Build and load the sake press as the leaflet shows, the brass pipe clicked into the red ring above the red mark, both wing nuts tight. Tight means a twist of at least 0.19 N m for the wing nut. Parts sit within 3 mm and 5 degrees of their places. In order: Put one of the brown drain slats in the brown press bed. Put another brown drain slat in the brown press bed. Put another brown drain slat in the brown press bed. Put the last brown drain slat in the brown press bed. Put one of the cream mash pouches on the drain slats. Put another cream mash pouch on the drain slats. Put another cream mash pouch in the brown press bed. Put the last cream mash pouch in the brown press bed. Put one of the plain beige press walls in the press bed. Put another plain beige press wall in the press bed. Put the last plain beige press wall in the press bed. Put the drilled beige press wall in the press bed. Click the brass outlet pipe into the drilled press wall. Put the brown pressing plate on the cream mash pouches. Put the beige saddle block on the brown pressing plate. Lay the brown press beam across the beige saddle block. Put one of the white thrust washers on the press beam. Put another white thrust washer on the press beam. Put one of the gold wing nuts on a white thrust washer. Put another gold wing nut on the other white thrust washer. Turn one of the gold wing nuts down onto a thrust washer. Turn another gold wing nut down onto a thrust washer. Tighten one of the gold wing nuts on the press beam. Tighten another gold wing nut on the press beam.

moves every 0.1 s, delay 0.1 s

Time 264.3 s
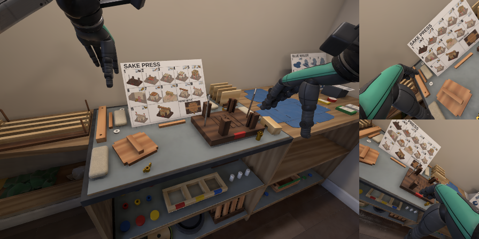C533 R562543327500600500476500597096t515488623i521606624m504606625r487607622l472604602e623509239 L455531357500600501524501403096t515512623i521394624m504394625r487393622l472396602e413524274 E486524

hold
B503503505
B510511518
B519523534
B526532548
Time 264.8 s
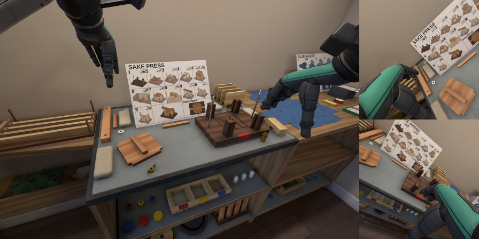C532 R562543327499600500477500597096t515488623i521606624m504606625r487607622l472604602e622510238 L455530357499600501524501403096t515512623i521394624m504394625r487393622l472396602e413525276 E486524

B530538557
R495499501 B531539559
B528535553
B522526541
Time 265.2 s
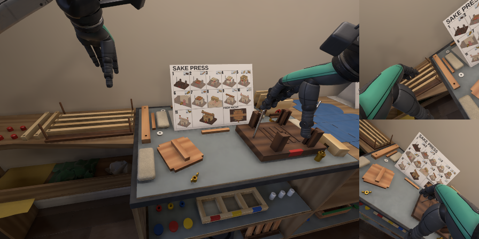C533 R562543327500600500476501597096t515488623i521606624m504606625r487607622l472604602e626509235 L455532357501600500524500403096t515512623i521394624m504394625r487393622l472396602e417524274 E486524

B513515524
L506497497 B507507512
B509505512
B517509522
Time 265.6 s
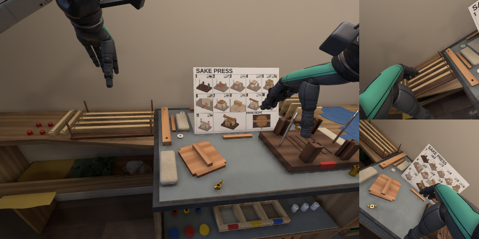C533 R562543327500600500476500597096t515488623i521606624m504606625r487607622l472604602e623509239 L455531357501600501524501403096t515512623i521394624m504394625r487393622l472396602e414525275 E486524

B525513533
B531517542
B535519547
B536520548
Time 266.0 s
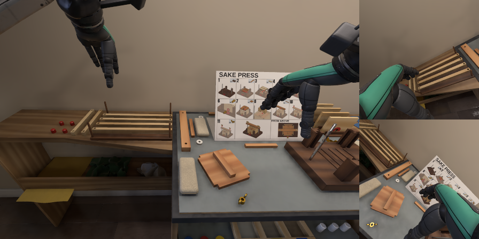C533 R562543327500600500476500597096t515488623i521606624m504606625r487607622l472604602e625509235 L455531357500600501524501403096t515512623i521394624m504394625r487393622l472396602e416524274 E486524

B533518546
B529515540
B522512531
B514507519
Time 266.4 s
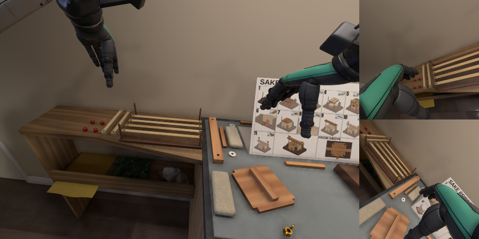C533 R562543327500600500476500597096t515488623i521606624m504606625r487607622l472604602e624509236 L455531357501600501524500403096t515512623i521394624m504394625r487393622l472396602e415524274 E486524

hold
hold
hold
hold
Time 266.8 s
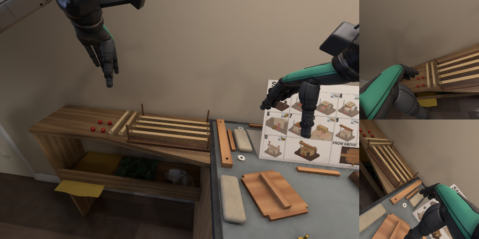C533 R562543327500600500476500597096t515488623i521606624m504606625r487607622l472604602e622509239 L455531357500600501524501403096t515512623i521394624m504394625r487393622l472396602e413524275 E486524

hold
hold
hold
hold
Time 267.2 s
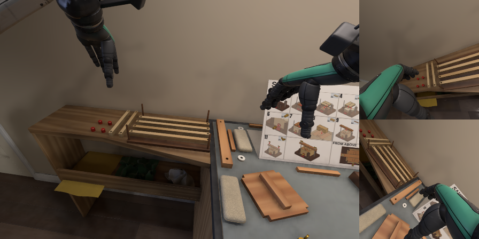C533 R562543327500600500476500597096t515488623i521606624m504606625r487607622l472604602e623509239 L455531357500600501524500403096t515512623i521394624m504394625r487393622l472396602e413524274 E486524

hold
hold
hold
E488499
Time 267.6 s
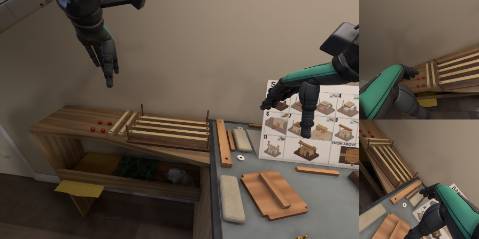C533 R562543327500600500476500597096t515488623i521606624m504606625r487607622l472604602e623509239 L455531357500600501524501403096t515512623i521394624m504394625r487393622l472396602e413524274 E486524

E464497
E430494
E396491
E369489
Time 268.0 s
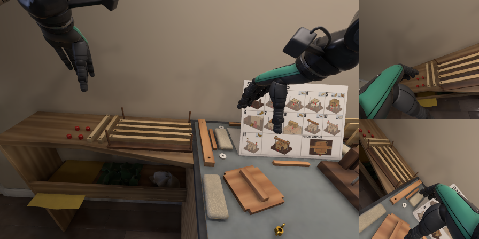C531 R546544335500600500461500592096t515488623i521606624m504606625r487607622l472604602e619510258 L435532348500600501539501408096t515512623i521394624m504394625r487393622l472396602e407525260 E477524

E352487
E348487
E356488
E377490
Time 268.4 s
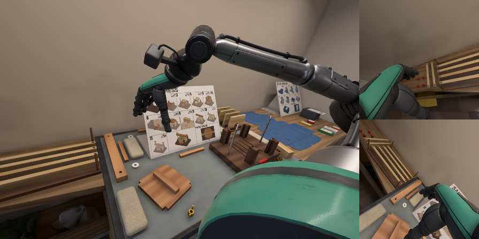C525 R477546342500600500416500555096t515488623i521606624m504606625r487607622l472604602e582512319 L378534290500600501584501445096t515512623i521394624m504394625r487393622l472396602e405527202 E443521

E409492
E445495
hold
hold
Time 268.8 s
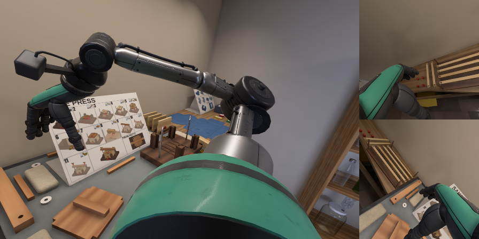C520 R437548325500600500402500520096t515488623i521606624m504606625r487607622l472604602e542514343 L364536240500600501598501481096t515512623i521394624m504394625r487393622l472396602e421529168 E421519

hold
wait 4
Ri499500500m500491500r500498500
Ri497500500m500470494r500475500l501490505
Ri495500500m501448474r501445484l504460505
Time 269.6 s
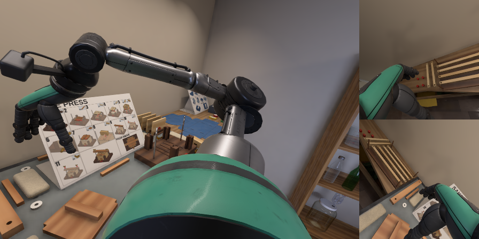C520 R435548323500600500402500518096t515488623i521606624m504604625r487606622l472604602e539514344 L364536237499600501598501483096t515512623i521394624m504394625r487393622l472396602e422529166 E420519

Ri495500500m502451454r502442458l507438483
Rm502472458r502464448l506450456
Rr501489464l503478457
Rl500499478
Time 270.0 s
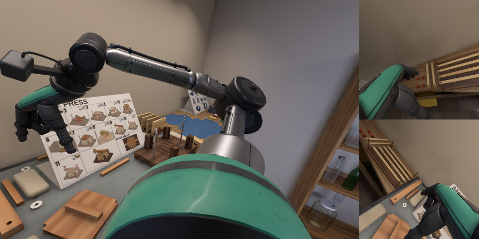C520 R435548323500600500402500518072t515488623i515605624m506545582r489541581l478540585e539514344 L364536237499600501598501483096t515512623i521394624m504394625r487393622l472396602e422529166 E420519

Rr500501496l500501494
Rr500500498l501500498
Rl501500498
R497502501t500502501i500499501
R487512506500502500500l500500498
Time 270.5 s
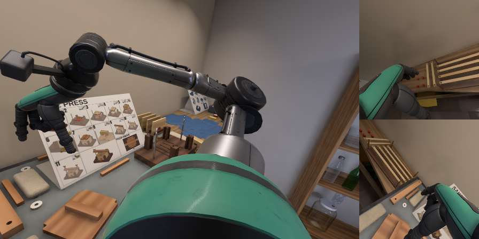C520 R435548323500600500402500518072t515488623i515605624m506543575r490540566l479539562e539514344 L364536237499600501598501483096t515512623i521394624m504394625r487393622l472396602e422529166 E420519

R476523510500503499500
R468530513501505499500l500500499
R466531514501506499500e463515514
R466530514501507499500e464516512
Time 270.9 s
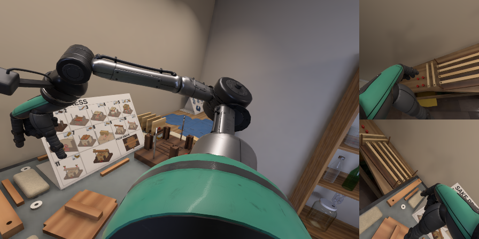C520 R426556327502600500402502521068t515490624i515602625m506543575r490540566l479539560e531516347 L364536237499600501598501483096t515512623i521394624m504394625r487393622l472396602e422529166 E420519

R468529514501507499500
R469529514501507499500
R467530515501508499500
R461535517501510498500
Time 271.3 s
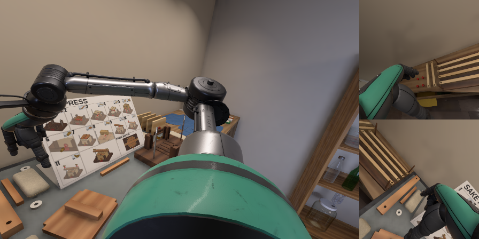C520 R414568333505600501405504530068t515490624i515602625m506543575r490540566l478539560e517516349 L364536237499600501598501483096t515512623i521394624m504394625r487393622l472396602e423529166 E420519

R455540519501511498500
R453543519501510498500
R454542518501509499500
R458538517501508499500
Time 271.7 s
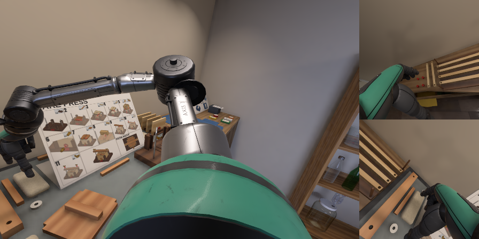C520 R397584340510600501410508543068t515490624i515602625m506543575r490540566l478539560e495508343 L364536237499600501598501483096t515512623i521394624m504394625r487393622l472396602e423529166 E420519

R464531515501506500500
R471525512501504501500
R480517508501503501500
R490508503
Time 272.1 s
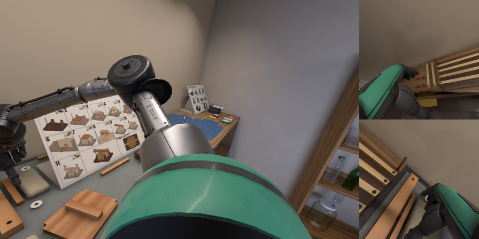C520 R382598346512599501415510551068t515490624i515602625m506543575r490540566l478539560e476513337 L364536237499600501598501483096t515512623i521394624m504394625r487393622l472396602e423529166 E420519

hold
hold
hold
hold
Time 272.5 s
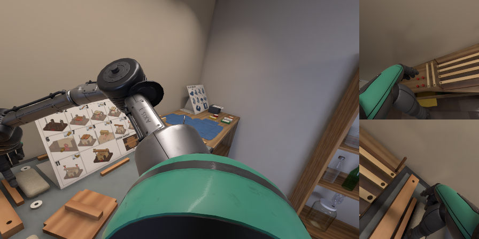C520 R380600347511599502415509552068t515490624i515602625m506543575r490540566l478539560e473514336 L364536237499600501598501483096t515512623i521394624m504394625r487393622l472396602e422529166 E420519

R498506500499499500500
R497512500
R498515500
R500512499
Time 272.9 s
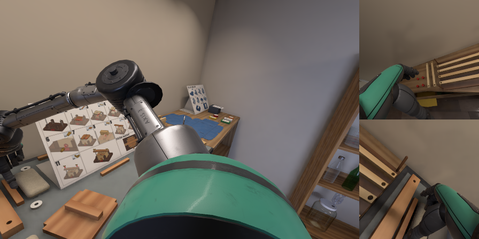C520 R379603347511599501415509551068t515490624i515602625m506543575r490540566l478539560e472516336 L364536237499600501598501483096t515512623i521394624m504394625r487393622l472396602e422529166 E420519

R501509500
R500507500
hold
hold
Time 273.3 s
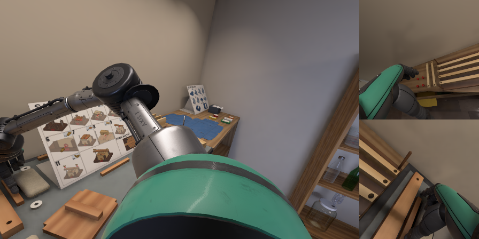C520 R379607347511599501415509551068t515490624i515602625m506543575r490540566l478539560e471517335 L364536237499600501598501483096t515512623i521394624m504394625r487393622l472396602e422529166 E420519

hold
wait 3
R501500500
R501501500
hold
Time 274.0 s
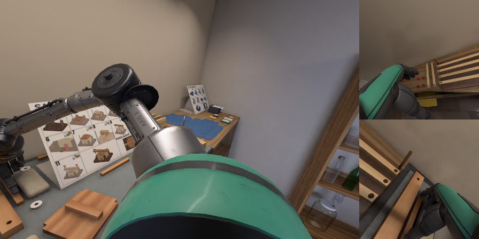C520 R379608347511599501415509551068t515490624i515602625m506543575r490540566l478539560e471518335 L364536237499600501598501483096t515512623i521394624m504394625r487393622l472396602e423529166 E420519

R501501499
R503501498
R505502496
R508502495
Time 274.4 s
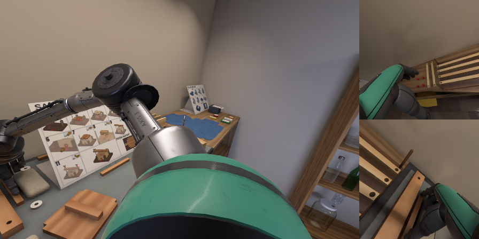C520 R380608347511599501415509551068t515490624i515602625m506543575r490540566l478539560e471517336 L364536237500600501598501483096t515512623i521394624m504394625r487393622l472396602e423529166 E420519

R509501495
R511502494
R511501494
R512501493
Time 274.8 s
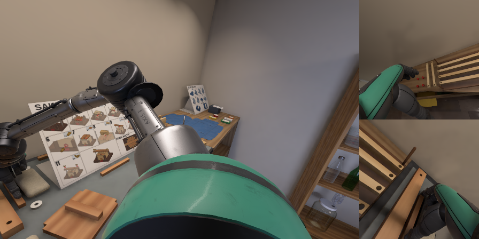C520 R383608344511599501415509551069t515489623i515603625m506543575r490540566l478539560e473516336 L364536237500600501598501483096t515512623i521394624m504394625r487393622l472396602e422529166 E420519

R513501492
R514501492i500502499
R514501492
R514501493500498500500
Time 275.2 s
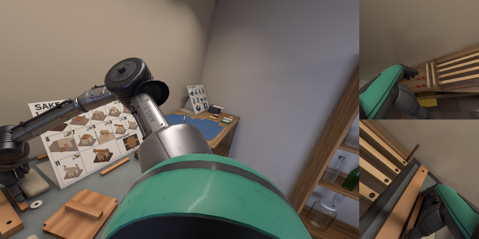C520 R388608341511599501415509551069t515489623i515603624m506543575r490540566l478539560e476514338 L364536237500600501598501483096t515512623i521394624m504394625r487393622l472396602e422529166 E420519

R513501494500496500500
R513501495500495500500
R514501496500494500500
R514502496500494500500
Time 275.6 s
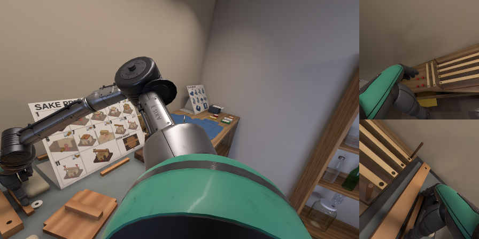C520 R393608339511599501412509547069t515489623i515603625m506543575r490540566l478539560e481512340 L364536237500600501598501483096t515512623i521394624m504394625r487393622l472396602e423529166 E420519

R513501496500494500500i501503499
R512501496500493500500
R512501496500493500500i500503499
R512501497500493500500i500503499
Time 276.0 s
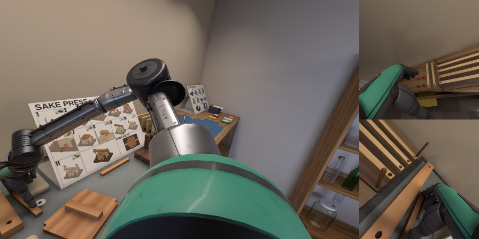C520 R398608337511599502408509539069t516489623i516604624m506543575r490540566l478539560e486512342 L364536237500600501598501483096t515512623i521394624m504394625r487393622l472396602e422529166 E420519

R511501498500494500500
R509501498500495500500t499501500i500501500
R508501498500496500500
R506501498500496500500i499497501
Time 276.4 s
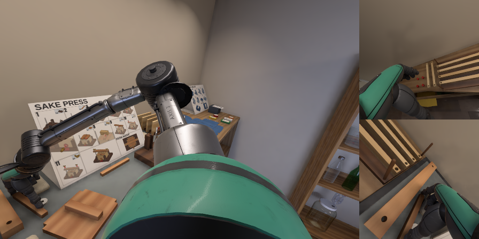C520 R402608336511599503406509532071t515489623i515607623m506543575r490540566l478539560e491513344 L364536237500600501598501483096t515512623i521394624m504394625r487393622l472396602e422529166 E420519

R505501499i500497501
R503501500501498500500
Rt500502500i500497501
Rt500503500i500497501
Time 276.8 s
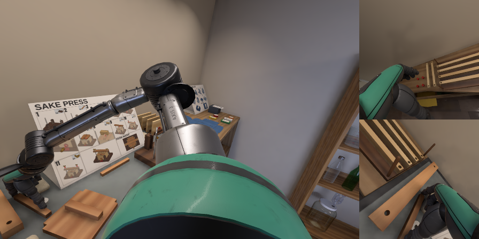C520 R404608336511599504405509529071t515489623i515606624m506543575r490540566l478539560e493513345 L364536237499600501598501483096t515512623i521394624m504394625r487393622l472396602e422529166 E420519

Ri500496501
Rt500505501
R500499501
R500494501499500501500
R499487502i500496502
R499479501t500500501i500499501
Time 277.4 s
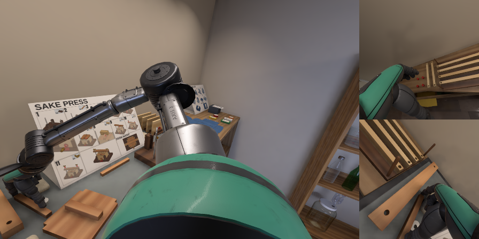C520 R404608336511599504405510528066t515492623i515603624m506543575r490540566l478539560e493513345 L364536237500600501598501483096t515512623i521394624m504394625r487393622l472396602e423529166 E420519

R500478500t500497500i500501500
R501486499t500497500i500502500
hold
Rt500499500
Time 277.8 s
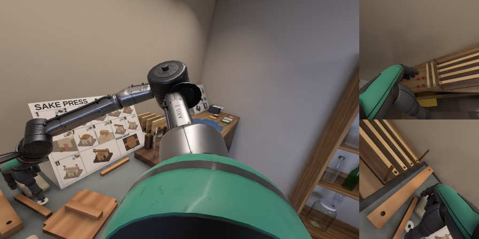C520 R404601336510599503405509528067t515491624i515602625m506543575r490540566l478539560e497511346 L364536237499600501598501483096t515512623i521394624m504394625r487393622l472396602e422529166 E420519

hold
R500493501501500502500
R501479500503500509500
R503466500505500515500
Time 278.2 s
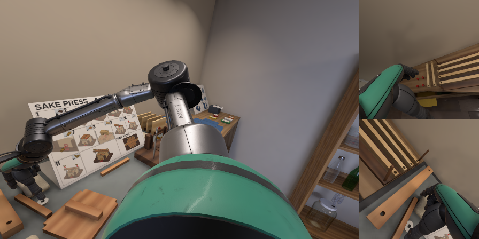C520 R404600337510599504404508528068t515490624i515602625m506543575r490540566l478539560e497511345 L364536237500600501598501483096t515512623i521394624m504394625r487393622l472396602e423529166 E420519

R504460499505499517500
R504460499505499517500e536513508
R503465499504499515500
R502474499503499511500
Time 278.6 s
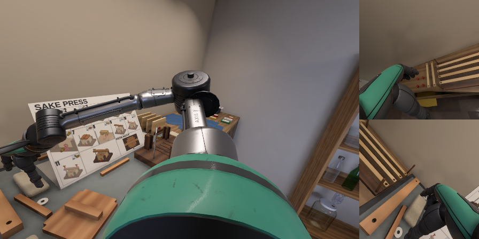C520 R404585337487599510405485527068t515490624i515602625m506543575r490540566l478539560e511515349 L364536237500600501598501483096t515512623i521394624m504394625r487393622l472396602e422529166 E420519

R501488499502499505500
R500497500
hold
hold
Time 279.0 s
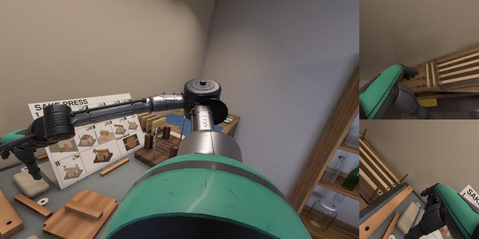C520 R404578337477596513407474526068t515490624i515602625m506543575r490540566l478539560e517518350 L364536237500600501598501483096t515512623i521394624m504394625r487393622l472396602e422529166 E420519

R500499500
R501498501501501500500
R502497504502501501500e504507502
R504495507503501501500e509514504
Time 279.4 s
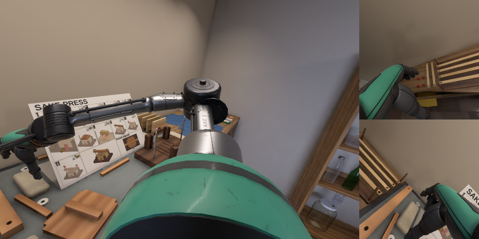C520 R404578337477596514407474526068t515490624i515602625m506543575r490540566l478539560e517518350 L364536237499600501598501483096t515512623i521394624m504394625r487393622l472396602e422529166 E420519

R505493510505500501500e509518504
R505492509507500501500e508520504
R504492507507500500500e506525505
R503491503508499500500e503529505
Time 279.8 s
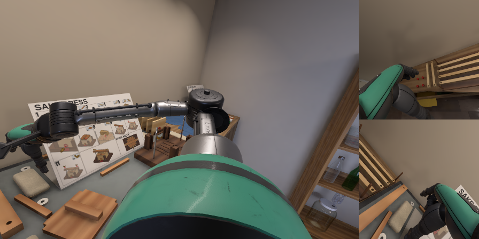C520 R406575341476595521408471524068t515490624i515602625m506543575r490540566l478539560e521525352 L364536237500600501598501483096t515512623i521394624m504394625r487393622l472396602e422529166 E420519

R501489499509498500500e498529504
R498488493509496500500e494530504
R496488489509495500500
R493486485510495500500e485527503
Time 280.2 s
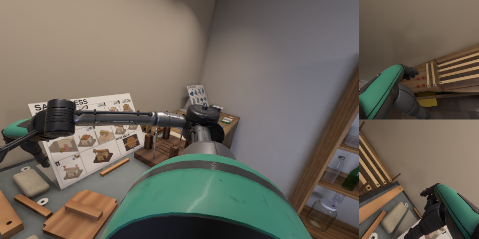C520 R405571340475592531407468517068t515490624i515602625m506543575r490540566l478539560e520536353 L364536237499600501598501483096t515512623i521394624m504394625r487393622l472396602e422529166 E420519

R493485484510495500500e482522501
R493484483509495500500e481517500
R495488485507495500500e484511499
R496490489505496500500e488507499
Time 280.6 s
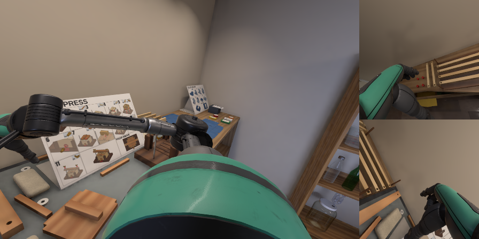C520 R403565334472587541406467506068t515490624i515602625m506543575r490540566l478539560e514545354 L364536237499600501598501483096t515512623i521394624m504394625r487393622l472396602e422530166 E420519

R498494493503498500500e494503500
hold
hold
R500500500500500500500
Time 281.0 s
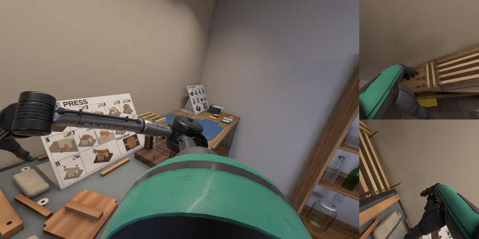C520 R402563332471585543406467502068t515490624i515602625m506543575r490540566l478539560e510547354 L364536237499600501598501483096t515512623i521394624m504394625r487393622l472396602e422529166 E420519

hold
R499500501t500503501i500498501
R494506504t500508501i500492501
R488513507t500512500i500489500
R482520510501502498500t500511500i500490500
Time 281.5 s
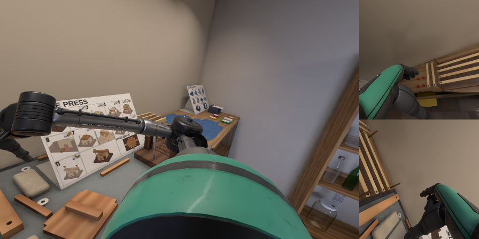C520 R401563333471585543406467502062t515493625i515598626m506543575r490540566l478539560e510548354 L364536237499600501598501483096t515512623i521394624m504394625r487393622l472396602e422530166 E420519

R477524513502506497500t500509499i500491499
R473527515503509495500t500511500i500489500
R472528515504512493500t500512500i500489500
R471528516505514491500t500512500i500488500
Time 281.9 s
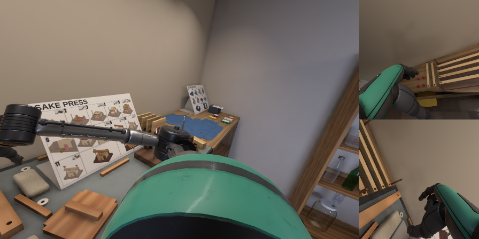C520 R392573338478586547405471508041t515508624i515584625m506543575r490540566l478539560e500556351 L364536237499600501598501483096t515512623i521394624m504394625r487393622l472396602e422530166 E420519

R471527518505515490500t500510500i500488500
R471524522504516490500t500509500i500495500
R472521526504516490500t500508500i500495500
R476517531504516490500t500504499i500492498m500500499l500500499
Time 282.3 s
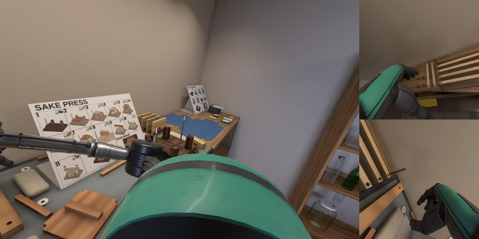C520 R381584346500584554405483527021t515521624i515570626m506543574r490540566l478539560e482565343 L364536237499600501598501483096t515512623i521394624m504394625r487393622l472396602e422530166 E420519

R481515535503515490500t500499500i500498500m499500500
R488514539503513491500t500502500i500498500m499500500
R493514541502511493500t501514497i501489497m500500498r500501498l501501498
R498514542501507496500t500502500i499500500m501500500r500500501l501500500
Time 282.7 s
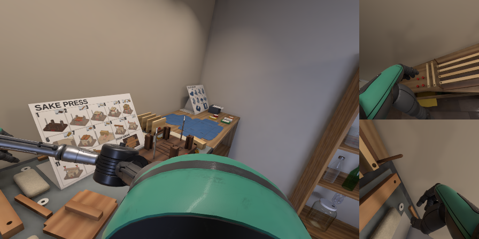C520 R374591360524580554411496546015t515524624i516567625m506543574r490540566l478539559e468564333 L364536237499600501598501483096t515512623i521394624m504394625r487393622l472396602e423530166 E420519

R501513542501503499500
R502513540l500500501
R502512537
R502511533i500501500
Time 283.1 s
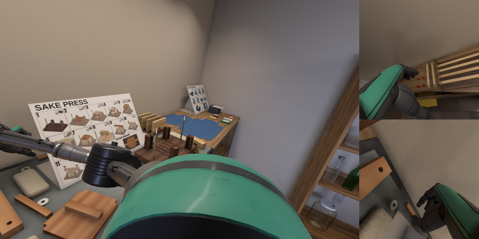C520 R374597376531579553414499551012t515527624i515566625m507543574r490540566l479539559e464563331 L364536237499600501598501483096t515512623i521394624m504394625r487393622l472396602e422530166 E420519

R502509529
R502509523
R501508517
R501505510
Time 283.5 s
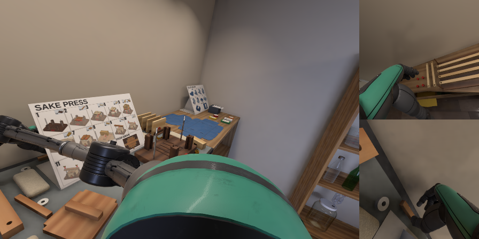C520 R375602388531579553414499551013t515527624i515567625m507543574r490540566l478539559e463562330 L364536237499600501598501483096t515512623i521394624m504394625r487393622l472396602e422530166 E420519

hold
hold
hold
hold
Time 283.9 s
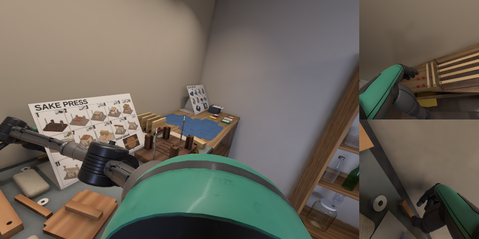C520 R375603390530579554414498551013t515527624i515567625m507543574r490540566l478539559e463562330 L364536237499600501598501483096t515512623i521394624m504394625r487393622l472396602e422530166 E420519

R500505499
R500509498
R500510498499501499500
R501507499
R500507500500500500500
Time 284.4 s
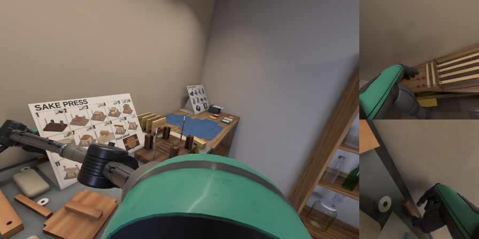C520 R375606390531579553414499552013t515527624i515567625m507543574r490540566l478539559e462562329 L364536237499600501598501483096t515512623i521394624m504394625r487393622l472396602e422530166 E420519

R500507500
R500505500
R500502500
hold
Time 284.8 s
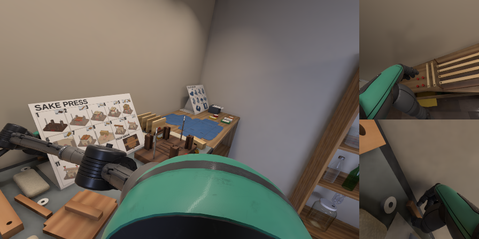C520 R375609390531579553414499552013t515527624i515567625m507543574r490540566l478539559e462563328 L364536237499600501598501483096t515512623i521394624m504394625r487393622l472396602e422530166 E420519

hold
Rt500503500i500498500
Rt500505500i500496500
Ri500496500
Rt500504500i500496500
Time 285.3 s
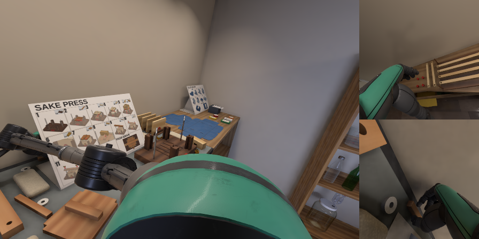C520 R375609390531579553414499552010t515529624i515565625m507543574r490540566l478539559e462563328 L364536237499600501598501483096t515512623i521394624m504394625r487393622l472396602e422530166 E420519

Rt500504500i501496500
Rt500504500i501495500
Rt500500499i500499500
Rt500504498i500495498m499500499r500501499
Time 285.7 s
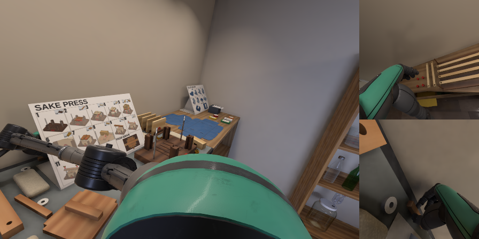C520 R375609390531579553414499552004t515533625i516561626m507543574r490540566l478539559e462563328 L364536237499600501598501483096t515512623i521394624m504394625r487393622l472396602e422530166 E420519

Rt501509497i501491497m500500497r500500497l501500497
Rt501512497i502489496
Rm500500497r500500497
R501498499m500500497r500500497l501501497
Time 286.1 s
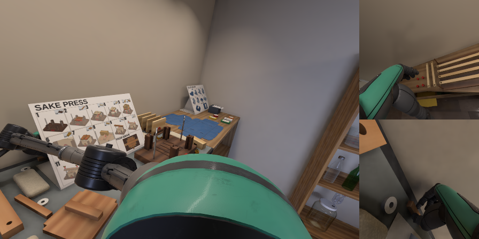C520 R375609390531579553414499552003t515534624i516560625m507544572r490540564l479539557e462563328 L364536237499600501598501483096t515512623i521394624m504394625r487393622l472396602e422530166 E420519

R500496499m500500497r500500497
R500493500t501509498i501492498m500500497r500500497l500500498
R500492500t501504499i500496499m500500497r500501497l500500498
R501490500t501498501i500502501m500500497e502494505
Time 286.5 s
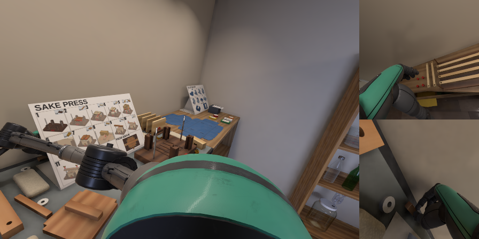C520 R375607390531579553414499552000t515540622i517554623m507544568r490540560l479540554e462563328 L364536237499600501598501483096t515512623i521394624m504394625r487393622l472396602e422530166 E420519

R501489500t500498501i499502501m500501498l500501499e501493505
R501491500t501500500i500500501r500502499e500496503
R500496500t499498502i499504502m499500509r500500508l500499507
Rt500501501i500500501r500499508
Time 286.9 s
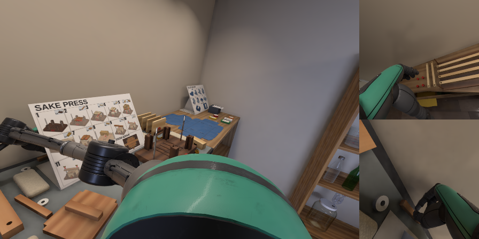C520 R375604390531579553414499552000t515540623i516554624m507544565r490541558l478541553e463561330 L364536237499600501598501483096t515512623i521394624m504394625r487393622l472396602e422530166 E420519

Ri500498501
Rt500504500i501496500m500500502
R500500500500499500500t500494500i500505500
R500501499501494498500t500488500i499511499
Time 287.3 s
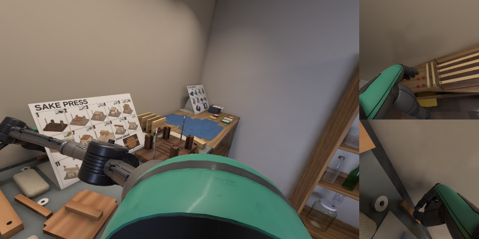C520 R375604390531579553414499552000t515540624i516554626m506544574r490540566l478539560e463561330 L364536237500600501598501483096t515512623i521394624m504394625r487393622l472396602e422530166 E420519

R500502499502491497500t500487500i498513500
R501502500
R501502501501498499500
R500506500
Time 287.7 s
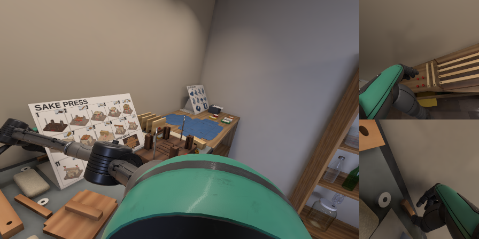C520 R375604390529577557410500544012t515528624i515566625m506544574r490540566l478539560e465562332 L364536237499600501598501483096t515512623i521394624m504394625r487393622l472396602e422530166 E420519

R500509499t500499500
R500510499
R500509500
R500506500
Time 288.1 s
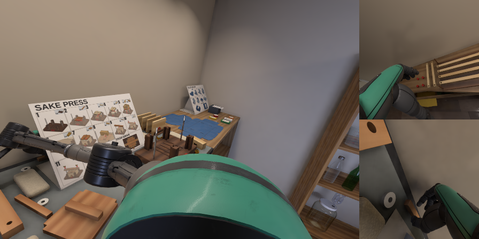C520 R375607390529577557410501544014t515527624i515567626m506544574r490540566l478539560e465563331 L364536237500600501598501483096t515512623i521394624m504394625r487393622l472396602e422530166 E420519

hold
R500500500
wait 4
R501500500
R501500500500499500500
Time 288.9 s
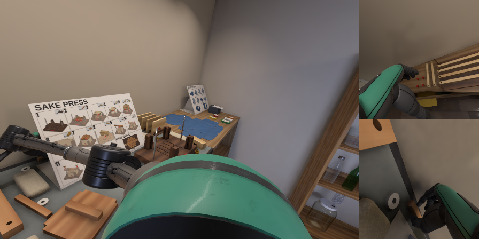C520 R375609390529577557410501544014t515526624i515567626m506544574r490540566l478539560e464564330 L364536237499600501598501483096t515512623i521394624m504394625r487393622l472396602e422530166 E420519

R500501501
R500501501
R500501500
R501501499
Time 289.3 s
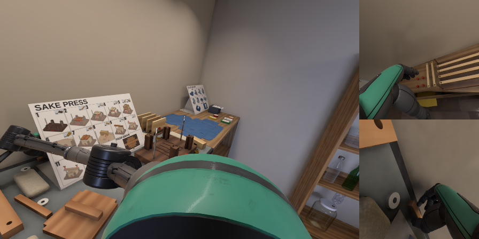C520 R375610390528577558410501543014t515526624i515567626m506544574r490540566l478539560e465564330 L364536237499600501598501483096t515512623i521394624m504394625r487393622l472396602e422530166 E420519

R501502500
hold
R500501500
R500501499
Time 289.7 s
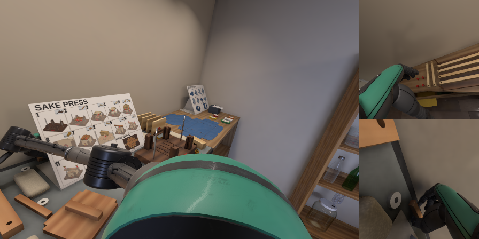C520 R375610390528577558410501543014t515526624i515567626m506544574r490540566l478539560e465564331 L364536237499600501598501483096t515512623i521394624m504394625r487393622l472396602e422530166 E420519

R500502500
R500502500
R500499500
hold
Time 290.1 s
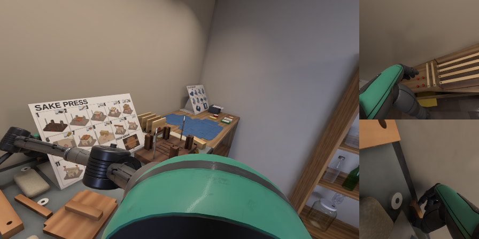C520 R375611390528577558410501543014t514526624i515567626m506544574r490540566l478539560e464564330 L364536237499600501598501483096t515512623i521394624m504394625r487393622l472396602e422530166 E420519

hold
hold
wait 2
Rt500502500i500497500
Rt500505500i500494500
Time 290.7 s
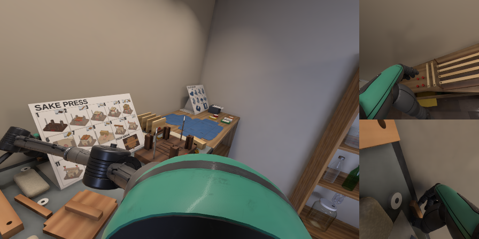C520 R375611390528577558410501543014t515526624i515567626m506544574r490540566l478539560e465564330 L364536237499600501598501483096t515512623i521394624m504394625r487393622l472396602e422530166 E420519

hold
Rt500504500i501494500
Rt500504500i501494500
Rt500504500i501494500
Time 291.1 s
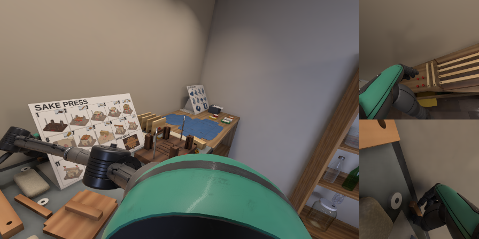C520 R375611390528577558410501543006t515531624i516560626m506544574r490540566l478539560e465564330 L364536237499600501598501483096t515512623i521394624m504394625r487393622l472396602e422530166 E420519

Rt500503499i500496498
Rt501508497i501491496m500500498r500500498l501500498
Rt501514495i502486494m500500497r500500497
Rm500500497r500500497l501500497
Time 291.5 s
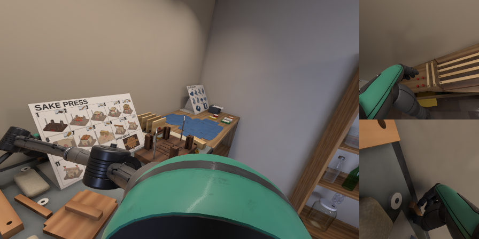C520 R375611390528577558410501543004t515532624i516558625m506544573r490540565l479539559e465564330 L364536237499600501598501483096t515512623i521394624m504394625r487393622l472396602e422530166 E420519

Rt501514496m500500497r500500497
R501498500m500500497r500500497l501500497
R501496500m500500497r500500497
R500494500m500500497r500500497l500500498
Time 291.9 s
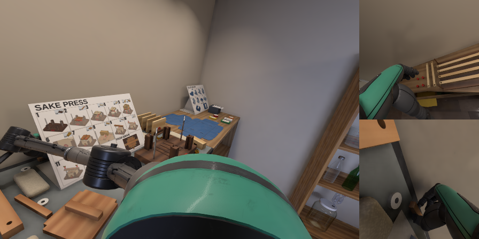C520 R375610390528577558410501543004t515532624i516558625m506544570r490540561l479539555e465564330 L364536237500600501598501483096t515512623i521394624m504394625r487393622l472396602e422530166 E420519

R500493500t502514496m500500497r500501497l500500498
R500492500
R501491500m500500497r500501498l500501498
hold
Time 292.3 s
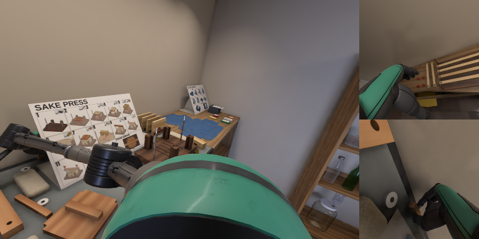C520 R375608390528577558410501543004t515532624i516558625m506544566r490541558l479539553e465563331 L364536237500600501598501483096t515512623i521394624m504394625r487393622l472396602e422530166 E420519

R500497500m500500497r499501498
hold
Rm500501498r500501499l500501499
R500498499
R500485495499498501500
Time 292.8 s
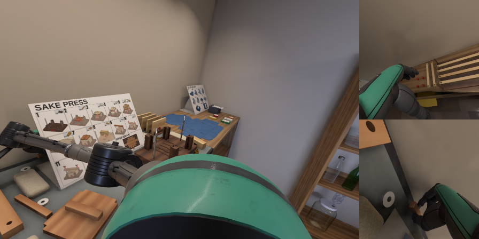C520 R375607390528577558410501543004t515532624i516558625m506545563r490542556l478541551e465563331 L364536237500600501598501483096t515512623i521394624m504394625r487393622l472396602e422530166 E420519

R500470489497495502500
R498459477495492502500
R497456465493490502500
R495457455492488502500
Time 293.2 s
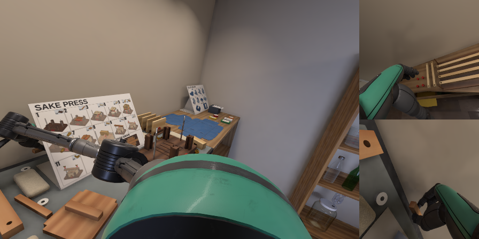C520 R374597385523579556407500538004t515532624i516558625m506545562r490542556l478541551e469562335 L364536237500600501598501483096t515512623i521394624m504394625r487393622l472396602e422530166 E420519

R494461451491487503500
R494465448489486502500
R497466448488485502500e501492503
R503465448488484501500e503491505
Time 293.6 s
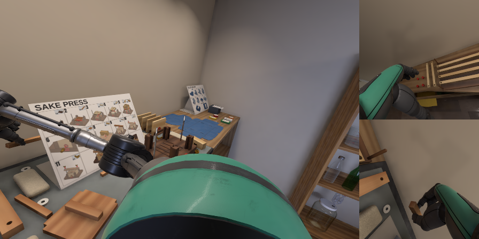C520 R371581366510586549402500521004t515532624i516558625m506545562r490542556l478541551e471560338 L364536237500600501598501483096t515512623i521394624m504394625r487393622l472396602e422530166 E420519

R511464450488483501500
R520464454487483500500
R528463459486483499500
R535463463486483498500
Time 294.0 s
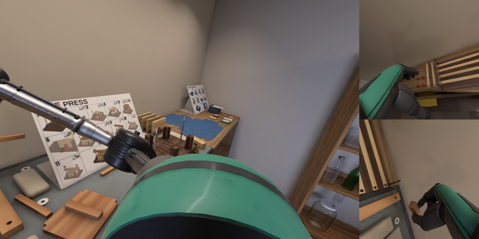C520 R374567345499593536400500498004t515532624i516558625m506545562r490542556l478541551e474557340 L364536237500600501598501483096t515512623i521394624m504394625r487393622l472396602e422529166 E420519

R540464467487483497500
R544465471488483497500
R546466474488484496500
R548467477489485496500
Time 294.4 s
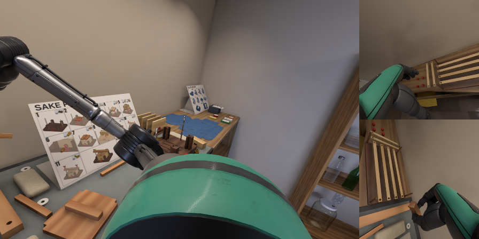C520 R389553331495598518403499474004t515532624i516558625m506545562r490542556l478541551e480555344 L364536237500600501598501483096t515512623i521394624m504394625r487393622l472396602e422529166 E420519

R549468479490486495500
R547471482492488495500e513490507
R543474485493491496500e518485509
R536478488495493497500e518485509
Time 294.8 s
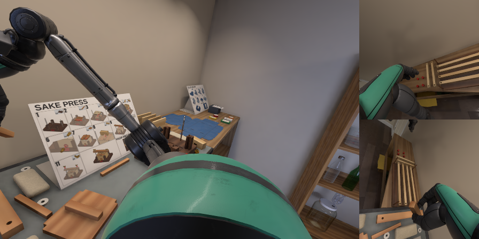C520 R408540321497600505410500456004t515532624i516558625m506545562r490542556l478541551e485552347 L364536237500600501598501483096t515512623i521394624m504394625r487393622l472396602e422530166 E420519

R529484491496495497500e515488507
R516491495e507493503
R506496498e503496501
hold
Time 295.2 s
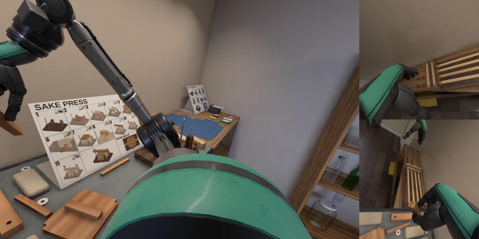C520 R420533317500600500413500450004t515532624i516558625m506545562r490542556l478541551e492547350 L364536237500600501598501483096t515512623i521394624m504394625r487393622l472396602e422529166 E420519

hold
R500498500
R501493500e497497498 L501493500e500503505
R502485499500500501500e496492496 L502483500500500501500e501502511
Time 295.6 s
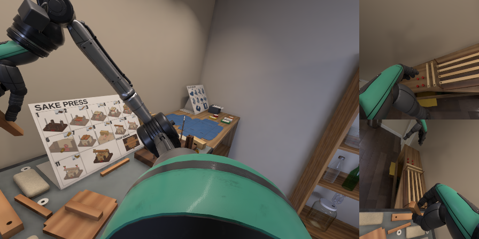C520 R420533317500600499413500450004t515532624i516558625m506545562r490542556l478541551e492547350 L364536237500600501598501483096t515512623i521394624m504394625r487393622l472396602e422530166 E420519

R502476499e494485494 L503475500e504497516
R502473500e495480493 L502473500e506492517
R501474500e496478494 L501475500e507490517
R499480500e499481495 L499482500e507491515
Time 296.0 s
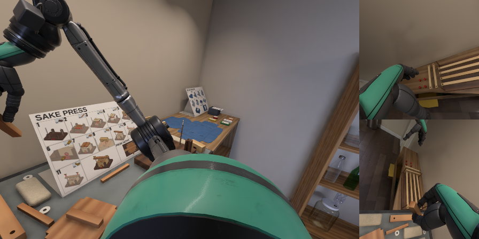C519 R418531318499600499413499450004t515532624i516558625m506545562r490542556l478541551e486549349 L361534238499600501598502483096t515512623i521394624m504394625r487393622l472396602e420536172 E420519

R497489500e500487496 L498490501e506497513
R497497500500500499500e499496497 L498498501500500499500e503504511
L499503500
hold
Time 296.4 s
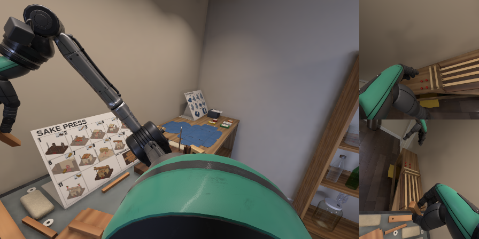C519 R413535318500600499413499450004t515532624i516558625m506545562r490542556l478541551e482551348 L357538238499600501599501483096t515512623i521394624m504394625r487393622l472396602e419542178 E420519

R500498500
hold
B500499499
B498494497
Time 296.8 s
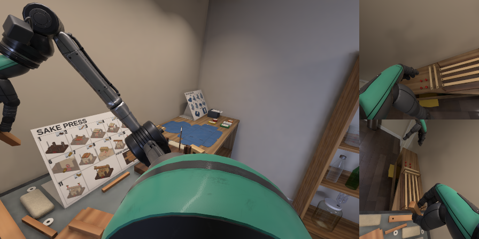C519 R414534318500600499413500450004t515532624i516558625m506545562r490542556l478541551e482551348 L357538238500600501599500483096t515512623i521394624m504394625r487393622l472396602e419542179 E420519

B495487494
B492479490
B490472486
B488465483
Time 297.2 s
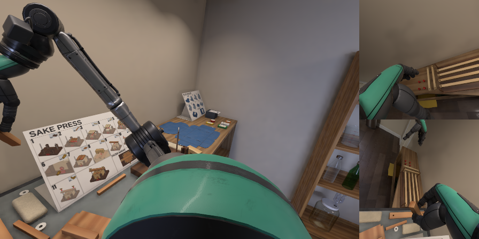C519 R414534318501600500413500450004t515532624i516558625m506545562r490542556l478541551e482551349 L357538238500600501599500483096t515512623i521394624m504394625r487393622l472396602e420542179 E420519

B486459480
B484455478
B483452476
B482451476
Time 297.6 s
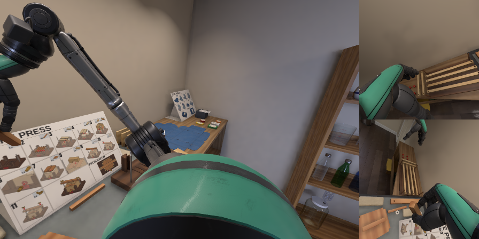C519 R414534318500600499413500450004t515532624i516558625m506545562r490542556l478541551e482551348 L357538238500600501599500483096t515512623i521394624m504394625r487393622l472396602e420542179 E420519

B482451476
B483452476
B484455477
B486459480
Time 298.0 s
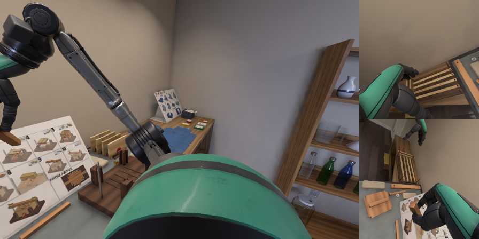C519 R414534318500600499413500450004t515532624i516558625m506545562r490542556l478541551e481551347 L357537238500600501599501483096t515512623i521394624m504394625r487393622l472396602e419542178 E420519

B487464483
L500500498500500500500 B490470485
L499500498 B492478489
B495486493
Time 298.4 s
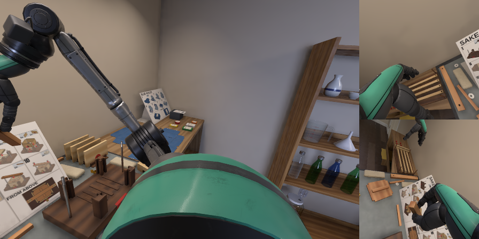C519 R414534318500600499413500450004t515532624i516558625m506545562r490542556l478541551e481551347 L357538238500600501599501483096t515512623i521394624m504394625r487393622l472396602e419542178 E420519

L498500496 B498493497
B500493497
B500486494
B500476489
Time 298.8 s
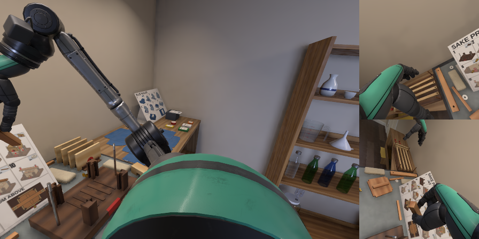C519 R414534318500600499413500450004t515532624i516558625m506545562r490542556l478541551e482551348 L357537238499600501599501483096t515512623i521394624m504394625r487393622l472396602e419542179 E420519

B500467484
B499458480
B499451477
B499447475
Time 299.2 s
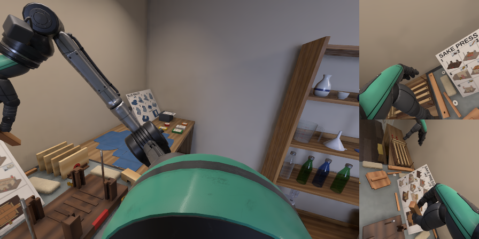C519 R414534318500600499413500450004t515532624i516558625m506545562r490542556l478541551e482551348 L357538238500600501599500483096t515512623i521394624m504394625r487393622l472396602e419542179 E420519

B499445474
B499443473
B499443473
B499446475
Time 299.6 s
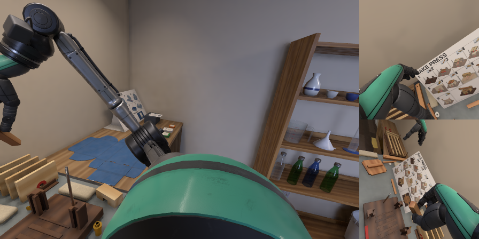C519 R414534318500600499413500450004t515532624i516558625m506545562r490542556l478541551e482551348 L357538238500600501599500483096t515512623i521394624m504394625r487393622l472396602e419542179 E420519

B499452478
B500459480
B500467484
B500477489
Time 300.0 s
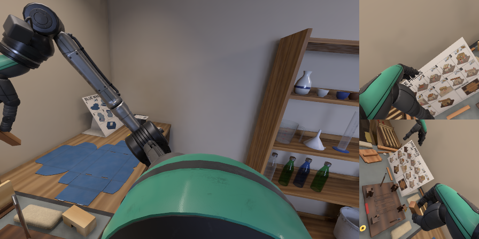C519 R414534318500600499413500450004t515532624i516558625m506545562r490542556l478541551e482551346 L357537238500600500599501483096t515512623i521394624m504394625r487393622l472396602e419542178 E420519

B500487494
hold
hold
hold
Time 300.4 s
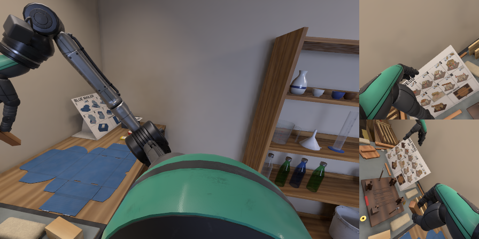C519 R414534318500600499413500450004t515532624i516558625m506545562r490542556l478541551e482551347 L357537238499600500599501483096t515512623i521394624m504394625r487393622l472396602e419542178 E420519

hold
hold
hold
hold
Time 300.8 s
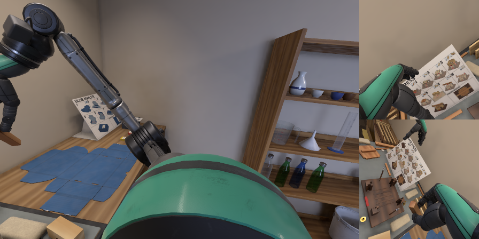C519 R414534318500600499413500450004t515532624i516558625m506545562r490542556l478541551e482551348 L357537238500600501599501483096t515512623i521394624m504394625r487393622l472396602e419542179 E420519

Rt502514495i502488496r499501500
hold
hold
E502501
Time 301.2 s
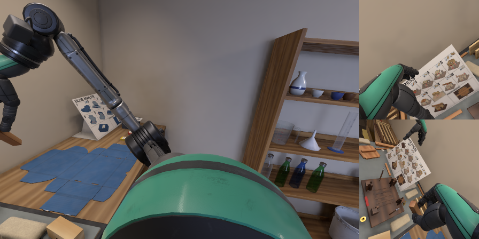C519 R414534318500600499413500450004t515533624i516559625m506545562r490543556l478541551e482551348 L357537238500600501599501483096t515512623i521394624m504394625r487393622l472396602e419542179 E420519

E514504
E538510
E570517
E602525
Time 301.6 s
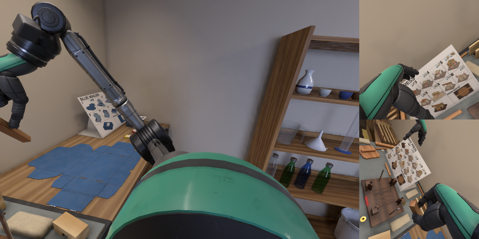C520 R418534322500600499411500454004t515533624i516559626m506545562r490543556l478541551e487551348 L358537245500600501598501478096t515512623i521394624m504394625r487393622l472396602e417542182 E422519

E630533
E651538
E664541
E666542
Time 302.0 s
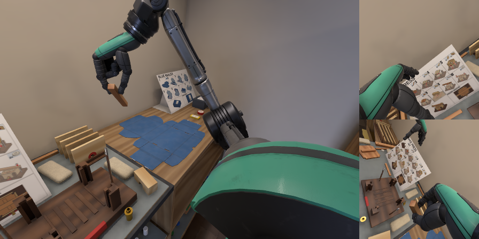C529 R470530350500600499400500500004t515533624i516559626m506545562r490543556l478541551e544547342 L381533309500600501577501436096t515512623i521394624m504394625r487393622l472396602e406538226 E449526

E659540
E643536
E619530
E588522
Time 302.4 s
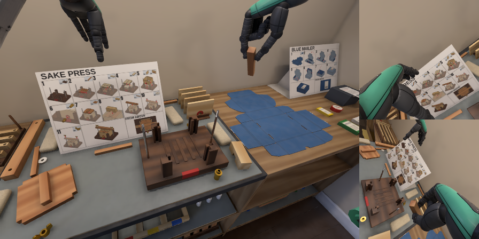C541 R553526344499600499422500562004t515533624i516559626m506545562r490543556l478541551e605543292 L457529367500600501521501402096t515512623i521394624m504394625r487393622l472396602e425534287 E488536

E553513
hold
hold
hold
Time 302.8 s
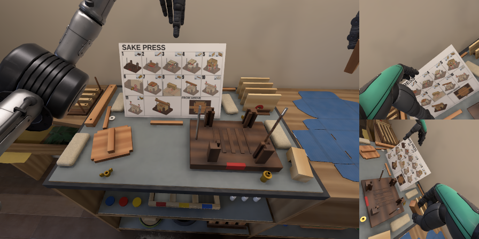C545 R585524324499600500443500582004t515533624i516559626m506545562r490543556l478541551e619541259 L500528374501600500491501400096t515512623i521394624m504394625r487393622l472396602e446532307 E505540

hold
hold
hold
R484508499500499500500e503499494
R468517499501498499500e503501494
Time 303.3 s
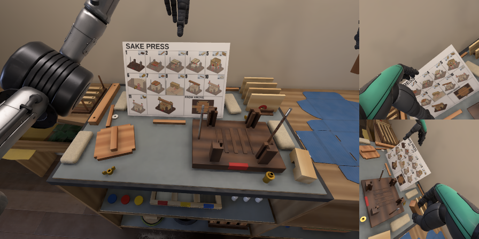C545 R585524323499600500444500583004t515533624i516559626m506545562r490543556l478541551e619541257 L502528374501600500490501401096t515512623i521394624m504394625r487393622l472396602e447532308 E506540

R453524499503492496500e499507500
R445527498505485493500
R440529498508478491500
R440531498510475491500
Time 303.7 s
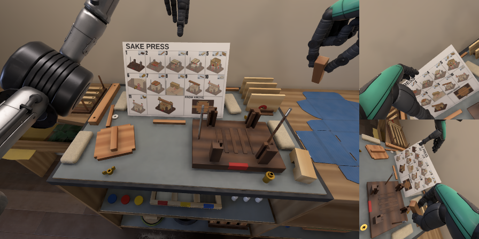C545 R566535323506600505433501574004t515533624i516559626m506545562r490543556l478541551e619544258 L502528374501600501490501401096t515512623i521394624m504394625r487393622l472396602e447532308 E506540

R441531497513472491500t501513496i502486495
R442531496514470492500
R442530496516468493500
R443530496517468494500
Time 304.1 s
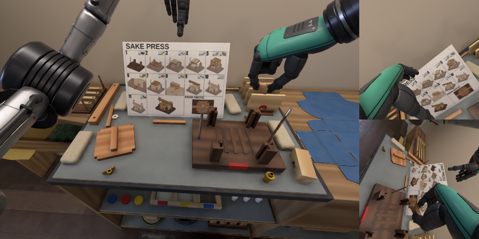C545 R542547323513596526409501542004t515533624i516559625m506545562r490543556l478541551e613551264 L502528374501600500490501401096t515512623i521394624m504394625r487393622l472396602e447532308 E506540

R443531496517468496500
R443532496517469498500
R443532497516471500500
R444531497515473502500
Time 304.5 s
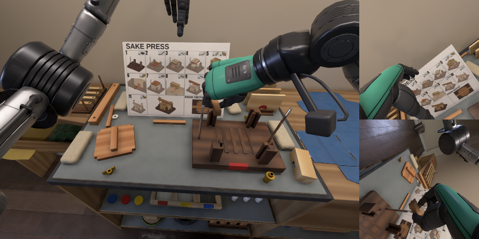C545 R518560322501586551400501499004t515533624i516559625m506545562r490543556l478541551e606560269 L502528374501600500490501401096t515512623i521394624m504394625r487393622l472396602e447532308 E506540

R444531498513477503500
R445532499511481503500
R447537499507489502500
R453542499503495501500
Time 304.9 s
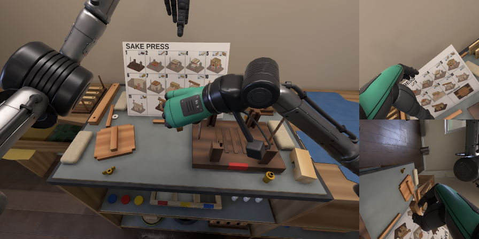C545 R495572321481576562405501469004t515533624i516559625m506545562r490543556l478541551e596569272 L502528374501600500490501401096t515512623i521394624m504394625r487393622l472396602e447532308 E506540

R466551499
R481558500
R493560501
R499555501
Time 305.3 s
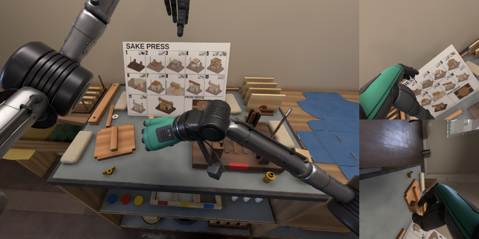C545 R482594321480576562406501467004t515533624i516559625m506545562r490543556l478541551e587578270 L502528374501600500490501401096t515512623i521394624m504394625r487393622l472396602e447532308 E506540

R501546501
R501534500
R501519500
hold
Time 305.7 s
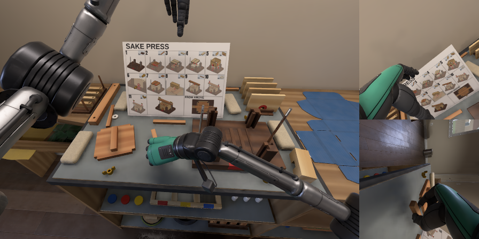C545 R482611321480575562405501467004t515533624i516559625m506545562r490543556l478541551e588584264 L502528374501600500490501401096t515512623i521394624m504394625r487393622l472396602e447532308 E506540

hold
R500500500
R500501499
R500507498500500502500
R501512497499500503500
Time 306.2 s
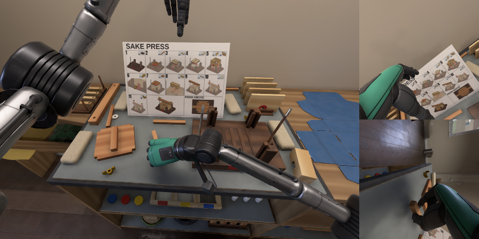C545 R482611321479575562405501467004t515533624i516559625m506545562r490543556l478541551e588584263 L502528374501600500490501401096t515512623i521394624m504394625r487393622l472396602e447532308 E506540

R501512498
R501508499t501510497i502489496
Rt500503499i500496499
Rt500499500i500501500
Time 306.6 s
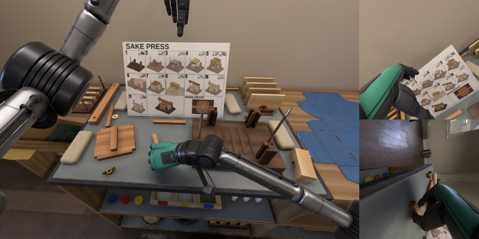C545 R483616320477575562405498467004t515533624i516559625m506545562r490543556l478541551e589585261 L502528374501600500490501401096t515512623i521394624m504394625r487393622l472396602e447532308 E506540

Rt500499500i500502500
Rt500499500i500502500
Rt500498500i499503500
hold
hold
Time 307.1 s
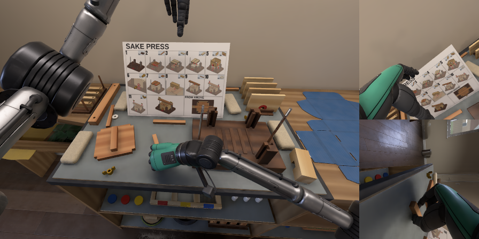C545 R483616320477575562405499467008t515530624i516561625m506545562r490543556l478541551e589585261 L502528374501600500490501401096t515512623i521394624m504394625r487393622l472396602e447532308 E506540

Rt501497500i500504500
R500498500t501494500i500507500m500500502r500499504l501498502
R500495500t501494500i500507500m500497505l501498505
R500489500t500496501i499503500m500498508r501497504l500498505
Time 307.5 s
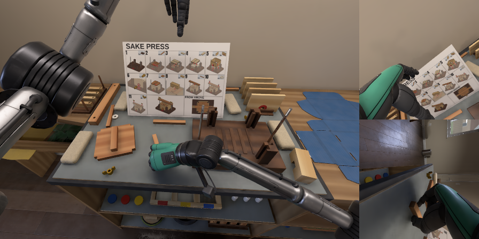C545 R483616320478575562405499467015t515526624i515567625m506545564r490542558l479540552e589585261 L502528374501600500490501401096t515512623i521394624m504394625r487393622l472396602e447532308 E506540

R500483500t500501501i500499500m500500506r500499505
R500478500m500500503r500499505l500500502
R499478500m500500502r500501503l501500502
R499485500m500500502r500500502
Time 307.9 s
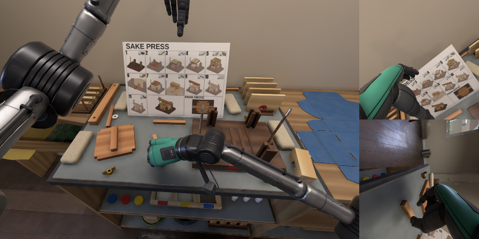C545 R483609320477575562405498467015t516525625i515568625m506543570r490540564l478539557e589584263 L502528374501600500490501401096t515512623i521394624m504394625r487393622l472396602e447532308 E506540

Rm500500502l501500502
Rm500500502
Rm500500502l500500501
L498501498
L487506491500503500500e478508499
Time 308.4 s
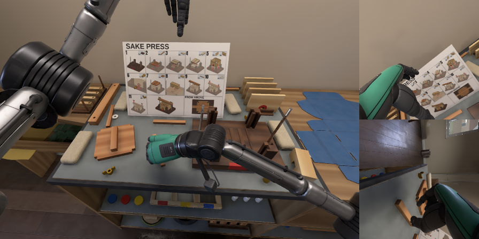C545 R483606320478575562405499467014t516526625i515567625m506543573r490540566l479539559e589583264 L502528374501600500490501401096t515512623i521394624m504394625r487393622l472396602e447532308 E506540

L474513482500507500500e462516498
L461520473500511500500
L454524468499515500500
L451525466499517500500
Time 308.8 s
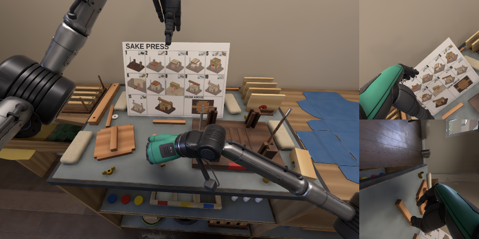C545 R483606320477575562405498467014t516526625i515567625m506543574r490540566l479539559e589583264 L493532368501600501481501402096t515512623i521394624m504394625r487393622l472396602e434539307 E506540

L451525465499519500500
L451525464499522500500
L450525465498523500500
L450525465498524501500
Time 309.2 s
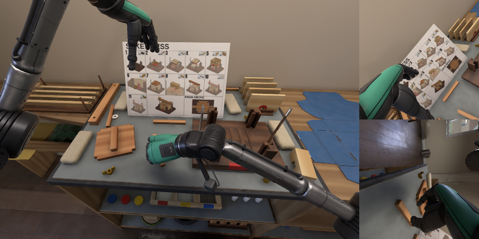C545 R483606320477575562405498467014t516526625i515567625m506543574r490540566l479539559e589583264 L473543354501600502457502410096t515512623i521394624m504394625r487393622l472396602e412553296 E506540

L450526465499524501500
L451526465499524500500
L451525465499524500500
L451524465499524500500e471510448
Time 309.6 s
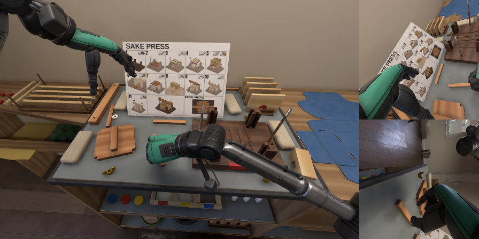C545 R483606320477575562405498467014t516526625i515567625m506543574r490540566l479539559e589583264 L453554340500600501430501429096t515512623i521394624m504394625r487393622l472396602e393561277 E506540

L451525465499523500500e481514451
L451526465499521500500e491518456
L451525466499519500500e491511455
L454523468499517501500e489502457
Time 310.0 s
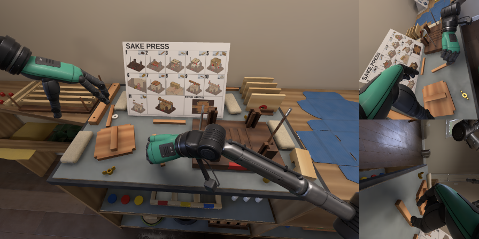C545 R483606320477575562405498467014t516526625i515567625m506543574r490540566l479539559e589583264 L433564326500600502411501454096t515512623i521394624m504394625r487393622l472396602e385567257 E506540

L459520471499514501500e491498463
L467517477499510501500e494499470
L475513482499506500500e496497477
L485507490499503501500
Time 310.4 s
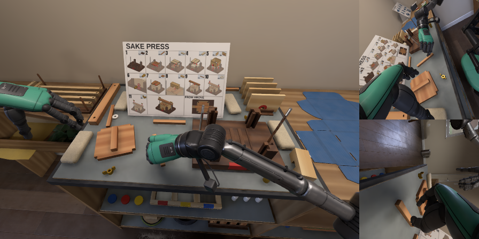C545 R483606320477575562405498467014t516526625i515567625m506543574r490540566l479539559e589583264 L417573315500600502404501472096t515512623i521394624m504394625r487393622l472396602e382568242 E506540

L494502496
hold
hold
hold
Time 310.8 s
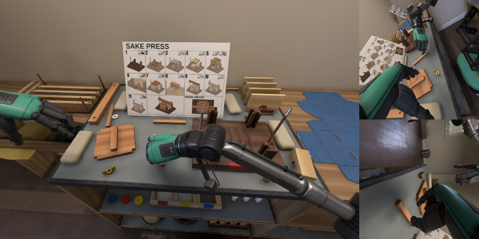C545 R483606320478575562405498467014t516526625i515567625m506543574r490540566l479539559e589583264 L413574312500600501403500475096t515512623i521394624m504394625r487393622l472396602e381568238 E506540

Rt499497501i500506502m500500505
Rt499485502i500515502m499505523
Rt499472500i503528500m498527543
Rt500468497i506528498m497554543
Rt501477497i507519498m500551526
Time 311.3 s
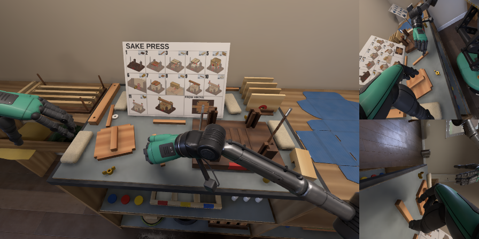C545 R483606320478575562405499467041t514511627i516584628m505549601r490540566l479539559e589583264 L413574312500600501403500475096t515512623i521394624m504394625r487393622l472396602e381568238 E506540

Ri505510498m503533506
Ri503504499m503516499
hold
Rm500504500
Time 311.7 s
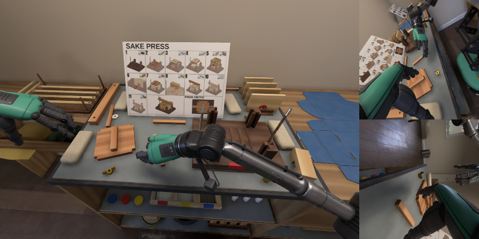C545 R483606320478575562405499467096t516488623i523605625m506603626r490540566l479539559e589583264 L413574312500600501403500475096t515512623i521394624m504394625r487393622l472396602e381568238 E506540

hold
R501500501500501500500t500507501i500498501m500497500
R500499507498506500500t500513501i500492501m500491500
R500498515496512499500t499516501i500489501m500488500
R499497520494518498500t499513500i500488500m500488500
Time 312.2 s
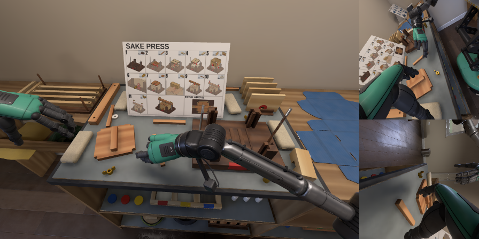C545 R483606321479576562405498470092t516495624i524601626m506603625r490540566l479539559e588583264 L413574312500600501403500475096t515512623i521394624m504394625r487393622l472396602e381568238 E506540

R499497522492522498500t500513500i500490500m500488500
R499497522491525499500t500514500i500490500m500488500
R500497521491526500500t500515500i500489500m500488500
R500497520491526501500t500512500i500489500m500488500
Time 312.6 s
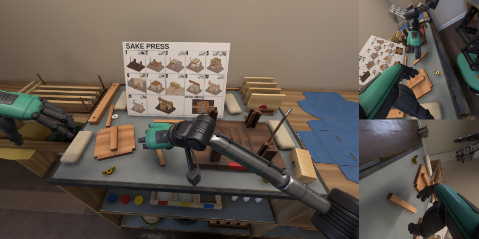C545 R483605329498583556400499499058t515513624i524587626m506586625r490540566l479539559e579585267 L413574312500600501403500475096t515512623i521394624m504394625r487393622l472396602e381568238 E506540

R500498519491526502500t500508500i500489500m500488500
R500498519491526503500t500501500i500488500m500489500
R500498518491526503500t500502500i500494500m500495500
R500497518492526504500t500500499m500499500
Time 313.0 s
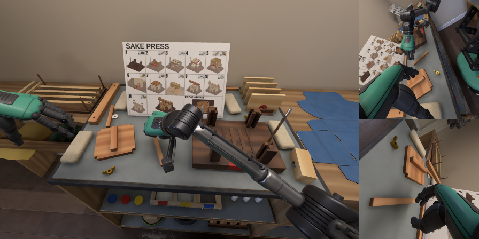C545 R484605337514590542406499535032t515524624i524572626m506571625r490540566l479539559e568587270 L413574312499600501403500475096t515512623i521394624m504394625r487393622l472396602e381568238 E506540

R501497518492526505500t500506499i500497499m500498499r500500499l500501499
R501498518493526506500t500499500i500498500m500499500r500500501l500500501
R502498518494526506500t500503499i500496499m500497499r500500499l501500500
R502498517494526507500t500499500i500499500m500499500r500500501l501500501
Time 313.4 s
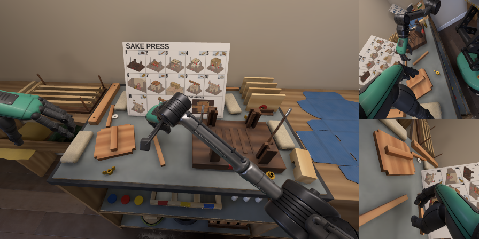C545 R484605344520595524425499567025t515527624i524567625m506568625r490540566l478539559e558587272 L413574312499600501403500475096t515512623i521394624m504394625r487393622l472396602e381568238 E506540

R502498517494526507500t500502500i500499500r500500499e487490510
R502498518495526508500t501506499i499497499m500498499r500500498l500501498e494484515
R502498519496525508500t501510498i499495499m500495499r500500497l500500497e499481517
R503498519497525509500t500497501i500502501m500501501r500500501l500500501e499482516
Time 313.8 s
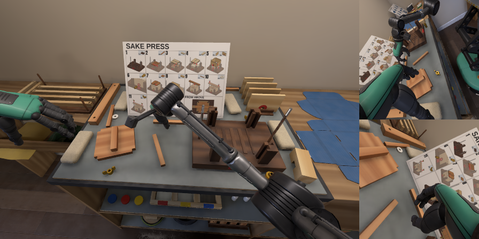C545 R485604351517598509455500589022t515529623i523565625m506567625r490540565l479539559e552583276 L413574312500600501403500475096t515512623i521394624m504394625r487393622l472396602e381568238 E506540

R503498519498524508500i501504501l500500502e499482516
R502498519499522508500m500503501l500500502e498483514
R502498518499519507500e497484512
R502499516500516506500e497485510
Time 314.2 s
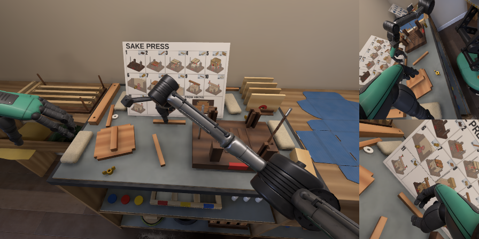C545 R486604358507600501487500599025t515527624i524567625m506567625r490540566l479539560e551575283 L413574312500600501403500475096t515512623i521394624m504394625r487393622l472396602e381568238 E506540

R502499514500512505500e498486509
R501499509500507503500e499491506
R501499504500503501500
hold
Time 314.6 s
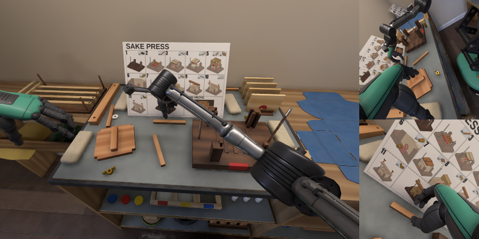C545 R486604364500600500505500600026t515526624i524567625m506567625r490540566l479539560e551570286 L413574312499600501403500475096t515512623i521394624m504394625r487393622l472396602e381568238 E506540

hold
R500499499
hold
R500504499
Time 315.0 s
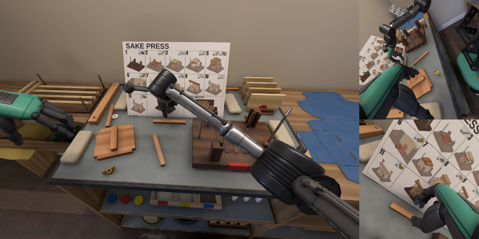C545 R486603364500600500506500600026t515526624i524567625m506567625r490540566l479539560e551570286 L413574312500600501403500475096t515512623i521394624m504394625r487393622l472396602e381568238 E506540

R499514499e504499500
R499522498e507497502
R500523499e507496502
R501520499e505498501
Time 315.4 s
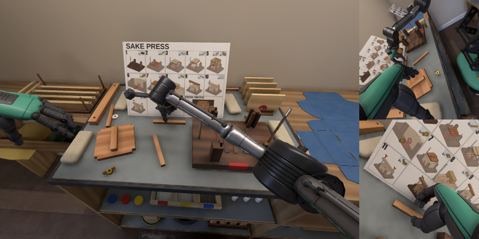C545 R486609363500600500506500600026t515526624i524567625m506567625r490540566l479539560e552570286 L413574312500600501403500475096t515512623i521394624m504394625r487393622l472396602e381568238 E506540

R500514500
R500508500
R500504500
hold
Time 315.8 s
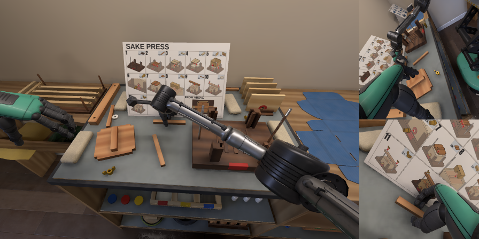C545 R486615363500600500506500600026t515526624i524567625m506567625r490540566l479539560e553570287 L413575312500600501403500475096t515512623i521394624m504394625r487393622l472396602e381568238 E506540

hold
Rt500503500i500498500m500497500
Rt500505500i500495500m500495500
Rt500505500i500495500m500495500
Rt500505500i500495500m500495500
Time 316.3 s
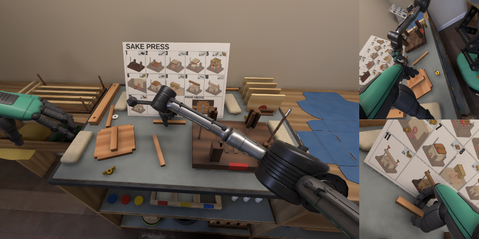C545 R486615363500600500506500600021t515529624i524565625m506565625r490540566l479539560e553570286 L413575312500600501403500475096t515512623i521394624m504394625r487393622l472396602e381568238 E506540

Rt500504500i500495500m500495500
Rt500504500i500495500m500494500
Rt500502499i499499499m500498499
Rt500507498i499498499m500498498r500500498l500500498
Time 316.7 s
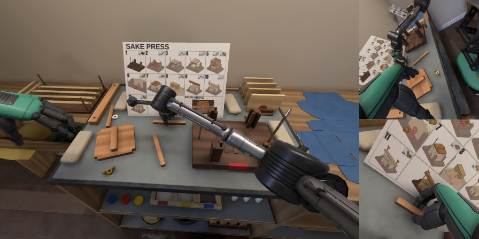C545 R486615363500600500506500600013t515532625i524560626m506560626r490540566l479539560e553570286 L413575312500600501403500475096t515512623i521394624m504394625r487393622l472396602e381568238 E506540

Rt501509497i499497499m500497498r500500497l501500497
R500498500t501509497r500500497
R500496500i499495499r500500497l501501497
R500490500t500507498m499495498r500500497
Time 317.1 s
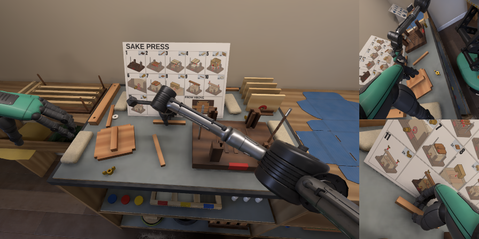C545 R486615363500600500506500600012t515533624i524560626m507560626r490540563l479539557e553570286 L413575312500600501403500475096t515512623i521394624m504394625r487393622l472396602e381568238 E506540

R500484500r500500497l500500498
R500480500r500500497l500500498
R500481500
R500488500t501508498r500501498l500501498
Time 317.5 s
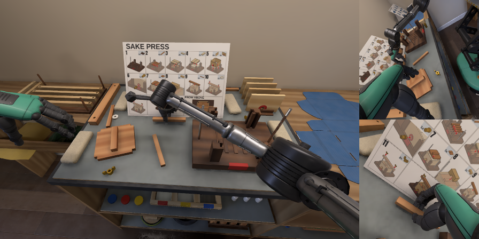C545 R486610363500600500506500600012t515533624i523560626m506560625r490540560l479540554e553568287 L413575312500600501403500475096t515512623i521394624m504394625r487393622l472396602e381568238 E506540

R500495499
hold
Rr499501499l500501499
R500498500
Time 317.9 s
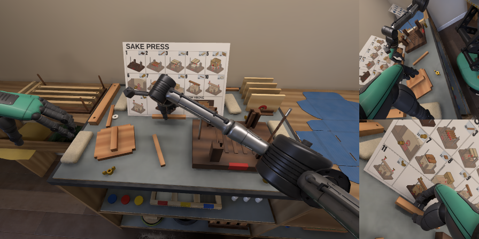C545 R486607363500600500506500600012t515533624i523560626m506560625r490541558l478541552e553567288 L413575312500600501403500475096t515512623i521394624m504394625r487393622l472396602e381568238 E506540

R500484500
R500465500t500508498r500501499
R500448500e500478511
R503442500500499500500e506468515
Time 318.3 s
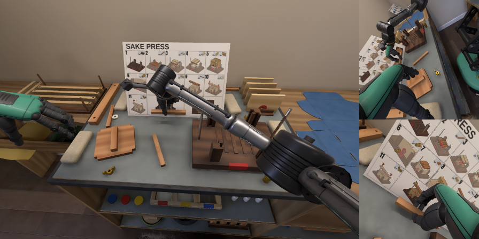C545 R486598363500600500506500600012t515533624i523560626m506560625r490542557l478542552e553565289 L413575312500600501403500475096t515512623i521394624m504394625r487393622l472396602e381568238 E506540

R520451501500490500500e527473511
R540468503499479501500
R554485505499470502500
R556494506499465502500e551509485
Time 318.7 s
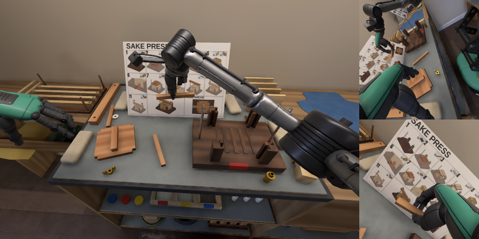C545 R496580364499600500487500599012t515533624i523560626m506560625r490542556l478542551e563556292 L413574312500600501403500475096t515512623i521394624m504394625r487393622l472396602e382568238 E506540

R554499506499463502500
R549500504499463502500
R543501496499463502500
R538500486498463502500
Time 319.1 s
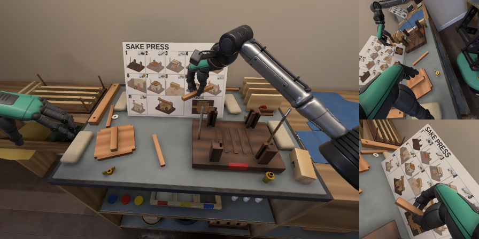C545 R517580366497600498440500580012t515533624i523560626m506560625r490542556l478542551e581558287 L413575312500600501403500475096t515512623i521394624m504394625r487393622l472396602e381568238 E506540

R530500473498463502500
R522501461498463501500
R518501452498463501500
R518502447497464500500
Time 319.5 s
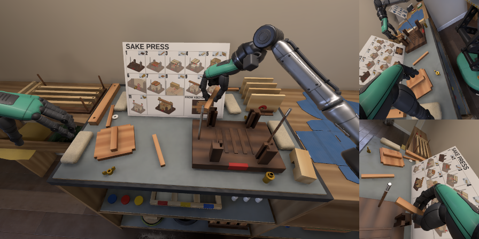C545 R528579354497600495408500540012t515533624i523559626m506560625r490542556l478542551e589559282 L413575312500600501403500475096t515512623i521394624m504394625r487393622l472396602e381568238 E506540

R519510448497471500500
R517521452497480500500
R512536469498490500500
R505547486
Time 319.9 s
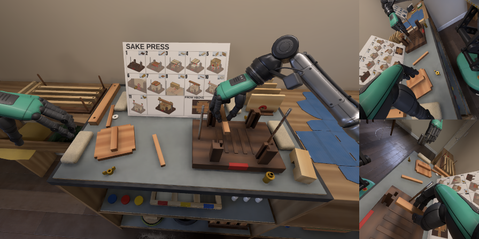C545 R535584334499600492400499504012t515533624i523559626m506560625r490542556l478542551e598564274 L413575312500600501403500475096t515512623i521394624m504394625r487393622l472396602e381568238 E506540

R500547497
R500537500
R500521500
hold
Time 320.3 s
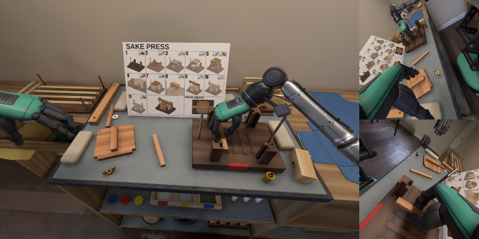C545 R535601332499600491400500503012t515533624i523559626m506560625r490542556l478542551e599570268 L413575312500600501403500475096t515512623i521394624m504394625r487393622l472396602e381568238 E506540

hold
hold
R499503500
R500506500499501499500
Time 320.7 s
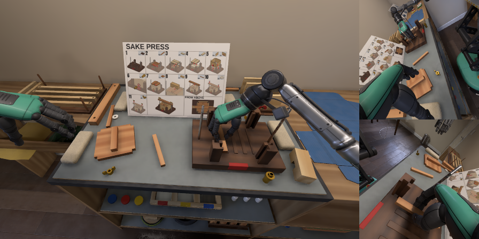C545 R535602332500600491400500503012t515533624i523559626m506560625r490542556l478542551e599571268 L413575312500600501403500475096t515512623i521394624m504394625r487393622l472396602e381568238 E506540

R500507499
R500506499
R500505499
R500504500
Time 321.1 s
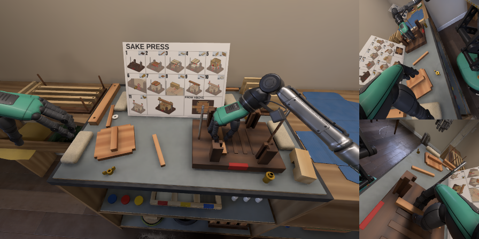C545 R535605332500600490400501504012t515533624i523560626m506560625r490542556l478542551e598571268 L413575312500600501403500475096t515512623i521394624m504394625r487393622l472396602e381568238 E506540

hold
R499502500i500496498m500497499
R500502500
R501502500
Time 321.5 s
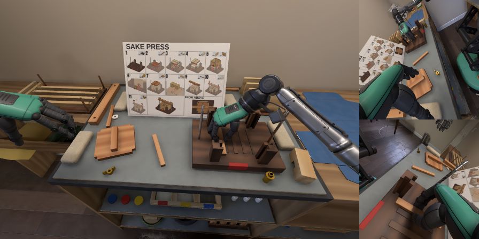C545 R535606332500600491400501504012t515532624i524559625m506559625r490542556l478542551e598572268 L413575312500600501403500475096t515512623i521394624m504394625r487393622l472396602e381568238 E506540

hold
Rt500506498i499497499m500498499
R500501500t500502500i500499500m500499500
Rt500499500i500501500m500501500
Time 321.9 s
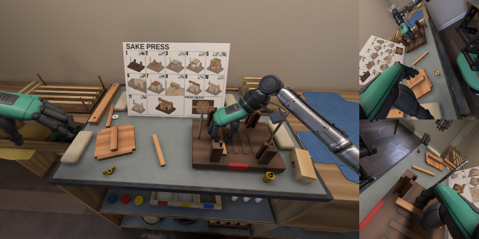C545 R536606332500600491400501504012t515532624i524559625m506560625r490542556l478542551e598572268 L413575312500600501403500475096t515512623i521394624m504394625r487393622l472396602e381568238 E506540

Rt500499500i500501500
Rt500499500i500502500m500503500
Rt500498500i500503500
Ri500502500m500503501
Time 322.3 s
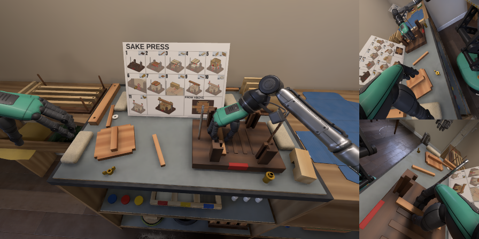C545 R535606332500600490400501504016t515530625i524561625m506560624r490542556l478542551e598572268 L413575312500600501403500475096t515512623i521394624m504394625r487393622l472396602e381568238 E506540

Rm500503501
Rt500497500i500502500m500505501
R500498500t500497500i500504500m500509501r500499504l501498502
R500496500i500504500m500509501l500499502e503496501
R500489500m500502500r500497504l500498506
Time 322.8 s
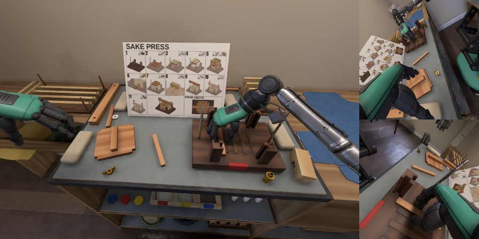C545 R535606332500600490400501504023t514527625i524564625m506566625r490542557l478541552e598572268 L413575312500600501403500475096t515512623i521394624m504394625r487393622l472396602e381568238 E506540

R500483499t501500500r500499505
R500478499l500500503
R500478500r500501503l501500502
R500485500r500500502
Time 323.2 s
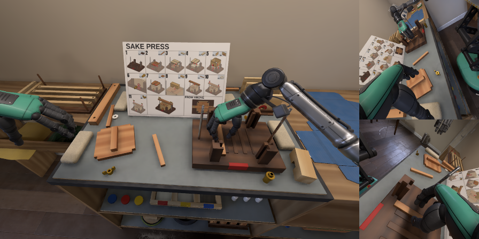C545 R535600332500600490400501504026t515526625i524567625m506568625r490540564l478539558e599569269 L413574312500600501403500475096t515512623i521394624m504394625r487393622l472396602e381568238 E506540

R500493500
R500499500r500500501l500500501
hold
hold
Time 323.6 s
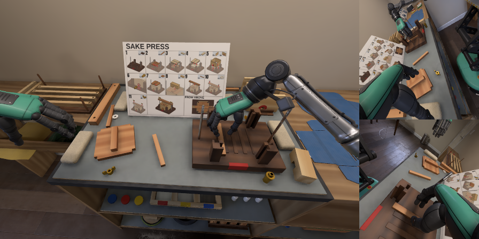C545 R535596332500600490400501504026t515526625i524567625m506568625r490540566l479539559e599568270 L413575312500600501403500475096t515512623i521394624m504394625r487393622l472396602e381568238 E506540

L502499501500501499500
L507498504
L515496508501501499500e500498510
L523493511502502499500e500498515
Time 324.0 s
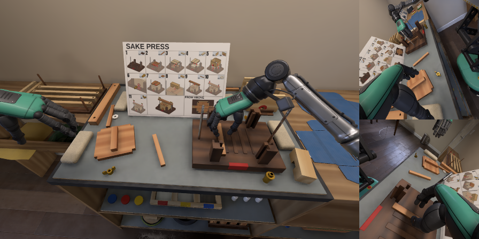C545 R535596332500600490400501504026t515526625i524567625m506568625r490540566l478539560e600568270 L415574313500600501403501476096t515512623i521394624m504394625r487393622l472396602e381567239 E506540

L530490513502503499500e500496519
L535488513502503499500e499493522
L539487513502503499500e500490524
L542487511e499488524
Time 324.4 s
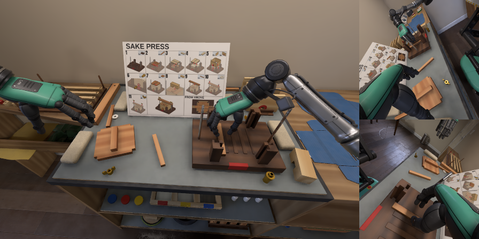C545 R535596332500600490400501504026t515526625i524567625m506568625r490540566l478539560e599568270 L428570318501600503402502480096t515512623i521394624m504394625r487393622l472396602e381565246 E506540

L542486509502502499500e500485524
L540488506e499483521
L537489504e499481519
L533491501500499500500e498480516
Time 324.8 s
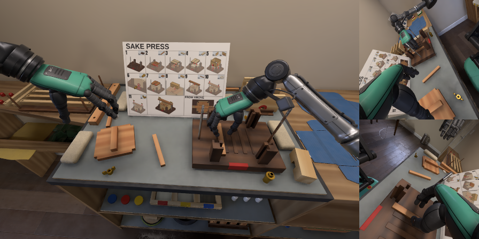C545 R535596332500600490400501504026t515526625i524567625m506568625r490540566l478539560e599568270 L444565322502600504402502482096t515512623i521394624m504394625r487393622l472396602e380558256 E506540

L528493500499498500500e498480513
L523494499499497500500e498480509
L518496498499497500500e497482505
L513497498499496500500e497484502
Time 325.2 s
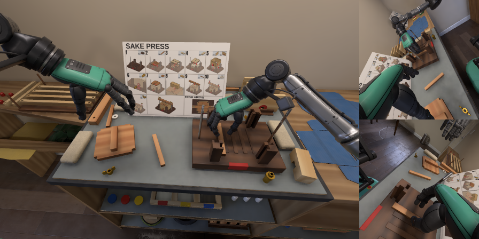C545 R535596332500600490400501504026t515526625i524567625m506568625r490540566l478539560e599568270 L455562322500600503402501480096t515512623i521394624m504394625r487393622l472396602e380551262 E506540

L510499498e497487501
L507499499500497499500e498490500
Le498495498
L501499500500499500500
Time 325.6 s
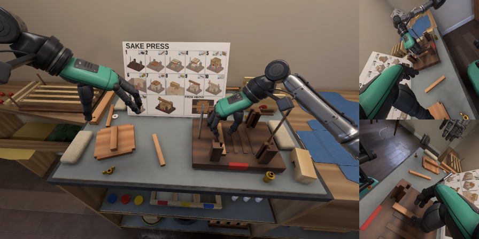C545 R535596332500600490400501504026t515526625i524567625m506568625r490540566l478539560e599568270 L459562321500600502403501475096t515512623i521394624m504394625r487393622l472396602e379545263 E506540

hold
hold
hold
R504485497501503500500 L500500500
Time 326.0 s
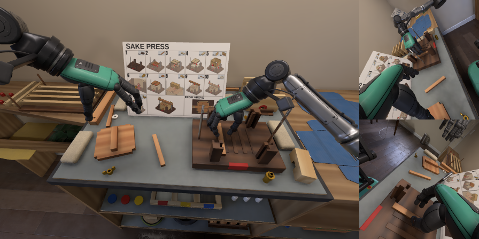C545 R535596332500600490400501504026t515526625i524567625m506568625r490540566l478539560e599568270 L459562321500600502403501475096t515512623i521394624m504394625r487393622l472396602e379545263 E506540

R510470493501506500500
R523463484502510500500
R535467476502513500500
R544474469502516500500
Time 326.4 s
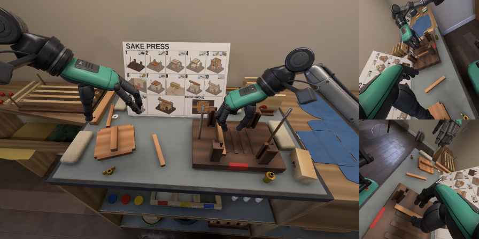C545 R542585328499600493401501514026t515526625i524567625m506568625r490540566l478539560e605565266 L459562321500600502403501475096t515512623i521394624m504394625r487393622l472396602e379545263 E506540

R548481467502518500500
R550488465502518500500
R549492466502517500500e537449427
R540495472501513499500e527436437
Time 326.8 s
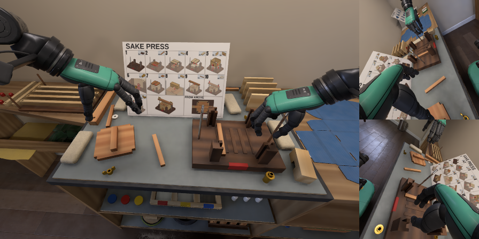C545 R561577315498600497408499538026t515526625i524567625m506568625r490540566l478539560e621557244 L459562321500600502403501475096t515512623i521394624m504394625r487393622l472396602e379545263 E506540

R529497479501508499500
R523498483501506500500e502417461
R523499484500506500500e493424468
R525498485500506500500
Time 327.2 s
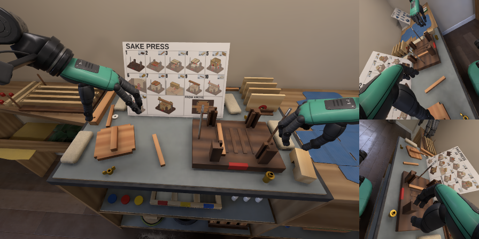C545 R573576306499600500413499549026t515526625i524567625m506568625r490540566l479539560e628527222 L459562321500600502403501475096t515512623i521394624m504394625r487393622l472396602e379545263 E506540

R518499489
hold
R502501499500500500500
hold
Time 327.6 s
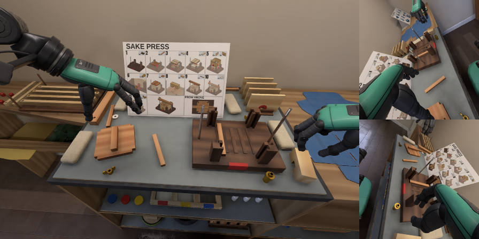C545 R579576303499600500415499553026t515526625i524567625m506568625r490540566l479539560e625512214 L459562321500600502403501475096t515512623i521394624m504394625r487393622l472396602e379545264 E506540

hold
hold
hold
Li501500500r500516501l500505502
Li502500500m501500500r500544493l502529507
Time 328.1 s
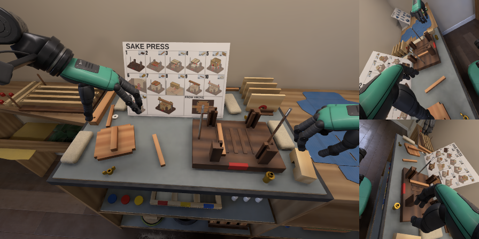C545 R579576303499600500415499553026t515526625i524567625m506568625r490540566l478539560e625512214 L459562321500600502403501475096t515512623i521394624m504394625r488394622l472396602e379545263 E506540

Li502500500m502500500r502561465l506557491
Lr503546448l507557463
Lr502517459l504531453
Lr501503483l500506470
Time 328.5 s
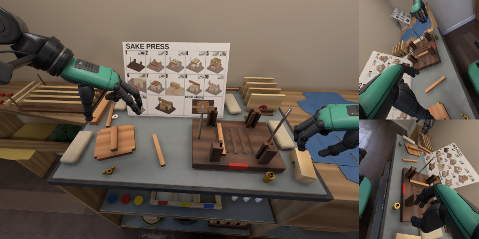C545 R579576303499600500415499553026t515526625i524567625m506568625r490540566l478539560e625512214 L459562321500600502403501475096t515512623i523394624m506394625r490460579l479461581e379545263 E506540

Lr500500497l500499489
Lt500499500i500505501m500502500r500501495l501499496
L502503501t500493501i500510501m500507500
L504508502t500489501i501514501m500512500r500500497
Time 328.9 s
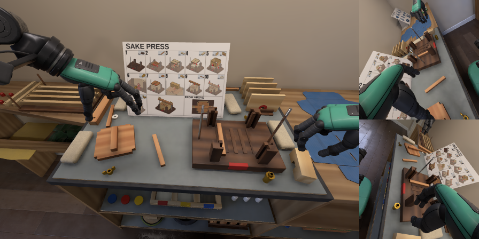C545 R579576303499600500415499553026t515526625i524567625m506568625r490540566l478539560e625512214 L459562321500600502403501475096t515511623i523398625m506395625r490460568l479461560e379545263 E506540

L506512504t500485501i501512500m500512500
L507514505500499500500t500488500i500511500m500512500
L508516505t500488500i500511500m500512500
L508518505500499500500t500487500i500512500m500512500
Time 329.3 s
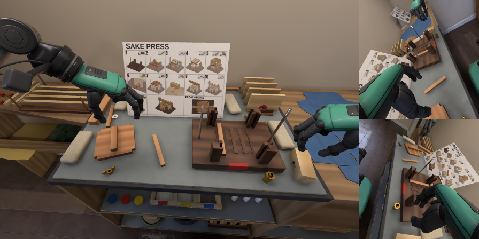C545 R579576303499600500415499553026t515526625i524567625m506568625r490540566l478539560e625512214 L461567323500600502403501475067t515495624i524415626m506411625r490460566l479461559e380547265 E506540

L510519506500499500500t500487500i500512500m500512500
L510520506500498500500t500489500i500512500m500512500
L510520507t500491500i500506500m500512500
L510521507t500493500i500505500m500505500
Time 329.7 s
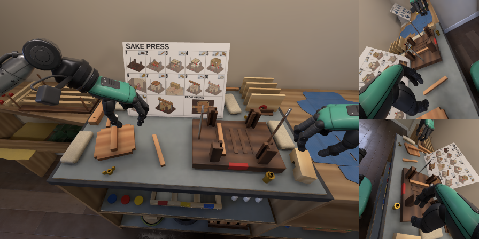C545 R579576303499600500415499553026t515526625i524567625m506568625r490540566l478539560e625512214 L465575325500600501404500473037t515480624i524430626m506427625r490460566l479461559e382551267 E506540

L511521506501498499500t500497500i500502500m500504500
L510521506t500501500m500501500
L510520506500498500500t500495499i499504499m500505499r500500499
L510521507500498500500t500499500i500501500m500501500r500499500
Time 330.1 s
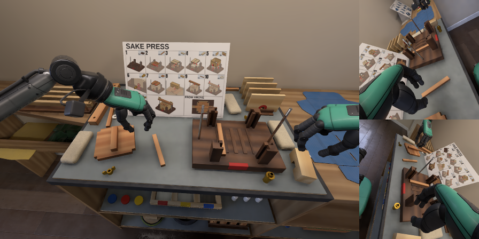C545 R579576303499600500415499553026t515526625i524567625m506568625r490540566l478539560e625512214 L470584328501600502404501471029t515476624i524433626m506432625r490460566l479461559e384556269 E506540

L510520507t500498500i500499500
L509519506500499500500
L509516505500499500500e505506504
L509516505
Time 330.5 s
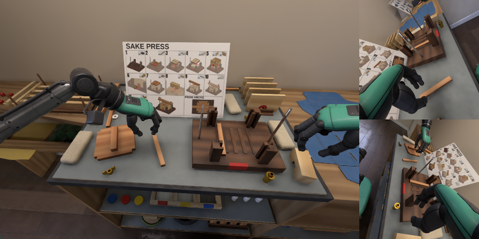C545 R579576303499600500415499553026t515526625i524567625m506568625r490540566l478539560e625512214 L473592331501600501405501469026t515474624i524433625m506433625r490459566l479461559e388560271 E506540

L507514505501499500500
L506513504
L506512503
L505511503500499500500
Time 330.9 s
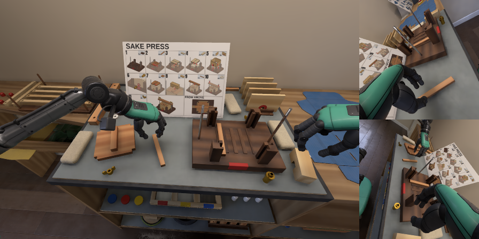C545 R579576303499600500415499553026t515526625i524567625m506568625r490540566l478539560e625512214 L477598333501600502405501468026t515473624i524433625m506433625r490459566l479461559e390563272 E506540

L505509503
L504508503
L503505501
hold
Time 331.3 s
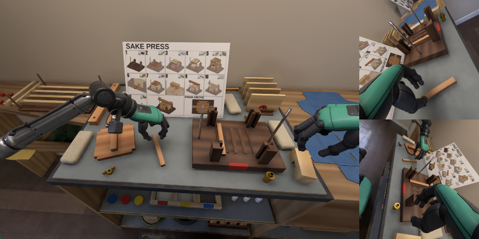C545 R579576303499600500415499553026t515526625i524567625m506568625r490540566l478539560e625512214 L478602334501600501406501467026t515473624i524433625m506433625r490459566l479461559e392565273 E506540

L500500500
hold
hold
L500507499
L500516499500499501500
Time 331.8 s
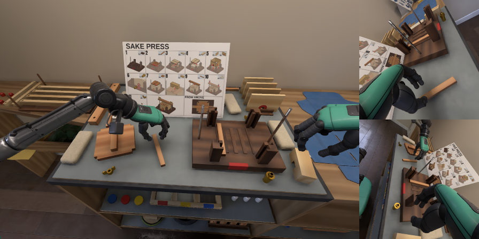C545 R579576303499600500415499553026t515526625i524567625m506568625r490540566l478539560e625512214 L478602334501600502406501467026t515473624i524433625m506433625r490459566l479461559e392565273 E506540

L500520499
L500518499
L500515499
L500512500
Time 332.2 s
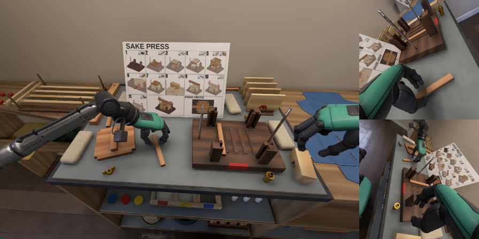C545 R579576303499600500415499553026t515526625i524567625m506568625r490540566l478539560e625512214 L478610334500600501406500466026t515473624i524433625m506433625r490459566l479461559e393567272 E506540

L500506500
L500503500
hold
hold
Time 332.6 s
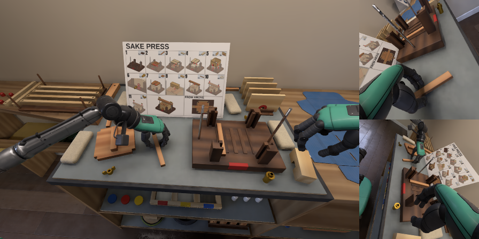C545 R579576303499600500415499553026t515526625i524567625m506568625r490540566l478539560e625512214 L478612334500600501406500466026t515473624i524433625m506433625r490459566l479461559e393568271 E506540

Lt500499500i500502500m500502500
Lt500495500i500505500m500505500
Li500505500
Lt500496500i500505500m501505500
Lt500496500i500505500m501505500
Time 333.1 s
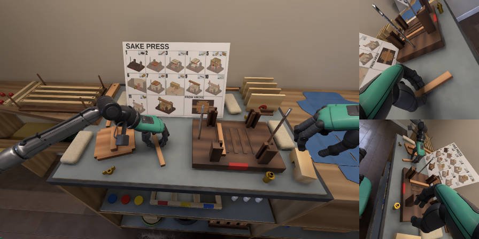C545 R579576303499600500415499553026t515526625i524567625m506568625r490540566l478539560e625512214 L479612334500600501406500466017t515469624i524437626m506438625r490459566l479461559e393568271 E506540

Lt500496500i500505500m500505500
Lt499500500i500502500m500501500
Lt500495499i499502499m499502499r500500499
Lt501491497i499504498m500504497r500500497l500500497
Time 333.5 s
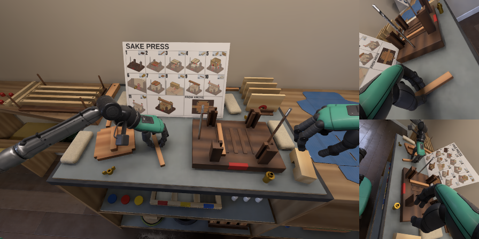C545 R579576303499600500415499553026t515526625i524567625m506568625r490540566l478539560e625512214 L479612334500600501406500466014t515469625i524440626m507440626r490459566l479461559e393568271 E506540

L500498500m500504498
L500496500t501491497i500505498m500505498r500500497
L500490500i500505499r500500497l501499498
L500485500r500500497l501499498
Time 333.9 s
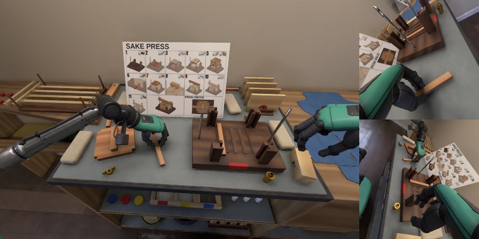C545 R579576303499600500415499553026t515526625i524567625m506568625r490540566l478539560e625512214 L478611334500600501406500466012t515468624i524441625m507441625r490459563l479460556e393568271 E506540

L500481500r500500497l500499498
L500481500
L500487500r500499497l500500498
L500494500
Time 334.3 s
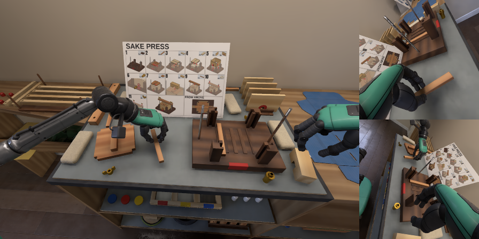C545 R579576303499600500415499553026t515526625i524567625m506568625r490540566l478539560e625512214 L478604334500600502406500466012t515468624i524441626m507441625r490459560l479459554e392566272 E506540

hold
Lr499499499l500499499
L500498500
L501485500500501500500
L502468500500502500500
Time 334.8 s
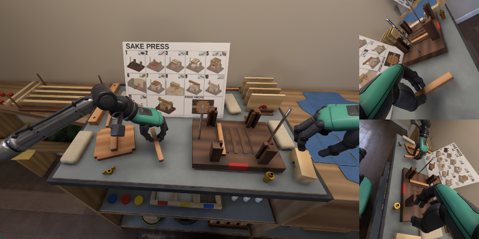C545 R579576303499600500415499553026t515526625i524567625m506568625r490540566l478539560e625512214 L478603334500600501406500466012t515468624i524441626m507441625r490458557l478459552e392566273 E506540

L505451500500504500500
L510440501500505500500
L518437502500505500500
L526439502499506500500
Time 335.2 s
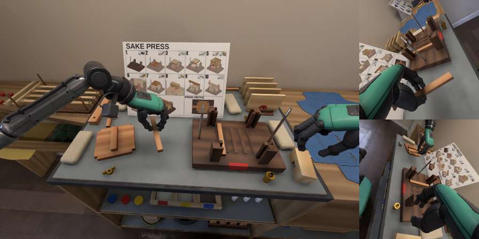C545 R579576303499600500415499553026t515526625i524567625m506568625r490540566l478539560e625512214 L481586334500600502404501471012t515468624i524441626m507441625r490458557l478458552e394562278 E506540

L537447503499507500500e535483539
L547456503500507500500
L556469504500507501500
L562481504500507500500
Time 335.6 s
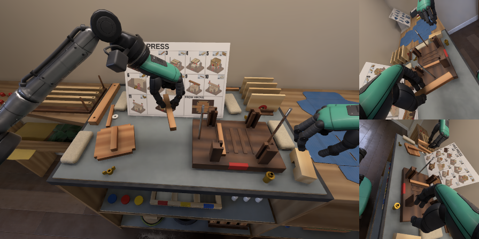C545 R579576303499600500415499553026t515526625i524567625m506568625r490540566l478539560e625512214 L494564335500600501402500479012t515468624i524441626m507441625r490458557l478458552e408555293 E506540

L565495504500507500500
L566506504501507500500
L562520504501507499500
L556532504501507499500
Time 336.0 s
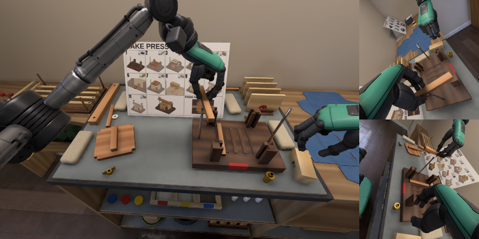C545 R579576303499600500415499553026t515526625i524567625m506568625r490540566l478539560e625512214 L520560336499600500401499490012t515468624i524441626m507441625r490458557l478458552e431551304 E506540

L545546503500507499500
L535555503501506499500
L523558502501505499500
L514556501501504499500
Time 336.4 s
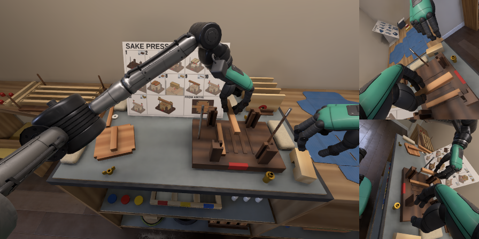C545 R579576303499600500415499553026t515526625i524567625m506568625r490540566l478539560e625512214 L540576338499600500400499500012t515468624i524441626m507441625r490458557l478458552e446556304 E506540

L506549501501503499500e502517493
L502539500
L500523500500501499500
hold
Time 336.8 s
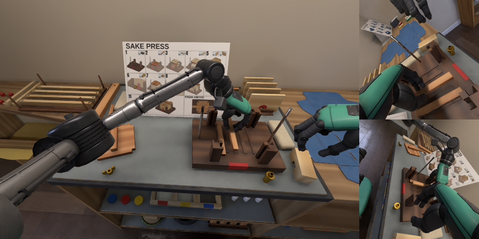C545 R579576303499600500415499553026t515526625i524567625m506568625r490540566l478539560e625512214 L544596338499600501400499504012t515468624i524441626m507441625r490458557l478458552e449563301 E506540

L500501500
L500500500
hold
L500503500
L500507501500499500500i498505498r500499499
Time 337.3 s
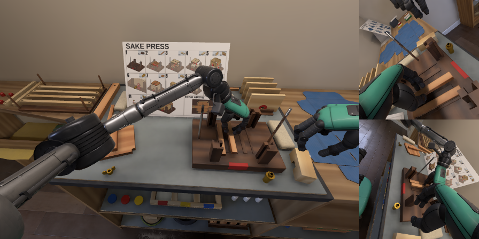C545 R579576303499600500415499553026t515526625i524567625m506568625r490540566l478539560e625512214 L544599338500600501400500505012t515468624i524441626m507441625r490458557l478458552e449564301 E506540

L499509501
L499507500
L500505500
L500504500
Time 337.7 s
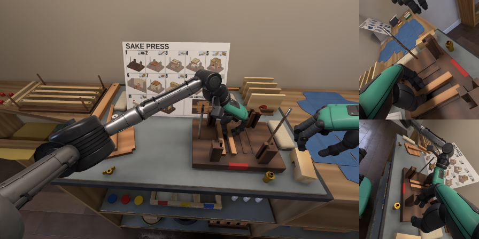C545 R579576303499600500415499553026t515526625i524567625m506568625r490540566l478539560e625512214 L544602338500600501400500504012t515468624i523441625m507441625r490457557l478458552e449565300 E506540

L500503500
L499503500
hold
L501503500
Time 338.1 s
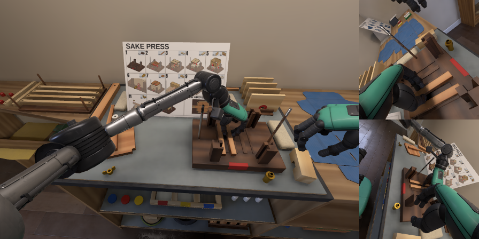C545 R579576303499600500415499553026t515526625i524567625m506568625r490540566l478539560e625512214 L544602339500600501400500504012t515468624i523441625m507441625r490457557l478458552e449565300 E506540

hold
L500502500t501492498i500504499m500503499
Lt501496500i500501500m500501500
L500501500t500500499i500499500m500499500
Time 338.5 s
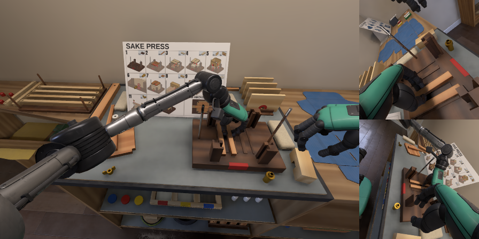C545 R579576303499600500415499553026t515526625i524567625m506568625r490540566l478539560e625512214 L545603339500600501400500504012t515468624i523441625m507441625r490457557l478458552e449565300 E506540

L501500500t500501500i500499500m500498500
L501497499t500501500i500498500m500498500
L500490500t500502500i500497500m500498500
L499484500t500504500i500495500m500495500r500500501
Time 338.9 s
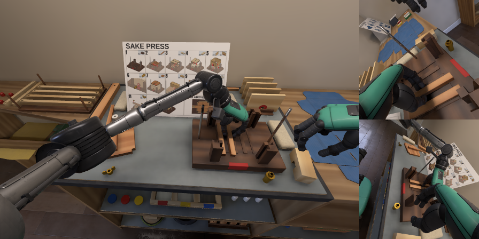C545 R579576303499600500415499553026t515526625i524567625m506568625r490540566l478539560e625512214 L545602338500600501400500504016t515470624i523439625m507439625r490457557l478458552e449565300 E506540

L499479500i500494500m500494500r500502504l501502503
L500477500t500502500r500501503l500501503
L500483500r500503504l501502503
Lr500502504l501502503
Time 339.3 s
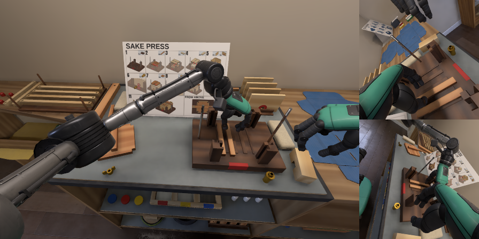C545 R579576303499600500415499553026t515526625i524567625m506568625r490540566l478539560e625512214 L544594338500600501400500504025t515474624i523433625m507433625r490459560l478460554e449563301 E506540

Ll501502503
Lr500500502l500500502
L500498500r500500502
R512499494500499499500 L496486502l500500501
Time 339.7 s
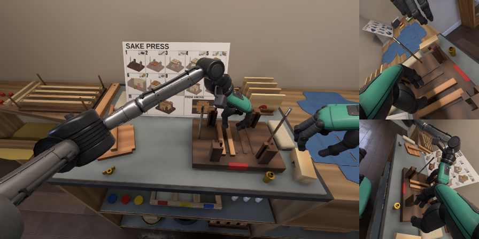C545 R579576303499600500415499553026t515526625i524567625m506568625r490540566l478539560e625512214 L544593338500600501400500504026t515474624i523433625m507433625r490461564l479462558e449562301 E506540

R528499488500497499500 L490471506r500499502l500500501
R540499483500496499500 L475464515500499500500l500500501
R544500481499495499500 L461467524500498500500l500499501
R540500483499495499500 L449477532500497500500
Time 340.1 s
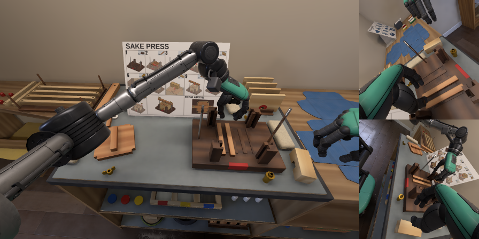C545 R591576298500600500413500549026t515526625i524567625m506568625r490540566l479539560e623509209 L538582343500600501400500503026t515474624i523433625m507433625r490460566l478461559e447558303 E506540

R532500487499496500500 L445486535500498500500e471489502
R520500492 L443494536500498500500
L442498534500497500500
L440500531
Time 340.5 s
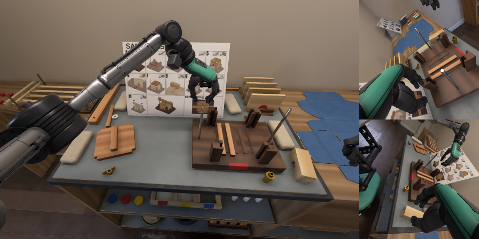C545 R602576293500600500411500545026t515526625i524567625m506568625r490540566l478539560e622508204 L515577356501600502400501500026t515474624i523433625m507433625r490460566l478461559e435554304 E506540

L439500527500497501500
L437500522500497501500
L436500518500497500500
L434500512500497500500
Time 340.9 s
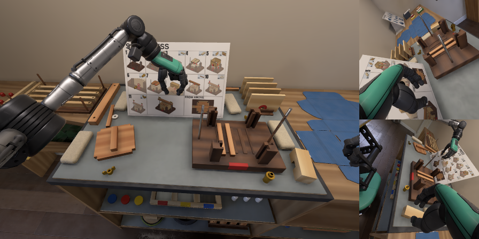C545 R602576293500600499411501545026t515526625i524567625m506568625r490540566l478539560e622508205 L490577367500600502400500496026t515474624i523433625m507433625r490460566l478461559e425553302 E506540

L434500507500497500500e467496487
L433501502500497501500
L433500498500497501500
L434503493500497500500
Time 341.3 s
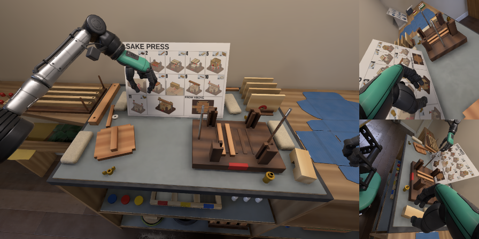C545 R602576293500600499411501545026t515526625i524567625m506568625r490540566l479539560e622508205 L463578370500600502400500491026t515474624i523433625m507433625r490460566l478461559e412552297 E506540

L435506491
L437516491499498500500
L441525492499498500500
L452536494500498501500
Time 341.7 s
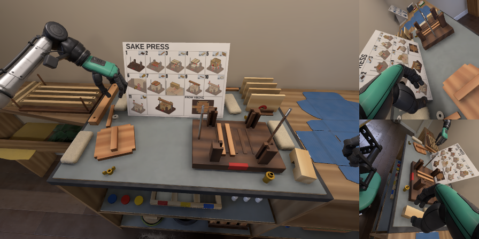C545 R602576293500600499411501545026t515526625i524567625m506568625r490540566l479539560e622508205 L437582366501600502401501488026t515474624i523433625m507433625r490460566l478461559e399553288 E506540

L466542495500498501500e489507486
L481541497e495508491
R501500500 L491534498e499508495
L498522499
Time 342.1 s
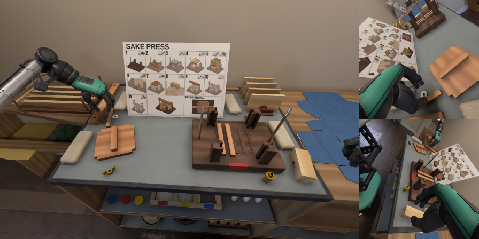C545 R602576293500600499411501545026t515526625i524567625m506568625r490540566l478539560e622508205 L424598365500600502401500486026t515474624i523433625m507433625r490460566l478461559e395556282 E506540

hold
hold
L500499500
L500500500
L501507500500499500500
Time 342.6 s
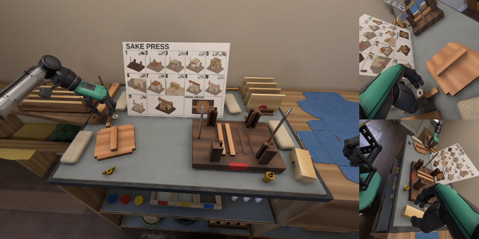C545 R602576293500600499411501545026t515526625i524567625m506568625r490540566l479539560e622508205 L424602365500600502401500486026t515474624i523433625m507433625r490460566l478461559e395558281 E506540

L501516500501499499500
L501521499
L500520499
L500516500
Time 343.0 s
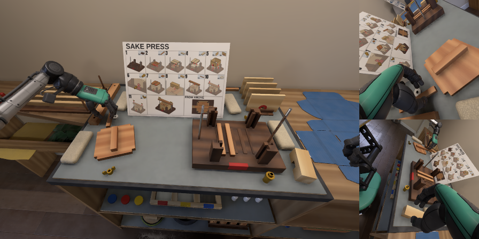C545 R602576293500600499411501545026t515526625i524567625m506568625r490540566l478539560e622508205 L424607365501600502401501485026t515474624i523433625m507433625r490460566l478461559e395560281 E506540

L500511500
L500506500
L500503500
hold
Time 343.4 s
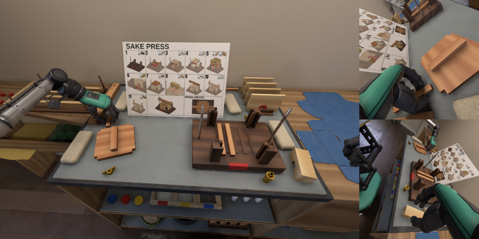C545 R602576293500600499411501545026t515526625i524567625m506568625r490540566l478539560e622508205 L424612365501600502401501485026t515474624i523433625m507433625r490460566l478461559e396561281 E506540

hold
Lt500498500i500501500m500502500
Lt500495500i500505500m500505500
hold
Lt500496500i500505500m500505500
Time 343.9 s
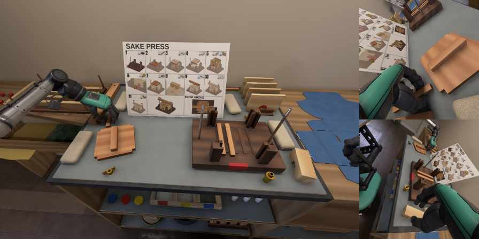C545 R602576293500600499411501545026t515526625i524567625m506568625r490540566l478539560e622508205 L424613365501600503401501485022t515472624i523435625m507435625r490460566l478461559e396561281 E506540

Lt500496500i500505500m500505500
Lt500496500i500505500m500505500
Lt500501500m500501500
Lt500496499i500502499m499502499r500500499
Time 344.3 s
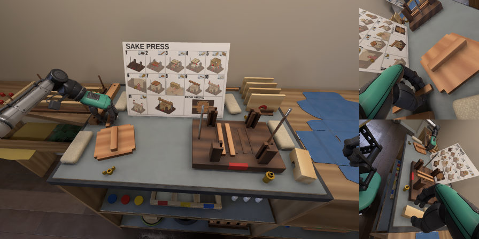C545 R602576293500600499411501545026t515526625i524567625m506568625r490540566l478539560e622508205 L424612365501600503401501485013t515468625i524440626m507440626r490460566l478461559e396561281 E506540

Lt501491497i499503498m499504498r500500497l501500497
L500498500t501490497
L500496500i499504499m500504498r500500497
L500490500r500500497l501500498
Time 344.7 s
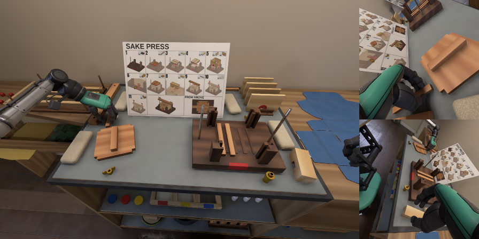C545 R602576293500600499411501545026t515526625i524567625m506568625r490540566l478539560e622508205 L424612365501600503401501485012t515468624i523440625m506440626r490460564l479461557e396561281 E506540

L500485500t500492498m500505498l500500498
L500481500r500500497l500500498
L500481500l500499498
L500486500r500499497l500499498
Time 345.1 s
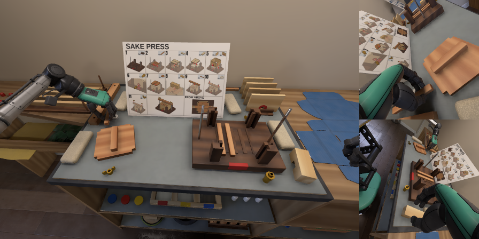C545 R602576293500600499411501545026t515526625i524567625m506568625r490540566l479539560e622508205 L424607365501600503401501485012t515468624i523441625m506441625r490460561l479461555e395560281 E506540

hold
hold
Lr500499499l500499499
L500498500
L501485499
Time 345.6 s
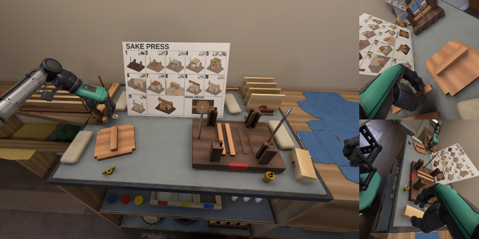C545 R602576293500600499411501545026t515526625i524567625m506568625r490540566l478539560e622508205 L424604365501600503401501485012t515468624i523441625m506441625r490459558l478459553e395559281 E506540

L502467499r499499499
L507449498500501500500
L512440496499502500500e497480506
L520437493500502500500
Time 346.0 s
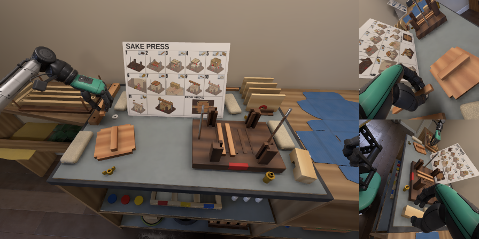C545 R602576293500600499411501545026t515526625i524567625m506568625r490540566l479539560e622508205 L425592364501600503401501485012t515468624i523441625m506441625r490458557l478459552e394556281 E506540

L527440491500502500500
L536446488500502500500
L543451486499502500500
L550459484499503500500
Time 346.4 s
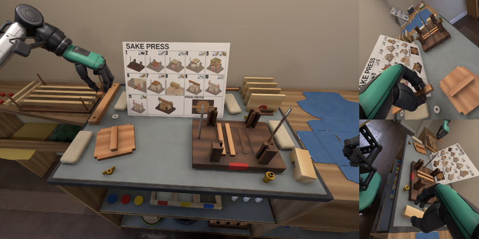C545 R602576293501600499411501545026t515526625i524567625m506568625r490540566l478539560e622508205 L436568361500600503401501488012t515468624i523441625m506441625r489458557l478459552e394549284 E506540

L555466483
L559475481500503500500e515495514
L561481480500503500500
L562486479500503500500
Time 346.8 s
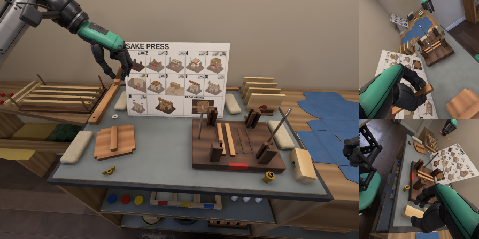C545 R602576293501600499411501545026t515526625i524567625m506568625r490540566l478539560e622508205 L457554353500600502400500492012t515468624i523441625m506441625r489458557l478459552e399546290 E506540

L563491479
L564495479500502499500
L564498480500503499500
L564501479500503500500
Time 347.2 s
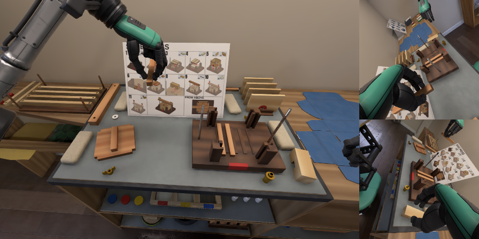C545 R602576293501600499411501545026t515526625i524567625m506568625r490540566l478539560e622508205 L483550345500600502400500495012t515468624i523441625m506441625r489458557l478459552e409547297 E506540

L564504479500503500500e534498515
L564509479500503500500e535499513
L562513480500503499500
L561519480500502499500
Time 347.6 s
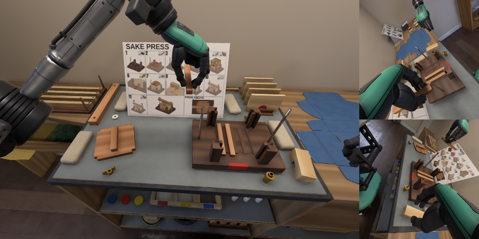C545 R602576293501600499411501545026t515526625i524567625m506568625r490540566l478539560e622508205 L509551336499600502400499499012t515468624i523441625m506441625r489458557l478459552e424546303 E506540

L559525481500502499500
L554534483500502500500
L549541485501502500500
L541550487501502499500
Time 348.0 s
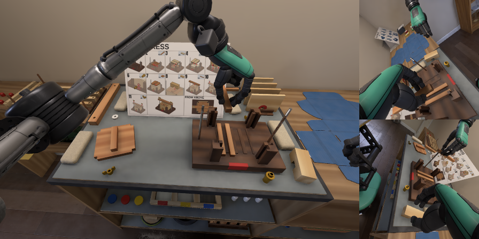C545 R602576293501600499411501545026t515526625i524567625m506568625r490540566l478539560e622508205 L534561329499600501400499503012t515468624i523441625m506441625r489458557l478459552e439549306 E506540

L534556489500502499500
L523558493500502499500e511523492
L515556496e505521492
L507549498
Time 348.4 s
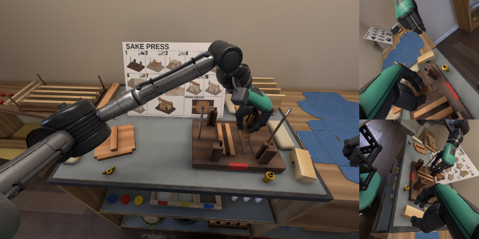C545 R602576293500600499411501545026t515526625i524567625m506568625r490540566l478539560e622508205 L548582324499600501400499506012t515468624i523441625m506441625r489458557l478459552e448558303 E506540

L503539499
L501523500
L500510500500501500500
hold
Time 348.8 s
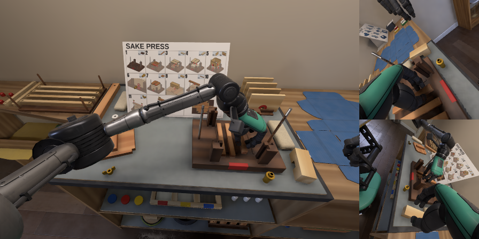C545 R602576293500600499411501545026t515526625i524567625m506568625r490540566l478539560e622508205 L551598323500600501400500506012t515468624i523441625m506441625r489458557l478459552e449564301 E506540

hold
L499503501501499500500
L499507502
L500509501
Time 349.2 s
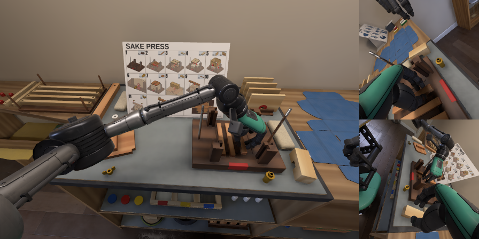C545 R602576293500600499411501545026t515526625i524567625m506568625r490540566l478539560e622508205 L551599324500600502400499506012t515468624i523441625m506441625r489458557l478459552e449564300 E506540

L500507500
L500505500
L500503500
L501502500
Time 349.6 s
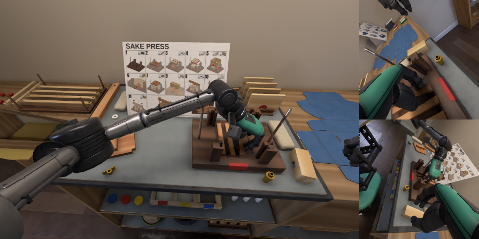C545 R602576293500600499411501545026t515526625i524567625m506568625r490540566l478539560e622508205 L551602324499600502400499506012t515468624i523441625m506441625r489458557l478459552e449565300 E506540

L501502500
L499501500
L498500500
hold
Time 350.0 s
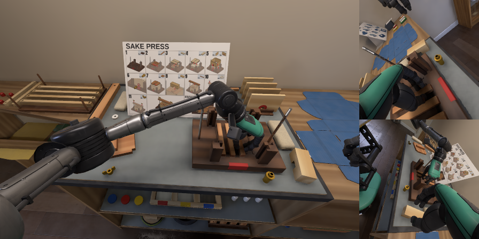C545 R602576293500600499411501545026t515526625i524567625m506568625r490540566l478539560e622508205 L551603324499600502400499506012t515468624i523441625m506441625r489458557l478459552e449566300 E506540

L500500500t500494499i500503499m500503499
L501500499t500498500i500501500m500501500
L502499499t500501500i500499500m500499500
L501497500m500499500
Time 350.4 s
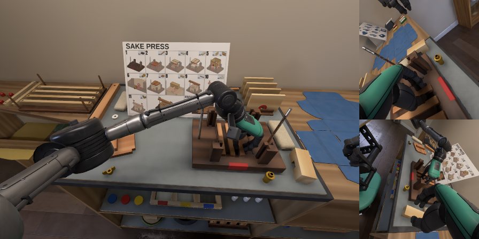C545 R602576293500600499411501545026t515526625i524567625m506568625r490540566l478539560e622508205 L551603324499600502400499506013t515469625i524441626m507441626r489458557l478459552e449566300 E506540

L501495500t500502500i500498500m500498500
L500489500t500502500i500497500m500497500
L500483500t500505500i500493500m500493500r500501501l500501501
L500478500t500503500r500501504l501502503
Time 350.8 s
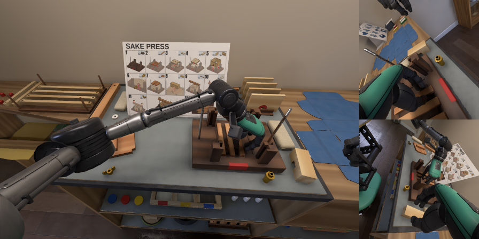C545 R602576293500600499411501545026t515526625i524567625m506568625r490540566l479539560e622508205 L551601324499600502400499506017t515471625i523438626m507438626r489458557l478459552e449565300 E506540

L500478500l500501503
L500485500i500499500l501502503
Lr501502504l501502503
L500499499l501501503
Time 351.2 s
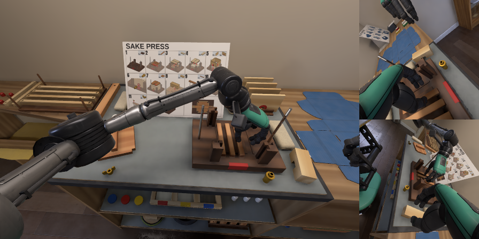C545 R602576293500600499411501545026t515526625i524567625m506568625r490540566l478539560e622508205 L551593324500600502400499506026t515474625i523433626m507432626r490459561l478461555e449562301 E506540

Lr500501503
L500497500
L499482500r500499501l500499501
L499464500r500499501
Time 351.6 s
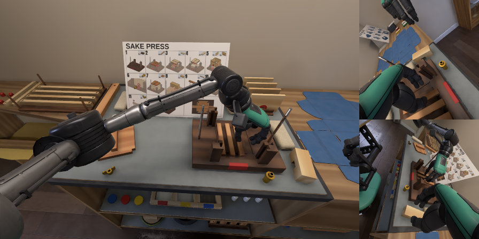C545 R602576293500600499411501545026t515526625i524567625m506568625r490540566l478539560e622508205 L551593324499600502400499506026t515474625i523433626m507432626r490461564l479462558e450562301 E506540

L500447500r500499501l500500501
L500440500r500500501l500500501e508469510
L500439500
L500444500
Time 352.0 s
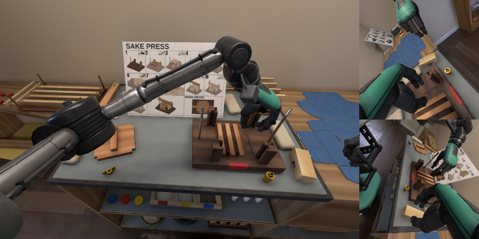C545 R602576293500600499411501545026t515526625i524567625m506568625r490540566l478539560e622508205 L551574324500600502400500506026t515474625i523433626m507432626r490460566l479461559e451553304 E506540

L500455500
L500466500
L500481500
L499492500
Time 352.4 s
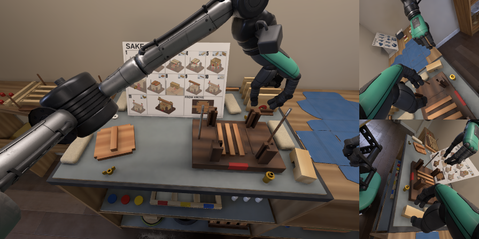C545 R602576293500600499411501545026t515526625i524567625m506568625r490540566l478539560e622508205 L551555324500600502400499506026t515474625i523433626m507432626r490460566l478461560e455543307 E506540

hold
hold
L500500500 B500499499
B500495493
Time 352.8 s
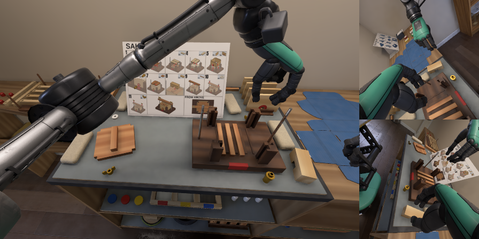C545 R602576293500600499411501545026t515526625i524567625m506568625r490540566l478539560e622508205 L551553324499600502400499506026t515474625i523433626m507432626r490460566l478461560e455542307 E506540

B499486482
B498476469
L505500498500500501500 B496467458
B495460448
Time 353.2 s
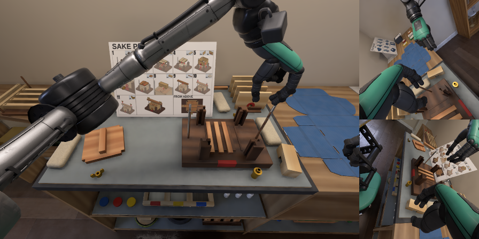C545 R602575293501600499411501545026t515526625i524567625m506568625r490540566l478539560e622508206 L551553324500600502400500506026t515474625i523433626m507432626r490460566l478461560e454542306 E506540

B494454440
B494452436
B494451436
B494453438
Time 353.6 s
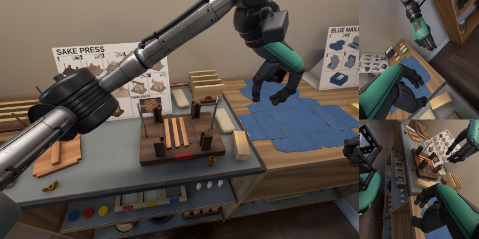C545 R602576293500600499411501545026t515526625i524567625m506568625r490540566l478539560e619508208 L551553323499600502400499506026t515474625i523433626m507432626r490460566l478461560e451542306 E506540

B495456443
B495463451
B497471462
R496498500500499499500 B498481474
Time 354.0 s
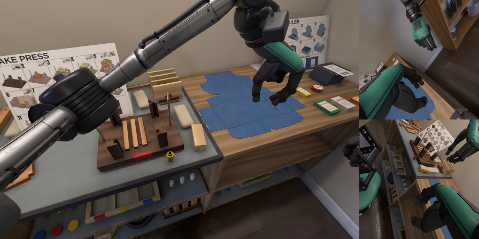C545 R602576293500600499411500545026t515526625i524567625m506568625r490540566l478539560e619508207 L551553323499600502400498506026t515474625i523433626m507432626r490460566l478461560e452542306 E506540

R495498500 B500490487
B503493489
R497499501 B509486479
B516475462
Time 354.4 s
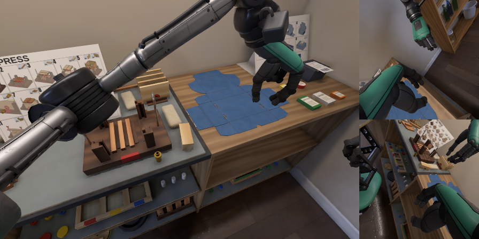C545 R602575293501600499410501544026t515526625i524567625m506568625r490540566l478539560e622508206 L551553324499600502400499506026t515474625i523433626m507432626r490460566l478461560e455542306 E506540

B521465447
B525458436
B528453429
B528452427
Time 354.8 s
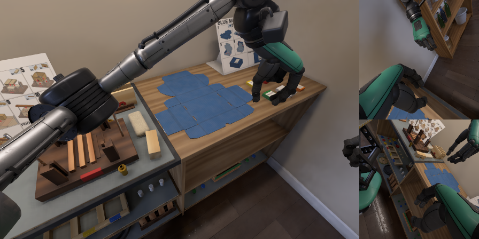C545 R602576293501600499410501544026t515526625i524567625m506568625r490540566l478539560e619508206 L551553323499600502400499506026t515474625i523433626m507432626r490460566l478461560e450542304 E506540

B527454429
B524460437
B521467448
B515476463
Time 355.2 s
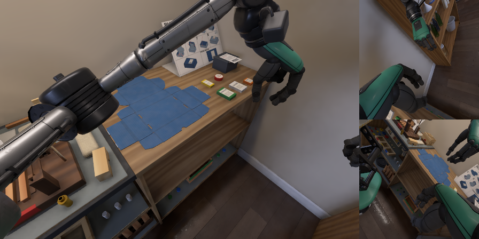C545 R602576293500600499410501544026t515526625i524567625m506568625r490540566l478539560e619508206 L551553323499600502400499506026t515474625i523433626m507432626r490460566l478461560e451542304 E506540

B508487480
hold
hold
hold
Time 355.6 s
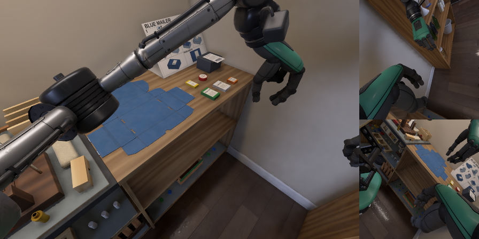C545 R602576293501600499410501544026t515526625i524567625m506568625r490540566l478539560e621508205 L551553323499600502400499506026t515474625i523433626m507432626r490460566l478461560e455542306 E506540

hold
hold
hold
hold
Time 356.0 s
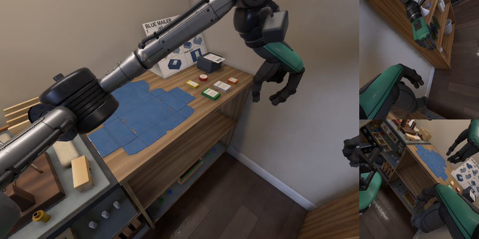C545 R602576293501600499410501544026t515526625i524567625m506568625r490540566l479539560e621508204 L551553323499600502400499506026t515474625i523433626m507432626r490460566l478461560e455542306 E506540

hold
R499501500e501505499 L499501500
R500508500e503519498 L500508501e505516500
R501517501e504532498 L501517501e509532500
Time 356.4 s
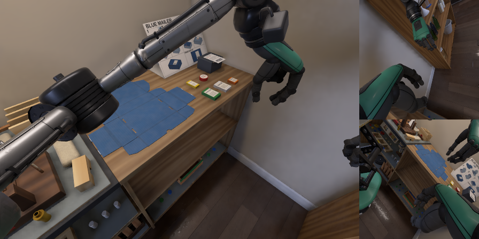C545 R602576293501600499411501545026t515526625i524567625m506568625r490540566l479539560e622508205 L551553324499600502400499506026t515474625i523433626m507432626r490460566l478461560e456542307 E506540

R501523501499500500500e503536499 L501525500499500500500e511541501
R500524501e501532500 L501524500e510539502
R499519500e499528499 L500519500e509534503
R499510499501500500500e498521497 L499510499501500500500e509524502
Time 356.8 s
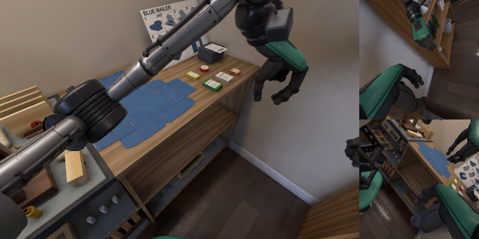C547 R602576289501600498410501545026t515526625i524567625m506568625r490540566l479539560e623512201 L551553320499600501400499506026t515474625i523433626m507432626r490460566l478461560e458547303 E506540

Re499512497 L499502498e506512500
hold
hold
hold
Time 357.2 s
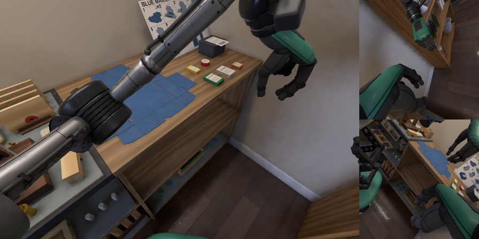C548 R602574288501600499410501545026t515526625i524567625m506568625r490540566l478539560e622514198 L550551318499600502400499506026t515474625i523433626m507432626r490460566l478461560e461550302 E506540

hold
E506499
E524495
E553489
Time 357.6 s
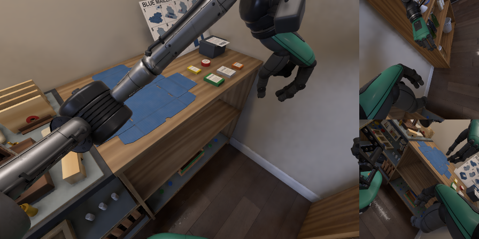C548 R602574287501600499411501545026t515526625i524567625m506568625r490540566l478539560e622514197 L551551318499600502400499507026t515474625i523433626m507432626r490460566l478461560e461550302 E506540

E587482
E618475
E641469
E655466
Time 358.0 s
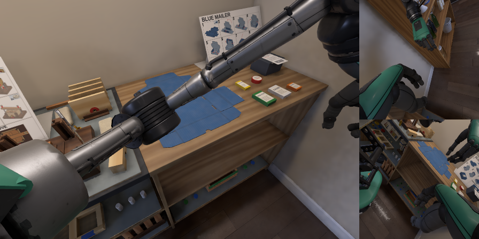C543 R615576247500600499432501573026t515526625i524567625m506568625r490540566l478539560e603516156 L578553294500600502409499540026t515474625i523433626m507432626r490460566l478461560e489552310 E526536

E658466
E650468
E630472
E601478
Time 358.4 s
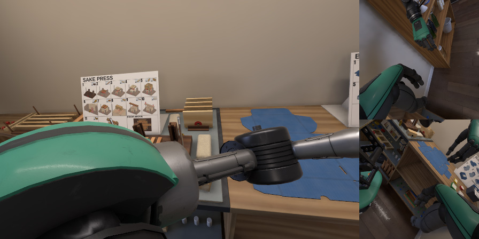C531 R603580173500600499489501599026t515526625i524567625m506568625r490540566l478539560e539520108 L601557233501600502451499587026t515474625i523433626m507432626r490460566l478461560e539556300 E563528

E566486
hold
hold
hold
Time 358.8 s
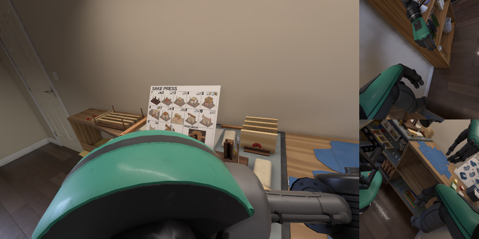C525 R583582146499600499518501598026t515526625i524567625m506568625r490540566l478539560e503522101 L598559204502600501478499598026t515474625i523433626m507432626r490460566l478461560e558558285 E580524

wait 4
Lt500502500i500497501m500502499
Lt500512501i499486502m499513490
Lt500525501i497474501m498520474
Lt500530500i493470498m499521458
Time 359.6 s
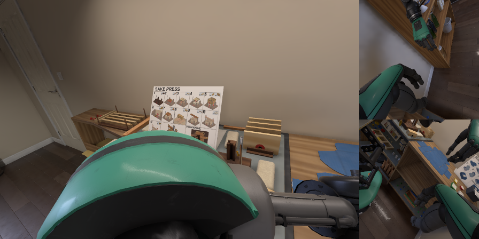C525 R582582145499600499519501598026t515526625i524567625m506568625r490540566l478539560e502522101 L598560203502600501479499598030t515477625i523427627m506437623r490460566l478461560e558558284 E580524

Lt500526497i493477496m500510463
Lm501503482
Lm501500492
Lm501500496
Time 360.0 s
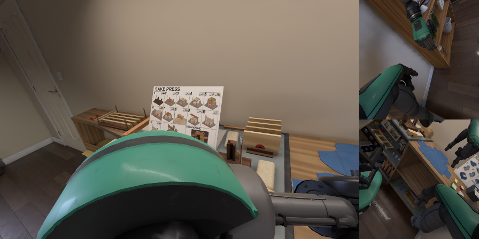C525 R582582145499600499519501598026t515526625i524567625m506568625r490540566l478539560e502522101 L598560203502600501479499598068t515510624i516396624m506457578r490460566l478461560e558558284 E580524

hold
hold
hold
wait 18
Le502493506
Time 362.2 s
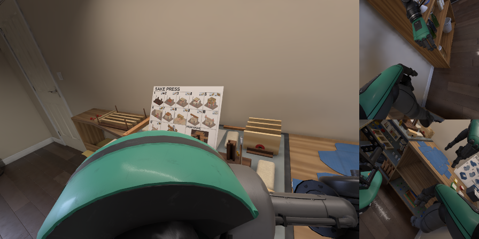C525 R582582145499600499519501598026t515526625i524567625m506568625r490540566l478539560e502522101 L598560203502600501479499598071t515512623i516396624m507457574r490460566l478461560e558558284 E580524

Le503484515
Le504476519
Le503473519
Le501476516
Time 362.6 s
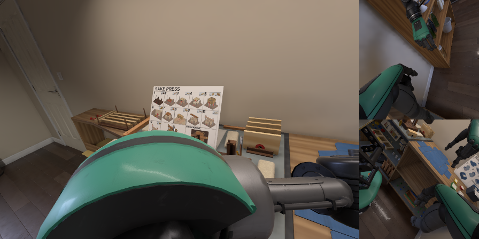C525 R582582145499600499519501598026t515526625i524567625m506568625r490540566l479539560e502522101 L598559203502600502479499598071t515512623i516396624m507457574r490460566l478461560e559553289 E580524

hold
L500499500
hold
hold
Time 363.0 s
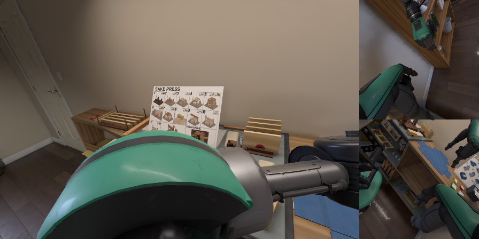C525 R582582145499600499519501598026t515526625i524567625m506568625r490540566l478539560e502522101 L598560203502600501479499598071t515512623i516396624m507457574r490460566l478461560e560547293 E580524

hold
hold
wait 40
L498483506500497500500t500490501i499505501
L497466514500495499500t500484501i499510501
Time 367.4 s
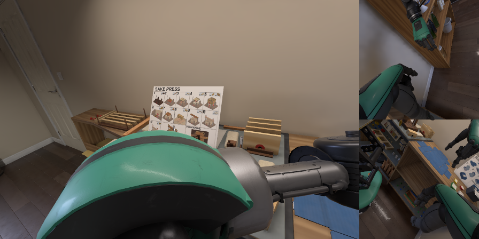C525 R582582145499600499519501598026t515526625i524567625m506568625r490540566l478539560e502522101 L598559203501600501479499598070t515511623i515396624m507457574r490460566l478461560e559547293 E580524

L494457529499492499500t500485501i500512501
L490460543499489499500t500487500i500508499
L488467556499487499500t500486500i500509499e487490544
L487474562499486499500t500486500i500511500e482493549
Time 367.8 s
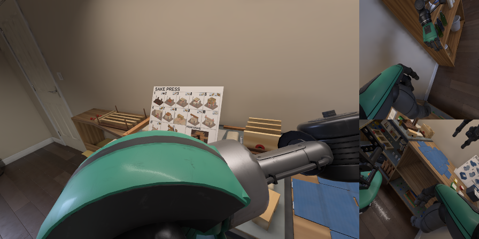C525 R582582145499600499519501598026t515526625i524567625m506568625r490540566l478539560e502522101 L595543216503600500466501594043t515492624i515410625m507457574r490460566l478461560e558541301 E580524

L486481565499484499500t500488500i500513500
L486486565500483499500t500491500i500512500
L485490566500483499500t500492500i500512500
L485493566500482498500t500501500i500503500
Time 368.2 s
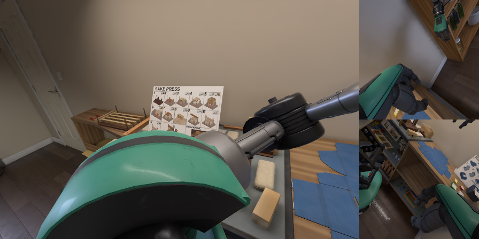C525 R582582145499600499519501598026t515526625i524567625m506568625r490540566l478539560e502522101 L590536242506600500446504584021t515477624i515426625m507457574r490460566l478461560e549540321 E580524

L485496567500481498500t501495499i501507499m500500497r500499498l500500498
L486497567500480498500t500498500i500504500m500499500r499500500l501500500
L486498567500480498500t500498500i500504500
L485499567500480498500i499500500r500500501l500500501
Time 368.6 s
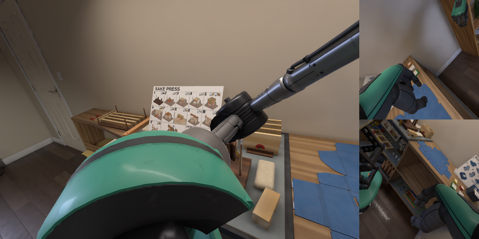C525 R582582145499600499519501598026t515526625i524567625m506568625r490540566l478539560e502522101 L584534269510599500426507567014t515474624i515433625m507456573r490460565l479461559e533542339 E580524

L485499566501479498500t500498500i500502500e441497530
L485500566501479499500t501493499i501507499m500500498r500500498l500500498e437493525
L485500566501479498500t500498500i500502500m499500500r500501500l501500500
L485500566501479498500t500502500i500498500r500500501
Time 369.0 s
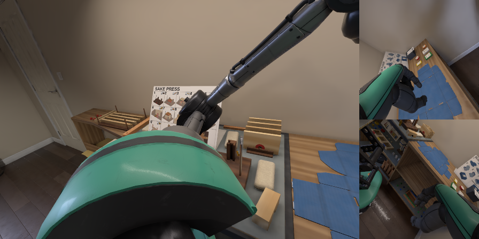C525 R582582145499600499519501598026t515526625i524567625m506568625r490540566l478539560e502522101 L578534296512599504410510542009t516470624i516437625m507456573r490460565l478461559e509542351 E580524

L485500566501479498500l500500501
L486500566501479498500
L486501565502480498500e436474491
L486502565502481498500e447478487
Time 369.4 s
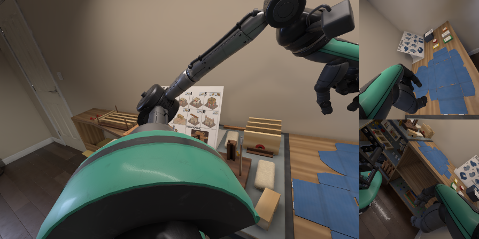C525 R582582145499600499519501598026t515526625i524567625m506568625r490540566l478539560e502522101 L573534323514599509402513514013t515473624i516434625m506456574r490460566l478461560e480534354 E580524

L486503565502481498500
L486506565502481498500
L486508565502482498500
L486511565502484498500
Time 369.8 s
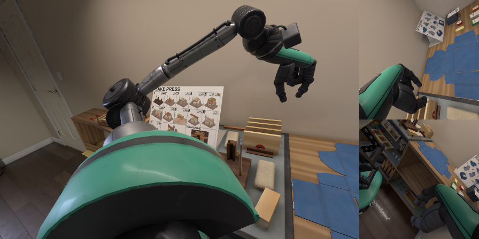C525 R582582145499600499519501598026t515526625i524567625m506568625r490540566l478539560e502522101 L567536350514598514402515488013t515473624i516434625m506456574r490460566l478461560e461526348 E580524

L487515563502485499500
L487520560502486499500
L489527552502488499500
L491533543502490499500
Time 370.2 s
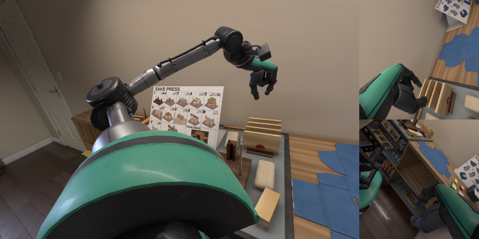C525 R582582145499600499519501598026t515526625i524567625m506568625r490540566l478539560e502522101 L562543375512598519407518469013t515473624i516434625m506456574r490460566l478461560e454523344 E580524

L495533528501492500500
L497530514501495500500
L500518504501497500500
L500507501
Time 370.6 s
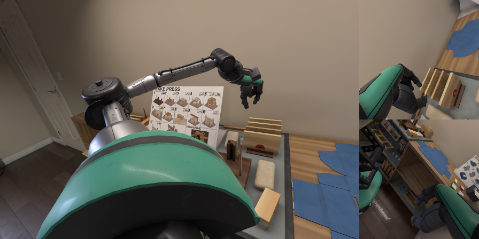C525 R582582145499600499519501598026t515526625i524567625m506568625r490540566l478539560e502522101 L560555386511597521410518460014t515473624i516434625m506456574r490460566l478461560e452523343 E580524

hold
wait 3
L501499499
hold
hold
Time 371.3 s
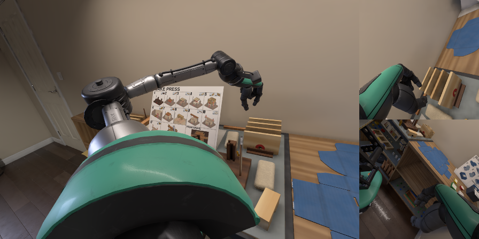C525 R582582145499600499519501598026t515526625i524567625m506568625r490540566l478539560e502522101 L560556386510597521410518460014t515473624i516434625m506456574r490460566l478461560e452522343 E580524

hold
L502512514500497501500
L503524528500493502500
L505535541500487504500
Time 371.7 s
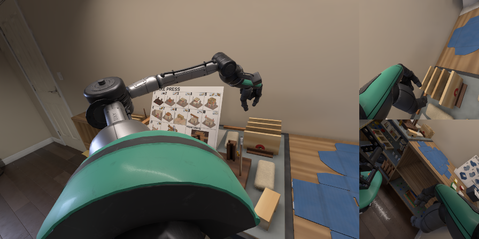C525 R582582145499600499519501598026t515526625i524567625m506568625r490540566l478539560e502522101 L560559389509597521411518457014t515473624i516434625m506456574r490460566l478461560e453523344 E580524

L505540548500483505500
L506543552500480507500
L506543552501478507500
L506542552500477507500
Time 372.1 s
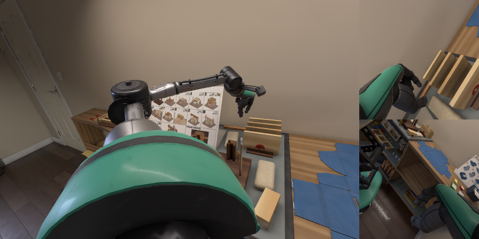C525 R582582145499600499519501598026t515526625i524567625m506568625r490540566l478539560e502522101 L562575408496598521423510437014t515473624i516434625m506456574r490460566l478461560e464527350 E580524

L505541552500478507500
L505540549499481506500
L505537544500484505500
L504530536500488504500
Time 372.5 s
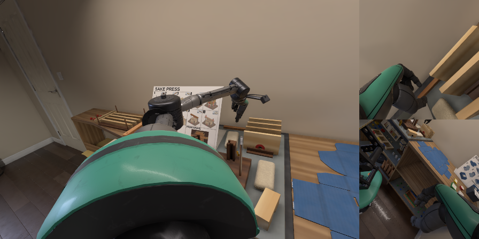C525 R582582145499600499519501598026t515526625i524567625m506568625r490540566l478539560e502522101 L564591429482597515443502418014t515473624i516434625m506456574r490460566l478461560e484541354 E580524

L503522527501492503500
L501511515
hold
hold
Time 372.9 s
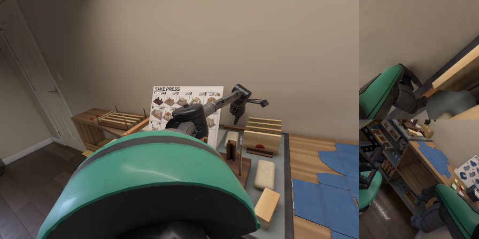C525 R582582145499600499519501598026t515526625i524567625m506568625r490540566l478539560e502522101 L564599438478597513451500413014t515473624i516434625m506456574r490460566l478461560e501549352 E580524

hold
L499508500
L499516500
L499519500
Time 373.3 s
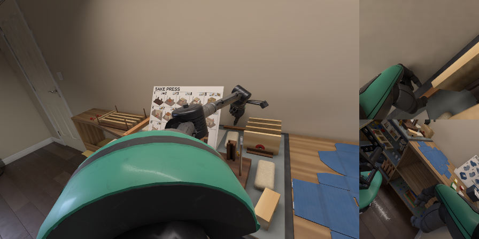C525 R582582145499600499519501598026t515526625i524567625m506568625r490540566l479539560e502522101 L564601438478597513451501413014t515473624i516434625m506456574r490460566l478461560e501550353 E580524

L499516500
L500512500
L500509500
L500505500
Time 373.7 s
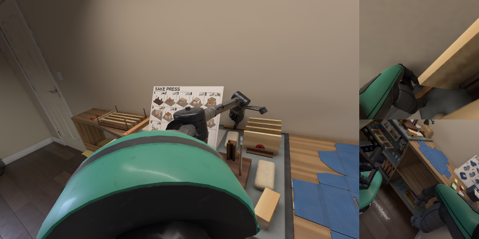C525 R582582145499600499519501598026t515526625i524567625m506568625r490540566l478539560e502522101 L564607438478597513451501413014t515473624i516434625m506456574r490460566l478461560e501552352 E580524

hold
L500500500
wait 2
L500500500
L500501500
hold
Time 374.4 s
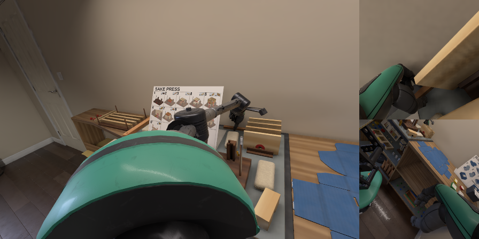C525 R582582145499600499519501598026t515526625i524567625m506568625r490540566l478539560e502522101 L564609438478597513451501413014t515473624i516434625m506456574r490460566l478461560e502552352 E580524

L500501500
L500501500
L500502500
L500502500
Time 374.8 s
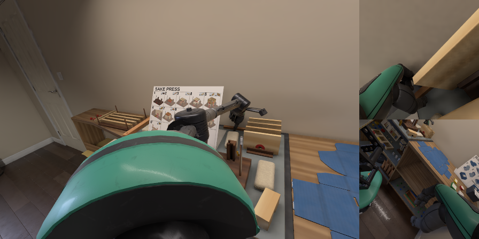C525 R582582145499600499519501598026t515526625i524567625m506568625r490540566l478539560e502522101 L564609438478597513451501413014t515473624i516434625m506456574r490460566l478461560e502553352 E580524

L500500500
hold
Lt500500501
hold
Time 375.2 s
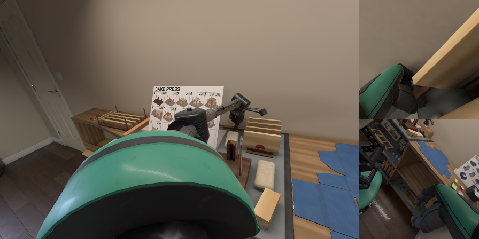C525 R582582145499600499519501598026t515526625i524567625m506568625r490540566l478539560e502522101 L564609438478597513451501413013t515473624i516434625m506456574r490460566l478461560e502553352 E580524

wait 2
L500499500
L500497500t500496499i499501500
Lt500494499i499503500
Lt500494500i500504501
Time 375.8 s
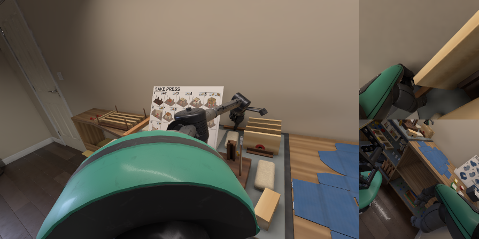C525 R582582145499600499519501598026t515526625i524567625m506568625r490540566l478539560e502522101 L564608438478597513451501413011t515471624i515434625m506456574r490460566l478461560e502552352 E580524

Li500504500
Lt500497500i501506500
Lt500495500i501507500
Lt500497499i500504499
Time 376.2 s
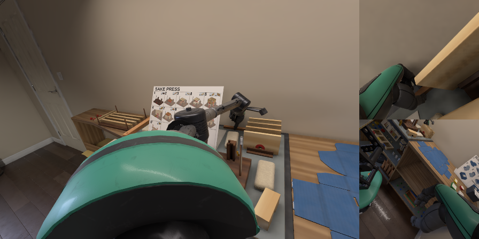C525 R582582145499600499519501598026t515526625i524567625m506568625r490540566l478539560e502522101 L564608438478597513451501413005t515467625i516438626m506456574r490460566l478461560e502552352 E580524

Lt501492497i501507497m500500498r500500498l501500498
Lt502488496i502511496m501500497r500500497
Lt501488496r500500497l501500497
Lt501488496i502511496m500500497r500500497
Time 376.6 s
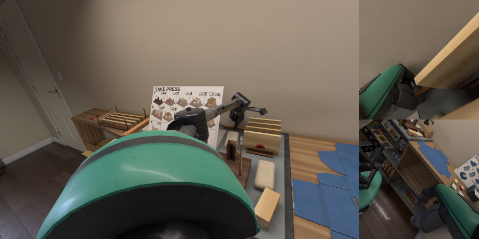C525 R582582145499600499519501598026t515526625i524567625m506568625r490540566l478539560e502522101 L564608438478597513451501413003t515466624i516440626m506456572r490460564l479461558e502552352 E580524

L500498500m500500497r500500497l501500497
L500495500t501489497i501512496m500500497r500500497
L500489500
L500485500m500500497r500499497l500500498
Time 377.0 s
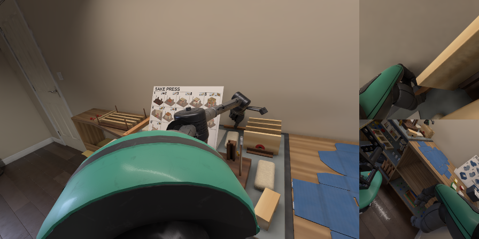C525 R582582145499600499519501598026t515526625i524567625m506568625r490540566l478539560e502522101 L564607438478597513451501413003t515465624i516439625m507456568r490460561l479461555e501552352 E580524

L500481500
L500481499
L499487499m500500497r500499498l500499499
hold
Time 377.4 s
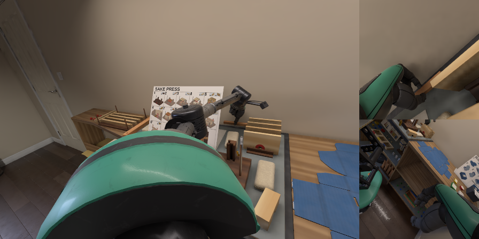C525 R582582145499600499519501598026t515526625i524567625m506568625r490540566l478539560e502522101 L564600438478597514451501413003t515466624i515440625m507456566r490459558l479461553e500550353 E580524

hold
Lm500499499r499499499l500499499
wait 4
L499500501
hold
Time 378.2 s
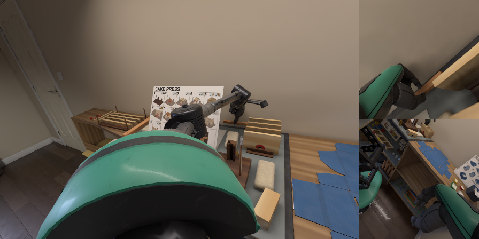C525 R582582145499600499519501598026t515526625i524567625m506568625r490540566l478539560e502522101 L564600438478597513451501413003t515466624i515440625m507455563r490458556l478459551e500550353 E580524

hold
hold
R501487499 L500482500
R502474499 L500464498
R502470498 L501448492
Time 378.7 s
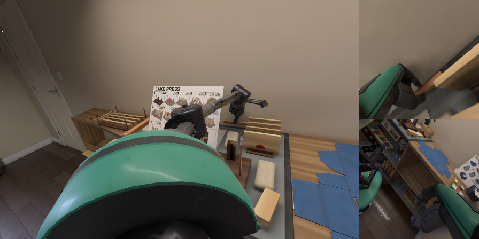C525 R582581145499600499519501598026t515526625i524567625m506568625r490540566l479539560e502522101 L564598438478597513451501413003t515466624i515440625m507455563r490458556l478459551e500549353 E580524

R501475499 L502446482
R501485499 L504454465
L507468449500501500500
L508480439499504500500
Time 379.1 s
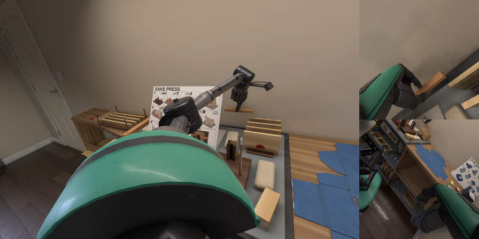C525 R583571144500600499519501598026t515526625i524567625m506568625r490540566l479539560e502522101 L565577431478597514451502413003t515466624i515440625m507455563r490458556l478459551e495544354 E580524

L508485436498508499500
L508487435497515499500
L508487436497523498500
L507487436495530497500
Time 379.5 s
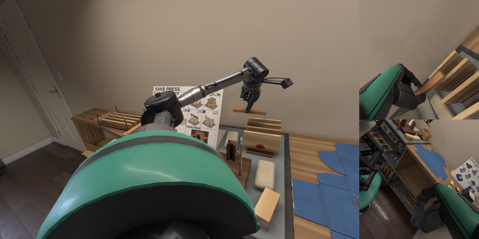C525 R583571144499600499519501598026t515526625i524567625m506568625r490540566l479539560e502522101 L568570406481597516442502419003t515466624i515440625m507455563r490458556l478459551e482538354 E580524

L507487436494534497500e471486494
L507487438493535497500e476491494
L508488440493536497500
L508489442493536498500
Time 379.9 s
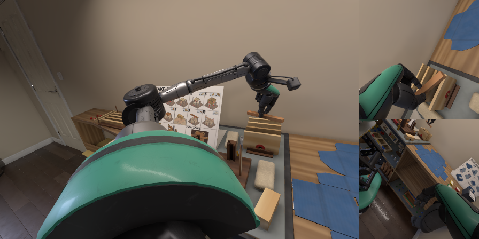C525 R583571144499600499519501598026t515526625i524567625m506568625r490540566l479539560e502522101 L572564380492598517412502452003t515466624i515440625m507455563r490458556l478459551e470531352 E580524

L508488442493537499500
L509487441493537500500
L510487439493536500500
L510487438493534501500
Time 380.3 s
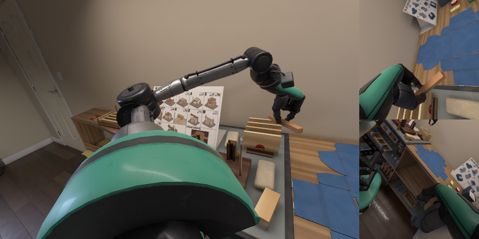C525 R583571144499600499519501598026t515526625i524567625m506568625r490540566l479539560e502522101 L575560357501599512400501501003t515466624i515440625m507455563r490458556l478459551e468531351 E580524

L510487437493531501500
L509488440495525501500
L508489446496518501500
L506491457498510501500
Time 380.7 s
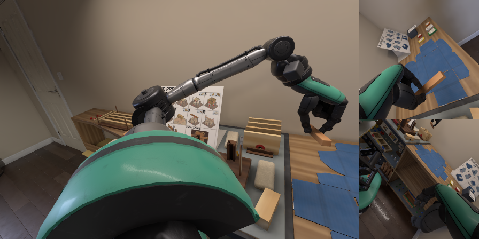C525 R583571144499600499519501598026t515526625i524567625m506568625r490540566l479539560e502522101 L578555331502600504409501542003t515466624i515440625m507455563r490458556l478459551e478535354 E580524

L504493467
L502496481
L501498493499500500500
hold
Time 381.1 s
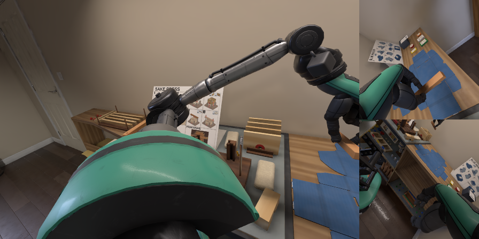C525 R583571144499600499519501598026t515526625i524567625m506568625r490540566l479539560e502522101 L580552318502600502413500550003t515466624i515440625m507455563r490458556l478459551e487538355 E580524

hold
L500500500 B500501501
B497505508
B492512521
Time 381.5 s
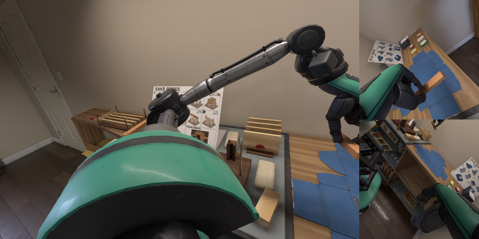C525 R583571144499600499519501598026t515526625i524567625m506568625r490540566l479539560e502522101 L580552317502600502413501550003t515466624i515440625m507455563r490458556l478459551e487538355 E580524

B485521537
B480529551
B475535562
B472538569
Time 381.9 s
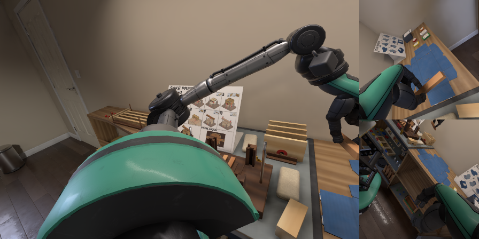C525 R583571145499600500519501598026t515526625i524567625m506568625r490540566l479539560e501522102 L580552317501600502413500550003t515466624i515440625m507455563r490458556l478459551e487538355 E580524

B471539572
B472538571
B474536565
B477531556
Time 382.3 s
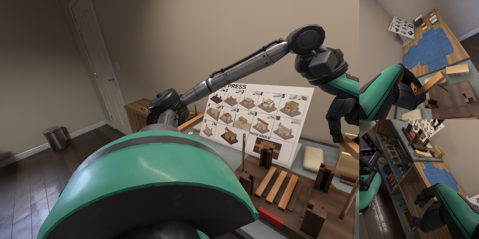C525 R583571144499600499519501598026t515526625i524567625m506568625r490540566l479539560e502522101 L580552317502600501413501550003t515466624i515440625m507455563r490458556l478459551e487538354 E580524

B483524543
B489516528
B496508513
B500508512
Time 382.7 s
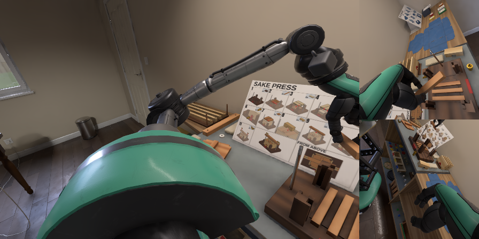C525 R584570144500600499519501598026t515526625i524567625m506568625r490540566l479539560e503522100 L580552317502600501413502550003t515466624i515440625m507455563r490458556l478459551e488538353 E580524

B502516524
B502528540
B503537554
B503545565
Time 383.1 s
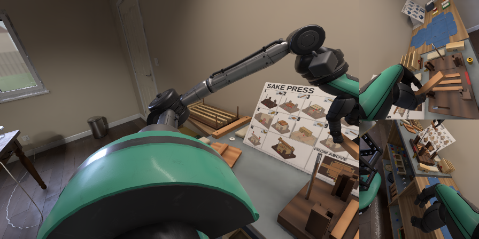C525 R583572145499600500519500598026t515526625i524567625m506568625r490540566l478539560e501522103 L580551318502600502413500550003t515466624i515440625m507455563r490458556l478459551e487538357 E580524

B503549572
B502550573
B502548571
B502544565
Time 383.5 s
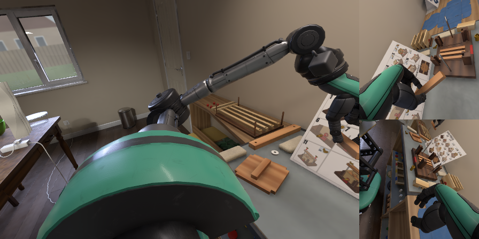C525 R583571144499600499519501598026t515526625i524567625m506568625r490540566l479539560e501522101 L580552317502600501413501550003t515466624i515440625m507455563r490458556l478459551e487538354 E580524

B503537555
B503528541
B502517524
hold
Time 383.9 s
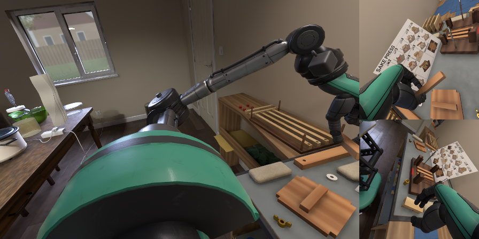C525 R583570144499600499519502598026t515526625i524567625m506568625r490540566l479539560e502522100 L580552317502600501413501550003t515466624i515440625m507455563r490458556l478459551e487538353 E580524

hold
hold
hold
hold
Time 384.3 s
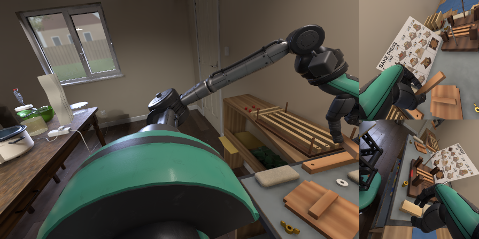C525 R583571145499600499519501598026t515526625i524567625m506568625r490540566l479539560e502522102 L580552317502600502413501550003t515466624i515440625m507455563r490458556l478459551e487538355 E580524

hold
hold
hold
hold
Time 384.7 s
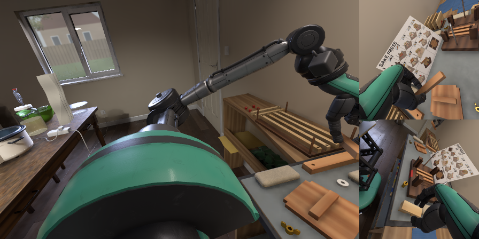C525 R583571144499600499519501598026t515526625i524567625m506568625r490540566l479539560e502522101 L580552317502600501413501550003t515466624i515440625m507455563r490458556l478459551e487538354 E580524

hold
E499500
E489501
E468503
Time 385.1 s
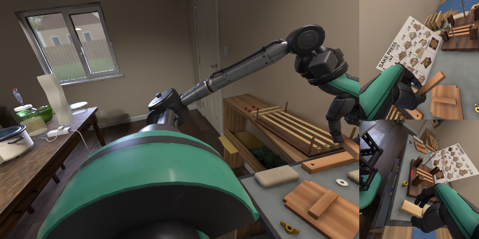C525 R583571144499600499519501598026t515526625i524567625m506568625r490540566l478539560e502522101 L580552317502600502413501550003t515466624i515440625m507455563r490458556l478459551e487538354 E580524

E439506
E408509
E380511
E356513
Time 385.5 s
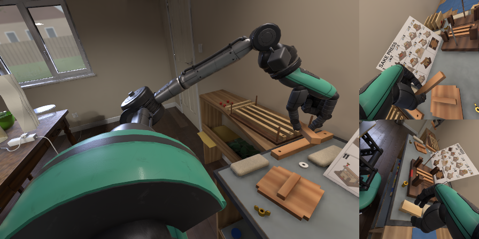C528 R598570162500600499499501600026t515526625i524567625m506568625r490540566l479539560e527521104 L561551331502600502405501532003t515466624i515440625m507455563r490458556l478459551e463537350 E569525

E339515
E329517
E327517
E332516
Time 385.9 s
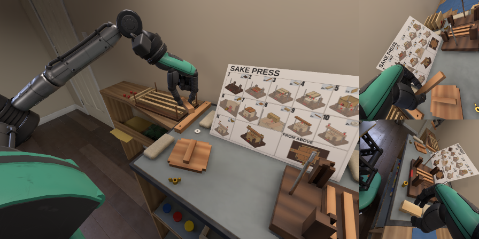C535 R618567233500600499441501581026t515526625i524567625m506568625r490540566l479539560e594518144 L489548348500600502405501470003t515466624i515440625m507455563r490458556l478459551e398534305 E533529

E345515
E365513
E391511
E422507
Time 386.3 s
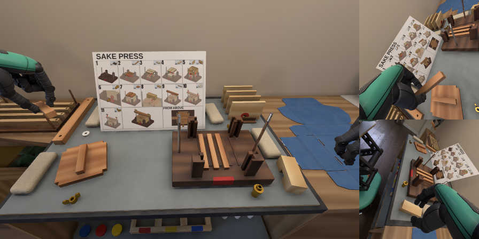C540 R590565305501600499404501527026t515526625i524567625m506568625r490540566l479539560e626516220 L417546317499600502443501418003t515466624i515440625m507455563r490458556l478459551e372532227 E495532

E454504
hold
hold
hold
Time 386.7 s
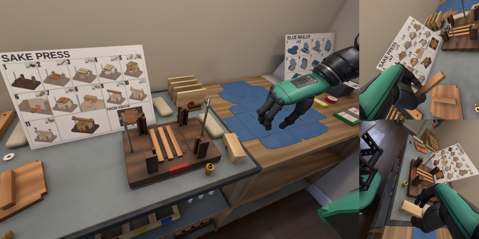C541 R566565326501600500400501501026t515526625i524567625m506568625r490540566l479539560e624516253 L397546292498600502467501406003t515466624i515440625m507455563r490458556l478459551e377532194 E480534

hold
hold
hold
L517500507500502500500
L536500516500504501500
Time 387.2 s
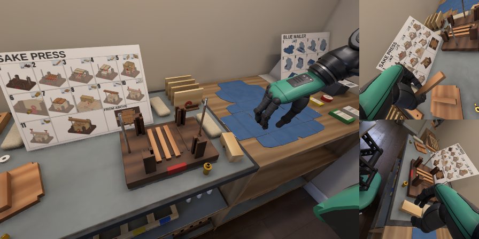C541 R566565326501600500400501500026t515526625i524567625m506568625r490540566l478539560e623516255 L396546291498600502468501405003t515466624i515440625m507455563r490458556l478459551e377532193 E479534

L552499524501507502500
L560499527501509503500
L564500528501511503500
L564500527501512503500e509506562
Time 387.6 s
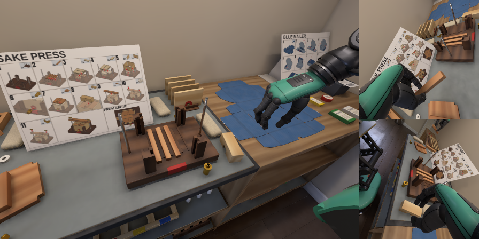C541 R566565326501600500400501500026t515526625i524567625m506568625r490540566l479539560e623516254 L418546301495600503458500409003t515466624i515440625m507455563r490458556l478459551e376537209 E479534

L564500527501513503500e514502561
L564500527502514503500e519500559
L564502527502515503500
L563504528503515503500
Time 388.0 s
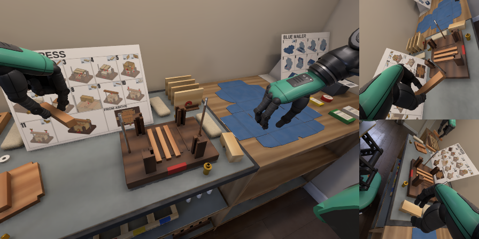C541 R566565326501600500400501500026t515526625i524567625m506568625r490540566l478539560e623516254 L444546312491600505441499419003t515466624i515440625m507455563r490458556l478459551e381539234 E479534

L563508528503515503500
L563510527503516502500
L562514526503516502500e537500540
L560519526504515502500e538501535
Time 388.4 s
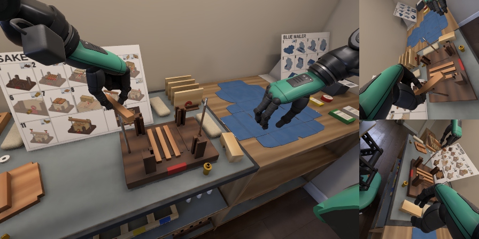C541 R566565326501600500400501500026t515526625i524567625m506568625r490540566l479539560e623516254 L470549323489599510425498434003t515466624i515440625m507455563r490458556l478459551e395539256 E479534

L557526525504514502500e538505530
L555533524503514502500e538511526
L549542522503513501500e534516519
L542549519503512501500
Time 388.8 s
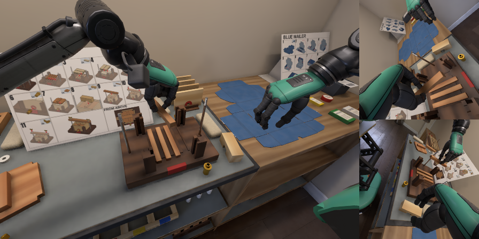C541 R566565326501600500400501500026t515526625i524567625m506568625r490540566l478539560e623516254 L493560333488598516413497450003t515466624i515440625m507455563r490458556l478459551e411540269 E479534

L529553513504510501500
L519553508503508500500
L509547505502506500500
L504537503502504500500
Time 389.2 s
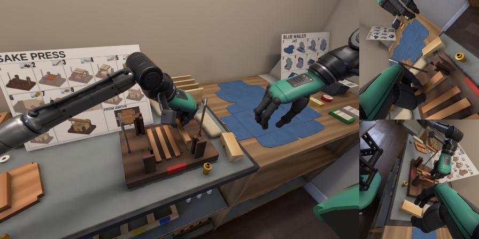C541 R566565326501600500400501500026t515526625i524567625m506568625r490540566l478539560e623516254 L505581339488597520408497462003t515466624i515440625m507455563r490458556l478459551e421549273 E479534

L501521501
L500508500500501499500
hold
hold
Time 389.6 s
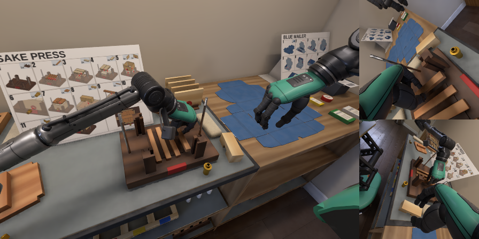C541 R566565326501600500400501500026t515526625i524567625m506568625r490540566l479539560e623516254 L505588339489597522407497465003t515466624i515440625m507455563r490458556l478459551e422554272 E479534

L499503500
L498507501
L498508500
L499507500
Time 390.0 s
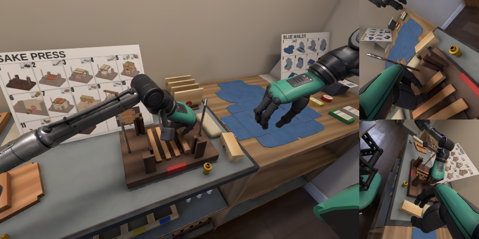C541 R566565326501600500400501500026t515526625i524567625m506568625r490540566l479539560e623516254 L505590339489597522407497465003t515466624i515440625m507455563r490458556l478459551e422554271 E479534

L500505500
L500504500
L501502500
L501501500
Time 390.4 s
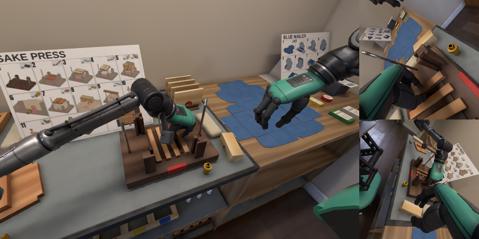C541 R566565326501600500400501500026t515526625i524567625m506568625r490540566l479539560e623516254 L505592339489597522407498465003t515466624i515440625m507455563r490458556l478459551e422555271 E479534

L500501500
L498501499
L498500499
L500500500t501492497i501509497r500499499l500499500
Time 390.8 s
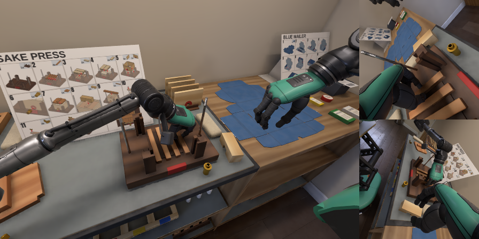C541 R566565326501600500400501500026t515526625i524567625m506568625r490540566l478539560e623516254 L505593339489597522407498465003t515465624i515439626m507455563r490458556l478459551e422556271 E479534

Lt500498499i500503499r500499500
L501499501t500501500i500500499r500501500l500501500
L501497500t500501500i500499500r500501500l500501500
L501495500t500502500i500499500
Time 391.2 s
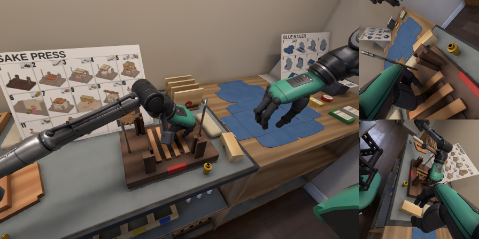C541 R566565326501600500400501500026t515526625i524567625m506568625r490540566l478539560e623516255 L505593340489597522407497464005t515467624i515438625m507455563r490458556l478459551e422556271 E479534

L501489500t500502500i500498500
L500483500t500506500i499495500m500500502r500500502l501500501
L500478500m500499504r500501504l501502503e498487503
L500478499i500497500m500501505l501501505
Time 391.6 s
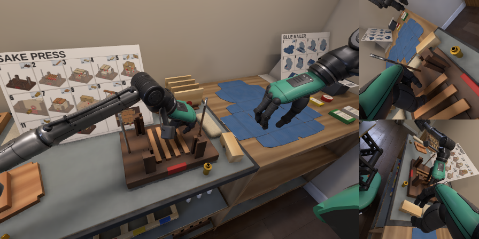C541 R566565326501600500400501500026t515526625i524567625m506568625r490540566l479539560e623516254 L505588340489597522407498465012t515471624i515434625m507455564r490458557l478459552e422554272 E479534

L500485500m499502507r500501506
Ll500500502
L500499500m500501505r500500504l500500502
Lm500500502r500500502
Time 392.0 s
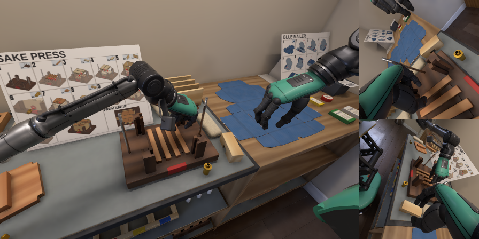C541 R566565326501600500400501500026t515526625i524567625m506568625r490540566l479539560e623516254 L505583340489597522407498465014t515473624i515432625m506457571r490460564l478461557e422550273 E479534

L500496500m500500502r500500502l501500502
L500482500
L500464500l501500501
L500448500l500500501
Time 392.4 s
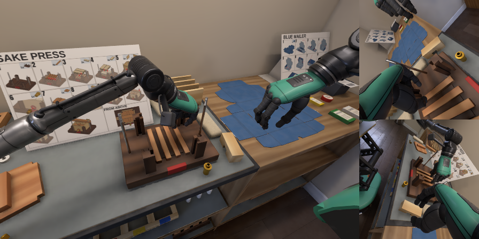C541 R566565326501600499400501500026t515526625i524567625m506568625r490540566l479539560e623516254 L505578339489597522407498465014t515473624i515432625m506457574r490460566l479461559e422549273 E479534

L500439500
L500439500
L500444499e508469505
L499455500e506473503
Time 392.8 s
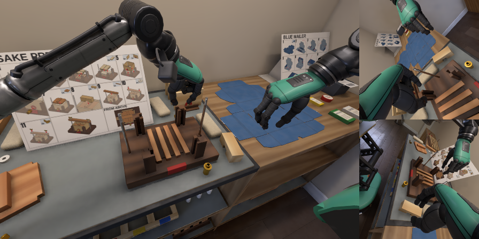C541 R566565326501600500400501500026t515526625i524567625m506568625r490540566l479539560e623516255 L505555339489597522406498465014t515473624i515432625m506457574r490460566l478461559e425539276 E479534

L500465500
L500481500
hold
hold
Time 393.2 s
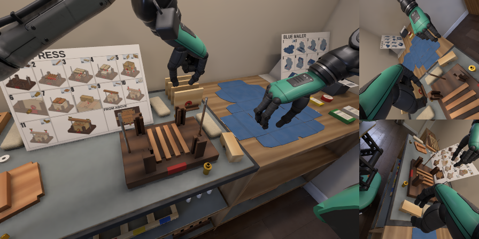C541 R566565326501600499400501500026t515526625i524567625m506568625r490540566l478539560e623516254 L505543339489597522406497465014t515473624i515432625m506457574r490460566l478461559e427530277 E479534

hold
Lt500502500i500497500m500499501
Lt500516502i500482500m499495513r500501505l501500501
Lt500538498i501462495m498473535r498491529l501502514
Lt500552487i503451486m497436537r496456547l497480540
Lt498543483i505460483m499423518r496420533l492438539
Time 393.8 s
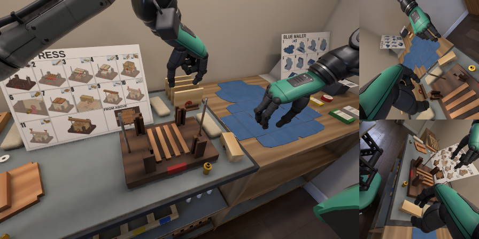C541 R566565326501600500400501500026t515526625i524567625m506568625r490540566l479539560e623516254 L505543339489597522406497465045t515491626i516412625m505450592r490460577l479462564e427530277 E479534

Lt500526484m500446500r496425508l489417507
Li503490493m501477494r502454490l491438483
Lt501504496m500490496r502482491l498473480
Ll501492492
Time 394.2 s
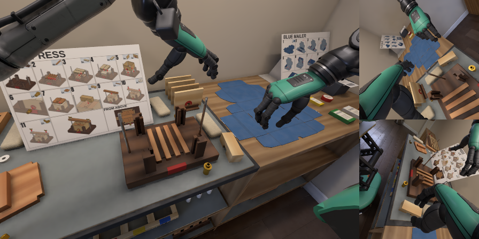C541 R566565326501600500400501500026t515526625i524567625m506568625r490540566l479539560e623516254 L505543339489597522406497465096t515535608i521372608m504375611r485376608l468383592e427530277 E479534

L492500496t500494506i500505505m500504505r501505505l504505506
L477502488t500488509i500511510m500512510r501511510l503509509
L460504481499500499500t500488509i500512510m500513510r500511509l502509509
L449505475498500498500t500491505i500514509m500513508r500512508l501510508
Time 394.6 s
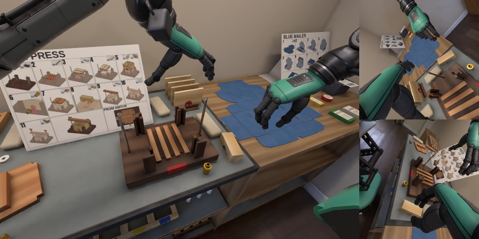C541 R566565326501600499400501500026t515526625i524567625m506568625r490540566l479539560e623516254 L502543337489597522406497465096t515530612i521375612m504376615r488376610l471382591e423531275 E479534

L443505472497500498500t500495503i500515508m500513507r500513508l500509508
L442506471496500499500t500497502i500513507m500513505r500512506l500510507e454513468
L442506471495500499500t500497502i500511504m500512502r500512503l500510506
L442506471495500499500t500495503i500510502m500511501r500511501l501508505
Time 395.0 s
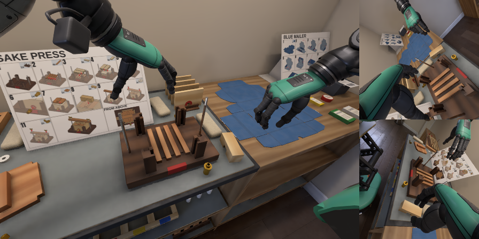C541 R566565326501600499400501500026t515526625i524567625m506568625r490540566l479539560e624516254 L480546327492598519406499465096t515521618i521393623m504393625r488392621l472394601e405538265 E479534

L441506471495500498500t500491504i500509500m500512500r500512500
L441506472495500498500t500489504i500505500m500506500r500505500l500503502
L441506472495500498500t500488503i500505500m500505500r500505500l500505502
L441506471494500499500t500491501i500504500r500504500l500503502e474503454
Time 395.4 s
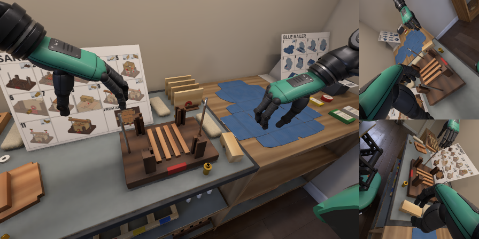C541 R566565326501600499400501500026t515526625i524567625m506568625r490540566l479539560e623516254 L457548315494599514407500465090t515512623i521405625m504407625r488405621l472402605e390544248 E479534

L441506471494500499500t500493500l500502501
L442507471494500498500t500494500l500502501
L442508472495500498500t500498500i500501500l500503501
L441509472495500498500t500494501i500503500m500502500l500502501
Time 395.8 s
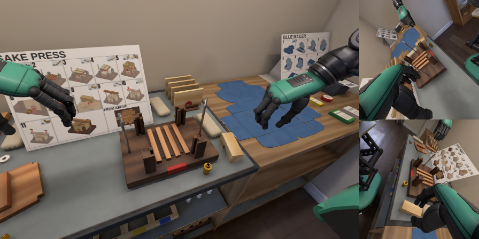C541 R566565326501600500400501500026t515526625i524567625m506568625r490540566l479539560e623516255 L433551303496600507407499465076t515501624i521409625m504409625r488409621l472406607e380545230 E479534

L441510472495500498500t500497500i500501500m500501500
L442512471495500498500i500499500m500499500
L443514472495500498500m500499500e496490464
L443517472495500498500i500499500e498489469
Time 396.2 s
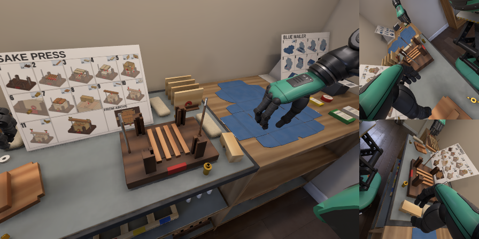C541 R566565326501600499400501500026t515526625i524567625m506568625r490540566l479539560e623516254 L410555292499600501406500465071t515497624i521410625m504410625r488409621l472408608e377544212 E479534

L444520473495500499500e500492473
L446524474495500499500e501494478
L450530475496500499500
L453537477496500499500
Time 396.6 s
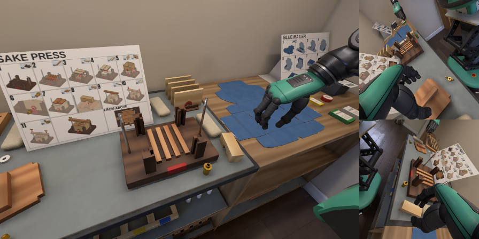C541 R566565326501600500400501500026t515526625i524567625m506568625r490540566l479539560e623516255 L387564281502600495406500465072t515497624i521410625m504410625r488409621l472408608e376540200 E479534

L460542481497500499500
L470545486497500499500
L481542490
L490536495498500500500
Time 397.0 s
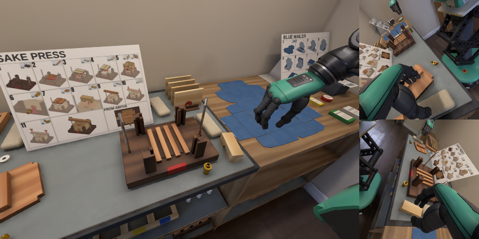C541 R566565326501600500400501500026t515526625i524567625m506568625r490540566l479539560e624516255 L371580273505599491407501464072t515497624i521410625m504410625r488409621l472408608e377540197 E479534

L496524498
L499511500
hold
hold
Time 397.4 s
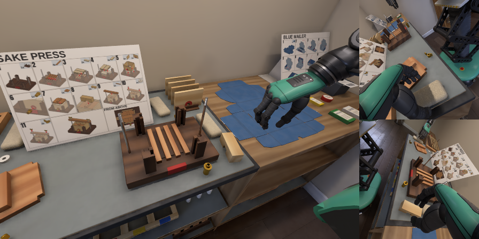C541 R566565326501600500400501500026t515526625i524567625m506568625r490540566l478539560e624516254 L368591271505599489407501464072t515497624i521410625m504410625r488409621l472408608e377543197 E479534

L501509501500500501500
L501519503
L501524503
L500521501
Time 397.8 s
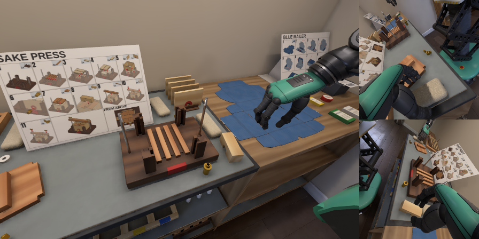C541 R566565326501600500400501500026t515526625i524567625m506568625r490540566l478539560e623516255 L368596272504599489407500464072t515497624i521410625m504410625r488409621l472408608e377544198 E479534

L499515500
L500510500
L500506500
hold
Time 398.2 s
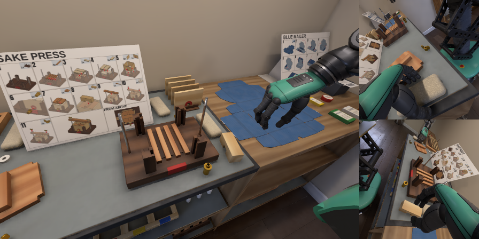C541 R566565326501600500400501500026t515526625i524567625m506568625r490540566l478539560e623516255 L368602272504599489407500464072t515497624i521410625m504410625r488409621l472408608e377546199 E479534

L500500500
Lt500496500i500504500m500503500r500503500l500503501
Lt500490500i500509500m500508500r500509500l500508501
Lt500487500i500513500m500512500r500512500l500512501
Lt500488500i500512500m500512500r500512500l500512500
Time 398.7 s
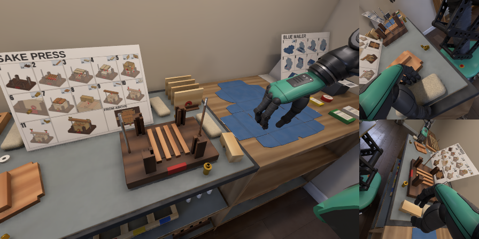C541 R566565326501600500400501500026t515526625i524567625m506568625r490540566l478539560e623516255 L368602272504599489407500464064t515493624i521414625m504413625r488413621l472412609e377546199 E479534

Lt500501500i500507500m500508500r500507500l500505500
Lt501488499m500500499r500501500
Lt502472495i500510498m500502498r500502500
Lt503461490i500514497m500504498r500503499
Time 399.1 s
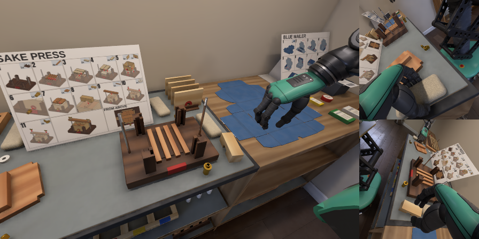C541 R566565326501600500400501500026t515526625i524567625m506568625r490540566l479539560e623516254 L368602272504599489407500464053t515490624i521422625m504422626r488422622l472422610e377546199 E479534

Lt502464491i499517497m500507499
L501498500t501464490i499522496m500512498l500503500
L501495500
L500489500
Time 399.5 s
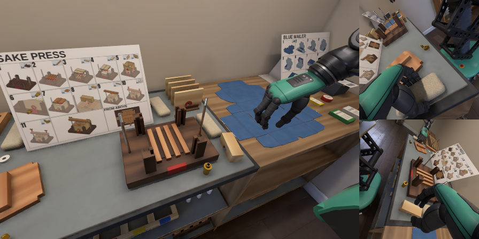C541 R566565326501600500400501500026t515526625i524567625m506568625r490540566l478539560e624516255 L368602272504599489407500464050t516485624i520420625m504420625r487420621l472422610e377546199 E479534

L500483500m501511498
L500480500
L500480500
L500486500
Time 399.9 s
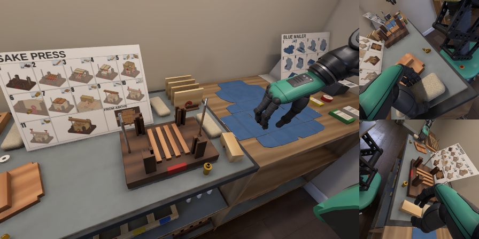C541 R566565326501600500400501500026t515526625i524567625m506568625r490540566l478539560e624516254 L368597272504599489407500464050t516485624i520420625m504420625r487421621l472424610e377544198 E479534

hold
hold
hold
L500482500t500464490
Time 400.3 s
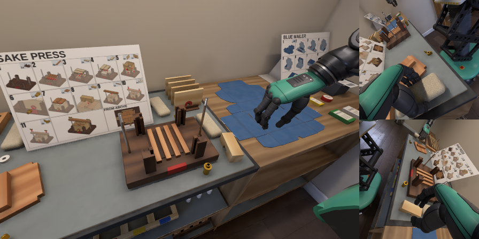C541 R566565326501600500400501500026t515526625i524567625m506568625r490540566l479539560e624516254 L368593272504599489407500464050t516485624i520420625m504420625r487421621l472424610e377544198 E479534

L500462500
L500445500
L501438499
L500434500500496500500e498489507
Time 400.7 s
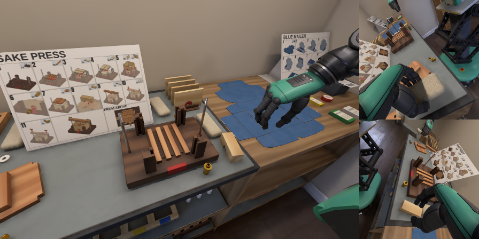C541 R566565326501600500400501500026t515526625i524567625m506568625r490540566l479539560e624516255 L368578272504599489407500464050t516485624i520421625m504420625r487421621l472424610e377542198 E479534

L500433500500492500500
L504435502500489500500
L512439506500488500500
L528455516500487500500
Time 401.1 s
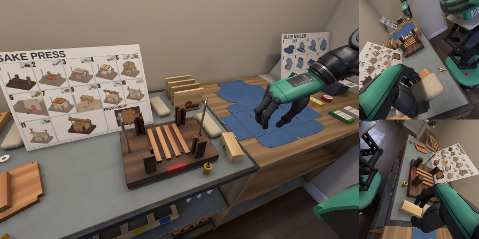C541 R566565326501600500400501500026t515526625i524567625m506568625r490540566l479539560e624516254 L369551272505599490411500454050t516485624i520421625m504420625r487421621l472424610e376538201 E479534

L543472525500486500500t499464490i500521496l500501500
L554488530500484500500
L557495531500483500500
L558499532500482499500e500501506
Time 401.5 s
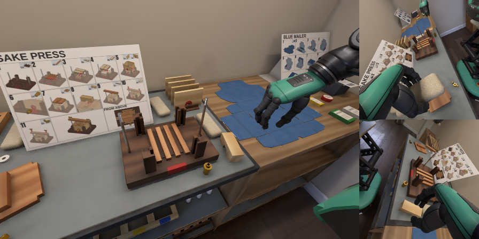C541 R566565326501600499400501500026t515526625i524567625m506568625r490540566l478539560e623516254 L387540282506599491423499436050t515485624i521421625m504420625r487420621l472424610e376537205 E479534

L558500532501481499500
L558500532501481499500
L558500532501481499500
L558500533501480500500
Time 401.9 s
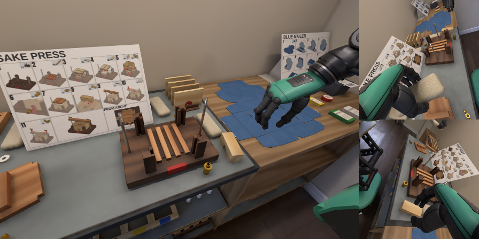C541 R566565326501600500400501500026t515526625i524567625m506568625r490540566l479539560e624516255 L410540295509599493442500419050t514485624i521421625m504420625r487420621l472424609e376538211 E479534

L558500533501479500500
L559500532501480500500
L558500532501480499500e514495547
L559500532501480500500e519491550
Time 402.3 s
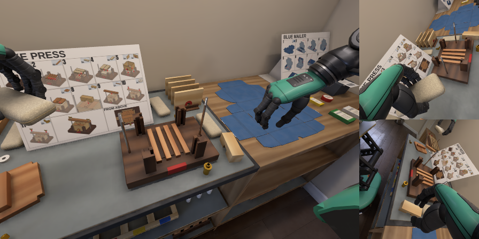C541 R566565326501600500400501500026t515526625i524567625m506568625r490540566l478539560e624516254 L434540308511599496467500406050t514485624i521421625m504420625r487420621l472424609e379539227 E479534

L559500532501480500500e525489553
L559499532501481500500e531488554
L558500532501482500500e538485553
L558500532501482500500
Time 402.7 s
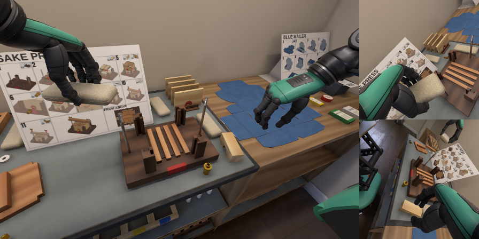C541 R566565326501600499400501500026t515526625i524567625m506568625r490540566l479539560e623516254 L457540321513599499494500400050t514485624i521421625m504420625r487420621l472424609e389534248 E479534

L559500532501483500500
L559501532501484500500
L558504532501485501500
L551519528501487501500
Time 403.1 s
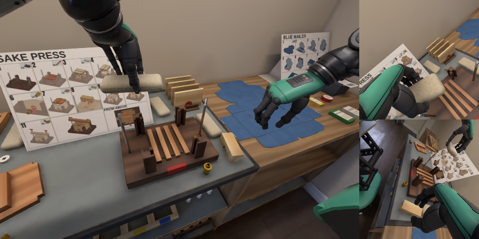C541 R566565326501600500400501500026t515526625i524567625m506568625r490540566l479539560e623516254 L481540335513599503517500402050t514485624i521421625m504420625r487420621l472424609e408528267 E479534

L541535522501488500500t502464490r501505499e539505518
L523553513501491500500e519517509
L509561505501494500500e505525503
L500562501500497500500e497530499
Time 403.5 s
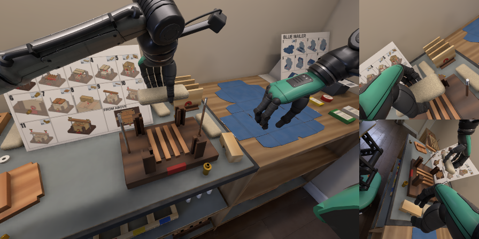C541 R565565326501600499400501500026t515526625i524567625m506568625r490540566l479539560e623516254 L495556342512599505532501405050t515485624i521421625m504420625r488420621l472424609e424529276 E479534

L499555500e496527497
L500545499e497521497
L500535499e498516498
L500519500
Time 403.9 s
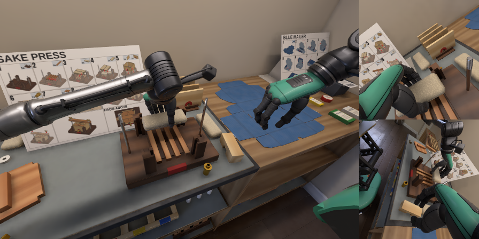C541 R566565326501600500400501500026t515526625i524567625m506568625r490540566l479539560e623516255 L495577343512599505533501406050t515485624i521421625m504420625r488420621l472424609e423540275 E479534

hold
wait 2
L500499499
hold
hold
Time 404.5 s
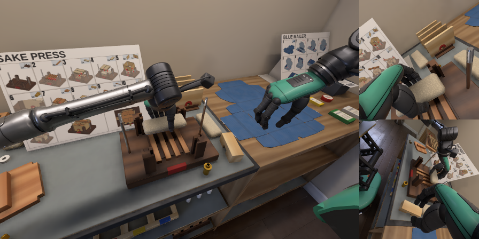C541 R566565326501600500400501500026t515526625i524567625m506568625r490540566l479539560e623516254 L496580343513599505533501406050t515485624i521421625m504420625r488420621l472424609e423542275 E479534

L499499499
hold
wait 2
L499504500500498500500
L499509499500497500500
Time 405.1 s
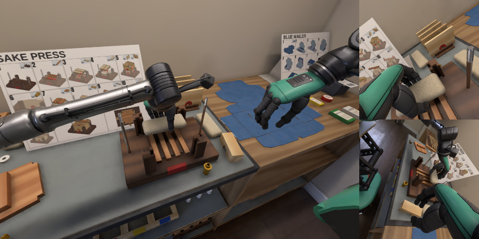C541 R566565326501600499400501500026t515526625i524567625m506568625r490540566l479539560e623516254 L495580342513599505533501406050t515485624i521421625m504420625r488420621l472424609e423542274 E479534

L499512499
L500511499
L500511500
L500511500
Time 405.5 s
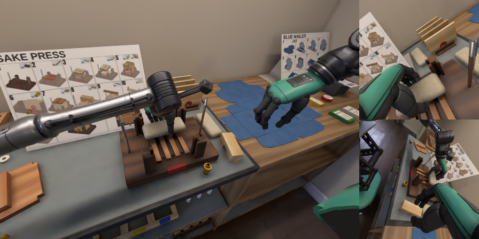C541 R566565326501600499400501500026t515526625i524567625m506568625r490540566l479539560e623516254 L495585342512599505536500407050t515485624i521421625m504420625r488420621l472424609e423544274 E479534

L500508500
L500504500
L499501500
L500501499t501472494i500516498m500508499r500504500l499501500
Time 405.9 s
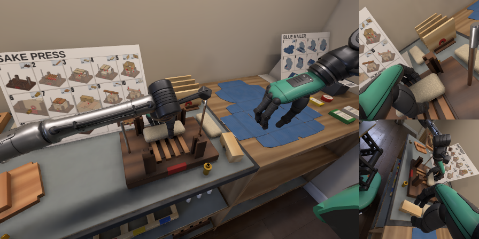C541 R566565326501600499400501500026t515526625i524567625m506568625r490540566l479539560e623516254 L495588342512599505536500407050t515485624i521421625m504420625r488420621l472424609e423546274 E479534

Lt500490499i500505500m500503500r500501500
Lt500501500i500499500m500499500r500499500l500499500
L500499500t500501500i500499500r500499500l501498500
Lt500501500i500498500m500498500r500498500l500497500
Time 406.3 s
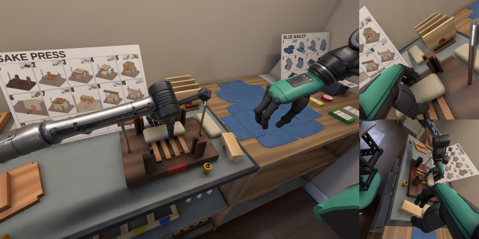C541 R566565326501600499400501500026t515526625i524567625m506568625r490540566l478539560e623516254 L495589342512599505536500407052t515487624i521420626m504420626r487419622l472424609e423547274 E479534

Lt500501500i500498500m500498500r500497500l500497500
Lt500506500i500495500m500495500r500494500l500493500
Lt500507500i500494500m500494500r500494500l500490500
Lt500504500i500497500m500497500r500497500
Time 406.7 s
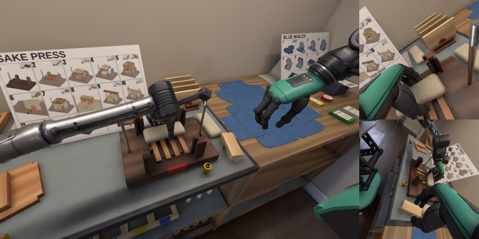C541 R566565326501600500400501500026t515526625i524567625m506568625r490540566l479539560e623516255 L495589342512599505536501407059t515490625i521416626m504416626r487416622l472419610e423547274 E479534

hold
Lt500502500i500498500m500498500r500498500l501497499
L500498500
L500495500t500501500
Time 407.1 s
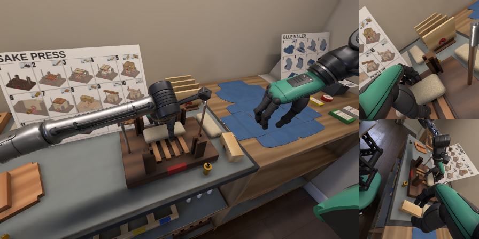C541 R566565326501600500400501500026t515526625i524567625m506568625r490540566l478539560e623516254 L495589342512599505536501407068t515495625i521412626m504412626r487411622l472409609e423547274 E479534

L500489500
L500483499
L500478499e499487502
L500477500
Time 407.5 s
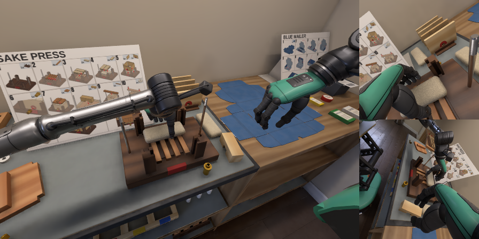C541 R566565326501600499400501500026t515526625i524567625m506568625r490540566l478539560e623516254 L495584342512599505536501407070t515496625i521411626m504411626r487411622l473408608e423545274 E479534

L499485500
hold
hold
hold
L500481500t500506500i500494500m500494500r500494500l499495498
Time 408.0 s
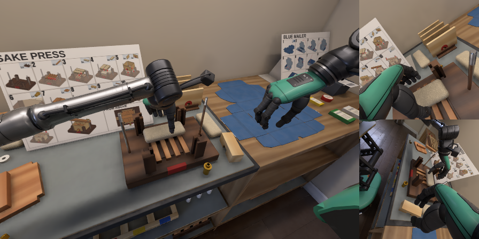C541 R566565326501600500400501500026t515526625i524567625m506568625r490540566l479539560e623516254 L495579342512599505536501407070t515496625i521411626m504411626r487411622l473408608e423541275 E479534

L500461500t500511500i500488500m500488500r500488500l499492496
L500443500t500515498i500485498m500484499r500484500l500492496
L501437500t501516495i500484495m500483496r500483497l500487493e507468503
L500432500t500516493i500484492m500486494r500488495l499483489e509464502
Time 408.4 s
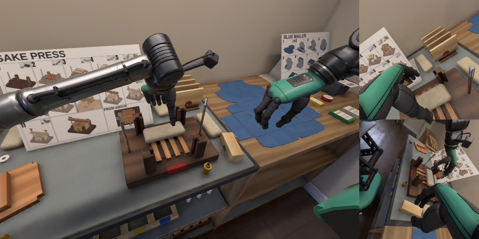C541 R566565326501600500400501500026t515526625i524567625m506568625r490540566l478539560e623516254 L495566342512599505536501407093t515507624i521399625m504399626r487398622l473403606e424536275 E479534

L498433500t502517491i500483489m500487492r500483489l499482487e508457499
L488437499t499517489i500486490m500483488r500483488l498484486e501458495
L474444500t499513490i500487490m500488492e488462488
L455462501t499508492m500490492r500492493e473474483
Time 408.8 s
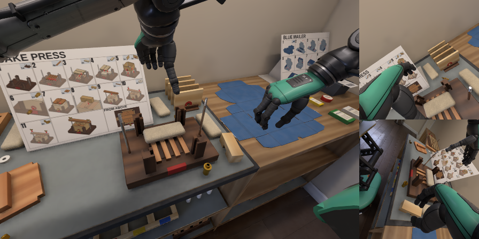C541 R566565326501600499400501500026t515526625i524567625m506568625r490540566l479539560e623516255 L493539342512599505536501407096t516528614i521379614m504380616r487377611l472383592e426520275 E479534

L440481502l498496495e462489480
L432496501
L431500501i500499499
L432500501
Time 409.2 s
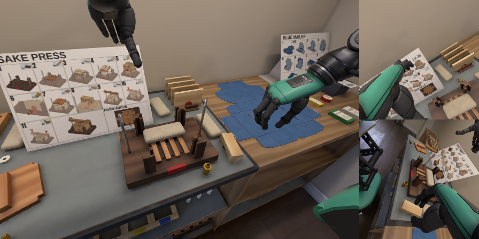C541 R566565326501600499400501500026t515526625i524567625m506568625r490540566l479539560e623516255 L471529343512599505536501407096t515536606i521371608m504370608r487369605l470377586e412515268 E479534

L432500501
L433500501e471507476
L432501501e474508476
L432500502500499501500e479509479
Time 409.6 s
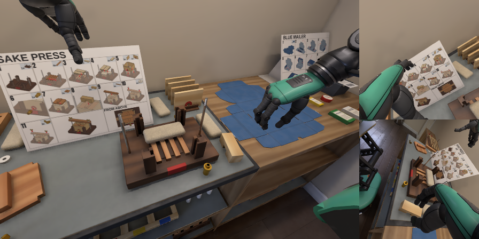C541 R566565326501600500400501500026t515526625i524567625m506568625r490540566l479539560e623516255 L444529343512599505536501407096t515536606i521370607m504370608r487369604l469377586e398519258 E479534

L432499502
L432500501
L432500501
L432500501
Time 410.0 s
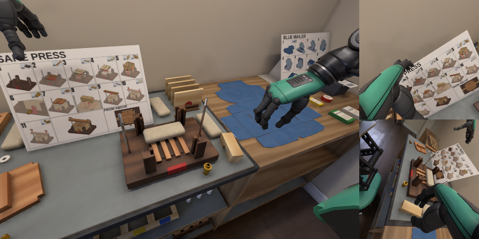C541 R566565326501600500400501500026t515526625i524567625m506568625r490540566l478539560e623516255 L416529344511599505536501407096t515536606i521370607m504370608r487369604l469377586e390523249 E479534

L433500501
L432500501e496496493
L433501502
L435507501500499501500
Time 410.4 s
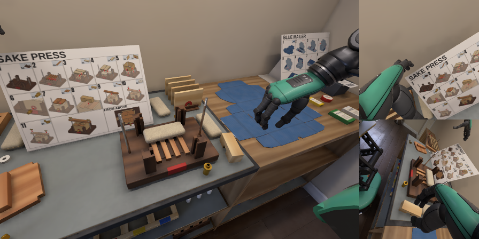C541 R566565326501600500400501500026t515526625i524567625m506568625r490540566l479539560e624516255 L388529345512599505536500407096t515536606i521370607m504370608r487369604l469377586e388523245 E479534

L441518501
L458537501
L477555501
L491566501
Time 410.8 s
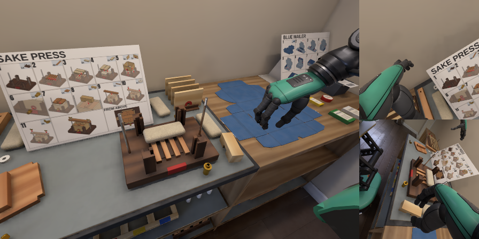C541 R566565326501600500400501500026t515526625i524567625m506568625r490540566l479539560e623516254 L365537345511599505537500407096t515536606i521370607m504370608r487369604l469377586e388524246 E479534

L498567500e489528484
L501567500
L501567500
L501564500
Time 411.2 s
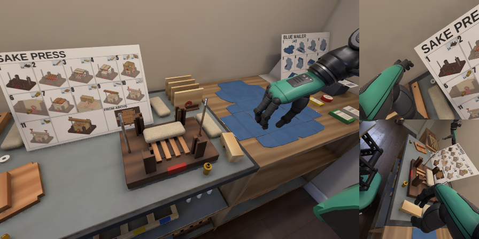C541 R566565326501600500400501500026t515526625i524567625m506568625r490540566l479539560e624516254 L362564346511599505537501407096t515536606i521370607m504370608r487369604l469377586e384536240 E479534

L500557499
L500546499
L500535500
L501519500
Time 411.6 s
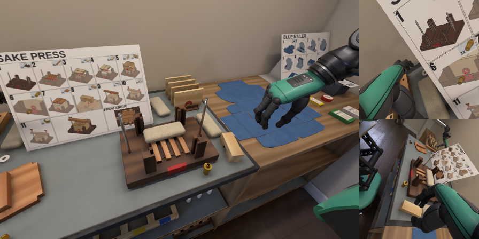C541 R566565326501600500400501500026t515526625i524567625m506568625r490540566l479539560e624516254 L362587345511599505537501407096t515536606i521370607m504370608r487369604l469377586e384546238 E479534

hold
L500500500
hold
L500501500
L501509500
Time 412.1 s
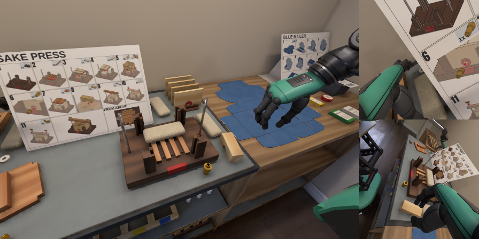C541 R566565326501600500400501500026t515526625i524567625m506568625r490540566l479539560e623516255 L362592346511599505537501407096t515536606i521370607m504370608r487369604l469377586e384548238 E479534

L502518500499501501500
L501523500
L500521500
L500516500
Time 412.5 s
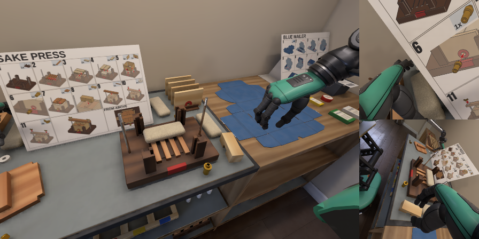C541 R566565326501600500400501500026t515526625i524567625m506568625r490540566l478539560e623516254 L363598346510599504536500407096t515536606i521370607m504370608r487369604l469377586e385550238 E479534

L501510500e500500500
L500506500
hold
hold
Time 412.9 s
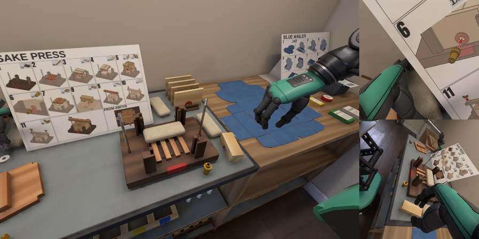C541 R566565326501600499400501500026t515526625i524567625m506568625r490540566l478539560e623516254 L363603346510599504536500407096t515536606i521370607m504370608r487369604l469377586e385551239 E479534

hold
Lt500495505i500506505m500505505r500506505l502506506
Lt500489509i500512509m500511509r500511509l502511511
Lt500488509i500512510m500512510r500512510l502512511
Lt500493506i500511509m500512509r500512509l500505504
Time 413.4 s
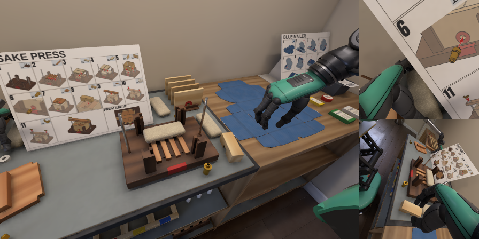C541 R566565326501600500400501500026t515526625i524567625m506568625r490540566l479539560e623516254 L363604346510599504536500407096t515532611i521376612m504375613r487375609l471384593e386551239 E479534

L500501500t500501499i500500499m500501501r500503503l500499499
Lt500498500i500503500m500500498r500503501
L501501499t500496501
L501498499t500490506i500506504m500504502l500501500
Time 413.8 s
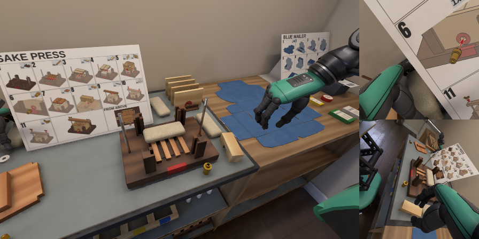C541 R566565326501600500400501500026t515526625i524567625m506568625r490540566l479539560e623516254 L363603346510599505536501407096t515531612i521380615m504380617r487381615l472389598e385551239 E479534

L500493499t499490506i500507504m501505503r501501500
L500487499t499491505i500508504m501506503r501502501
L500481500t498491504i500509504
L501479500t499490504m500506502
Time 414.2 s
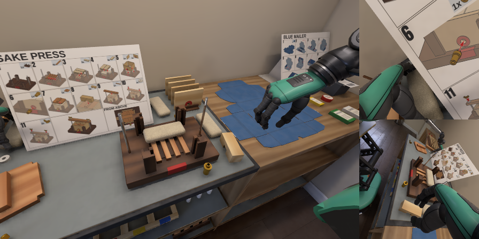C541 R566565326501600499400501500026t515526625i524567625m506568625r490540566l478539560e624516254 L363601346510599504536500407096t515527615i521381616m504380618r488380614l473393600e385550238 E479534

L500482500t499489504i499510504m500507502r500503501
hold
L500496500t498489504i500512505m500509502r500505502
Lt497488505i500514506
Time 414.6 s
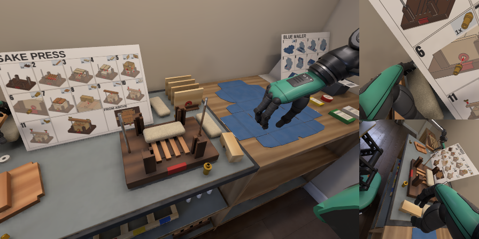C541 R566565326501600500400501500026t515526625i524567625m506568625r490540566l479539560e623516254 L363595346510599504536500407096t516525616i521380616m504380618r487379614l473393600e385548238 E479534

hold
Lt497486506i500515506
hold
Lt498483506m501510503e498492500
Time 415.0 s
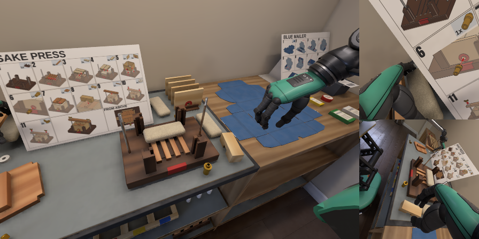C541 R566565326501600499400501500026t515526625i524567625m506568625r490540566l479539560e624516254 L363595346510599504536500407096t515526616i521381616m504380618r487380614l473393600e385548238 E479534

L500499500e497487500
Lt498481507i500516506e497484500
Le498484500
Lt498479507i499517506m500511503r501505502e498484501
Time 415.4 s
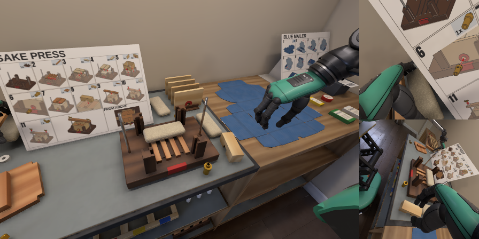C541 R566565326501600499400501500026t515526625i524567625m506568625r490540566l479539560e624516254 L363595346510599504536500407096t515526616i521381616m504380618r487380614l473393600e384544238 E479534

Le499484501
L499499499t498477507i499518506e499484502
Le500486501
Lt498476508i500520507m501512503r500506502
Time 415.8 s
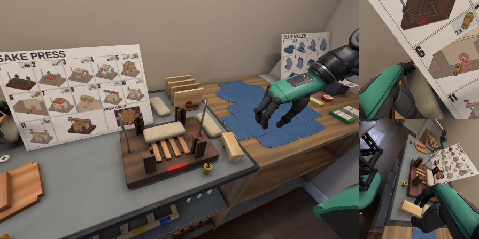C541 R566565326501600500400501500026t515526625i524567625m506568625r490540566l479539560e624516254 L363595346510599504536500407096t516526616i521381616m504380618r488380614l473393600e383537238 E479534

Lt498475508m501513503
hold
hold
L500480500
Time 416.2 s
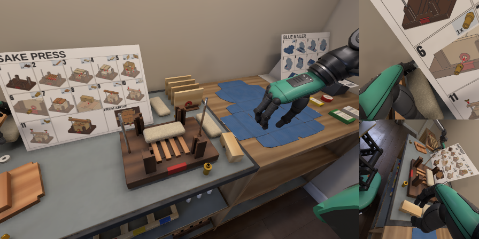C541 R566565326501600499400501500026t515526625i524567625m506568625r490540566l478539560e624516254 L363595346510599504536500407096t515526616i521381616m504381618r488380614l473393600e383536239 E479534

L500461500
L500442500
L501438499e500478499
L500432500e503474501
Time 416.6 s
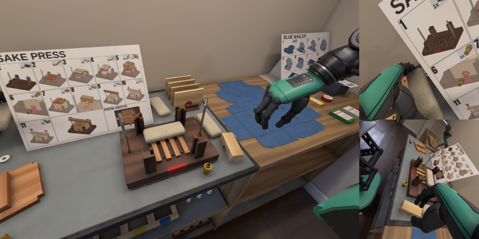C541 R566565326501600499400501500026t515526625i524567625m506568625r490540566l479539560e624516254 L363579346510599504536500407096t515526616i521381616m504381618r488380614l473393600e383532238 E479534

L500432500e506474504
L500431500e508474507
L501433500500502500500e511475510
L506436499500507500500
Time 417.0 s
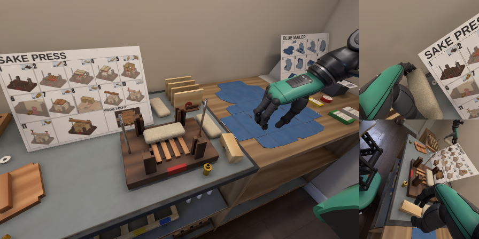C541 R566565327501600500400501500026t515526625i524567625m506568625r490540566l478539560e624516255 L363552346510599504536500407096t515526616i521381616m504381618r488380614l473392600e385521239 E479534

L514439499500512500500
L534462496500516500500t497475508i499521507
L554483494500519500500
L565497492500522500500e493500487
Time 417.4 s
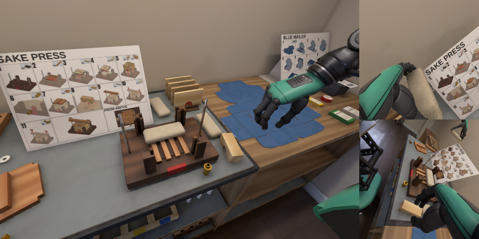C541 R566565326501600499400501500026t515526625i524567625m506568625r490540566l479539560e623516254 L372533344510599503519501402096t515526616i521381616m504381618r487380614l473392600e388514243 E479534

L567499492499524500500
L567501492499525499500
L568498492500527499500
L568500491500528499500t498476508i500521507r501506503
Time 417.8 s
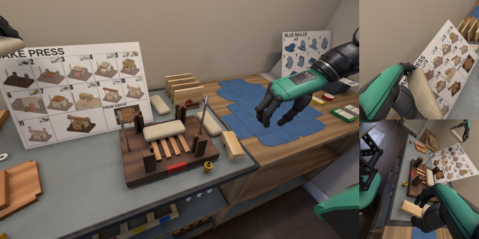C541 R566563326501600499400501500026t515526625i524567625m506568625r490540566l478539560e624516254 L399530340510600499485500401096t515526616i521381616m504381618r487380614l473392600e387513239 E479534

L568500492500529499500e506502512
L568500492499529499500e510500516
L568500493499529499500t498477508r500507503e513499521
L568502492499529499500e516502524
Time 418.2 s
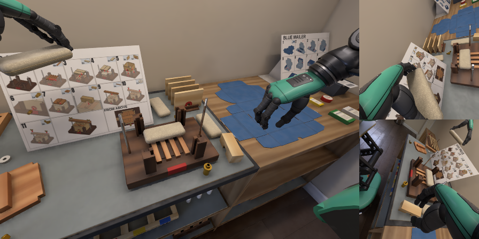C541 R566565327501600500400501500026t515526625i524567625m506568625r490540566l478539560e624516255 L426532338508600495447500415096t515526616i522382617m504381618r488380614l473392600e389515244 E479534

L568499493500528499500e519500525
L567499492500527499500e522499526
L567500491500526500500e526500528
L567499491500525500500e531499530
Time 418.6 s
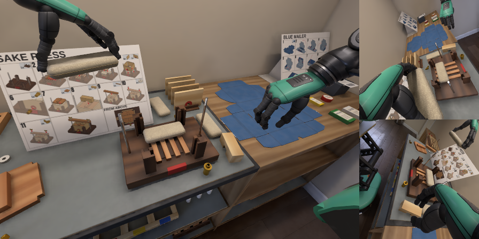C541 R566565326501600499400501500026t515526625i524567625m506568625r490540566l478539560e624516254 L454532334506599491418500442096t515526616i522382617m504381618r488381614l473392600e396514254 E479534

L568499492500523499500e534499529
L568498492500521499500e537495526
L566502491500519500500
L560508491500515500500
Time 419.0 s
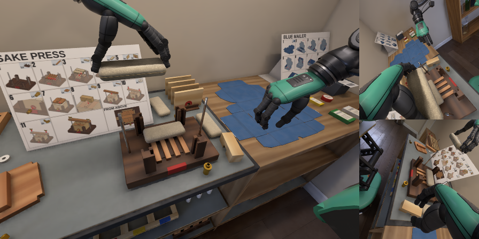C541 R566565326501600499400501500026t515526625i524567625m506568625r490540566l478539560e623516254 L481532331503599490404500471096t515526616i522382617m504381618r488381614l473392599e410514265 E479534

L551521493500511499500t499477508r500508503l499499499
L531540496e509517509
L511556498e493526503
L499566499e485531499
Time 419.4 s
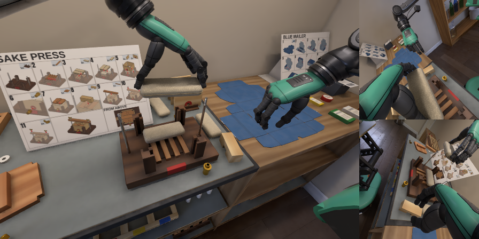C541 R565565326501600500400501500026t515526625i524567625m506568625r490540566l479539560e623516254 L499544328501599489401500485096t515527616i522382617m504381618r488381614l473393600e420517272 E479534

L497567500500500500500e489531499
L499560500e493527499
L501554499e496525499
L501545499e497521499
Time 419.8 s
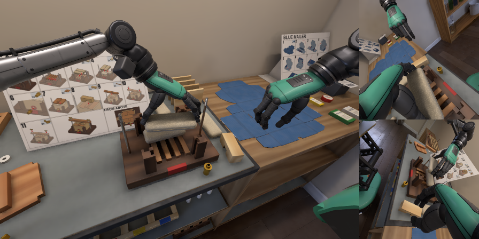C541 R566565326501600500400501500026t515526625i524567625m506568625r490540566l479539560e624516254 L499570328502599489401500485096t516527616i522382617m504382618r488381614l473393601e417529272 E479534

L499533500e498515499
L500521499
Lt497478507m499511503r500506502
L503503500t502474504i499512504m499507503r500501501l499500500
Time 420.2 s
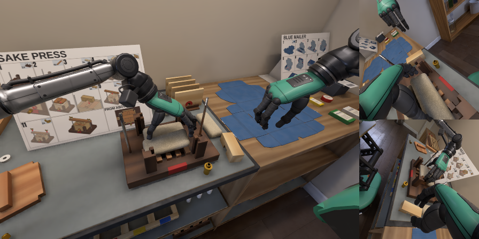C541 R566565326501600500400501500026t515526625i524567625m506568625r490540566l479539560e624516255 L499582328503599489401501485096t514509622i521398622m505391620r488388617l473393601e416536272 E479534

Lt502482503i499508504m500508505r500499500
Lt501513498i500489499m500497503r500502503
Lm500495501r500503503
hold
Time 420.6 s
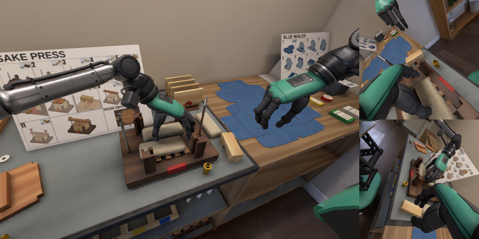C541 R566565326501600500400501500026t515526625i524567625m506568625r490540566l478539560e623516255 L499582328502599490401500484092t515503625i521398625m504394625r488388619l472395602e416536272 E479534

hold
L500498500
L500495500
L500489500
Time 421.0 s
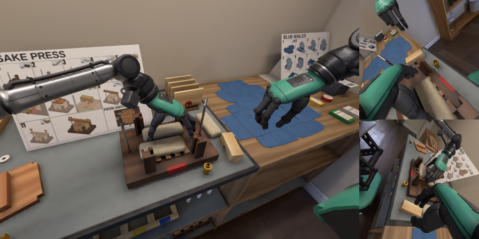C541 R566565326501600499400501500026t515526625i524567625m506568625r490540566l479539560e623516254 L499581328502599490401500484096t515514622i521392623m504391624r488391620l472395602e416536272 E479534

L500483500
L500478500
L500477499
L500485499
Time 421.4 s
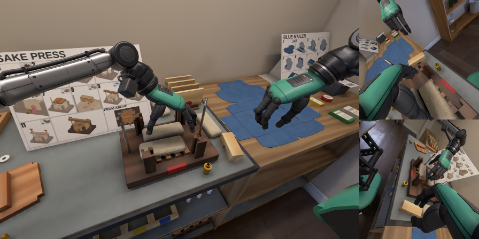C541 R566565326501600500400501500026t515526625i524567625m506568625r490540566l479539560e623516254 L499574328502599490401500484096t515515622i521392623m504391624r488391620l472395602e416533272 E479534

Ll499497498
L500499500
hold
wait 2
L495501497503498500500t500506497i500495497m500494497r500495497l500494495
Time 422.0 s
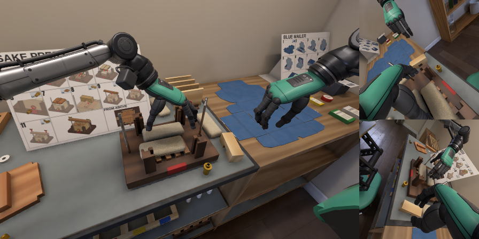C541 R566565326501600499400501500026t515526625i524567625m506568625r490540566l478539560e623516254 L499572328502599490401500484096t515515622i521392623m504391624r488391620l472394601e416532272 E479534

L490502494505496501500t500510495i500489493m500489493r500492495l500489491
L488503492507495501500t500515491i500484489m500486490r500489493l498485487e479494488
L490504492508495501500t500516488i500485489m500488490r500483487l497485485
L492507494508494502500t499511490i500489491m500490492
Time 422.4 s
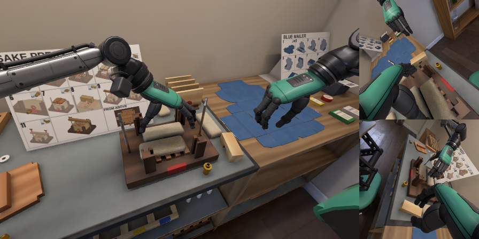C541 R566565326501600499400501500026t515526625i524567625m506568625r490540566l479539560e623516254 L496573327501600496402500480096t515525617i521381616m504381617r488383615l472385594e411531269 E479534

L494509496508494502500t500505494m500493494r500493493l499496495
L496510497508495502500r500498498l499497497
L497510497507496502500
L498510498505496502500t500501499
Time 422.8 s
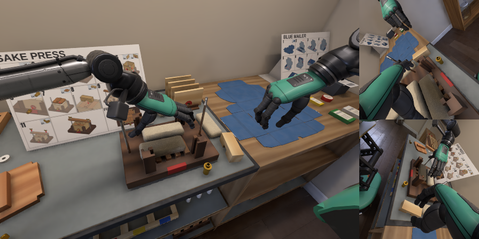C541 R566565326501600499400501500026t515526625i524567625m506568625r490540566l479539560e623516254 L493576325499600507404501472096t515536607i521370607m504370608r488370605l470377586e404529265 E479534

L499508498504497501500
L500505499
hold
hold
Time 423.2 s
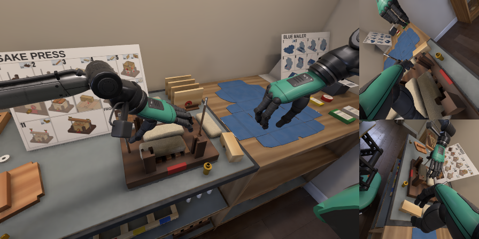C541 R566565326501600500400501500026t515526625i524567625m506568625r490540566l478539560e623516254 L492579325496599513405501468096t515537606i521370607m504370608r488369605l469375583e403529263 E479534

hold
L500510500
L500520499
L500526499e501508501
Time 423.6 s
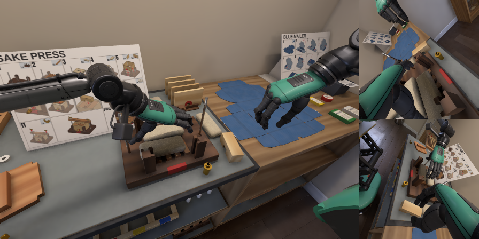C541 R566565326501600500400501500026t515526625i524567625m506568625r490540566l479539560e623516254 L492582325496599513405501469096t515537606i521370607m504370608r488369605l469375583e403530263 E479534

L499523500501500501500
L500517500
L500511499
L500505499
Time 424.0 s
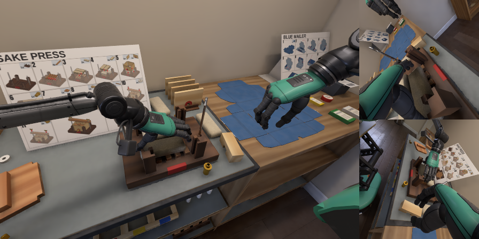C541 R566565326501600500400501500026t515526625i524567625m506568625r490540566l479539560e623516254 L492590325496599514405500468096t515537606i521370607m504370608r488369605l469375583e403533264 E479534

hold
L500500500
L500500500t500497503i500504503m500503503r500503503l501502503
Lt500492507i500509507m500508507r500508507l502506508
Lt500488509i500512510m500512510r500512510l502509510
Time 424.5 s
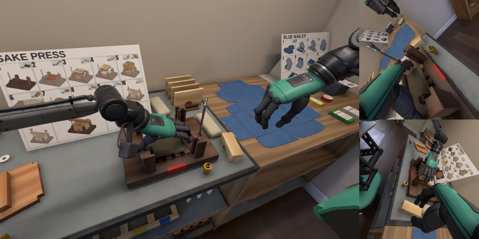C541 R566565326501600500400501500026t515526625i524567625m506568625r490540566l478539560e623516254 L492591325496599514405500468096t515536607i521371608m504370609r488370605l469375584e403534264 E479534

Lt500490508i500511509m500512509r500513509l502510510
Lt500498503i500503502m500509507r500513508l501510509
Lt500499500i500504501m500500499r500502501l500503502
Lt499498499m500499497r500501500
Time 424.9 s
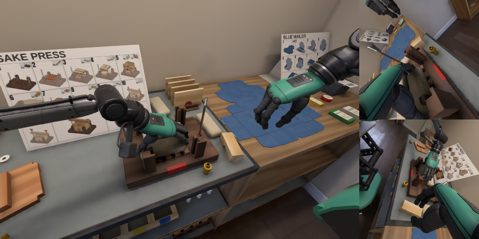C541 R566565326501600500400501500026t515526625i524567625m506568625r490540566l479539560e623516255 L493591325496599514405501469096t515530613i521379616m504380619r487382615l472387596e403534264 E479534

L498500500t499492503i500506503m500502499r500502501l500501501
L499496500t500492505i500505503m500504502r500501500
L499490500
L500484500t498496502i500507503m500505502r501502501
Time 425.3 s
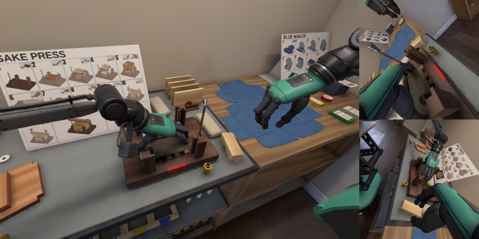C541 R566565326501600499400501500026t515526625i524567625m506568625r490540566l479539560e623516254 L492591325496599514405500469096t516527614i521380616m504380617r487381615l472391599e403533264 E479534

L500480500t497496502i500508504m500506502r501501500
L501480499t497495502i500509504m500507502r501502501
L500486499
Lt498494502i500510504m500508502r500502501
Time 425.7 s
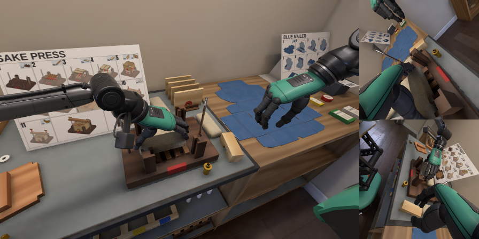C541 R566565326501600500400501500026t515526625i524567625m506568625r490540566l479539560e623516254 L492584325496599514405500468096t516526615i521379615m504380618r488381614l472391599e403531263 E479534

L500499500t498493503i500511505
hold
Lt497492504i500512506m500509503r500503501
Lt497491504
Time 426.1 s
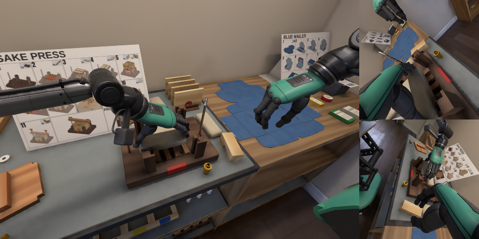C541 R566565326501600499400501500026t515526625i524567625m506568625r490540566l478539560e623516254 L492583325496599514405500469096t516526615i521380615m504380617r488381614l472391599e403530263 E479534

L501491500t498489504i500513505m500509503
L502476501500499499500
L507473504500498499500t498487505i500513505m500510502e505487503
L514486508e513490509
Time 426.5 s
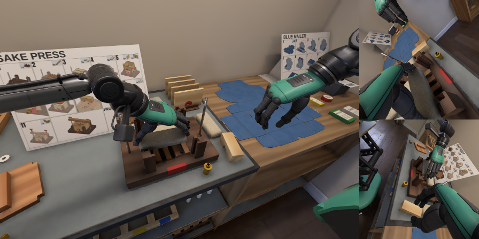C541 R566565326501600499400501500026t515526625i524567625m506568625r490540566l478539560e624516254 L493579325496599514405501468096t516526615i521380616m504380618r488381615l472391599e403529263 E479534

L515505509499498500500t497486506i500515506m500511503
L510519506
L503519502t498484506i500516506m500512503r501503501
L500510500
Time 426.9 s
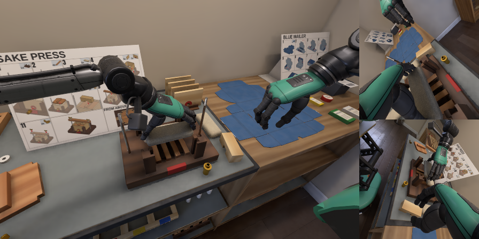C541 R566565326501600500400501500026t515526625i524567625m506568625r490540566l479539560e623516254 L497579328496599513406501466096t515526616i521380616m504380618r488381615l472391599e407528267 E479534

Lt499482507i499516506m500512503
L500499499
Lt498480507i499517506m500513503
L501502500501499500500
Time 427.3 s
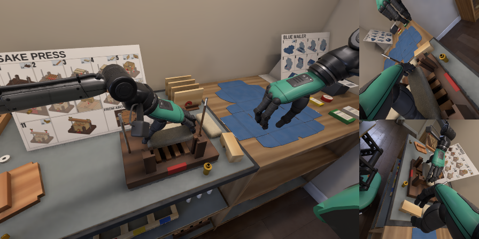C541 R566565326501600500400501500026t515526625i524567625m506568625r490540566l478539560e624516255 L498582328496599513406501466096t515526616i521381616m504381618r488382615l472391599e408529267 E479534

L501507500t498478508i499519507r500503501
L501511499
L501512499500499500500t499476508i499520507m500515503
L500512500
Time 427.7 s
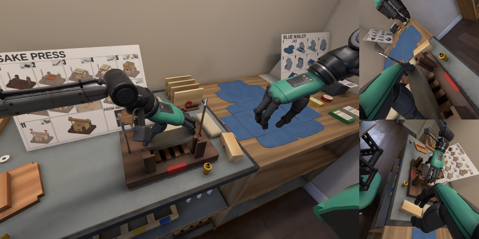C541 R566565326501600500400501500026t515526625i524567625m506568625r490540566l479539560e623516254 L498584328496599514406501465096t515526616i521381616m504381618r488382615l472391599e408531267 E479534

L500512500
L500510500
L499507499
L500503500
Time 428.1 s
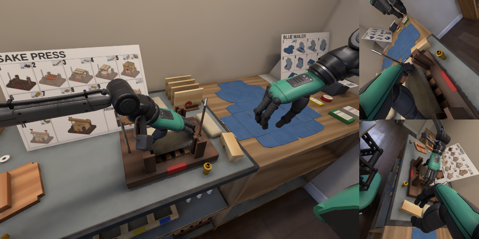C541 R566565326501600500400501500026t515526625i524567625m506568625r490540566l478539560e623516255 L498589328496599513407501464096t516526616i521381616m504381618r488382614l472391599e408533267 E479534

L500501500
L500501500t498488505i500510504m500507502r500501501
Lt501500500i500500501m500500501r500499500
Lt500501499i500499499m500499499r500499499l500499499
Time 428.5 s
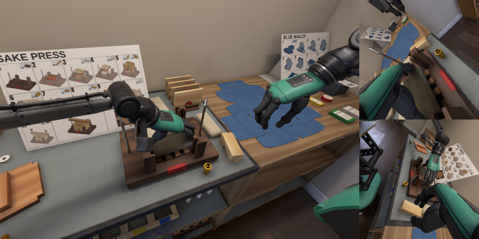C541 R566565326501600500400501500026t515526625i524567625m506568625r490540566l479539560e623516255 L498590328496599513407501464096t516526616i521381616m504381618r488382614l472391599e408533267 E479534

Lt497502499i500499499m500499499r500499498l500498498
Lt499502498i500499498m500499498r500498498l500497498
Lt499503498i500498498m500498498r500497498
Lt500506494i500493494m500493493r500491494l499489490
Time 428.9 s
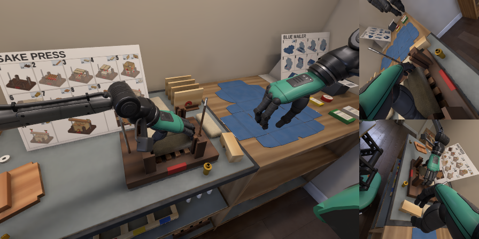C541 R566565326501600499400501500026t515526625i524567625m506568625r490540566l479539560e623516254 L498591328496599513407501464096t515529614i521378614m504379617r488380613l473391599e408533267 E479534

Lt500505494i500494495l498488488
Lt500503497
Lt500500499
L500498499t500502498i500498498m500498498r500498497l498495494
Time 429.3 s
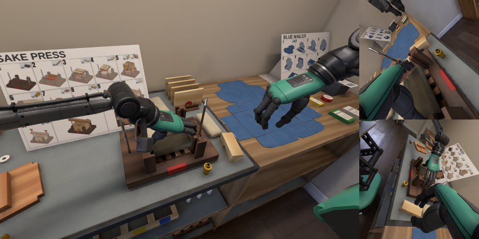C541 R566565326501600499400501500026t515526625i524567625m506568625r490540566l479539560e623516254 L498591328496599513407501464096t515535608i521372609m504372610r488371607l471380590e408534267 E479534

L500496500
L500492500e500493500
L500486500e500490500
L500481499
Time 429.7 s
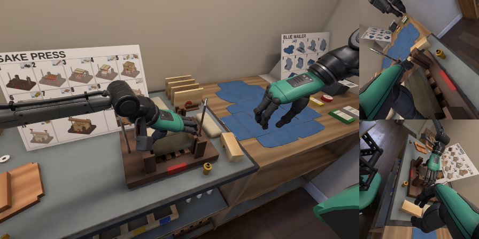C541 R566565326501600499400501500026t515526625i524567625m506568625r490540566l478539560e623516254 L498589328496599514407501464096t515537606i521370607m504370608r488370604l470377586e408533267 E479534

L500477499
L500481500
L500490500
L500497500
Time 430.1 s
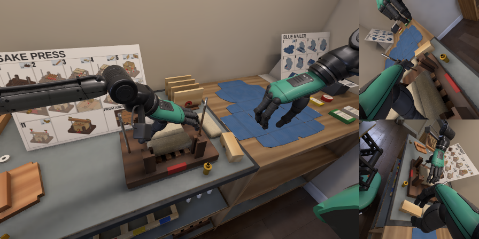C541 R566565326501600500400501500026t515526625i524567625m506568625r490540566l478539560e623516254 L498581328496599514407501464096t515537606i521370607m504370608r488370604l470377585e407529267 E479534

hold
hold
L500490500
L500482500
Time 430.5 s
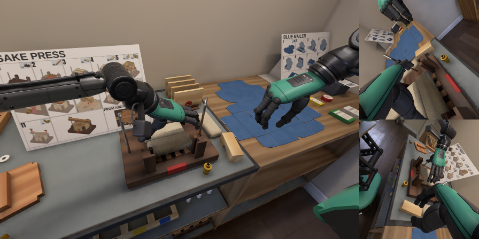C541 R566565326501600500400501500026t515526625i524567625m506568625r490540566l479539560e623516254 L498580328496599513407501464096t515537606i521370607m504370608r488370604l470377585e408528267 E479534

L500484500
hold
hold
hold
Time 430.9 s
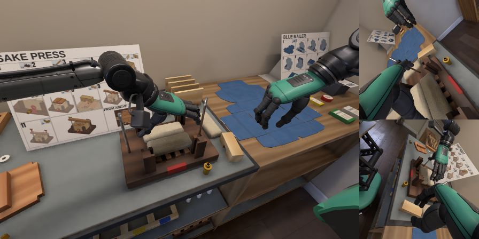C541 R566565326501600500400501500026t515526625i524567625m506568625r490540566l479539560e623516254 L498575328496599514407501464096t515537606i521370607m504370608r488370604l470377585e408527267 E479534

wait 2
Lt500498502i499503503m500507503r500501501
Lt501491509i497510510m500539507r499518508l500506506
Lt501484513i495518514m501571490r500565504l503540520
Lt501481513i495519512m502571466r502581477l507574504
Lt500484508i497515507m502543461r503562453l508572467
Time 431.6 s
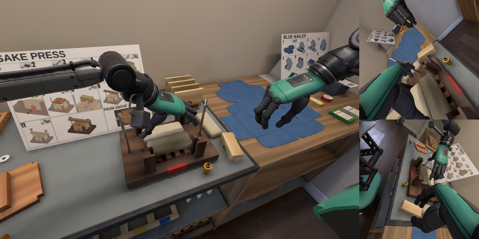C541 R566565326501600500400501500026t515526625i524567625m506568625r490540566l479539560e623516254 L498576328496599514407501464096t516528615i518379616m505414613r487398614l471390598e408527267 E479534

Li499508503m501515476l506539455
Lt499496501l502509474
hold
Lr500500498l501500498
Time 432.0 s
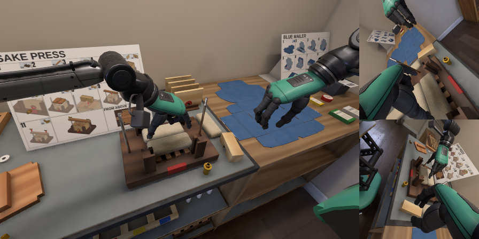C541 R566565326501600500400501500026t515526625i524567625m506568625r490540566l479539560e623516254 L498576328496599514407501464072t515512623i515394623m506456575r490460568l478461563e408527267 E479534

Lr500500499
hold
L497496501500503498500t500488502i499511502l500500498
L492488502500508494500t500484502
L484486505500513490500t500491501i500509501
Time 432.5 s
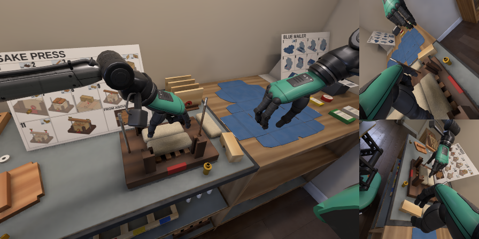C541 R566565326501600500400501500026t515526625i524567625m506568625r490540566l479539560e623516254 L497574328498599514406503467062t515506624i515401625m506456575r490460566l479461561e407527267 E479534

L477489507499517486500t500495500i500505500
L474497508498519485500t500497500i500505500
L474502509497520484500t500495500i500504500m500500499
L477507509496519485500t501487500i501512501m500500497r500499498l500499498e507526502
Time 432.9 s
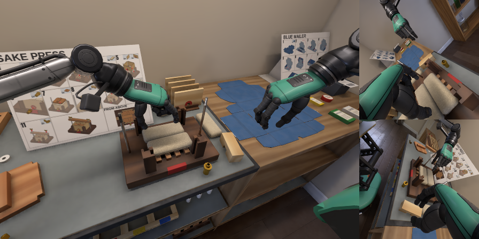C541 R566565326501600500400501500026t515526625i524567625m506568625r490540566l478539560e624516254 L489571331519598510403521490049t515497625i515409625m506456575r490460566l479461560e403537263 E479534

L482512507496517487500t500497500i500504500m501500500r500500499l500500499
L487515505497515489500t500503500i500498500m500500501r500500501
L492518503497512491500r500500501
L496515502498508494500
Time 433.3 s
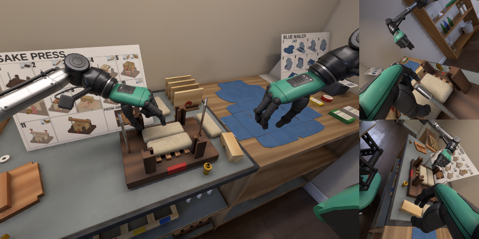C541 R566565326501600500400501500026t515526625i524567625m506568625r490540566l479539560e623516254 L483576333538592499408538510043t515493625i515413626m506456574r490460566l478461559e406547265 E479534

hold
hold
L501499499
hold
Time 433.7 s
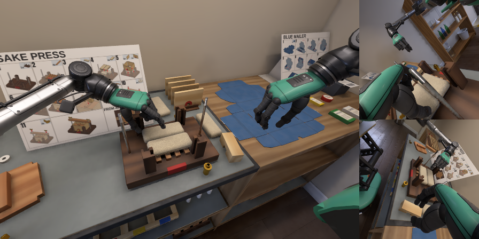C541 R566565326501600500400501500026t515526625i524567625m506568625r490540566l479539560e623516254 L482579333541591496410542514046t515495625i515411626m506456574r490460566l478461559e410550266 E479534

L500504500499500501500
L499512500
L500516499499500501500
L500513500
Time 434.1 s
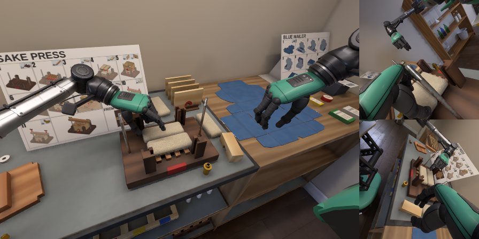C541 R566565326501600500400501500026t515526625i524567625m506568625r490540566l479539560e623516254 L482582333540591495410541514046t515495625i515411626m506456574r490460566l478461559e410551266 E479534

L502506500
L503502501
L504500501
L504500502
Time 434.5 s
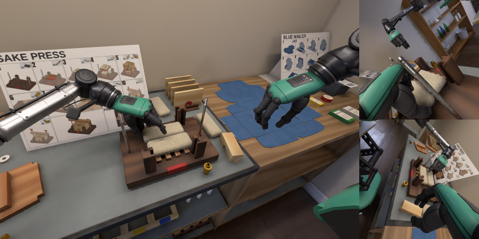C541 R566565326501600500400501500026t515526625i524567625m506568625r490540566l479539560e623516255 L483584334540591495410540514047t516496625i515411626m506456574r490460566l478461559e411553266 E479534

L504499501
L501497500t499499500
L499489499e496492500
L498478499
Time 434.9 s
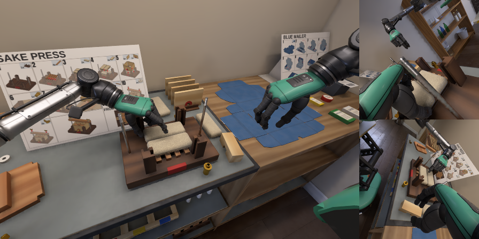C541 R566565326501600499400501500026t515526625i524567625m506568625r490540566l478539560e623516254 L484584334540592495410540514047t515496625i515411626m506456574r490460566l478461559e412552267 E479534

L498477499
L499487499
hold
L500500500
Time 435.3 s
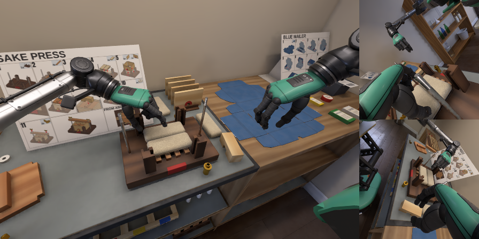C541 R566565326501600500400501500026t515526625i524567625m506568625r490540566l479539560e623516255 L483577334540592495410540514047t515496625i515411626m506456574r490460566l478461559e410549267 E479534

hold
hold
L494482499501495502500
L485466499501490504500
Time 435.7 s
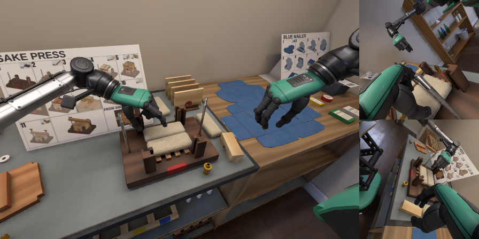C541 R566565326501600499400501500026t515526625i524567625m506568625r490540566l479539560e623516254 L483577334540592495409540513047t515496625i515411626m506456574r490460566l478461559e410549267 E479534

L465462497501484506500e466477479
L448472495500479508500e459478468
L437484491499475510500e456481457
L436493485498472511500e458483451
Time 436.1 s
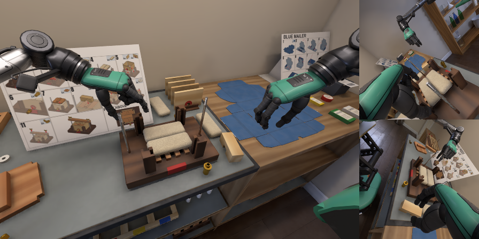C541 R566565326501600499400501500026t515526625i524567625m506568625r490540566l479539560e623516254 L467563333531595505405531490047t515496625i515411626m506456574r490460566l478461559e398541259 E479534

L440498473497471511500e460484442
L447499462496471511500e465484436
L454498452495471510500
L461499446494473509500
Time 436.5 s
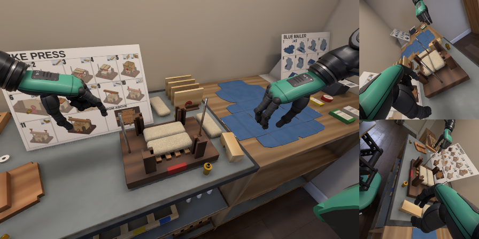C541 R566565326501600499400501500026t515526625i524567625m506568625r490540566l479539560e624516254 L443563321512599510414515452047t515496625i515411626m506456574r490460566l478461559e382534236 E479534

L468499445494477508500
L474500449494481506500
L480500457495486504500
L486500467496491503500
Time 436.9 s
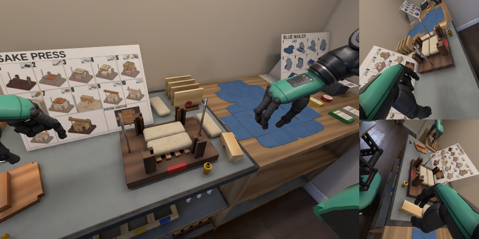C541 R566565326501600499400501500026t515526625i524567625m506568625r490540566l479539560e623516255 L430563299501600505433504426047t515496625i515411626m506456574r490460566l478461559e376531209 E479534

L493500482497496502500
L498500494
hold
hold
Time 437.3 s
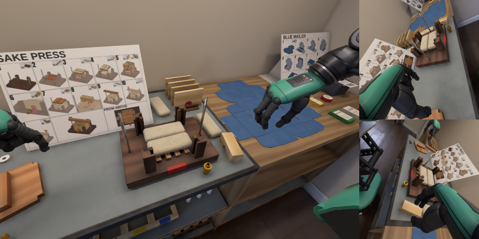C541 R566565326501600500400501500026t515526625i524567625m506568625r490540566l478539560e623516255 L427563293498600502437501422047t515496625i515411626m506456574r490460566l478461559e376531200 E479534

hold
hold
R500497499 L500497499
R500490499e502495499 L500490499e501496500
R500481499501500500500e503488499 L500481499e501490500
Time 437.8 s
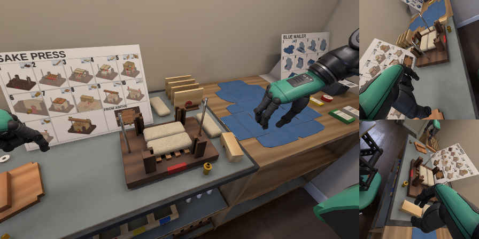C541 R566564326501600500400501500026t515526625i524567625m506568625r490540566l479539560e623516254 L427563293498600502437500422047t515496625i515411626m506456574r490460566l478461559e376531200 E479534

R501473500e503482500 L500473499501500500500e502486501
R501473499e502483501 L501473499e502488503
R500478500e502484502 L500478500e502489503
R499480501e502483502 L500480501e502488503
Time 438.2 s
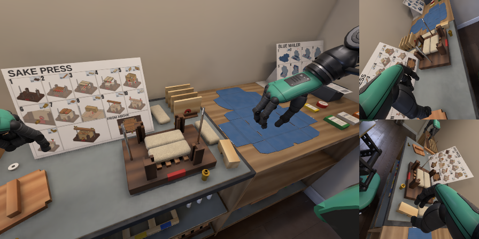C539 R564563330501600501400501500026t515526625i524567625m506568625r490540566l479539560e623519258 L426562296498600503437501422047t515496625i515411626m506456574r490460566l478461559e376535204 E479534

R500480501e502481502 L500480501e502488502
R500480500e501480502 L500480501e503489503
R500484500e501480502 L500485500499500500500e503490502
R499492500499500500500e501485502 Le502497501
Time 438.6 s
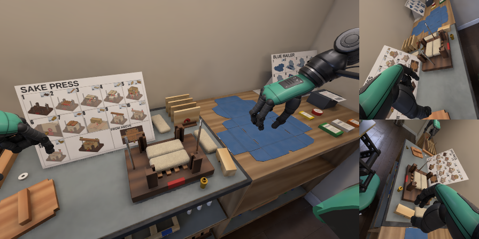C538 R563565333501600500400501500026t515526625i524567625m506568625r490540566l479539560e623522262 L424563299498600503437501422047t515496625i515411626m506456574r490460566l478461559e375540207 E479534

hold
hold
hold
hold
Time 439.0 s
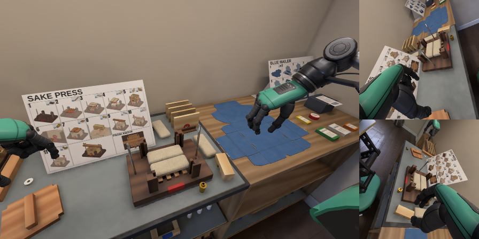C537 R562568334501600499400501500026t515526625i524567625m506568625r490540566l479539560e622522264 L424567300499600502437500422047t515496625i515411626m506456574r490460566l478461559e376544209 E479534

L500498500
B499498503
B497493509
R501500500 B494486516
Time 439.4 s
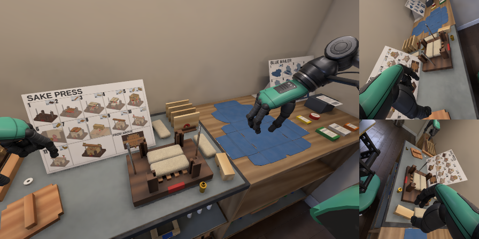C537 R562568334501600499400501500026t515526625i524567625m506568625r490540566l479539560e623522264 L424566300498600502437500422047t515496625i515411626m506456574r490460566l478461559e376544209 E479534

B492479524
B490473531
B488468538
B486463543
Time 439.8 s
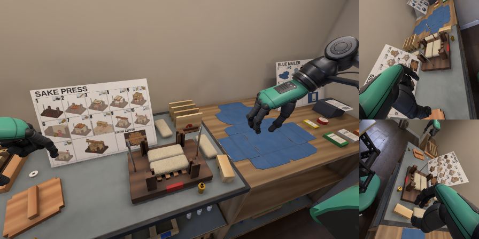C537 R562568334501600499400501500026t515526625i524567625m506568625r490540566l478539560e623522264 L424566300499600502437501422047t515496625i515411626m506456574r490460566l478461559e376544210 E479534

B484459548
B483456552
B483453556
B483451557
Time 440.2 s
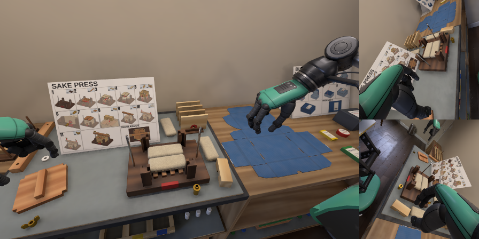C537 R562568334501600499400501500026t515526625i524567625m506568625r490540566l479539560e623522264 L424566300499600502437501422047t515496625i515411626m506456574r490460566l478461559e376544209 E479534

B482451558
B482451557
B483452556
B483455552
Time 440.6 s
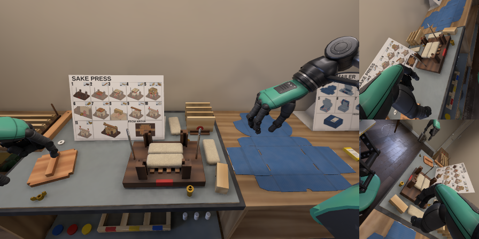C537 R562568334501600499400501500026t515526625i524567625m506568625r490540566l478539560e622522264 L424566300498600502437500422047t515496625i515411626m506456574r490460566l478461559e375544209 E479534

B484459549
B486463544
B488467539
B489473532
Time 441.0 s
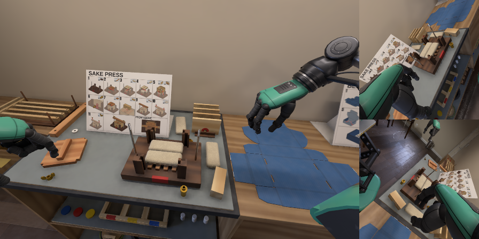C537 R562568334501600499400501500026t515526625i524567625m506568625r490540566l479539560e622522264 L424566300498600502437500422047t515496625i515411626m506456574r490460566l478461559e375544210 E479534

B491479525
B494485517
B497491510
hold
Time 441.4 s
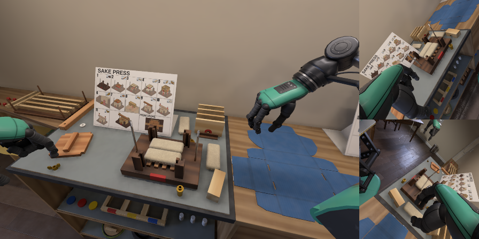C537 R562568334501600499400501500026t515526625i524567625m506568625r490540566l479539560e622522264 L424566300498600502437500422047t515496625i515411626m506456574r490460566l478461559e375544210 E479534

hold
hold
hold
hold
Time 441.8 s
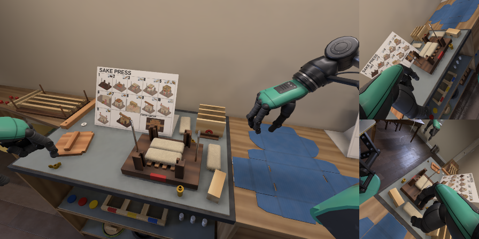C537 R562568334501600499400501500026t515526625i524567625m506568625r490540566l479539560e623522264 L424566300499600502437500422047t515496625i515411626m506456574r490460566l478461559e376544209 E479534

hold
hold
hold
E502501
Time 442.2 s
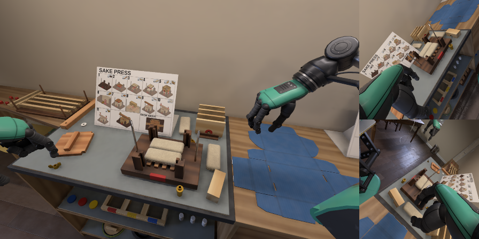C537 R562568334501600499400501500026t515526625i524567625m506568625r490540566l479539560e622522264 L424566300498600502437500422047t515496625i515411626m506456574r490460566l478461559e375544209 E479534

E518508
E543519
E565528
E568530
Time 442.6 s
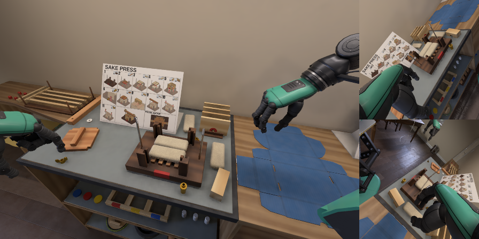C538 R568567331501600499400501505026t515526625i524567625m506568625r490540566l479539560e624522257 L428565305499600502433500426047t515496625i515411626m506456574r490460566l478461559e375544217 E482535

E550522
hold
hold
hold
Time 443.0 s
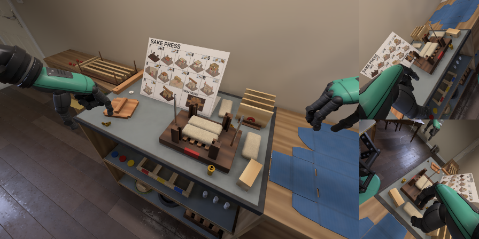C544 R590565314501600499404501528026t515526625i524567625m506568625r490540566l479539560e627520229 L447563321499600502418500443047t515496625i515411626m506456574r490460566l478461559e375542247 E496541

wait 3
Ri500501500
Rt500493502i500510501m500504501r500500501
Rt498473501i500532498m500520500r500499512l501499506
Rt498456493i499549489m500538495r497523541l499506528
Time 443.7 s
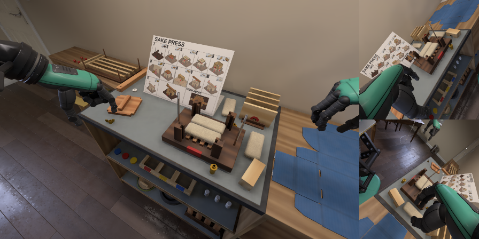C545 R591565313501600499404501530030t515524625i524570626m506569626r490540566l479539560e627520227 L449563321499600502417500444047t515496625i515411626m506456574r490460566l478461559e376541249 E496542

Rt500453485i497544485m498550486r495565545l494540544
Rt499465482i497530484m498541483r496582523l488576524
Rt499481487i498515490r501560499l491576494
Rt501493493l497541482
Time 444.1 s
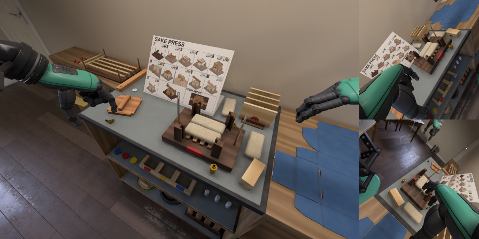C545 R591565313501600499404501530096t514471614i521623612m505621614r485599616l472580606e627520227 L449563321499600502417500444047t515496625i515411626m506456574r490460566l478461559e376541249 E496542

Rt502497497r501513493l502511490
R500501501t502503503i500497503m500498503r500502501l504496504
R498507504t501510508i500491507m500492507r500494506l502491507
R496515508500501500500t500512509i500488510m500488510r500489509l501488509
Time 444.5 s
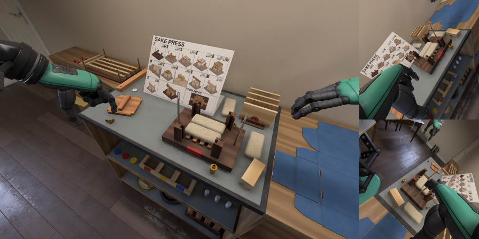C545 R591565313501600499404501530096t515465608i521629608m504629609r487628607l471618592e627520227 L449563321499600502417500444047t515496625i515411626m506456574r490460566l478461559e376541249 E496542

R493522513500503501500t500511507i500488509m500487509r500488509l500489508
R492526516500503501500i500488508m500487508r500489508l500490507
R492529517501504501500t500504503i500487508m500487507r500488506l500492505
R491530518501504501500t500503502i500488506m500488504r500486503l501493504
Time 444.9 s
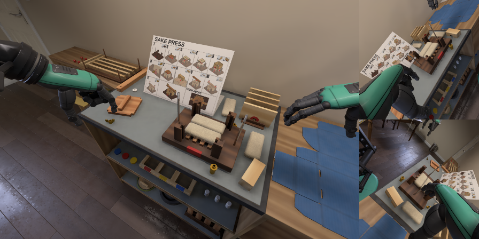C545 R589573317500600499405500532096t515478617i521614619m504614621r488613618l472604602e628522232 L449563321499600502417500444047t515496625i515411626m506456574r490460566l478461559e376541249 E496542

R490531518501505502500t500505503i500488504m500489502r500487501l501493503
R490532519501505502500t500508504i500489502m500489501r500488500l501491504
R491532519501506501500t500511504i500490500m500487500r500488500l500492503
R491531519501506501500t500513503i500490500m500488500r500495500l500494502
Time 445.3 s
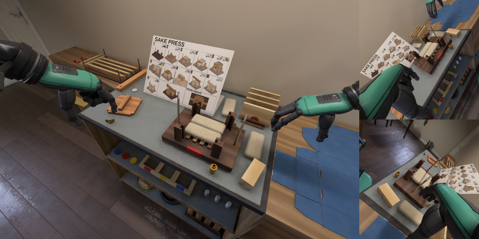C545 R585586325498600499408498538096t515484621i521598626m504599625r488596621l473594608e628527239 L449563321499600502417500444047t515496625i515411626m506456574r490460566l478461559e376541249 E496542

R491531518502505501500t500510502i500491500m500495500r500495500
R491531518502505501500t500510500i500496500m500495500r500496500l500499500
R492529517501504501500t500511500i500497500
R493526515501504501500t500505500i500501500m500499500
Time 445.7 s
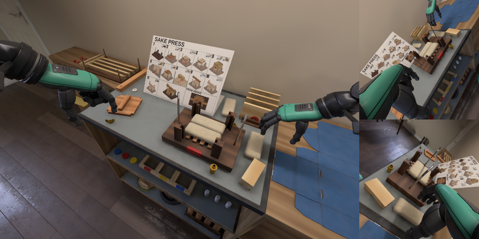C545 R581599333496600501411496545074t515499625i521587626m504588625r488588621l473588609e628534246 L449563321499600502417500444047t515496625i515411626m506456574r490460566l478461559e375541249 E496542

R493522513501503501500t500503500i500496500m500498500
R494519511i500499500m500499500
R495516510501501500500i500501500
R496513508501501500500t500507500i500499500m500499500
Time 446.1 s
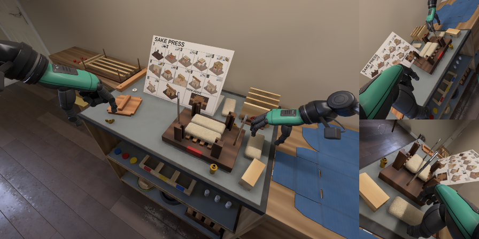C545 R578609338495600502413495549064t515505625i521585626m504585625r488586621l472588609e626540251 L449563321499600502417500444047t515496625i515411626m506456574r490460566l478461559e375541249 E496542

R498508504t500499500i500501500m500501500
R499503501t500503500i500498500m500499500
Rt499500500i501500500m500501500
Rt500501500
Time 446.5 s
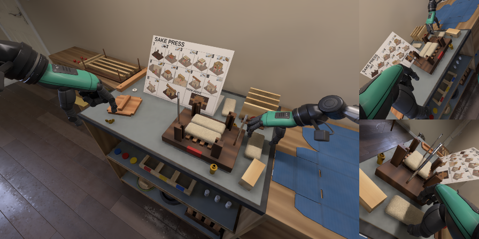C545 R577613340495600502413494549062t515508625i521585626m504585625r488586621l472588609e625542253 L449563321499600502417500444047t515496625i515411626m506456574r490460566l478461559e376541249 E496542

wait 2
R501509501500501500500
R502518501
R501522501
R501519501
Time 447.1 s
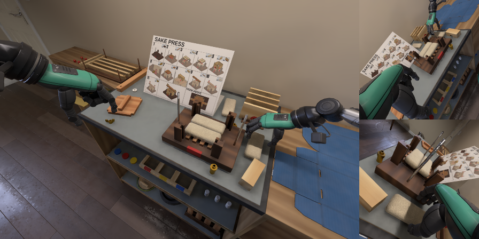C545 R578616341495600502414494550062t515509625i521585626m504586625r488586621l472588609e625544254 L449563322499600502417500444047t515496625i515411626m506456574r490460566l478461559e376541249 E496542

R500515500
R500510499
R499507499
R499505500i499500500
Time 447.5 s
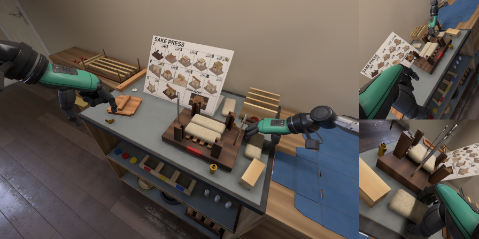C545 R578622341494600503414494550061t515509625i522585626m504583625r488586621l472588609e624546255 L449563322499600502417500444047t515496625i515411626m506456574r490460566l478461559e375541249 E496542

Rt500502500i499501500m500501501r500497500l500497500
Rt500507500r500491500l500492500
Rt500511500i500501500r500488500l500488500
Rt500511500r500489500l500490500
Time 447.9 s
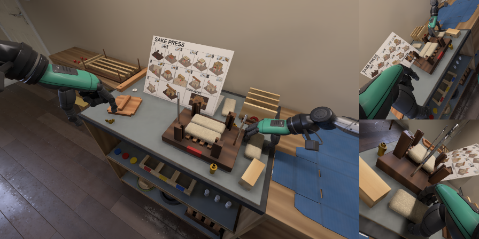C545 R578622341494600504414493550058t515511625i521586626m504582625r488582621l473583609e624546255 L449563322499600502417500444047t515496625i515411626m506456574r490460566l478461559e376541249 E496542

Rt500501500i500499500m500500501r500499500l500502500
Rt500502499i500497500m500499500l500506500
hold
R500503499
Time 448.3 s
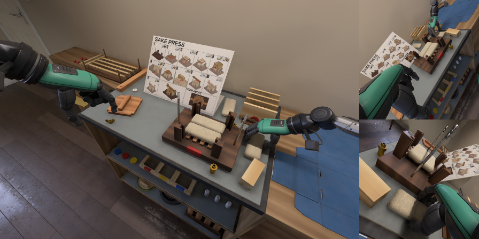C545 R578622341494600504414493550052t515516625i521585626m504581625r487580622l472580610e624546255 L449563322499600502417500444047t515496625i515411626m506456574r490460566l478461559e376541249 E496542

R500499499
R500492499
R500484500
R500477500t500506500i500496500m500496500l500497500
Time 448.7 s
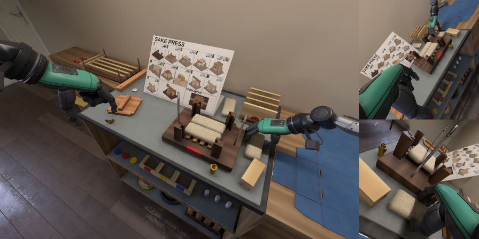C545 R578622341494600503414493550051t515516624i521584626m504582625r487580622l472581609e624546255 L449563321499600502417500444047t515496625i515411626m506456574r490460566l478461559e375541249 E496542

R500478499t500506500i500495500m500496500r500499500
R500486500t500500501i500499499m500499500r500498500l500499500
R500495500t500501500i500496499m500495500r500495500l500496500
Ri500495500r500495500
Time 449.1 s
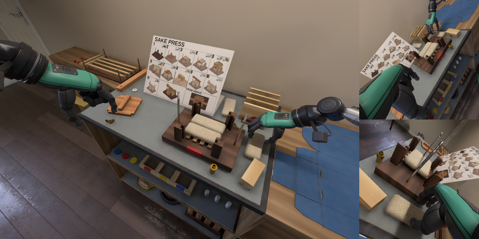C545 R578614341495600503414494550042t515522624i521580625m504578625r488578622l472579609e625543254 L449563322499600502417500444047t515496625i515411626m506456574r490460566l478461559e376541249 E496542

Rr500495500l500496500
Ri500496500m500497500
Rt500504500m500499500
Rt500505499r500501500
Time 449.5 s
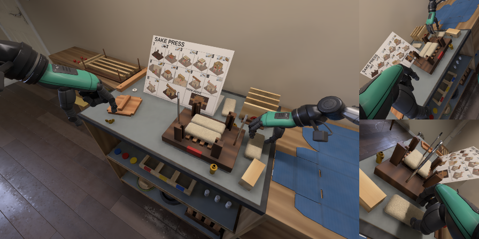C545 R578614341495600503414494550036t515522624i521574625m504573625r488572622l472575609e625543254 L449563321499600502417500444047t515496625i515411626m506456574r490460566l478461559e375541249 E496542

Rt500497500i500505500m500506500r500507500l501504501
Rt500484501i500512501m500513501r500513500l501511501
Rt500479500i500515500m500515500r500514500l500516499
Rt500485500m500511500r500511500
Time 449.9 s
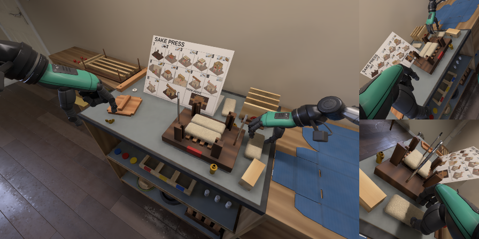C545 R578614341495600503414494550044t515519624i521579626m504579625r488579622l473580611e625543254 L449563321499600502417500444047t515496625i515411626m506456574r490460566l478461559e376541249 E496542

hold
hold
hold
R500499500500500499500
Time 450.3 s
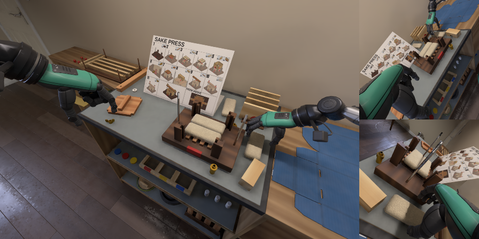C545 R578614341495600503414494550070t515505624i521589625m504589625r487590622l473590609e625543254 L449563321499600502417500444047t515496625i515411626m506456574r490460566l478461559e376541249 E496542

R502499499498500497500
R502503498497501496500
R502511498498501497500
R501517499
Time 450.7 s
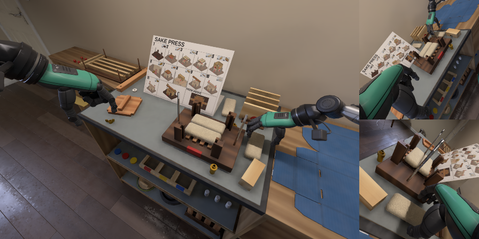C545 R578615340499600500414499551070t515504624i521589625m504589625r487590622l473590609e625543254 L449563321499600502417500444047t515496625i515411626m506456574r490460566l478461559e376541249 E496542

R500518500
R499514500
R500509500
R501506499
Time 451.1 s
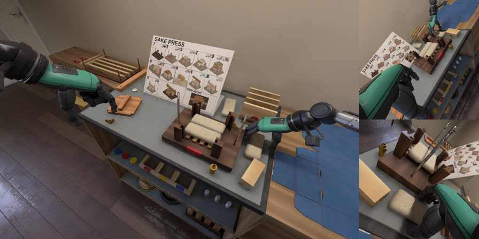C545 R579621340499600500414499551069t515504624i521589625m504588625r487590622l473590609e624545255 L449563321499600502417500444047t515496625i515411626m506456574r490460566l478461559e375541249 E496542

R502504498
R504503497
R506503496
R506503497
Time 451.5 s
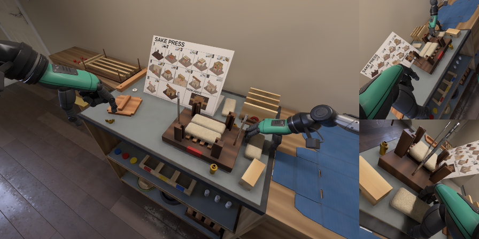C545 R579622340499600500414499551071t515504624i521591625m504591625r487590622l473590609e624546255 L449563321499600502417500444047t515496625i515411626m506456574r490460566l478461559e376541249 E496542

R503504499i501498501
R500505500i501496501
R499505500m500497501r500499500
R499506500i500496500m499497500
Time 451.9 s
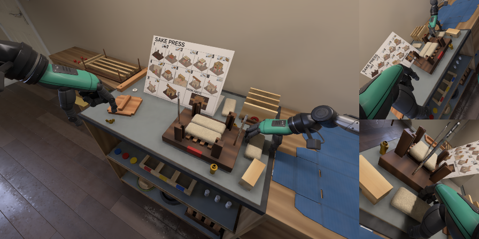C545 R580622340498600501414498551072t515504624i521591625m504591625r488590622l473590609e624546255 L449563322499600502417501444047t515496625i515411626m506456574r490460566l478461559e376541249 E496542

Ri500496500
hold
Rm500499501
hold
R502504499i500497501
R503503498
R505502497m500500501
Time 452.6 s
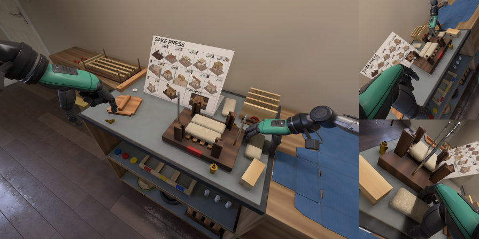C545 R579622340498600501414497551070t515504624i521589626m504589625r488590622l473590609e624546255 L449563322499600502417501444047t515496625i515411626m506456574r490460566l478461559e376541249 E496542

R508502495
R509501494
R508499496i500495500m500497501
R504496498
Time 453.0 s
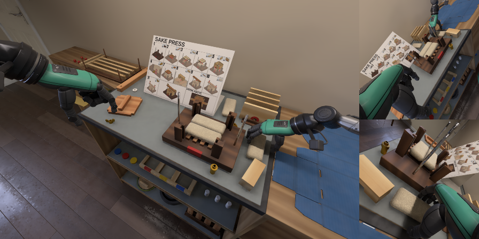C545 R581622338498600501414498551071t515504624i521591626m504591626r488590622l473590609e625545254 L449563321499600502417501444047t515496625i515411626m506456574r490460566l478461559e376541249 E496542

R501491500m500497500
R498488501
R495487503i500501500m500500499
R494490503i500502499
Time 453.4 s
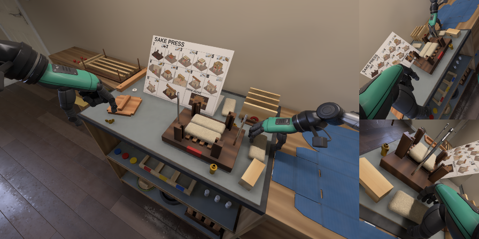C545 R581619338499600500414499551068t515504624i521586626m504588626r488590622l473590609e625543253 L449563321499600502417500444047t515496625i515411626m506456574r490460566l478461559e375541249 E496542

Ri500503500
Ri500502500m500501500
hold
hold
R499506501499497499500
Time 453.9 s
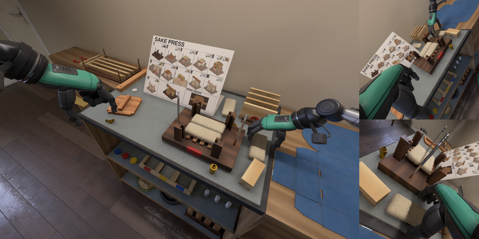C545 R580617339499600500414499551070t515504624i521589626m504589625r488590622l473590609e625543254 L449563321499600502417500444047t515496625i515411626m506456574r490460566l478461559e375541249 E496542

R498512502499494499500
R498513502
R500510501500498499500
R501509499
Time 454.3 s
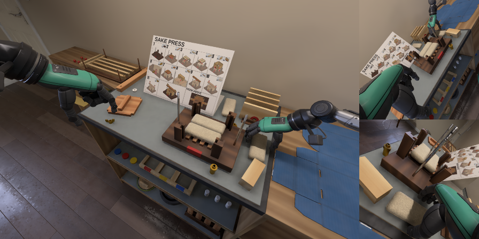C545 R579621340500600499411501546070t515504624i521589626m504589625r488590622l473590609e624546256 L449563321499600502417500444047t515496625i515411626m506456574r490460566l478461559e376541249 E496542

R500508499
R500506499
hold
hold
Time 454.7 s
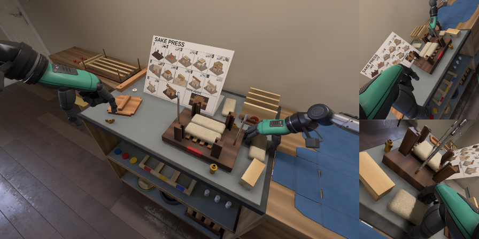C545 R580624340501600499411501546070t515504624i521589626m504589625r488590622l473590609e623547257 L449563321499600502417500444047t515496625i515411626m506456574r490460566l478461559e376541249 E496542

hold
Rt500506500i500495500m500494500r500495500l500495500
Rt500512500i500489500m500489500r500489500l500490500
Rt500512500i500488500m500488500r500488500l500491500
Rt500511500i500488500m500488500r500488500l500494498
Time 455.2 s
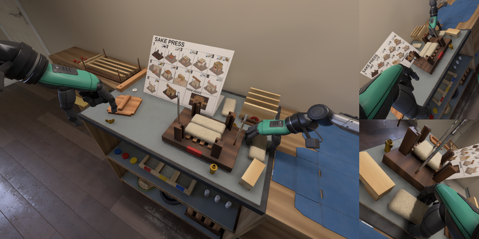C545 R580624340501600499411501546059t515510624i521584626m504583625r488585622l473584611e623547256 L449563321499600502417500444047t515496625i515411626m506456574r490460566l478461559e376541249 E496542

Rt500505500i500498500m500499500r500499500
Rt501520497i500493499m500498499r500498499
Rt502534492i499487497m500495497r500497499
Rt502537490i499483496m500491497
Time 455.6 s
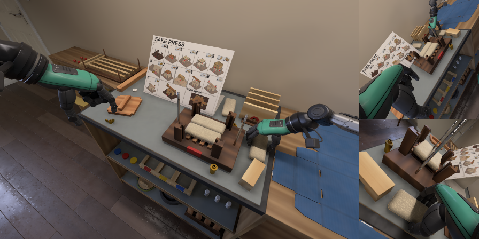C545 R580624340501600499411501546052t516512625i521579626m504580626r487579622l473578609e623547256 L449563321499600502417500444047t515496625i515411626m506456574r490460566l478461559e376541249 E496542

R499499501t502537490i499479496m500488497l500499500
R499497501l500497500
R500491500
R500483500t501536490
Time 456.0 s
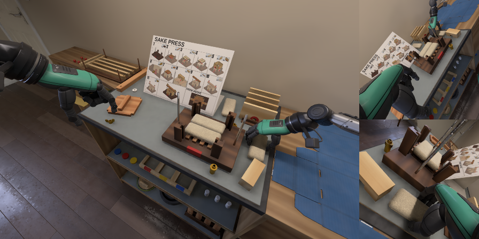C545 R579624340501600499411501546050t516515624i520580625m503580625r487580622l473576609e623548256 L449563321499600502417500444047t515496625i515411626m506456574r490460566l478461559e375541249 E496542

R500478500
R500477499
R500481499
hold
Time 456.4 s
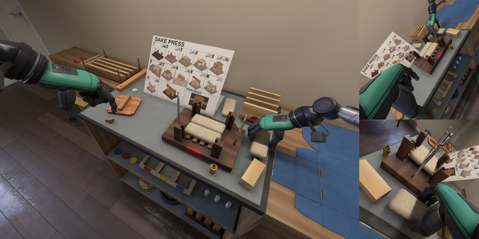C545 R579616340501600499411501546050t516515624i520580625m503580625r487579622l473575609e624545255 L449563321499600502417500444047t515496625i515411626m506456574r490460566l478461559e375541249 E496542

hold
hold
R500499500
R499490500t500536490r501495499
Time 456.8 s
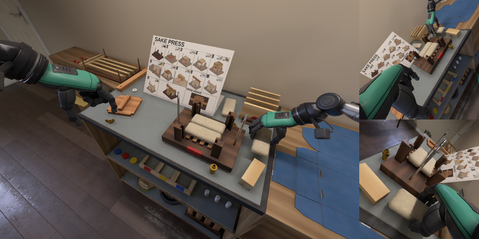C545 R580614340501600499411501546050t516515624i520580625m503580625r487579622l473575609e624544255 L449563321499600502417500444047t515496625i515411626m506456574r490460566l478461559e375541249 E496542

R498474502
R494458507
R489449515500501500500
R480455527e491504524
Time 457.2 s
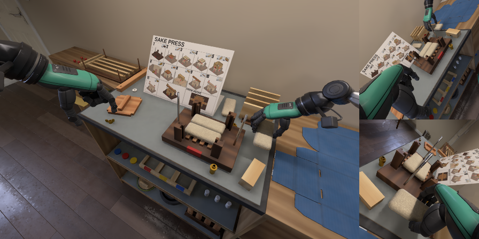C545 R578602342501600499411501546050t515515624i520580625m503580625r487579621l473575609e625542255 L449563321499600502417500444047t515496625i515411626m506456574r490460566l478461559e375541249 E496542

R471469539
R461484542
R451494536
R445498519500501500500
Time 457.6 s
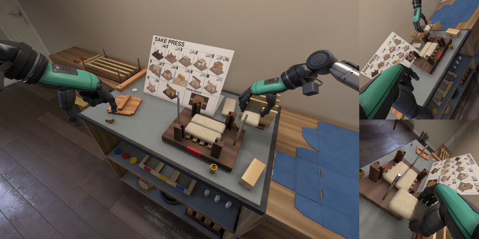C545 R565591356500600498412501547050t515515624i520580625m503580625r487579621l473575609e618546269 L449563321499600502417500444047t515496625i515411626m506456574r490460566l478461559e375541249 E496542

R442499497
R445500480
R452503473e499502500
R462507476e500501500
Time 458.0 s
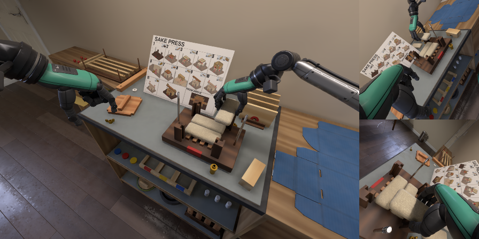C545 R543592355500600498412501548050t515515624i520580625m503580625r487580621l473575609e611550278 L449563321499600502417500444047t515496625i515411626m506456574r490460566l478461559e376541249 E496542

R473513482
R484514489t500536490m501488498
R493507495
hold
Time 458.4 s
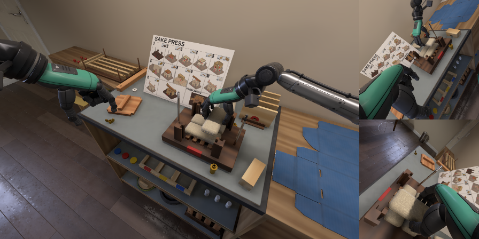C545 R533596349500600499412501548050t515515624i520580625m504580625r487580621l473575609e611551278 L449563321499600502417500444047t515496625i515411626m506456574r490460566l478461559e376541249 E496542

hold
hold
R500503500500501500500
R500507500
R500510499501501500500
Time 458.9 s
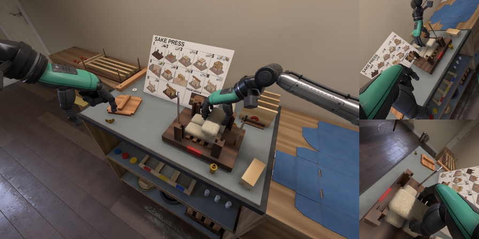C545 R533597349500600499412501548050t515515624i520579625m504580626r487580621l473575609e611551278 L449563321499600502417500444047t515496625i515411626m506456574r490460566l478461559e376541249 E496542

R501511499
R501512499
R500511500
R500508500
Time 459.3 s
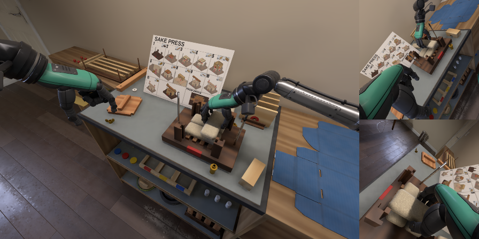C545 R533602348500600500413500549050t515515624i520579625m504580626r487580621l473575609e611553277 L449563321499600502417500444047t515496625i515411626m506456574r490460566l478461559e375541249 E496542

R500504500
R500501500
R500501500t500528494i500485498m501491498r500497500
Rt500510499i500495500m500497500r500499500
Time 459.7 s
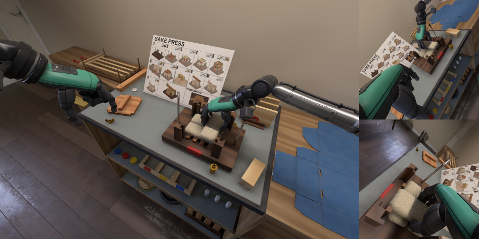C545 R533604348500600499413500549050t515515624i520579625m504580626r487580621l473575609e611554277 L449563321499600502417500444047t515496625i515411626m506456574r490460566l478461559e376541249 E496542

Rt500499500i500501500m500501500r500501500l500501500
Rt500499500i500501500m500501500r500501500l500502500
Rt500499500i500502500m500502500r500502500l500503500
Rt500499500i500502500m500502500r500502500l500503500
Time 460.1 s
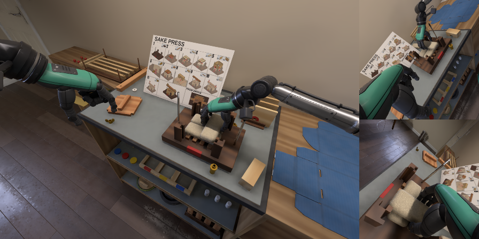C545 R533605348500600500413500549054t515512625i521581626m504581626r487581622l473576609e610554277 L449563321499600502417500444047t515496625i515411626m506456574r490460566l478461559e376541249 E496542

Rt500494500i500505500m500505500r500505500l500507500
Rt500493500i500506500m500505500r500506500l500511500
Rt500496500i500503500m500503500r500503500
Rl500504500
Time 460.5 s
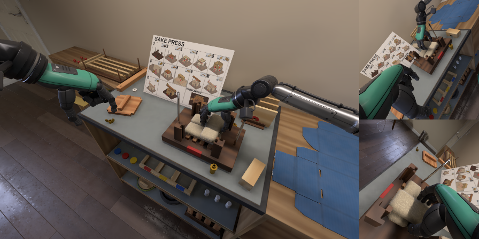C545 R533604349500600500413500549064t515507625i521586626m504586626r487586622l473584609e611554277 L449563321499600502417500444047t515496625i515411626m506456574r490460566l478461559e376541249 E496542

Rt500498500i500502500m500503500r500503500l500504500
R500498500
R500495500
R500489500
R500483499
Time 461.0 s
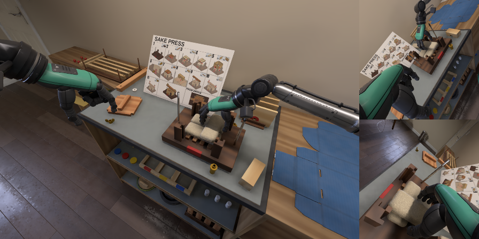C545 R533603349500600500413500549070t514504625i521589626m504589626r487590622l472592608e611554277 L449563321499600502417500444047t515496625i515411626m506456574r490460566l478461559e376541249 E496542

R500478499
R500478499
R500485500
hold
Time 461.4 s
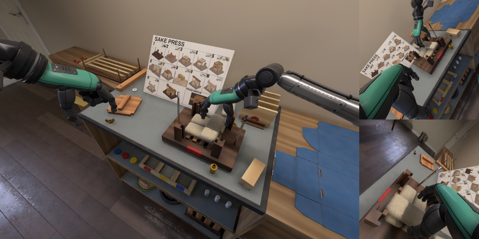C545 R533595348500600500413500549070t514504625i521589626m504590626r487590622l472592608e611552277 L449563321499600502417500444047t515496625i515411626m506456574r490460566l478461559e376541249 E496542

hold
hold
R511494511t501493500i500507500m500507500r500507500l500505498
R524489522t501488500i500513500m500512500r500512500l500510496
R541488527500503500500t500484498m500516499r500516499l499512494
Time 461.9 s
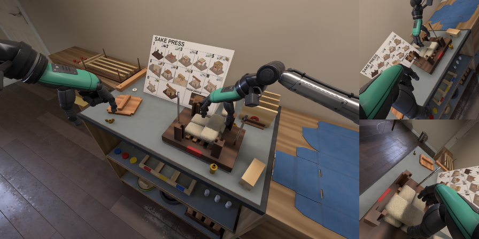C545 R534594350500600500413500549074t515502625i521591626m504591626r487592622l472593608e611551278 L449563321499600502417500444047t515496625i515411626m506456574r490460566l478461559e376541249 E496542

R551493526500507500500t500484495i500515495m500517496r500516496l500511494
R553497525499518500500t500484492i500519490m500513494r500515494l500513491e510491490
R547500526499529500500t499484491i500518490m500517489r501513492l499515489e509491490
R535501529500535499500t500483487i500520485m500514489r501513491l498515486
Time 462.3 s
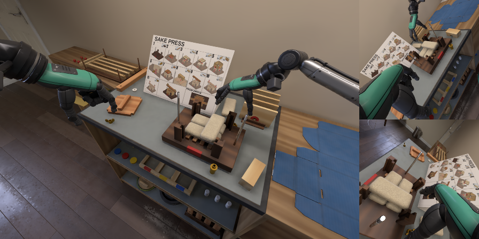C545 R553591361500600499419501558096t515482620i521609623m504612622r487613618l472607600e613548276 L449563321499600502417500444047t515496625i515411626m506456574r490460566l478461559e375541249 E496542

R524503532500537499500t499488490m500510492r500514489
R513503535501537499500t501494494m500508494
R506503536501536499500t500498497i500503496
R501505537501536499500l499504496
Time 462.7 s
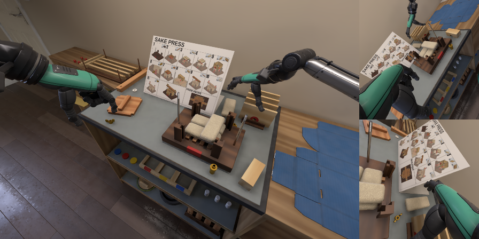C545 R564592373500600498457502590096t515465608i521629609m504627611r487629606l471619590e612548278 L449563322499600502417500444047t515496625i515411626m506456574r490460566l478461559e375541249 E496542

R498507537501537500500m500501499
R496513538501537499500l499504496
R496520537501535499500l499503496
R496532532500528499500e459507527
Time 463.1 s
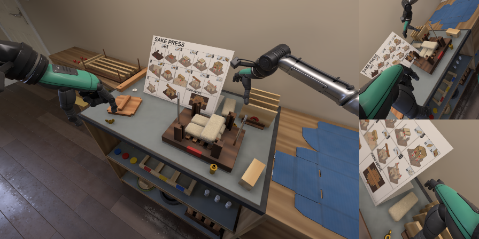C545 R565595388499600498507502600096t515464606i521629607m504630609r487631605l470623586e601550288 L449563322499600502417500444047t515496625i515411626m506456574r490460566l478461559e375541249 E496542

R496540524501520499500e463508520
R497539515501511499500e473511511
R498532506e484511504
R499520501
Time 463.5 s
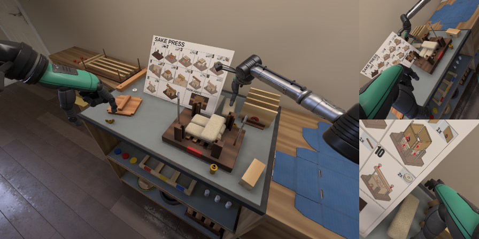C545 R564610398499600498537502593096t515464606i521629607m504630608r487631605l469625584e586553297 L449563321499600502417500444047t515496625i515411626m506456574r490460566l478461559e376541249 E496542

hold
R499500500
hold
R500502500
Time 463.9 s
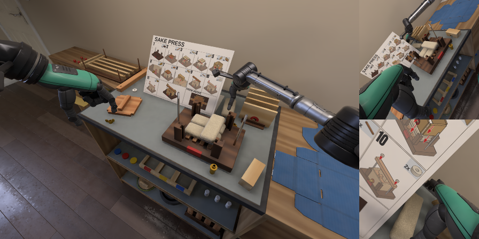C545 R564614399499600499537501593096t515464606i521629607m504630608r487631605l469625583e584555297 L449563321499600502417500444047t515496625i515411626m506456574r490460566l478461559e375541249 E496542

R500511500501499500500
R500520500501499499500
R500524499
R500522500
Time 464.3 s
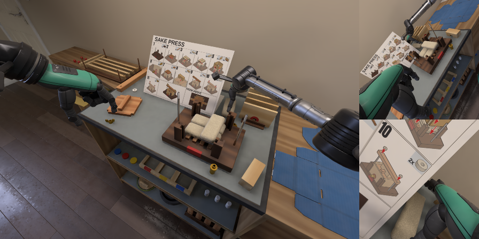C545 R564619399500600499536501593096t515464606i521629607m504630608r487631605l469625583e584557297 L449563321499600502417500444047t515496625i515411626m506456574r490460566l478461559e376541249 E496542

R500518500
R500511500
R500505500
R500502500
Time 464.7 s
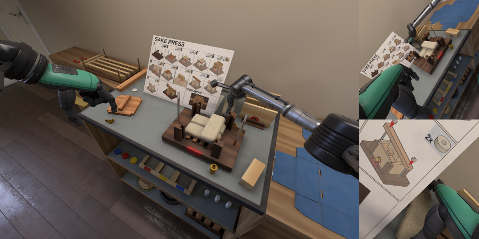C545 R564626399501600499536500593096t515464606i521629607m504630608r487631605l469625583e581560297 L449563321499600502417500444047t515496625i515411626m506456574r490460566l478461559e376541249 E496542

hold
hold
Rt500502502i500497502m500497502r500497503l501498502
Rt500508507i500492507m500492507r500491507l502494507
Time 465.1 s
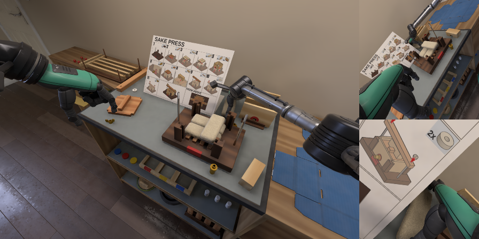C545 R564627399501600500536500593096t515464606i521629607m504630608r487631605l469625584e581560297 L449563321499600502417500444047t515496625i515411626m506456574r490460566l478461559e376541249 E496542

Rt500511510i500489510m500488510r500487510l502491510
Rt500510508i500489509m500488509r500487509
Rt501502503i500492506m500487509r500488508l501491508
Rt500502500i500495502m500499499r500498501l500496504
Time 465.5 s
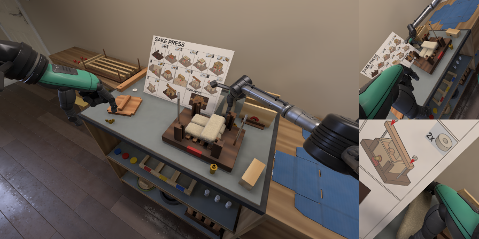C545 R564626399501600500536500593096t515470613i521621616m504620618r487620614l472616594e581560297 L449563322499600502417500444047t515496625i515411626m506456574r490460566l478461559e376541249 E496542

Rt500505501i500496501r500498501
R500501498t499508504i500492503m500498500r500498501l500499501
R500497498t499512507i500492504m500496502r500499500l500496503
R500490499m500495502r500497501
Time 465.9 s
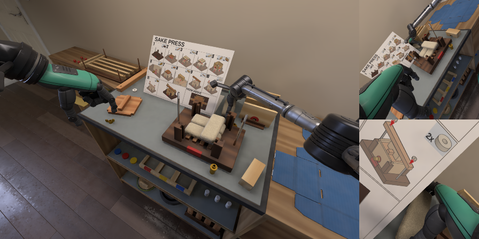C545 R564626399501600500536500593096t516471613i521619616m504619618r487619615l472611598e581560297 L449563321499600502417500444047t515496625i515411626m506456574r490460566l478461559e376541249 E496542

R500482500t499510504i500491504
R500476500t498509504i500489505m501494502r501497501
R500476500t497510504i500488505m501493502
R500484500
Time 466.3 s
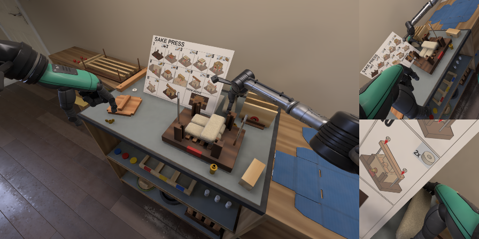C545 R564619399500600500536500593096t516474615i521620616m504620618r488620614l472608600e583558296 L449563321499600502417500444047t515496625i515411626m506456574r490460566l478461559e375541249 E496542

R500493500t497511504i500486506m500492502r500496502
hold
Rt497512505i499485506m500491502r500495502
R500496499t497513505i499484506
R499482498t498514506m500490503
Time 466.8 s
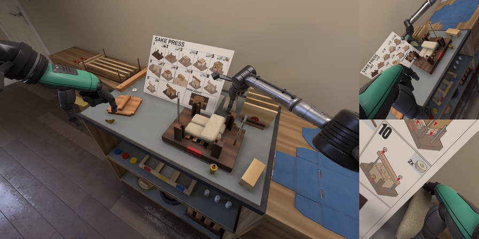C545 R564617399500600500536500593096t515474615i521620616m504620618r488620614l472608600e584557296 L449563321499600502417500444047t515496625i515411626m506456574r490460566l478461559e376541249 E496542

R499466495501501500500e513487499
R497453486501502500500t498516506i500483507e521483495
R497451474500503501500t497518507e527485490
R494460460499503501500e532490483
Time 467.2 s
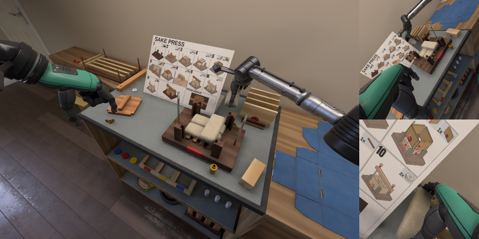C545 R563606397501600501538499593096t515474615i521620616m504619618r488620614l472608600e589553295 L449563321499600502417500444047t515496625i515411626m506456574r490460566l478461559e376541249 E496542

R492474448499503500500t497520507i500482507m501489503r501495502e533495478
R486488442499503500500e529499477
R480495442499503500500t499522508i499481507e521500481
R468500448498503500500
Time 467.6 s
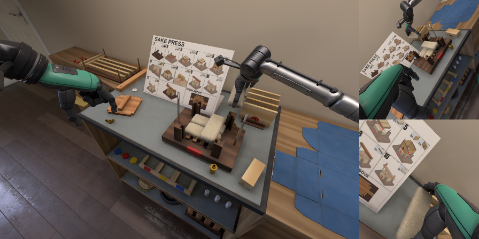C545 R559593378500600501542499591096t515474616i521620616m504619618r488620614l472608600e602550287 L449563322499600502417500444047t515496625i515411626m506456574r490460566l478461559e375541249 E496542

R457500457498503500500t499524508i499479507m500488503r500494502
R446501470499503500500
R441501480499503500500t499526508i499478507m500488503
R443503487499503500500e463508525
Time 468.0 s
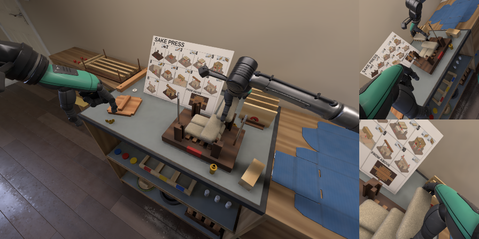C545 R544594361500600501546499589096t516474616i521619617m504619618r488619614l471608600e601553287 L449563322499600502417500444047t515496625i515411626m506456574r490460566l478461559e375541249 E496542

R450505491t497527509i499477508m501487503e464506521
R462510494499501500500e472507514
R474512495e480507507
R487510497e490505503
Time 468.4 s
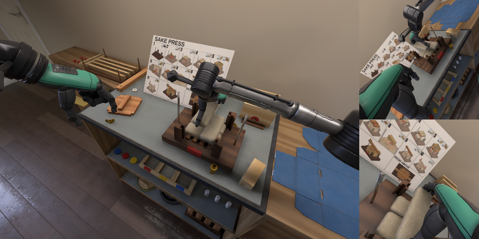C545 R523596356500600500548500587096t515474616i521619617m504619618r488619614l471608600e587556295 L449563321499600502417500444047t515496625i515411626m506456574r490460566l478461559e376541249 E496542

hold
hold
hold
hold
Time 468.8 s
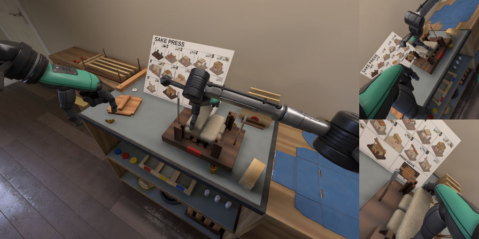C545 R520598356500600500549500587096t515473616i521619617m504619618r488619614l471608600e584557296 L449563321499600502417500444047t515496625i515411626m506456574r490460566l478461559e375541249 E496542

hold
R499504500500501501500
R499509500t499526508r500494503
R499512500
R500511500
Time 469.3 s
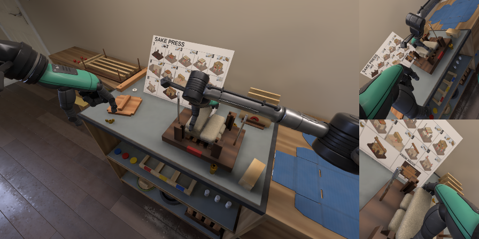C545 R520601356499600500549501587096t515474616i521619617m504619618r488619614l471608600e584558296 L449563321499600502417500444047t515496625i515411626m506456574r490460566l478461559e376541249 E496542

R500511500t497525508r501493503
R501511500
R500508500
R500504499
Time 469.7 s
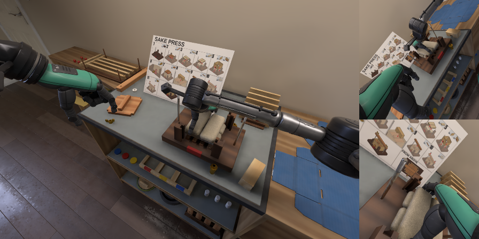C545 R520606356499600500549501587096t516474616i521619617m504619618r488619615l471608600e584560295 L449563321499600502417500444047t515496625i515411626m506456574r490460566l478461559e376541249 E496542

R500502499
Rt499518507i500483506m500490502r500494502
R500501500t499506503i500494503m500497501r500498501
R500501500t500500499i500501500m500501500r500501500
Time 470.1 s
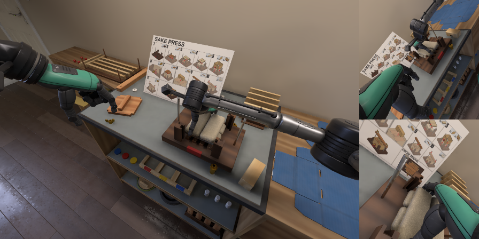C545 R520607356499600500549501587096t516473616i521619616m504619618r488619615l471608600e584561295 L449563321499600502417500444047t515496625i515411626m506456574r490460566l478461559e376541249 E496542

Rt497499499i500501499m500501499r500502499l500501499
Rt499498498i500501499m500501498r500502498l500502498
Rt499497498i500501499m500502498r500502498l500504497
Rt499495496i500505495m500505495r500505495l500507495
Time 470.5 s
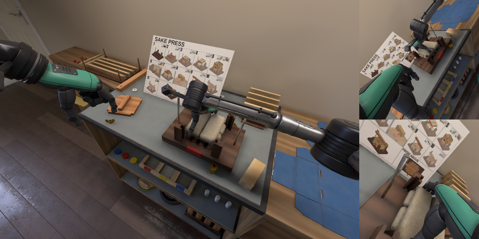C545 R520607356499600500549501587096t516471614i521622615m504622616r488622613l471609598e584561295 L449563321499600502417500444047t515496625i515411626m506456574r490460566l478461559e376541249 E496542

Rt500493492i500507493m500507493r500507494l500510492
Rt500496496i500505495m500505495r500506495l498511489
Rt500499498i500502498r500503497
R500499500t500499499i500502498m500503498r500503497l498505493
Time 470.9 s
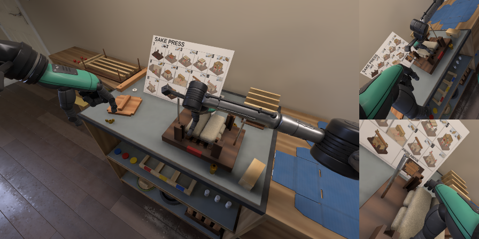C545 R520607356499600500549501587096t515465608i521628609m504628610r487629607l470622587e584561295 L449563321499600502417500444047t515496625i515411626m506456574r490460566l478461559e376541249 E496542

R500497500m500502498r500502498
R500495500
R500489500
R500483500
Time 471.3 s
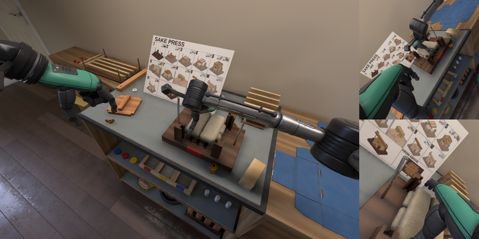C545 R520606356499600500549501587096t515464607i521630607m504630608r487631605l470623586e584561295 L449563321499600502417500444047t515496625i515411626m506456574r490460566l478461559e376541249 E496542

R500478500
R500478499e501489504
R500485499
hold
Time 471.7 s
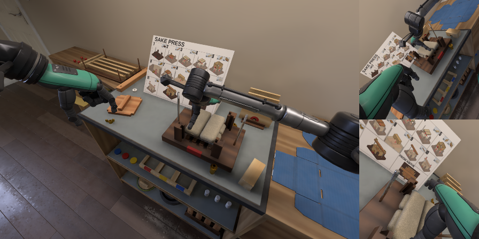C545 R520598356499600500549500587096t515464607i521630607m504630608r487631605l470623586e584558296 L449563321499600502417500444047t515496625i515411626m506456574r490460566l478461559e376541249 E496542

R500499500
hold
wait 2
R500490500
R500482500
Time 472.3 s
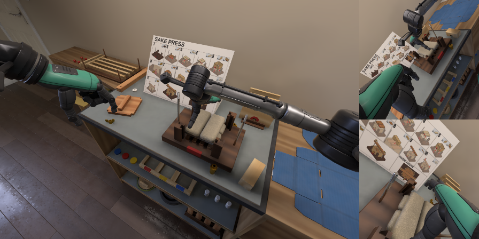C545 R520597356499600500549501587096t515464607i521630607m504630608r487631605l470623586e584557297 L449563321499600502417500444047t515496625i515411626m506456574r490460566l478461559e376541249 E496542

R500484500
hold
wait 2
Ri500499501m500499501
Rt500505505i498493507m500485506r500491505l500501499
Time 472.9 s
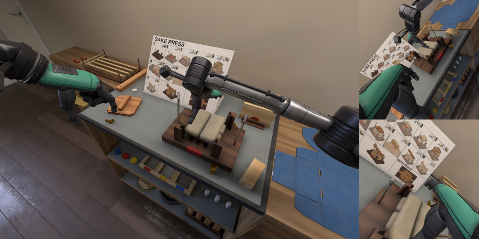C545 R520592356499600500549501587096t515464607i521630607m504630608r487631605l470623586e584555297 L449563321499600502417500444047t515496625i515411626m506456574r490460566l478461559e376541249 E496542

Rt500512511i496486512m500442502r500454510l501481515
Rt499518513i495481513m501422478r501420488l505440516
Rt502518511i496482510m502438462r502427464l509421487
Rt503512506m502473469r503461457l508442460
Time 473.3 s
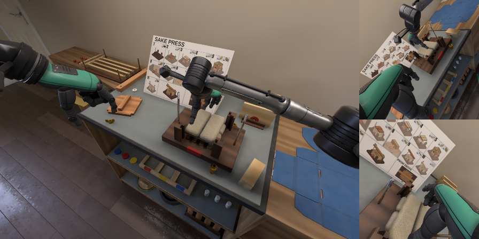C545 R520592356499600500549501587093t515478619i517614620m505558599r487562605l473578605e584555297 L449563321499600502417500444047t515496625i515411626m506456574r490460566l478461559e376541249 E496542

Rt500507503l504478462
Rm501498494l501497484
Rt498501500m500499496
R502500496500494499500t499505502i500495502r500500496l500500496
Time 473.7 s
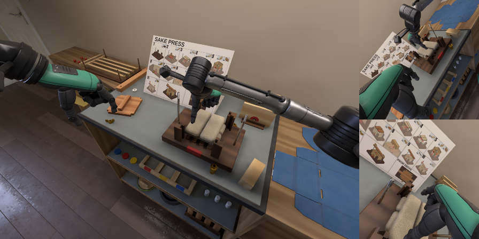C545 R520592356499600500549501587072t515488623i515606624m506544576r490540570l479539563e584555297 L449563321499600502417500444047t515496625i515411626m506456574r490460566l478461559e376541249 E496542

R506500490499485498500t500510501i500489502
R509500485499475497500t500515501i500489501
R510500483499468497500t500512500i500489500
R510500483499465496500t500507500i500496500
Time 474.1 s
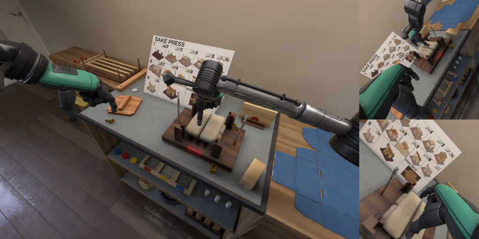C545 R522592352503600499526500596054t515499625i515594625m506544574r490540566l479539560e590555294 L449563321499600502417500444047t515496625i515411626m506456574r490460566l478461559e376541249 E496542

R509500485500464496500i500497500e533489479
R508501486500463496500t500494499i500498500e531488478
R507501486501463496500t500503501i500489500m500500499r500500499l500501499e528489477
R507501486501463496500t500502500i499500500m500500501r501500500l500501500
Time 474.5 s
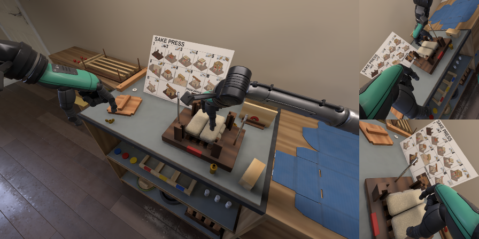C545 R526592346509600502475501597050t515501625i515589625m506544574r490540566l478539560e604551286 L449563321499600502417500444047t515496625i515411626m506456574r490460566l478461559e376541249 E496542

R507501486502463496500t500506500i500496500m500500499r500500499
R508501486503463497500t500500499i500505500m500500501r500500501l501500501
R508502486503463497500
R508503486503464497500
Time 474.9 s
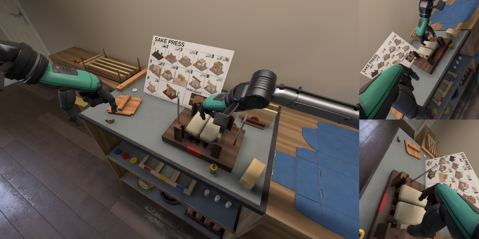C545 R529593340511599511430500572044t515506625i515587626m506543574r490540566l479539560e613547277 L449563322499600502417500444047t515496625i515411626m506456574r490460566l478461559e375541249 E496542

R508504486503464498500t500499500
R508506486503465499500
R509508486503467499500
R507509488503471499500
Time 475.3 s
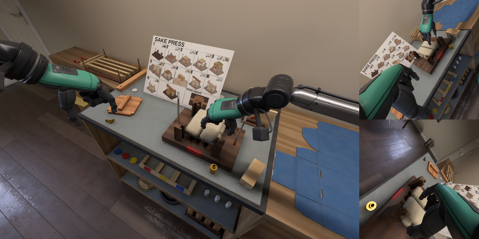C545 R532595335507598521404500529047t515504625i515589626m506543575r490540567l479539560e618545270 L449563322499600502417500444047t515496625i515411626m506456574r490460566l478461559e376541249 E496542

R505511491503476500500
R504510495502484500500
hold
R500501499
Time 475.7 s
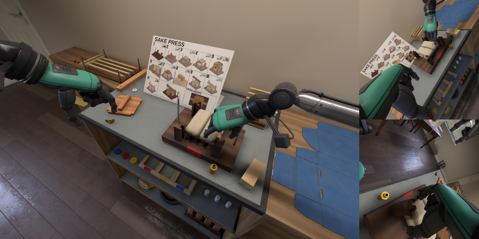C545 R534599332500597526400500500047t515504625i515589626m506543575r490540567l479539560e619545267 L449563321499600502417500444047t515496625i515411626m506456574r490460566l478461559e375541249 E496542

hold
hold
R500508500499499500500
R500515499
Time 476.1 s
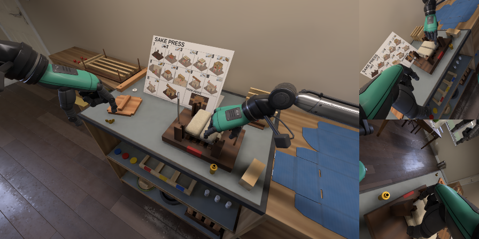C545 R534599332500597525400500500047t515504625i515589626m506543575r490540567l479539560e619545267 L449563322499600502417500444047t515496625i515411626m506456574r490460566l478461559e376541249 E496542

R501515499
R501509501e500498501
R501504502e500496502
R501501502e500499501
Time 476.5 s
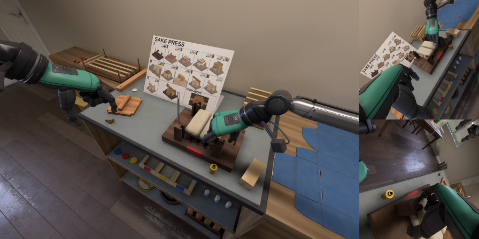C545 R534604332500597525400500499047t515504625i515589626m506543575r490540567l479539560e619546267 L449563321499600502417500444047t515496625i515411626m506456574r490460566l478461559e375541249 E496542

R502500502
R502499502
R500497501
R499494499
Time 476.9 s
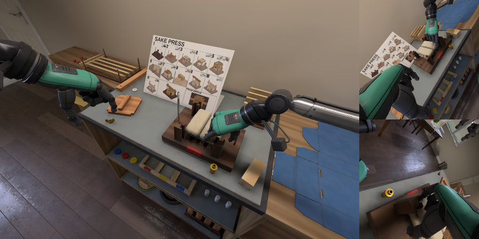C545 R534604332500597525400500499047t515504625i515590626m506543575r490540567l479539560e619546267 L449563321499600502417500444047t515496625i515411626m506456574r490460566l478461559e376541249 E496542

R499484498
R499476498
R500481499
hold
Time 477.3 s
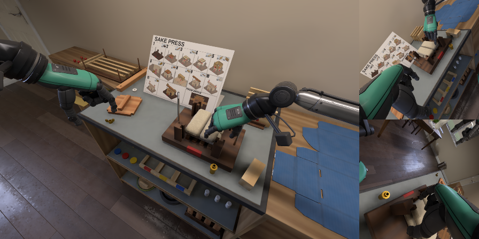C545 R534597332500597525400500499047t515504625i515589626m506543575r490540567l479539560e619544267 L449563321499600502417500444047t515496625i515411626m506456574r490460566l478461559e376541249 E496542

hold
hold
R499490500
R499481500
R500484500
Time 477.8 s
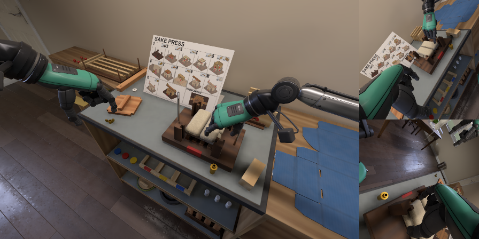C545 R534594332500597525400500499047t515504625i515589626m506543575r490540567l479539560e619544267 L449563321499600502417500444047t515496625i515411626m506456574r490460566l478461559e375541249 E496542

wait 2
R500500500
hold
Rt500498500i501503500m500500504
Rt500493500i504508500m499505522
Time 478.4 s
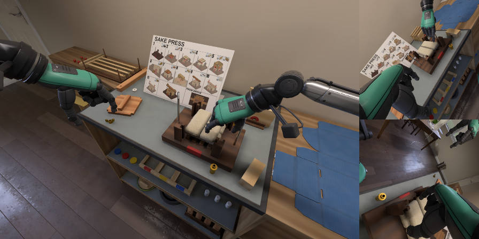C545 R534592332500597525400500499047t515504625i515589626m506543575r490540567l479539560e620543267 L449563321499600502417500444047t515496625i515411626m506456574r490460566l478461559e376541249 E496542

Rt500488500i506513500m498528543
Rt500487498i506512498m499552542
Rt500491498i505507498m501554524
Ri503504499m502532505
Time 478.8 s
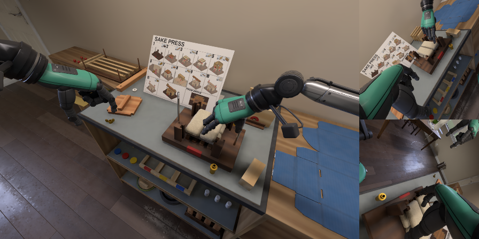C545 R534592332500597525400500499086t515491624i522603625m504582624r490540567l479539560e620543267 L449563321499600502417500444047t515496625i515411626m506456574r490460566l478461559e376541249 E496542

Rm501515500
Rm501506500
hold
hold
hold
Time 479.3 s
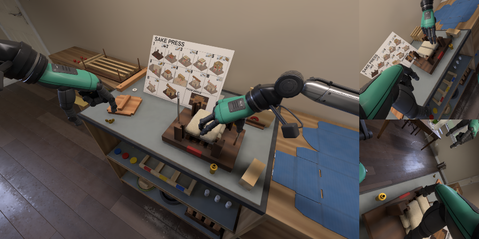C545 R534592332500597525400500499096t515488623i524606624m507606625r490540567l479539560e620543267 L449563321499600502417500444047t515496625i515411626m506456574r490460566l478461559e376541249 E496542

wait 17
R500483500t500508501i500493501m500497500
R501466501500501500500t500513501i500487501m500491500
R505452505499504500500t500516501i500485501m500488500
R511450511497509500500t500513500i500487500m500488500
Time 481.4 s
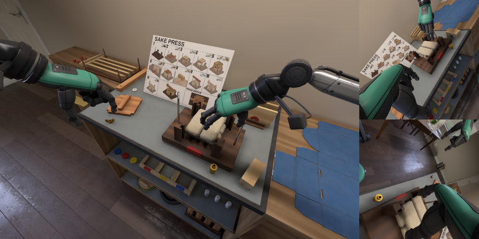C545 R534583332500597525400500500084t515498624i524595625m506600625r490540567l479539560e620541267 L449563321499600502417500444047t515496625i515411626m506456574r490460566l478461559e376541249 E496542

R522461525496517501500t500513500i500488500m500488500
R533477537494524501500t500514500i500488500m500488500
R540491543493529502500t500513500i500488500m500488500e498493504
R541497544493532502500t500511500i500488500m500488500
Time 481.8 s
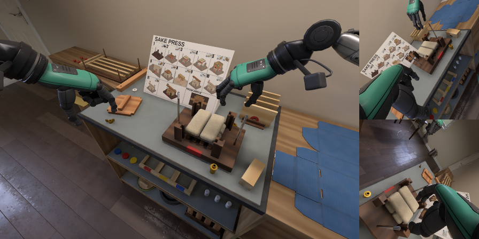C545 R545569343505598517404500526051t515515624i524579625m506584625r490540567l479539560e619538269 L449563321499600502417500444047t515496625i515411626m506456574r490460566l478461559e376541249 E496542

R540500542493533503500t500509500i500488500m500488500
R538500539493534504500t500508500i500495500m500488500
R537500538494534505500t500502500i500496500m500495500
R536500537495534505500t500503500i500498500m500495500
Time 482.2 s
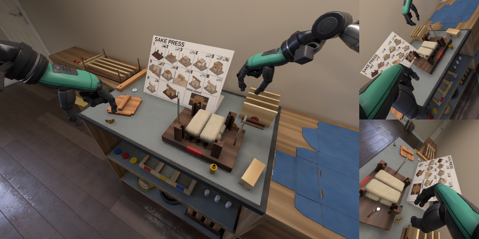C545 R561569359504600504426500567026t515527624i524568625m506569625r490540567l479539560e618537271 L449563321499600502417500444047t515496625i515411626m506456574r490460566l478461559e376541249 E496542

R536501537496533505500t500505499i499496499m500498499r500500499l500500499
R535500536497533506500t500501500i500499500m500498500
R536501536498534507500t500504499i500497499m500498499
R536501536498534507500t501509498i500495499m500495499r500500497l500500498e491497512
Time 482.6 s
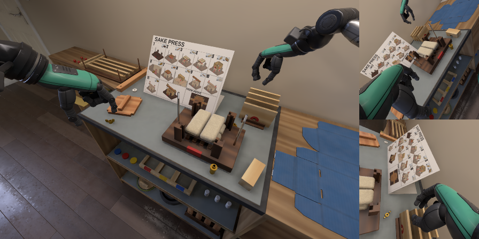C545 R575569374496600497464501593021t515529624i523565625m506566625r490540566l479539559e616537275 L449563321499600502417500444047t515496625i515411626m506456574r490460566l478461559e375541249 E496542

R538501537499534507500t500499500i500501500m500500501r500500501l500500501e489496515
R539500539500534507500i500503501r500500501l500500501
R540502540501533507500m500502501
R540505541502532506500
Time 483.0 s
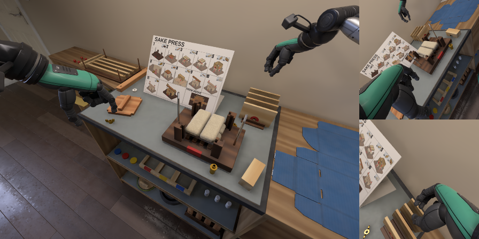C545 R590570389484599500511502599020t515530624i524565625m506565626r490540566l479539560e611536282 L449563321499600502417500444047t515496625i515411626m506456574r490460566l478461559e375541249 E496542

R536520536503529505500
R528535528503524504500
R517546516502516502500
R507547507
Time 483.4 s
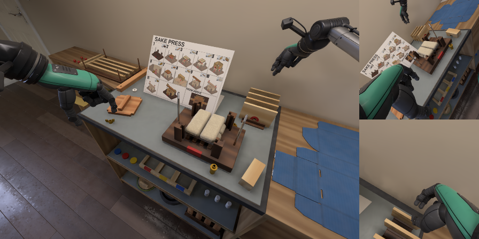C545 R603579402477597509546502589021t515529624i524565625m506565626r490540566l479539560e602537290 L449563321499600502417500444047t515496625i515411626m506456574r490460566l478461559e376541249 E496542

R502542502501502499500
R500532500
R500517500
hold
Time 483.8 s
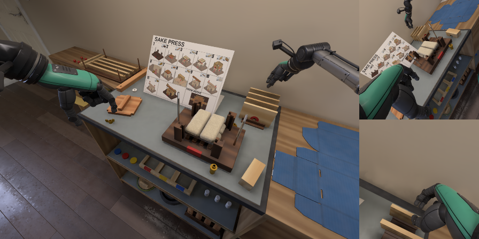C545 R604594403478597511549501587021t515529624i524565625m506565626r490540566l479539560e599544292 L449563321499600502417500444047t515496625i515411626m506456574r490460566l478461559e375541249 E496542

R500500500
hold
R500502499
R500510500500501500500
R501519500e497504501
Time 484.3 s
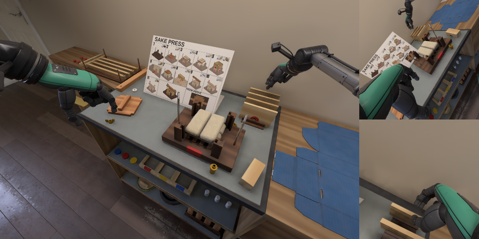C545 R604596403478597511549501587021t515529624i524565625m506565626r490540566l479539560e599544292 L449563321499600502417500444047t515496625i515411626m506456574r490460566l478461559e376541249 E496542

R500523500
R500521500
R500517500
R501511500
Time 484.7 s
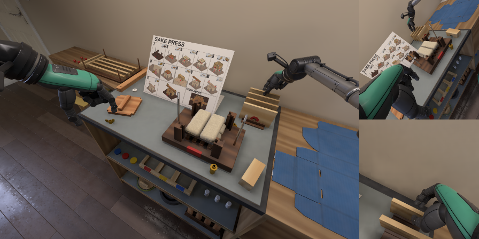C545 R604605403478597511550501587021t515529624i524565625m506565626r490540566l479539560e597547292 L449563321499600502417500444047t515496625i515411626m506456574r490460566l478461559e376541249 E496542

R500506499
hold
R500500500
hold
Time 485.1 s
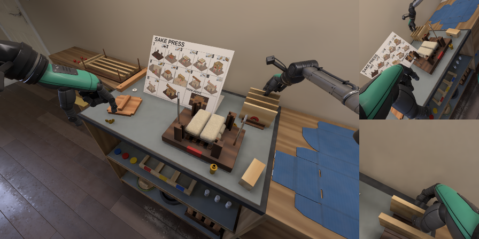C545 R604607403478597511550501587021t515529624i524565625m506565626r490540566l479539560e597548292 L449563321499600502417500444047t515496625i515411626m506456574r490460566l478461559e376541249 E496542

Rt500504501i500495500m500494500
hold
Rt500505500i500495500m500494500
Rt500506500i500495500m500494500
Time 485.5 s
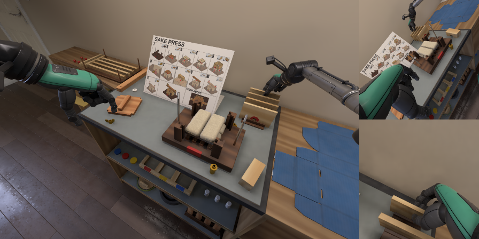C545 R604607403478597511550501587013t515532625i524561625m506560626r490540566l479539560e596548292 L449563321499600502417500444047t515496625i515411626m506456574r490460566l478461559e376541249 E496542

Rt500505500i500495500m500494500
Rt500503500i500494500m500499500
Rt500500499m500500499
Rt501510497i499497498m499495497r500500499l500500499
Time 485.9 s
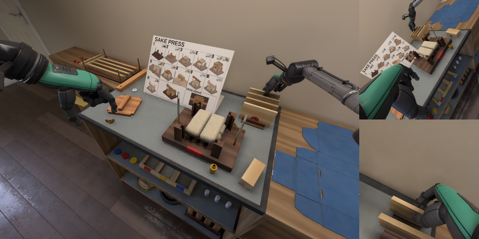C545 R604607403478597511550501587007t515534625i524556626m507557626r490540566l479539560e596548292 L449563321499600502417500444047t515496625i515411626m506456574r490460566l478461559e376541249 E496542

Rt501518494i498494497m499491496r500500497l500500497
Rt502523492i498492496m499490496l501500497
R500498500t502521493r500500497
R500496500m500489495r500500497l501501498
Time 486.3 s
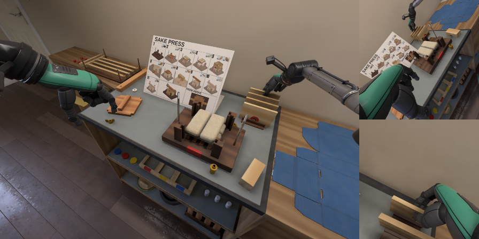C545 R604607403478597511550501587005t515536625i524556625m506556626r490540563l479539557e596548292 L449563321499600502417500444047t515496625i515411626m506456574r490460566l478461559e376541249 E496542

R500492500t502519493l501500498
R500486499m499489495r500500497l500500498
R500482499
R500480499r500501497l500500498
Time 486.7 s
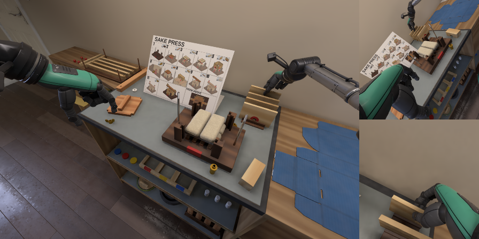C545 R604603403479597511550501587005t515536625i524556625m507556626r490540560l479540554e597547292 L449563321499600502417500444047t515496625i515411626m506456574r490460566l478461559e376541249 E496542

R500484500
Rl500501498
Rr499501499
hold
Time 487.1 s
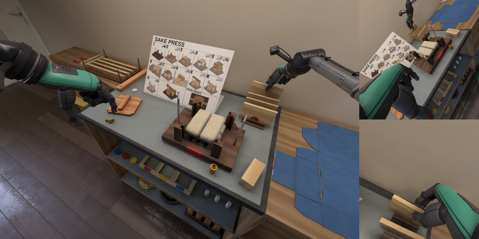C545 R604598403478597511550501587005t515536625i524556625m506556626r490541557l478541552e598545292 L449563321499600502417500444047t515496625i515411626m506456574r490460566l478461559e376541249 E496542

hold
R497482498500496500500r500501499l500501499
R493464496500491500500
R483450492500486500500
R471450487500481500500e513483492
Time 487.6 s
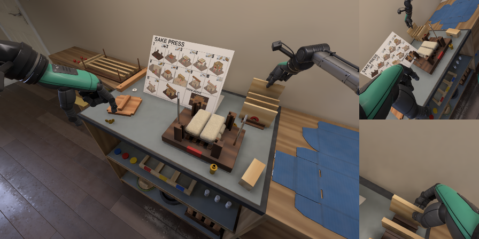C545 R603592403478597510545501589005t515536625i524556625m506556626r490542556l478542551e600543291 L449563321499600502417500444047t515496625i515411626m506456574r490460566l478461559e375541249 E496542

R458456483500477500500e513485490
R450466479500474500500
R444477476499472501500
R442483476499470501500
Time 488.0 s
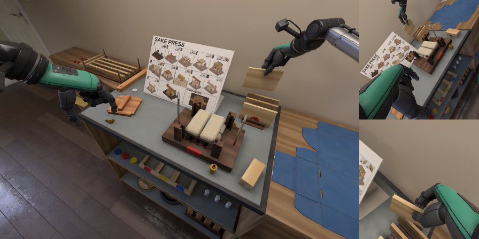C545 R587574396476597503517501599005t515536625i524556625m506556626r490542556l478542551e605538287 L449563322499600502417500444047t515496625i515411626m506456574r490460566l478461559e375541249 E496542

R440489475500469501500
R439494475500468500500
R439497474500468500500
R438499474500468501500e488503511
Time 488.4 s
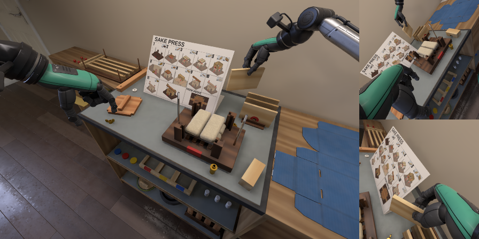C545 R564569386477597493475501597005t515536625i524556625m506556626r490542556l478542551e605539287 L449563321499600502417500444047t515496625i515411626m506456574r490460566l478461559e375541249 E496542

R437501474500469501500e485503512
R437503474500470501500e481504515
R437504474500472501500
R440508474499475500500
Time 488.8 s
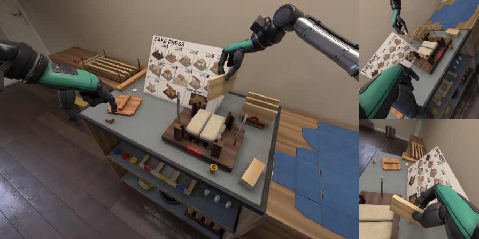C545 R539569376481597485436500577005t515536625i524556625m506556626r490542556l478542551e599540292 L449563321499600502417500444047t515496625i515411626m506456574r490460566l478461559e375541249 E496542

R444510476500479500500
R451514479500483500500
R464518484500488501500
R477519490500492501500
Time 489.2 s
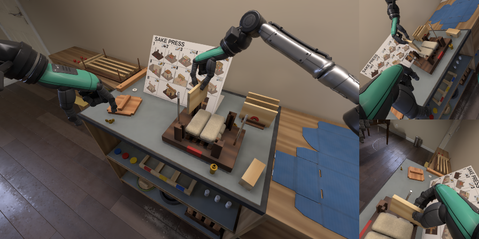C545 R516573366487597479416500554005t515536625i524556625m506556626r490542556l478542551e590544297 L449563321499600502417500444047t515496625i515411626m506456574r490460566l478461559e376541249 E496542

R490513495500496501500t500519493r500501499
R497504498500498500500
hold
hold
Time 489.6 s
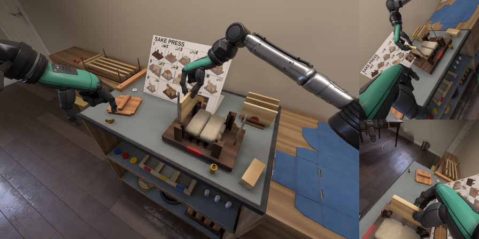C545 R510579363488597478412500547005t515536625i524556625m506556626r490543556l478542551e587546298 L449563321499600502417500444047t515496625i515411626m506456574r490460566l478461559e376541249 E496542

R500500500
R501501501501501500500
R501503501
R501503501
R500504500e501498500
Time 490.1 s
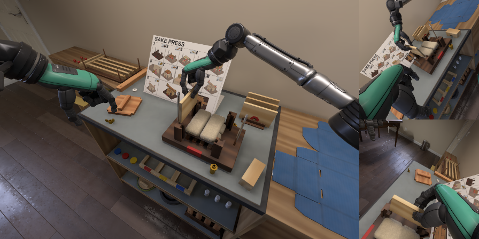C545 R510579363489597479412500547005t515536625i524556625m506556626r490543555l478542551e587547298 L449563321499600502417500444047t515496625i515411626m506456574r490460566l478461559e376541249 E496542

R500503500
R500503500
R500504500
R500505500
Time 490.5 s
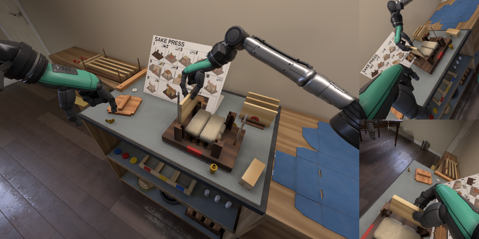C545 R510581363489597479412500547005t515536625i524556625m506556626r490543555l478542551e588546298 L449563321499600502417500444047t515496625i515411626m506456574r490460566l478461559e376541249 E496542

hold
hold
Rm499489494
hold
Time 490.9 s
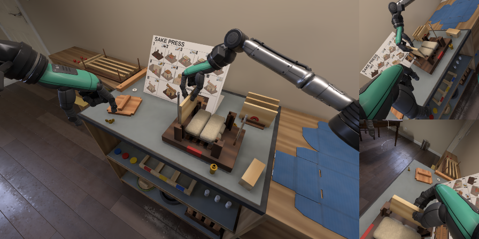C545 R510582363489597479412500547005t515536625i524556625m506556626r490543555l478542551e587547298 L449563321499600502417500444047t515496625i515411626m506456574r490460566l478461559e376541249 E496542

R500501499
R500509499
R500519499
R501524500
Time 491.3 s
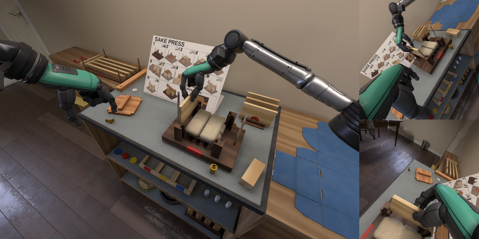C545 R510583363489597479412500547004t515536625i524556625m505555626r490543555l478542551e588548298 L449563321499600502417500444047t515496625i515411626m506456574r490460566l478461559e376541249 E496542

R500525500
R500524500
R500523499501500500500
R500517499
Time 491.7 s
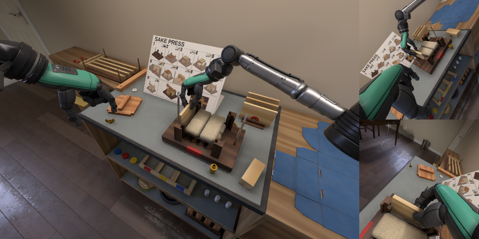C545 R510594363489597479412500547004t515536625i524556625m505555625r490543555l478542551e587552297 L449563321499600502417500444047t515496625i515411626m506456574r490460566l478461559e376541249 E496542

R500510499
R500504500
R500503500t500514495i499493498m500491496
R501502500t500505499i500498500m500497499
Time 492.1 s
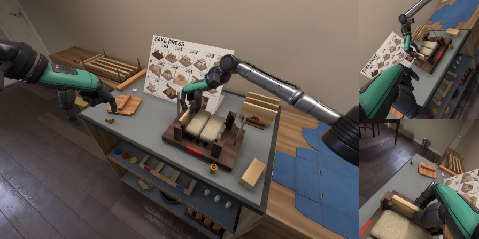C545 R510599363489597480412499547004t515536625i524556625m505556626r490543555l478542551e587554296 L449563321499600502417500444047t515496625i515411626m506456574r490460566l478461559e376541249 E496542

R501500499t500499500i500501500m500501500
R501498499t500499500i500501500m500501500
R501496499t500498499i500502499m500502499
R501489499i500502499m500502499
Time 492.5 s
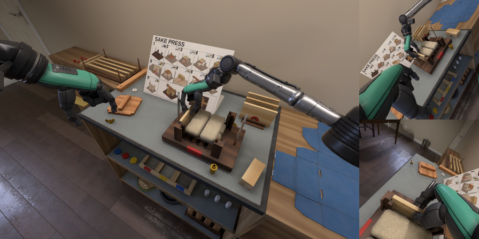C545 R510599363489597480412499547008t515534625i524558626m505557626r490543555l478542551e587554296 L449563321499600502417500444047t515496625i515411626m506456574r490460566l478461559e376541249 E496542

R501482499t500495500i500505500m500506500r500499501l500499501
R500477500t500493500i499508500m500508500r500499502e502488503
R503477502500501500500t500498500i500503500m501503500r500499505l501498505
R517486506500506500500t500498500i500502500m501502500r500499504l501499503
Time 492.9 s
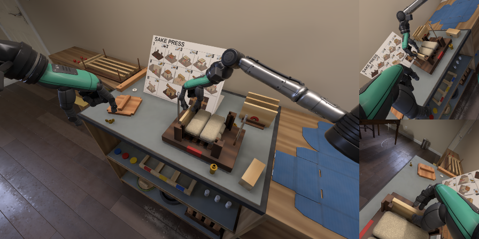C545 R510593363489597480412499547019t515530624i524563625m505564626r490542557l478541552e588552296 L449563321499600502417500444047t515496625i515411626m506456574r490460566l478461559e375541249 E496542

R535497512499512500500r500499507l501499505
R552503517499520500500l500499504
R561504521499527500500r500499504l500499504
R564503522500533500500r500500502e532493477
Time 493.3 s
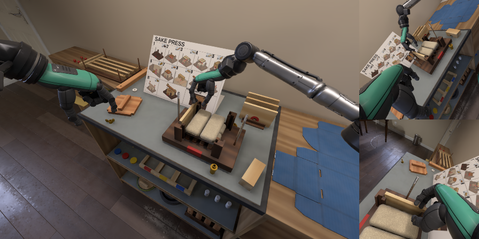C545 R523590367486597481421500561022t515528624i524565625m506565626r490540564l479539557e595550293 L449563321499600502417501444047t515496625i515411626m506456574r490460566l478461559e376541249 E496542

R563504521500536500500
R561504520500537500500
R559504519500537500500
R558504519500538500500
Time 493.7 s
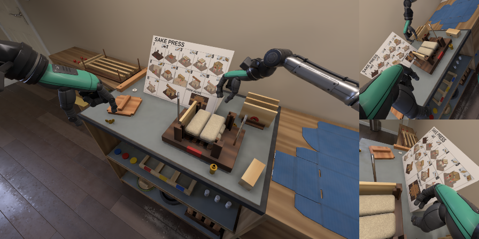C545 R548592376478597490459500591022t515528624i524565625m506565626r490540566l478539559e606548284 L449563322499600502417500444047t515496625i515411626m506456574r490460566l478461559e375541249 E496542

R559504520500538500500
R560504520500537500500
R561504521500535500500e502495499
R558504520500531500500
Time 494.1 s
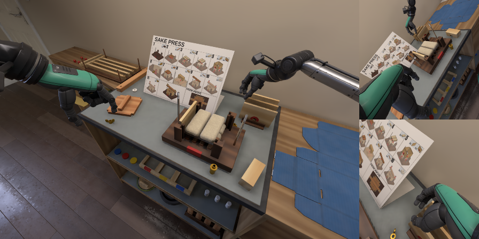C545 R572593384476597502510500599022t515528624i524565625m506565626r490540566l478539559e611546279 L449563321499600502417500444047t515496625i515411626m506456574r490460566l478461559e375541249 E496542

R553503518500525500500
R542503515500518499500
R532502512500512499500
R517501507500506499500
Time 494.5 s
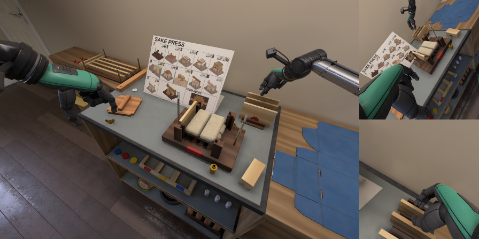C545 R594595392478597511545501589022t515528624i524565625m506565626r490540566l478539559e610546281 L449563321499600502417500444047t515496625i515411626m506456574r490460566l478461559e375541249 E496542

hold
R500499500
R499499500500500500500
hold
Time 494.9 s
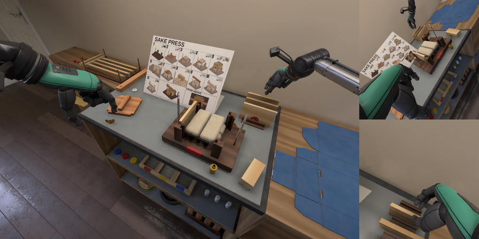C545 R599595394479597512550500587022t515528624i524565625m506565626r490540566l478539559e609546282 L449563322499600502417500444047t515496625i515411626m506456574r490460566l478461559e376541249 E496542

R499501500
R500510500
R499519500
R499523500
R500521500
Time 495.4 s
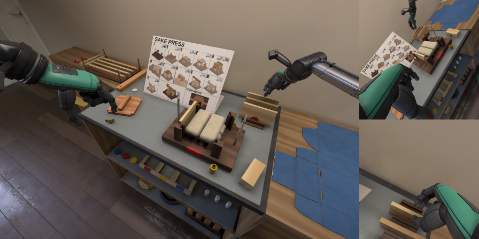C545 R599599394479597512550501587022t515528624i524565625m506565626r490540566l478539559e608547282 L449563322499600502417500444047t515496625i515411626m506456574r490460566l478461559e376541249 E496542

R500516500
R500511500
R500505500
R500502500
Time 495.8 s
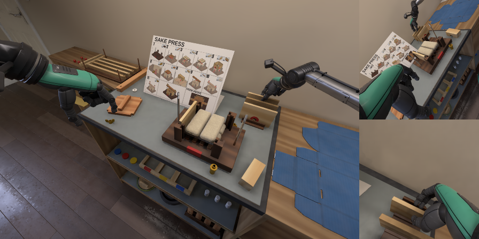C545 R598606394479597511550501587022t515528624i524565625m506565626r490540566l478539559e607550283 L449563321499600502417500444047t515496625i515411626m506456574r490460566l478461559e375541249 E496542

hold
hold
Rt500503500i500497500m500496500
Rt500505500i500495500m500494500
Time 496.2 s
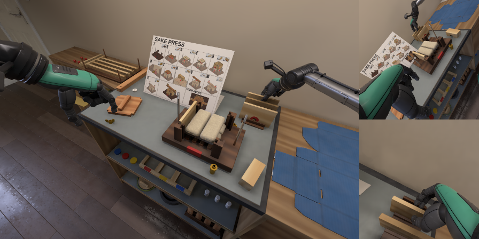C545 R599607394479597512550501587022t515528624i524565625m506565626r490540566l478539559e607550283 L449563321499600502417500444047t515496625i515411626m506456574r490460566l478461559e376541249 E496542

Rt500505500i500495500m500494500
Rt500505500i500495500m500494500
Rt500505500i500495500m500494500
Rt500505500i500494500m500494500
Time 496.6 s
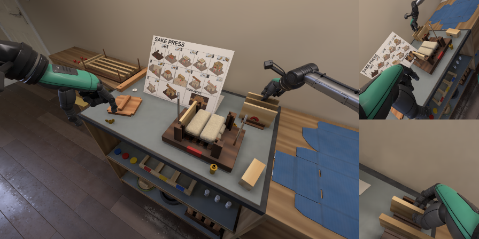C545 R598607394479597512550501587009t515534625i524559626m506558626r490540566l478539559e607550283 L449563322499600502417500444047t515496625i515411626m506456574r490460566l478461559e376541249 E496542

Rt500500499i500494500m500499499
Rt501505498i499498499m500497498
Rt501513496i499496498m499494497r500500498l501501499
Rt502520494i498494497m499491497r500500497l501501497
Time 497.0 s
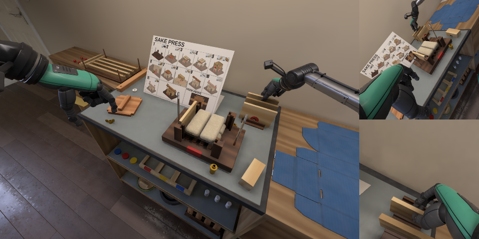C545 R599606394479597512550501587007t515534624i524555626m506556626r490540566l478539559e607550283 L449563322499600502417500444047t515496625i515411626m506456574r490460566l478461559e376541249 E496542

Rt502521493i498491497m499490496
R500498499i498491496m500490495r500500497l501500497
R500495499r500500497
R500489500r500500497l500500498
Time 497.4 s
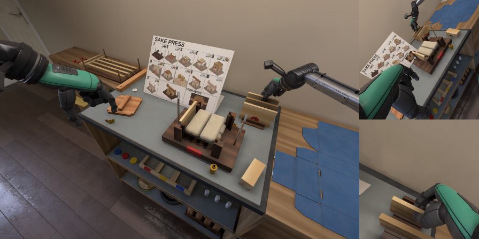C545 R599606394479597511550501587005t515536624i524556625m507556626r490540562l479539556e607550283 L449563321499600502417500444047t515496625i515411626m506456574r490460566l478461559e376541249 E496542

R500483500
R500480500r500500497l500500498
R500481500e503490500
R500488500m498490495r500501497l500501498
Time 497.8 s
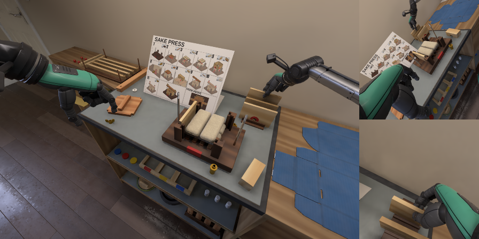C545 R598600394479597512550501587005t515536624i524556625m507556626r490540559l479540554e608548282 L449563321499600502417500444047t515496625i515411626m506456574r490460566l478461559e376541249 E496542

hold
hold
Rr499501499l500501499
R499496499
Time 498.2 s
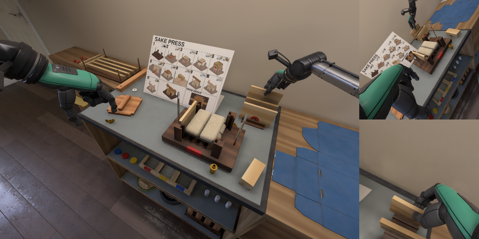C545 R599598394479597512550501587005t515536624i524556625m506555626r490541557l479541552e608546282 L449563321499600502417500444047t515496625i515411626m506456574r490460566l478461559e375541249 E496542

R497481498
R493464497
R481453492
R468452487499499500500
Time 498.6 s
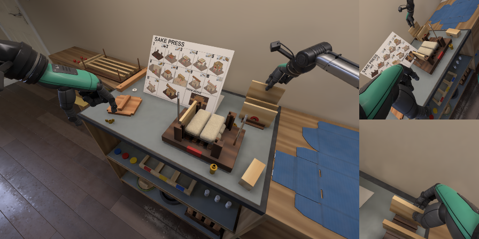C545 R596588393479597512550500587005t515536624i524556625m506555626r490542556l478541551e609544282 L449563321499600502417500444047t515496625i515411626m506456574r490460566l478461559e375541249 E496542

R455461481
R445472478
R440484476500499499500e498495503
R438492475e495497506
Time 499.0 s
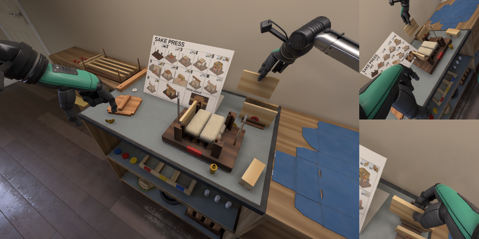C545 R578574386479597511549500587005t515536624i524556625m506555626r490542556l478541551e611540281 L449563321499600502417500444047t515496625i515411626m506456574r490460566l478461559e376541249 E496542

R437499474e491500510
R437502474e487502514
R442504476
R448506479499499500500
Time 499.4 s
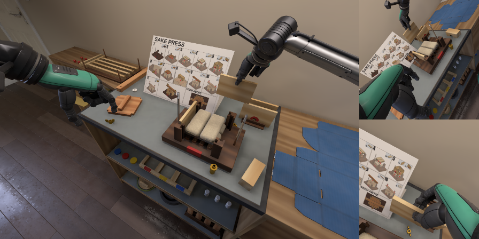C545 R552573376479597512549500587005t515536624i524556625m506555626r490542556l478541551e608540284 L449563321499600502417500444047t515496625i515411626m506456574r490460566l478461559e376541249 E496542

R459511483
R471512488
R485509494
hold
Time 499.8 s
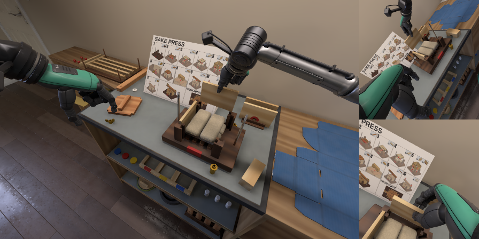C545 R537577369480597511548500588005t515536624i524556625m506555626r490542556l478541551e602542289 L449563321499600502417500444047t515496625i515411626m506456574r490460566l478461559e376541249 E496542

R500500499
hold
hold
R500501500
R500503500500500499500
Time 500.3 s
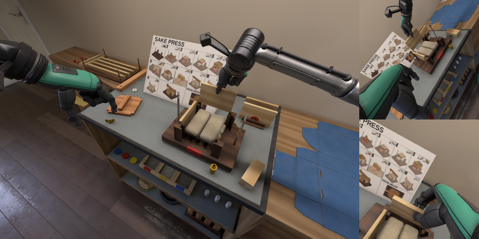C545 R537578369479597511548501588005t515536624i524556625m506555626r490542556l478541551e602543290 L449563321499600502417500444047t515496625i515411626m506456574r490460566l478461559e376541249 E496542

R500504500
R500504500
R500503500
R500503499t501519493r500501499
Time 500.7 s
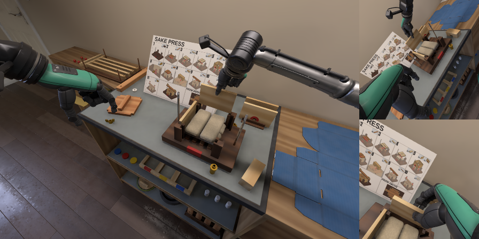C545 R537579369480597511548500588005t515536624i524556625m506555626r490542556l478541551e602543290 L449563321499600502417500444047t515496625i515411626m506456574r490460566l478461559e376541249 E496542

R500504499
R500505500
R500503500
hold
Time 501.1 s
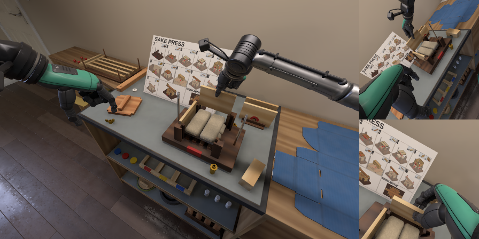C545 R537581369480597511548500588005t515536624i524556625m506555626r490543556l478541551e602544289 L449563321499600502417500444047t515496625i515411626m506456574r490460566l478461559e376541249 E496542

hold
R500509500501499500500
R499519500
R499526500
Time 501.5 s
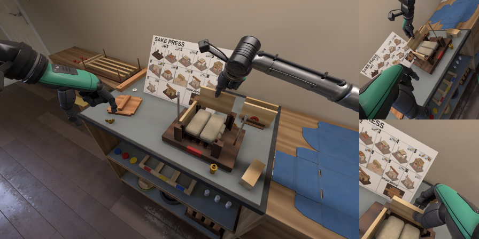C545 R537582369480597511548500588005t515536624i524556625m506555626r490543556l478541551e602545289 L449563321499600502417500444047t515496625i515411626m506456574r490460566l478461559e376541249 E496542

R500524500e500506498
R500525500e500505498
R500523500
R500517499
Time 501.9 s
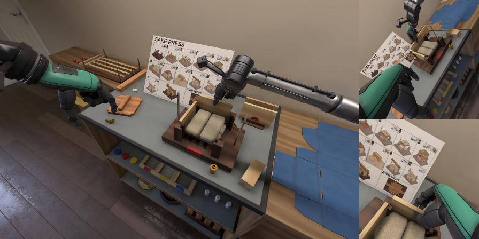C545 R537593369480597511547499588005t515536624i524556625m506555626r490543556l478541551e602548288 L449563322499600502417500444047t515496625i515411626m506456574r490460566l478461559e376541249 E496542

R500510500
R500504500
R500503500t500515495i499493497m500492496
Rt500505499i499498499m500497499
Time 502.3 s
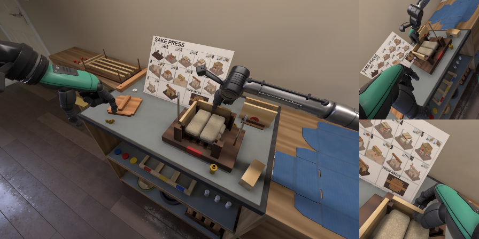C545 R536599369480597511547500588005t515536624i524556625m506555626r490543556l478541551e601550288 L449563322499600502417500444047t515496625i515411626m506456574r490460566l478461559e375541249 E496542

Rt500499500i500501500m500501500
Rt500499500i500501500
Rt500499500i500502500m500502500
Rt500498500i500502500m500502500
Rt500495499i500505500m500506499r500499501l500499501
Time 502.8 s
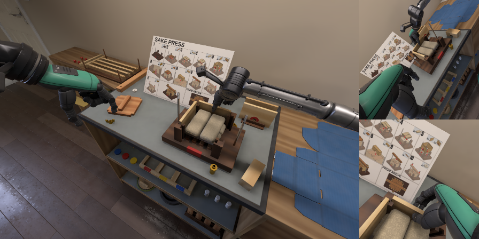C545 R537599369480597511547499588009t514533625i524558625m506557626r490543556l478541551e601550288 L449563322499600502417500444047t515496625i515411626m506456574r490460566l478461559e376541249 E496542

Rt500497499r500497503l501498503
Rr500498506l501498505
Rr500499504
Rt501498500i500503500m500503500r500500503
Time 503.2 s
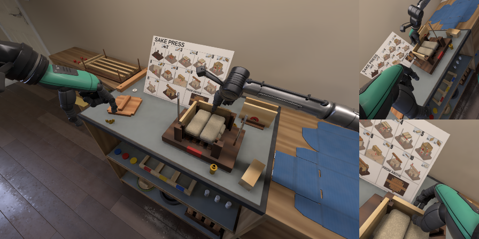C545 R537599369480597511547499588017t514530624i524562625m506563625r490540559l479539554e601550288 L449563322499600502417500444047t515496625i515411626m506456574r490460566l478461559e376541249 E496542

R500498500r500501504l500500502
R500495500
R500488499r500500502l500500502
R500483499r500500502
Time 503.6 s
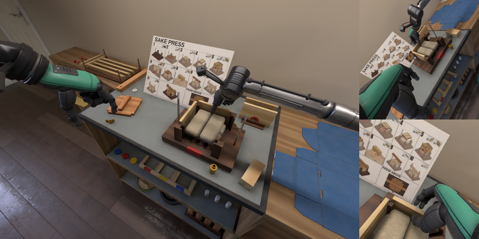C545 R536598369480597511547499588022t515528624i524565625m506566625r490541564l478539557e601550288 L449563322499600502417500444047t515496625i515411626m506456574r490460566l478461559e376541249 E496542

R500478500l500500502
R502478501r500500501
R515486504499500498500
R529497508497500495500
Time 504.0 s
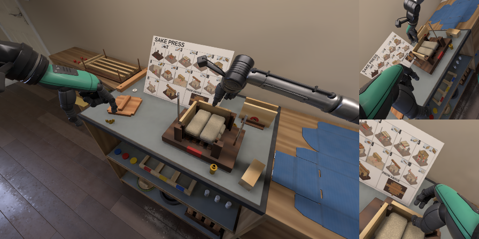C545 R537590369480597511547499588022t515528624i524565625m506566625r490541566l478539559e602547288 L449563322499600502417500444047t515496625i515411626m506456574r490460566l478461559e376541249 E496542

R543504513495501492500e508492495
R550505516494501490500e506491497
R553505517493501487500e503492499
R554506516492501486500
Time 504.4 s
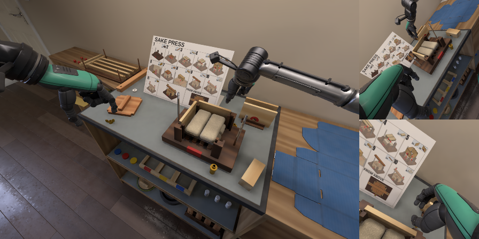C545 R553590374490599506548500588022t515528624i524565625m506566625r490540566l478539560e605544287 L449563322499600502417500444047t515496625i515411626m506456574r490460566l478461559e375541249 E496542

R554506516492501485500
R553505516493501486500
R549505515494501488500
R543505513495500490500
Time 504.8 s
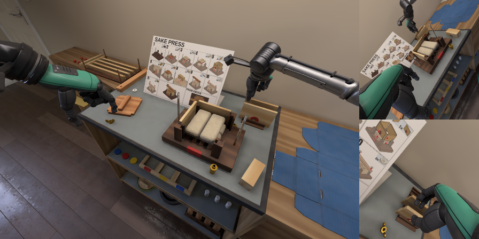C545 R576593380510599494549500587022t515528624i524565625m506566625r490540566l478539560e604543288 L449563322499600502417500444047t515496625i515411626m506456574r490460566l478461559e376541249 E496542

R535504510496500493500
R527502508498500495500
R515501504
hold
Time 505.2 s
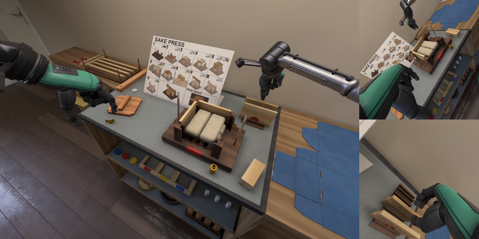C545 R591595384520597488549501587022t515528624i524565625m506566625r490540566l478539560e602543289 L449563322499600502417500444047t515496625i515411626m506456574r490460566l478461559e375541249 E496542

hold
R500499500
R500501500
R500509501500501500500e498500502
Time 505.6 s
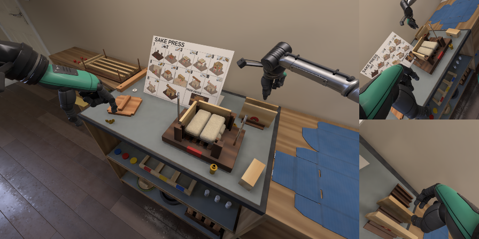C545 R593595384521597488549500587022t515528624i524565625m506566625r490540566l478539560e602543289 L449563322499600502417500444047t515496625i515411626m506456574r490460566l478461559e376541249 E496542

R499518501e497503502
R499522501e497506502
R499521500
R500516499
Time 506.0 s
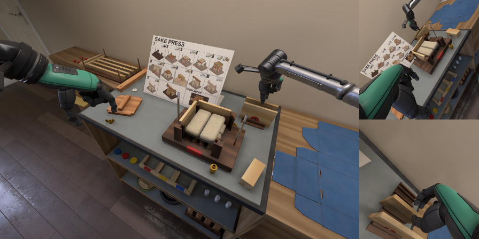C545 R592601385521597488550500587022t515528624i524565625m506566625r490540566l478539560e601544290 L449563321499600502417500444047t515496625i515411626m506456574r490460566l478461559e376541249 E496542

R500510499
R500505500
R500502500
hold
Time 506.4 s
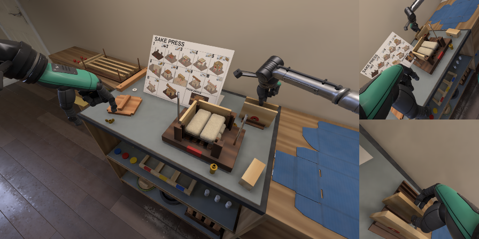C545 R592605385521597488550500587022t515528624i524565625m506566625r490540566l478539560e601545290 L449563321499600502417500444047t515496625i515411626m506456574r490460566l478461559e375541249 E496542

Rt500501500i500498500m500497500
R500500500t500504500i500495500m500495500
Rm500495500
Ri500495500m500495500
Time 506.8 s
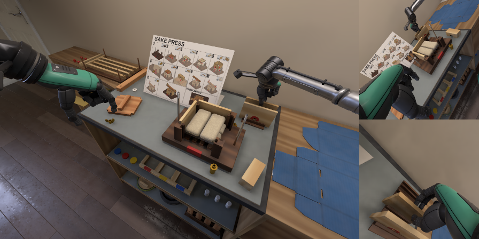C545 R592606384521597488550500587017t515531624i524562625m506562625r490540566l478539560e601545290 L449563321499600502417500444047t515496625i515411626m506456574r490460566l478461559e376541249 E496542

Rt500503500i500495500m500495500
Ri500495500m500495500
Rt500503501i500495500m500495500
Rt500499500i500494500m500495500
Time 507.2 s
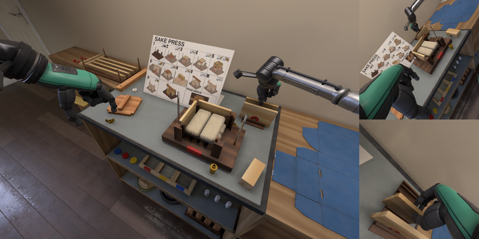C545 R592606385521597488550500587008t515533624i524557626m506557626r490540566l478539560e601546290 L449563321499600502417500444047t515496625i515411626m506456574r490460566l478461559e376541249 E496542

Rt500503499i499498499m500499499
Rt501512496i498496498m500497497r500500498l501500498
Rt502520493i498495497m500495496r500500497
Ri498492496m500493496r500500497l501501497
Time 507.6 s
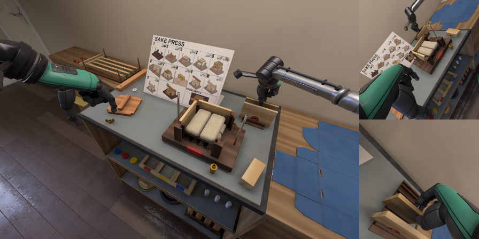C545 R592606384521597488550500587006t515534624i524555625m506555625r490540565l479539559e601546290 L449563321499600502417500444047t515496625i515411626m506456574r490460566l478461559e376541249 E496542

Ri498491496m499491496r500500497
R500497500r500500497l501500498
R500494500r500500497l500500498
R500489500r500500497l500500498
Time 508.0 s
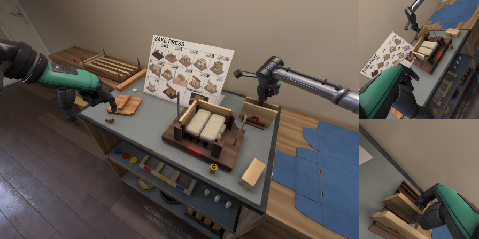C545 R592605385521597488550500587005t515535624i523555625m506555625r490540561l479540556e601546290 L449563321499600502417500444047t515496625i515411626m506456574r490460566l478461559e376541249 E496542

R500484499
R500480499r500501497l500501498
R500481499
R500488500
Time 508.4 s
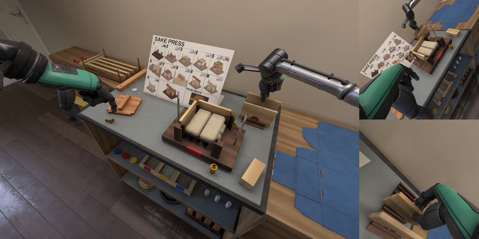C545 R592599384521597488550500587005t515535624i523555625m506555625r490541558l479540553e602544289 L449563321499600502417500444047t515496625i515411626m506456574r490460566l478461559e376541249 E496542

Rt501517494r500501499l500501498
hold
hold
R500482500r499501499
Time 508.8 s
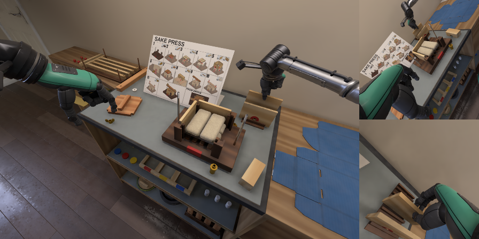C545 R592597385521597488550500587005t515535624i523555625m506555625r490542557l478542551e602543289 L449563321499600502417500444047t515496625i515411626m506456574r490460566l478461559e375541249 E496542

R499464499500498500500
R496449496500488500500e512480492
R491447491500477500500
R481456482500469500500
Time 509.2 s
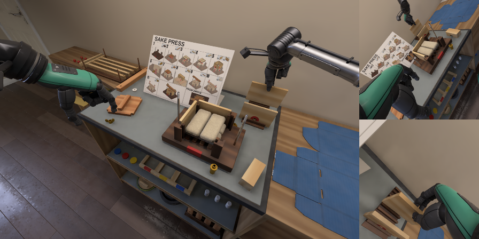C545 R591582384522597490540500592005t515535624i523555625m506555625r490543556l478542551e604539288 L449563321499600502417500444047t515496625i515411626m506456574r490460566l478461559e376541249 E496542

R471473474500465500500
R467488470499464500500
R466496470499464500500
R466500471499464500500
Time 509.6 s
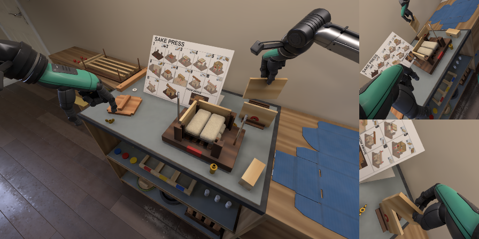C545 R580572374524597502493500600005t515535624i523555625m506555625r490543556l478542551e613535279 L449563321499600502417500444047t515496625i515411626m506456574r490460566l478461559e375541249 E496542

R466501471499464500500
R466501470499464501500e511497482
R465501469499464501500
R463499467499464501500
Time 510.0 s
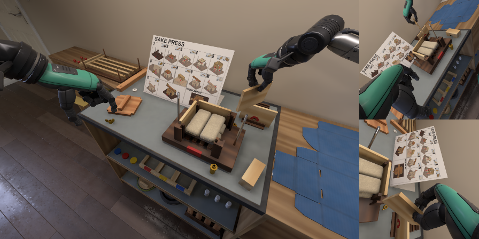C545 R566572363521597513446501584005t515535624i523555625m506555625r490543556l478542551e619535271 L449563321499600502417500444047t515496625i515411626m506456574r490460566l478461559e376542249 E496542

R460501465499465500500
R459502465499472500500
R462506467499480501500
R470512474499489501500
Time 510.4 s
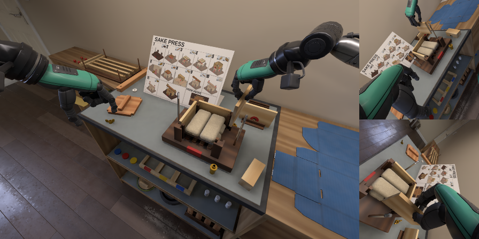C545 R550572350515597520415502553005t515535624i523555625m506555625r490543556l478542551e620535268 L449563321499600502417500444047t515496625i515411626m506456574r490460566l478461559e375541249 E496542

R480515482
R490511491
R497505497
hold
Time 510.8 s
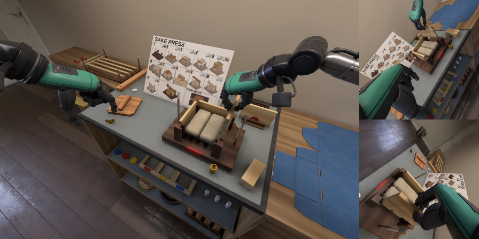C545 R543577343513597521412501548005t515535624i523555625m506555625r490543556l478542551e620537268 L449563322499600502417500444047t515496625i515411626m506456574r490460566l478461559e376541249 E496542

hold
R500500500
R500502499500499500500
R500503498501499500500
R500504498
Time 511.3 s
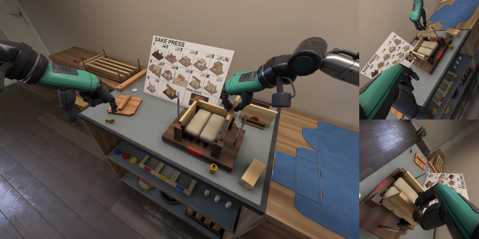C545 R543578343512597521412501548005t515535624i523555625m506555625r490543556l478542551e620537268 L449563322499600502417500444047t515496625i515411626m506456574r490460566l478461559e376541249 E496542

R500504499
R500504500
R500504500
R500504500
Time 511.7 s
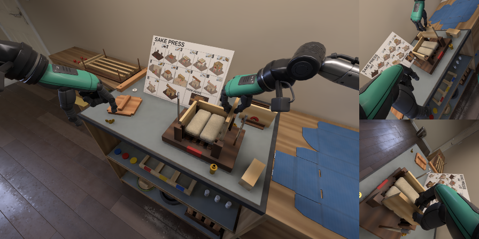C545 R543579343512597521412501547005t515535624i523555625m506555625r490543556l478542551e621537267 L449563322499600502417500444047t515496625i515411626m506456574r490460566l478461559e375541249 E496542

R500504500
R500503500
hold
hold
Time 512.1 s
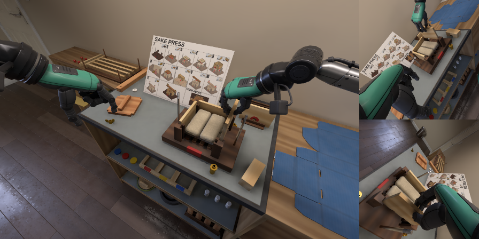C545 R543581343512597521412501547005t515535624i523555625m506555625r490543556l478542551e621538267 L449563321499600502417500444047t515496625i515411626m506456574r490460566l478461559e376541249 E496542

hold
R500509499
R500518499
R500524499t501517494i499492497m500492497
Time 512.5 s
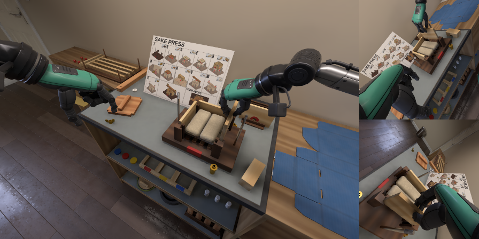C545 R543584343512597521412501547005t515535624i523555625m506555625r490543556l478542551e621538267 L449563322499600502417500444047t515496625i515411626m506456574r490460566l478461559e376541249 E496542

R500524500
R500525500
R499524499e499502501
R499517499
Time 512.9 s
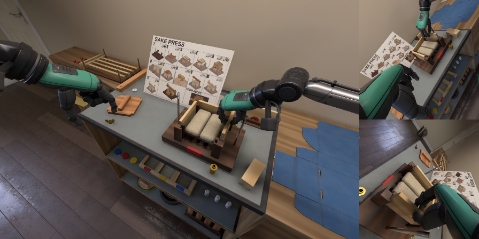C545 R543594343512597521412501547005t515535624i524555625m506555625r490543556l478542551e620540266 L449563321499600502417500444047t515496625i515411626m506456574r490460566l478461559e375541249 E496542

R499509499
R500505499
R500503499t501513496i499494498m499494497
R500502499t500504499i499498499m500498499
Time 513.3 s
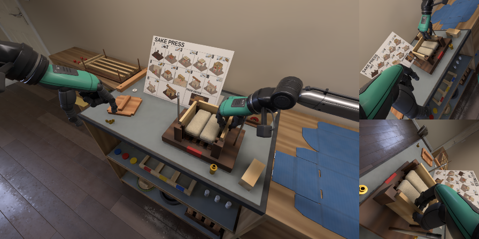C545 R543598343512597521412501547005t515535624i524555625m506555625r490543556l478542551e620541267 L449563322499600502417500444047t515496625i515411626m506456574r490460566l478461559e375541249 E496542

Rt500499500i500501500m500501500
Rt500499500i500501500
Rt500499500i500502500m500502500
Rt500498500i500502500m500502500
R500499500t500497500i500504500m500504500
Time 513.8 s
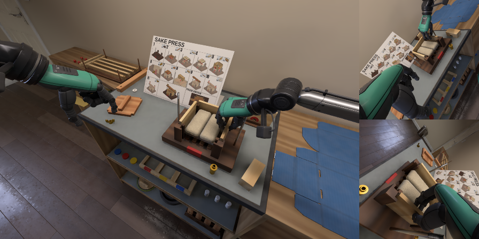C545 R543598343512597521412501547010t515533624i524557625m506557626r490543556l478542551e620541267 L449563322499600502417500444047t515496625i515411626m506456574r490460566l478461559e376541249 E496542

Ri500504500m500504500r500499501l500499501
Rt501500500i500504500m500505500r500497503
Rt500501500m500503500r500498506l501498505
Rt500499500i500503500m500504500l501499504
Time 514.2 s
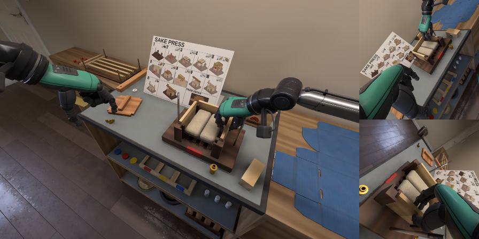C545 R543598343512597521412501547017t515530624i524562625m506562626r490540558l478541552e620541267 L449563322499600502417500444047t515496625i515411626m506456574r490460566l478461559e375541249 E496542

R500498500t500497500i500503500m500503500l501498504
R500495500r500500502l500500504
R500489500r500500502
R500483500r500500502l500500502
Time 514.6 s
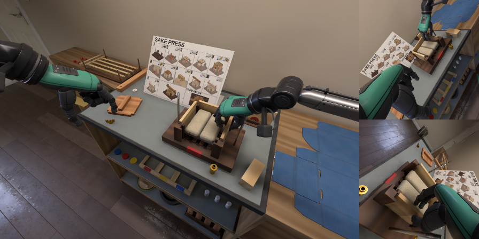C545 R543597343512597521412501547022t515528624i524565625m506565626r490540563l478539558e620541267 L449563322499600502417500444047t515496625i515411626m506456574r490460566l478461559e376541249 E496542

R500478500r500500502l501500501
R500475500r500500502
R502469501
R506465504500501500500
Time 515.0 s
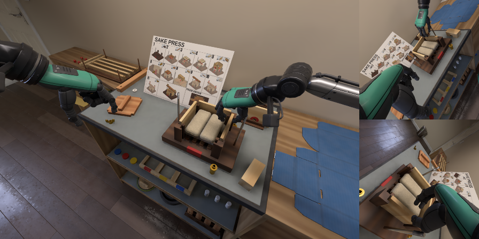C545 R543588343512597521412501547022t515528624i524565625m506566626r490540565l479539559e621539267 L449563322499600502417500444047t515496625i515411626m506456574r490460566l478461559e376541249 E496542

R520472515499506501500
R534484526498513501500
R538494528497523502500
R534498526496530503500
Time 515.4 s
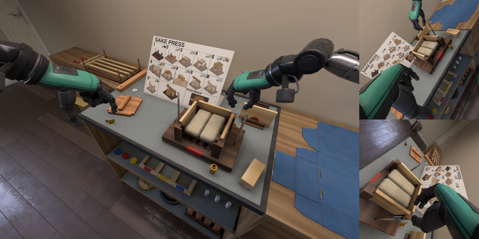C545 R552578350514597518418501558022t515528624i524565625m506566626r490540566l479539559e621537266 L449563322499600502417500444047t515496625i515411626m506456574r490460566l478461559e376541249 E496542

R529500522496534504500
R525500519497535504500
R523500518498535504500
R523500517499535505500e496498508
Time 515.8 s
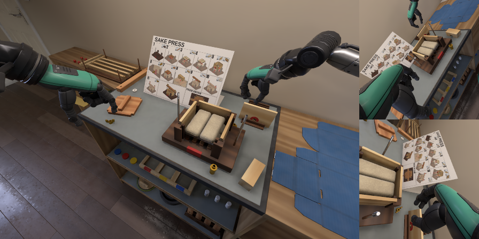C545 R564578358514599506454501589022t515528624i524565625m506566626r490540566l479539559e621537267 L449563322499600502417500444047t515496625i515411626m506456574r490460566l478461559e376541249 E496542

R524500517499535505500e496497508
R524499517500535505500
R524499518500535505500
R526501518501535505500
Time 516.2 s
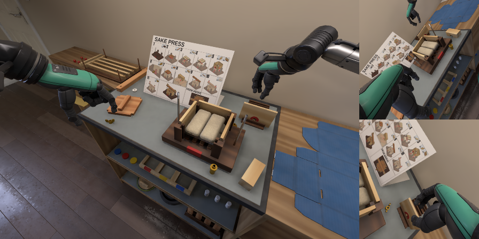C545 R573578365507600500501500600022t515528624i524565625m506566626r490540566l479539559e619536270 L449563322499600502417500444047t515496625i515411626m506456574r490460566l478461559e375541249 E496542

R529502521501534505500
R531507522502532504500
R524522517501521502500
R513536509501510501500
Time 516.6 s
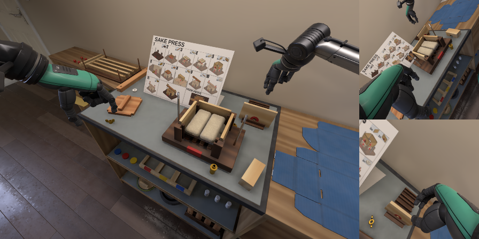C545 R585580373500600499546501589022t515528624i524565625m506566626r490540566l479539559e615537276 L449563322499600502417500444047t515496625i515411626m506456574r490460566l478461559e376541249 E496542

R505539503
R501531500e500506499
R499518500
hold
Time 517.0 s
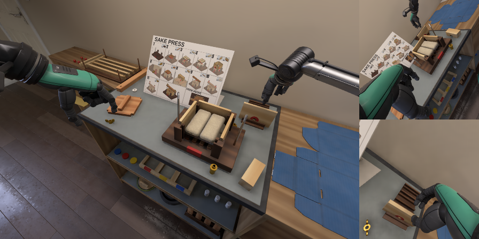C545 R587594375499600500549501587022t515528624i524565625m506566626r490540566l479539559e614541277 L449563321499600502417500444047t515496625i515411626m506456574r490460566l478461559e375541249 E496542

hold
hold
R501509499
R501518499500500499500
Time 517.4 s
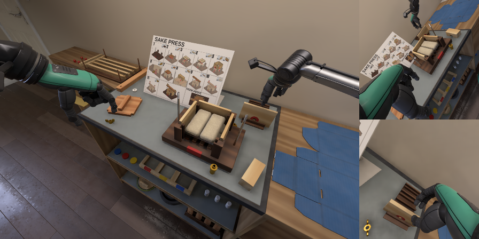C545 R587595375499600500549500587022t515528624i524565625m506566626r490540566l479539559e614541277 L449563321499600502417500444047t515496625i515411626m506456574r490460566l478461559e376541249 E496542

R501523500
R500520500
R500515500
R500510500
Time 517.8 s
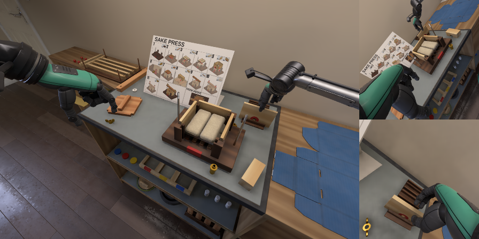C545 R587604374500600500549500587022t515528624i524565625m506566626r490540566l479539559e613544277 L449563321499600502417500444047t515496625i515411626m506456574r490460566l478461559e375541249 E496542

R500505500
R500503499
hold
hold
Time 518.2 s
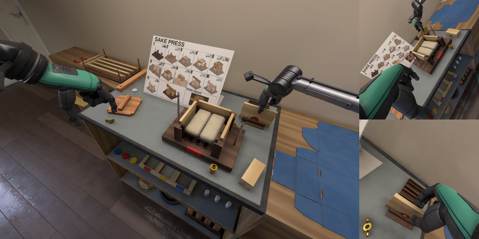C545 R587606375500600500549500587022t515528624i524565625m506566626r490540566l479539559e613545277 L449563321499600502417500444047t515496625i515411626m506456574r490460566l478461559e376541249 E496542

hold
Rt500504500i499495500m500494499
hold
Rt500504500i500495500m500495500
Rt500503500i500495500m500496500
Rt500503500i500495500m500496500
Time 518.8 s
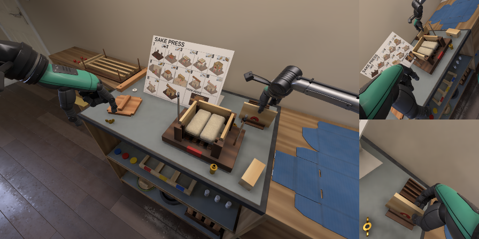C545 R587606374500600500549500587013t515532624i524560625m506560625r490540566l479539559e613545277 L449563321499600502417500444047t515496625i515411626m506456574r490460566l478461559e376541249 E496542

Rt500503500i500495500m500495500
Rt500504500i500495500m500495500
Rt500501500i500499500m500500499
Rt501508497i499497498m500498498r500500499l500500499
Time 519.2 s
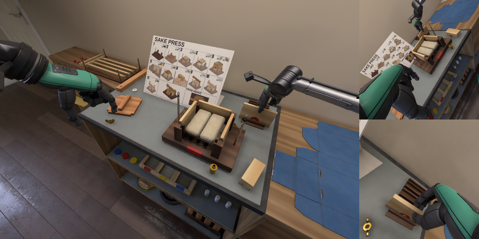C545 R587606375500600500549500587007t515533625i524556626m507556626r490540566l479539559e613545277 L449563321499600502417500444047t515496625i515411626m506456574r490460566l478461559e376541249 E496542

Rt502516495i498494497m499495497r500500497l500500497
Rt502519493i498491496m499492496
Rt502517494r500500497l501501497
R500498500i498490496m499491496r500500497
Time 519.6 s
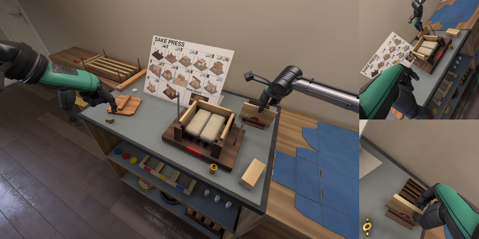C545 R587606374500600500549500587005t515536624i523556625m506556625r490540563l479539557e613545277 L449563321499600502417500444047t515496625i515411626m506456574r490460566l478461559e375541249 E496542

R500496500l501501498
R500492500r500500497l500500498
R500487500
R500482500r500501497l500500498
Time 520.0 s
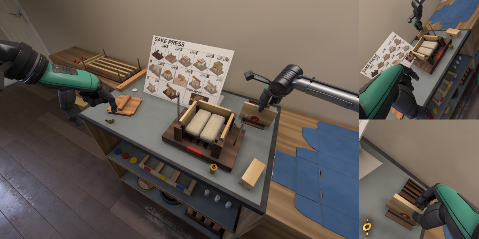C545 R587604375500600500549500587005t515535624i523555625m505555625r490540560l479540554e613544277 L449563321499600502417500444047t515496625i515411626m506456574r490460566l478461559e375541249 E496542

R500480500
R499483500
R500491499t501517494m500492497r500501499l500501499
hold
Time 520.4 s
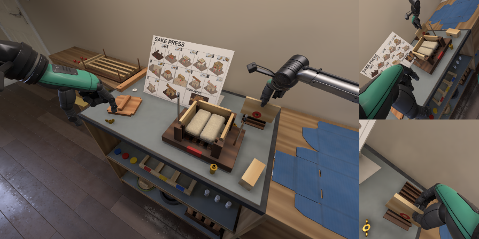C545 R587597375500600500549500587005t515535624i523555625m505555625r490541557l479540552e614543277 L449563321499600502417500444047t515496625i515411626m506456574r490460566l478461559e376541249 E496542

hold
Rm500492496r500501499l500501499
R500491500
R500474500
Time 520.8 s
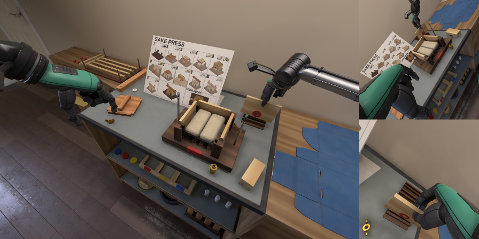C545 R587597375500600500549500587005t515535624i523555625m506555625r490542557l478542551e614542276 L449563321499600502417500444047t515496625i515411626m506456574r490460566l478461559e375541249 E496542

R500459500e501485502
R499452500
R499454500
R499461500
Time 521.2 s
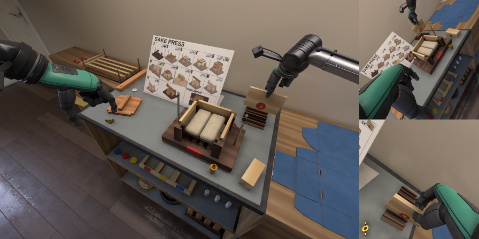C545 R587583375500600500550500587005t515535624i523555625m506555625r490542556l478542551e614538277 L449563321499600502417500444047t515496625i515411626m506456574r490460566l478461559e375541249 E496542

R500474500
hold
hold
hold
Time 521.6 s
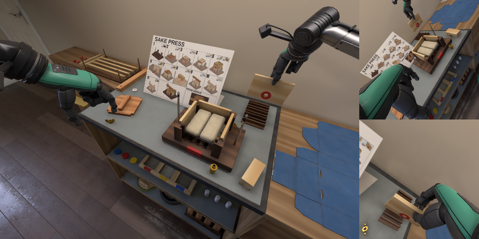C545 R587572375500600500549500587005t515535624i523555625m506555625r490542556l478542551e614535278 L449563321499600502417500444047t515496625i515411626m506456574r490460566l478461559e376541249 E496542

hold
B500502498
R500499499 B501507492
B503515482
B505524472
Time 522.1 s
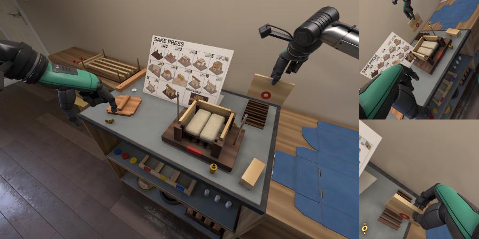C545 R587572375500600500549500587005t515535624i523555625m506555625r490542556l478542551e613535278 L448563321499600502417500444047t515496625i515411626m506456574r490460566l478461559e375541249 E496542

B506532463
B508540454
B510547445
B511553437
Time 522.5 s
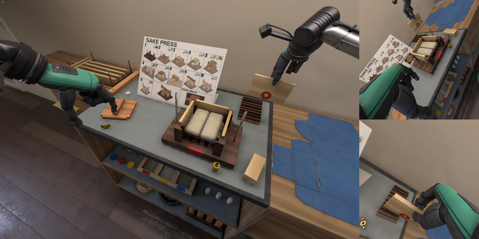C545 R587572375500600500549500587005t515535624i523555625m506555625r490542556l478542551e614535278 L449563321499600502417500444047t515496625i515411626m506456574r490460566l478461559e375541249 E496542

B513558431
B514562426
B516566422
B516569419
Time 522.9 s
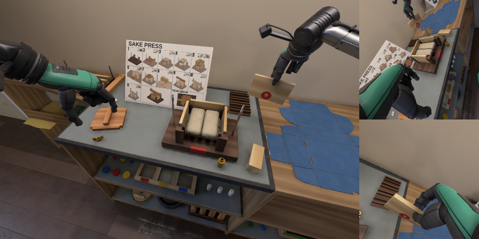C545 R587572375500600500549500587005t515535624i523555625m506555625r490542556l478542551e614535278 L449563322499600502417500444047t515496625i515411626m506456574r490460566l478461559e375541249 E496542

B517571417
B516571416
R500500501 B517570416
B516568418
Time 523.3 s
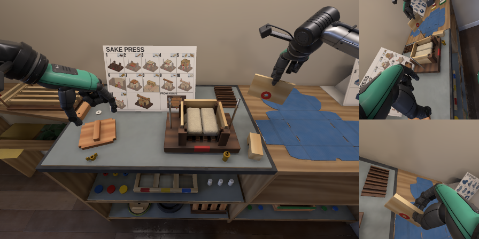C545 R587572375500600500549500587005t515535624i523555625m506555625r490542556l478542551e614535278 L449563322499600502417500444047t515496625i515411626m506456574r490460566l478461559e376541249 E496542

B516566422
B514563426
B513558431
B511553438
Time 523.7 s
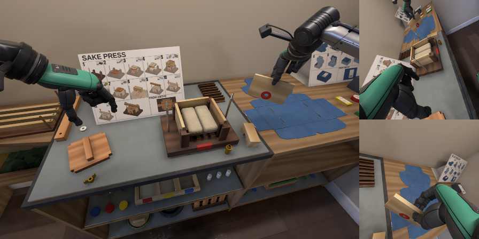C545 R587572375500600500549500587005t515535624i523555625m506555625r490542556l478542551e614535278 L449563321499600502417500444047t515496625i515411626m506456574r490460566l478461559e376541249 E496542

B510547445
B508540453
B506532462
B504524472
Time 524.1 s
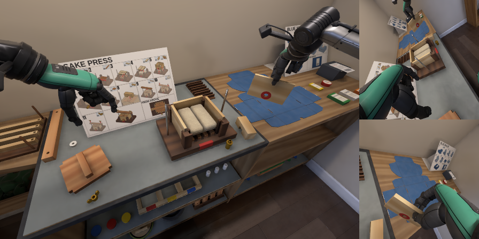C545 R588572375500600500549500587005t515535624i523555625m506555625r490542556l478542551e615535278 L449563321499600502417501444047t515496625i515411626m506456574r490460566l478461559e376541249 E496542

B503515482
B502507492
hold
hold
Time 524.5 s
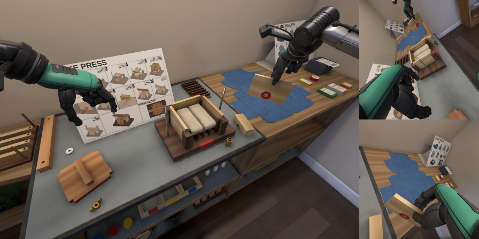C545 R587572375500600500549500587005t515535624i523555625m506555625r490542556l478542551e615535278 L449563321499600502417501444047t515496625i515411626m506456574r490460566l478461559e376541249 E496542

hold
hold
hold
Ri499491497m499491495r499501500
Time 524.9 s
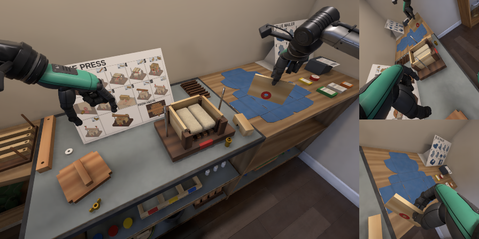C545 R587572375500600500549500587005t515535624i523555625m506555625r490542556l478542551e614535278 L449563321499600502417500444047t515496625i515411626m506456574r490460566l478461559e375541249 E496542

hold
hold
R488493494500496500500
R473486487500491500500
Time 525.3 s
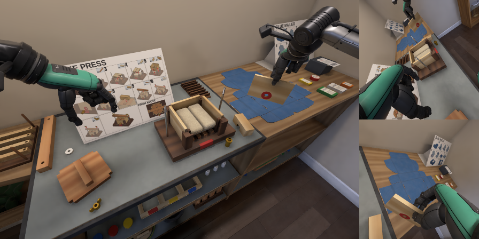C545 R587572375500600500549500587005t515535624i524555625m506555625r490543556l478542551e614535277 L449563321499600502417500444047t515496625i515411626m506456574r490460566l478461559e375541249 E496542

R459486480500485499500
R451491475500481499500
R446496473500476499500
R445497473500473500500
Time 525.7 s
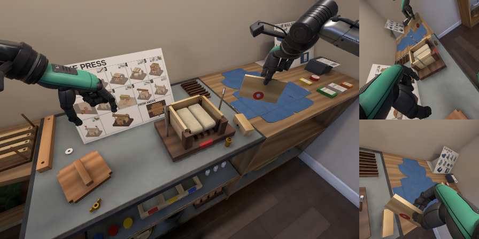C545 R573567368501600500532499595005t515535624i525555625m505555625r489543556l478542551e615535277 L449563321499600502417500444047t515496625i515411626m506456574r490460566l478461559e376541249 E496542

R445499473499472500500e499499501
R444501473500472500500e497498504
R444503473500472500500
R446507473500474500500
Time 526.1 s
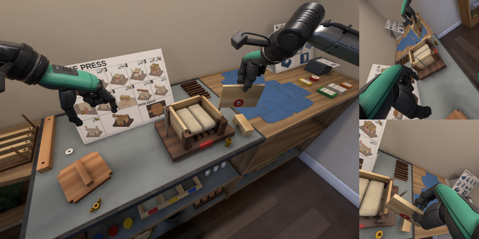C545 R550567357502600501495499600005t515535624i525555625m505555625r489543556l478542551e614535277 L449563322499600502417500444047t515496625i515411626m506456574r490460566l478461559e375541249 E496542

R451511476500478500500
R458515480500482500500
R471519486500487500500
R483520492500492500500
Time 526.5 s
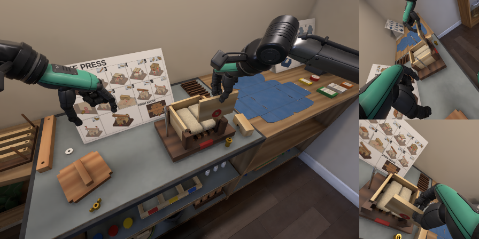C545 R530571347502600502463499593005t515535624i525555625m505555625r489543556l478542551e611537281 L449563321499600502417500444047t515496625i515411626m506456574r490460566l478461559e376541249 E496542

R492514496500496501500
hold
hold
hold
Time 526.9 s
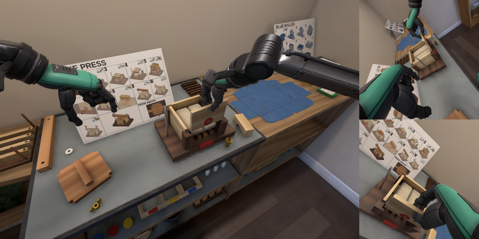C545 R525577345501600502456499590005t515535624i525555625m505555625r489543556l478542551e610539282 L449563321499600502417500444047t515496625i515411626m506456574r490460566l478461559e375541249 E496542

R501501500499500500500
R501504500498501501500
R501505501
R501505501i497491496m500492496
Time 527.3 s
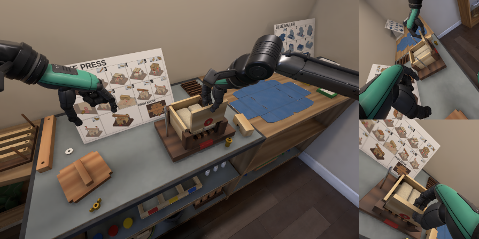C545 R525578345501600501457500590005t515535624i525555625m505555625r489543556l478542551e610540282 L449563321499600502417500444047t515496625i515411626m506456574r490460566l478461559e376541249 E496542

R500504500
R500503499
R500503499
R500504500
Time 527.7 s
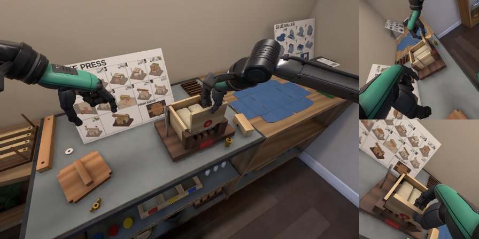C545 R525580345500600501457500590005t515535624i523555625m506555625r489543556l478542551e610540282 L449563321499600502417500444047t515496625i515411626m506456574r490460566l478461559e376541249 E496542

R500504500
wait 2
R500500500
hold
R500505500e502497499
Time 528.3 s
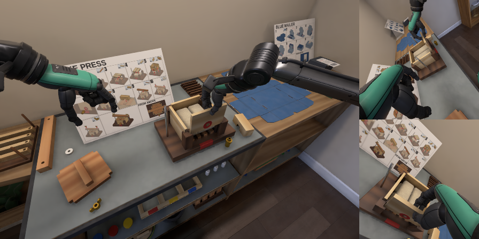C545 R525581345500600501457500590005t515535624i523555625m506555625r489543556l478542551e610541282 L449563321499600502417500444047t515496625i515411626m506456574r490460566l478461559e376541249 E496542

R499514500e501501499
R499521500500500501500
R499525500
R501525500
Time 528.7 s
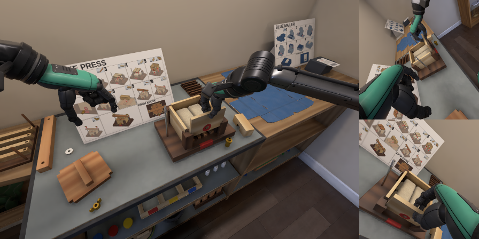C545 R525586345500600500457500590005t515535624i523555625m506555625r489543556l478542551e610542281 L449563321499600502417500444047t515496625i515411626m506456574r490460566l478461559e376541249 E496542

R500525500
R500520500
R500513499
R500506500
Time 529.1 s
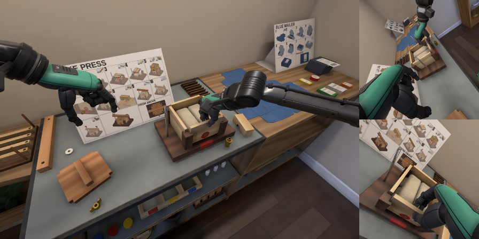C545 R525596345500600500457500590005t515535624i523555625m506555625r489543556l478542551e610545281 L449563321499600502417500444047t515496625i515411626m506456574r490460566l478461559e375541249 E496542

R500504500
Rt501509497i499495498m500496498
R500501499t500501500i500500501m500499500
Rt500499500i500501500m500501500
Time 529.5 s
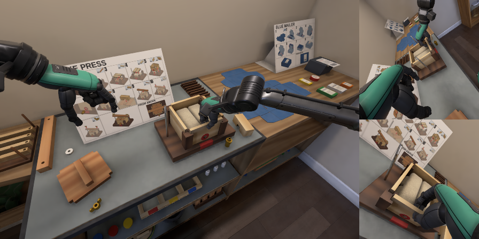C545 R525598345500600500457499590005t515535624i523555625m506556625r489543556l478542551e610546280 L449563322499600502417500444047t515496625i515411626m506456574r490460566l478461559e376541249 E496542

Rt500499500i500501500m500502500
Rt500498499i500502499
Rt500498500i500503500m500503500
Rt500497500i500504500m500503500
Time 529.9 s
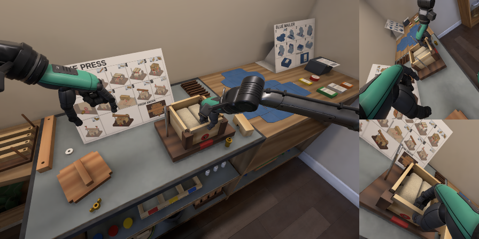C545 R525598345500600500457499590010t514532624i523557625m506558625r489543556l478542551e610546280 L449563321499600502417500444047t515496625i515411626m506456574r490460566l478461559e376541249 E496542

Rt500499500i500504500m500504500r500499502l500499501
Rt501500500i500503500m500503500r500500504l501498505
Rr500499504l500499503
R500498500t501497500i500504500m500504500r501497504l501499505
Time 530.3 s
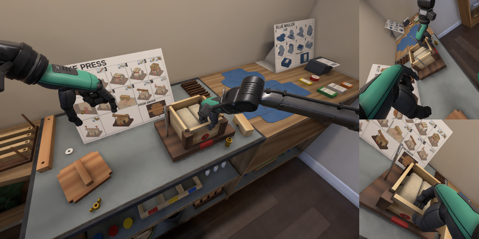C545 R525598345500600500457499590016t515531624i523562625m506562625r490542559l478540554e610546280 L449563321499600502417500444047t515496625i515411626m506456574r490460566l478461559e376541249 E496542

R500497500r501497504l500500503
R500492500 L509502499501501501500t500495500i500504500
R500486500r500500502l500500502 L525507497503502502500t500490500i500510500
R500480500r499501503l501499502 L543512495506505503500t500489500i500510500
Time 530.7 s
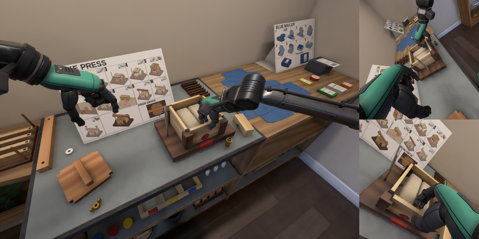C545 R525596345500600500457499590022t515528624i523565625m506566625r491539564l478540557e610546280 L451564321498600503417500445043t515493625i515414626m506456574r490460566l478461559e376542250 E496542

R500477500l501499502 L555516494508507505500t500490500i500511500
R508481496500498500500 L561517495510509506500t500491500
R522489490500494500500 L563518496512510506500t500493500i500506500
R537495483500490500500 L564518497514510506500t500498500i500505500
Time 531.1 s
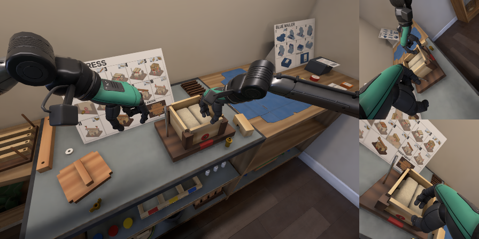C545 R527588344500600501455499589022t515528624i524565625m506566625r490540566l479539560e611543280 L473570320492599515411500454024t515480625i515426626m506456574r490460566l478461559e383549262 E496542

R547498477499485500500 L564518498516511506500e540516540
R553498473499481500500 L564518500517512506500t501495499i501508499m500500499r500500499l501499500e543514537
R555497472499478500500 L562519503517513505500t500498500i500501500m501500500r500500501e545514532
R555497473499476500500 L561520508517513504500r500500501l500500501e546514527
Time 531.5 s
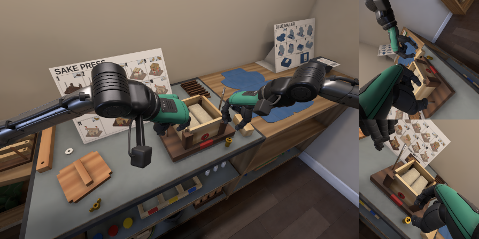C545 R546587335500600500437500577022t515528624i523565625m506566625r490540566l479539560e623538262 L498577321488592537405500468017t515476624i516433625m506457574r490460565l479461559e399555279 E496542

R555498473499475500500 L559521513518513504500i499497500m500500501e545512522
R555498474499475500500 L558520518518513503500
R555498474499476501500 L556520523518512502500
R552498474499479501500 L553523526517511501500
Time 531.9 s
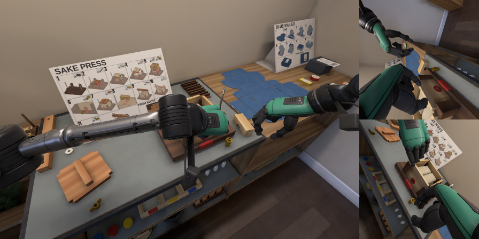C545 R569586324500600500414500552022t515528624i523565625m506566625r490540566l479539560e628531241 L523585327492580559401501486019t515477625i515430625m506456575r490460567l478461560e418560289 E496542

R547498476499483500500 L550526528515511500500
R540498480499487500500e500499481 L545530527513510500500
R532498484499490500500e499499488 L538534524512508500500
R521499489499494500500e499499493 L527535518509507499500
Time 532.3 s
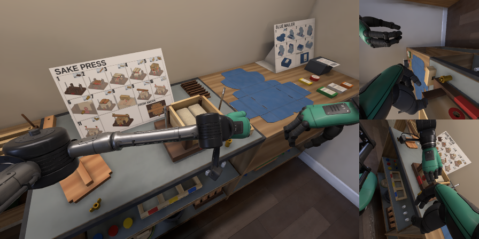C545 R587585314500600500405499532022t515528624i523565625m506566625r490540566l479539560e628528230 L544595338500567575400501499019t515477625i515430625m506456575r490460567l478461560e434564292 E496542

R510501494e500501496 L515533511506505499500
Re500501501 L505524506504503499500
L500512502
hold
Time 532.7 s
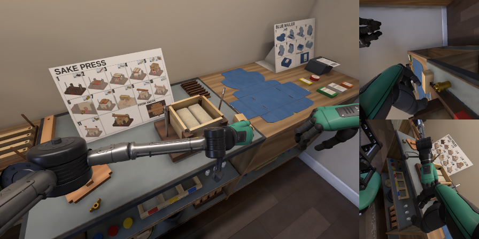C545 R591585312500600499404500528022t515528624i523565625m506566625r490540566l479539560e628527228 L550606342505560580400501505019t515477625i515430625m506456575r490460567l478461560e441569290 E496542

hold
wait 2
L500500501
L500500502
hold
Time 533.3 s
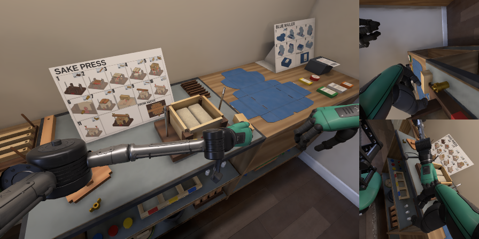C545 R591585312500600499404500528022t515528624i523565625m506566625r490540566l479539560e628527228 L550606342505560580400502505019t515477625i515430625m506456575r490460567l478461560e441570290 E496542

hold
hold
L499512499
L498523498
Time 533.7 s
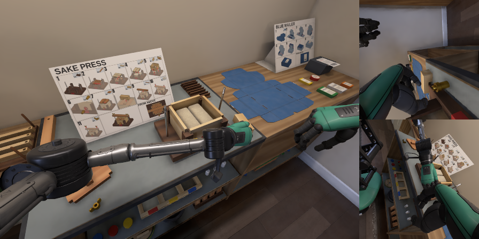C545 R591585312500600499404500528022t515528624i523565625m506566625r490540566l479539560e628527228 L550606343505560580400502505019t515477625i515430625m506456575r490460567l478461560e441570290 E496542

L498530498
L499526499
L500519499
L500512499
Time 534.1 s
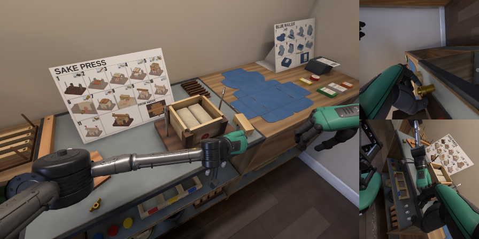C545 R591585312500600499404500528022t515528624i523565625m506566625r490540566l479539560e628527228 L549618342505560580400502505019t515477625i515430625m506456575r490460567l478461560e442575286 E496542

L500506500
hold
hold
Lt500496500i500503500
Lt500490500i500509500
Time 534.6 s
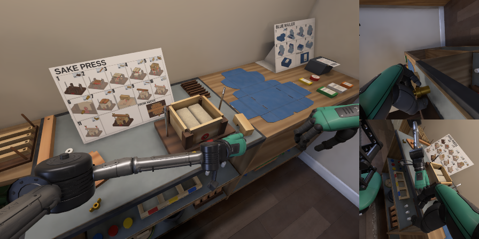C545 R591585312500600499404500528022t515528624i523565625m506566625r490540566l479539560e628527228 L549620342505560580400502505019t515477625i515430625m506456575r490460567l478461560e442577285 E496542

Lt500487500i501512500
Lt500496499i500504499r500500499l501500499
Lt501492497i501508497m500500498r500500498l501500498
Lt501486495i502514495m500500497r500500497l501500497
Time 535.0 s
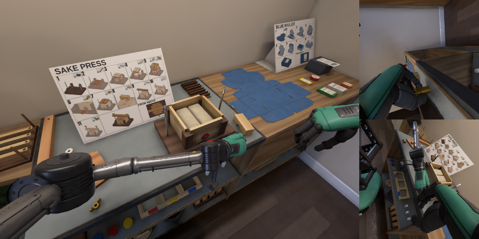C545 R591585312500600499404500528022t515528624i523565625m506566625r490540566l479539560e628527228 L549620342505560580400502505006t515468625i515437626m506456575r490460566l479461560e442577285 E496542

Lt502483495i503516495m500500497r500500497
L500498500m500500497r500500497l501500497
L500495500t501484495m500500497r500500497
L500489500t501490497i501511497m500500497r500500497l500500498e499492506
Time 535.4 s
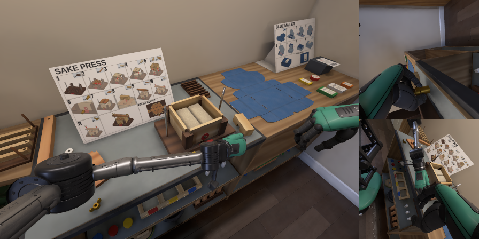C545 R591585312500600499404500528022t515528624i523565625m506566625r490540566l479539560e628527228 L549620342505560580400502505004t515467624i516439625m506456571r490460563l479461556e442576285 E496542

L500484500t500495498i500506498m500500497r500500497l500500498
L500480500m500500497l500500498
L500481499t501492498i501508497m500500497r500499497l500499498
L500487500t501490497i501510497m500500497
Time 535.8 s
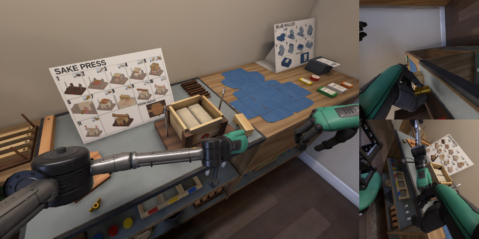C545 R591585312500600499404500528022t515528624i523565625m506566625r490540566l479539560e628527228 L550614342505560580400502505005t515468624i516438625m506456567r490460559l479461554e441573287 E496542

L500495500500500501500t501488497i501511497m500500497l500499499
Lt501486496i502513496m500499498r500499499l500499499
Lt501485495i502515495m500499498
L498500498t501485495i503516494r499499499l500499499
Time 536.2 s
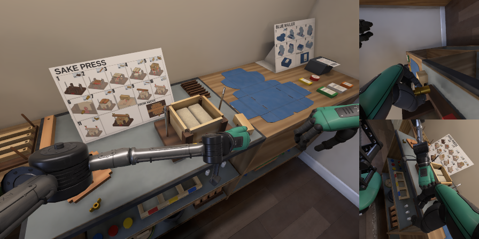C545 R591585312500600499404500528022t515528624i523565625m506566625r490540566l479539560e628527228 L550611342505560580400501505005t515467624i515438625m507456564r490459557l478460552e441572289 E496542

L487499489497497500500r499499499l500499499
L474499478492493500500
L461498469487488499500
L454498465483484499500
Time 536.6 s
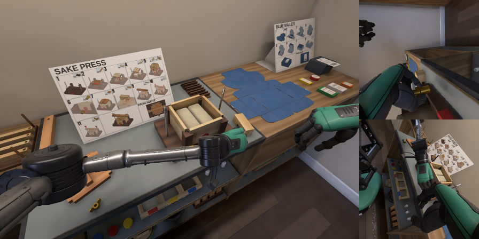C545 R591585312500600499404500528022t515528624i523565625m506566625r490540566l479539560e628527228 L544611338502564577400501501005t515467624i516439625m507455562r490458556l478458551e437573287 E496542

L449498465480480498500
L447498468478478496500e465505483
L444498472476476494500e461503480
R500500500 L442498476475475492500e458501476
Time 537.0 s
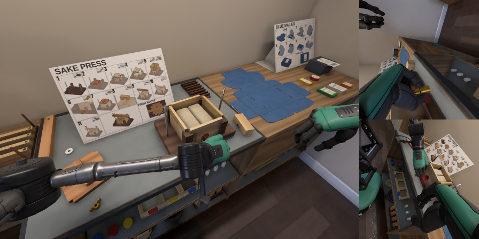C545 R591585312500600499404500528022t515528624i523565625m506566625r490540566l479539560e628527228 L524611324488582556403502476005t515467624i516439625m507455562r490458556l478458551e423576281 E496542

L439499483475475489500e453498471
L438500490476475487500
L436500501478475486500
L437500512479475484500
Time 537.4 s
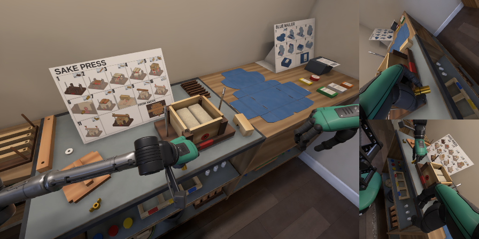C545 R591585312500600499404500528022t515528624i523565625m506566625r490540566l479539560e628527228 L500612315489597521417503444005t515467624i516439625m507455562r490458556l478458551e404575269 E496542

L439500526481475482500
L443501536483475481500
L446502543486477480500
L449503545488479481500
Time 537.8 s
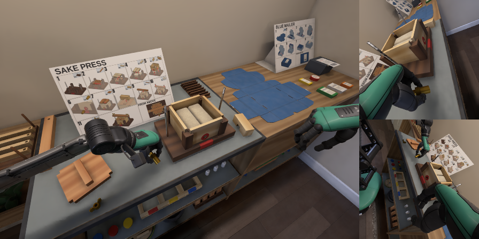C545 R591585312500600499404500528022t515528624i523565625m506566625r490540566l479539560e628527228 L477612323512599494441502419005t515467624i516439625m507455562r490458556l478458551e388568256 E496542

L453505542491482484500
L459508536494486486500
L469513527496489490500
L479514519498492493500
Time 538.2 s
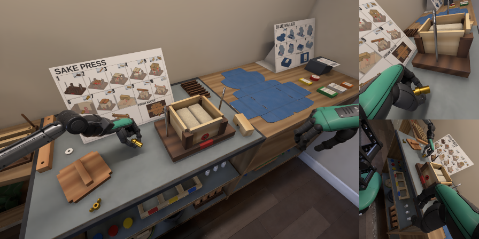C545 R591585312500600499404500528022t515528624i523565625m506566625r490540566l479539560e628527228 L458614339538592486464501407005t515467624i516439625m507455562r490458556l478458551e385565253 E496542

L490510510
hold
hold
Lt503485495r500499500
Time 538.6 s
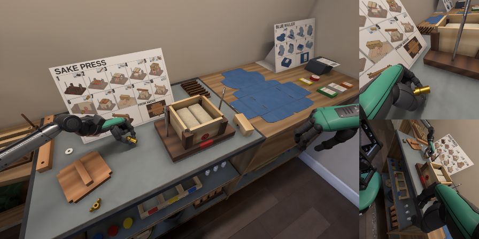C545 R591585312500600499404500528022t515528624i523565625m506566625r490540566l479539560e628527228 L453618345544589487470501405005t515467624i516439625m507455562r490458556l478458551e386567253 E496542

hold
hold
hold
L501499499
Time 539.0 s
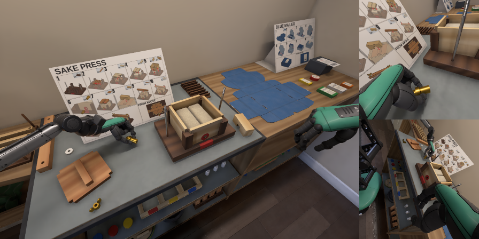C545 R591585312500600499404500528022t515528624i523565625m506566625r490540566l479539560e628527228 L453618345544589487470501405005t516467624i516439625m507455562r490457556l478458551e386567253 E496542

hold
hold
hold
L499507501
L499513501500499500500
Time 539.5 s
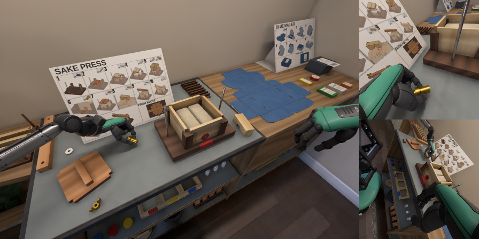C545 R591585312500600499404500528022t515528624i523565625m506566625r490540566l479539560e628527228 L453618345544589487470501405005t516467624i516439625m507455562r490457556l478458551e386567253 E496542

L500514501
L500508500t501489496i501512496e501500501
Lt500496499i500504499e499498501
L499500500t500501500i500499500
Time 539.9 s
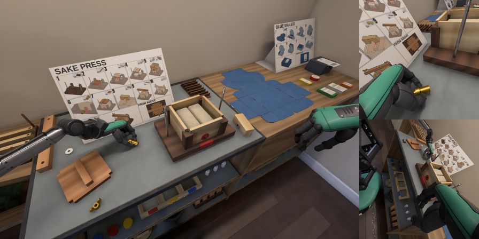C545 R591585312500600499404500528022t515528624i523565625m506566625r490540566l479539560e628527228 L453623345544589488471501404005t516467624i516439625m507455562r490457556l478458551e387568253 E496542

Lt500501500
Lt500502500i500498500
Lt500502500i500498500
Lt500502500i500498500
Lt500502500m500501502r500501502l500501501
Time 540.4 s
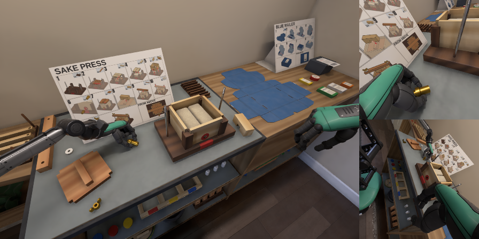C545 R591585312500600499404500528022t515528624i523565625m506566625r490540566l479539560e628527228 L453623345544589488471501404010t515471624i516435625m507455562r490457556l478458551e386568253 E496542

L500500500500500501500t500502500i500499500m500501506r500503503l500502504
L502499499503500509500r500502506l501503504
L504499498505501517500i500499500m500500504r500501505l501501505
L505498498508501525500m500499503
L506498498509500529500m500500502r500500502
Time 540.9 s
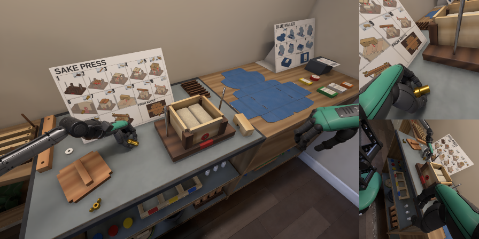C545 R591585312500600499404500528022t515528624i523565625m506566625r490540566l479539560e628527228 L453623345534594491471501404011t516472624i516434625m507456568r490460562l478461555e386567254 E496542

L507498498510500532500m500500502
L507498499511500534500i499500500m500501503r500500502l500500501
L507499499511500535500r500500502l500500502
L507500498511500535500
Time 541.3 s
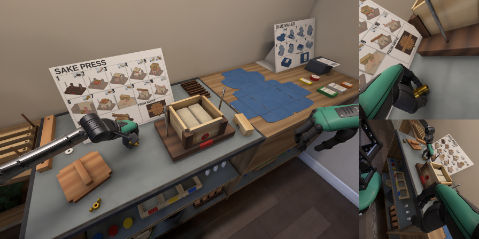C545 R591585312500600499404500528022t515528624i523565625m506566625r490540566l479539560e628527228 L454622345491600504470501405012t516472624i516434625m507456571r490460564l478461557e390569259 E496542

L507501498511501533500m499500502r500500501
L506501498510501532500
L505502498509500529500
L505502498507500524500e522506515
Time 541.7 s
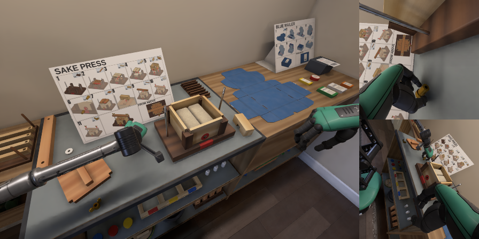C545 R591585312500600499404500528022t515528624i523565625m506566625r490540566l479539560e628527228 L455622345449584518469502405012t516472624i515433625m506457574r490460566l478461559e400575266 E496542

L503501499504500514500
L501500500502500506500t499498500i500503500
Lt500493500i501508500
Lt500491500i501505500
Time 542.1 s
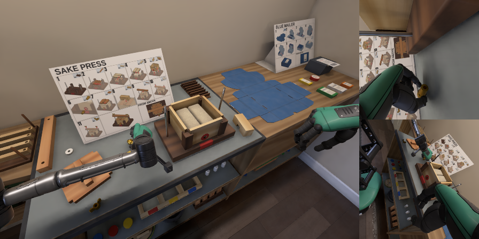C545 R591585312500600499404500528022t515528624i523565625m506566625r490540566l479539560e628527228 L455622345431569524470502405012t515472624i515434625m506457574r490460566l478461559e406577270 E496542

Lt500497500i501505500
Lt500498499i500505499
Lt501492497i501512496m500500498r500500498l501500499
Lt502485495i503516494m500500497r500500497l501500497
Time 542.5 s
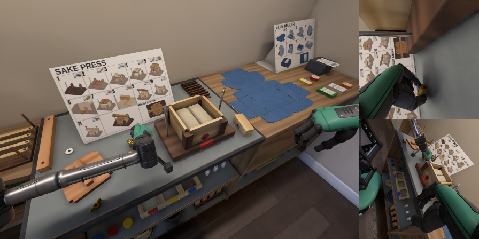C545 R591585312500600499404500528022t515528624i523565625m506566625r490540566l479539560e628527228 L456622345431568524469502405006t515469625i516438626m506457574r490460566l478461559e406577271 E496542

Lt502484495i503516494m500500497r500500497
Lt502483494m500500497r500500497l501500498
L500499500i502516494m500500497r500500497l501499498
L500496500m500500497l500499498
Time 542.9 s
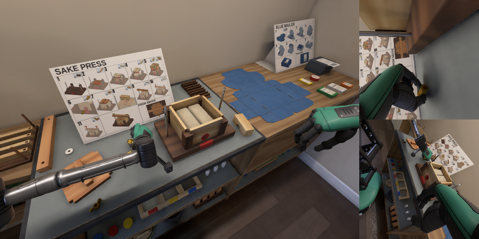C545 R591585312500600499404500528022t515528624i523565625m506566625r490540566l479539560e628527228 L455622345431569524469502405004t515468624i516440625m506457571r490460562l479461556e406577271 E496542

L500489500m500500497r500500497l500500498
L500484500m500500497l500500498
L500487500t501486496i501514495m500500497r500499497l500499498
Lt501488497i501512496m500500497l500499498
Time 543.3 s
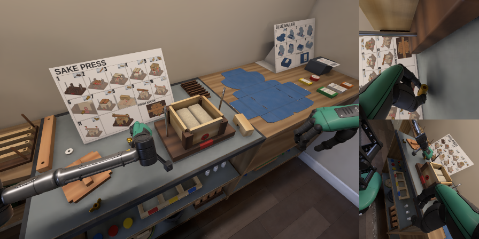C545 R591585312500600499404500528022t515528624i523565625m506566625r490540566l479539560e628527228 L455619344431569524469502405004t515468624i516440625m506456567r490460559l479460553e406576271 E496542

Lt501486496i502513496
Lt502484495i503515495m500499498r500499499l500499499
L500497500t502483494i503516494
L500481500r500499499
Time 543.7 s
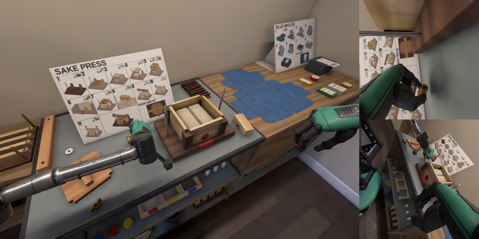C545 R591585312500600499404500528022t515528624i523565625m506566625r490540566l479539560e628527228 L455617345431569524469502405005t516468624i516440625m506456564r490459557l478459551e405575271 E496542

L500462500r499499499
L500446500500502500500
L500437499499504500500e491478511
L500432499499506500500e489475511
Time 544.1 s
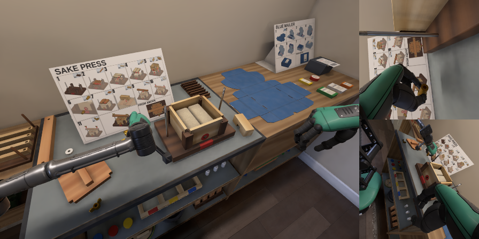C545 R591585312500600499404500528022t515528624i523565625m506566625r490540566l479539560e628527228 L455604344431569524468502405005t516468624i516440625m506455563r490458556l478458551e404572273 E496542

L503433499499509499500e492475510
L517441497499511499500e502481514
L535452494499512499500e515487521
L552471492499514499500e528495525
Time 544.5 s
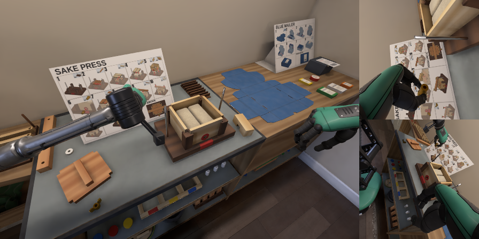C545 R591585312500600499404500528022t515528624i523565625m506566625r490540566l479539560e628527228 L458578344436570532457502410005t516468624i516440625m506455563r489458556l478458551e401563277 E496542

L562488491499514499500e535501524
L566498490499515499500e539503521
L567499490500515499500e540502518
L566499490499516498500e541501516
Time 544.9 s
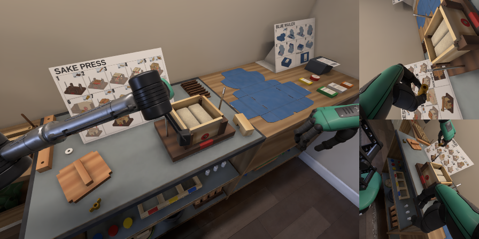C545 R591585312500600499404500528022t515528624i523565625m506566625r490540566l479539560e628527228 L482571340444571543440501420005t516468624i516440625m506455563r489458556l478458551e415562287 E496542

L566500490499516498500e541500514
L566500490499515499500
L565503491499515499500
L559515492499514498500
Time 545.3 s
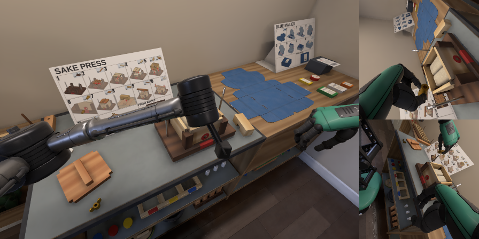C545 R591585312500600499404500528022t515528624i523565625m506566625r490540566l479539560e628527228 L509571337455572553424501435004t516467624i516440625m506455563r489458556l478458551e432562293 E496542

L548532493499513498500
L528549495499511499500
L510561498499510499500e489521488
L500564500e484521487
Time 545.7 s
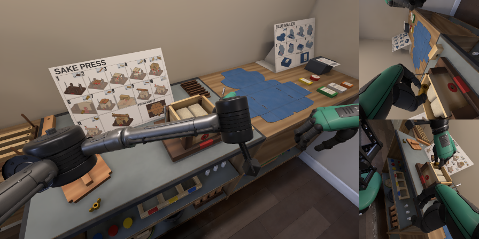C545 R591585312500600499404500528022t515528624i523565625m506566625r490540566l479539560e628527228 L529582334466573559414500449004t516467624i516440625m506455563r489458556l478458551e443565292 E496542

L498559500500503499500
L498548500
L499536500500501499500
L499520500
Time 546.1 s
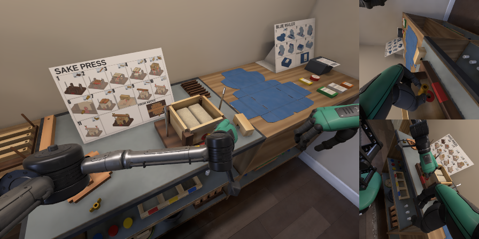C545 R591585312500600499404500528022t515528624i523565625m506566625r490540566l479539560e628527228 L530605334469574560411501454004t516467624i516440625m506455563r489458556l478458551e439573287 E496542

L499508499
hold
hold
L500499501t500484495r500499500
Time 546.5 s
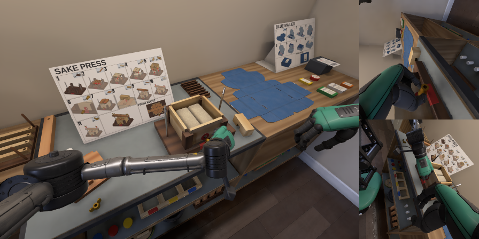C545 R591585312500600499404500528022t515528624i523565625m506566625r490540566l479539560e628527228 L530611334470574560411501454004t516467624i516440625m506455563r489458556l478458551e438575286 E496542

L499499502501502500500
L498498504501503501500
L497498505501503501500
L497499506
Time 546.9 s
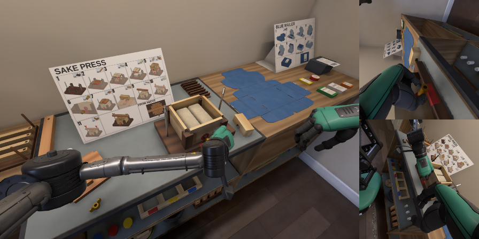C545 R591585312500600499404500528022t515528624i523565625m506566625r490540566l479539560e628527228 L530610335471573562410501456004t516467624i516440625m506455563r490457556l478458551e437575286 E496542

L497500505
L497500505
L498499504
hold
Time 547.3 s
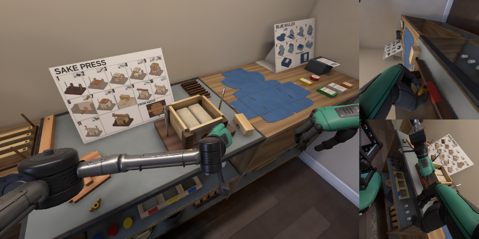C545 R591585312500600499404500528022t515528624i523565625m506566625r490540566l479539560e628527228 L529610337472573562409501458004t516467624i516441625m506455563r490457556l478458551e436574286 E496542

hold
hold
hold
L500500501
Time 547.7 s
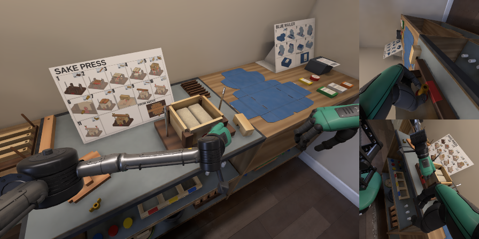C545 R591585312500600499404500528022t515528624i523565625m506566625r490540566l479539560e628527228 L528610338472573562410501457004t516467624i516441625m506455563r490457556l478458551e436574286 E496542

L499500503
L498499504
L497499505
L497500506
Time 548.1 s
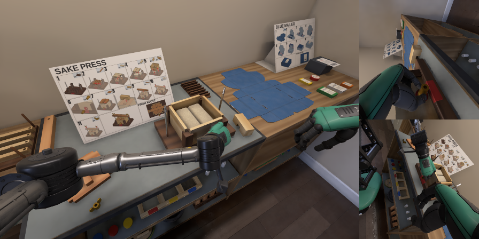C545 R591585312500600499404500528022t515528624i523565625m506566625r490540566l479539560e628527228 L528610339472573562409501458004t516467624i516441625m506455563r490457556l478458551e436574287 E496542

L496500508
L495500509
L494500510
L494501512
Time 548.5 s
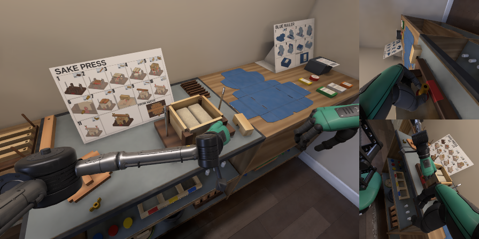C545 R591585312500600499404500528022t515528624i523565625m506566625r490540566l479539560e628527229 L528610340472573562409501458004t518467624i517441625m506455563r490457556l478458551e435574287 E496542

L493501513
L499500501500500500500
L500502500
hold
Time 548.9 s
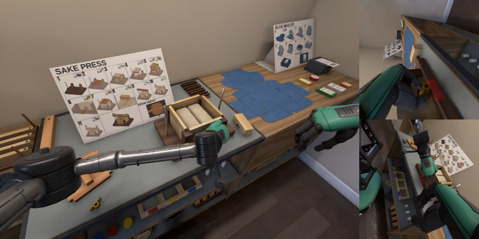C545 R591585312500600499404500528022t515528624i523565625m506566625r490540566l479539560e628527229 L527609341472573562409501458004t518467624i517442625m506455563r490457556l478458551e435574288 E496542

L499502502t500484495i502514495
hold
hold
L499503501501499501500
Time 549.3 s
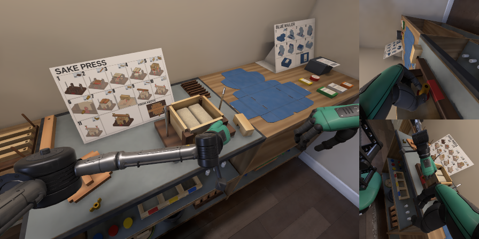C545 R591585312500600499404500528022t515528624i523565625m506566625r490540566l479539560e628527228 L528609340473573562409502459003t517467624i516443625m506455563r490457556l478458551e435574287 E496542

L499503500
L500503499501499500500
L501502497
hold
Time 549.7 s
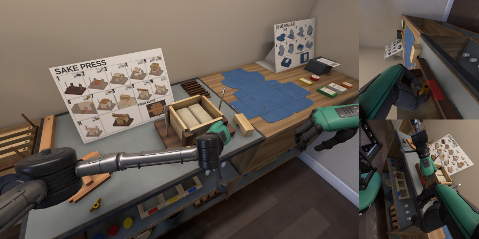C545 R591585312500600499404500528022t515528624i523565625m506566625r490540566l479539560e628527228 L528609340472572563409502458003t517467624i516442625m506456563r490457556l478458551e435574287 E496542

L501502498
Lt502485495
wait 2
L499502500
L497503502t502488496i502511496
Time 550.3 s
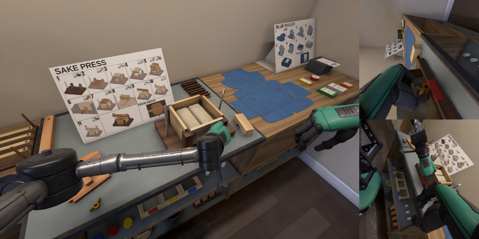C545 R591585312500600499404500528022t515528624i523565625m506566625r490540566l479539560e628527228 L528609339472572563410502457003t517467624i516442625m506456563r490457556l478458551e436574286 E496542

L497503503t501496499i501504499
Lt500501500i500499500
L498503502t500501500i500499500
Lt499502500i499498500
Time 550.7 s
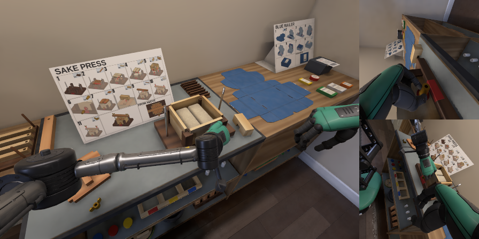C545 R591585312500600499404500528022t515528624i523565625m506566625r490540566l479539560e628527228 L527610340472572563409502458005t517468624i516441625m506455563r490457556l478458551e435574287 E496542

Lt500502500i500498500
Lt499506500i499494500m500500502r500501501l500501501
Lt499506500i500493500m500502504r500500503l500500503
Lt498505500i499493500m500501507r500501504l500501504
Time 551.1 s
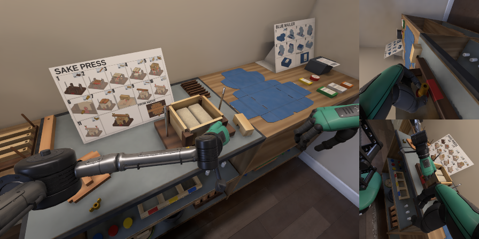C545 R591585312500600499404500528022t515528624i523565625m506566625r490540566l479539560e628527228 L527610340472572563409502458012t516473624i515436625m506456564r490458557l478458552e435574286 E496542

Lt499501500i500497500m500500504l501502506
L500499499m500500502r500503504l501502503
L502497496t500499500i500501500m500500502r500502504l500500502
L504493492r500501505l500500502
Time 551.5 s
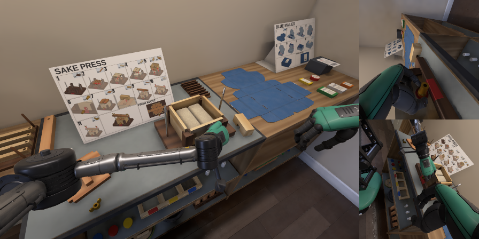C545 R591585312500600499404500528022t515528624i523565625m506566625r490540566l479539560e628527228 L527610340472572563410502457016t515475624i515431625m506457569r490460562l478460557e435574286 E496542

L508486483m500500502r500500502
L511481477m500500502r500500502l501501502
L508485483m500500502
L504494493m500500502
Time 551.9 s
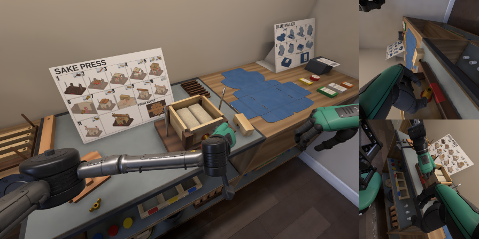C545 R591585312500600499404500528022t515528624i523565625m506566625r490540566l479539560e628527228 L530604333472572563409502458015t515475624i515431625m506457572r490460566l478461559e437574286 E496542

Lm500500502
Lm500499502
L499500500
hold
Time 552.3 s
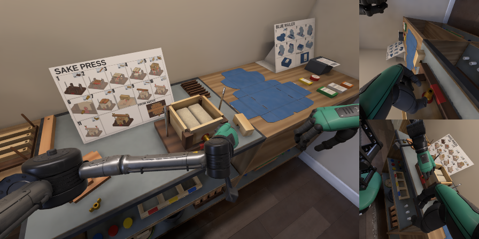C545 R591585312500600499404500528022t515528624i523565625m506566625r490540566l479539560e628527228 L531604332472572563410502457016t515475624i515431625m506457574r490460566l479461560e438574286 E496542

Lt500501501i500499501m500500501
Lt499508502i500490502m499499510
Lt499522502i501478502m498486535
Lt500530499i504470499m499463546
Lt501528497i507478498m499443536
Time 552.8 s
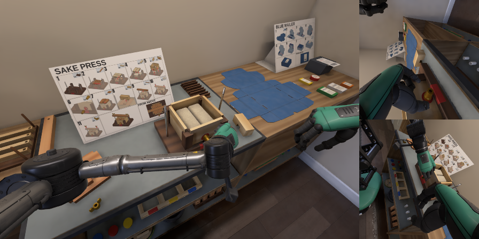C545 R591585312500600499404500528022t515528624i523565625m506566625r490540566l479539560e628527228 L531604332472572563410502457042t514490627i516414628m505451601r490460566l479461560e438574286 E496542

Li507486497m502458515
Lm502475501
Lm501489499
hold
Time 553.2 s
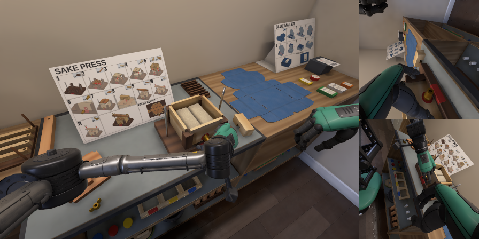C545 R591585312500600499404500528022t515528624i523565625m506566625r490540566l479539560e628527228 L531604332472572563410502457096t515512623i523395625m506398625r490460566l479461560e438574286 E496542

hold
hold
hold
L485499491497499500500t500490501i500505501m500506500
L469499482495498499500t500484501i500511501m500512500e471500494
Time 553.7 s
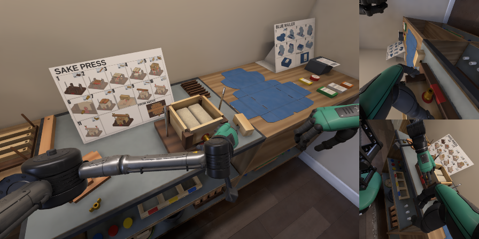C545 R591585312500600499404500528022t515528624i523565625m506566625r490540566l479539560e628527228 L530604332472572563410502457096t515512623i523395624m506394625r490460566l479461560e438574286 E496542

L454499475492496497500t499485500i500512500m500512500e457500489
L446499472490495496500t499487500i500511500m500512500
L441499472487494496500t500487500i500511500m500512500
L440499473486493495500t500486500i500512500m500512500
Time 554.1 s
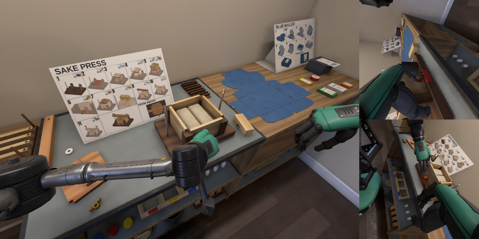C545 R591585312500600499404500528022t515528624i523565625m506566625r490540566l479539560e628527228 L512604322472580553412501453067t515492624i523410625m506410625r490460566l479461560e422575282 E496542

L439499476484492495500t500489500i500511500m500512500
L438499478484492494500t500497500i500511500m500511500e442480464
L436499481483492493500t500499500i500505500m500505500e441470458
L435499483483491493500t500498500i500504500m500504500e443462452
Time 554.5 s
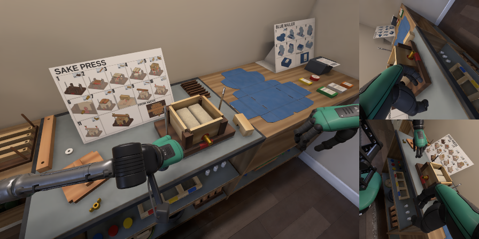C545 R591585312500600499404500528022t515528624i523565625m506566625r490540566l479539560e628527228 L487604311475591532417497445041t515481624i523425626m506425625r490460566l479461560e399571269 E496542

L434499488483491492500t500501500i500501500m501500500
L434500492483492492500t500496500i500504500m500503500r500499499l500500499
L433500499484492491500t500499500i500501500m500501500r500499500l501500500
L432499505485492491500t500496500i500502500m500502500
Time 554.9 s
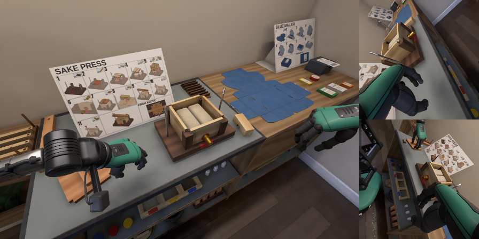C545 R591585312500600499404500528022t515528624i523565625m506566625r490540566l479539560e628527228 L461605306483598508423492437036t515479624i523428625m506427625r490460566l479461559e378553248 E496542

L432499511486492491500t500500501i500499500m500499500
L434500514488493492500t500501500m500499500
L439502514490494493500t500501500
L446505512492495494500
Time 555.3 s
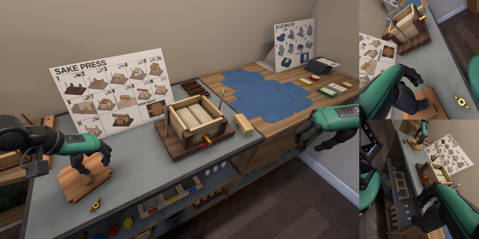C545 R591585312500600499404500528022t515528624i523565625m506566625r490540566l479539560e628527228 L434605310495599489428489432036t515479625i523428625m506427625r490459566l479461560e372537233 E496542

L457508509494497496500m500501500
L469510506496498497500
L484508503
hold
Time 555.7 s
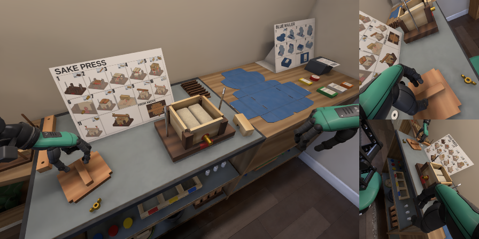C545 R591585312500600499404500528022t515528624i523565625m506566625r490540566l479539560e628527228 L418608313502598481430488429036t515479624i523428626m506428625r490459566l479461560e372535231 E496542

L500500500
hold
L500501500
L502509500499500501500
L503518501
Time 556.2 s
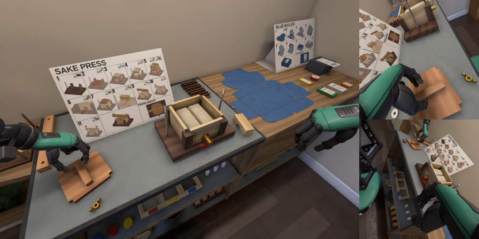C545 R591585312500600499404500528022t515528624i523565625m506566625r490540566l479539560e628527228 L418609313502598481430488429036t515479624i523428626m506428625r490459566l479461560e372536231 E496542

L503521501499500500500
L501519500
L500515500
L500510500
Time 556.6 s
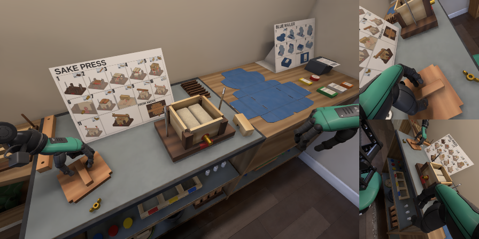C545 R591585312500600499404500528022t515528624i523565625m506566625r490540566l479539560e628527228 L419616313502598479430486430036t515479624i523428626m506428625r490459566l479461560e372539233 E496542

L500505500
L500503499
Lm500499501
Lm500498501
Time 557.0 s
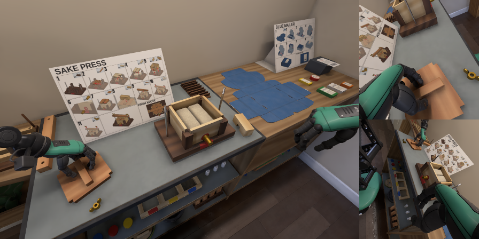C545 R591585312500600499404500528022t515528624i523565625m506566625r490540566l479539560e628527228 L419619313502598480430487429035t515479624i523428626m506429624r490459566l479461560e372540234 E496542

L499502499t500497500i500503500m500501501
Lt500491500i500509500m500507501
Lt500488500i500512500m500511501
Lt500491500i500508500m500508501
Lt501495498i500501499m500499499r500500499l500500499
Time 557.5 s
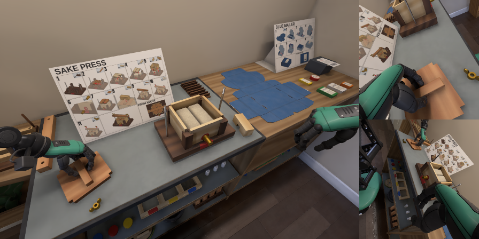C545 R591585312500600499404500528022t515528624i523565625m506566625r490540566l479539560e628527228 L419619313502598480430487429021t515472625i524436626m506436625r490459566l479461560e372540234 E496542

Lt501489496i499502498m500501498r500500497l500500498
Lt502482494i499506497m499504497l500500497
Lt501484495r500500497
L500500500t501484495i499508498m500507498r500500497l501500497
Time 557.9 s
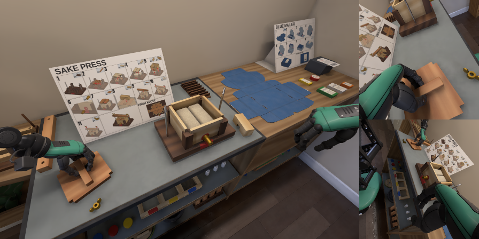C545 R591585312500600499404500528022t515528624i523565625m506566625r490540566l479539560e628527228 L419619313502598480430487429018t515470624i523437625m506436624r490460564l479461558e372540234 E496542

L500498500m500507498r500500497
L500495500t502487496i499507498m500506498r500500497l501499498
L500489500t501489498i499505499m500504499r500499497l500500498
L500484500l500500498
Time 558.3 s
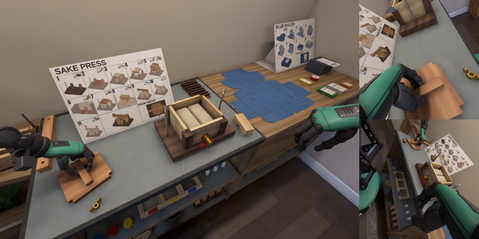C545 R591585312500600499404500528022t515528624i523565625m506566625r490540566l479539560e628527228 L419619313502598480430487429018t515469624i523437625m506436624r490460560l479461555e372540233 E496542

L501480500t501490497r500499497l500500498
L501480500i500507498m499505498l500499498
L500487500t501488496m499506497r500499498
Lt501486496i499508497m500507497l500499499
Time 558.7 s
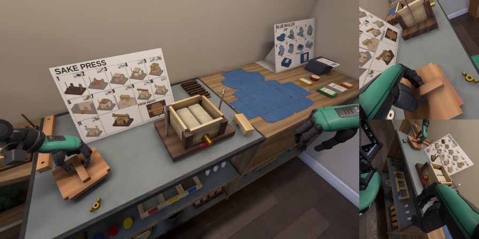C545 R591585312500600499404500528022t515528624i523565625m506566625r490540566l479539560e628527228 L419612313501598480430487429018t515469624i523436625m506436625r490459557l479460552e372537232 E496542

Lt501484495i498509497m500508497r499499499l500499499
Lr499499499
L500497500l500499500
L501482500500501500500t502484495r500499500
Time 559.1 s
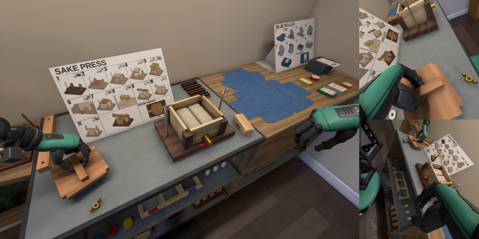C545 R591585312500600499404500528022t515528624i523565625m506566625r490540566l479539560e628527228 L419611313501598480430486429017t515469624i523437625m506436624r490458556l478459551e372537232 E496542

L503464501
L506448503500502500500
L509441504500503500500
L515438507500503500500
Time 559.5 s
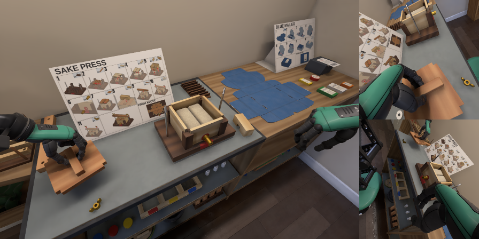C545 R591585312500600499404500528022t515528624i523565625m506566625r490540566l479539560e628527228 L420598313501598480429487431017t515469624i523437625m506437624r490457556l478458551e372534231 E496542

L521440511500503499500
L529444515499504499500e505513535
L535449518499504499500
L543457522500504500500
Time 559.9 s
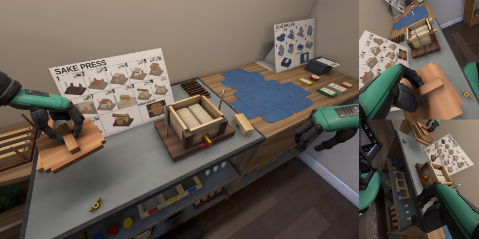C545 R591585312500600499404500528022t515528624i523565625m506566625r490540566l479539560e628527228 L428574317501598480426487434017t515469624i523437625m506437624r490457556l478458551e373537238 E496542

L549465525500504500500
L553473527500505500500
L555480528500505499500
L556487529501505499500e536499552
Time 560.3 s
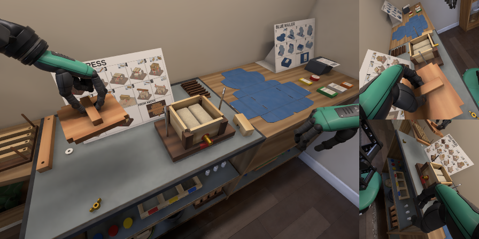C545 R591585312500600499404500528022t515528624i523565625m506566625r490540566l479539560e628527228 L447559327500598480422487438017t515469624i523437625m506437624r490457556l478458551e381542262 E496542

L557492530501504499500
L558497530501504499500
L558501530501504499500
L558505530501504499500
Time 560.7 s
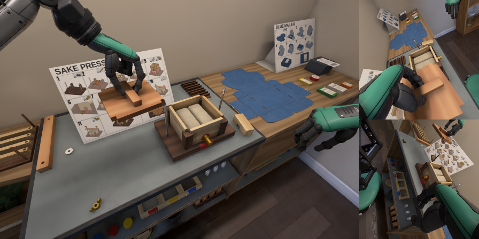C545 R591585312500600499404500528022t515528624i523565625m506566625r490540566l479539560e628527228 L470555339499598480418488444017t515469624i523437625m506437624r490457556l478458551e397542282 E496542

L557509530501504499500
L556514529501504499500
L554519529502504499500e550496520
L551528527502503499500e548499515
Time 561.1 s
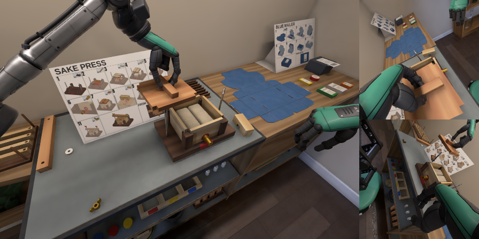C545 R591585312500600499404500528022t515528624i523565625m506566625r490540566l479539560e628527228 L493558351499598479415488449017t515469624i523437625m506437624r490457556l478458551e418540295 E496542

L545535525502503499500
L535542520
L524545514501502499500
L512541508
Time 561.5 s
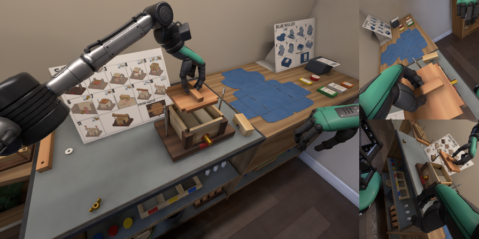C545 R591585312500600499404500528022t515528624i523565625m506566625r490540566l479539560e628527228 L512571360498598480412489453017t515469624i523437625m506437624r490457556l478458551e437541299 E496542

L504533504
L500519503
L499508501
hold
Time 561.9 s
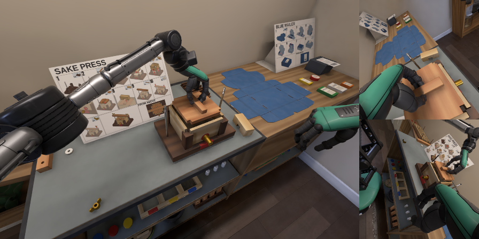C545 R591585312500600499404500528022t515528624i523565625m506566625r490540566l479539560e628527228 L516584363498598480412489454017t515469624i523437625m506437624r490457556l478458551e442546299 E496542

hold
hold
L500501499500501499500
L500503499500502499500
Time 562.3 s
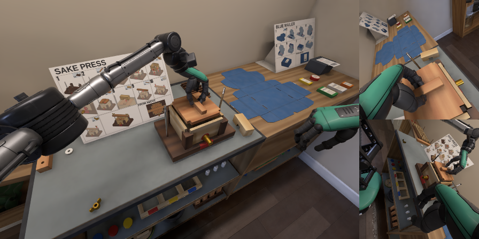C545 R591585312500600499404500528022t515528624i523565625m506566625r490540566l479539560e628527228 L516585363499598481412490454017t515469624i523437625m506437624r490457556l478458551e442547299 E496542

L500504499
L500503499
L500503499
L499503500
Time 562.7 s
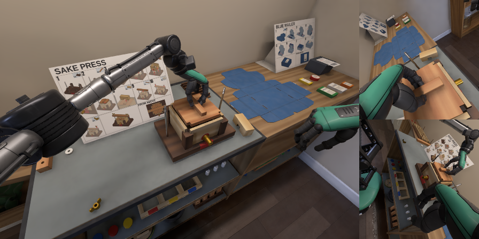C545 R591585312500600499404500528022t515528624i523565625m506566625r490540566l479539560e628527228 L516587362499598480411490455017t515469624i523437625m506437624r490457556l478458551e442548299 E496542

L499504500
L499504500t501485495
L500503500
hold
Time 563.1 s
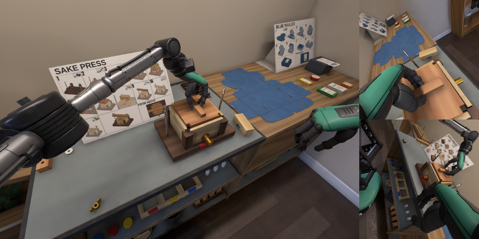C545 R591585312500600499404500528022t515528624i523565625m506566625r490540566l479539560e628527228 L516588363499598481411490455017t515469624i523437625m506437624r490457556l478458551e442549298 E496542

hold
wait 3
L500501499499500500500
L500502499
L500503499499499499500
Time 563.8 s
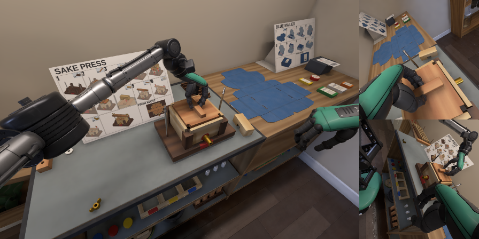C545 R591585312500600499404500528022t515528624i523565625m506566625r490540566l479539560e628527228 L516589362499598480411490455017t515469624i523437625m506437624r490457556l478458551e442549298 E496542

L500503500
L499504500
L500503500
L500504500
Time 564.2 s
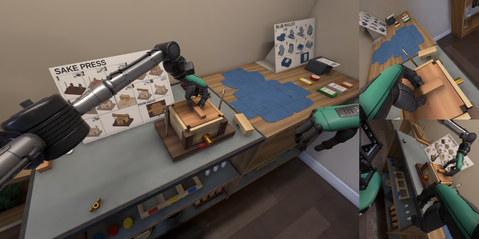C545 R591585312500600499404500528022t515528624i523565625m506566625r490540566l479539560e628527228 L516591362500598479411490455017t515469624i523437625m506437624r490457556l478458551e442550298 E496542

L500504500
L500503500
L500501500
hold
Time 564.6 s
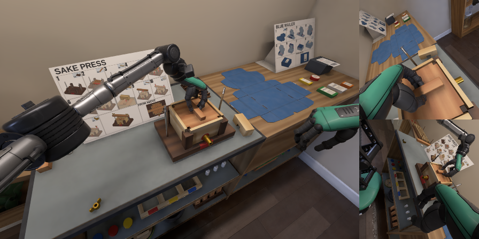C545 R591585312500600499404500528022t515528624i523565625m506566625r490540566l479539560e628527228 L516592363500598479411490455017t515469624i523437625m506437624r490457556l478458551e442551298 E496542

hold
R495505513501497500500t500497500i500503500m500503500 L500501500
R490512528503494499500t500492500i500508500m500508500 L499503500
R485518541505490499500t500487500i500513500m500513500 L499504500
R483521547507488498500t500487500i500513500m500513500 L500503501t501489497i500506498m500506498
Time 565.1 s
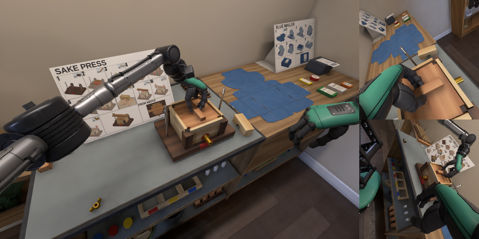C545 R589587318500600501403500524029t515525624i524569625m506569625r490540566l479539560e628529234 L516593363500598479411490455017t515469624i523437625m506437624r490457556l478458551e442551298 E496542

R481522550509485498500 L500501500t500496499i500502499m500502499
R481522551510483499500 L500500500500501501500t500501500i500499500m500499500
R481522551510482500500 L500498499t500501500i499499500m500499500
R482522550510483500500 L500494499t500501500i500498500m500498500
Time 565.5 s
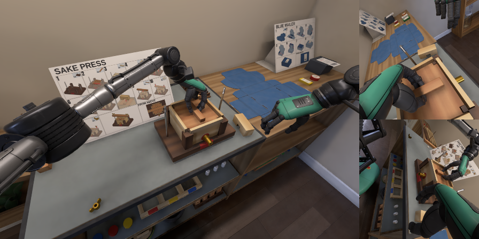C545 R582596338501599511400500504054t515512624i524582625m506582625r490540566l479539560e625536255 L516594363500598479411490455019t515470624i523436625m506436625r490457556l478458551e443551298 E496542

R483520546509486500500e476515544 L500488500t500502500i500497500m500498500
R485517541507489500500e475512539 L499483500t500505500i500495500m500495500r500501501l500501501
R488513533505492500500e477509532 L500478499t500505500i500495500r500501502l500500503e498488503
R491511525504495500500 L499477497t500504500r500502506l500501504e495488502
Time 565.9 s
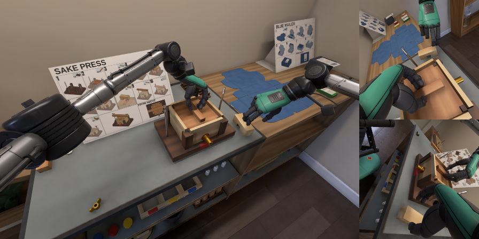C545 R575605357496598521401500484055t515512624i524582625m506582625r490540566l479539560e615543274 L516590363499598479411490455026t514473624i523433625m506433625r490457556l478458551e443549298 E496542

R496505515 L493483486500499500500m500498500r500501504l501503504
L485492471501499500500r500501507l501502505
R500499500 L477497457503498500500
L473498449504498500500r500501503
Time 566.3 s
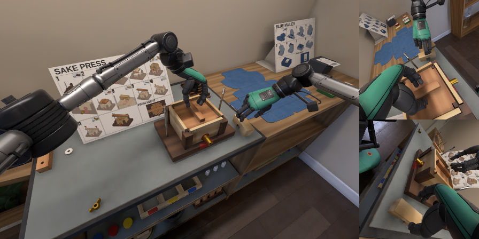C545 R572608364495597524402500479055t515512624i524582625m506582625r490540566l479539560e610545281 L513583357499598480412490454033t514477624i523429625m506429625r490459562l478461557e434548297 E496542

L468500446503498499500r500500501l501500501
L464501448503498500500e443507471
L458500455504497500500l500500501
L452500462504497500500
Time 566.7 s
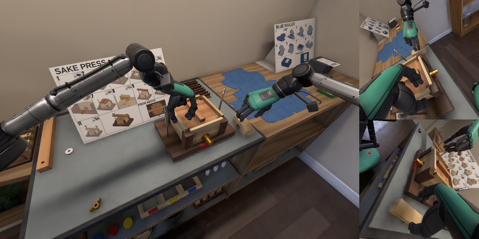C545 R572608364495597525402501479055t515512624i524582625m506582625r490540566l479539560e610545281 L501583337500599487413494451033t514477624i523429625m506429625r490460566l479461559e410554288 E496542

L446500469504497500500
L442500475504498501500
L440500481505498501500
L441500485504498501500
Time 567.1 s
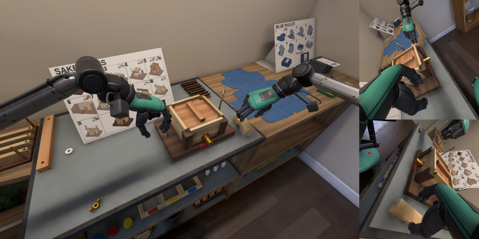C545 R572608364495597525402501479055t515512624i524582625m506582625r490540566l479539560e610545281 L480583324501600495415498447033t514477624i523429625m506429625r490460566l478461560e389553270 E496542

L445500489503498501500
L451499492502498501500
L459500495502499500500
L469500497
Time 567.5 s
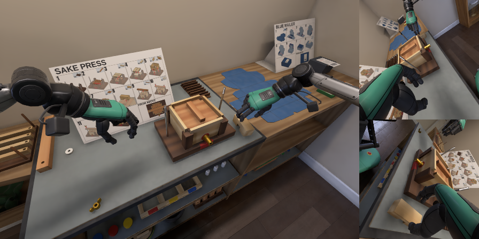C545 R572608364495597525402501479055t515512624i524582625m506582625r490540566l479539560e610545281 L458583320500600500417500444033t514477624i523429625m506429625r490460566l478461560e377545250 E496542

L482500499
hold
hold
hold
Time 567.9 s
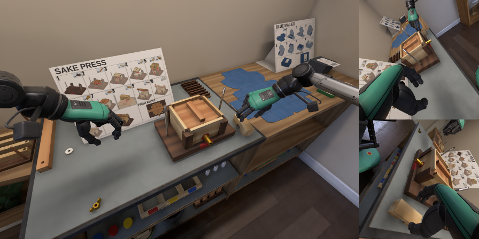C545 R572608364495597525402501479055t515512624i524582625m506582625r490540566l479539560e610545281 L449583319500600501417501444033t514477624i523429625m506429625r490460566l478461560e374541243 E496542

hold
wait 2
R501499500
hold
hold
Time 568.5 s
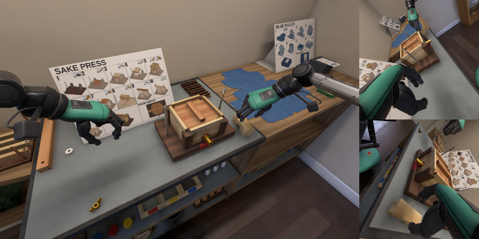C545 R572608364496597525402501479055t515512624i524582625m506582625r490540566l479539560e610545281 L449583319500600501417500444033t514477624i523429625m506429625r490460566l478461560e374541243 E496542

hold
R499510499500499500500
R499519499
R499524499500499500500
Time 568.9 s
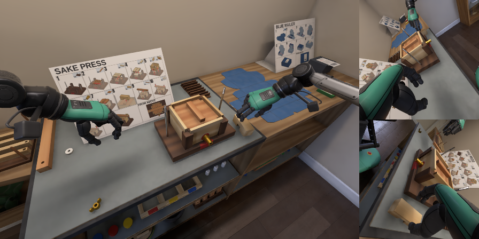C545 R573609364495597525402501479055t515512624i524582625m506582625r490540566l479539560e610546281 L449583319500600501417500444033t514477624i523429625m506429625r490460566l478461560e374541243 E496542

R500521500
R500516500
R500510500
R500505500
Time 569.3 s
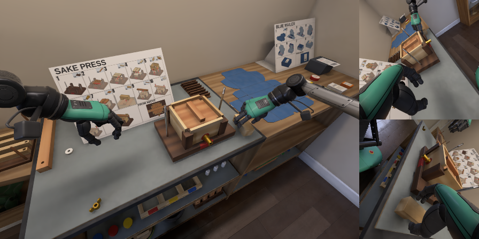C545 R572618364495597525402501478055t515512624i524582625m506582625r490540566l479539560e608549282 L449583319500600501417500444033t514477624i523429625m506429625r490460566l478461560e374541243 E496542

hold
R500500500
Rt500504500i500497500m500497500
R500500499t500510500i500492500m500492500
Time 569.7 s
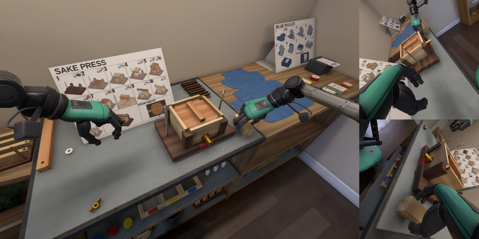C545 R572619364495597525402501478055t515512624i524582625m506582625r490540566l479539560e608550282 L449583319500600501417500444033t514477624i523429625m506429625r490460566l478461560e374541243 E496542

Rt500513500i500488500m500488500
Rt500501500i500498500m500498500
Rt500503500i500499500m500500499r500500499l500500499
Rt500508499i500498500m500498499r500500497l500500497
Rt501513498i499494499m500494499l501500497
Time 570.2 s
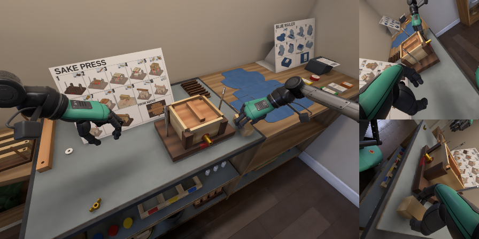C545 R572619364495597525402501478040t515520624i524574625m506575625r490540566l479539559e608550282 L449583319500600501417500444033t514477624i523429625m506429625r490460566l478461560e374541243 E496542

R500498500i499494499r500500497
R500495500t501512498i499492499m500493499r500500497l501501498
R500489500l500500498
R500484500r500500497l500500498
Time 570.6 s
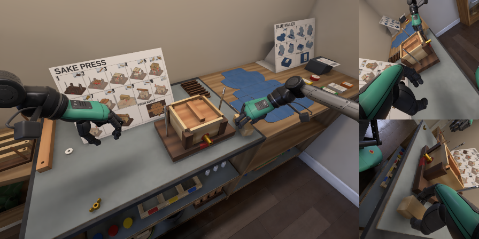C545 R572619364495597525402501478036t515522624i523573625m506573625r490540562l479540556e608550282 L449583319500600501417500444033t514477624i523429625m506429625r490460566l478461560e374541243 E496542

R500481500l500500498
R500481500t501513497r500501497l500501498
R500487500
Rr500501498l500501498
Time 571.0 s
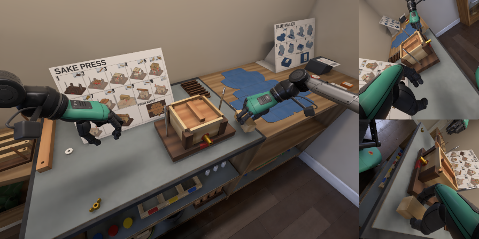C545 R572612364495597525402501478035t515522624i523572626m507572625r490540559l478540553e609547281 L449583319500600501417500444033t514477624i523429625m506429625r490460566l478461560e374541243 E496542

hold
hold
R499482499500504500500r500501499l500501499
R497463497500510500500e514483487
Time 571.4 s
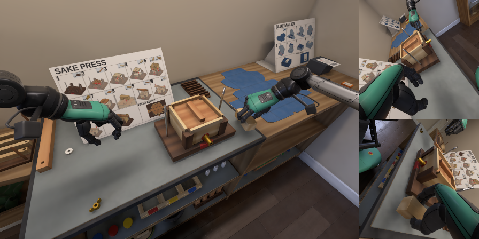C545 R572610364495597524402501478035t515522624i523573626m507573625r490541557l478541552e609547281 L449583319500600501417500444033t514477624i523429625m506429625r490460566l478461560e374541243 E496542

R494446494501517500500e520476480
R488441489501522501500r500502499
R478444481501526501500
R468454473501528501500
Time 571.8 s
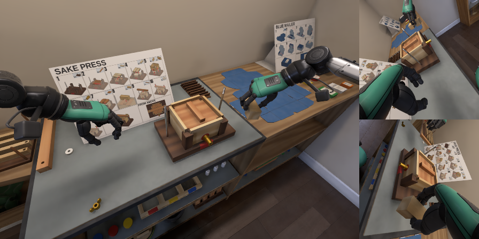C545 R569589361502596526400501504035t515522624i523573626m507573625r490543556l478542551e616539274 L449583319500600501417500444033t514477624i523429625m506429625r490460566l478461560e374541243 E496542

R459472467500530500500
R453487465500530500500
R445497473500530501500
R440499485501530501500
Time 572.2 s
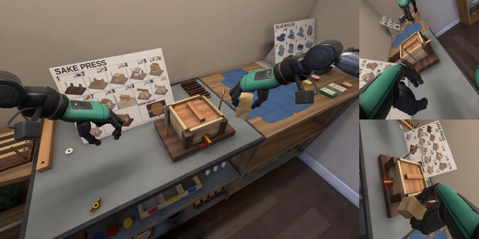C545 R552579348513596524410501544035t515522624i523573626m507573625r490543556l478542551e622534264 L449583319500600501417500444033t514477624i523429625m506429625r490460566l478461560e374541243 E496542

R438500502501530500500e471501549
R439499518501530500500e455501562
R443500528501526500500e448501560
R449504530501522500500e446503551
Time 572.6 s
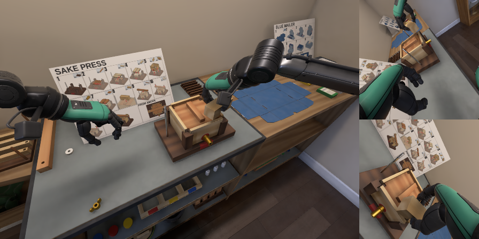C545 R528579350521596518435500576035t515522624i523573626m507573625r490543556l478542551e612535281 L449583319500600501417500444033t514477624i523429625m506429625r490460566l478461560e374541243 E496542

R461508525501516500500
R472513517501511500500
R485512510501507500500
hold
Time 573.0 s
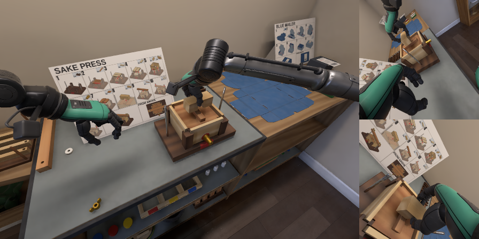C545 R513582359525596514452499588035t515522624i523573626m507573625r490543556l478542551e593536296 L449583319500600501417500444033t514477624i523429625m506429625r490460566l478461560e374541243 E496542

hold
hold
R501505499499500500500 L484505505501500501500t501502500i501498500m500498500
R501510499 L467510512501501502500t501508500i501492500m500493500
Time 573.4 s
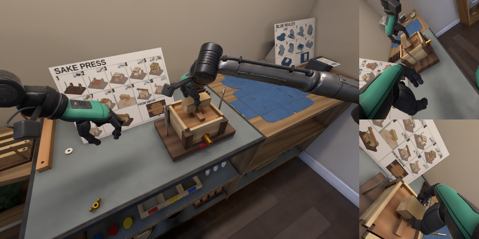C545 R513583360525596514453499588035t515522624i523573626m507573625r490543556l478542551e591537298 L449583319500600501417500444033t514477624i523429625m506429625r490460566l478461560e374541243 E496542

R500514499499500501500 L452515518502501503500t500509500i500491500m500492500
R500515500 L445517520503502504500
R500513500 L441518521503503506500
R501508500 L441518521504503507500
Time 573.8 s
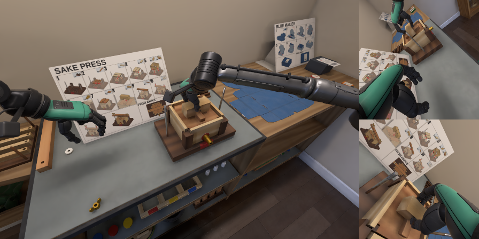C545 R513589359524596513453500588035t515522624i523573626m507573625r490543556l478542551e591539297 L429589326495600505416498446050t515486624i524420625m507421625r490460566l478461560e373540239 E496542

R500503500 L442518522504503507500
R500502500t500509498i500495499m499495498 L441518521504503506500e501502504
R500501500t500503500i500498500m500498500 L441518521504504506500e502504508
Rt500499500i500501500m500501500 L441518521505504507500
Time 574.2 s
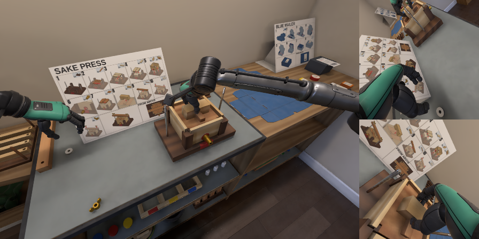C545 R513591359524596513453500589036t515522624i524573626m506572625r490543556l478542551e591541297 L404597336487599510414494450051t515486624i523420625m507420625r490460566l478461560e373541239 E496542

R500498500t500499500i500502500m500502500 L442519521504504507500
R500495500t500499500i500502500m500502500 L443518521504503506500
R500489500t500498500i500503500m500503500 L446517520504502505500
R500483500t500495500i500505500m500505500r500499501l500499501 L451516518503502505500
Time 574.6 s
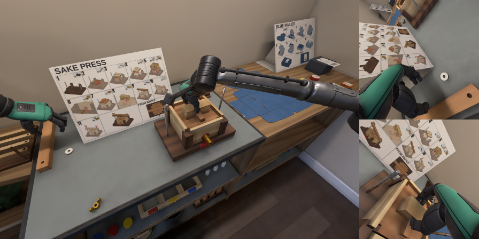C545 R513590359524596513453500588040t515520624i524575626m506575625r490543556l478542551e591540297 L380604344480597516412490453051t515486624i523420625m507420625r490460566l478461560e375545245 E496542

R501478500t500493500i500506500m500506500r500499502l501498504 L460512515502502504500
R503478499r500498506l500499503 L471509511502501503500
R515486494499499501500r500499504l501498505e514492492 L484505506
R530496488498497502500r500497504l500500503e531495480
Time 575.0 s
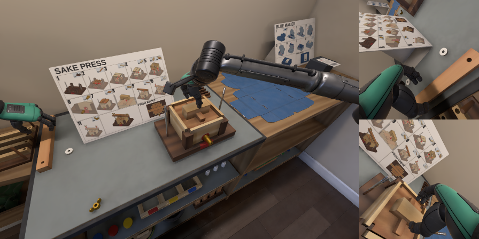C545 R514582359524596513453500588052t515513624i524581626m506581625r490541560l478540554e592538297 L365610350477595519412487455051t515486624i523420625m507420625r490460566l478461560e379550254 E496542

R545502483497495505500r500498504l500500503e544499467
R554504480496493506500l500500502e550500456
R558504479494491507500
R558503479493490508500r500501502l501499502
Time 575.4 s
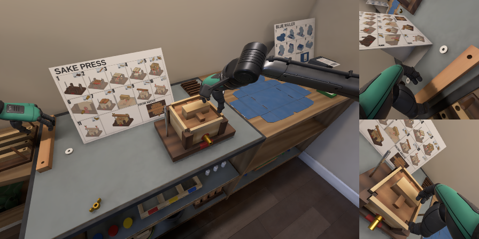C545 R532582352517598511447500585053t515513624i524581626m506581625r490539564l478540558e607537285 L364610350476595520412487455051t515486624i523420625m507420625r490460566l478461560e379550255 E496542

R558504479493490508500 L499500500
R557504480494490508500
R552504481494492507500
R547503484495494505500
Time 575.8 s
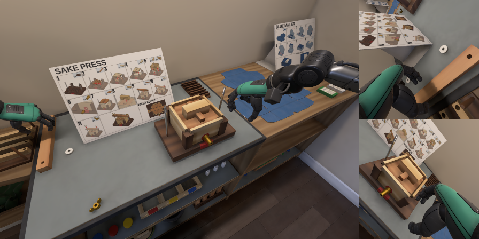C545 R555584344505600504435500576053t515513624i524581626m506581625r490540566l479539560e623535263 L364610350476595520412487455051t515486624i523420625m507420625r490460566l478461560e380550255 E496542

R538503487496495503500
R529502490497497502500
R516501494
hold
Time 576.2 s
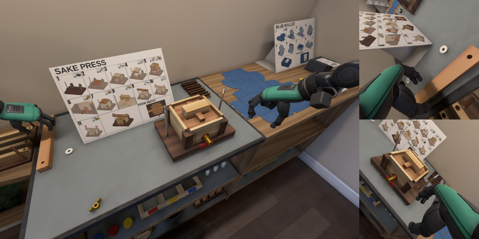C545 R569585338501600500431501573053t515513624i524581626m506581625r490540566l479539560e627533250 L364610350476595520412487455051t515486624i523420625m507420625r490460566l478461560e380550255 E496542

hold
hold
hold
L501509502
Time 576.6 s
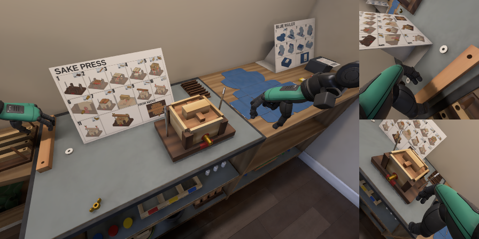C545 R569585338501600499431501573053t515513624i524581626m506581625r490540566l479539560e627533249 L364610350476595520412487455051t515486624i523420625m507420625r490460566l478461560e380550255 E496542

L501519503499500499500
L501523502
L500520501
L500515500
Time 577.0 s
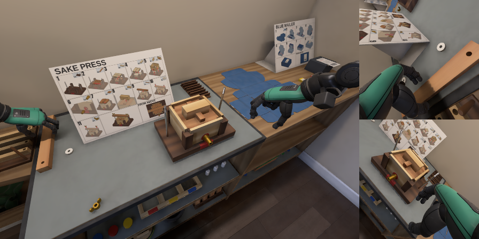C545 R569585338501600499431501573053t515513624i524581626m506581625r490540566l479539560e627533249 L365617351477595519412487455051t515486624i523420625m507420625r490460566l478461560e382553258 E496542

L500511499
L500505500
L500502500
hold
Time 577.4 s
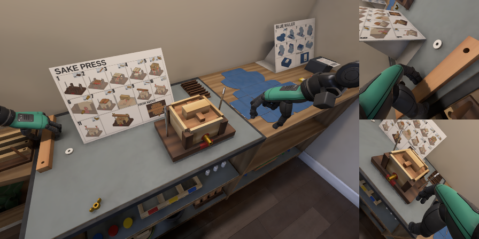C545 R569585338501600499431501573053t515513624i524581626m506581625r490540566l479539560e627533249 L365621351477595519412487455051t515486624i523420625m507420625r490460566l478461560e383555259 E496542

Lt500496500i500503500m500502500
Lt500491500i500508500m500508500
Lt500488500i500511500m500511500
Lt500490500i500511500m500511500
Lt501497500i500501500m500501500
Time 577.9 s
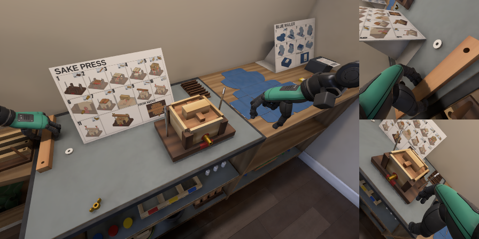C545 R569585338501600499431501573053t515513624i524581626m506581625r490540566l479539560e627533249 L365621351477595519412487455036t515478624i523427625m507427625r490460566l478461560e383555259 E496542

Lt501490498i499503499m499502499r500500498l501500498
Lt502481495i499507498m499506497r500500497
Lt502481495i499508498m500508497r500500497l501500497
Lt502480495i499512498m500510497r500500497
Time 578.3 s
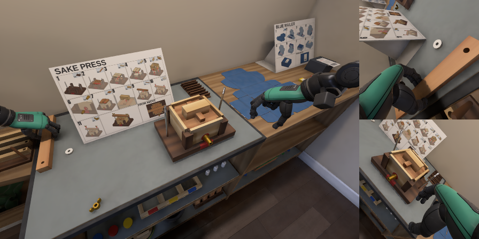C545 R569585338501600499431501573053t515513624i524581626m506581625r490540566l479539560e627533249 L365621351477595519412487455032t515476624i523429625m506429625r490460564l479461558e383555259 E496542

L501498500r500500497l501500498
L501495500r500500497l500500498
L500489500r500500497l500500498
L499483500
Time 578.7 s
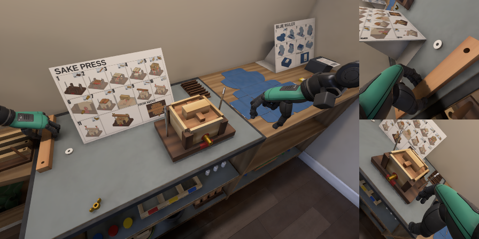C545 R569585338501600499431501573053t515513624i524581626m506581625r490540566l479539560e627533249 L365620351477595519412487455031t515476624i523429626m506429625r490460561l479461555e383554259 E496542

L500480500i499511497r500499497l500499498e495489496
L500481499
L501487499
Lr500499499l500499499
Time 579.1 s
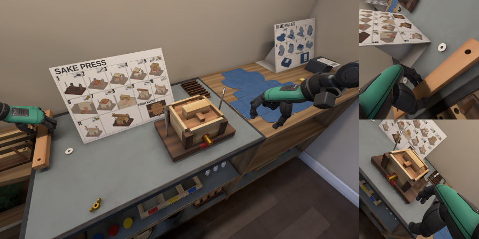C545 R569585338501600499431501573053t515513624i524581626m506581625r490540566l479539560e627533249 L365613351477595519412487455031t515476624i524429625m506429625r490459557l479460553e381551257 E496542

hold
hold
L502482500500498500500t501480494r499499499l500499499
L504463500500495500500
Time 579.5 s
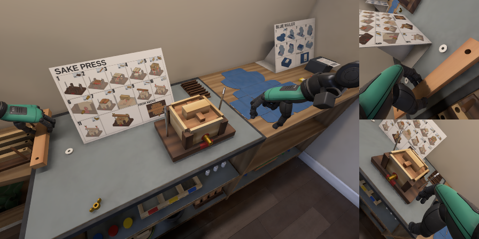C545 R569585338501600499431501573053t515513624i524581626m506581625r490540566l479539560e627533249 L365612351477595519412487455031t515476624i524429625m506429625r490458557l478459552e381550257 E496542

L507445501500492500500
L512440500500490500500
L520437501500488499500
L528441502499486499500
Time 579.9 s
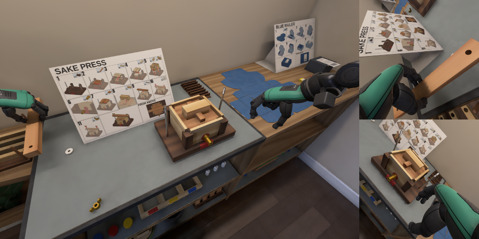C545 R569585338501600499431501573053t515513624i524581626m506581625r490540566l479539560e627533249 L368593351475595517417487446031t514476624i524429625m506429625r490458556l478458551e377544253 E496542

L537446503499485499500
L543451503500484500500
L549457504500483500500e501489506
L555463504500482499500
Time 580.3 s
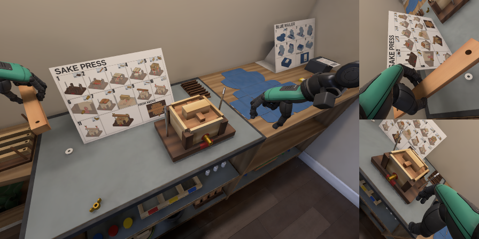C545 R569585338501600499431501573053t515513624i524581626m506581625r490540566l479539560e627533249 L381571352472596511429487430031t514476624i524430625m506429625r490458556l478458551e376539251 E496542

L559470505500481499500
L562477505500481499500
L563482505499481499500
L564487505499480499500
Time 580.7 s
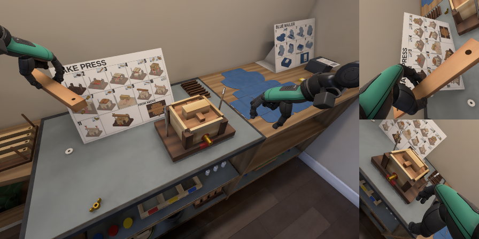C545 R569585338501600499431501573053t515513624i524581626m506581625r490540566l479539560e627533249 L404558353471596504450488414031t514476624i524429625m506429625r490458556l478458551e379537258 E496542

L565491505500480499500
L566493505501480499500e528495539
L566496505500480499500e533494540
L565498505500481499500e540495541
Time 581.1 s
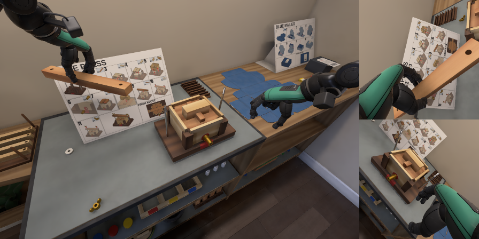C545 R569585338501600499431501573053t515513624i524581626m506581625r490540566l479539560e627533249 L431555355473596495475488404031t514476624i524430625m506429625r490458556l478458551e388537273 E496542

L565501505500481499500e546497540
R500499500 L566501505500481500500e549494536
L566502505500482500500
L566503505501483500500e555488527
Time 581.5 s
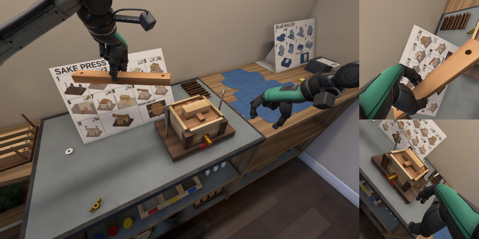C545 R569585338501600499431501573053t515513624i524581626m506581625r490540566l479539560e627533249 L458555357477597488502488401031t514475624i524429625m506429625r490458556l478458551e406534289 E496542

L565504504501484499500e557480522
L564506504501484499500e557471515
L564509504500485499500e562471510
L562512505501486500500e567480505
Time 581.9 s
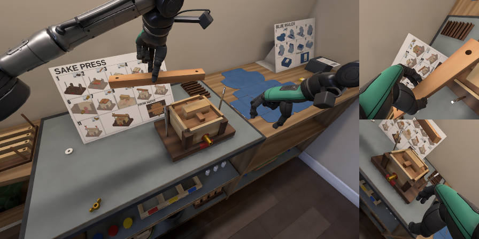C545 R569585338501600499431501573053t515513624i524581626m506581625r490540566l479539560e627533249 L485557358481597483525488404031t514476624i524430625m506429625r490458556l478458551e429527298 E496542

L556518504501489500500t503480494r500499500e563490500
L548521503501491499500e555498496
L533524502501493499500e539506495
L520524501501495499500
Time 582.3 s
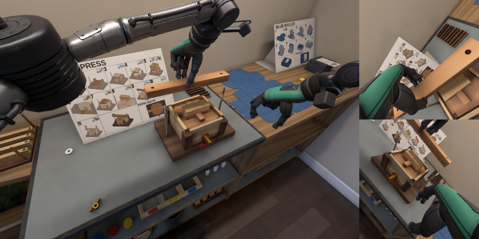C545 R569585338501600499431501573053t515513624i524581626m506581625r490540566l479539560e627533249 L508564360484597480541488410031t515475624i524429625m506429625r490457556l478458551e455521299 E496542

L508515501
L502506501
hold
hold
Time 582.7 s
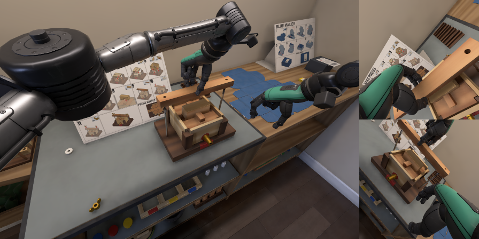C545 R569585338501600499431501573053t515513624i524581626m506581625r490540566l479539560e627533249 L513570360485597480545488412031t515475624i524429625m506429625r490457556l478458551e462524298 E496542

hold
L499501498
L499503497
L499504497
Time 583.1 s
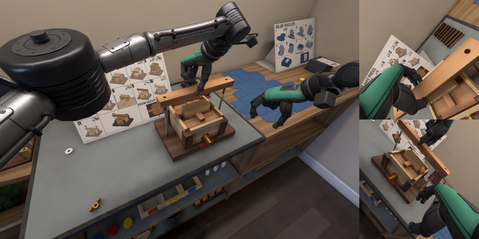C545 R569585338501600499431501573053t515513624i524581626m506581625r490540566l479539560e627533249 L513571360485597480545488411031t515475624i524429625m506429625r490457556l478458551e461524298 E496542

L499504498
L499503499
L500503500
L500503500
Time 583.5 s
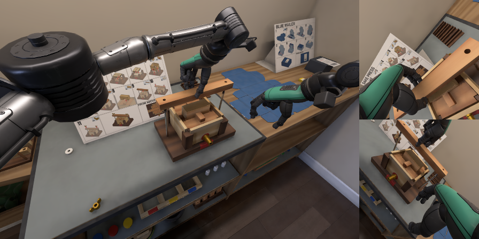C545 R569585338501600499431501573053t515513624i524581626m506581625r490540566l479539560e627533249 L513573359485597480545488411031t515475624i524429625m506429625r490457556l478458551e460525298 E496542

L500504500t501481495
L500503500
hold
hold
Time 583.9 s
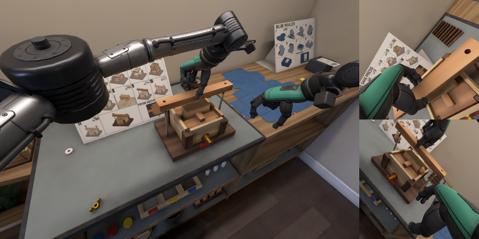C545 R569585338501600499431501573053t515513624i524581626m506581625r490540566l479539560e627533249 L513574360485597480545488411031t515475624i524429625m506429625r490457556l478458551e460526298 E496542

hold
L500505499499501499500
L500511500
L500515500
L500515500
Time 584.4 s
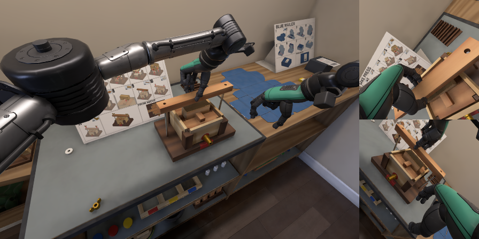C545 R569585338501600499431501573053t515513624i524581626m506581625r490540566l479539560e627533249 L513577360486597479544487411031t515476624i524429625m506429625r490457556l478458551e460527299 E496542

L500512500
L499508500
L499504500
L500503500t501485496i499509498m500507498
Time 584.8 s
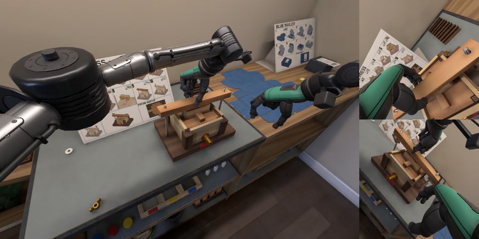C545 R569585338501600499431501573053t515513624i524581626m506581625r490540566l479539560e627533249 L513582360486597479544487411031t515476624i524429625m506430625r490457556l478458551e460530299 E496542

L500501500t500495499i500503499m500502499
Lt500501500i500499500m500499500
Lt500501500m500499500
Lt500501500i500498500m500498500
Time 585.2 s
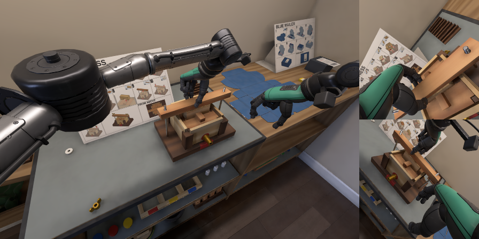C545 R569585338501600499431501573053t515513624i524581626m506581625r490540566l479539560e627533249 L513583360486597479544487411033t515477624i524429625m506429625r490457556l478458551e460531299 E496542

Lt500502500i500497500m500498500
Lt500504500i500496500m500496500r500501501l500501501
Lt500504500r500500503l500500503
Lr500502506l500501504
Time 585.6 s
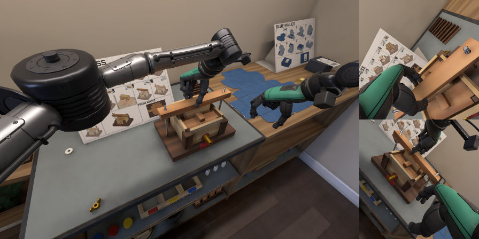C545 R569585338501600499431501573053t515513624i524581626m506581625r490540566l479539560e627533249 L513583360486597479544487411039t515480624i524425625m507426625r490457556l478458551e460531299 E496542

Lr500501503l501502506
Lt500503500i500498500m500498500r500503504
L500498499t500503500i500497500m500497500r500502504l500500502
L500495499l500500502
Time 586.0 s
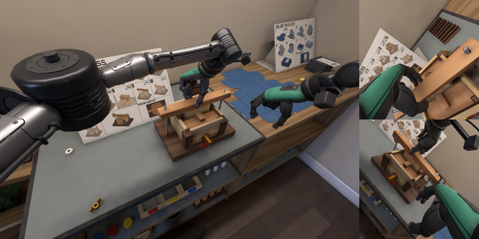C545 R569585338501600499431501573053t515513624i524581626m506581625r490540566l479539560e627533249 L513583360486597479544487411045t515483624i524423625m507423625r490459561l478460557e460531299 E496542

L500489500
L500483500r500499501
L500478499r500499501l501501501
L500478499e501486499
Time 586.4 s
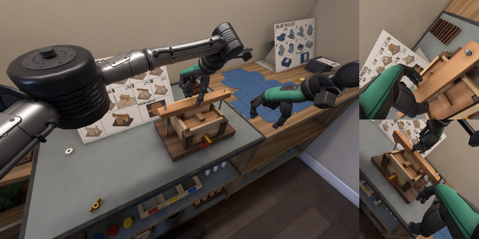C545 R569585338501600499431501573053t515513624i524581626m506581625r490540566l479539560e627533249 L513579360486597479544487411049t515485624i524421625m507421625r490461565l478460559e460529299 E496542

L500485500
L500494500
hold
hold
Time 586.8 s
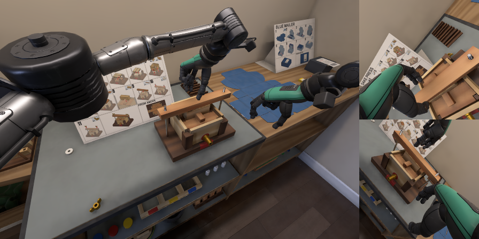C545 R569585338501600499431501573053t515513624i524581626m506581625r490540566l479539560e627533249 L513573360486597479544487411049t515485624i524421625m507421625r490460566l479461560e460525299 E496542

hold
Lt500503501i499496501m499504499
Lt500511501i497487501m498517489
Lt500520500i495481500m499530471
Lt500522498i494482498m501529458
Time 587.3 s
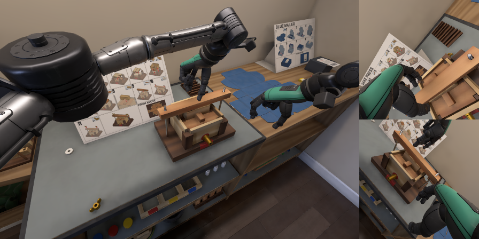C545 R569585338501600499431501573053t515513624i524581626m506581625r490540566l479539560e627533249 L513573360486597479544487411055t515493625i522411627m505434617r490460566l479461560e460525298 E496542

Lt501516498i495487497m502514466
Lm501505481
Li498497499m500501492
hold
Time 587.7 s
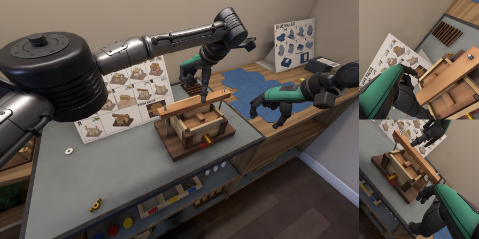C545 R569585338501600499431501573053t515513624i524581626m506581625r490540566l479539560e627533249 L513573360486597479544487411071t515512623i516395624m506456577r490460566l479461560e460525298 E496542

hold
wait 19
L482499497501502499500t500493502i500508502
L462499494502505497500t500487502i500514502
L443500491503509496500t500485500i500516497
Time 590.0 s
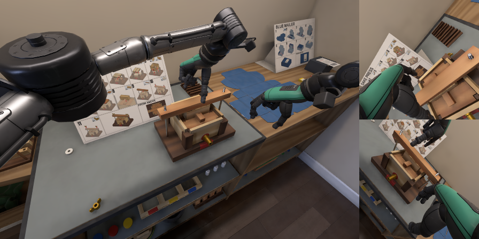C545 R569585338501600499431501573053t515513624i524581626m506581625r490540566l479539560e627533249 L511573359486597480543488411069t516511623i515397624m506457574r490460566l479461560e457525299 E496542

R498499500500499500500 L435500489503511495500t499489497i500512493e415500493
L431500488503513493500t499492492i500510486
L431499488503515492500t500490486i501511486
L431500488504517492500t501490485i501510490
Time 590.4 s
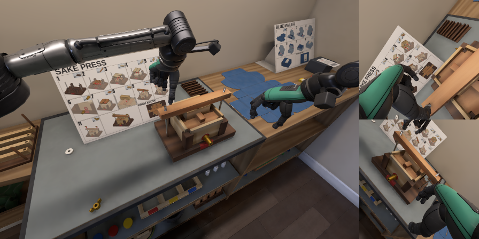C545 R569585338500600499431501572053t515513624i524581626m506581625r490540566l479539560e627533249 L487573356491599487529490405042t515494621i515417617m506457574r490460566l479461560e424526297 E496542

L431499488504518491500t501490490i501503496e425509451
L431500488503518490500t500496495i500502499e433508443
L431500489502518490500t500497499i500501500e443508438
L431500489501518490500
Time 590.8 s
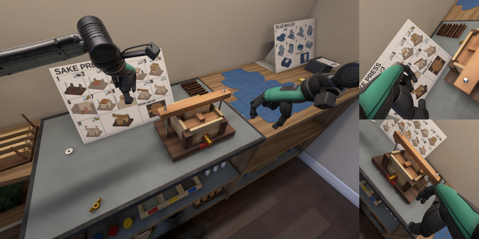C545 R569585338500600499431501572053t515513624i524581626m506581625r490540566l479539560e627533249 L459573352500600494504494400026t516482607i516425607m506457574r490460566l479461560e392530278 E496542

L432499490501518490500t501496499i501504499m500500498r500500499l500499498
L432500490500517490500t500500499i500501500m500499500r500500501l500500499
L432500491500516490500t500497499i500503499m500500499r500500499l500500499
L432500491500514491500t500501501i500498501m500500501r500500501l500500501
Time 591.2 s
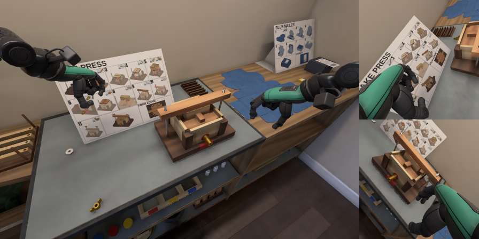C545 R569586338500600499431501572053t515513624i524581626m506581625r490540566l479539560e627533249 L432573348512599494478497403022t517479606i517429607m506456573r490460565l479461559e377533254 E496542

L432500491500513492500
L433500490499511494500
L434502490499509496500
L437510490
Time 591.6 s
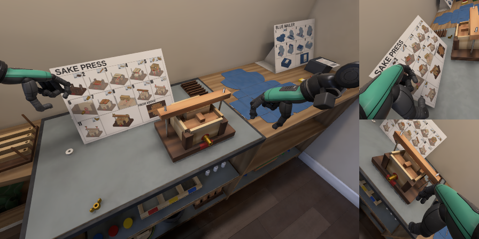C545 R569586338500600499431501572053t515513624i524581626m506581625r490540566l479539560e627533249 L405573344522597491461500408023t517480607i517427608m506456574r490460566l478461560e374534244 E496542

L444521491500502499500
L464540494
L484557498
L497567500e502510507
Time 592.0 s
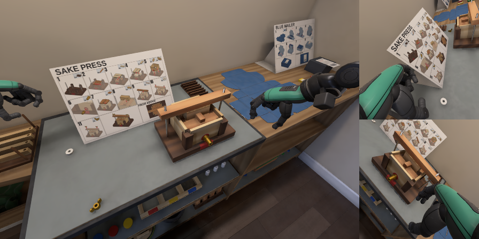C545 R569586338500600499431501572053t515513624i524581626m506581625r490540566l479539560e627533249 L383581340524597490457501410023t517480607i517427608m506456574r490460566l478461560e373536243 E496542

L502566499
L511557495
L521547490
L526530487
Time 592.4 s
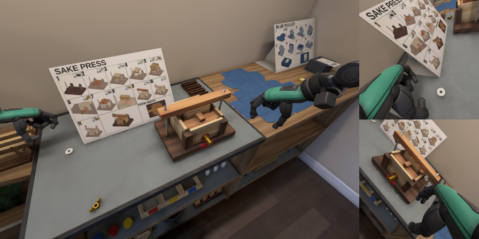C545 R569585338500600499431501572053t515513624i524581626m506581625r490540566l479539560e627533249 L383607340524596489456501410023t517480607i517427608m506456574r490460566l478461560e374540245 E496542

L526516487
L517506492
L507501497
hold
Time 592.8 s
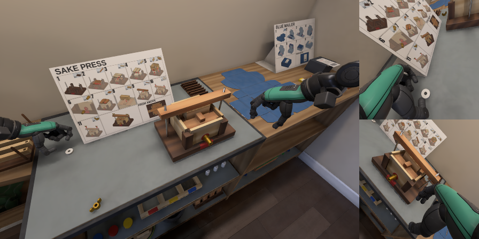C545 R569585338500600499431501572053t515513624i524581626m506581625r490540566l479539560e627533249 L393616335523597490457501410023t517480607i517427608m506456574r490460566l478461560e374541242 E496542

hold
L501510501500500501500
L501520502
L501524501
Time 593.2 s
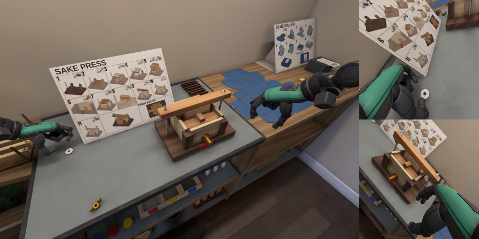C545 R569585338500600499431501572053t515513624i524581626m506581625r490540566l479539560e627533249 L393617335523597490457501410023t517480607i517427608m506456574r490460566l478461560e374541242 E496542

L500521501
L500516500
L500511500
L500505500
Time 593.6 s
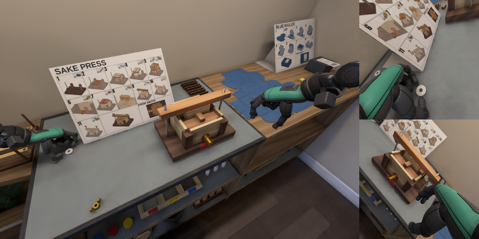C545 R569585338500600499431501572053t515513624i524581626m506581625r490540566l479539560e627533249 L393626336523597489457500410023t517480607i517427608m506456574r490460566l478461560e375544245 E496542

L500502500
hold
Lt500495500i500505500
hold
Li500505500
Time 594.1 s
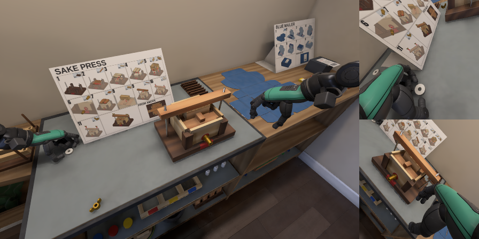C545 R569585338500600499431501572053t515513624i524581626m506581625r490540566l479539560e627533249 L393628336523597490457500410022t517479607i517428608m506456574r490460566l478461560e375545245 E496542

Lt501497500i501505500
Li501505500
Lt501498500i501505500
Lt500497500i500505500
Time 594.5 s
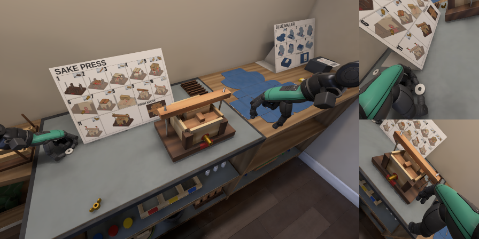C545 R569585338500600499431501572053t515513624i524581626m506581625r490540566l479539560e627533249 L393628336523597490457500410013t517474607i518435608m506456574r490460566l478461560e375545245 E496542

Lt500496500i500505500
Lt500500499i500501499
Lt500498498i501503498m500500498r500500498l501500498
Lt500497498i501504497m500500497r500500497
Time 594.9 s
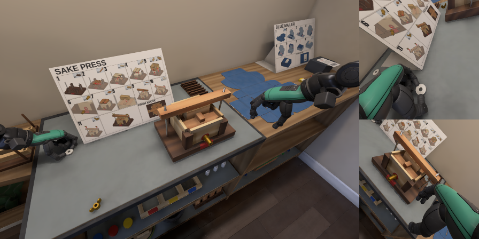C545 R569585338500600499431501572053t515513624i524581626m506581625r490540566l479539560e627533249 L393628336523597490457500410011t517473607i518438609m506456574r490460566l478461560e375545245 E496542

Lt501495498i501505498m500500497r500500497l501500497
L500499500t500496498m500500497r500500497
L500497500t500498499i501504499m500500497r500500497l500500498
L500492500t499499499m500500497l500500498
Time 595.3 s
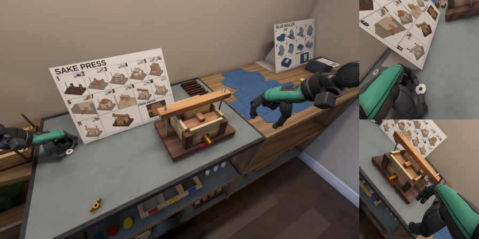C545 R569585338500600499431501572053t515513624i524581626m506581625r490540566l479539560e627533249 L393628336523597489457500410010t518472607i518437608m506456571r490460563l479461557e375545245 E496542

L500486500r500499498l500499498
L500482500i500504498l500499499
L501481499t500499499
L500485499
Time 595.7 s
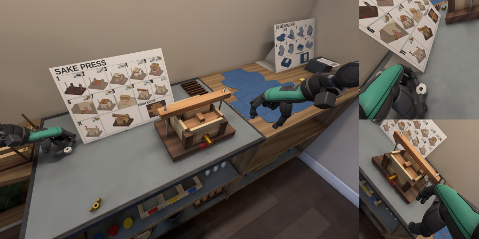C545 R569585338500600499431501572053t515513624i524581626m506581625r490540566l479539560e627533249 L393623336523597490457501410010t517472607i518437608m506456568r490459560l479460554e374543244 E496542

L500492500
hold
hold
hold
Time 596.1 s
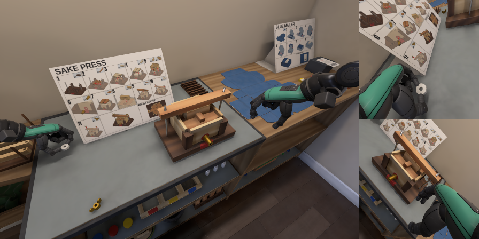C545 R569585338500600499431501572053t515513624i524581626m506581625r490540566l479539560e627533249 L393619336523597490457500410010t518472607i518438608m506456568r490459560l479460554e374542243 E496542

L501481500500498500500
L503461500500496500500t500498499
L508444500500494500500i501504498r500499500
L515439501500492500500i501505498m500500499r500499499
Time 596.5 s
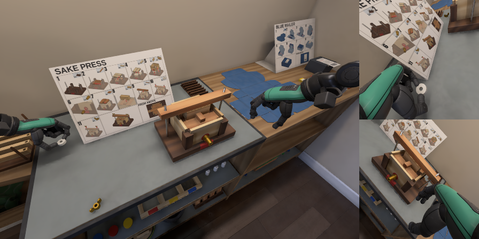C545 R569585338500600499431501572053t515513624i524581626m506581625r490540566l479539560e627533249 L394609336523597490460500408010t518472607i518437608m506456568r490459560l479460554e373540240 E496542

L524438503500491500500t500497498m500499498l500500499
L533442504500490500500i501506497m500499498r499499498l500499498
L544451506500489500500t499496497m500499498r499499498
L552459507499488500500m500500498r500499498l500499498
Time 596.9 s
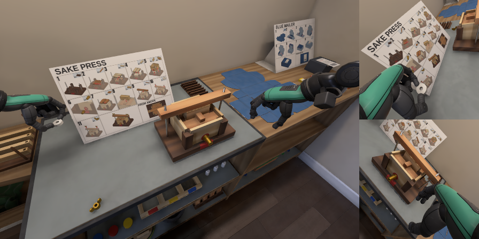C545 R569585338500600499431501572053t515513624i524581626m506581625r490540566l479539560e627533249 L405585337523597494473501404010t518471607i518438608m506455566r490458558l478459553e372534234 E496542

L559469508499488499500t499497498m500500498r500499498
L563478509500488499500e504498527
L566487509500487500500
L567492509500487500500
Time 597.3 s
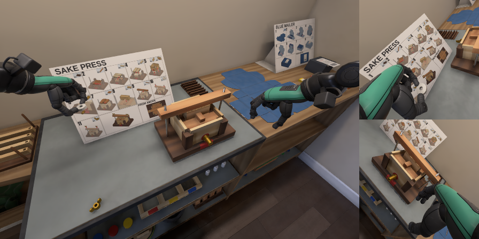C545 R569585338501600499431501572053t515513624i524581626m506581625r490540566l479539560e627533249 L429573340524597498489501401010t518471607i518437608m506455563r490457556l478458551e373534241 E496542

L568498509500488499500
L568500510500488500500
L568502509500489500500e531501557
L567503509500489500500e537500556
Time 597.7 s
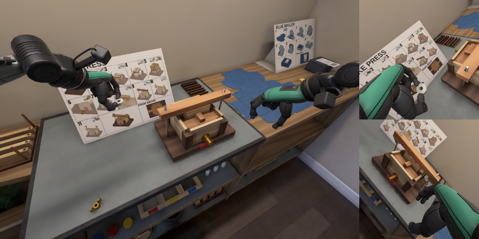C545 R569585338501600499431501572053t515513624i524581626m506581625r490540566l479539560e627533249 L457572344524597502506500400010t518471607i518437608m506455563r490457556l478458551e380535260 E496542

L562504509500491500500e539501550
L557506508500493500500e540503543
L545509506500495500500e535504532
L532511504500496500500e525504521
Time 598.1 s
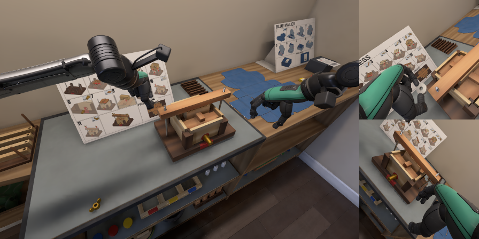C545 R569585338500600499431501572053t515513624i524581626m506581625r490540566l479539560e627533249 L481574347524597504518500402010t518471607i518437608m506455563r490457556l478458551e395535281 E496542

L516508502
hold
hold
L499500499
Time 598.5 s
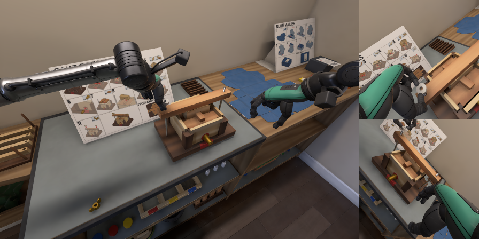C545 R569585338500600499431501572053t515513624i524581626m506581625r490540566l479539560e627533249 L488577348524597505520499402010t518471607i518437608m506455563r490457556l478458551e402536286 E496542

hold
hold
L500501499
L500502497500500501500
L499503497
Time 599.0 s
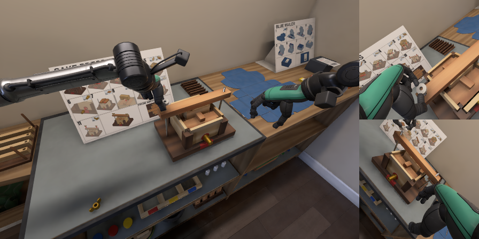C545 R569585338500600499431501572053t515513624i524581626m506581625r490540566l479539560e627533249 L487577348524597505520500402010t518471607i518437608m506455563r490457556l478458551e402536286 E496542

L500504498
L500504499
L500504500
L500503500
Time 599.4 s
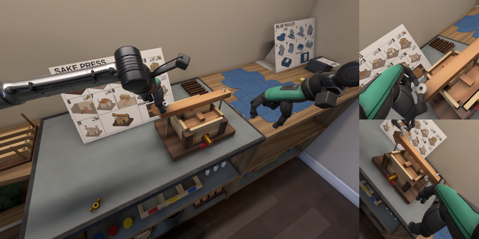C545 R569585338500600499431501572053t515513624i524581626m506581625r490540566l479539560e627533249 L487579347523597505520500402010t518471607i518437608m506455563r490457556l478458551e402537286 E496542

L500503500
L500502500
hold
hold
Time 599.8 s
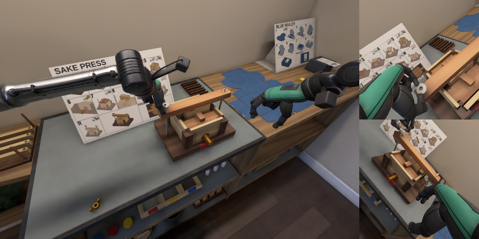C545 R569585338500600499431501572053t515513624i524581626m506581625r490540566l479539560e627533249 L487580347523597505520500402010t518471607i518437608m506455563r490457556l478458551e402538286 E496542

hold
L500502500
L500505500
L500506500
L500506500
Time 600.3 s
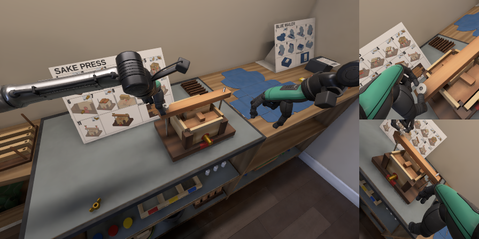C545 R569585338500600499431501572053t515513624i524581626m506581625r490540566l479539560e627533249 L487581348523597505520500402010t518471607i518437608m506455563r490457556l478458551e402538286 E496542

L500505499
L500503499i501505498
L500501499t500499499i500502499
L500500499t500501500i500499500
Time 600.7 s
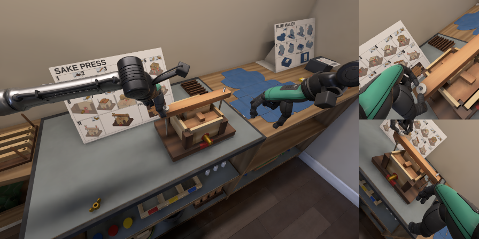C545 R569585338500600499431501572053t515513624i524581626m506581625r490540566l479539560e627533249 L487583347524597505520500402010t518471607i518437608m506455563r490457556l478458551e402539286 E496542

L500498499t500502500
L500495499t500503500i500498500
L500489499t500503500i500497500
L500483499t499505500i499493499m500500502r500501501l500501501
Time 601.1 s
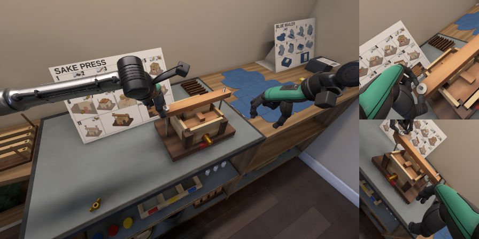C545 R569585338500600499431501572053t515513624i524581626m506581625r490540566l479539560e627533249 L487582347524597505520500402012t518473607i518436608m506455563r490457556l478458551e402539286 E496542

L500478500t499507500i499491500m500501505r500502504l500500503
L500475500t499505500i499493500m500502507l501502505
L500468500m500501507r500503504l501501503e502484502
L500461499m500500505r500502504l501502503e503480502
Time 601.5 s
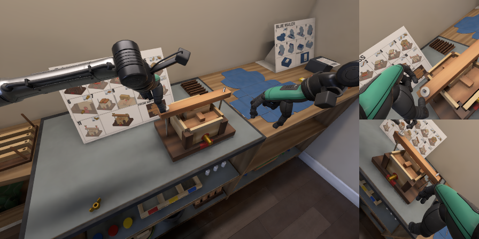C545 R569585338500600499431501572053t515513624i524581626m506581625r490540566l479539560e627533249 L487574347524597505520500402023t517480607i517427608m506457568r490459560l478459554e402536286 E496542

L500454500m500499503l501501503e503478502
L500452500r500500502
L500458500m500500501r500500502l500500502
L501467499r500499501
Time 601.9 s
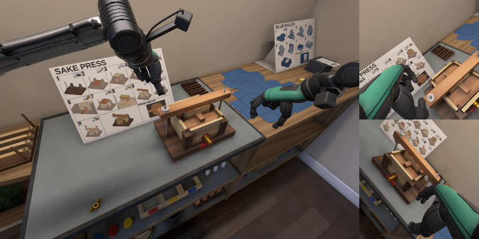C545 R569585338500600499431501572053t515513624i524581626m506581625r490540566l479539560e627533249 L487557347524597505520500402024t516480607i516426608m506456573r490461564l479461558e403528287 E496542

L500482499r500499501
L500493500r500499501
hold
hold
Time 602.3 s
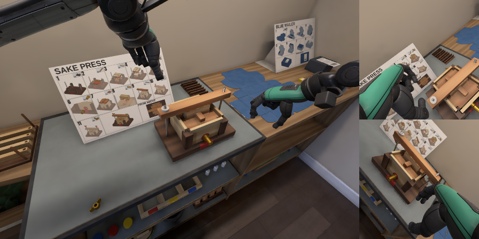C545 R569585338500600499431501572053t515513624i524581626m506581625r490540566l479539560e627533249 L487548347523597505520500402024t516481607i516426608m506457574r490460565l479461559e404524288 E496542

R500501500 L500501500
R500506500e500506500 L500506500e503520505
R500515500e500515501 L500515500e507544510
R500524500499500500500e501524501 L500525501499500500500e511561513
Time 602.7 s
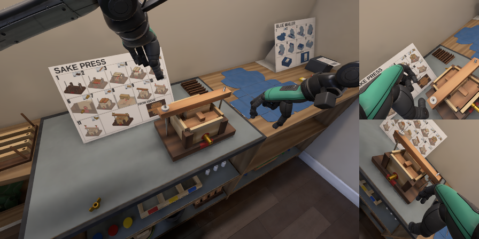C545 R569586338500600499431501572053t515513624i524581626m506581625r490540566l479539560e627532249 L487548346523597505520500402024t516481607i516426608m506457574r490460566l479461559e405525288 E496542

R500526501e501526501 L501527502e513563513
R500524501e501525500 L501525501e514559512
R500517500e501519499 L501518499e515551510
R500508498501500500500e501511498 L500508497501500501500e516539507
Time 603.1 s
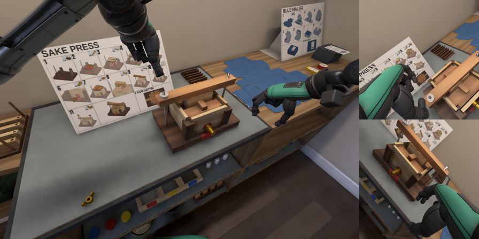C547 R570585334500600498431502572053t515513624i524581626m506581625r490540566l479539560e627531245 L488548343524597504520499402024t516480607i516426608m506457574r490460566l479461559e410539289 E496542

Le512521503
hold
hold
hold
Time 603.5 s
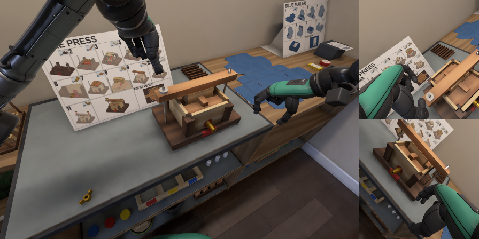C548 R570584333500600499431501572053t515513624i524581626m506581625r490540566l479539560e628531244 L488547342523597505520500402024t516480607i516426608m506457574r490460566l479461559e414547290 E496542

L497500501500501500500i500501499
L482500503500503502500t500499499e481491492
L464500505499505504500e468489485
L446499506499508506500e461492477
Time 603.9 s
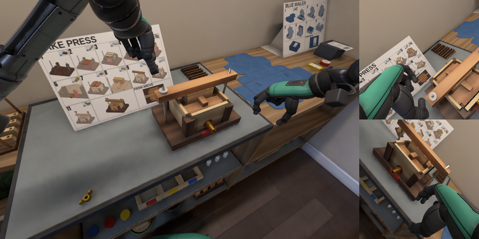C548 R570584333500600499431501572053t515513624i524581626m506581625r490540566l479539560e627531244 L483547342521598504518500402023t516480606i517427607m506457574r490460566l479461559e411546289 E496542

L437499507499510508500e461497473
L434499508499512510500e463496471
L434500508499514511500
L435499508500516512500
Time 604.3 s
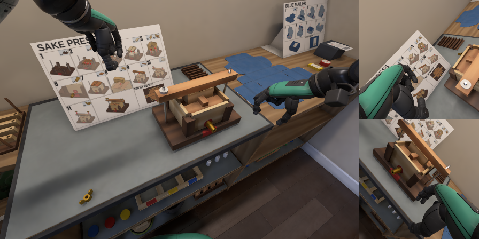C548 R570584333500600499431501572053t515513624i524581626m506581625r490540566l479539560e628531244 L458547345509600501503500400023t516480606i517427607m506457574r490460566l479461559e396543279 E496542

L435499508501516513500
L434500508503517514500
L434500507503517514500
L434500507504517513500
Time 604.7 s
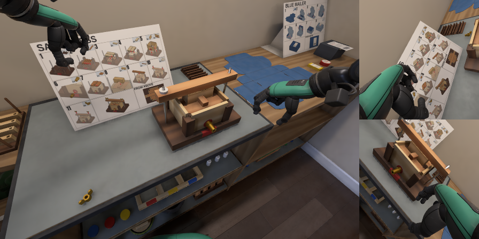C548 R570584333500600499431501572053t515513624i524581626m506581625r490540566l479539560e628531244 L430547349491600503480501402023t516480606i517427607m506457574r490460566l479461559e386541267 E496542

L435500507504517513500
L434500506505517513500
L434500506506517512500
L433500506507516511500
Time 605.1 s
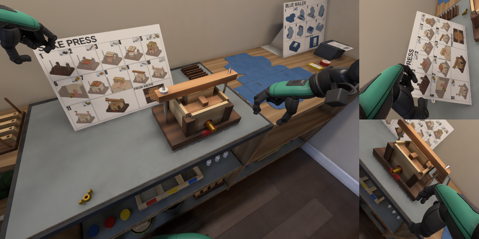C548 R570584333500600499431501572053t515513624i524581626m506581625r490540566l479539560e628531244 L403546352475596513457501410023t516480606i517427607m506457574r490460566l479461559e379540257 E496542

L434501506507514510500
L434502506506513509500
L436508506505511508500
L450526505504508506500
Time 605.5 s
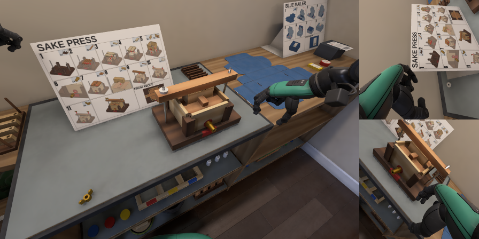C548 R570584333500600499431501572053t515513624i524581626m506581625r490540566l479539560e628531244 L375547355467590527440502420023t516480606i517427607m506457574r490460566l479461559e376539250 E496542

L468547503503505504500
L485562501
L495566500
L501568500
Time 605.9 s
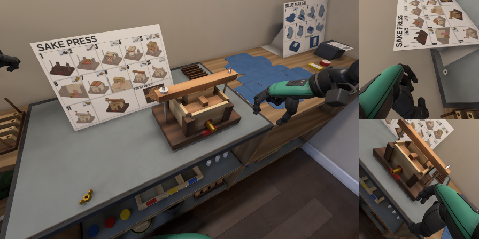C548 R570584333500600499431501572053t515513624i524581626m506581625r490540566l479539560e628531244 L363566357464588532435501424023t516480606i517427607m506457574r490460566l479461559e375542245 E496542

L502567502e501511494
L506562512
L512553524
L520536537
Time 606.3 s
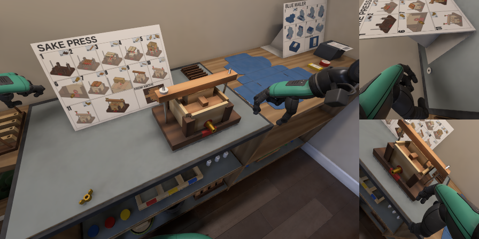C547 R570584333500600499431501572053t515513624i524581626m506581625r490540566l479539560e628531244 L365593360464588532435501424023t516480606i517427607m506457574r490460566l479461559e376547244 E496542

L523518545
L522505543
L517502533
L510500518
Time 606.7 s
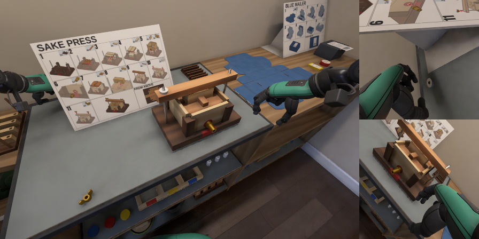C548 R570584333501600499431501572053t515513624i524581626m506581625r490540566l479539560e628531244 L373601376465588532435501424023t516480606i517427607m506457574r490460566l479461559e385556260 E496542

hold
L500498501
hold
hold
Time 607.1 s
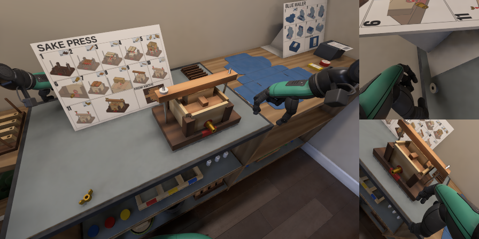C548 R570584333500600499431501572053t515513624i524581626m506581625r490540566l479539560e628531244 L374601379464588532435501424023t516480606i517427607m506457574r490460566l479461559e389556265 E496542

L501509500
L501518500
L501523500
L501519500501500500500
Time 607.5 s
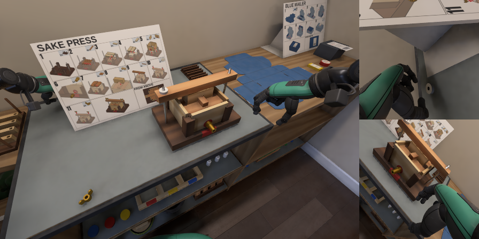C548 R570584333500600499431501572053t515513624i524581626m506581625r490540566l479539560e628531244 L375605379464588532435501424023t516480606i517427607m506457574r490460566l479461559e389558265 E496542

L500515499
L500509500
L500505500
hold
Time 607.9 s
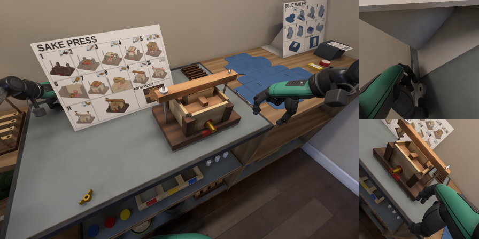C548 R570584333500600499431501572053t515513624i524581626m506581625r490540566l479539560e628531244 L375611379464588532435502424023t516480606i517427607m506457574r490460566l479461559e391560266 E496542

hold
hold
Lt500497500i500504500
hold
Lt501496500i501504500
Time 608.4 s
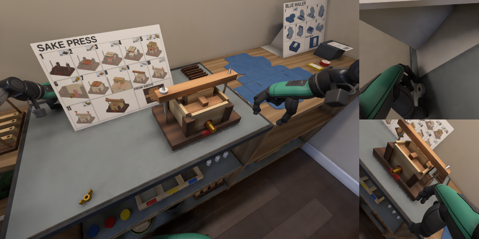C548 R570584333500600499431501572053t515513624i524581626m506581625r490540566l479539560e628531244 L375611379464588532435502424020t516478606i517429607m506457574r490460566l479461559e391560266 E496542

Lt501497500i501504500
Lt501497500i501504500
Li500504500
Lt500497500i500504500
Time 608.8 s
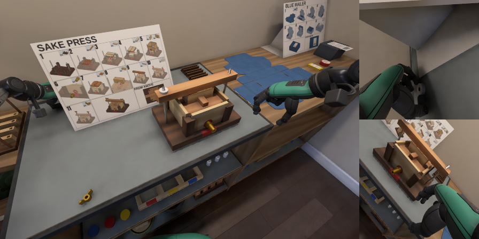C548 R570584333500600499431501572053t515513624i524581626m506581625r490540566l479539560e628531244 L375611379464588532435502424014t517474606i518434607m506457574r490460566l479461559e391560266 E496542

Lt500497500i500504500
Lt500499500i500500501
Li500501499m500500499r500500499
Lt500498499i501503498m500500497r500500497l501500497
hold
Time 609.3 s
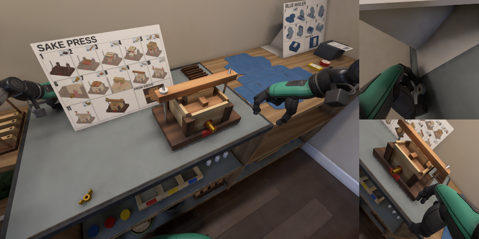C548 R570584333500600499431501572053t515513624i524581626m506581625r490540566l479539560e628531244 L375611379464588532435502424012t517473606i518436608m506457574r490460566l479461559e391560266 E496542

L500499500t500496499i500505499m500500497r500500497
L500497500i500505499m500500497r500500497l500500498
L500493500m500500497l500500498
L500487500t501496498i501505498m500500497r500500497l501499498
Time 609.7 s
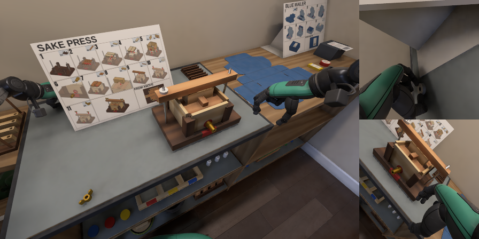C548 R570584333500600499431501572053t515513624i524581626m506581625r490540566l479539560e628531244 L375611379464588532435502424009t517471606i518437607m506456570r490460562l479461556e391560266 E496542

L500482500t501495498m500500497l501499498
L500480500m500500497r500499497l500499498
L500484500
Lt500496498m500499498l500499498
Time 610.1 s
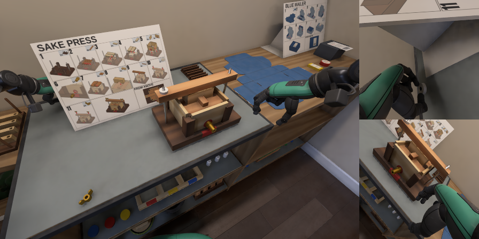C548 R570584333500600499431501572053t515513624i524581626m506581625r490540566l479539560e628531244 L375605379464588533435502424009t518471607i518437608m506456566r490460559l479460553e389558265 E496542

L500498500
Lm500499498r500499499l500499499
hold
L500490500
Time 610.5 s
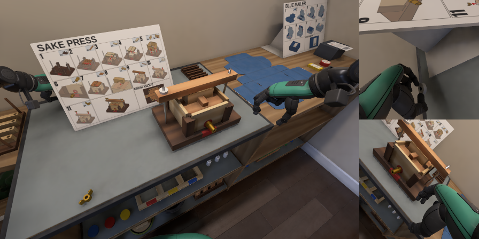C548 R570584333500600499431501572053t515513624i524581626m506581625r490540566l479539560e628531244 L375603379464588532435502424009t518471607i518437608m506455563r490459557l479459551e389557265 E496542

L499472500r499499499e494487500
L498452501
L497439501
L497434500
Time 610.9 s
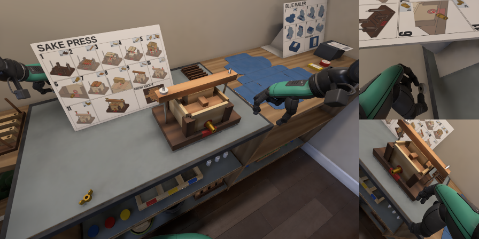C548 R570584333500600499431501572053t515513624i524581626m506581625r490540566l479539560e628531244 L374590380464587533435502424009t518471607i518437608m506455563r490458556l478458551e387553265 E496542

L496432500
L497432501t500497498i501504498m500500501r500499500
L497431502500502500500t499498499i500503499m500500503r500500502l500501501
L497431501500503500500m500501503r500501503l501501502
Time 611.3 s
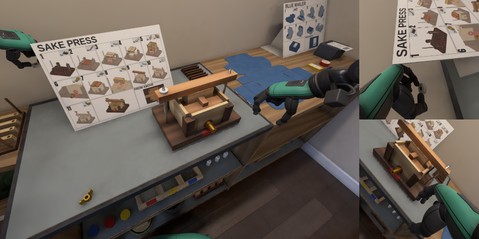C548 R570584333500600499431501572053t515513624i524581626m506581625r490540566l479539560e628531244 L373562380464587533435502424009t518470607i518437608m506455563r490457556l478458551e387544268 E496542

L497431501500504500500m500501503r500501503l501501503
L502433500500504501500t500499499
L512435500500504501500
L529448499500505501500e512472510
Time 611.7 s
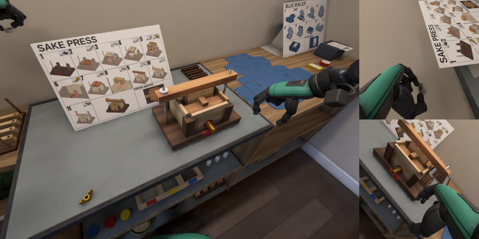C548 R570584333501600499431501572053t515513624i524581626m506581625r490540566l479539560e628531244 L373535380466587535431502428009t517470607i518437608m506456567r490458560l479460554e392530276 E496542

L548466497500505500500e503490503
L561484496499505500500e499506499
L566493496500505500500e499510501
L568496497500506500500t500498498i501504498
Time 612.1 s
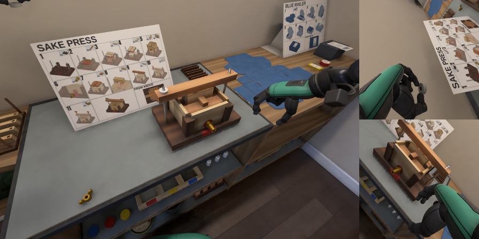C548 R570584333500600499431501572053t515513624i524581626m506581625r490540566l479539560e628531244 L393522379468587537426501433009t517470607i518437608m506456567r490458560l479460554e395524278 E496542

L569496496500507499500i501505498
L569496496500507499500t500497498m500500499r500500499l500500499
L568496496500507499500i501506497m500499498r500499498l500499498
L568496496500507500500t500498499i501505498
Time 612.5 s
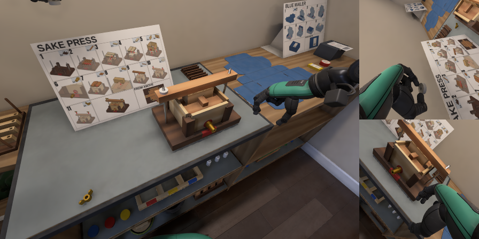C548 R570584333500600499431501572053t515513624i524581626m506581625r490540566l479539560e628531244 L421520377471587540420502440009t518470606i518437608m506456566r490458559l479460554e397527281 E496542

L568496496500507500500t500499499i501504498m500500501r500500499l501500500
L568496496500507500500r500501501e522495515
L568497496500507499500r500501502l500501502e524494515
L568498497500507499500m500500501e527495515
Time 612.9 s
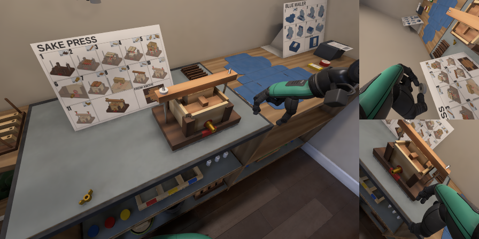C548 R570584333501600499431501572053t515513624i524581626m506581625r490540566l479539560e628531244 L449519376475587543414501448009t518470606i518437608m506456567r490458559l479459553e405527287 E496542

L568501497500507500500
L567502498500507500500
L567502498500507500500
L568502498501507499500
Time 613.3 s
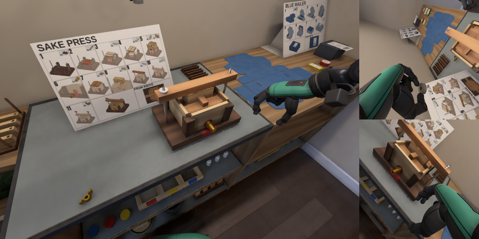C548 R570584333500600499431501572053t515513624i524581626m506581625r490540566l479539560e628531244 L476519375480587545410501457009t518470606i518437608m506456567r490459560l478460554e418525293 E496542

L568502497501506499500
L567502497501506500500
L568502498501506500500e545489504
L568503498500506500500t500498499i501505498e548488500
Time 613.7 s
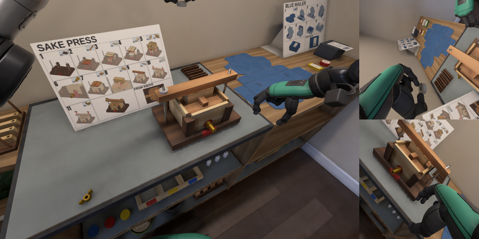C548 R570584333501600499431501572053t515513624i524581626m506581625r490540566l479539560e628531244 L505520374484587546406501465009t518470606i518437608m506456567r490459560l478460555e435522298 E496542

L568503498500506499500m500500499r500499499l501499499e548481496
L565510497501506499500t500497498i501506497m500500498r500499498l501499498e544480494
L559520498501505499500t500496498m500500497e538481492
L545536498501505499500r500499497l500499498e521493495
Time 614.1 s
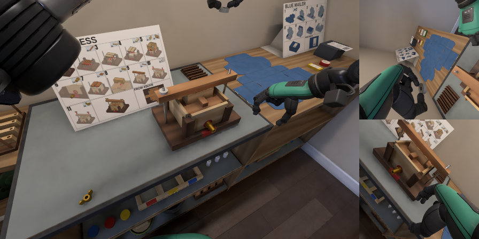C547 R570584333500600499431501572053t515513624i524581626m506581625r490540566l479539560e628532244 L532524373488587547404501473009t518470607i518437608m506456566r490458559l479459553e454516297 E496542

L526552500501504499500m500499498e501504501
L511559500501504499500e486510505
L502562500500503499500e483516506
L501555499500503499500e487521506
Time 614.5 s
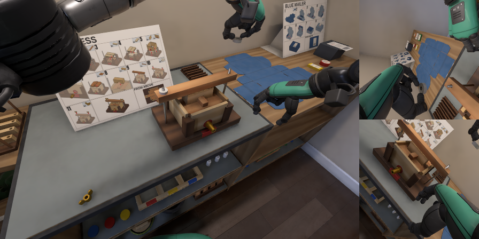C548 R570584333500600499431501572053t515513624i524581626m506581625r490540566l479539560e628531244 L543544372490587549402501478009t518470607i518437608m506455563r490457556l478458551e459515296 E496542

L502543499t500497498
L502528499500501500500t500499499i501504498m500501501r500500501
L500512499m500501502r500501502l500501502
L499502500m500501503r500501503
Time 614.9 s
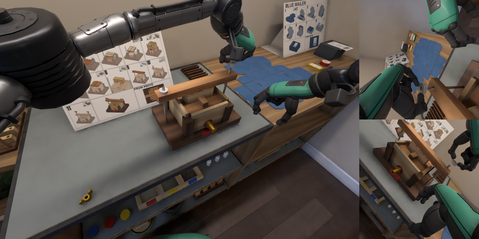C548 R570584333500600499431501572053t515513624i524581626m506581625r490540566l479539560e628531244 L544560372492587549402502480009t518470607i518437608m506455564r490457557l478458552e455522297 E496542

L499500500m500500503l501501502
hold
L500501500
L500503501499501499500
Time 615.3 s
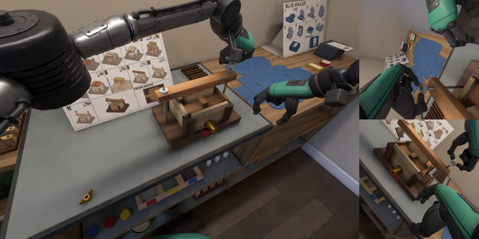C548 R570584333500600499431501572053t515513624i524581626m506581625r490540566l479539560e628531244 L544560372492587549402502480009t518470607i518437608m506456567r490458560l479459554e455522298 E496542

L500505501499501498500
L499505501
L499504500
L500503500
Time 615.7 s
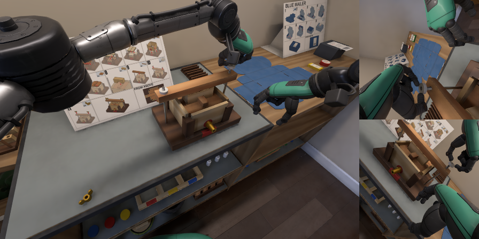C548 R570584333500600499431501572053t515513624i524581626m506581625r490540566l479539560e628531244 L544562373494587548402503481009t518470607i518437608m506456567r490458560l479459554e455524298 E496542

L501503500
L500503500
L500503499
hold
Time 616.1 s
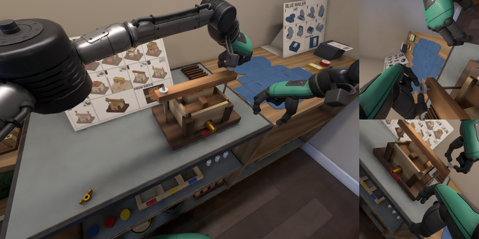C548 R570584333500600499431501572053t515513624i524581626m506581625r490540566l479539560e628531244 L544563373494587548402504481009t518471607i518437608m506456567r490458560l479459554e455525298 E496542

hold
hold
R500485500 L500502500
R499471500 L500505500
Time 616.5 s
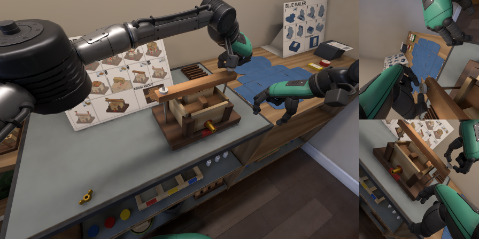C548 R570584333500600499431501572053t515513624i524581626m506581625r490540566l479539560e628531244 L544564373494587548402504481009t518471607i518437608m506456567r490458560l479459554e455525298 E496542

R499458500500501500500 L500506500
R499453499 L500506500
R500453499 L500504500
R500458499 L500503500i500502499m500500501l500500501
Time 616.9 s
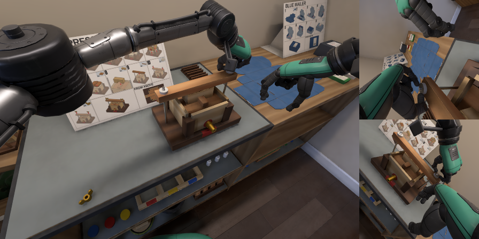C548 R569566333500600499431501573053t515513624i524581626m506581625r490540566l479539560e628530245 L544566373494587548402503481009t518471607i518437608m506456567r490458560l479459554e455526298 E496542

R500466500 Lt500499500i500501500m500500501l500500501
R499474500 Lt500501500i500499500m500500499l500500499
R499485500 L500498500t500502500m500500499l500500499
L500495500t500503501i500497500
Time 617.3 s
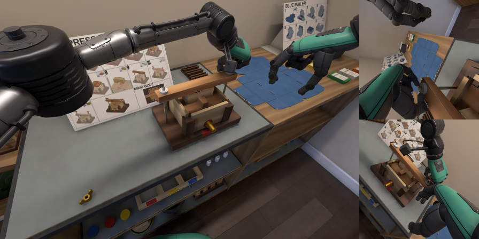C548 R569554333500600499431501573053t515513624i524581626m506581625r490540566l479539560e627529248 L544567373494587548402503481010t518471607i518437608m506456567r490458560l479459554e455526298 E496542

R500499500 L500489499t499505500i499494500m500500502r500501502l500500501
L500483499t499508500i499490500m500501504r500502503l500500502
L500478499t499506499i499492500m500501505r500502503
R500500500500500501500 L500477500m500500504r500501503l500500502
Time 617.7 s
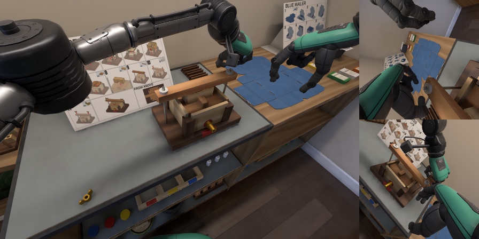C548 R569553333500600499431501573053t515513624i524581626m506581625r490540566l479539560e627529248 L544562373494587548402503481021t517478607i517429608m506456570r490460562l478460555e455525298 E496542

L500485500m500500503
L500494500r500500502l500500502
hold
Lr500499502
Ll501501502
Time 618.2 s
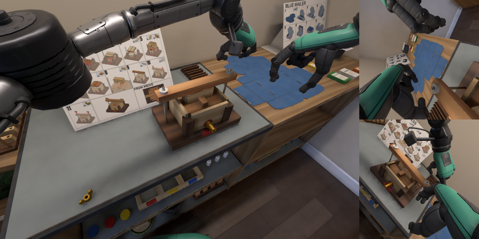C548 R569553333499600499431500573053t515513624i524581626m506581625r490540566l479539560e627529248 L544557372494587548402503481024t517480606i517426608m506457574r490460565l478460558e455522298 E496542

Lr500500501 B500496504
B500490512
B500482522
B500475530
B501468538
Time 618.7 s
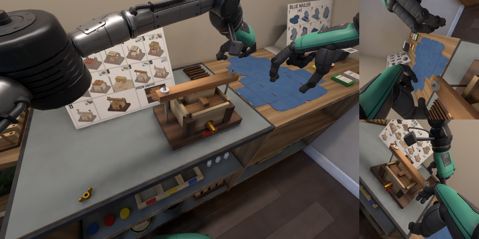C548 R569553333500600499431500573053t515513624i524581626m506581625r490540566l479539560e628529248 L544557373494587548402504481024t517480606i517426608m506457574r490460567l479461559e456522298 E496542

B501462546
B502457554
B502452560
B503448564
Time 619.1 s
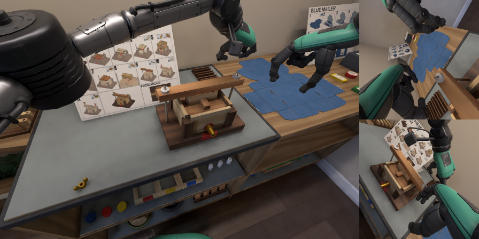C548 R569553333499600499431500573053t515513624i524581626m506581625r490540566l479539560e627529248 L544557373494587548402504481024t517480606i517426608m506457574r490460567l479461559e456522298 E496542

B503444568
B504442571
B504441572
B503441572
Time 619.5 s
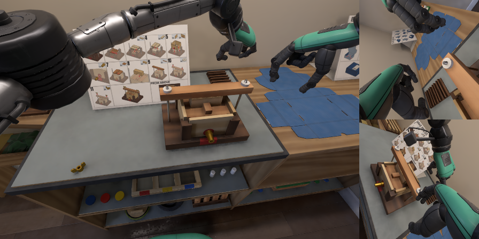C547 R569553333499600499431500573053t515513624i524581626m506581625r490540566l479539560e627529248 L544557373494587548402504481024t517480606i517426608m506457574r490460567l479461559e455522298 E496542

L499500501 B503442571
B503444569
B503447565
B502451560
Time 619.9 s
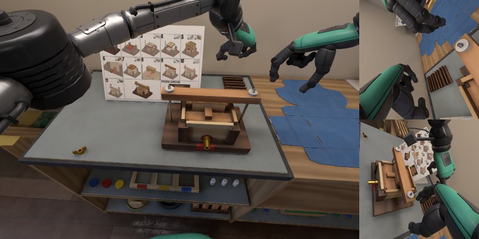C547 R569553333499600499431500573053t515513624i524581626m506581625r490540566l479539560e627529248 L544557373494587548402503481024t517480606i517426608m506457574r490460567l479461559e455522298 E496542

B502456554
B502461547
B501467540
B501474531
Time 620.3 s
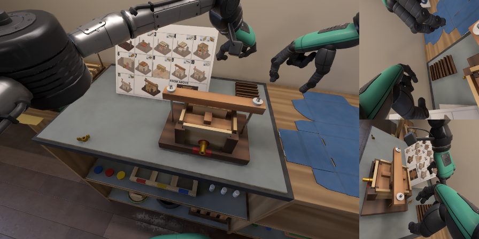C548 R569553333499600499431500573053t515513624i524581626m506581625r490540566l479539560e626529248 L544557373494587548402503481024t517480606i517426608m506457574r490460567l479461559e455522298 E496542

B500482523
B500489513
hold
hold
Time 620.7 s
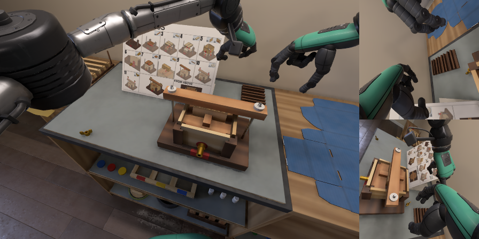C548 R569553333499600499431500573053t515513624i524581626m506581625r490540566l479539560e626529248 L544557373494587548402503481024t517480606i517426608m506457574r490460567l479461559e455522297 E496542

hold
hold
hold
hold
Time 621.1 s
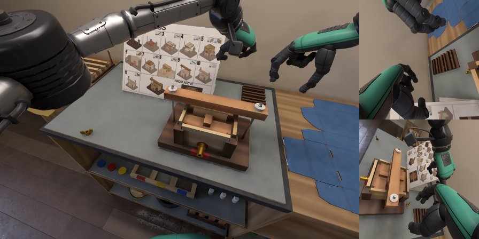C548 R569553333499600499431500573053t515513624i524581626m506581625r490540566l479539560e627529248 L544557373494587548402504481024t517480606i517426608m506457574r490460567l479461559e456522298 E496542

Lt500501503i499498504m500500503
Lt501508512i500489513m499498518
Lt501518516i503478516m498479540
Lt498527512i504474510m499455544
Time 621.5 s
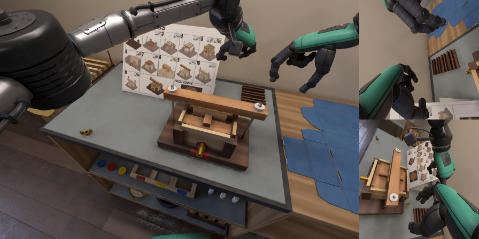C548 R569553333499600499431500573053t515513624i524581626m506581625r490540566l479539560e627529248 L544557373494587548402503481028t517482611i516421615m506457580r490460567l479461559e455522298 E496542

Lt498522505i506482503m501447530
Lt500513500i505493499m502462511
Lt499505499m501478501
hold
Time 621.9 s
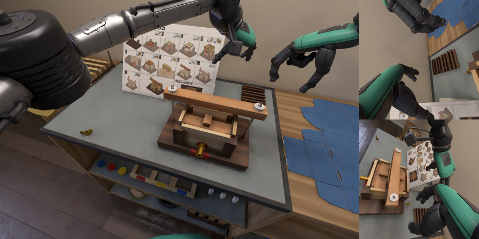C548 R569553333499600499431500573053t515513624i524581626m506581625r490540566l479539560e627529248 L544557373494587548402503481095t516510624i522396625m506403626r490460567l479461559e455522298 E496542

hold
hold
hold
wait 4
L483503499499497500500t500490502i500502500m500505500
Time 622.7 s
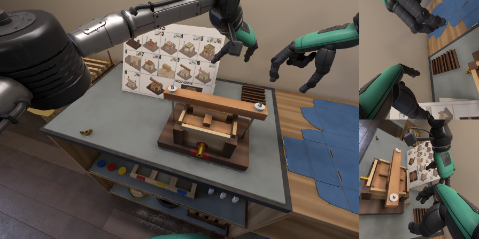C548 R569553333499600499431500573053t515513624i524581626m506581625r490540566l479539560e627529248 L544557373494587548402503481096t515512623i523399626m506394626r490460567l479461559e455522298 E496542

L465507499498493500500t500484502i500507500m500511500
L448510499497488499500t500485501i500507499m500511500
L441511497495484499500t500489500i501505499m500511500e449496497
L438512496494481498500t500490500i501507499m500512500e450494494
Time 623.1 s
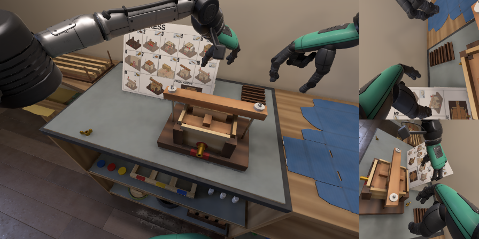C548 R569553333499600499431500573053t515513624i524581626m506581625r490540566l479539560e627529248 L529560372489589545405504470075t515496625i523407626m506405626r490460567l479461559e444522298 E496542

L438512496494479498500t500488500i500510500m500512500
L438512495494477497500t500488500i500510500m500512500
L437512494493476497500t500490500i500511500m500512500
L436512492493475496500t500491500i500511500m500512500e459500484
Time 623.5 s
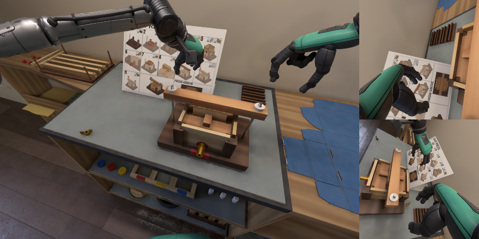C548 R569553333499600499431500573053t515513624i524581626m506581625r490540566l479539560e627529248 L503565370481593533418504442048t515482625i524418626m506420626r490460567l479461559e423521295 E496542

L436513491493473496500t500498500i500512500m500506500e460500481
L437512489494472495500t500497500i500506500m500505500e463501480
L438513487495472494500t500498499i500502499m500502499r500500499e463503477
L438513484495473494500t501492498i499502499m500505499r500500498l500500498
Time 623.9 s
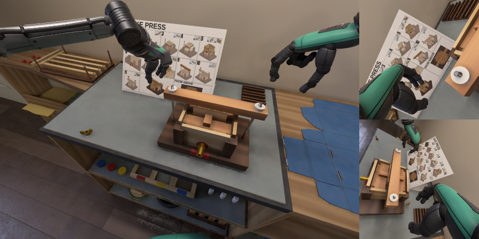C548 R569553333499600499431500573053t515513624i524581626m506581625r490540566l479539560e627530248 L477570365479596517445503416032t515477625i524430626m506430626r490460566l479461559e407522288 E496542

L438513481495473494500t500499500i500502500m500501500r499500500l500501500
L440512478496473493500t500497500i500503500m500502500r500500499l500500499
L441513475497473493500t500494499i500504499m500503499r500500497l500500498
L442513471498474493500t500501500i500499500m500499500r500500501l500500501e468507461
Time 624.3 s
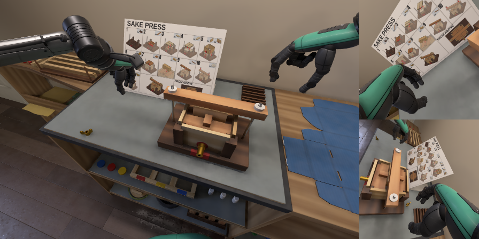C548 R569553333499600499431500573053t515513624i524581626m506581625r490540566l479539560e627529248 L453576357485599505480502402024t515472624i524433625m506433625r490460565l479461558e392525276 E496542

L444514468499476494500e470505457
L446517468499478494500r500500502
L448521469500480495500
L453527472500482496500
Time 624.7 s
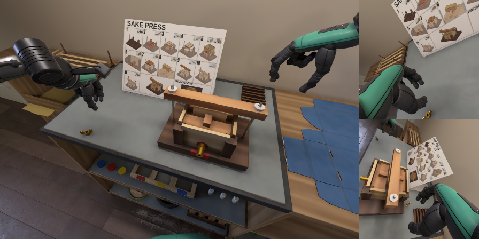C548 R569553333499600499431500573053t515513624i524581626m506581625r490540566l479539560e627529248 L431582344494600501513502401027t515474624i524432625m506432625r490460566l479461560e380528259 E496542

L462529477500486496500
L475529485500490497500
L486526491500493498500
L494516496
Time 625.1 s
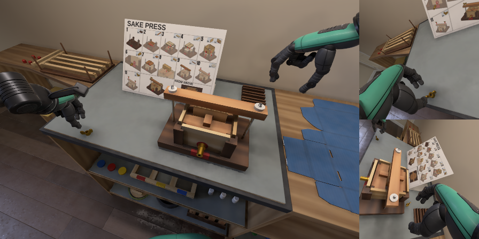C547 R569553333499600499431500573053t515513624i524581626m506581625r490540566l479539560e627529248 L417594336499600501531501405027t515474624i524432625m506432625r490460566l479461560e374532245 E496542

L498507499
hold
hold
L500508502500500501500
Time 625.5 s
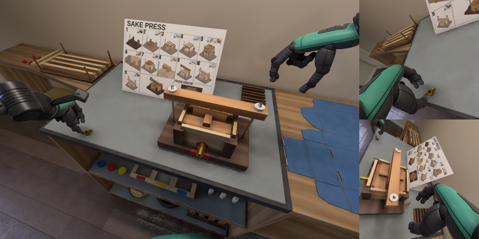C548 R569553333499600499431500573053t515513624i524581626m506581625r490540566l479539560e627529248 L416597336500600501533501406027t515474624i524432625m506432625r490460566l479461560e374533244 E496542

L500517503
L500520503
L499516501
L500511500
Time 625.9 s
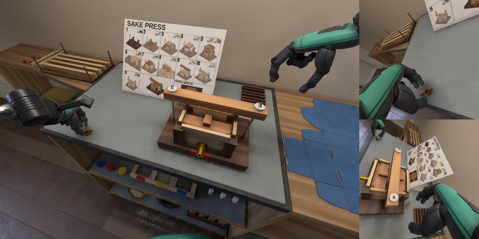C548 R569553333499600499431500573053t515513624i524581626m506581625r490540566l479539560e627529248 L416603337499600500533501406027t515474624i524432625m506432625r490460566l479461560e375534246 E496542

L500507499
L500503500
hold
hold
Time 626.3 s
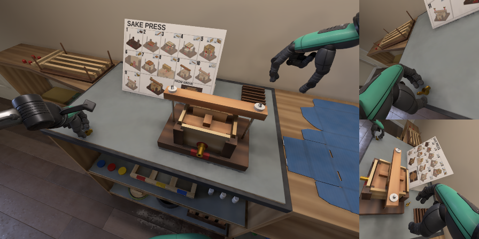C548 R569553333499600499431500573053t515513624i524581626m506581625r490540566l479539560e627529248 L416606337499600501533501406027t515474624i524432625m506432625r490460566l479461560e375535246 E496542

hold
L500500500
L500501500
hold
L500502499
hold
L500502500499501500500
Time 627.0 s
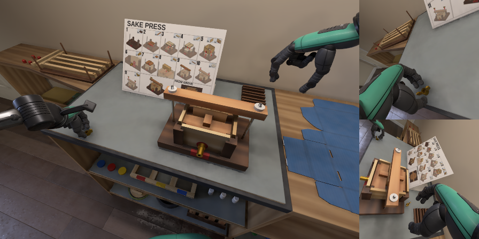C548 R569553333499600499431500573053t515513624i524581626m506581625r490540566l479539560e627529248 L416606337499600501533501406027t515474624i524432625m506432625r490460566l479461560e375535246 E496542

hold
L500501500500500500500
L499501500
L499502499
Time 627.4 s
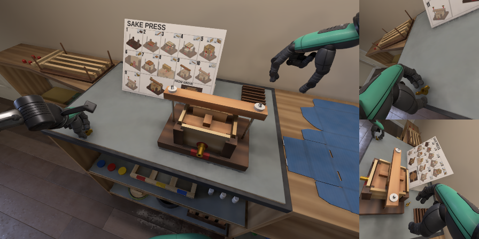C548 R569553333499600499431500573053t515513624i524581626m506581625r490540566l479539560e627529248 L416607337499600500532500405027t515474624i524432625m506432625r490460566l479461560e375535247 E496542

L500502500
hold
L500501500
L500502500
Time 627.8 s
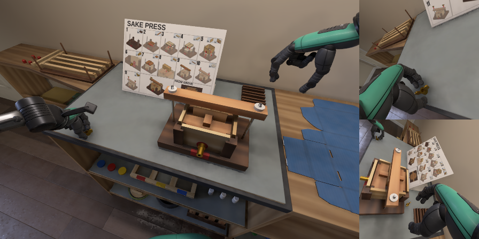C548 R569553333499600499431500573053t515513624i524581626m506581625r490540566l479539560e627529248 L416608337499600500533501405027t515474624i524432625m506432625r490460566l479461560e375536247 E496542

hold
L500500500
L500500499
Lt500501500
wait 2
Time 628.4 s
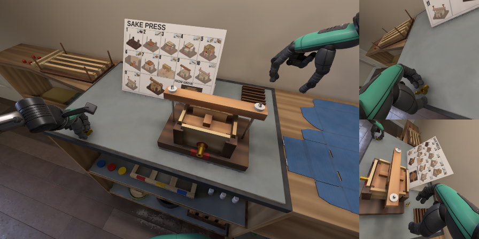C548 R569553333499600499431500573053t515513624i524581626m506581625r490540566l479539560e627529248 L416608337499600500533501405028t515475624i524431625m506432625r490460566l479461560e375536247 E496542

L500500500
hold
L499499500
L498498500t500499500i500502500m500502500
Lt500496500i500505500m500504500
Lm500504500
Lt500496500i500505500m500504500
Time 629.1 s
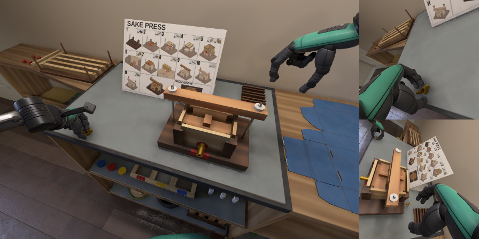C548 R569553333499600499431500573053t515513624i524581626m506581625r490540566l479539560e627529248 L415608337499600500533501405025t515474624i524434625m506434625r490460566l479461560e375536246 E496542

Lt500497500i500505500m500504500
Lt500497500i500505500m500505500
Lt500497500i500505500m500505500
Lt500497500i500505500m500505500
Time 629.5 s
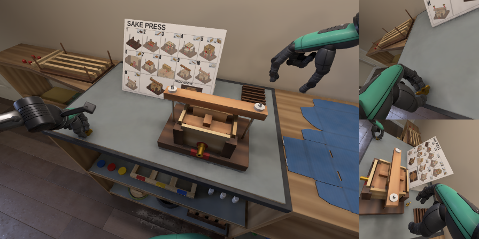C548 R569553333499600499431500573053t515513624i524581626m506581625r490540566l479539560e627529248 L415608337499600500533501405015t515469624i524440625m506439625r490460566l479461560e375536246 E496542

Lt500501500i500500499m500505500
Li500499499m500505500
Lm500505500
Lt500498500i499501500m501500500
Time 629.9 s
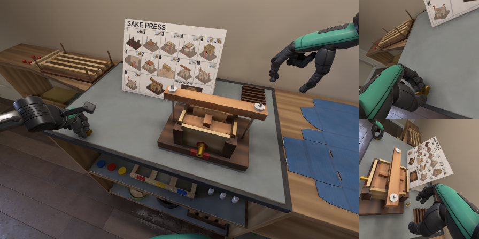C548 R569553333499600499431500573053t515513624i524581626m506581625r490540566l479539560e627529248 L415608337499600500533501405012t515470624i524440625m506445625r490460566l479461560e375536246 E496542

Lt501493499i499503500m500501499r500499499l500500499
Lt501488497i499506499m500503498r500500497l501500497
Lt501487496i499507498m499505497
L500498500r500500497l501499497
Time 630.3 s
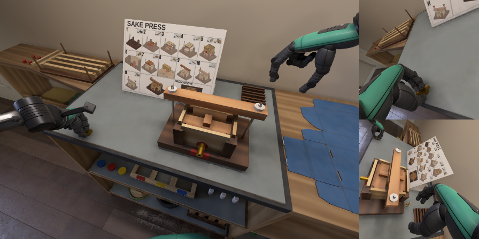C548 R569553333499600499431500573053t515513624i524581626m506581625r490540566l479539560e627529248 L415608337499600500533501405008t515467624i524441626m506447625r490460565l479461558e375536246 E496542

L499496500i499509497m500505498r500500497l501499497
L500490500r500500497
L500484500m500504498r500500497l500500498
L500480500
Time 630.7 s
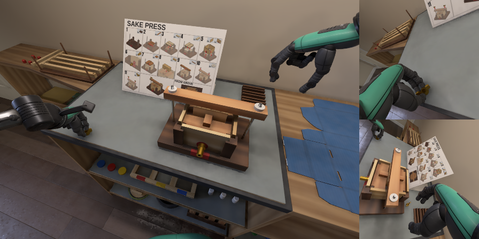C548 R569553333499600499431500573053t515513624i524581626m506581625r490540566l479539560e627529248 L415606337499600500533500406007t515467624i524441626m506448624r490460561l479460555e375535246 E496542

L500481500t502488497r500499497l500500498
L500488500
L500495500
Lr499499499l500499499
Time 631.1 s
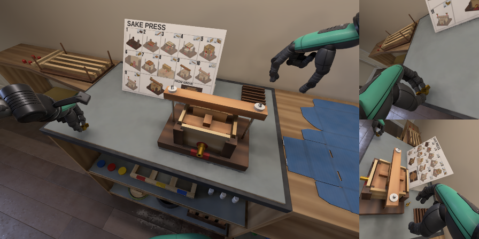C548 R569553333499600499431500573053t515513624i524581626m506581625r490540566l479539560e627529248 L415599337499600500533501405007t515467624i525442625m506448624r491459558l479460552e374534245 E496542

hold
R499501501500499500500t500502500i500498500m500498500
R495507512500492500500t500508500i500492500m500492500 Li498508497r500499499l500499499
R489515525500484500500t500512500i500488500m500488500
R486523535500475500500t500511500i500487500m500488500
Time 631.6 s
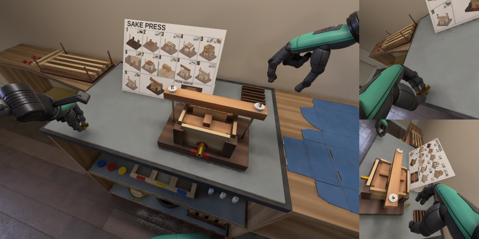C547 R568555336499600499426500568044t515517625i524576626m506576626r490540566l479539560e626530251 L415599337499600500533501405007t515467624i524442625m506448624r490458556l478459551e374534245 E496542

R485527537500468500500t500510500i500493500m500494500
R486529534501465500500t500503500i500495500m500495500
R486529529501464500500t500504500
R488531525501464500500t500503499i500496499m500497499
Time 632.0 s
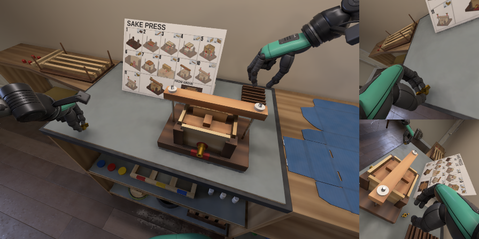C548 R562566350500600498404500529023t515527625i524566626m506566626r490540566l479539560e618536270 L415599336499600500533501405007t515467624i524442625m506448624r490458556l478458551e374534244 E496542

R489534523501464500500t500501500i500499500m500499500e462509542
R492537520501466499500t500501500
R494537515501470499500i500501500 Lm500503499r500499500
R496536509501476500500
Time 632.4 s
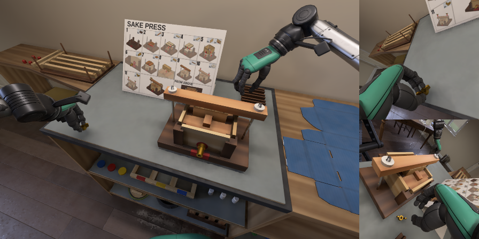C547 R558581359500600499402500480020t515529624i524564626m506564626r490540566l479539560e603541287 L415599337499600500533501405007t515467624i524442625m506448624r490458556l478458551e374534245 E496542

R497531505501483500500
R499519502501490499500
hold
hold
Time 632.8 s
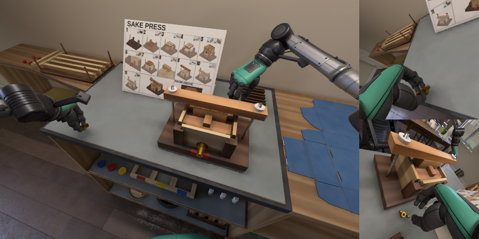C547 R557592361501600499408500460019t515530624i524564625m506564626r490540566l479539560e593544294 L415599337499600500533501405007t515467624i524442625m507448625r490457556l478458551e374534245 E496542

R500499499
hold
hold
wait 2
R500513501500505501500t500498500i500502500m500501500
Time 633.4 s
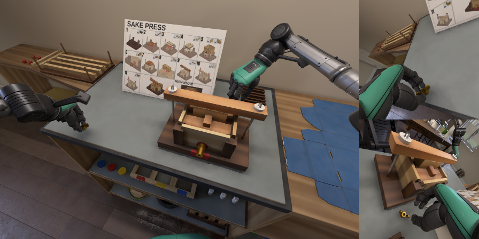C547 R557592361501600499408501460019t515530624i524564625m506564626r490540566l479539560e593544294 L415599337499600500533501405007t515467624i524442625m507448625r490457556l478458551e374534245 E496542

R499526502500510501500
R500532501i500501500
R500527501500503500500 Lt503488497i498509497
R500519500
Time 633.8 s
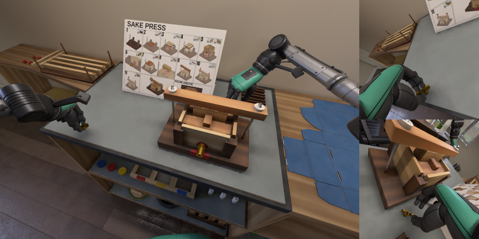C547 R557600361500600499405500468022t515528624i524566625m506565626r490540566l479539560e594548292 L415599337499600500533501405007t515467624i524442625m507448625r490457556l478458551e374534245 E496542

R499510500
hold
hold
hold
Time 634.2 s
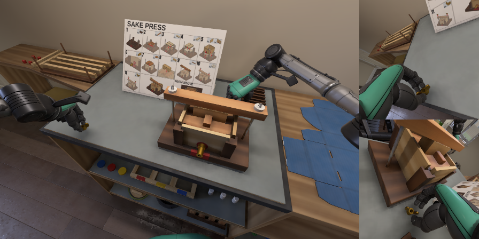C547 R557605361500600499405500469023t515528624i524566625m506565626r490540566l479539560e593550292 L415599337499600500533501405007t515467625i524441626m507448625r490457556l478458551e374534245 E496542

R501501500
R501503499500501500500
R500505499
R500505499
R500505500
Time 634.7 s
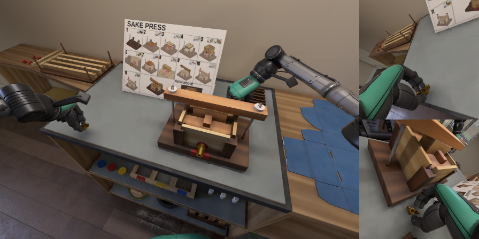C547 R557606361500600499405500469023t515528624i524566625m506565626r490540566l479539560e593551292 L415599337499600500533501405007t515467625i524441626m507448625r490457556l478458551e374534245 E496542

R500505500
R500505500
R500504500
R500503500
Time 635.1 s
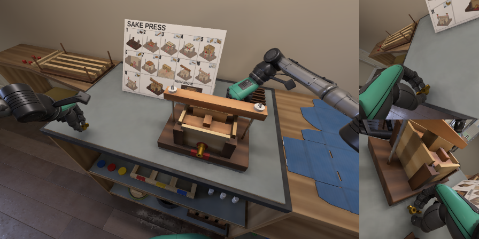C547 R557609361500600499405500469023t515528624i524566625m506565626r490540566l479539560e593552292 L415599337499600500533501405007t515467625i524441626m507448625r490457556l478458551e374534245 E496542

hold
R500501499
R500501499
R500502500 Lt502488496m499502499
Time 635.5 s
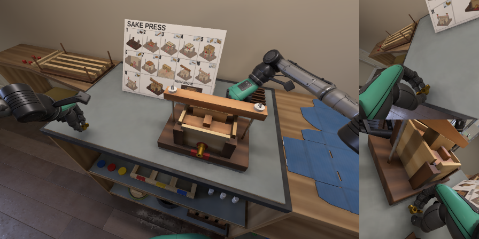C547 R557610361500600499405500469023t515528624i524566625m506565626r490540566l479539560e592552292 L415599337499600500533501405007t515467625i524441626m507448625r490457556l478458551e374534245 E496542

hold
R500501500
R500501500
R501502500e502497500
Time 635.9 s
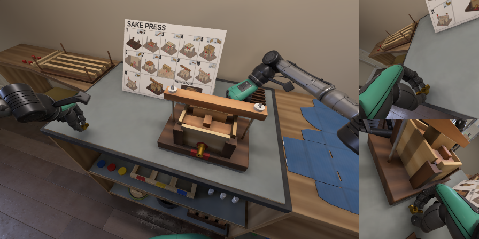C547 R557610361500600499405500469023t515528624i524566625m506565626r490540566l479539560e592552292 L415599337499600500533501405007t515466624i524441626m506448625r490457556l478458551e374534245 E496542

R500500500e500500500
hold
hold
hold
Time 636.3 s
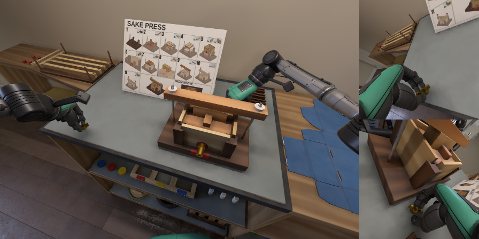C548 R557610361500600499405500469022t515528624i524566625m506566626r490540566l479539560e592552292 L415599337499600500533501405007t515466624i524441626m506448625r490457556l478458551e374534245 E496542

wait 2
R501499499500499500500
R501499498500497500500t500503500i500497500m500497500
Rt500505500i500495500m500494500
Rt500505500i500495500
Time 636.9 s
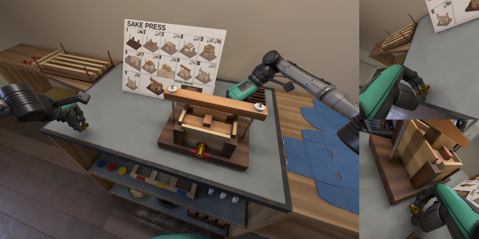C548 R557610361500600499405500468021t515529624i524565625m506565626r490540566l479539560e592552292 L415599337499600500533501405007t515466624i524441626m506448625r490457556l478458551e374534245 E496542

Rt500504500i500494500m500494500 Lt502488496i498510496
Rt500504500i500499500m500494500
Rt500499500m500494500
Rm500494499
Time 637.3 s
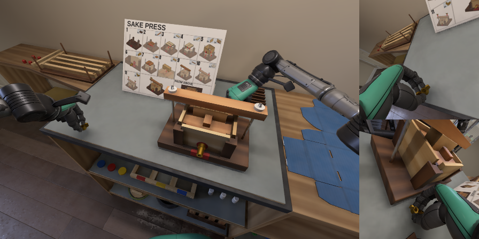C547 R557610361500600499406500467011t515533625i524561626m506557626r490540566l479539560e592552292 L415599337499600500533501405007t515467624i524442625m506448625r490457556l478458551e374534245 E496542

Rt500505499i499496499m500499499
Rt501511498i499494499m500498498r500500498l500500498
Rt501510498r500500497
Rt501509497i499494498m499496498l501500497
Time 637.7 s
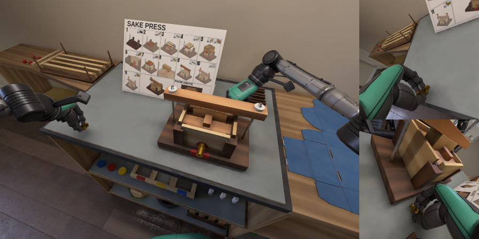C548 R557610361500600499406500467008t515534625i524560626m506554625r490540566l479539559e592552292 L415599337499600500533501405007t515467624i524442625m506448625r490457556l478458551e374534245 E496542

R500498500i499493498r500500497
R500495500r500500497l501501497
R500488500
R500483499r500500497l500500498
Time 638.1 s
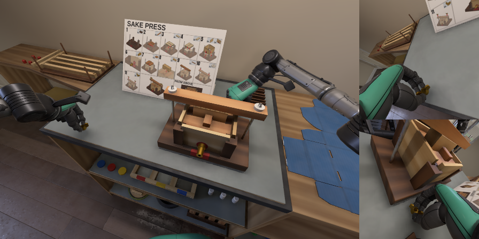C548 R557609361500600499406500467007t514534624i524560626m506553625r491540562l479539556e592552292 L415599337499600500533501405007t515467624i524442625m506448625r490457556l478458551e374534245 E496542

R500481499m500498499l500500498
R500482500r499501497l500500498
R500488500
Rt502509498l500501498
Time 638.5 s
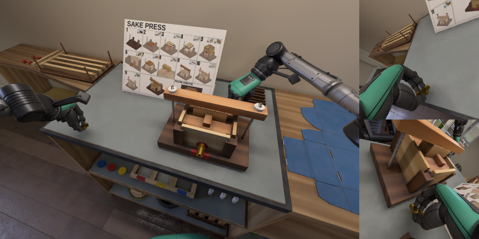C547 R557603361500600499406500467007t514534624i524560626m506553625r490540558l479540553e593550292 L415599337499600500533501405007t515467624i524442625m506448625r490457556l478458551e374534245 E496542

hold
Rt502510497r500501499l500501499
R500497500i499493497l500501499 L500497500
R500483500m500497498r500501499 L500486500
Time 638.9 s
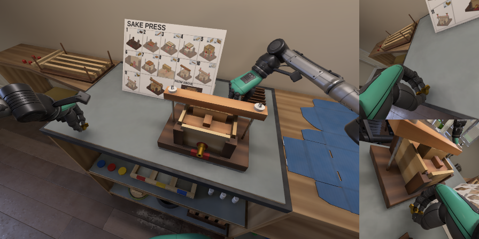C548 R557601361500600499406500467007t515534624i524560626m506553625r490541557l478541551e594549292 L415599337499600500533501405007t515467624i524442625m506448625r490457556l478458551e374534245 E496542

R500466500t502510497r500502499 L500473500
R500450499t502511497 L500469499
R499442497500501500500m500497499 L500472499
R496440491500508499500i498492498e515479493 L500484499
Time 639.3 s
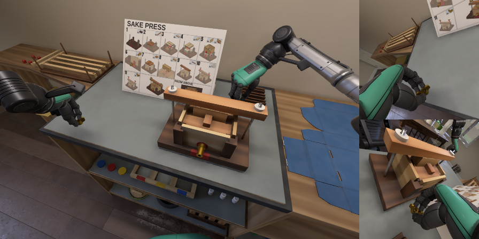C548 R557590361500600499406500467007t515534624i524559625m506553624r490543556l478542551e595545292 L415591337499600500533501406007t515467624i524442625m506448625r490457556l478458551e374533243 E496542

R492444482500517499500t502512497e527484482 L500493500
R487455467500526500500t502512496i498491497e540490468
R482466455500531501500t502513496m500496498e544494458
R479474448500534501500e542492453
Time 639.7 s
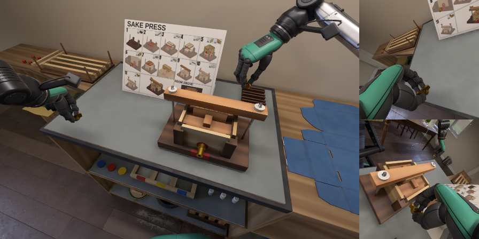C548 R554567354501600500401501488007t515534624i524560626m506553625r490543556l478542551e605539286 L415587336499600500533501405007t515467624i524442625m506448625r490457556l478458551e374532243 E496542

R478478447499534501500
R478481450499529501500
R480483455499522501500
R484486464500514501500
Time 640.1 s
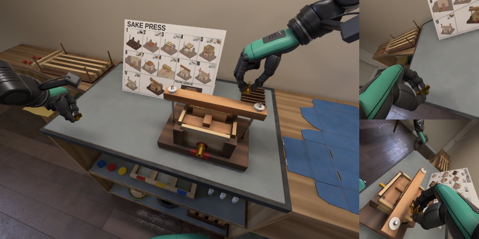C547 R545558334501600500405501532007t515534624i523560626m506553625r490543556l478542551e619535268 L415587337499600500533501405007t515467624i524442625m506448625r490457556l478458551e374532243 E496542

R488489473500507501500 L500500500
R493494485
hold
R500500500499500500500
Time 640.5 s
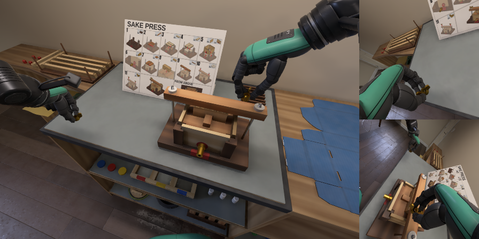C547 R540553322500600500410500544007t515534624i523560626m506553625r490543556l478542551e622533263 L415587337499600500533501405007t515467624i524442625m506448625r490457556l478458551e374532243 E496542

hold
hold
R500499499
R500495499e500498500 L500495500e500499499
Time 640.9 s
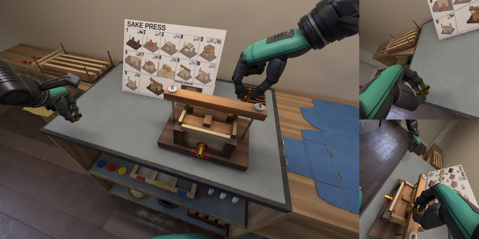C547 R540553322500600499410501545007t515534624i523560626m506553625r490543556l478542551e622533263 L415587336499600500533501405007t515467624i524442625m506448625r490457556l478458551e374532243 E496542

R500488499e498495501 L500488500e501495498
R500480499t503513496m500497499e497490501 L500480500e501489498
R500475499501500500500e496486501 L500475499501500500500e502485497
R500472499e496485502 L501472499e502484498
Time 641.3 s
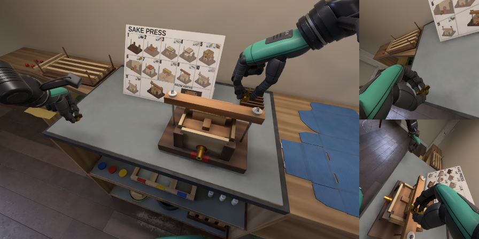C547 R540553323500600499410500544007t515534624i524560626m506553625r490543556l478542551e621535264 L415587338499600500533501406007t515467624i524442625m506448625r490457556l478458551e374534244 E496542

R500470500e495483503 L500470500e502483498
R500475501e496483502 L500474500e502482499
R500479501e497484501 L500479500e502483499
R500481500e497485500 L501481500e502485500
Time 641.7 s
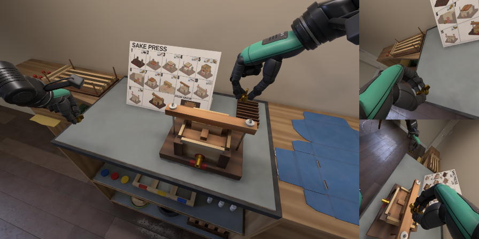C545 R539552326500600500410500544007t515534624i524560626m507553625r490543556l478542551e619539269 L415585341499600501533501406007t515467624i524442625m506448625r490457556l478458551e374538247 E496542

R500480500e497485500 L500481500e502485500
R500480500e497484500 L500480500e502485499
R500480500e497484500 L500480500e502484499
R500479500e497483501 L500479500e502484500
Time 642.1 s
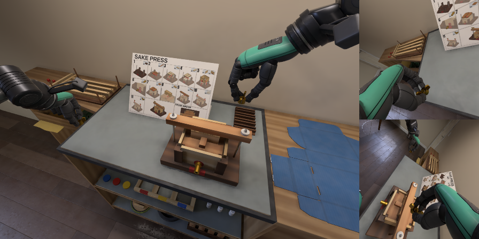C543 R539553329500600500410500544007t515534624i524560626m507553625r490543556l478542551e618542271 L415587344499600501533501406007t515467624i524442625m506448625r490457556l478458551e375541249 E496542

R500482500e497486501 L500482500e502487500
R500484500e496489501 L500484500499500500500e502490500
R500485500e496488500 L500486500e503490499
R500490501e497490499 L500490500e503493499
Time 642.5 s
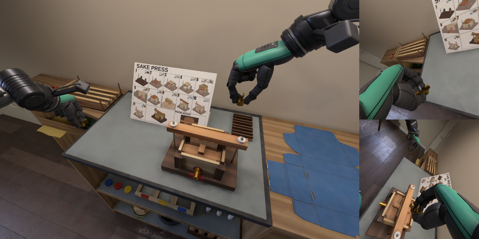C542 R539554331500600500410500544007t515534624i524560626m507553625r490543556l478542551e617545274 L415588346499600501533501406007t515467624i524442625m506448625r490457556l478458551e376544250 E496542

R500497500499500500500e498497500 Le502499499
Re498502502
hold
hold
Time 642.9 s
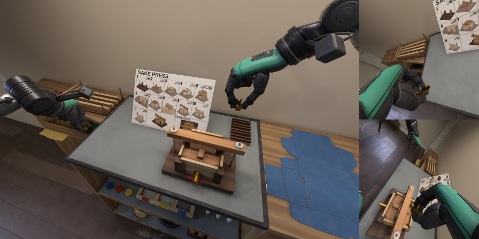C542 R539557332500600499410501544007t515534624i524560626m507553625r490543556l478542551e616548274 L414591347499600500533500406007t515467624i524442625m506448625r490457556l478458551e376548251 E496542

hold
B499501497
B495506487
B489514471
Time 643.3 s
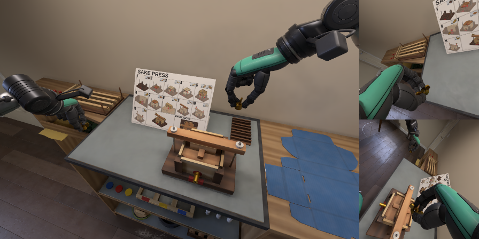C542 R539557332500600499410501544007t515534624i524560626m507553625r490543556l478542551e616548274 L414590346499600500533501406007t515467624i524442625m506448625r490457556l478458551e376547251 E496542

B484523455
B480529441
B477534432
B475536428
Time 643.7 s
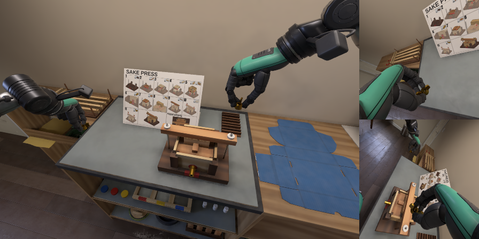C542 R539557332500600499410501544007t515534624i524560626m507553625r490543556l478542551e615548274 L414590346499600500533501406007t515467624i524442625m506448625r490457556l478458551e376547250 E496542

B476535430
B478531436
B482526447
B486519462
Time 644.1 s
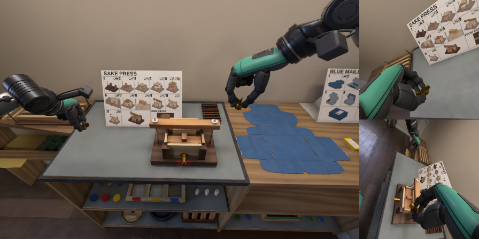C542 R539556332500600499410501544007t515534624i524560626m507553625r490543556l478542551e616548275 L415590347499600500533501406007t515467624i524442625m506448625r490457556l478458551e377547252 E496542

B493510480
hold
Ri499490496m499498499
hold
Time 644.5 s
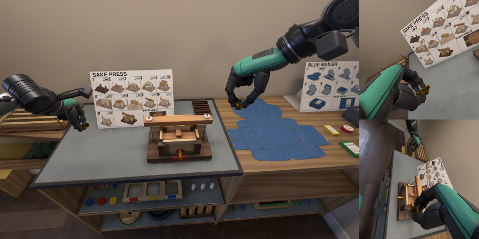C542 R539556332500600499410501544007t515534624i524560626m507553625r490543556l478542551e617548275 L415590347499600500533501406007t515467624i524442625m506448625r490457556l478458551e377547252 E496542

hold
hold
hold
hold
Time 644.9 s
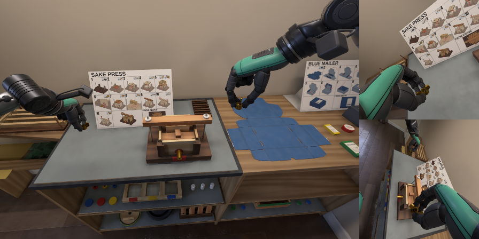C542 R539556332500600499410501544007t515534624i525559625m506554625r490543556l478542551e616548274 L414590346499600500533501406007t515467624i524442625m506448625r490457556l478458551e376547251 E496542

hold
R499511512500501500500 L519501509500498500500
R496522524500503500500 L537503516500496500500
R493532535500505500500 L553505524500493500500
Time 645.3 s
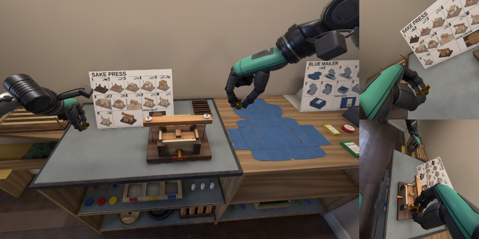C542 R539558333500600499411501545007t515534624i525559625m506554625r490543556l478542551e615548275 L416590348499600500534501406007t515467624i524442625m506448625r490457556l478458551e377549253 E496542

R492537541500507500500 L560505528500491500500
R491540544500509500500 L565505529500490500500e548518556
R491541544501509500500 L565504528500489500500e553512552
R491540543501509500500 L561503526501490501500e554507545
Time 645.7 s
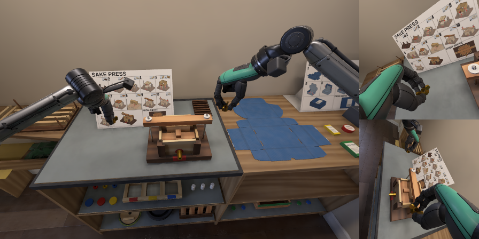C542 R536572348500600498415501553007t515534624i525559625m506554625r490543556l478542551e609554281 L440592358500600500544500410007t515467624i524442625m506448625r490457556l478458551e393558273 E496542

R491539542501509500500 L555503523501492501500e552504536
R492536539502508500500 L545503519501494500500e544501526
R493532535502507500500 L534503514501496500500
R494526528501505500500 L519501508501498500500
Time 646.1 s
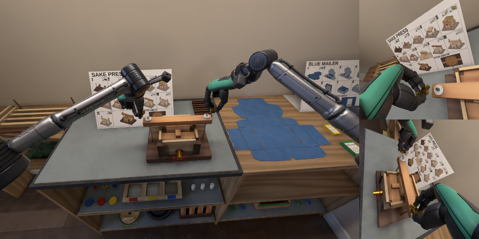C542 R532589365500600498422502562007t515534624i525559625m506554625r490543556l478542551e599560287 L462594368500600500555500417007t515467624i524442625m506448625r490457556l478458551e413560289 E496542

R495519522501503500500
R496510512
hold
hold
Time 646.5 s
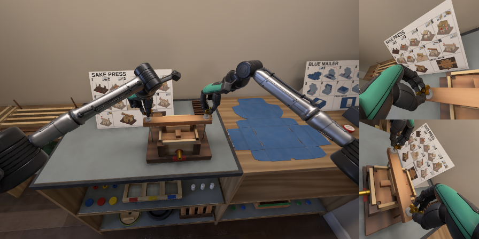C542 R530597374501600498425502566007t515534624i525559625m506554625r490543556l478542551e593562291 L467595370499600500557500418007t515467624i524442625m506448625r490457556l478458551e419560291 E496542

hold
R501501500501501501500 L500502499
R500502500 L499504498
R500503500 L499505498
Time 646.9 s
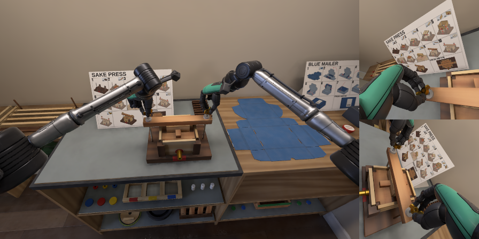C542 R530598375500600499425501566007t515534624i525559625m506554625r490543556l478542551e593562291 L467595370500600500557501418007t515467624i524442625m506448625r490457556l478458551e418560291 E496542

R500503499501501500500 L499503499500501499500
R500503499500506500500 L500502500500506499500
R500502499500512500500 L500502500500511500500
R500501499500516500500 L499502500500516500500
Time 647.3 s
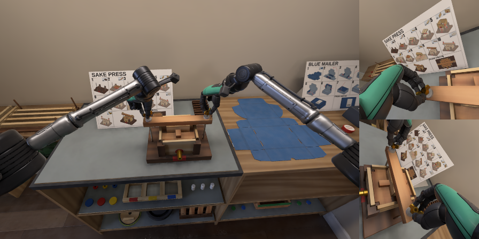C542 R530599375500600500427500569007t515534624i525559625m506554625r490543556l478542551e594563290 L467597369500600500554500416007t515467624i524442625m506448625r490457556l478458551e417561290 E496542

R500501499500519500500 L499502500500519500500
R500501499500525500500 L499502501500525500500
R501502499500532500500 L500502502500532500500
R501502498500538500500 L500503502500538500500e476495488
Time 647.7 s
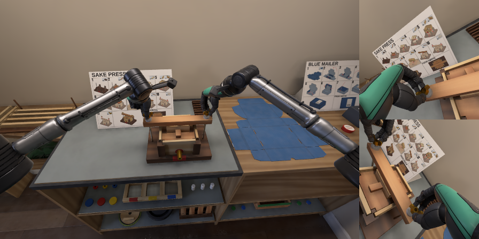C542 R530600374500600500449500586007t515534624i525559625m506554625r490543556l478542551e595564289 L467597370500600501529501404007t515467624i524442625m506448625r490457556l478458551e411561288 E496542

R500502498500542500500 L500503502500542499500
R500501498500544500500e481506509 L501501502500544499500
R500500498500542500500 L502499501500542499500t501489497
R500498498500527500500t504512496i497489496 L502499501501527499500
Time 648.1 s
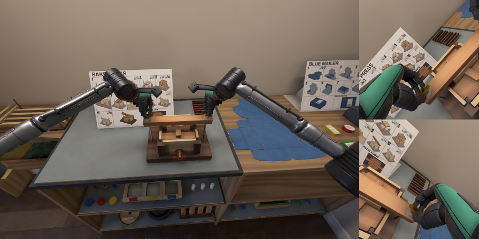C542 R531600374499600500503500600007t514535624i525560625m506554625r490543556l478542551e591567290 L467598371499600501473501404007t515467624i524441625m506448624r490457556l478458551e404558283 E496542

R500498499500511500500 L501499500501511499500
hold
hold
R501499499t504509497i498492497m500497499 Lt501491498i498507498
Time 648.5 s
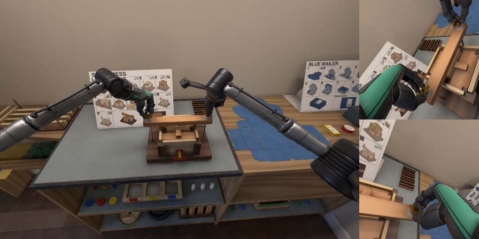C542 R531600373499600501527499596007t514535624i524559625m506554625r490543556l478542551e586568292 L467598371500600502451502413007t515467624i524442625m506449624r490457556l478458551e403558283 E496542

Rt501503499i499497499m500499499 Lt500497499i499502499m500501500
Rt500499500i500501500m500501500 Lt500501500i500499500m500499500
Ri500501500m500502500 Lt500501500m500498500
Rt500498500i500502500m500502500 Lt500502500i501498500m500498500
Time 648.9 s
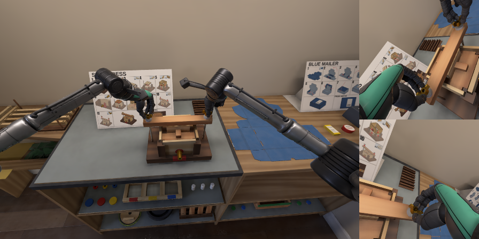C542 R531600373499600501527499596010t514533624i524561626m506555625r490543556l478542551e586568292 L467598371500600502451502413010t515469624i524440625m506448624r490457556l478458551e403558283 E496542

Rt500498500i500502500m500503500 Lt500502500i500498500m500497500
Rt500495500i500505500m500507500r500499501l500499501 Lt500505500i500495500m500493500r500501501l500501501
Rt500495500i500506500m500510500r500499502l501497503 Li500495500m500488501r500502504
Ri500504500r500498506l500499504 Lt501502500i500496500l501502505
Rt501498500i499500500r500499504l500499503 Lr500501507
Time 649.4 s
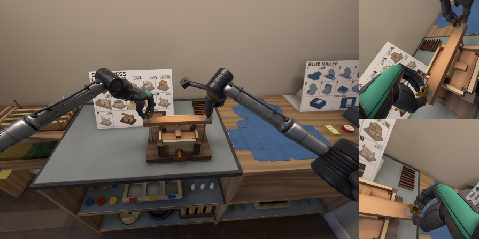C542 R531600373499600501527500596021t514529624i524566626m506563625r490542557l478540552e586568292 L467598371500600502451502413020t514473624i524435625m506440625r490458558l478459551e402558283 E496542

Rr500499507l500500505 Lm501498500l500501503
Ri500499500 Lr500500504l500500502
R500499500r500499503l501500504 Lm500499500r500500502l500500502
R500496500r500500501 L500496500m500499500
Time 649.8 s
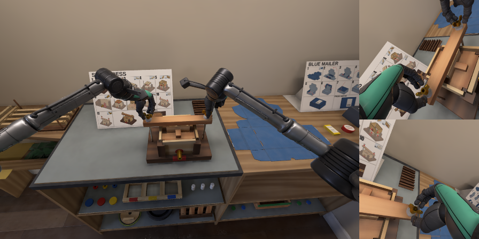C542 R531600373499600501527500596025t515527624i523567626m506567625r490540565l478539557e586568292 L467598371500600502451502413024t515473624i524434625m506434625r490460564l478461556e402558283 E496542

R500491500 L500491500r500500501l500500502
R499486500 L500486500
R500483500502500500500 L500483500501500499500
R500486504511497501500 L501486502508497492500l501500501
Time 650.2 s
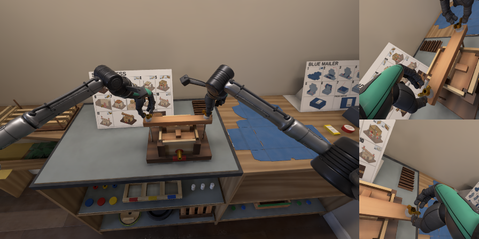C542 R531597373499600501527499596025t515527624i524567626m506567625r490540566l479539559e586567292 L467595371500600502451502413025t515473624i524434625m506433625r490460566l478461559e402557283 E496542

R501490507520493501500 L501491504514493486500
R501496504516494501500 L501497502512494488500
L501498500
hold
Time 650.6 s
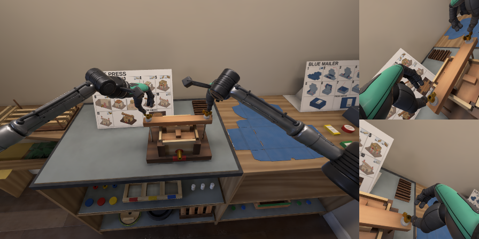C542 R531593376498598519521481596025t515527624i524567626m506567625r490540566l479539559e591568289 L468590373513598516458520411025t515473624i524433625m506433625r490460566l479461559e398560278 E496542

R500501501501500500500
hold
R500500500500500500500
Li500499500
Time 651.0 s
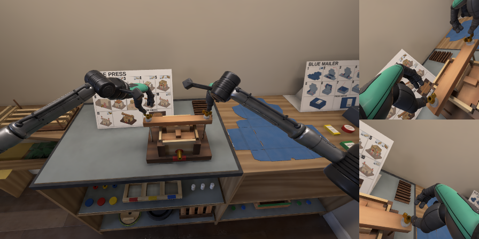C542 R531593376497598521520480596025t515527624i524567626m506567625r490540566l479539559e591569288 L468590373514598517458521412025t515473624i524433625m506433625r490460566l479461559e398560278 E496542

Lt515494500i501489501m500495502r500501501
Lt538477492i502466499m500472504r499500517l500502505
Lt548458477i503442486m499441496r496473548l496494528
Lt534445462i501444476m498429479r491421545l488460544
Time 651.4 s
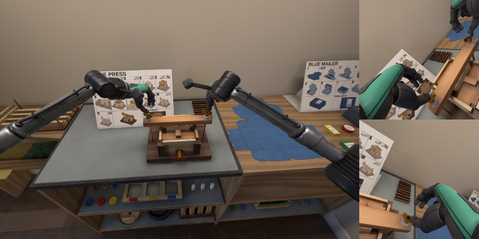C542 R531593376497598521520480596025t515527624i524567626m506567625r490540566l479539559e591568289 L468590373514598517458521412030t534466624i525419627m507423628r490461571l479462561e398560278 E496542

Lt502444456i500465479m498452478r494403513l476427524
Lt492465470i500485487r496427482l483429498
Lt490484487i500493493m499491492r501478488l494465489
Lt495499501i497507506m499502502r501497498l500489492
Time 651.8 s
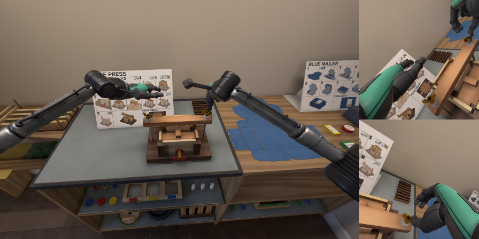C542 R531593376497598521520480596025t515527624i524567626m506567625r490540566l479539559e591568288 L468590373514598517458521412028t563401577i526362603m505354609r482365607l458394598e398560278 E496542

Lt496513510i491538524m499540519r501525514l501504503
Lt489528514i491572526m500588505r503568510l508538512
Lt479540508i496576513m502592467r506590475l517571493
Lt469542496i499550500m503556450r506565450l517564466
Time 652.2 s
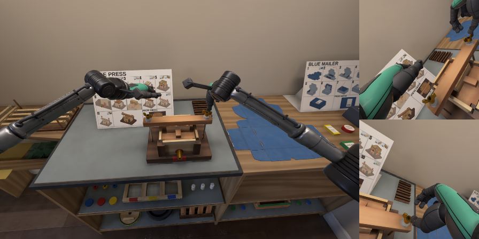C542 R531593376497598521520480596025t515527624i524567626m506567625r490540566l479539559e591568288 L468590373514598517458521412000t554411585i518399625m503400626r484395619l460397600e398560278 E496542

Lt477529493i500520497m502517465r503526458l504534461
Lt486517494r501504483l505507477
Lt494506498m500501496r500501493l503501493
Ri500501500 Lt497502499i500503499r500499496l502500495
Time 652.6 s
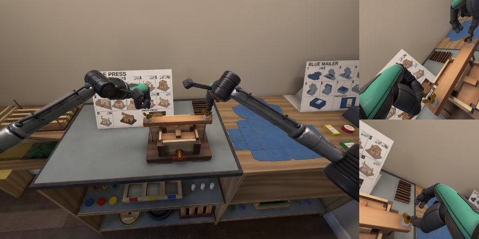C542 R531593376497598521520480596025t515527624i524567626m506567625r490540566l479539559e591568288 L468590373514598517458521412000t524453582i517447626m506456576r490460571l476461565e398560278 E496542

Rt515505500i501513501m501505502r500500502 Lt498502499i500505499
Rt538523492i502539497m501524505r500498515l500499506
Rt548542477i503561482m500556498r496523547l496507529 Ll500500499
Rt534555462i501556474m498567484r493574547l486541543
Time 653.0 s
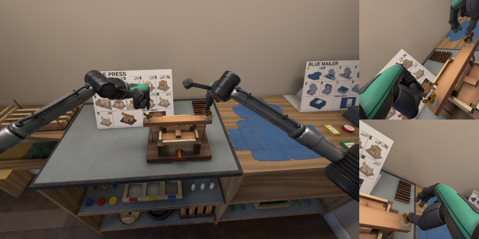C542 R531593376497598521520480596031t534534624i525584627m507576628r490539571l479539561e591568288 L468590373514598517458521412000t521456580i517452625m506457574r490459567l478462560e398560278 E496542

Rt502556457i500533478m497555474r492603510l479577521
Rt488538469i500514487r496577483l484570497
Rt491516487i500505495m499507494r500525487l496536486
Rt497500501i496491509m500491507r501502499l501511491
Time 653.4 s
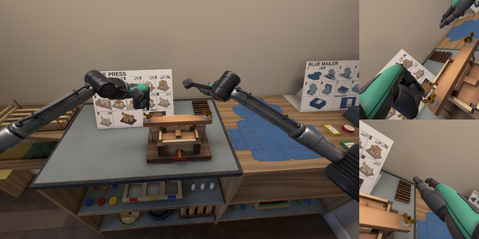C542 R531593376497598521520480596029t562599576i527640600m504648607r482636605l459609597e591568288 L468590373514598517458521412000t521456580i517454624m506457574r490459567l478462560e398560278 E496542

Rt498485511i491462526m499451521r501480512l502498502
Rt489471514i491430528m500411500r504431511l507462514
Rt478460508i495427514m502415465r506408477l515427496
Rt470458496i499446500m503450452r506431453l515432467
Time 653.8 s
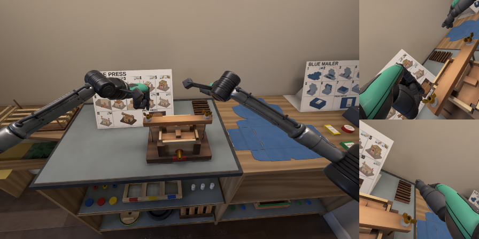C542 R531593376497598521520480596000t554588586i518603625m503594626r484609618l462606598e591568288 L468590373514598517458521412000t521456580i517454624m506457574r490459567l478462560e398560278 E496542

Rt477470494r502474455l504463458
Rt486484494i500493498r501496480l506493474
Rt493496496i500499500m500499494r500500493
R500501500t497499497l501501497 L500501500
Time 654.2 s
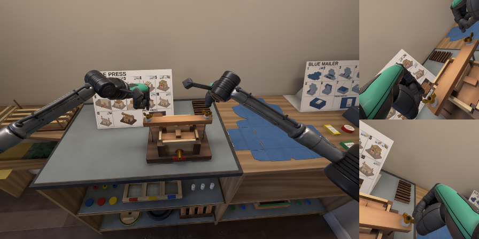C542 R531593376497598521520480596000t525545584i517549625m506544578r490540569l477538562e591568288 L468590373514598517458521412000t521456580i517454624m506457574r490459567l478462560e398560278 E496542

R500507499t499499499 L500508500
R500515499499499499500t499499499e502501498 L499515500
R501517500 L499517500
R501514500t499500500 L500514500
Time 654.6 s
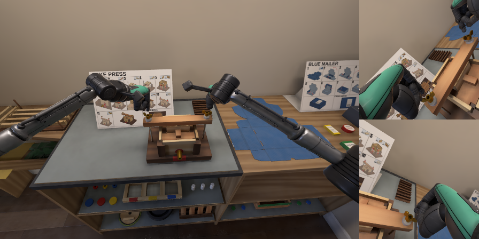C542 R531596376498598520520481596000t522544581i517548625m506543574r490540567l478539560e592569288 L468594373514598517458521411000t521456580i517454624m506457574r490459567l478462560e398561278 E496542

R504509498t499500500 L504509498
R507505495 L507505495
R508502493 L509504491i500499500
R507500491i500498500 L507502488
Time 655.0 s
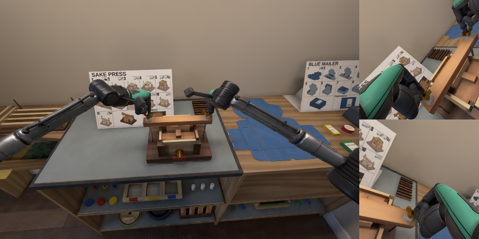C542 R532600375498598520519481596000t521544580i517549625m506543574r490540567l478539560e593570286 L469597373514598517459521412000t521456580i517451625m506457574r490459567l478462560e399563277 E496542

R503499489 L502500488
R500499488i500499500 L498500488
R497499488 L496500488
R495499488 L493499488
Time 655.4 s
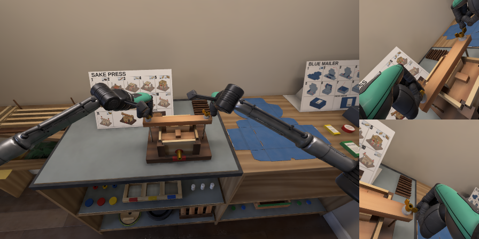C542 R534600371498598520519481596000t521544580i517550625m506543574r490540567l478539560e596570284 L471598368514598517458521412000t521456580i517451625m506457574r490459567l478462560e397563275 E496542

R492499490 L490499490
R490500492 L488499493
R487500496i501496499 L487500497
R486500499i501495499 L487500501i500499500
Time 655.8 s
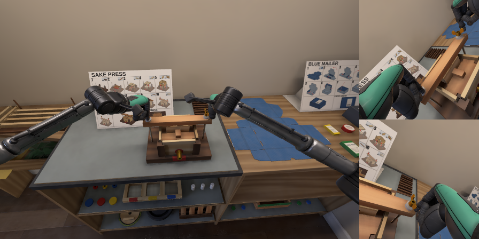C542 R532600368498598520520481596000t521544580i517551626m506543574r490540567l478539560e595571284 L468598365514598517458521412000t521456580i518453624m506457574r490459567l478462560e394563272 E496542

R487499502i501495498 L487500505i500499500
R488499505i501495498 L489499507
R491500508i501495498 L491499509i499499500e499495503
R493500510 L494499511i499495501
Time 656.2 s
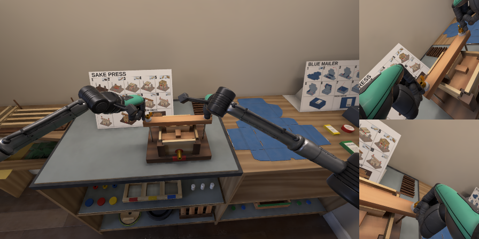C542 R527600369498598520520481596000t521544580i518546623m506543574r490540567l478539560e592572286 L463598366514598517458521412000t521457580i518456623m506457574r490459567l478462560e392562271 E496542

R496500512 L497500512i498493502
R500500513i499502501 L501500512
R503500512 L505500511i498493502
R507500511i499505502e502495502 L507500510i499495501
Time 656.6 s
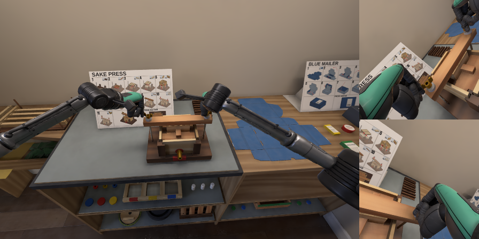C542 R526600373498598520519481596000t521544580i519540621m506543574r490540567l478539560e589572288 L462598370514598517458521412000t521457581i518455623m506457574r490459567l478462560e394561274 E496542

R510500509i499506502 L510500508
R513500507i499507503 L512500505i499494502
R514501504i498508503 L513500502
R517501501i498509504 L513500499
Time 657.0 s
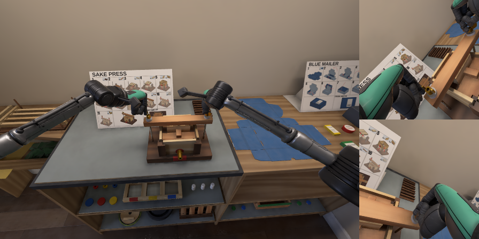C542 R527600376497598520519481596000t521544580i519540621m506543574r490540567l478539560e590570289 L466598373514598517458521412000t521457581i518455624m506457574r490459567l478462560e398562277 E496542

R520501498i497512504 L513500496i498494501
R521503495i498508502 L514500493i499494501
R517505491i499506501 L513500490
R510502488 L510500487i499496501
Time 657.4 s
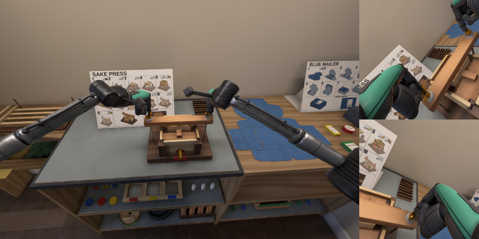C542 R532600375498598520519480596000t521544580i517551625m506543574r490540566l478539560e594570286 L469598372514598517459521411000t521456580i517450625m506457574r490459567l478462560e399562277 E496542

R504500486 L504500486i499498500
R499500486 L499500485
R496499488i499502500 L495500487
R493499490i500501500 L493500489i500501499
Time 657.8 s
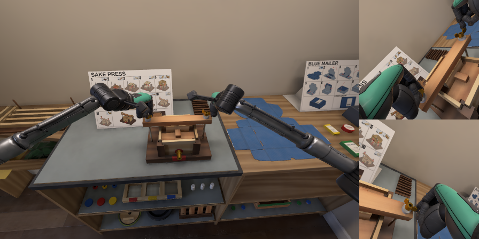C542 R534600371498598520520481596000t521544580i517552626m506543574r490540566l478539560e596570283 L470598368514598517459521412000t521456580i516447626m506457574r490459567l478462560e397563275 E496542

R492500492i499500500 L490500492
R489500493i500499500 L487500494i500502499
R487500496i500498499 L485500498
R485500499i500497499 L484501501
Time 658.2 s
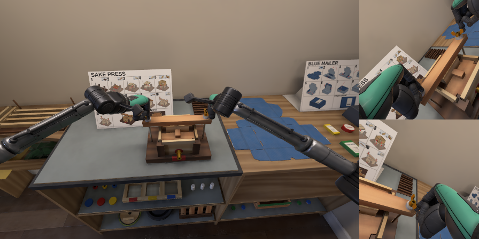C542 R531600368498598520520481596000t521544580i516553626m506543574r490540566l478539560e595571283 L467598365514598517458521412000t521456580i517449625m506457574r490459567l478462560e393562272 E496542

R487499504i501495498 L486501505
R488500507i501495499 L489501507
R491500510 L492500510
R493500511i499501500 L494500512i499495501
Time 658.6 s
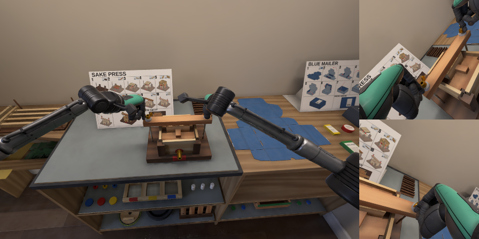C542 R527600369498598520520481596000t521544580i517548624m506543574r490540566l478539560e592572286 L463598367514598517458521412000t521456580i517454624m506457574r490459567l478462560e392562272 E496542

R498500512i499500500 L498500512
R501500512i499502500 L502500512
R504501512e500495503 L505500510i498493502
R507501511i499504501 L508500509
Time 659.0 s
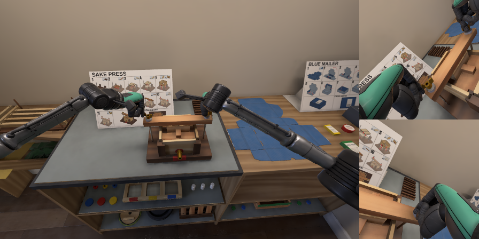C542 R526600373498598520519481596000t521544580i518544623m506543574r490540566l478539560e589572288 L462598371514598517458521412000t521457580i518455624m506457574r490459567l478462560e395562274 E496542

R510501508 L510500507i498492502
R511501506 L511500505i498492502
R511501505i499506503 L508500503i498491502
L506500501i498490502
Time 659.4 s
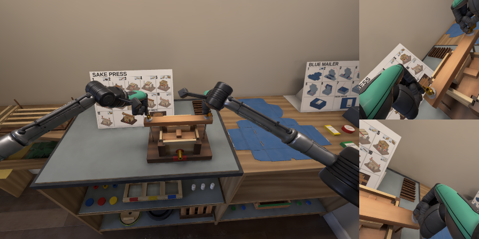C542 R528601376497598520519481596000t521544580i519540621m506543574r490540566l478539560e590570288 L466598374514598517458521412000t521456580i517453624m506457574r490459567l478462560e398562277 E496542

Ri498507503 Li498490502
Ri498508503
Li498491502
Ri498509504
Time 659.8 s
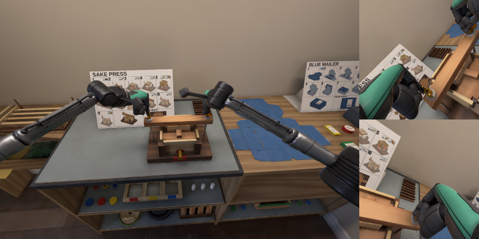C542 R528601376497598520519481596000t521544580i519538620m506543574r490540566l478539560e591570288 L466598374514598517459521412000t521456580i517450625m506457574r490459567l478462560e399562277 E496542

R509500501 L505500499i498493501
R508498500 L509500498
R507495500 L512500496i499496500
R507490500 L513500493
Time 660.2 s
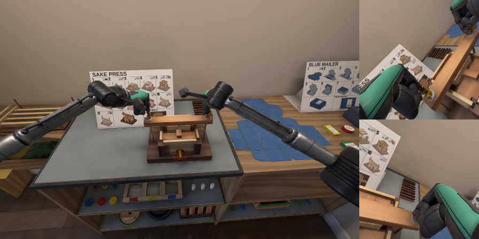C542 R528601376497598520519481596000t521544580i519539620m506543574r490540566l478539560e591570288 L467598373514598517459521411000t521456580i516447626m506457574r490459567l478462560e399563277 E496542

R507484500 L511500491i499497500
R506479500i499504502 L508500489i499498500
R503480500 L504500487
R500488499i500501500 L500500487i499499500e492497494
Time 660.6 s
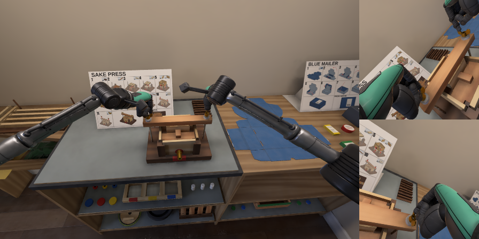C542 R529595376498598520520481596000t521544580i517547624m506543574r490540566l478539560e590569289 L470598371514598517459521411000t521456580i516447626m506457574r490459567l478462560e398563276 E496542

R499496499i500501500 L496501488
Ri500501500 L493501489
Ri500501501 L491501491
L488500494i500501499
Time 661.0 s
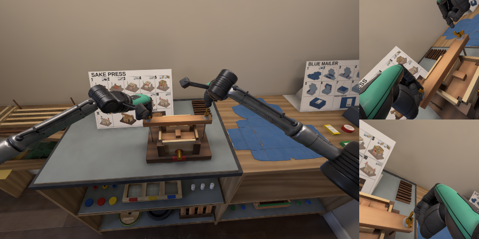C542 R529592376498598520519481596000t521544580i517547624m506543574r490540566l478539560e590568289 L470598366514598517458522412000t521456580i516445626m506457574r490459567l478462560e395562274 E496542

L485500498i500502499
L483500501i500504498
L484500504
L487500507
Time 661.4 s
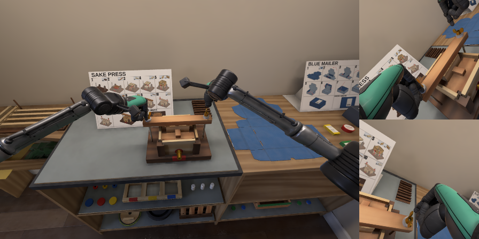C542 R529592376498598520519481596000t521544580i517548625m506543574r490540566l478539560e590568290 L466598365514598517458521412000t521456580i517451625m506457574r490459567l478462560e392562272 E496542

L491500510i499497500
L495500511i499497500
L498500511
L501500511i499496501
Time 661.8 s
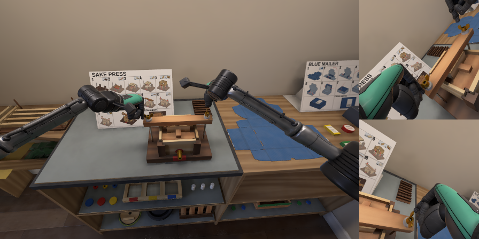C542 R529592376498598520519481596000t521544580i517548625m506543574r490540566l478539560e590568290 L462599368514598517458521412000t521457580i518455624m506457574r490459567l478462560e393561272 E496542

L504500511i498493502
L507500509i498491502
L509500507
L511500505i499493502
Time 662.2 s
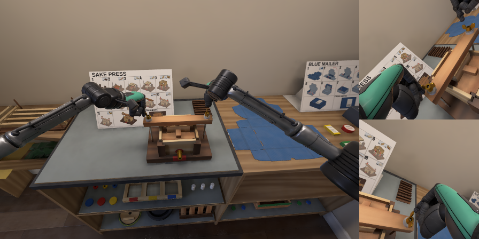C542 R529592376498598520519481596000t521544580i517548625m506543574r490540566l478539560e590568290 L464599372514598517458521412000t521457580i518455624m506457574r490459567l478462560e396562275 E496542

L512500502i498492502
L512500498i498492502
L512500495i498491502
L512500492i498491502
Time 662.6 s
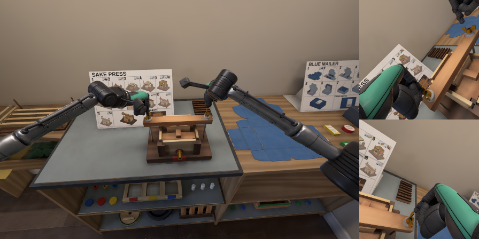C542 R529592376498598520519481596000t521544580i517548625m506543574r490540566l478539560e590568290 L467599373514598517459521411000t521456580i517452624m506457574r490459567l478462560e398562277 E496542

L510500489
L507500488
L503500487
L500500487
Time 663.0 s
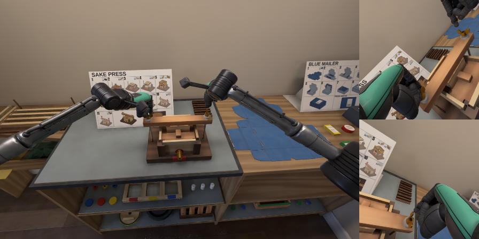C542 R529592376498598520519481596000t521544580i517548625m506543574r490540566l478539560e590568290 L470599370514598517459521411000t521456580i516446626m506457574r490459567l478462560e398563276 E496542

L496500488i499498500
L493501489i499498500
L490501491i500500499
L486501494i500503499
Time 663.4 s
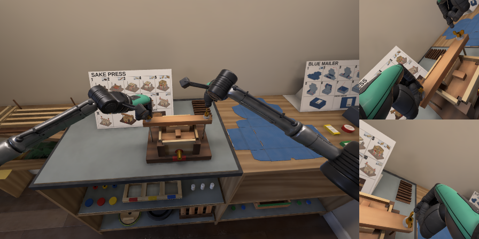C542 R529592376498598520519481596000t521544580i517548625m506543574r490540566l478539560e590568289 L470599366514597517458522412000t521456580i516442627m506457574r490459567l478462560e395563273 E496542

L484501498i500504499
L482501503i500504498
L481501507i500505498
L486500508i500502499
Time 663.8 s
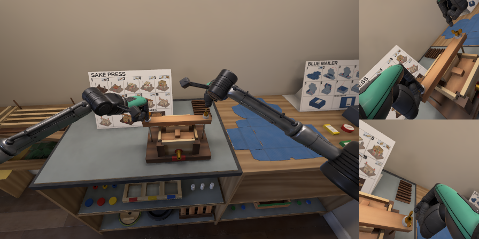C542 R529592376498598520520481596000t521544580i517548625m506543574r490540566l478539560e589568290 L465599365514598517458521412000t521456580i517449625m506457574r490459567l478462560e392562272 E496542

L491500510
L496500511i499498500
L501500511i499498500
L503500511i499497501
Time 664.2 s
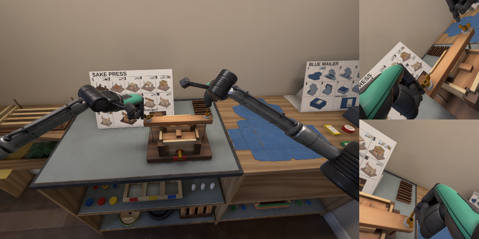C542 R529592376498598520519481596000t521544580i517548625m506543574r490540566l478539560e590568290 L462599369514598517458521412000t521457580i518456623m506457574r490459567l478462560e394562272 E496542

L506500510
L509500508i499496501e507498509
L509500505i499495501
Li499494501
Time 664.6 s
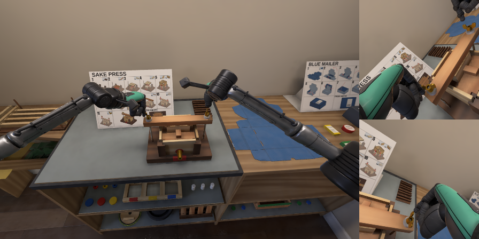C542 R529592376498598520519481596000t521544580i517548625m506543574r490540566l478539560e590568290 L464599373514598517459521411000t521457581i518456623m506457574r490459567l478462560e396562275 E496542

L504500501i499494502
L502500500i498493502
Li498492502
Li498491502
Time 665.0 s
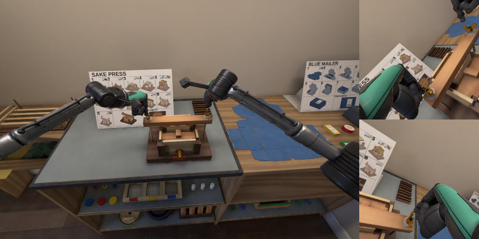C542 R529592376498598520519481596000t521544580i517548625m506543574r490540566l478539560e590568290 L465599374514598517458521412000t521457580i518455624m506457574r490459567l478462560e397561276 E496542

L502500500i498491502
L504500500i498490502
L506500499i498490502
L507500499i498490502
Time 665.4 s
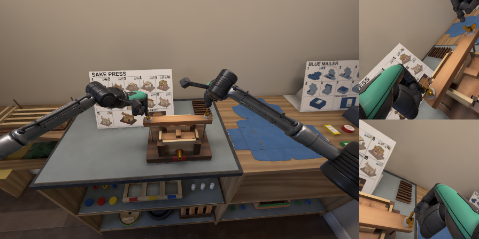C542 R529592376498598520519481596000t521544580i517548625m506543574r490540566l478539560e590568290 L465599373514598517458521412000t521456580i517452624m506457574r490459567l478462560e397562276 E496542

L507500499i498490502
L507500498
L507500497
L507500496i499494501
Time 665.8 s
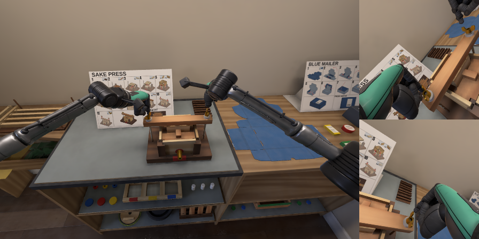C542 R529592376498598520519481596000t521544580i517548625m506543574r490540566l478539560e590568290 L467599373514598517459521412000t521456580i516448626m506457574r490459567l478462560e398562277 E496542

L506500496i499495500
L506500495
L506500494i499497500
L505500494
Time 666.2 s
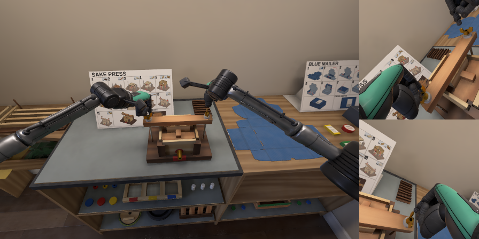C542 R529592376498598520519481596000t521544580i517548625m506543574r490540566l478539560e590568290 L469599372514598517459521411000t521456580i516446626m506457574r490459567l478462560e398562277 E496542

L504500493
L504500492
L501499499500500500500i500500499
Li500501499
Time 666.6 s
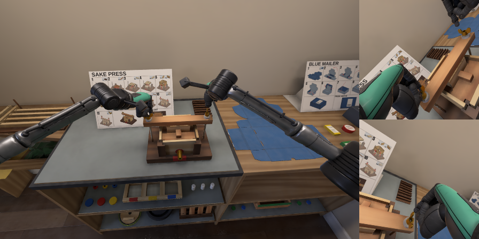C542 R529592376498598520519481596000t521544580i517548625m506543574r490540566l478539560e590568289 L470599370514598517459521411000t521456580i516443627m506457574r490459567l478462560e398562276 E496542

Li500502499
Li500502499
Li500503499
Li500504498
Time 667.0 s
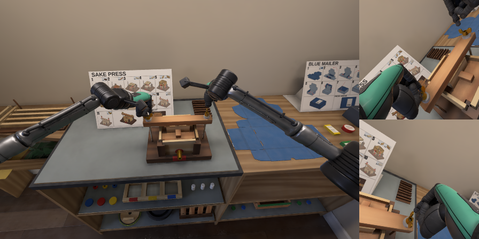C542 R529592376498598520519481596000t521544580i517548625m506543574r490540566l478539560e590568289 L469599371514598517459521411000t521456580i516446626m506457574r490459567l478462560e398562276 E496542

Li500504498
R508500493 L500498498i501504498
R517502485 L499497498i501504498
R518503485 L498493498500501501500i501504498
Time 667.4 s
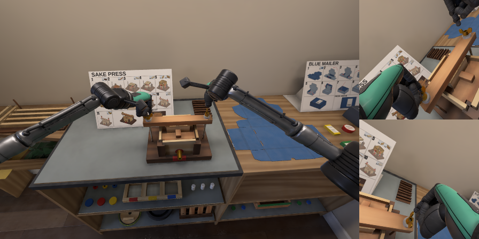C542 R530592375498598520519481596000t521544580i517548625m506543574r490540566l478539560e591568289 L469599371514598517459521411000t521456580i517448626m506457574r490459567l478462560e398562276 E496542

L499487498
L500481498
L500479498
L499484499i500499500
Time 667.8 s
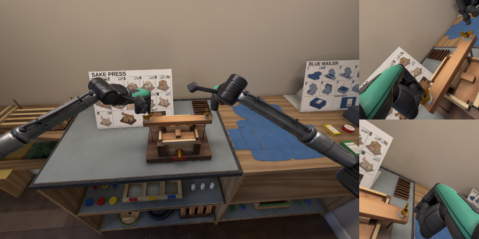C542 R534593372498598520519481596000t521544580i517548625m506543574r490540566l478539560e595568285 L469594372513598517458521412000t521456580i518454624m506457574r490459567l478462560e397561277 E496542

Li500499500
Li500499500
L500499500i500499500
Li500499500
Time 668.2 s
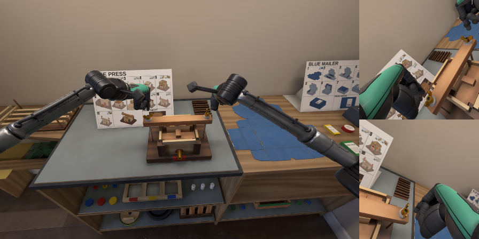C542 R534593372498598520519481596000t521544580i517548625m506543574r490540566l478539560e595568286 L469590371513598517458521412000t521457580i518455623m506457574r490459567l478462560e397560278 E496542

R500499499
R500502499 Li500499500
R500510499
R500516500
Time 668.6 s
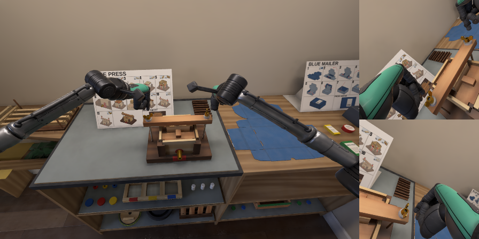C542 R534593372498598520519481596000t521544580i517548625m506543574r490540566l478539560e596568285 L469590371513598517458521412000t521457581i518456623m506457574r490459567l478462560e397559278 E496542

R500517500
R500514498 Li499500500
R499508494
R498504491 Li500498501
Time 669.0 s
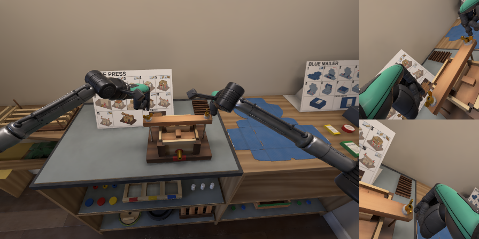C542 R534600372498598520519481596000t521544580i517548625m506543574r490540566l478539560e595570284 L469590371513598517458521412000t521457581i518456623m506457574r490459567l478462560e397559278 E496542

R495501491 Li500498501
R493500493 Li500498501
R490499495 Li499498501
R489499497 L500500500
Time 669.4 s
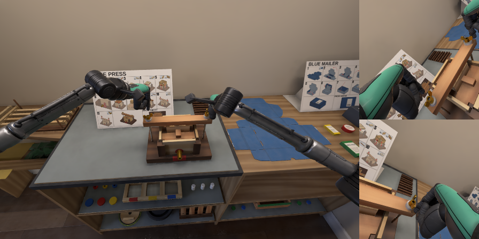C542 R532601368498598520519481596000t521544580i517548625m506543574r490540566l478539560e596571283 L469590372513598517458521412000t521456580i518454624m506457574r490459567l478462560e397559278 E496542

R488499500
R488500503
R489500506i500498499
R491500508
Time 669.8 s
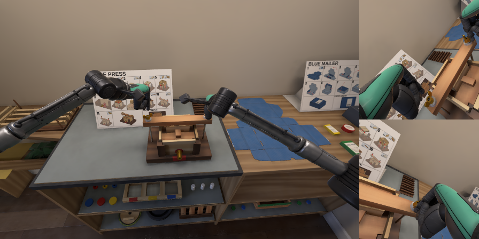C542 R528601368498598520520481596000t521544580i517549625m506543574r490540566l478539560e592572285 L469590371513598517458521412000t521456580i517454624m506457574r490459567l478462560e397559278 E496542

R493500510
R497500511
R500501512e497496505
R503501512
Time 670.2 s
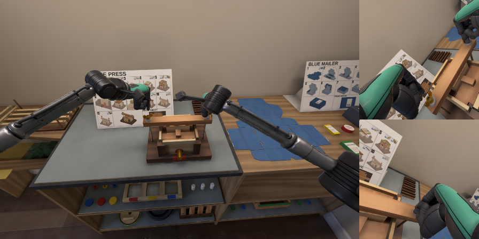C542 R526601372498598520519481596000t521544580i518545623m506543574r490540566l478539560e589572287 L469590372513598517458521412000t521456580i517454624m506457574r490459567l478462560e397559278 E496542

R507501510i499504502
R509501508
R512501506i499506502
R515500504i498508503
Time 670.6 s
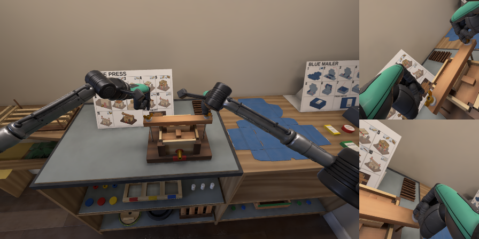C542 R527601375498598520519481596000t521544580i518541622m506543574r490540566l478539560e589571288 L469590372513598517458521412000t521456580i517454624m506457574r490459567l478462560e398559278 E496542

R518500502i498510504
R521500499i498512504
R524501495
R524501492i498510503
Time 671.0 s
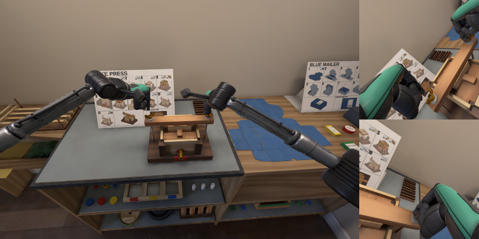C542 R530601375497598520518481596000t521544580i518542622m506543574r490540566l478539560e593571287 L469590371514598517458521412000t521456580i517454624m506457574r490459567l478462560e399559278 E496542

R521502490i498508502
R516502488i498508502
R511502487
R506502487i498503500
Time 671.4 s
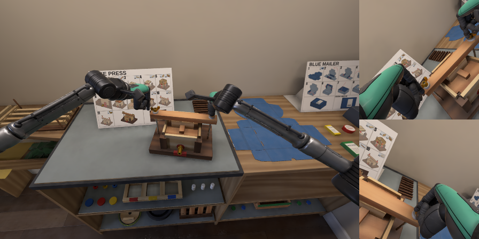C542 R532600372497598521519480596000t521544580i517553626m506543574r490540566l478539560e595571284 L469590371513598517458521412000t521456580i517454624m506457574r490459567l478462560e398559277 E496542

R503502488i498501500
R501502490i499495499
R498502492i499492498
R495502495i500488497
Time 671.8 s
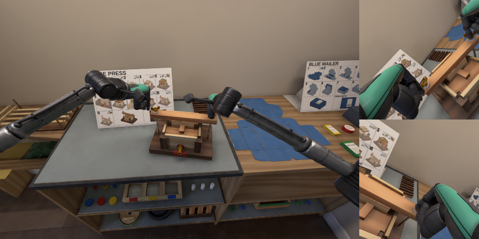C542 R531600369497598521519480596000t521544580i516561628m506543574r490540566l478539560e596572283 L469590371513598517458521412000t521456580i517454624m506457574r490459567l478462560e398559277 E496542

R491500499i501492498
R489499503
R490500507
R493500509
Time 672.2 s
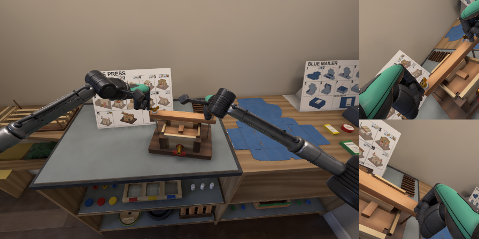C542 R527601368498598520519481596000t521544580i517549625m506543574r490540566l478539560e592573285 L469590372513598517458521412000t521456580i517454624m506457574r490459567l478462560e397559278 E496542

R496500510
R499499510e496496506
R502499510
R505500510
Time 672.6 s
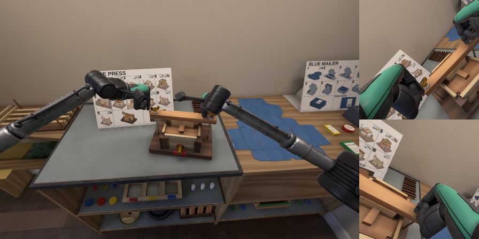C542 R525601372498598520519481596000t521544580i517548625m506543574r490540566l478539560e589572287 L469590371513598517458521412000t521456580i517454624m506457574r490459567l478462560e397559278 E496542

R507500509
R509499506
R511499503
R511500501
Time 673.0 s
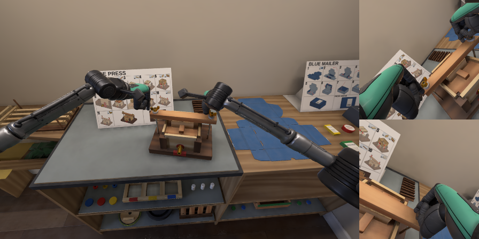C542 R528601376498598520519481596000t521544580i517548625m506543574r490540566l478539560e590571288 L469590371513598517458521412000t521456580i517454624m506457574r490459567l478462560e397559278 E496542

R510500498
R512500495
R514500492
R515500489i500497499
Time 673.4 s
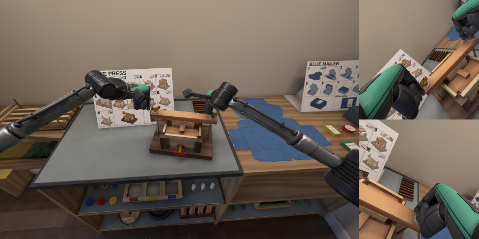C542 R531601375497598520519481596000t521544580i517550625m506543574r490540566l478539560e593571286 L469590371513598517458521412000t521456580i517454624m506457574r490459567l478462560e398559277 E496542

R514501486
R512501484i500494498
R508501483i501491497
R503500485i501488497
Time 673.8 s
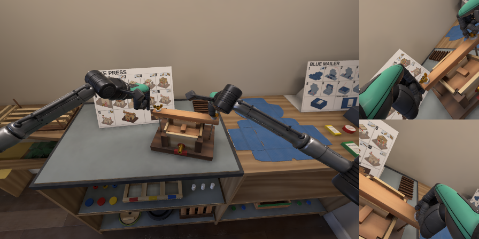C542 R533601372498598520518481596000t521544580i516559627m506543574r490540566l478539560e596571283 L469590371513598517458521412000t521456580i517454624m506457574r490459567l478462560e398559277 E496542

R498499487i501481495
R495499488i502477494
R492500489i502474493
R492501491i503472493
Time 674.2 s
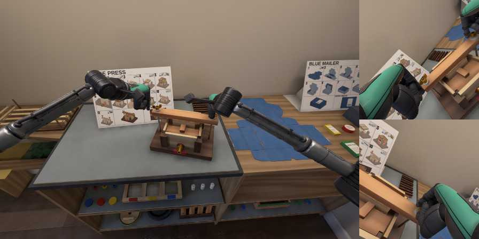C542 R531601369498598521519480596000t521544580i516567629m506543574r490540566l478539560e595571282 L469591371513598517458521412000t521456580i517454624m506457574r490459567l478462560e397559277 E496542

R497499494i503477492
Ri500499500
hold
Ri498507503
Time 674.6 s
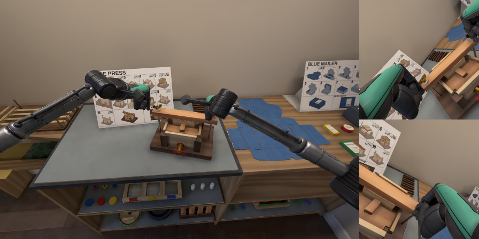C542 R529601368498598520519481596000t521544580i519540621m506543574r490540566l478539560e593572285 L469590372513598517458521412000t521456580i517454624m506457574r490459567l478462560e397559278 E496542

hold
hold
Ri500501500
R499500500
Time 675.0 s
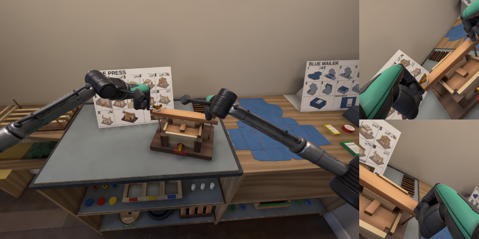C542 R529601368498598520519481596000t521544580i517547624m506543574r490540566l478539560e594572284 L469590371513598517458521412000t521456580i517454624m506457574r490459567l478462560e397559278 E496542

hold
hold
hold
Ri500502501
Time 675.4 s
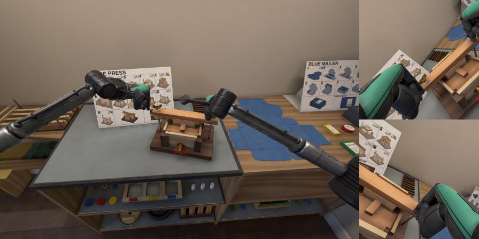C542 R529601368498598520519481596000t521544580i518545624m506543574r490540566l478539560e593572284 L469590371513598517458521412000t521456580i517454624m506457574r490459567l478462560e397559278 E496542

R499499500
R497499501
R496500503
R496500503 L500500500
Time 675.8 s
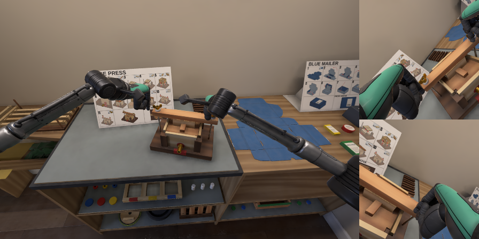C542 R528601368498598520519481596000t521544580i518547624m506543574r490540566l478539560e592573285 L469590371513598517458521412000t521456580i517454624m506457574r490459567l478462560e397559278 E496542

R496500503
R496500503
R497500504
R497500504
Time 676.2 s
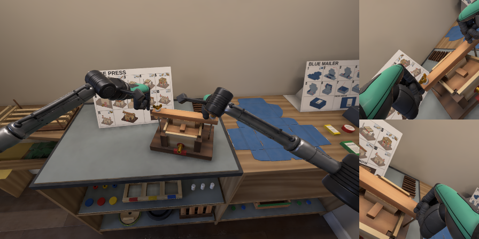C542 R526601369498598520519481596000t521544580i518547624m506543574r490540566l478539560e591573286 L469590371513598517458521412000t521456580i517454624m506457574r490459567l478462560e397559278 E496542

R498499505
R498499505e499496504
R499499505
R501500505
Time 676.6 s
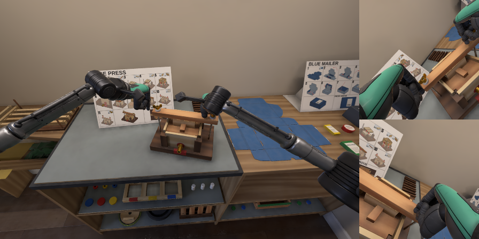C542 R525601371498598520519481596000t521544580i518547624m506543574r490540566l478539560e589572287 L469590371513598517458521412000t521456580i517454624m506457574r490459567l478462560e397559278 E496542

R501500505
R502499505
R502499504
R503500504
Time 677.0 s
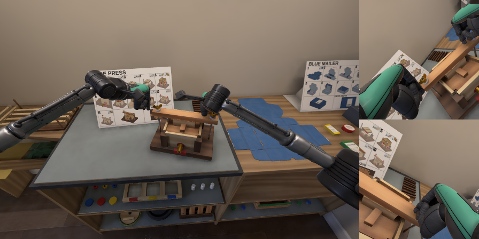C542 R526601374498598520519481596000t521544580i518547624m506543574r490540566l478539560e589571288 L469590371513598517458521412000t521456580i517454624m506457574r490459567l478462560e397559278 E496542

R503500504
R504500504
R504499503
R505499502
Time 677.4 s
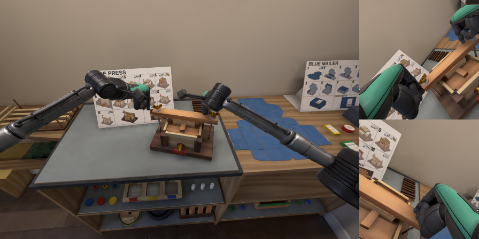C542 R527601375498598520519481596000t521544580i518547624m506543574r490540566l478539560e589571288 L469590371513598517458521412000t521456580i517454624m506457574r490459567l478462560e397559278 E496542

R505499502
R505500501
R505500500
R505500500
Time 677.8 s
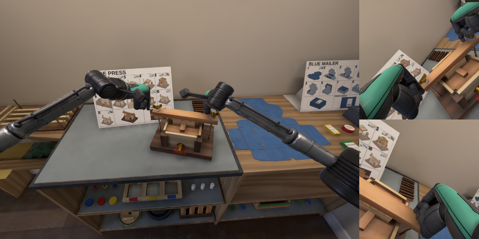C542 R529601376498598520519481596000t521544580i518547624m506543574r490540566l478539560e590571288 L469590371513598517458521412000t521456580i517454624m506457574r490459567l478462560e397559278 E496542

R505500499
R505500498
R505500497
R505499497
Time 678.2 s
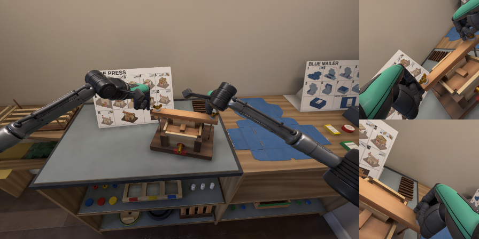C542 R531601376498598520519481596000t521544580i518547624m506543574r490540566l478539560e592571287 L469590371513598517458521412000t521456580i517454624m506457574r490459567l478462560e397559278 E496542

R504500497i499500500
R505500496
R504500494
R504500494i500497499
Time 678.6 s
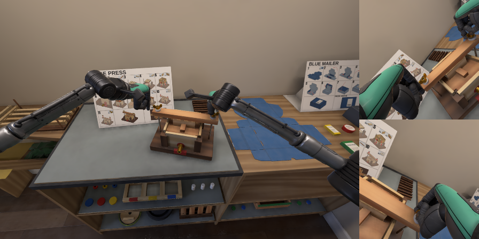C542 R533601375498598520519481596000t521544580i517550625m506543574r490540566l478539560e593571285 L469590371513598517458521412000t521456580i517454624m506457574r490459567l478462560e397559277 E496542

R502500495i500496499
Ri501495498
Ri501494498
hold
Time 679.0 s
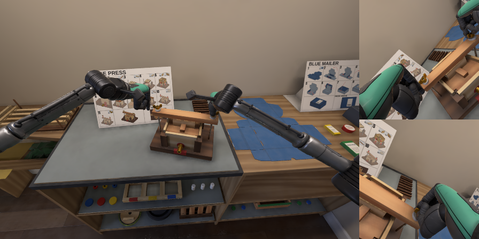C542 R534601373498598520519481596000t521544580i517551625m506543574r490540566l478539560e594571284 L469590371513598517458521412000t521456580i517454624m506457574r490459567l478462560e397559277 E496542

hold
hold
R501499496
R501499494
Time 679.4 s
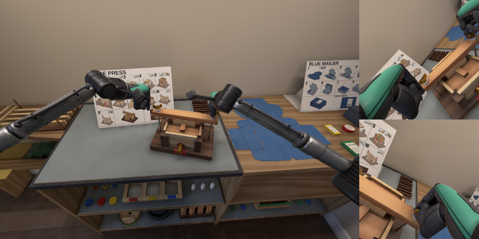C542 R534601373498598520519481596000t521544580i517548625m506543574r490540566l478539560e594571284 L469590371513598517458521412000t521456580i517454624m506457574r490459567l478462560e397559277 E496542

R501499493
R501500492
R501500492
R501500493
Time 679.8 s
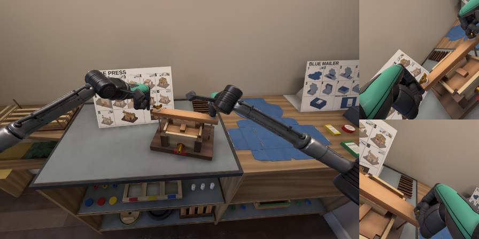C542 R533601372498598520519481596000t521544580i517548624m506543574r490540566l478539560e595571284 L469590371513598517458521412000t521456580i517454624m506457574r490459567l478462560e398559277 E496542

R501500494
R499500494
R497500494
R496500495
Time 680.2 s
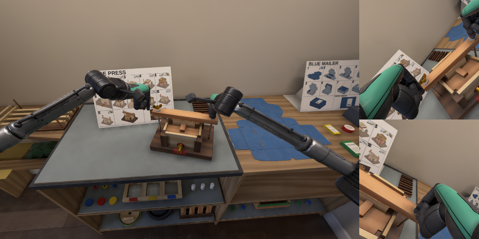C542 R533601370498598520519481596000t521544580i517546624m506543574r490540566l478539560e596571283 L469590371513598517458521412000t521456580i517454624m506457574r490459567l478462560e397559278 E496542

R496499497
R496499498i500501500
R495499498
R495500498
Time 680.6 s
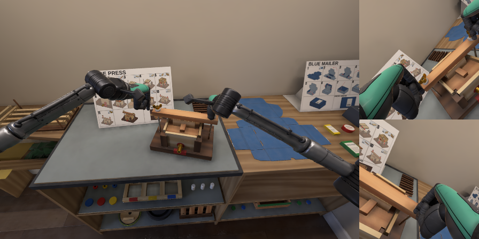C542 R531601368498598520519481596000t521544580i518545624m506543574r490540566l478539560e595572283 L469590371513598517458521412000t521456580i517454624m506457574r490459567l478462560e397559278 E496542

R494500499
R494500500
R495499501
R495499501
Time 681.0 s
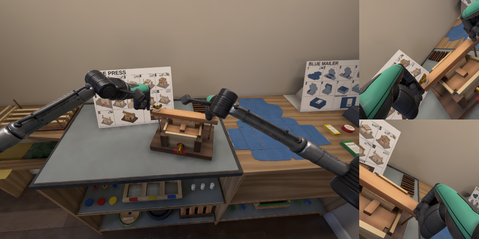C542 R529601368498598520519481596000t521544580i518545623m506543574r490540566l478539560e593572284 L469590371513598517458521412000t521456580i517454624m506457574r490459567l478462560e397559278 E496542

R496500502
R496500502
R496500503
R496499504
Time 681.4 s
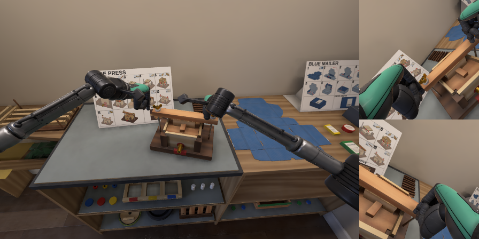C542 R527601369498598520519481596000t521544580i518545623m506543574r490540566l478539560e592572285 L469590371513598517458521412000t521456580i517454624m506457574r490459567l478462560e397559278 E496542

R497499504
R497499504
R498500505
R498500505
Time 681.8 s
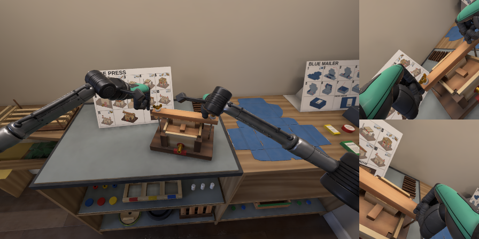C542 R526601370498598520519481596000t521544580i518545623m506543574r490540566l478539560e590573286 L469590371513598517458521412000t521456580i517454624m506457574r490459567l478462560e397559278 E496542

R500500505
R500499505
R501499505
R502499505
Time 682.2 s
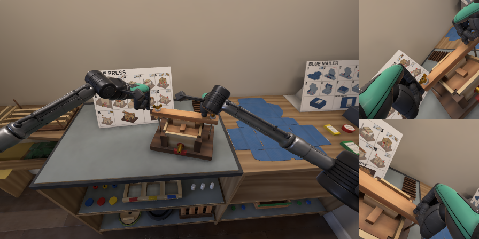C542 R525601373498598520519481596000t521544580i518545623m506543574r490540566l478539560e589572287 L469590371513598517458521412000t521456580i517454624m506457574r490459567l478462560e397559278 E496542

R503500504
R503500504
R502500503
hold
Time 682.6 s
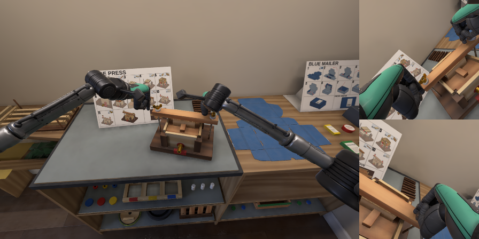C542 R526601374498598520519481596000t521544580i518545623m506543574r490540566l478539560e589572288 L469590371513598517458521412000t521456580i517454624m506457574r490459567l478462560e397559278 E496542

hold
hold
R501500500
R503500502
R504500503e503496501
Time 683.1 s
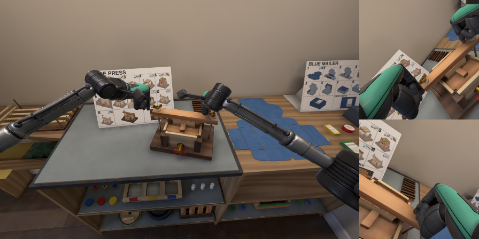C542 R527601375498598520519481596000t521544580i518545623m506543574r490540566l478539560e589572288 L469590371513598517458521412000t521456580i517454624m506457574r490459567l478462560e397559278 E496542

R505499503
R505499502
R505499501
R505500500
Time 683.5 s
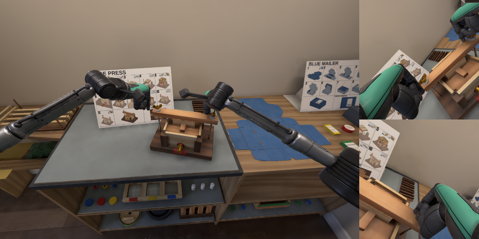C542 R529601376498598520519481596000t521544580i518545623m506543574r490540566l478539560e590571288 L469590371513598517458521412000t521456580i517454624m506457574r490459567l478462560e397559278 E496542

R505500499
R505499499
R505499499
R505500498
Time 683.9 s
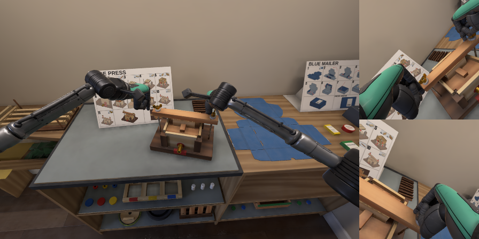C542 R531601376498598520519481596000t521544580i518545623m506543574r490540566l478539560e591571287 L469590371513598517458521412000t521456580i517454624m506457574r490459567l478462560e397559278 E496542

R505500497
R504500496
R503500496
R503500495
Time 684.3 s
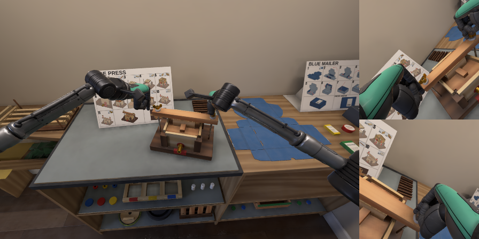C542 R533601375498598520519481596000t521544580i518545623m506543574r490540566l478539560e593571286 L469590371513598517458521412000t521456580i517454624m506457574r490459567l478462560e397559278 E496542

R503500495
R502499495
R502499495i499502501
R502500495i499503501
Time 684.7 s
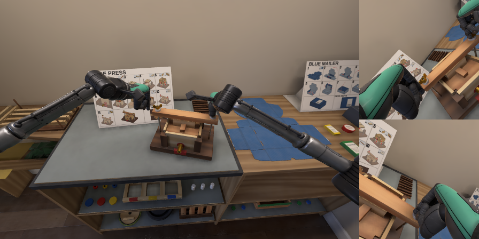C542 R533601373498598520519481596000t521544580i518545623m506543574r490540566l478539560e595571284 L469590371513598517458521412000t521456580i517454624m506457574r490459567l478462560e397559278 E496542

R502500494i499503501
R501500494i499503501
R501500494
R500500495
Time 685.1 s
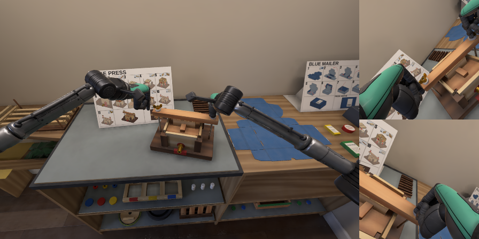C542 R533601371498598520519481596000t521544580i517548625m506543574r490540566l478539560e596571284 L469590371513598517458521412000t521456580i517454624m506457574r490459567l478462560e397559278 E496542

R500500495
R499500495
R497500496i500499500
R496500496i500498499
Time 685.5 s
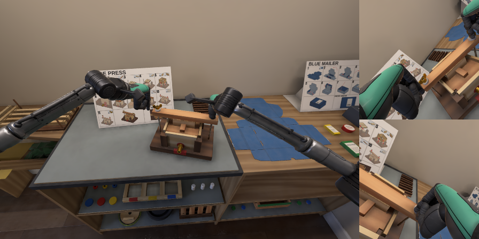C542 R532601369498598520519481596000t521544580i517550625m506543574r490540566l478539560e596571283 L469590371513598517458521412000t521456580i517454624m506457574r490459567l478462560e397559278 E496542

R495500497
R495499498i500499500
R494499499i500498500
R495499499i500499500
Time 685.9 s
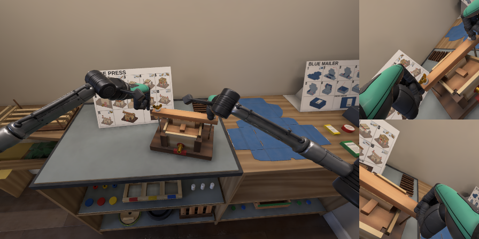C542 R531601368498598520519481596000t521544580i517549625m506543574r490540566l478539560e595572284 L469590371513598517458521412000t521456580i517454624m506457574r490459567l478462560e397559278 E496542

R495500500
R496500500
hold
hold
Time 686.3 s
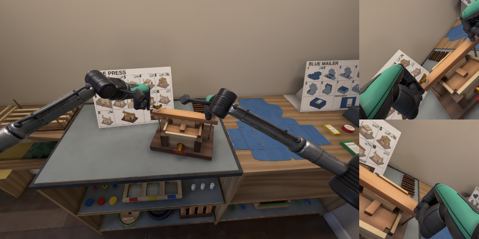C542 R529601368498598520519481596000t521544580i517547624m506543574r490540566l478539560e593572284 L469590371513598517458521412000t521456580i517454624m506457574r490459567l478462560e397559278 E496542

hold
hold
hold
hold
R501500500
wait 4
R498500500
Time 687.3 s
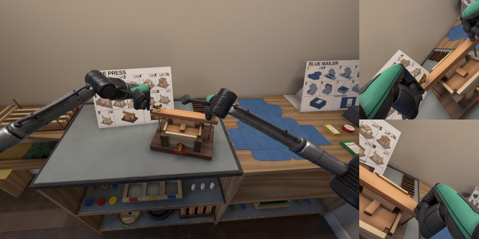C542 R529601368498598520519481596000t521544580i517547624m506543574r490540566l478539560e593572284 L469590371513598517458521412000t521456580i517454624m506457574r490459567l478462560e397559278 E496542

R496500501
R495499502
R495499503
R495499504
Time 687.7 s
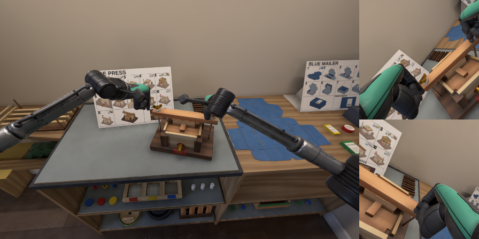C542 R528601369498598520519481596000t521544580i517547624m506543574r490540566l478539560e592572285 L469590371513598517458521412000t521456580i517454624m506457574r490459567l478462560e397559278 E496542

R496500504
R498500504
R498500504
R498499505
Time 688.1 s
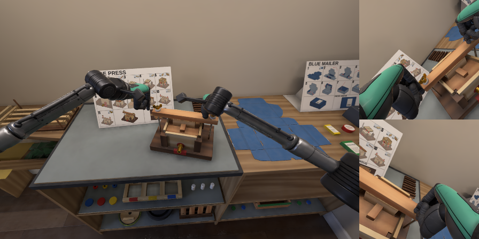C542 R526601370498598520519481596000t521544580i517547624m506543574r490540566l478539560e590573286 L469590371513598517458521412000t521456580i517454624m506457574r490459567l478462560e397559278 E496542

R499499505
R500499505
R501500505
R501500505
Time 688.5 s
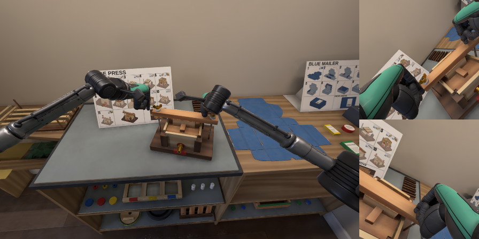C542 R526601372498598520519481596000t521544580i517547624m506543574r490540566l478539560e589572287 L469590371513598517458521412000t521456580i517454624m506457574r490459567l478462560e397559278 E496542

R502500505
R502499504
R503499504
R504500503
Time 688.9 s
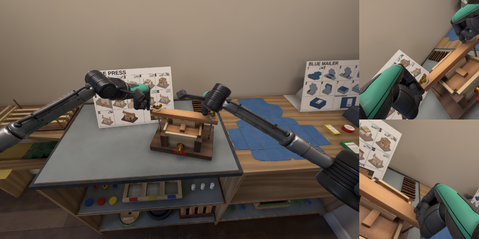C542 R526601374498598520519481596000t521544580i517547624m506543574r490540566l478539560e589572288 L469590371513598517458521412000t521456580i517454624m506457574r490459567l478462560e397559278 E496542

R504500503
R505500502e504496500
R505500502
R505500502
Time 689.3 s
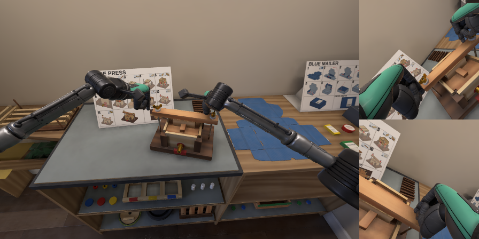C542 R528601376498598520519481596000t521544580i517547624m506543574r490540566l478539560e589572288 L469590371513598517458521412000t521456580i517454624m506457574r490459567l478462560e397559278 E496542

R505499501
R505499500
R505499499
R505500499
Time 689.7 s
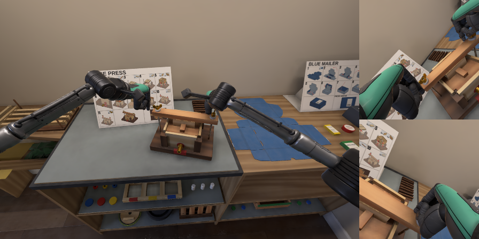C542 R530601376498598520519481596000t521544580i517547624m506543574r490540566l478539560e591571287 L469590371513598517458521412000t521456580i517454624m506457574r490459567l478462560e397559278 E496542

R505500498
R505500497
R504500497
R504500496
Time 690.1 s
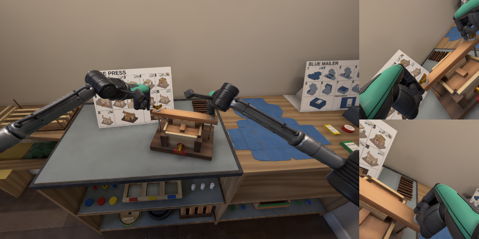C542 R532601375498598520519481596000t521544580i517547624m506543574r490540566l478539560e592571286 L469590371513598517458521412000t521456580i517454624m506457574r490459567l478462560e397559278 E496542

R504500496
R503499495
R502499496
hold
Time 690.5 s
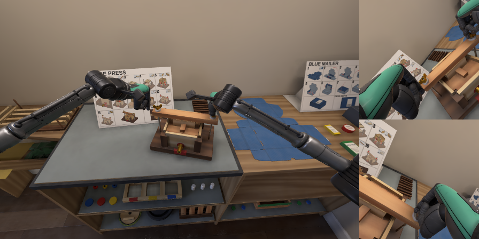C542 R533601374498598520519481596000t521544580i517549625m506543574r490540566l478539560e594571285 L469590371513598517458521412000t521456580i517454624m506457574r490459567l478462560e397559278 E496542

hold
R502500498
R502500497
R503500495
R503500494i501497499
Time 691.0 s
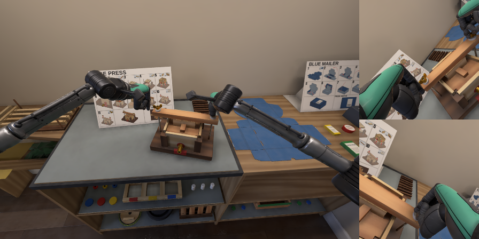C542 R533601373498598520519481596000t521544580i517550625m506543574r490540566l478539560e595571284 L469590371513598517458521412000t521456580i517454624m506457574r490459567l478462560e397559278 E496542

R503500494
R503500494i500496499
R502499494i500496499
R501500494
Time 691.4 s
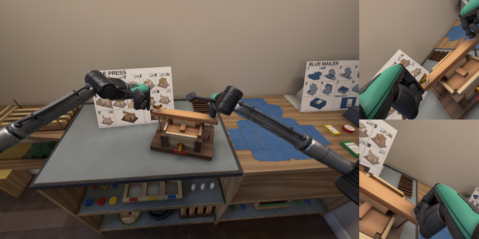C542 R533601371498598520519481596000t521544580i518549625m506543574r490540566l478539560e596571283 L469590371513598517458521412000t521456580i517454624m506457574r490459567l478462560e398559278 E496542

R500500494
R498500495i500499500
R497499496
R496499496
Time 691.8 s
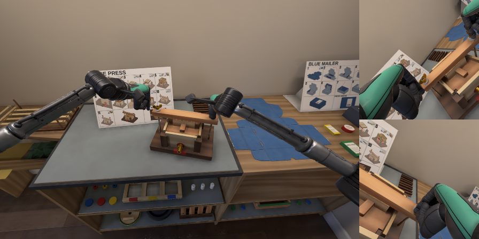C542 R533601369498598520519481596000t521544580i517547624m506543574r490540566l478539560e596571283 L469590371513598517458521412000t521456580i517454624m506457574r490459567l478462560e397559278 E496542

R495499497i499500500
R495500498i500501500
R495500499i500502501
R495500499
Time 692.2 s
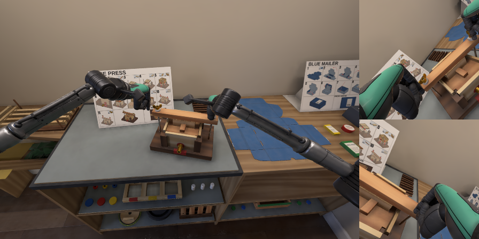C542 R531601368498598520519481596000t521544580i518546624m506543574r490540566l478539560e595572283 L469590371513598517458521412000t521456580i517454624m506457574r490459567l478462560e397559278 E496542

R494499500
R494499500
R495500501
R496500502
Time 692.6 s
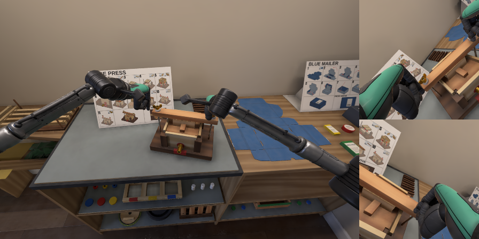C542 R529601368498598520519481596000t521544580i518547624m506543574r490540566l478539560e593572284 L469590371513598517458521412000t521456580i517454624m506457574r490459567l478462560e397559278 E496542

R496500503
R496499503
R496500503
R496500504
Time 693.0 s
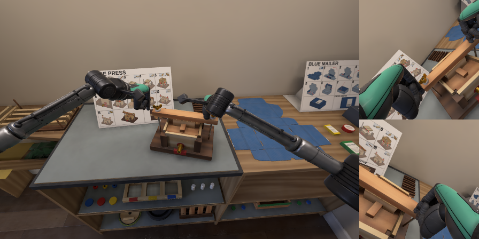C542 R527601369498598520519481596000t521544580i518547624m506543574r490540566l478539560e591573285 L469590371513598517458521412000t521456580i517454624m506457574r490459567l478462560e397559278 E496542

R497500505
R498499505
R499499505
R500499505
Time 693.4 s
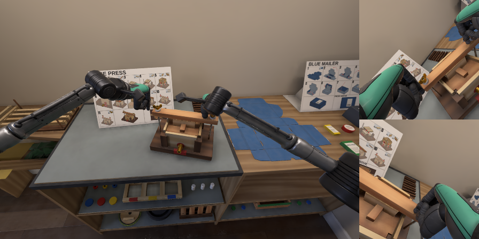C542 R526602371498598520519481596000t521544580i518547624m506543574r490540566l478539560e590573287 L469590371513598517458521412000t521456580i517454624m506457574r490459567l478462560e397559278 E496542

R500500505
R501500505
R502500504
R503499504
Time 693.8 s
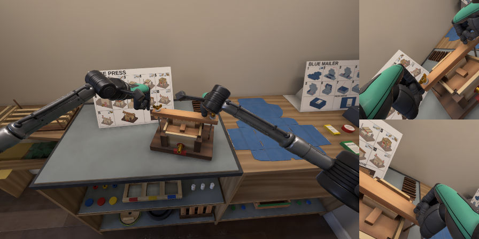C542 R526602373498598520519481596000t521544580i518547624m506543574r490540566l478539560e589572287 L469590371513598517458521412000t521456580i517454624m506457574r490459567l478462560e397559278 E496542

R503499504
R502499503
hold
R500500500
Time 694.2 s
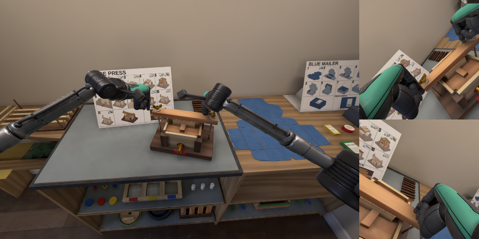C542 R527601375498598520519481596000t521544580i518547624m506543574r490540566l478539560e589572288 L469590371513598517458521412000t521456580i517454624m506457574r490459567l478462560e397559278 E496542

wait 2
R501500501
R503500502
R504500503
R505500502e504496500
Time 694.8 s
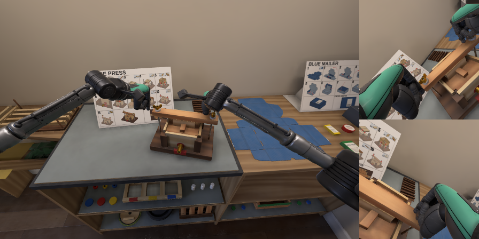C542 R528601375498598520519481596000t521544580i518547624m506543574r490540566l478539560e589572288 L469590371513598517458521412000t521456580i517454624m506457574r490459567l478462560e397559278 E496542

R505500502
R505499501
R505499500
R505499500
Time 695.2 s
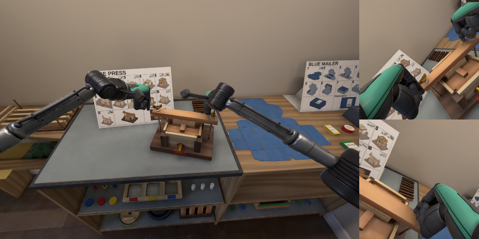C542 R530602376498598520519481596000t521544580i518547624m506543574r490540566l478539560e590571287 L469590371513598517458521412000t521456580i517454624m506457574r490459567l478462560e397559278 E496542

R505500499
R505500498
R505500498
R505499497
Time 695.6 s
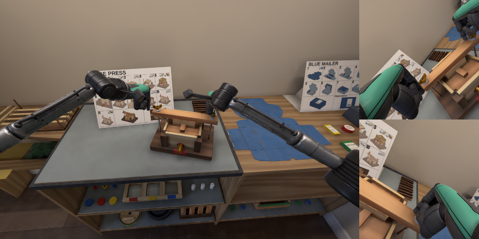C542 R532602376498598520519481596000t521544580i518547624m506543574r490540566l478539560e592571286 L469590371513598517458521412000t521456580i517454624m506457574r490459567l478462560e397560278 E496542

R504499496
R503500496
R503500496
R503500496
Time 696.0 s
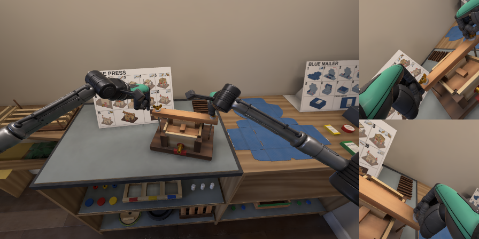C542 R533602374498598520519481596000t521544580i518547624m506543574r490540566l478539560e593571285 L469590371513598517458521412000t521456580i517454624m506457574r490459567l478462560e397559278 E496542

R502499495
R502500494i499501500
R503500494
R503500494
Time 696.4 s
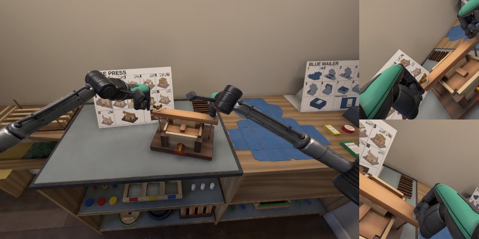C542 R533602372498598520519481596000t521544580i517548624m506543574r490540566l478539560e595571284 L469590371513598517458521412000t521456580i517454624m506457574r490459567l478462560e398559278 E496542

R501499500500500500500i499502501
hold
Ri499503501
R501500500
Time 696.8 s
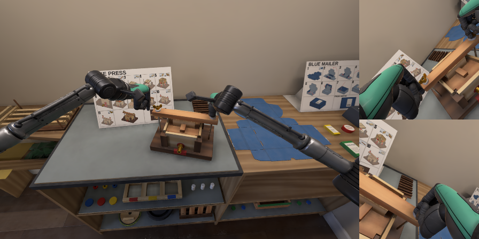C542 R533601372497598520519481596000t521544580i517547624m506543574r490540566l478539560e595571284 L469590371513598517458521412000t521456580i517454624m506457574r490459567l478462560e397560278 E496542

hold
Ri499503501
hold
R501498499
R501495499
R501490499i499503501
R501485499
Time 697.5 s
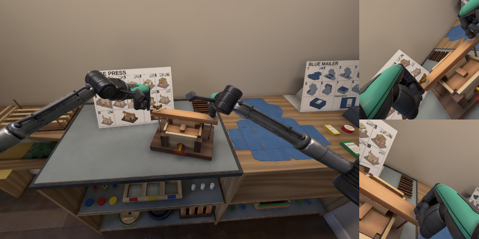C542 R533601372498598520519481596000t521544580i517548625m506543574r490540566l478539560e595571284 L469590371513598517458521412000t521456580i517454624m506457574r490459567l478462560e397560278 E496542

R501481499
R500479500i499500500
R499484500i500498499
hold
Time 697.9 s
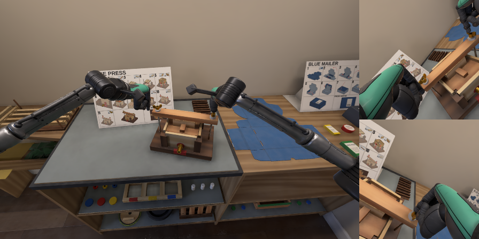C542 R533594372498598520519480596000t521544580i517550625m506543574r490540566l478539560e595569285 L469590371513598517458521412000t521456580i517454624m506457574r490459567l478462560e397560278 E496542

hold
Ri500499500
Ri500498500
R500504503i500499500
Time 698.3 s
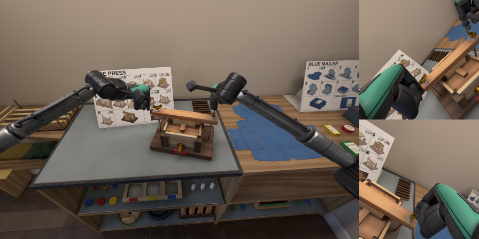C542 R533592372498598520519481596000t521544580i517548624m506543574r490540566l478539560e595569286 L469590371513598517458521412000t521456580i517454624m506457574r490459567l478462560e397560278 E496542

R500508507i500501500
R500513507
R500515504i500501500
R500514500
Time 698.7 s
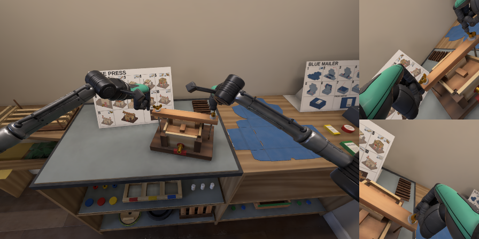C542 R533595374498598520519481596000t521544580i518546624m506543574r490540566l478539560e594569286 L469590371513598517458521412000t521456580i517454624m506457574r490459567l478462560e397559278 E496542

R500512499i500502501
R500507499
R500503500
hold
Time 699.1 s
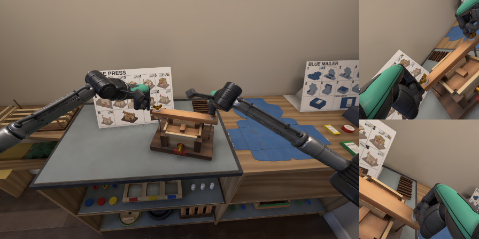C542 R533600374498598520519481596000t521544580i518547624m506543574r490540566l478539560e593571285 L469590371513598517458521412000t521456580i517454624m506457574r490459567l478462560e397560278 E496542

hold
hold
R501500501
R502500503
R503501505
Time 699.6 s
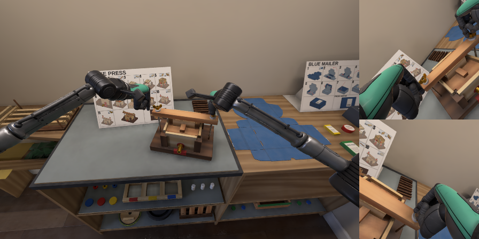C542 R533600374498598520519481596000t521544580i518548625m506543574r490540566l478539560e594571285 L469590371513598517458521412000t521456580i517454624m506457574r490459567l478462560e397559278 E496542

R504501505i499500500
R504500504
R505499503
R505499503
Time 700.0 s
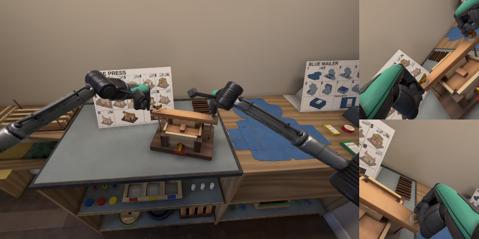C542 R535601376498598520519481596000t521544580i517548625m506543574r490540566l478539560e593571285 L469590371513598517458521412000t521456580i517454624m506457574r490459567l478462560e397559278 E496542

R506500502
R506500500
R506500499e506496498
R507500498
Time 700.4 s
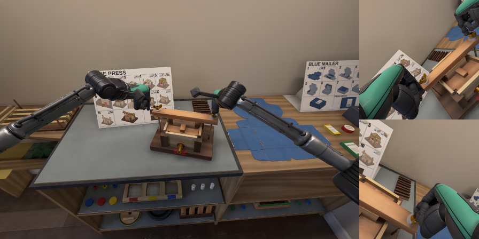C542 R537601377497598520519481596000t521544580i517548624m506543574r490540566l478539560e595571285 L469590371513598517458521412000t521456580i517454624m506457574r490459567l478462560e397559278 E496542

R507499497
R507500496i500501500
R506500496
R506500495
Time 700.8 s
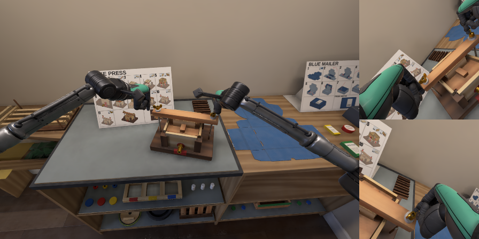C542 R539601376498598520519480596000t521544580i517547624m506543574r490540566l478539560e597570283 L469590371513598517458521412000t521456580i517454624m506457574r490459567l478462560e397560278 E496542

R505500494i500502501
R505500493
R504500493i499502501
R503500493i500499500
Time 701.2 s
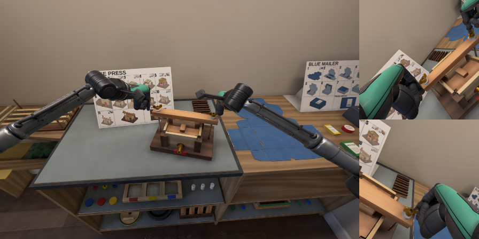C542 R541601374498598520519480596000t521544580i517550625m506543574r490540566l478539560e599569282 L469590371513598517458521412000t521456580i517454624m506457574r490459567l478462560e397560278 E496542

R501500493i500497499
R500500493
R499500493i500496499
R499500493i500496499
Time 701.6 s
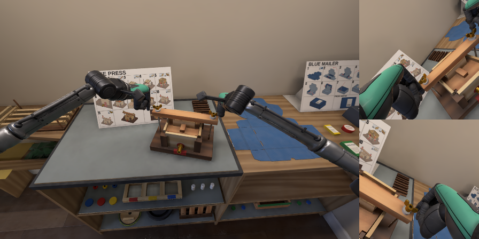C542 R541601371498598520519480596000t521544580i517550625m506543574r490540566l478539560e600569280 L469590371513598517458521412000t521456580i517454624m506457574r490459567l478462560e397560278 E496542

R498500493
R497499493i501495498
R495499494
R494499496
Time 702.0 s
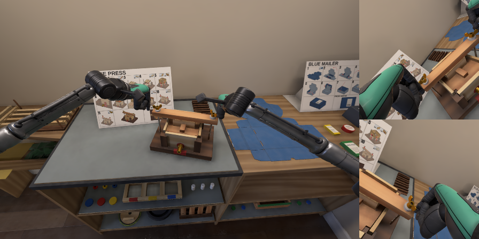C542 R540601369498598520519481596000t521544580i517547624m506543574r490540566l478539560e601570280 L469590371513598517458521412000t521456580i517454624m506457574r490459567l478462560e397560278 E496542

R494500497
R494499497
R493499498
R492499499
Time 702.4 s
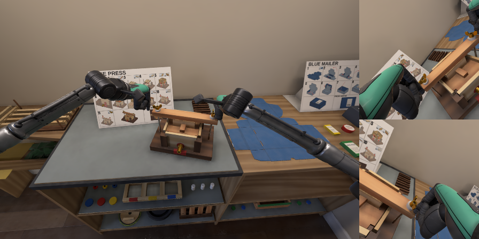C542 R538601368498598520519481596000t521544580i518545624m506543574r490540566l478539560e600570280 L469590371513598517458521412000t521456580i517454624m506457574r490459567l478462560e397560278 E496542

R492500501
R493500502
R494499503i499503501
R495500504i499504501
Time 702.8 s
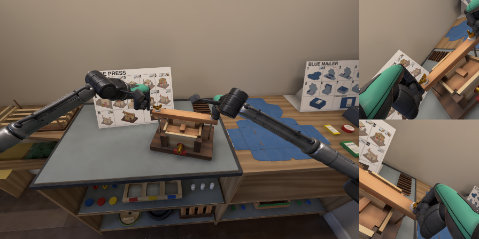C542 R535601368498598520519481596000t521544580i518545623m506543574r490540566l478539560e598571281 L469590371513598517458521412000t521456580i517454624m506457574r490459567l478462560e397560278 E496542

R495500505
R496500505i499502500
R496500506
R496500506i499503501
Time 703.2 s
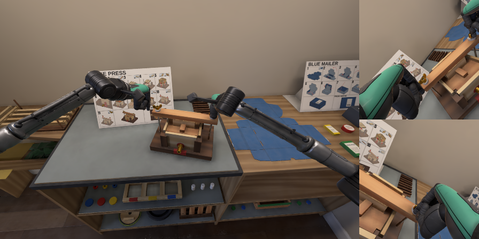C542 R534601370498598520519481596000t521544580i518544623m506543574r490540566l478539560e596571283 L469590372513598517458521412000t521456580i517454624m506457574r490459567l478462560e397560278 E496542

R497500507i499503501
R499499507i499504501
R500500507i499504501
R500500507
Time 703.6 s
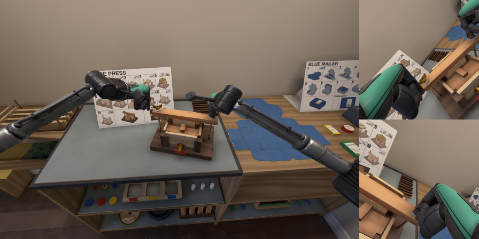C542 R533601372498598520519481596000t521544580i518544623m506543574r490540566l478539560e594571284 L469590372513598517458521412000t521456580i517454624m506457574r490459567l478462560e397560278 E496542

R500500508i499505501
R502499508i499506501
R503499508
R505499507i499507502
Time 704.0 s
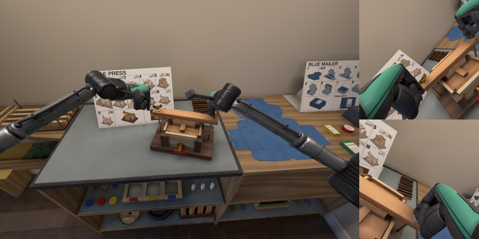C542 R533601375497598520519481596000t521543580i518544623m506543574r490540566l478539560e593571285 L469590372513598517458521412000t521456580i517454624m506457574r490459567l478462560e397560278 E496542

R506500506i498508502
R507500505i498509502
R508500504i498509502
R508500502i498510502
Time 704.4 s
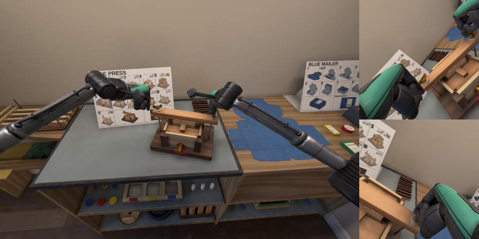C542 R534601377498598520519481596000t521544580i517546624m506543574r490540566l478539560e593571285 L469590371513598517458521412000t521456580i517454624m506457574r490459567l478462560e397560278 E496542

R508500501i498511502
R508500499i498511502
R508500498
R508500497e507496497
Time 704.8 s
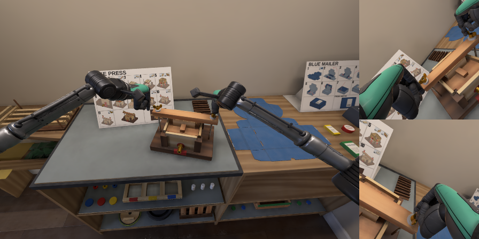C542 R537601377498598520519481596000t521544580i517552626m506543574r490540566l478539560e595571285 L469590371513598517458521412000t521456580i517454624m506457574r490459567l478462560e397560278 E496542

R507500497
R506500496
R505500495
R505500495
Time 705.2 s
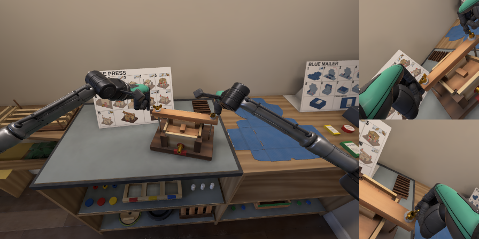C542 R539601376498598520519481596000t521544580i516555626m506543574r490540566l478539560e597570283 L469590371513598517458521412000t521456580i517454624m506457574r490459567l478462560e397560278 E496542

R504500494i499503500
R503500494
R502500494i499502500
R502499494i500501500
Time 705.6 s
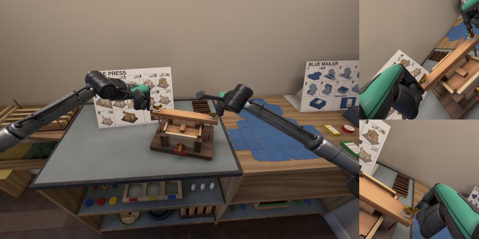C542 R541601373498598520519481596000t521544580i516555626m506543574r490540566l478539560e599569282 L469591371513598517458521412000t521456580i517454624m506457574r490459567l478462560e397560278 E496542

R501500493
R500500493i500500499
R499500493i500499499
R498500493
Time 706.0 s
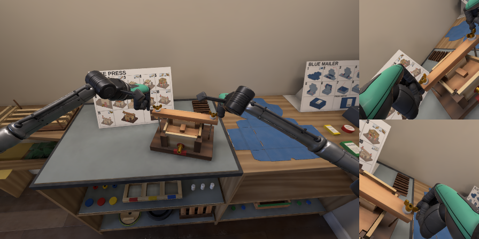C542 R541601371498598520519481596000t521544580i516553626m506543574r490540566l478539560e600569280 L469590371513598517458521412000t521456580i517454624m506457574r490459567l478462560e397560278 E496542

R497500493i500499499
R496499494i500499499
R495499495
R494499496
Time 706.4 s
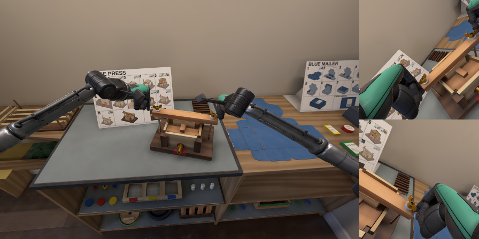C542 R540601369498598520519481596000t521544580i517551625m506543574r490540566l478539560e601570279 L469590371513598517458521412000t521456580i517454624m506457574r490459567l478462560e397560278 E496542

R494500497
R493500497
R492499498
R492499499
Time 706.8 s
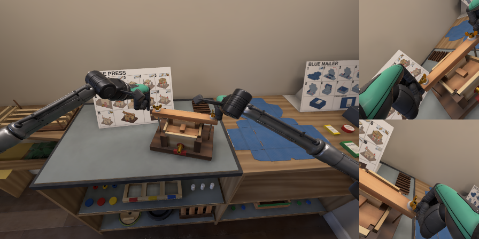C542 R538601368498598520519481596000t521544580i517549625m506543574r490540566l478539560e600570280 L469590371513598517458521412000t521456580i517454624m506457574r490459567l478462560e397560278 E496542

R492499501
R493499503
R493499504
R493500504i499504501
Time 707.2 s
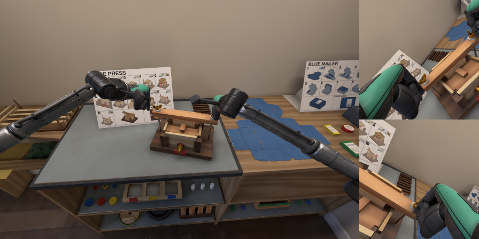C542 R536601369498598520519481596000t521544580i517548624m506543574r490540566l478539560e598571281 L469590371513598517458521412000t521456580i517454624m506457574r490459567l478462560e397560278 E496542

R493499505
R494499506
R495499507i499506501
R496499507
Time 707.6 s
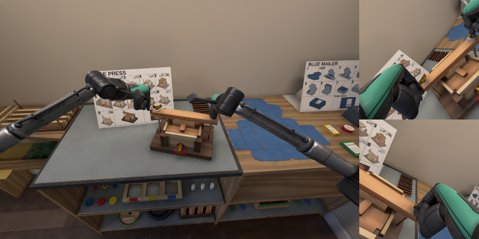C542 R534602370498598520519481596000t521544580i518546624m506543574r490540566l478539560e596572283 L469590372513598517458521412000t521456580i517454624m506457574r490459567l478462560e397560278 E496542

R498499508
R499499508i498508502
R499499508
R500499508i498509502
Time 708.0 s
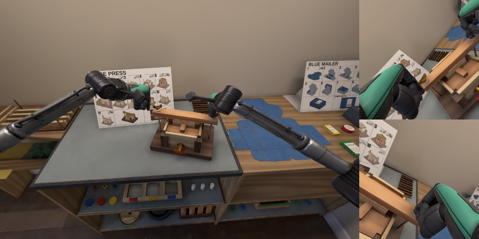C542 R533602372498598520519481596000t521544580i518546624m506543574r490540566l478539560e594572284 L469590372513598517458521412000t521456580i517454624m506457574r490459567l478462560e397560278 E496542

R501499509
R502499509i498510502
R503500508i498511502
R505500507i498511502
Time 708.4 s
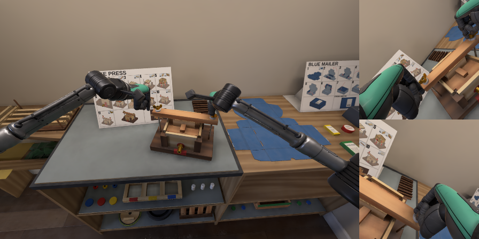C542 R533601375498598520519481596000t521544580i517547624m506543574r490540566l478539560e593572285 L469590372513598517458521412000t521456580i517454624m506457574r490459567l478462560e397560278 E496542

R506499506i498511502
R507499504
R507499503
R507500501
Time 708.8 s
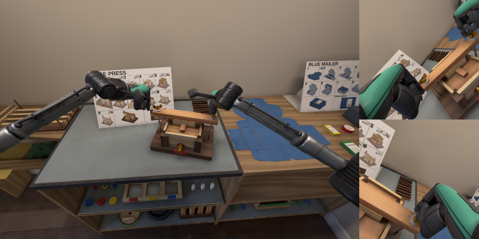C542 R535601377498598520519481596000t521544580i516552626m506543574r490540566l478539560e593571285 L469590371513598517458521412000t521456580i517454624m506457574r490459567l478462560e397560278 E496542

R507500500i499506501
R507500499
R506500498e506496498
R506500496i499504500
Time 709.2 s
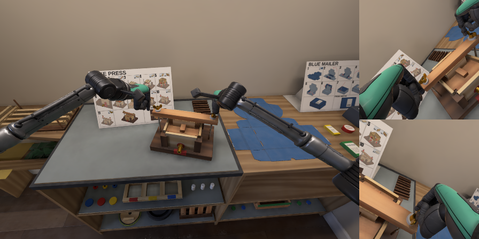C542 R537602377498598520519481596000t521544580i516554626m506543574r490540566l478539560e595571284 L469590371513598517458521412000t521456580i517454624m506457574r490459567l478462560e397560278 E496542

R506499496i499503500
R505500495
R505500495i499502500
R504500495
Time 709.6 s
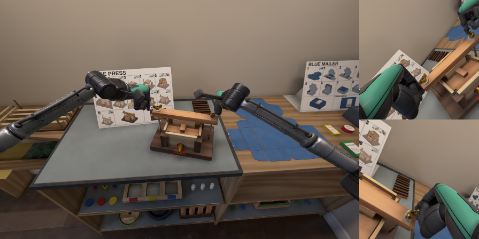C542 R540602375498598520519481596000t521544580i516554626m506543574r490540566l478539560e597570283 L469591371513598517458521412000t521456580i517454624m506457574r490459567l478462560e397560278 E496542

R503499494i500501500
R503499494i500500499
R502499493
R501500493i500499499
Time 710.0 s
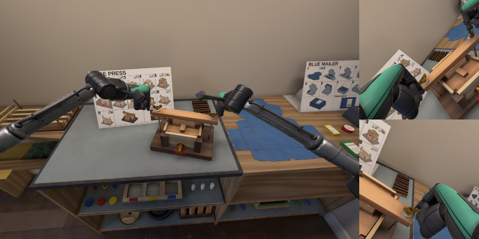C542 R541602373498598520519481596000t521544580i516554626m506543574r490540566l478539560e599570281 L469591371513598517458521412000t521456580i517454624m506457574r490459567l478462560e397560278 E496542

R500499499
Ri500498499
Ri500497499
Ri500497499
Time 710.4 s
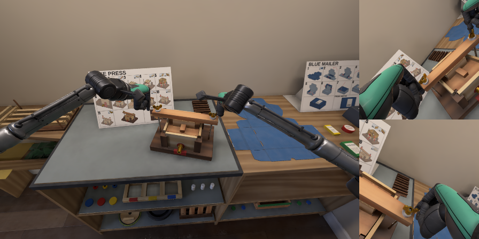C542 R541602373498598520519481596000t521544580i516553626m506543574r490540566l478539560e599570281 L469591371513598517458521412000t521456580i517454624m506457574r490459567l478462560e397560277 E496542

R500500499
Ri500496499
hold
R499498500i501496498
R498496503i501495498
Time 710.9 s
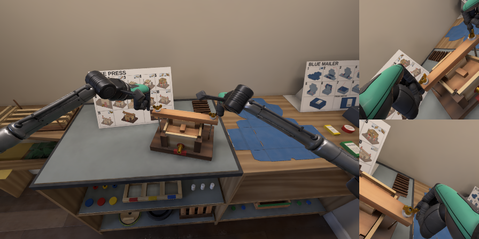C542 R541602373498598520519481596000t521544580i516552626m506543574r490540566l478539560e599570281 L469591371513598517458521412000t521456580i517454624m506457574r490459567l478462560e397560277 E496542

R498491504500500499500i501494497
R499486502
R499482500i499502501
R499480499i499502501
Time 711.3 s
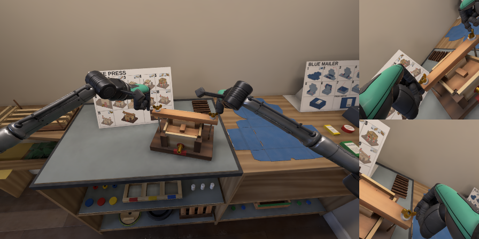C542 R540599375499598520519481596000t521544580i517548624m506543574r490540566l478539560e598569283 L469591371513598517458521412000t521456580i517454624m506457574r490459567l478462560e397560278 E496542

R500484499i500498500
R500492500i500497500
hold
hold
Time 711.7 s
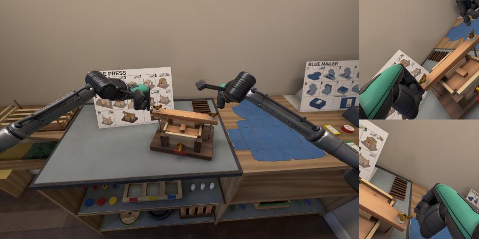C542 R540593375499598520519481596000t521544580i517548625m506543574r490540566l478539560e598567284 L469590372513598517458521412000t521456580i517454624m506457574r490459567l478462560e397560278 E496542

Ri500501500
Rt500500504i499506502m500500502
Rt499496522i498523505m500501515r500498507l500499502
Rt497477540i500541504m498518538r499505532l501498520
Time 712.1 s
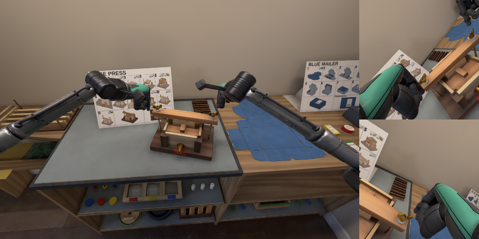C542 R540593375499598520519481596000t521544583i517550625m506543576r490540567l478539560e598567284 L469590371513598517458521412000t521456580i517454624m506457574r490459567l478462560e397560278 E496542

Rt495453537i501549498m498549546r498536552l498515542
Rt496452520i504533497m499558532r495562544l494551543
Ri504520495m500536511l494562521
Rt499486498m500519500r502528503l497546499
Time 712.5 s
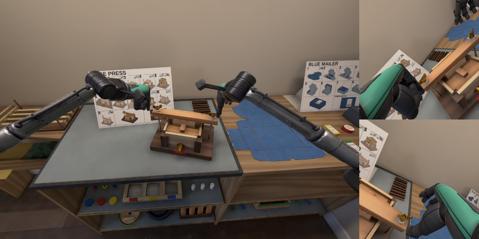C542 R540593375499598520519481596085t516497625i519600626m504595626r486586624l474571610e598567284 L469591371513598517458521412000t521456580i517454624m506457574r490459567l478462560e397560278 E496542

Rt500494498m500508499r502513498l500517494
Ri501502500l500507496
Rl500504498
Rt500508501i500489501m500494500r500497499l500496502
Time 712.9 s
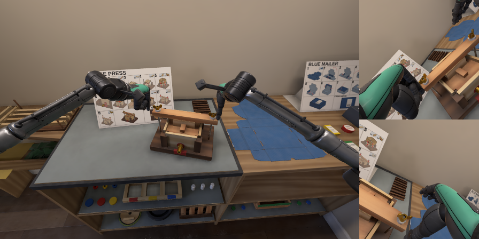C542 R540593375499598520519481596096t515488623i521607624m504606625r488606622l473600605e598567284 L469590371513598517458521412000t521456580i517454624m506457574r490459567l478462560e397560278 E496542

R498499499499499500500t500514501i500484501m500488500r500490500l500490505
R496499499498498500500t500516501m500488500r500489500l500490504
R495499499498497500500t499513500i500491500m500488500r500489500l500490503
R496500499497496500500t499513500i500488500m500488500r500489500l500489501
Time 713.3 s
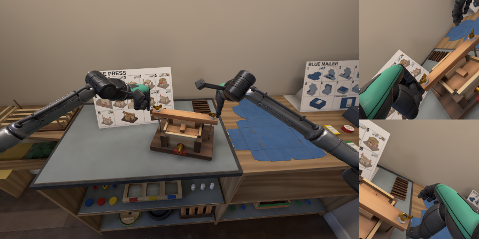C542 R539593375498598518517482597074t516503624i521591625m504594625r488595622l472591608e598567284 L469590371513598517458521412000t521456580i517454624m506457574r490459567l478462560e397560278 E496542

R496500499497496500500t500514500i500487500m500488500r500489500l500486500
R497499499497496499500t500512500i500488500m500488500r500488500l500489500
R497499499497496499500t500510500i500488500m500488500r500488500l500490500
R496500499496495499500t500509500i500491500m500488500r500488500l500495500
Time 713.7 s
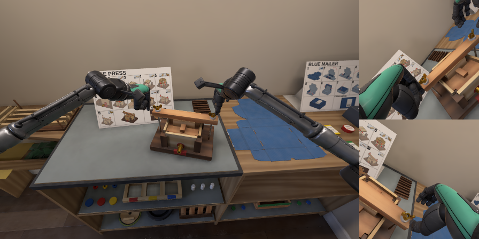C542 R538593374498599514512486598042t515519624i521575625m504578625r488580622l472575609e597567285 L469590371513598517458521412000t521456580i517454624m506457574r490459567l478462560e397560278 E496542

R496500499496495500500t500502500i500496500m500495500r500489500l500496500
R496499499497495500500t500502500i500498500m500495500r500494500
R497499499497496499500m500499500r500497500
R497499499497496499500t501506499i500497500m500498500
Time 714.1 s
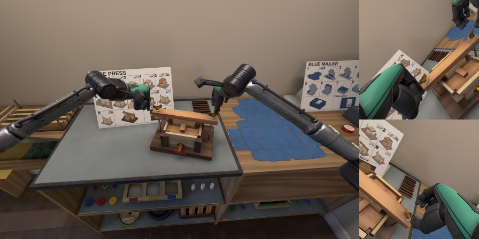C542 R536593373498600509505491599029t515524624i521568625m504569625r488569622l472570609e596566286 L469591371513598517458521412000t521456580i517454624m506457574r490459567l478462560e397560278 E496542

R497500499497496499500t501500500i500501500
R497500499497496499500t500504500i500498500m500498500
R496500499497497499500t500499500i500501500m500499500
R497499499498497500500
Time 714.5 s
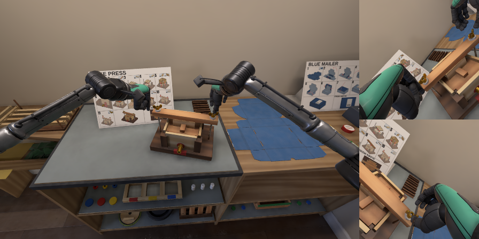C542 R535593373499600504499496600024t515527624i521567625m504567625r488568622l472570609e595565288 L469590371513598517458521412000t521456580i517454624m506457574r490459567l478462560e397560278 E496542

R497499499498497500500i500501500m500501500
R498499499498497499500
R497500499498498499500
R497500499499498499500
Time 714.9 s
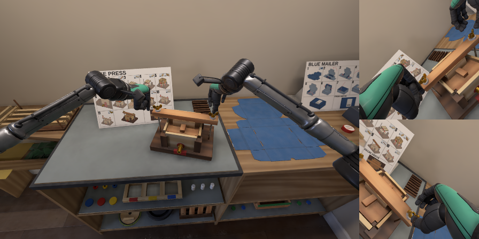C542 R534593373500600501495499600026t515526624i521568625m504568625r488568622l472570609e594565289 L469590371513598517458521412000t521456580i517454624m506457574r490459567l478462560e397560278 E496542

R496500499499498500500
R497500499499498500500
hold
hold
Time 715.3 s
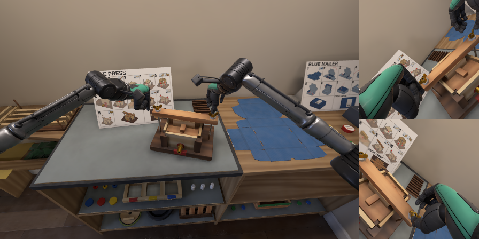C542 R533593372500600500493500600026t515526624i521568625m504568625r488568622l472570609e593565289 L469590371513598517458521412000t521456580i517454624m506457574r490459567l478462560e397560278 E496542

hold
R501507501
R502514502499500500500
R501518502
R500516501t500502500i500498500m500497500r500497500l500497500
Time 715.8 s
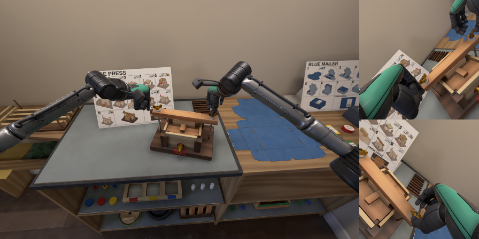C542 R533597373500600499493501600026t515526624i521568625m504568625r488568622l472570609e593565289 L469590372513598517458521412000t521456580i517454624m506457574r490459567l478462560e397560278 E496542

R500510500t500504500i500496500m500495500r500494500l500495500
R500504499500502500500i500496500m500495500l500495500
R500501500501508500500t500503500i500495500m500495500r500494500l500494500
R500500501501515500500t500503500i500495500m500495500r500494500l500494500e493500505
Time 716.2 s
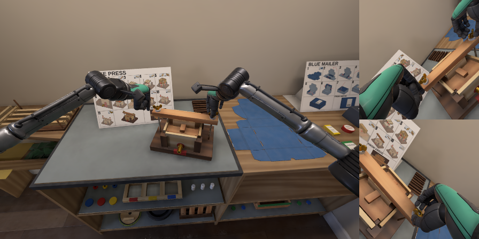C542 R533600373500600499495501600018t515530624i521564625m504563625r488562622l472565609e593567288 L469590371513598517458521412000t521456580i517454624m506457574r490459567l478462560e397560278 E496542

R500500502500519500500i500495500m500500499r500494500l500494500
R500500502500520500500t499503500i500495500m500501499r500494500l501494500
R500500501500519500500t499503501i500495500r500499499l501494500
R500500500500516499500t500504500i500495500r500499499l500495500
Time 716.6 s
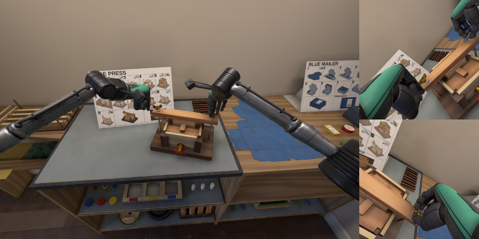C542 R533600374500600500521500598012t515533624i521557625m504562625r488558623l472557609e589567290 L469591371513598517458521412000t521456580i517454624m506457574r490459567l478462560e397560278 E496542

R501500499500510499500t500499500i500495500
R501500499t501506498i500498499l500502500
Rt502517495i499494497m500497499r500495498
Rt504527490i499490495m500494498r500494497
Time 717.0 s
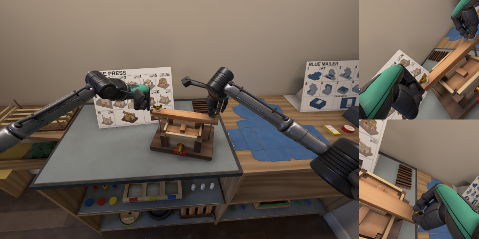C542 R533600374500600500532500595009t514533624i521552625m504563625r488561623l472554609e586568292 L469591371513598517458521412000t521456580i517454624m506457574r490459567l478462560e397560278 E496542

R501500499500502500500t504529488i499489495m500494498
R501500501500507500500m500493498
R502499502500513500500l500499500
R502499502500517500500
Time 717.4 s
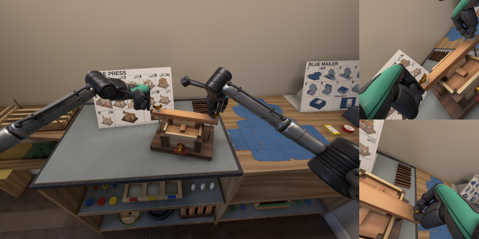C542 R533600374501600500537500593003t514537624i520549623m504561625r487561622l472556610e585568293 L469590372513598517458521412000t521456580i517454624m506457574r490459567l478462560e397560278 E496542

R502500502500517500500
R502500501500511500500
hold
hold
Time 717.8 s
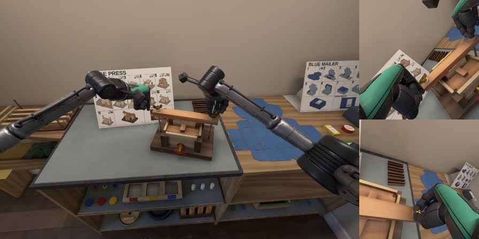C542 R533600374501600500553500585003t513537624i520549623m504561625r487562623l472555609e580569295 L469590371513598517458521412000t521456580i517454624m506457574r490459567l478462560e398560278 E496542

R502500500500495500500t504521492i500494497m501495498r501494498 L494499485499504501500
R501499499500490500500t501507498i500498499m500498499r500498499 L487498469498508502500
R501494499500492500500t500499500i500501500m500501500r500501500l500501500 L480497455496513504500
R501487499t499499500i500501500m500502500r500503500l500502500 L477496449495518506500
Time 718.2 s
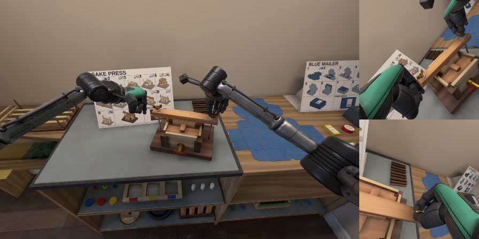C542 R533600374501600500545500589004t514536624i520550624m504561625r487562622l472555609e582569294 L465590363512598515452519415000t521456580i517454624m506457574r490459567l478462560e393559274 E496542

R501478500t499498500i500501500m500502500r500503500l500503500e502490505 L475496445495522507500
R497476500t500498500i500502500m500503501r500503500l500503500e500488507 L476497444495523507500
R484483502500497501500t501493500i500511501m500507500r500506500l499510500 L478497448495520507500
R468494505501493501500t501492500i501514501m500507500l500511500 L480497454496517506500
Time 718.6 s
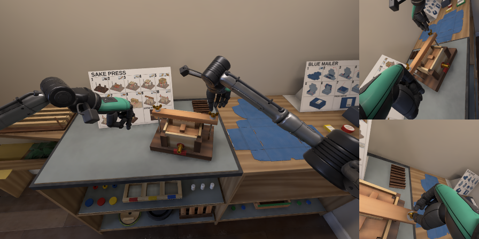C542 R533592374500600500544500590010t513534624i520552624m504564625r487565622l472559609e582565295 L455589341505600507428508431000t521456580i517454624m506457574r490459567l478462560e382552260 E496542

R453500508502488500500t502494500i501512501m500504500r500502500l500509500 L483498462497512504500
R445501510503484500500m500499500l501505500 L487499471497508503500
R440501510504480501500r500499499 L493499483
R440501510505478502500i500501500m500498500 L497499493499502500500
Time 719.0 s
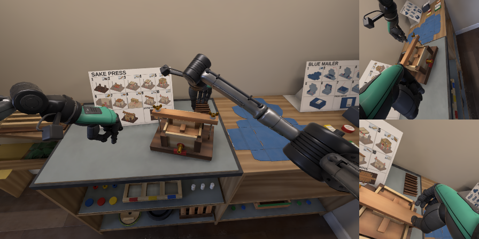C542 R513592378500600502527498596025t515527624i521566625m504569625r487569622l472570610e573564300 L449588327499600503418501443000t521456580i517454624m506457574r490459567l478462560e376546249 E496542

R440502510504478503500e471495507 L500499499
R442501510504479503500e470492507
R446500510504482502500
R452500508503486502500
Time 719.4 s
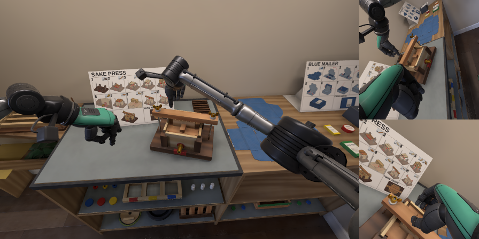C542 R489593382496600506498493600025t515526624i521567625m504567625r487568621l473570610e560562303 L449588327500600503418502443000t521456580i517454624m506457574r490459567l478462560e375546248 E496542

R460501506502490502500
R470501505502493502500
R483500503
hold
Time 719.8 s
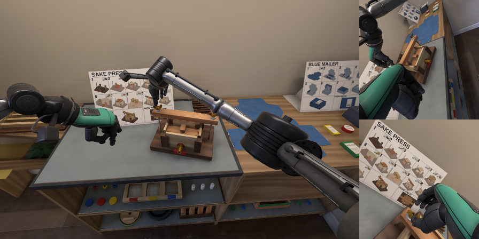C542 R474593385493599508485491598025t515526624i521567625m504567625r487568621l473570610e548559304 L449589327500600503418501443000t521456580i517454624m506457574r490459567l478462560e375546248 E496542

hold
hold
R500508500
R500516500
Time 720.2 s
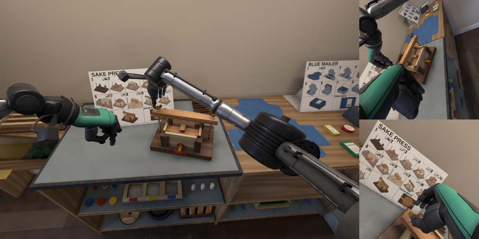C542 R474593385492599509485490598025t515526624i521567625m504567625r487568621l473570610e547559303 L449588327500600503418501443000t521456580i517454624m506457574r490459567l478462560e375546248 E496542

R500519500
R500516500t500502500i500499500m500498500r500498500l500497500
R500510500t500504500i500497500m500496500r500496500l500495500
R500504500500501501500t500504500m500496500r500496500l500495500
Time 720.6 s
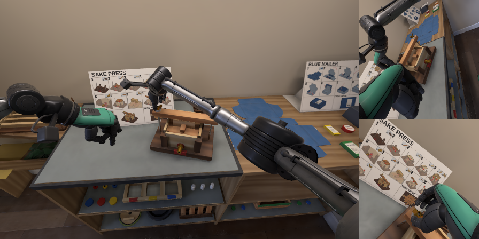C542 R474600385492599508485491598024t515527624i521566625m504566625r487567621l473569610e547562302 L449588327500600503418501443000t521456580i517454624m506457574r490459567l478462560e375546248 E496542

R500500501500508501500t500504500i500497500m500496500r500496500l500494500
R500500501499515502500t500504500i500497500m500496500r500496500l500494500
R500499501499519502500i500497500m500496500r500496500l500494500e487491502
R500499501498519502500t500504500i500497500m500501500r500496500l500494500e487486504
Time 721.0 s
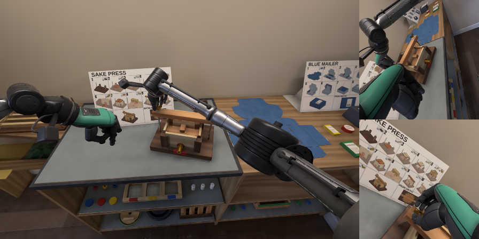C542 R474601386491599509499491600014t515533624i521562625m504562625r487562621l472561610e544562302 L449588327500600503418501443000t521456580i517454624m506457574r490459567l478462560e375546248 E496542

R501499501498519501500t500504500i500497500r500496500l500494500e486484504
R500500501499517501500t500504500i500497500r500498500l500495499e485486502
R501500501499511501500t500499500i500496500r501500500
R501500500
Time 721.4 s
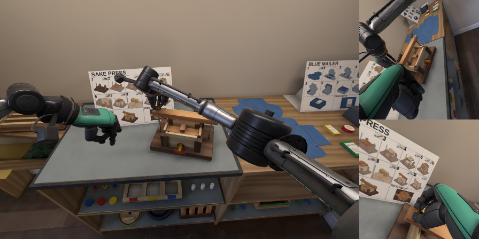C542 R474600386492599509523493597012t514534625i521558625m504563625r487562622l472554609e539556303 L449588327500600503418501443000t521456580i517454624m506457574r490459567l478462560e375546248 E496542

Ri500496500r500498499
Ri500496500
R500500500500501500500i500496500
R500500500500507500500t501502500r500498499l500501501e493493500
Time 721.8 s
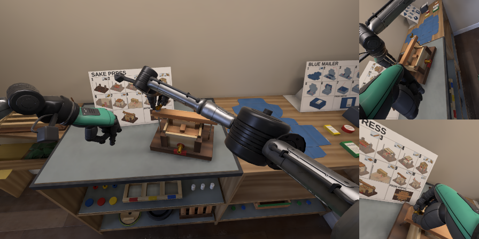C542 R474601386491599509525494597011t514533625i521554625m504563625r487562622l472553609e538556303 L449588327500600503418501443000t521456580i517454624m506457574r490459567l478462560e375546248 E496542

R500500500499513501500t502512496i500497498m500497499r500497499l500503501
R500499501499516501500t503523492i500492496m500494498r501496499e481485498
R501499501499516501500t504530487i499489494m500493497r501494498
R501499502499511501500t504527488i499492496 L500500500
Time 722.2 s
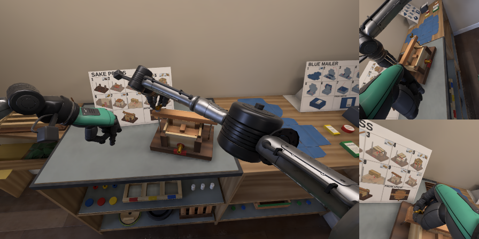C542 R474601387492599509541495591005t514535624i521548623m504562625r487564623l472556610e533552303 L449588327500600503418501443000t521456580i517454624m506457574r490459567l478462560e375545248 E496542

Rm501492497l500499500
Ri500493497
Rt506526489
hold
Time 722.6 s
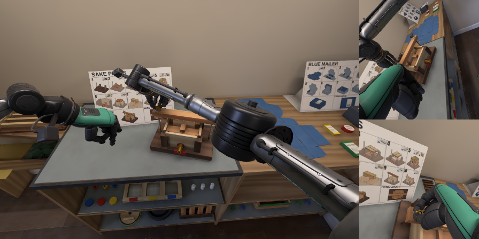C542 R474601387492599508547496588004t513536624i520548623m504562625r488564622l472555610e529550302 L449588327500600503418502443000t521456580i517454624m506457574r490459567l478462560e375546248 E496542

R501499501500503500500e498493500
R501499501500505501500e495492500
R501499501500506501500
R501499501500505501500
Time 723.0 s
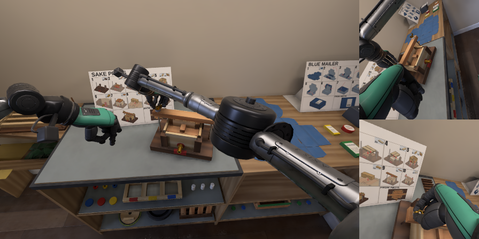C542 R474601387491599509550497586004t513536624i520548623m504562625r488565622l472555610e528548302 L449588327500600503418502443000t521456580i517454624m506457574r490459567l478462560e375546248 E496542

R501499501500503500500
hold
hold
R501498501501495500500t505521493i500495498m500494498r500494498e511497506
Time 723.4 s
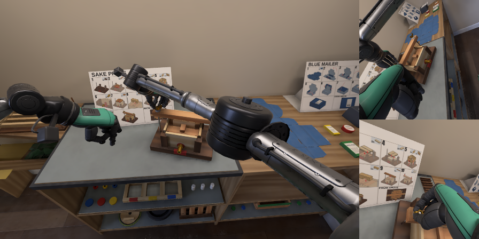C542 R474601387492599509553497585004t513536624i520548623m504562625r488565622l472555610e526548301 L449589327500600503418502443000t521456580i517454624m506457574r490459567l478462560e375546248 E496542

R500498500501490499500t502507498i500498499m500498499r500498499
R501493500t500499500i500501500m500501500r500501500l500501500
R500487500500497500500m500502500r500503500l500502500
R500478500t500499499i500502499m500503500r500503500l500503500
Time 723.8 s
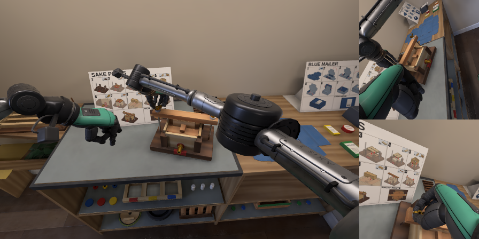C542 R474599387492599509545495589007t513534624i520549623m504562625r487565622l472555610e531547303 L449589327500600503418501443000t521456580i517454624m506457574r490459567l478462560e375546248 E496542

R501475498500499500500t500499499i500503500m500503500r500503500l500503500
R513479491499496500500t501494500i500511501m500506500r500505500l500508500
R528486482499491500500t501493500i500514502m500506500l500508500
R543488475499486499500t502494501i500513502m500503500r500501500l501507500e576506509
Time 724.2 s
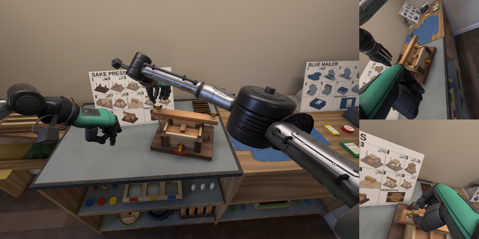C542 R477591385491599509541496591016t513530624i520556623m504568625r487570622l472562610e537545306 L449589327500600503418502443000t521456580i517454624m506457574r490459567l478462560e376546248 E496542

R550487469499481499500t501497501m500499501r500498500l500506500e583503501
R554485465498476498500e585500492
R555485463497473498500i501502500m500498500r500498500e583499482
R554485463497470497500e577497474
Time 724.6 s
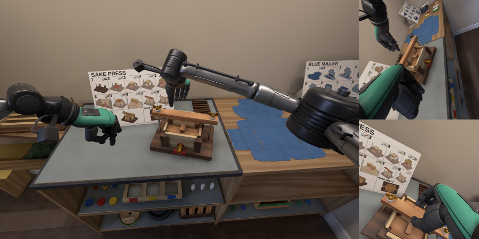C542 R497585372491599506514495599026t514526625i520566625m504568626r487569622l472569610e569546306 L449588327500600503418502443000t521456580i517454624m506457574r490459567l478462560e375545248 E496542

R554484464498468497500e573493466
R555484464498467497500
R555485464498467497500i500500501
R555484464499467498500
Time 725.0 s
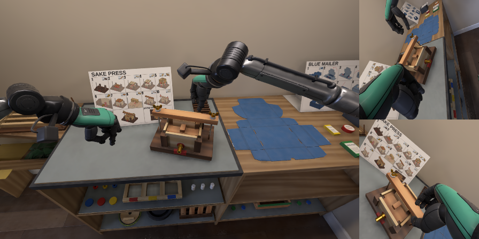C542 R519578358494600501471497596026t514526625i521567625m504567625r487568622l472569610e599544293 L449588327500600503418502443000t521456580i517454624m506457574r490459567l478462560e375545248 E496542

R554484464499468498500
R554484464500470498500
R553484464500471498500
R551485466500475498500
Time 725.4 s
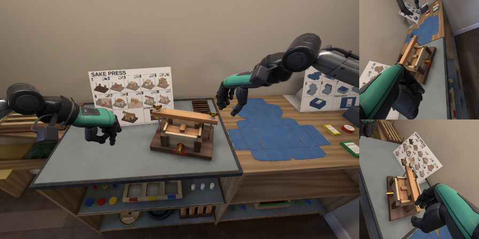C542 R541572343498600500434498575026t514526625i521567626m504567625r487568622l472569610e618539273 L449588327500600503418502443000t521456580i517454624m506457574r490459567l478462560e375545248 E496542

R547486469499480498500
R539488474499485499500
R531491479499489499500
R518495488499494500500
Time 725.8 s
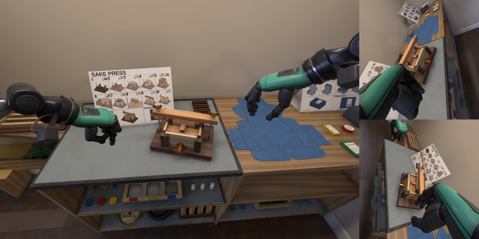C542 R558566331500600500417500555026t514526625i521567626m504567625r487568622l472569610e626534254 L449588327500600503418502443000t521456580i517454624m506457574r490459567l478462560e375545248 E496542

R508498495
hold
hold
hold
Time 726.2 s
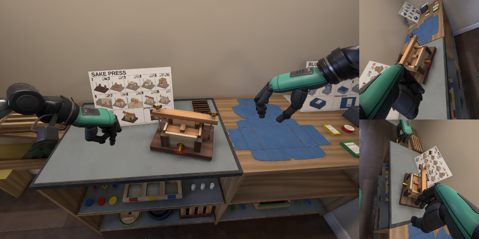C542 R562565329500600499415500552026t514526625i521567626m504567625r487568622l472569610e627532249 L449588327500600503418501443000t521456580i517454624m506457574r490459567l478462560e375546248 E496542

hold
hold
hold
hold
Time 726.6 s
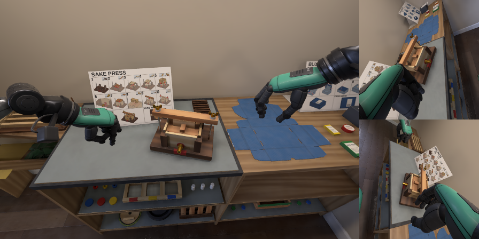C542 R562565329500600499415500552026t514526625i521567626m504567625r487568622l472569610e627532250 L449588327500600503418501443000t521456580i517454624m506457574r490459567l478462560e375546248 E496542

hold
hold
hold
hold
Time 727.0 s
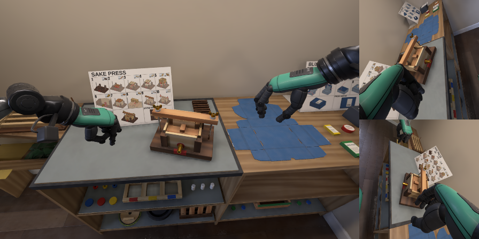C542 R562565329500600499415500552026t514526625i521567626m504567625r487568622l472569610e627532250 L449588327500600503418501443000t521456580i517454624m506457574r490459567l478462560e375546248 E496542

done
